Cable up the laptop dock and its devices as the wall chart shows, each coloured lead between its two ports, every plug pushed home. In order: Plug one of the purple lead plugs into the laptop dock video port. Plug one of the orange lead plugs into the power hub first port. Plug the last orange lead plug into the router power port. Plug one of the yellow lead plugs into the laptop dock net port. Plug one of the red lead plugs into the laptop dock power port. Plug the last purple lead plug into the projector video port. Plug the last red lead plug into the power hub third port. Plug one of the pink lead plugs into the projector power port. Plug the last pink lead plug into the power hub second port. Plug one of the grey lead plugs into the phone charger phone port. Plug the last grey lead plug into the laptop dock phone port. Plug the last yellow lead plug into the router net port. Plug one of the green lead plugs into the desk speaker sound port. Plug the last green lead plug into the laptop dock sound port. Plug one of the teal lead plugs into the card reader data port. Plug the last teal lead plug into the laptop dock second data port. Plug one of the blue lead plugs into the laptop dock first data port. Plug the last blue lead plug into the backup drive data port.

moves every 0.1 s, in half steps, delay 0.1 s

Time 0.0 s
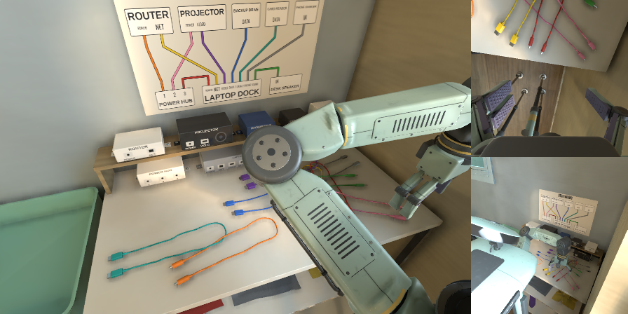C538 R603599335500600500591500542120e516560326

hold
B502503498
B507510492
B515519484
B521527478
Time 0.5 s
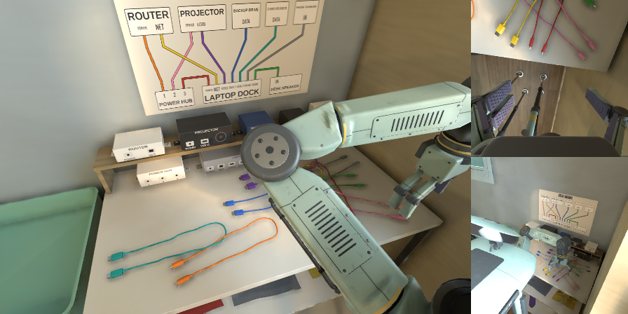C538 R602599335500600500592500540120e514560329

B526532473
B528535470
B527534471
B524530475
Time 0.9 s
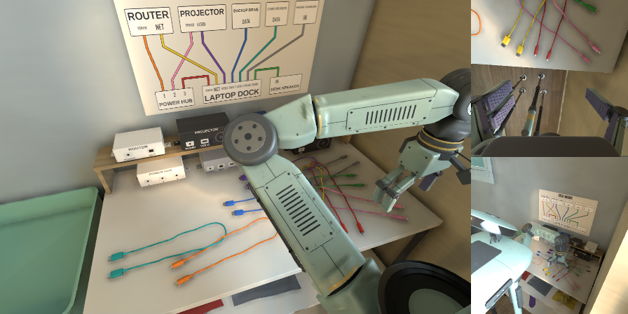C538 R594599339500600500595500532120e507560340

B519523480
B512514487
hold
hold
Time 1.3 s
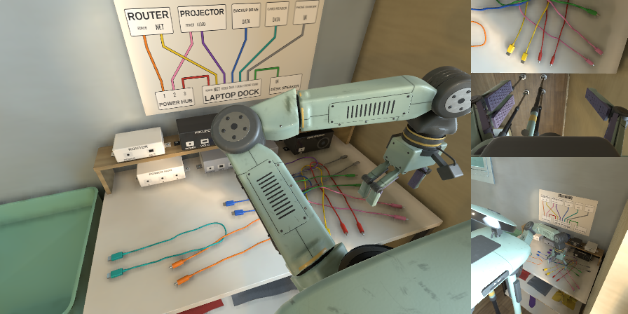C538 R590599341500600500596500528120e503560346

B500500500
hold
R501502496496498497500
R506504487493494495500
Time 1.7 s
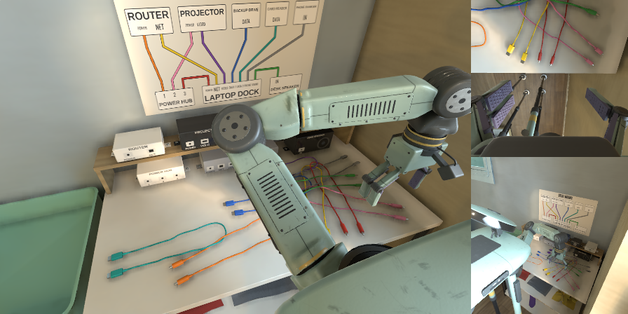C538 R591599341501600499596500529120e503561346

R510508477487490494500e492504497
R512510467481486491500e488506496
R517508460476480488500e485510495
R520506451470476485500e481516495
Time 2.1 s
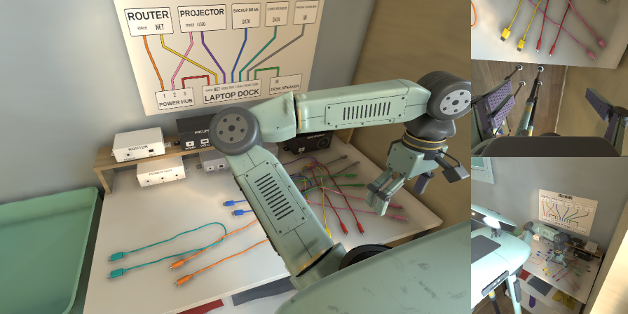C538 R593601334508599487592498539120e501562345

R524502443464472484500e477520494
R529496434456466483500e475524494
R534486431450460484500e473524491
R536476429441454486500e469528489
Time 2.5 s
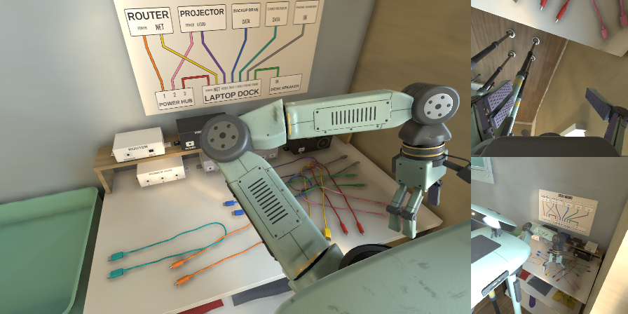C538 R599600321525589463580503560120e496566344

R540462430433450487500e466530486
R543444434425446489500e464534486
R543430448418442492500e463536482
R545416463407440497500
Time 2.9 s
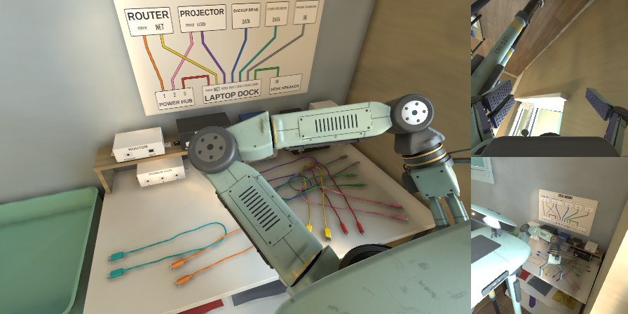C538 R608589308551560438553535577120e489571340

R543406485398438501500
R539400509390438506500
R535402536383440509500
R526410563377444510500
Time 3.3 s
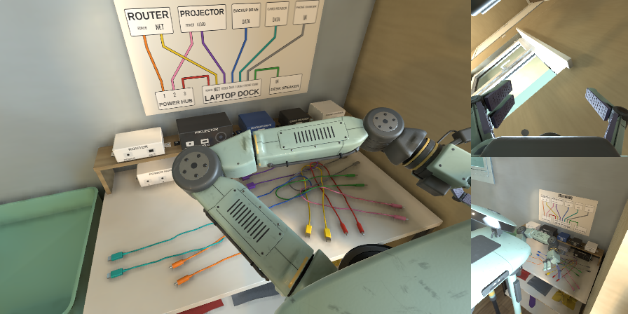C538 R617569308578513439520587545120e481580335

R519420592368446512500
R510438609370452511500
R505456618375456507500e474536473
R502476612390464506500e483526483
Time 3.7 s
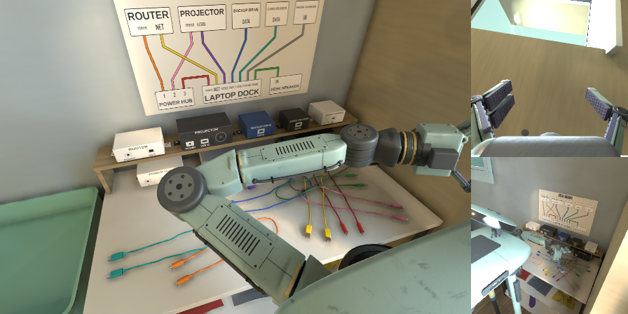C538 R620555330595479477510591460120e474588329

R505490602406470507500e496516497
R507502590417474509500
R508516576423476513500e506510511
R506532562424480516500e506508511
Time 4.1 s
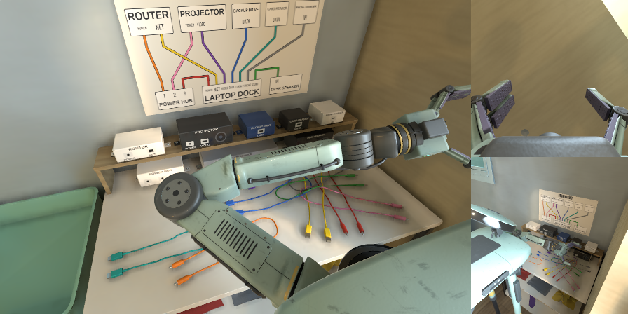C538 R621555349598481510518550415120e474589329

R505548543428484520500e512508514
R503560533425486526500e510502514
R496572522420486531500e510492512
R483580519419480537500e507476505
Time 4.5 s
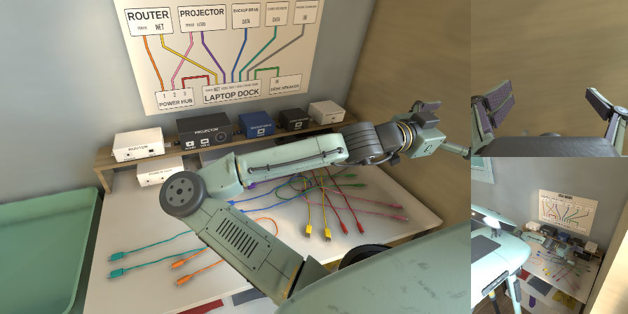C538 R621568357597510524524500403120e476590332

R463582526424470540500e503464496
R441586535430460543500e500458490
R423584538436452544500e493454483
R412578530444450541500e493454479
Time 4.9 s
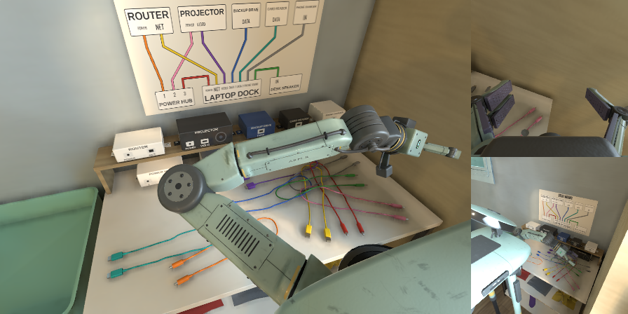C538 R610586363580551532554463424120e476582330

R401570522449448540500e494456477
R398558513453450539500e495458479
R396548503457450539500e495458479
R402536494462452536500e499462482
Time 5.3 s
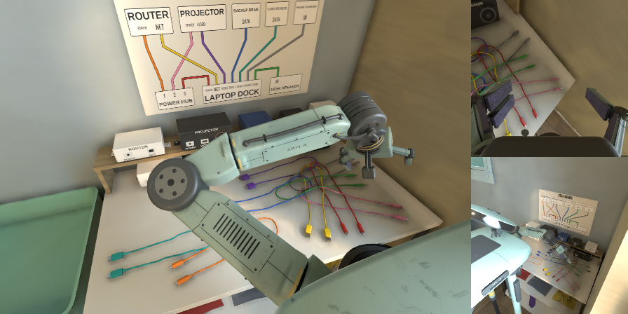C538 R589599366550581532585462464120e474575325

R405528488466454533500e501464482
R411518485472458532500e501466484
R418512482477462531500e501468484
R426504480479464527500e502472486
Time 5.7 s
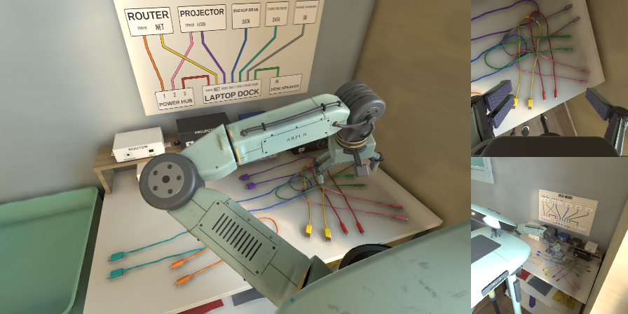C538 R570603362521595524598478500120e474569321

R436500481482468523500e502476488
R446498483485474520500e504480490
R456496485489480516500e503484492
R464496486491484515500e503486494
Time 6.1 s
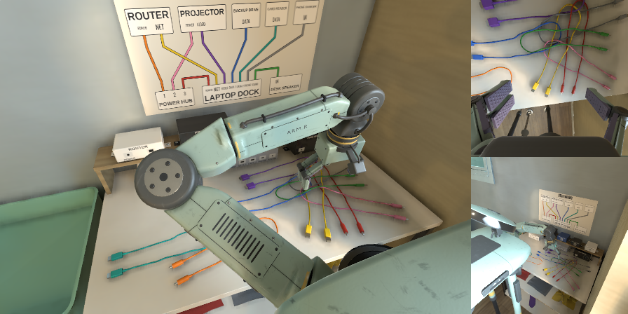C538 R558603358503599515598494521120e474565319

R475496490494488511500e503488496
R483498493495492507500e503492496
R492498497497496504500e502496498
Re502500502
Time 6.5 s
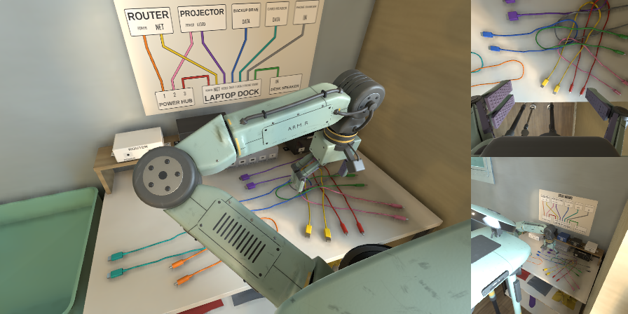C538 R554602356497599511596500528120e474563318

hold
hold
hold
R502502512500500500460
R506504527500500500460
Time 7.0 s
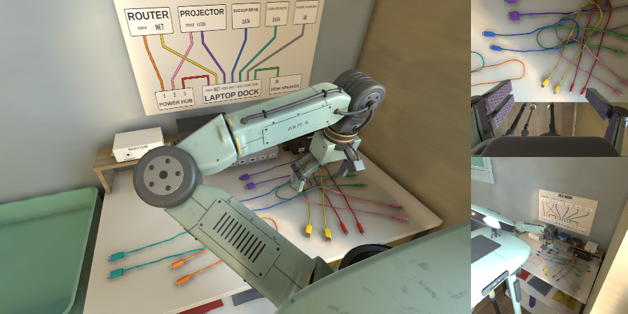C538 R554602356497599511596500528120e475563319

R512516549498500500460
R517528568494500499460
R523542593494500497460
R526550610494500497460e542522566
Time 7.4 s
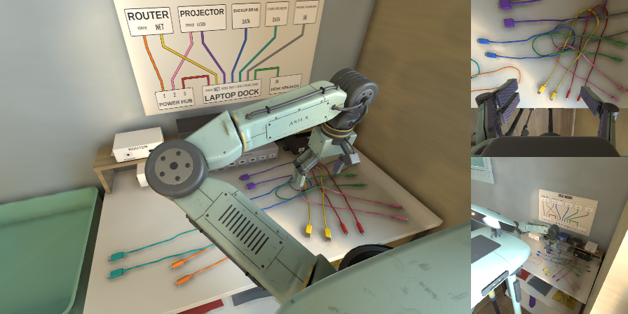C538 R557606368497600508596500528097e480566328

R529554618494500497463e551524569
R529554620494500497500e557530570
R526552614494500497500e556532564
R522546597496500499500
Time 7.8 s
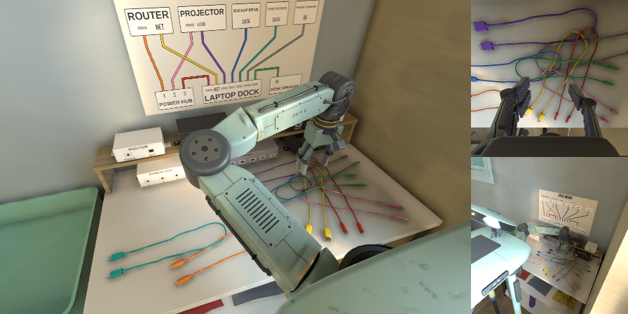C538 R563617393499600502596500528061e491572343

R517536568498500500500
R511528540
R503514519
hold
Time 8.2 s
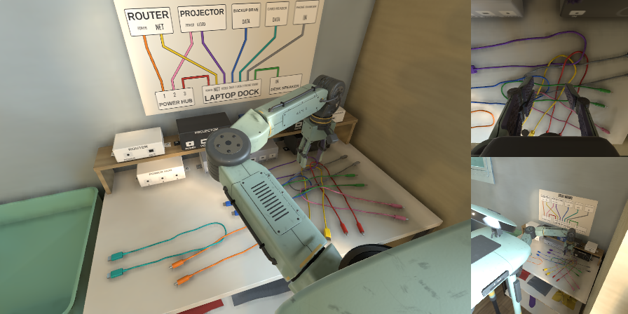C538 R566625405500600500596501528056e497576348

hold
hold
hold
hold
hold
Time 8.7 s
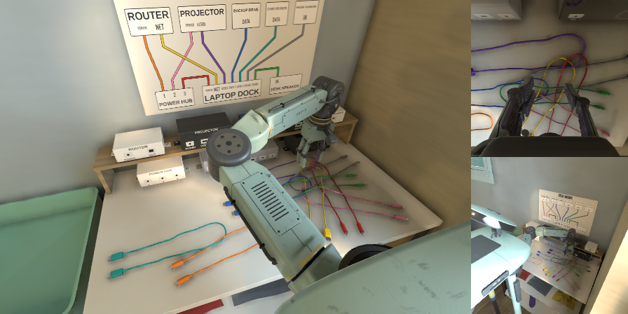C538 R566625406500600501596500528056e497576348

R494496499500492500500
R484490499500484500500
R468488499502470500500
R452488496504456501500e470482473
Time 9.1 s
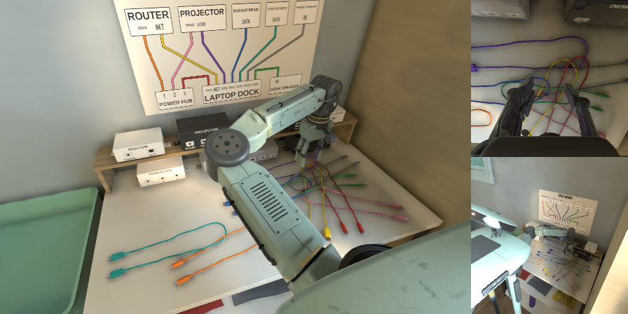C538 R562623405499600501592500539056e495575346

R436488495504442503500e464478463
R424488495504430503500e462478459
R418488494504424503500e463478457
R416486494503422505500e466476458
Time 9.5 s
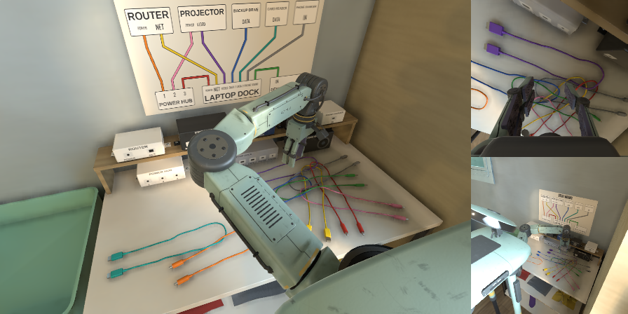C538 R547620404497600503563500577056e487570338

R416486494501422504500e472476461
R418488494501422504500e478476464
R418488494501422506500e481478466
R416488494499422506500e485478469
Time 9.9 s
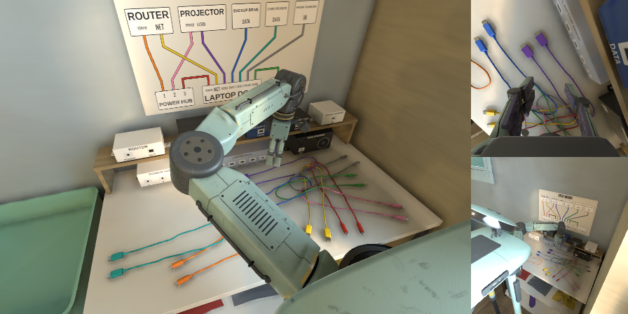C538 R530618403492600501511500599056e481565330

R422490495499428506500e488482474
R434494495499438506500e491484478
R454502496499456504500
R472510497500474502500
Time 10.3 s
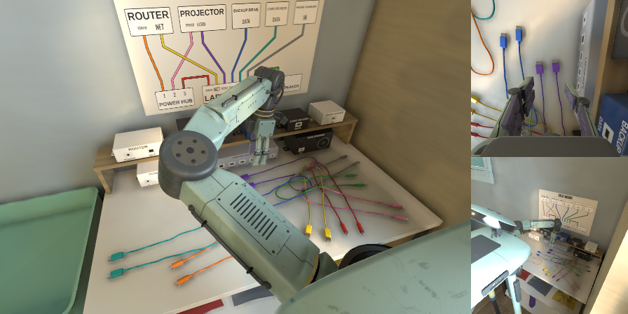C538 R516616402489599496466500594056e479562325

R486510498500488502500
hold
hold
hold
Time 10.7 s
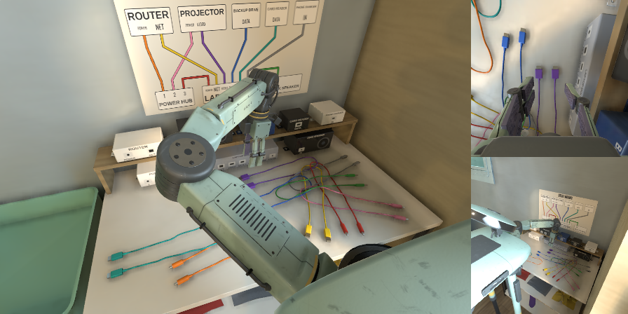C538 R514618402489599495461500592056e479563325

hold
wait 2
R501520508500500500481
R501540516
R503560521
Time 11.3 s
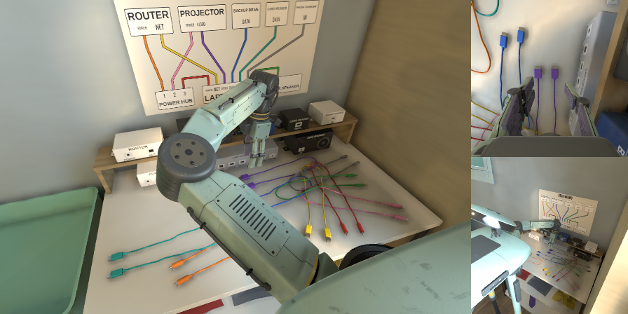C538 R514622403489599495461500592052e479565326

R503568521500502500500e503530521
R501564516
R500550510
R499534506
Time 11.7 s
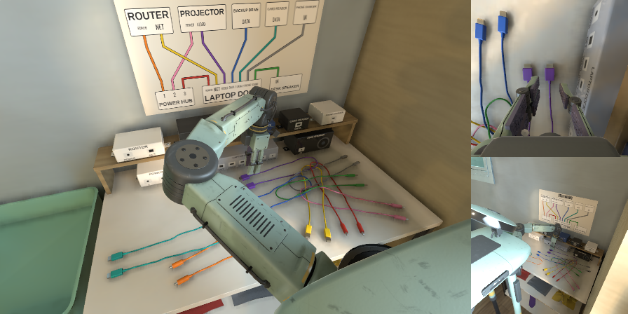C538 R514635407489599495462500593037e479571330

R500522502
R502510500
hold
R500500500
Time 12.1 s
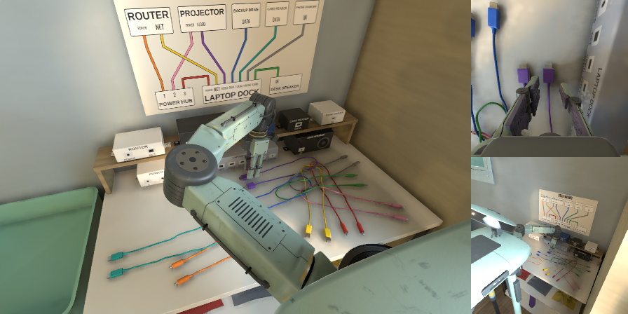C538 R514638407489599496462500593037e479573330

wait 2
R500504500
R500508500
R500510500
R500508500
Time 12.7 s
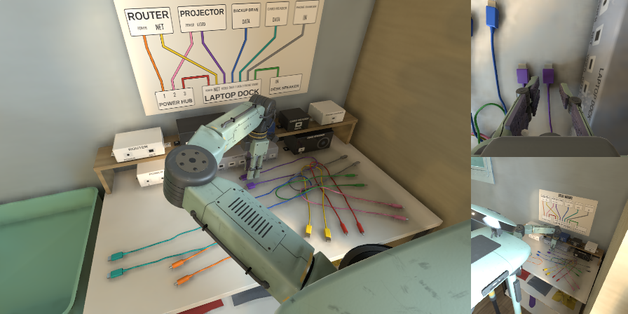C538 R514639407489599496462500593037e479574330

R500510500
R500510500
R500510500
R500508500
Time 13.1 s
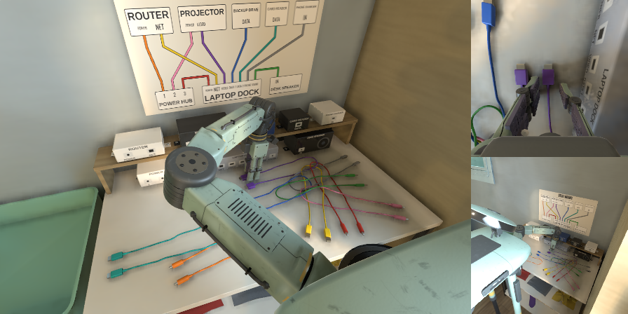C538 R514641407489599496462500593037e478575331

R500508500
R500500500
hold
hold
hold
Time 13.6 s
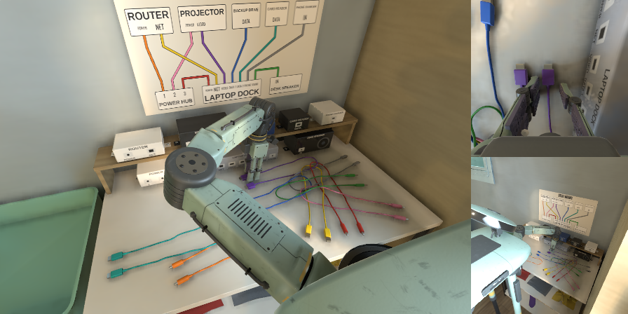C538 R514641407489599496462500593037e478575331

hold
hold
R498502500
R496502499500502500500
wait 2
R498502500
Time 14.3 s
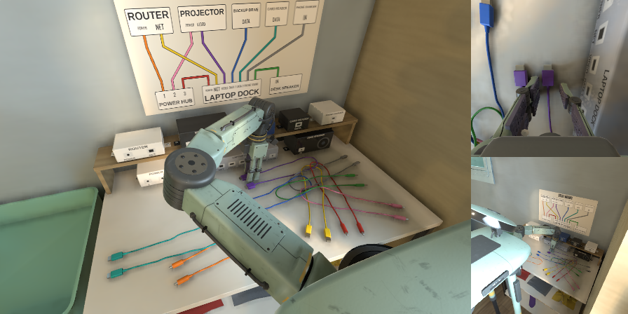C538 R514641407489599496463500593037e478575330

R498502500500500500463
hold
hold
R500502500500500502500
R500502500
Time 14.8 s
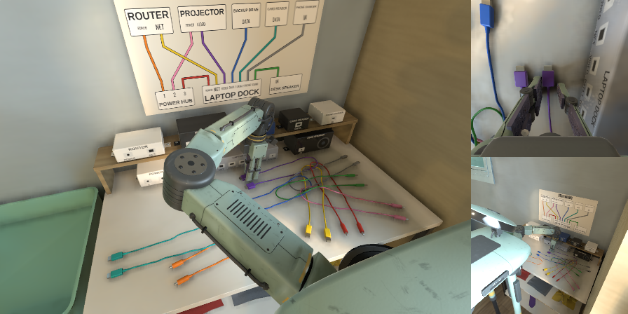C538 R514641407489599495463500593021e478575330

hold
hold
hold
hold
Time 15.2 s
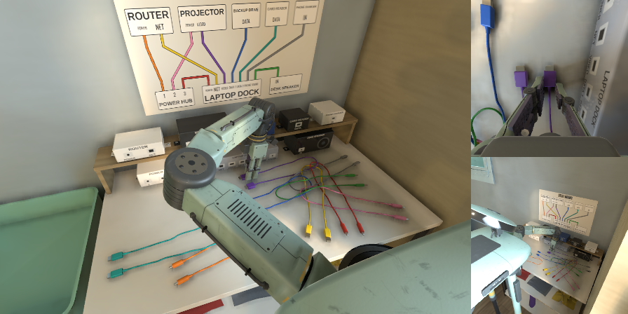C538 R514641407489599495463500593020e478575330

hold
R501490496
R501476492500502500500
R503452484500510500500
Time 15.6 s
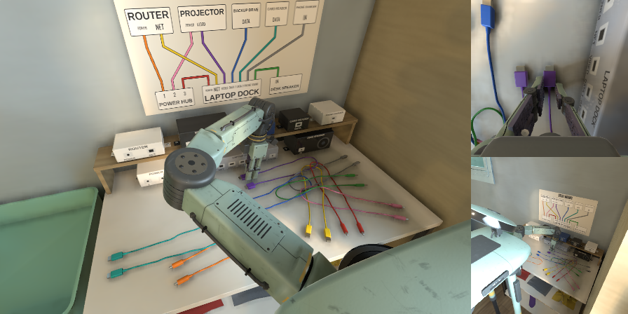C538 R514640406489599495463500593020e478574330

R500438478500522500500
R494440475500542500500e489470470
R490448476498560500500e487474467
R485462479498572500500
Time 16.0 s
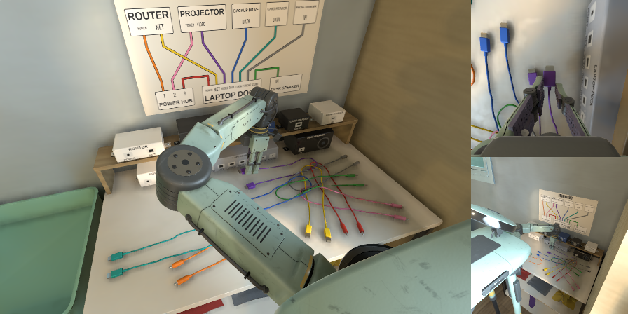C538 R513628402488599498485500599020e476568324

R483480481500576502500
R483492481500576502500
R485496479500576500500e476512463
R485502481500574500500e476514463
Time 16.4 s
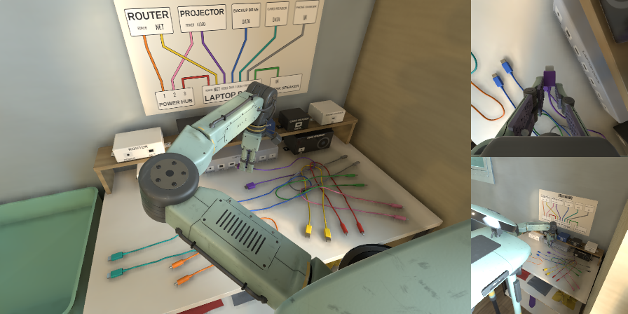C538 R510624398488599505539500592020e470570316

R485510481500576500500e474524463
R485522481500578500500e474532463
R483534483500574502500e474538463
R482546497500564500500e480542476
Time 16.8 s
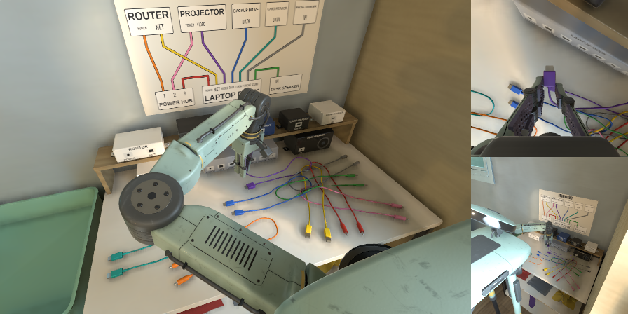C538 R507627393492599511582500557020e465576308

R482550513500552500500e489540494
R484540524500532500500
R489524529
R495510517502504500500
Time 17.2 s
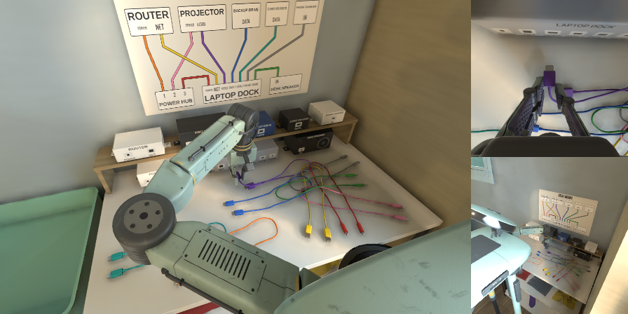C538 R503636396496599513596500529020e464583309

hold
hold
hold
R500500502
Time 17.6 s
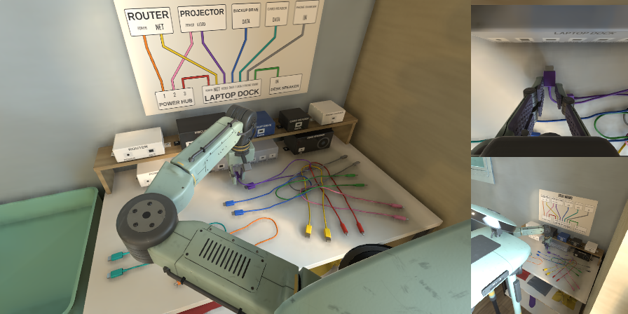C538 R503637398496599514596500528020e464584309

hold
hold
hold
R499500506502500502500
R500500512504502503500
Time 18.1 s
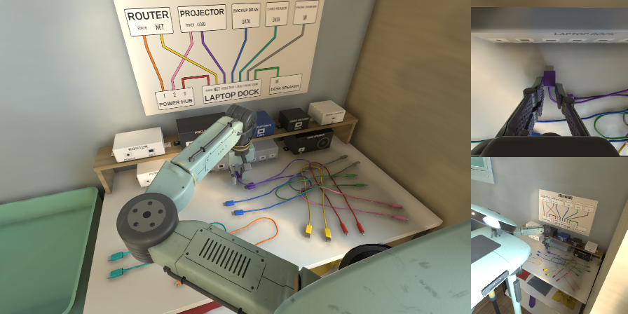C538 R503637398496599514596500528020e464584310

R498502524506502503500
R495502530506502501500
R493502527504500501500
R495500519504500501500
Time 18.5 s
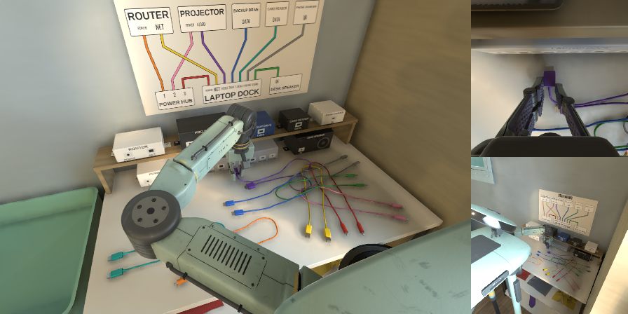C538 R502637404495598518596500527020e465584312

R498500510
R499500504
hold
hold
hold
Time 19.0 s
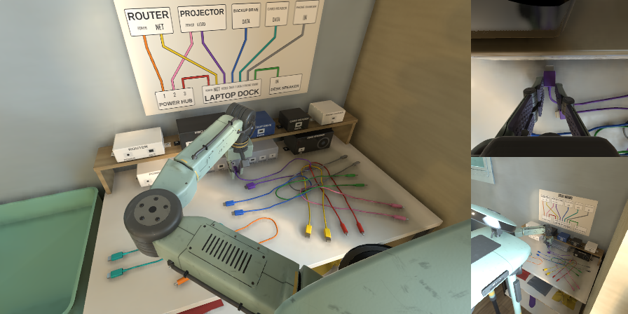C538 R501637405495598519596500527020e465585313

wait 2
R500500502
R497500504
R497500508
R496500510502500500500e503494505
R498500510
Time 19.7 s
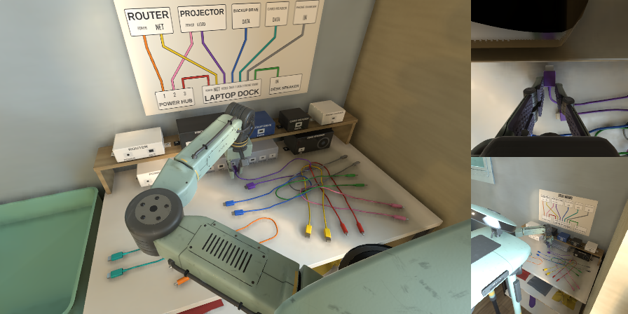C538 R501637407495598519596500527020e466584314

R498500510
R496500512
R496500512
R496500513504500501500
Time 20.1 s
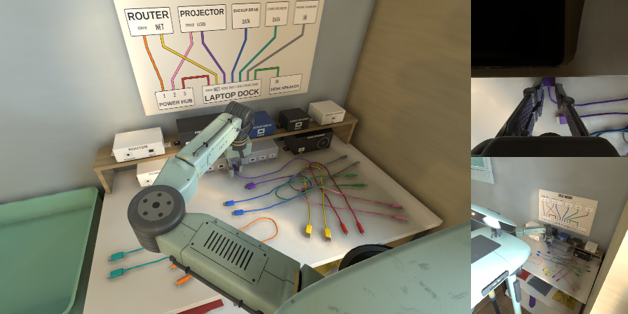C538 R500637408495598519596500527020e466584315

R495500515506500501500
R495500519508500501500
R494500521
R494500525508500503500
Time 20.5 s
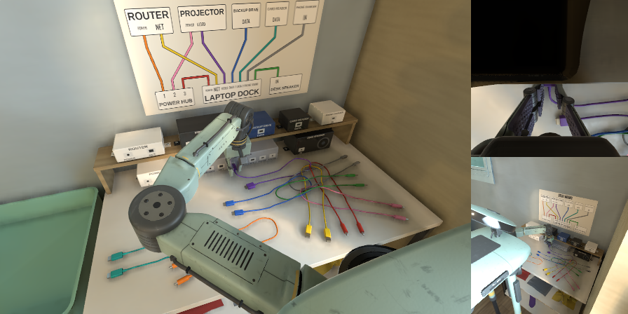C538 R500637409494598520596500527020e466585315

R494500525508500503500
R500502502500500500500
hold
hold
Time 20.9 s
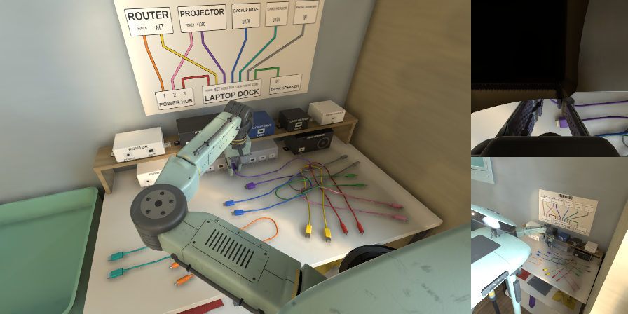C538 R500637410494598519596500527020e467585316

hold
hold
hold
R500500500500500500500
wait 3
R500500500500500500513
hold
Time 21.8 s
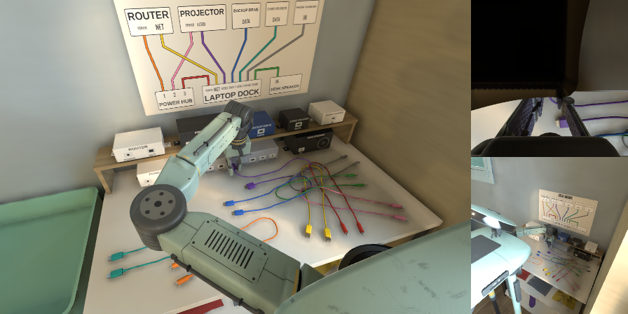C538 R500637410494598520596500527020e467585316

hold
hold
hold
hold
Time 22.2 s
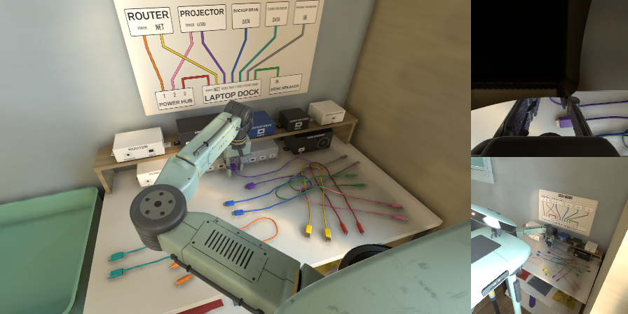C538 R500637410494598520596500527033e467585316

R501488496
R502474490500498500500
R505458485498484500500
R504454476496468499523
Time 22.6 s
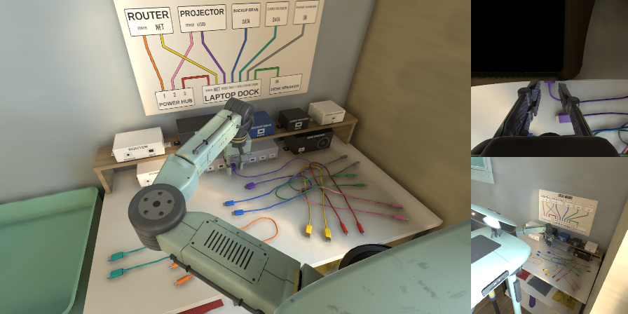C538 R500632408493598519595500532033e467583315

R505466456494448497500e499466484
R503484436495434495500e493470470
R501494419493426495500e489476460
R503496411493424493500e486482453
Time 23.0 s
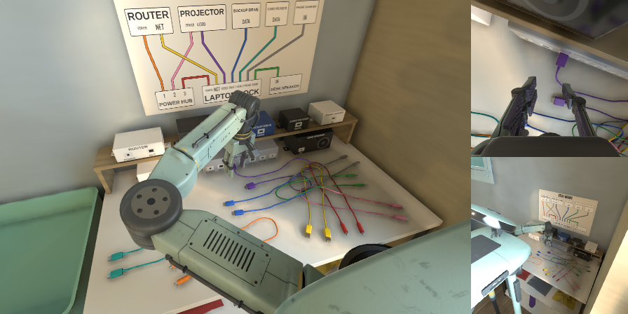C538 R501627395489599511572500570056e465576309

R506498406495424493500e483486444
R504498401495426493500e484484437
R505498399495426491500e486484429
R504496401496424489500e487484423
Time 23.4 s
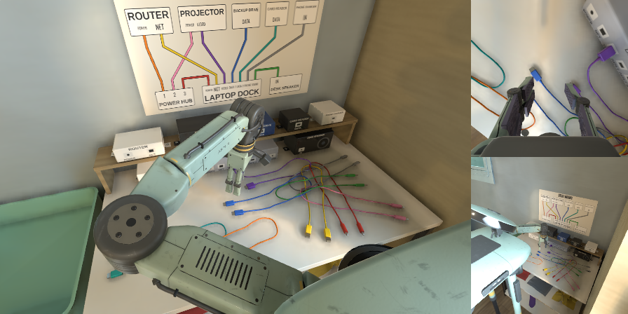C538 R502627375491600503525499597056e462573296

R506496406498424489500e489488419
R505498408500424490500e492488412
R505500422500430490500e497488418
R504500442499440492500
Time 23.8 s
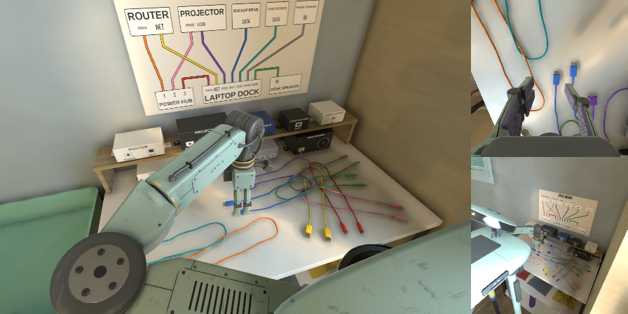C538 R503626357497600500472499596056e460570278

R502506462501456494500
R501512480501474496500
hold
R500504500498496500500
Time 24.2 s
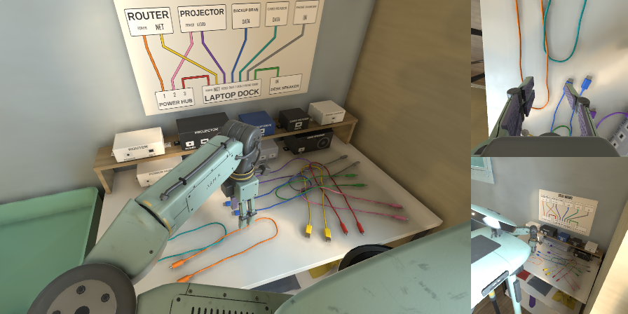C538 R504628351500600501451500587056e460570271

hold
R500500500500500500500
hold
hold
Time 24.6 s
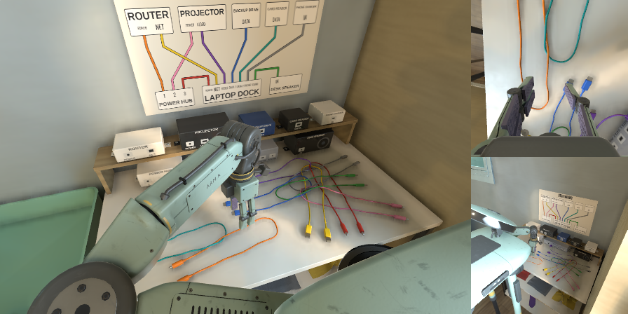C538 R503628351500600500450500587056e461570272

hold
R502514498500504500462
R503530496500508500500
R505544495500508500500
R503550494500506500500
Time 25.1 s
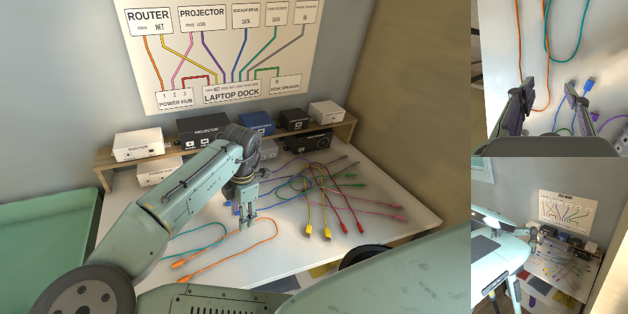C538 R504632351500600500453500589048e460573272

R503546496500506500500
R502536498
R502524500
R500516500
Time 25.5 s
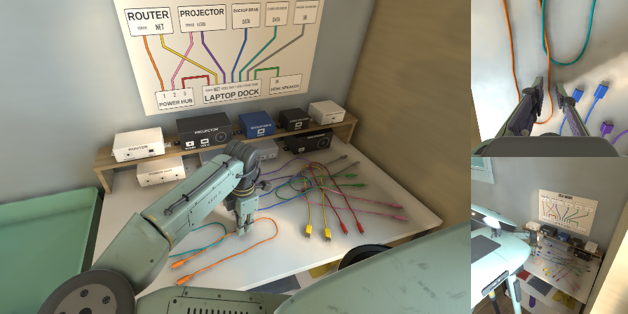C538 R505641350500600500456500590018e459577272

hold
hold
R500506500500500500482
hold
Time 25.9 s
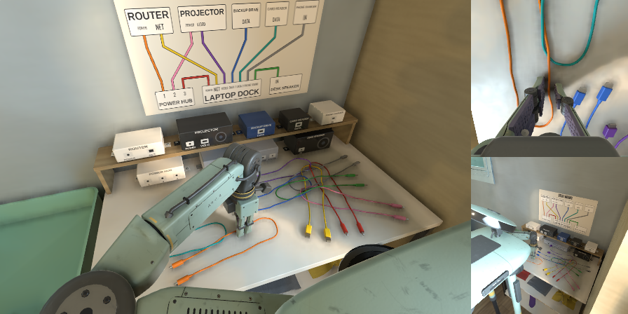C538 R505642350500600500456500590018e458577272

hold
hold
hold
hold
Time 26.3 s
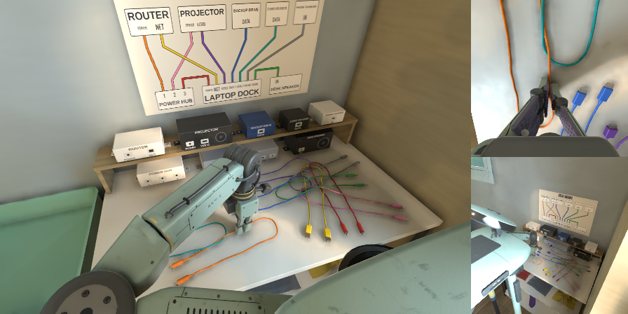C538 R505642350500600500456500590003e458578272

hold
hold
hold
hold
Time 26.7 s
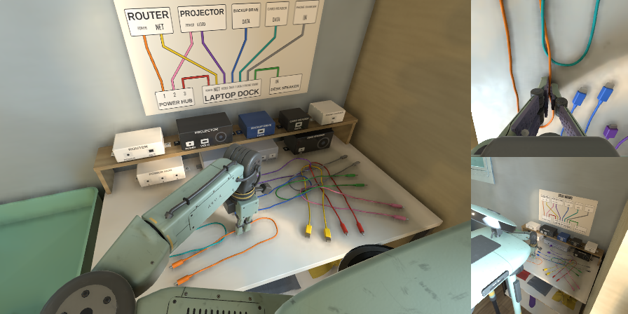C538 R505642350500600500456500590002e458578272

R504494503
R512484504
R523468508e505474517
R533454512
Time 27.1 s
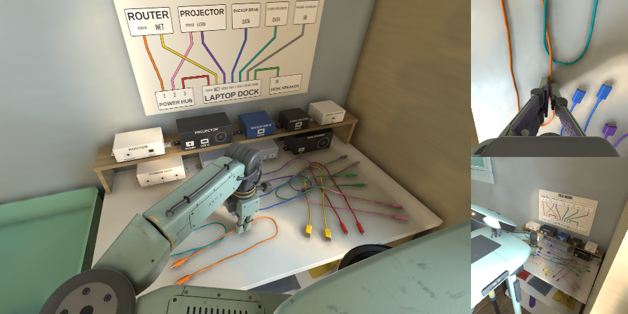C538 R506640351500600500456500590002e459575274

R546446518
R559446524
R572458528
R582478532e523466581
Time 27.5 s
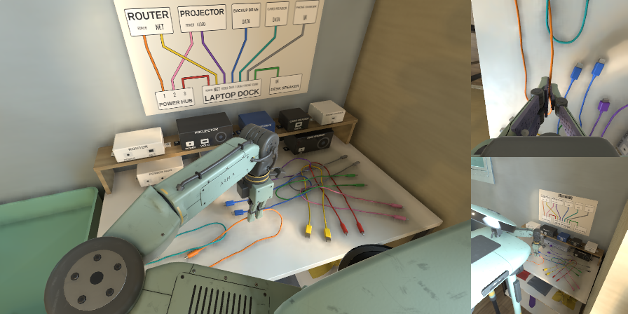C538 R517629355500600500456500590002e462568286

R584504532
R580526530
R569540524
R558542518e531474556
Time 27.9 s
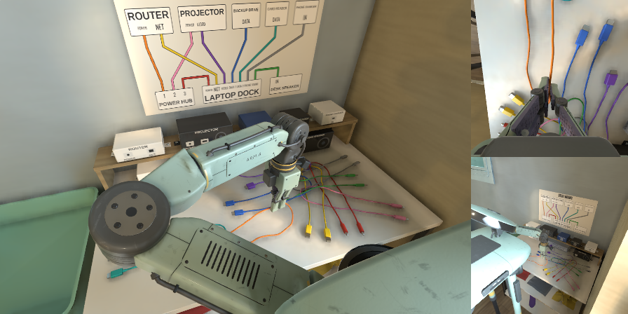C538 R534631361499600500456500590002e467565304

R546540514e542440538
R533532510e545428520
R521522506e536446512
R513514504e525466508
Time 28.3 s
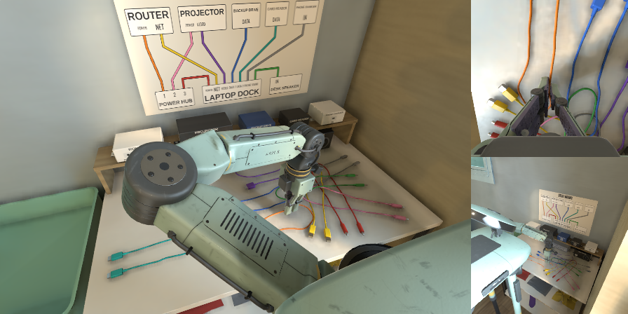C538 R543639364499600500456500590002e476552310

Re513484504
hold
R500500500
hold
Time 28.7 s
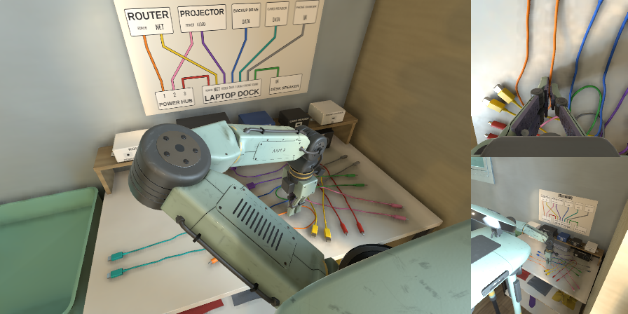C538 R544640364500600500456500590002e477550310

hold
hold
R498500500500500500518
hold
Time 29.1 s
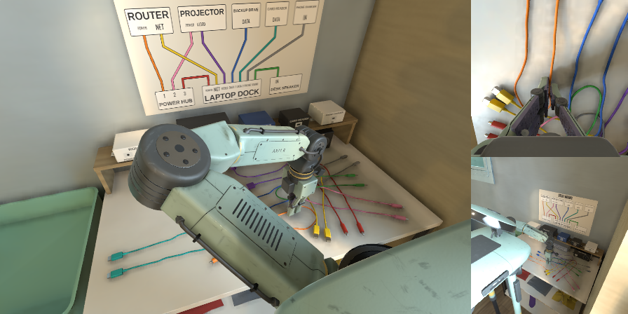C538 R544640364500600500456500590002e477550310

R500500500
hold
hold
hold
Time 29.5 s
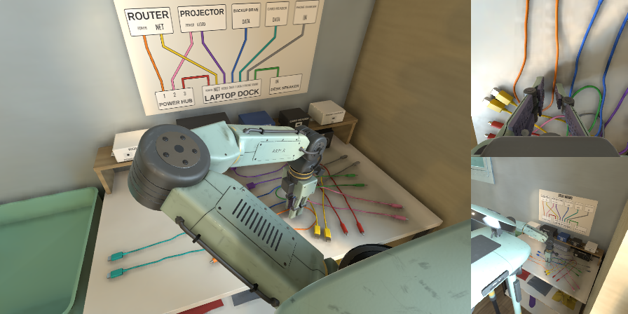C538 R544640364500600500456500590020e477550310

hold
hold
R500488500e496506497
R496472497500500500536e489514492
R483454493498502502500e475528482
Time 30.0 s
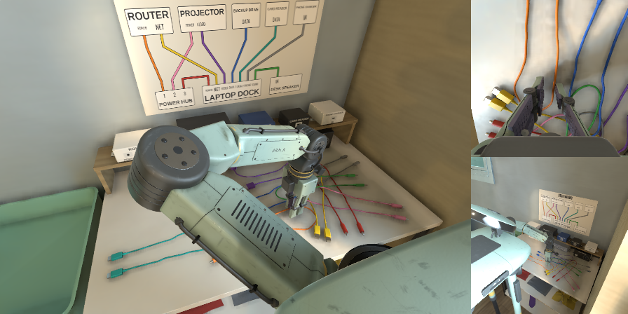C538 R544637364500600500456500590020e476552309

R464444486497506504500e460546471
R431454476497510506500e452550447
R400474465497514508500e455534417
R382488456496516510500e462522398
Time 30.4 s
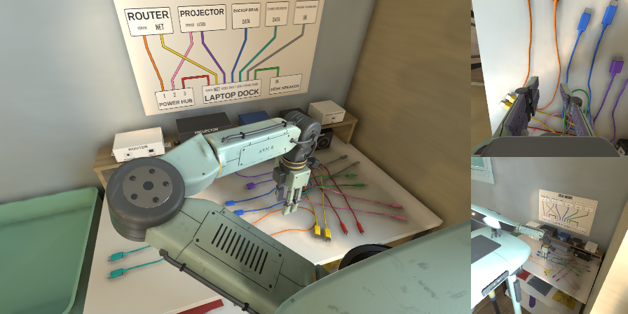C538 R530628359496600499463500593048e467560298

R380494456494518509500e472518398
R387498459494516509500
R407502464496514510500
R435508475499510508500
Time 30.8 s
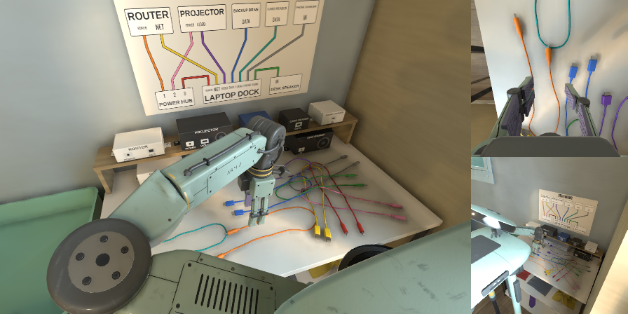C538 R507627351490599497473500596057e462565278

R464514486
R483512495498502502500
hold
hold
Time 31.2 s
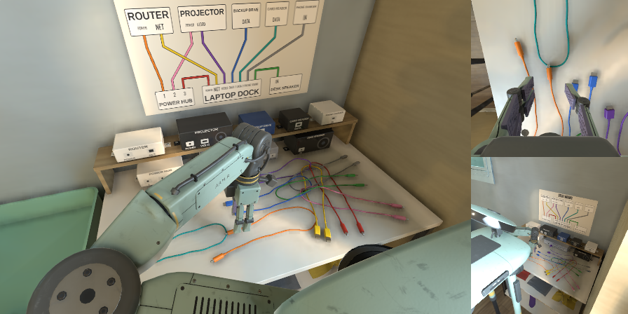C538 R502629349489599496476501597057e462567274

hold
hold
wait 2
R500520502502492502472
R500538502502484502500
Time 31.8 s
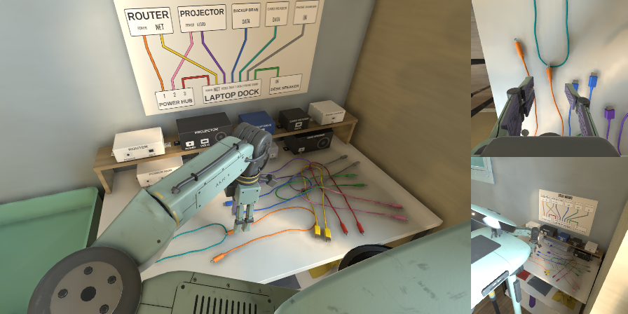C538 R502631349488599497474500596056e462567275

R500548502500484500500
R500546502500488500500e495510507
R500536500
R500522500
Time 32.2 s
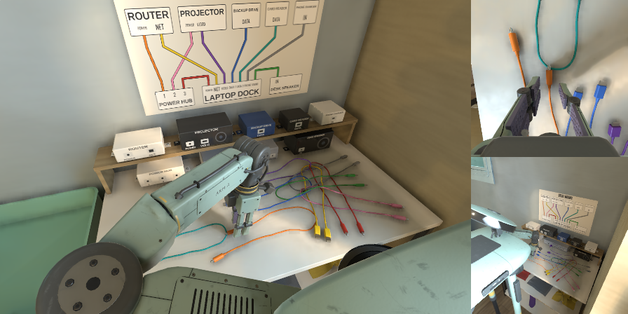C538 R502640349488599495465500594028e461569277

R500510500
R500504500
hold
R500504500500500500472
hold
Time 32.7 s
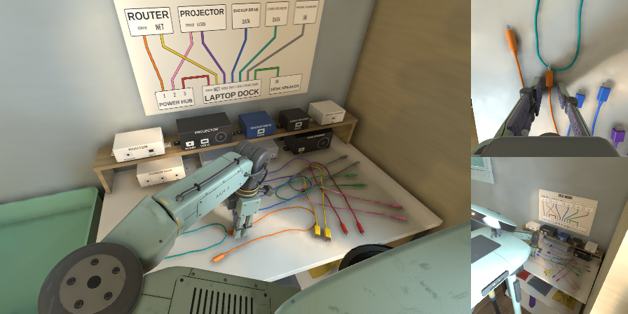C538 R502641349488599496465500594028e460570277

hold
hold
hold
hold
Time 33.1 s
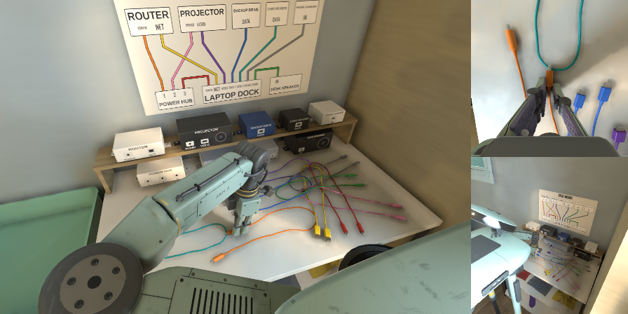C538 R502641349488599495465500594011e460570277

hold
hold
hold
hold
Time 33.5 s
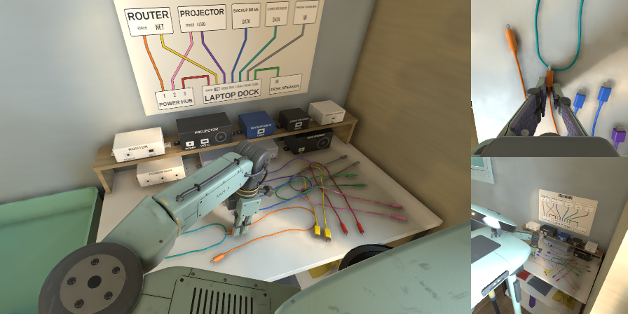C538 R502641349488599496465500594011e460570277

R496488499
R490474500500504500500
R472458497500514500500
R452450494500524500500
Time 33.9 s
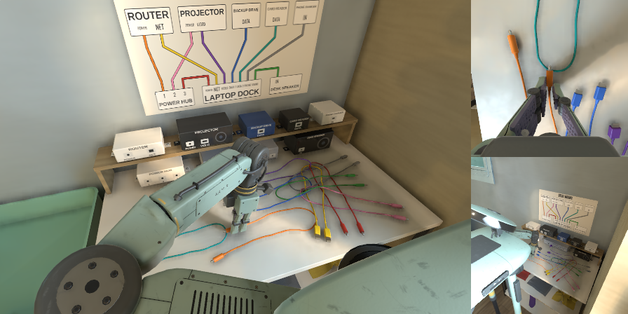C538 R500636349488599496469500595011e461569274

R422450491500538500500
R400456491500550500500e501516433
R388466491500556500500e502522438
R386476493500558502500e502526450
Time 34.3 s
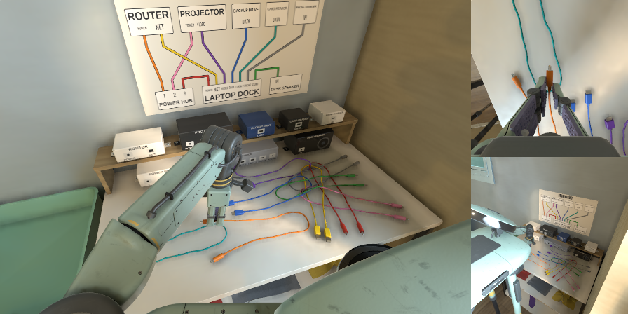C538 R480627347488599501502500600011e461572261

R388484502500562502500e499530467
R389490512500566502500e495534483
R392498527500568502500e491532507
R400508542500568502500e487530526
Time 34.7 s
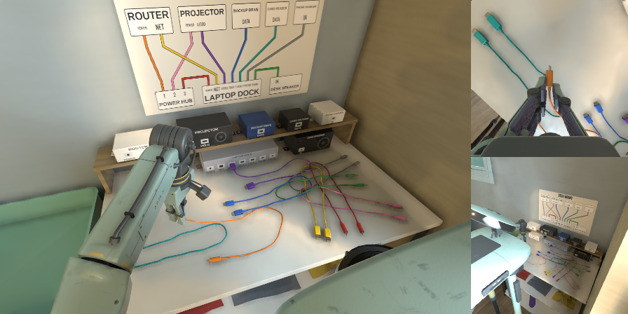C538 R457624349490599506547499588011e460579257

R415518561500566502500e486528546
R423524574502568502500e487524565
R429532585501568504500
R434534590501564504500
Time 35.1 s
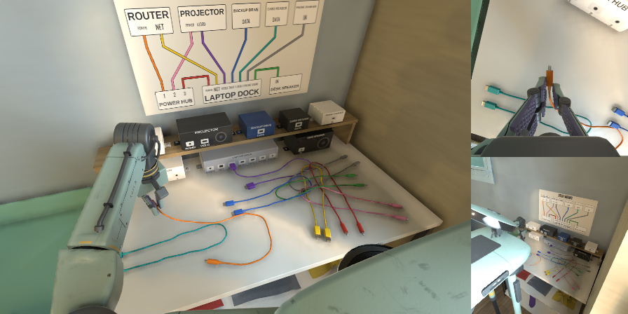C538 R439629363494599510583500556011e457585270

R444534590502552502500
R454532583502540502500e502518585
R469526564502524502500e506506564
R482518546502512502500
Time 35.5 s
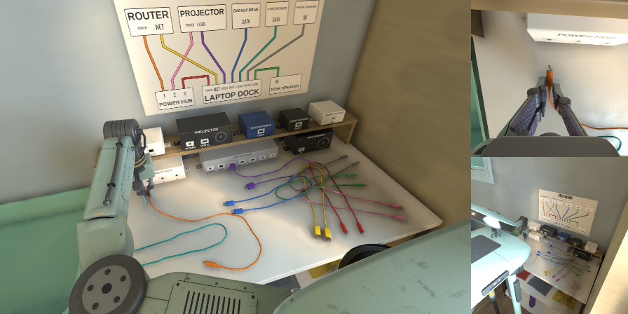C538 R429635379497599511596499529011e457589287

R494510525502504502500
hold
hold
hold
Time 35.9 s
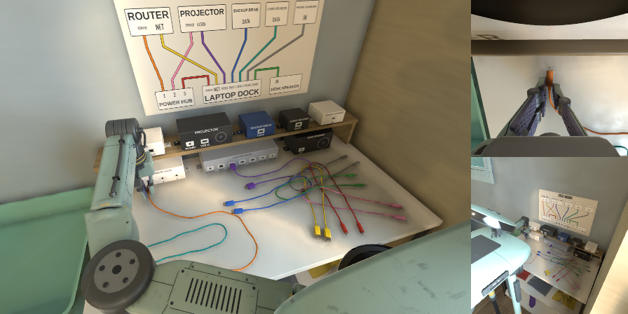C538 R428637383496599512596500527011e458589290

hold
hold
hold
hold
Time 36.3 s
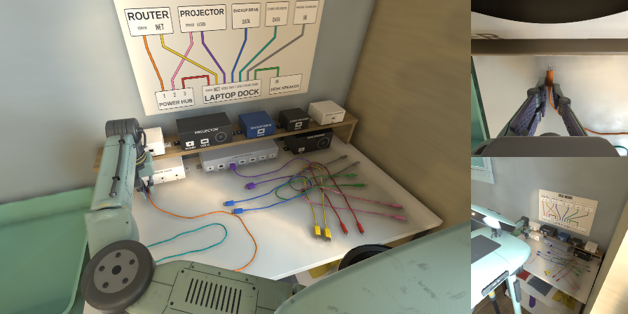C538 R428637383496599512596500527011e458589290

R500500502
R497500508
R494500509
R494500511
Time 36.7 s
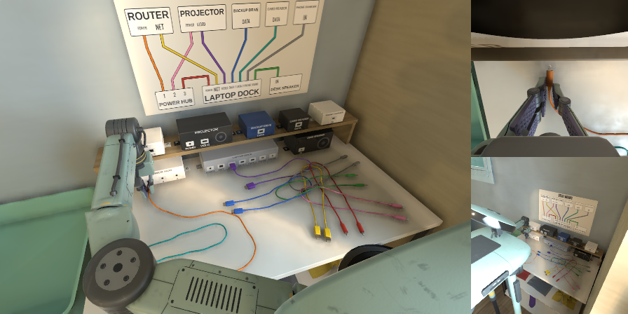C538 R428637384497599512596500527011e458589291

R494500511
R496500512
R496500510
R498500512
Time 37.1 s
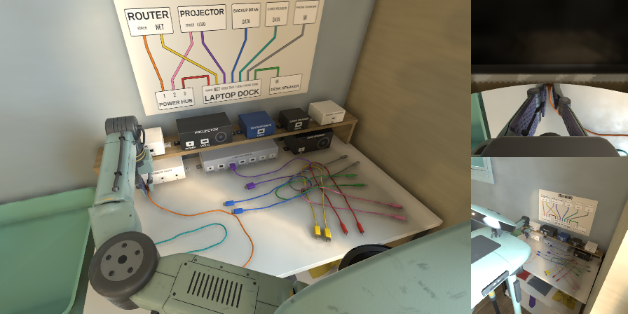C538 R427637386497599512596500527011e459589294

R498500512502500500500
R498500512
R498500514504500501500
R497500518506500503500
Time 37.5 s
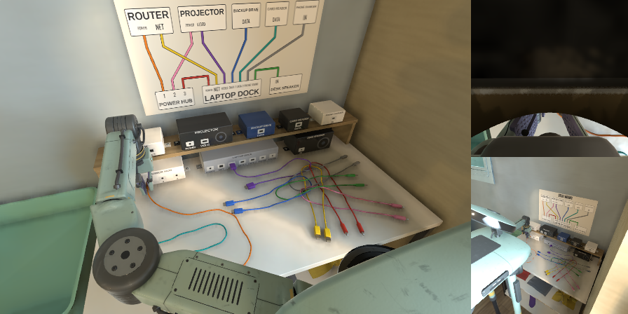C538 R426637387497599512596500527011e459589296

R495502519508500503500
R494500523
R494500525508500501500
R496500526508498503500
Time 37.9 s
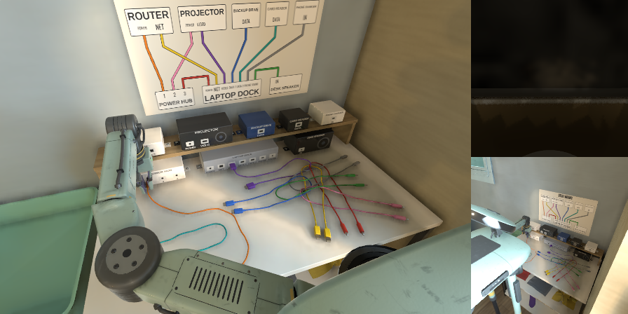C538 R426637388497599513596500527011e459590297

R500502502500500500500
hold
hold
R500502500
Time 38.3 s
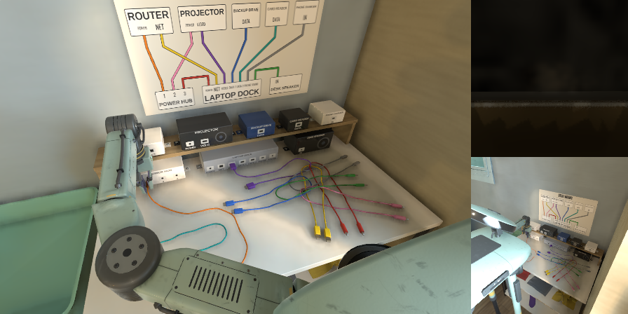C538 R426637389496599513596500527011e459590297

hold
hold
R500502500500500500513
hold
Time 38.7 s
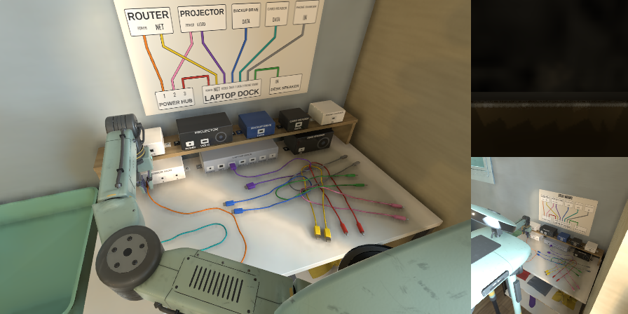C538 R426637389497599513596500527011e459590297

hold
hold
hold
hold
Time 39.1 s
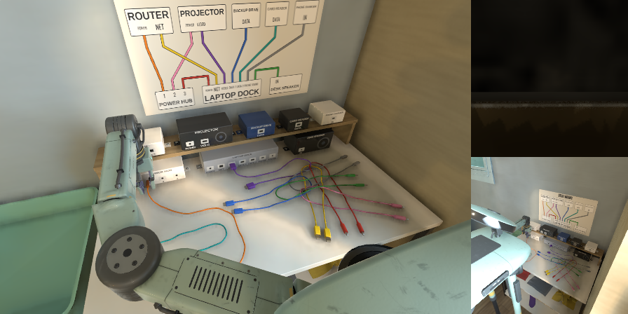C538 R426637389497599513596500527024e459590297

hold
hold
hold
hold
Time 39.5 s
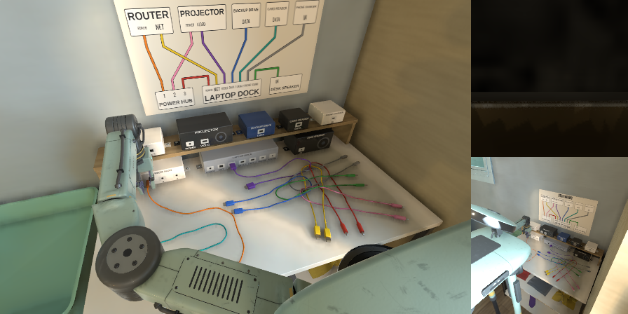C538 R426637389497599513596500527024e459590297

hold
hold
hold
hold
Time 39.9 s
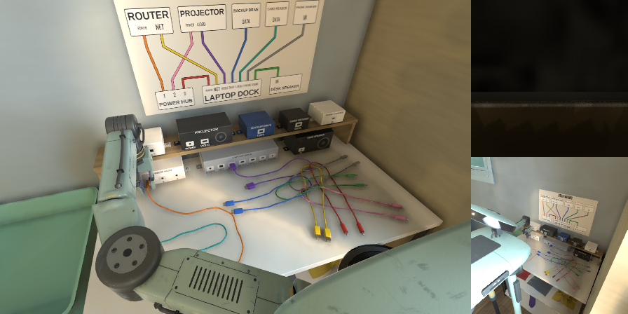C538 R426637389497599513596500527024e459590297

hold
hold
hold
hold
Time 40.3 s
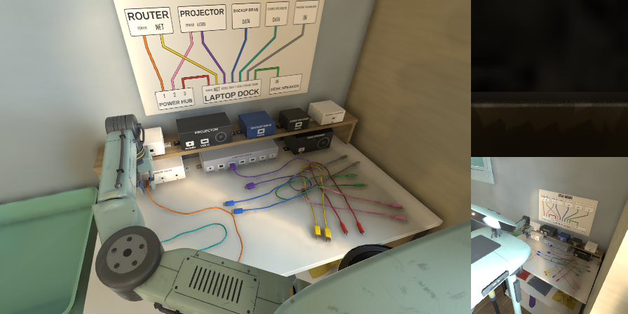C538 R426637389497599513596500527024e459590297

hold
hold
hold
R503488494
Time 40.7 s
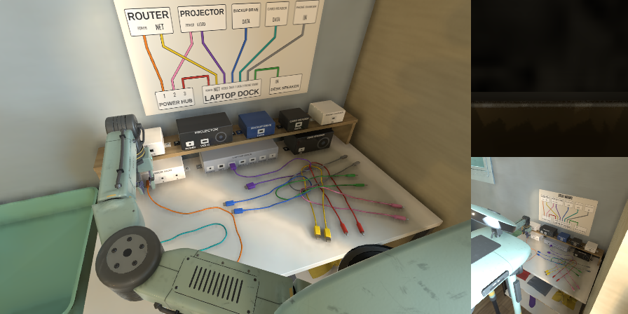C538 R426637389497599513596500527024e459590297

R509476485500496500532
R520464465500490500500
R534462443498482500500e491480436
R554468422498470500500e491480409
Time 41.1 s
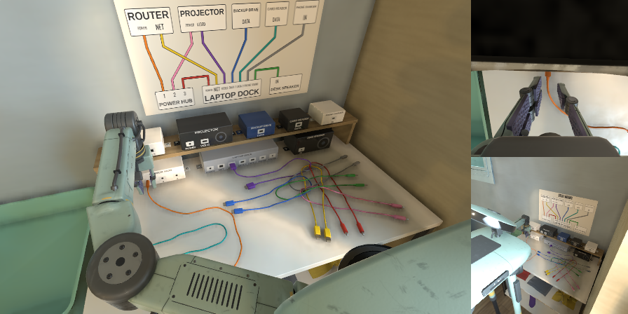C538 R430631382495599513594500534037e458587289

R568478406500460500500e493486393
R576490395500452498500e500488391
R577494393498450498500
R576496397498446498500
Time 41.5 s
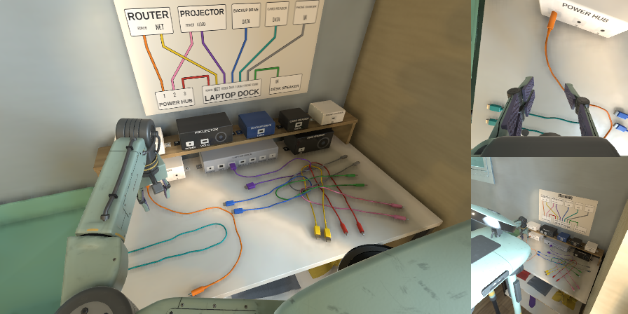C538 R445628361491599511578501562056e458584266

R575496401498440498500e516486414
R573498405498432498500e519484420
R565500412499430496500e522482429
R563500413499430496500e525480433
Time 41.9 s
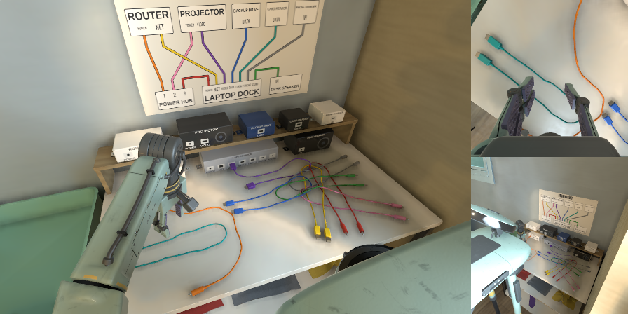C538 R460627341487599506542500591056e462582249

R563498413498428498500e529474436
R565498414498428498500e533474439
R565498414498428498500e537474439
R560500419498434498500e537482439
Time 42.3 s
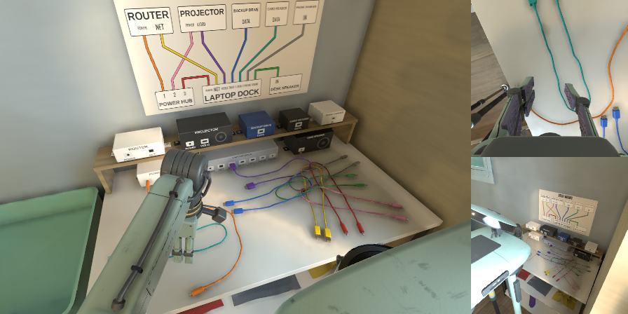C538 R473627323487599499491500600056e469576235

R552504430498444498500e535484447
R537510449498460498500e527490460
R523514471498474498500e514496474
R510510488e505500493
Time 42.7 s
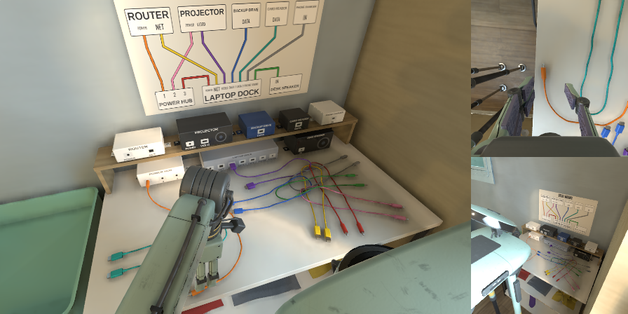C538 R482628312488599495461500592056e475574226

Re501500496
hold
R500500500
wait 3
R497518495502500500472
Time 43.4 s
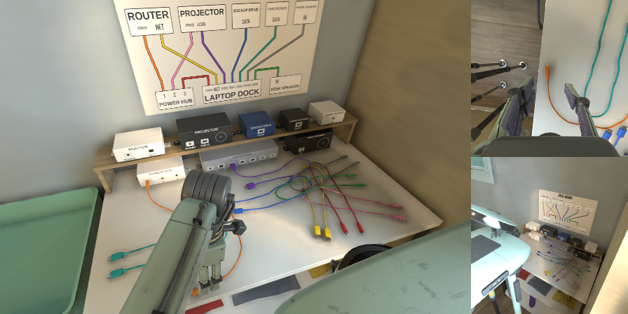C538 R482629311489599494460501592056e475574226

R495538491
R497550491
R497550493
R499538496
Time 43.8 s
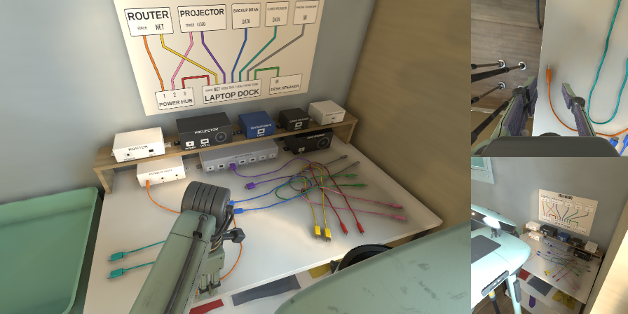C538 R481637310489599495460500592037e475580223

R500522498
R500510500
hold
hold
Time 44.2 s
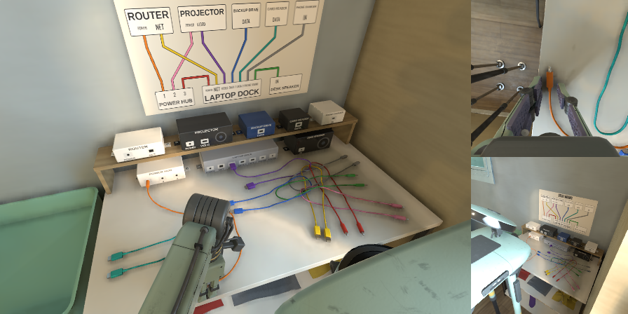C538 R481641309489599495460500592028e475581223

R500502500500500500472
hold
hold
hold
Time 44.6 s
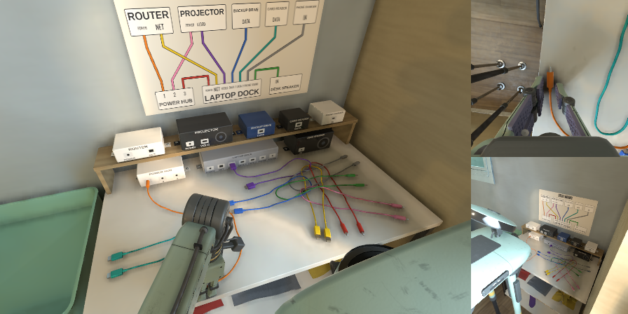C538 R481641309489599495460500592013e475581223

hold
hold
hold
hold
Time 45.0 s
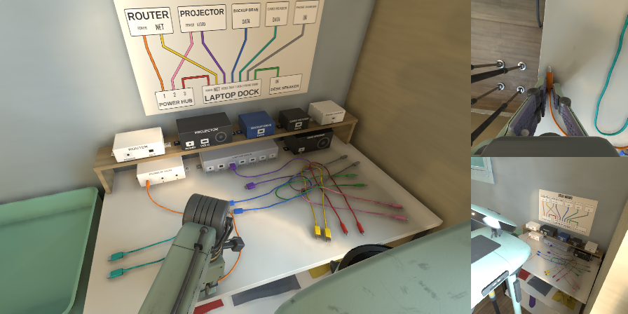C538 R481641309489599495460500592011e475581223

hold
hold
R498488502500502500500
R491474507500504500500
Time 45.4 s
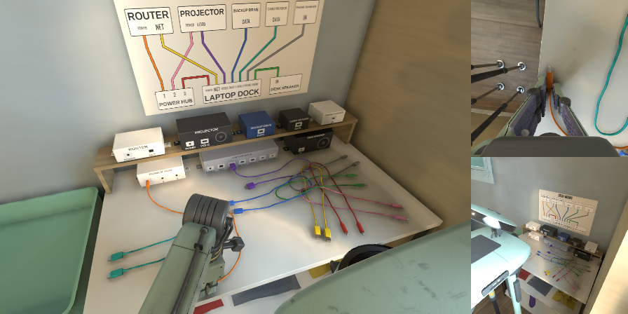C538 R481640310489599495460500592011e475581223

R475460516500510500500e496480512
R457452527500518500500e490480521
R434450542500528500500e482484534
R418452553500536500500
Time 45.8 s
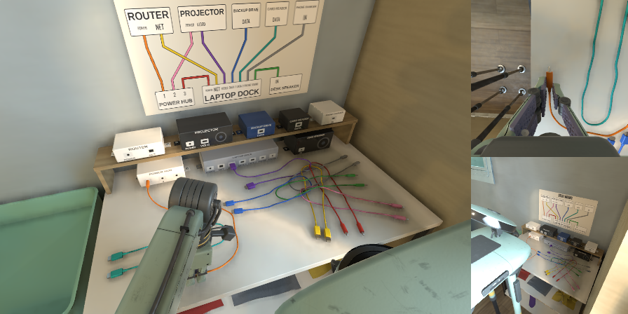C538 R472631315489599497472500596011e473578227

R404456563500542502500
R400462564500544502500
R397466568502546502500e469502564
R401468569502546502500e473498564
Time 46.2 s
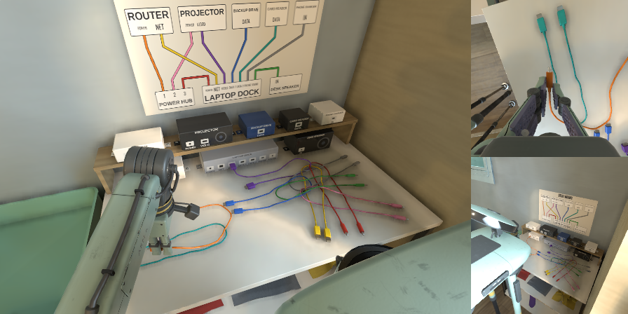C538 R452622329489599500503500600011e466578240

R403468573502550502500e474496571
R408468576502554502500e477494575
R416466579501558504500
R428466581501562504500
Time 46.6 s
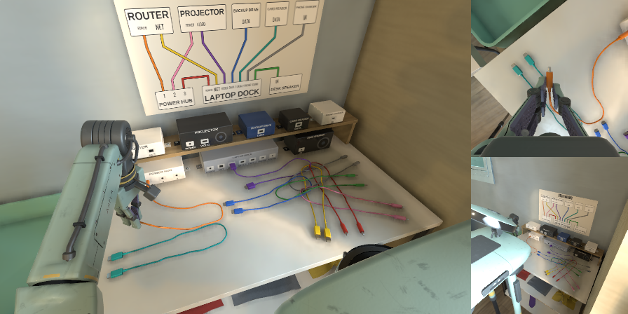C538 R432615344490599505541500591011e461577257

R445464586502566502500
R461464589502568502500e495486590
R477468591501570504500
R485472591501568504500
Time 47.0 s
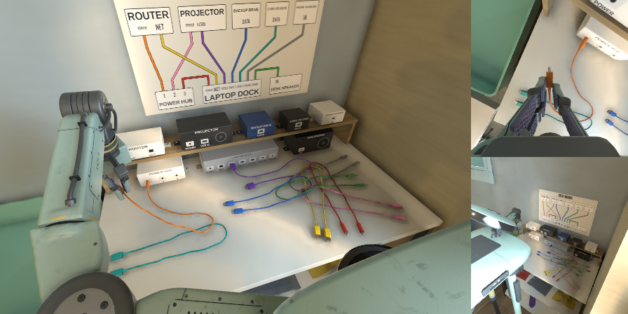C538 R423608363493599510580500560011e459575277

R489480591502560502500
R488488585502548502500
R489500565502530502500
R490506545502514502500
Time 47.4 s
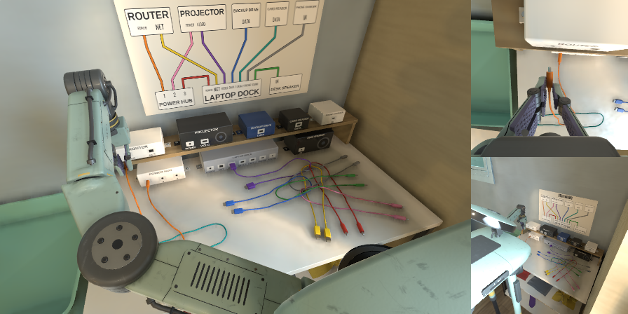C538 R421605380497599512596500529011e462574297

R494506523
hold
R500500500500500500500
hold
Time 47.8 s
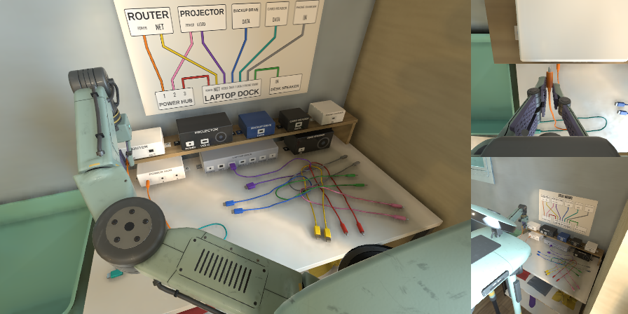C538 R420606383496599513596500528011e462575300

hold
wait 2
R500500502e503496496
R497500504504498501500e499494492
R495500505506498503500
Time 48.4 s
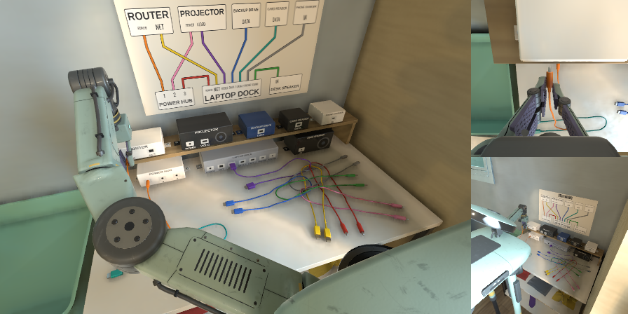C538 R420606383496599513596500528011e462574299

R496500510
R498500512
R498500512
R496500512
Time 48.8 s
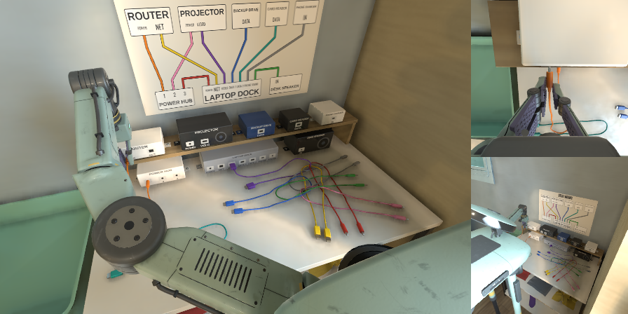C538 R419606385495599515596500528011e463574301

R496500512502500500500
R496500513504500501500
R495500515506500501500
R495500517506500503500
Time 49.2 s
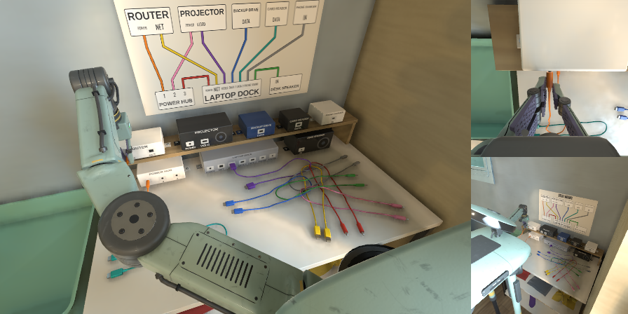C538 R419606386496599515596500528011e463574303

R495500517506500503500
R494500521508500503500
R494500525
R500504502500500500500
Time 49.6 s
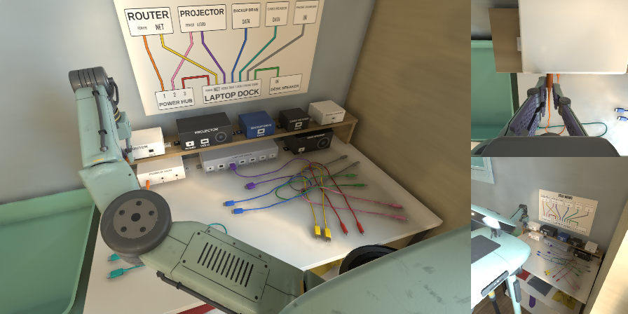C538 R418606387496599516596500528011e464574304

hold
hold
hold
hold
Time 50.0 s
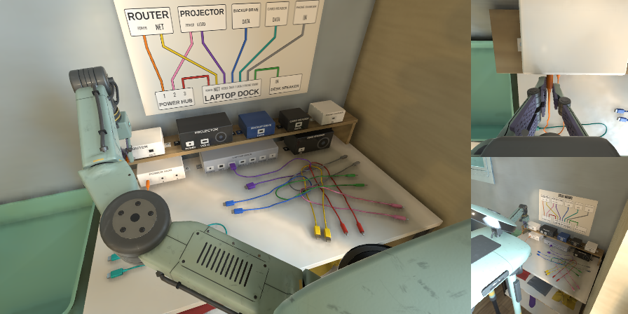C538 R418606387495599516596500529011e463575303

hold
R500500500500500500500
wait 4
R500500500500500500513
hold
hold
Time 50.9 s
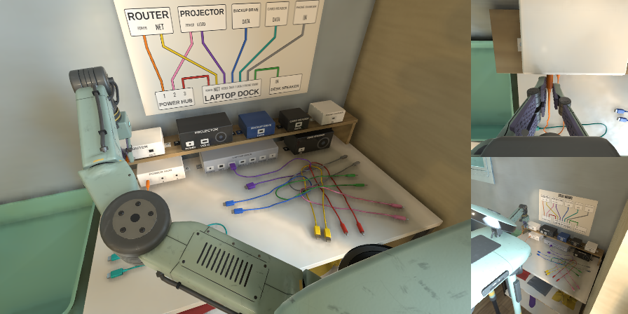C538 R418606387495599516596500529017e463575303

hold
hold
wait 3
R501488494
R504476490
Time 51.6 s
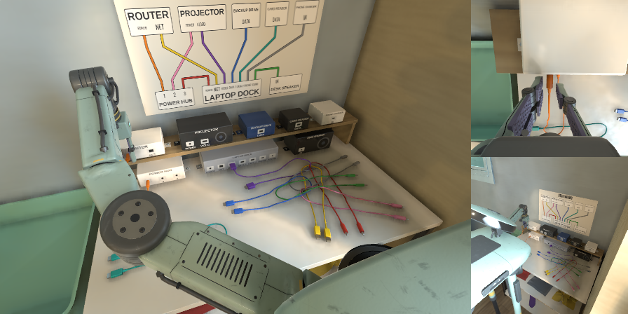C538 R418605387495599516596500529024e463574303

R519464485498500500500
R539466484496502497532
R577488489494502497500
R612516494494500499500e487504457
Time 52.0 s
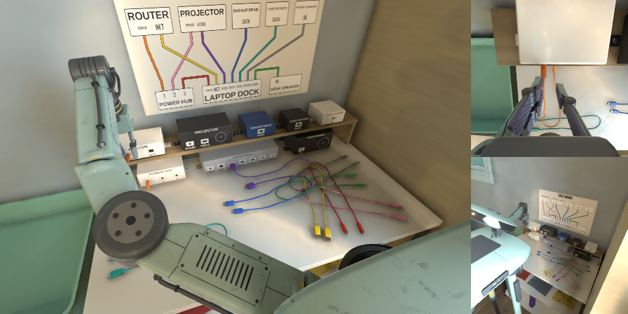C538 R427599384496599514596500528028e463572298

R630532497494500499500e487512459
R634534496494500497500e490512474
R636534496493500495500e494514487
R634532496493500495500e498510500
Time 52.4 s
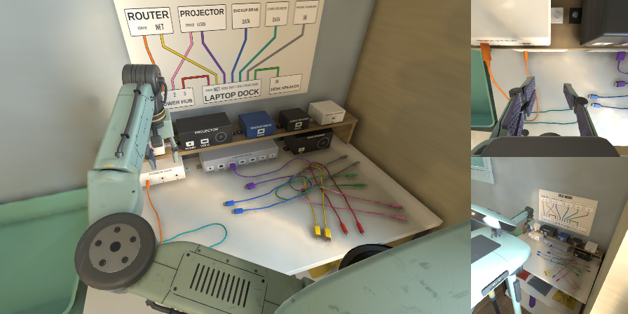C538 R455606383496599510596501528056e461574292

R638534497e500508512
R636534498494502497500e503506521
R634532498494502497500e505504529
R636534498495500495500e508502538
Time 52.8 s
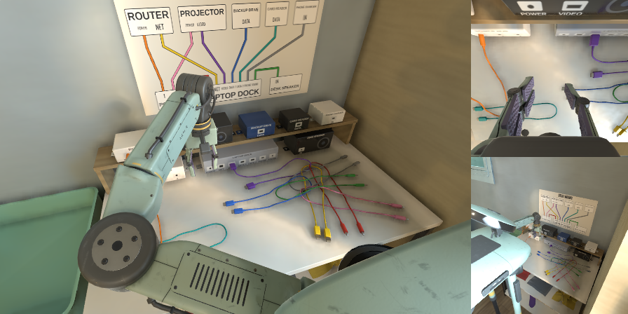C538 R484613382497600506596501527056e461575295

R632532498495500495500e511502544
R636532496492500497500e515502555
R636534496494500497500e522498562
R636534496494500497500e525498567
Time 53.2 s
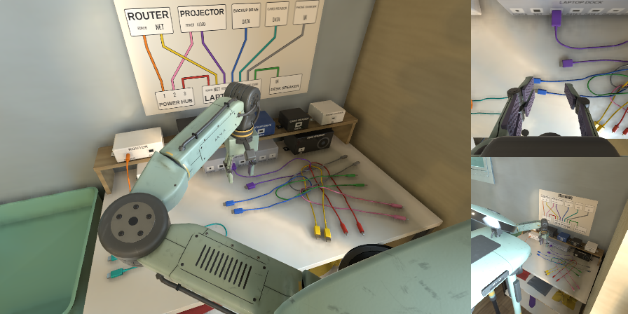C538 R512620382499600502596501528056e464575306

R622530496e528500565
R608528498496502497500e528502562
R573526500e521502542
R542522501e512506524
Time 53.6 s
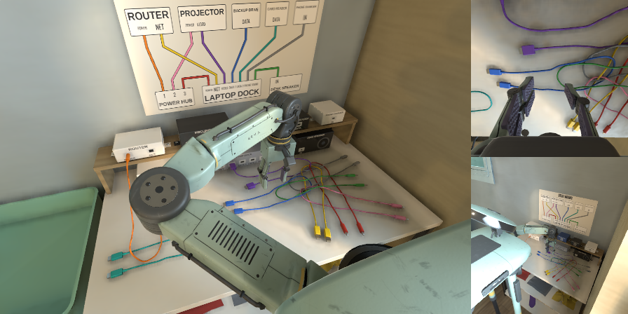C538 R534626381499600500596501527056e470575319

R518514499
R504504499500500498500
R500500500
hold
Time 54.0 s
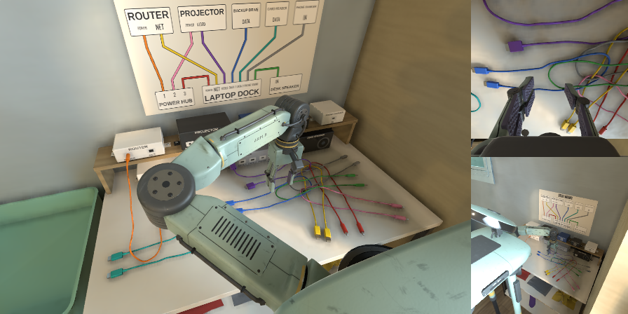C538 R536628381500600500596500527056e471575320

hold
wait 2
R502514500500492500460
R502530498500486500460
R502544498500484500460
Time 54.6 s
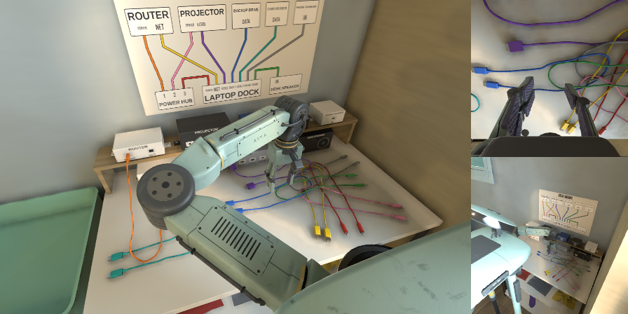C538 R536630381500600500595500531054e470577320

R502550498500484500461
R502546498500488500500
R500538498500492500500
R500524498e496504497
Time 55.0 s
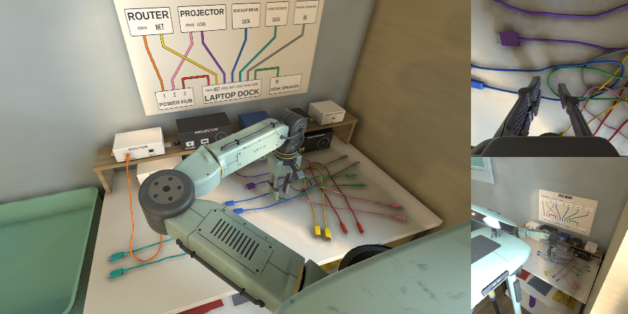C538 R537639381500600499592500540023e470581320

R500516500
hold
hold
R500504500500500500494
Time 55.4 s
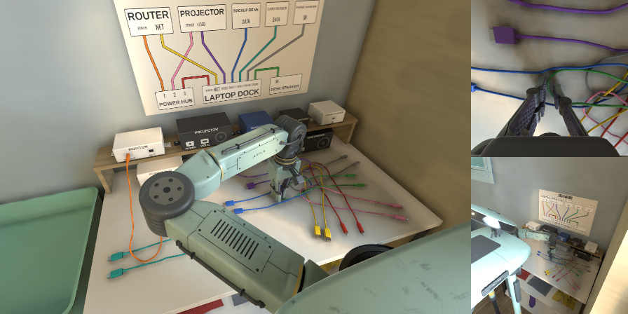C538 R537642381500600500591500541013e470581320

R500504500500500500494
R500504500500500500494
R500504500500500500491
R500502500
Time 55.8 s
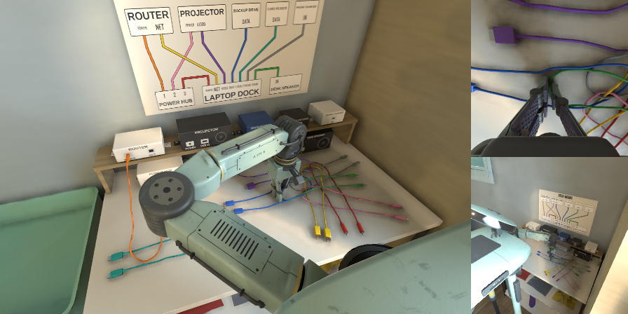C538 R537642381500600500591500541004e470581320

hold
hold
hold
hold
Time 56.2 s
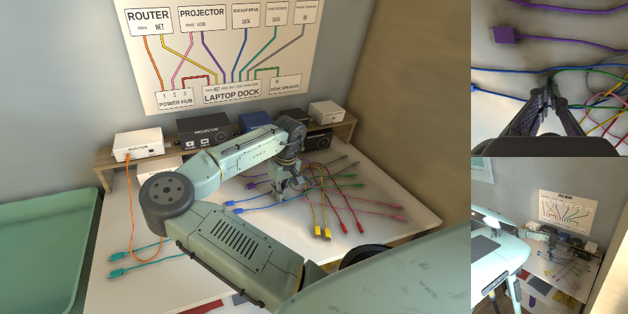C538 R537642381500600500591500541003e470581320

hold
R500486500500502500500
R498468502
R496440501500502500500
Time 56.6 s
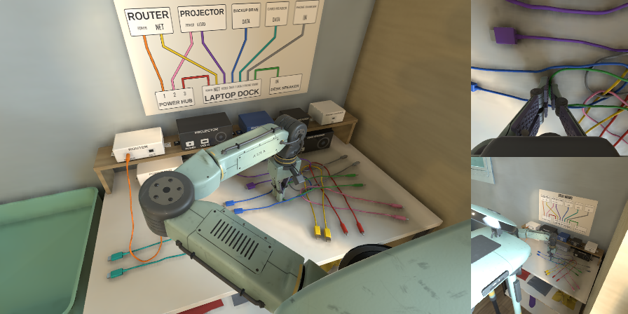C538 R537639381500600500591500541003e470580320

R494418497e504462490
R489394492498504500500e503450482
R483382483498506500500e504446476
R472378471e498450463
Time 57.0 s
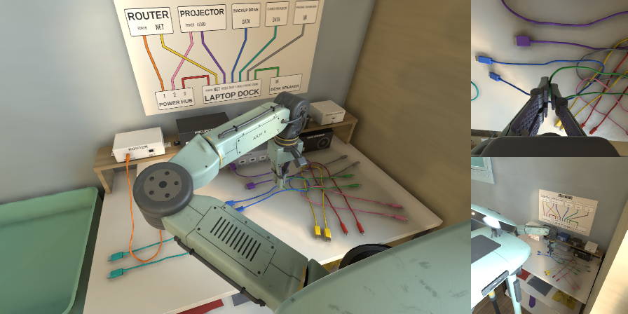C538 R534618379500600500592500538003e470570316

R463386457500504500500e492458450
R446408436e479474430
R432432420498504500500e470490412
R420454408e468494387
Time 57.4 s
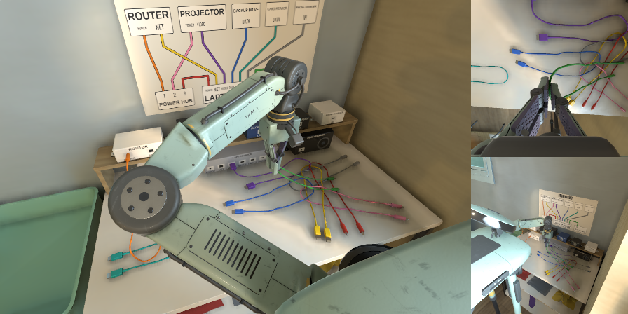C538 R524598366501600501593499536003e466564302

R415474403498502502500e475492370
R411488400498502502500e483496357
R413496400e496496351
R411504404498502500500e509498349
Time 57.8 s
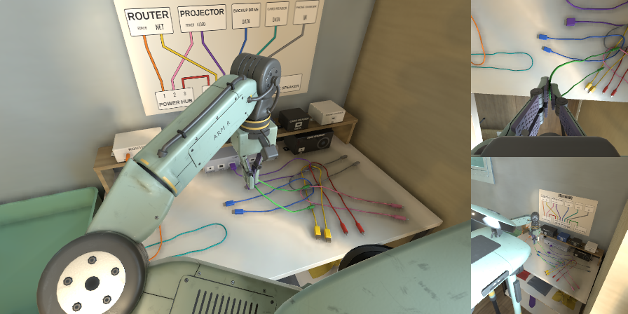C538 R506594346500600501594499534003e463564272

R404512407e521500351
R403520415e533502366
R400528420498502502500e538506381
R394536428e542506395
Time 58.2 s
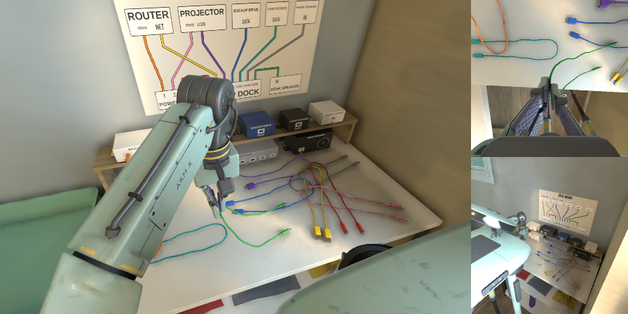C538 R485598327501600500594499533003e469565243

R393540437500502502500e534516420
R389550447e525524437
R390556455500502500500e522514455
R390564457e512524467
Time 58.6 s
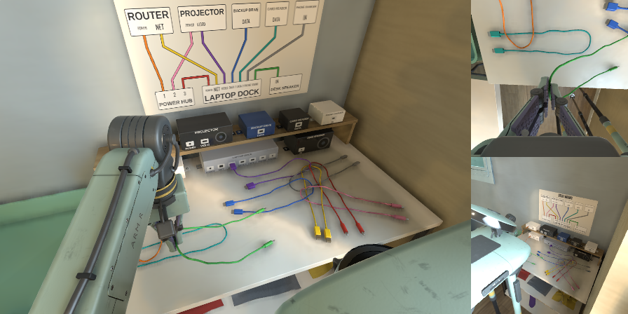C538 R462608316502600500595499532003e475569229

R391568459500502502500e499542480
R398574467499504504500e494548485
R402578469e491548492
R413576473500502502500e490546496
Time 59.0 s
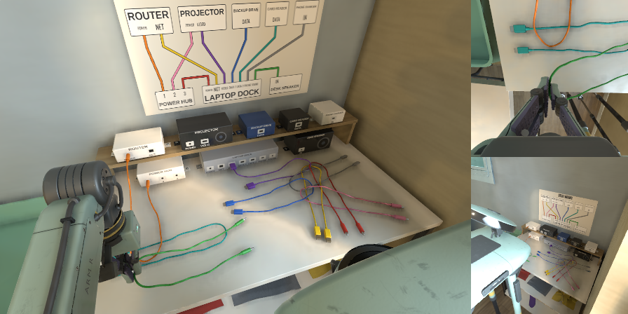C538 R441623308501600500595499530003e474578226

R425574477500502502500e489542502
R440564484e491536503
R453552488500502502500e493528503
R465538492e496522501
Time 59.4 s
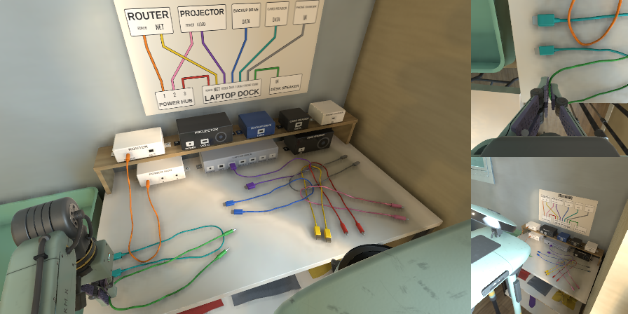C538 R427636303501600500596499529003e472586226

R477528494500502502500e498514500
R490514498
hold
hold
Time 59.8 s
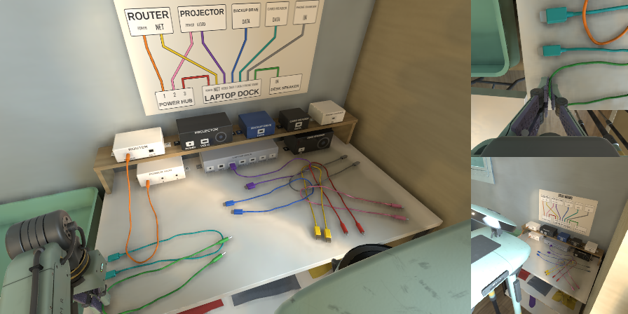C538 R424640302500600499596500528003e471587226

hold
hold
R500500500500500500513
hold
hold
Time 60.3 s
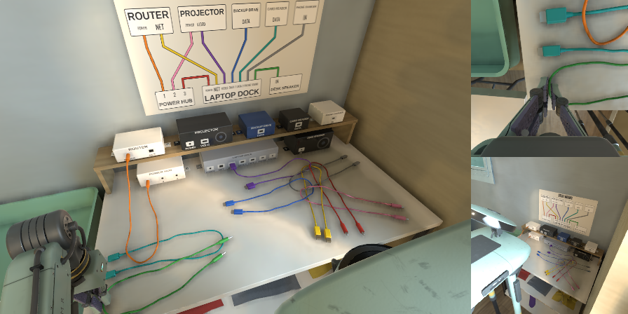C538 R424640302500600499596500528008e471587226

hold
hold
hold
R502486502
R509472508500500500540
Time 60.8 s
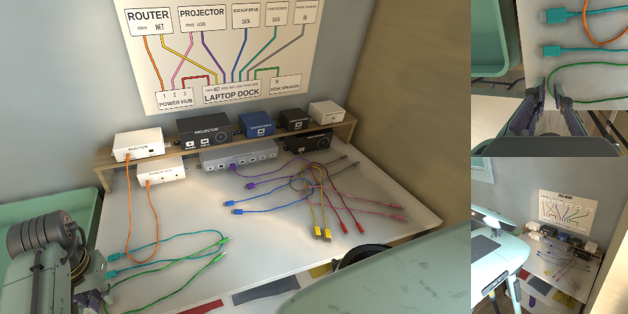C538 R424640302500600499596500528016e471587226

R529460521500498500500
R551456537500496500500e498472510
R578462554500496500500e495472515
R598474567500494500500e492474521
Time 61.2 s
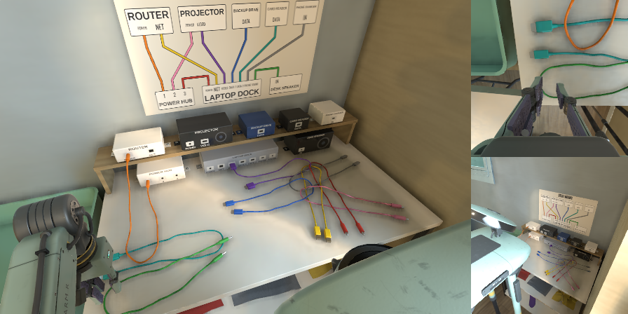C538 R432631308500600500596500530033e471582228

R609484575500494500500e487476530
R612490580500494498500e481478543
R612492580500492498500e477480553
R612494580502492498500e475482563
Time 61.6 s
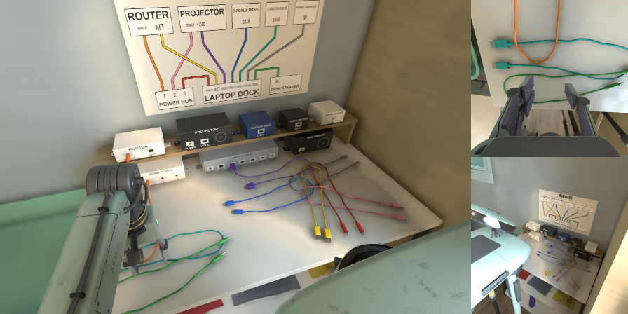C538 R455628324500600499594501534056e467577237

R614496580502494498500e476476573
R612496580500494498500e478470585
R610498579500494498500e480472596
R612498580500494498500e483474601
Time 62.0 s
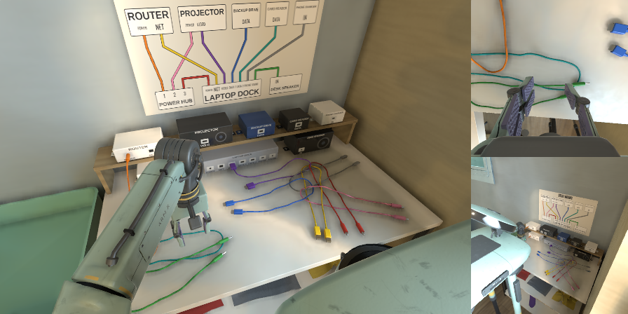C538 R479627341499600499592501539056e463571255

R614498580502492498500e491472612
R611498577502492498500e498480619
R610498579502494498500e498508632
R614500582500494498500
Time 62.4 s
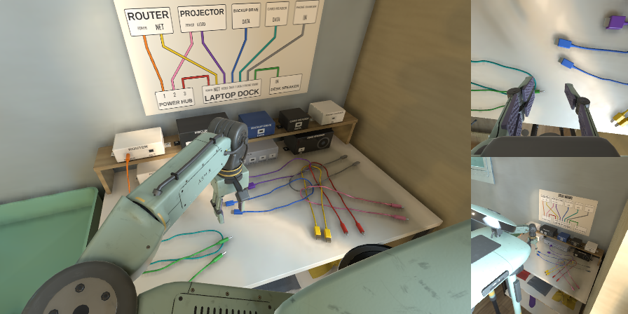C538 R502627357500600500590500543056e461567281

R614500582500494498500
R612496580502494500500e534500634
R611494577502492500500e543514633
R609496577502492500500e553506622
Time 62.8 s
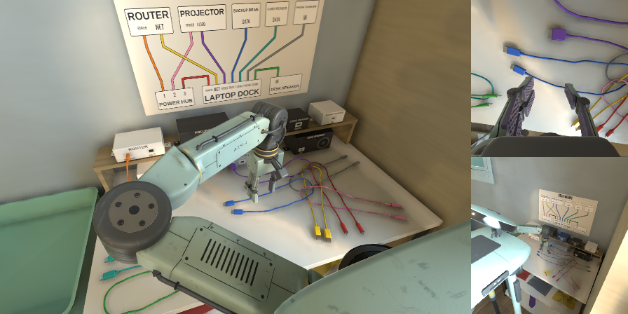C538 R527626374500600500588501547056e468568310

R604500572502494498500e561496608
R591500564502496498500e560496589
R561506545e545500560
R538508529502498500500
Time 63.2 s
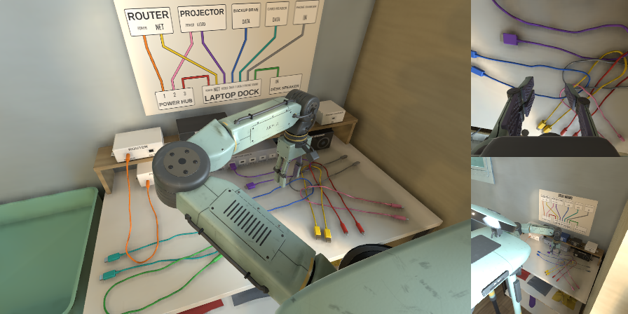C538 R547626388500600500586500551056e481567330

R516506513
R503502505
hold
R498500500500500498500
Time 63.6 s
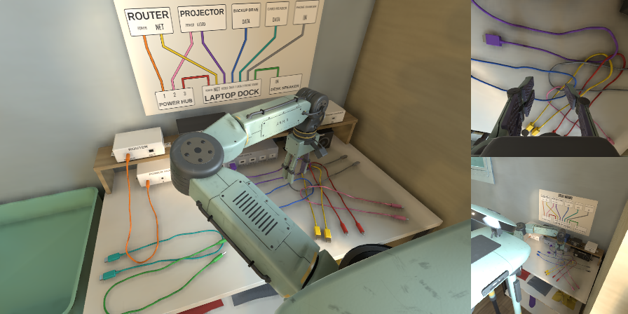C538 R550627391499600500586500552056e482567332

hold
R500500500
hold
hold
R502516498500496500460
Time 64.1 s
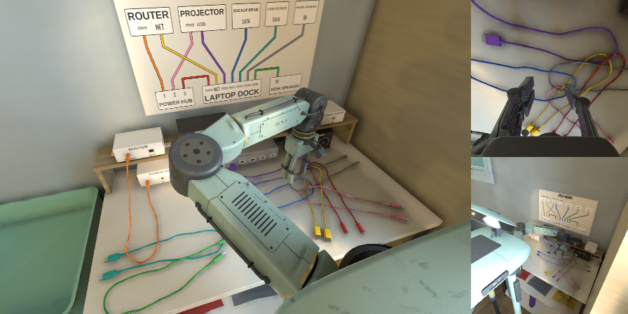C538 R550627391500600500586500552056e482568332

R503532496500492500460
R503546494500490500460
R503552494500490500462
R503546496500494500500e499512504
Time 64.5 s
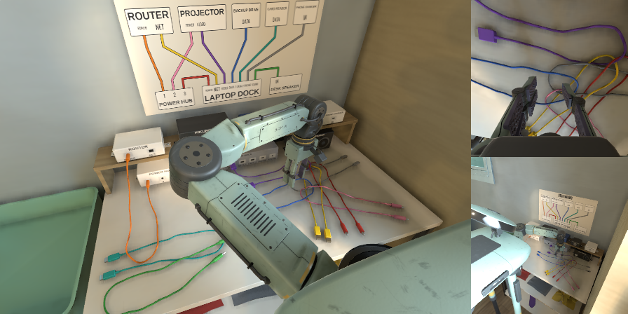C538 R551634390500600500582500557038e481571332

R500540498500496500500
R500526498
R500516500
R500508500
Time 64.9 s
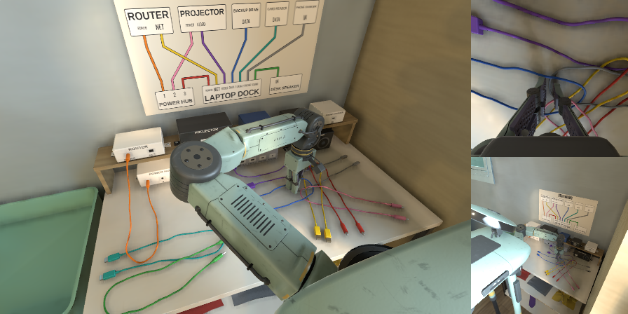C538 R551642390500600500581500559012e481573333

hold
hold
R500504500500500500488
hold
hold
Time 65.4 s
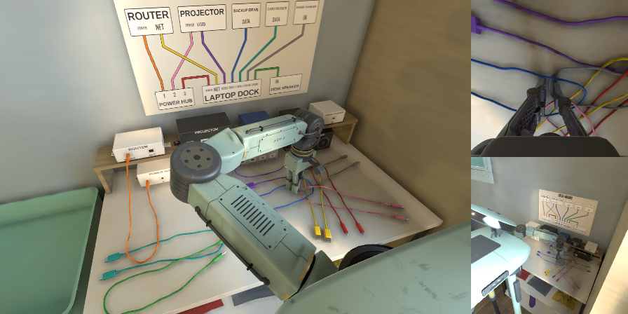C538 R551642390500600500581500559011e481573333

hold
hold
hold
hold
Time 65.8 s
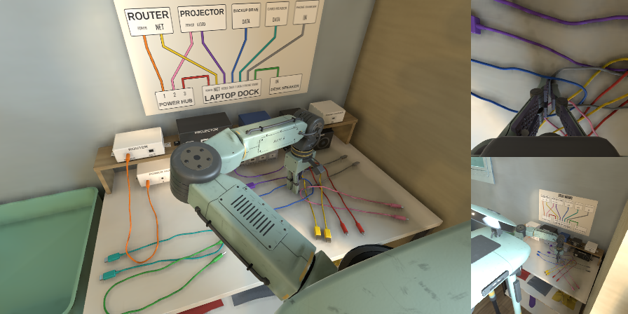C538 R551642390500600500581500559004e481573333

hold
hold
hold
R496500497
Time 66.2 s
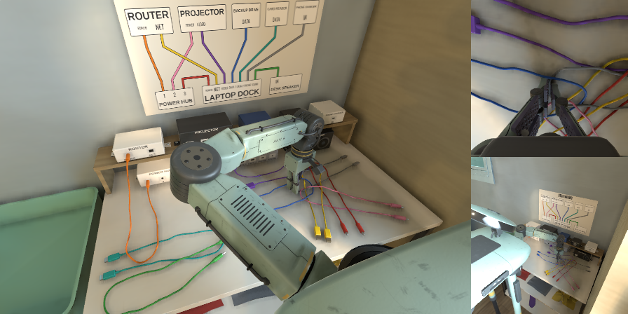C538 R551642390500600500581500559003e481573333

R491496494
R481490491
R472486485
R463486480
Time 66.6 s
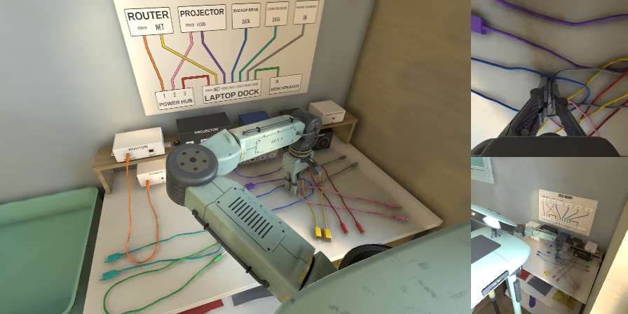C538 R548640388500600500581500559003e478573330

R455486476
R452486474e471488453
R452490472
R455494476
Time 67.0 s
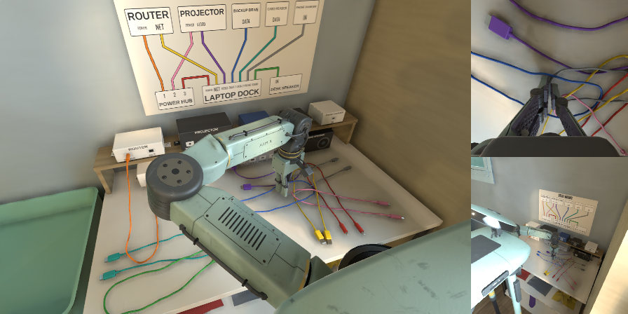C538 R538638382500600501581499559003e472571320

R461496479
R468496483
R476498486
R483500491
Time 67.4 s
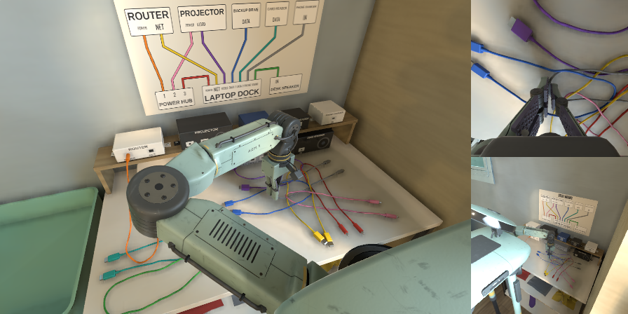C538 R531637378500600500581499559003e468572313

R489500494
R494500497
hold
hold
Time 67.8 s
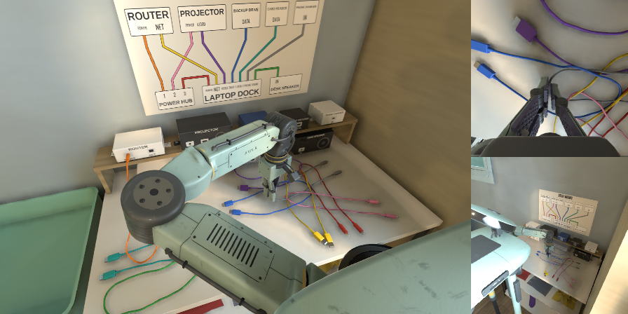C538 R529637377500600500581500559003e467572311

R494498497
R489494494
R480488488e494490477
R470484485
R461480479
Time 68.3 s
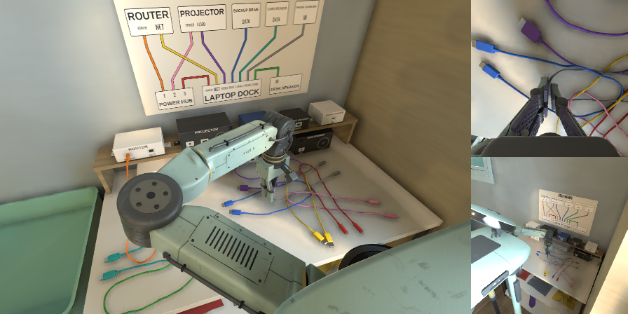C538 R526635376500600500581500559003e466571307

R455480476
R453480476
R459482479
R465486482e494492464
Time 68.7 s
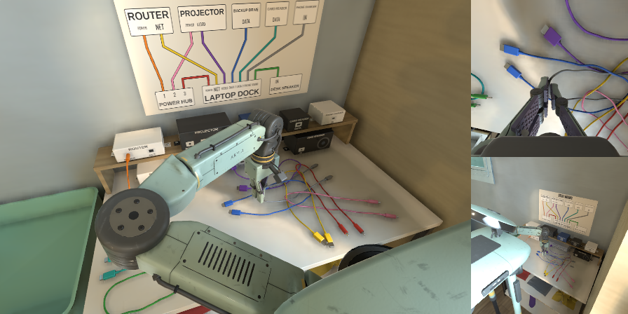C538 R517631371500600501581499559003e463571297

R472490485
R482494489
R489496494
R494498497
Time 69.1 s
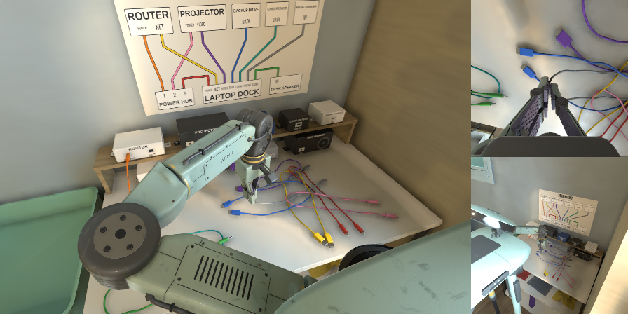C538 R512629368500600500581500559003e462570292

hold
hold
hold
R496500497
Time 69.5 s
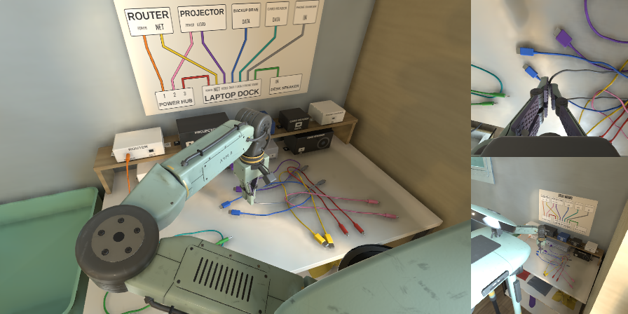C538 R511629368500600500581500559003e462570292

R491498494
R483496491
R478494488
R470490483
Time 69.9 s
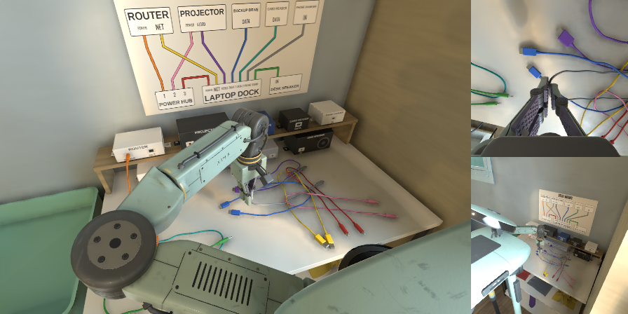C538 R508628366500600500581500559003e461571289

R465488478
R461490477
R461490477e498496461
R465490480
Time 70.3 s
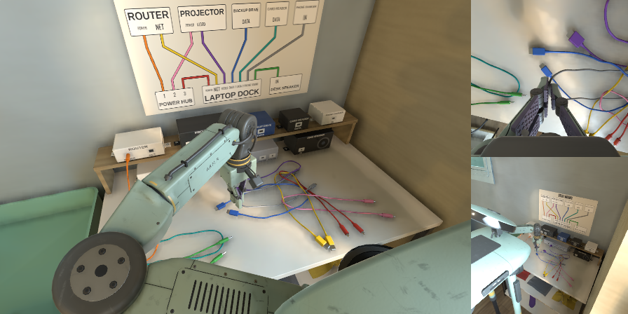C538 R501626361500600500581499559003e460572280

R468490483
R476494486
R482494489
R487496492
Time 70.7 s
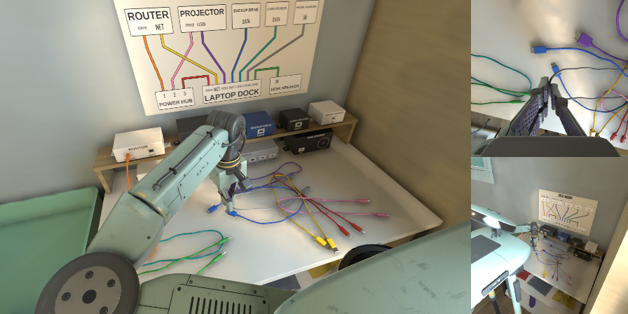C538 R495624358500600500581500559003e460572275

R490498496
hold
R498500500
hold
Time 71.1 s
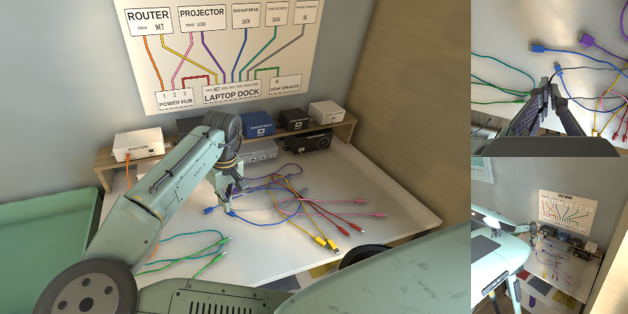C538 R494624358500600500581500559003e460572274

hold
hold
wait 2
R498494500
R496486501
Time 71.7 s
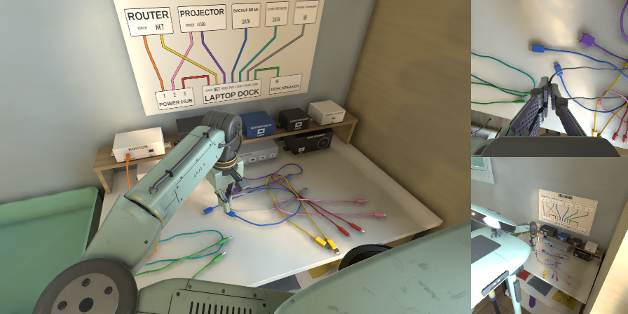C538 R494624358500600500581500559003e460572274

R493474503
R493464505
R491454507e507476505
R488444508e509470506
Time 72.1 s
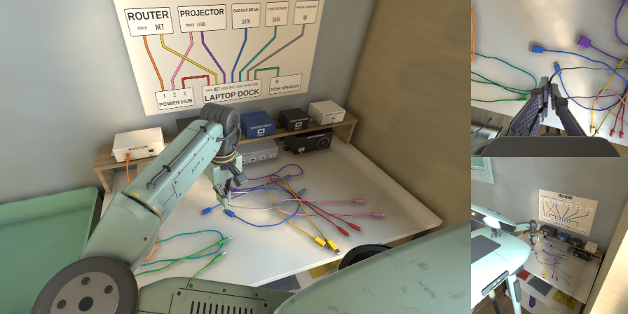C538 R492618358500600500581500559003e461569275

R488442508e511470508
R490440509
R493446507
R493450505
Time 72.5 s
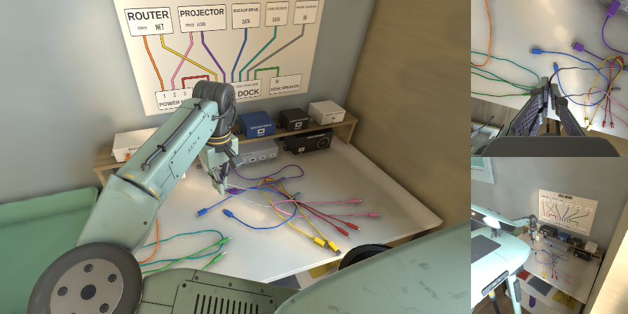C538 R490605360500600500581500559003e463563276

R493462505
R495470505
R497480504
R498486502
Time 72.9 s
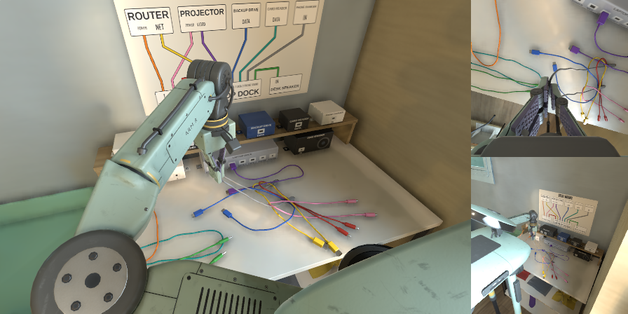C538 R489598361500600500581500559003e464561278

hold
hold
hold
R498510500
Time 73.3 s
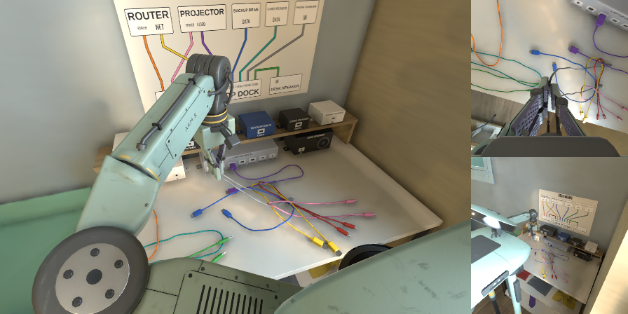C538 R489596361500600500581500559003e464560278

R496522499
R492540499e493514491
R488556496e492520487
R485572495e488532486
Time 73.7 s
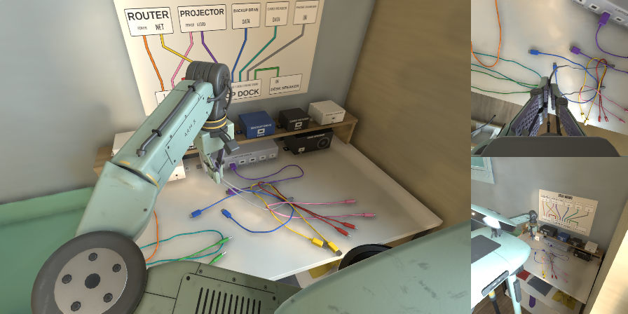C538 R488603361500600500581500559003e463564276

R485586495e484544485
R485590495e484546485
R487590494e488544488
R489582494e490540488
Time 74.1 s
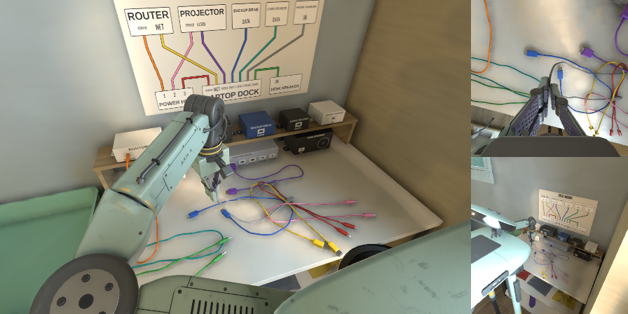C538 R485621360500600500581500559003e460573274

R490576496e491536490
R492560497
R496548497
R498534498
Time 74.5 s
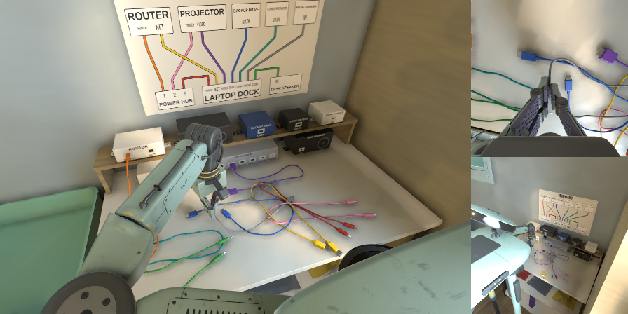C538 R483636359500600500581500559003e458580272

R498522500
hold
R500502500
hold
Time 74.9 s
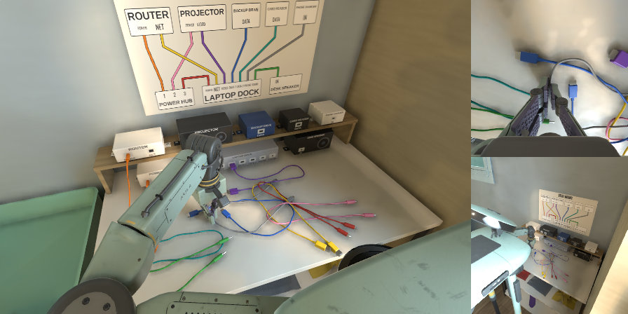C538 R482640359500600500581500559003e458581272

hold
R500500500500500500512
hold
hold
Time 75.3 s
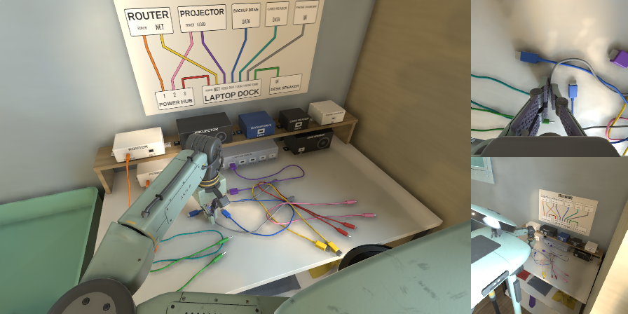C538 R482640359500600500581500559007e458581272

hold
hold
hold
R502486500
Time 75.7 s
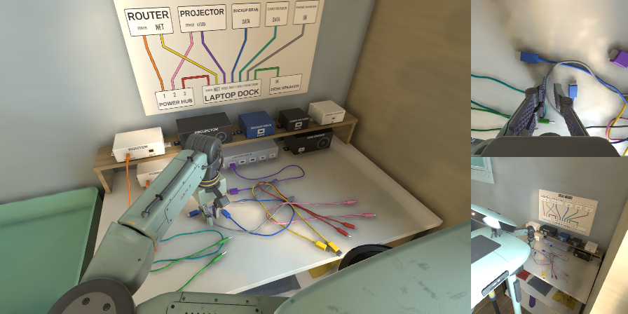C538 R482640359500600500581500559016e458581272

R508472501500504500540
R530458503500516500500
R554454507502530502500e504476523
R581462512502544502500e504476537
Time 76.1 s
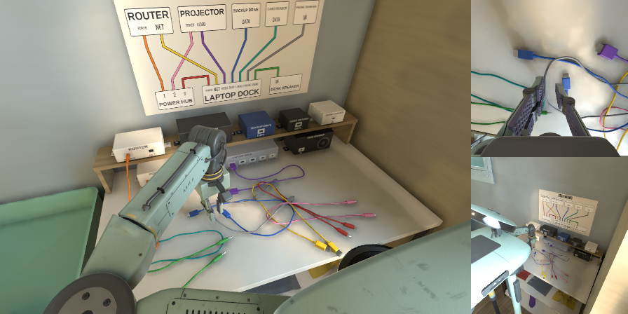C538 R488632360499600501587500549029e458578274

R603474515502556500500e503488553
R615486517502564500500e505496568
R619492516504566501500e508498574
R619494516504566499500e513500581
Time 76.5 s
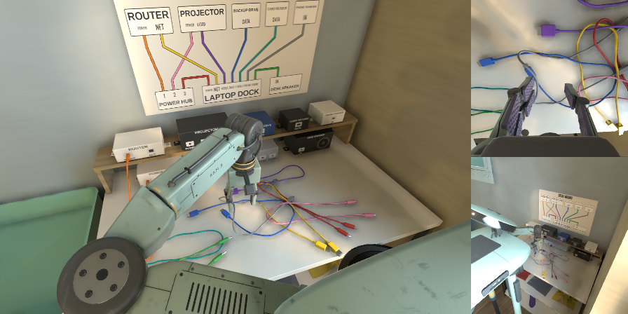C538 R512628363499600503600501507056e460576288

R617496516504564499500e516506586
R617500517503562496500e523504591
R619500518503564496500
R619500516503564496500
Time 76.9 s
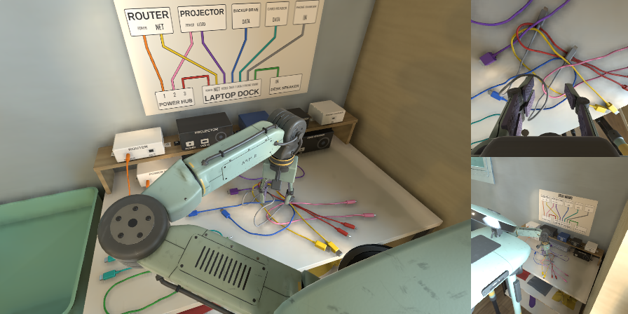C538 R536628366502600505592500461056e465576308

R619500516505564497500e546506599
R617500516505564497500e555504596
R619500516503566496500e563508598
R617500516503564496500e570510593
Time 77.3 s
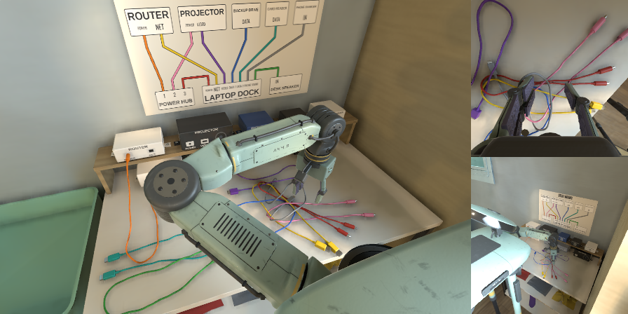C538 R562628370506600505564500423056e476577329

R615498517503562494500e575508586
R605500516501558494500
R593504512501550496500
R566510507503536496500
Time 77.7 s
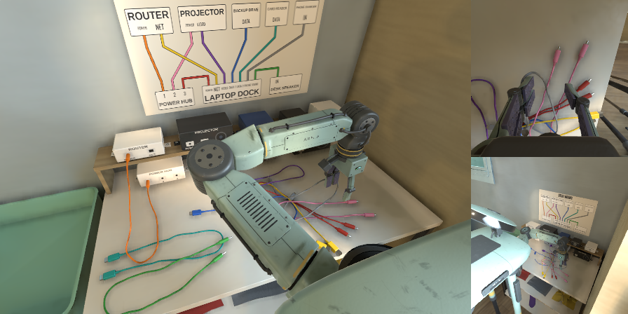C538 R584628373510599502526499403056e492580346

R538512504502520498500
R516508503500508498500
hold
hold
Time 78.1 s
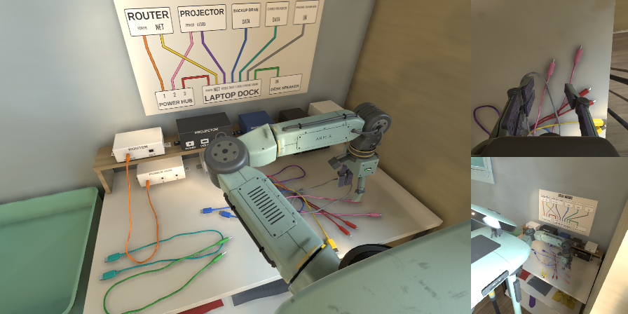C538 R590630373512599502516500401056e496581349

hold
hold
hold
hold
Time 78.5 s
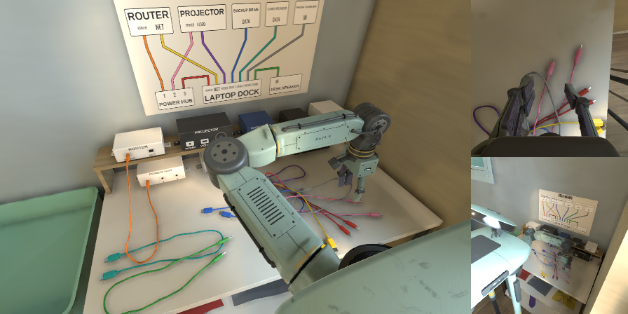C538 R589629373512599502516500401056e496582349

R518506501500512500472
R538514500500524500500e533504522
R555524499500532500500e546510530
R559532500500534500500e548514530
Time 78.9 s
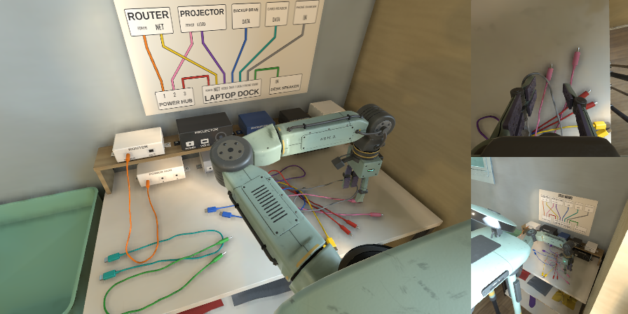C538 R596632373512599500502500400041e502583353

R545536499502526500500e540522525
R531538499502518500500e524522516
R516528501500510498500e511518508
R506520501e502512502
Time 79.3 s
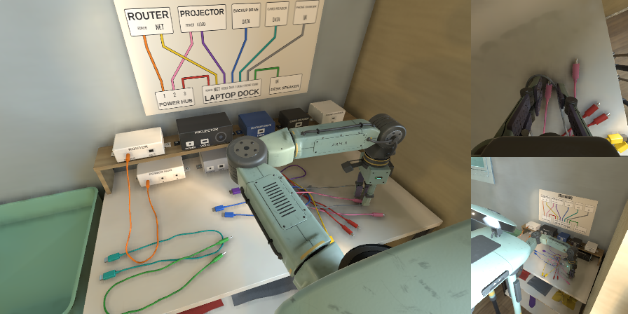C538 R604640373512599498487500401028e508587357

Re500504500
hold
hold
hold
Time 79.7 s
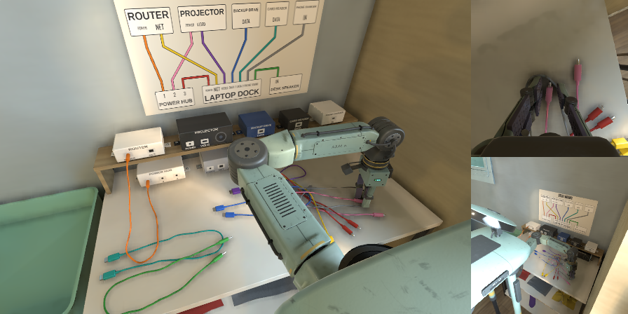C538 R604641373512599498487500401028e508587357

R500502500
R498502500
R494502501
R489502502
R488502502
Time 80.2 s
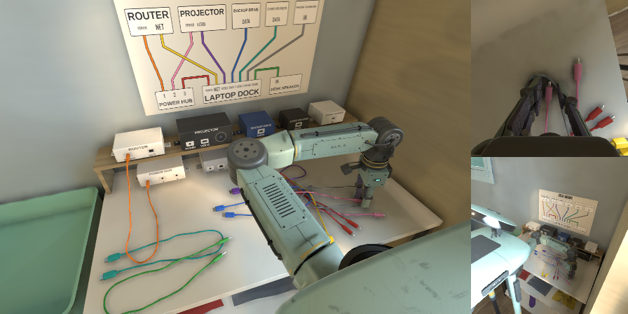C538 R603641374512599498487500401028e507588356

R488502502
R488502502
R488502502
R488502500
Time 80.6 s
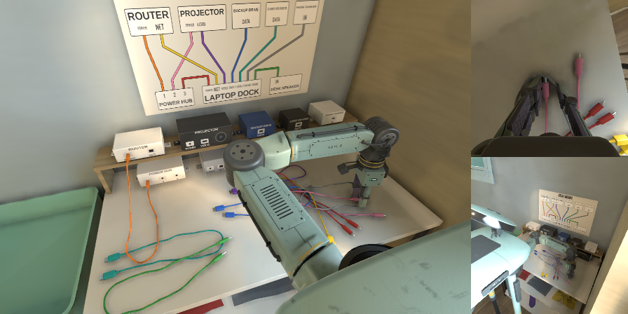C538 R601641374512599498487500401028e505588355

R488502500
R488502502
R488502502
R488502502
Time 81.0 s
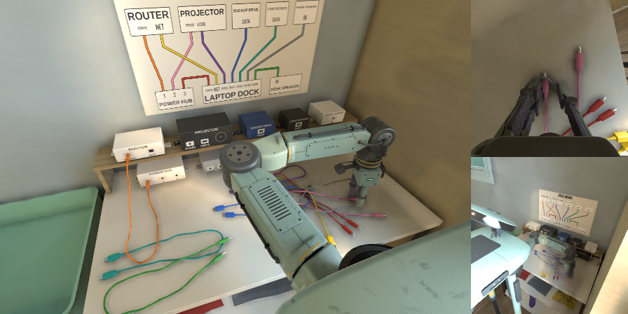C538 R598641374512599498487500401028e503588354

R488502502
R488502502
R488502502
R488502502
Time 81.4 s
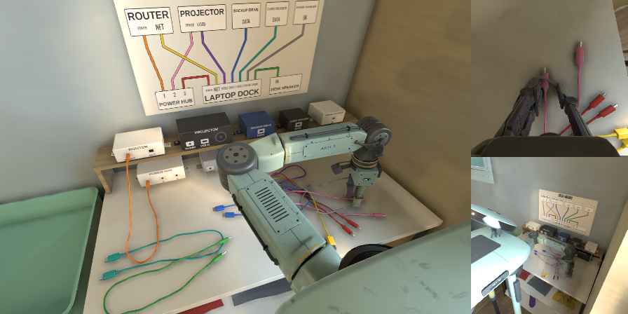C538 R596641374512599498487500401028e501589353

R488502502
R488502502
R489502502
hold
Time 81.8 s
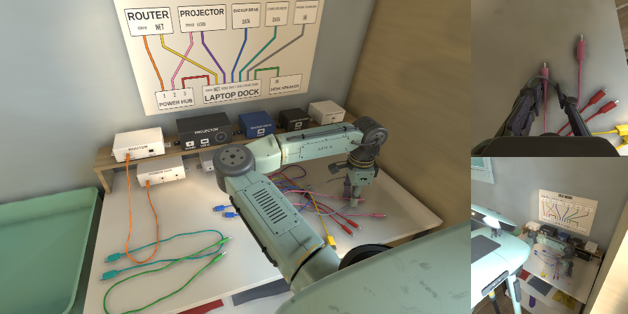C538 R594641375512599498487500401028e500589352

hold
hold
R500504500
R500506500
hold
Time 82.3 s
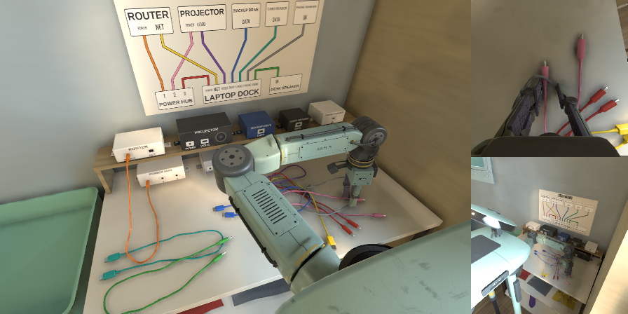C538 R594641375512599498487500401028e500589352

R500506502500500500490
R500506502500500500490
R500506502500500500490
R500506502502500500490
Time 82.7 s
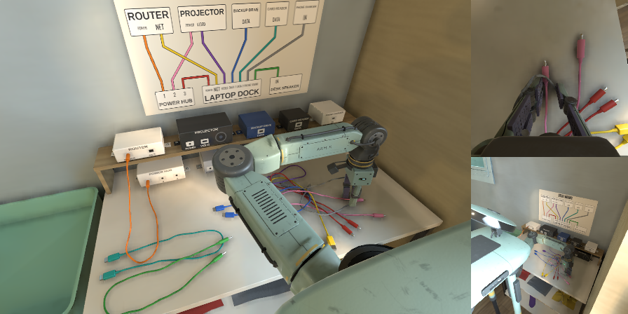C538 R594641375512599498487499401018e500589353

R500504502502500500491
R500504502502500500493
R500506500500500500495
hold
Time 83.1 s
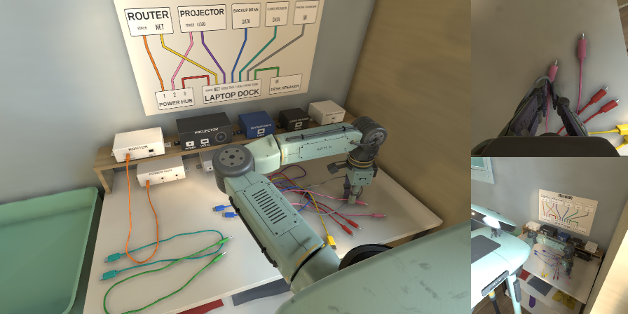C538 R594641375512599499487500401007e500589352

hold
hold
R500506500
hold
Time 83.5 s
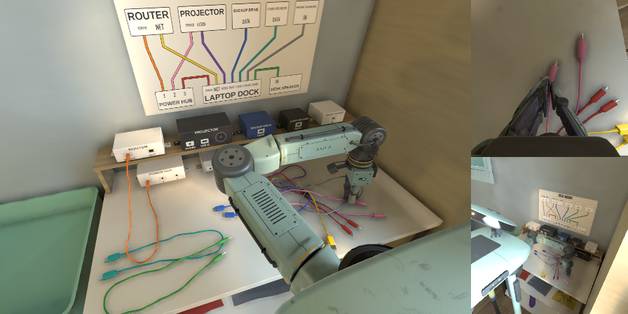C538 R594641375513599499487500401005e499589352

R500506500500500502490
hold
hold
hold
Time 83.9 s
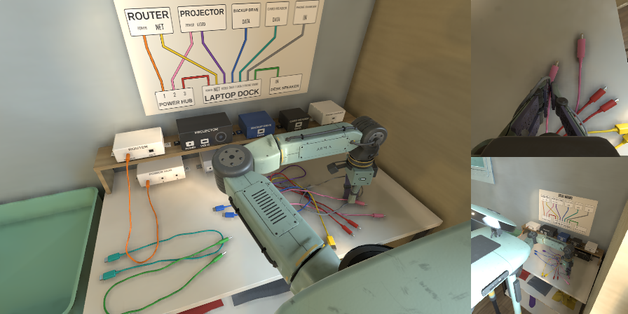C538 R594640375512599498487500401004e500589352

hold
R500500500
hold
hold
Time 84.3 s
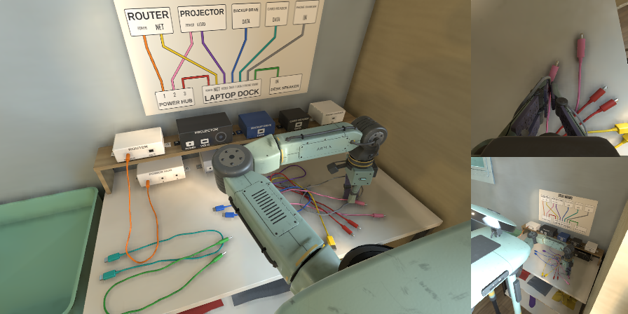C538 R594640375512599498487500401003e500589352

hold
R500500500500500500500
hold
hold
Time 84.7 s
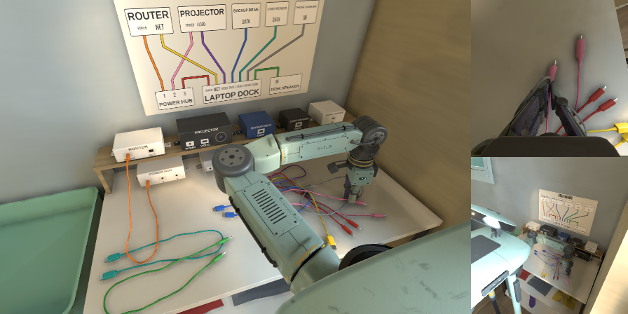C538 R594640374512599498487500401003e500589352

hold
R500502500500500500521
hold
hold
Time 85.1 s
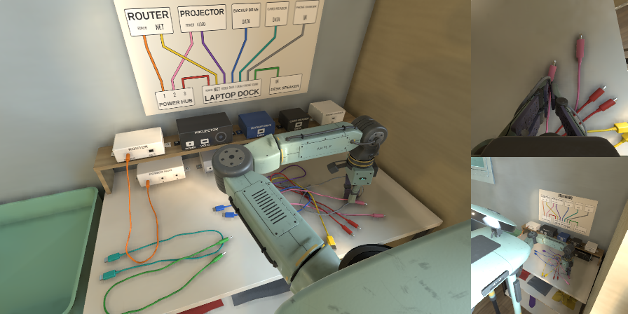C538 R594640375512599498487500401007e499589352

R500500500
hold
hold
hold
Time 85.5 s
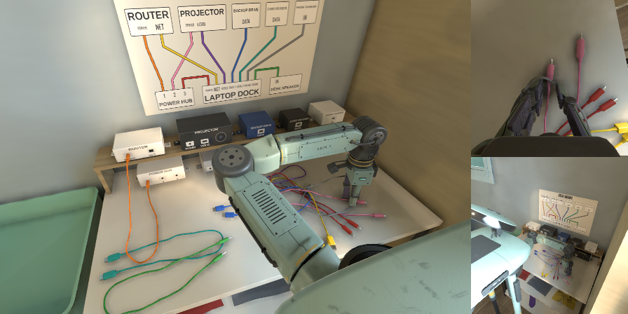C538 R594640374512599498487500401024e499589352

hold
R500492502
R500478502500500500532
R500454502
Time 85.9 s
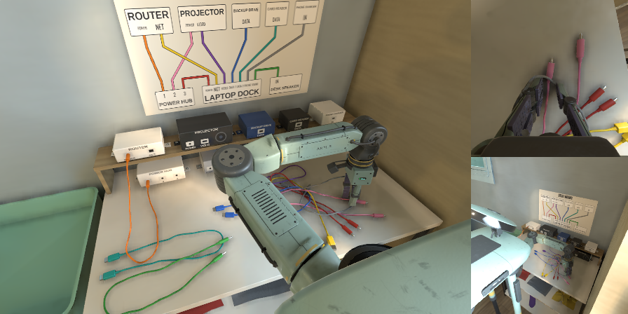C538 R594639375512599498487500401024e500588352

R500440502
R498460502
R496492501
hold
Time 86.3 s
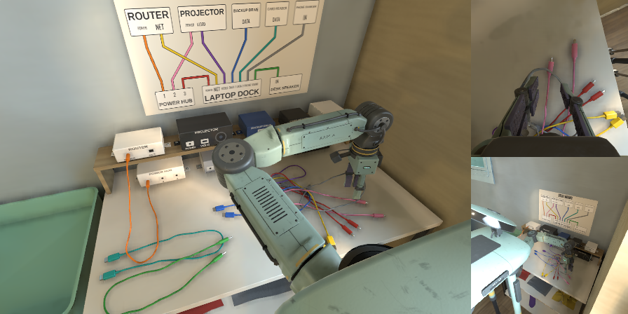C538 R593630375512599498487500401049e500585352

R498502500502500500500
hold
R500500500
hold
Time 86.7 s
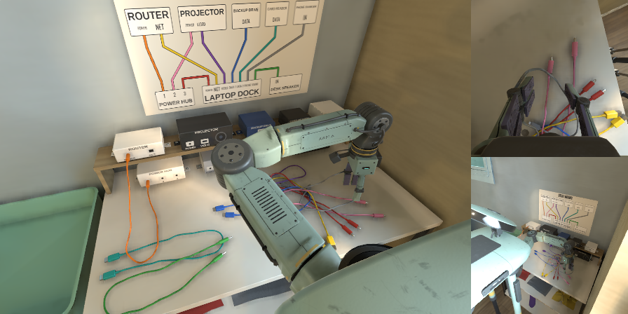C538 R593630375512599499487501401056e500585352

hold
hold
R500512500500500500460
R500522500500500500460e500504500
R500518500500500500460
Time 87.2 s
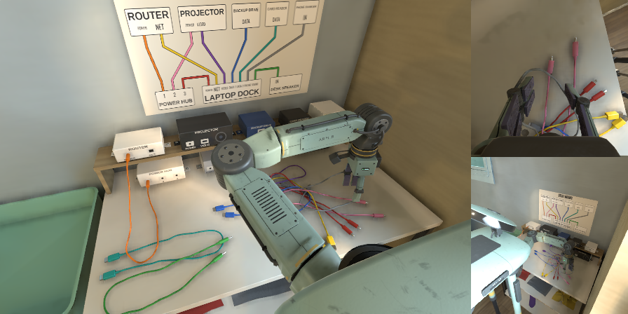C538 R593633375512599499487501401052e500586352

R498506500500500500460
R500500500500500500460
R500498500500500500464
hold
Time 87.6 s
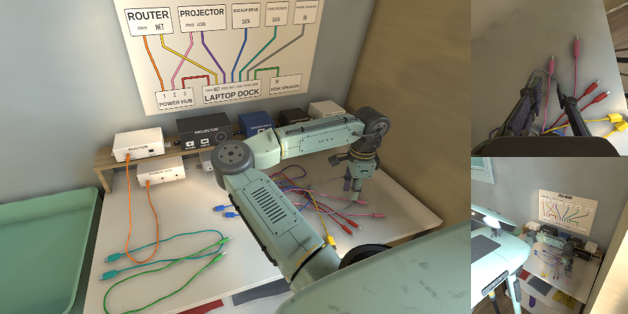C538 R593633375512599499487501401018e499586352

hold
hold
hold
hold
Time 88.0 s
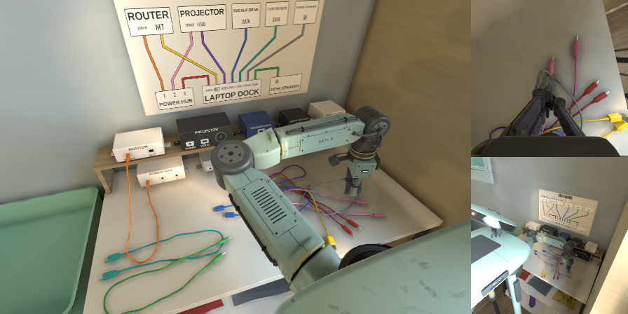C538 R593633375512599499487501401000e499586352

R492496499500492500500
R484488497500482500500
R472478495500468500500
R461472491500458500500
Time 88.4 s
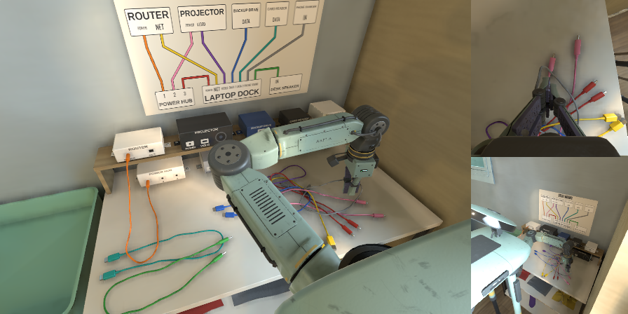C538 R590631375512599501500501400000e496584350

R447466487500448500500e456468460
R438460485498438500500e449464451
R432462485498438500500e448464445
R424464483500438500500
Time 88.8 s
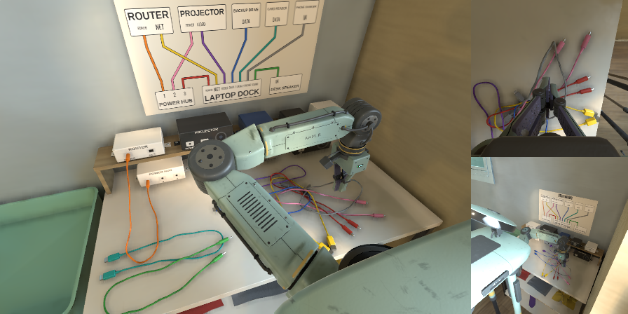C538 R577623372511599505541500409000e486577340

R419468484500442502500
R417472484498446502500
R416480482498448500500e450482423
R414484480500448500500
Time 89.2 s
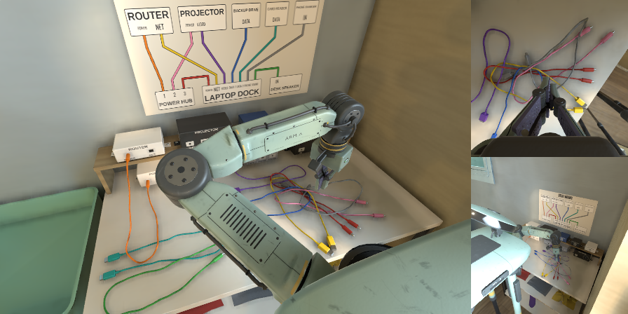C538 R560617368508599509574500433000e474573324

R415490478500450502500
R415496476500448502500
R415504474500448500500e464496413
R416508472500448500500e468496410
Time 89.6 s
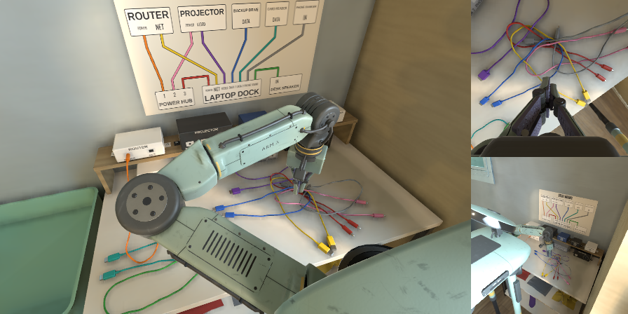C538 R542616363504599512594500465000e465572306

R418516470498444500500e472500410
R426524469498442500500e481502418
R432532472500438502500
R436536473500436502500
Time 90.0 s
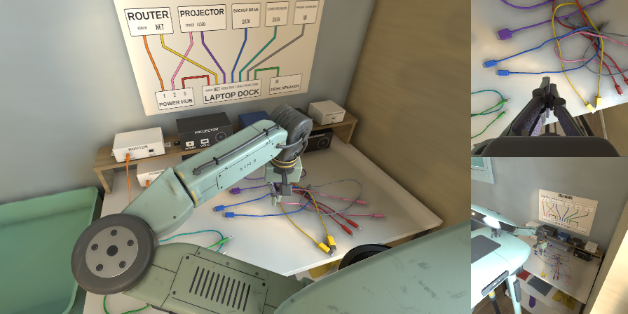C538 R525621356499599512600500508000e460572288

R443538474500440502500
R453536476500446500500
R465532482500454500500e500494462
R472526487500462500500
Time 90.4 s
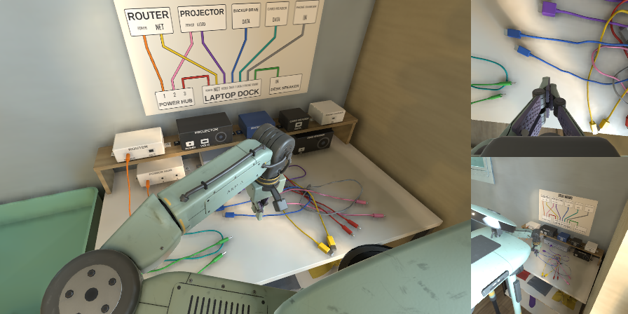C538 R515629351494599511588500547000e460573276

R479518490500472502500
R487512492500482500500
R494506497500492500500
hold
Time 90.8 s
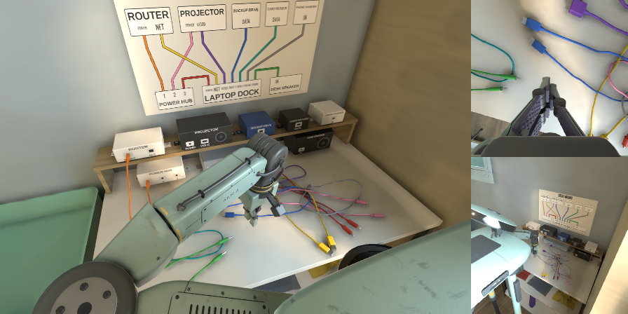C538 R512632350493599510580500559000e460573273

hold
hold
R505492505498502500500
R514484514
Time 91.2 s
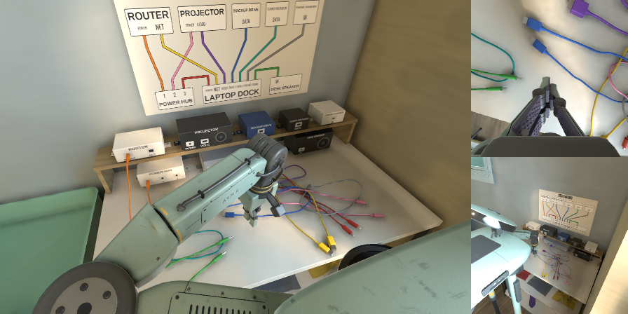C538 R512631350493599509581501559000e460572274

R525478531498506500500
R539472545498510498540
R556474564496516497540e518476596
R570478581494518497540e529476618
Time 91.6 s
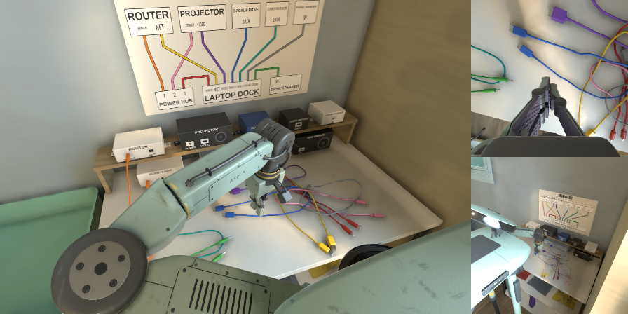C538 R520626360494600508585501553006e462568289

R576486590494520497540e537486628
R580496592495520495540e546498625
R581504595495522495533e555504623
R580512592494522497500e560510615
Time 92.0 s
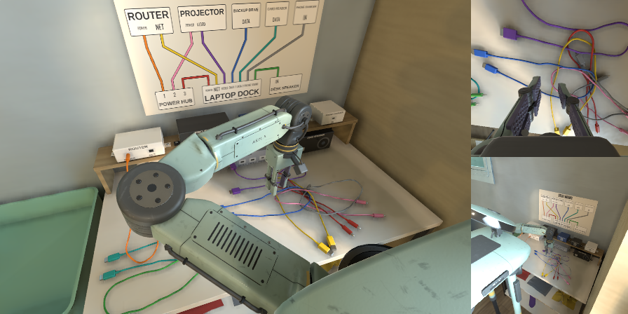C538 R537624379498600503592501540041e472567316

R571518585496518497500e558514599
R558526568496516497500
R539526547498512498500
R522520528
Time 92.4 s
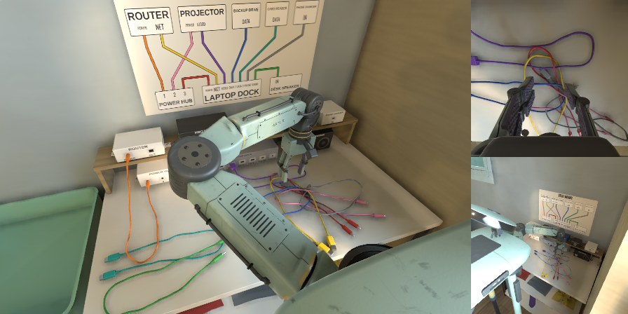C538 R550629394499600499596501529056e483570334

R508512512
hold
hold
hold
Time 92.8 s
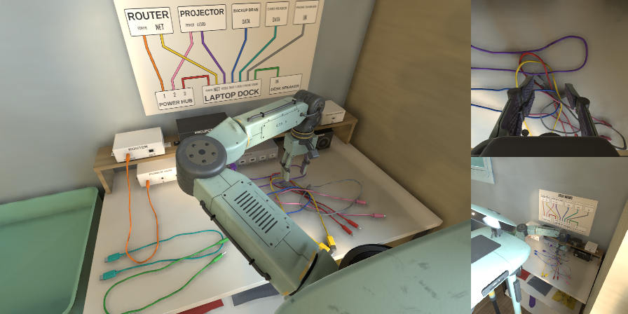C538 R551630395500600500596500528056e484571335

hold
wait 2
R504496499500508500500
R511492498500518500500
R521490495500532500500
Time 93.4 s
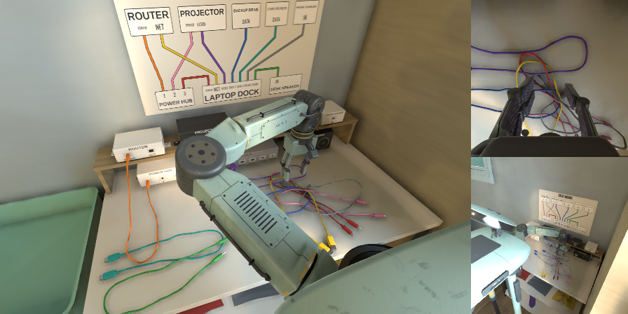C538 R551630395500600500597500525056e484572336

R529492495500546500500e514502514
R542492493500562500500e521504522
R548492490500574500500e524508526
R551494488500578500500e526508527
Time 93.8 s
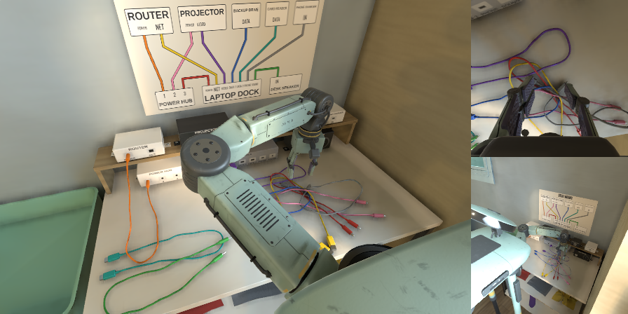C538 R559628394500600500599500487056e488573340

R551494488500580500500
R553494489498582500500
R555494489498582500500e532512530
R553494489500580500500e534508528
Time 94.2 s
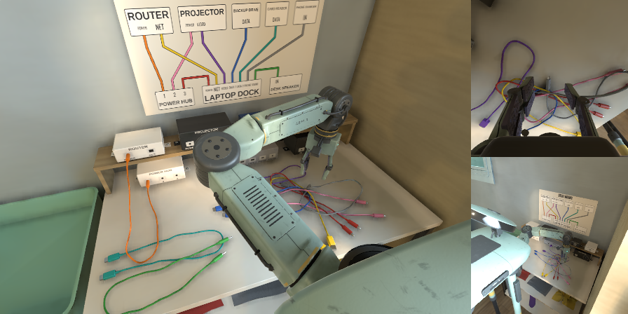C538 R569627391500600500575500434056e494575346

R555492489500582500500e534508526
R555494489500582500500e534512526
R553494489500580500500e538510527
R553494489500582500500e536510524
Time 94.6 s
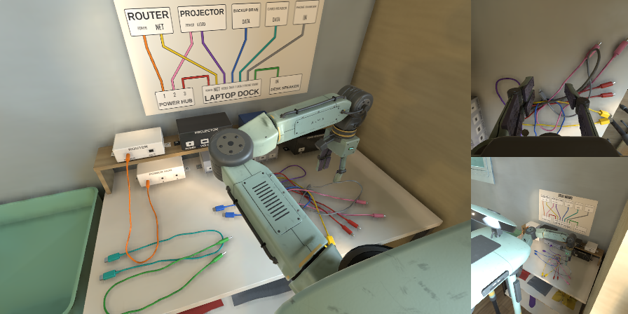C538 R581625389499600500524500403056e502577352

R553494489500582500500e537508522
R553494489498580500500e539510523
R553494489498582500500e543512523
R553494489500584498500e543510521
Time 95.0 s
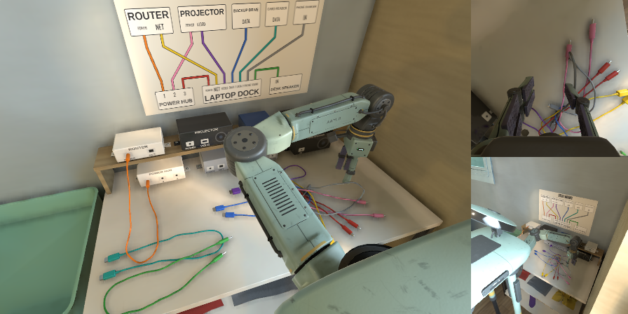C538 R592624387499600500465499406056e510579357

R551494488500580498500e542492515
R548496490500572500500e537474508
R542498493500564500500e533482508
R529504495500546500500
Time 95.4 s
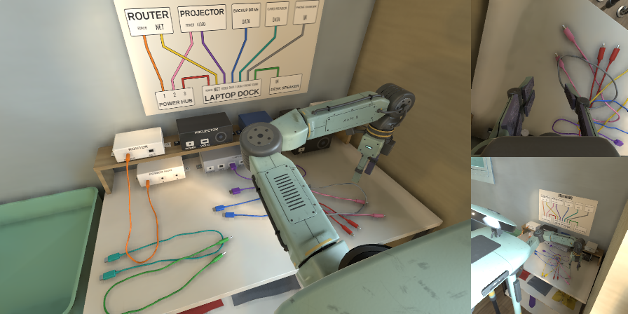C538 R603623384499600500420499440056e519577359

R517508495500528498500
R509508497500514498500
hold
hold
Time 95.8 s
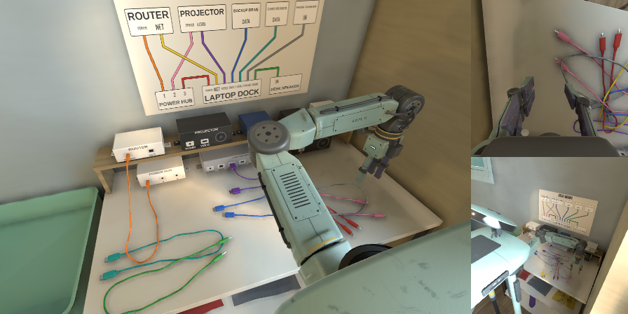C538 R606624384500600500410500456056e520578360

hold
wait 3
R496496499500494500500
R490490498500488500500
R478490498500476500500
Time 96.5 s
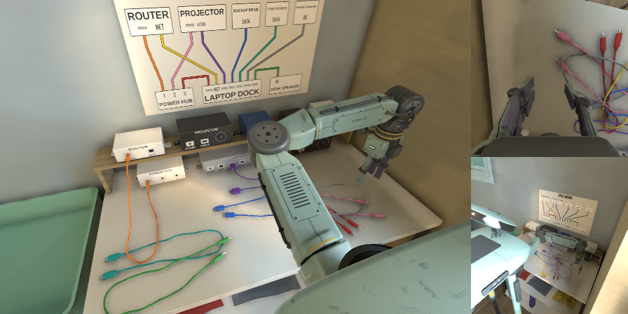C538 R606624383500600500412500453056e519578360

R468494499500464500500
R458496497500450500500e463482482
R450494496500440500500
R444494497500434502500
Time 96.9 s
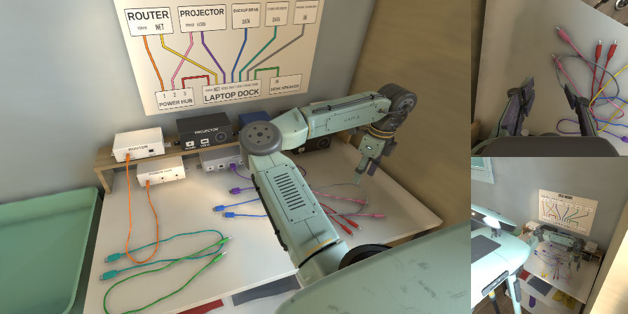C538 R598622383500600500429500429056e511575356

R442494496500432500500
R448496497500438500500e454486472
R454498496500446500500e462484473
R470506497498464502500e476492484
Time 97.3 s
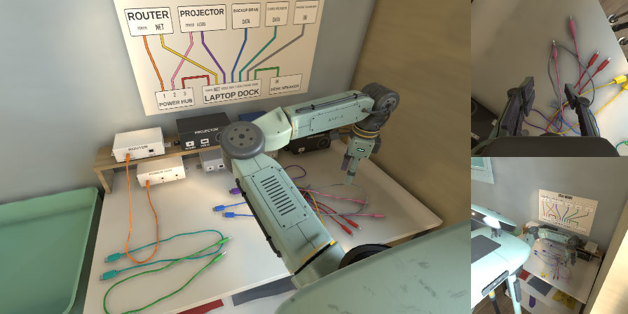C538 R587621382500600501469501405056e502572350

R482512499498478500500e485502491
Re492504497
R498504500
hold
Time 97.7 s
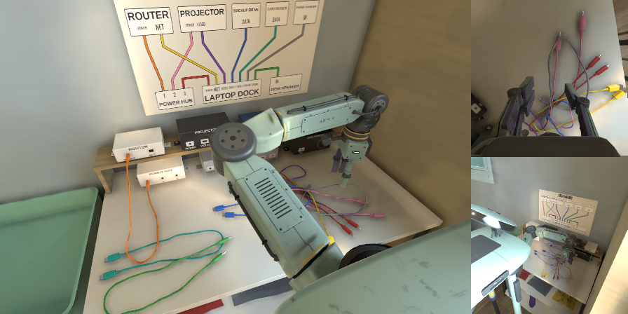C538 R583623382500600500483500401056e500573349

hold
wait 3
R500514500500496502466
R500530502500494502500
R500540502500494500500
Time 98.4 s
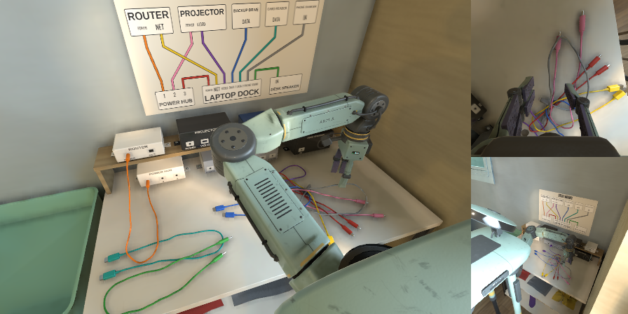C538 R583625382499600500484500401054e500574350

R498540500
R498530500e496508499
R500520500
hold
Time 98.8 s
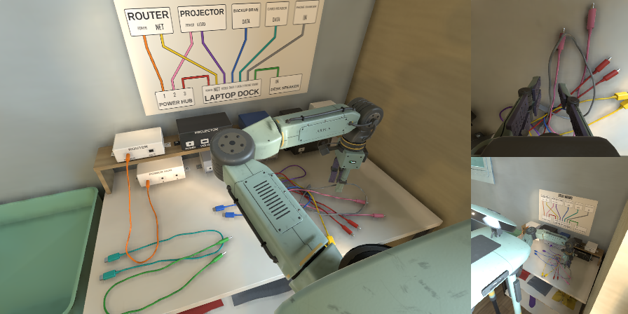C538 R583632382500600500486500401023e499576350

hold
hold
R500500500500500500478
hold
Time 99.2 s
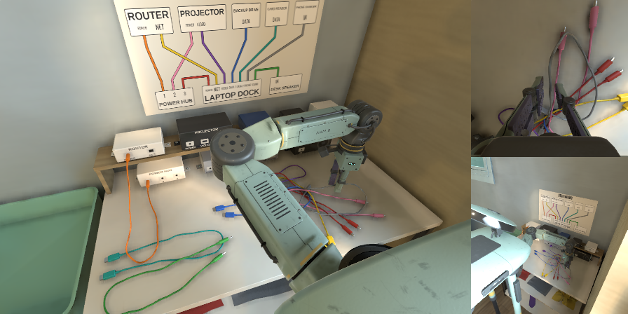C538 R583633382500600500486500401020e499577350

hold
hold
hold
hold
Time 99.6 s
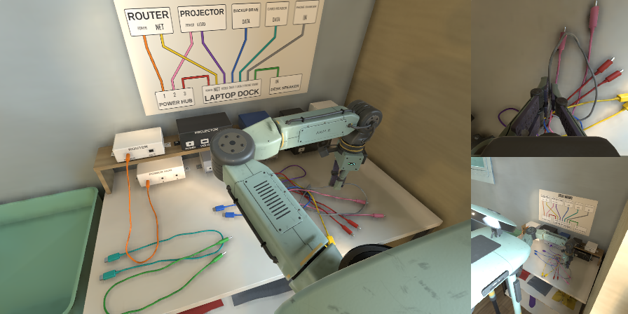C538 R583633382500600500486500401003e499577350

hold
hold
hold
hold
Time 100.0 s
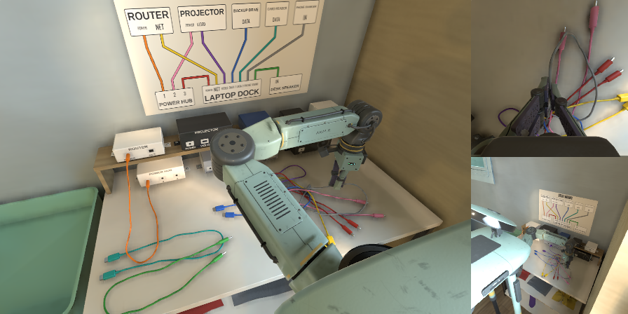C538 R583633382500600500486500401002e499577350

R512492500
R525482498500498500500
R540468492502494500500
R550454490500492500500
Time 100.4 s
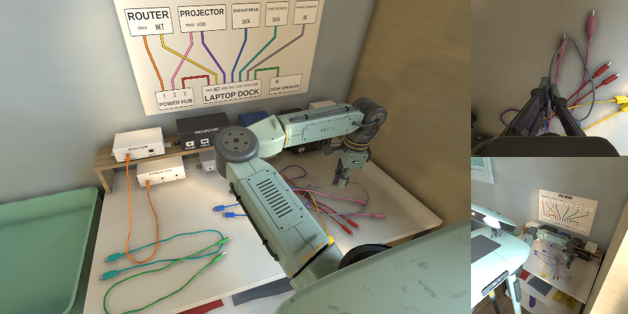C538 R588629381500600500488500401002e503575352

R558436483500492500500e550460514
R555422477500490500500e548450506
R524412465500488500500e522448491
R485414457500488500500e486456475
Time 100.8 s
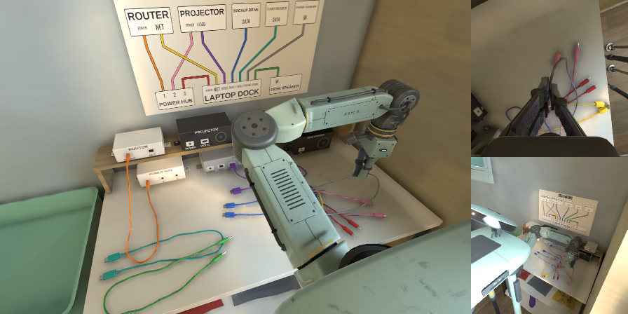C538 R598614376499600500496500400002e511565353

R445428452500490498500e450468459
R421452452498492500500e429484452
R404470456498494500500e416498443
R398480457498494502500e413508439
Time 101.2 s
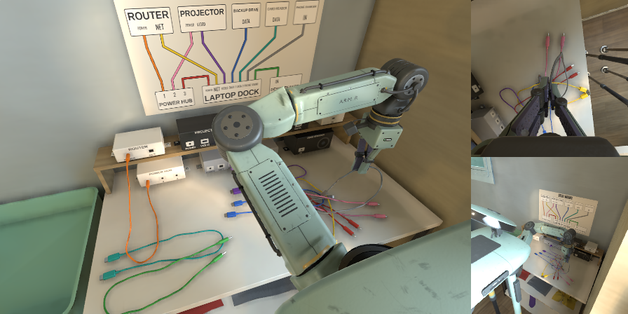C538 R583602366501600501502501400002e497561342

R396490456498496502500e416516435
R394496456498496502500e415522429
R393502458498496502500e418530423
R393506460498496502500e422518406
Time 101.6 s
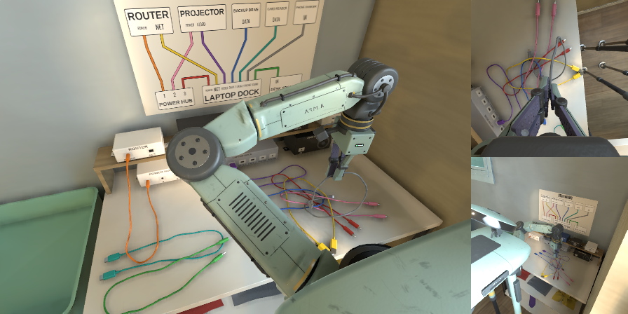C538 R561600357500600501505501400002e480565328

R393510458498496502500e425510390
R396512456500496500500e435504378
R397516459500496500500e445508371
R395520458498496502500e456502361
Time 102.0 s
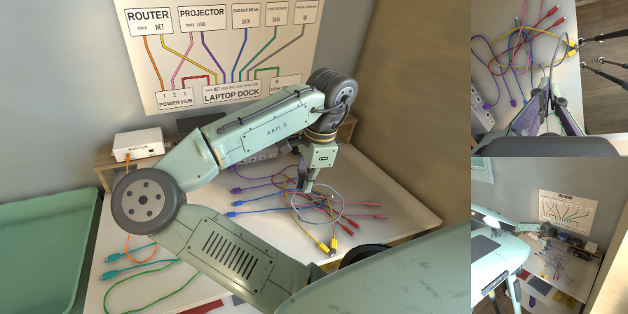C538 R539602348500600501509501400002e465568302

R399524459498496502500e471500361
R399526459500496502500e480506363
R399532459500496500500e493506361
R401538459500496500500e501516372
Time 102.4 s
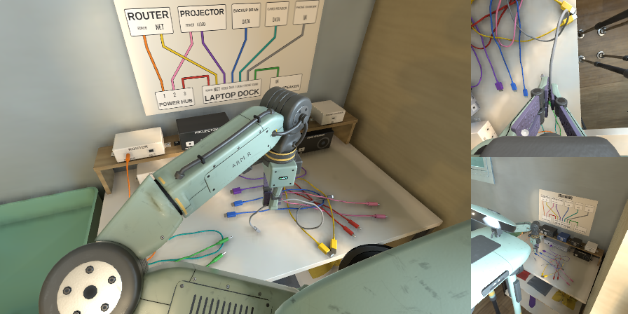C538 R517608340501600500511500401002e461569272

R405544460500494502500e511514384
R407550460500494502500e513526397
R411556461500494502500e511544413
R418560466500494502500e515534421
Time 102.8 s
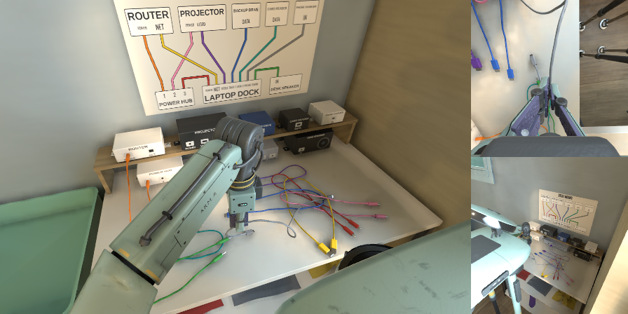C538 R498619331500600500515500401002e463576250

R428562470500494502500e522514431
R440558474500494502500e519514446
R451554478
R462544484500496500500
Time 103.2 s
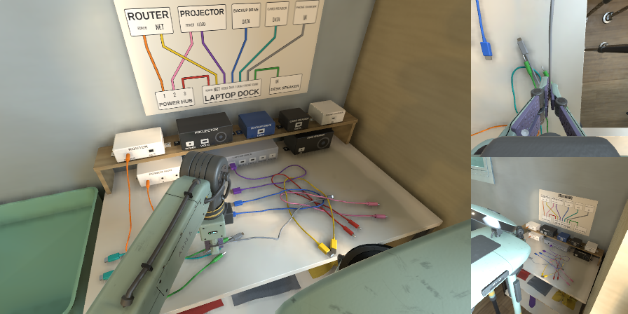C538 R485631325500600500519500402002e466581238

R473532489
R483522493500498502500
R490512496
hold
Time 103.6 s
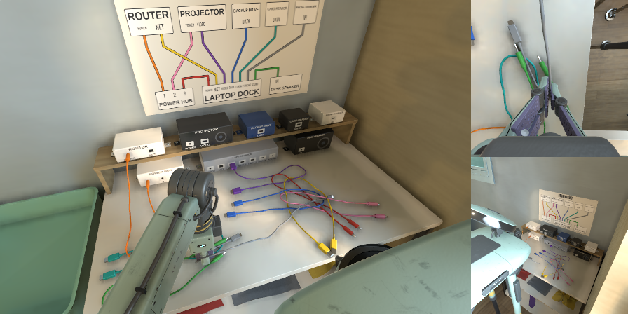C538 R480636324500600500521500402002e467584235

R500500500
hold
hold
R498492502
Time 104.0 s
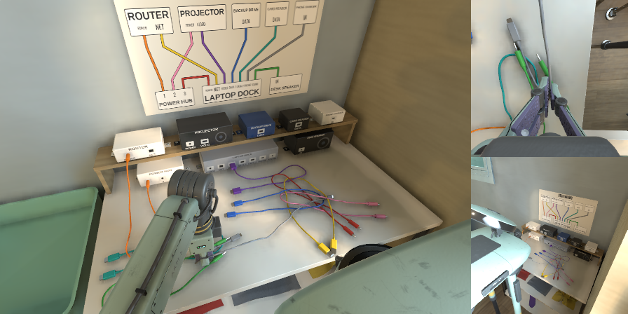C538 R480636324500600500521500402002e467584235

R496482501
R493470503
R491458503e503474505
R485444504e503470505
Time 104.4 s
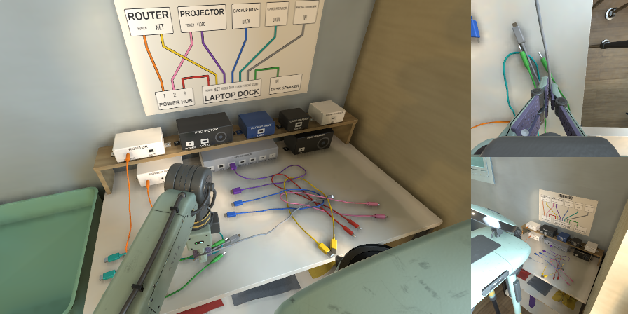C538 R479630324500600500521500402002e467581235

R481434503e505466509
R477430504e503470507
R473428502e513448504
R473432502e520434499
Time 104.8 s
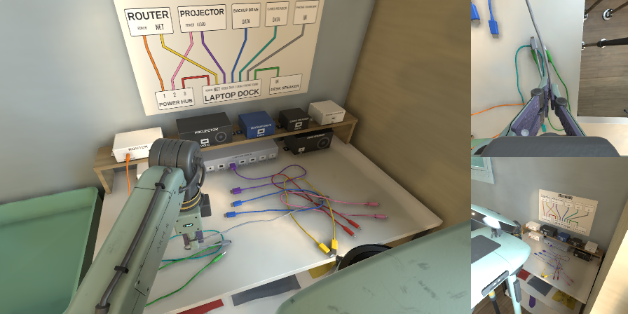C538 R474616325500600500521500402002e469573237

R472432499e518446501
R474438500e509468506
R476446500e505478507
R480456501e503482509
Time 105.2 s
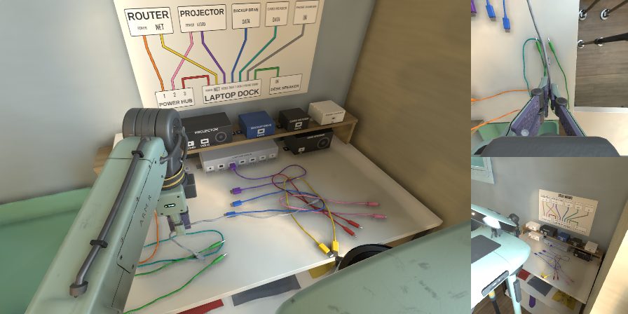C538 R469602325500600500521500402002e471565237

R482466499e503486507
R488476500
R492484499
R496492499
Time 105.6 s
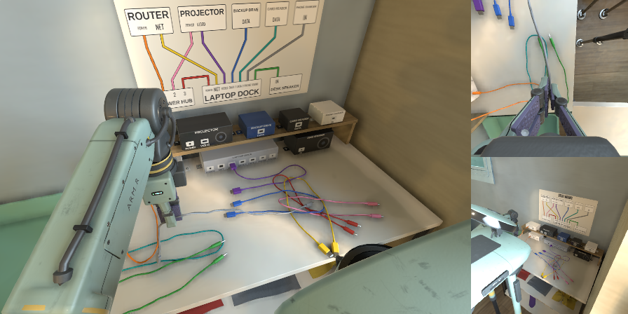C538 R466597325500600500521500402002e472562239

hold
hold
hold
hold
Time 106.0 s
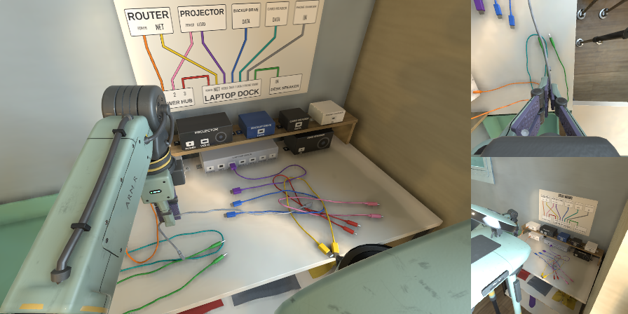C538 R466596325500600500521500402002e472562239

hold
hold
hold
R494498497
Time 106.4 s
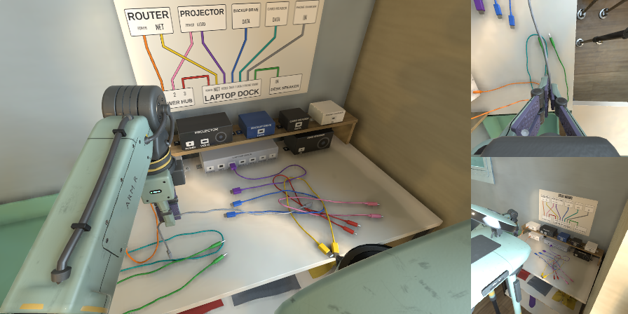C538 R466596325500600500521500402002e472562239

R487494494
R475488490
R464484486
R453482480e505498493
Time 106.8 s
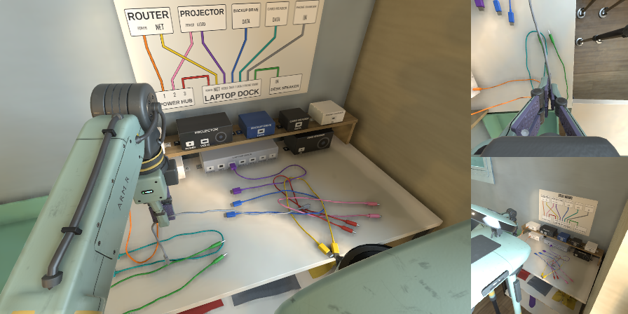C538 R461594323500600500521500402002e472563238

R445480475e506498491
R448480473e503500492
R453484476e501502494
R463490482e503500496
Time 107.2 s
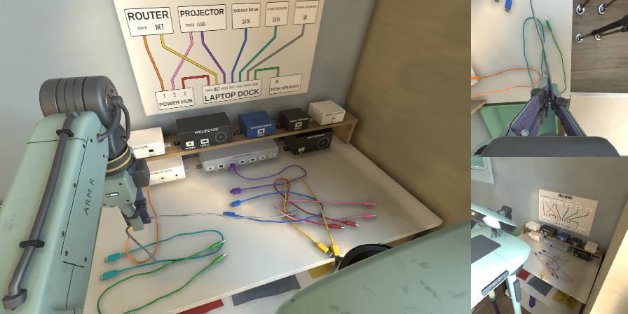C538 R450590317500600500521500402002e472563237

R470492485
R479494490
R487496494
R492498497
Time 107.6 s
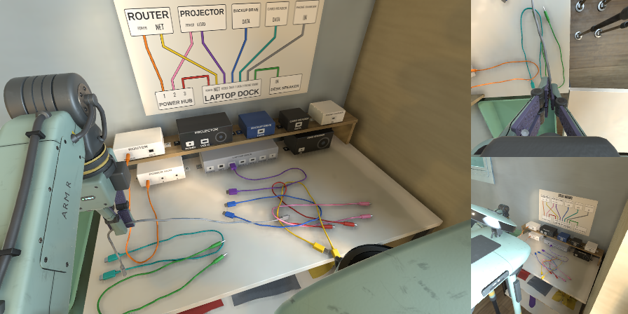C538 R446589315500600500521500402002e472563236

hold
R500500500
hold
hold
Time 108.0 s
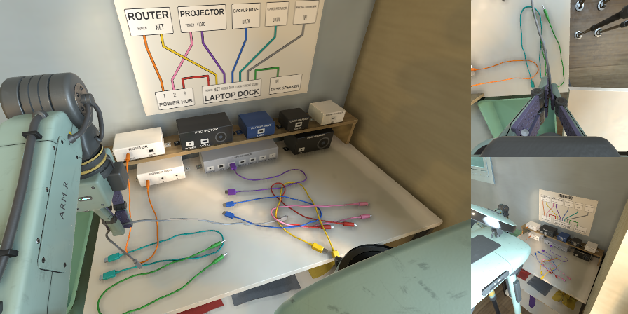C538 R445589315500600500521500402002e472563236

hold
hold
hold
hold
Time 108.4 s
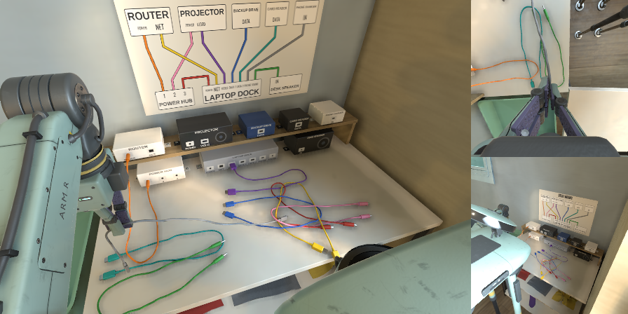C538 R445589315500600500521500402002e472563236

hold
hold
hold
hold
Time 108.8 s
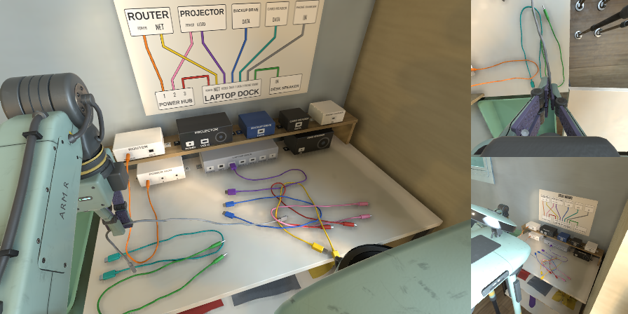C538 R445589315500600500521500402002e472563236

hold
hold
hold
hold
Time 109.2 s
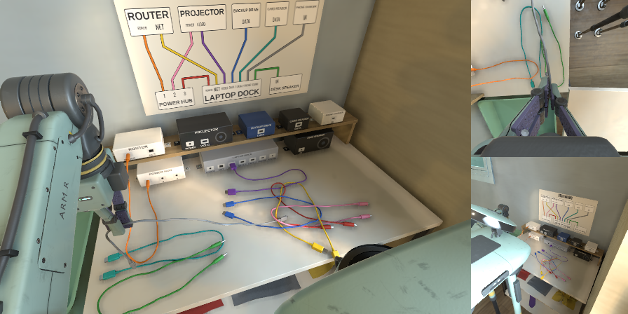C538 R445589315500600500521500402002e472563236

hold
hold
hold
hold
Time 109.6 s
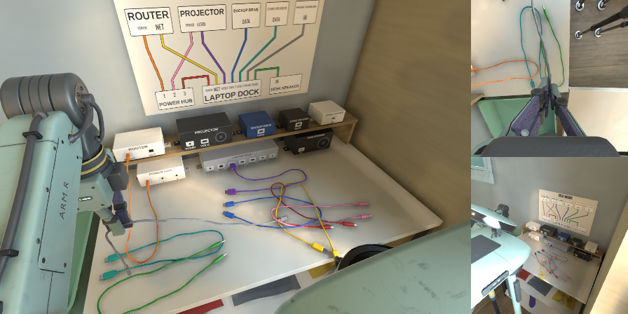C538 R445589315500600500521500402002e472563236

hold
hold
hold
hold
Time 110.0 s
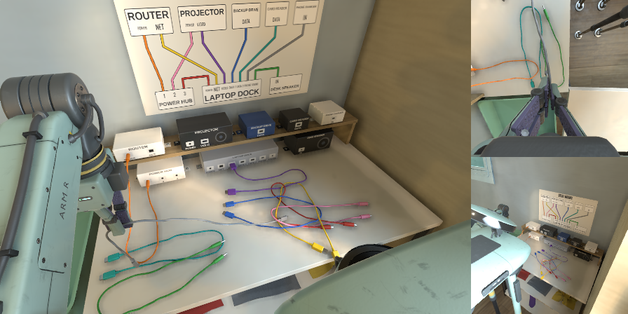C538 R445589315500600500521500402002e472563236

hold
hold
hold
hold
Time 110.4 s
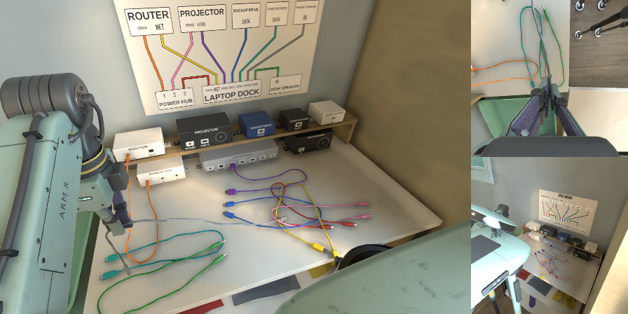C538 R445589315500600500521500402002e472563236

hold
hold
hold
hold
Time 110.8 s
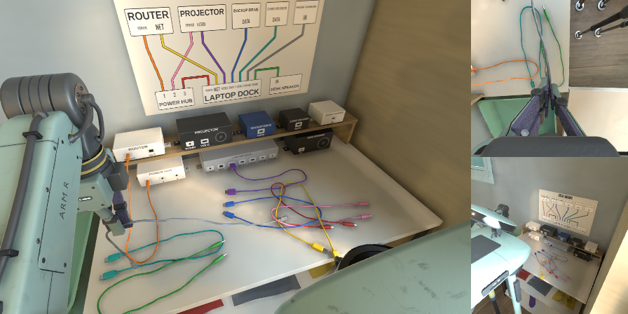C538 R445589315500600500521500402002e472563236

hold
hold
hold
hold
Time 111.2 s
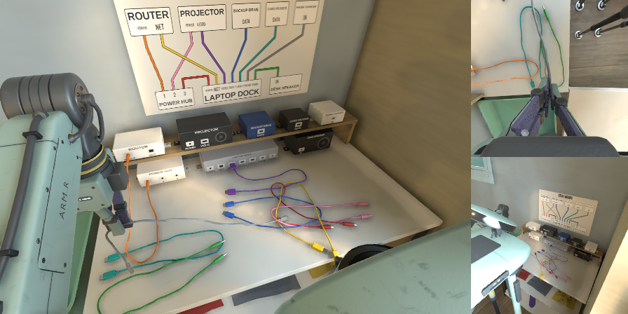C538 R445589315500600500521500402002e472563236

R506490503502504502500
R511480508503508507500
R520466513504514513500
R528456517507520517500e513478496
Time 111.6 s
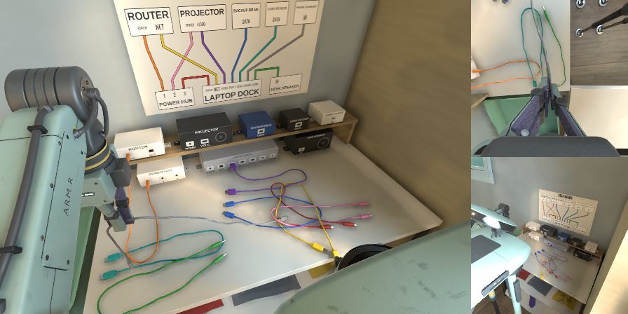C538 R447585316495600502515503401002e473562236

R536442524511526522500e506486499
R544430530514530525500
R549426533516530525500e494500511
R551426533516530523500e496496513
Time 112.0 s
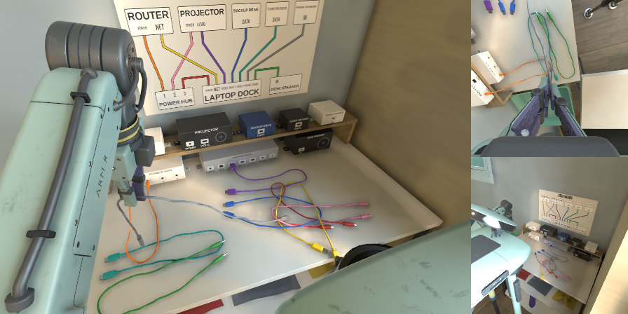C538 R456571322479597514494513401002e474560237

R553428533518530523500e500490512
R555430534519528521500e495494517
R559430534521528520500
R559434536522526516500
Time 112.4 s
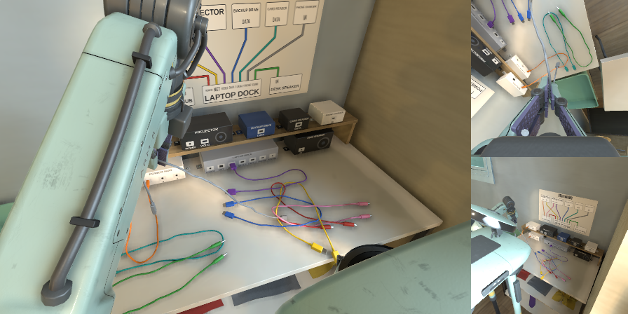C538 R468556329468589533470523407002e473558241

R559434536520524513500e488494533
R561434535520522513500e484494546
R557432534518520511500e480494561
R553426533517518509500e476494585
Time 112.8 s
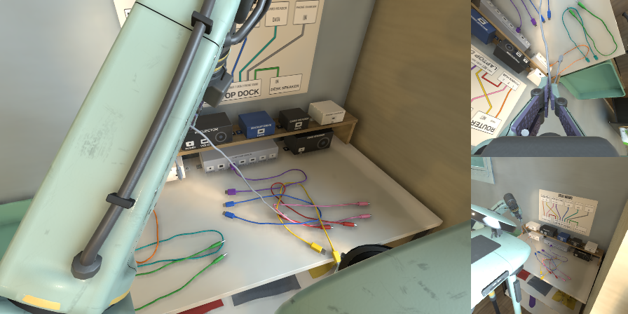C538 R481541337466580550453532418002e470556250

R548426530515514507500e480492596
R529452521510508504500e491492565
R509482508e498496522
R500498500
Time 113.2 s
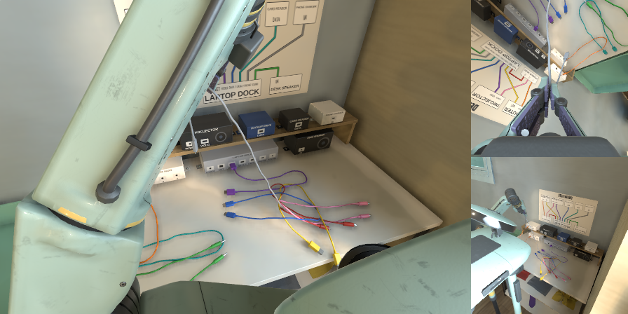C538 R488531341468575558446536424002e468555264

hold
hold
hold
hold
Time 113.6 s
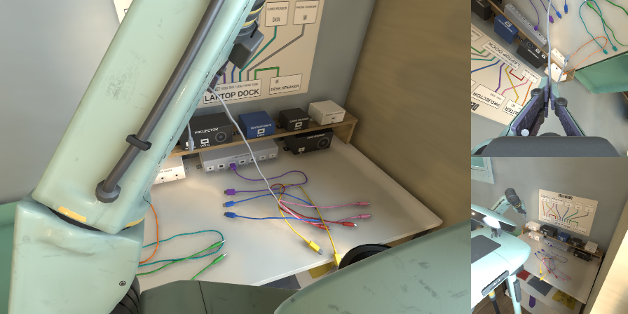C538 R488531341468575558446536424002e467555263

hold
hold
hold
hold
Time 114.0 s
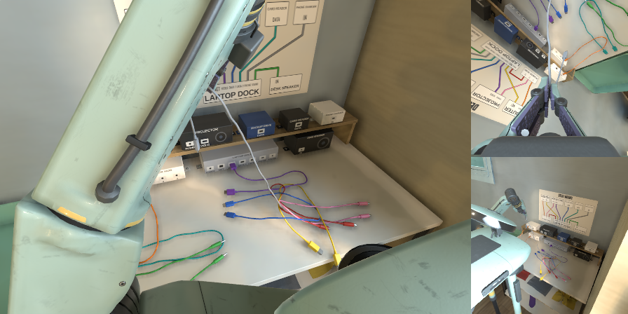C538 R488531341468575558446536424002e468555263

hold
hold
hold
hold
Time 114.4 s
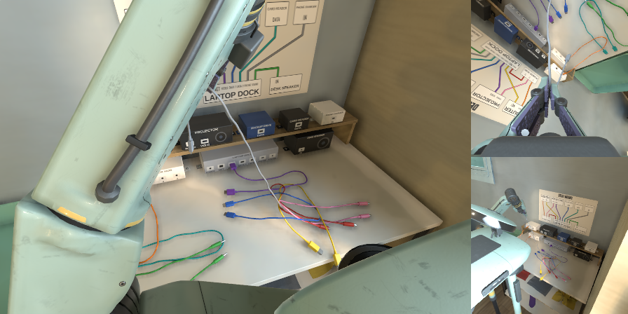C538 R488531341468575558446536424002e468555263

hold
hold
hold
hold
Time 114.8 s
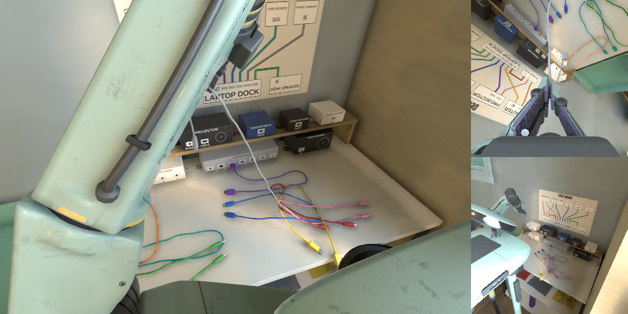C538 R488531341468575558446536424002e468555263

hold
hold
hold
hold
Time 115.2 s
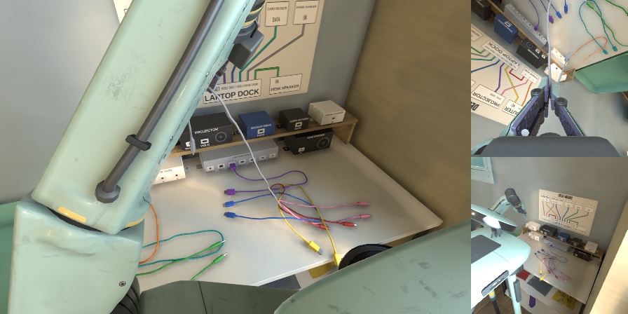C538 R488531341468575558446536424002e468555263

hold
hold
hold
hold
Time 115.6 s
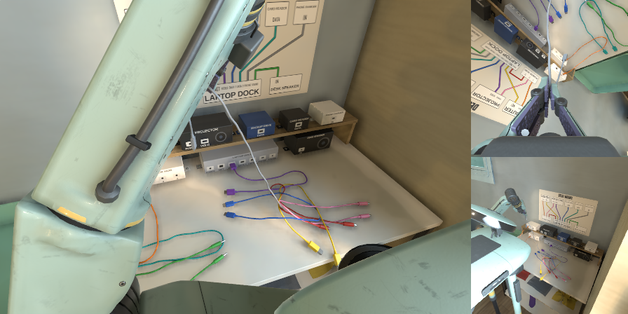C538 R488531341468575558446536424002e468555263

hold
hold
hold
hold
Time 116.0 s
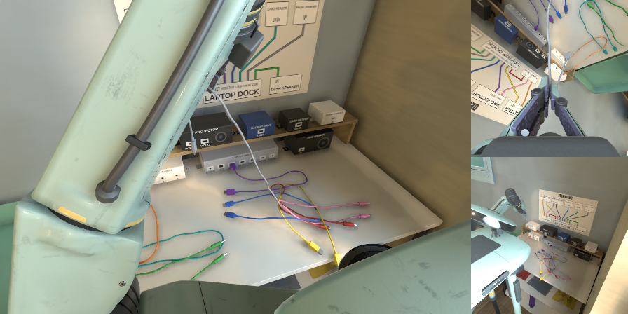C538 R488531341468575558446536424002e468555263

hold
hold
hold
hold
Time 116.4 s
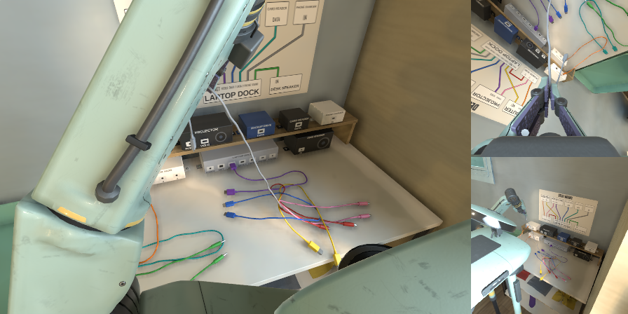C538 R488531341468575558446536424002e468555263

hold
hold
hold
hold
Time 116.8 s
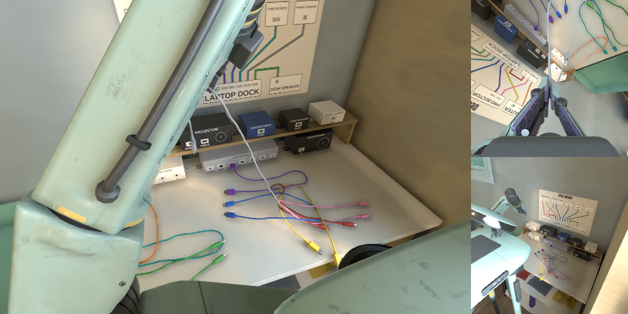C538 R488531341468575558446536424002e468555263

hold
hold
hold
hold
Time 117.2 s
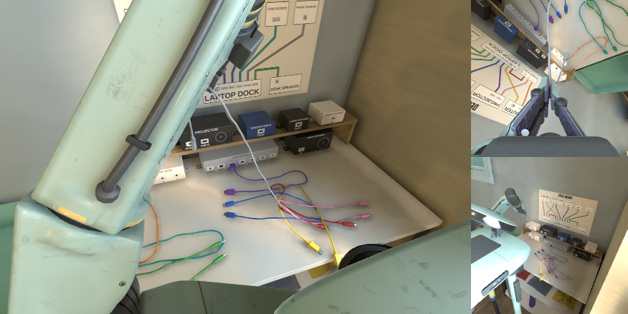C538 R488531341468575558446536424002e468555263

hold
hold
hold
hold
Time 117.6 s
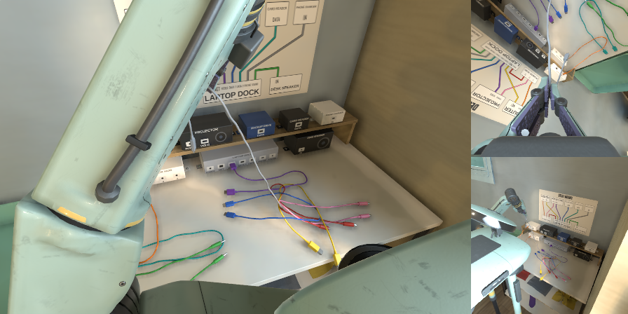C538 R488531341468575558446536424002e468555263

hold
hold
hold
hold
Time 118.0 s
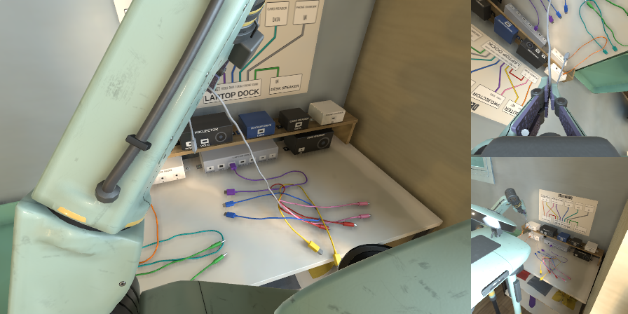C538 R488531341468575558446536424002e468555263

hold
hold
hold
hold
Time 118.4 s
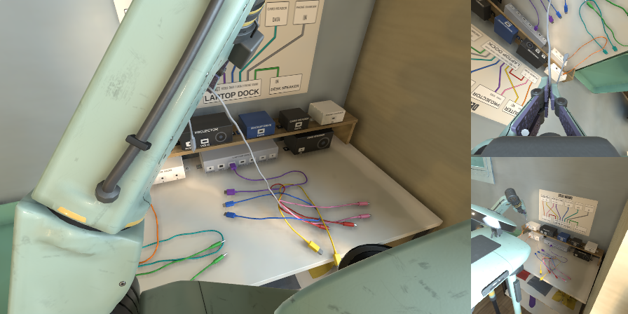C538 R488531341468575558446536424002e468555263

hold
hold
hold
hold
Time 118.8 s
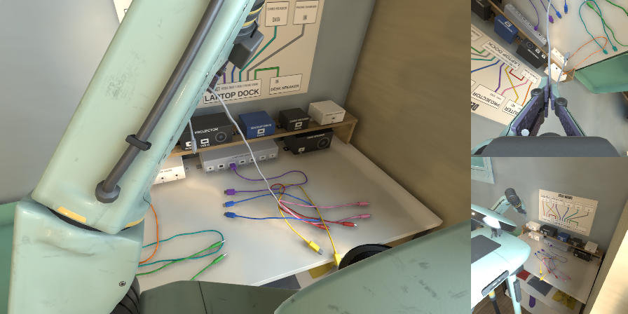C538 R488531341468575558446536424002e468555263

hold
hold
hold
hold
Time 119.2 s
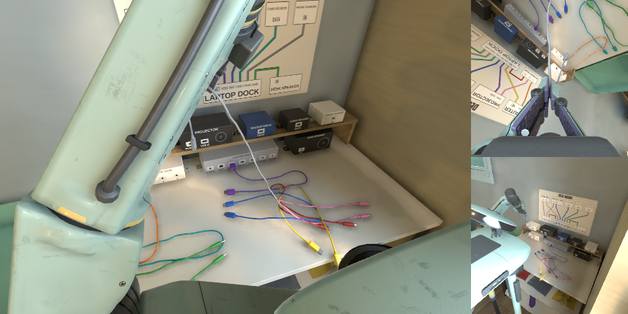C538 R488531341468575558446536424002e468555263

hold
hold
hold
hold
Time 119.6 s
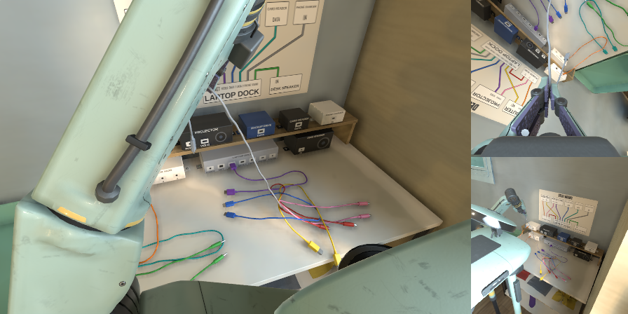C538 R488531341468575558446536424002e468555263

hold
hold
hold
hold
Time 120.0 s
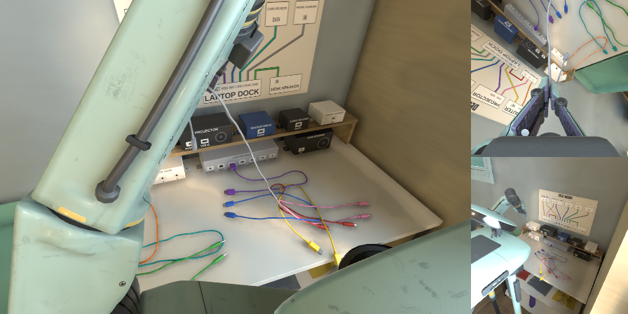C538 R488531341468575558446536424002e468555263

hold
hold
hold
hold
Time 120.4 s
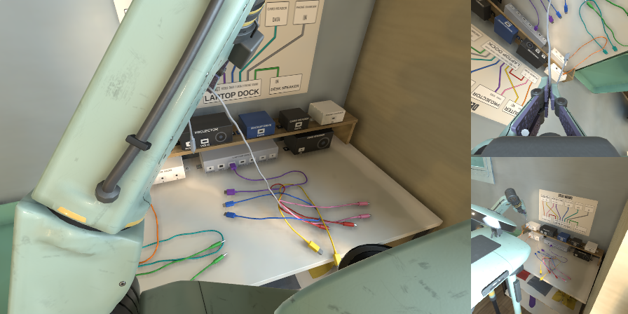C538 R488531341468575558446536424002e468555263

R494512501
R485526504e496516477
R473542506500498500500e501518447
R464556506498498500500e508516430
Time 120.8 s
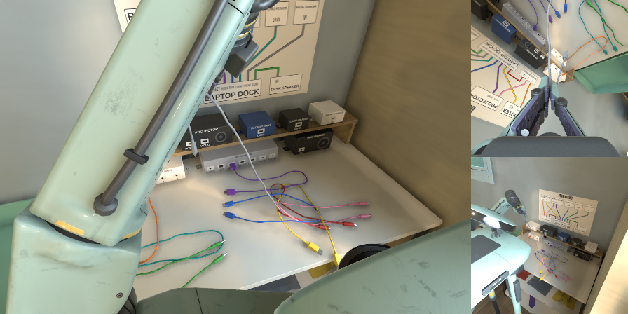C538 R485536342467575558447536423002e467557258

R454574507496494499500e513518425
R446586509492492497500e505526446
R439590510489488492500e494532473
R438588510486484489500e489530494
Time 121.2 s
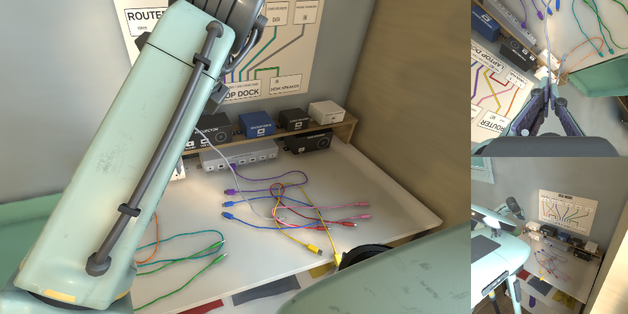C538 R474553344466579552452533419002e468562247

R434590507482476487500e491520505
R436584508480472485500e492510513
R434584505477468482500e492502521
R437582502477464480500e492500525
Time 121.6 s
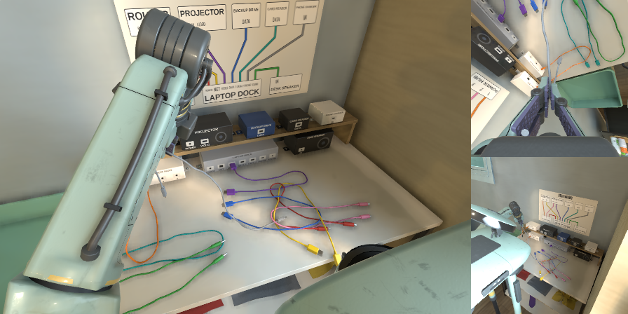C538 R460572345468589533473524407002e466566250

R441580498481460479500e492502525
R444580495482456475500e497492518
R445582491484452473500e502486512
R450582486488450474500e498498512
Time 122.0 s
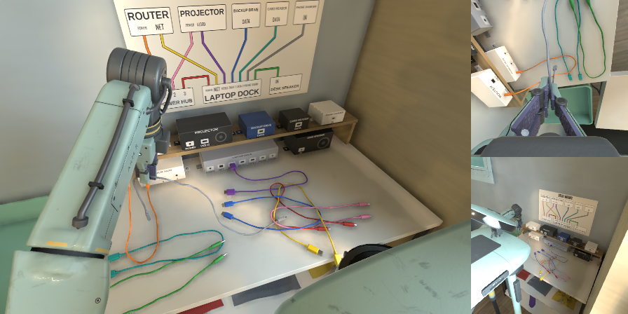C538 R447590344479597511507513401002e465564254

R455580478492448474500e491520507
R460582471494446475500e488534500
R468586462495448479500e491542482
R478586452499456484500e496544465
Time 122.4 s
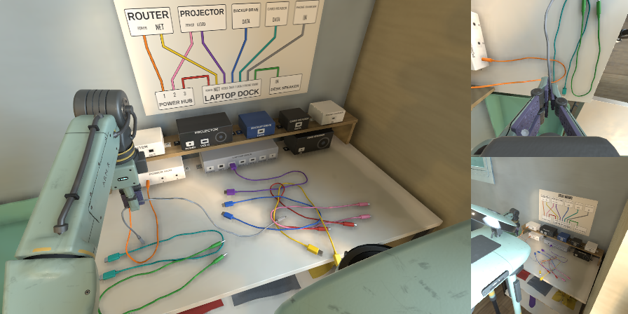C538 R439608339495600501546503411002e463571254

R493586442500462490500e506542442
R508584440501470496500e511544437
R526576456500480500500e513536445
R535572471500484498500
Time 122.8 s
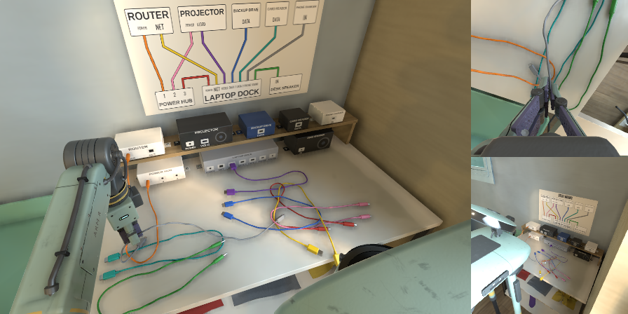C538 R440626327499600501565501424002e465580241

R536558490500490498500
R533544499500494500500
R524530502498496500500
R518520503
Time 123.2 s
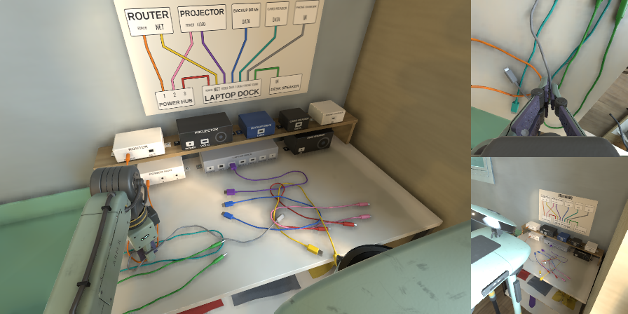C538 R447636326499600500569501428002e465585238

R510510504
hold
hold
hold
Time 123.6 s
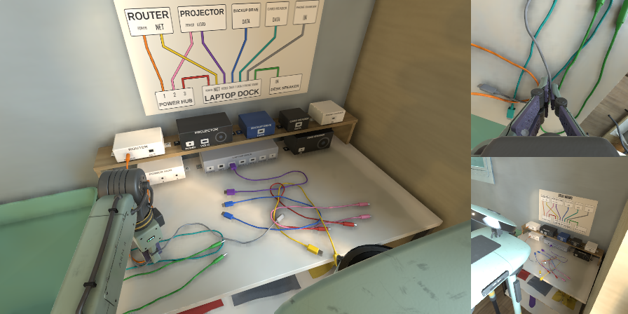C538 R448637326500600500569500428002e465585238

R500500500500500500528
hold
hold
hold
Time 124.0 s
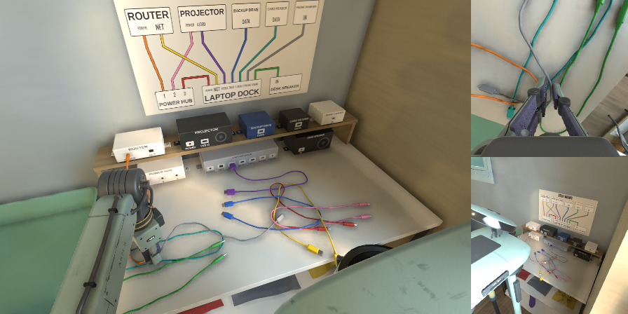C538 R448637326500600500569500428018e465585238

hold
hold
R500498500
R500490500
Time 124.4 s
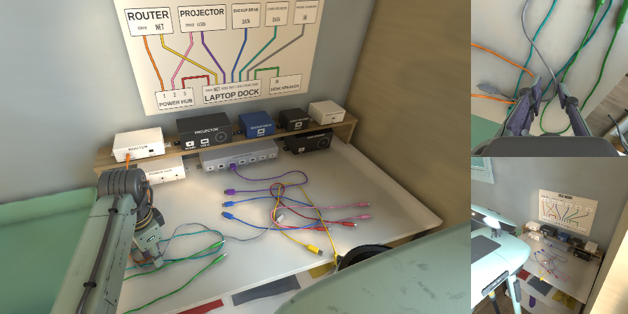C538 R448637326500600500569500428030e465585238

R502478500e502484500
R506462501500502500500e504472501
R512448502
R519440505500504500500
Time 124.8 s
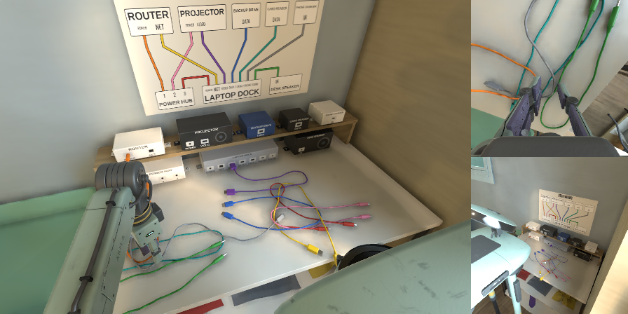C538 R449630327500600500569500427030e466581239

R523440506500508500500
R525450506500508500500
R521462506500506500500e503476507
R515474505
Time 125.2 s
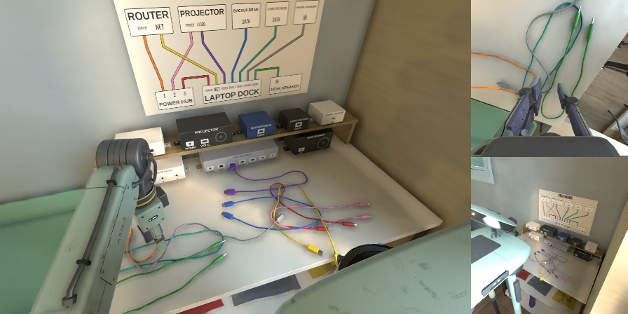C538 R454619328499600500565501424030e466576240

R510482502500502498500
hold
R502500500
hold
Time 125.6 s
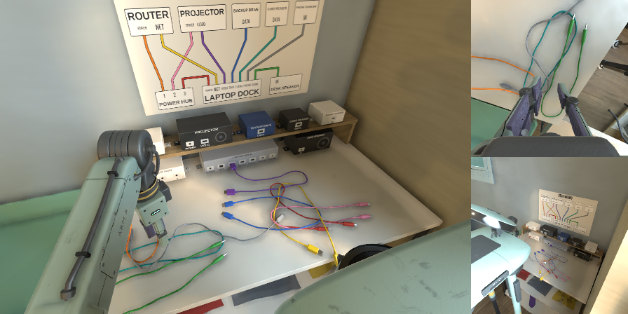C538 R455616328500600500565500424030e467574240

hold
R510498504500502500500
R523496508500504500526
R548498514500506500500
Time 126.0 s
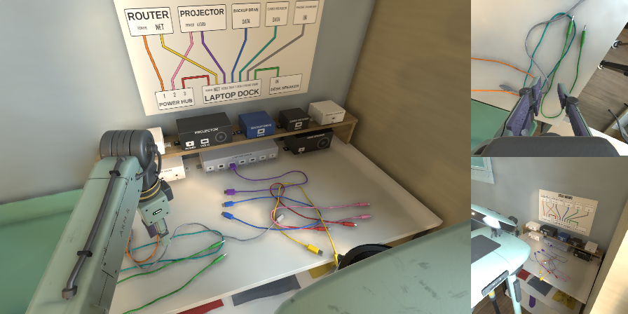C538 R458616329500600500563500423031e466574241

R570500520500508498500e496494513
R593504528500512498500e494488523
R610508535502516498500e492484535
R619510538503516496500e488486547
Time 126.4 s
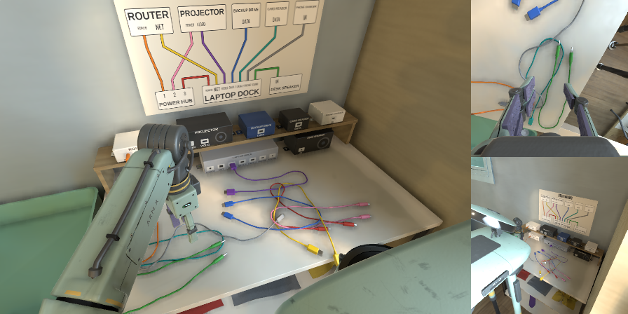C538 R477617335501600501556500417056e465572246

R624510537503516496500e486486559
R628510538501516496500e486482573
R628510538501516496500e488480583
R627510540503518494500e492480594
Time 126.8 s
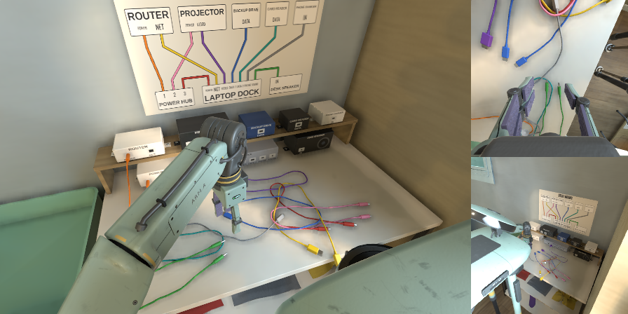C538 R503619342502600501546500411056e462568261

R625510539503518494500e497478601
R628510538501516494500e498500623
R628510538501516496500e504510636
R627510540503518496500e520498637
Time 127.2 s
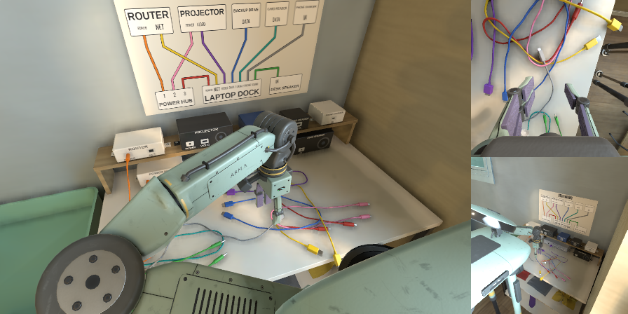C538 R530621350505600502535500406056e462566286

R625510539503516496500e531504639
R627510540501516494500e541516643
R625510539501516494500
R629510540503518494500
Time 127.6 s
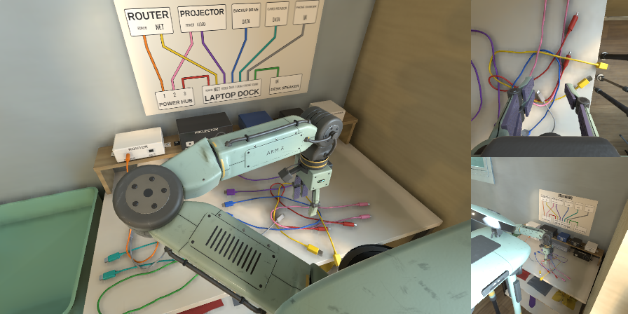C538 R557624358508600501523499403056e472566316

R625510539503516496500
R625510539501516496500e588524618
R625512539501516496500
R614514535503514494500
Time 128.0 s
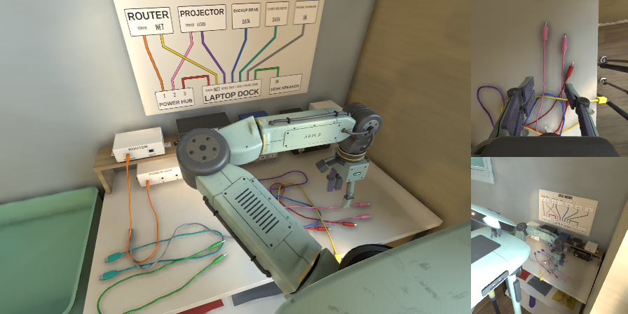C538 R584626366510600500511499401056e491569341

R596514530503512496500
R569516522501510496500e558506540
R540516515e533506522
R517508509502502498500
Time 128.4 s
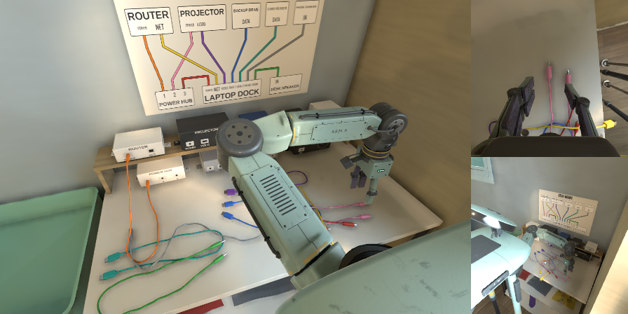C538 R599629371511599500504499400056e504571351

hold
hold
hold
hold
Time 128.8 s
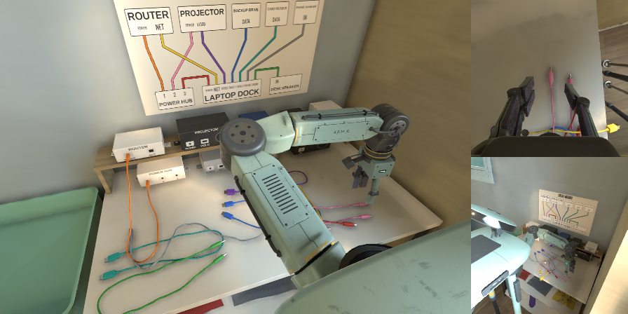C538 R599630371512599500504500400056e504571351

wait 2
R498520498500500500472
R496538497
R496548497
R498546498e495518503
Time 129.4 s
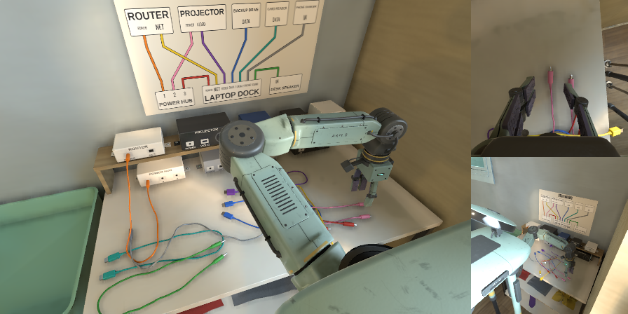C538 R599635371512599500504500400046e503575352

R500534500e498510502
R500520500
R500510500
hold
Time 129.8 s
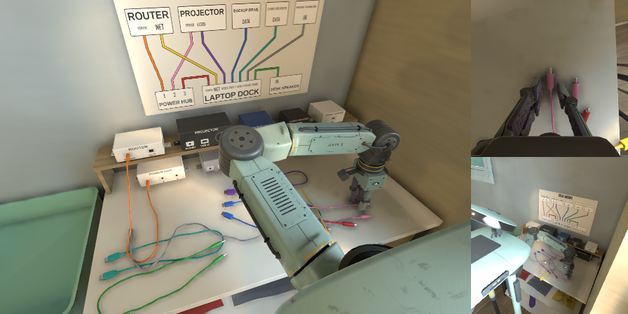C538 R599641371512599501504500400028e503576352

R500504500500500498472
hold
hold
hold
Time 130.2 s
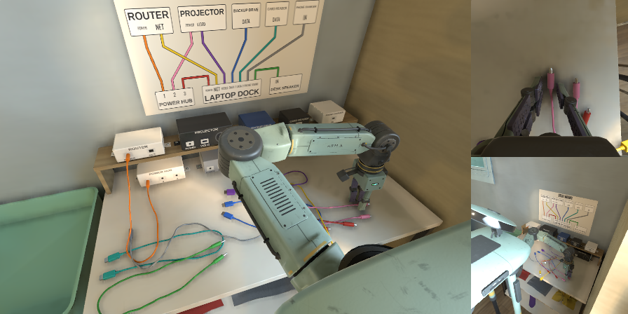C538 R599641371512599501504501400020e503577352

hold
hold
hold
hold
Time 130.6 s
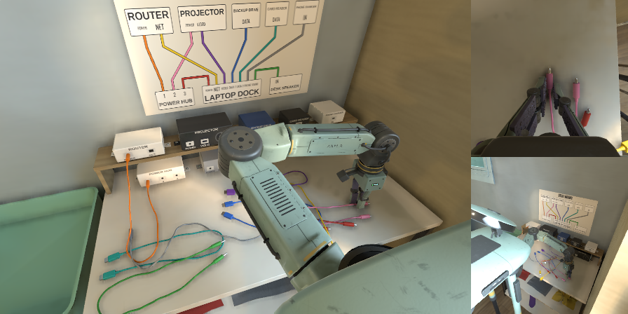C538 R599641371512599501504501400011e503577352

hold
hold
R498490500
R496476499498496500500
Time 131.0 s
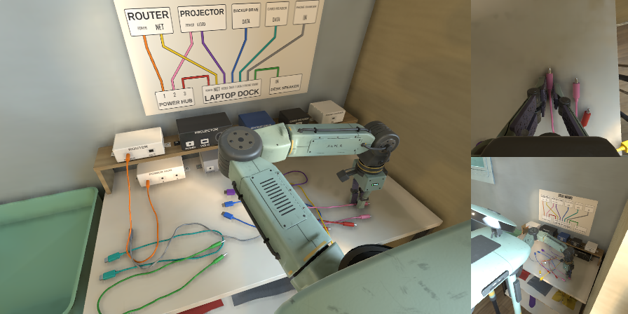C538 R599641371512599501504500400011e503576352

R488454502500488500500
R479438503500478502500e487464482
R469424505500468502500e479450470
R458412507500458500500e472450463
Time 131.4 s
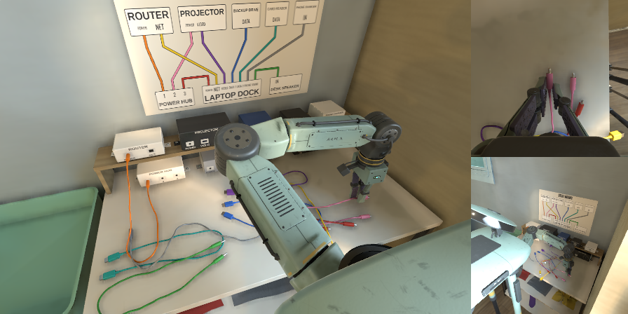C538 R596631371512599502515500401011e500569348

R450410508500450500500e467474466
R444412509498446500500e467480466
R436422508498444500500e465488466
R428426504500444502500e462490463
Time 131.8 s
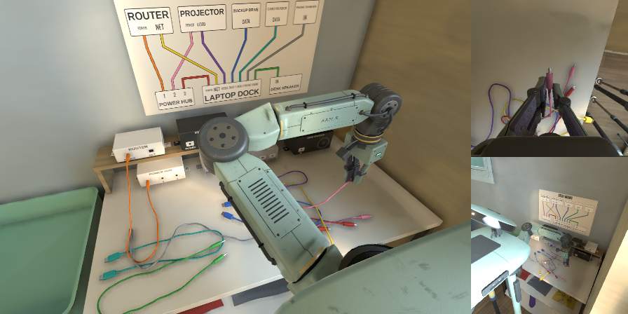C538 R585611373511599506550500413011e492564340

R418436503500442502500
R411444501500442502500
R403454500500444500500
R399464497500448500500e452480423
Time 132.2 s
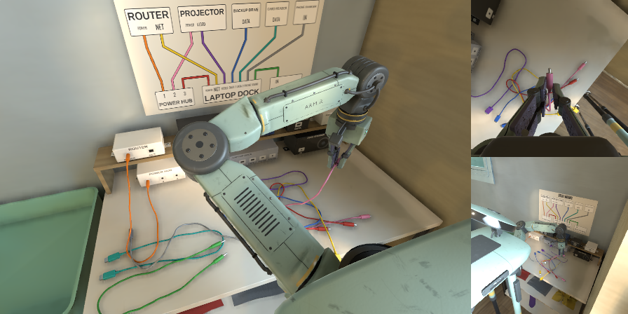C538 R567598373507599510581500442011e482561328

R397474495498450502500e454484421
R395480495498450502500e458490424
R393490494500448502500e460498424
R392500494500446502500e463500421
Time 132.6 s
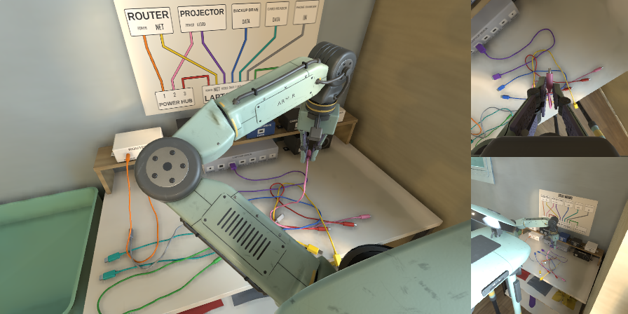C538 R545593372503599512597500476011e473559311

R396510493500446500500e468504424
R396518493500446500500e472506426
R396530491500446502500e475510431
R402538492500446502500e480512438
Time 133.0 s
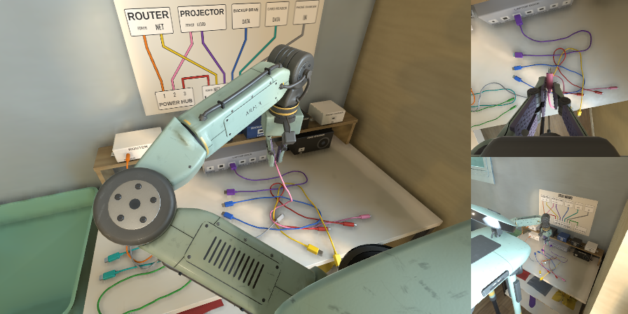C538 R522595370499599512599499516011e466560295

R404546492500444502500e483514442
R410552493500444500500e486512449
R418556492500442500500
R420560491500438502500
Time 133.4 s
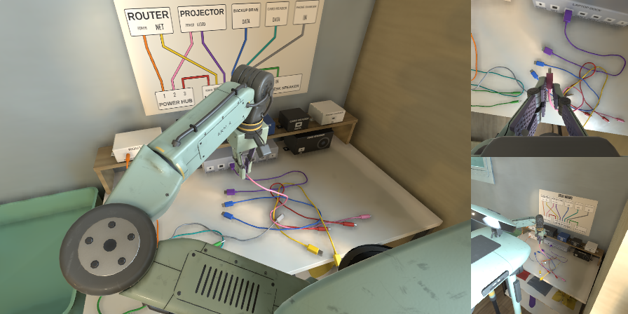C538 R502606369494599510584500555011e463563284

R430564492500438502500
R440570494500436502500e495508479
R448578493502432502500e496508485
R457578493502434500500e497512493
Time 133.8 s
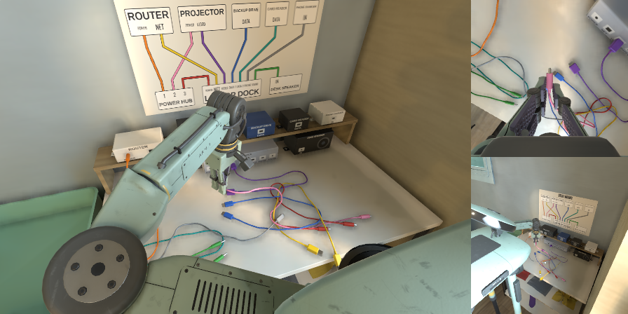C538 R488620367490599505550500587011e462566279

R466580494500442500500
R474576496500454500500
R486560498502474500500
R494540499502488500500
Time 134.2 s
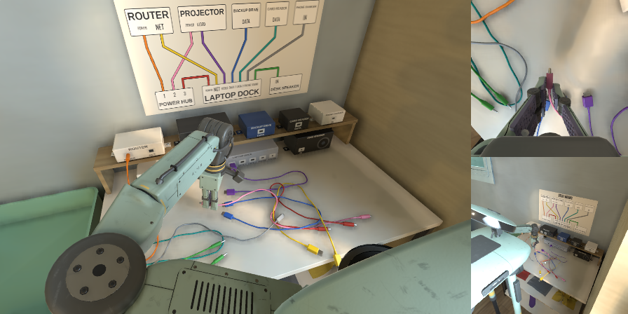C538 R481637366488599501513500599011e460571279

R498518500
R500506500
hold
hold
R500500500498500500513
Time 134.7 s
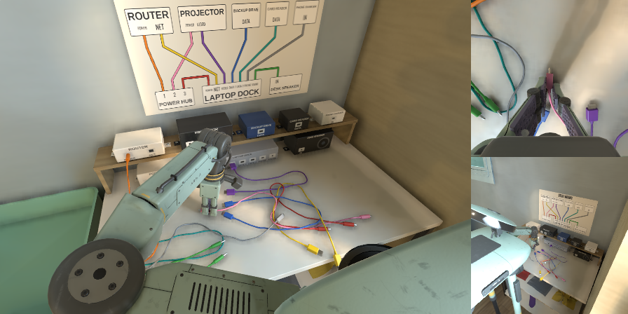C538 R480641366488599502510499600011e460572279

hold
hold
hold
hold
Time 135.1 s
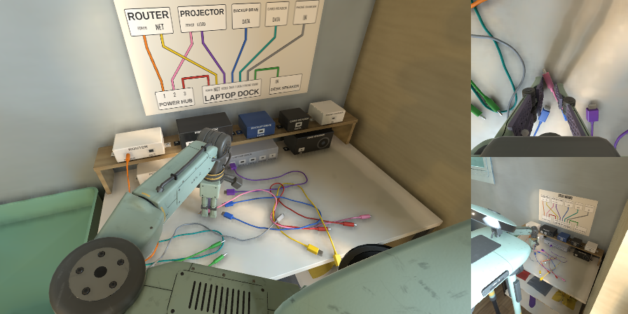C538 R480641366488599501510500600024e460572280

hold
hold
hold
R502486498500504500500
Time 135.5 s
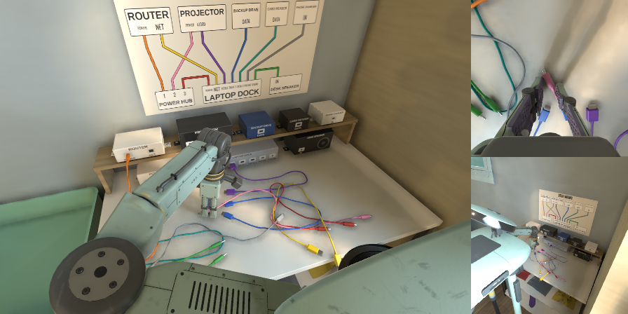C538 R480641366488599501510500600024e460572280

R506472499500508500500e505482495
R515462496500522500500e506480491
R525460494500538500532e504486488
R536464490500556498500e500496486
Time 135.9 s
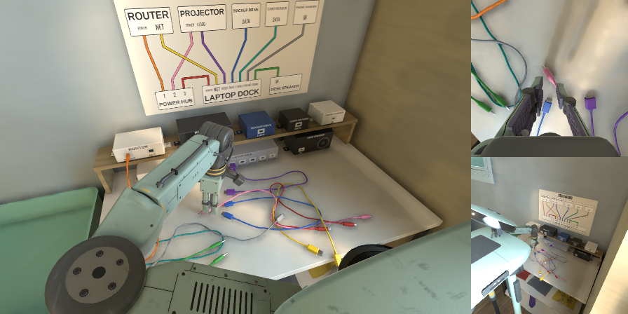C538 R484633365488599503526500597024e461569278

R545472487498568498500e496508487
R551482486498576498500e495514491
R551490486498578500500e495516495
R549494488498576500500e494520501
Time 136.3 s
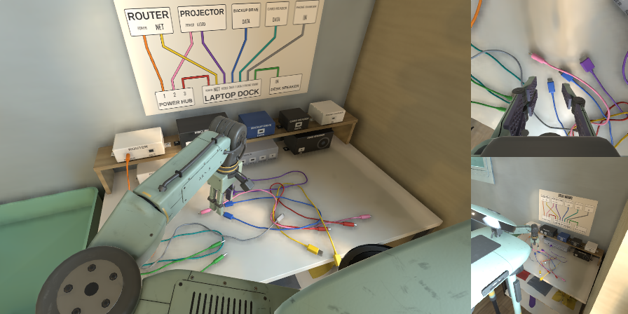C538 R494629362492599508571500570055e460571276

R551494488498578498500e495522505
R553496487496578497500e494524509
R553496485496578499500e494524513
R551498486498578500500e495522515
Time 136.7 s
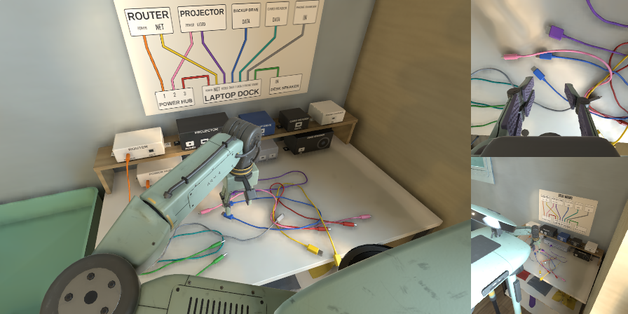C538 R505628360497600509598501520056e459576278

R551498486498578500500e497520520
R551498486496578499500e497522528
R551498486496578499500e497522530
R551500486498578502500e499518532
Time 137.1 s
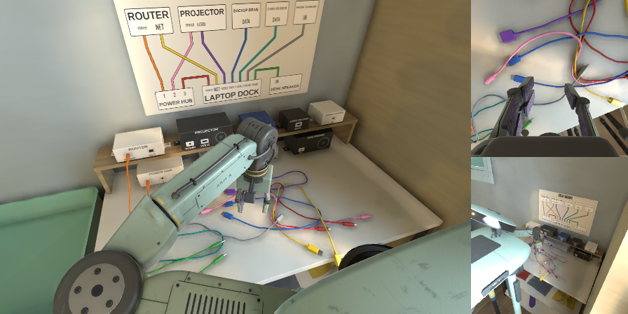C538 R516627357502600507593501464056e458580283

R551500486498578502500e500518536
R551500486498578502500e503520543
R551500486498578502500e505518545
R551500486498578502500e506516548
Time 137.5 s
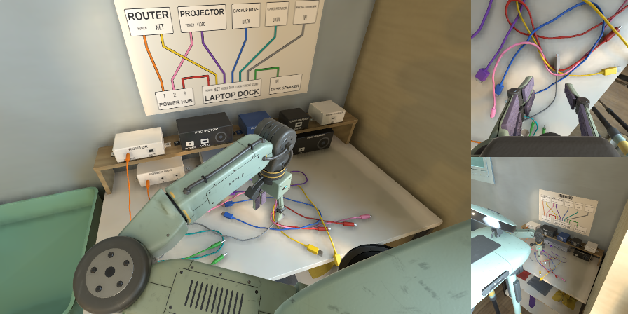C538 R527627354504600504558501418056e459584292

R549500484498578502500e508516548
R551498484498580502500e510500546
R551498486498578502500e513476541
R551498486500576502500e517478543
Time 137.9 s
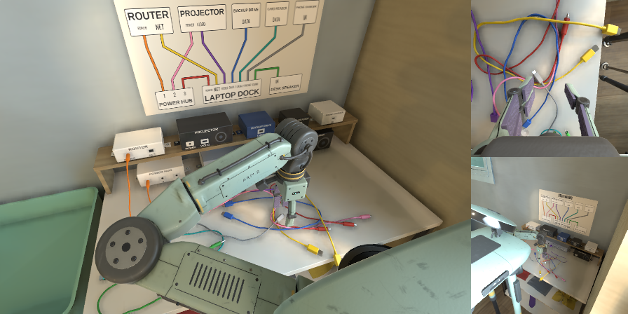C538 R537627351503600501504500400056e461583301

R551500486500578502500e516500551
R551500486500580500500e521514558
R551498486500578500500e520492548
R551498486502578502500e525472545
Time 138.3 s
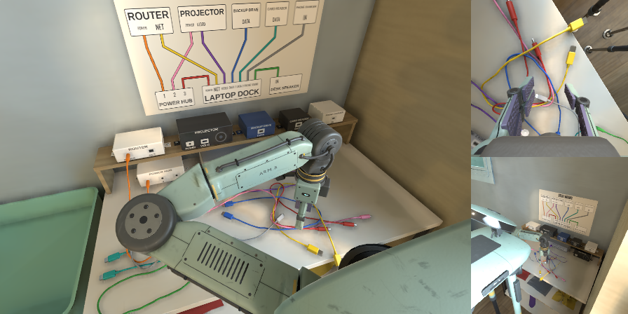C538 R548627348502600499449500414056e465582313

R551498486502578502500e532486554
R549498486500576500500e533508558
R549498486500574500500e533518560
R545500487502570500500e532506550
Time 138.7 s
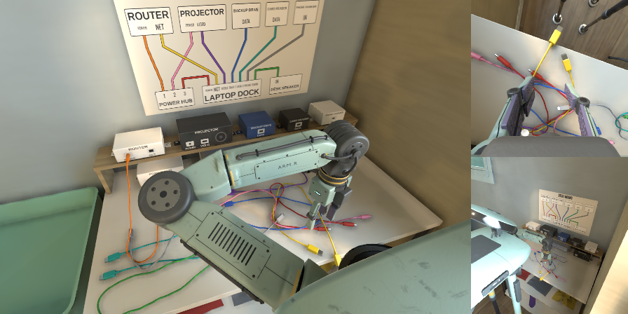C538 R559626344500600499410500456056e472582325

R538504490502560500500e529478531
R527506494500542500500e516472515
R517508495500526500500e510490512
R509506497500512500500
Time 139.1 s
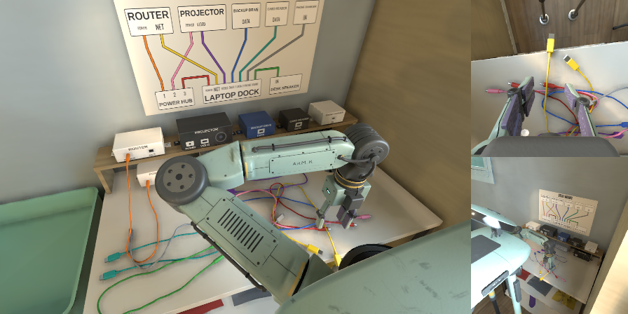C538 R565628343499600500401499488056e477578330

hold
R500500500500500498500
hold
hold
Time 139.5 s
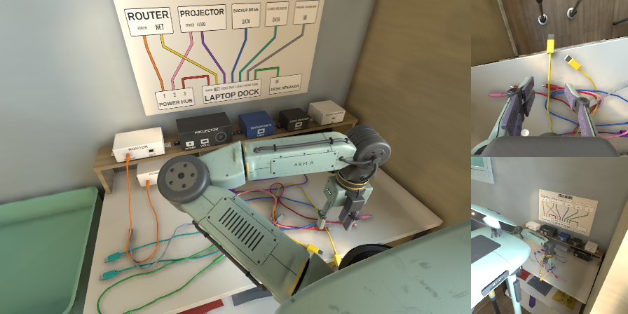C538 R565628343500600500401500490056e477579330

hold
hold
R499514494500502500462
R500528488500506500500
R500542486500508500500
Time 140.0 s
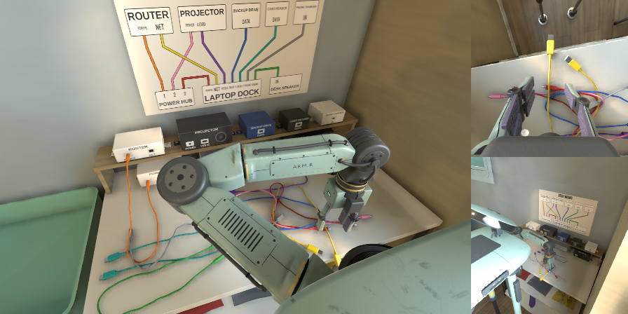C538 R565631341500600500400500492051e476581330

R502548486500508500500
R502546490500506500500
R501538496500504500500e496512499
R500526498e498508500
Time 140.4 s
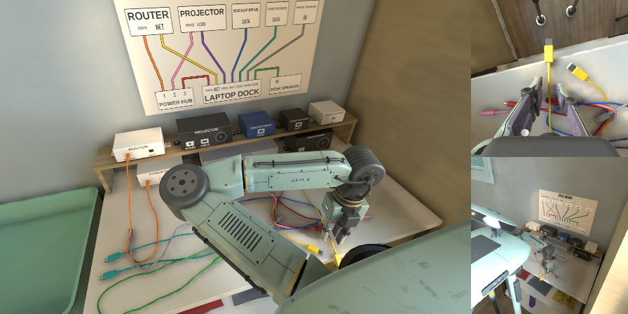C538 R566640339500600500400500496018e476586331

R498514500e502508500
R500506500e500504500
hold
hold
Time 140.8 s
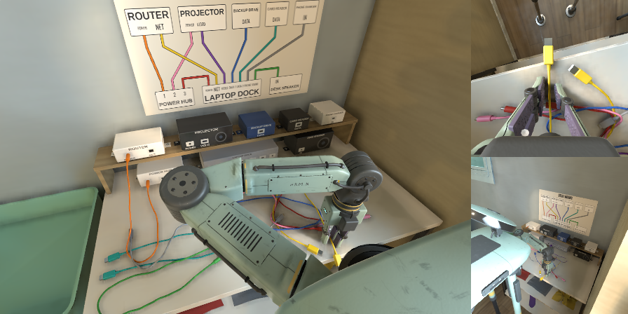C538 R566642339500600500400500496018e476586331

R500504502500500500491
R500504502500500500491
R500504500500500500491
R500504500500500500494
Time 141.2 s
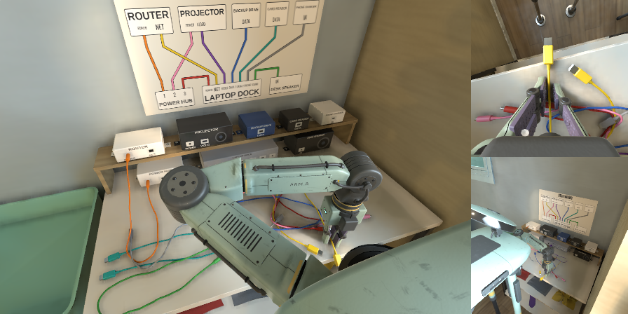C538 R566642339500600500400500496007e476587331

R500502500
R500502500500500500495
hold
hold
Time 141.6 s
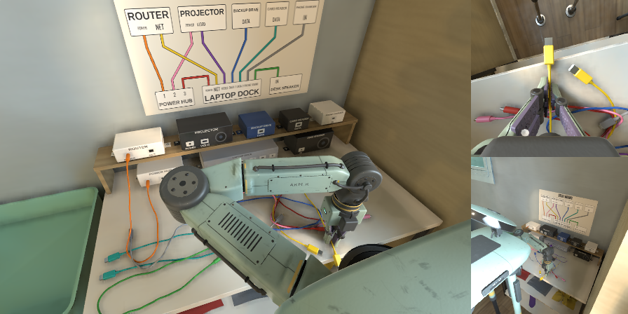C538 R566642339500600500400500496003e476587331

R500494502500492500500
R501484504500480500500
R506470511500466500500
R511460520500454500500
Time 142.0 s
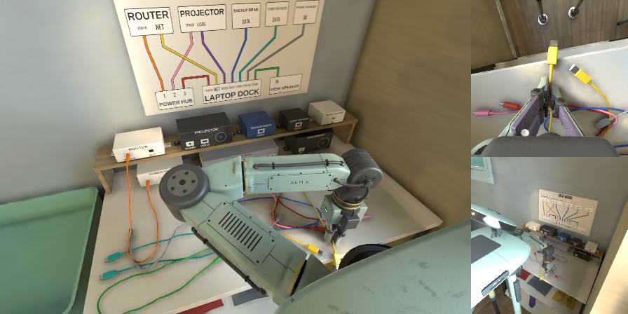C538 R566639341500600500402500483002e476584331

R524454537500442500500e526448516
R538454551500434500500e540438527
R556464566500434500500e556444542
R566480576500442500500e568460552
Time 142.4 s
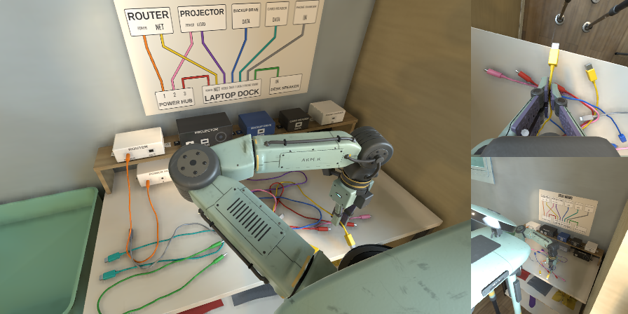C538 R574630351500600500419500441002e485573337

R572492581500444500500e576470555
R572502581502444500500e575480551
R566514580502440498500e570484542
R557526574502438498500
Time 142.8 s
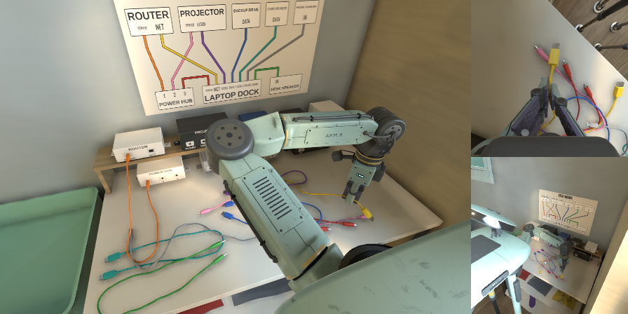C538 R589630368499600499451499413002e501568348

R537534559502440498500
R518540539502442500500
R504538525502448500500e509502506
R498532514502458500500e502498500
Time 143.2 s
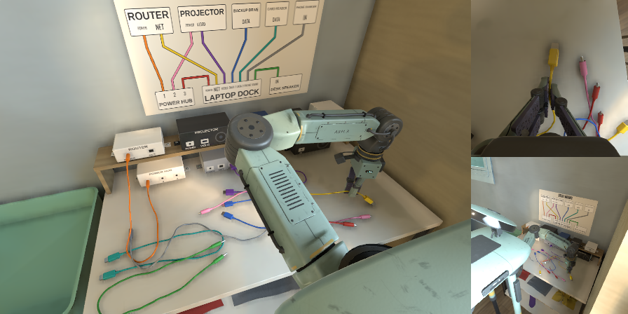C538 R594637377500600499491499400002e508568352

R495524507502470500500
R495516503500482498500
R498508502500490500500
R498502500500496500500
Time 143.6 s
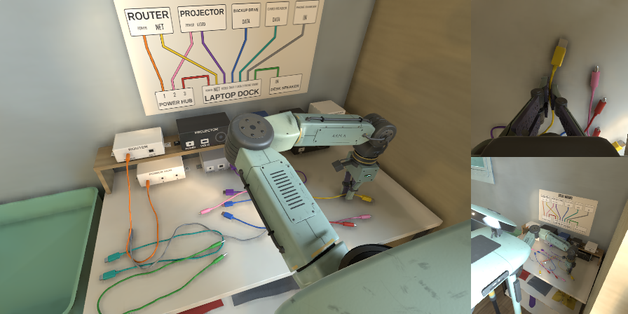C538 R593641379500600500507500400002e508569352

R500500500
hold
R500500500500500500514
hold
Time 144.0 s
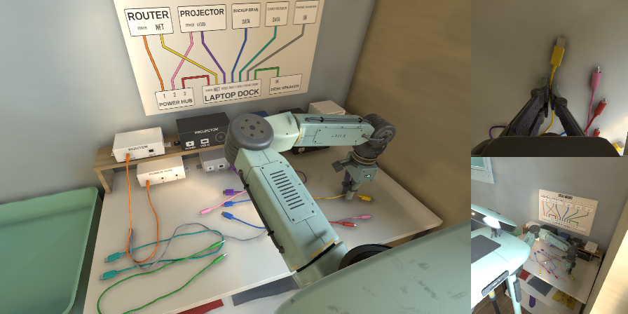C538 R593641379500600500508500400004e507569352

hold
hold
hold
hold
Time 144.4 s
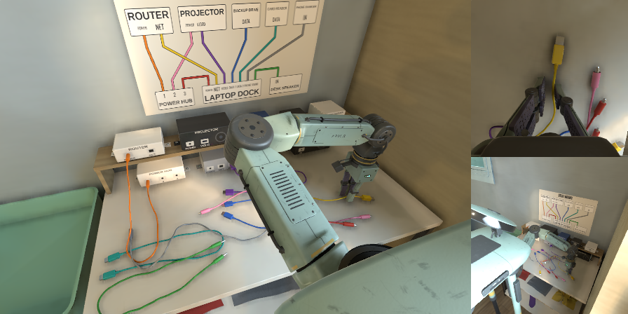C538 R593641378500600500508500400016e507569352

R500486500
R502470500500502500540
R508446499500506498500e496502499
R516434501499514494500e499512504
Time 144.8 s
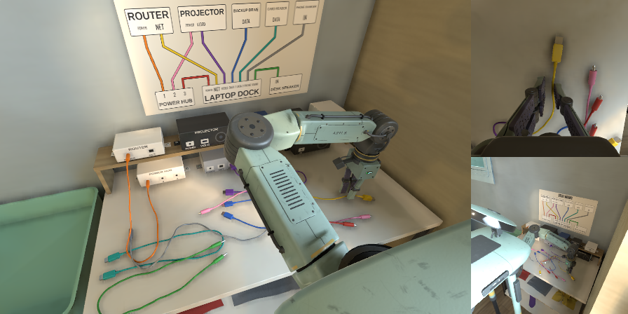C538 R594635378501600500506500400020e507568352

R532448501498528488500
R549474500499540484500
R543498499498534486500
R525512498499520492500
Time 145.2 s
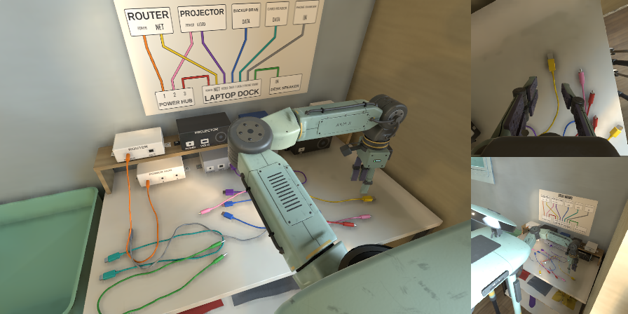C538 R602628378510599498483500401053e509573354

R510512500499510496500
hold
hold
hold
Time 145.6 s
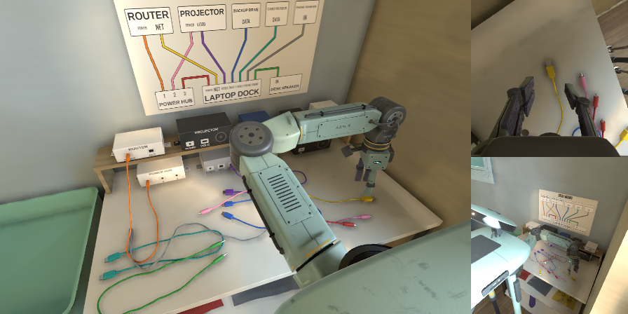C538 R603629378512599497479499402056e509575355

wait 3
R501508496500488500475
R503518492500476500500
R504532490502468500500e496496497
R504542490502468500500e500500500
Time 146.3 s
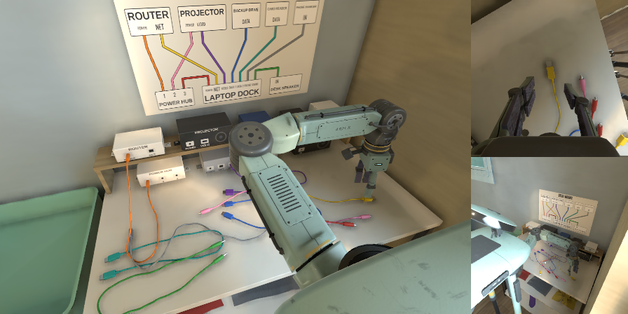C538 R604632378512599498490500401047e509575355

R503540494500476500500e500508502
R503534496498486500500e500508502
R502524498
R500516498
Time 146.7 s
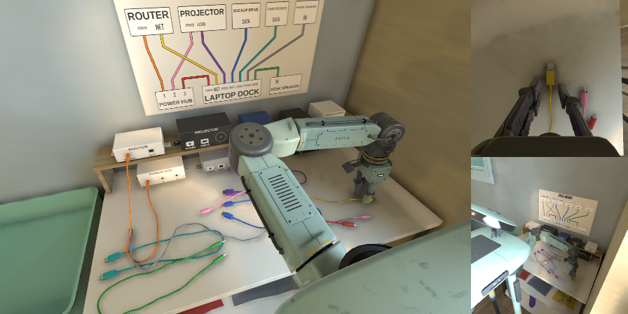C538 R604640376512599500506500400031e509576355

hold
hold
R500504500500500500469
hold
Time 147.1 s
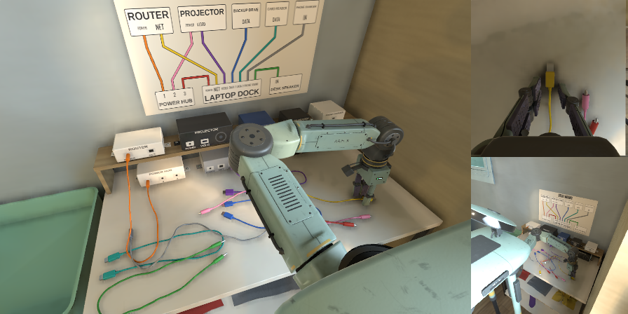C538 R604641376512599501506500400031e509577355

hold
hold
hold
hold
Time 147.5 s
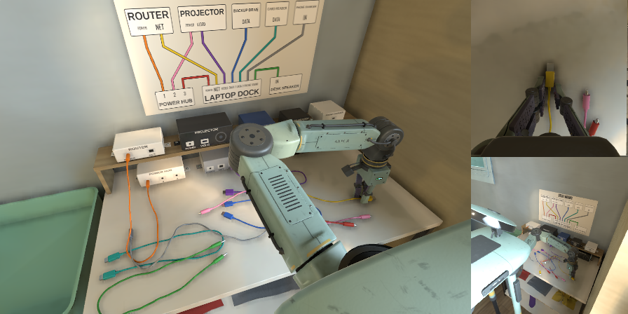C538 R604641376512599501506500400015e509577355

hold
hold
hold
hold
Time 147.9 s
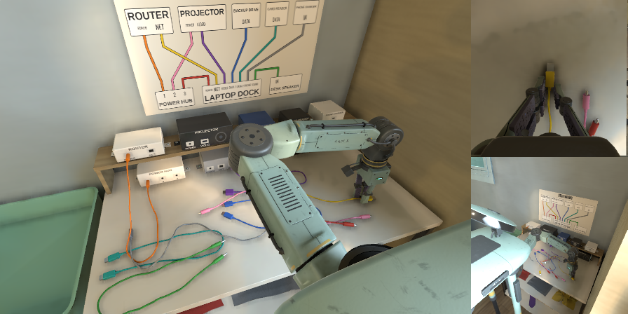C538 R604641376512599501506500400014e509577355

R498488500
R491472503500496500500
R476450508500490500500
R459436513500482500500
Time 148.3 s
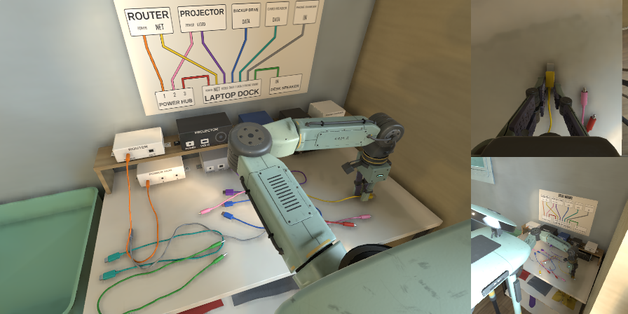C538 R602636377512599501509500400014e507575354

R434428521500470500500e452460460
R412428528500460500500e442456448
R399432532500456500500e437464443
R393440533500454500500e438492449
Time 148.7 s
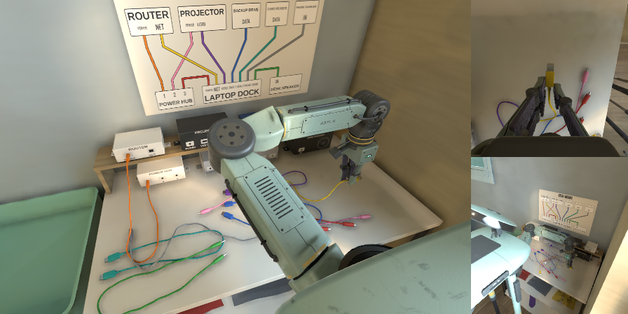C538 R585620382512599505535500406014e495567343

R387454532498452500500e439510451
R377464530498450502500
R376476526500450502500
R375486522500450502500
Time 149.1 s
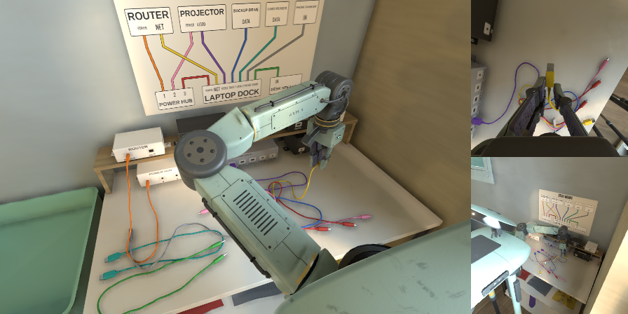C538 R559612389510599508566500425014e482568331

R374500515500452502500e450498433
R370508515500452502500e453498429
R372516513500452500500e458504434
R378526512500450500500e463510441
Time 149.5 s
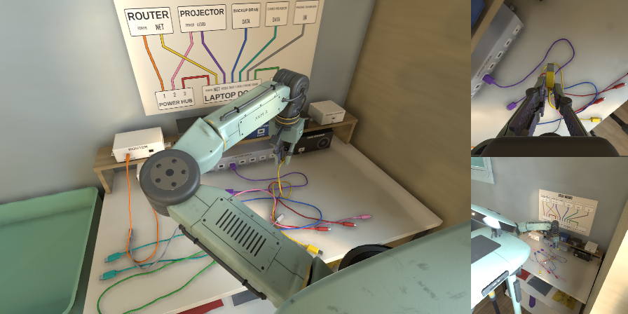C538 R532613392506599511588499453014e471568317

R383538509500446502500e468512446
R385546507500442502500e475512453
R393558508500438502500e478516460
R405566510502440502500e483520471
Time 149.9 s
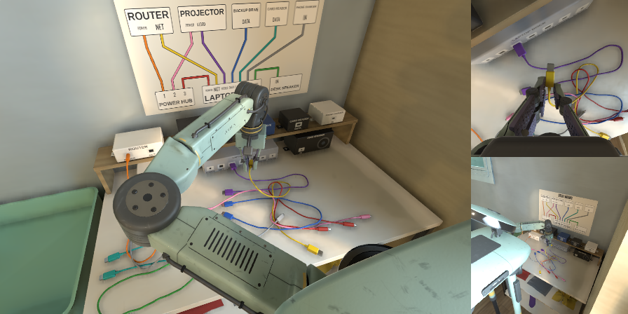C538 R508623394501599512600499494014e466572307

R417568521502446502500e490520488
R432560529500456500500
R454544533500472500500
R475526530502486502500
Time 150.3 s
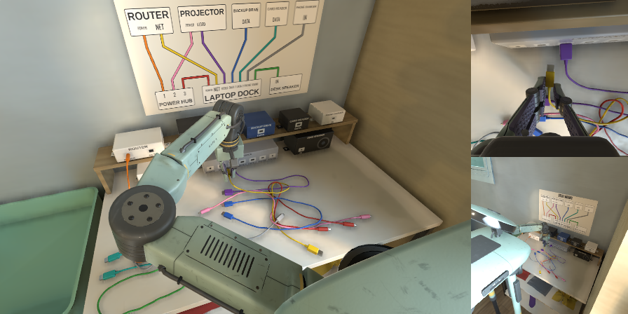C538 R493636399498599511596499526014e464577307

R493510519502496502500
hold
R500500500
hold
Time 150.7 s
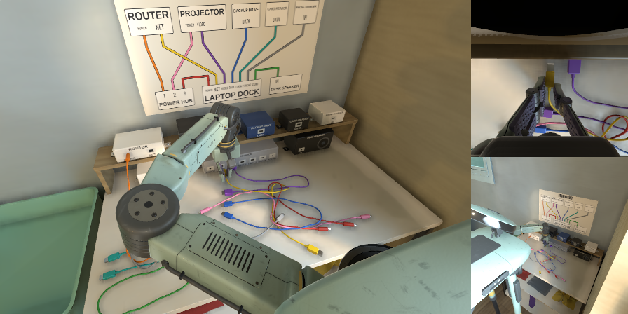C538 R492637401496599512596500528014e465577309

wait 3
R500500502
R495498505500498500500
R494498509500496500500
R496500512
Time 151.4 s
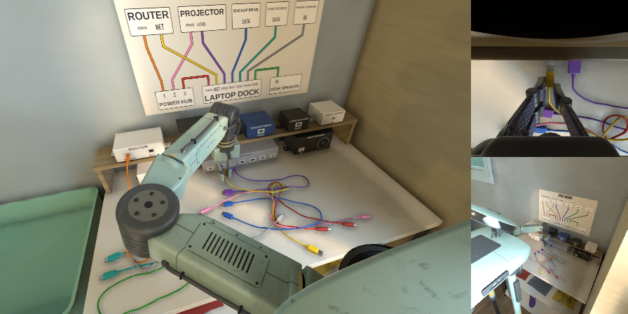C538 R491637402496599512596500529014e465578309

R496500512
R496500512
R498500512
R498500512502500500500
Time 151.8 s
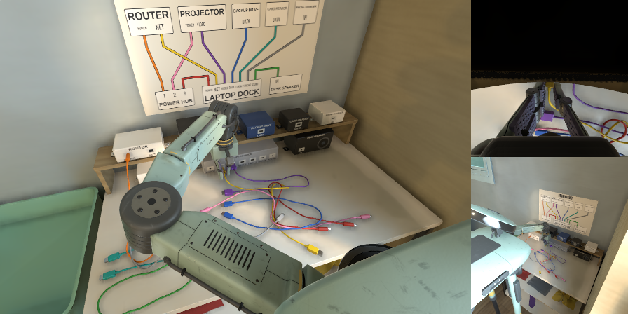C538 R490637404497599512596500530014e466578311

R496500512
R496500512504500501500
R496500513506500503500
R495500515508500503500
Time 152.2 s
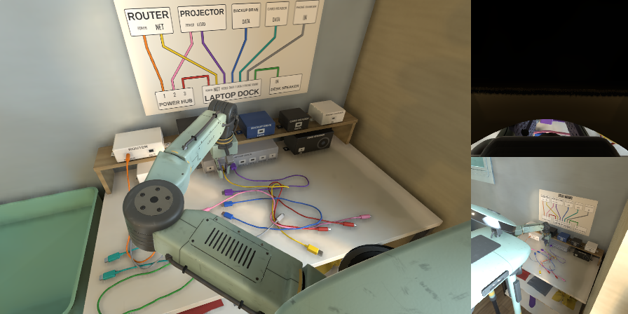C538 R490637406496599512596500530014e466579312

R493500519508500503500
R492500521508500501500e502496502
R492500521508500501500
R492500523510500504500
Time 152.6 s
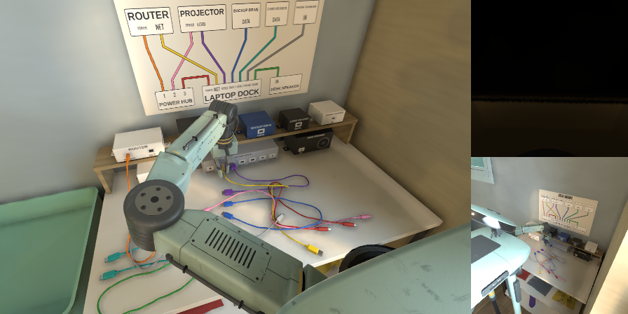C538 R490637407496599514596500529014e466578312

R500502502500500500500
hold
hold
hold
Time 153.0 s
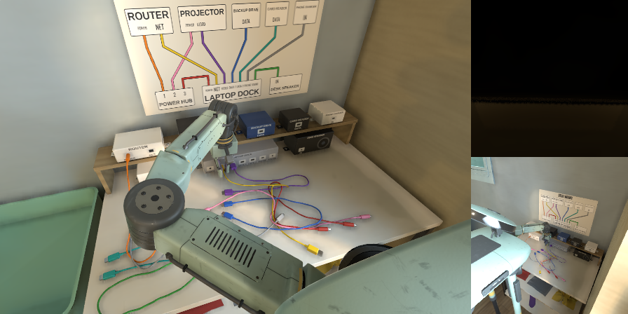C538 R490637407496599514596500529014e466578313

hold
hold
R500500500
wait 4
R500500500500500500513
hold
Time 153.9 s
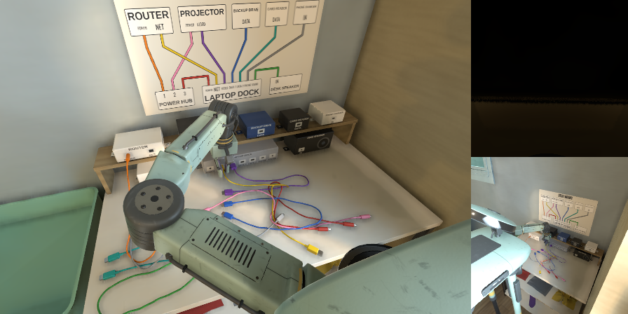C538 R490637407496599514596500529014e466578312

hold
hold
hold
hold
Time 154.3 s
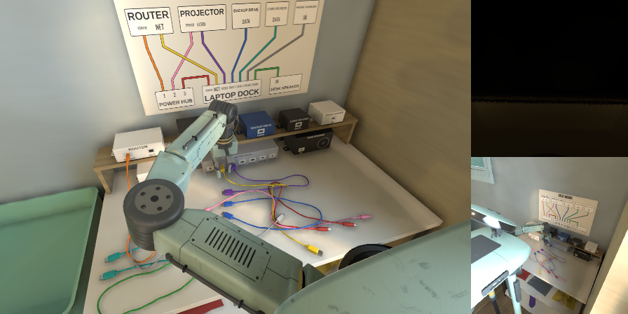C538 R490637407496599514596500529027e466578312

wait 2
R503488496
R508474489500500500529
R529462474498498500500
R553458462496496499500
R585468453496492499500e507466493
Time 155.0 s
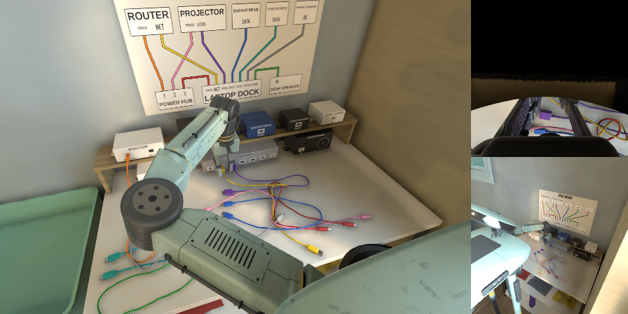C538 R494631403496599513595500530036e466574310

R608484447494490497500e512468504
R621494443492488497500e516472515
R626496440492488497500e518476523
R626496440492488497500e523478530
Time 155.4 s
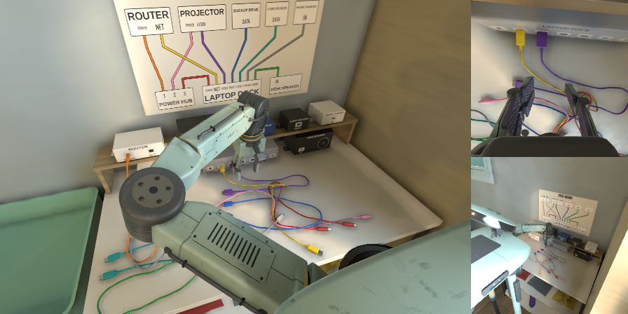C538 R517627392496600509593500538056e469568312

R625496442493488495500e523508546
R628496440491488494500e525514555
R625496442493488495500e535498557
R616498446492488497500e542484554
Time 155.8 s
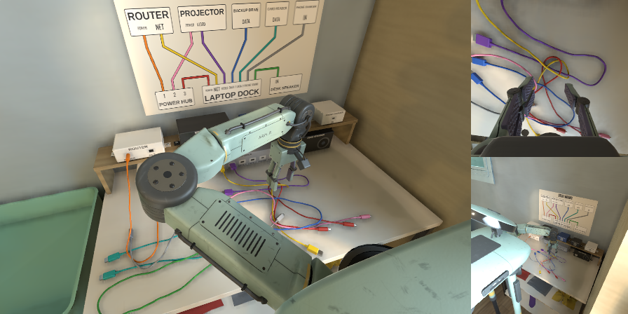C538 R543626379498600504589500546056e475567322

R603500452495490495500
R572506467495494495500e528510541
R544510481496496497500e514532535
R520510491e505530521
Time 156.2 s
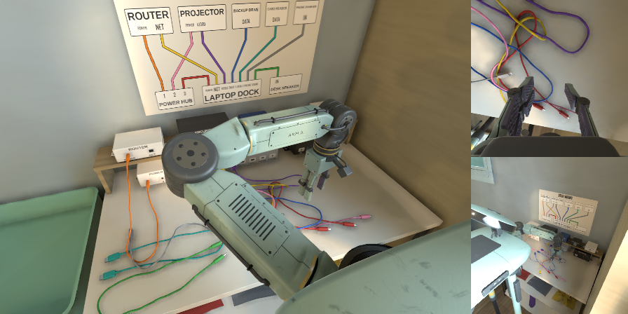C538 R562627371499600500586500551056e481568331

R507504497
hold
hold
hold
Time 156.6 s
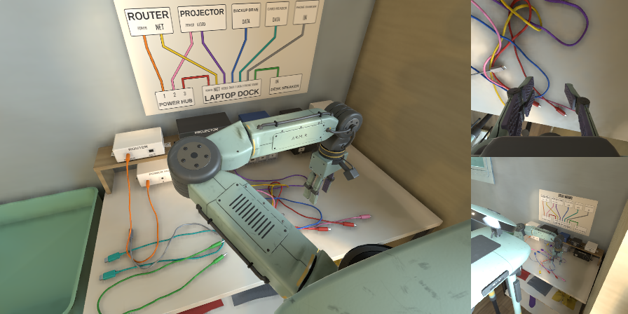C538 R563628370500600500586500552056e482570332

hold
hold
R498510500500484500462
R496524499500466500500
R494538497500456500500
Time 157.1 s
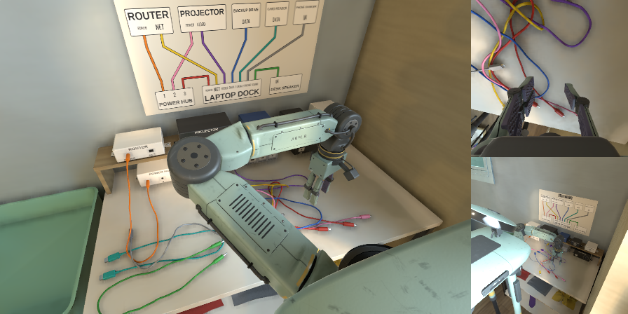C538 R563630370500600500579500561050e481570332

R495546495500452500500
R497546495500462498500
R496542499500474498500
R498532500500486500500e496504499
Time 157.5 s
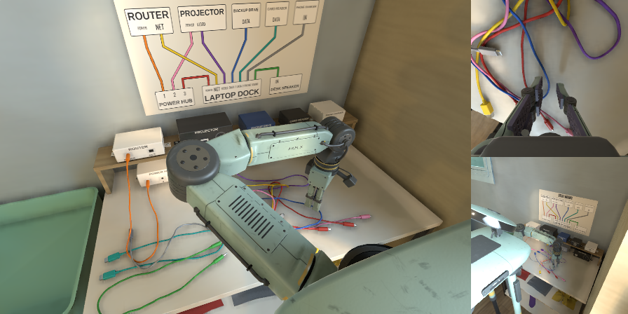C538 R562640369501600500559500581018e480572332

R500522500
hold
hold
R500506500500500500491
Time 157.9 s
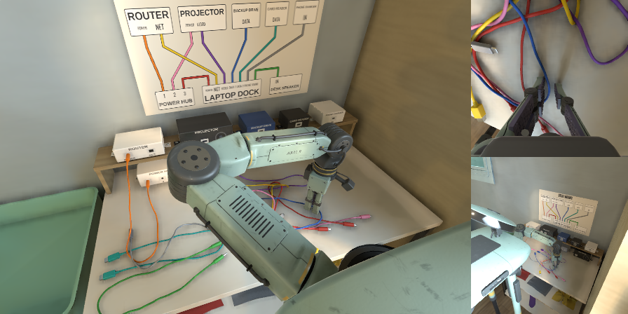C538 R562642369500600500557500582018e480572332

R500506500500500500491
R500506500500500500491
R500504500500500500488
hold
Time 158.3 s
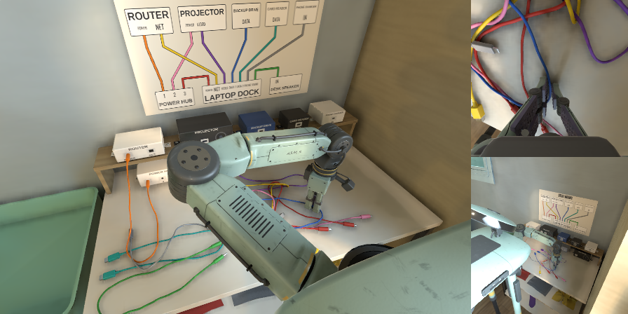C538 R562642369500600500557500582004e480572332

hold
hold
hold
hold
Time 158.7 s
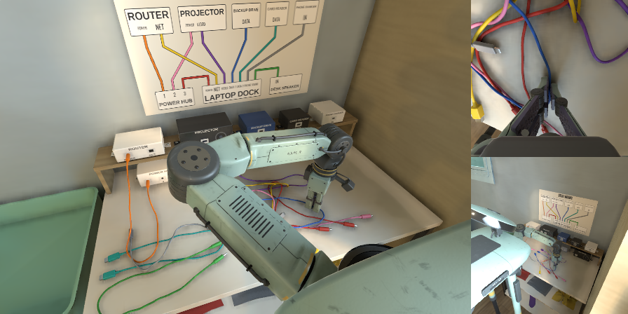C538 R562642369500600500557500582002e480572332

hold
R500494502
R500482502
R500464502
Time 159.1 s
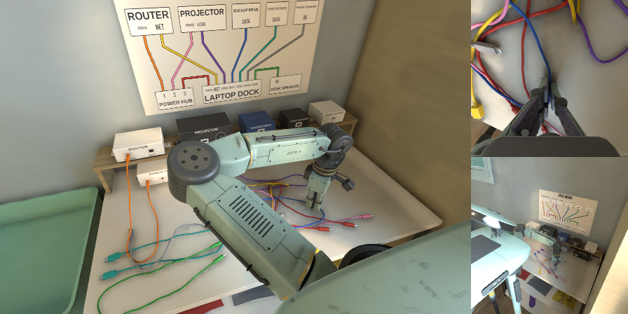C538 R562641369500600500557500582002e480572332

R500448500
R496434501502500502500
R492424501501500504500e503478492
R486418500503500507500e499488494
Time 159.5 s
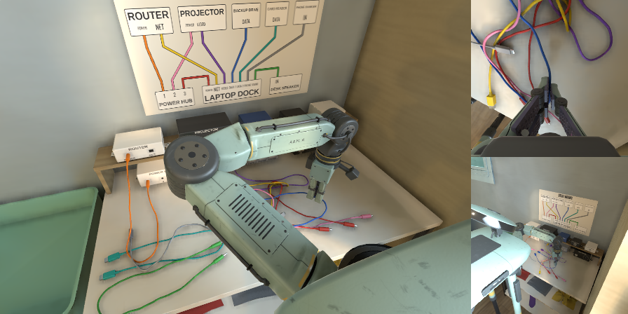C538 R561627369499600501557500582002e481567330

R480416499505502507500
R472418497507500509500
R464420496508500513500
R458426495510500516500
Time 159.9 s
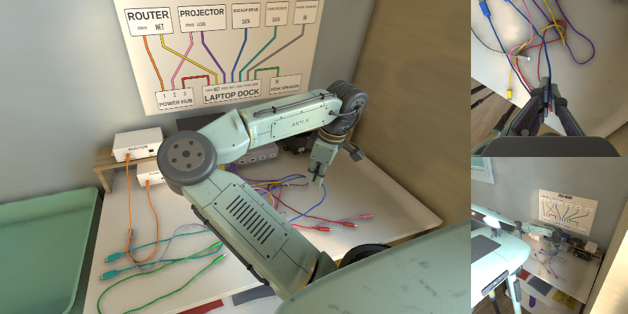C538 R555609369492599506557499582002e480561325

R452428494510500516500
R449432491510500516500
R445436491511500518500
R449446491511500518500
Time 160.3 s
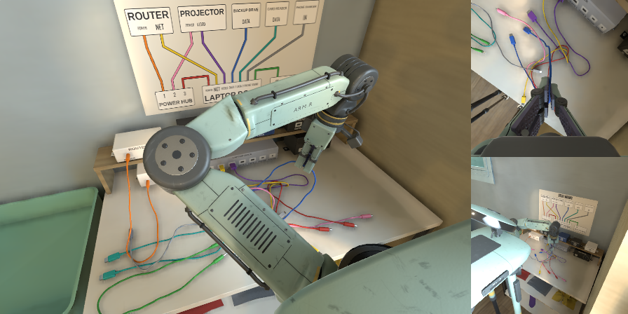C538 R545594367481597514557499582002e479554317

R455456492510500516500e494474461
R463464494508500512500
R468470495507500509500
R476480496505500507500
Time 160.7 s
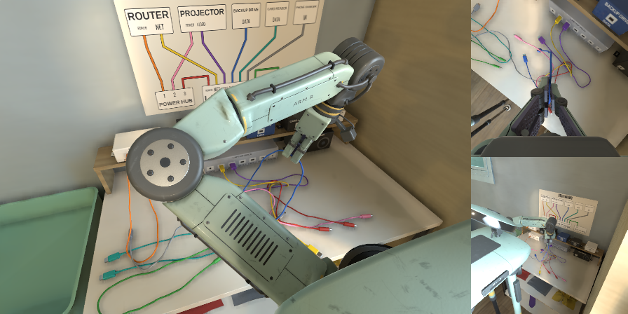C538 R536586366472594520558499582002e477550309

R486488498503498507500
R492494499
hold
hold
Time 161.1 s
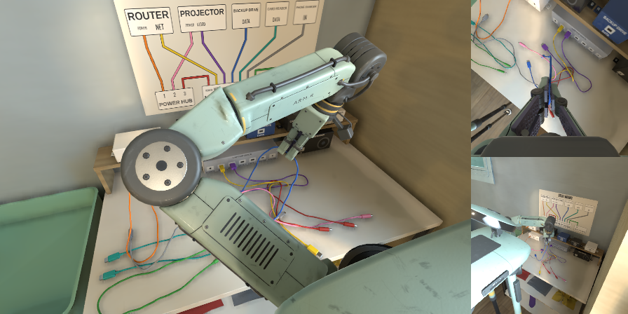C538 R534584365469593521557500582002e477549308

hold
hold
R498494500502506502500
R496486499503514505500
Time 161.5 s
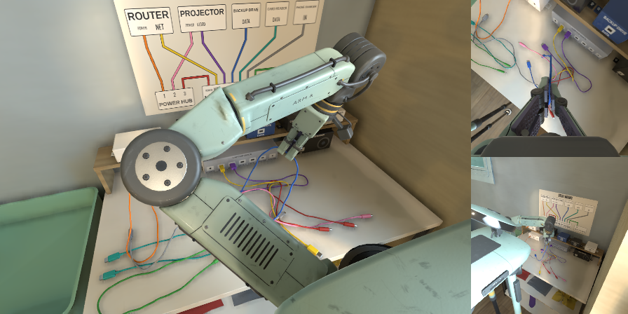C538 R534584365469592522558500581002e477549308

R494474497507524507500
R490464496510532512500
R487452496516542515500
R487442496520550515500e477512458
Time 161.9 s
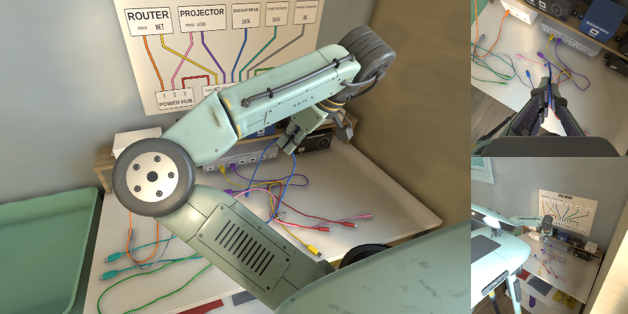C538 R532577365469588537576499566002e474552305

R488434498522554516500e473512443
R488428498524556514500e472516437
R490428498523556510500e469528442
R492432499523550508500e471540467
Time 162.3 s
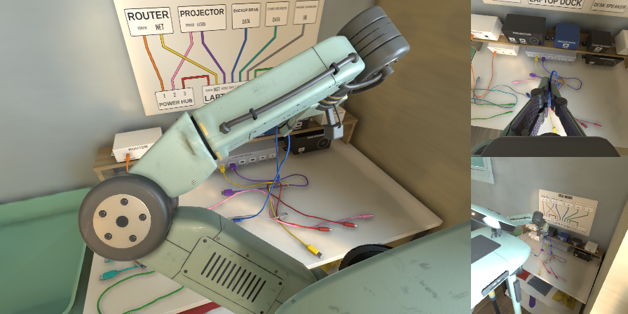C538 R530562364481577561595500530002e468555293

R496438501521544506500e475548490
R500444502518538503500e481544505
R502454502514530500500e487534508
R502462502512524500500
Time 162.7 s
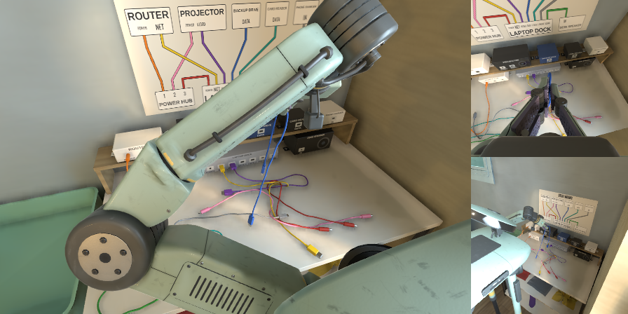C538 R529550364499568574600500502002e464564292

R502474502508516499500
R500484502504510501500
hold
R500498500502502500500
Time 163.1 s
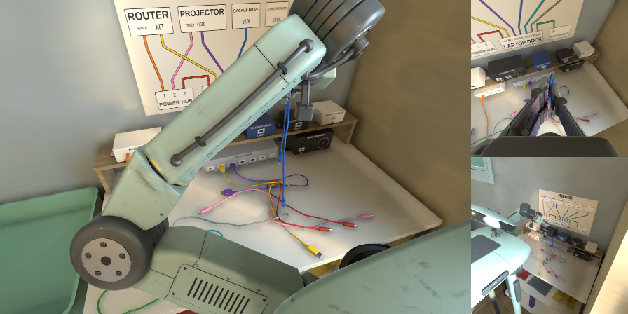C538 R529546364505565576600500493002e463566294

hold
hold
hold
hold
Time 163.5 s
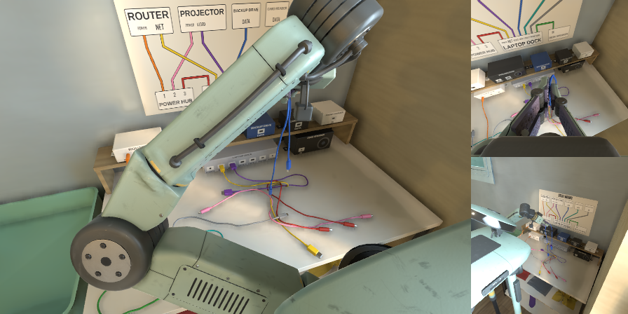C538 R529546364505564576600500493002e463567293

hold
hold
hold
hold
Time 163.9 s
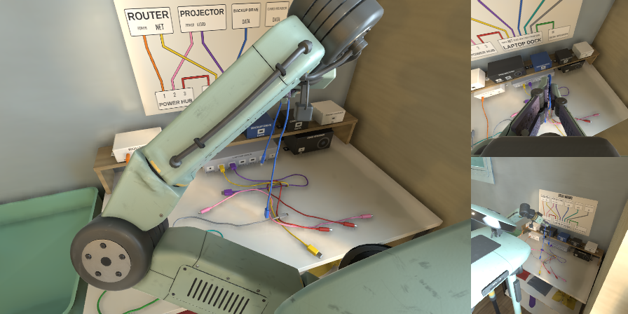C538 R529546364505564576600500493002e463567293

hold
hold
hold
hold
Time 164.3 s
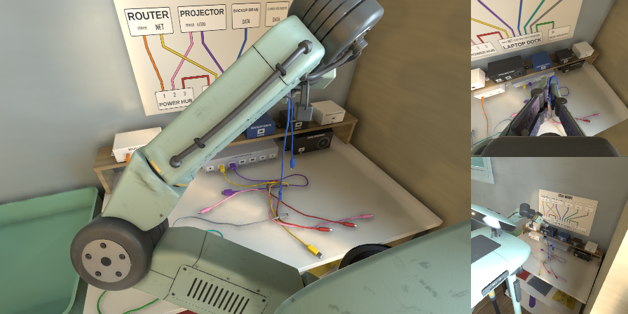C538 R529546364505564576600500493002e463567293

hold
hold
hold
hold
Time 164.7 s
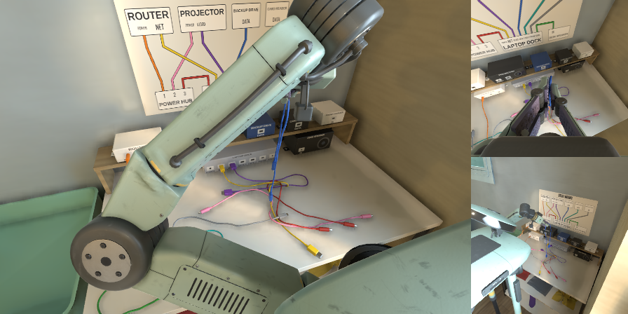C538 R529546364505564576600500493002e463567293

hold
hold
hold
hold
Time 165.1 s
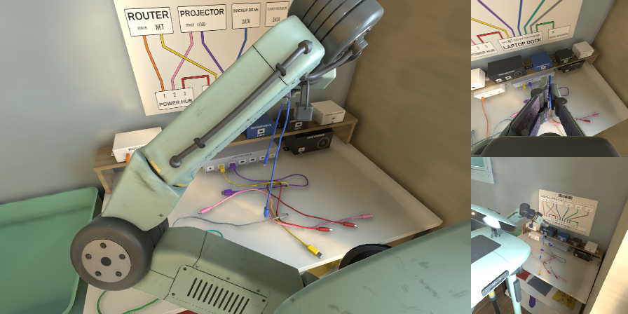C538 R529546364505564576600500493002e463567293

hold
hold
hold
hold
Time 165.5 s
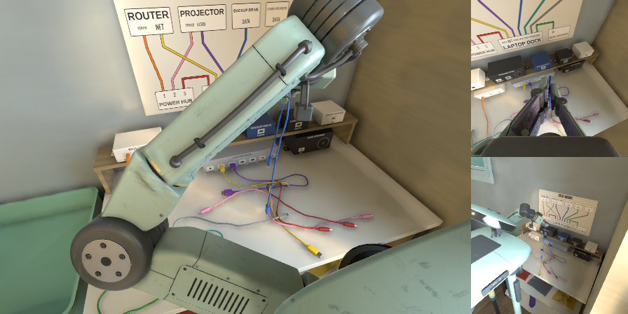C538 R529546364505564576600500493002e463567293

hold
R502500500
R515500509500502500500
R532502517500504500500
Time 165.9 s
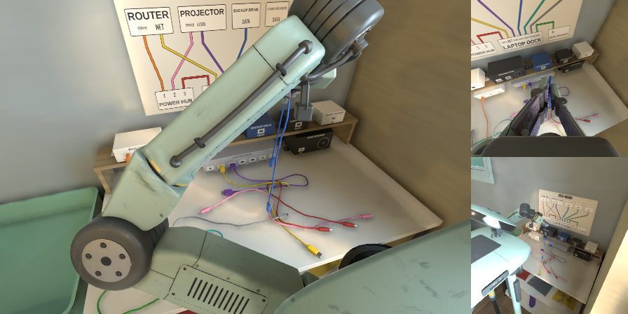C538 R530546365506564576600500493002e464566294

R550504527500508500500
R567508536500510500500
R586510545500512500500e530468552
R597512553498516500500e539466559
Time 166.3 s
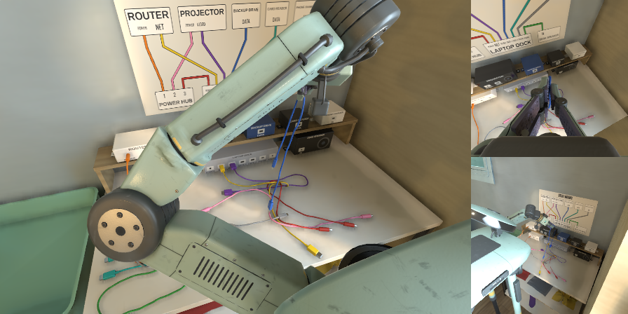C538 R544547372510565575599500486002e468561303

R603514554498516500500e544468566
R602518556498516500500e548478575
R600524555496518501500e557498597
R596532555492518501500e559508595
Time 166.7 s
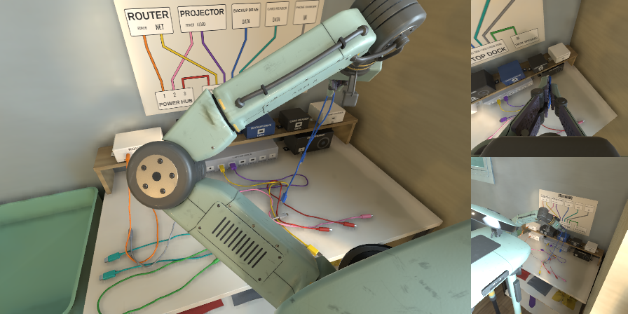C538 R565551384518567572597501475002e479556320

R594546554488518502500e563508586
R587558547483518505500e566524588
R578574529478518509500e561534581
R565590513474518510500e549530561
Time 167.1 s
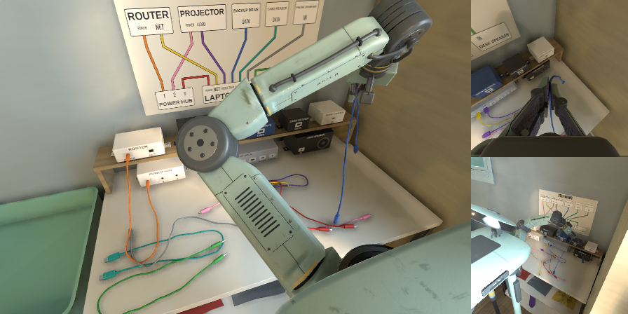C538 R584563394524577559593500462002e492561338

R554598493474516512500e539526545
R551600476473514514500e536522538
R551596462476512512500e537518533
R554590454478510512500e539518533
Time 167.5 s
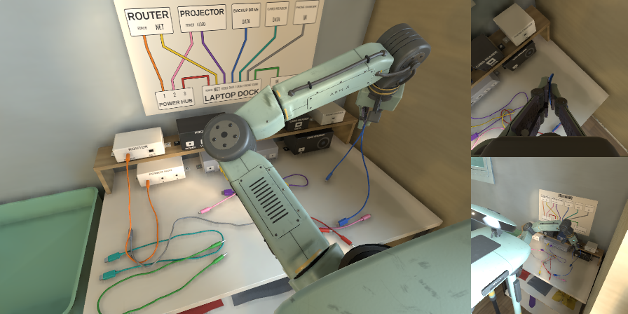C538 R595584390522588541588500453002e501565347

R558586447478506511500e545512532
R562584443480506511500
R563580442484506510500
R560578443485504508500
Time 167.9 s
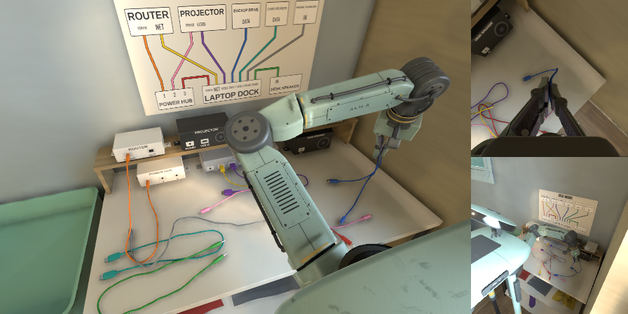C538 R608602378516595528586501449002e511568354

R561582441485504508500
R560580443487504508500e562516527
R561580441489504506500e565514523
R558576445491504505500
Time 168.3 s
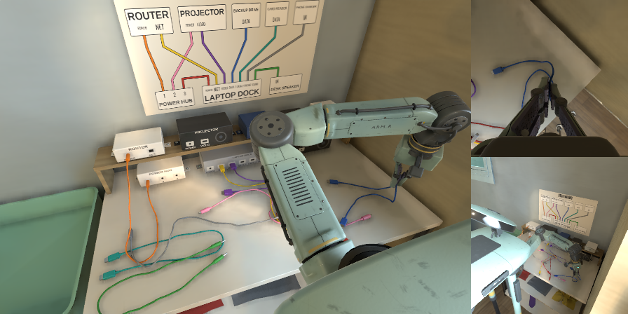C538 R621620366511598518584500446002e525572360

R551574452491504505500
R541566460491502505500
R529556470493502503500
R522550477496502501500
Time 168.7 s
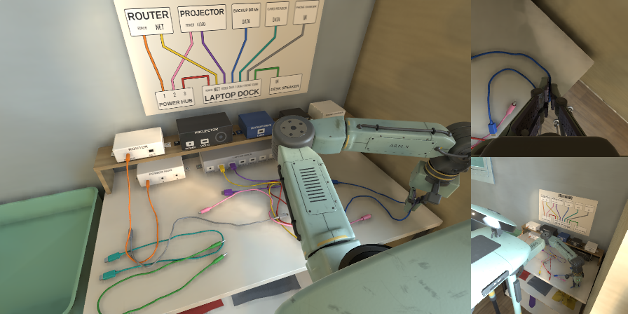C538 R630634357507599512583500445002e536578363

R513536486498500502500e515512505
R505524493498500502500e510504502
R502512498498500500500
R500504500
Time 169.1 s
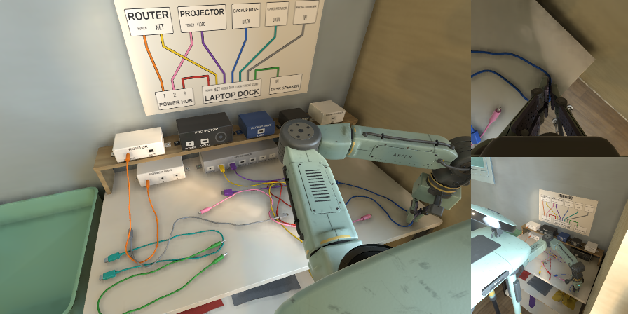C538 R632640355507599510583500444002e539580364

hold
hold
R500500500500500500528
hold
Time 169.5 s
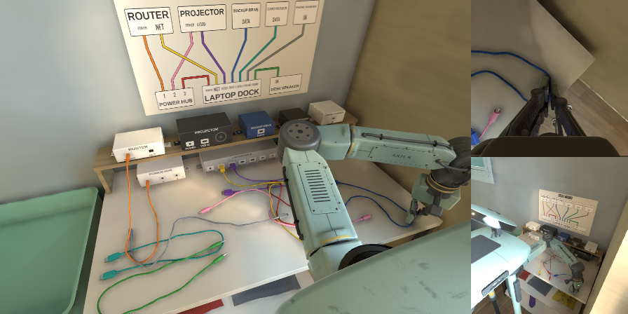C538 R632640355507599510583500444004e539580364

hold
hold
hold
hold
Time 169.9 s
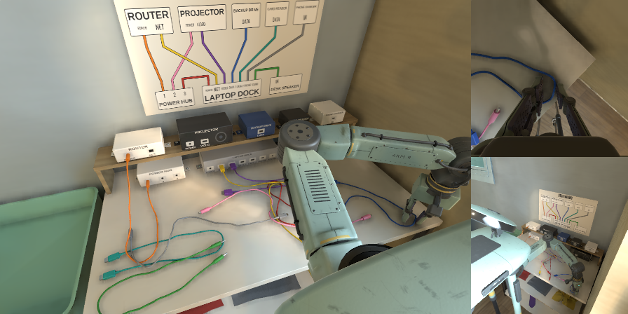C538 R632640355507599510583500444030e539580364

hold
hold
R498488500
R496474499500504500500
R484458497500516500500
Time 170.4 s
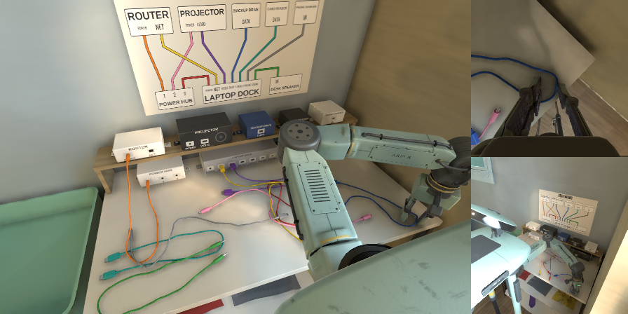C538 R632638355507599510583500444030e538579364

R470452495500530500526
R455460490500548500500
R439472488500562500500e433508489
R433484487500568502500e427518488
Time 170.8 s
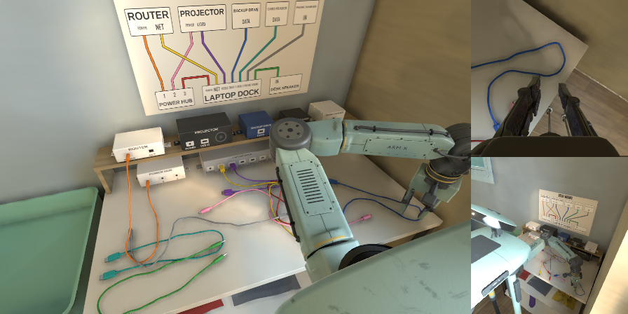C538 R624629353510599508565500424040e527579362

R429492486500572502500e430524484
R427496486500574502500
R429498486500574500500
R427498486500574500500
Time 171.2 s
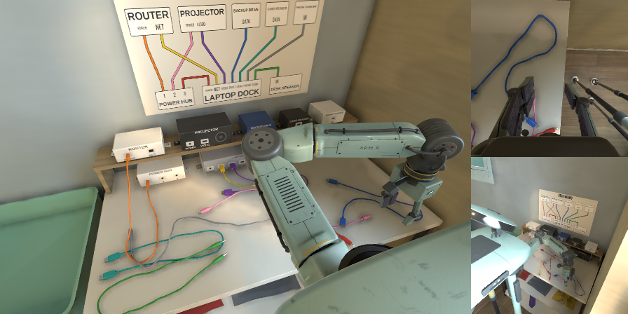C538 R609628350512599503518500402056e512586358

R427500486500574502500
R428500484500574502500e442526470
R429500486500574502500e437500463
R427498486500574502500e436494459
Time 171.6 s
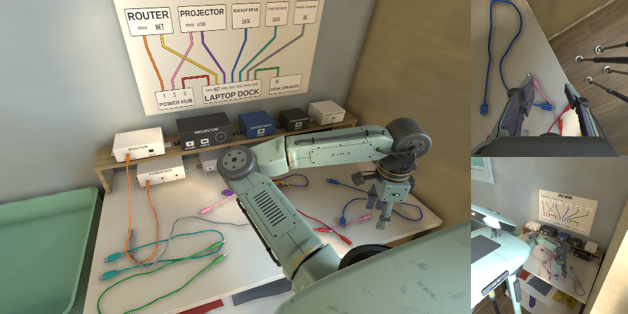C538 R594628347512599496464501407056e498592352

R429498486500574502500e440488458
R435502487500568502500e446490459
R445502489500556502500e454478460
R461510491500540502500e466488470
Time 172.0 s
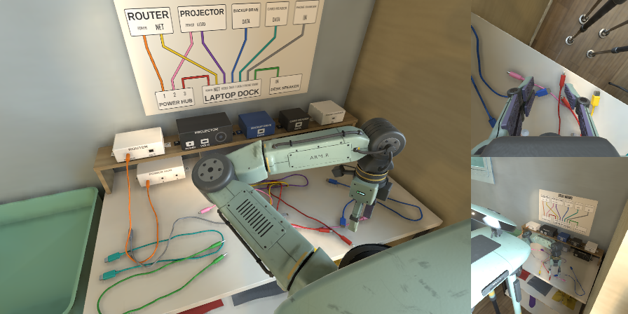C538 R580627344508599491424501436056e486589343

R476512496500524500500
R490510498498510500500
hold
hold
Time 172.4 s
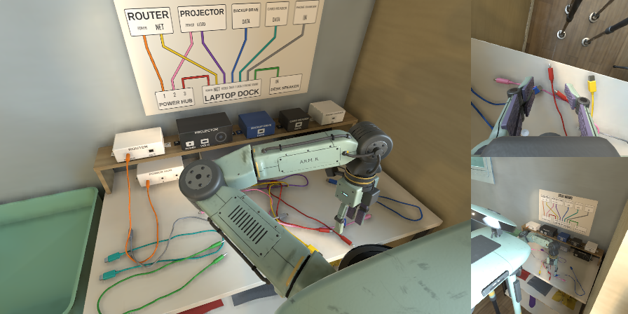C538 R575629343507599489414500448056e484590340

hold
hold
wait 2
R498518500502492500463
R496538499502484500500
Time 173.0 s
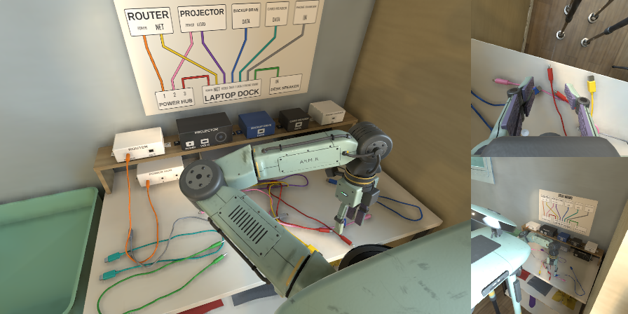C538 R575630343507599490415500448056e484591340

R494548499500484500500
R496546499500488500500
R498536500
R500524500500498500500
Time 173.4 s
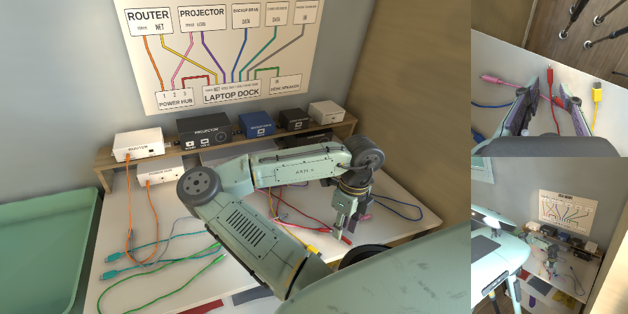C538 R574639343507599491421500439029e482596338

R500510500
hold
R500504500500500500481
hold
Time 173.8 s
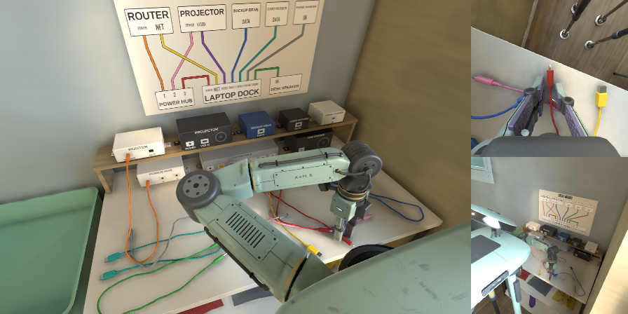C538 R574641343508599491421501439019e481596338

R498504500
hold
hold
hold
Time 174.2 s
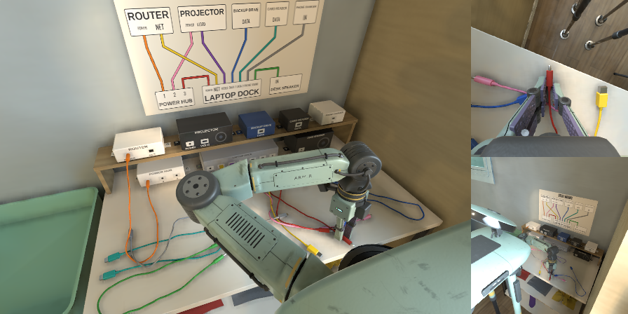C538 R574641343508599491421501439011e481597338

hold
hold
hold
hold
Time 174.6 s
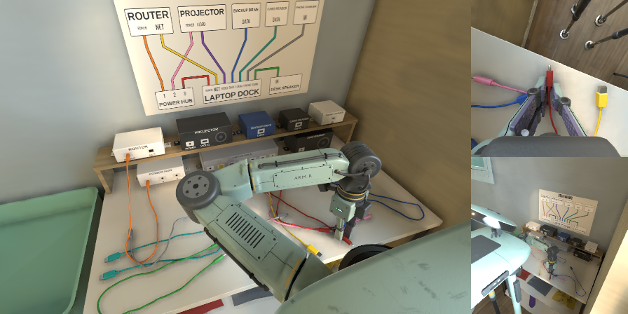C538 R574641343508599491421501439011e481597338

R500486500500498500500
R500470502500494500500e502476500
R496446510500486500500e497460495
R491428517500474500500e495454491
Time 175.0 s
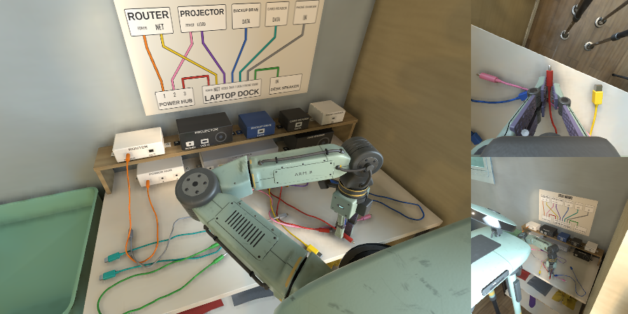C538 R574635344508599492424501435011e481592338

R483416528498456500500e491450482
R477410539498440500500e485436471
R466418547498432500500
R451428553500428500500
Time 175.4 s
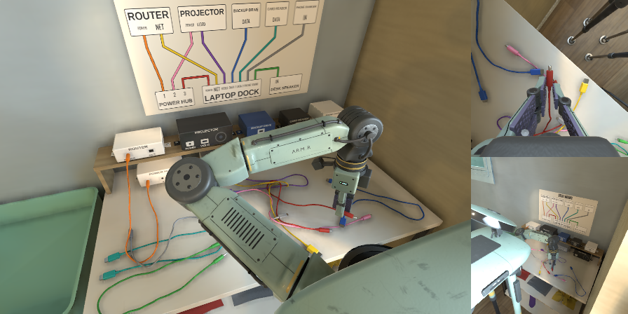C538 R569617351511599494455500411012e478580332

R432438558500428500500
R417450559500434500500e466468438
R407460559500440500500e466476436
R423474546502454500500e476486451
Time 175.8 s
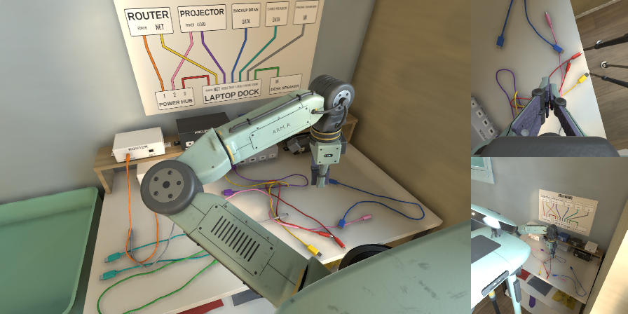C538 R552606364513599500502500400000e471574320

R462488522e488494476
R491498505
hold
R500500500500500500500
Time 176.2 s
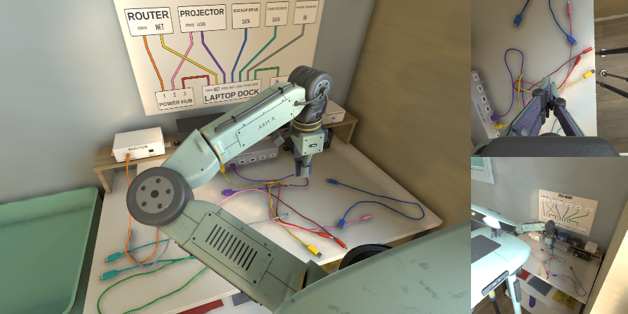C538 R547604366513599502512500401000e469573316

R503500496500504500500
R507500493500510500500
R517508485500522500500
R524520476500532500540e505504509
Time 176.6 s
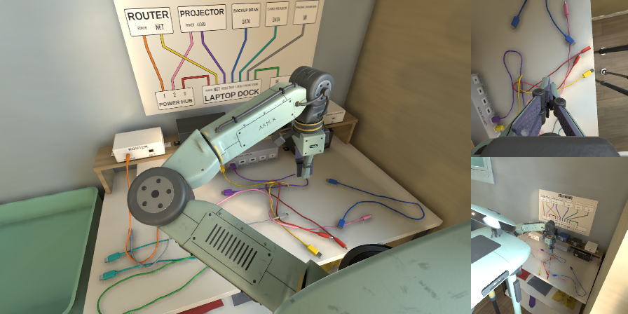C538 R549605365513599501504500400000e470574318

R532532465500544500540e504508511
R538540458500554500540e507522521
R544546455500562500540e512538537
R549550451500566500540e519540544
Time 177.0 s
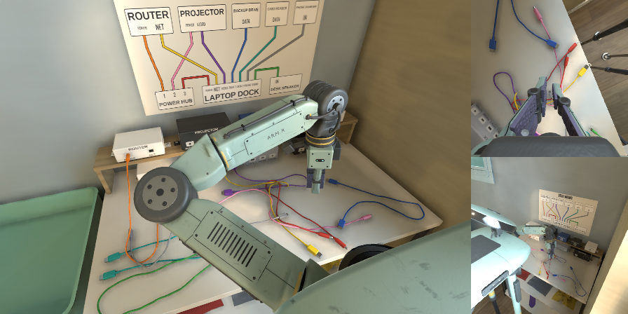C538 R557613356512599496467501406018e471579322

R547548451500566500538e523538544
R547550449500566500500e525536545
R542546456500558500500
R537542462500552500500
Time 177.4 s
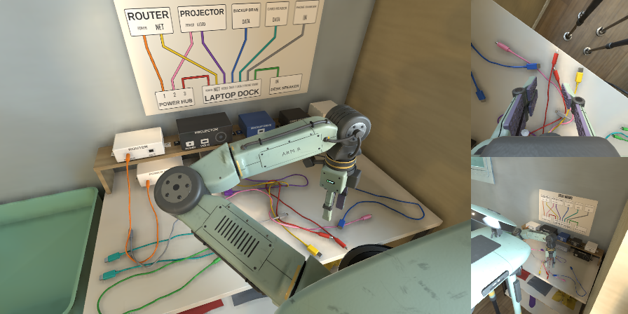C538 R567623346509599492428501431054e476586332

R525534474500536500500
R513526486500518500500
R505518493
R502506498498502500500
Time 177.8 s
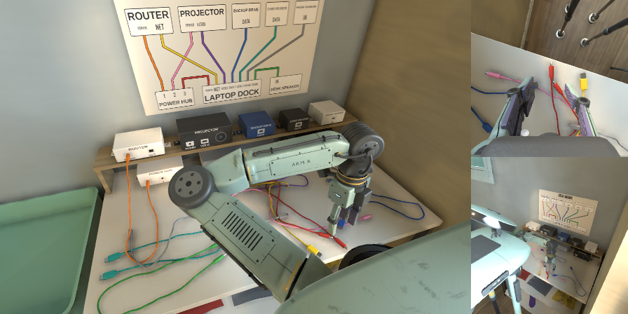C538 R570629342507599490417500445056e479590336

R500500500
R500500500500500500500
hold
hold
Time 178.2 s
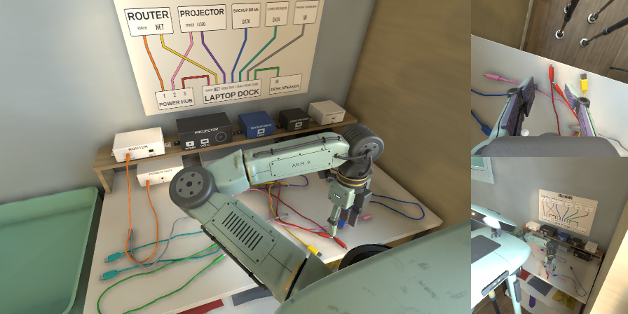C538 R570629342507599490416500445056e480591336

hold
R499518496500496500472
R500536490500494500500e493512493
R500548490
R499546494500498500500
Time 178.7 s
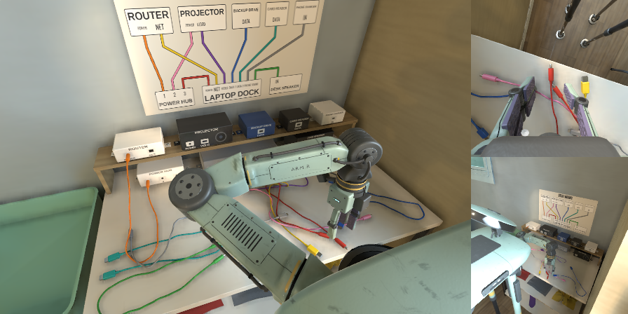C538 R570634341507599490418500443046e478593335

R501536496500498500500
R500522500
R497510504
R495504507
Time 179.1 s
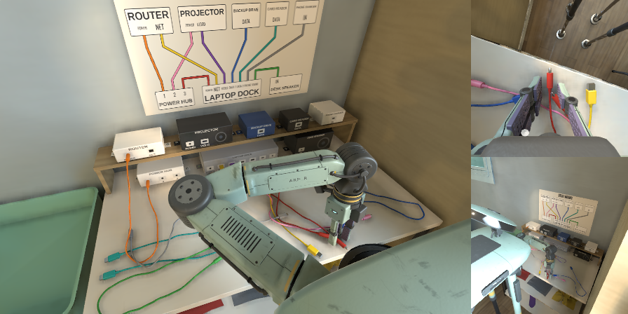C538 R570641340507599490418500442028e478597334

R495502507
hold
hold
hold
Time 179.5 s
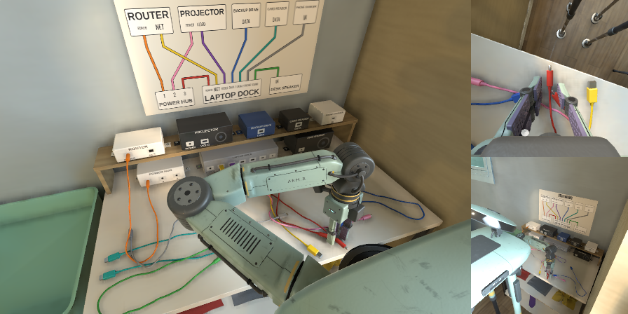C538 R570641341507599490418500443028e477597334

hold
hold
R500504502500500500472
hold
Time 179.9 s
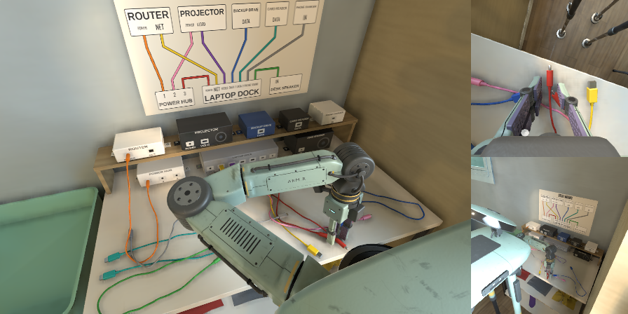C538 R570641341507599490418500443028e477597334

hold
hold
hold
hold
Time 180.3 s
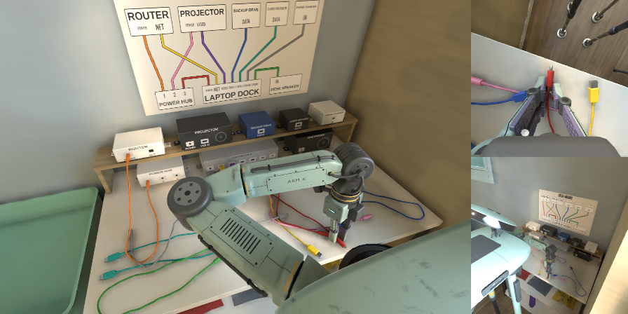C538 R570641342507599491418501443011e477597334

hold
hold
hold
hold
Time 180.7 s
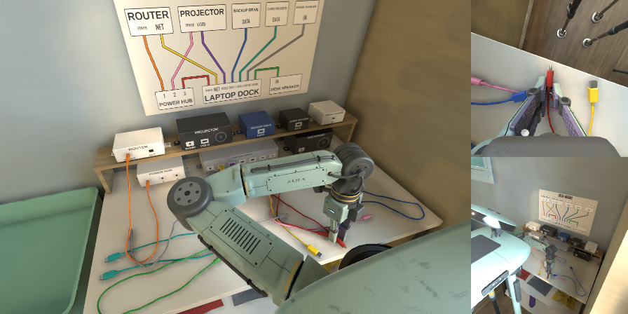C538 R570641342507599491418501443011e477597334

hold
R498486500
R498470502500496500500
R496446510500486500500e502462498
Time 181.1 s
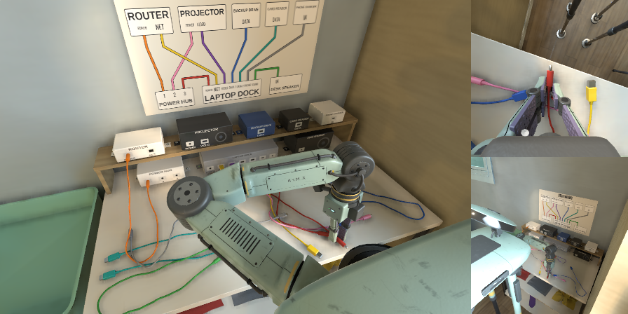C538 R569638342508599491419501442011e477596334

R495428519500474500500e499446494
R491416531500456500500
R485412540498438500500
R474420548498430500500
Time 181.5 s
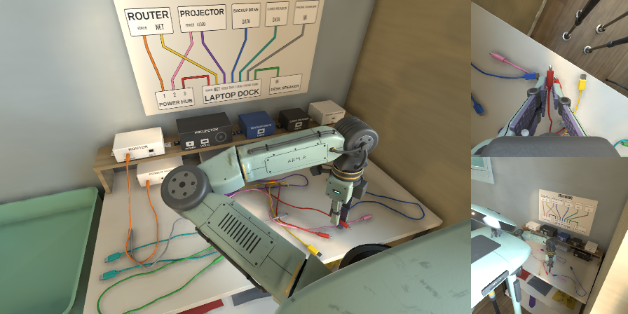C538 R567621348510599493441500420011e476584331

R459430554500428500500e481446456
R439438559500428500500e475452445
R425448562500432500500e471464440
R412458564500438500500e473476443
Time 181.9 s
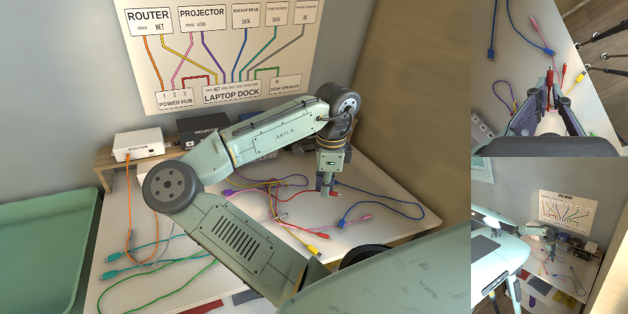C538 R556608360513599498488500401011e471574321

R402468563502440500500e475482443
R396478562502440500500e477488445
R393490559500440500500e482492452
R391504557500440502500e483496457
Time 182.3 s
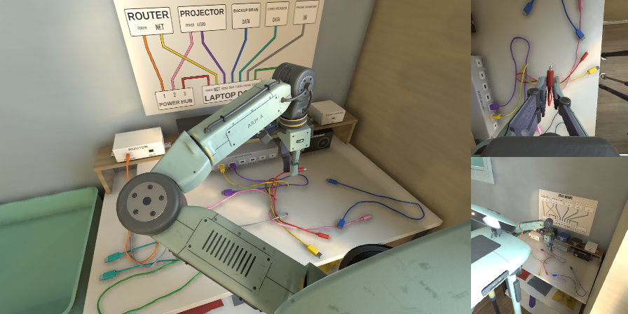C538 R534603373513599504532499405011e467572309

R394516549502442502500e484502461
R395530545502440502500e484506461
R394544541502438502500e486512465
R399554536502438502500e485516467
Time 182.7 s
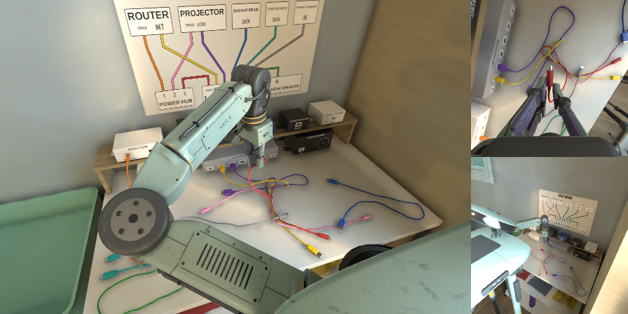C538 R511608383510599509570499428011e463573301

R406562531502436500500e487518471
R414564528502432500500e489516478
R427562526500430502500e494514489
R439562522500426502500e497510495
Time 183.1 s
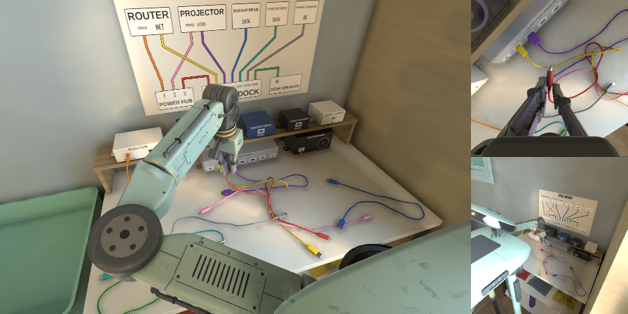C538 R492621389504599512596499470011e461577297

R454562521502424502500e498508500
R463558528502430500500e500510510
R467552537502444500500e504512525
R475540538500464500500
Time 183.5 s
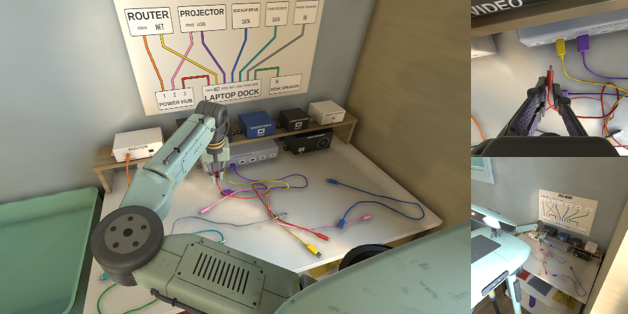C538 R483633395498599513598500521011e461579300

R487524532500484502500
R493512519502494502500
R499504508
hold
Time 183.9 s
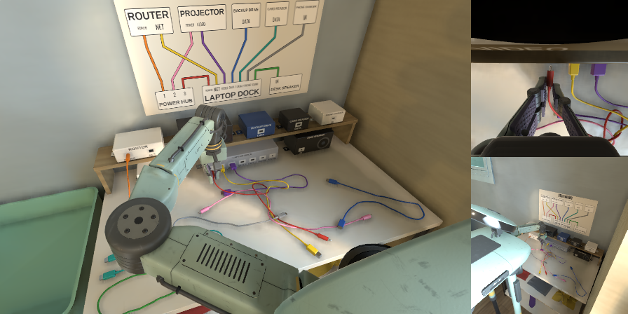C538 R481637399496599513596500528011e462580303

hold
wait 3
R498500500500498500500
R495500503500496500500
R495500507500494500500
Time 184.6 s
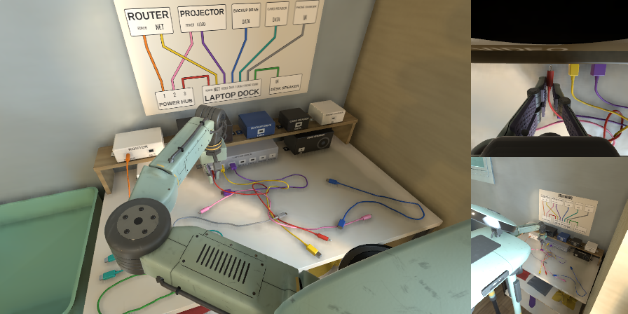C538 R481637399496599513596500529011e462580304

R496500510
R498500510
R496500512
R496500512
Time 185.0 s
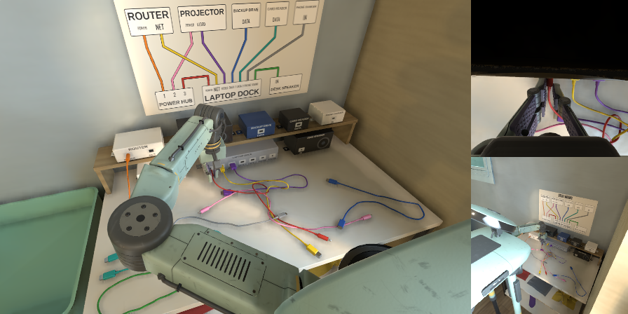C538 R480637401496599513595500531011e463581306

R498500512502500500500
R498500512504500501500
R496500513506500501500
R495500515
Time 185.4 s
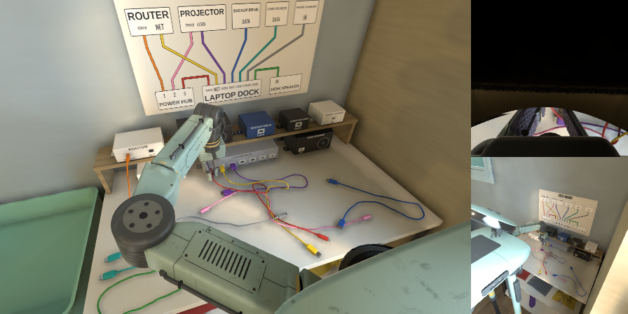C538 R480637403496599514595500531011e463581307

R495500517506500503500
R495500517506500503500
R492500521
R490500525508500501500
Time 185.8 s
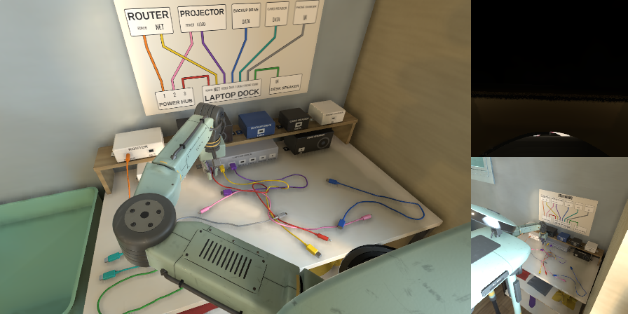C538 R480637404495599514595500530011e464582308

R500504502500500500500
hold
hold
hold
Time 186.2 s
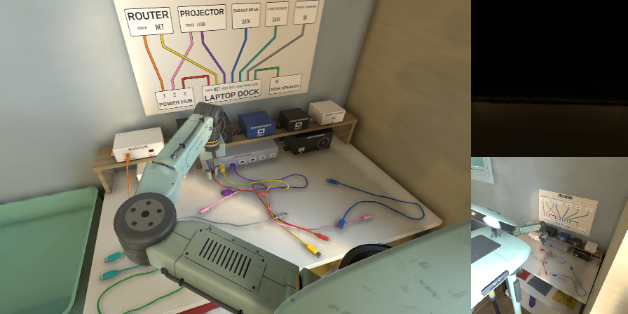C538 R480637405495599514595500530011e463582308

hold
hold
R500500500
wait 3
R500500500500500500513
hold
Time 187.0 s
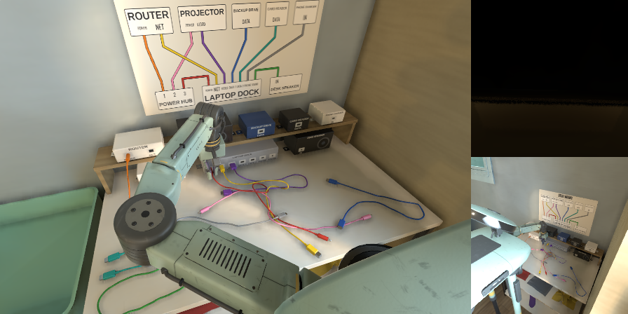C538 R480637405495599514595500530011e463582308

hold
hold
hold
hold
R501490494
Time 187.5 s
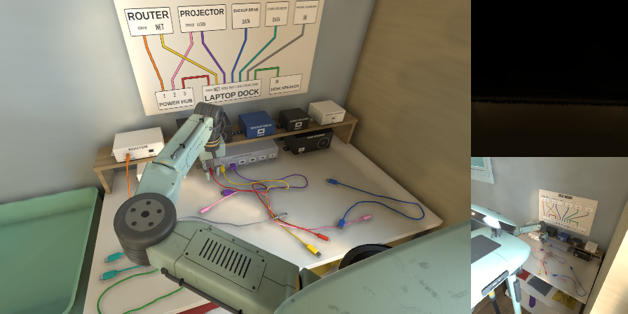C538 R480637405495599514595500530024e463582308

R504478488500496500500
R509462481500484500500
R516454478500470500532
R522466475500452500500e505464493
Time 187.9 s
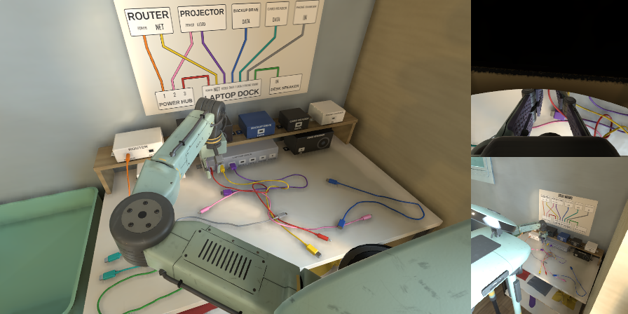C538 R482630401494599514591500541025e463578305

R528484476498436500500e508466499
R530496479498428498500e509474506
R530498479498424498500e509476506
R530498477498424498500e509478506
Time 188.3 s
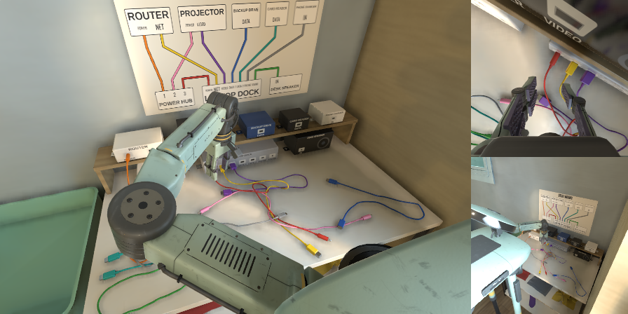C538 R488628396489599508560500580055e465572306

R532498477500424498500e511478508
R532498477500424498500e511480510
R530498477500426498500e511480510
R528500480500430498500e509482508
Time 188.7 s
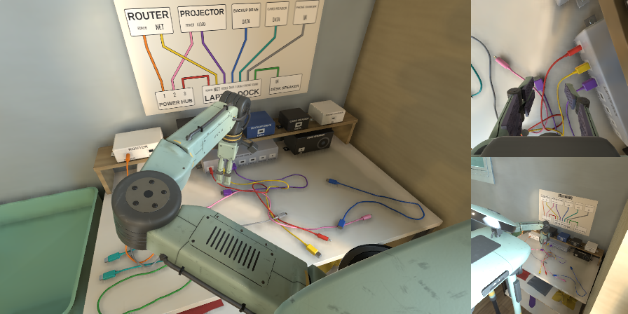C538 R495627391487599502509499600056e467567307

R523504484498442498500e507486505
R516510489498460500500
R510514491500476500500
R505510497500488500500
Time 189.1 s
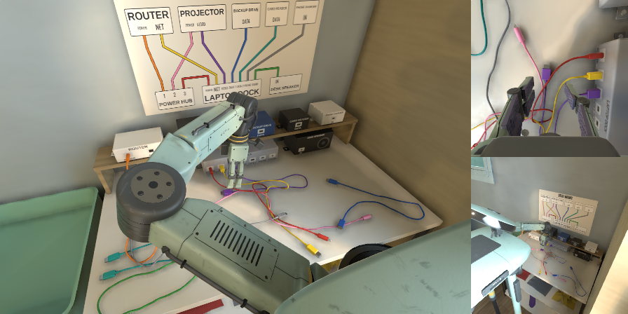C538 R498629388488599497477500597056e468565308

hold
hold
hold
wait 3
R485504495500502500481
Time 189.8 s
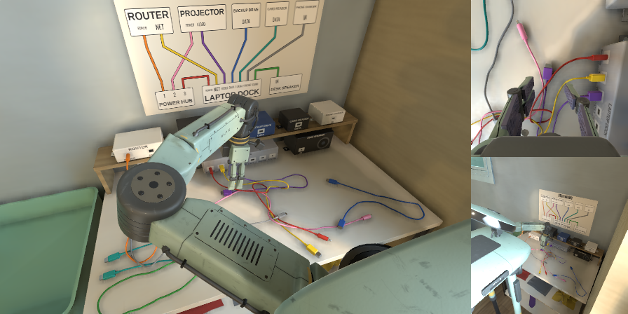C538 R498630388488599497475500597056e468565308

R467510492500506500500
R449518487500508498500
R441524486500510498500
R440528486500510500500e483516467
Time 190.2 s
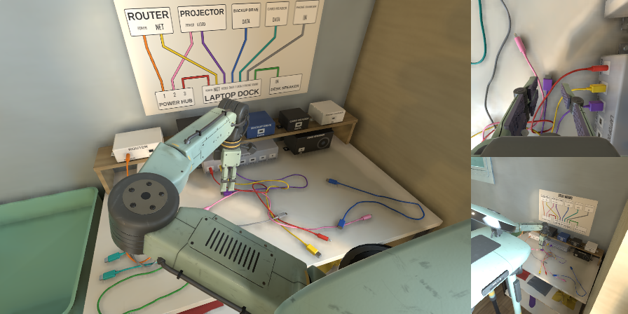C538 R489633386489599498481500598037e465569303

R451530490500510500500e488512474
R467530492
R479530494500504502500
R490522498
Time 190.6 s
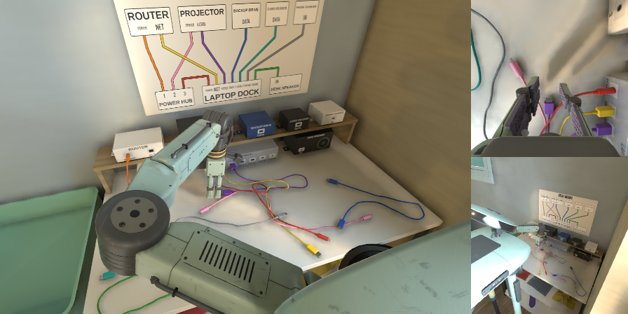C538 R481639384488599498486500599037e463572299

R500516500
R512508502
R526504502
R536504504
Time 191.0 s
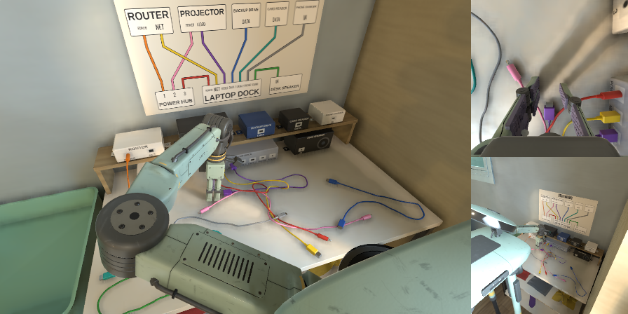C538 R483641384488599498486500599037e463573300

R537504506
R536504506
R536504504
R537504506e506494513
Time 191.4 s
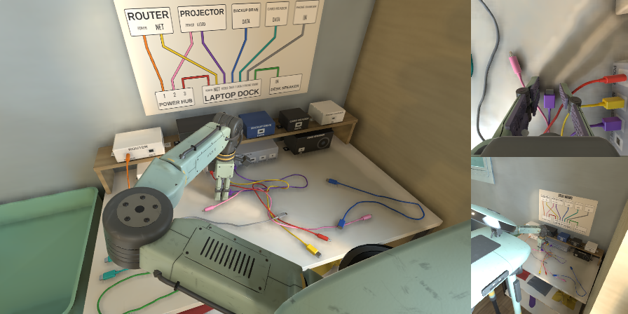C538 R490641385487599498486500599037e464573303

R536504506e508492515
R536504506
R534504506
R524504504
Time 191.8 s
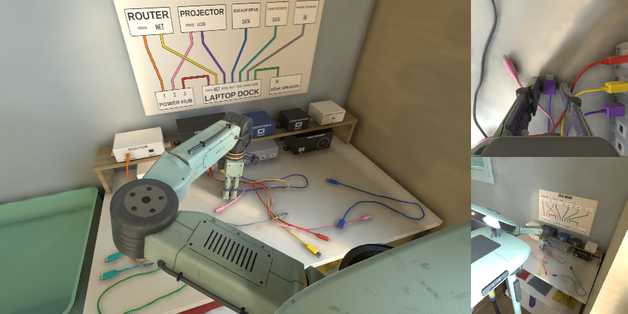C538 R497641386488599498486500599037e465572307

hold
hold
hold
hold
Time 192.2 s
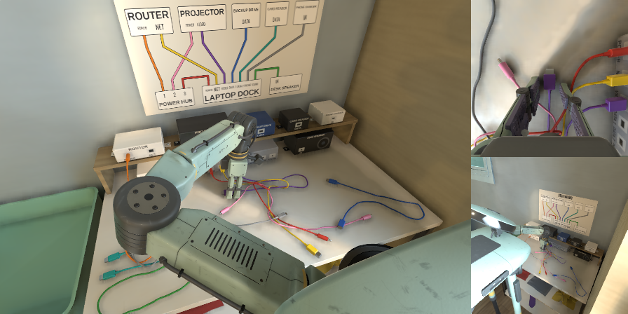C538 R498641387488599498486500599037e466572307

R504504501
R506504501
R506504501502502498500
hold
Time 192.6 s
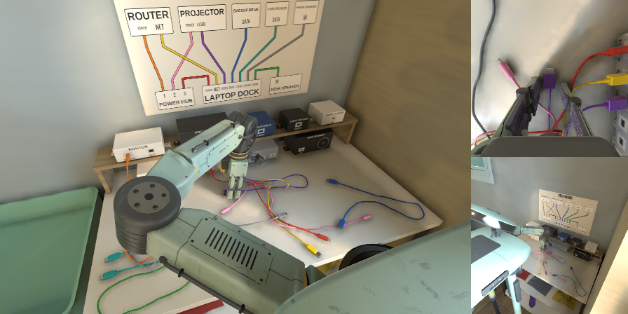C538 R498641387488599498487500599037e466572307

R502504500500500500500
hold
R502504500500500500463
hold
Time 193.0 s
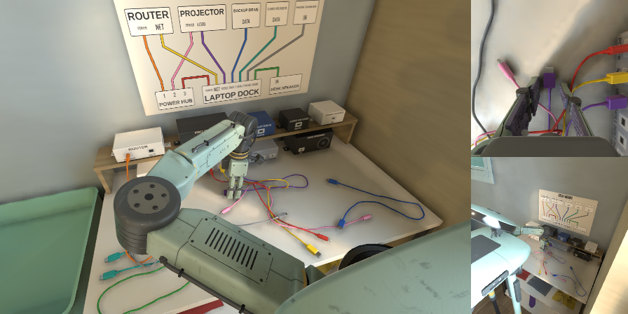C538 R498641387488599498487500599036e466572307

hold
hold
R500504502502498500500
hold
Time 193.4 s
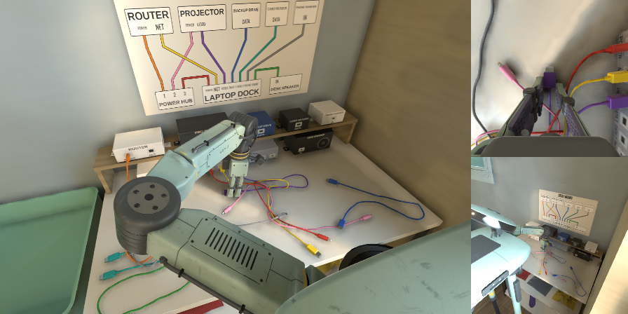C538 R499641386488599498487500599021e466572307

hold
hold
hold
hold
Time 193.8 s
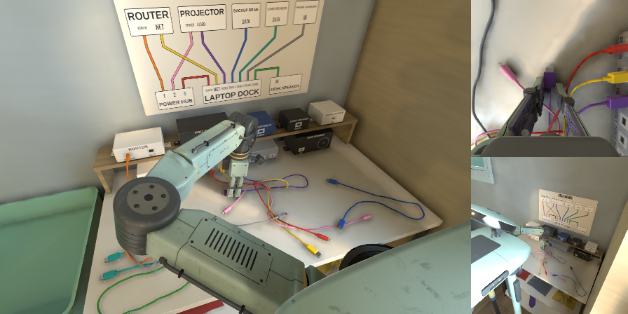C538 R499641386488599498487500599020e466572307

R498492502
R496476501500504500500
R483458495500516500500
R467450488500528500500e495480467
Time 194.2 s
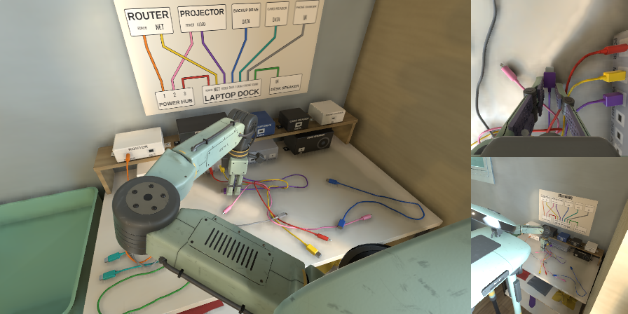C538 R497636386488599499492500600020e465570305

R448462485500546500500e488490453
R434476485500564500500e483506446
R437476491500570500500e483512455
R443460501500574502500e489508468
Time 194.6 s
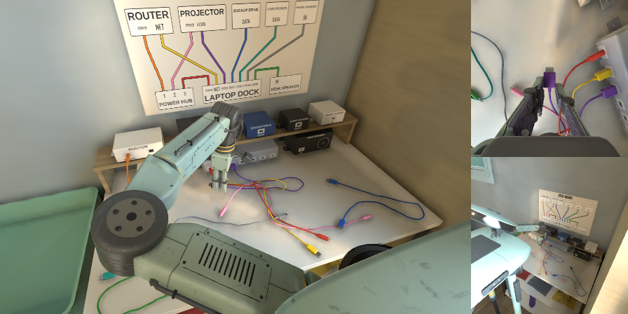C538 R485630383489599504533500594020e462571295

R459442513500576502500e498498488
R474432522500574500500e504494503
R489422527500574500500e508488515
R501420531500572502500e510486524
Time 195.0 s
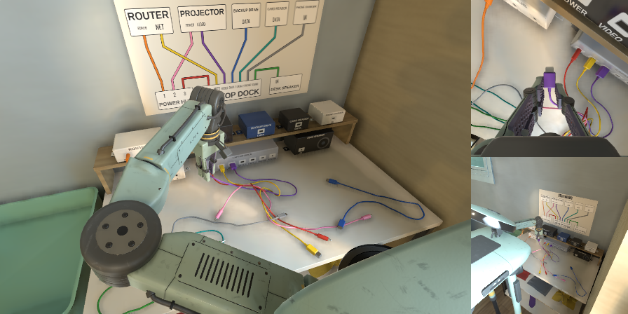C538 R479615387493599510577499564020e463570295

R506434539502564502500e512488535
R504454547500554500500e515492543
R500478547500534500500
R495496540500516502500
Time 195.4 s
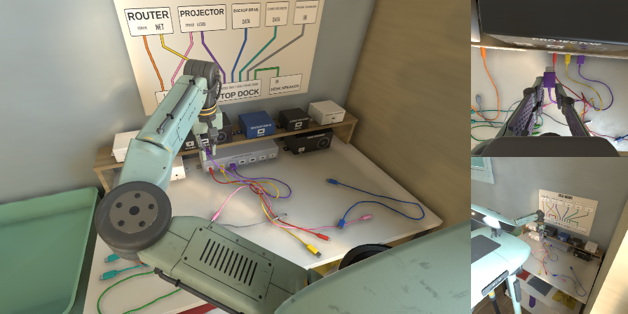C538 R480605396497599512595499530020e466568304

R494504521
hold
R500500500
hold
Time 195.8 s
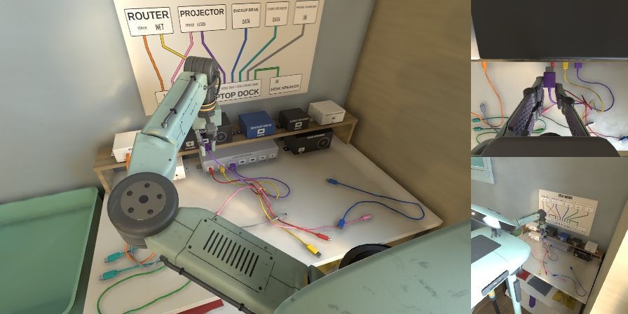C538 R479605399496599512596500528020e466568306

hold
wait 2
R500500502
R499500506
R498500510500502498500
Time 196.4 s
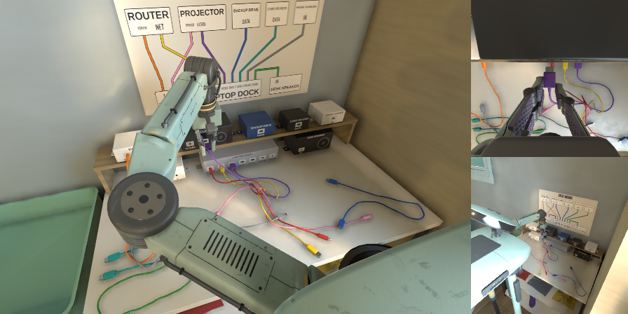C538 R479605400496599512596500528020e467568307

R496500512
R496500512500500500500
R496500510
R496500510
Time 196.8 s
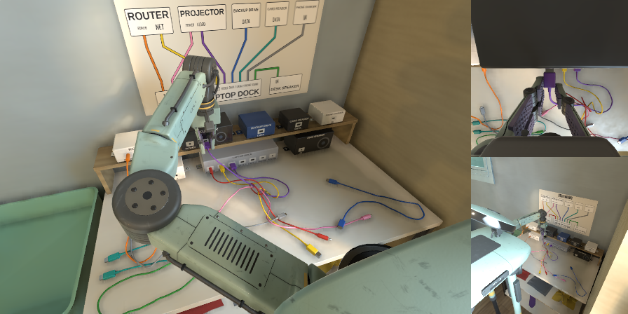C538 R478605402497599512596500528020e467569309

R496500512502500500500
R498500512504500501500
R498500514506500501500
R495500515506500503500
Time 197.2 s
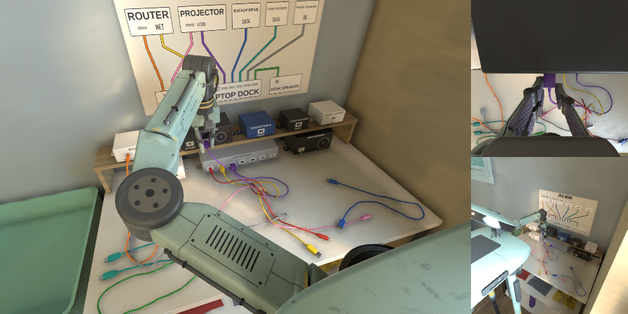C538 R478605403497599512596500528020e468569310

R495500519508500503500
R495500519
R494500521508500501500
R494500525
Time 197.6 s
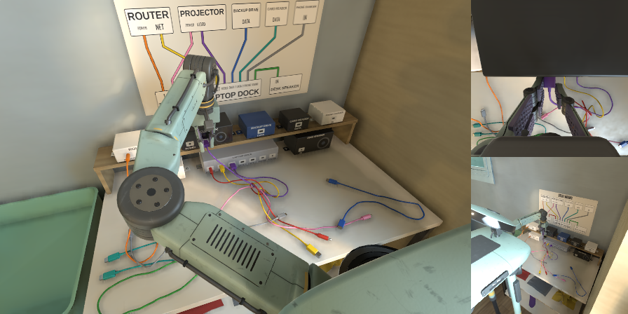C538 R477605404496599512596500528020e468569311

R500504502500500500500
hold
hold
hold
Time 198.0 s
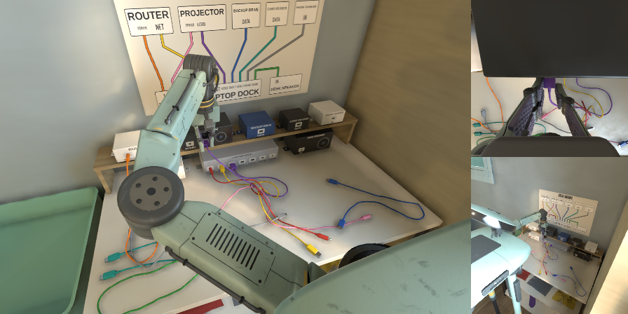C538 R477605404496599512596500528020e468569311

hold
hold
R500502500500500500500
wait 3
R500502500500500500513
hold
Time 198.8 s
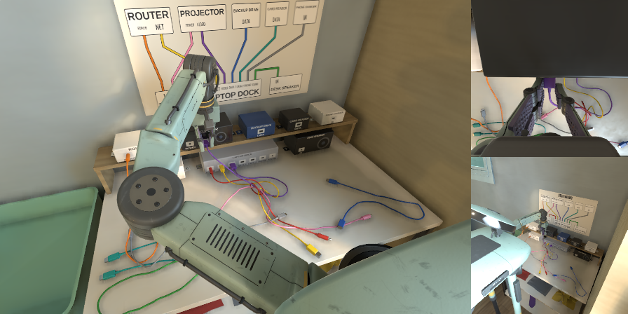C538 R477605404496599513596500528020e468569310

hold
hold
hold
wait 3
R501488496500502500500
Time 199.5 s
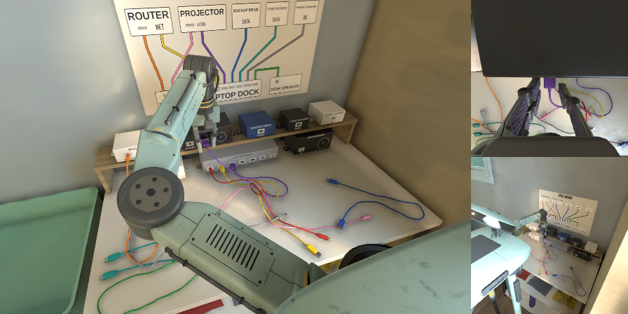C538 R477606404496599513596500528033e468569310

R504474490500504500500
R509458483500512500500
R516452476498526500523
R538474466498546500500e493494479
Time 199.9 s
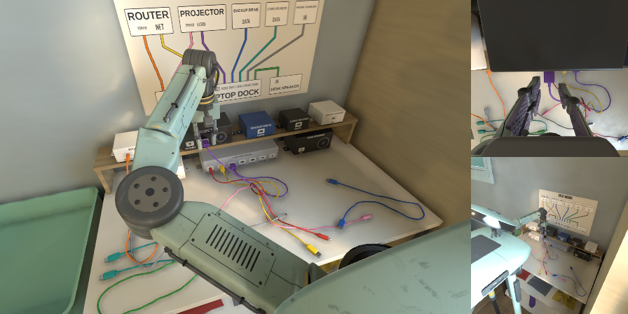C538 R479599402497599513598500522033e468567309

R562506456500560500500e483512469
R578526446500568500500e479526468
R583532441498570498500e480532472
R583534439498570498500
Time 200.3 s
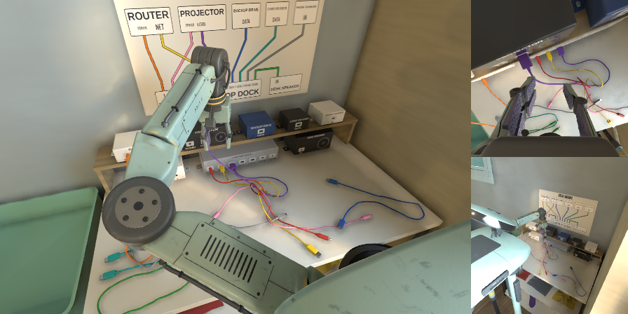C538 R492600392502599513598501478056e464571302

R583532439498570500500e488518478
R585534441498568500500e493502479
R587536440498568498500e494510487
R587536440498568498500
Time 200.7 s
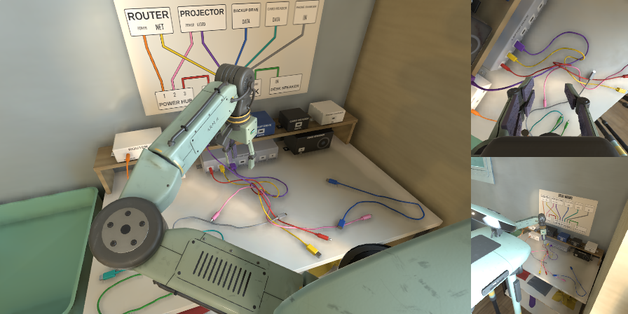C538 R510607379507599510575501434056e462574298

R585534439498568498500
R587536438498568500500
R587536438498568500500e502530527
R585534439498568500500e503528531
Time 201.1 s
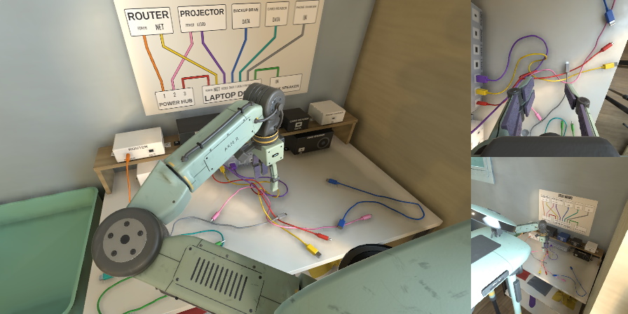C538 R528615366511599505534501406056e461581302

R583534439498568498500e510524538
R585534439498566498500
R583534441498566500500
R576532446498562500500
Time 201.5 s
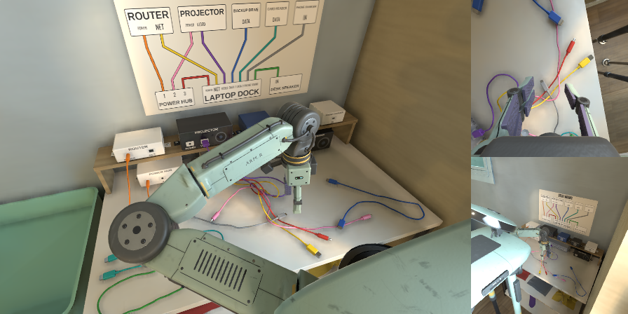C538 R546622353512599498485500401056e464586312

R564528454498552500500
R544526469498536498500
R523524484500520498500e508512515
R509516493
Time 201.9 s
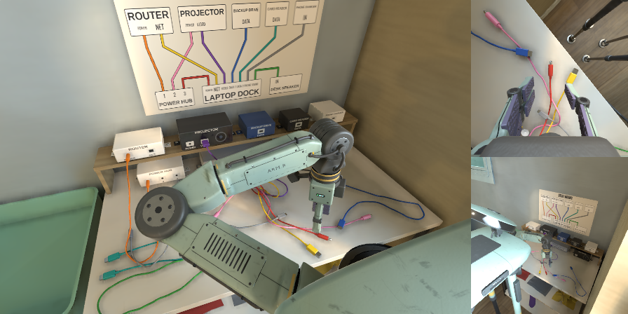C538 R557628345511599494453500412056e468590320

hold
hold
hold
hold
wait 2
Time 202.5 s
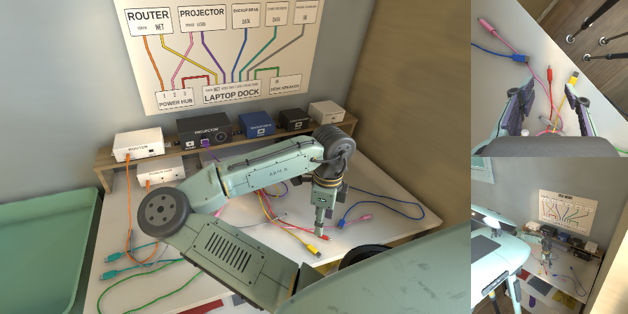C538 R558629344511599494451500413056e468590320

R509510493500500500472
R520520489500498500500
R525532486500496500500
R525538486
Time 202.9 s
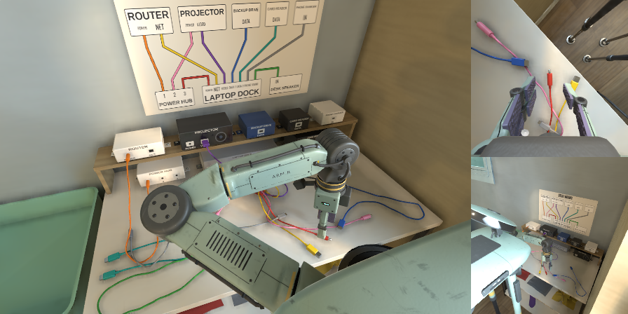C538 R561633342511599494453500412043e470591322

R518538489500498500500
R511534494
R504524499
R498516500
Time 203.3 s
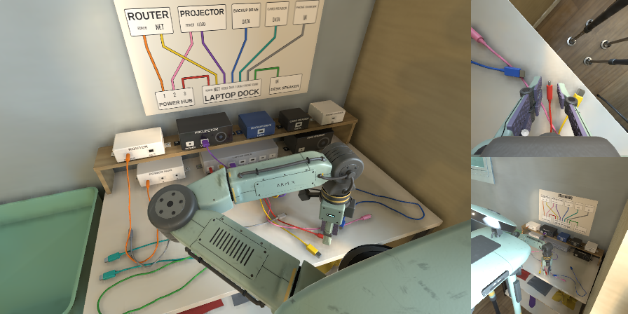C538 R564640341511599494454500411028e471594325

R487508506
R475502514e486498475
R469502517e483502471
R469502515
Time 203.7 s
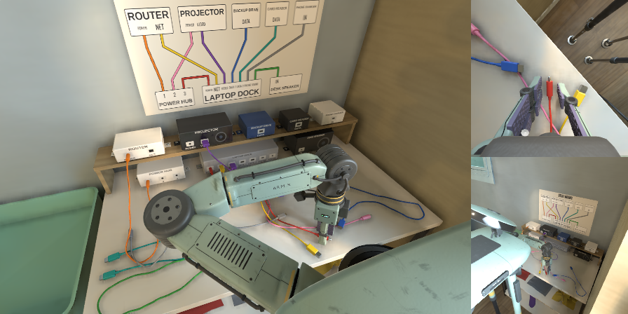C538 R560641343511599494453500412028e468595320

R478502511
hold
hold
R500502500
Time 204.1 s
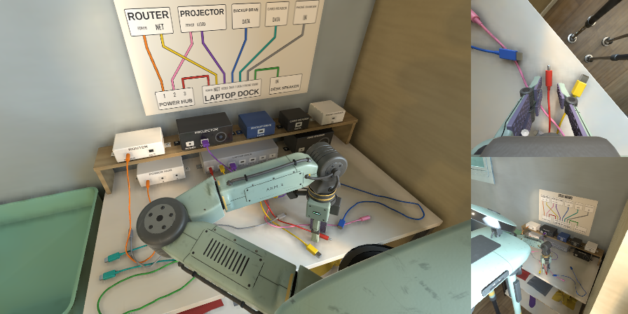C538 R557641344511599494453500412028e467596318

hold
hold
R502502500
R504504503500502500500
hold
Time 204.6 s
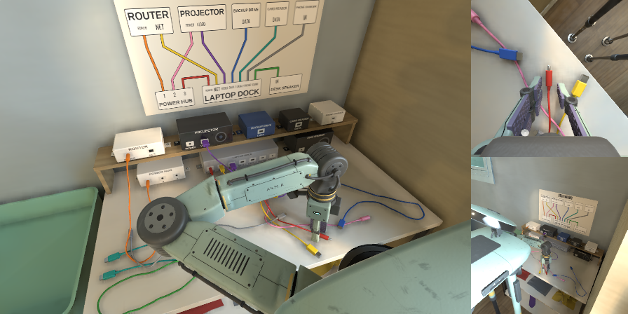C538 R558641345511599495453500412028e467596318

hold
R502502498498500500472
hold
hold
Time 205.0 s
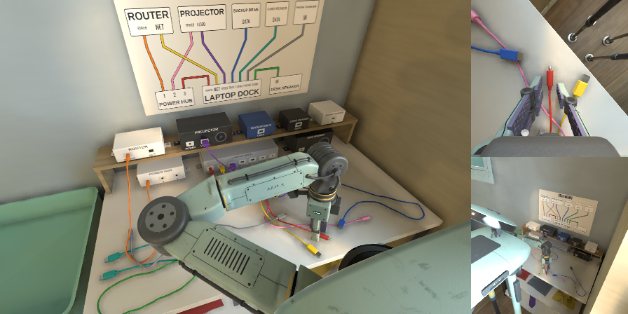C538 R558641345511599494453500412021e467596319

hold
hold
hold
hold
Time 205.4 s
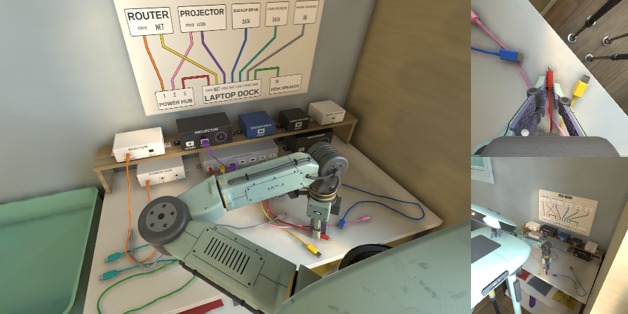C538 R558641345511599494453500412011e467596319

hold
hold
hold
R504496503500496500500
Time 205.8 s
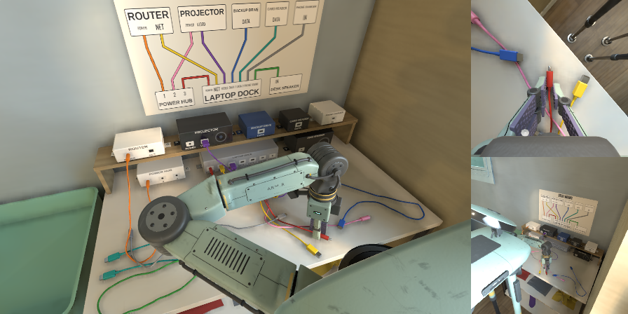C538 R558641345511599494453500412011e467596319

R512490504500490500500
R521482510500480500500
R529476519500474500500
R539470533500468500500
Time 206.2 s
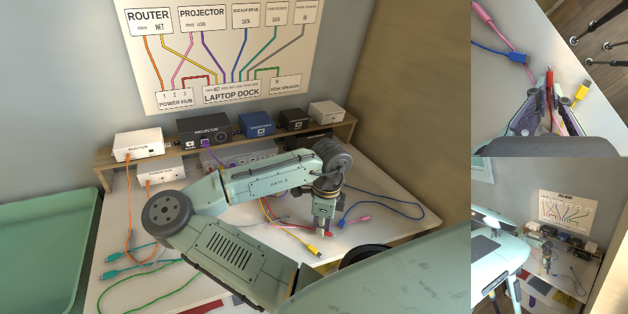C538 R562638347511599495465500406011e470592323

R545470544500466500500e538458549
R545472558500466500500e540462549
R539472567500470500500e537464543
R529468570502472498500
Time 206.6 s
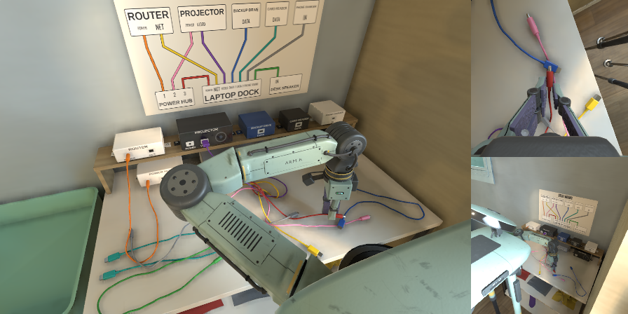C538 R571632358512599497488499401011e478584334

R520462572502472498500
R511464565502476500500
R507468556500480500500
R504476539502484500500
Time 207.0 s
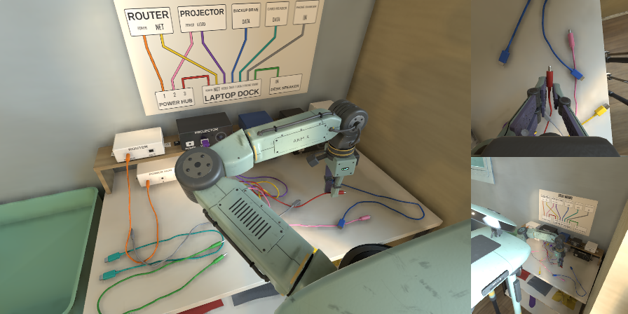C538 R574624372512599500506499400011e484579339

R502482527502490500500
R500492514
R499498504500498500500
R500500500
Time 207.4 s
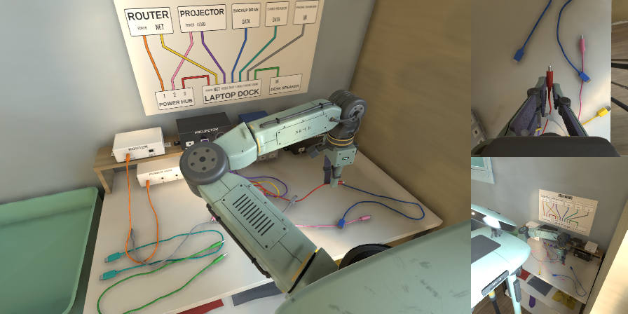C538 R574622376512599501511500401011e486578340

hold
hold
hold
hold
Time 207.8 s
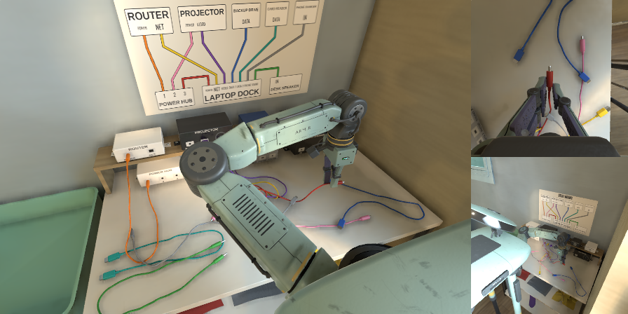C538 R574622376512599501511500401011e486578340

hold
R503502507500498500500
R506502515500494500500
R509504530500486500500e514490511
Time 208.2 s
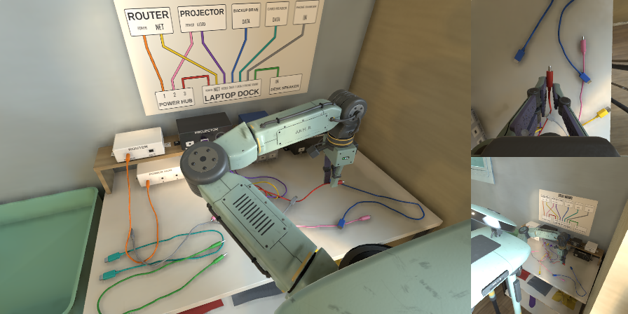C538 R575622377512599501513500401011e486578340

R511504542500480500500e520486513
R512502559500474500500
R509500568502468500500
R502496575502466500500
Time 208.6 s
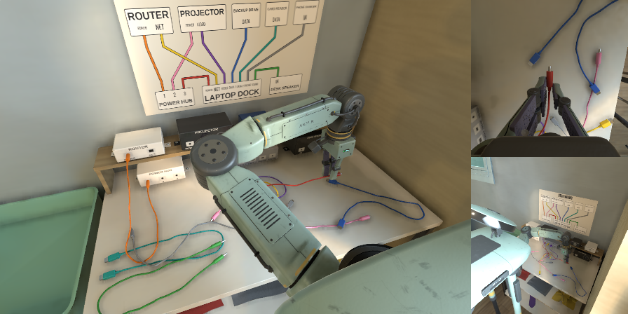C538 R577623389511599503531499405011e492576344

R495490576502466500500e526488516
R490488571502468500500e522486512
R488486561502474500500e519488509
R489490543502482500500e511494506
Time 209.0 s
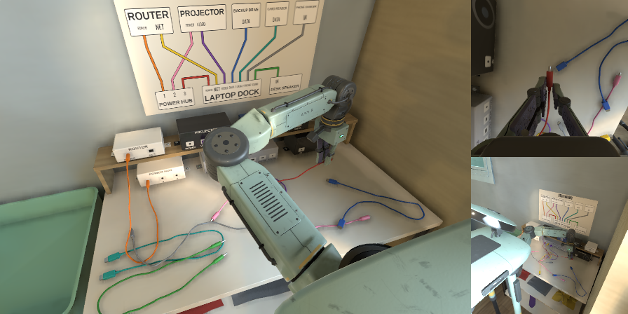C538 R576620404510599506552500414011e497574348

R492492525502488500500e506496503
R496496512e502498500
R497498504500498500500e502498500
hold
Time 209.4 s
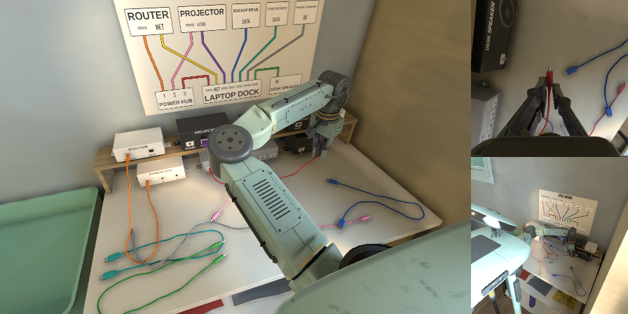C538 R574619407510599507556500417011e498573348

R500500500
R500500498
R498496489500498500500
R491488478500496500500
R472472475500492498500
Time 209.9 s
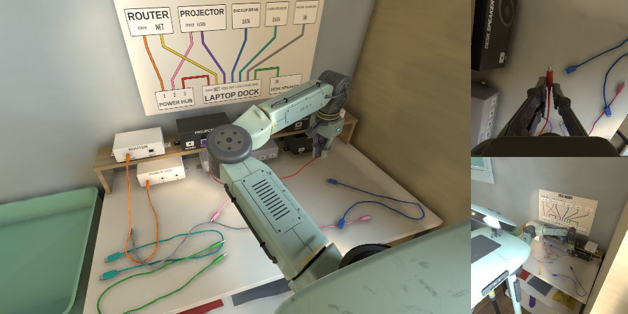C538 R574618405510599507557500418011e496572347

R447458477500484498500e462478463
R422444481498478500500e454470450
R403436484498476500500e451472443
R391440486500476500500e448478437
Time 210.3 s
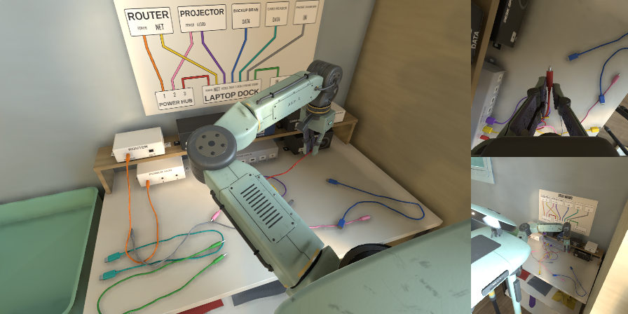C538 R558607400510599509569500427011e487567337

R383450484500476500500e448482433
R379462482500478500500e449490431
R374470479500478500500e449496427
R372480477500480502500e453502427
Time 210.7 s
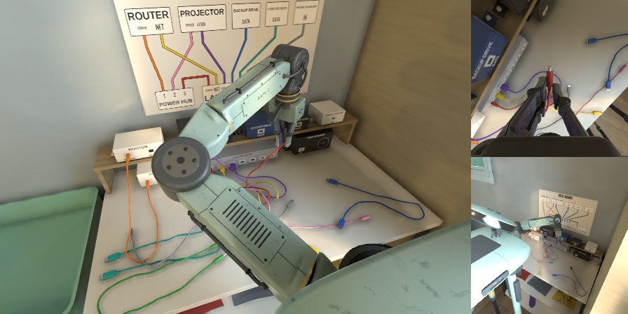C538 R532598397509599511580499440011e475565321

R372488477500482502500e459508430
R374496475500482500500e463512433
R373504473500480500500e465514431
R374512467500480500500e467516430
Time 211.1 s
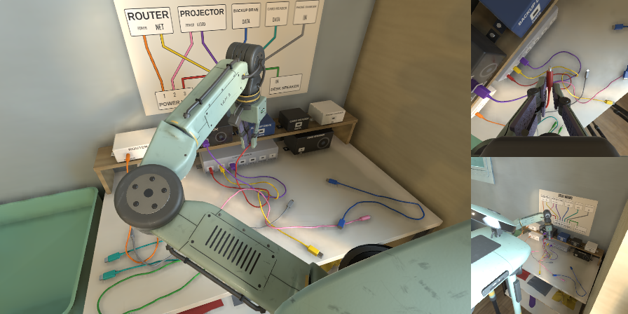C538 R505597391507599512588499452011e467568306

R376520463500480502500e471520430
R380530464500480502500e475526433
R381538462500480500500e477530433
R385548460500478500500e480534438
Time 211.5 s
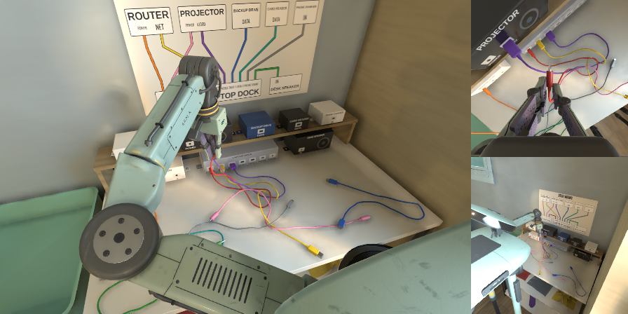C538 R479603383506599513594499465011e461573291

R389560461500476502500e483534442
R397576473500472502500e486542451
R413586487502466500500e489542468
R438598508502456500500e492544487
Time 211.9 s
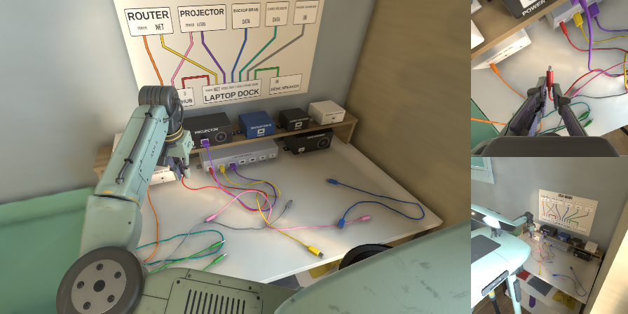C538 R458618377503599515599499485011e458582281

R463602526502448502500e495540507
R486578544502448502500e499526530
R495550556502452502500
R497528552502468502500
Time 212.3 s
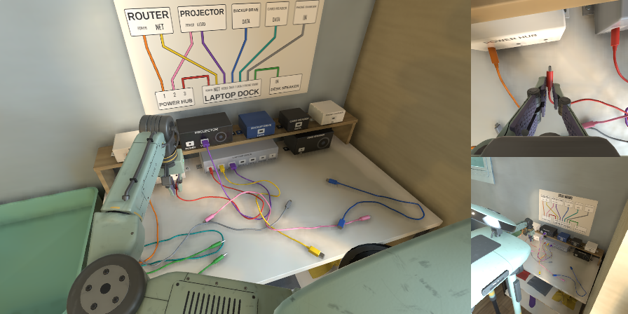C538 R452635385497599515598500522011e457588287

R495518542
R496508522502498500500
hold
hold
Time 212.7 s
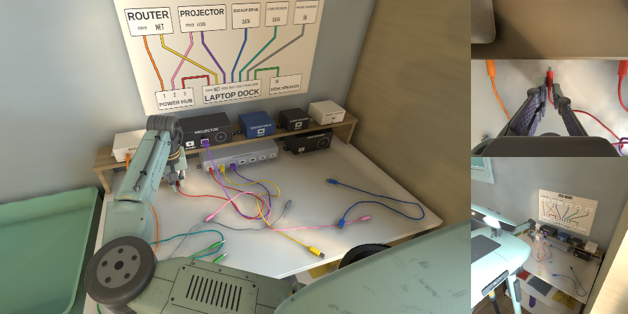C538 R451637391496599516596500528011e458589291

R502498500500500500500
hold
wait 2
R499500504
R499500508502498500500
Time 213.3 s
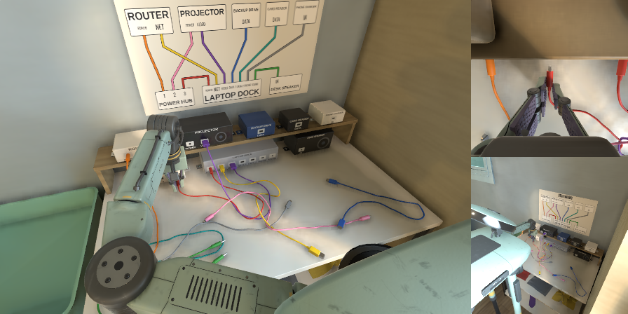C538 R451637391496599516596500528011e458589292

R498500510
R496498510
R496498512500498500500
R496500512
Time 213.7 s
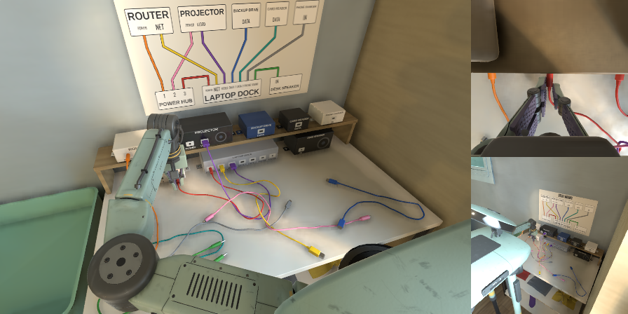C538 R451637393496599516596500529011e458589294

R496500512
R496502512502500502500
R496502513504500503500
R495502515
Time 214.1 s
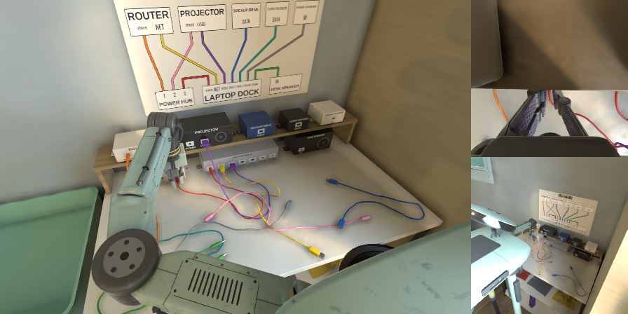C538 R450637394495599516596500529011e459589295

R495502517506500501500
R494502521508500503500
R494502521508500503500e501496504
R492502523
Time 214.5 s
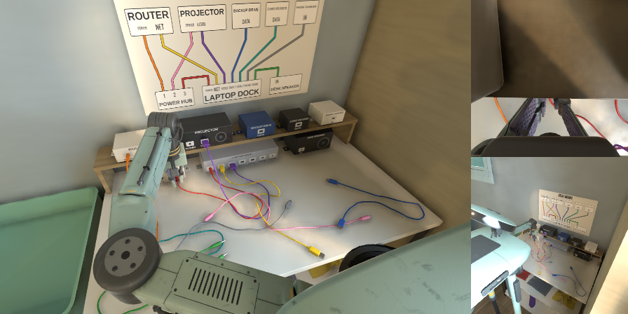C538 R450637396494598517596500529011e459589296

R500502502500500500500
hold
hold
hold
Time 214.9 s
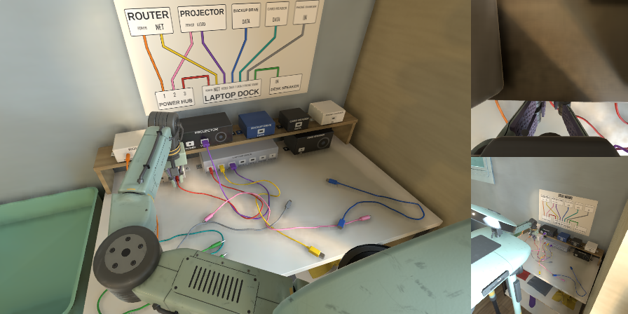C538 R450637396494598517596500530011e459589296

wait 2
R500504500500500500513
hold
R500502500
hold
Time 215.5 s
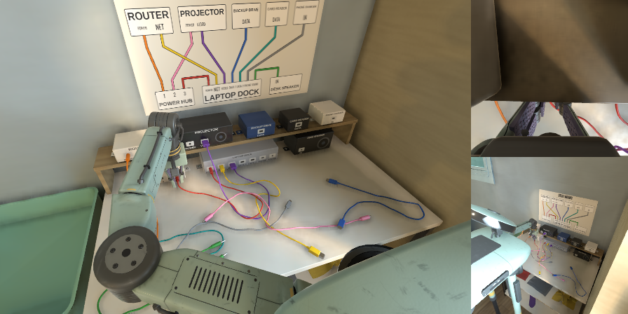C538 R450638396494598517595500530020e459589296

hold
R500500500
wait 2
R501486496
R501470492500496500532
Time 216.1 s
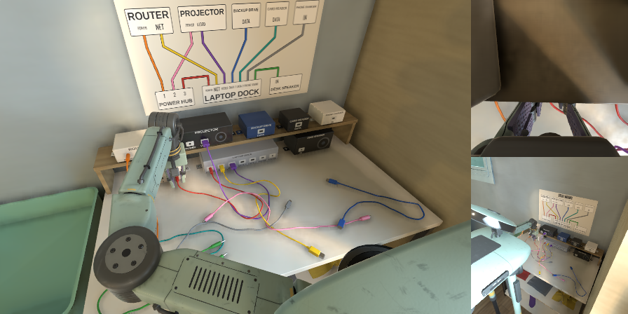C538 R450637396494598517596500530024e459589296

R504446488500486500500
R504426487500472500500
R504410488498454500500e511444510
R506406491498438498500e516434515
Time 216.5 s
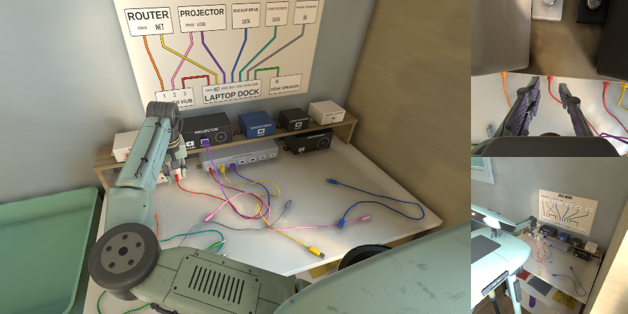C538 R451624393492598516590500544043e460581296

R519420483498428498500e515440507
R534442467498422498500e511452494
R553470452498424498500e504468476
R567492438498426498500e500474464
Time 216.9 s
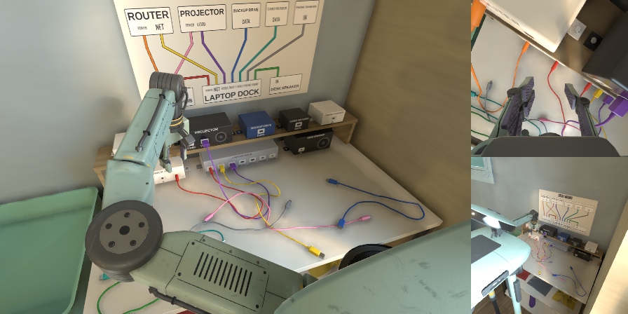C538 R456609388487599509555500583056e462570294

R577510430498428498500e499480457
R579522428498430498500e499484457
R577532430499428496500e498488461
R569536439499426496500e499490469
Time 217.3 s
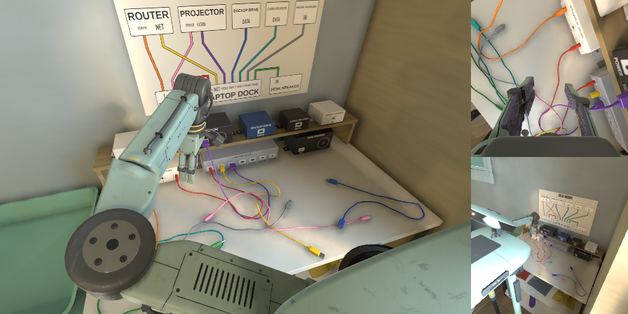C538 R472612374484599501506500600056e462566285

R553544452499422496500e501494482
R536550467501420496500e500500490
R519552485501426496500e498504500
R507550495501434496500e497508504
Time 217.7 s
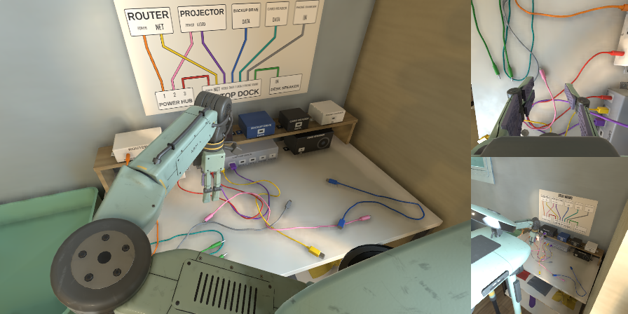C538 R482621365488599494452500587056e462565283

R500542500500454498500
R500534500500474498500
R500518500500488500500
hold
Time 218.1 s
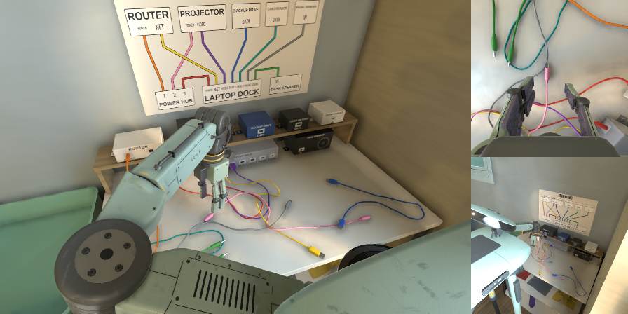C538 R482629364492599491428501570056e462568283

hold
hold
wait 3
R510516502500506500472
R517534505500512500500
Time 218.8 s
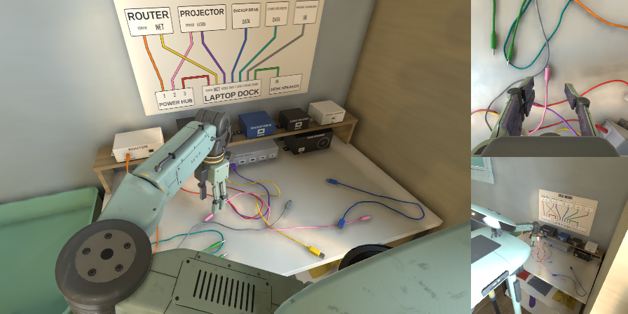C538 R482629365491599491428500569056e461568284

R515546505500512500500
R510546504500508498500
R506536501
R502524500502502500500e498506500
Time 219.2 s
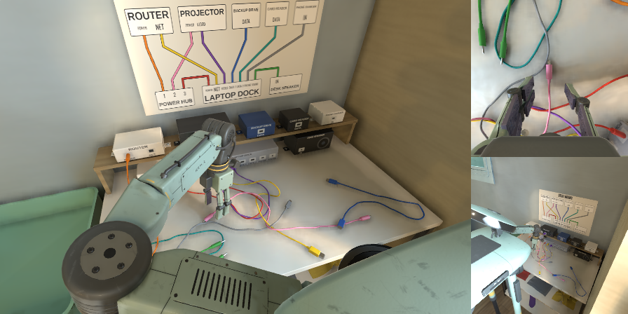C538 R485639365491599491433501574054e460573286

R500512500
hold
hold
hold
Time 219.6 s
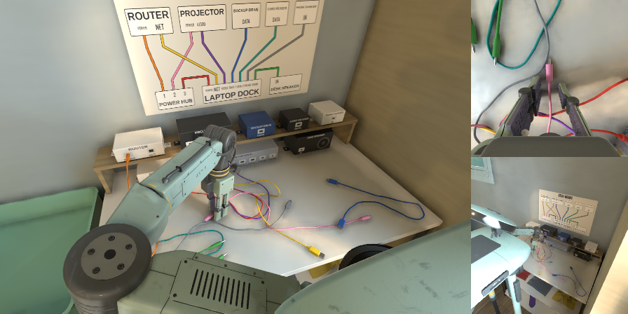C538 R485641365491599492434500575028e460573285

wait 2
R498500498
R495500495
R493500493
R491500492
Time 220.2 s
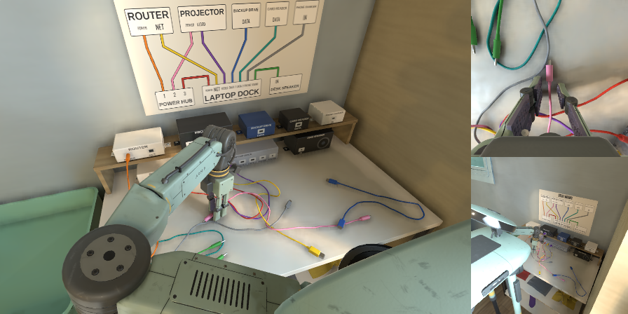C538 R485641365491599492434500575028e460573284

R491500492
R491500492
R493500495
hold
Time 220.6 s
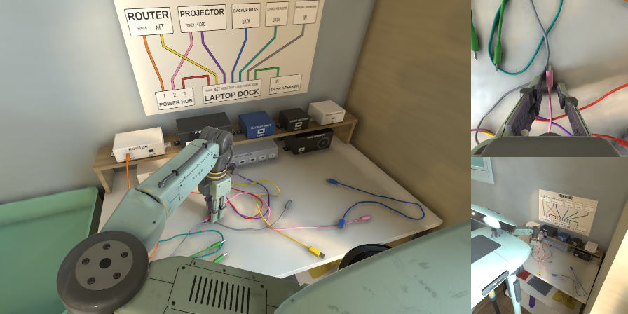C538 R483641363491599492434500575028e460573282

hold
hold
R498502498498498500500
R496504497498496500500
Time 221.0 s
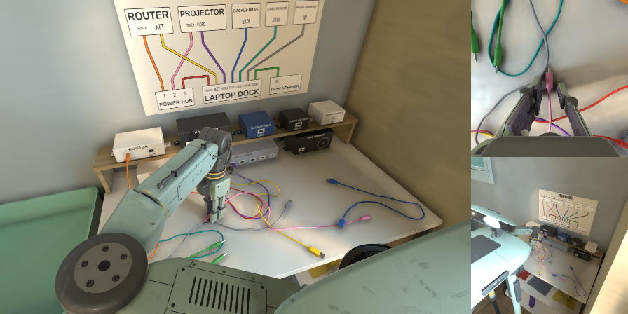C538 R482641363491599492433500575028e460573282

hold
hold
R500502500500500500472
hold
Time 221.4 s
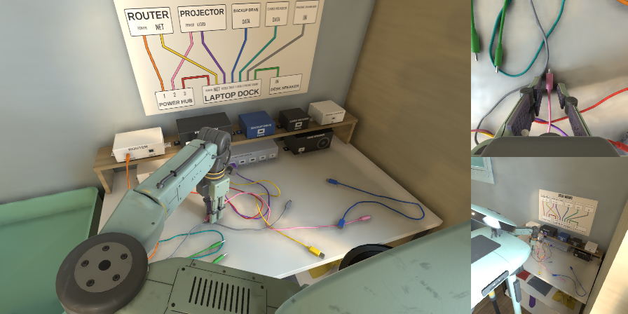C538 R482641363492599491432501574028e460573282

hold
hold
hold
hold
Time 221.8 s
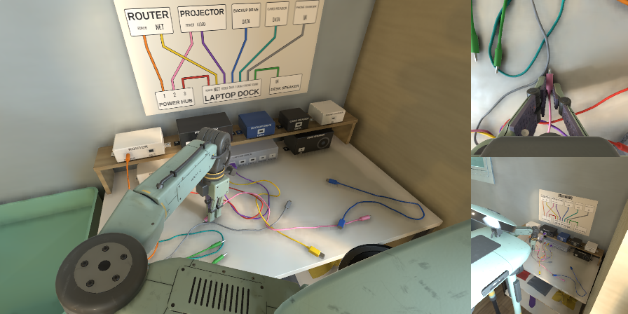C538 R482641363492599491432501574011e460573282

hold
hold
hold
hold
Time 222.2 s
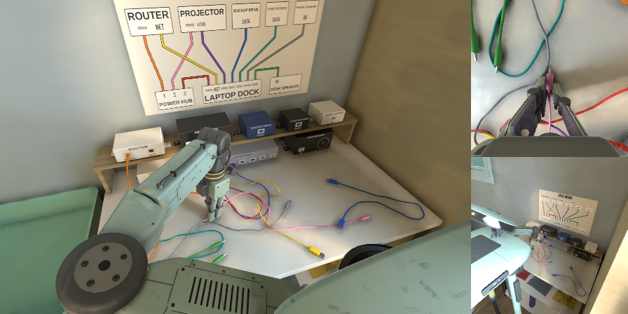C538 R482641363491599491432501574011e460573282

R500488500
R500470500500504500500
R498450500500514500500
R498434500500528500500e509470493
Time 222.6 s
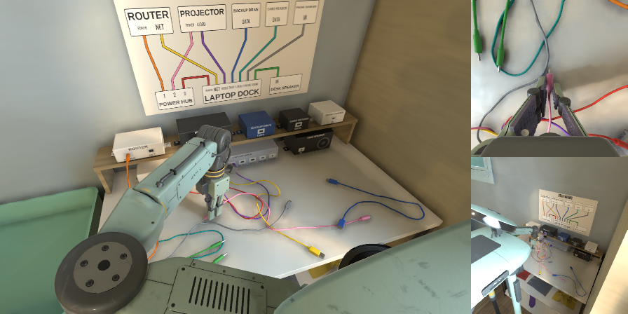C538 R482637363491599492434501575010e460571282

R500428502500548500500
R497428506500564500500
R491436517500572500500
R485444530500576500500e502496512
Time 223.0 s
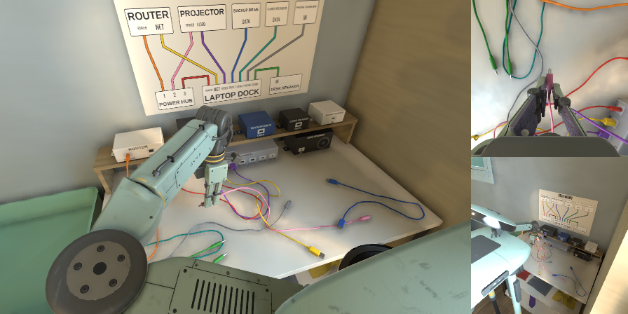C538 R482622364489599496466500594010e461568280

R478450547500576502500e502500527
R470452558500574502500e504502539
R464456567500574500500e505504545
R464458569500576500500e506504548
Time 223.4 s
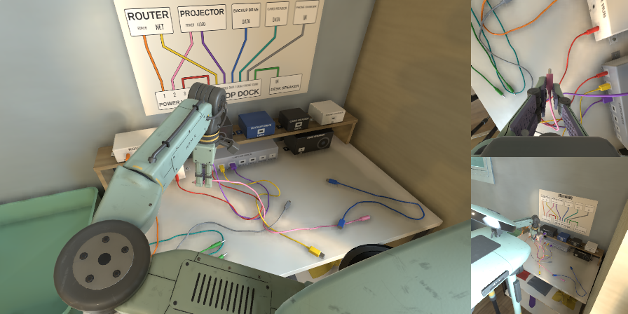C538 R476611374488599502521500598010e462568288

R469464562502574502500e505506543
R473470554502576502500e504510537
R480480537502578500500e502512525
R487488526502578500500e499514516
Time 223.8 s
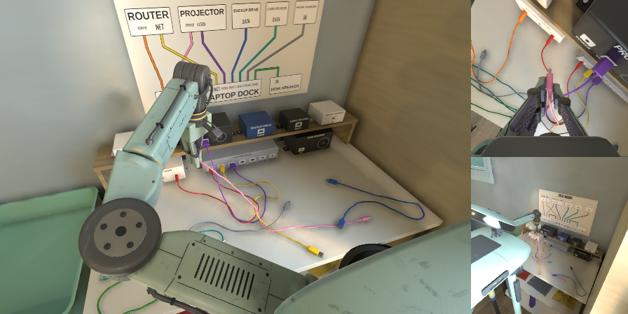C538 R470604386491599508569500572010e463570296

R492498525502570500500e499516518
R491508531500560502500e502518527
R490516535500540502500e504516527
R493514531502518500500e504508523
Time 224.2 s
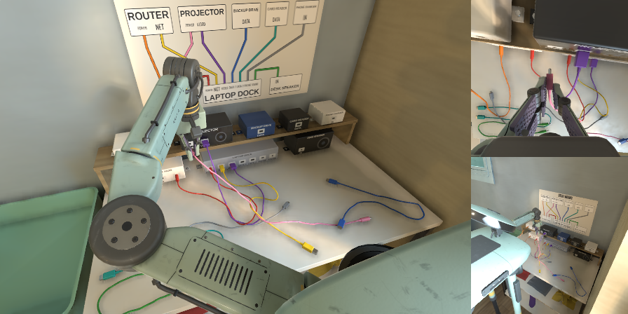C538 R468604392496599511595500532010e463573301

R495506519
R497502508
hold
hold
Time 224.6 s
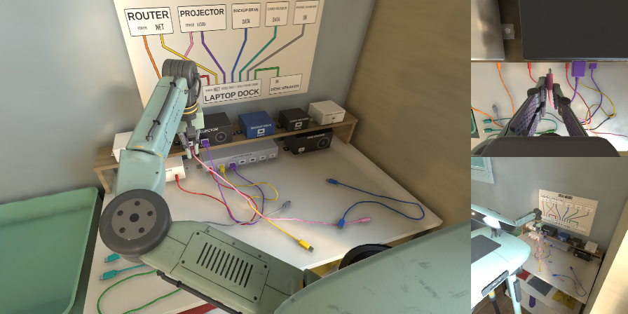C538 R467606396497599512596500528010e464574303

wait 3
R500500502
R497498506500498500500
R496498510
R496500512
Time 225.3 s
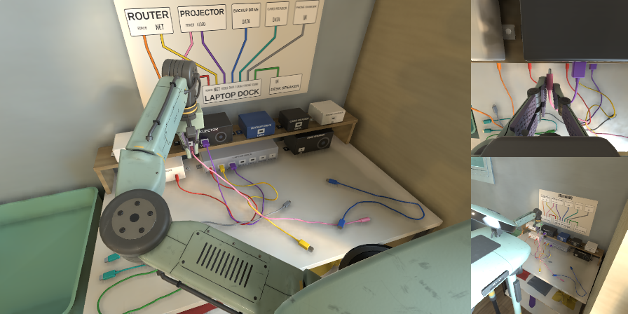C538 R466605397497599512596500529010e464574304

R496500512502500502500
R496500512
R498500512
R496500512
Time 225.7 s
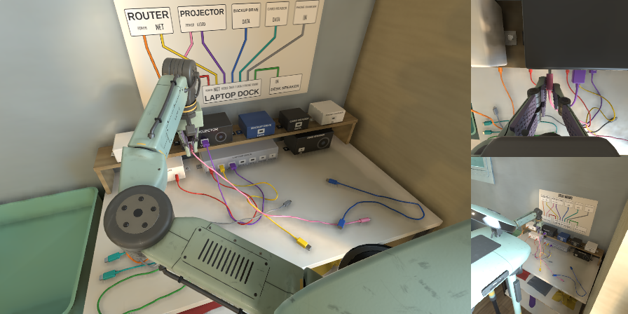C538 R466605399496599513596500529010e465574306

R496500512502500500500
R496500512504500501500
R495500515506500501500
R495500519508500503500
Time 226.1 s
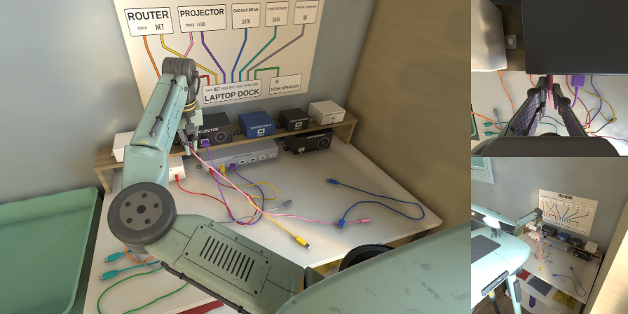C538 R465605400496599513596500529011e465574307

R494500521
R494500521508500501500
R494500525
R500502502500500500500
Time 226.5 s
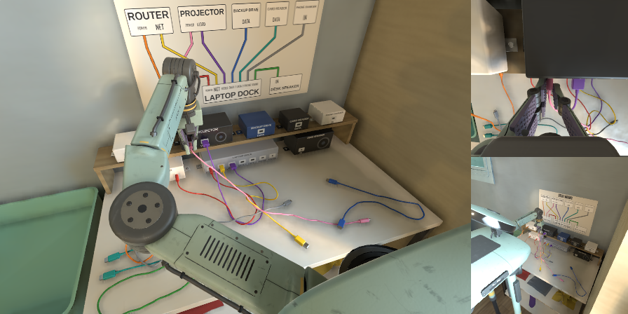C538 R465606401496599514596500528011e465575308

hold
hold
hold
hold
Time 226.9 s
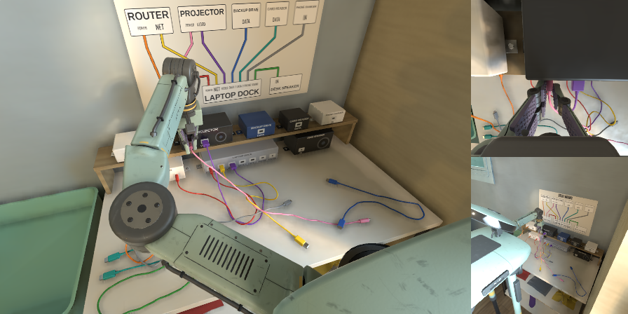C538 R465606402495599514596500529010e465575308

hold
R500502498498500500513
hold
hold
hold
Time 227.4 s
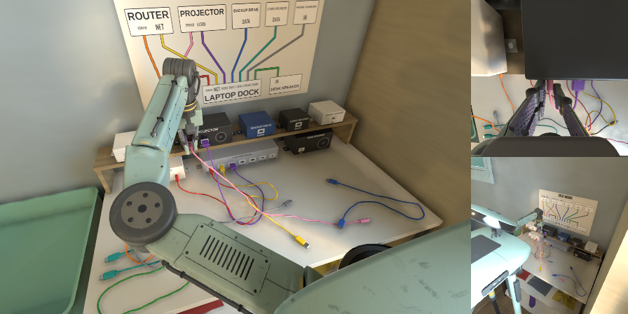C538 R465606401495599514596500529021e465575308

hold
hold
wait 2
R503488496
R508474489500502500500
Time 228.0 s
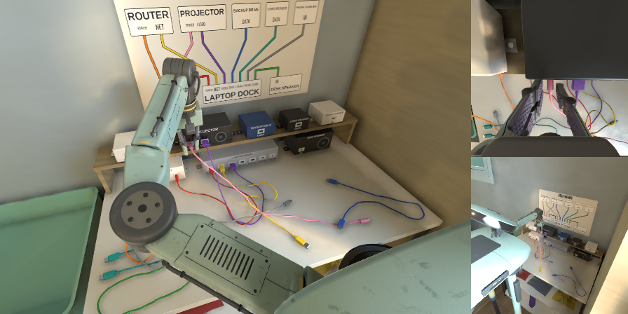C538 R465605401495599514596500529024e465574308

R526464480500512500500
R545462471500522500532
R573478466500536500500e494490475
R595500465500546500500e493496479
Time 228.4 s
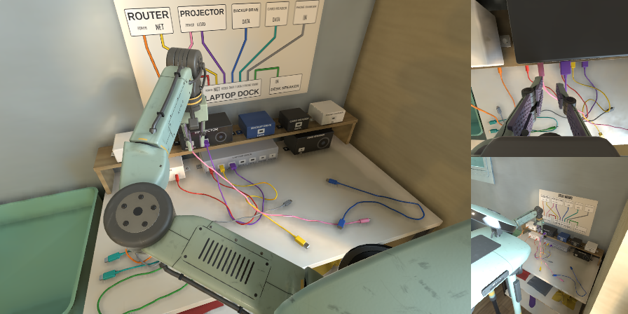C538 R474599396497599515599501514029e464572304

R610514462498550500500e496486475
R614522460498550500500e497490481
R616524459498548498500e497504493
R618526459498548498500e497516506
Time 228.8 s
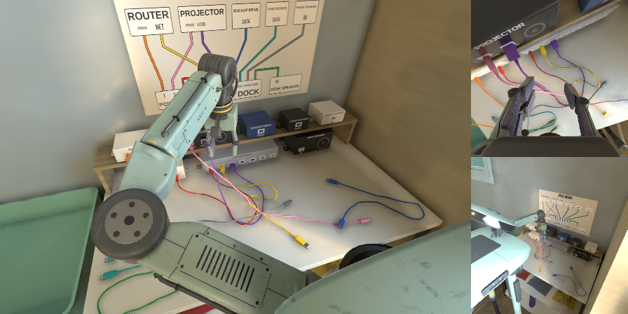C538 R498602387502599514598501478056e464571300

R618528461498546498500e501518518
R616528461498544498500e504518527
R620528459498544500500e508514536
R620528459498546500500e513508543
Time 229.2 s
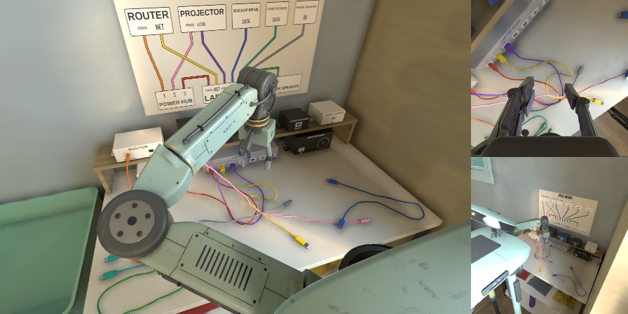C538 R523608379506599512585501448056e464574305

R618528461498546498500e516512549
R616528461498544498500e521512556
R618530459498544500500e530508566
R616530461498542500500e535504569
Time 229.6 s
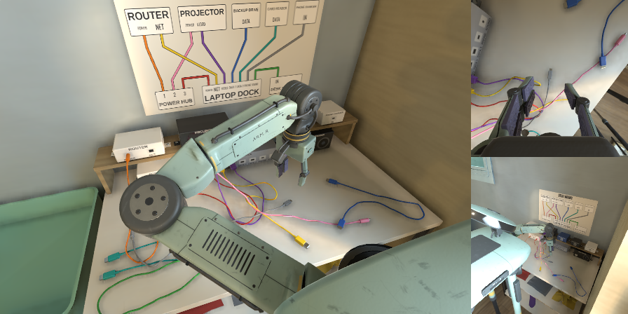C538 R548614370509599509564501423056e469575317

R616530461498544500500e544502574
R616530461498544498500e554502578
R616532461500544498500
R612534462500542500500
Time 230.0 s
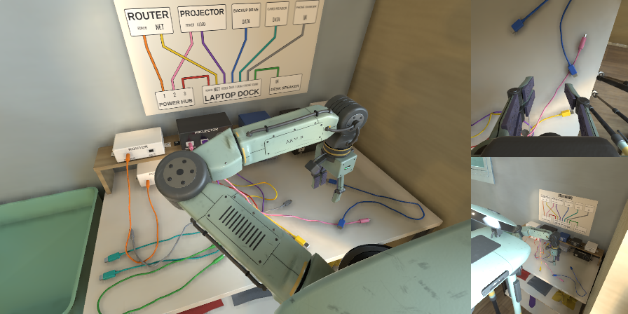C538 R572621362511599505536501407056e480575333

R599534466500538500500
R586534470498532498500e563510559
R558530479498522498500e542508538
R532524489500512498500
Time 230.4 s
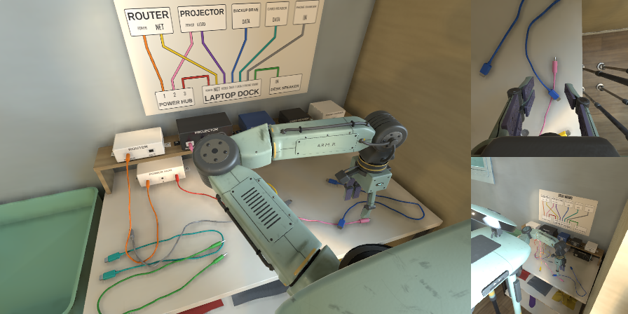C538 R590628356512599501513500401056e494577346

R513514496
R504504499500502500500
hold
hold
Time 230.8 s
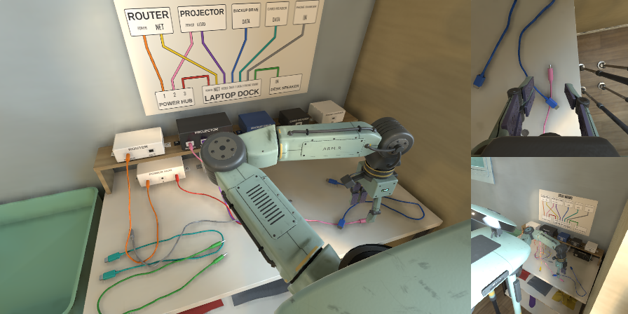C538 R592630355511599501511500401056e495577347

hold
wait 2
R498518498500496500472
R499538496500492500500
R498546498500494498500
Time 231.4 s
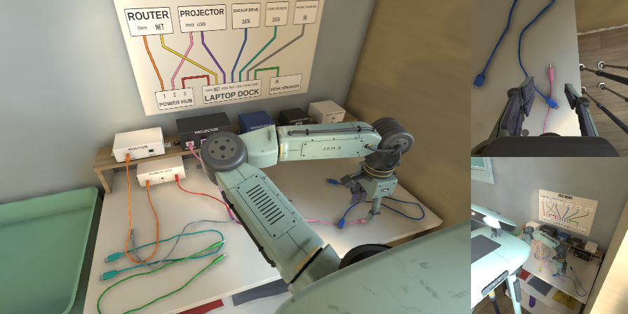C538 R592632355511599502513500401052e495579347

R498544498500496498500
R498536498500498500500
R500524500
hold
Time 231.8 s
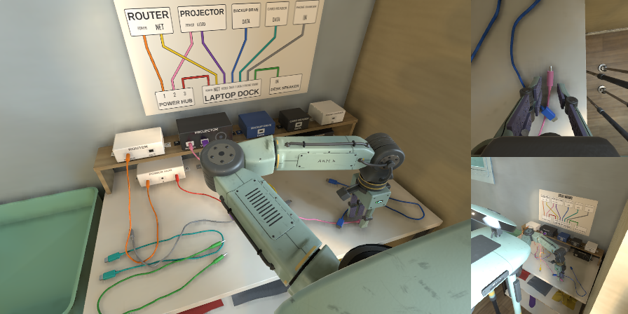C538 R592641354512599502515500401028e494583348

R500502500
R500504500500500500472
Re498492498
hold
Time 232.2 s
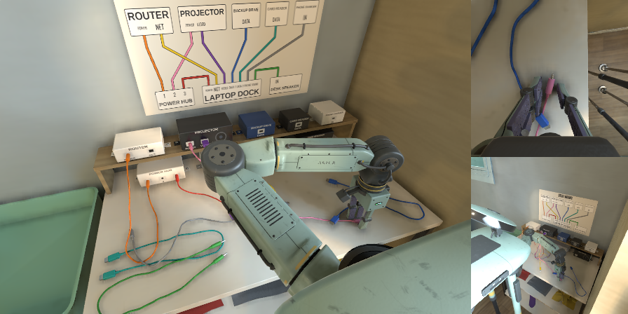C538 R592641355512599503515501401025e494582348

hold
hold
hold
hold
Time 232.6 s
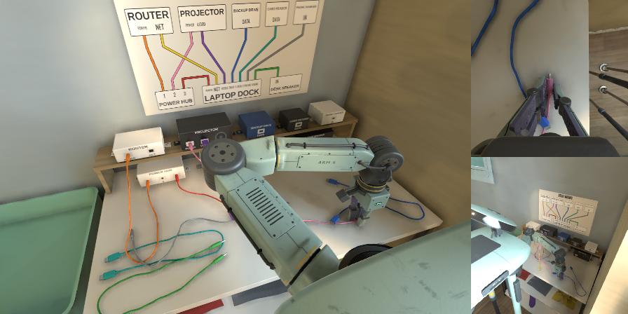C538 R592641355512599502515501401011e494582348

hold
hold
hold
R510500500
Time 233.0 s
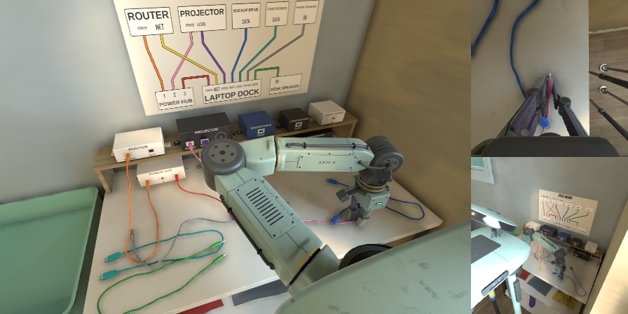C538 R592641355512599502515501401011e494582348

R520500501
R526500504
R524500504500500500517
R516500503
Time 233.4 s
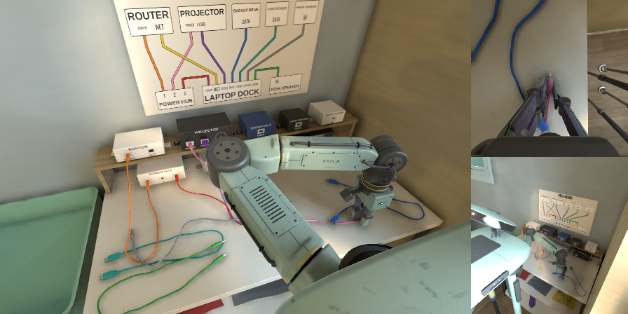C538 R595641355512599502515500401011e498581351

hold
hold
hold
hold
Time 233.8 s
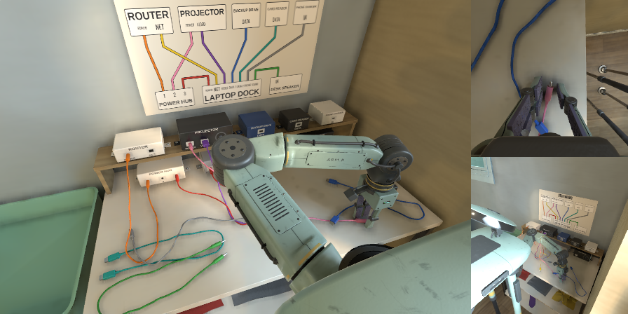C538 R597641355511599502515500401028e499581351

R496500499
R486500500
R476500498
R480500497
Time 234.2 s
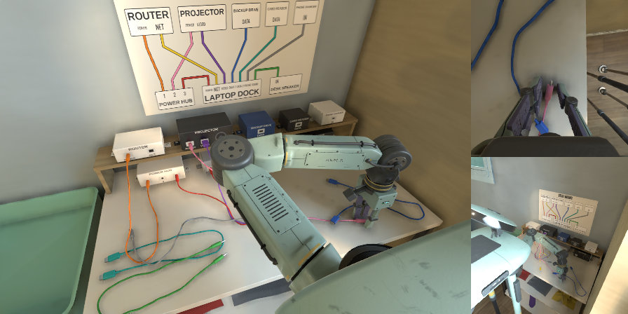C538 R595641355512599502515500401028e497582349

hold
hold
hold
hold
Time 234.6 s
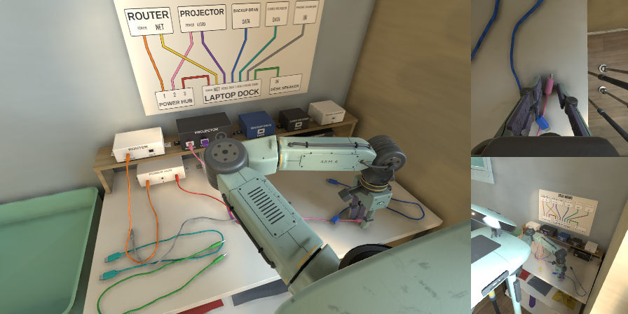C538 R593641355512599502515500401028e496582349

R494502501500512500500
R486502502500524500500
R481502503500528500500
R481504505500526500500
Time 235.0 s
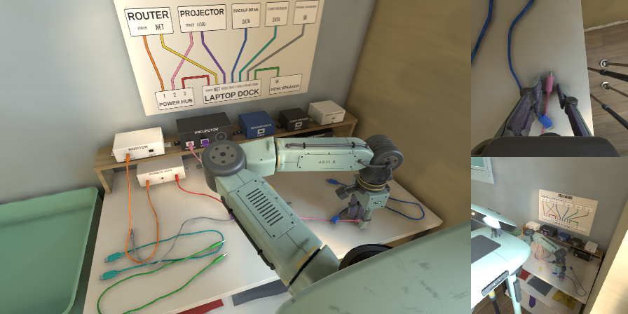C538 R591641355512599501502500400028e493584348

R489504502500516500500
hold
R498504502
R498504502500500500472
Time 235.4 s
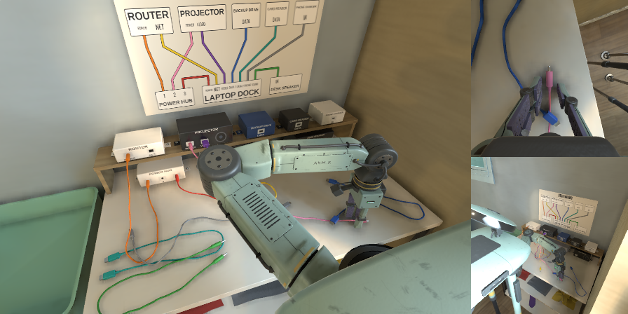C538 R590641355512599500494501400028e492585347

hold
hold
hold
hold
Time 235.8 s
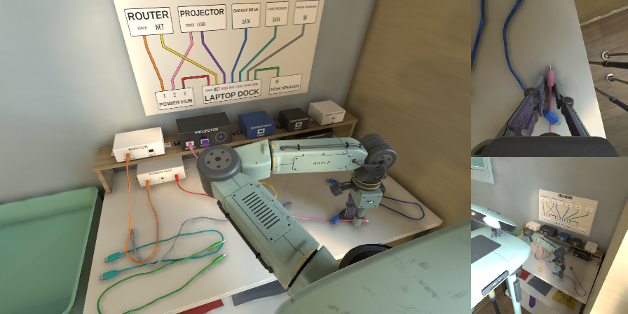C538 R589641356512599500494501400012e492585347

hold
hold
hold
hold
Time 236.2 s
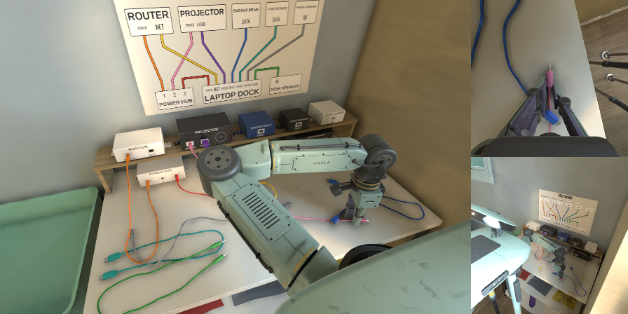C538 R589641355512599500494501400011e492585347

hold
R500486498498498500500e500486498
R499470494498496500500
R498456477500486500500
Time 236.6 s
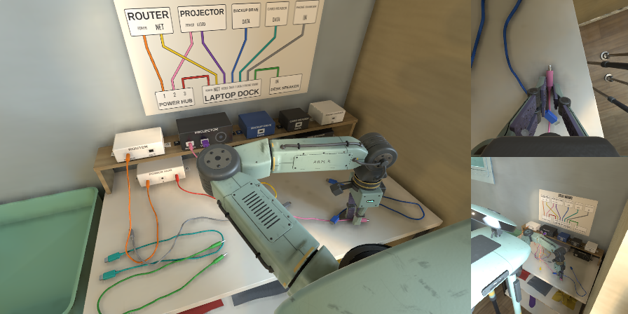C538 R589638355512599499496500400011e492583346

R491448456500472500500
R471446440500456500500
R451444439498446500500e453450441
R430430460498450500500
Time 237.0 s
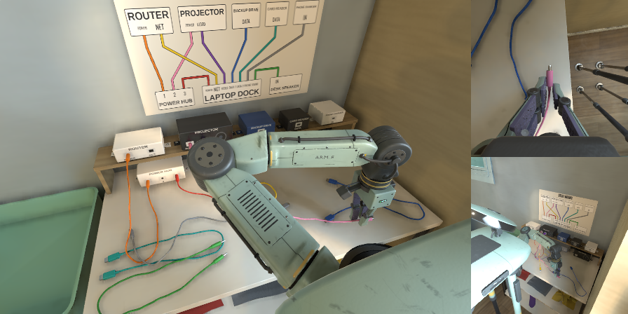C538 R584627344512599504525501403011e486574339

R416414484498460502500
R405408500498466502500
R399414509498468500500
R389422512498470500500e442504401
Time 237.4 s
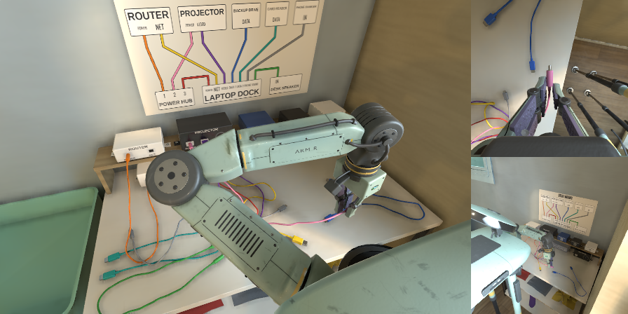C538 R565609343511599507549500413011e472571320

R380432512500470502500e448502396
R378446512500472502500e458486377
R374456511500474502500e469470359
R370466513500474502500e478474363
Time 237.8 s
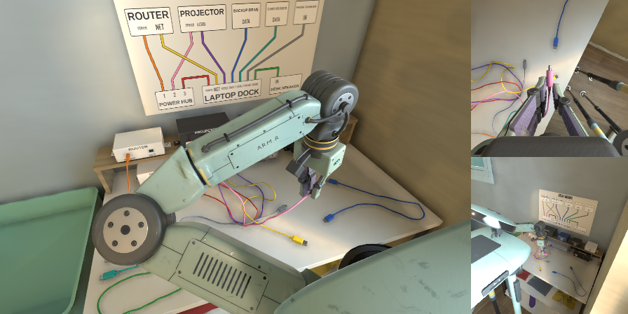C538 R539597345510599508566500425011e463569294

R366476514500474502500e490484381
R365492518500476500500e496494400
R365502520500476502500e503492411
R369514521500476502500e501506435
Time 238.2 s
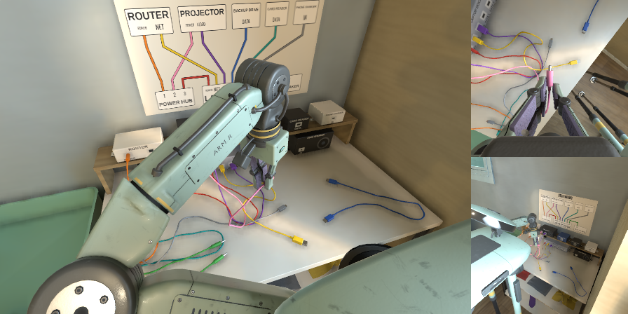C538 R511594348509599510579499438011e461567272

R368524523502476502500e497522457
R370536525502478502500e501510460
R372544527500478502500e503498468
R378548528502476502500e498512488
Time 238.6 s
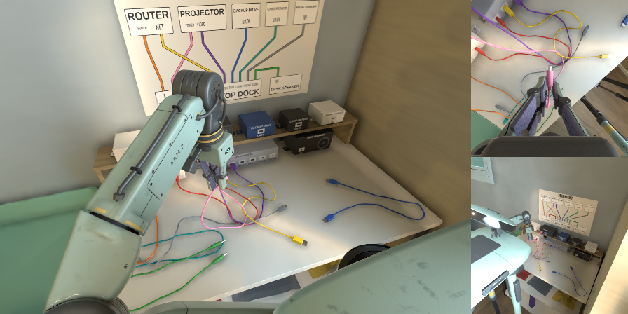C538 R483600353507599511588499452011e461569263

R381556533502476502500e493522503
R386564538502474502500
R391570545500470502500
R404580553502468502500
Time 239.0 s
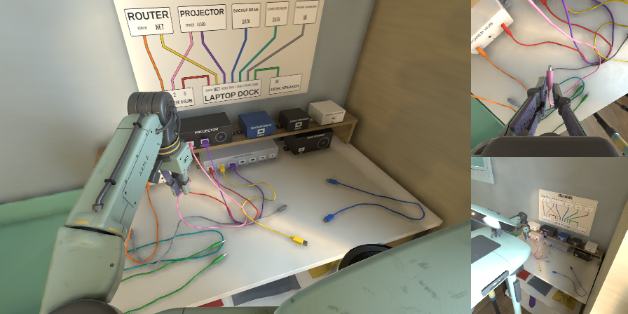C538 R459613361505599512595499470011e459575266

R415590559502464502500e488536545
R428588565501456504500
R441580571500448502500
R461558573502444502500
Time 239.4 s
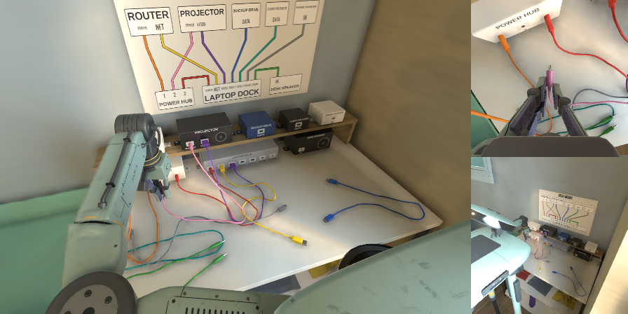C538 R443630373501599512600499501011e457582278

R478540571502446502500
R488522559502466502500
R492518547500484502500
R495512528
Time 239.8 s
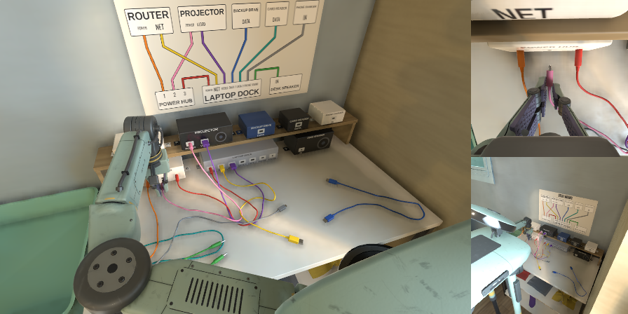C538 R439636386497599512596500527011e458585290

hold
R500500502502500500500
hold
hold
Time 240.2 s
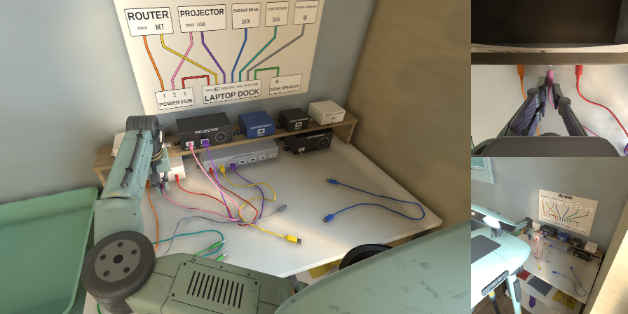C538 R439637387496599513596500528011e458585291

hold
hold
R500500502
R499500504500498500500
R499500508
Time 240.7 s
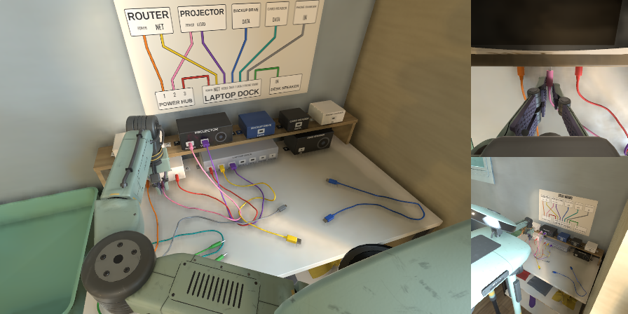C538 R439637388496599513596500528011e458585292

R498500510
R496500512502500500500
R496500512
R496500512
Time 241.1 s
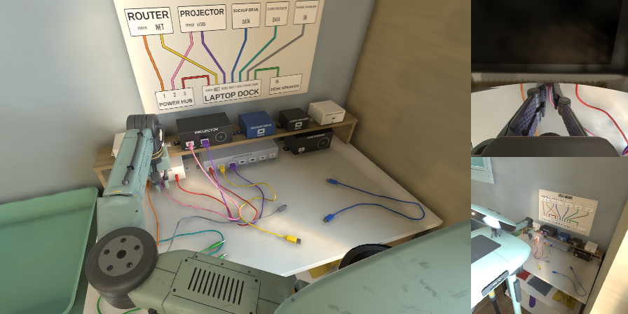C538 R439637390496599513596500529011e459586294

R496500512
R496500512502500502500
R496500513506500503500
R495500515
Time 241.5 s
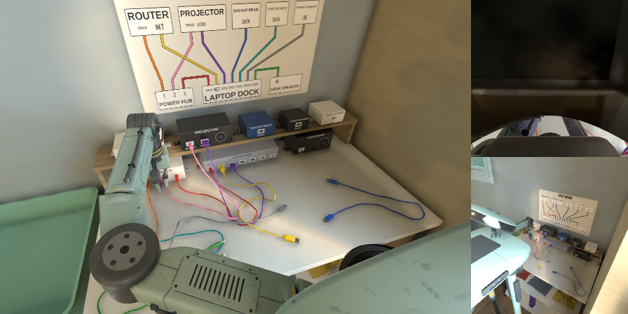C538 R438637391496599514596500529011e459586295

R495500517506500501500
R495500517506500501500
R494500521508500503500
R492500525
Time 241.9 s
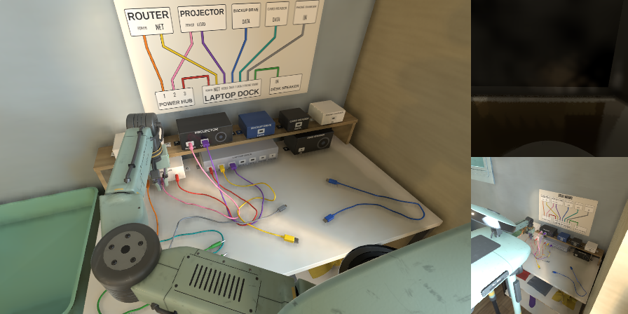C538 R438637392496599514596500529011e459586296

R500504502500500500500
R500504500
hold
hold
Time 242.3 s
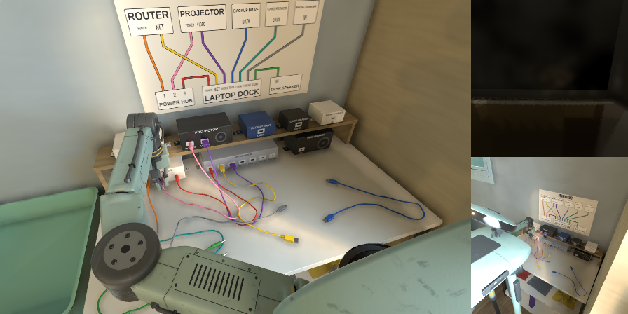C538 R438637392496599514596500529011e459587296

hold
hold
R500500500
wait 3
R500500500500500500513
hold
hold
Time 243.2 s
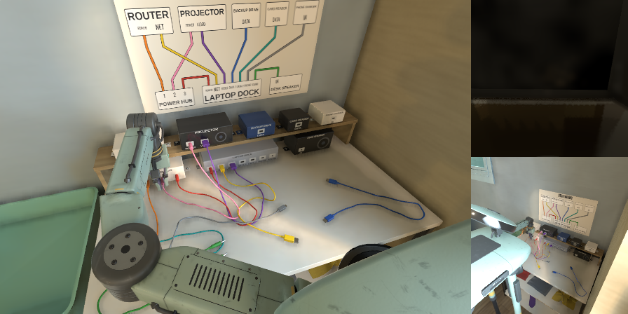C538 R438637392496599514596500529012e459587296

hold
hold
hold
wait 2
R501490496
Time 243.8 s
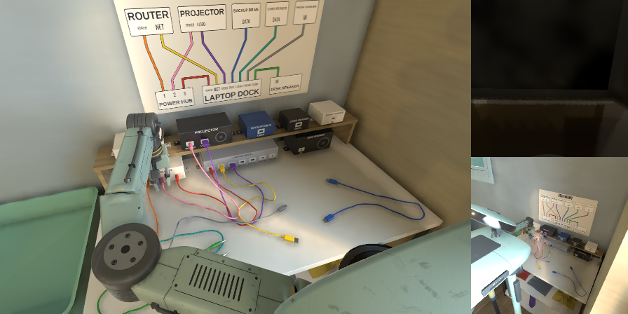C538 R438637392496599514596500529024e459587296

R501474492500502500532
R502448488500508500500
R504428488500514500500
R504404490498524500500e510454504
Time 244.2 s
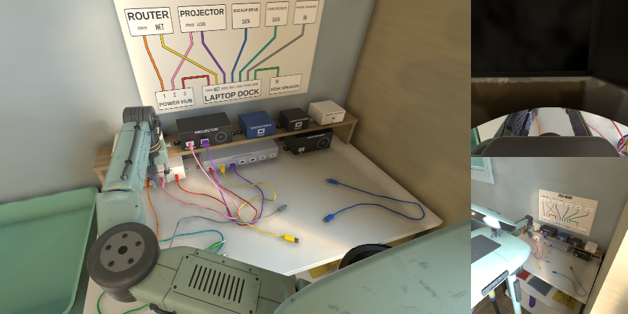C538 R438627390497599514597500524038e459583294

R510390491498534500500e514442511
R536394490498544500500
R570414483498550500500
R597448478500548500500
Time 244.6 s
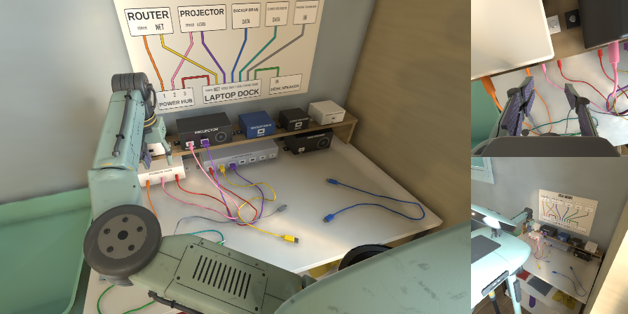C538 R446606388501599514600500494056e462573295

R614474472500544500500e495492469
R623494470498542500500e495498471
R629502469498540498500e495502479
R629512469498538498500e496508487
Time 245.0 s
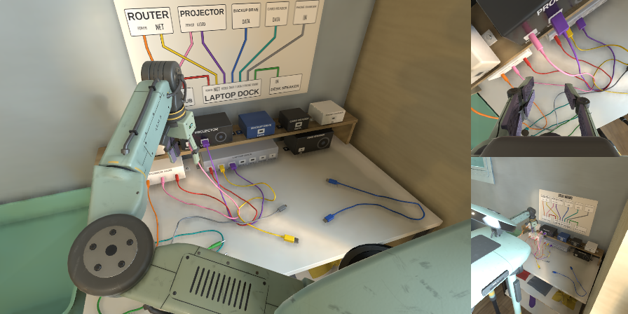C538 R471602382504599513593501463056e461572289

R627518469498536498500e497508493
R625524470498536498500e497512504
R627528470498536498500e498516514
R625538470498536498500e498520522
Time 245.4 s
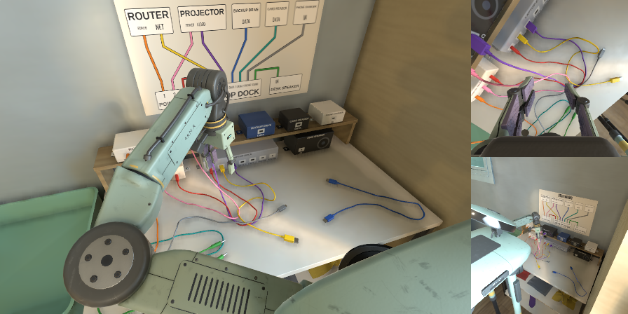C538 R497607375507599511580501440056e460573289

R620546471498536498500e499522528
R614558472498536500500e500524535
R608568475498534500500e503524541
R595570477498530498500
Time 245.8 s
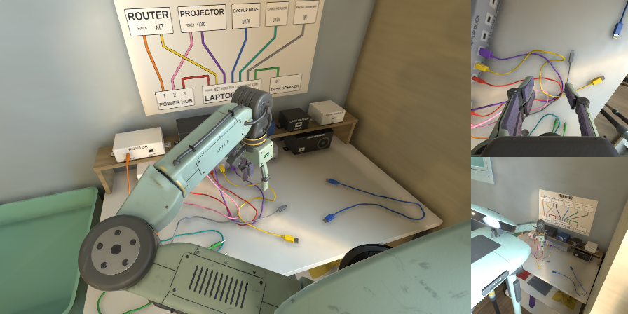C538 R521618369509599508562501421056e461578296

R576562480498524498500
R553548487500516498500
R530532493500510498500
R512518498
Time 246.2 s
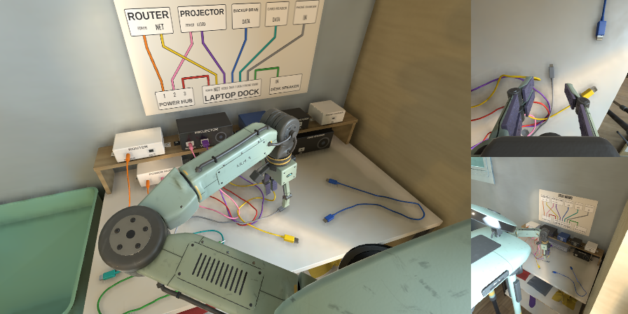C538 R533629366510599506551500414056e461583302

R504506499
hold
hold
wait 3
R500518500500492500473
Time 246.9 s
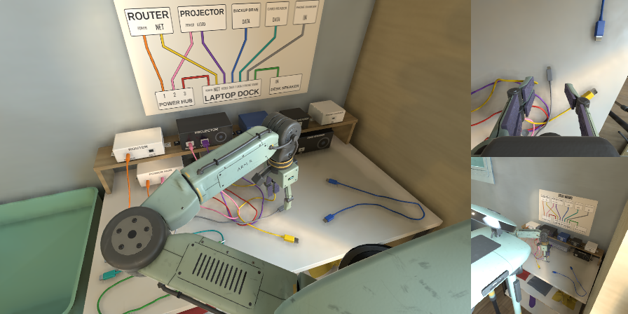C538 R534629366511599506550500414056e461583302

R500538500500484500500e499504496
R502548500500484500500
R500546500500488500500
R500536500
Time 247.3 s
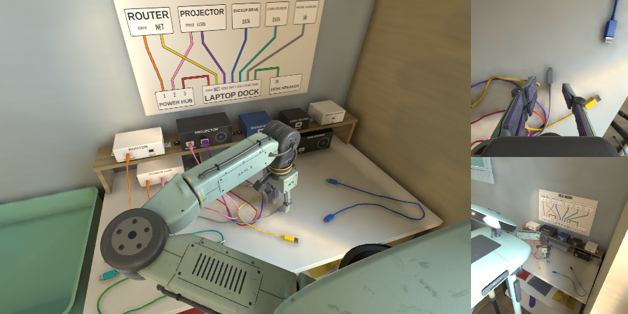C538 R534637366510599507558499419039e461586302

R500522500
R500510500
hold
R500506500500500500471
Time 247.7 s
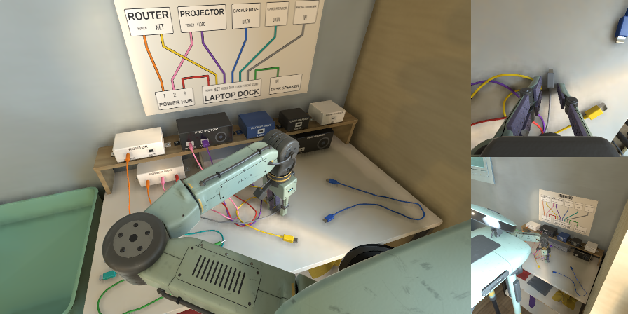C538 R534641366510599507560500420029e461587302

hold
hold
hold
hold
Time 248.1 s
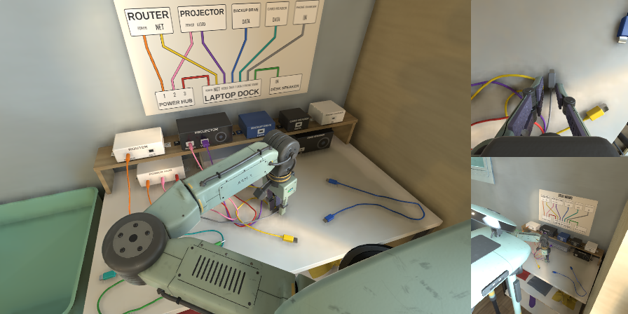C538 R533641367509599508560501420015e461587302

hold
hold
hold
hold
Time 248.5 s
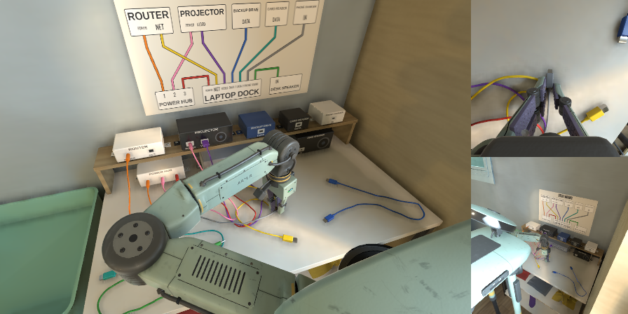C538 R533641367509599508560501420012e461587302

hold
R507494497498500498500
R511480498501500496500
R516458503505500493500
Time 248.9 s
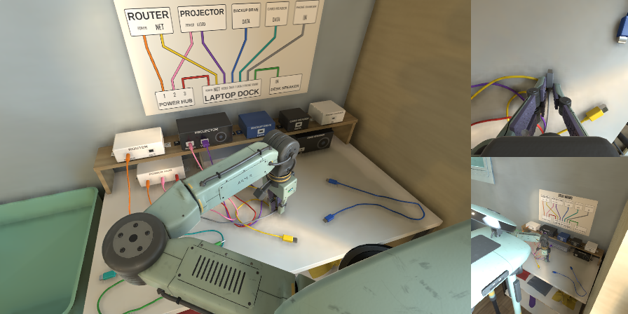C538 R534640366510599508560500420012e461587302

R519438505508500489500e503484496
R527420507508500487500e502478498
R534406506511500486500e504476501
R540398505511498484500e505476505
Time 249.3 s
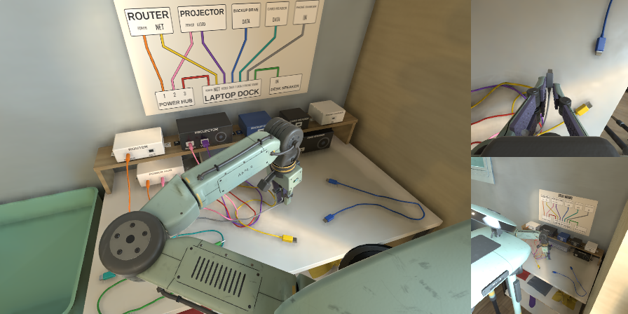C538 R539626367518597513560500420012e461583301

R544396503513498482500e507476507
R550400502513496482500e509472510
R555402501513496482500e510470512
R559404502513494482500e513468516
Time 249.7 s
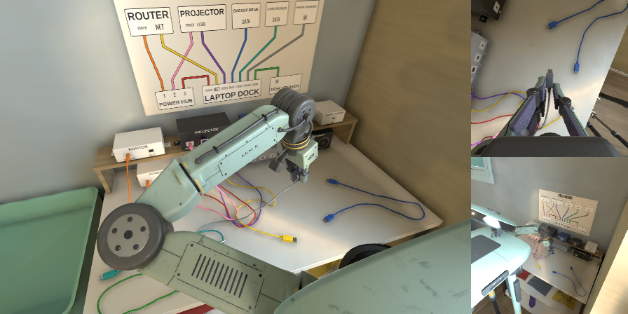C538 R549604368529593523562500422012e463576303

R562404502513494482500e515464519
R564410503513492482500e519460519
R564416505513492484500e523456520
R562422506513494486500e525456520
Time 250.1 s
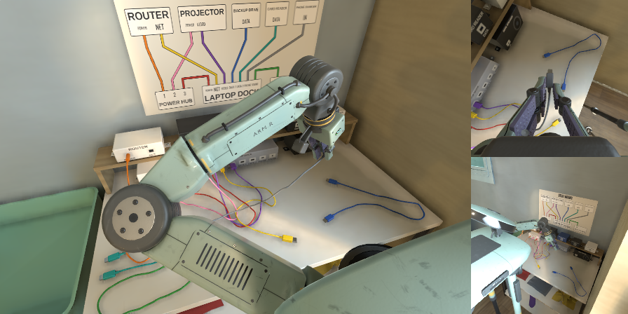C538 R562584368538586533566500425012e467567307

R556432505510494488500e523460518
R546446504508494489500e522466514
R536458504507496493500
R524470504505498495500
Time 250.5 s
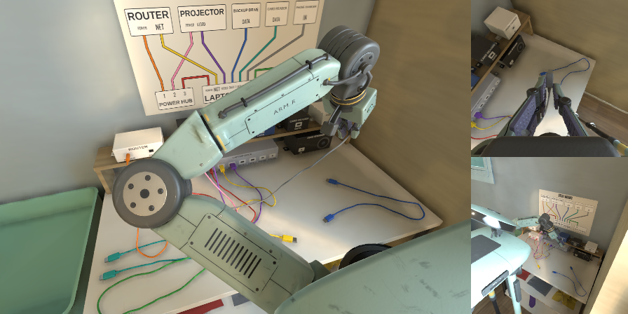C538 R573571369543581541569500428012e472559311

R516482503503498496500e509500518
R508492501e505506517
hold
R500498500
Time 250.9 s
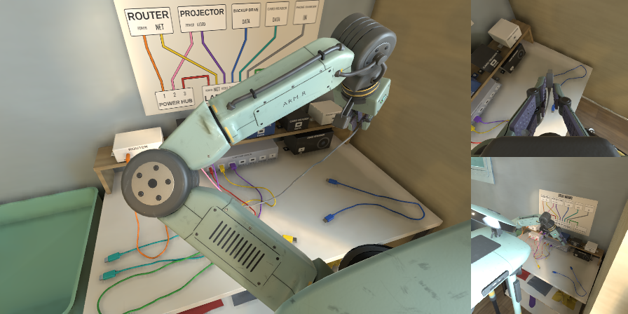C538 R576568370544579543570500429012e473559313

hold
R500500500
hold
hold
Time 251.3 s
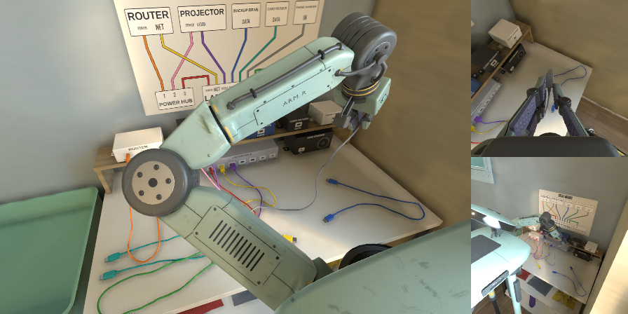C538 R576567370544579543570500429012e474559313

hold
hold
hold
R504492501502500498500
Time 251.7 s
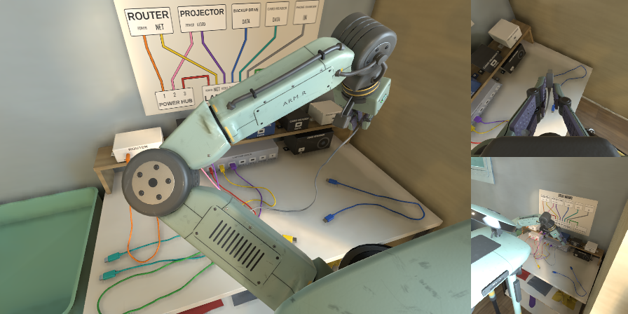C538 R576567370544579543570500429012e473559313

R510480500
R522466500505498497500e516498527
R533456499507498493500e524500540
R546446502508498491500e537496555
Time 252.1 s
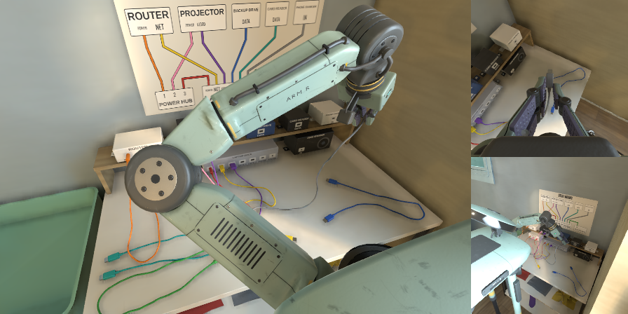C538 R579562370545577545570500429012e477559318

R560438504508496491500e552488565
R574440504510496491500e572490581
R582448508509496493500e583496587
R586458508507496493500e588492578
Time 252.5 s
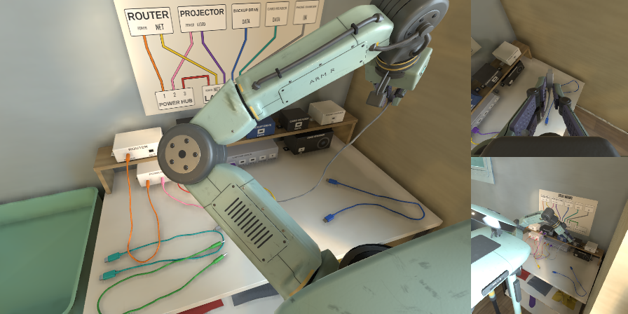C538 R592550370549571551572500431012e491557334

R585468510505496495500e586492565
R582478510505496495500e582492554
R573488510e575500547
R557494510504498499500e558498530
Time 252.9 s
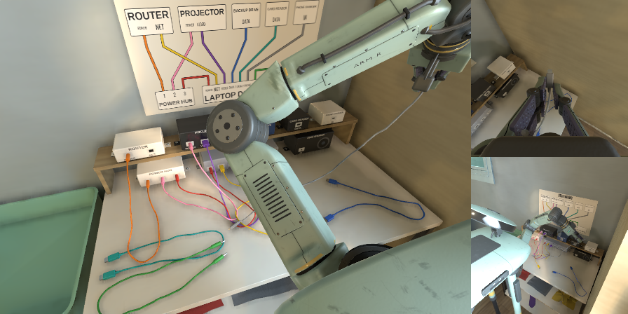C538 R610544373549568554574500433012e508555346

R545496508502498498500
R532498503e529496511
R522498502e522504512
R510500502e513506508
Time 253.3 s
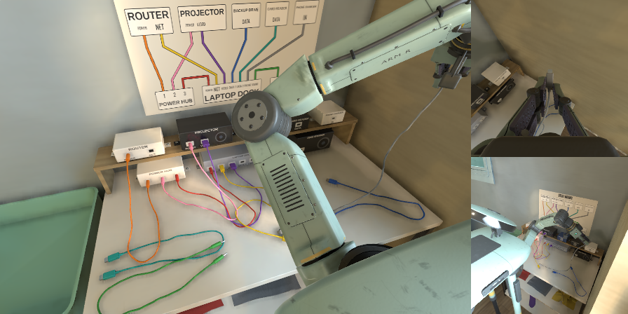C538 R619543374549567555575500434012e516554349

hold
hold
hold
hold
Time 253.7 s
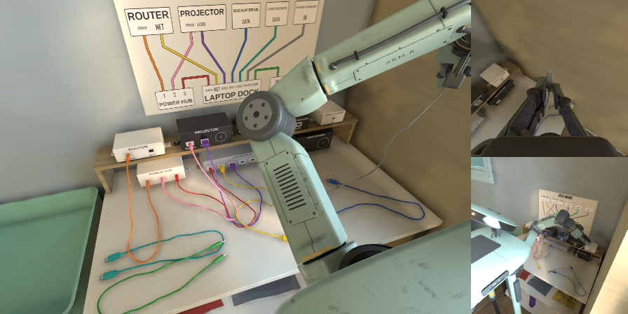C538 R620543374550567555575500433012e516555350

hold
hold
hold
hold
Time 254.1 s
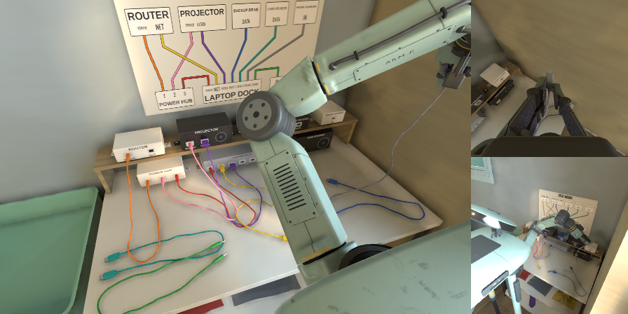C538 R620543374550567555575500433012e516555350

R499502506500496502500
R493506515497492504500
R485510542493490505500
R474512571491486505500
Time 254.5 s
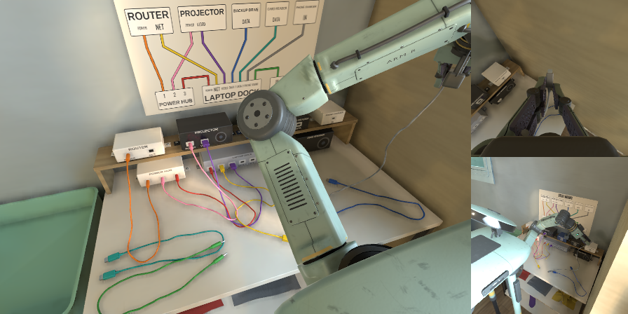C538 R619544376546569556577500436012e517554350

R465516598491482507500
R458522617488478508500e506500503
R452536618486476510500e506500503
R445552612486472510500
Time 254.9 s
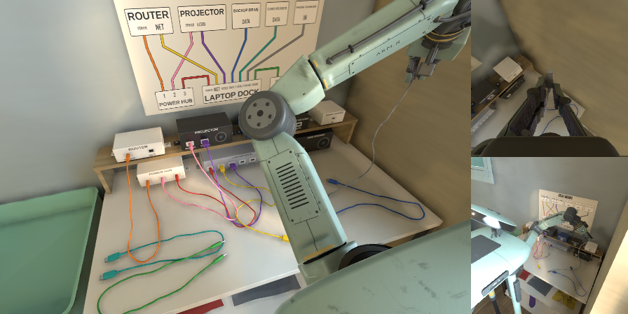C538 R611548398535576555585499447012e518555351

R440578589484470510500
R440600565483470507500
R444616545483470507500e478540511
R455624529481470507500e482540511
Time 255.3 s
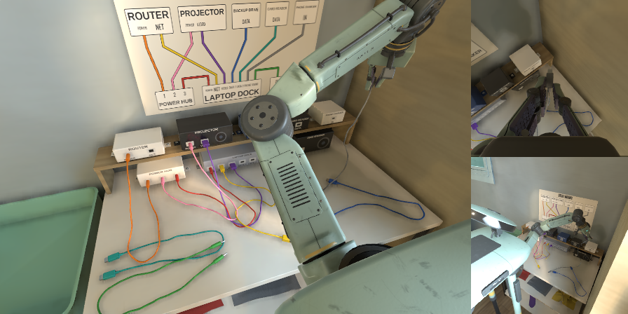C538 R599566415519584551594499466012e516562353

R474628522477466506500e501540516
R494630523475464506500e524542524
R518616527469458503500e559536532
R533596534465450500500e589530535
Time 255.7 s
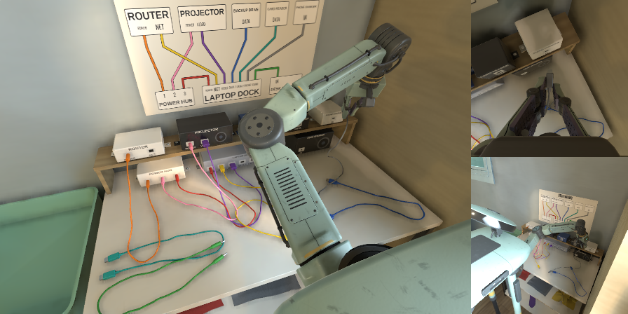C538 R594593421504592538600500491012e521571358

R535556544468452499500e605514528
R525522555472458497500
R511506553480470497500
R501508545492484497500
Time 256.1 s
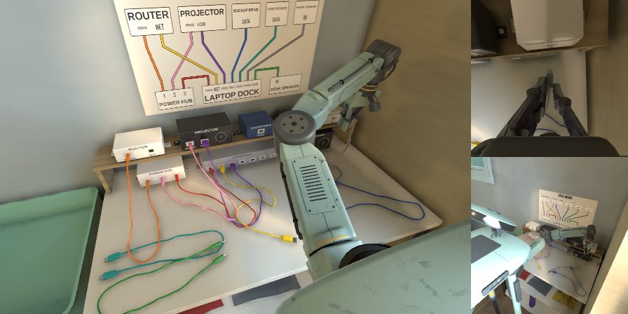C538 R600604431496599514597500525012e544573363

R495506528
hold
R500498502
hold
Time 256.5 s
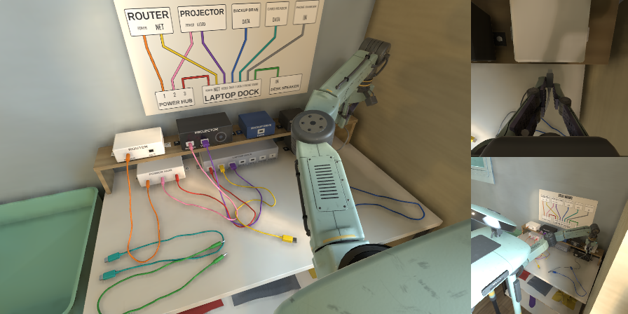C538 R600605435496599513596500528012e546573363

hold
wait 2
R500500502
R497500506
R496500510
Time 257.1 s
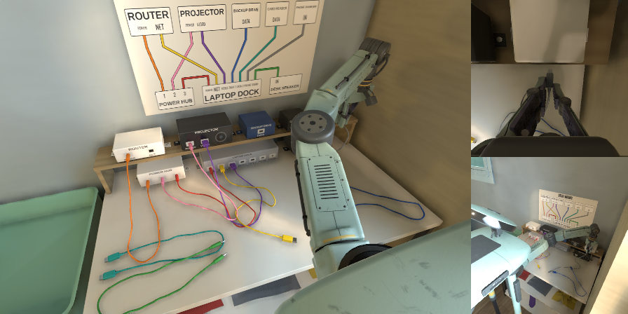C538 R600605436497599513596500528012e546573363

R496500510
R496500510
R496498512
R498500512
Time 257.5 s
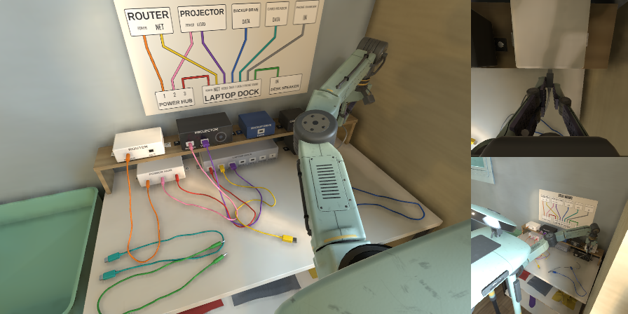C538 R599605438497599513596500528012e548573363

R498500512
R496500512504500503500
R495500517506500501500
R494502521508500501500
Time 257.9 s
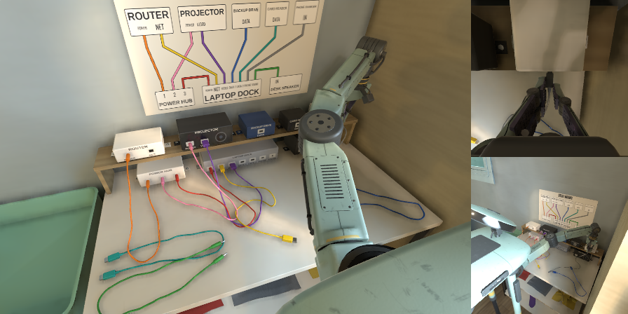C538 R599604439496599513596500528012e550573363

R494502521510500502500
R495502519
R492502523
R500502502500500500500
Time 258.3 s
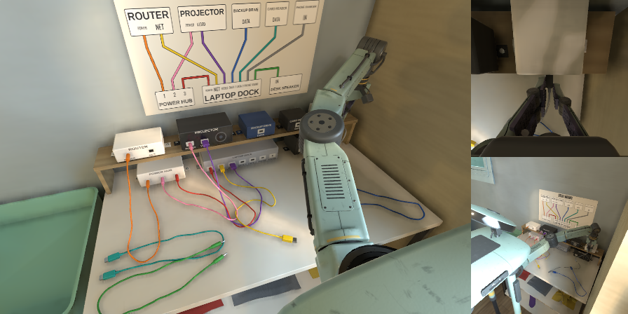C538 R599604440495599514596501528012e551573363

R500502500504500501500
hold
hold
hold
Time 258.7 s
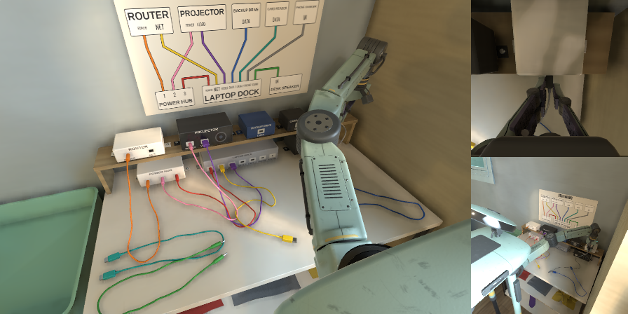C538 R598605440495599515596500528012e549573363

hold
R500502502502500500513
R498502502504500501500
hold
R500500500
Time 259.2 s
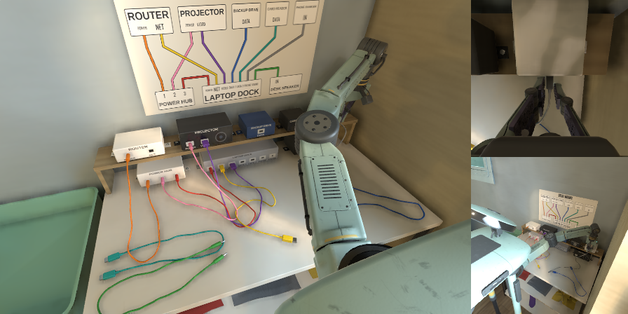C538 R598605440495598517596500528024e548573363

hold
hold
hold
R501488494500502500500
R500476488500506500500
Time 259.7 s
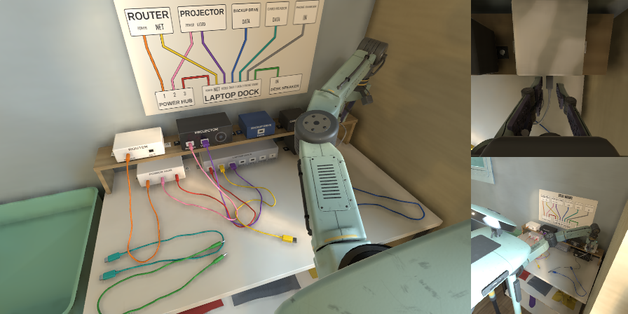C538 R598605440495598517596500528025e548573363

R496470473500520500500
R491474458498538500531
R484488449498556500500e422500493
R479506444498568500500
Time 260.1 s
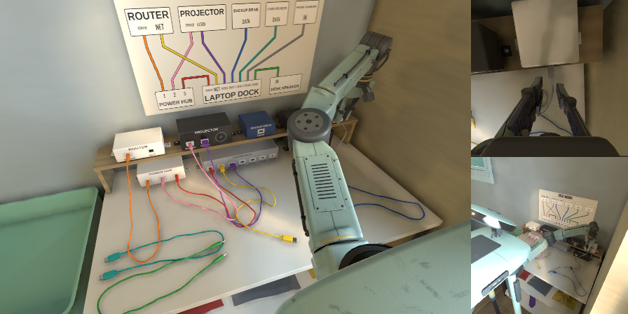C538 R597599433498598518600500508027e537572362

R477516441498574500500
R475522441498576500500e416514484
R476524439496578499500e424506481
R474524439496578501500e434518483
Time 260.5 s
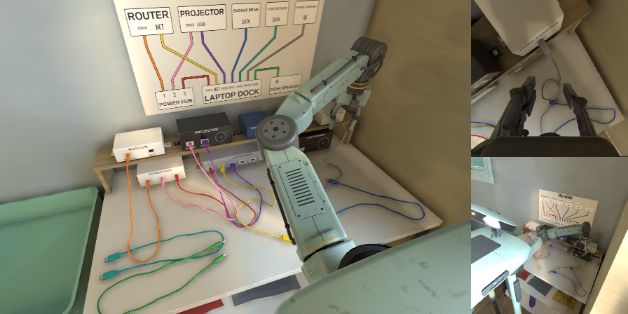C538 R592602421507598516590501456056e519575359

R477524441496578501500e442532484
R475524441498578500500e442520480
R476524439498578500500e445508477
R476522439498578502500e455514480
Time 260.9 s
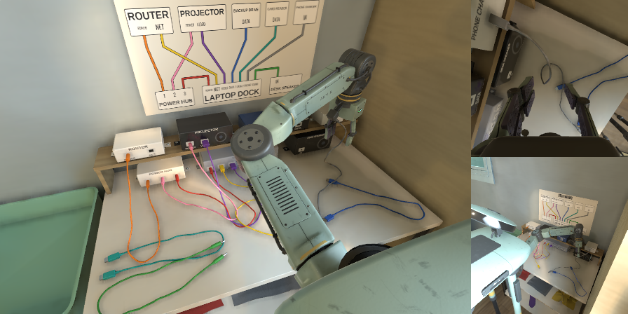C538 R587607408514599509552501414056e507579355

R475524441498578502500e461512481
R473524441498578502500e463504480
R473524441498576502500e463512480
R476524439500576502500e467508480
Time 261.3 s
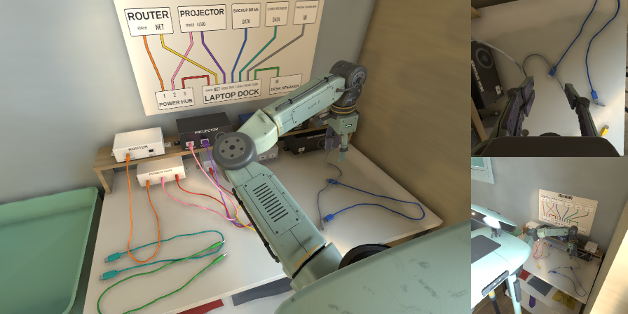C538 R582612396515599500497501400056e498581350

R475524441500576502500e469498479
R473520443500576502500e470486475
R473522441500578502500e470490475
R473524441500578502500e473502479
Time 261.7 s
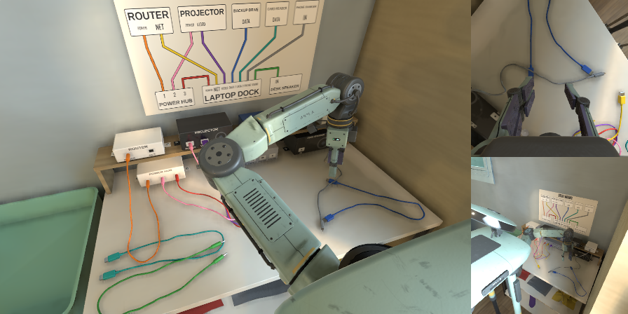C538 R576617383512599493444501417056e491580345

R475522443500576502500e473494477
R473524441500578500500e475498478
R473522441500578500500e478490476
R473524443500576500500e478494476
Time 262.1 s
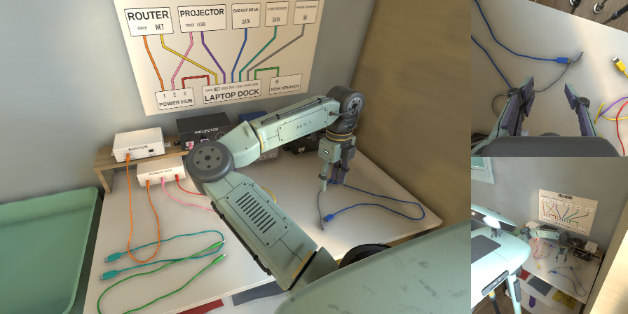C538 R571622370506599488408501460056e486579340

R476524447500570502500e481502483
R479524454500560500500e483490479
R487522469500542500500e485486481
R491518480500526500500
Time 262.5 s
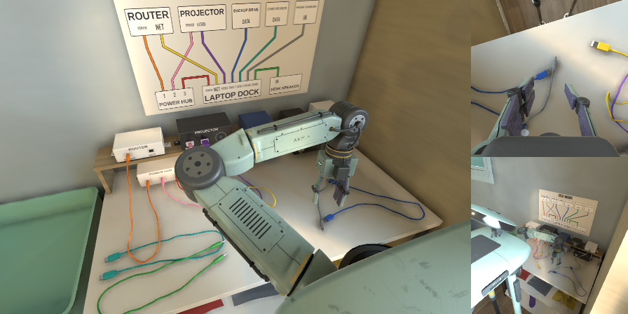C538 R566627360500599488400500507056e482577336

R497512491500512500500
hold
hold
hold
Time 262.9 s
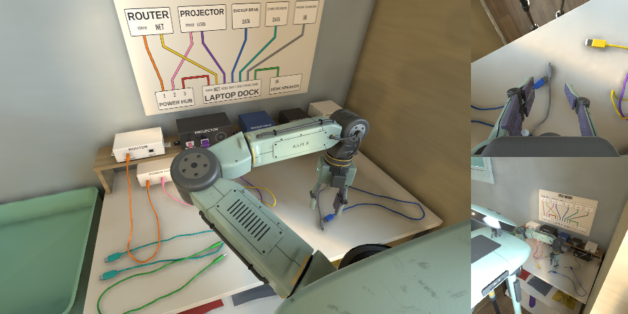C538 R565629358499599488401500515056e481579336

hold
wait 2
R496508489500508500473
R493518479500516500500
R493530470500520500500
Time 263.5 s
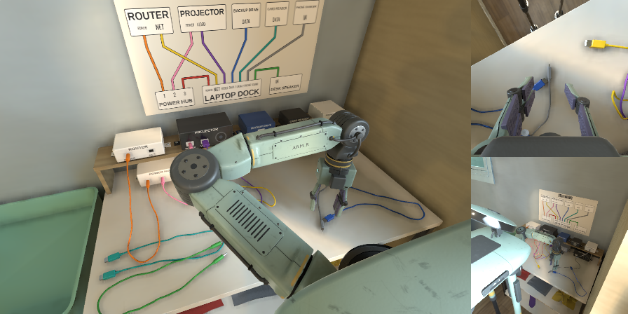C538 R565631356498599488402500521053e481580335

R493538470500520500500
R495540479500514500500e493514495
R498534488500508500500e496510497
R499524496
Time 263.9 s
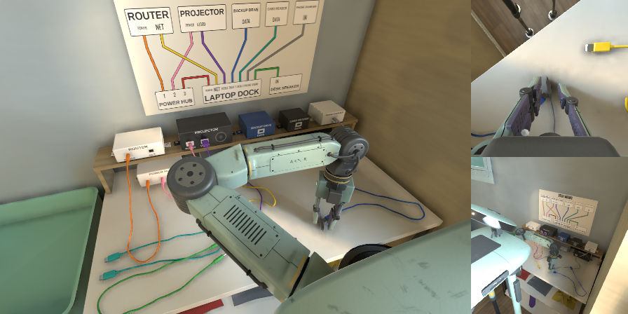C538 R564639351496599489405500531029e479584334

R500516500
R503508509
R505502517
R508502524
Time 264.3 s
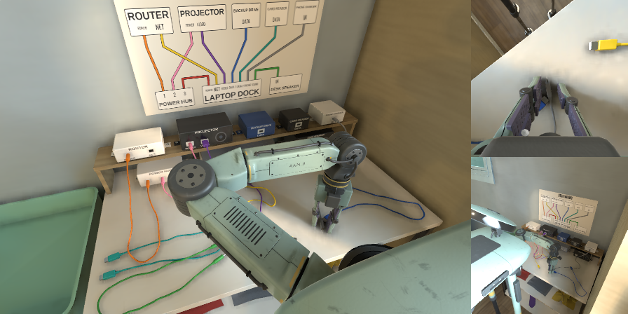C538 R564641353497599489405500531029e479585335

R509502522
R504502515
R501502506
R500502502500500502500
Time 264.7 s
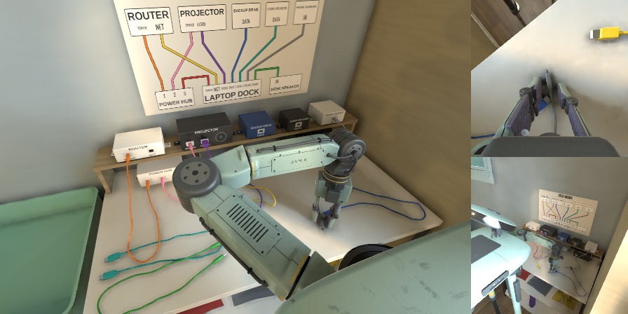C538 R565641356497599489405501531029e481586337

hold
hold
R500502500500492500500
R498502500500484500471
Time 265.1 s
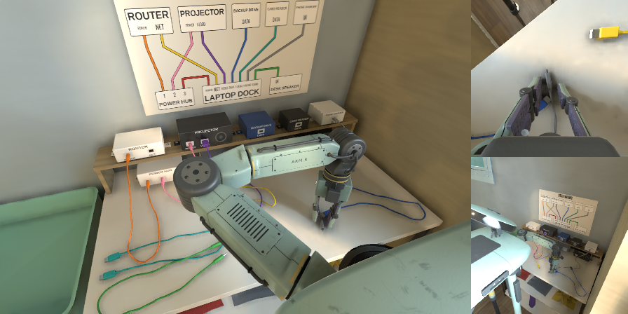C538 R565641356496599488405500530029e481586337

R498504500500488500500
hold
hold
hold
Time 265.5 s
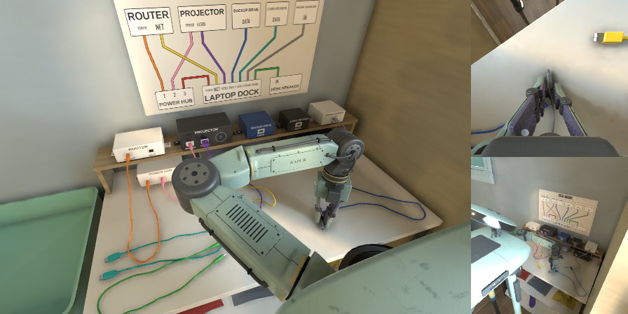C538 R565641356497599488403501525008e480586336

hold
hold
hold
hold
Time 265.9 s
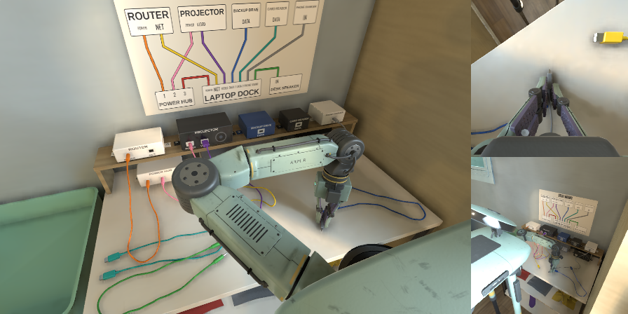C538 R565641356497599488403500525007e480586336

hold
R500500500500498500518
hold
R500500500500500500500
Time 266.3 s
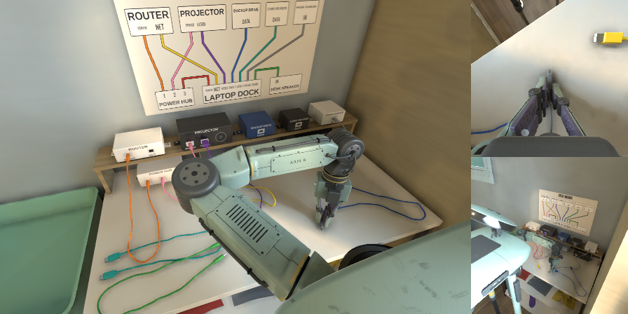C538 R565641356497599488403500524012e480586336

hold
hold
hold
hold
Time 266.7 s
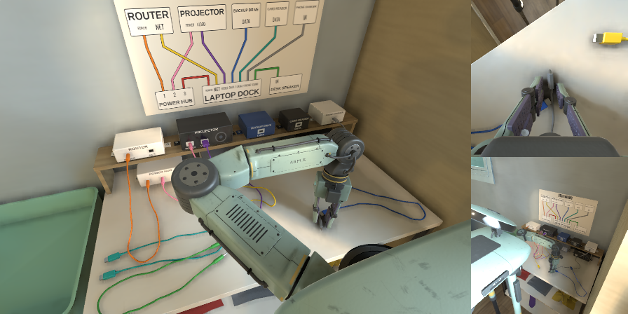C538 R565641356497599488403500524025e480586336

hold
R500488500
R500470500500500500531e504478499
R500446500e505466497
R500436500e507466497
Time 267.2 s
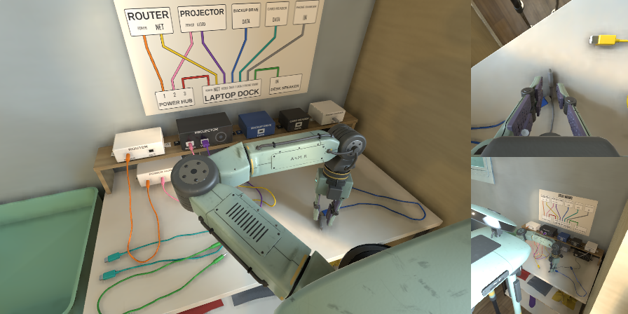C538 R565635356497599488403500524029e481582336

R500458502
R502486502
hold
hold
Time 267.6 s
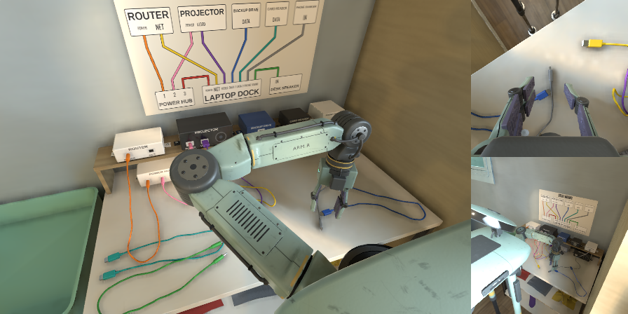C538 R565629356497599488403500524056e481579335

hold
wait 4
R498520500500498502473
R496538501500494502500
R498548502
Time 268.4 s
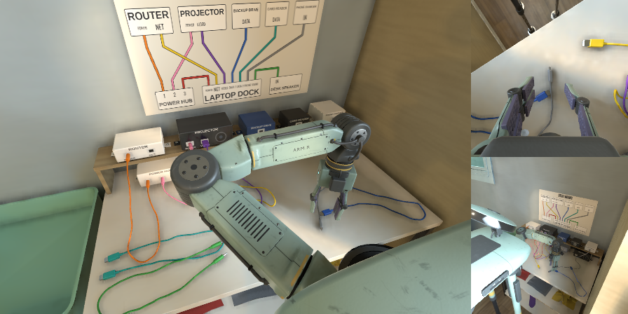C538 R565633356497599488403499522050e481581336

R498546502500496500500e494520499
R498536500e498512500
R500522500e496508499
hold
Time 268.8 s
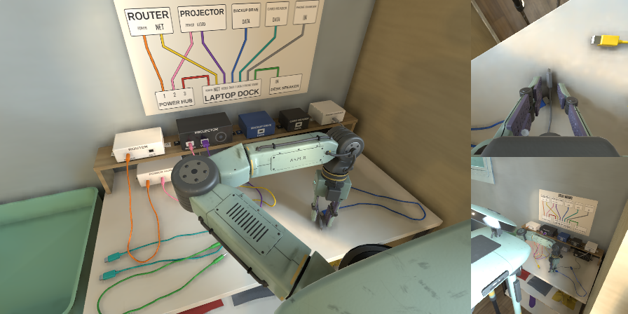C538 R564641356497599488402499521029e480584336

R500504500
R500504500500500500471
hold
hold
R498504500
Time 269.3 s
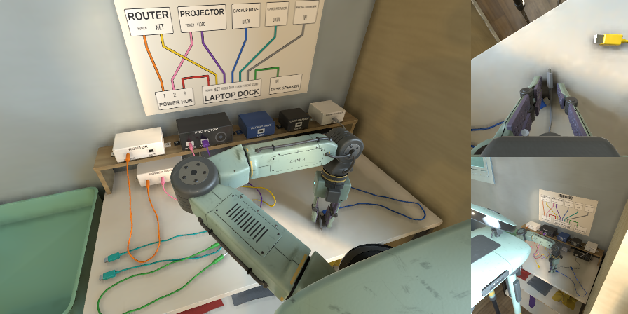C538 R565641356498599488402500521023e480585336

hold
hold
hold
hold
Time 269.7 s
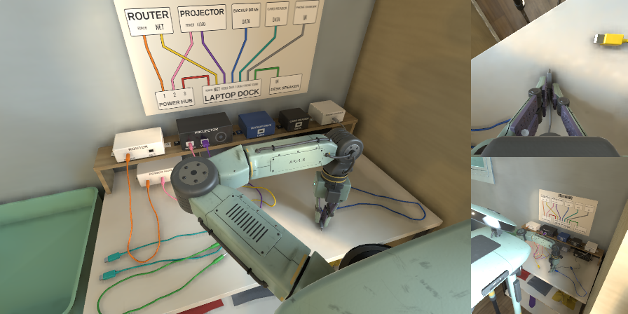C538 R565641356497599488402500521007e480585336

hold
hold
hold
hold
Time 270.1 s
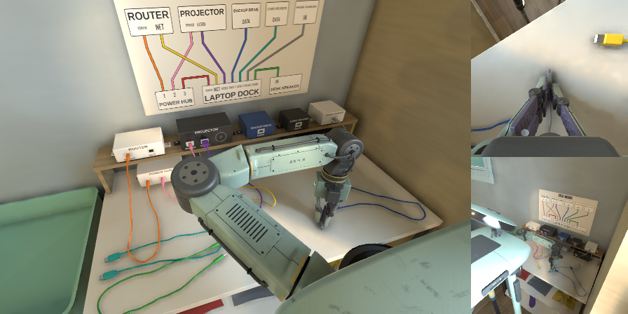C538 R565641356497599488402500521007e480585336

R498502500500500500518
hold
hold
R500502500
R502502500498500502500
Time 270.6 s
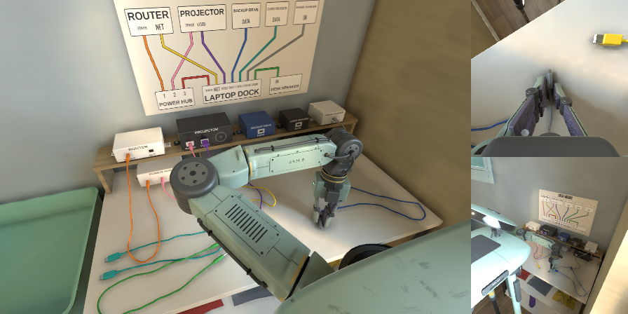C538 R564641356498599489402500521022e480585335

hold
hold
hold
R499496494506500499500
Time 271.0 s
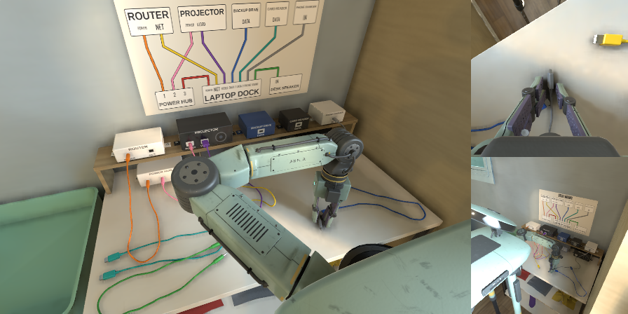C538 R564641356497599488402500521023e480585336

R498492488515500496505
R496492485517500497500
R498494486515500496500
R506498491509500497500
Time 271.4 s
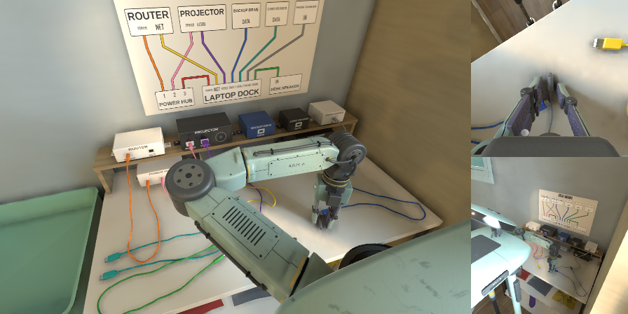C538 R564640354499600497402499521030e477584332

R513498494
R519500497
R519500497
R519500497e514492514
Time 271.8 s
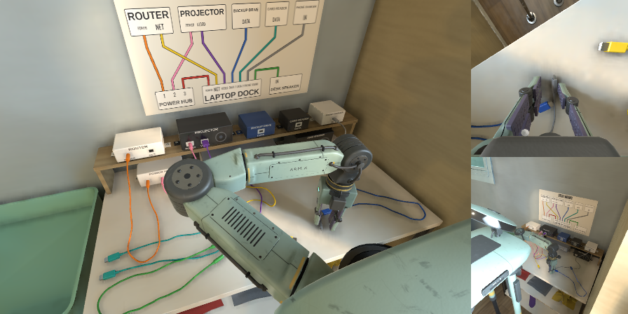C538 R567640352500600500402500521030e479584334

R517500497e514490513
R511500498
hold
R490496509488500502500
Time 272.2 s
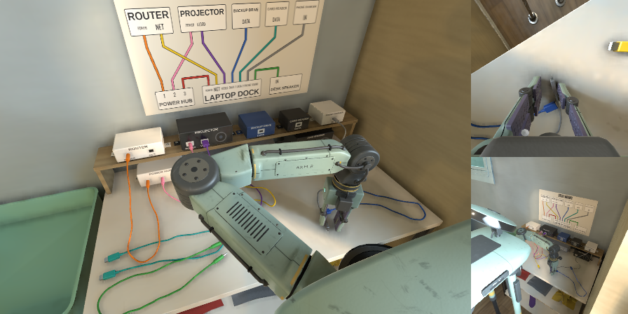C538 R570640352500600500402500521030e481582336

R481492515475500504500
R486494514479500505500
hold
hold
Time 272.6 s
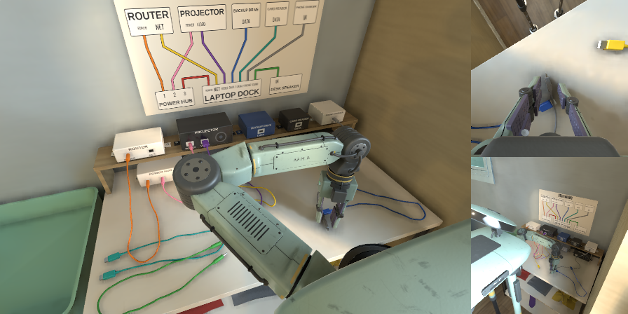C538 R567639354497599487402500521030e482583337

R494502501508488499500
R489502502514478498500
R487502504519474497500
R487502504517474497500e479488470
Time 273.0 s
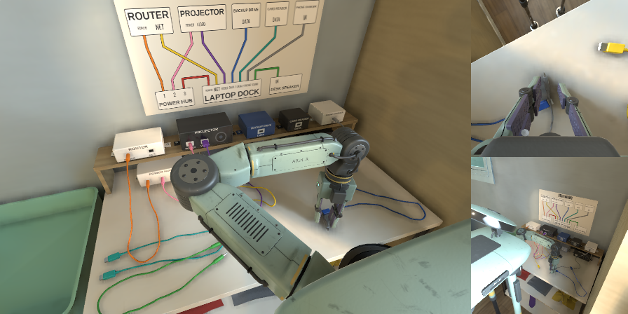C538 R566639354499600494401500511030e479583333

R488502502510484500500
R486500500504494501500
R486502500
R486502500
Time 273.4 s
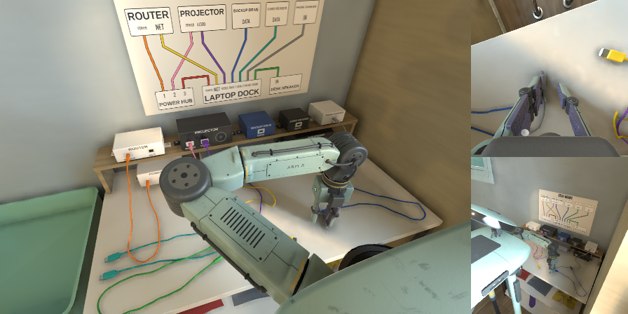C538 R563639355500600501400500500030e476581329

R486502500
R486502500
hold
R500500502498500500500
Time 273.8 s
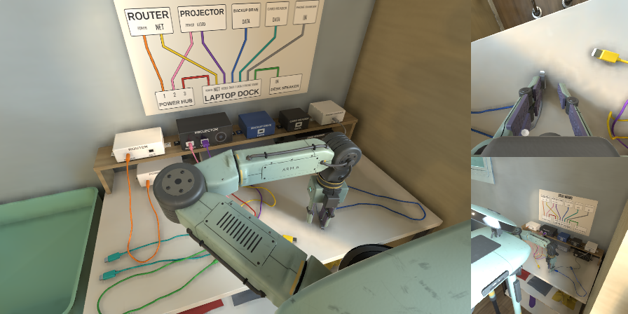C538 R560639355500600500400500500030e474582327

R512496504486500500500
R521494508476500500500
R517496507482500501500
hold
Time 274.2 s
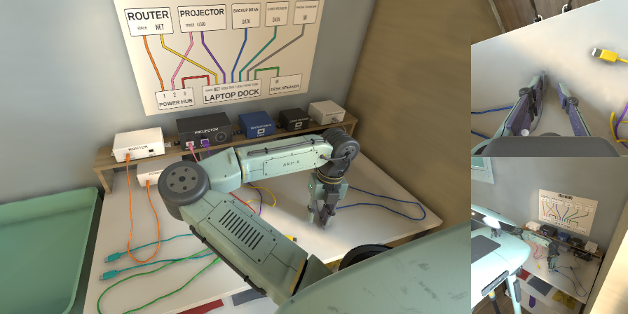C538 R563639356500599489400500500030e478583333

R500500500
R500500500500500500500
R500502500502502500500
R501510496512516498500e493498491
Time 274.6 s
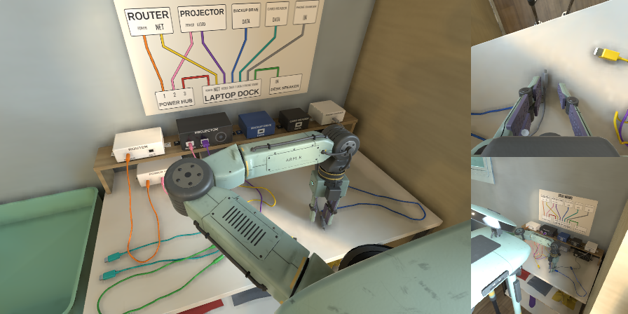C538 R563639356500599488400500501030e478583333

R501518492523528498500
R495514493518524499500
R486506500508512499500
R477502504502508498500
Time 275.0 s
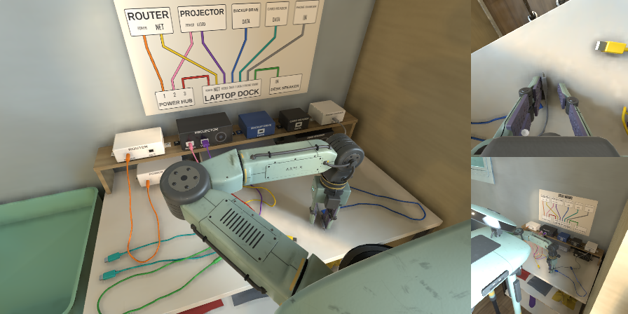C538 R562641355500600500401500515030e475584329

R473500504500510500500
R471500503498510500500
R473500504500510500500
R479500503500506500500
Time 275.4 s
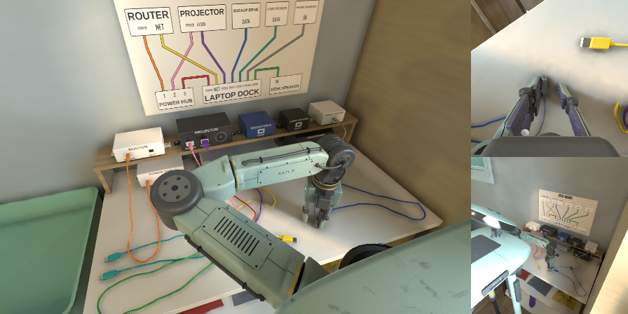C538 R556641356500600500402500522030e471586324

R488498502500504502500
R496492501
R502486500
R502488498
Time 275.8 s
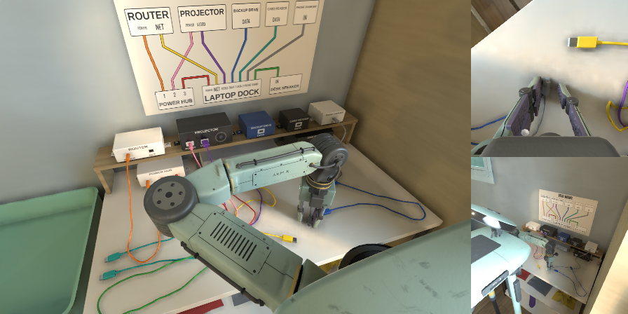C538 R554640356500600500403500525030e471586323

hold
R496500501e495494493
R491502505
R487502504
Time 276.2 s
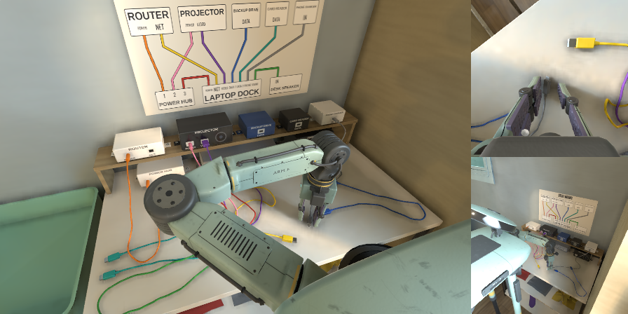C538 R554639356500600500403500525030e470585322

R487502504
R487502504
R489502502
R494500501
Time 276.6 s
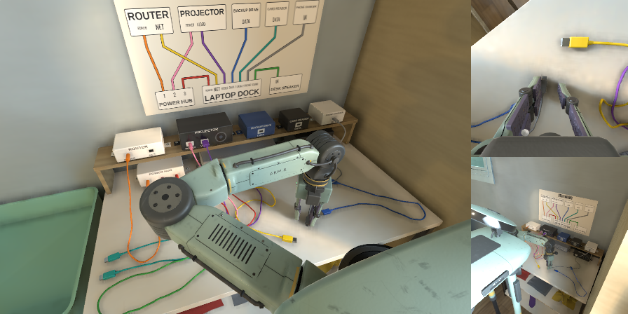C538 R551640357500600500403500525030e469586320

hold
R500494500
R500488500
R508488501
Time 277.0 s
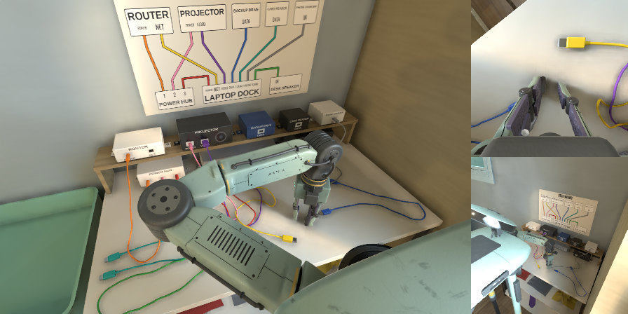C538 R551639357500600500403500525030e469585320

R516494503
R513498504
hold
hold
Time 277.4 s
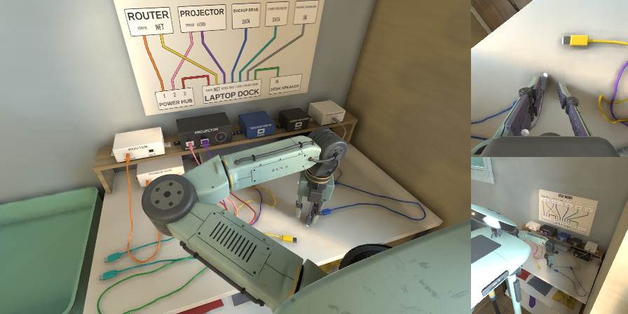C538 R553638358499600500403499525030e470584323

hold
R516502511500518498500
R531506521500532498500e523504534
R526512516500524500500
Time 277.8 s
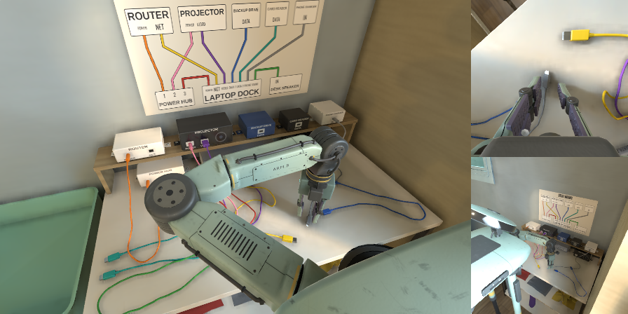C538 R556638360500600500407500536030e473585326

R509516506
R500512500
R500506500500500500483
hold
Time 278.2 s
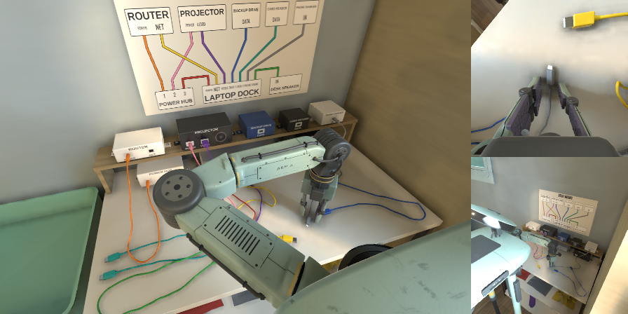C538 R557640360500600500408500539029e473586328

hold
hold
hold
hold
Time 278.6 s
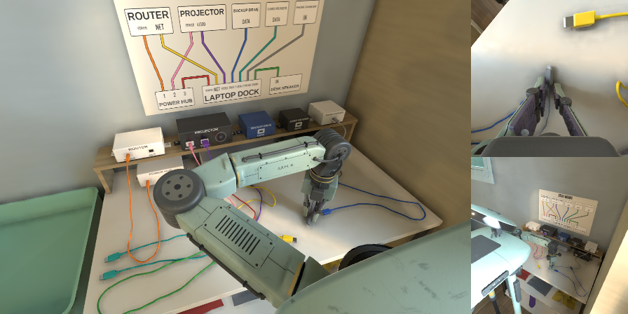C538 R557640361500600500408500539013e474586328

hold
R500502500
R500504500
R500504500
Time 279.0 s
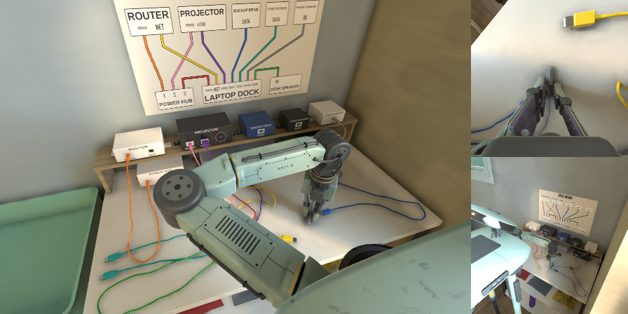C538 R557641361500600500408500539013e473586328

R500504500
R500504500
R500504500
hold
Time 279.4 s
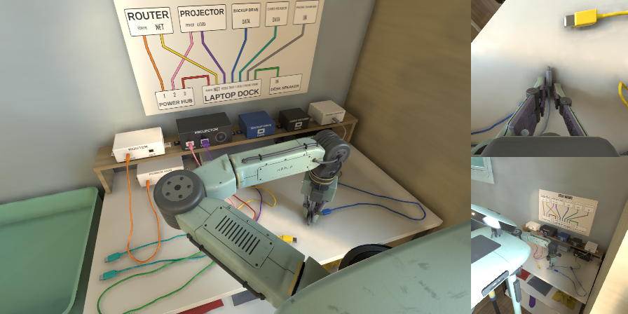C538 R557642361500600500408500539013e473587328

R500502500
hold
hold
R495500491
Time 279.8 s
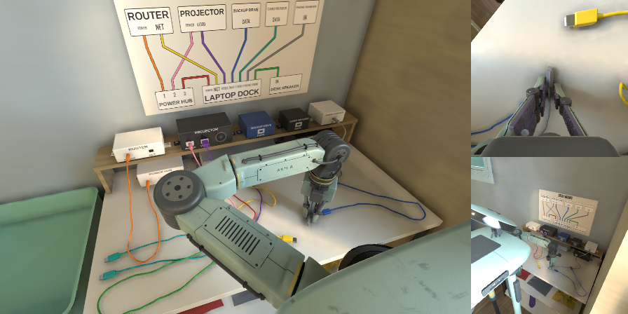C538 R557642361500600500408500539013e473587328

R492498485
hold
R499500496
hold
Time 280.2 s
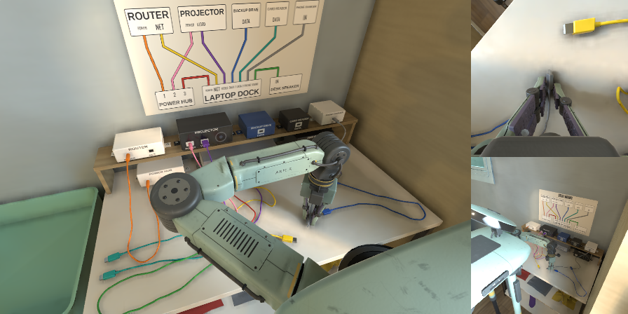C538 R556642358500600500408500539013e472587326

R500500500500500500493
R500500500500500500487
hold
hold
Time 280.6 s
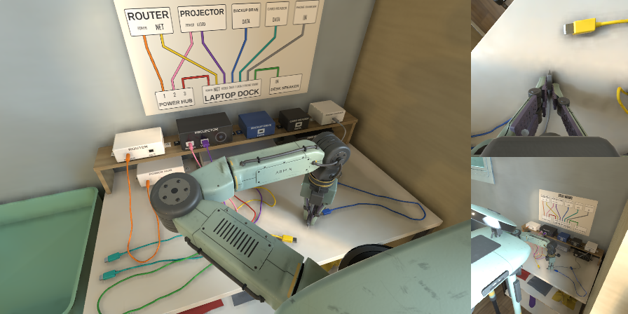C538 R556642358500600500408500539008e472587326

hold
hold
hold
hold
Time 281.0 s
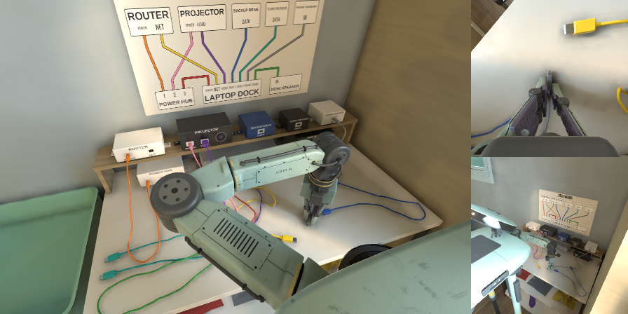C538 R557642358500600500408500539007e472587326

hold
hold
R502488502500494500500
R503472505500488500500
R507454509500476500500
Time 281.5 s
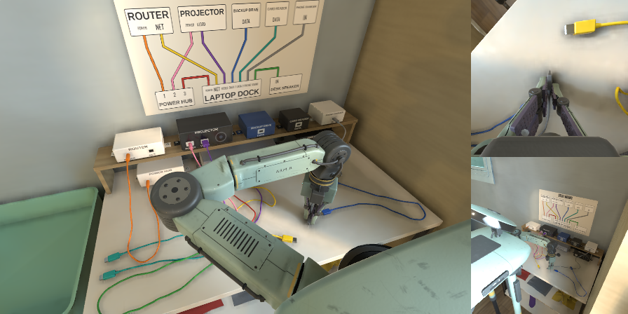C538 R557639359500600500407500535007e473586326

R508440515500464500500e513454506
R513432520500448500500e519440507
R516428525500436500500e527436511
R519432530500426500500e529436511
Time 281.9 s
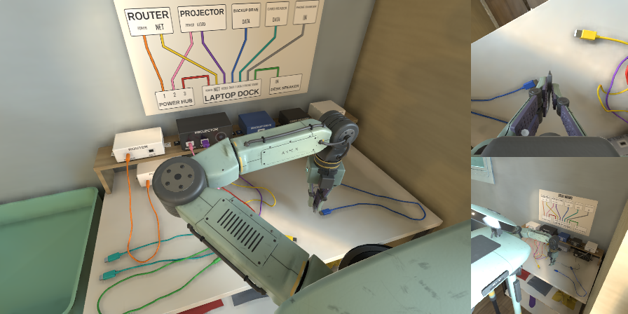C538 R559625363500600500400500500007e477574328

R521442530500424500500e529440509
R519452530500422500500e530442505
R517456529500420500500e527464511
R513464529500420500500e522484516
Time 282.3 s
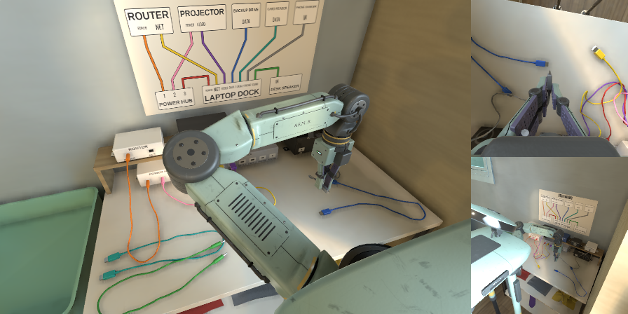C538 R563614369500600500416500446007e483563330

R509470530500420500500e518484511
R505476529502420500500e514494513
R504480527502418500500
R500488526500420500500e510490504
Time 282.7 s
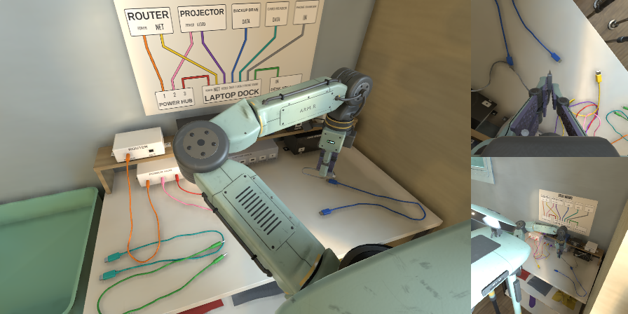C538 R565608375500600500461500408007e486561333

R496490526500420500500e507498505
R492494525500420500500e504498503
R490498525502420500500e501508506
R488502522502420500500e499506504
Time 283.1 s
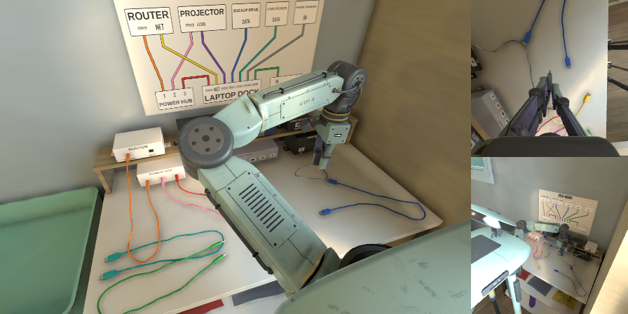C538 R563607381500600500519500402007e488561334

R488506522500420500500e501492496
R485510520500420500500e498502500
R483514519500420500500e496512501
R481522517500420500500e493504495
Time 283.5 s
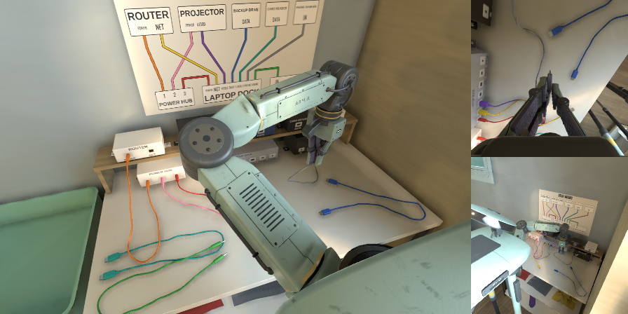C538 R560609385500600500570500429007e487562334

R479528515500420500500e490510496
R478536511502420500500e484524497
R476548508500420500500e483522493
R473558506500422500500e482510487
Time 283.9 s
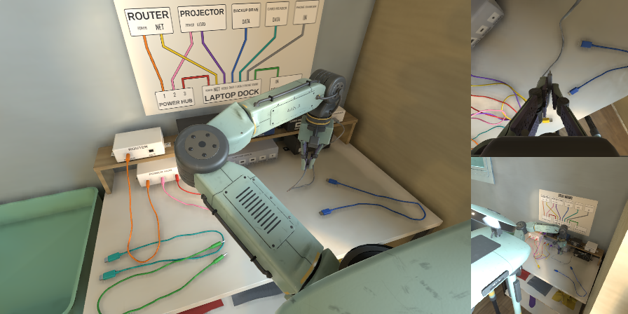C538 R556617388500600500598500480007e484565333

R473566504500426500500e482508485
R475572504500438500500e484514489
R479576505500448500500e487518494
R487564504500466500500e490518498
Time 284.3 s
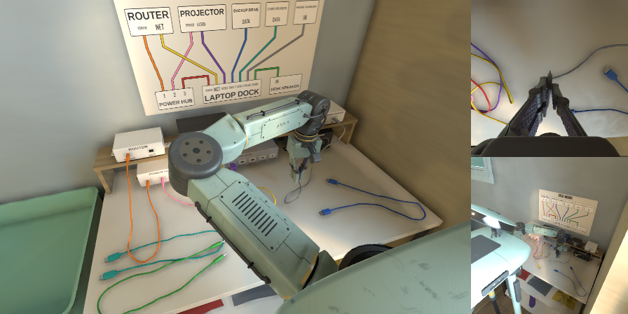C538 R550632389500600500596500526007e481568331

R491554503500480500500e493520503
R495540503502490500500e495516503
R499528504e497514504
R500512502e500506502
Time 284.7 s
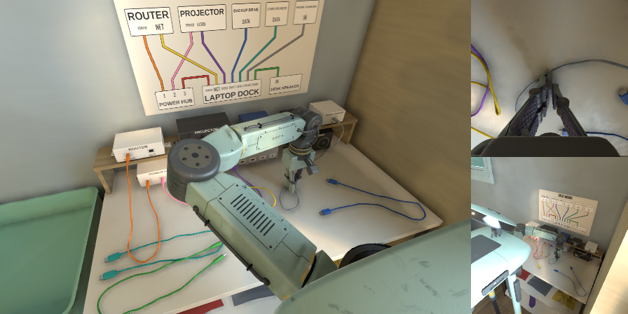C538 R549641389500600500593500536007e480571332

R500504500
hold
hold
R500500500500500500500
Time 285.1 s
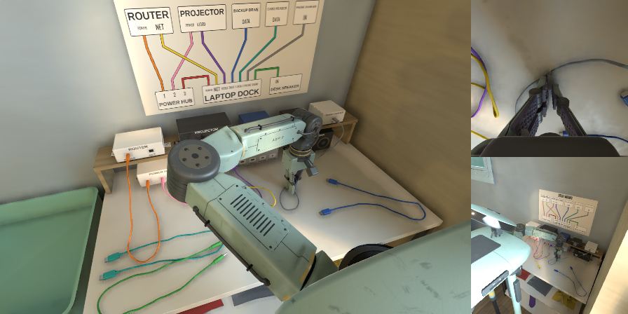C538 R549641389500600501593500536007e480571331

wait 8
R500500500500500500527
hold
hold
hold
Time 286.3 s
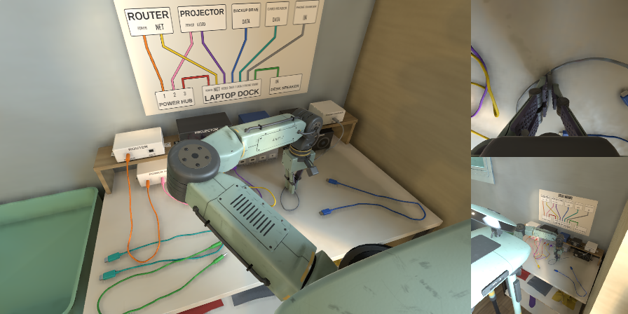C538 R549641389500600501593500536007e480571331

hold
hold
hold
hold
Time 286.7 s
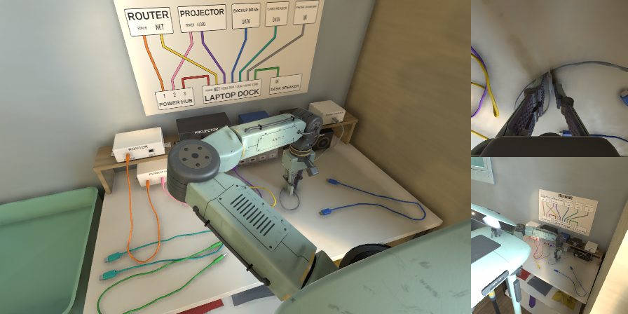C538 R549641389500600501593500536027e480571331

hold
hold
hold
hold
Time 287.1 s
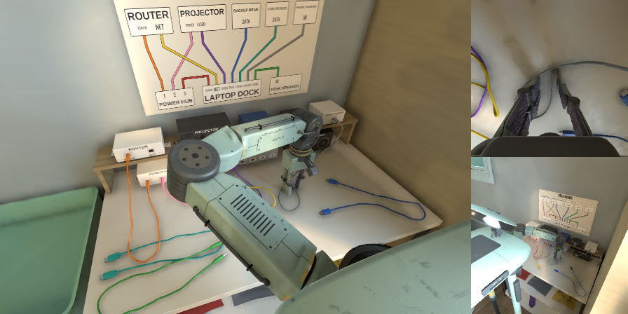C538 R549641389500600501593500536034e480571331

hold
hold
hold
hold
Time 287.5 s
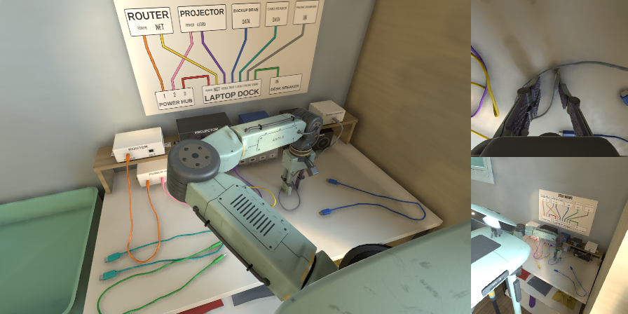C538 R549641389499600501593500536034e480571331

hold
R497498506
R496494510498500500500
hold
R500498502
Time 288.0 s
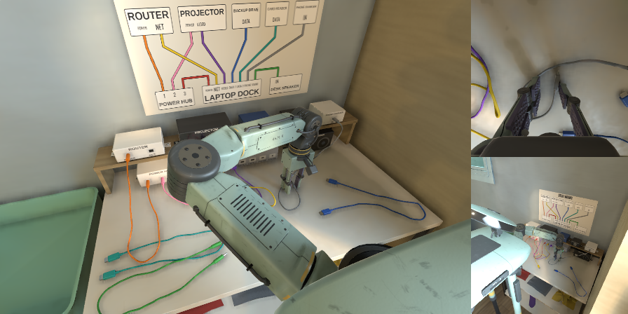C538 R549640390500600500593500536034e481571332

R494500499
R488500496
R485502493
R485502493
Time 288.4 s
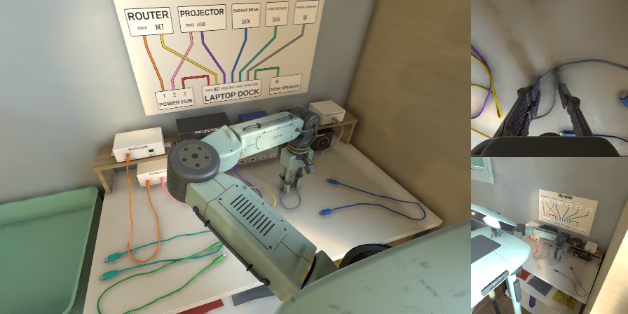C538 R547640390500600500593500536034e479571330

R489502494
R488500496
R490500496
R492500497
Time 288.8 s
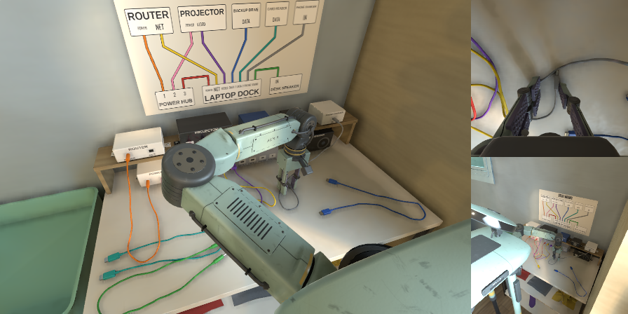C538 R545640389500600500593500536034e478572328

hold
hold
hold
hold
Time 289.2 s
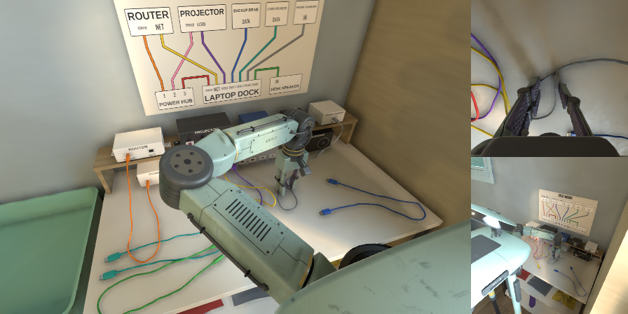C538 R544640388500600500593500536034e477572328

R500492502
R502484502
R512488504
R519496505
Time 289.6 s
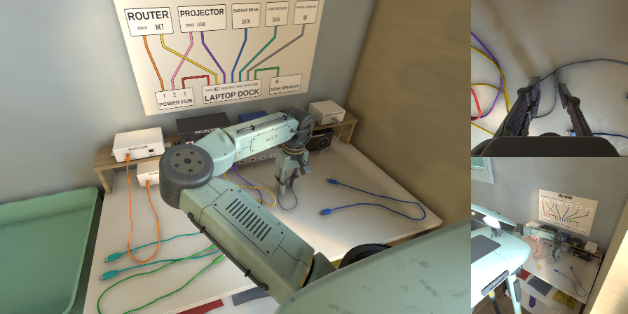C538 R544638389500600500593500536034e478571329

R515500505
hold
hold
hold
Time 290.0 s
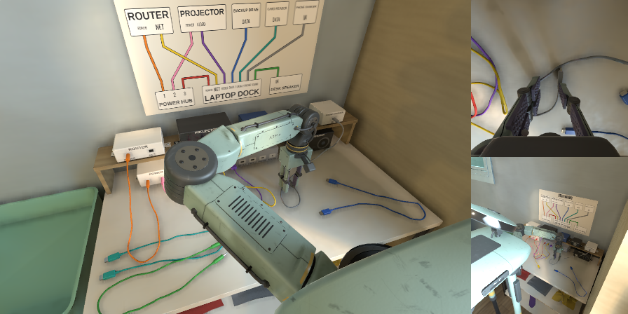C538 R547638390500600500593500536034e479571330

hold
hold
hold
hold
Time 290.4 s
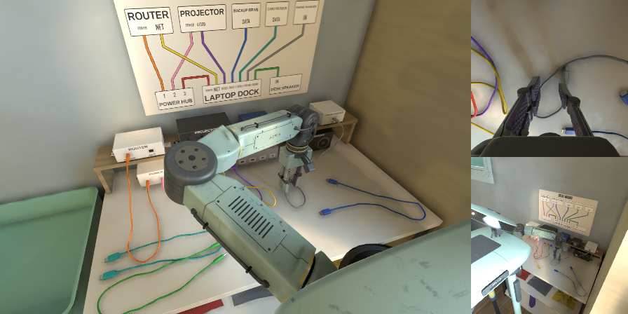C538 R547638390500600500593500536034e479571330

hold
hold
hold
hold
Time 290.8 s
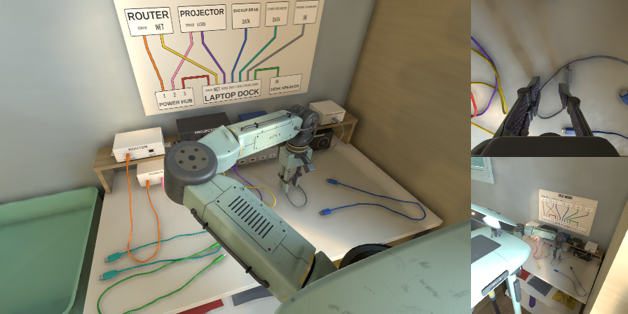C538 R547638390500600500593500536034e479571330

hold
hold
hold
hold
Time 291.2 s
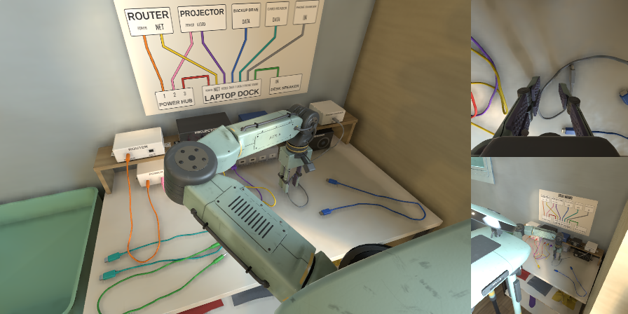C538 R547638390500600500593500536034e479571330

hold
hold
hold
hold
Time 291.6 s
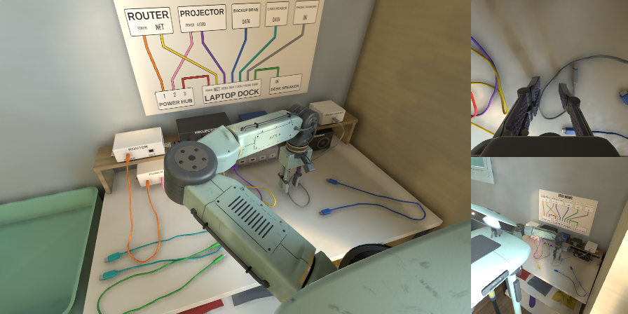C538 R547638390500600500593500536034e479571330

hold
hold
R500490500e501490496
R502478500e503484496
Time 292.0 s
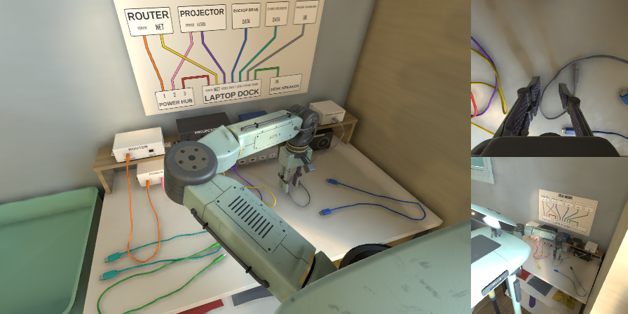C538 R547637389500600500593500536034e479570330

R504462501502502500500e505478495
R510452502504506501522e505478495
R526460500512514502500e506494503
R538476500517522505500e504514513
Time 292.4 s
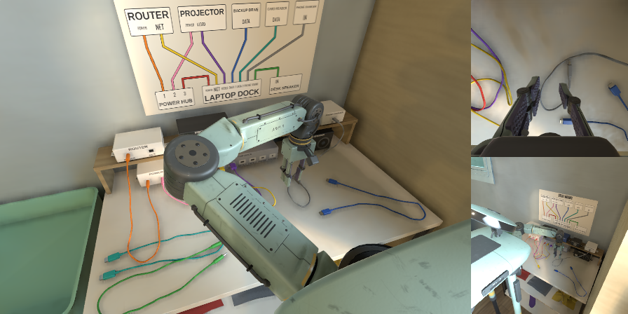C538 R549629390499600504595499531041e480567329

R533498499513518504500e504518515
R518510499508510501500
R506510499
hold
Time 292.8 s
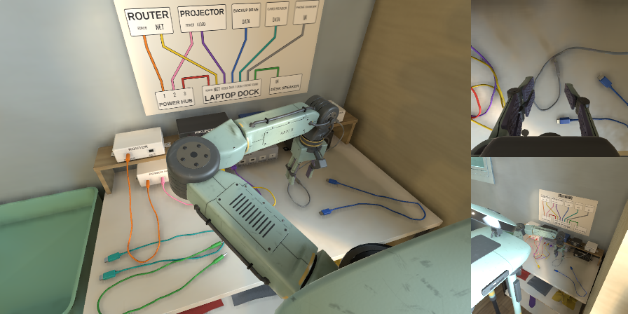C538 R554629389498599512597499523056e481569331

R500502500
hold
hold
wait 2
R492512511494490499460
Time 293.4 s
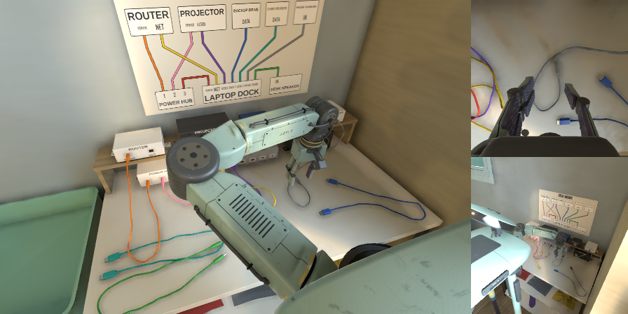C538 R554630389498599511597499523056e481570331

R485524520486482498460
R480532525485478495460
R482530521487478496500
R488526512490486496500
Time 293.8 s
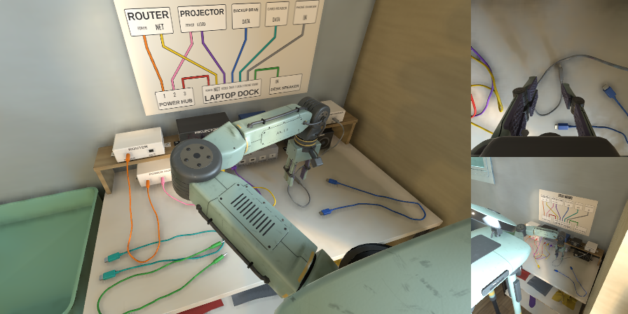C538 R551635394500600503594499535036e482574334

R497524506
R500518502
R502510500
R504504501
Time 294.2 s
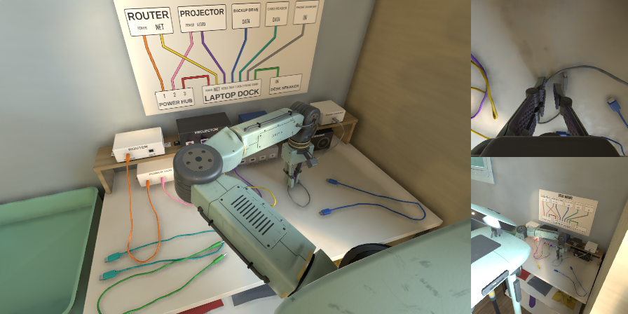C538 R550639395501600499592499538014e482576335

R508502503
R510500504
R510496504
R510496504
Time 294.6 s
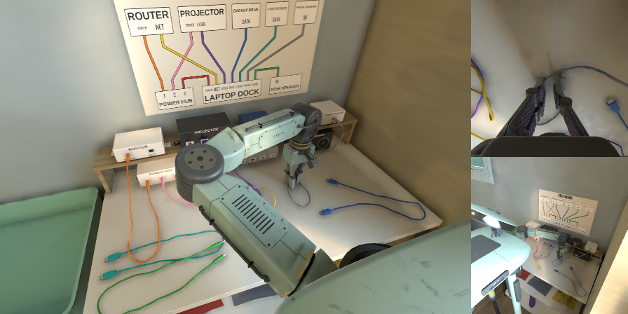C538 R552639395501600500592499538014e483576337

R510498504
R508502503503500494500e497498495
R508504503506500487500
R508506503507500483500
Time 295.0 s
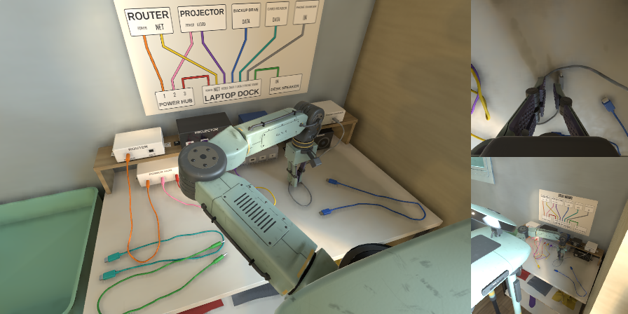C538 R553639396503600501592497538014e482577336

R510506504507500481500
R512506504507500481500
R513502506509500483500
R515500507507500485500
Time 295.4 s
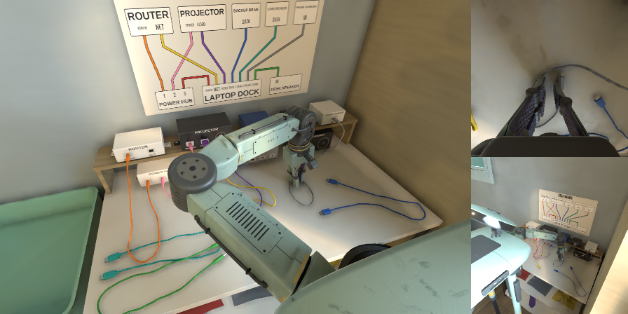C538 R556640397517598506591482538014e478583332

R515500507506500487500
R515502507504500490500
R515502507
hold
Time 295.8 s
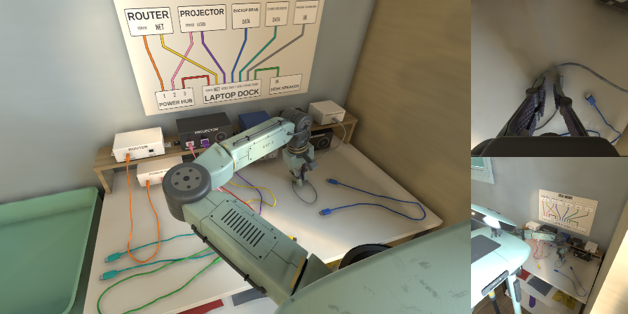C538 R559640398524596510589474537014e477586332

R504504501
hold
hold
R504502501493500517500
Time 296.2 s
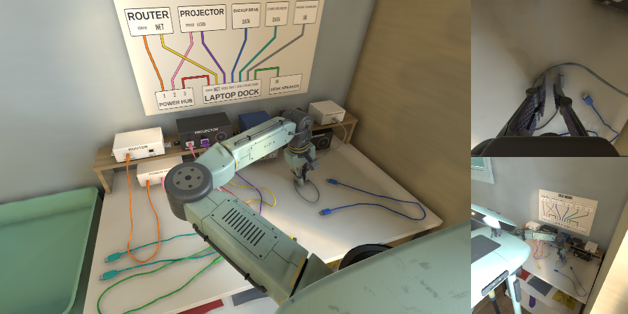C538 R560640399524596510589474537014e477586332

R508502503486500532500e557448550
R508500503484500534500
R504500503487500528500
hold
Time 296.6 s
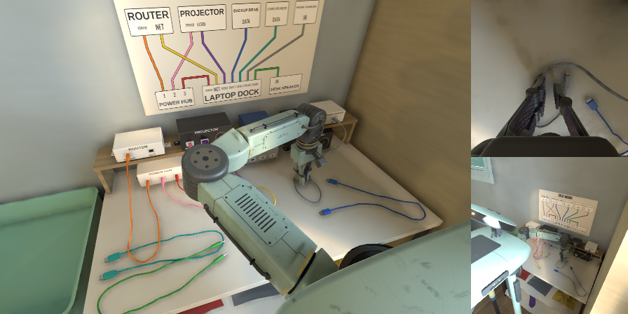C538 R561640399505600501592495538014e489577342

R500500500499500506500
hold
hold
R502496500
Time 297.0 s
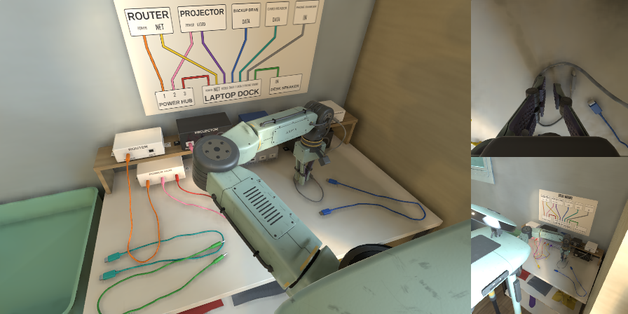C538 R561640399500600500592500539014e490576343

R502496500500500498500
R504498501504500488500
R506502503508500479500
R508502503511500473500
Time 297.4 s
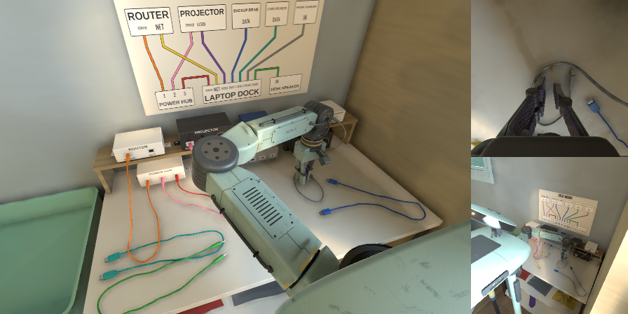C538 R562640399505600502592494538014e487579341

R511502506513500472500
R515502507510500477500e471526477
R515502507504500487500
R512500504503500494500
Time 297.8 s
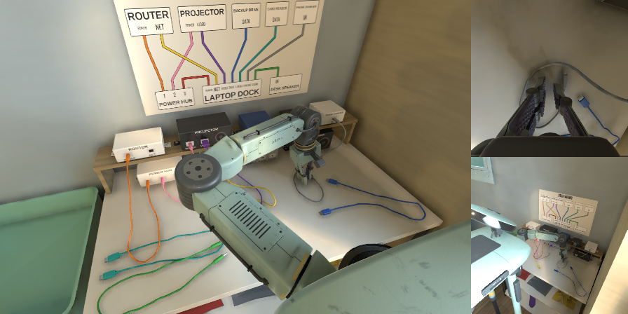C538 R564640400523597509590476537014e481584337

hold
hold
hold
R498494500494500511500
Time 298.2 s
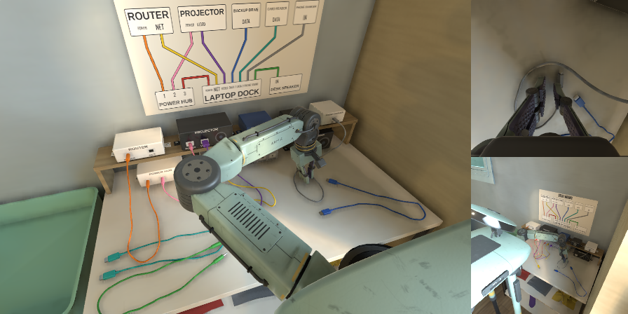C538 R565640401524597510589474537014e481585337

R500488500488500524508
R512484504487500528500
R521488510489500527500
R528492513492500521500
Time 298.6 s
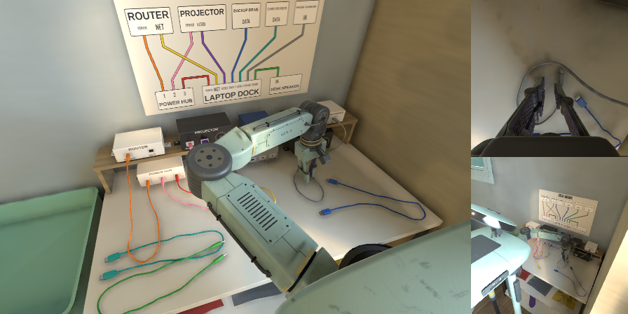C538 R566638401509600503592491538022e492577345

R532496513496500513500
R521500508
hold
hold
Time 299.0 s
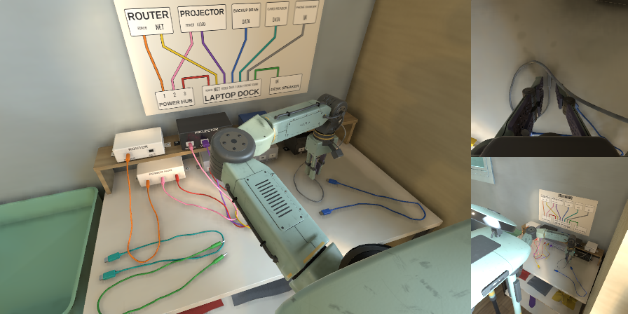C538 R571637403500600500592500539022e499576349

R500498500500500500500
hold
R502500500500500502492
R504502501497500508500e521488510
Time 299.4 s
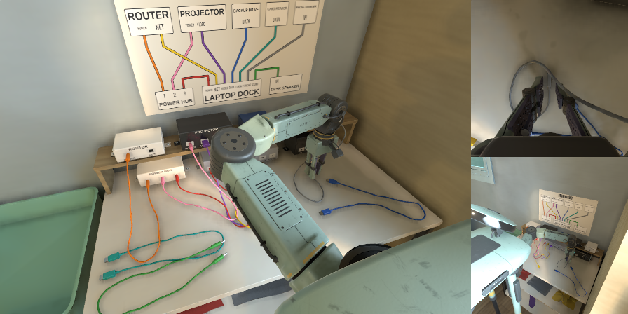C538 R571637403500600500592500539022e499576350

R508504499493502515500e537484518
R510504500493502519500e545486522
R510504500492502521500e549490522
R506504501493502515500
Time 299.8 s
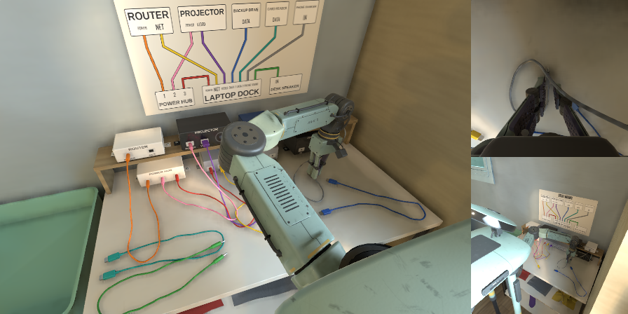C538 R573638403489599495592512537014e508573354

R504504501
R500506500500500502500
R498506500
hold
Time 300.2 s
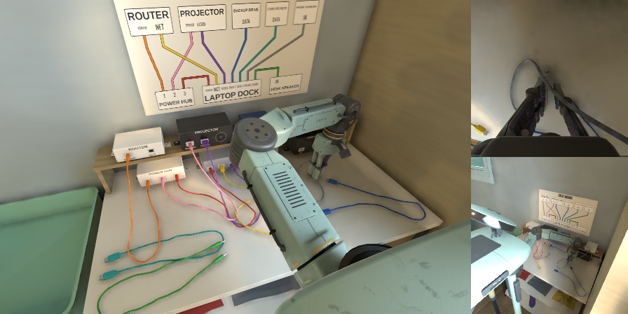C538 R574639403484598493591517536014e510573355

R500502500
R498500498
R496500497
R494502497
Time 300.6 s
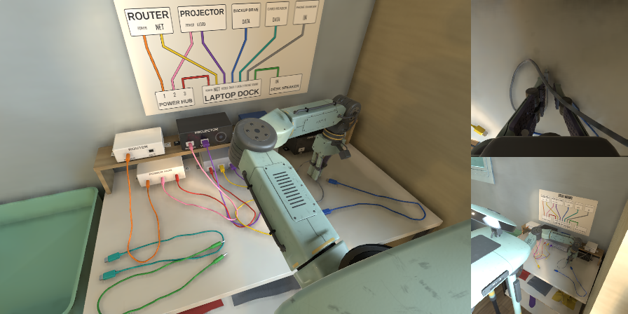C538 R573639403484598493591517536014e510573355

R492502497
R492502497
R494502499
R496504499
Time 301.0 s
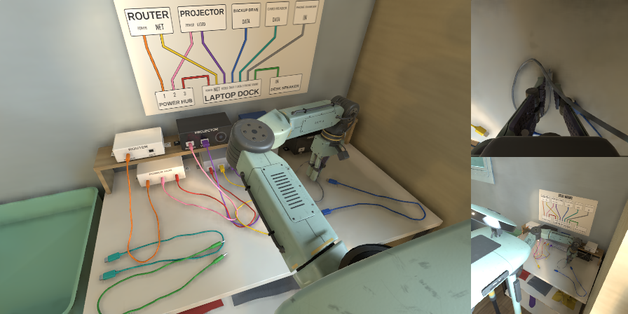C538 R572639402484598493592517536014e508573354

R498506500
R498506500503500496500
R498504500507500493500
R496504497514500488500
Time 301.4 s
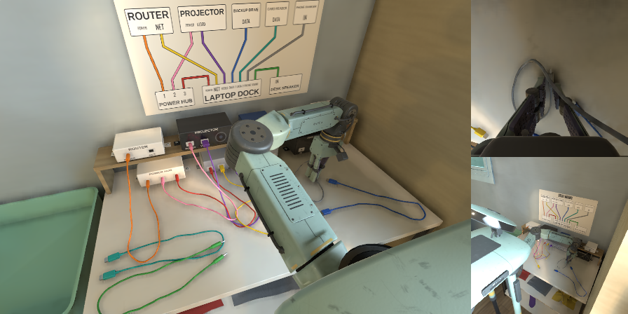C538 R571641402486599495592515537014e506574353

R499504496521502485500
R499502496520502487500e458494473
R498500498515500492500
R498500500511500496500
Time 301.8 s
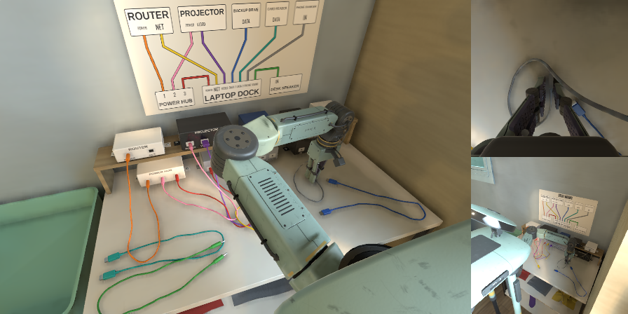C538 R571641402494600508593502537014e498573348

hold
hold
R500500500498500500500
R502494502487502504500
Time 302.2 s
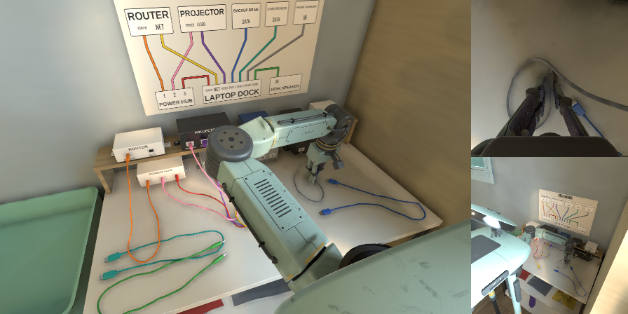C538 R571641402496599511593500537014e497573347

R505488505478502509500
R509486506475502514500
R508488503479500519500
R508490503487500514500
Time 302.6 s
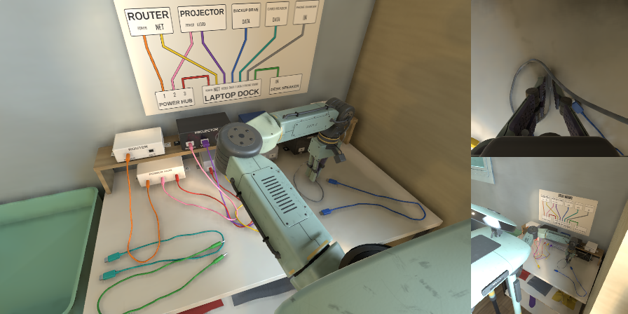C538 R572639403488599497593512535014e507573353

R510496504
hold
hold
R500502500
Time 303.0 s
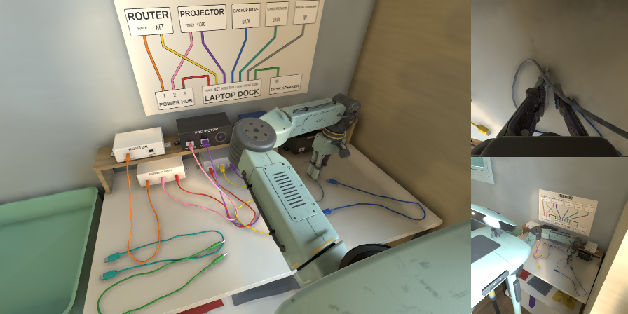C538 R573638403484598493592517535014e510573355

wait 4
R500502500
hold
R500502500
R500502500
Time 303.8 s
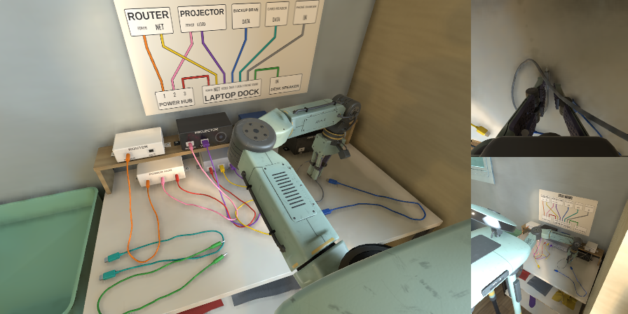C538 R573639403484598493592517535014e509573355

hold
R500502500
R500502500
R500504500
hold
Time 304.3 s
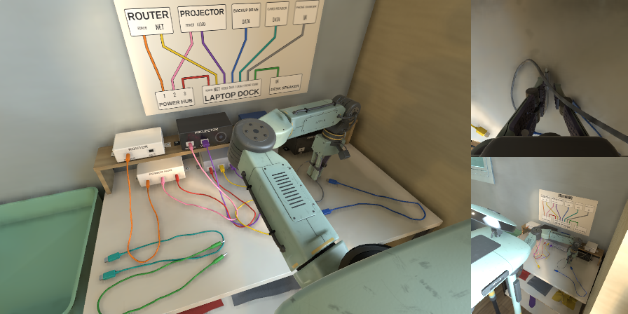C538 R573639403484598493592517535014e509573355

R500500500
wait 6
R500502500
hold
hold
hold
R498502498
R496502497
R494502497
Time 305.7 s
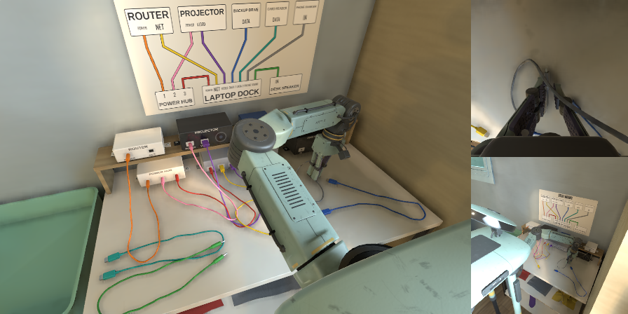C538 R573639403484598494592517535014e509573354

R494504497
R494504497
R496504499
R496506499
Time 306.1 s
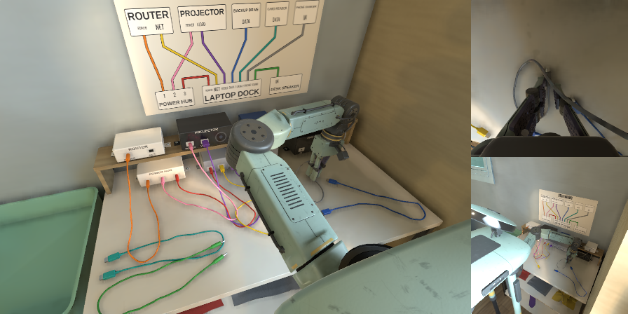C538 R572639402484598494592517535014e508573354

R496506499
R498508500503500496500
R498508500505500493500
R498506498510500489500
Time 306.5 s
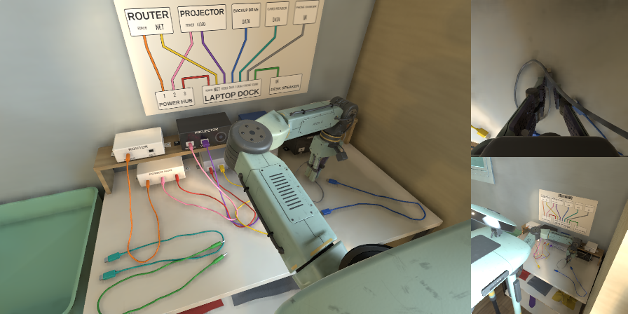C538 R571640402485599495592516535014e506574353

R498502498514500488500
R498500498512502492500
hold
R500500500500500498500
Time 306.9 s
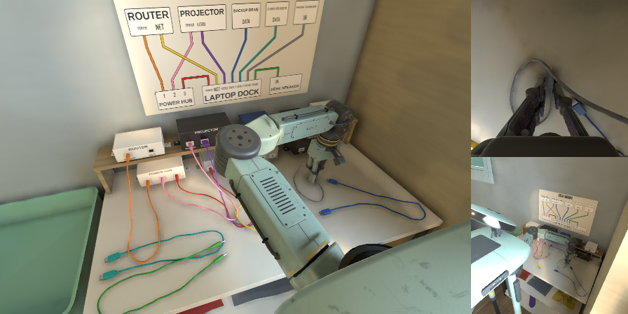C538 R571641402491600503593507535014e501575350

hold
hold
R502498502495500503500
R503492505488502510500
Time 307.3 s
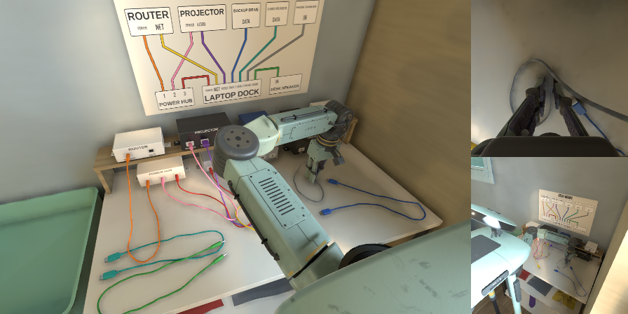C538 R571641402492600502593507535014e501575351

R505488505488502512500
R507488505490502511500
R508490503495500507500
R512494504497500504500
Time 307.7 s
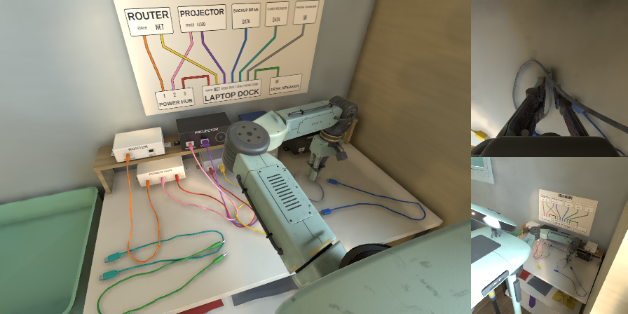C538 R572639403485599495593516533014e508574354

R508500503
hold
R502502500
hold
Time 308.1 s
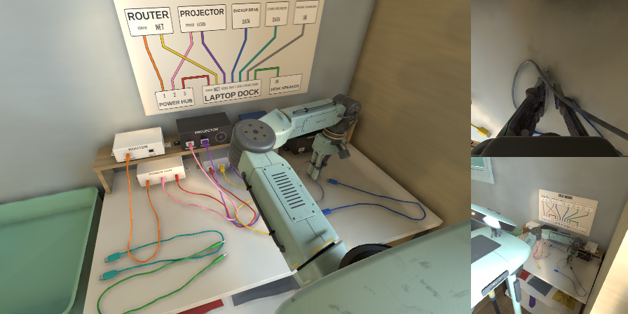C538 R573638403484598494593517533014e510574355

hold
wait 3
R498502500
hold
R500504500
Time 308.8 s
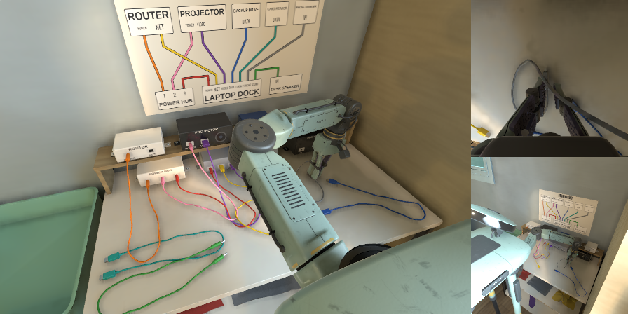C538 R573639403484598494593517533014e509574355

hold
hold
R500502500
R500504500
R500500500
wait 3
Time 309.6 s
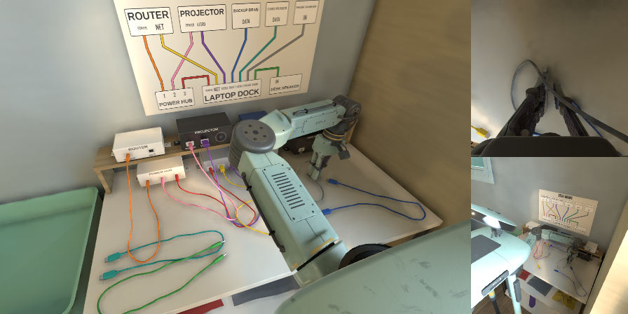C538 R573639403484598494593517533014e509574355

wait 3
R500502500
hold
R498502498
R496502497
R494502497
R494502497
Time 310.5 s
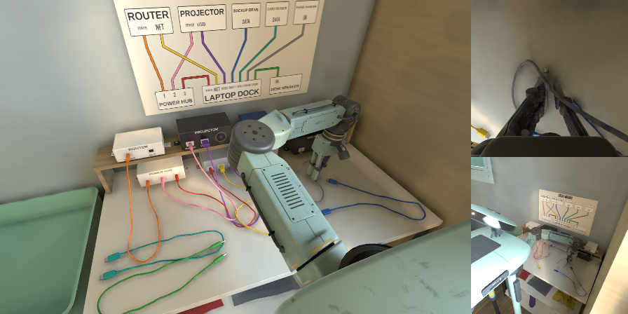C538 R573639403484598494593517533014e509574355

R494502497
R494502499
R496502499
hold
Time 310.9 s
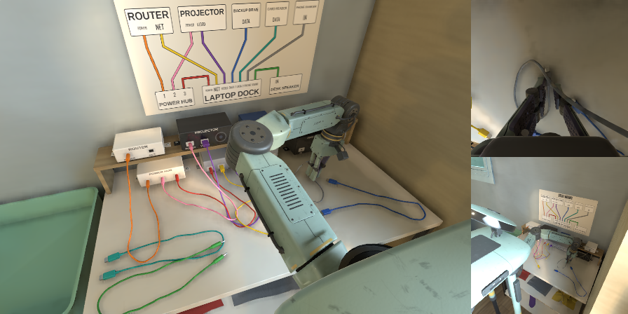C538 R572639403484598494593517533014e508574354

R500502500
hold
hold
R502504500497500508500
R504506501493500517500
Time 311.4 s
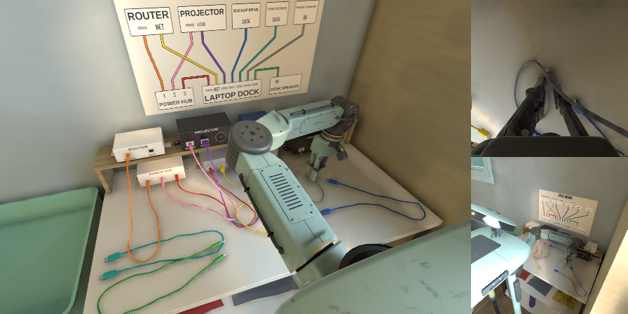C538 R571639403483598494593518533014e509574355

R504506503492500523500
R504506503492500521500
R504506501493500517500
R504506501496500512500
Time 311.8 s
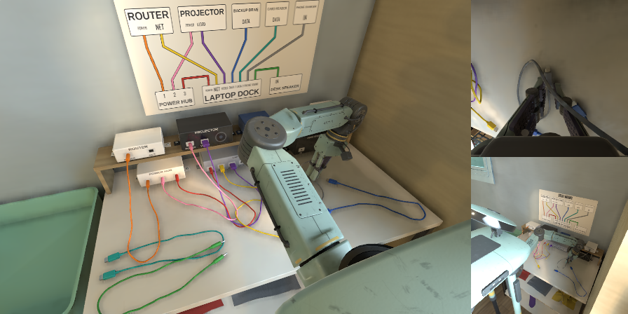C538 R572640403469594489589533532015e519574358

R502508500497500506500
hold
hold
hold
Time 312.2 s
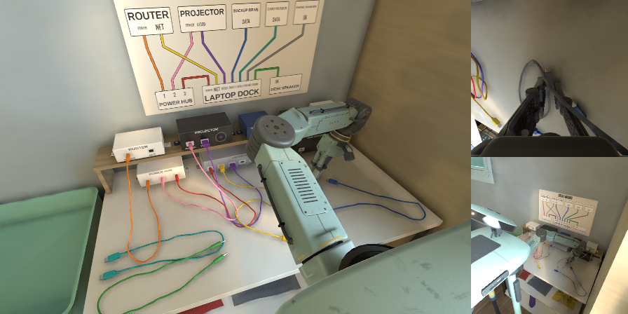C538 R572640403464593487587538532015e521574359

hold
R498504500501500494500
R496504499501500492500
R496504499501500492500
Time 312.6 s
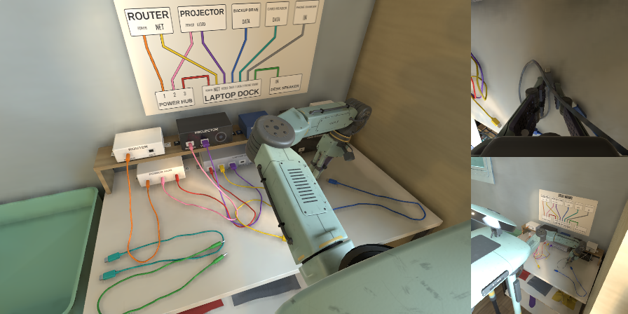C538 R572640403466593488588536532015e519574359

R498504500501502492500
R496504499501502492500
R496504499504500490500e477496490
R498504500504500490500
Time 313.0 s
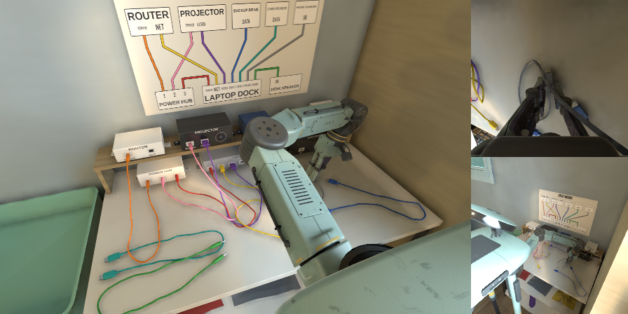C538 R571640402471595489589531532015e515574357

R498502500504500490500
R498500500501500494500
hold
R500500500
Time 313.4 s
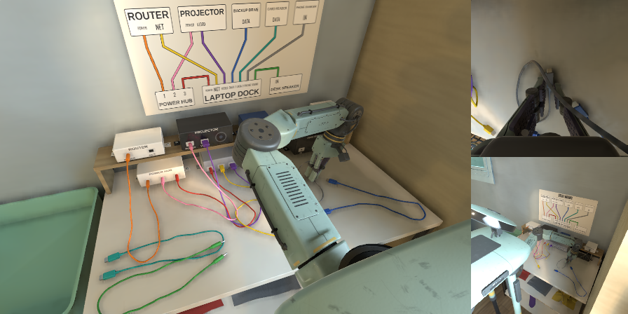C538 R571640402476597491591526533014e512574356

hold
R500500500500500500495
hold
hold
hold
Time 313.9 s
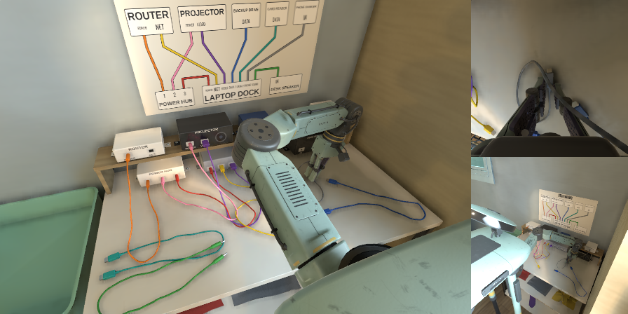C538 R571640402476597491591526533014e512574356

hold
hold
hold
hold
R498502498504500487500
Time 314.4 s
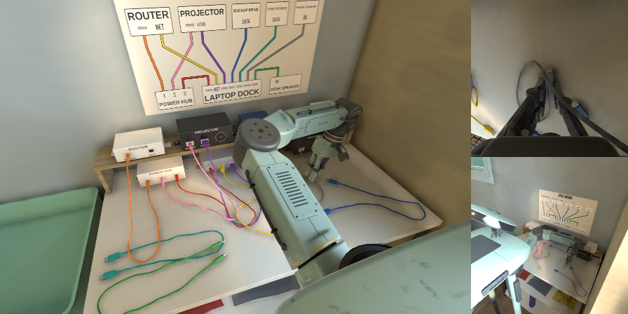C538 R571640402476597491591526533013e512574356

R496502497508500475500
R494504497511500471500
R496506499509500473500
R496508499506500479500e455514476
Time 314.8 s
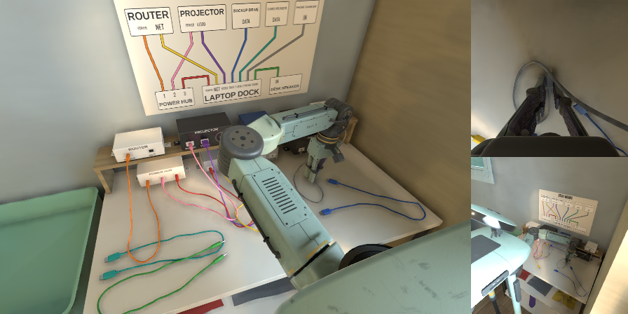C538 R570641402494600498594506534013e500577351

R498510500504500487500
R500512500
R500514500
R500516500
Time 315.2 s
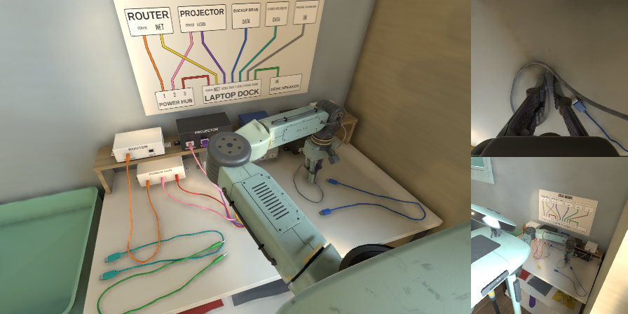C538 R570641402500600501594499534013e496578348

R500518500
hold
hold
hold
R500518500498500500490
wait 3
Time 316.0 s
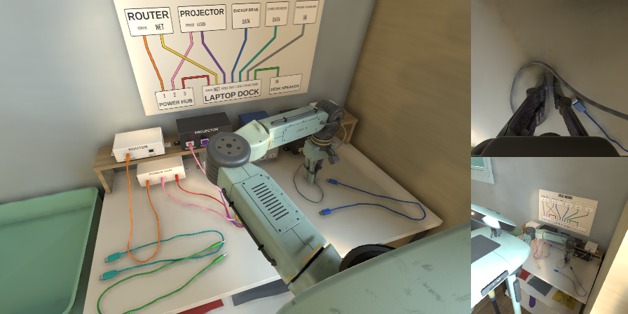C538 R570641402501600501594499534013e496578348

R500518500498500502510
hold
hold
R500510500498500500492
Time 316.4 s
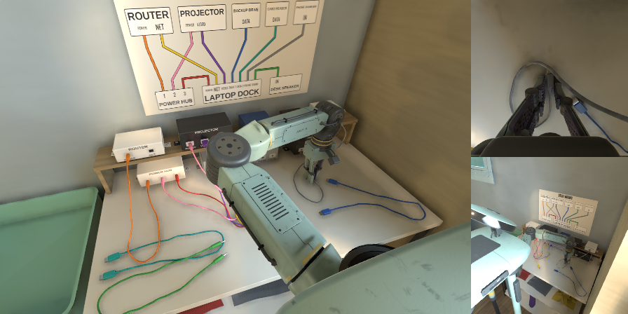C538 R570642402500600501594499534021e497579349

R498510500498500500490
hold
hold
hold
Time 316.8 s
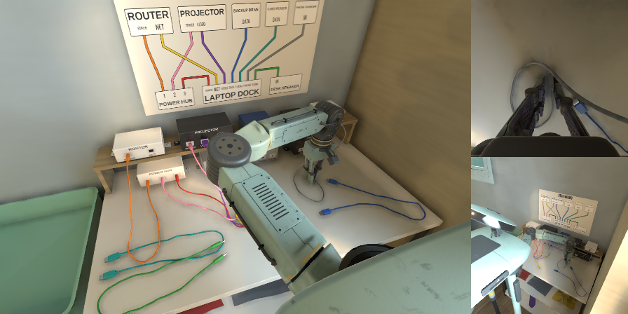C538 R569642402500600500594500534013e496579349

hold
hold
R504500501
R504492501
R502484500
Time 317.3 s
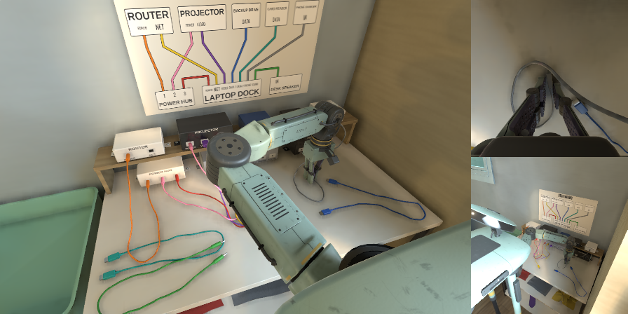C538 R570642402500600500594500534013e497578349

R502480500499498504500
R509486508493490519500
R516494513487482530500
R514498511490484525500
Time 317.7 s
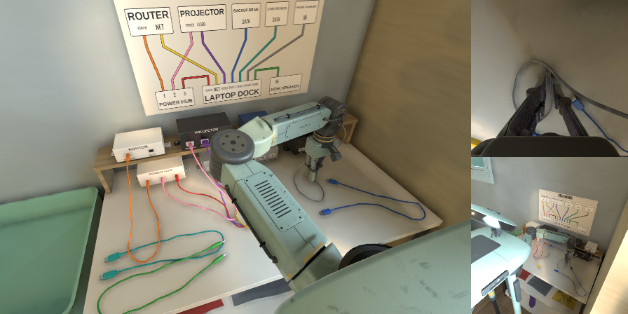C538 R571638403492600496592509538013e506575353

hold
hold
hold
hold
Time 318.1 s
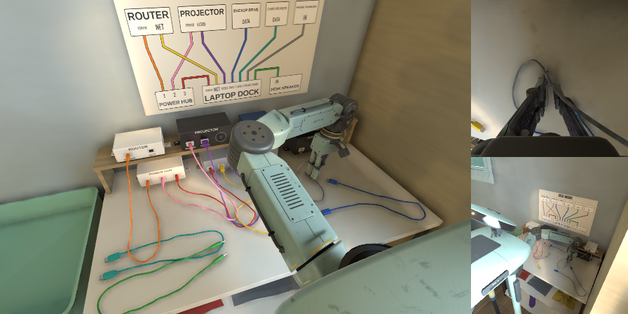C538 R572638404485599492589517543013e509574355

R500500500
R498500500
R496502499
hold
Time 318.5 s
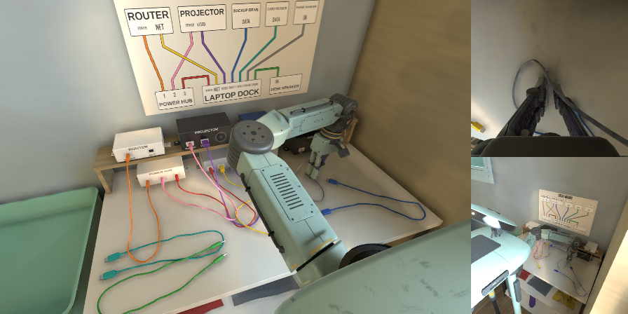C538 R572638404485599493589517543013e508574355

R500504500
hold
hold
R500502500
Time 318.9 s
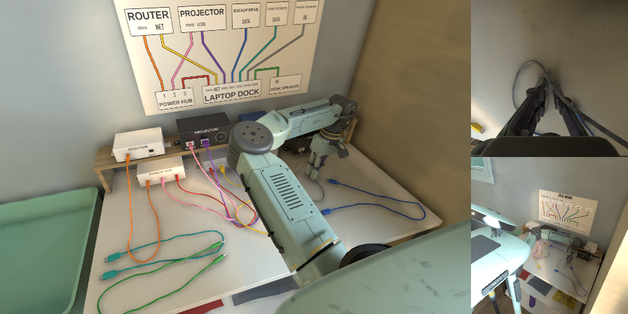C538 R572639404485599493589517543013e508575355

hold
R500504500
hold
R500500500
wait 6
R500498500
R502498500
hold
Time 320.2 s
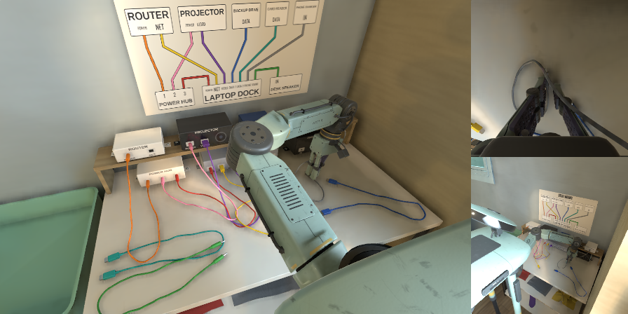C538 R572639404485599492589517543013e508575355

R502502500
R500504500
hold
hold
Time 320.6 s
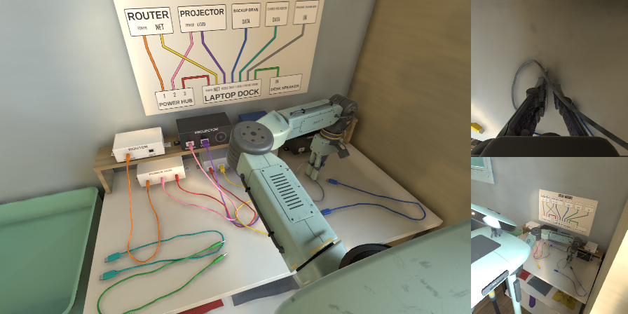C538 R572639404485599493589517543013e509575355

R498502500
R496502499
R494502497497500504500
R494502497497500508500
R496504499494500511500
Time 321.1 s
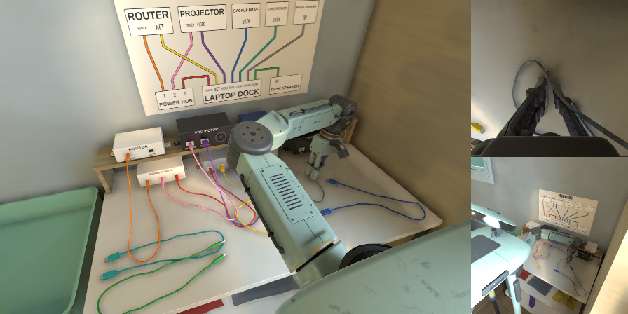C538 R571639403483598492589519543013e509575355

R496504499494500511500
R496504499496500510500
R496506499497500506500
R496506499
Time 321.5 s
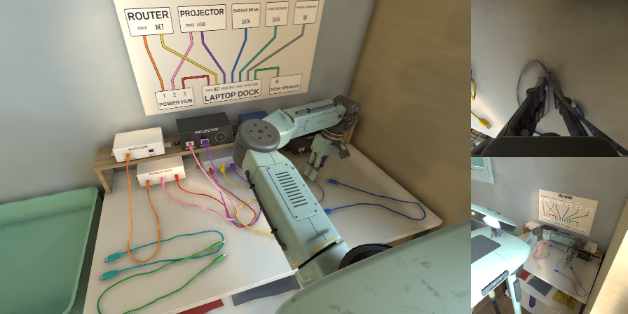C538 R571639403476596489587526542013e513575357

R496506499
R496506499500500498500
R496506499503500496500
R498506500503500496500
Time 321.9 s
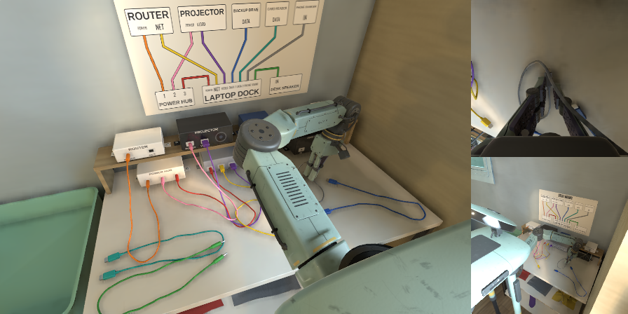C538 R570640403476596488587527542013e512575356

R500506500501500496500
R500504500501500496500
hold
hold
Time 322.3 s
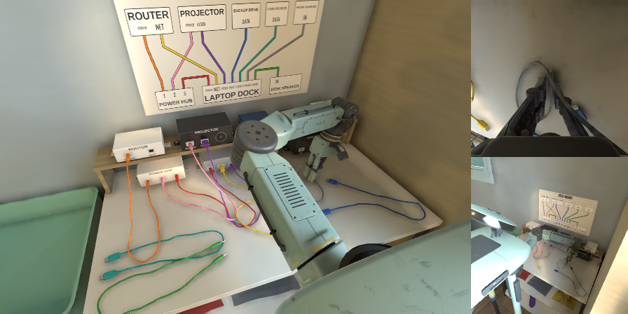C538 R570641403478597489587524542013e510575356

hold
R500494500503500492504
R500488500506500487500
R500486500507500483500
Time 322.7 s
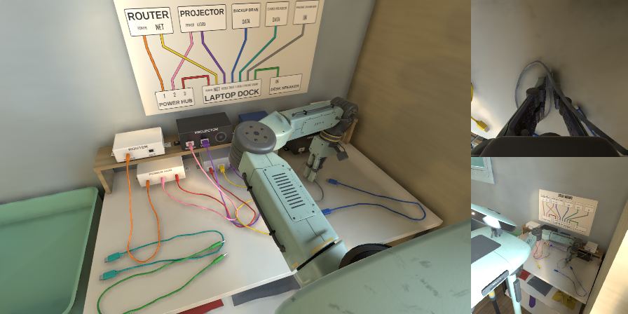C538 R570640403482598491588520543014e507575354

R500488500507500483500
R500492500
R500496500503500496500
Re500492498
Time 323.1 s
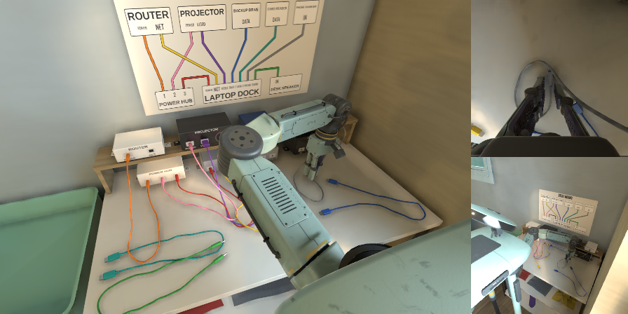C538 R570638403491599495590511543017e503576352

hold
hold
R503502505497498506497
R507502507494498509500
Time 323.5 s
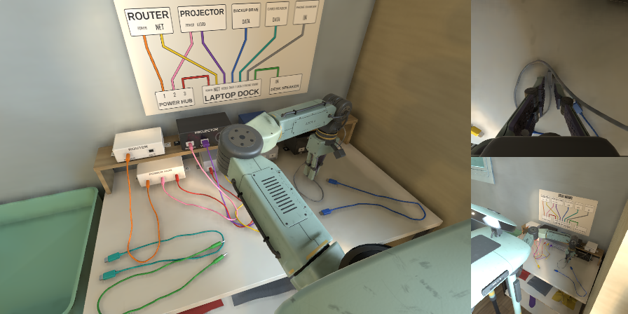C538 R570638403491599495589511543017e504575352

R511502508494498509500
R507502505497500508500
R506502503
R502504500
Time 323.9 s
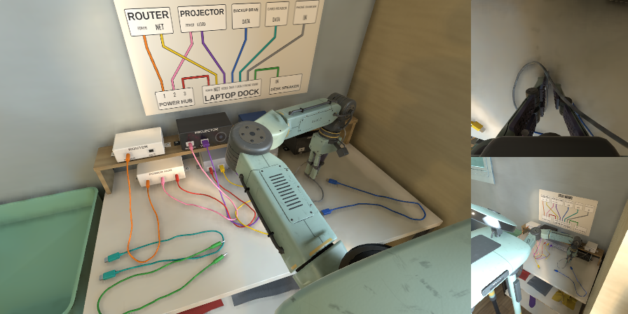C538 R571638404484598492588518544014e509575355

R500506500
R500506500
hold
hold
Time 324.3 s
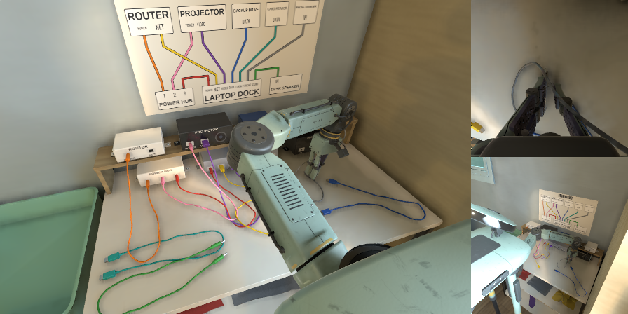C538 R571639404484598492588518544014e509575355

R498502498
R496502497
R494502497497500504500
R496502497494500509500
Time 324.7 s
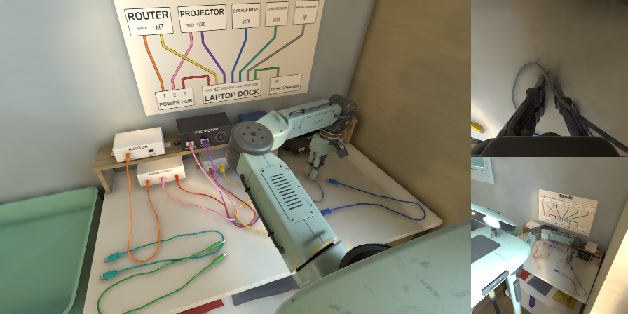C538 R571639404483598492588519543014e509575355

R496504497493500515500
R496506497491500517500
R498506500491500515500
R500506500494500513500
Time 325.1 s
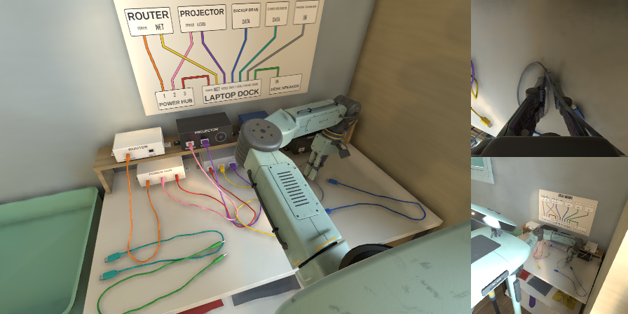C538 R570639403473595486585531542014e515575358

hold
R500504500
R498504500
hold
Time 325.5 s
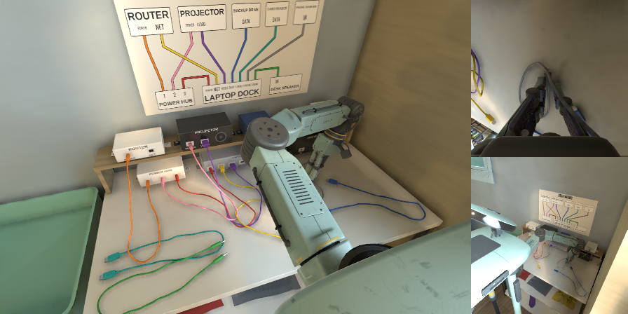C538 R570640403469594485584534542014e517575358

hold
R498504500498500502500
hold
R498504500498500502500
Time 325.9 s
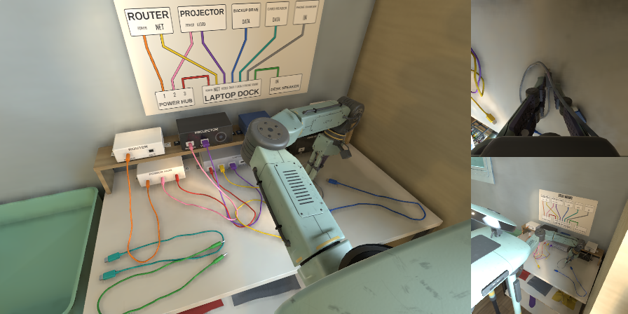C538 R570640403468594484584535541014e518575358

R498504500
R498504500500500498500
R496504499503500494500
R496504499504500490500e477494490
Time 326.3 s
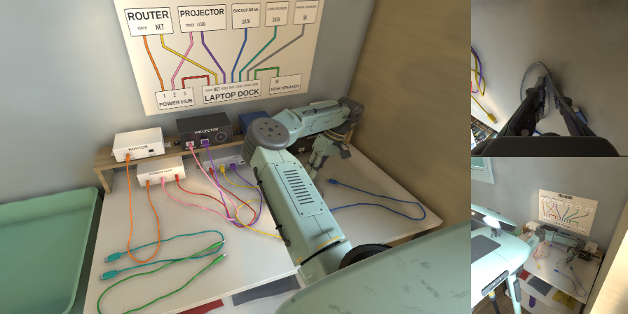C538 R569640403469594485584535541014e517575358

R496504499504498488500
R498502500503500492500
hold
hold
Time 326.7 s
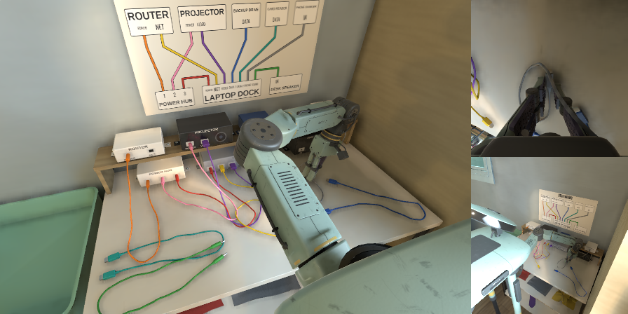C538 R569640403474596487586529542014e513574357

hold
R500500500500500500495
hold
hold
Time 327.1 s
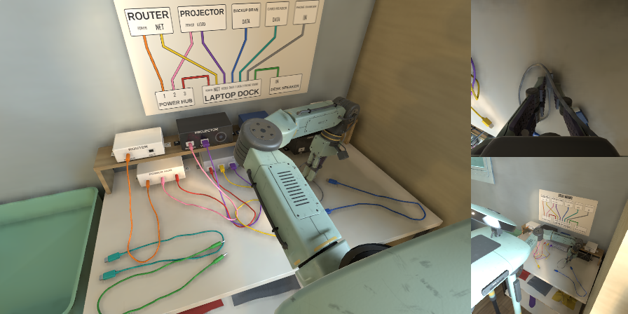C538 R569640403474596487586529542014e513574357

hold
hold
hold
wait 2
R498502498510500491500
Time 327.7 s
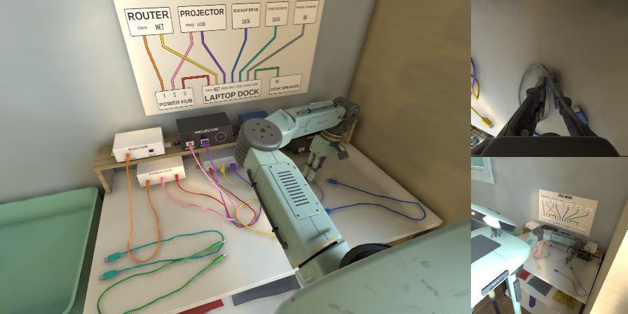C538 R569640403474596487586529542013e513574357

R496502497517500483500
R497504495517502481500
R497506495517502485500
R497510495512502492500
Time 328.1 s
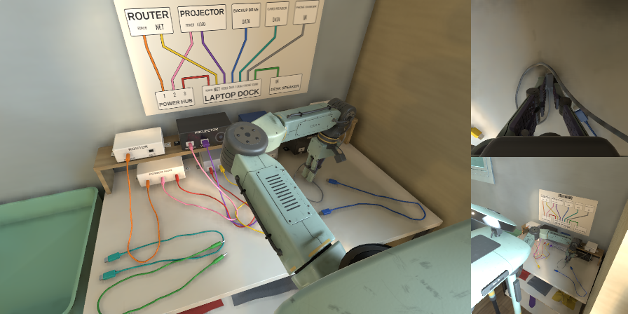C538 R568640402485599500589513544013e503574351

R496512497505500497500
R496514497
R494518497498500500500
R494520497
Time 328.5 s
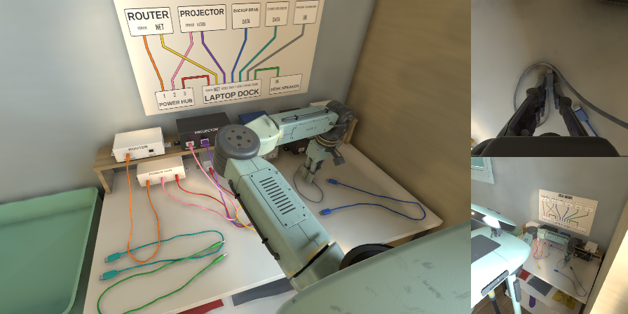C538 R568641402487599504589510544013e500575350

R494522497
hold
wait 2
R494524497
R492524497
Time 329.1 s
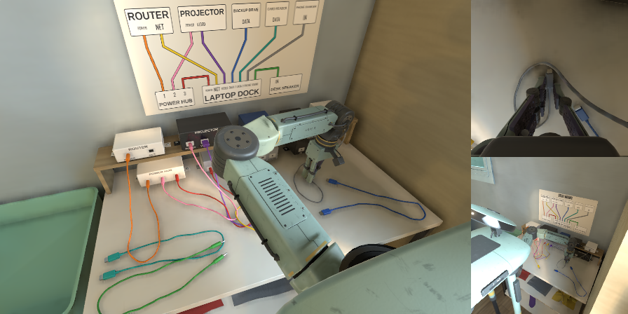C538 R568641402488599504589509544013e500575350

R490526496
R490520496
R490520496497500504507
hold
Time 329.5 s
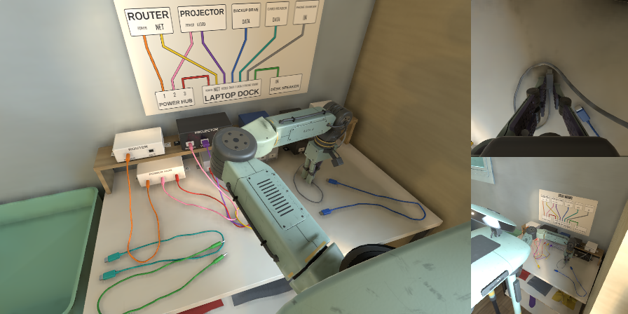C538 R568641402489599504589508544013e499576350

hold
hold
hold
R492520497497500504490
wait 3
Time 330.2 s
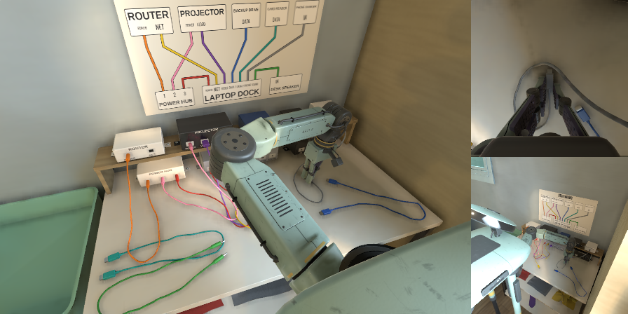C538 R567642402490599504589508544012e499576349

R492520497
hold
R494516497
R498512500
R502506502e510492504
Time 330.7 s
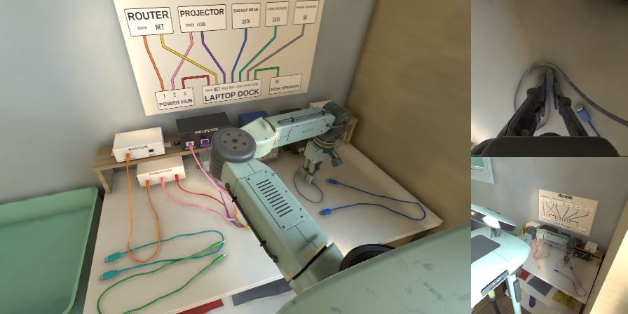C538 R567642401489599504589508544012e499576350

R502498502500500498500
R502492502505500493500
R498484500508500487500
R498484498508500489500
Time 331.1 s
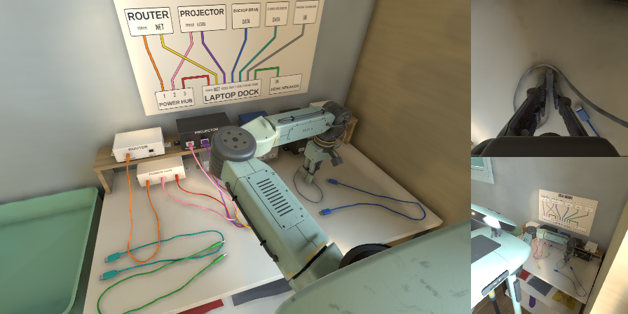C538 R568640402492600505590505544012e496575348

hold
R500500500500500498500
hold
hold
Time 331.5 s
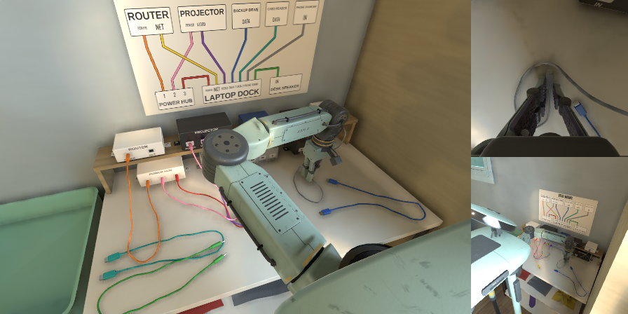C538 R567639401496600508590500544012e495575346

R500486500
R500468500
R500442502
R490430500e500466488
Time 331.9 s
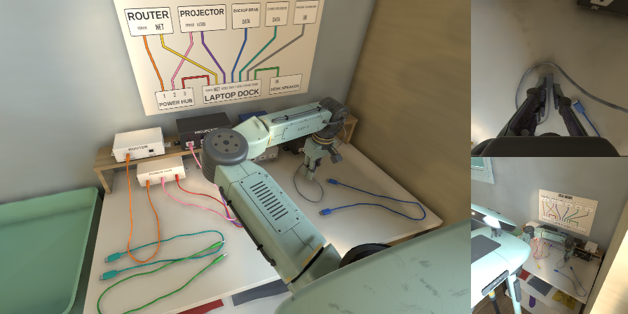C538 R567634401496600508590500544012e495573346

R447462499500506500500e471480469
R400506502500512500500e437508451
R372528511500514500500e426526443
R373530521500516500500e440526449
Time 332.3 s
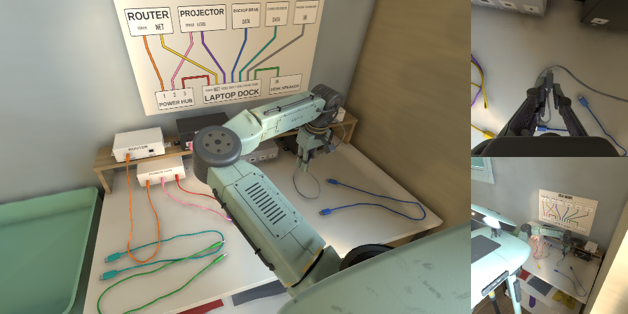C538 R553629402497600508592499539012e485572337

R394530541500516502500
R422530554502514502500
R455528553502510502500
R477520543
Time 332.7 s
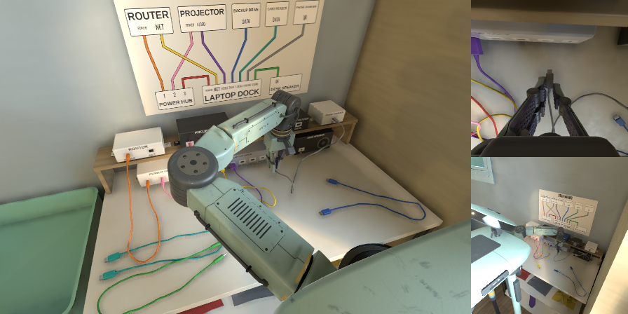C538 R533635411498600509596500529012e480578334

R496508524
R501502508
hold
hold
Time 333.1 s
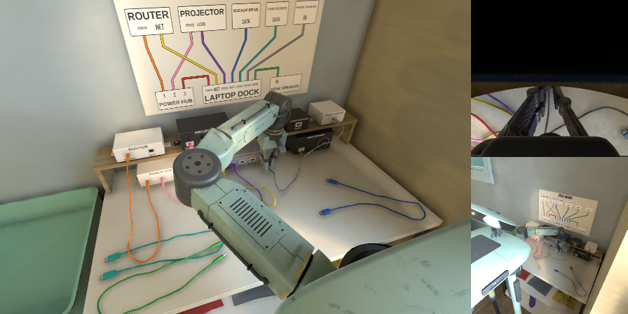C538 R531637415497600509596500528012e481579336

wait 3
R500500502
R499500506
R497500508
R496500510
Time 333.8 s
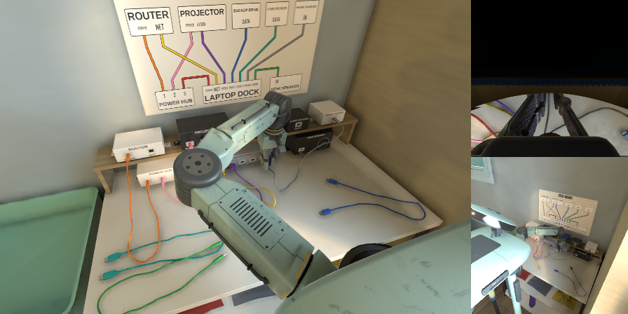C538 R531637416497600509596500528012e482580336

R496500512
R498500512
R498502512502500500500
R496502510504500501500
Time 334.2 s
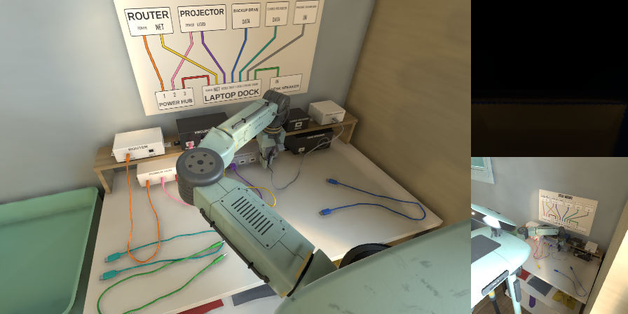C538 R530637418497599510596500528012e482580337

R496500512504500503500
R493500515508500503500e500492498
R493500519512500502500e495494493
R492500523516500503500e493498493
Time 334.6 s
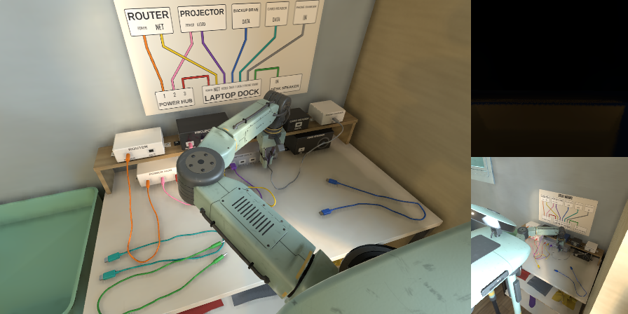C538 R530637418496599512596500528012e482579337

R489500529e497498495
R500502500496500499500
hold
hold
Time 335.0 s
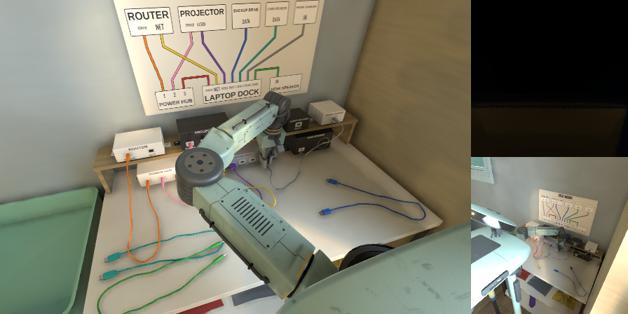C538 R530637419497599511596500528012e482580337

hold
hold
hold
R504500488
R506500479
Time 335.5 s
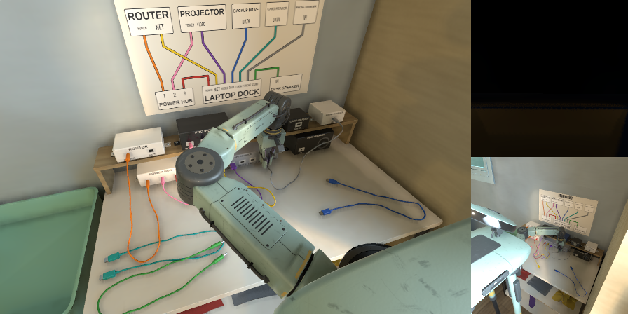C538 R530637419496599511596500528012e482579336

R505500483
R501500494
R500500500
hold
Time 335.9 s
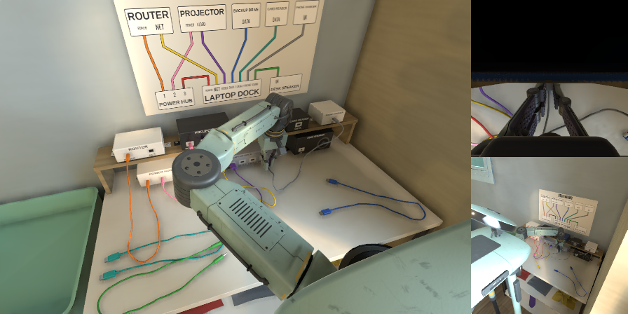C538 R531637416496599512596500528012e481579335

hold
R497498508
R495496515498500498500
R496496512
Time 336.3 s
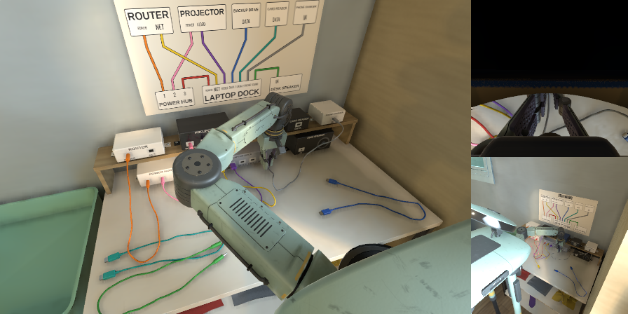C538 R531637417497599511596500528012e482580336

hold
hold
hold
R500500502
R499500504
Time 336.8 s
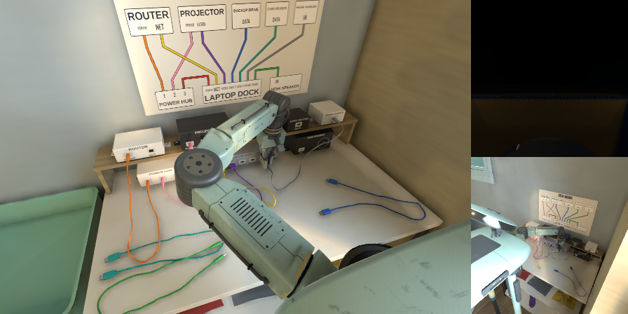C538 R530637418497599511596499528012e482580336

R499500506
R499500506
R497500504
R497500504
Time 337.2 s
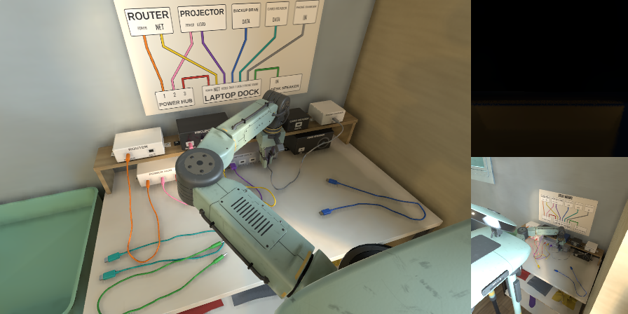C538 R530637419497599511596499528012e482580337

hold
hold
R497500504
hold
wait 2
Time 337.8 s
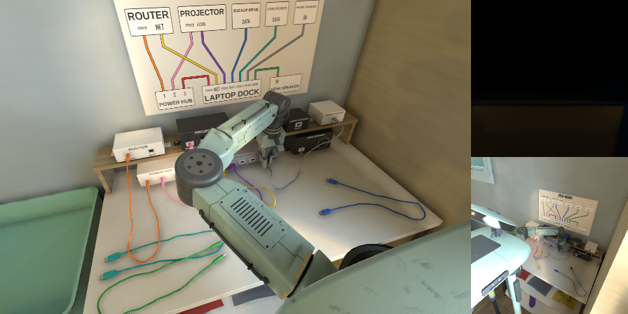C538 R530637419497599513596500528012e482580336

hold
R497500504496500499500
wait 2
R498500502496500499500
R497500504498500500500
R497500504502500500500
R497498506504500501500
R497498508506498503500
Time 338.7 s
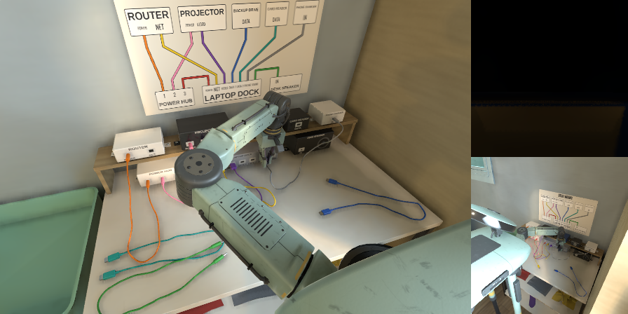C538 R530637419496599513596500528012e482580336

hold
R496498510504500501500
R496498512
R496498513502500500500
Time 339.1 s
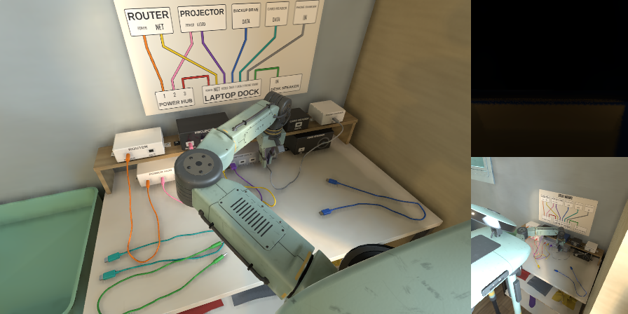C538 R530637419496599514596500528012e482580336

R496498513502500500500
R496498513500500500500
hold
R494500511
R496500510500498500500
R497500508
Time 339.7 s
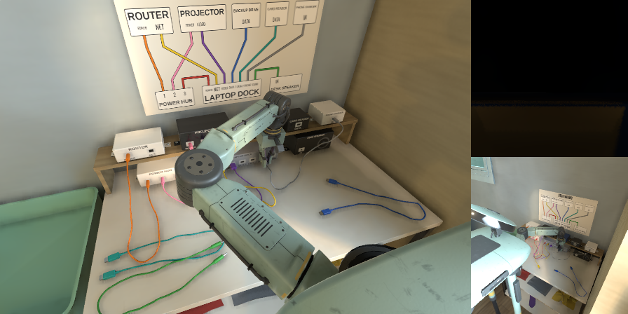C538 R530637419496599513596500528012e482580336

R497500506
hold
R497500504
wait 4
R499500506
R497502506
R495502503
R495500503
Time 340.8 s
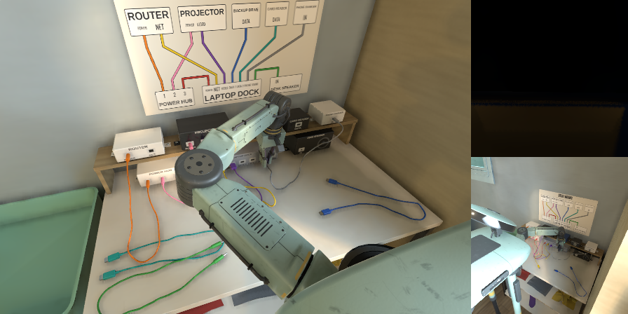C538 R530637419496599513596500529012e482580336

R495498503
hold
R497498506
R499496506
R501496506
hold
R501498504
R503498505
hold
R501502506
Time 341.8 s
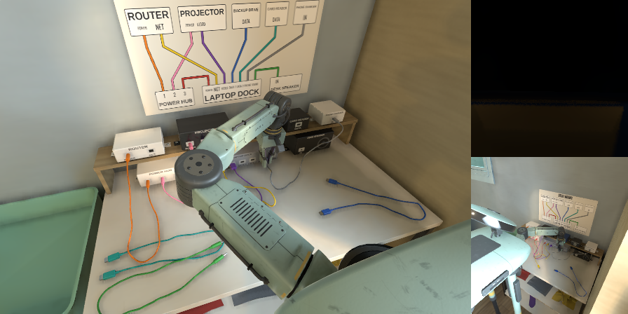C538 R530637419496599514596500529012e482580337

R499504504
R495504503
R493504503
R493504503
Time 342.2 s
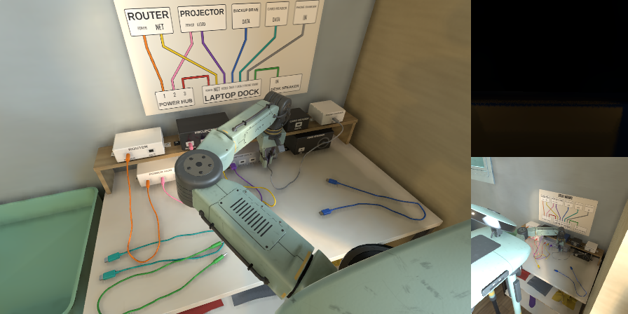C538 R530637419496599513596500529012e482581336

R493502503498500500500
R493498503
hold
R495494503
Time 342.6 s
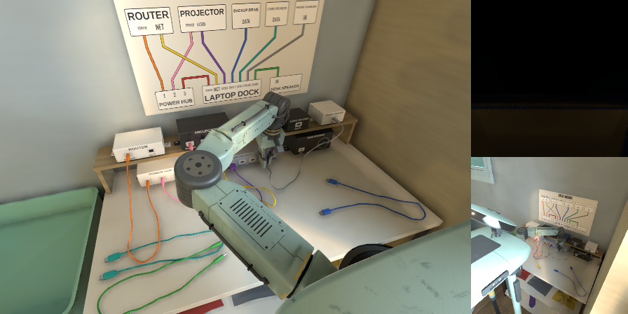C538 R530637419496599513596500528012e481581336

R496492501
R497490504
R499490504
R501492504
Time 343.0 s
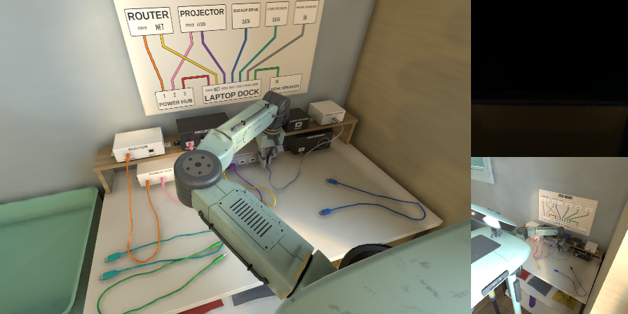C538 R529636419496599513596500529012e481581336

R503494507
R505496507
hold
R505500505
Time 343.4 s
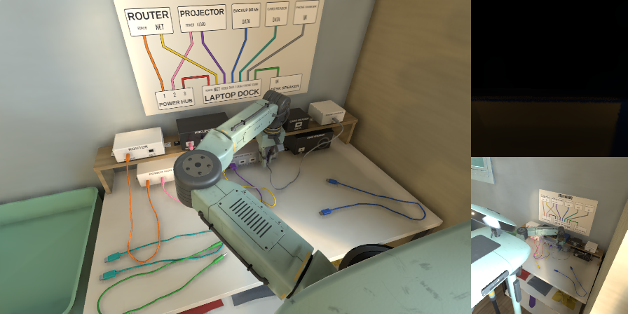C538 R530636419497599514596499529012e481581336

R505502505
R505506505
R501506504
R499506504
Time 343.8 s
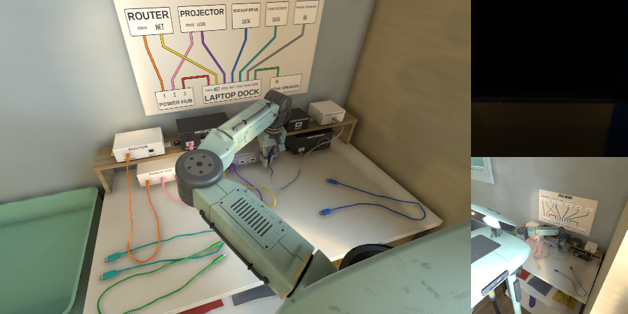C538 R531636420497599513596499529012e482581337

R497508504
hold
R496506501
R495506503
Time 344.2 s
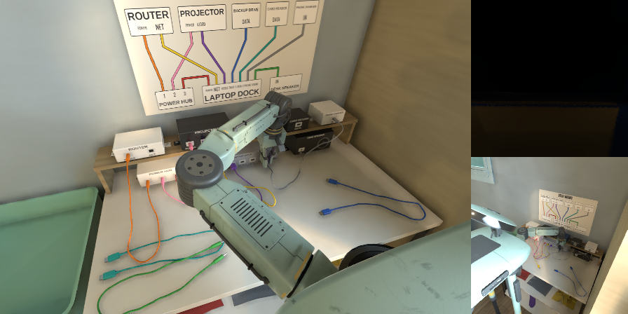C538 R531637419496599513596500529012e482581337

hold
R497504504
R495504503
hold
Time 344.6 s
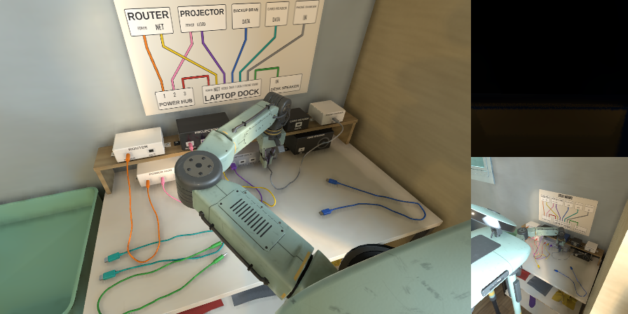C538 R530638419496599514596500529012e482582337

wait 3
R497500504
R498500502498500498500
hold
R497500504499498496500
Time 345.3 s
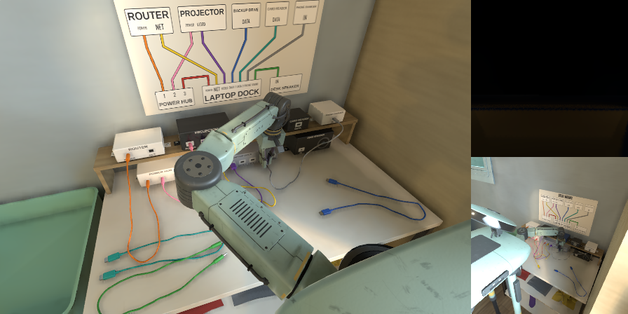C538 R530638419497599514596499528012e481582336

R495500503
R493500503
R493498503
R492498501
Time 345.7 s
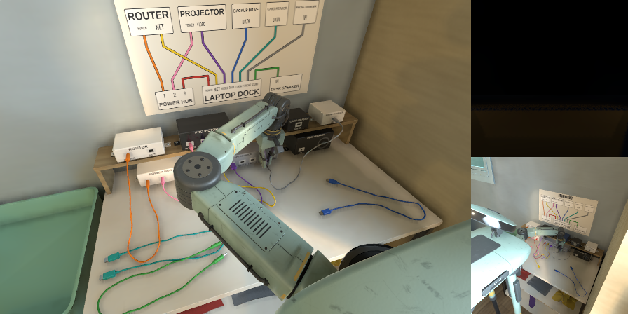C538 R530638419497599514596499528012e481582336

R490496500
R488494502
R489494502
R489490502
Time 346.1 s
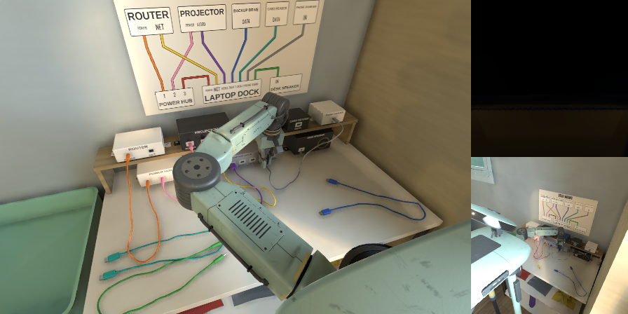C538 R530638419497599514596499528012e481582336

R489488502
R489490502498498500500
R493494503498498502500
R499500506497498504500
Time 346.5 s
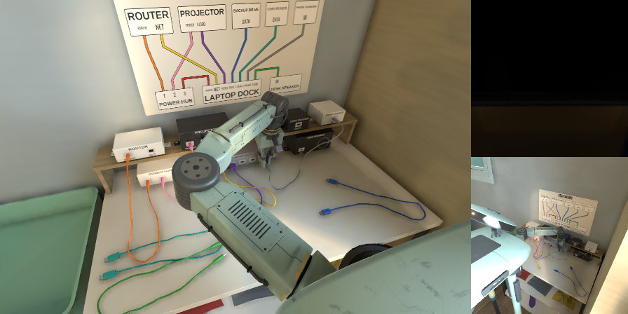C538 R529636419497599514596499528012e481581336

R501502504497498504500
R499504504
R499504504498500500500
R499502504498502498500
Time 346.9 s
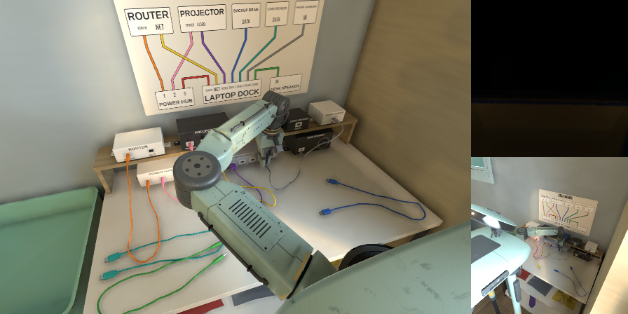C538 R529637419495599513596501529012e481581336

R499500504499500496500
R501498504
R501496504
R499494504
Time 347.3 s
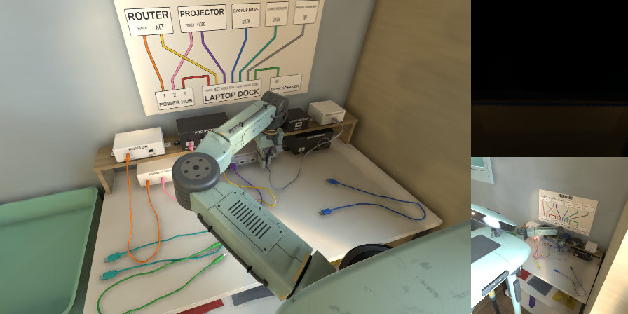C538 R529637419497599514596499529012e481582335

R500494502
R501494504
R503494505
hold
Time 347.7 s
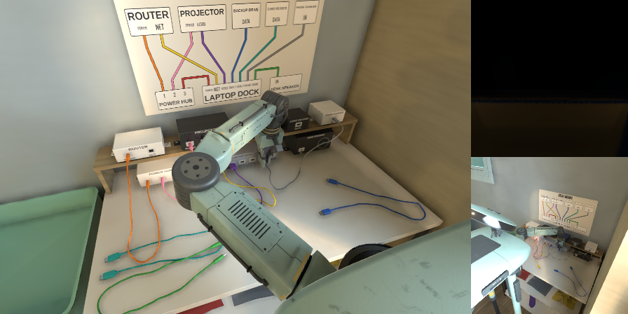C538 R529636419497599514596499529012e481582336

R501496504
R503496505
R505498505
R505502505
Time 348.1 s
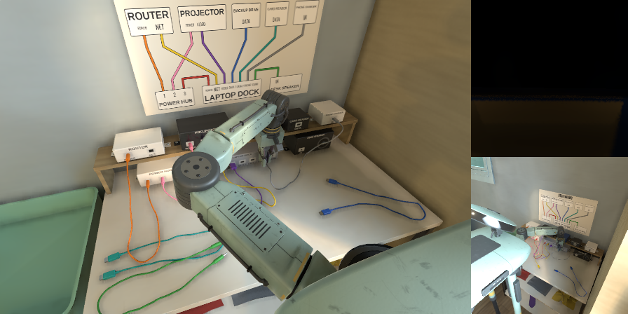C538 R529635419497599514596498529012e481581336

hold
R503504505
R503504505
R503506505
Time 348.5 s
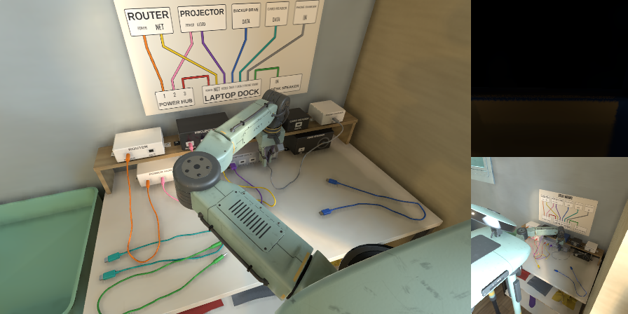C538 R530636419497599514596498529012e481582336

R503508505
hold
R501506504
R499506504
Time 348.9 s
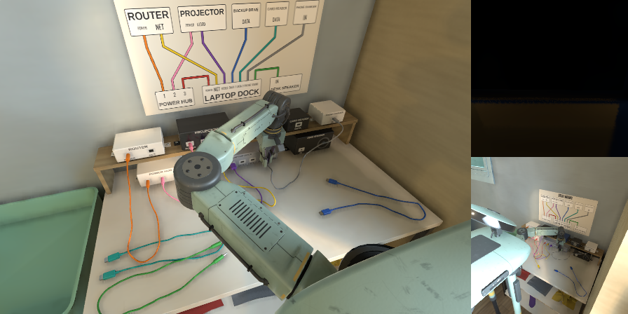C538 R530636419497599514596498529012e481582336

hold
R500506502
hold
R497506504
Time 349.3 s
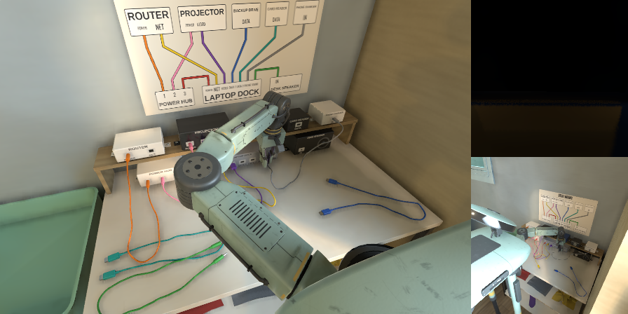C538 R530637419497599514596498529012e481582336

R497506504
hold
R496504501
R496506501
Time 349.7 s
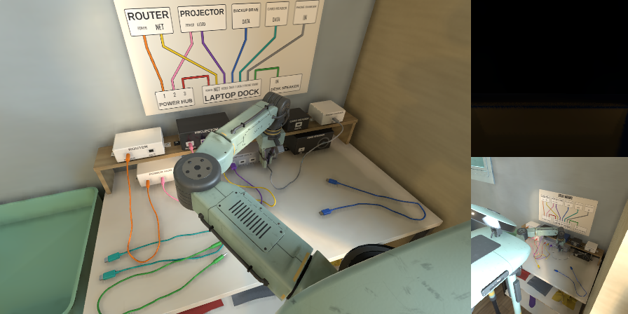C538 R530637419497599514596498529012e481583336

R496506501
R494506501
R492508501
R489508502
R488508500
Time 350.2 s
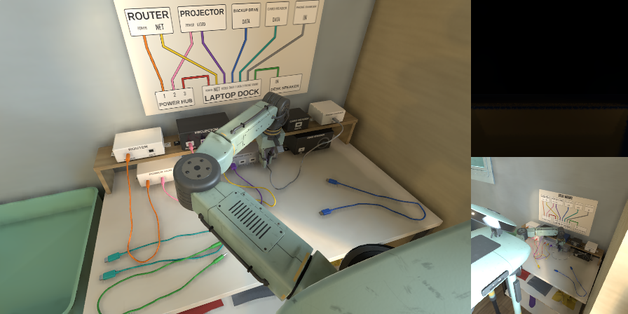C538 R530637419497599514596499528012e481583336

R493506503
R497504504496498501500
R497504506
R497502506
R497502504496500497500
R495504503
R493504503497498495500
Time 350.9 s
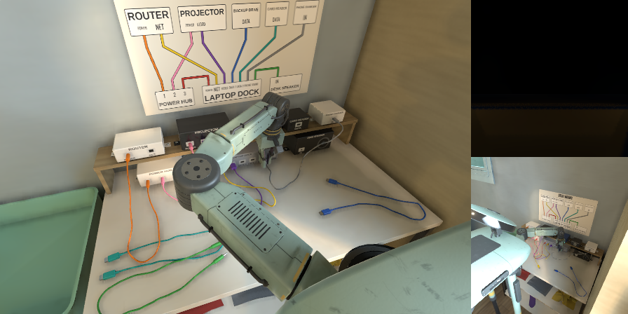C538 R530637419497599515596499528012e481583336

R492502501
R490502500
R488504500496498497500
R486502502
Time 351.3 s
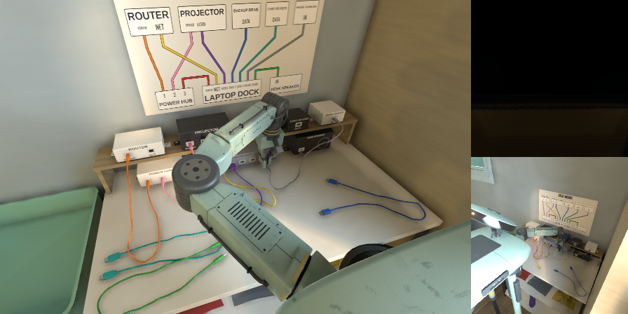C538 R530637419498599515596498528012e480583336

R486500502
R484500501
R482498501
hold
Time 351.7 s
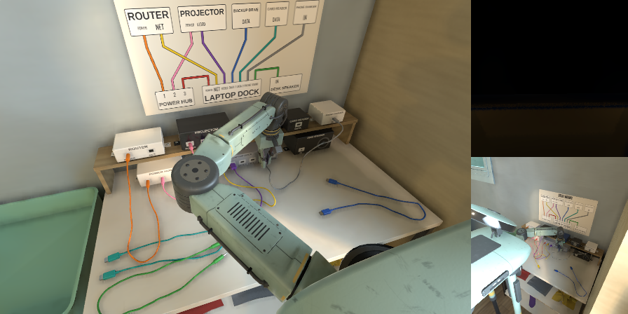C538 R529637419498599514596498528012e480583335

R495498503498498502500
R499498504497498504500
R501498506495498505500
hold
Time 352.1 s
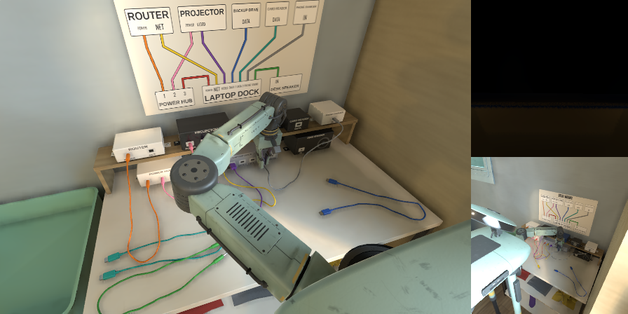C538 R527637418496599513596500529012e480583335

hold
R501500506498502502500
hold
hold
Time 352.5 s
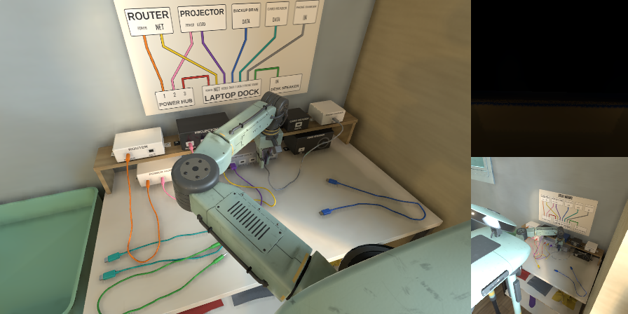C538 R528637419495599513596501529012e480582335

R499502506
R499504508
R499506508
hold
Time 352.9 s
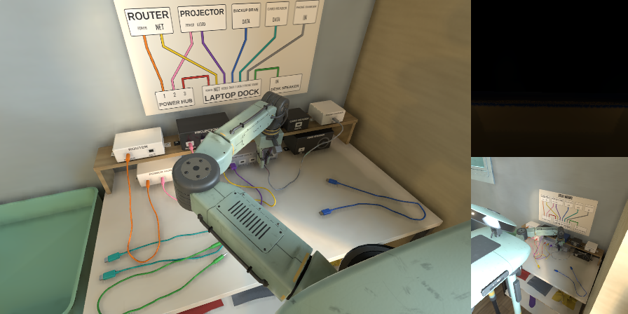C538 R528637419495599514596501529012e481583336

hold
hold
R499506508
R497508508
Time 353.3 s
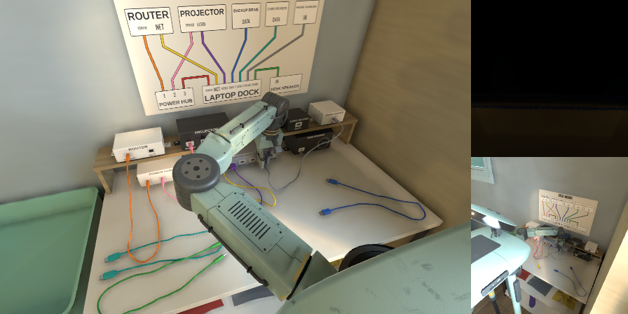C538 R528637419495599513596501528012e481583336

hold
hold
R498504510
hold
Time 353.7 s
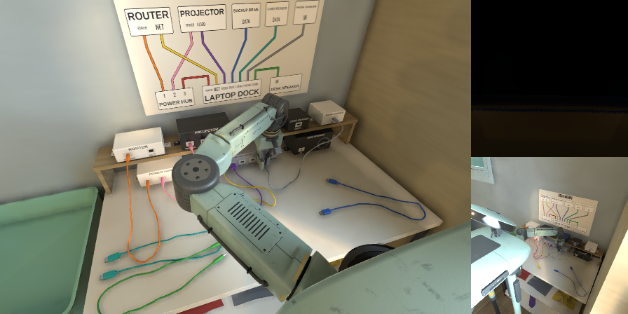C538 R528638419495599514596501528012e481583336

hold
hold
R498494510
R499486508
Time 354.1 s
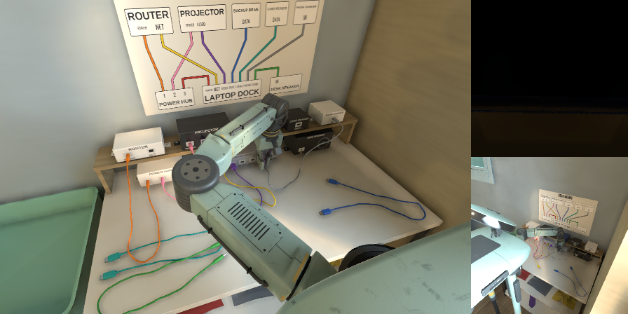C538 R528638419495599514596501529012e481583336

R498484510
hold
hold
hold
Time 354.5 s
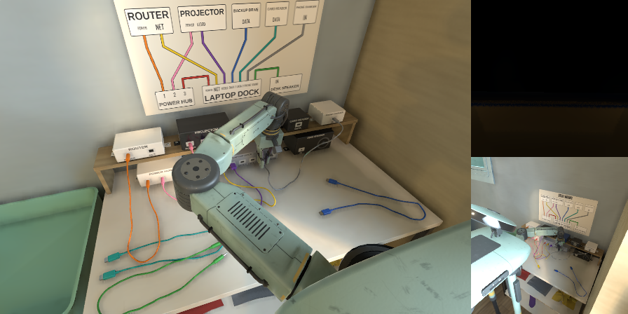C538 R528637419495599514596501528012e481583336

R499492508
R498488510
hold
hold
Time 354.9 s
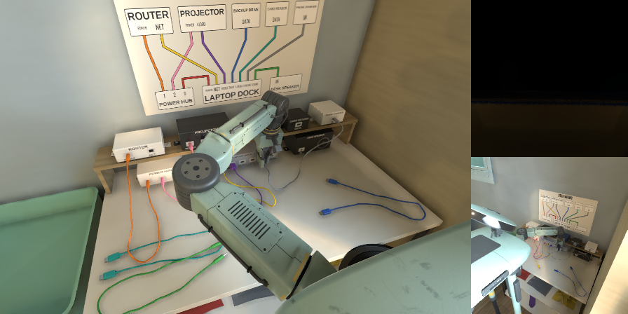C538 R528636419495599513596501528012e480582336

hold
hold
hold
R498502510
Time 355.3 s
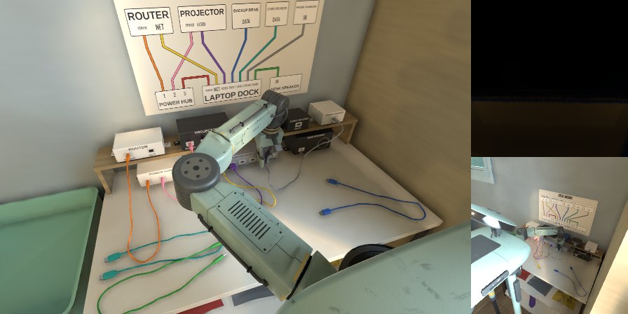C538 R528636419495599513596501528012e481582336

R499508508
R499510508
hold
hold
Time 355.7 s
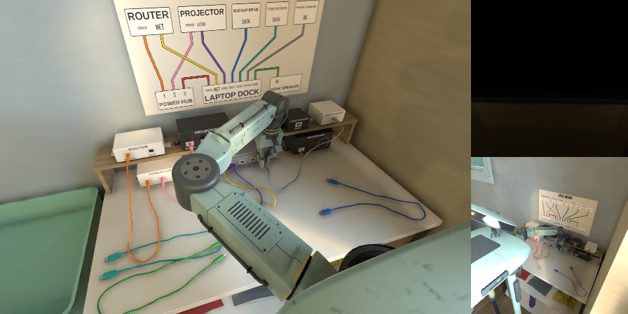C538 R528637419495599513596501529012e480583336

hold
hold
R498502512
R497502516
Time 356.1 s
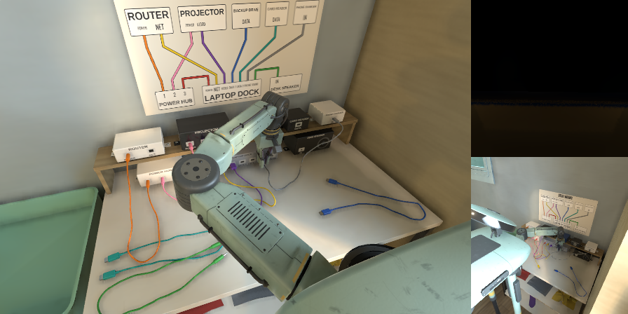C538 R528637419495599513596501528012e481583336

R495502519498500502500
R500502502500500500500
hold
hold
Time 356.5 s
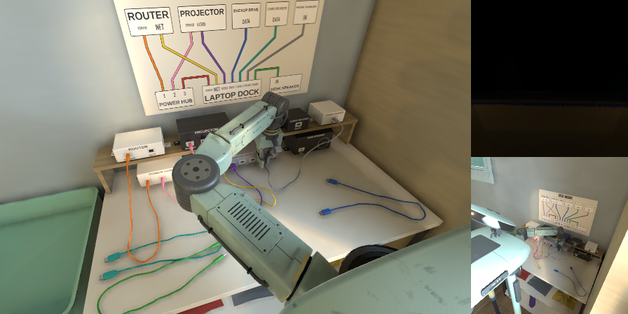C538 R528637419495599514596501528012e480583336

hold
hold
hold
hold
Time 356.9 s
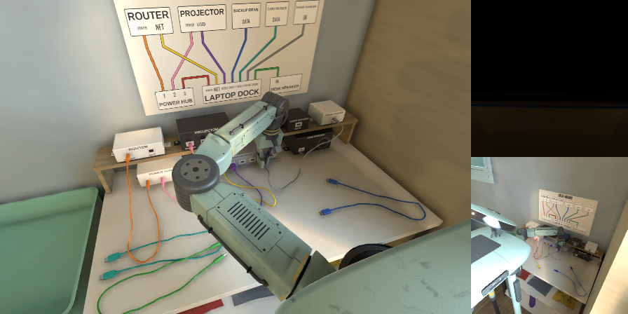C538 R528637419495599513596501528012e480583336

R499498504500500502500
R499498508502500502500
R498498512
R495498515504500501500
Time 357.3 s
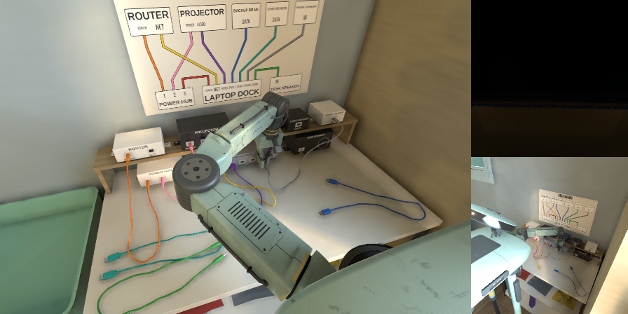C538 R528637419494599513596502529012e481583336

R495498519
R494498523506500501500
R493498527
R493498531
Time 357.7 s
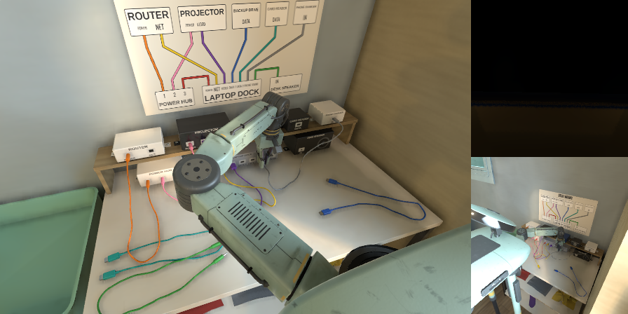C538 R528637419494599514596502529012e481584336

R500502502500500500500
R500500502502500500500
hold
R499498504
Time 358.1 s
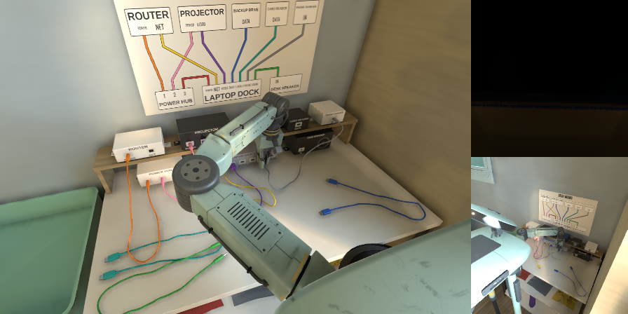C538 R528637419494599514596501529012e480584336

hold
hold
R500498498506500501500
R503498492
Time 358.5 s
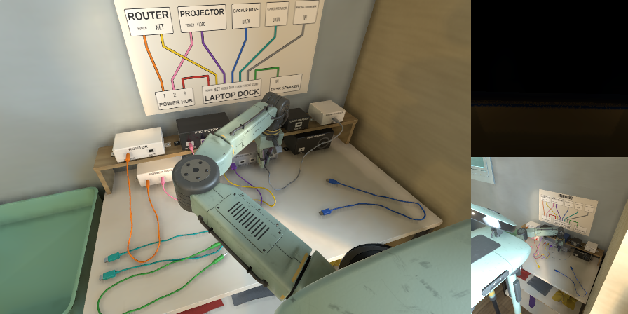C538 R528637419494599514596502529012e480584335

R505498493504502501500
R509500497504502501500
R510502502504502499500
R510502504504502499500
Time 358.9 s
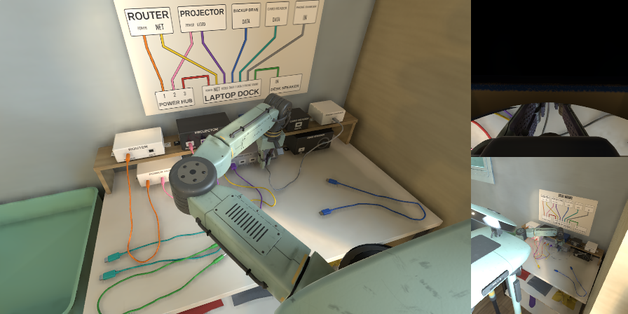C538 R529637418494598518596501528012e479584334

R506502503
hold
hold
hold
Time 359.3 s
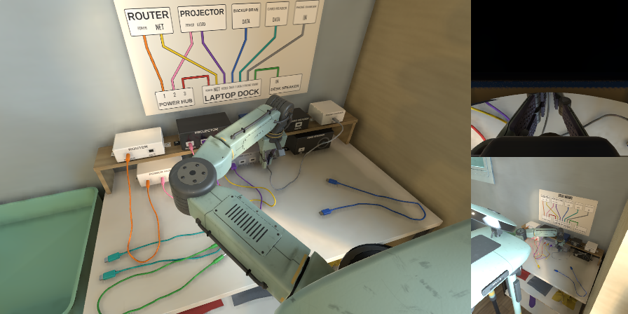C538 R530637418494598520596500527012e479584335

R502500500
R502502500498498500500
R502502500
hold
hold
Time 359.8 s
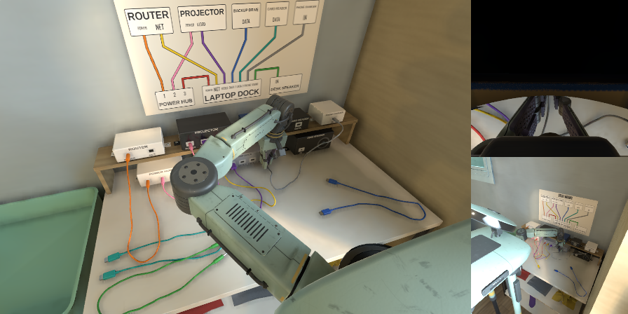C538 R531638418494598519596500528012e480585335

hold
R500500502
R499500504
R499500504
R499500504
R497500504
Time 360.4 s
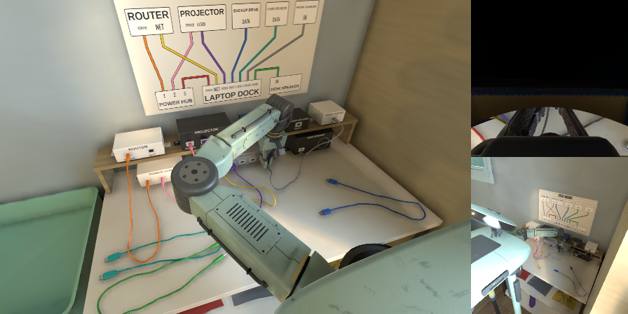C538 R530638419494598519596500528012e480585336

R497500506
R499500506
R500500500
hold
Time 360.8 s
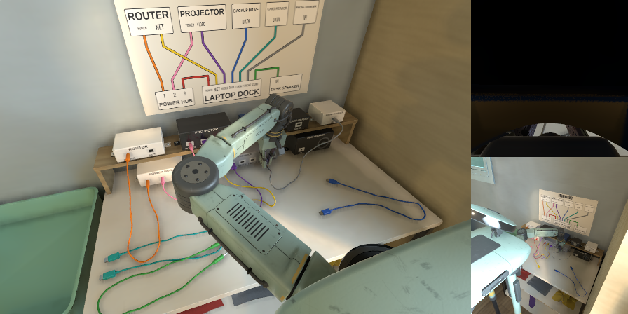C538 R530638419494598518596500528012e480585336

hold
hold
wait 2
R500498498501502496500
R500496498501502492500
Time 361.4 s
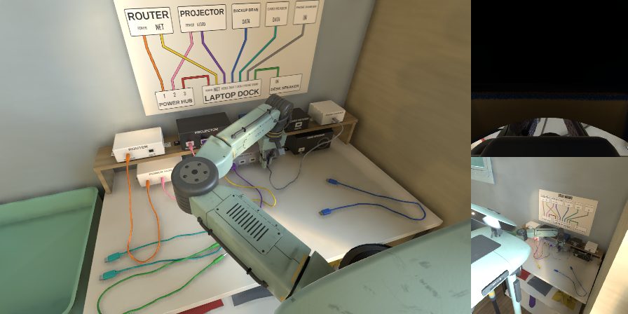C538 R530638419495598519596499528012e480585335

R500496498501500492500
R500496498501500496500
hold
R500496502
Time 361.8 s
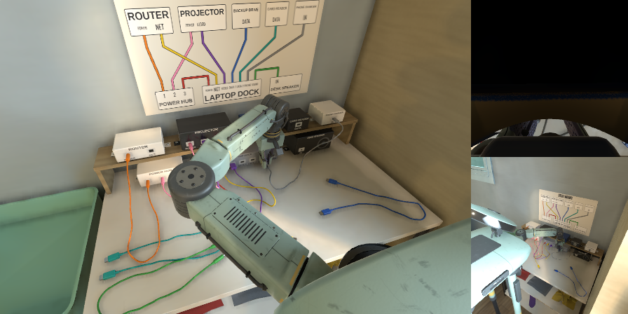C538 R530638419499598519596496527012e479586334

R499496504
R499498506
R499498506
R500500500500500500500
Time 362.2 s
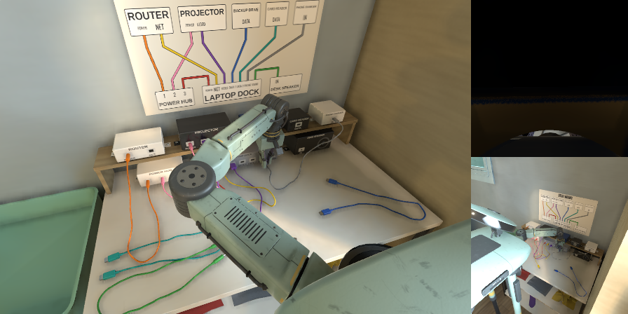C538 R530638419499598518596496527012e479587335

R500498500502500500500
hold
hold
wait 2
R501496496504500501500
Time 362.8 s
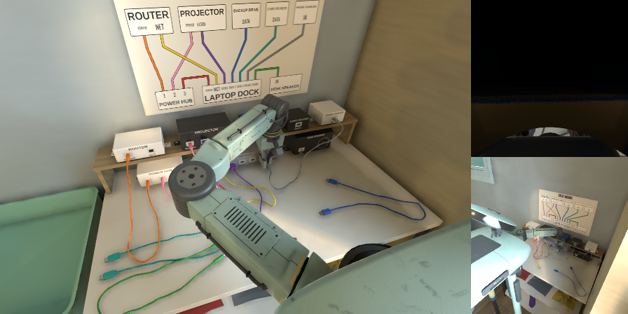C538 R530638419499598519596496527012e479587334

R501496492
hold
R500498498500498500500
R500502502
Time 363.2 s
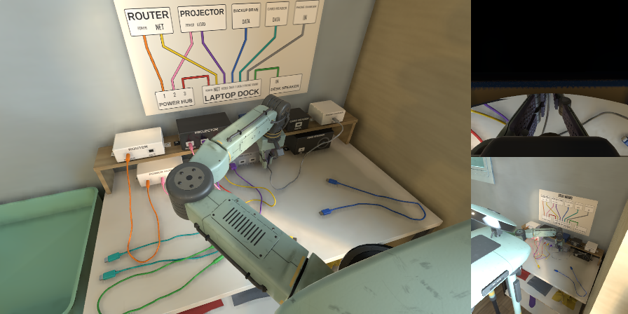C538 R530637418499598520596495528012e478586333

hold
hold
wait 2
R500500502
R497502504
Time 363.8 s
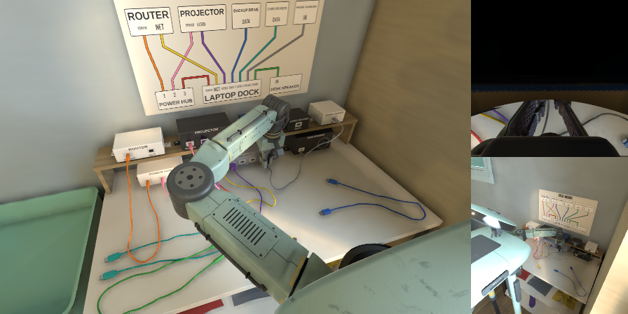C538 R530637419499598520596495528012e478587334

R497502506
R499502504500502500500
R499500506
R499500506
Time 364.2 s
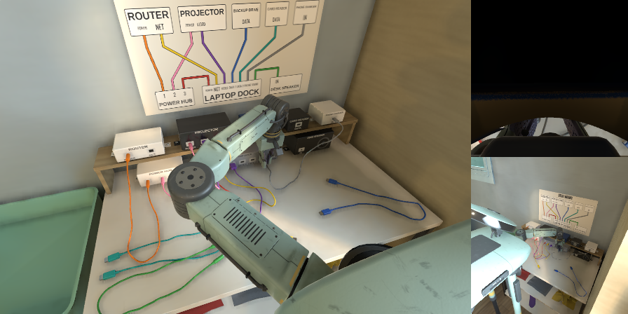C538 R530638419499598520596496527012e478587334

R499500506
R500500500
hold
hold
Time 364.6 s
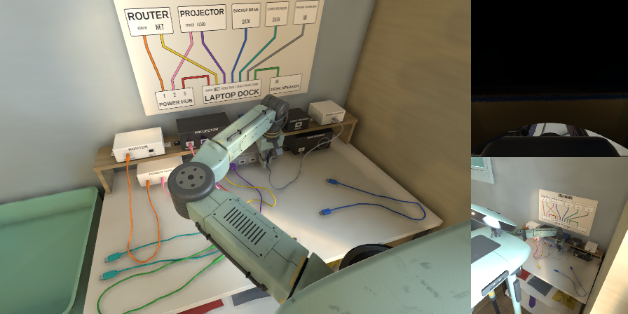C538 R530638419499598520596495527012e478587334

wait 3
R502498502
R501498504502498500500
R499500508
R498500510504500501500
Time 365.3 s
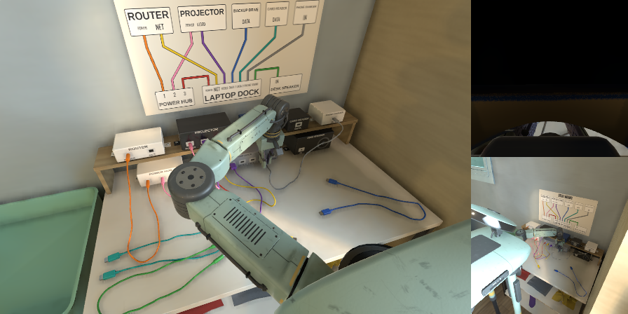C538 R530638419499598520596496528012e478587334

R498500512506500501500
R497500516508500501500
R500502502500500500500
hold
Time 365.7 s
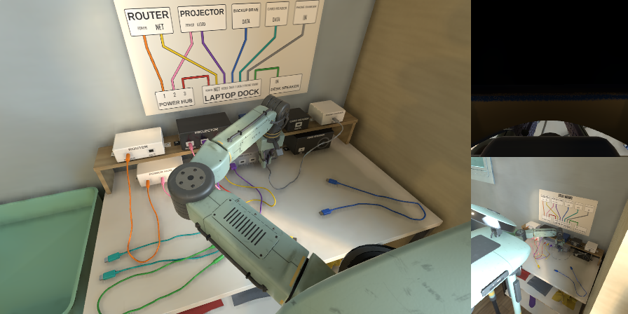C538 R530638420498598521596496528012e478587334

hold
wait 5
R500500502
R499498504502500500500
R499496504
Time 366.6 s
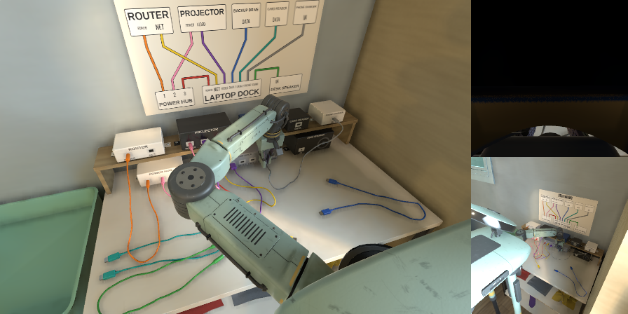C538 R530638420498598520596496528012e478587334

R499494504
hold
R499492504504500501500
R499490506
hold
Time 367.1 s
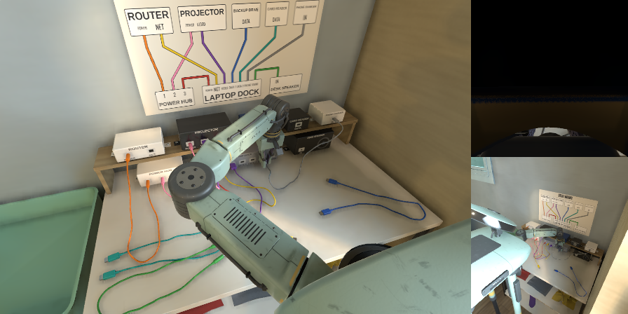C538 R530638420498598520596496528012e479587334

hold
R499490506
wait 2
R499492504
R500494502504500501510
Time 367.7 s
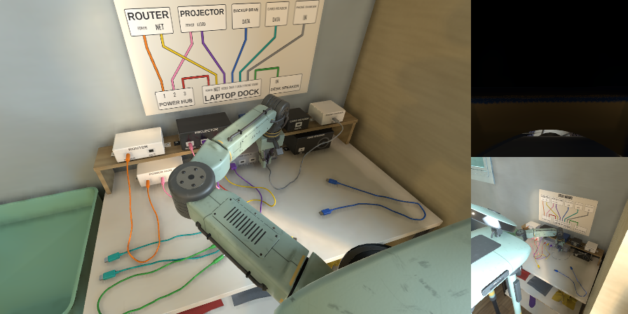C538 R530638420498598520596496528012e479587334

hold
hold
hold
R500500502502500500500
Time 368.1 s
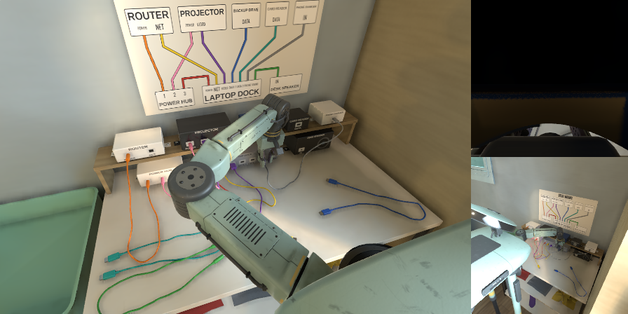C538 R530637420498598521596496528022e478587334

R500500502502500500490
hold
hold
R499498504
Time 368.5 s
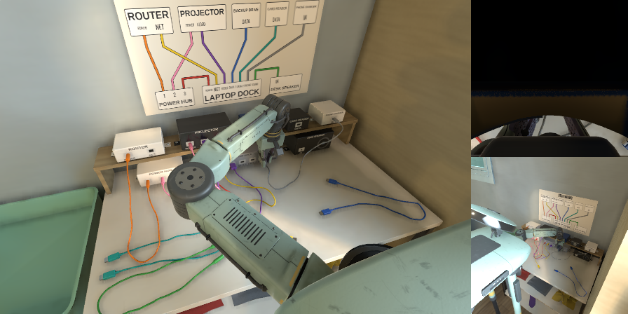C538 R530637420498598521596496528013e478587334

R499498504502500500497
hold
hold
R499498504502502498496
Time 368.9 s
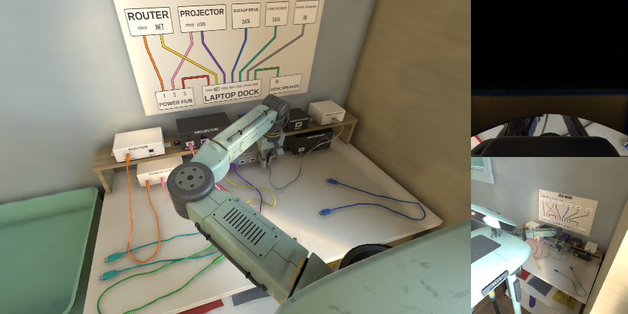C538 R530637420498598521596496528012e478587334

R499498504502502498509
R499498504502500500500
hold
hold
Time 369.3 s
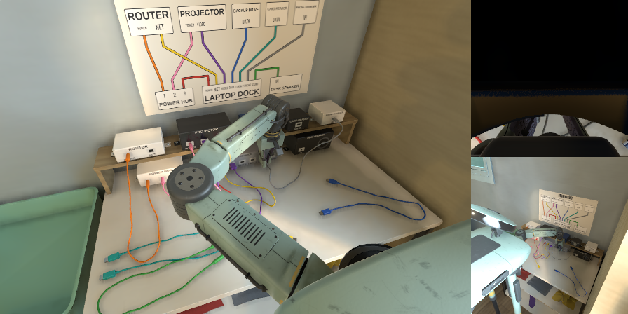C538 R530637420498598522596496528013e478587334

R499498504502500500490
hold
hold
hold
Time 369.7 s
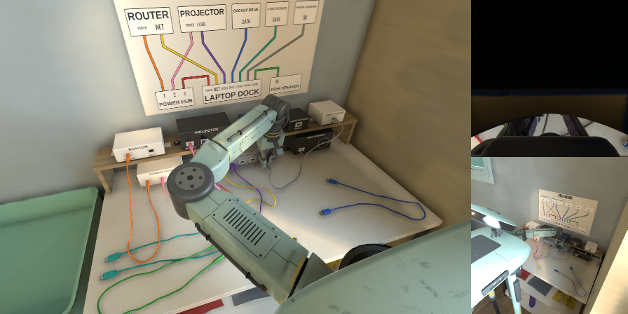C538 R530637420498598522596496528012e478587334

hold
hold
hold
hold
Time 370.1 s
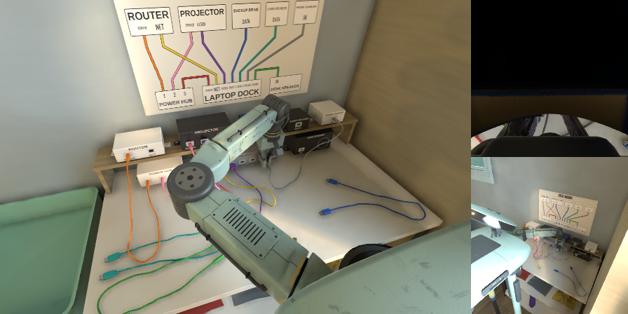C538 R530637420498598521596496528012e478587334

R499500506
R499500508
R498500512504500501500
R496502513
R495502517506500501500
R494502521
R494502523506500501500
R494502521508500501500
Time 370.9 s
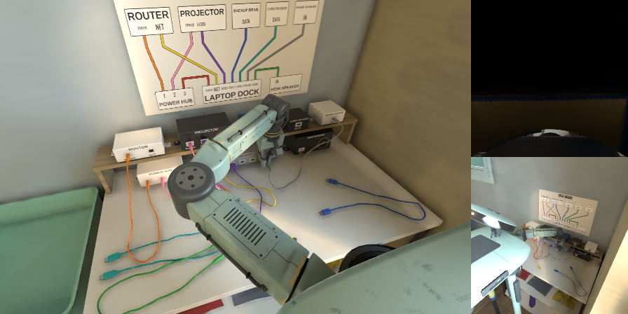C538 R529637421497598522596496528012e479587335

R500502502500500500500
hold
hold
hold
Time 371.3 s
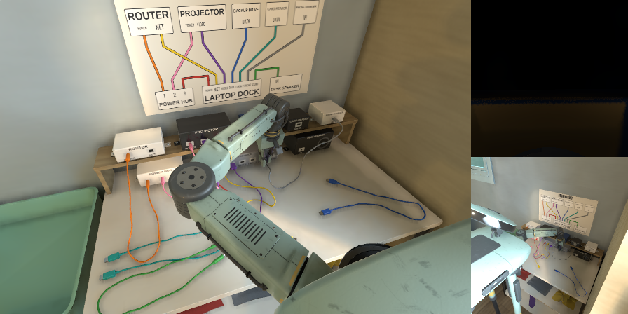C538 R529637421497598521596496528012e479587335

hold
hold
R500500500
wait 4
R500500500500500500513
hold
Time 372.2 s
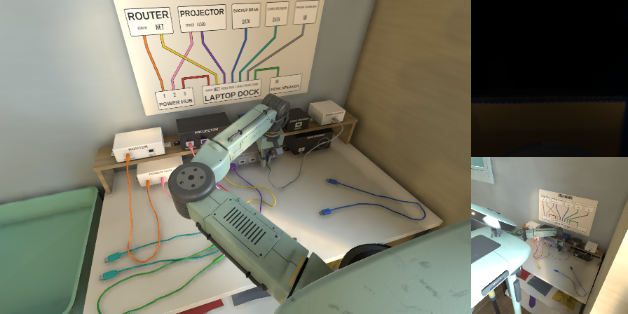C538 R529637421497598522596496528012e479587334

hold
hold
hold
hold
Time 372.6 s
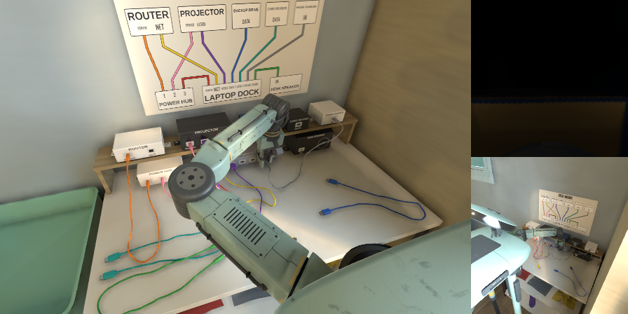C538 R529637421497598522596496528025e479587334

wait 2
R501488494500502500500
R502474486500504500531
R503458468500516500500
R504450450498530500500
R504454430496550501500e469486456
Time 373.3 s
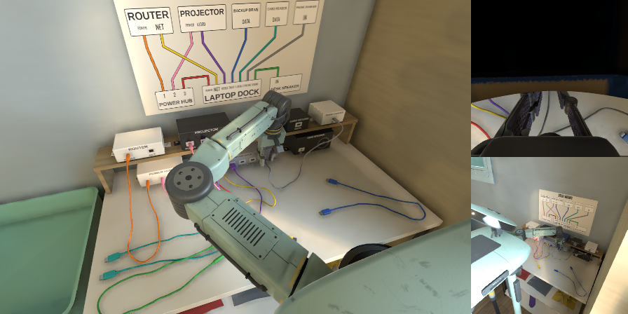C538 R530631416499598522598496520034e476585331

R504466416496566501500e464494447
R503482409496574501500e463510445
R503492407496578501500e466520448
R505500408496578501500e470524450
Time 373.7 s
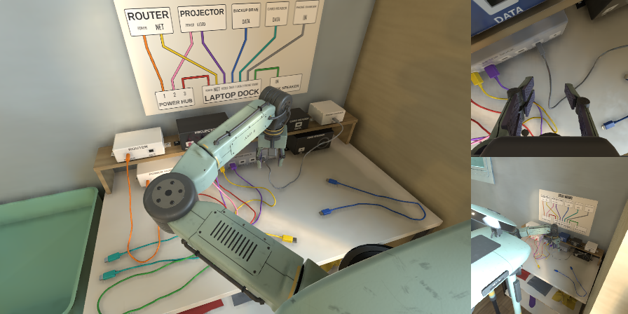C538 R531624398507598518596498472056e468586319

R506506406496578501500e473530453
R504510403495580503500e475530453
R504512403495580503500e479530456
R504510405497578504500e481528456
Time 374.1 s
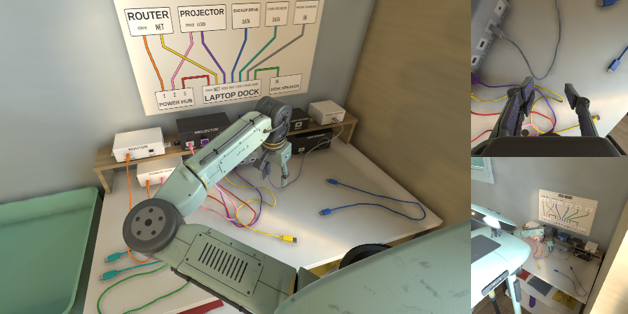C538 R532625378513599510566499425056e463592309

R504508405497578504500e482502450
R504506405497578504500e481494446
R504506405497578504500e483478442
R502506415500572502500e488488449
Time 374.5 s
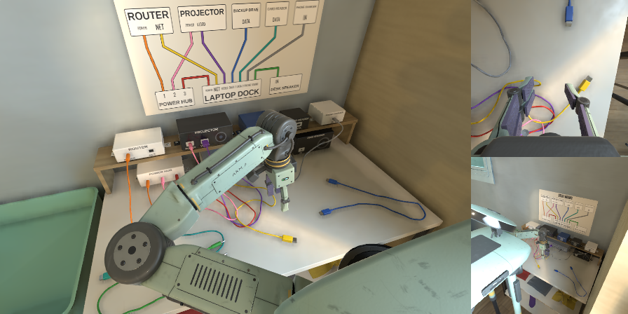C538 R532627358514599502516500401056e459591298

R503506423500564502500e491486454
R503510448500544502500e495490469
R501514468498528502500e496486477
R501510484
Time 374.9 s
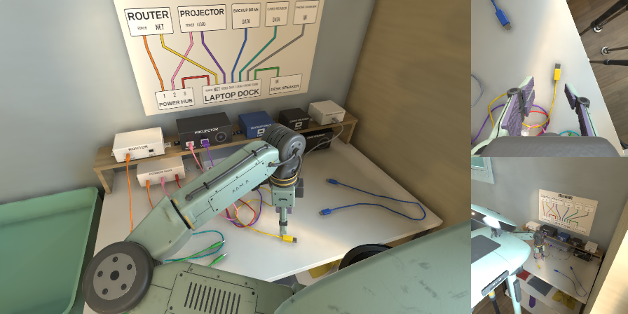C538 R533629344511599498476501403056e458589290

hold
hold
hold
hold
hold
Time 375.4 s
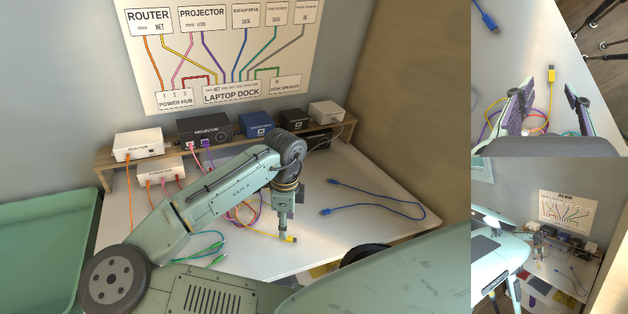C538 R533629343511599496473500404056e458588289

hold
R498520498500500500475
R496538497
R496548497
R498546498
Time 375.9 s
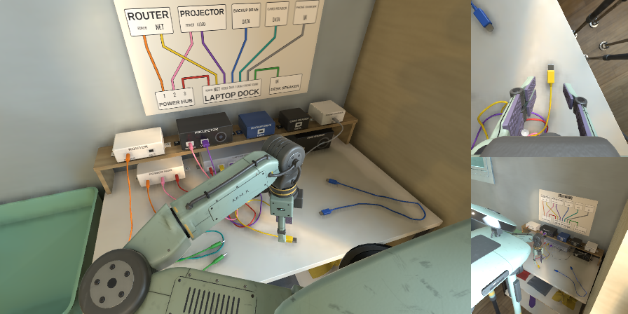C538 R532636343512599496473499404042e457593288

R498536498
R498522500
R500510500
hold
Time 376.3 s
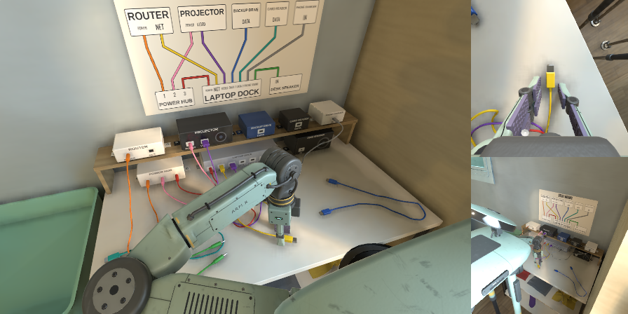C538 R532641342512599497473500404031e457596287

R500504500500500500469
hold
hold
hold
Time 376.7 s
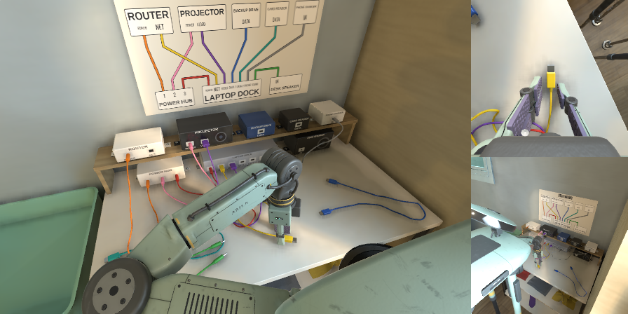C538 R532641343511599497473501404021e457596287

hold
hold
hold
hold
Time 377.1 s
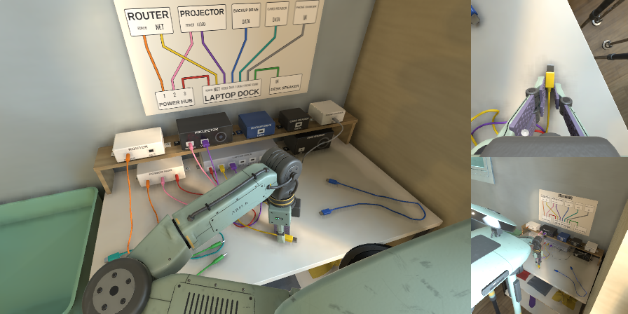C538 R532641343511599497473500404014e457596287

hold
hold
R498490498e499490496
R498476500498496500500e499478496
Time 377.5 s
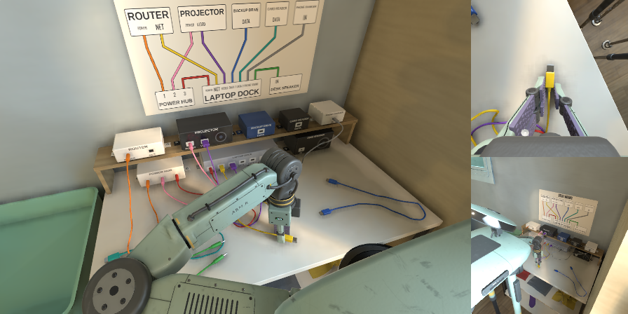C538 R532641342512599497473500404014e457595287

R493454503500490500500
R487436506500482498500
R474422510500468498500
R463416514498454500500e503442472
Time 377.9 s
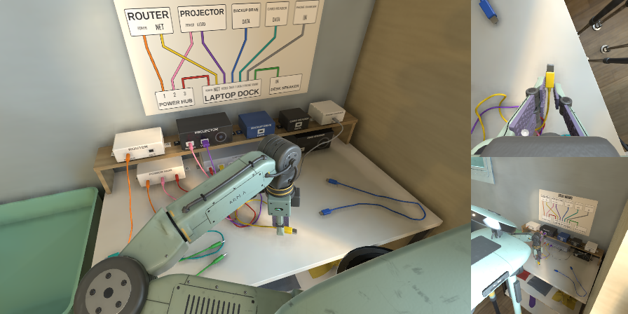C538 R529628344513599499487500401014e457588284

R448420520498446500500e504440462
R436426522500444500500
R425436522500446500500
R417440525500450500500
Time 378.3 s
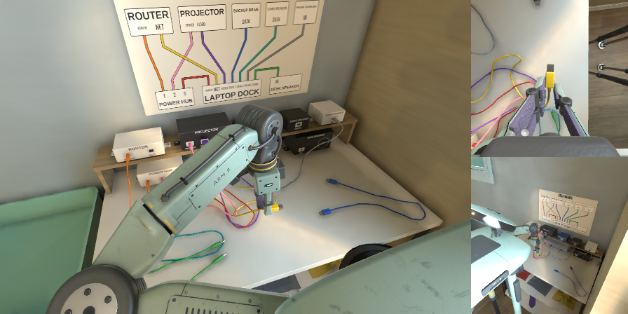C538 R516612348513599503526500404014e458578276

R409446525500454500500e508470465
R405452525500458502500e509468471
R400460526500460502500e508474479
R398464530502460502500e506480489
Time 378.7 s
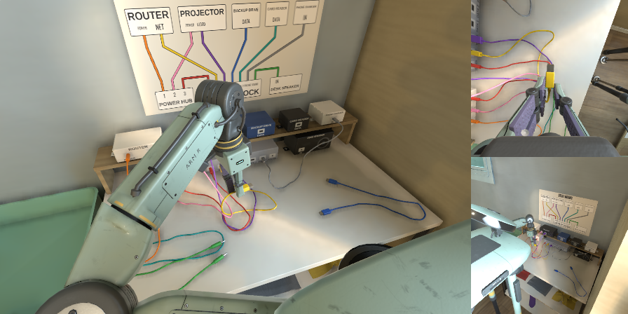C538 R496601353512599507555499417014e460572270

R395472533502460502500e505484495
R399480536500460502500e505482507
R400490540500458502500e504486515
R399498544502458502500e502488523
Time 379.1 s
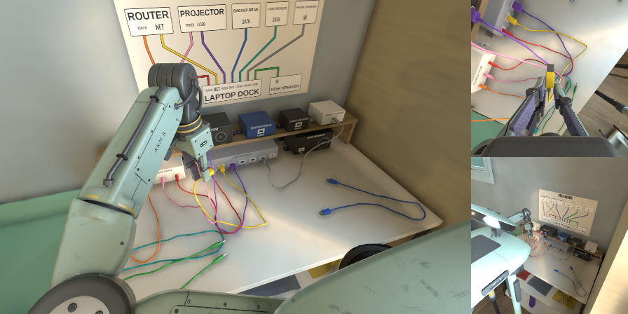C538 R474596361509599509578499437014e461569271

R399506548502458502500e501494529
R402512551502456502500e502494537
R402518551502450502500e501498541
R411518548502444502500e503496541
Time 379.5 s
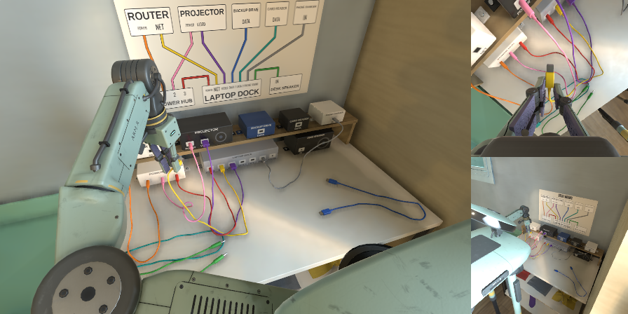C538 R453598370506599512594499466014e461568279

R426520542502436502500e504494537
R445520539502432502500e505492533
R458524544502436502500
R470526548500446502500
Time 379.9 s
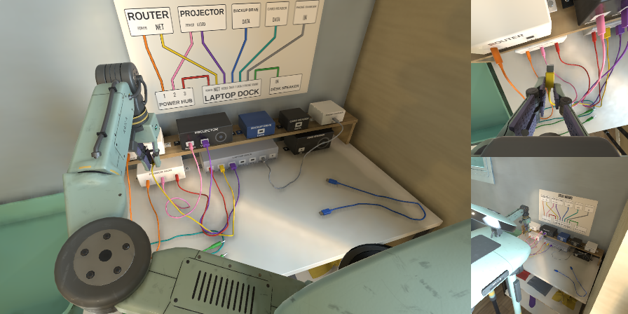C538 R440602379499599514599499513014e462567287

R480524545500468502500
R488518536500486502500
R495510519
hold
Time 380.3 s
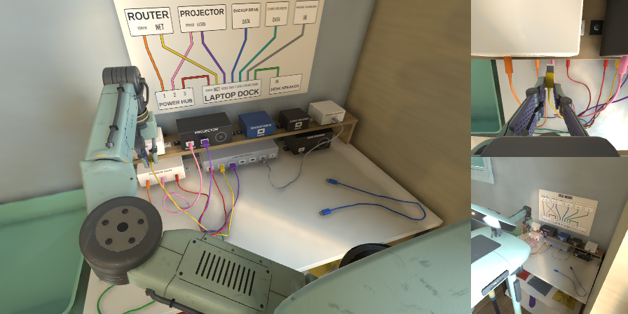C538 R437606386497599513596500528014e463568294

R500500500502500500500
hold
hold
hold
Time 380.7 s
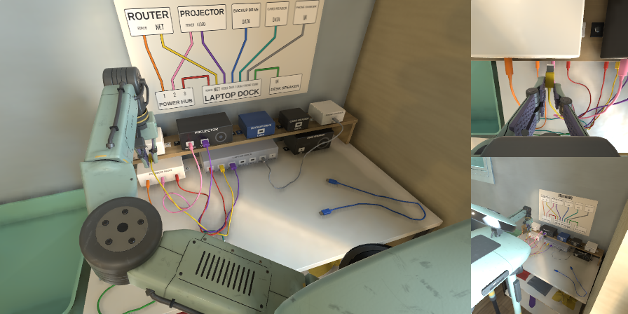C538 R437606386496599514596500528014e463569294

hold
R500500502
R499500504502496502500
R499500508
R496498510502498500500
R496500512
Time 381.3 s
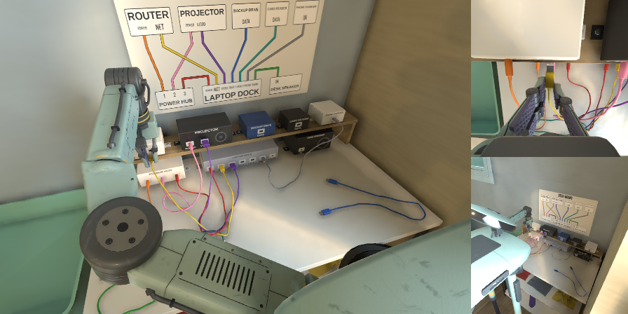C538 R437606387495599514596500530014e463569295

R496500512
R496500512
R498500512502500502500e505492507
R496500512504500503500
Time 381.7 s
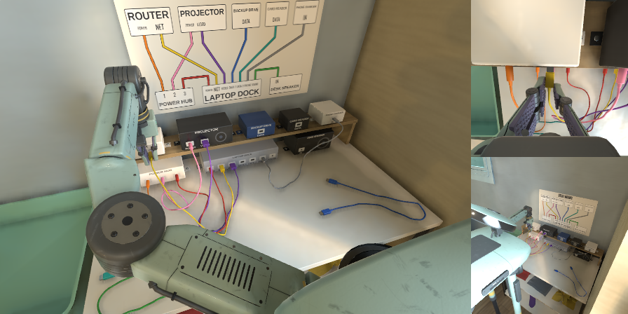C538 R436606390496599514595500530014e464568297

R496500512
R495500515504500501500
R495500517506500503500
R495500519508500503500
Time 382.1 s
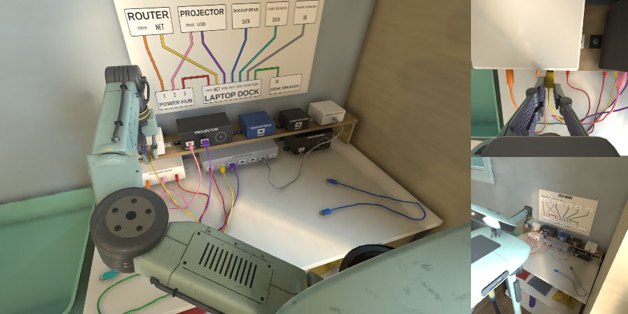C538 R436606391495599515596500529014e464568298

R494500521
R492500523
R491500527508498503500
R500504502500500500500
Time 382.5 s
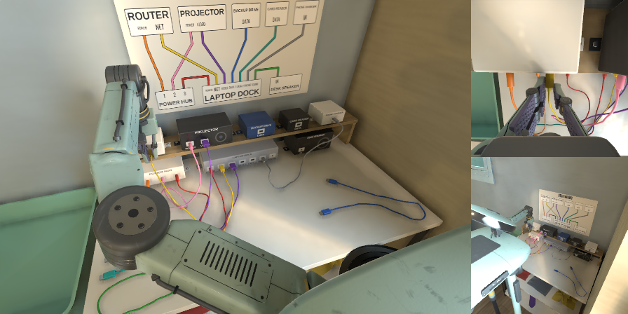C538 R435606392496599515596500529014e464569300

hold
hold
hold
hold
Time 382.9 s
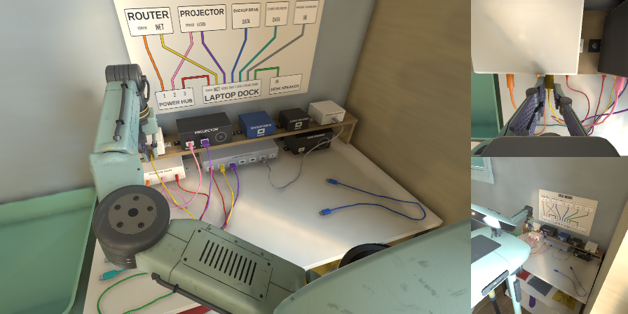C538 R435606392495599515596500529014e464569299

hold
R500500500500500500500
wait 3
R500500500500500500513
hold
hold
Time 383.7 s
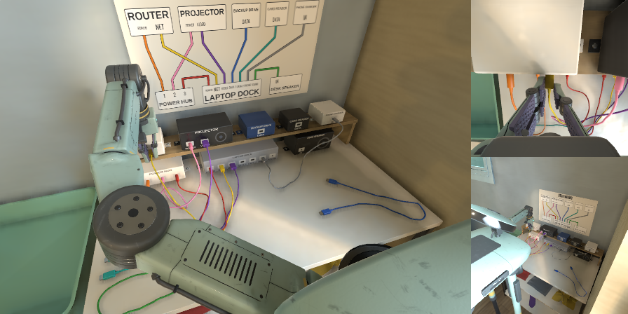C538 R435606392495599515596500530019e464569299

hold
hold
hold
R501490494
R503478484500504500529
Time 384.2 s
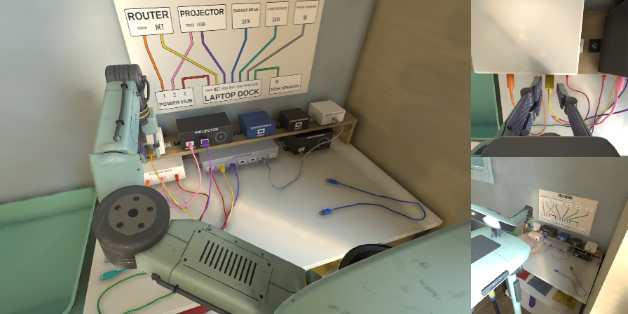C538 R435605392495599515596500529027e464568299

R510462465498514500500
R519462446498526500500
R537484425498540500500e487496421
R552516409498552498500e483512398
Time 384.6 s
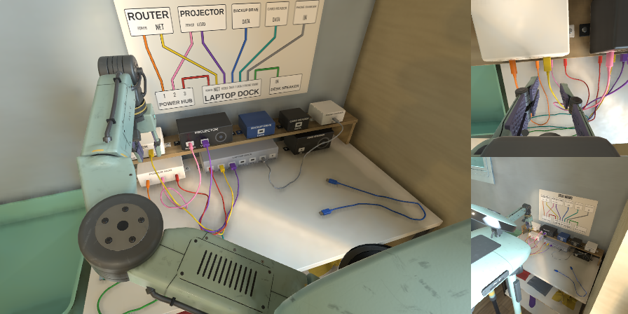C538 R440599381497599515599501512047e463566289

R565538403498556498500e482530391
R573546403498556498500e487538396
R579550406496554499500e494540404
R579552406496552499500e499544411
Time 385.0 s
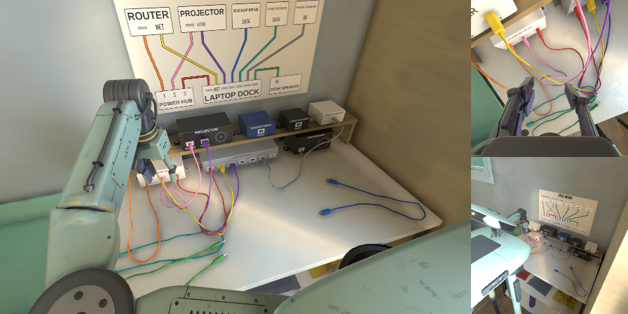C538 R454608361503599514596501472056e460573266

R579552406496550497500e504544416
R579554404496552497500e508550416
R578552408498552498500e513550423
R578552408498552498500e517554422
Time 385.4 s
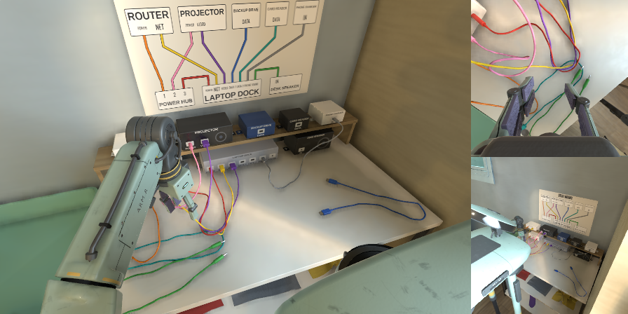C538 R471619341507599511579501439056e462583248

R569546414496548499500e519544432
R557542424496544499500e527512436
R539536448498532498500e525500447
R524528467498518498500e515506470
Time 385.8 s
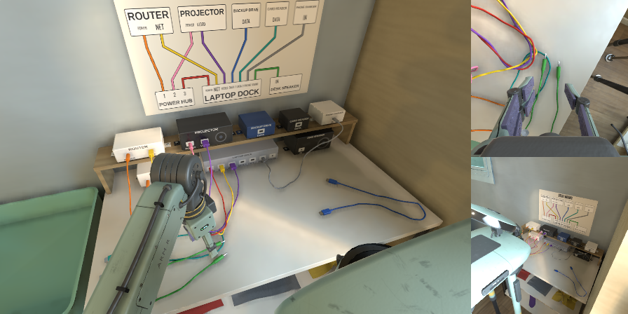C538 R483627326509599507558501418056e467588234

R510516488e504510490
Re500502498
R500502500
hold
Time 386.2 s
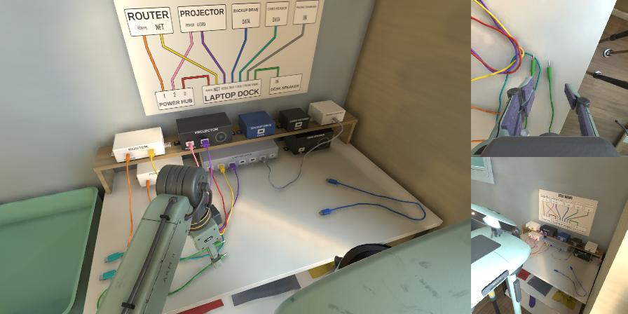C538 R484629324510599506555500417056e468589233

hold
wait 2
R502518500500496500461
R504538501500494500500
R504548501500494500500
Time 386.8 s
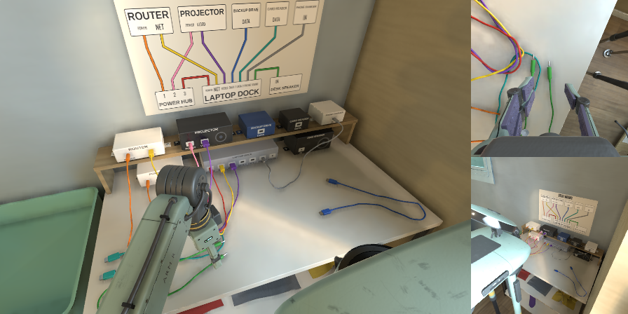C538 R484632324510599506557499418052e468591232

R502546500500494500500
R502536500e501516494
R500522500e503506496
R500510500e502498500
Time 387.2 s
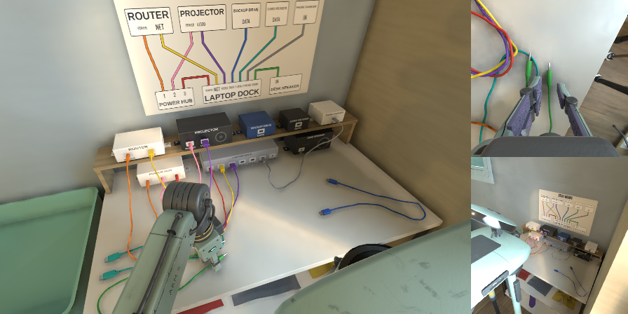C538 R485640324510599507559499420019e468594231

hold
R500502500500500500483
R500502500
hold
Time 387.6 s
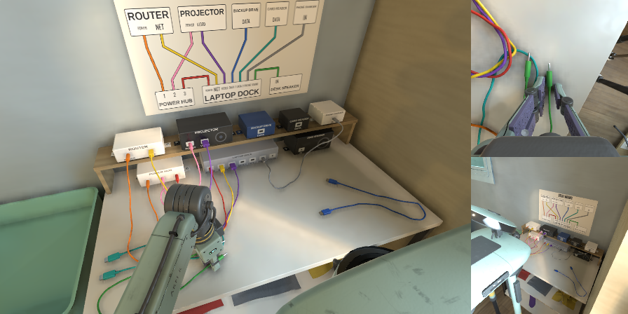C538 R485641324509599507559500420013e468594231

hold
hold
hold
hold
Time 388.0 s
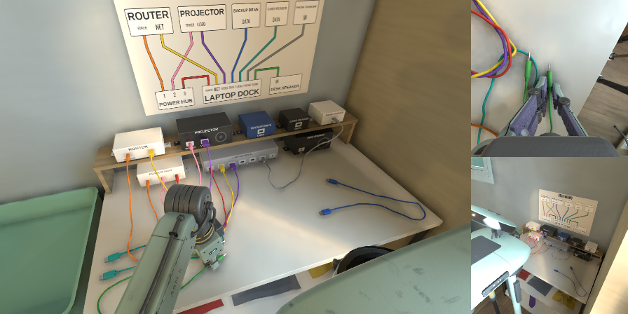C538 R485641324510599507559500420009e468594231

hold
R502490500
R508476503
R521462508500494500500
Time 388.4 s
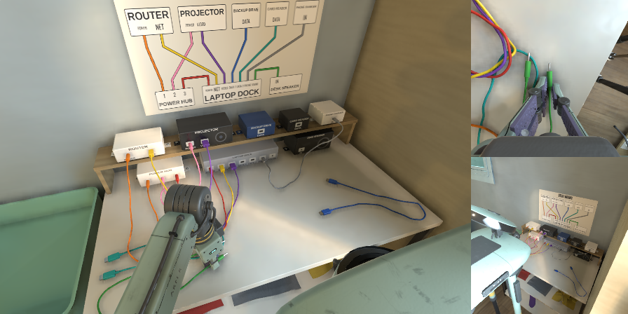C538 R485640324510599507559500420009e468593232

R540456515500488500500
R565456523500484498500e488454535
R586462529500480498500e486444548
R598472533500474498500e485440564
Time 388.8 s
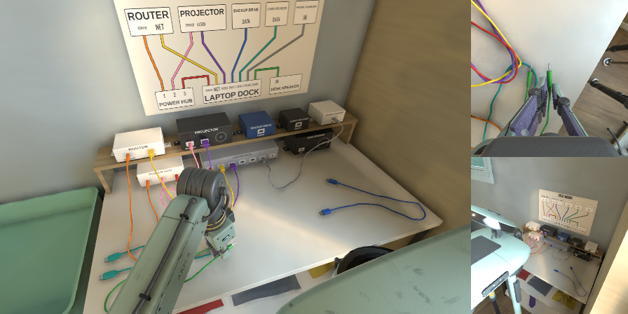C538 R496631328509599508567500425009e465583239

R603478538500472498500e485436577
R604482544500472498500e488430593
R603484550500472498500e494426607
R596484559500472498500e496446623
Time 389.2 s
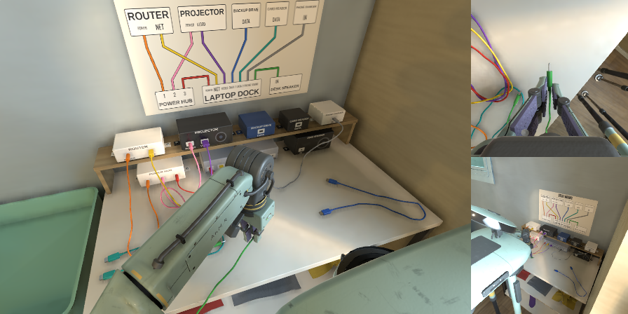C538 R517626336507599509580500440009e463568259

R590486568502474498500e492484645
R582486577502474498500e499502654
R576488580500474498500e511504650
R571488585502474498500e525510644
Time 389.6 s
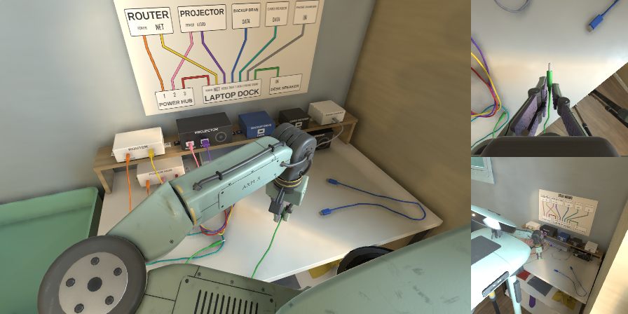C538 R536623351505599510590500457009e464565291

R566490590502474500500e534514635
R563488596502474500500e543522633
R559486595502474500500e552508614
R555484596502472500500e561488595
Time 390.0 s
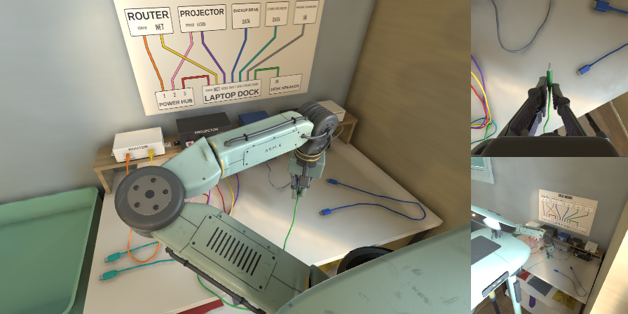C538 R550621370503599511597500475009e473568319

R551482598502472500500e563494586
R549480597502472498500e563510584
R546480601502472498500
R542476600502470500500
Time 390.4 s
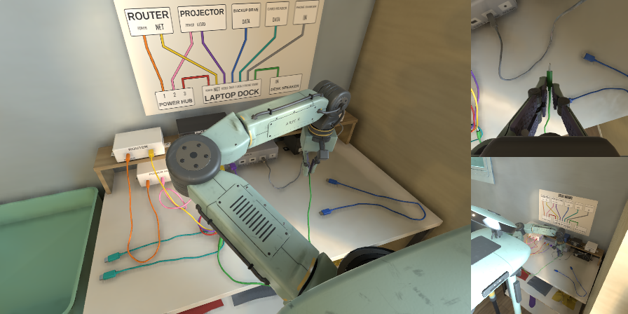C538 R561617391501599511600499495009e487568337

R542474602502470500500
R538486602504470501500
R534504601504470501500e579498550
R525530583502476500500e560510539
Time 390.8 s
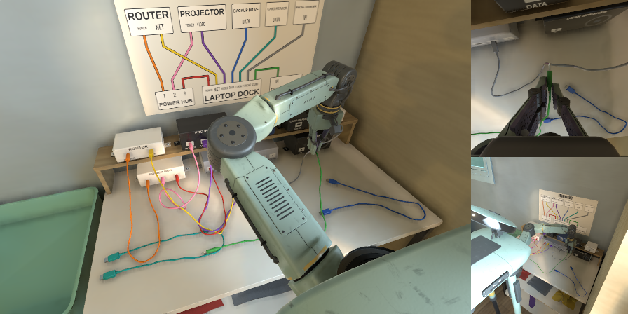C538 R570613412498599511598500518009e505566349

R514550563502484500500e539524531
R504554537502492500500e517526519
R497542520
R495522505
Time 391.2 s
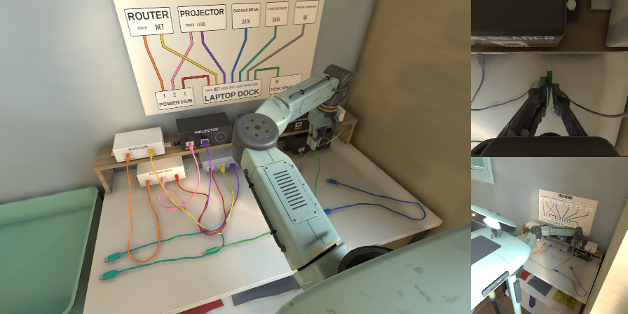C538 R574623424497599511596500528009e511571354

R496508501
hold
hold
hold
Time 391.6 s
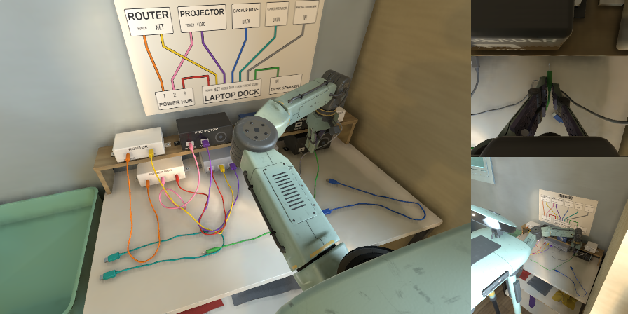C538 R573624424497599512596500528009e511572354

R500504500
R500510500
R500512500
R498512502
R500512502
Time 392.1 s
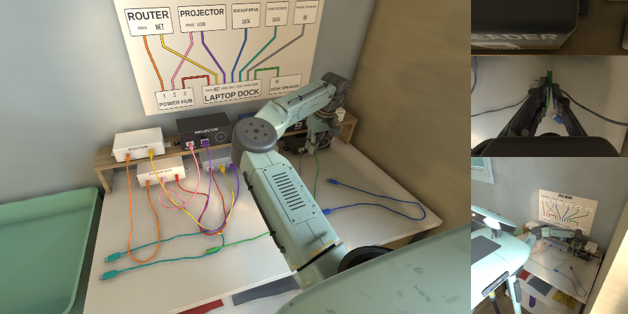C538 R573626424497599512596500528009e510573354

R500512500
R500512500
R500512500
R500512500
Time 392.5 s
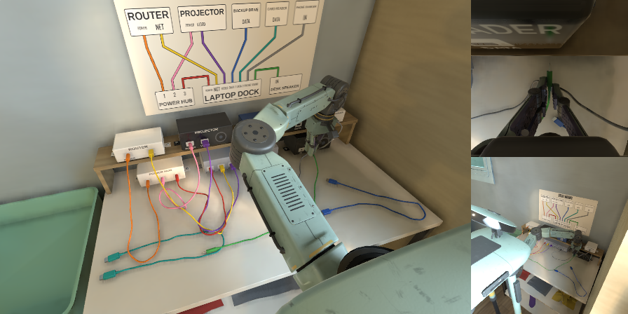C538 R573629424497599512596500528009e510574355

R500510500
R500510502
R500512502
R500512500
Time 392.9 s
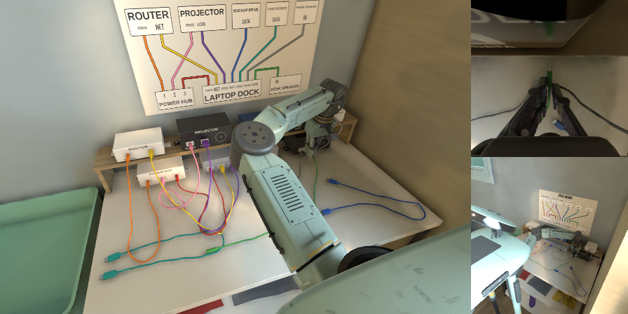C538 R573631425497599512596500528009e510576355

R500512500
R500512500
R500512500
R500512500
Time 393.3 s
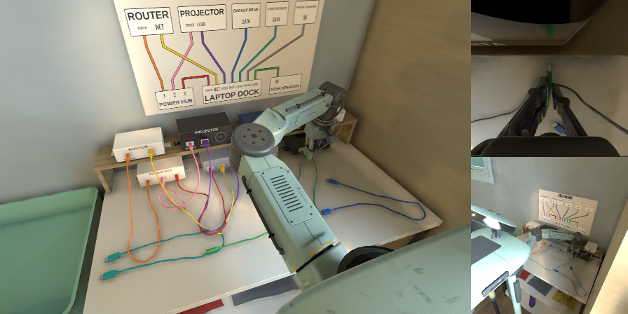C538 R573634425497599512596500528009e509577355

R500512500e498498498
R500512500
R500510500
hold
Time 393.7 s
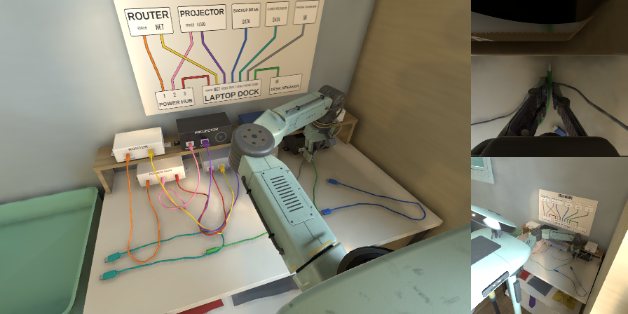C538 R573636425497599512596500528009e509577355

hold
hold
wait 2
R499500504502500500500
R499500506
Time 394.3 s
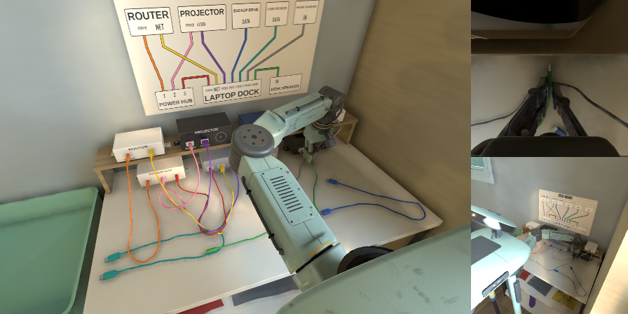C538 R573637425497599512596500528009e509577355

R496502510
R496502510
R496500512
R496500512
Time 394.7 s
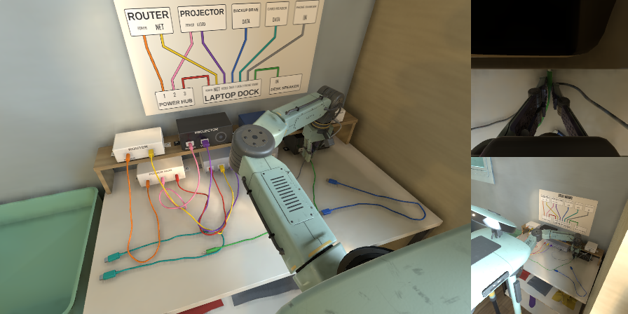C538 R572637427497599513596500528009e510578356

R496500512502500500500
R498500512
R498500512
R496500512504500501500
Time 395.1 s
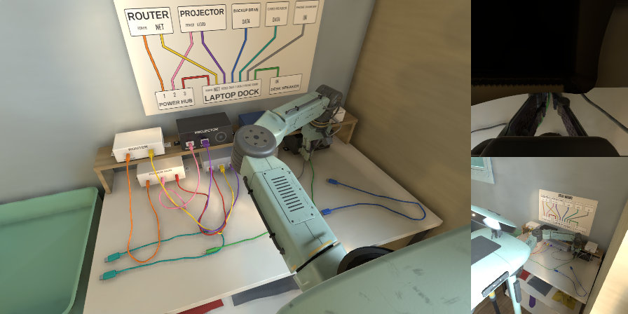C538 R572637429496599513596500528009e511578356

R496500513
R495500515504500501500
R495500517506500501500
R494500521
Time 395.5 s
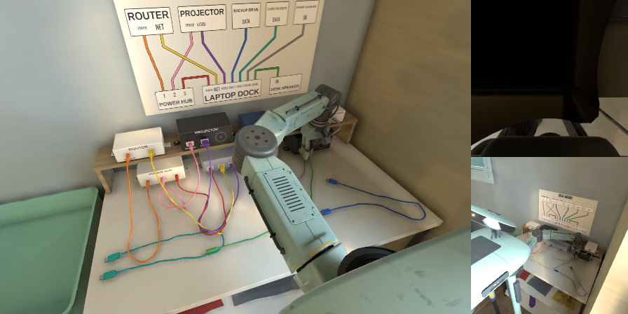C538 R571637430496599514596500528009e511579356

R494500523508500501500
R494500523
R492500525508500501500
R500502502500500500500
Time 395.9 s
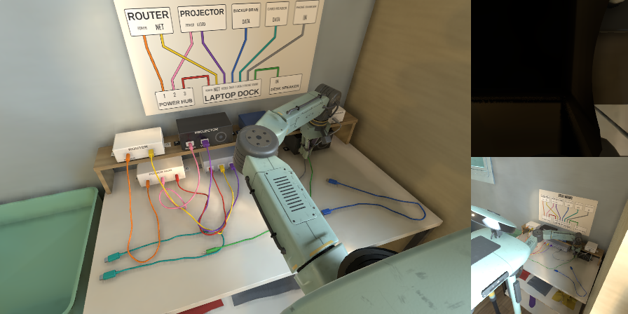C538 R571637431496599514596500528009e512579357

hold
hold
R500504500
hold
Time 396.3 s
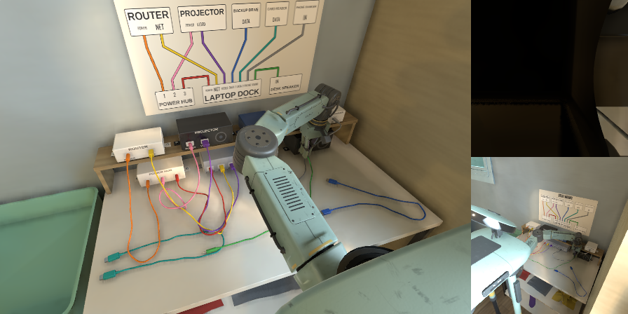C538 R571637431496599514596500528008e512579357

hold
R500500500
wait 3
R500500500500500500513
hold
hold
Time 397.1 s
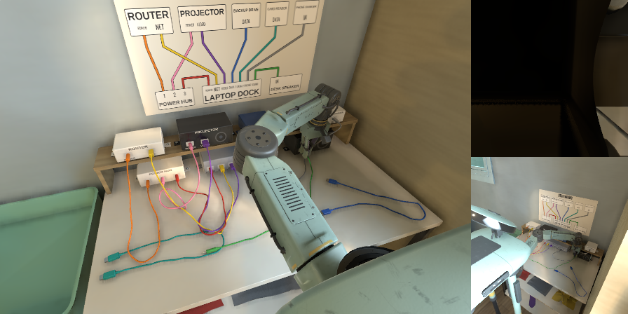C538 R571637431496599514596500528013e512579357

hold
hold
hold
R500486498
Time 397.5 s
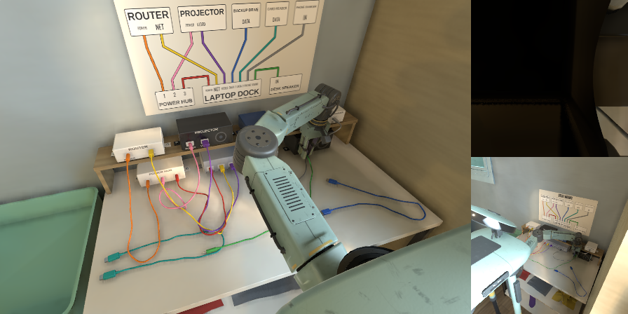C538 R571637431496599514596500528022e512579357

R501468494500500500535
R501444492
R500424490500498500500e506458491
R495402483500494500500
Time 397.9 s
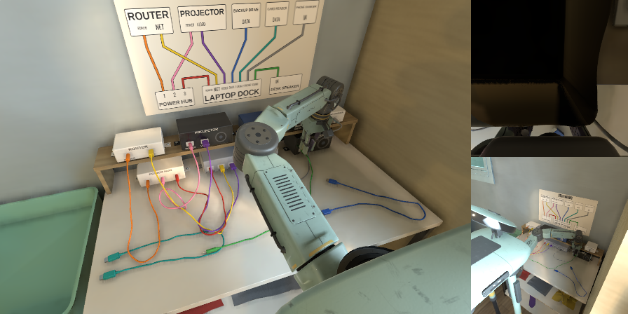C538 R571626430496599514596500528022e512574356

R488386474498490500500
R473396455498482500500e481446470
R456418436496470499500e459448457
R439462419496460499500e432464444
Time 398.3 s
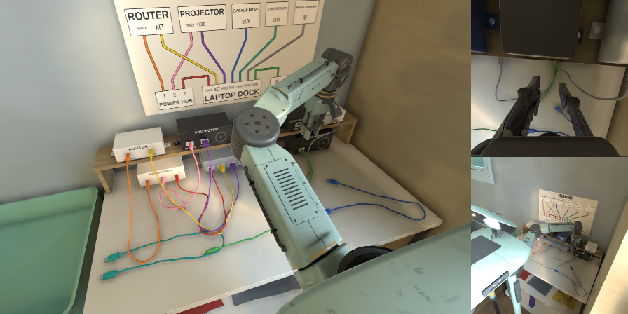C538 R566605420494599513591500541042e508562349

R430506409494456497500e417486439
R426528407494454497500e414494433
R424530406494452497500e417502429
R425530404494450497500e416528435
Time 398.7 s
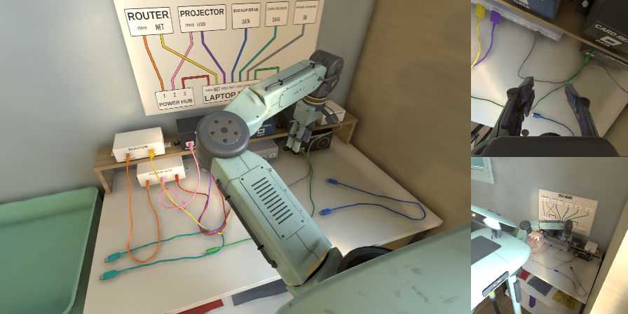C538 R551607401493599508573499569057e490560335

R423530404494450497500
R424530406495452495500
R425530404495452495500
R425530404497452495500
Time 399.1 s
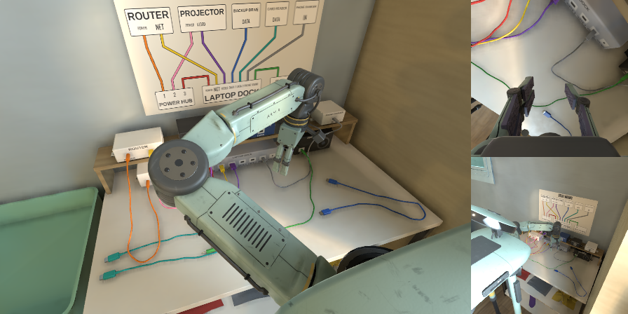C538 R535613381494600504544499590057e473565317

R425530404497452495500e446510388
R425530404497450495500e453510379
R426530407497452495500e462516376
R424530406497452495500
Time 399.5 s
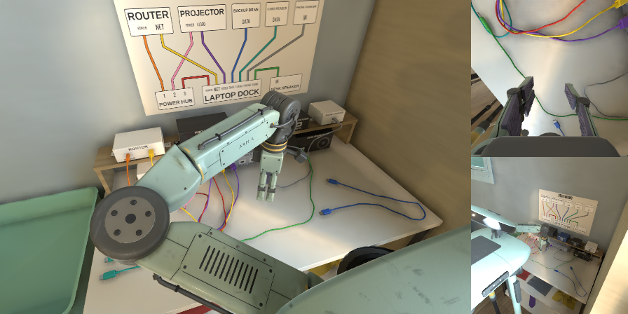C538 R519619361496600501510499599057e463568292

R424530406499452496500
R435528416499458496500e495510371
R445526430499464496500e507502388
R462524451498474498500
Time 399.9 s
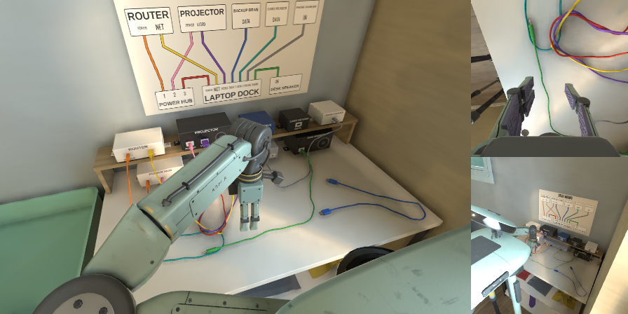C538 R505625343499600500479500598057e461571264

R478520472498486500500
R490512488500494500500
R497504495500498500500
hold
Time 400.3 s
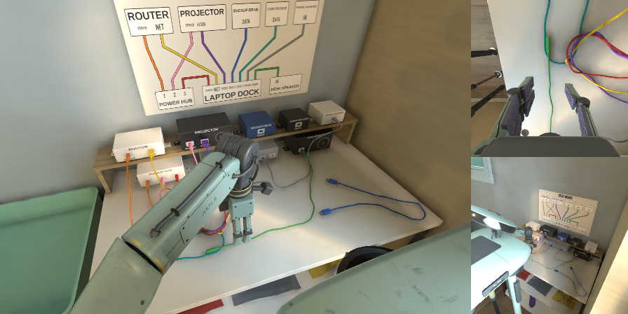C538 R502628339500600500472500596057e462573258

hold
hold
hold
hold
R502514502500500500462
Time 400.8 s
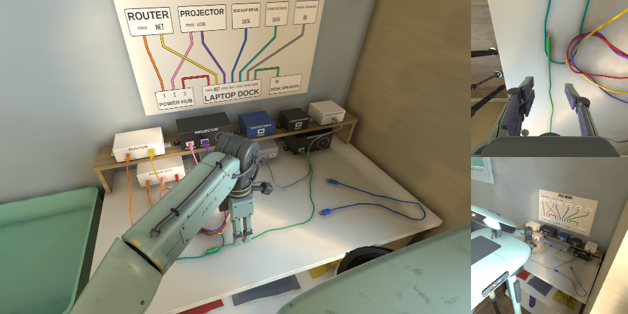C538 R502628339500600500472500596057e462573258

R504530503
R506544503
R504548503
R504546501
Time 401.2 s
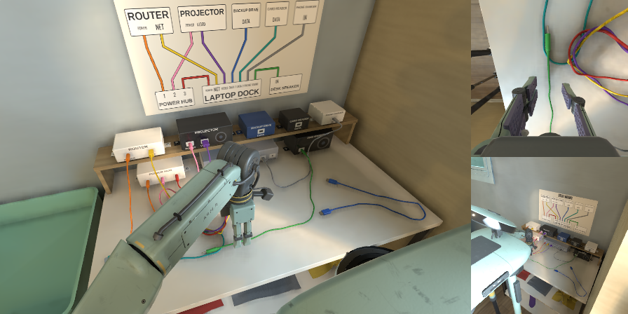C538 R502636340500600500472500596037e460577260

R502538500
R500524500
R500514500
hold
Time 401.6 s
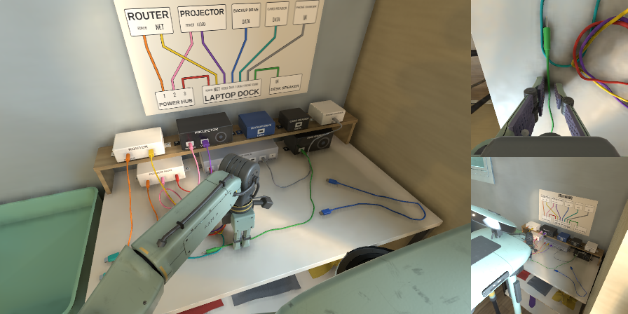C538 R503642340500600500472500596019e460579260

hold
R500506500500500500491
R500506500500500500491
R500506500500500500491
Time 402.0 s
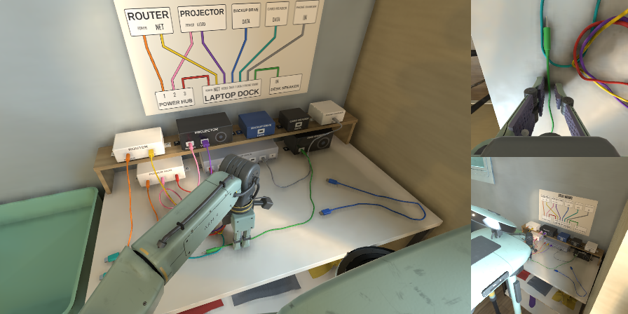C538 R503642340500600500472500596013e460579260

R500504500500500500487
hold
hold
hold
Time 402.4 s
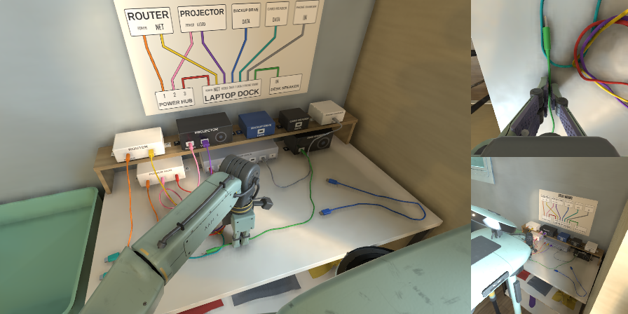C538 R503642340500600500472500596003e460580260

hold
hold
hold
hold
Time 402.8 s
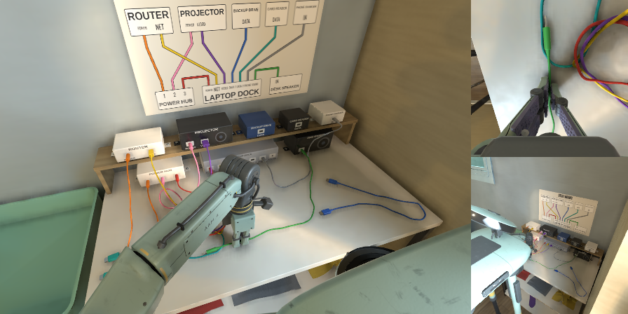C538 R503642340500600500472500596003e460580260

hold
R506496501
R513488504e502484512
R527478507
R539472509
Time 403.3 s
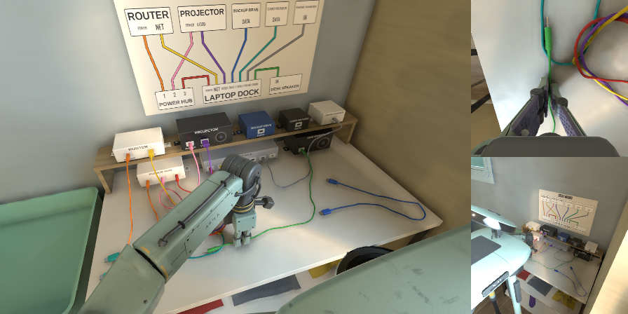C538 R505640340500600500472500596003e460577263

R557476514
R570486516
R570500516
R563512513
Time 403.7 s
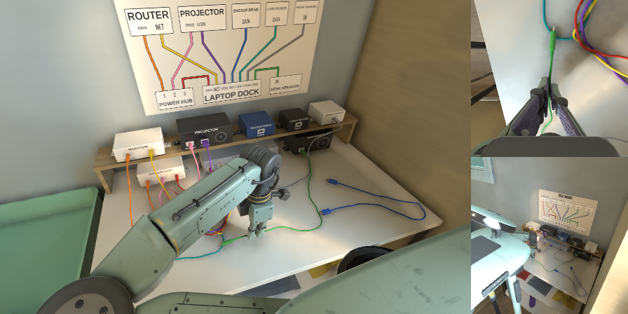C538 R517636343499600500472500596003e460572275

R551518511e507488554
R537520508
R526516504
R516510503
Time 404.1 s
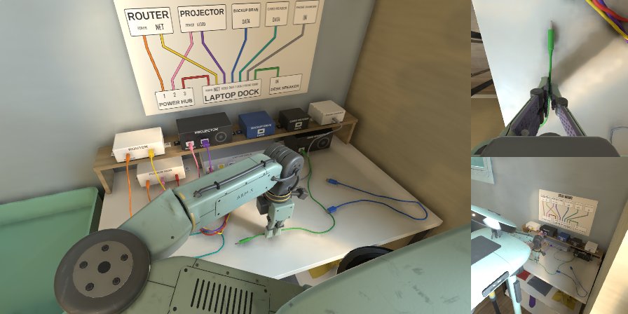C538 R527640345500600500472500596003e461571285

R506506501500500500500
hold
R500500500
hold
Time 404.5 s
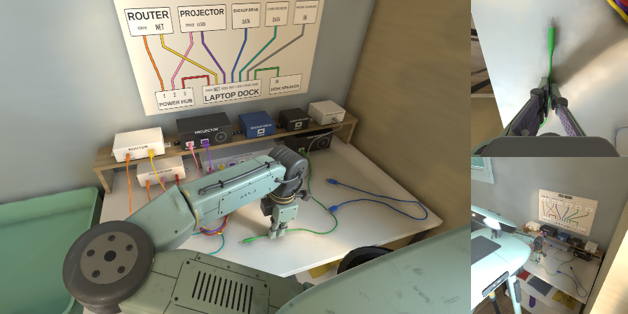C538 R528641345500600500472500596003e461571286

R500500500500500500513
hold
R500500500
hold
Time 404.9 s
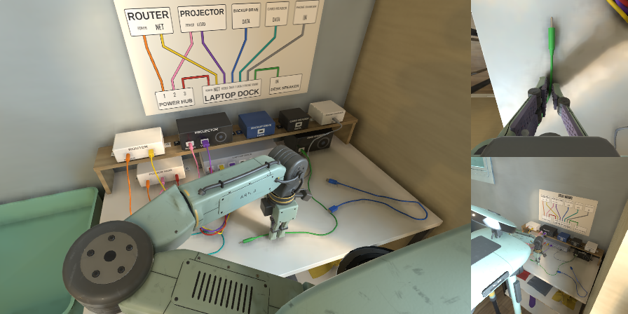C538 R528641345500600500472500596016e461571286

hold
hold
R500486500
R498470500500500500540
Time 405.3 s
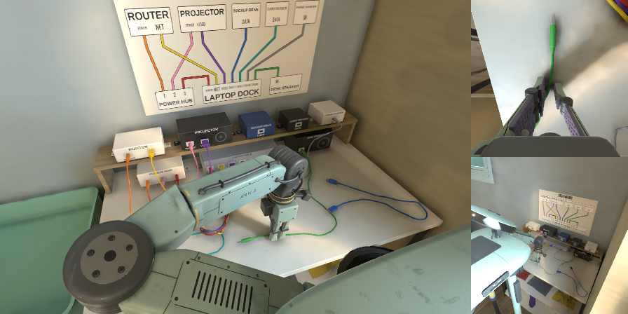C538 R528640345500600500472500596016e461571286

R490446498500500502500
R479434494497500506500
R451448488496500512500
R428474482495500515500
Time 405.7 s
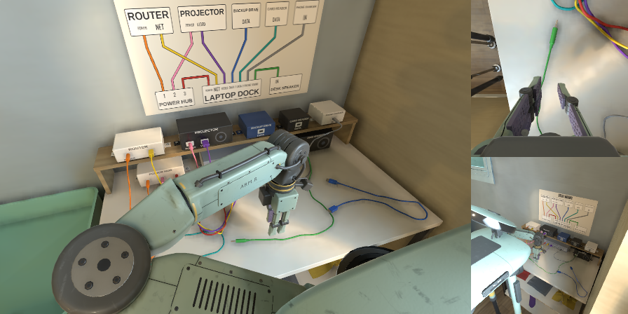C538 R523629344496600499472500596038e462566281

R436498485496500513500
R463510492496500510500
R485512495
hold
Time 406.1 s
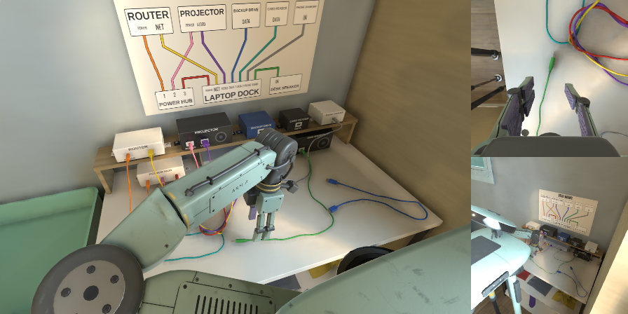C538 R514629342489599496472500596056e462566275

hold
hold
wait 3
R496494499500506500500
R490488498500512500500
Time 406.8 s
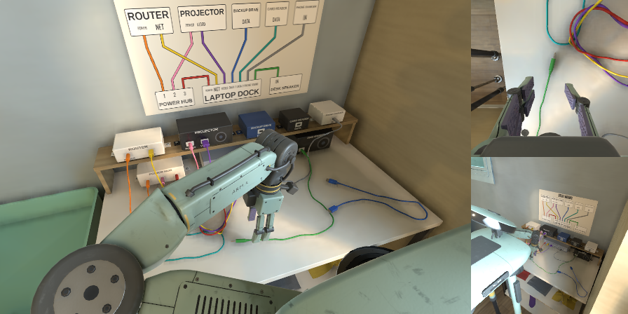C538 R514629342488599497474500597056e462566275

R480488497500524500500e497510479
R474492496500534500500e495516471
R478504496500528500500e493522479
R486514498500516500500e494520487
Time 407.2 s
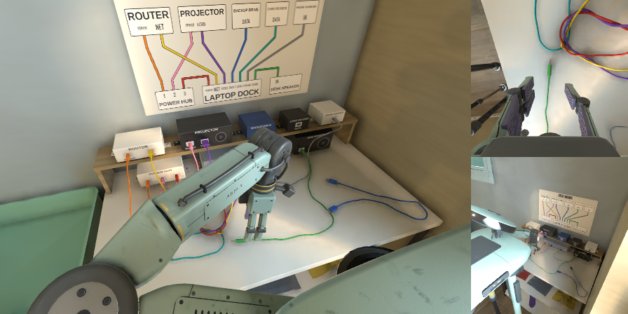C538 R509627341488599499493500600056e461570270

R494514499500508500500
hold
hold
hold
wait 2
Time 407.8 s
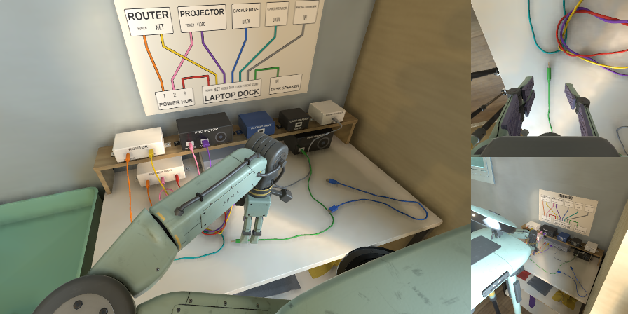C538 R509629341488599499496500600056e461571270

hold
R500520498500500500470
R500538498500498500500
R500548500
R500546500
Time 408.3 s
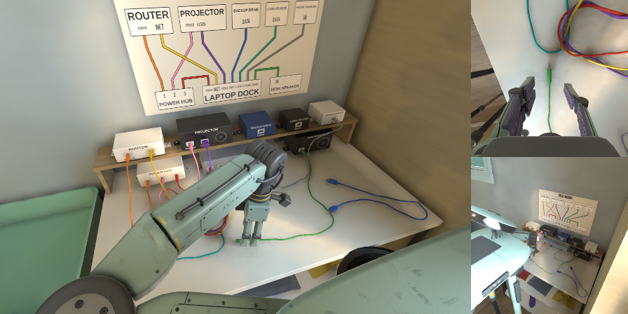C538 R509636341488599499495500600046e460574270

R500536500
R500522500
R500512500
hold
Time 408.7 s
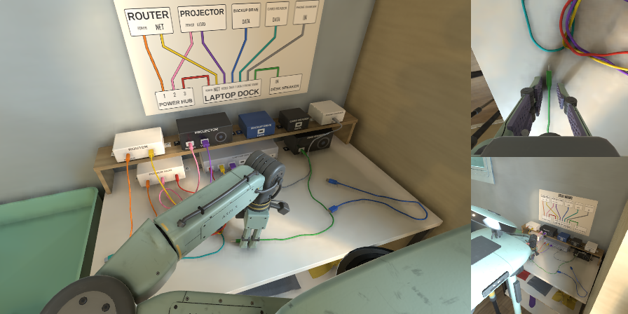C538 R509641341488599499495500600026e459576271

R500502500500500500474
hold
R500502500
hold
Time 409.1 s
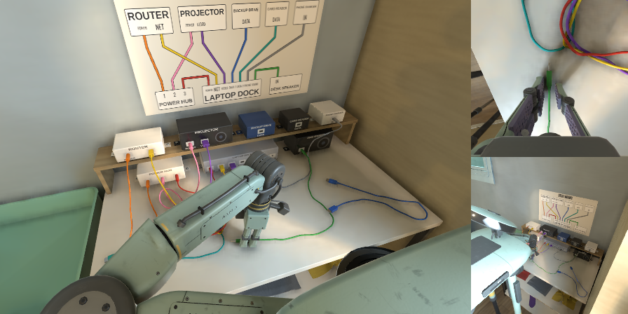C538 R509641341488599499496500600012e459577271

hold
hold
hold
hold
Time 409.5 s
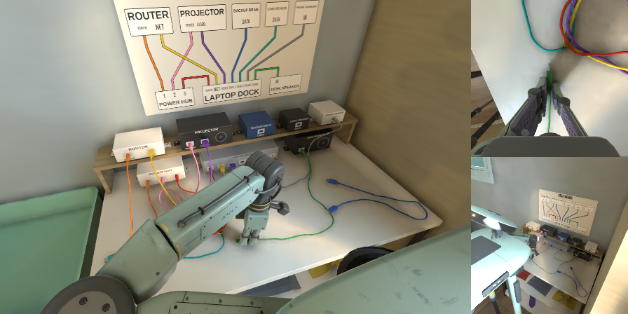C538 R509641341488599499495500600009e459577271

hold
hold
R500488500
R503474505500502500500
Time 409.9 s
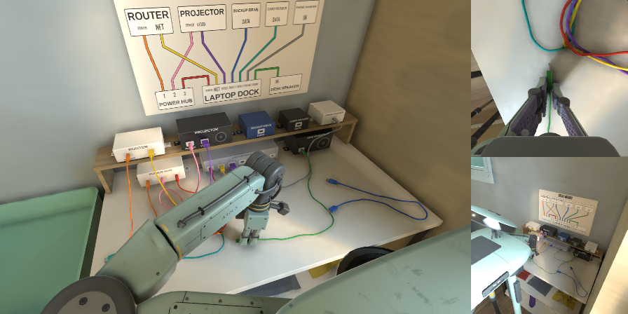C538 R509641341488599499496500600009e459576271

R511458520500508500500
R522450536500516500500
R536452561500526500500e511468577
R549458583500536500500
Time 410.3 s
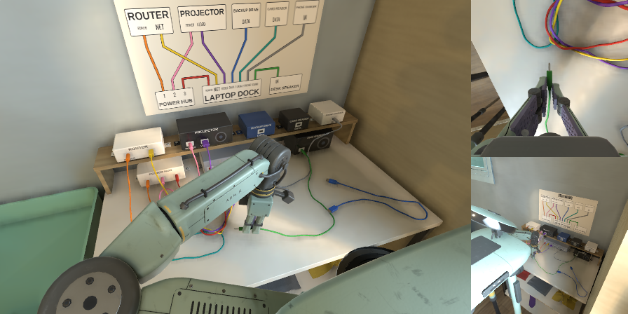C538 R513631348488599501507500600009e460571280

R559470597500542500500
R560482601502542500500
R560494603502542500500
R559502605502542500500
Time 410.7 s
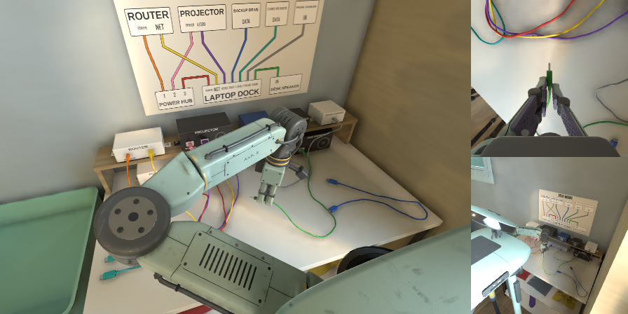C538 R526626369489599504537501593009e466570306

R561510608502544500500e545510605
R559516607502542500500e549512595
R556520605502544500500e550520587
R552524602502550498500e548528577
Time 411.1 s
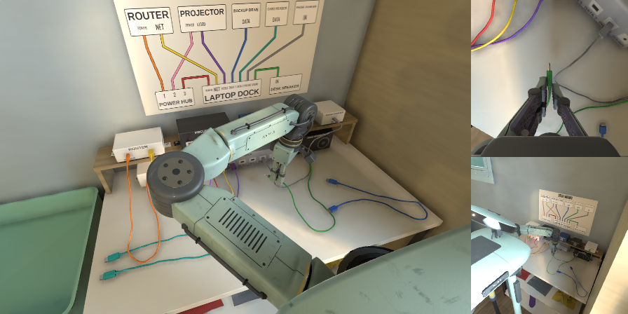C538 R538629392490599507564501577009e477572328

R538524587502558498500e535532557
R522522573504566501500e526530541
R504522561504562501500e512526522
R491522555502552498500
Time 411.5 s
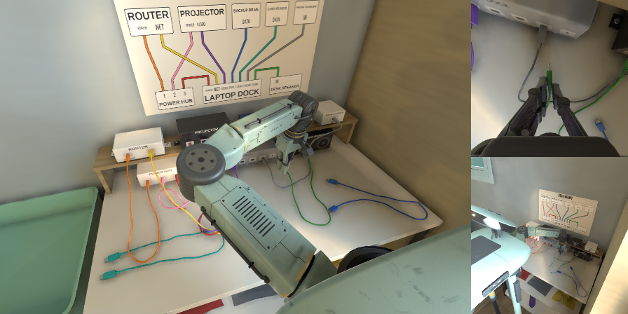C538 R544633408494599511591501542009e484578338

R484522546500532498500
R488516535502514500500
R493508519
hold
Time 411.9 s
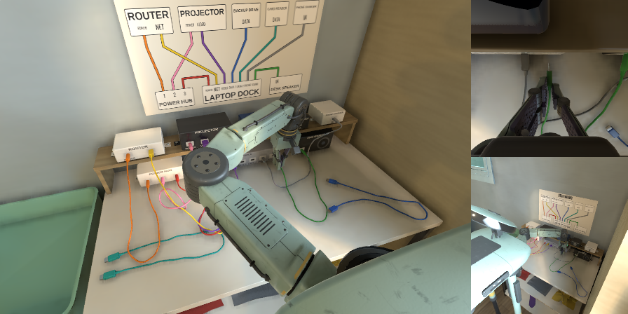C538 R542637416496599512596500528009e485582340

hold
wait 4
R500500502
R499500506498500500500
R499500508
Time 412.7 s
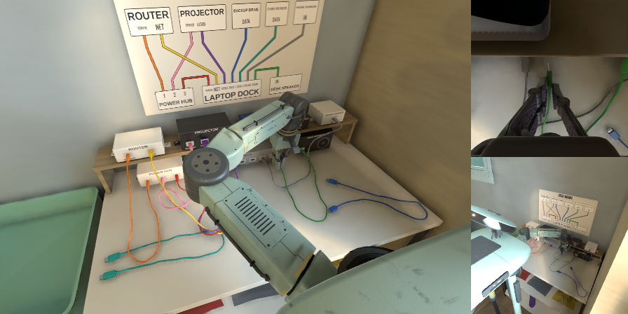C538 R542637416496599512596500528009e486582340

R498500510
R498500510
R496500512
R496500512
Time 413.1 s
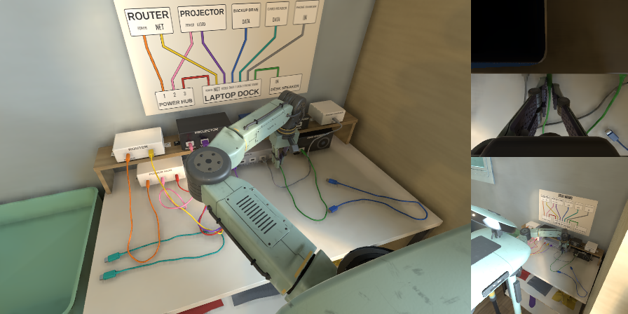C538 R541637418497599511596500528009e487582341

R496500512502500500500
R496500512504500501500
R496500513506500501500
R495500515
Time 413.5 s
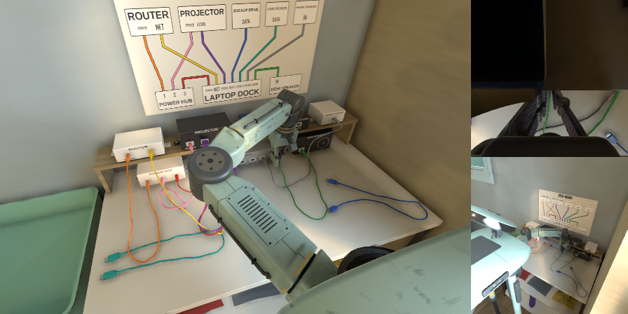C538 R541637420497599512596500527008e487583342

R495500515506500503500
R493500517508500503500
R492500521
R492500523510500502500
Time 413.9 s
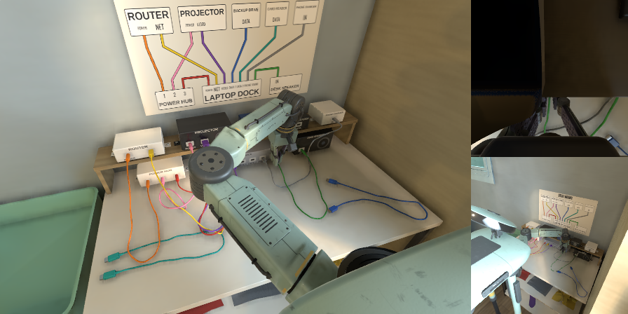C538 R540637421496599513596501527008e488583342

R492500523e500492498
R492500525
R500502502500500500500
hold
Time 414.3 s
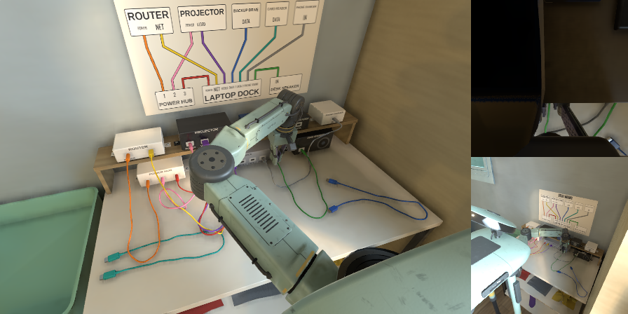C538 R540637422495599514596501527009e488582342

hold
hold
hold
hold
R500504498498500500513
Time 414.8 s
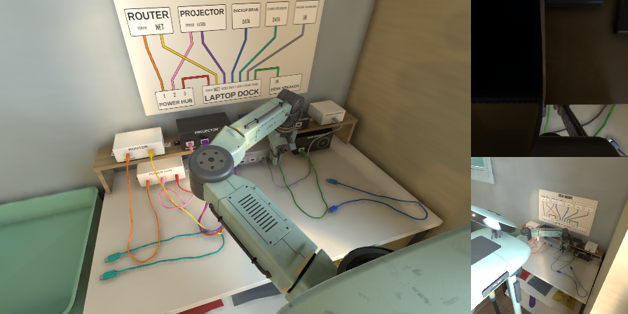C538 R540637422495599515596500527008e487582342

hold
R500504500500500500500
hold
hold
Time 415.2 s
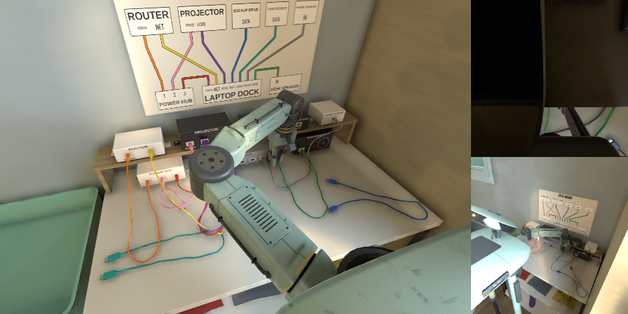C538 R540637422495599514596500527022e487583342

hold
R503486494
R504470487500498500535
R509448473500494500500
R509436459500486500500
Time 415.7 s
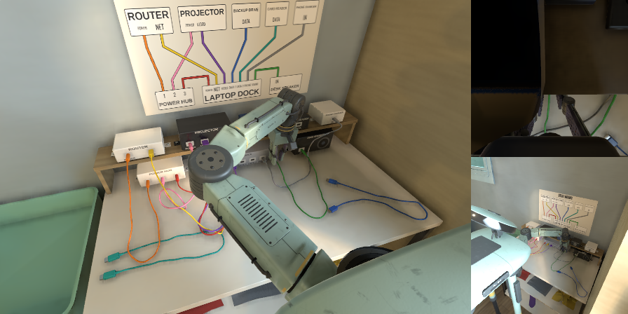C538 R541633420495599514596500528025e487580341

R500430437498472500500e483450467
R483430418498460500500
R450448411498454500500
R417470413498452500500
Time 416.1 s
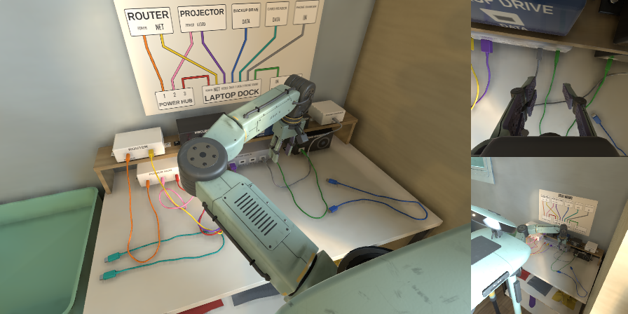C538 R539618406492599513587500548057e481570331

R398486418498452498500e439486405
R392490421498452498500e444488399
R389494425496454499500e450494398
R385496424496454499500e457500395
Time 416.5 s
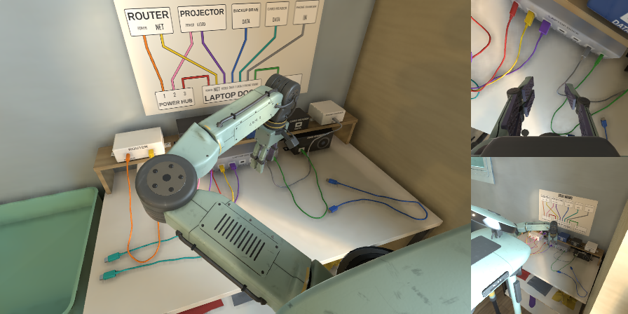C538 R518615389489599510566499575057e468568309

R387498426498458500500e465504397
R386500428498458500500e471504396
R384500430498458500500e478506401
R384500430498458500500e484508402
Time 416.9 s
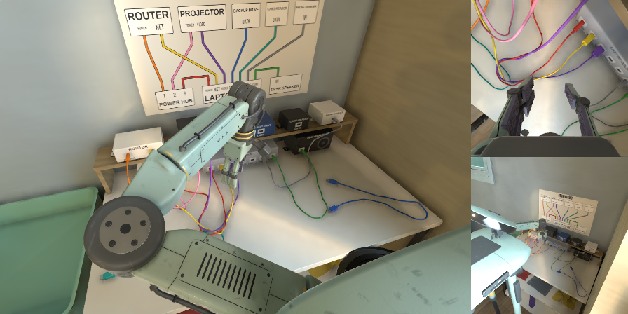C538 R494615373488599505539500592057e462570287

R384502430498458500500e491508407
R388504433500458500500e496508414
R386506432500458500500e501508421
R388508431498460500500e504508430
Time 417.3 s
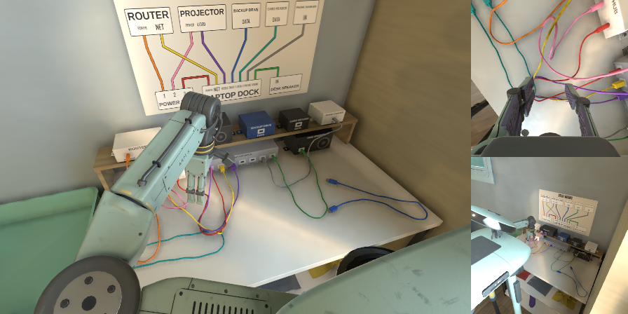C538 R470615358488599502509499600057e461572268

R386510430498460500500e505512434
R386514432500460502500e505514444
R387524436500462502500e506514454
R388532441500464500500e504518464
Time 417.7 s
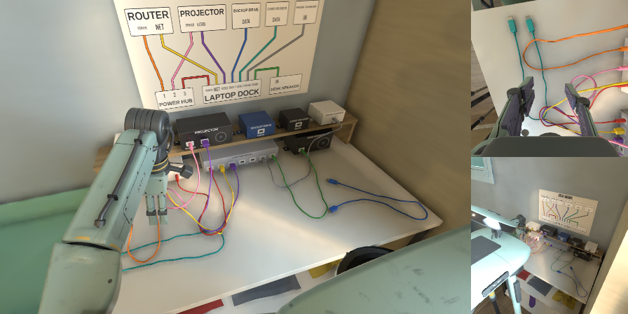C538 R445618344488599498479500598057e462575256

R397540446500470500500e500522474
R414544455500476502500e499522482
R440540472500484502500
R468530486500492502500
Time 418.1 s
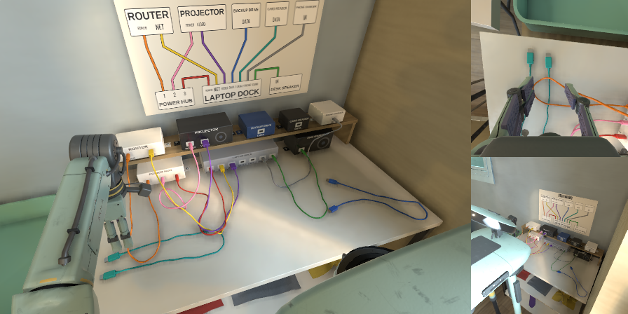C538 R425626333490599495459500591057e462579252

R487516496500496502500
hold
hold
hold
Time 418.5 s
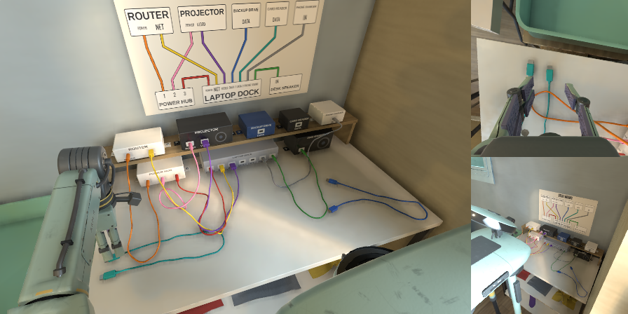C538 R422629332489599495457500590057e461581251

R500500500
hold
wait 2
R498518500500502500476
R494538497500504500500
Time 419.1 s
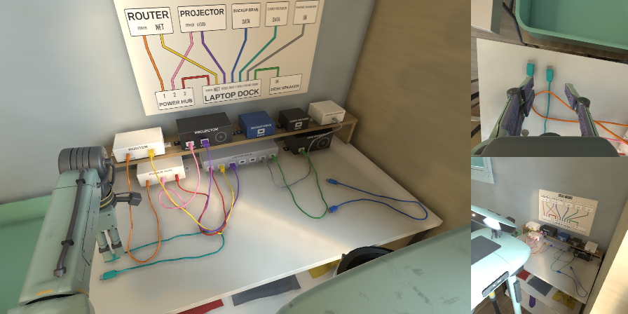C538 R422629332489599495457500590057e461581251

R494550497500504500500
R496544497
R500534500500502500500
R500522500e500502498
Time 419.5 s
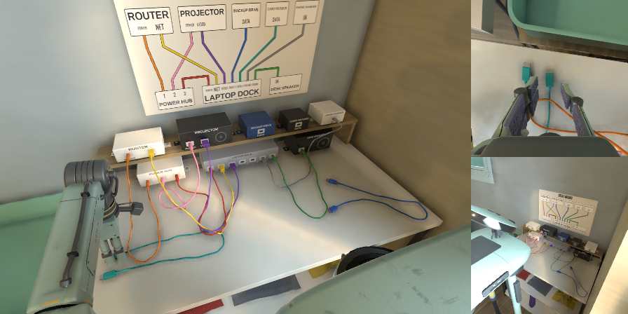C538 R421639331489599495459500591033e461587250

Re500498500
R500502500
hold
hold
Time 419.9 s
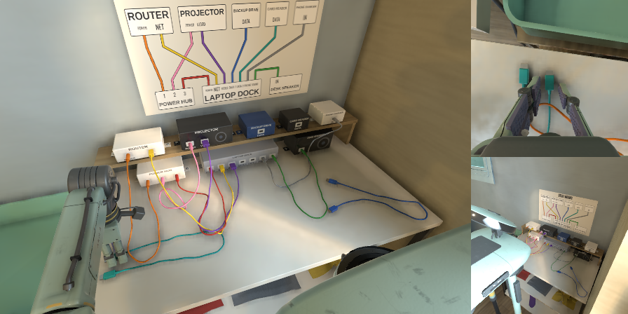C538 R421641331489599495460500591033e461586250

hold
R502500500
R504500501
R506500503
R506500503
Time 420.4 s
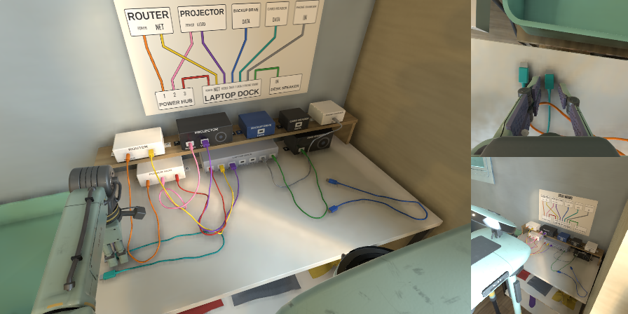C538 R422641332489599495460500591033e461586250

hold
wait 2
R502502500
R504504503
R504504503
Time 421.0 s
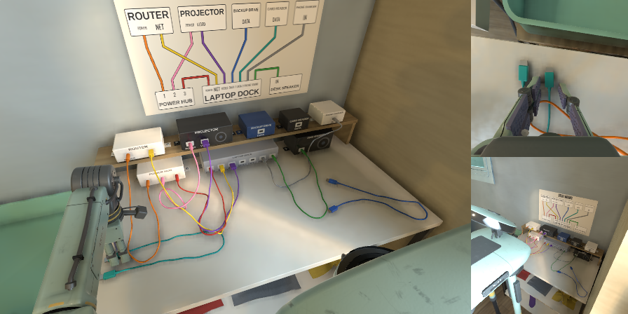C538 R423641332489599495459500591033e461587250

R504504503
R502504502500500500467
hold
R502504500
hold
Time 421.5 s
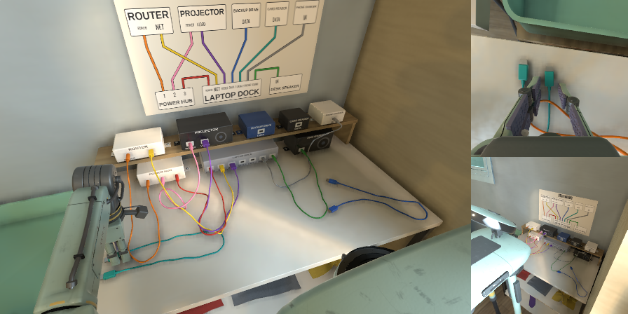C538 R423641332489599495460500592027e461587250

hold
hold
hold
hold
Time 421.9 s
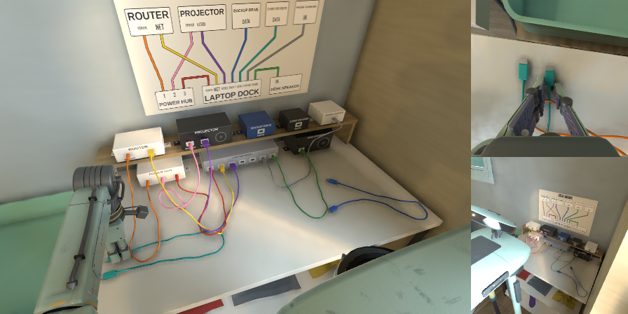C538 R423641332489599495460500591015e461587250

hold
hold
R498492500
R497482493
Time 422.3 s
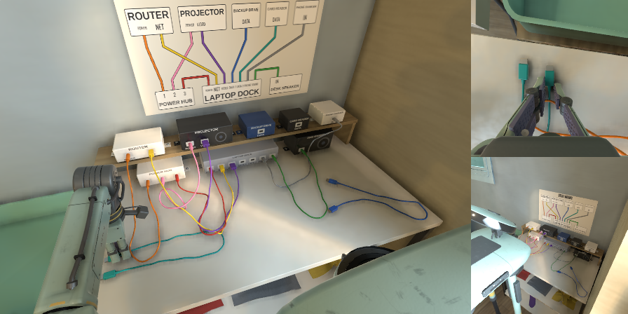C538 R423641332489599495460500591015e461586250

R495468479
R498462461
R504466438e523480445
R515478419e532482428
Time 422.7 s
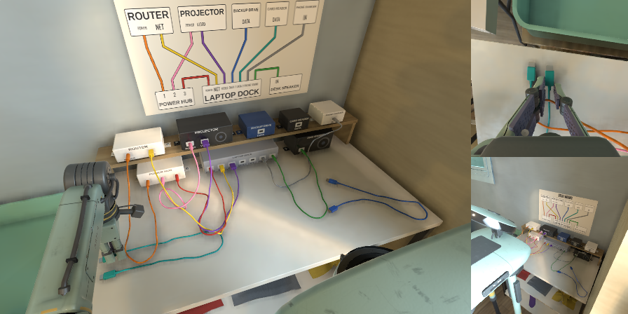C538 R423634326489599495460500592015e463583244

R533484412498504498500
R548486419498510498500
R567486436498514500500
R581488455500520500500e543494438
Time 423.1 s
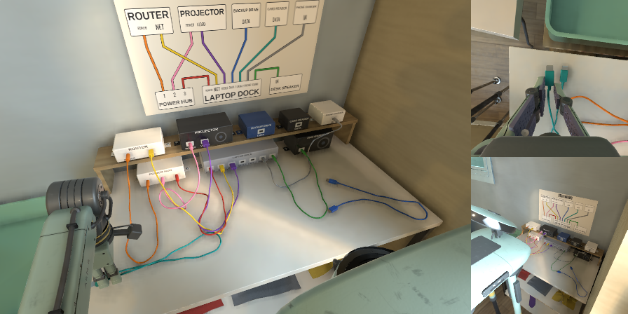C538 R431631309488599496464500593015e472583227

R591488479500524498500
R595488502499526496500
R596490518498526498500
R597490528500528498500e499492504
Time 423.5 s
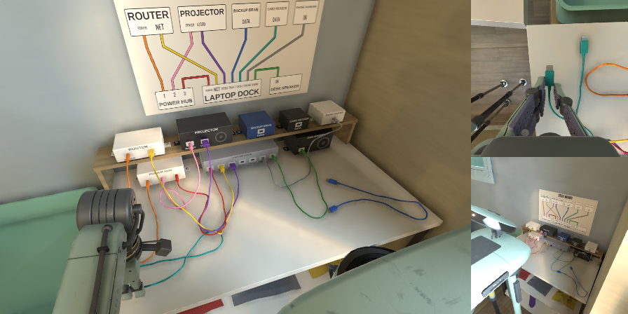C538 R450628305488599497480500598015e477582220

R596488534500528498500e492490513
R593488540500528498500e486484526
R592490544500528498500
R590490545500528498500
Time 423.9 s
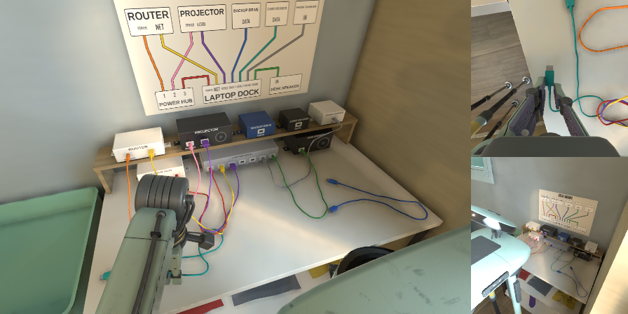C538 R469626312487599500500500600015e475579224

R591490550500528498500
R589492551500528498500
R585492551500528498500e470472572
R583492550500528498500e473468577
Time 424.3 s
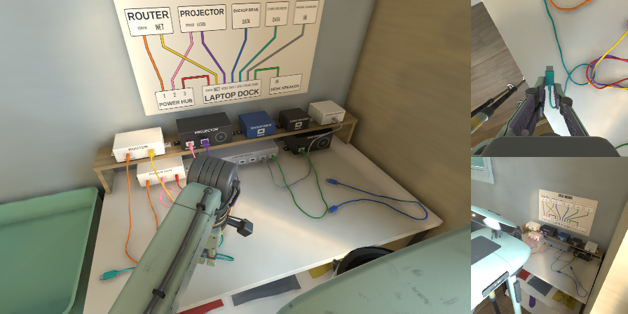C538 R488624322488599502520500598015e468574237

R577492549500526498500
R567494546500522498500
R557494538500518498500
R546494530502514498500
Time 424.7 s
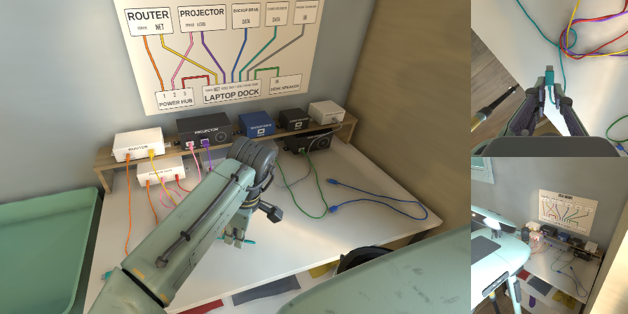C538 R503622332489599504537501593015e464568254

R533496522502510498500
R524498516500508500500
hold
R504500503
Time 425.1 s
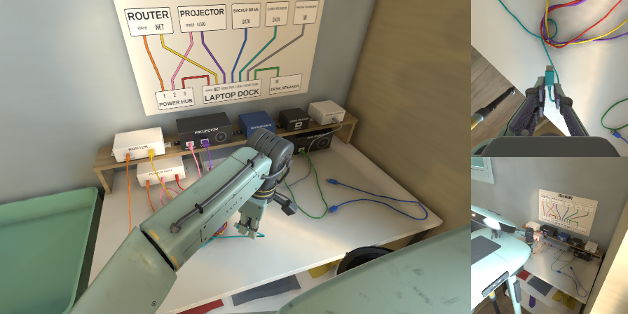C538 R510622336489599505544500590015e463566261

hold
hold
R507500495
R516500490500502500500
R533500499500508500500
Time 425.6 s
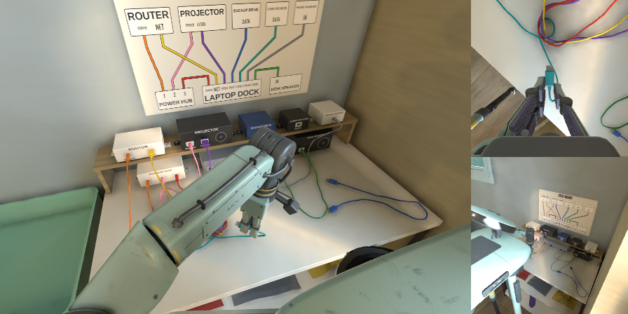C538 R511622336489599505544500590015e463566261

R548500514500512500500e503476545
R564500529500514500500e496488583
R574500541500518498500e495504613
R577500549500520498500e502502622
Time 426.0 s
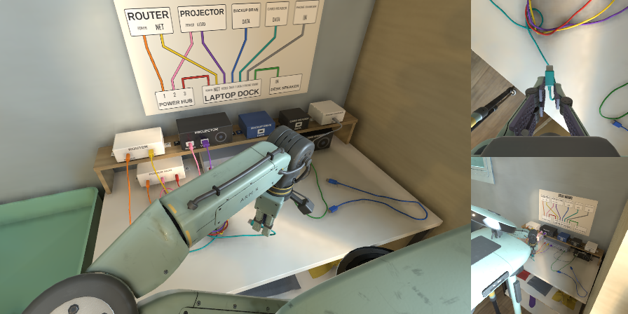C538 R522622339489599506552500585015e463564277

R576498553500518498500e511512628
R576496555500518500500e520510625
R571494559502520500500e532496609
R569488562502520498500e541484594
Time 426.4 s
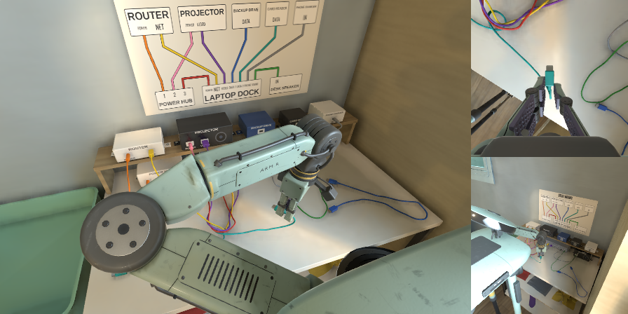C538 R538621351490599507563501577015e468564303

R568484564502520498500e540504598
R566482566500520498500e542522600
R560482567500520500500
R557476570502520500500
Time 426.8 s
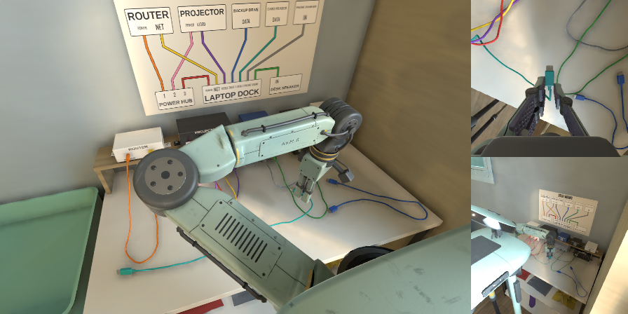C538 R553618365492599508574500567015e477566324

R553474572502520500500
R546474577502522498500
R535474581502522498500
R526474586502522498500
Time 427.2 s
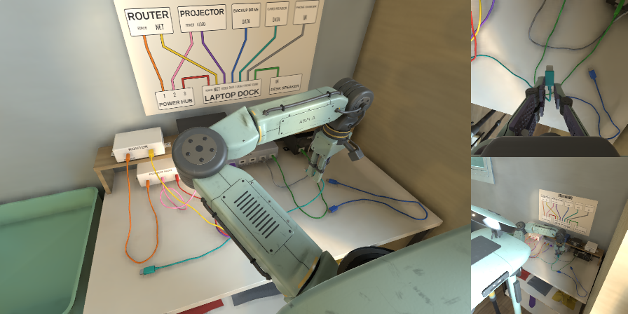C538 R563612380494599509584500555015e488565336

R518474588502522500500e544498538
R508474588502520500500e541496531
R501474589502520500500e538500529
R497478591502520500500e538504529
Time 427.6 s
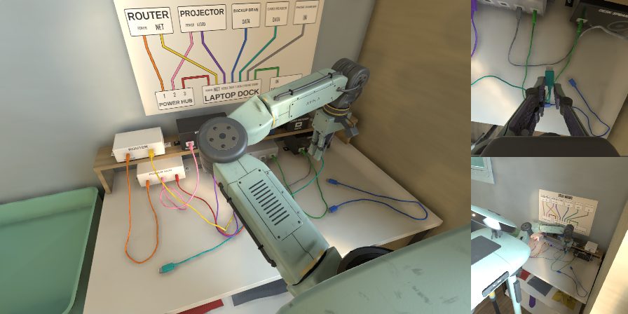C538 R567607399495599510591500542015e498565344

R493484592502518500500e540506529
R490492585502514500500e538508527
R487498575502512500500e533508522
R489504555
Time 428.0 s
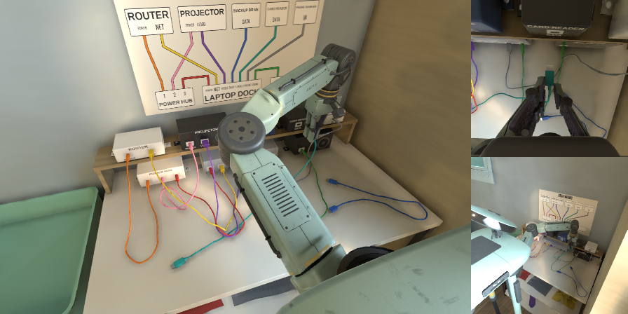C538 R566604417496599510595500530015e507567350

R490506537
R493504519
hold
hold
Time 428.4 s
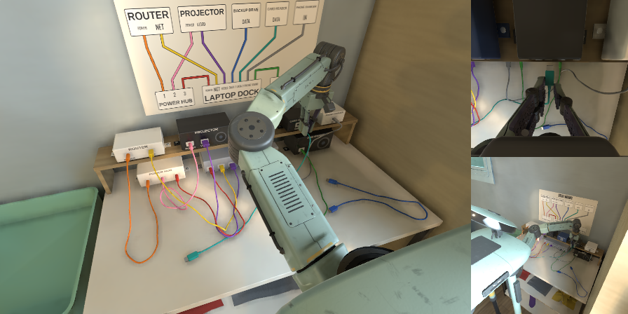C538 R564605424497599511596500528015e509568352

hold
R500500500
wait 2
R500500500502500500500
R499500504504500501500
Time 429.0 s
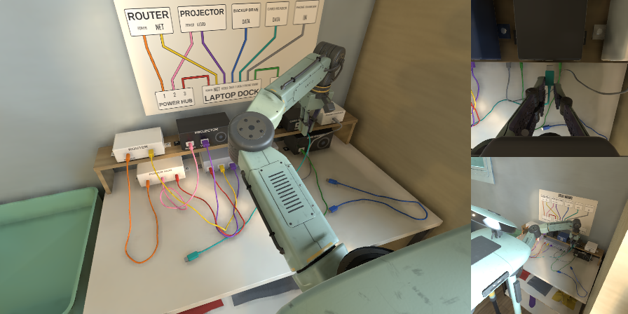C538 R564605424496599512596500528015e508568352

R499500508504500501500
R498502510
R498502510
R498500510
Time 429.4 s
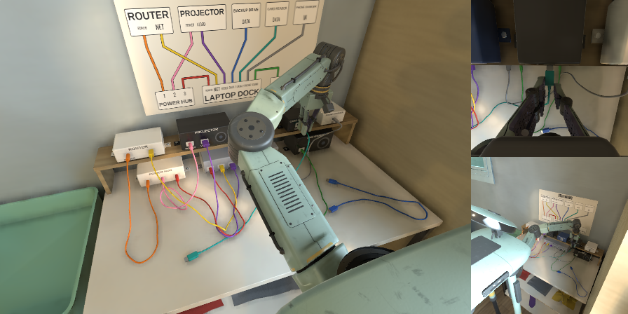C538 R564605426496599513596500528015e509568352

R496498512502500500500
R496500513
R497502516504500501500
R497502516506500501500
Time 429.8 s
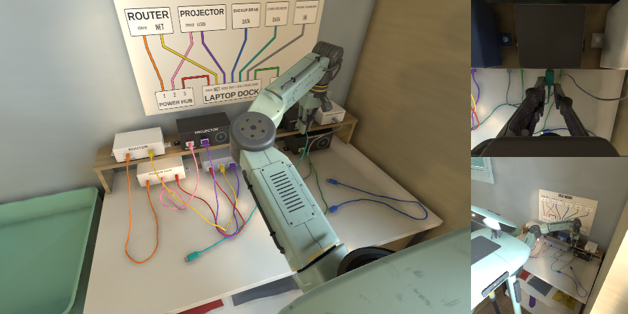C538 R563605427496599513596500528015e510568352

R497502518
R497502520506500501500
R496502522508500501500
R494502525
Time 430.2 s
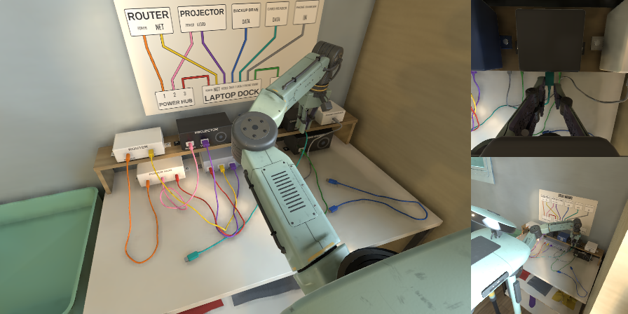C538 R563605428495599514596501529015e511568353

R500504502500500500500
hold
hold
hold
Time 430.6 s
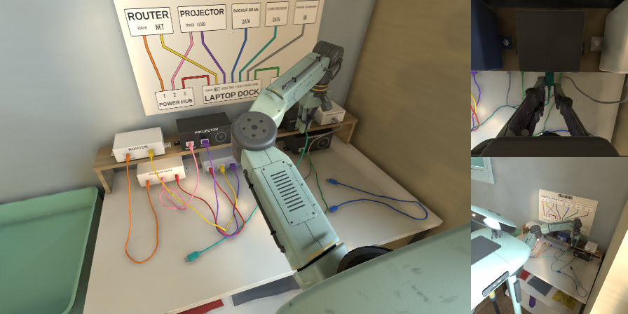C538 R563605428495599514596501529015e510568353

hold
hold
R500502500
hold
hold
hold
R500500500
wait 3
R500500500500500500513
hold
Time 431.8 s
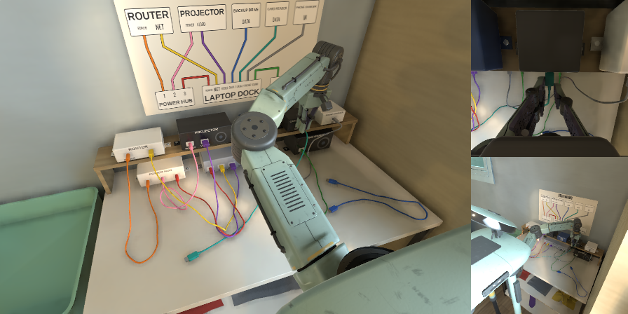C538 R563605428495599514596501529015e510568353

hold
hold
hold
hold
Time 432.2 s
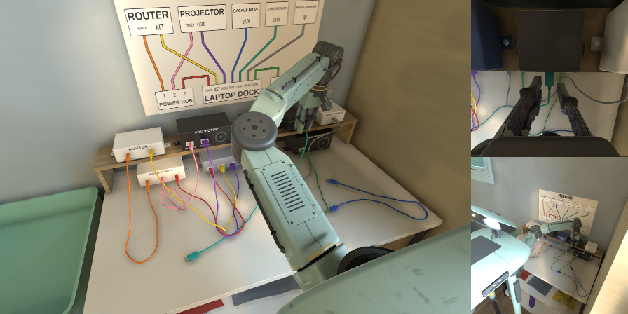C538 R563605428495599514596501529028e510568353

R501490496
R501478492500498500500
R499466482500488500500
R489462470498478500528
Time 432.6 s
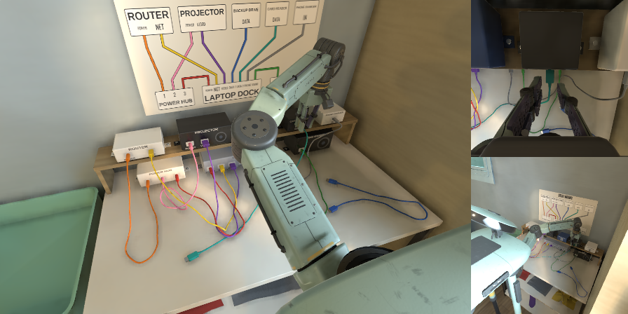C538 R563601427495599514595501532028e510566352

R462482447498464500500
R437510431500454500500e425490453
R420526418498448500500e409496438
R417528413498448500500e410500432
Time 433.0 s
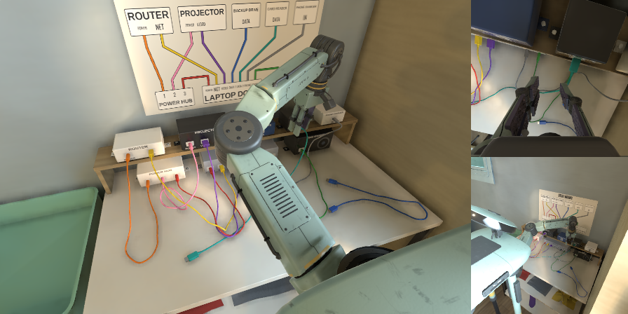C538 R551601413491599511580501560047e497564343

R419530413498450498500e415504427
R418530411498450498500e420504422
R414530409498450500500e425504414
R414528411498450500500e432506412
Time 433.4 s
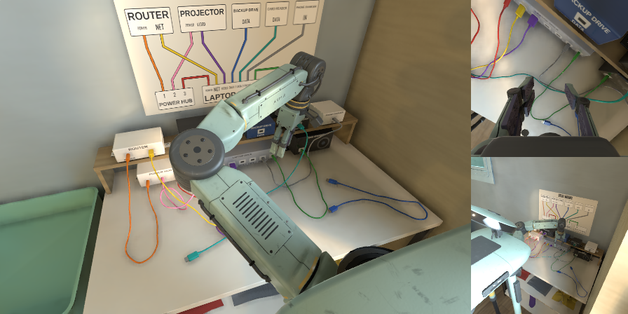C538 R534607394488599508554500584056e480565326

R416530411496450499500e438508409
R416530411496450499500e444508401
R418530411498452500500e450508396
R417528413498452500500e457510393
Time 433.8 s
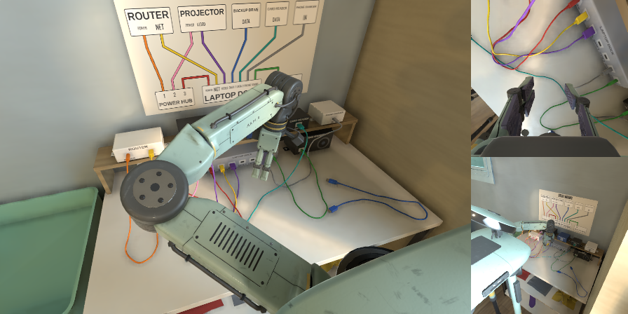C538 R517613376487599503521500598056e468566305

R416530411498452498500e462516388
R416530411498452498500e470518386
R416530409498452500500
R416528409498454500500
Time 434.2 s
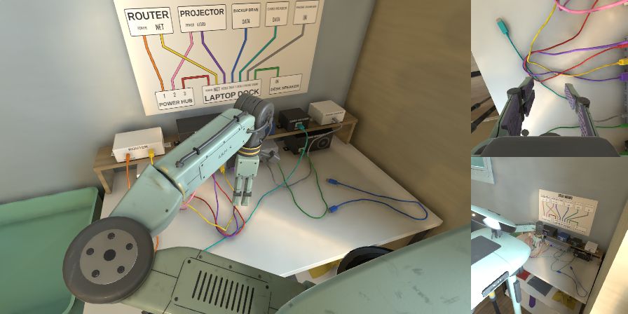C538 R499619357488599498486500599056e461570281

R418528411498456500500
R419528415498458500500e505520387
R426528423500466500500e520496394
R438526433500476502500e527482409
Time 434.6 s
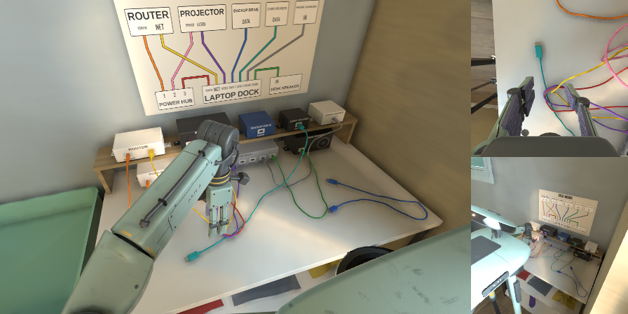C538 R482625339490599495457500590056e462574256

R457524454498486502500e520488442
R476522476498492500500
R489514490500496500500
hold
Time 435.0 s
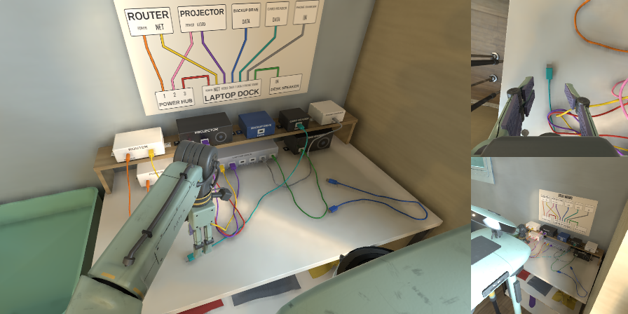C538 R475630332490599494450500587056e465573247

R500500500
hold
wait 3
R502518500500500500476
R504538503
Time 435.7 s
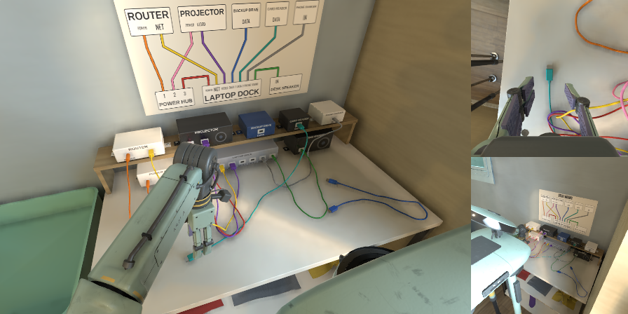C538 R475630332490599494450500587056e464574247

R504548503
R502544500500502500500
R500534500
R500524500
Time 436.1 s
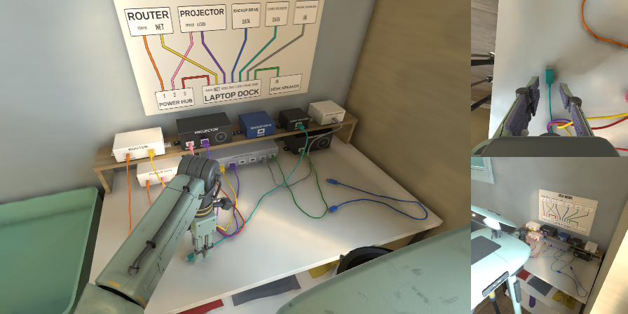C538 R476639332490599494451500587032e463579248

hold
hold
R500504500500500502468
hold
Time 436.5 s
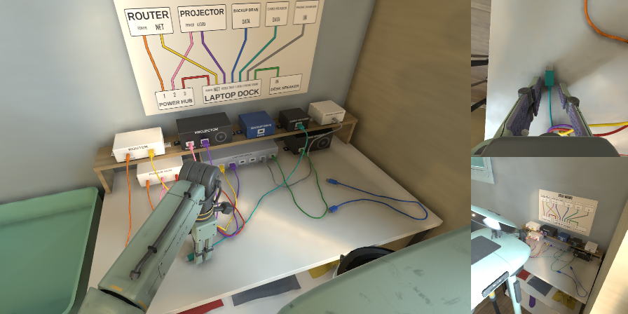C538 R476641332490599494451500587032e463579248

hold
hold
hold
hold
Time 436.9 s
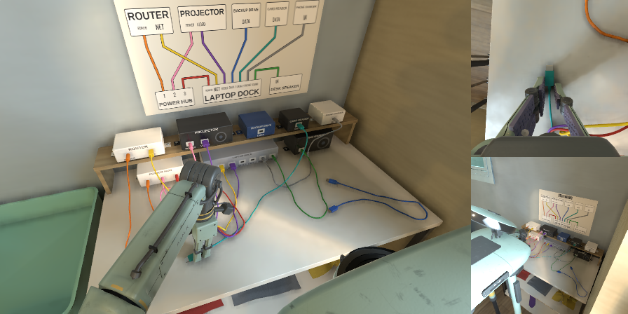C538 R476641332489599493451501587016e463579248

hold
hold
hold
hold
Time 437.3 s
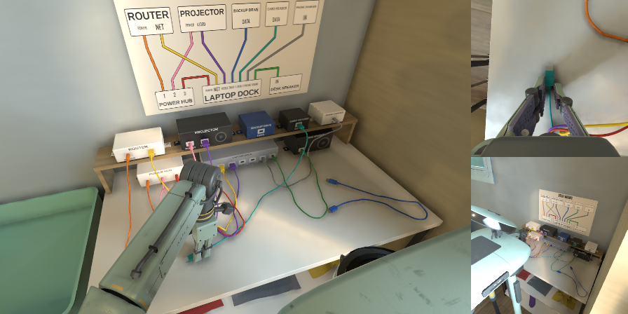C538 R476641332489599493451501587015e463579248

R500490502
R500474500500502500500
R504452490500508500500e510476488
R510436479500518500500e516472474
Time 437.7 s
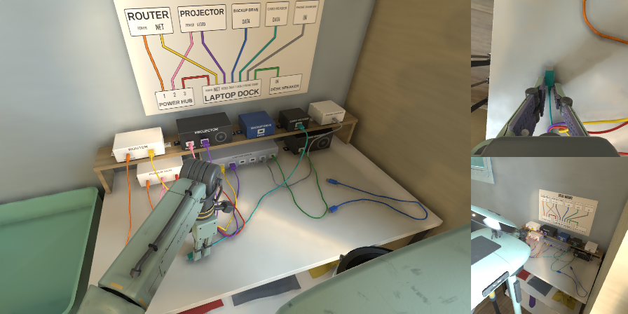C538 R476638332489599494452500588015e464577247

R520430463500534500500e521480459
R534432455498550500500e520492451
R558438471498556500500e512490478
R579444499498552498500e499482520
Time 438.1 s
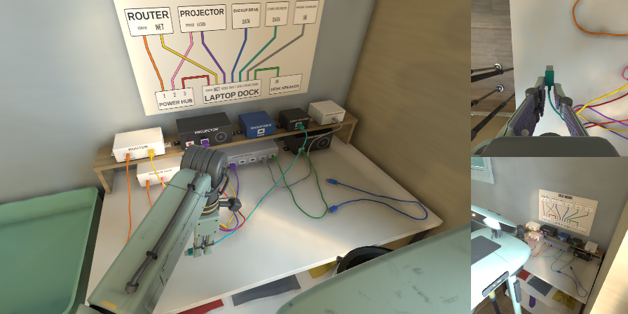C538 R482623324487599498478499598015e468574239

R593452528498546498500e486470559
R594460544498540498500e482462584
R591472562498538500500e483458605
R587486575500536500500e488462620
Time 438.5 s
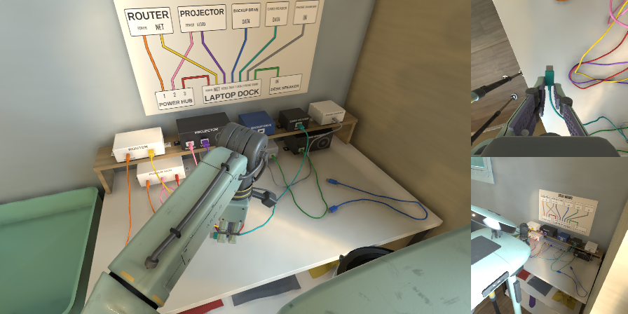C538 R500613330487599501511501599015e465566255

R579500586500534498500e493470625
R570508591500532498500
R561518595502530498500
R556526601502530498500e500530634
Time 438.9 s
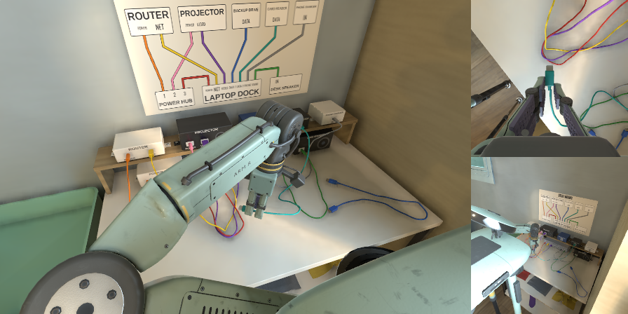C538 R516613348488599503534502594015e465560282

R549530606502530498500e504544633
R541536606502532500500
R529538606502534500500
R519540607502536500500
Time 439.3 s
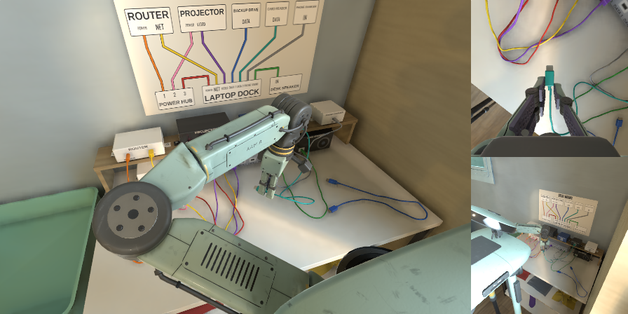C538 R526620370489599506555501584015e468568307

R505544606502538498500e519536570
R493546604502542498500e517538558
R488544595502550500500e514542549
R485540591504560501500e513542543
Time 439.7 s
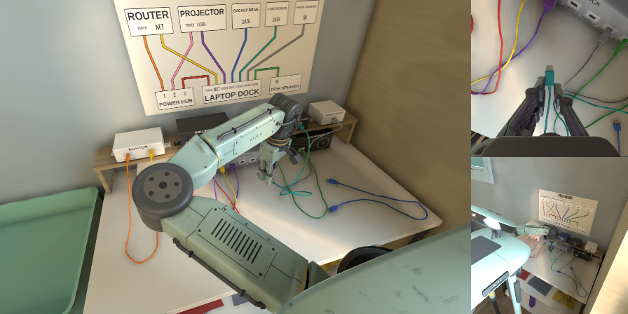C538 R526629392492599508577501564015e472576321

R483532578504558501500e511534532
R481526568502550500500e511528528
R483522552502530500500
R487518538502514500500
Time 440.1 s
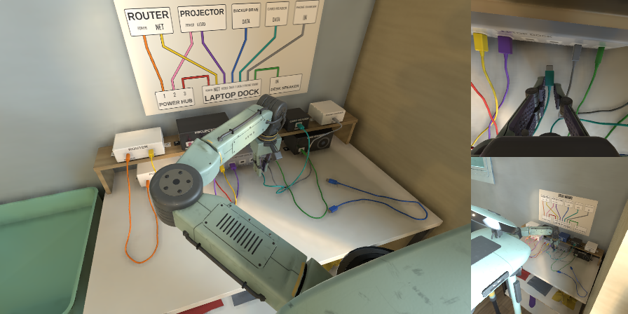C538 R523635407496599511595500531015e474582327

R495510519
hold
hold
R498500500
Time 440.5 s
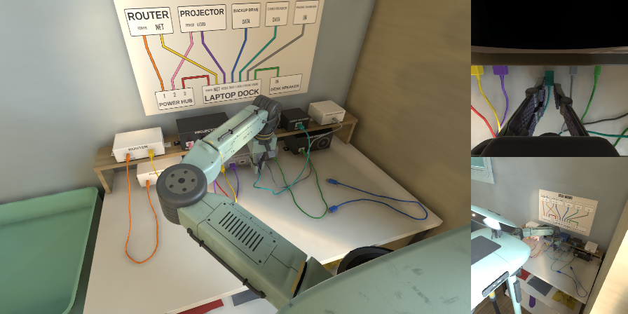C538 R522637411496599512596500528015e475583328

hold
hold
hold
R500500502
R497498506502500500500
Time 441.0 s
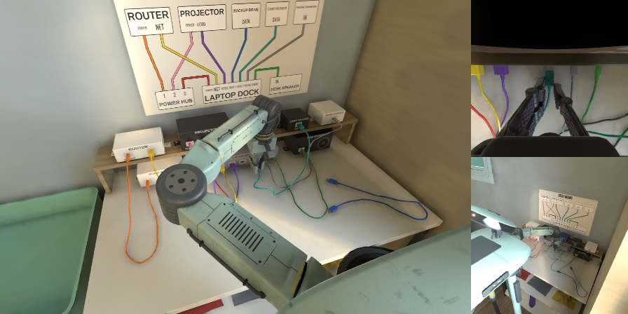C538 R521637411496599512596500528015e475583328

R496498510
R496500512502498500500
R496500512
R496500510
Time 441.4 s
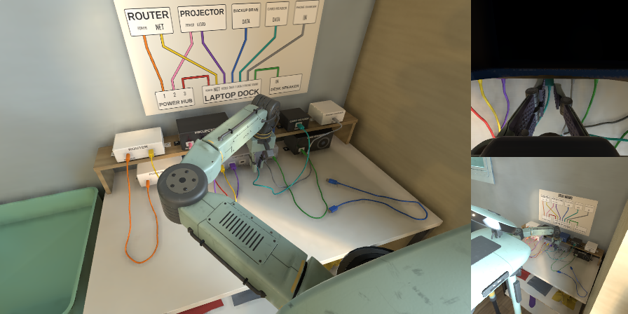C538 R521637413496599513596500529015e475583329

R496500510
R498502512502500500500
R496502513504500501500
R495502515
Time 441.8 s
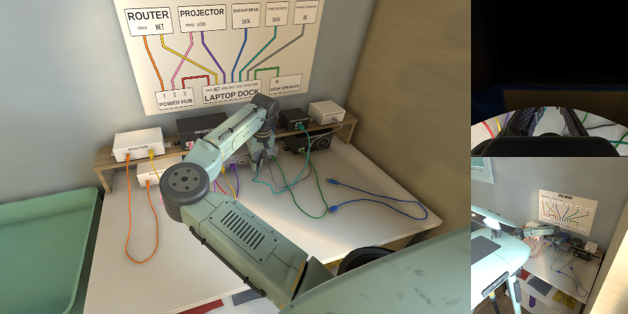C538 R520636415496599514596500528015e476584330

R493502517506500503500
R493502519
R493502519506500501500
R492502523508500501500
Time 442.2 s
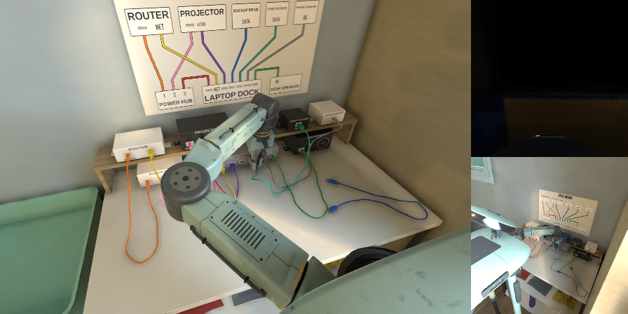C538 R520636416496599514596500528015e476584330

R500504502500500500500
hold
hold
hold
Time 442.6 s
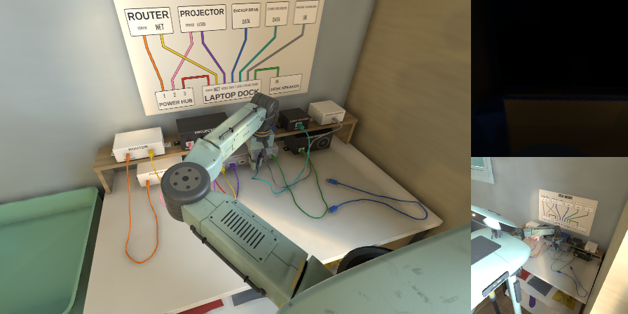C538 R520636416496599514596500528015e476584331

hold
hold
R500500500
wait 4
R500502500500500500513
hold
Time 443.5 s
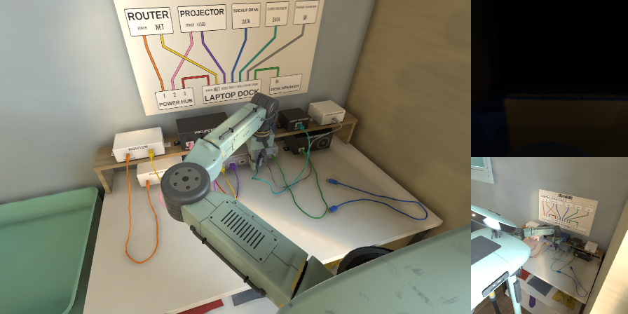C538 R520636416496599514596500528015e476584330

hold
hold
hold
hold
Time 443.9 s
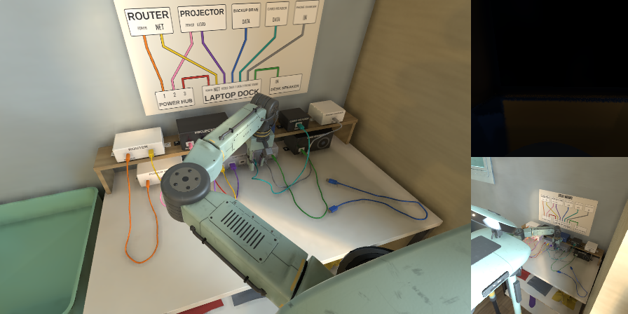C538 R520637416496599514596500528028e476584330

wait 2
R500488498500502500500
R501474494500508500500
R504458490500522500500
R506450489500538500528
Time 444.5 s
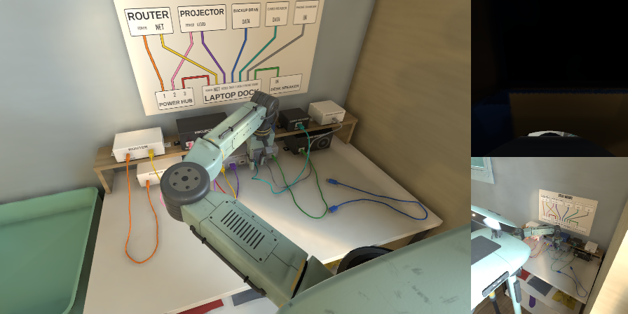C538 R520633415496599514597500524028e476583329

R504452490500556500500e496484489
R503456494498568500500
R503462496498574500500
R505470495500578500500
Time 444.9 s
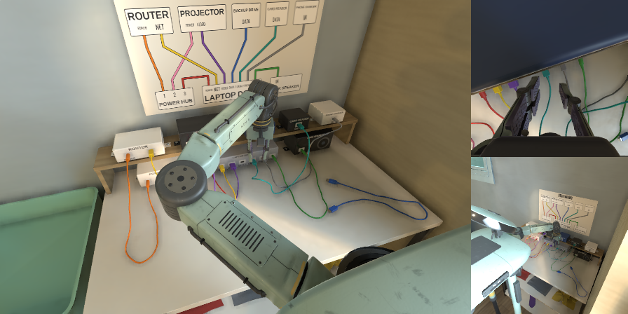C538 R521623413502599514598500481044e475581328

R512476492500578500500e500500500
R518480487500578500500
R527484482500578500500
R532488477500576500500
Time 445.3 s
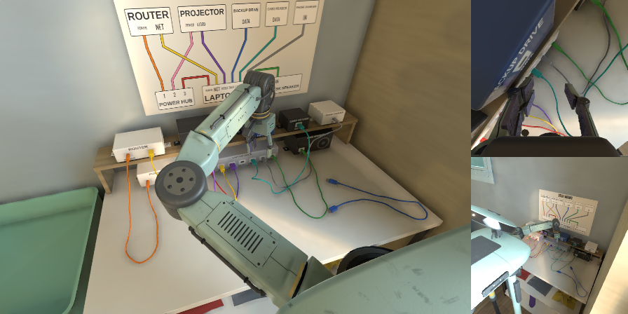C538 R524618411510599511572500431056e475582329

R539490474500578502500e508504512
R543490471500578502500e510498512
R546492467500578500500e511486510
R546496465498578500500e511480508
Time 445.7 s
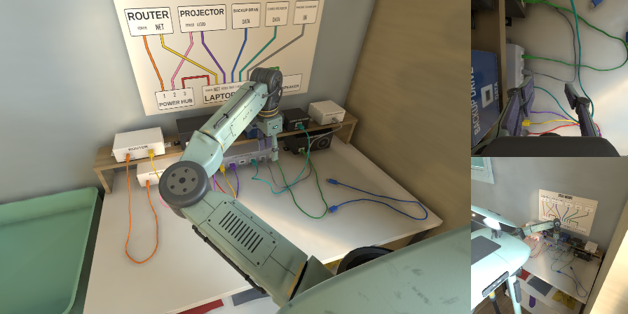C538 R533616405513599504523501403056e477582331

R551496464500578500500e514476511
R553498464500576500500e516474511
R553498462500576500500e516488515
R553500460500576500500e518484515
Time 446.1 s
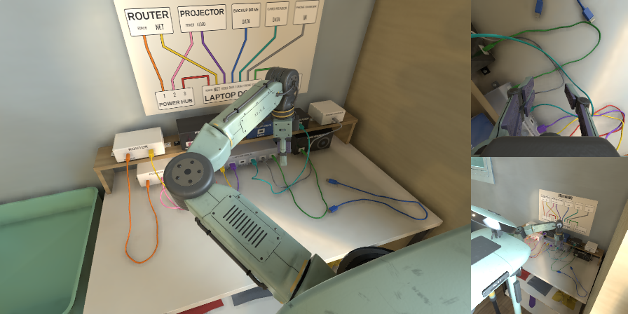C538 R543615397513599496466501406056e480578333

R555502461500576500500e520482515
R555502463500578500500e523488520
R553504462500578500500e525492522
R551506464500576500500e525482518
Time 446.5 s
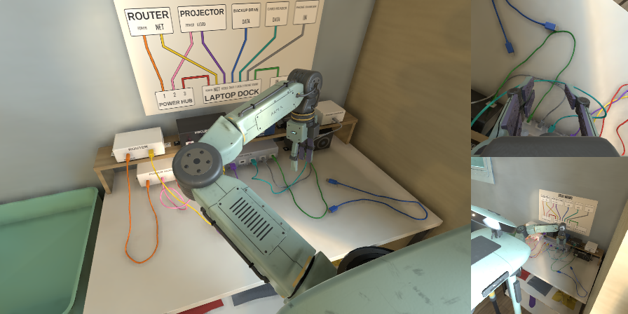C538 R555615389508599490421501439056e485575337

R551506462500578500500e529488523
R549508464500578500500e528506527
R548512467500576500500e530504527
R546516469500578500500e533486522
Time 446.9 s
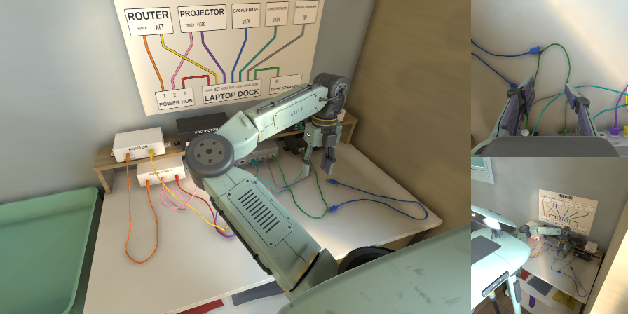C538 R566617381501599488400500492056e491574342

R543518471500576500500e529492521
R541522470500578500500e528510525
R539526472500578500500e526522527
R535528475500576500500e526528527
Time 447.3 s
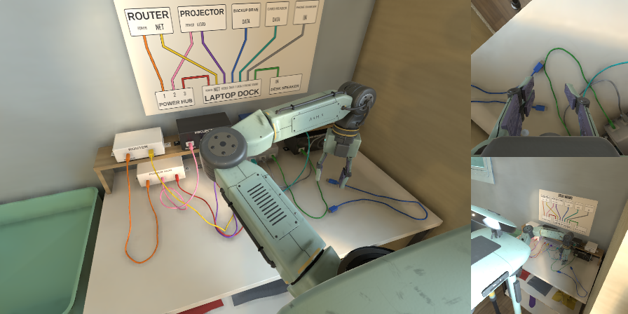C538 R575621375494599489411500547056e497575347

R532528477500570498500e524530524
R530528481500560498500e521524520
R520526487500542500500e514514513
R512520492500524500500e509512508
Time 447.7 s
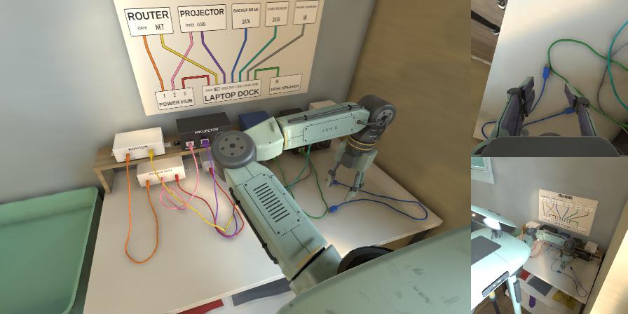C538 R581627370490599494443500582056e501579352

R505512497500512500500
hold
R500500500
hold
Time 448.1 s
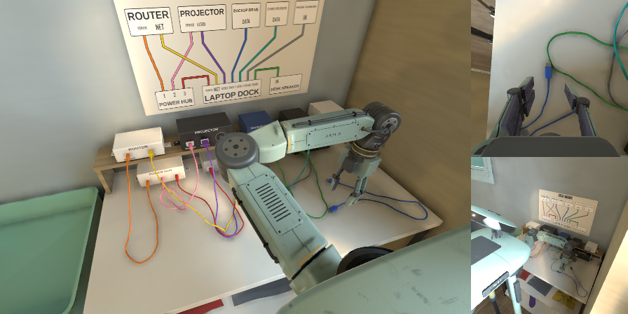C538 R582629370489599494450500587056e502581352

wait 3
R498520498498500500476
R497538495498502500500
R497548495
R498546498e496520501
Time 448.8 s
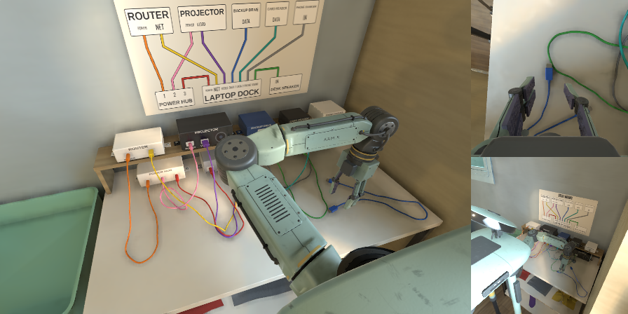C538 R582635369489599494451500587047e501585352

R500536498e494510499
R500524500e496508499
R500510500
hold
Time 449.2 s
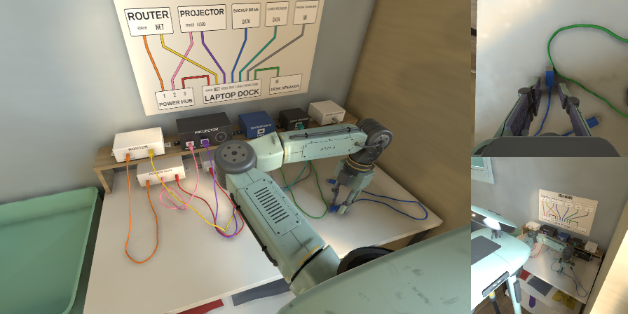C538 R582641369490599493451501587032e500587352

hold
R500504500500500500468
hold
hold
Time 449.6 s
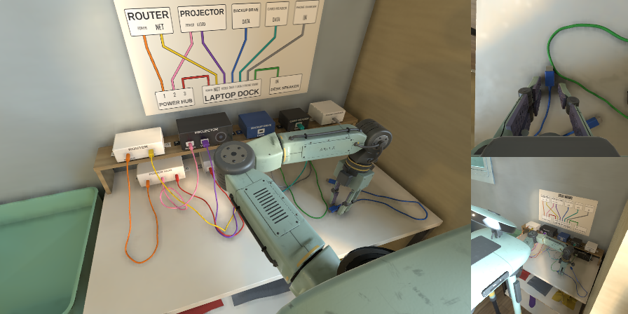C538 R582641369490599493451501587028e500587352

hold
hold
hold
hold
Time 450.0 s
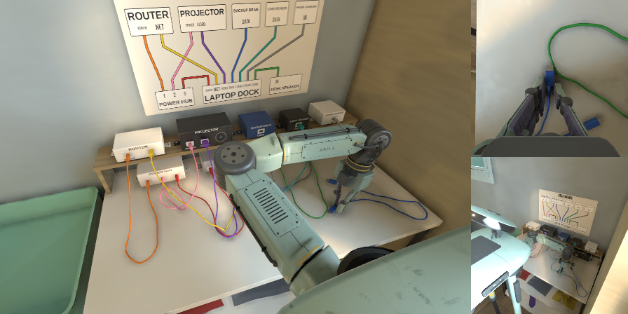C538 R582641369490599493451501587015e500587352

hold
hold
hold
R498488502502498500500
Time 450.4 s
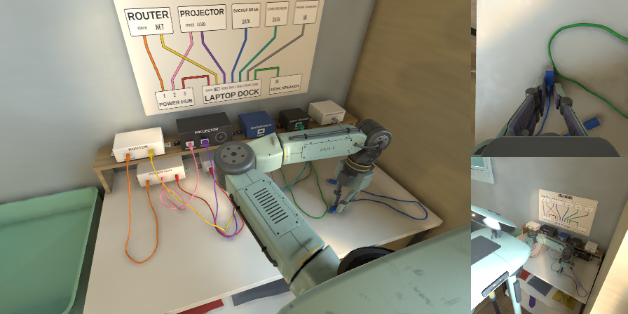C538 R582641369490599493451501587015e500587352

R494474501502492500500
R483460493500478500500
R472454487500462502500
R458454483500444500500e461466465
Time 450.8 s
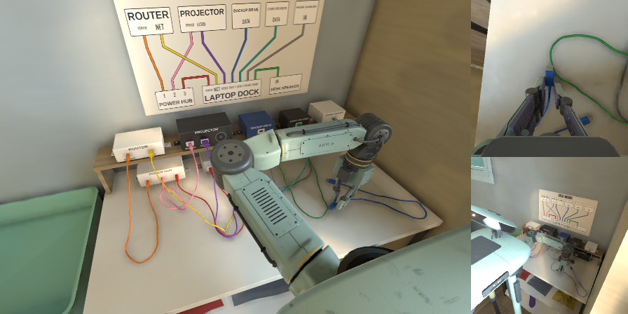C538 R578634368491599493438500578015e497583350

R451462478500430500500e451468455
R445470477498422500500e446474448
R443476476498420500500e441474439
R445480479498422500500e444474436
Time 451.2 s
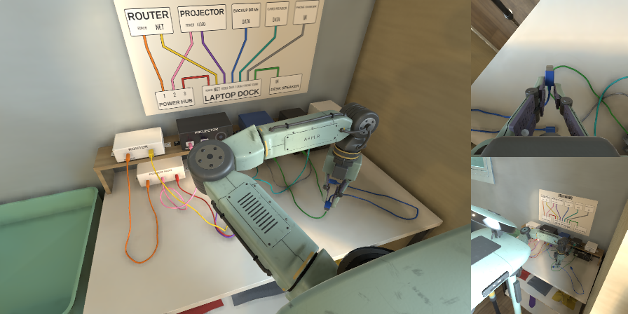C538 R567627363496599489406501534015e485577338

R444482481500422502500e448476435
R446484485500422502500e452480433
R445484489498420500500e457476428
R444484495498420500500e462474427
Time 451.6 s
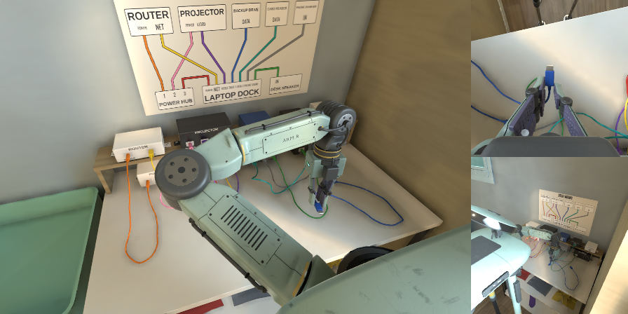C538 R555623359503599488403500476015e475572323

R445484501500422500500e467474428
R447486503500422502500e473476431
R444486509500420502500e477474429
R445484513500420500500e477502445
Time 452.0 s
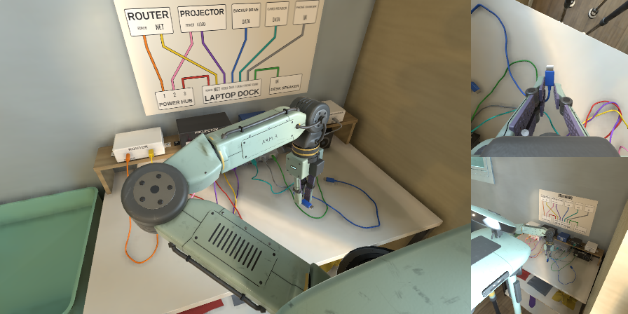C538 R544620360509599492432500427015e468567308

R444484517500420500500e479510454
R447488524500422500500e487494455
R449488528500420502500e492492464
R452486531500420502500e493502479
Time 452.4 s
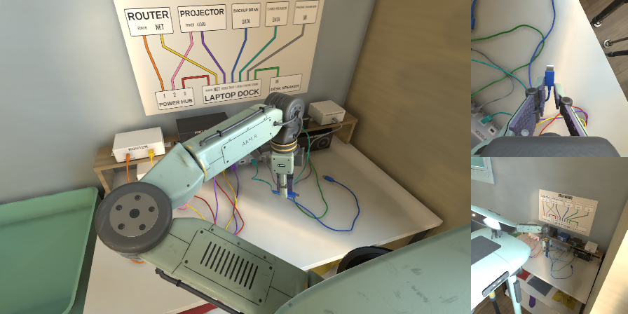C538 R532617365512599498484500401015e465567299

R456486535500420500500e499492482
R459486542500420500500e499498494
R464488545500422502500e501498504
R467488549500420502500e501506516
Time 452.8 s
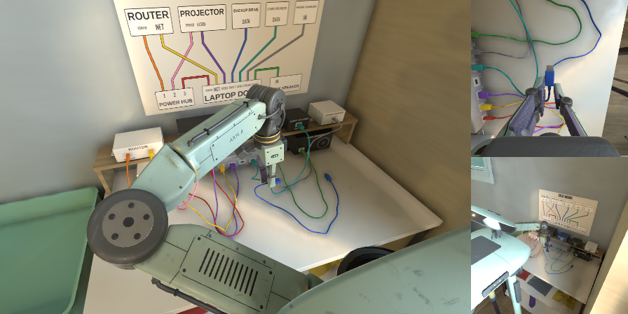C538 R524614373511599504541499409015e465567298

R469488554502420502500e505500519
R474488559502420500500e510494526
R478488561500422500500e512498535
R481490564500422500500e517492541
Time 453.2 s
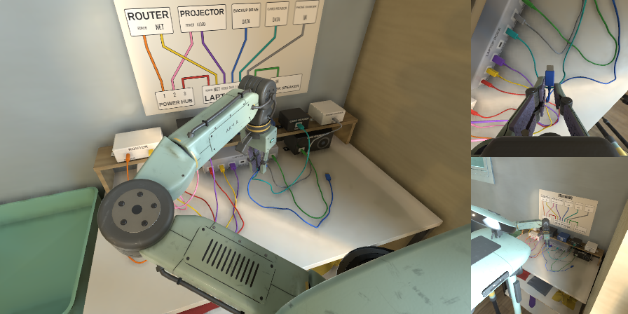C538 R518611385507599510585499447015e467567304

R481494566502422502500e518502548
R483504568502422502500e520504550
R482518570500424500500e524498549
R484538562500436500500
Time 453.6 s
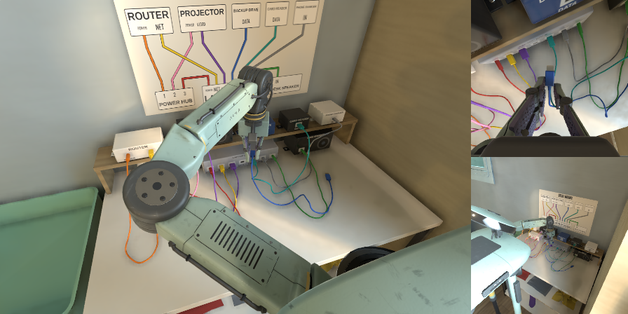C538 R514612400500599511600500501015e471567314

R485556554502446502500
R490558535502468502500
R495544517502486500500
R499524506
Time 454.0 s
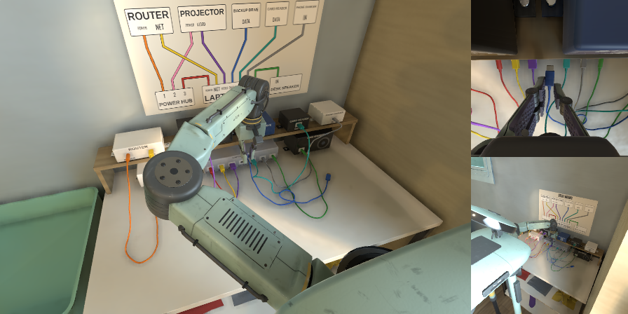C538 R511623408496599511596500528015e473570320

hold
hold
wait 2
R500504500
R498510500
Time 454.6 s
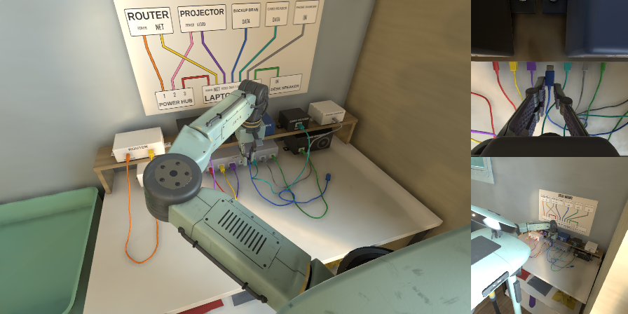C538 R511624408497599511596500528015e473571320

R498512500
R500512500
R502512500e500496498
R500512500e500496498
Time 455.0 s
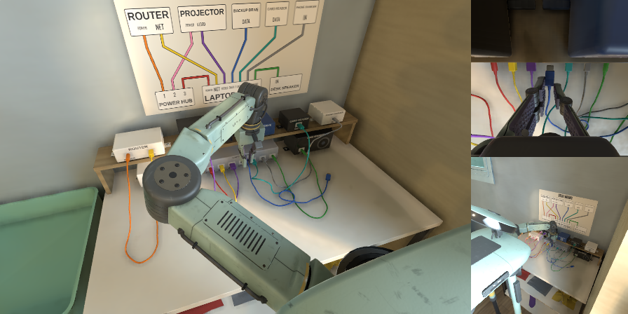C538 R511627408497599511596500528015e473571320

R500510500e498502498
R500512500
R500512500
R500512500
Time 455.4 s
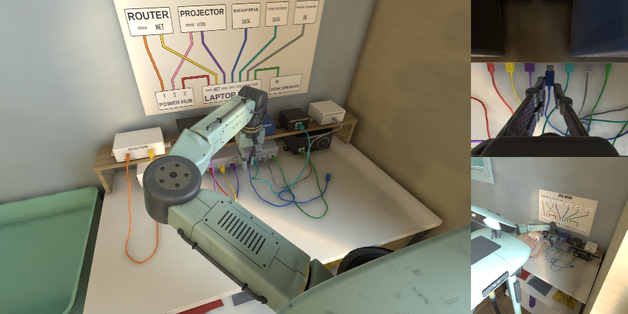C538 R511629408497599511596500528015e473572320

R500510500
R500512500
R500512500
R500512500
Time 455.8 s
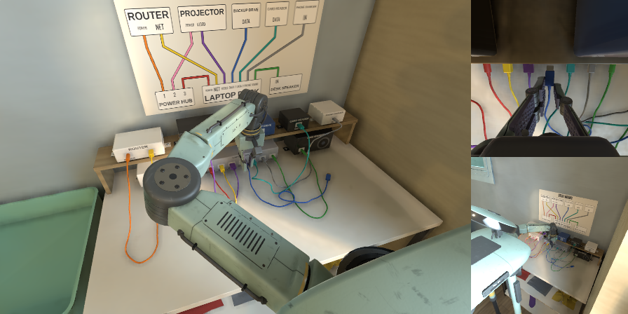C538 R511632408497599511596500528015e472574321

R500510502
R500512502
R500512500
R500512500
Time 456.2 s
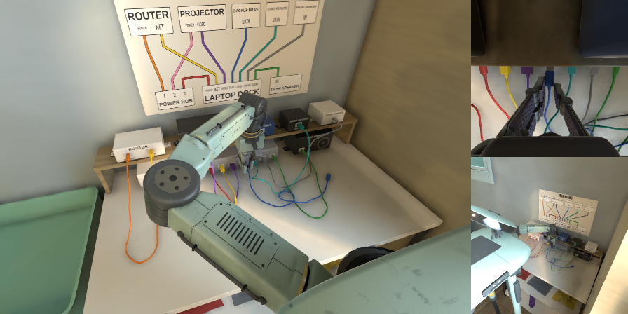C538 R511634408497599511596500528015e472575321

R500512500
R500510500
hold
hold
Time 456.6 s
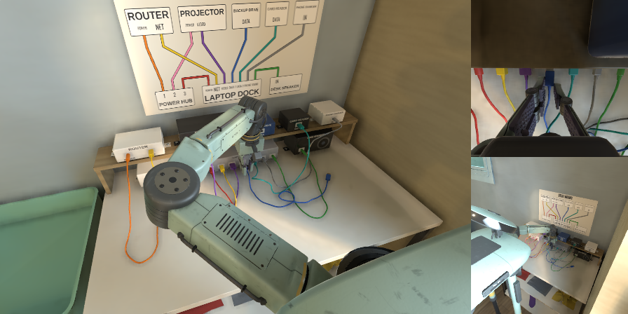C538 R511636408497599511596500528015e472576321

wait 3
R500500502
R499500504502498500500
R499502506
R496502510
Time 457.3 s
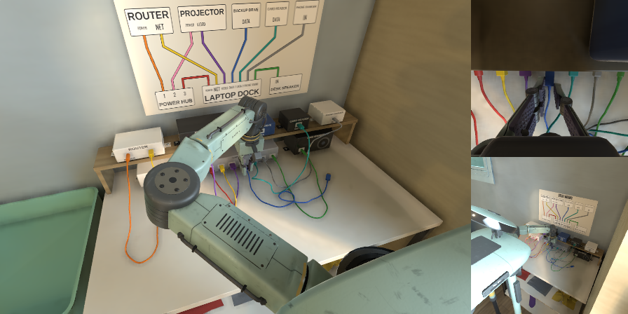C538 R511636409496599512596500529015e472576321

R496500512
R496500512
R498500512502500500500
R498500512
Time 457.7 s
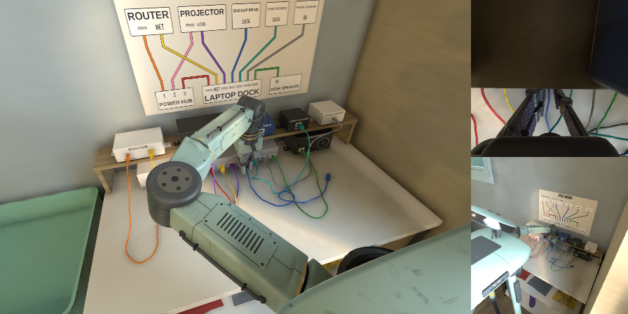C538 R510637411496599512596500529015e472577323

R498500512504500501500
R495500515506500501500e502494500
R495500519508500501500
R494500521508500501500
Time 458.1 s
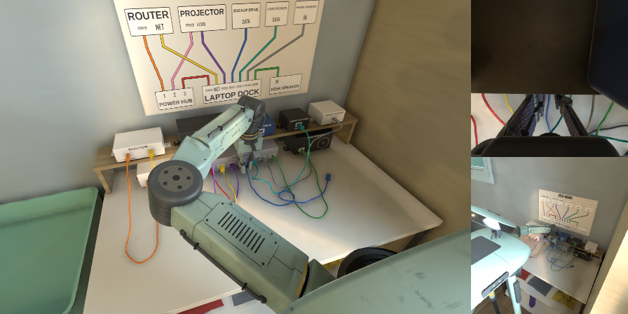C538 R510637412496599513596500529015e473576323

R494500523510500502500
R494500523510500502500
R491500527
R500502502500500500500
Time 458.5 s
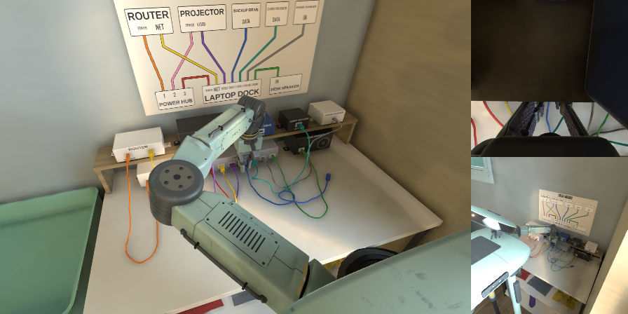C538 R510637413496599514596500529015e473577324

hold
R500504500
hold
hold
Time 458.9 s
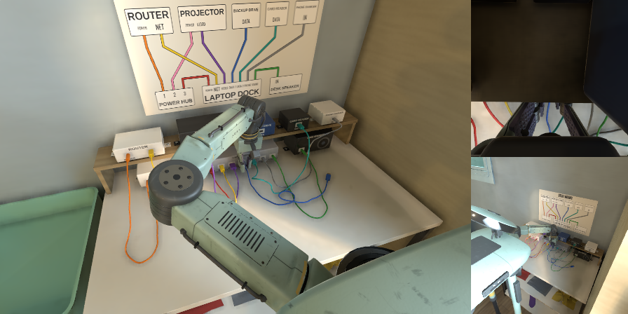C538 R510637413495599514596500529015e473577323

hold
R500500500
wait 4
R500500500500500500513
hold
hold
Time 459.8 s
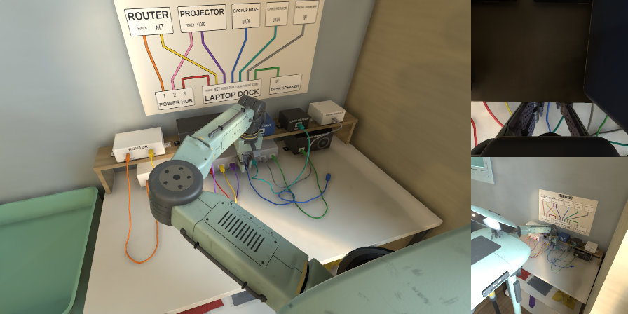C538 R510637413495599514596500529023e473577323

hold
hold
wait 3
R500484498
R501466496500500500528
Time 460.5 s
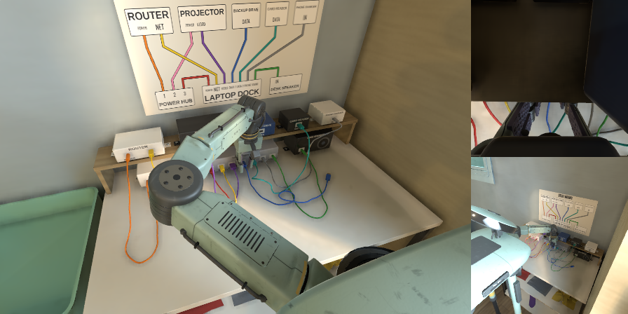C538 R510636413495599514596500529028e473576323

R505438495
R510416491e513456496
R523394486500504500500e517446495
R542386481500506500500e518460503
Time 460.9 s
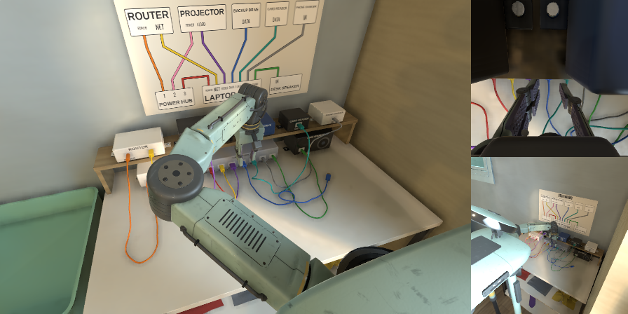C538 R511622412495599514596500529045e475568322

R573412474498510500500e519482517
R601454468498512500500
R617498465498516500500
R624524462498522500500e525500533
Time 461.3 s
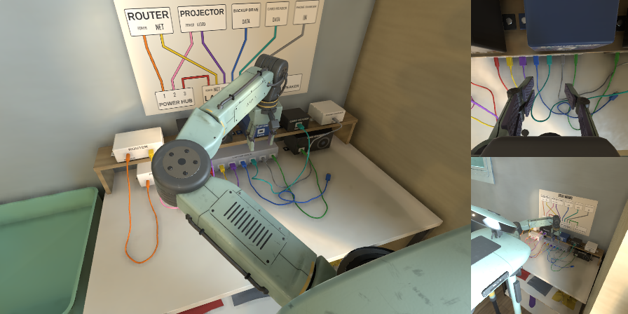C538 R528606406497599515598500521056e479565326

R626536460498528500500e527504535
R627532456498532500500e532506540
R625526454498536498500e537508545
R625524456498542498500e543508548
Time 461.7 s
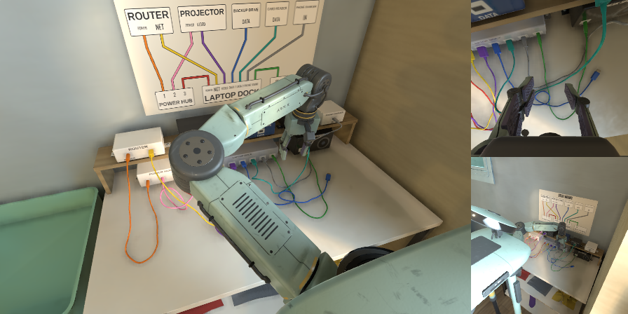C538 R555613397499599514600501500056e486566334

R621528468498546498500e552514555
R616538485498548500500e562524563
R584550520498544500500e554534556
R549558549498536500500e541542545
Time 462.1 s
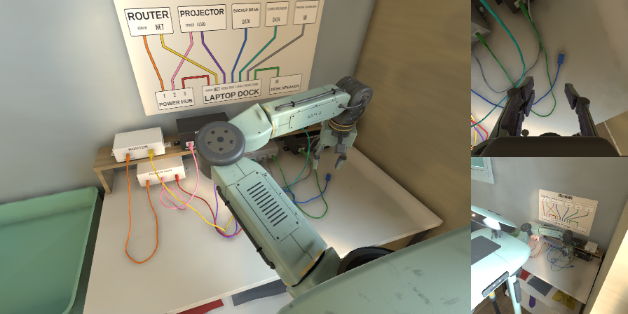C538 R580620392503599512595501468056e498570346

R518552550498522498500e522538528
R505538531500510498500
R500520514
hold
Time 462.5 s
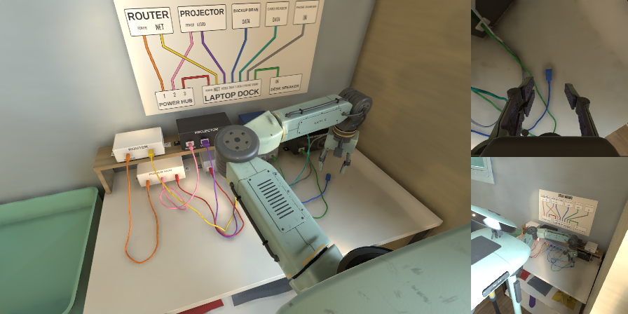C538 R584629400506599510589500454056e501576351

hold
R498498500500500500500
hold
hold
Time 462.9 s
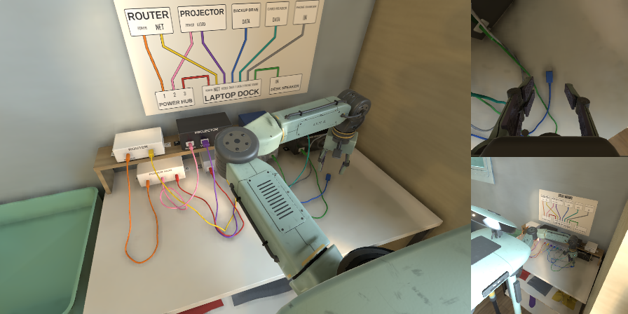C538 R584630400506599511589500454056e501576350

hold
R498520498500496500476
R499538496500494500500
R498548498500494500500
R498546498
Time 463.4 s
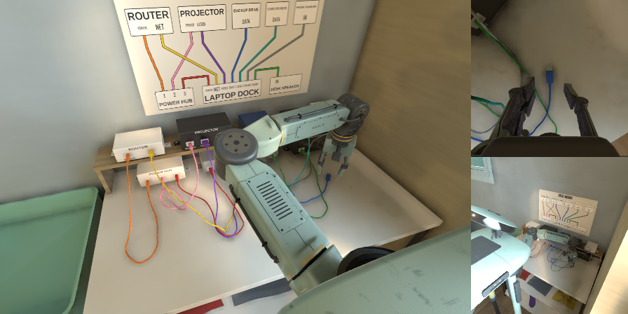C538 R584635399505599511590500457046e500579351

R498536498500498500500e498512502
R500522500e498504500
R500510500
hold
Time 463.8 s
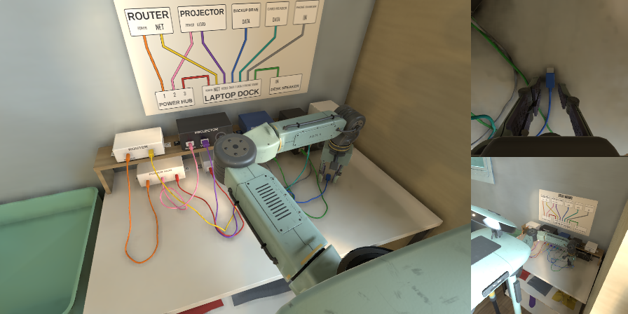C538 R583641399505599511591500458032e500581351

R500504500500500500468
hold
hold
R502504498
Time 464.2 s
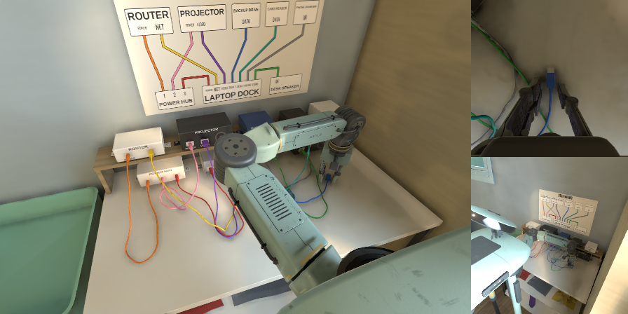C538 R583641399505599511591501458023e500581351

hold
hold
hold
hold
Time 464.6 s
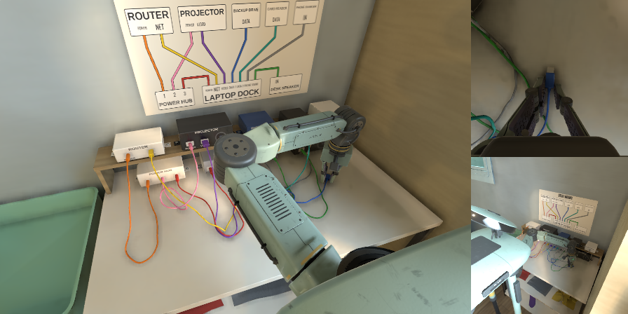C538 R583641399505599511591501458015e500581351

hold
hold
R502490500
R502474500
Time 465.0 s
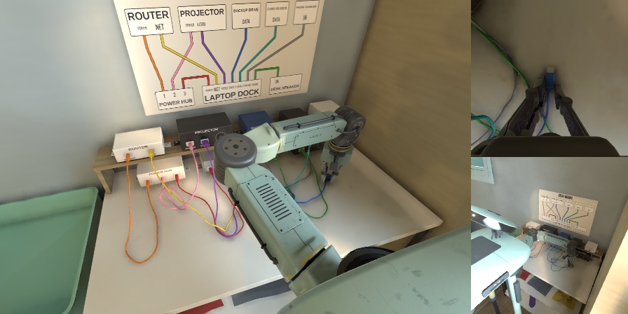C538 R583641399505599511591500458015e500581351

R500448500
R499426496500498500500e503464492
R495412479498488500500e499450484
R491412458500478500500e490444474
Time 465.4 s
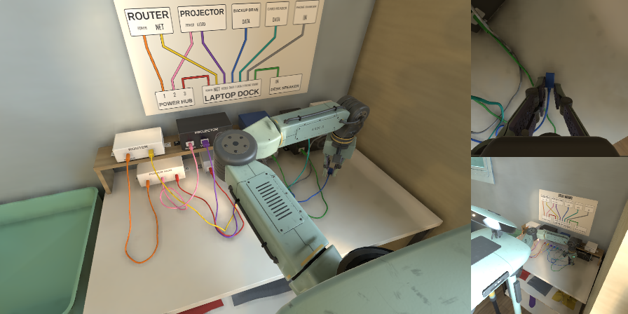C538 R583629398505599511591500459015e500574349

R467422440500466500500e468448458
R442438432498460500500e451456443
R418446444498464500500e438466433
R401444461498468500500e435474426
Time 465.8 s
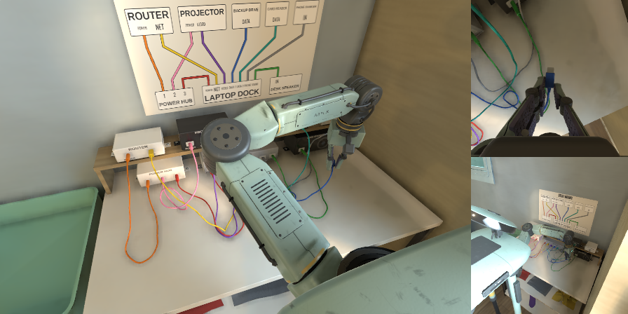C538 R575613386503599513599499483015e491564338

R391446484498472500500e441484429
R390454504498474502500e452492437
R391466534498472502500e467496454
R397480560498470502500e482500475
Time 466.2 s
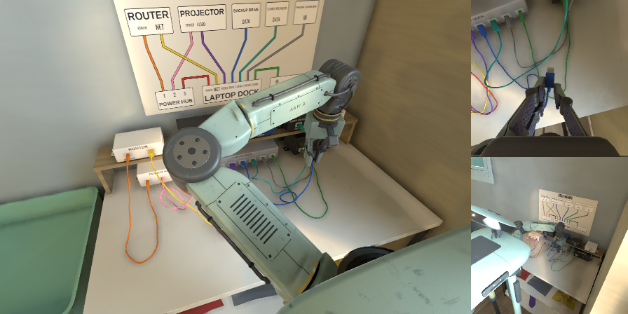C538 R552602384500599513600499503015e480562324

R409496582500472502500e498506502
R424508593502476502500e509510520
R435518597502480502500e515512529
R449522587502486500500e519512532
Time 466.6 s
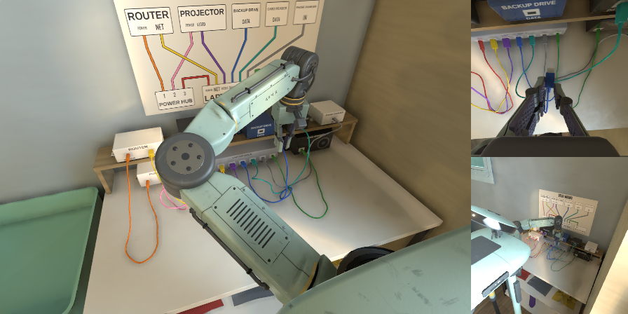C538 R534602401498599511597500523015e481563327

R467518565502492500500
R481514543
R492508523
hold
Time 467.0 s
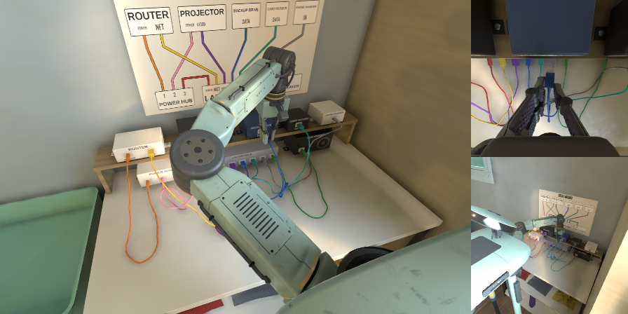C538 R528605413497599511596500528015e484566332

hold
hold
hold
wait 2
R500502502500498500500
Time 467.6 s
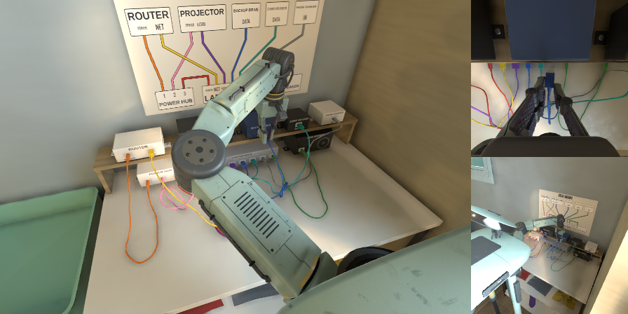C538 R528605414497599512596500528015e484566332

R499500506502496500500
R498500510502496502500
R498500510
R498500510500498500500
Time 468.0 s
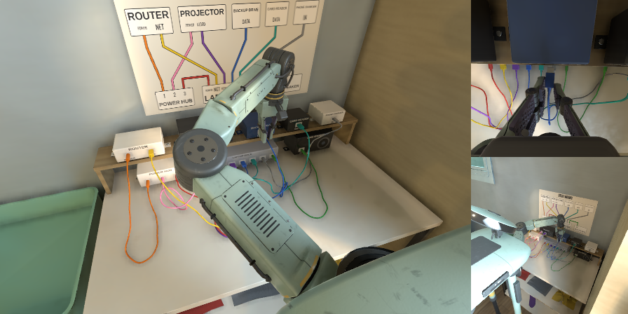C538 R527605415496599512595500530015e485566333

R496500512
R496500512502500500500
R498500512
R496500513504500501500
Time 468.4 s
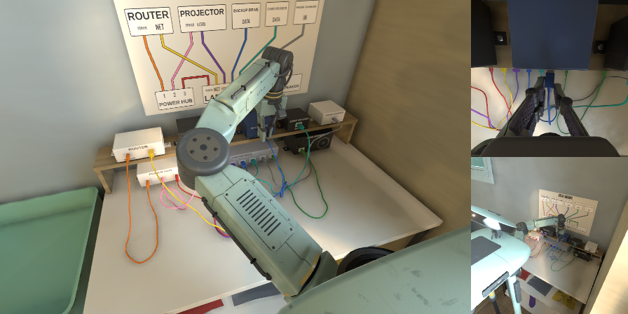C538 R527605417496599512595500530015e486566334

R495500515506500501500
R495500517
R494500521508500501500
R492502523510500502500
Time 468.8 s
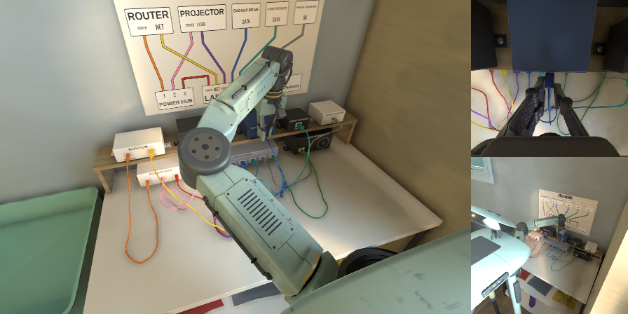C538 R527605419496599513595500530015e486566334

R492502521
R492502525
R500504502500500500500
hold
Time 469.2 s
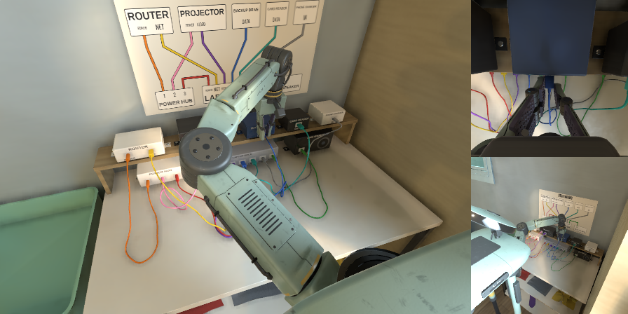C538 R527605419496599513595500530015e486567335

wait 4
R500500500
hold
hold
hold
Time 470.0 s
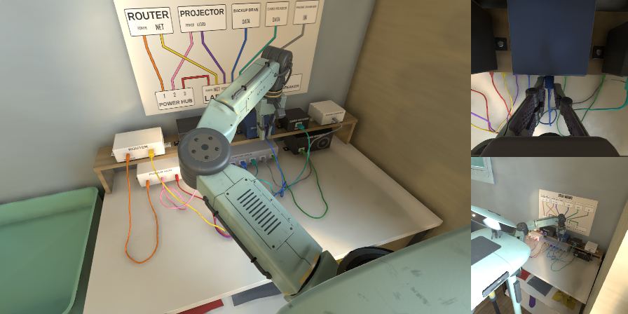C538 R527605419496599514595500530015e486567335

R500500500500500500513
hold
hold
hold
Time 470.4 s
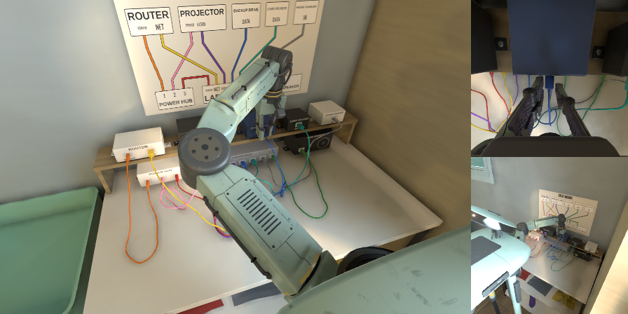C538 R527605419496599514595500530028e486567335

hold
hold
R501490494
R498478488500500500528
R489462472
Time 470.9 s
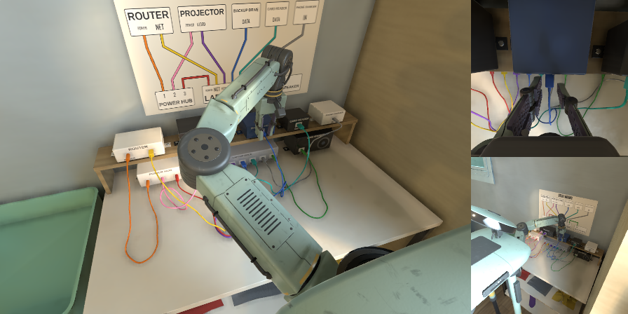C538 R527603418496599514595500530029e486566334

R475454455
R452460433e460480438
R433470416e445488418
R419478405e441498405
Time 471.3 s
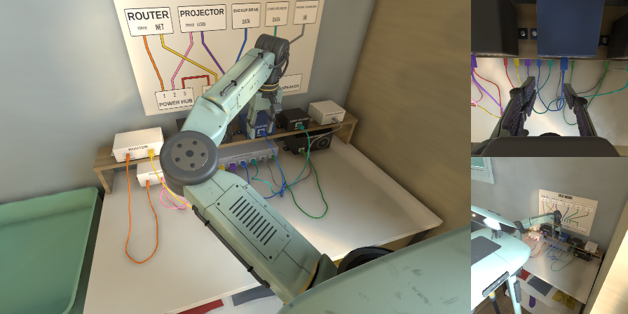C538 R517595405495599514595500530056e478562321

R415480403e444504399
R415482405e452508401
R413482402e456510397
R413484402e464514399
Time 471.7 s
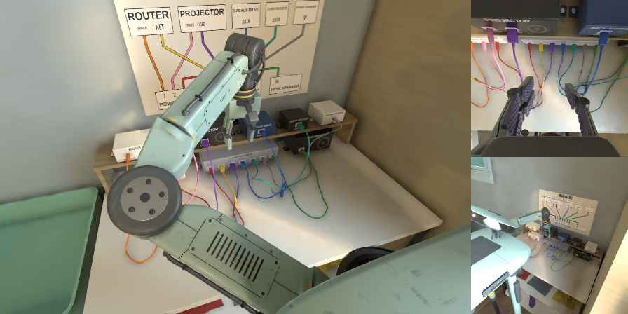C538 R499591384496599515595500530056e467564299

R417484405e472516402
R421486412e481514408
R435486426e498486413
R452490447e505480432
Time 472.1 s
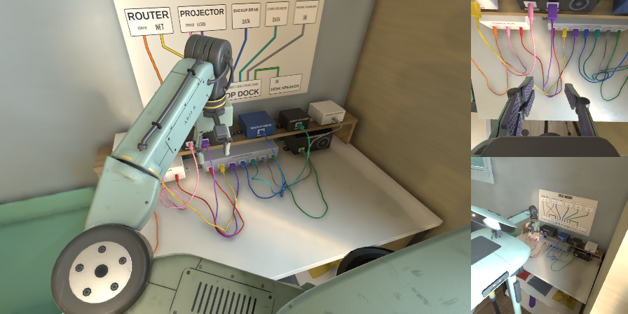C538 R483587366496599514595500530056e463565279

R469494466
R484500485
hold
hold
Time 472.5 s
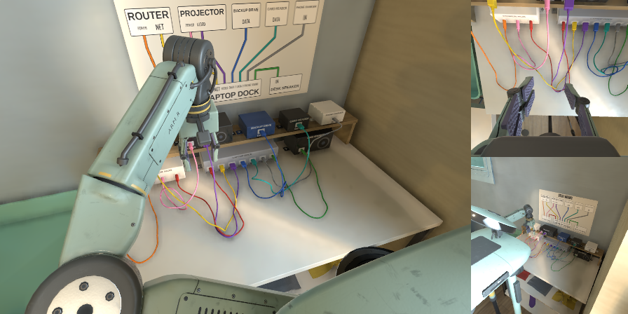C538 R479587362496599514595500530056e463565274

hold
R500500500
hold
hold
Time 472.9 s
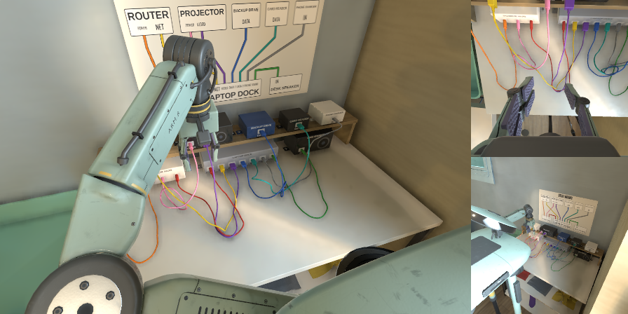C538 R479587362496599514595500530056e463564274

hold
hold
hold
hold
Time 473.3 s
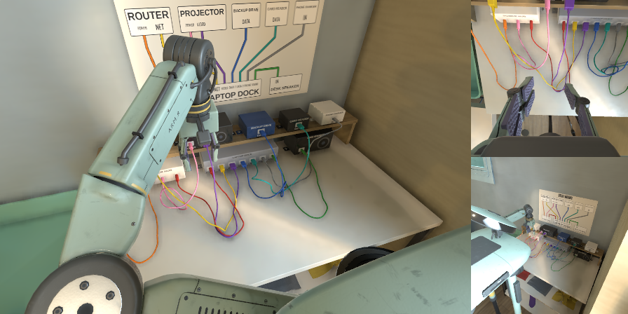C538 R479587362496599514595500530056e463564274

done
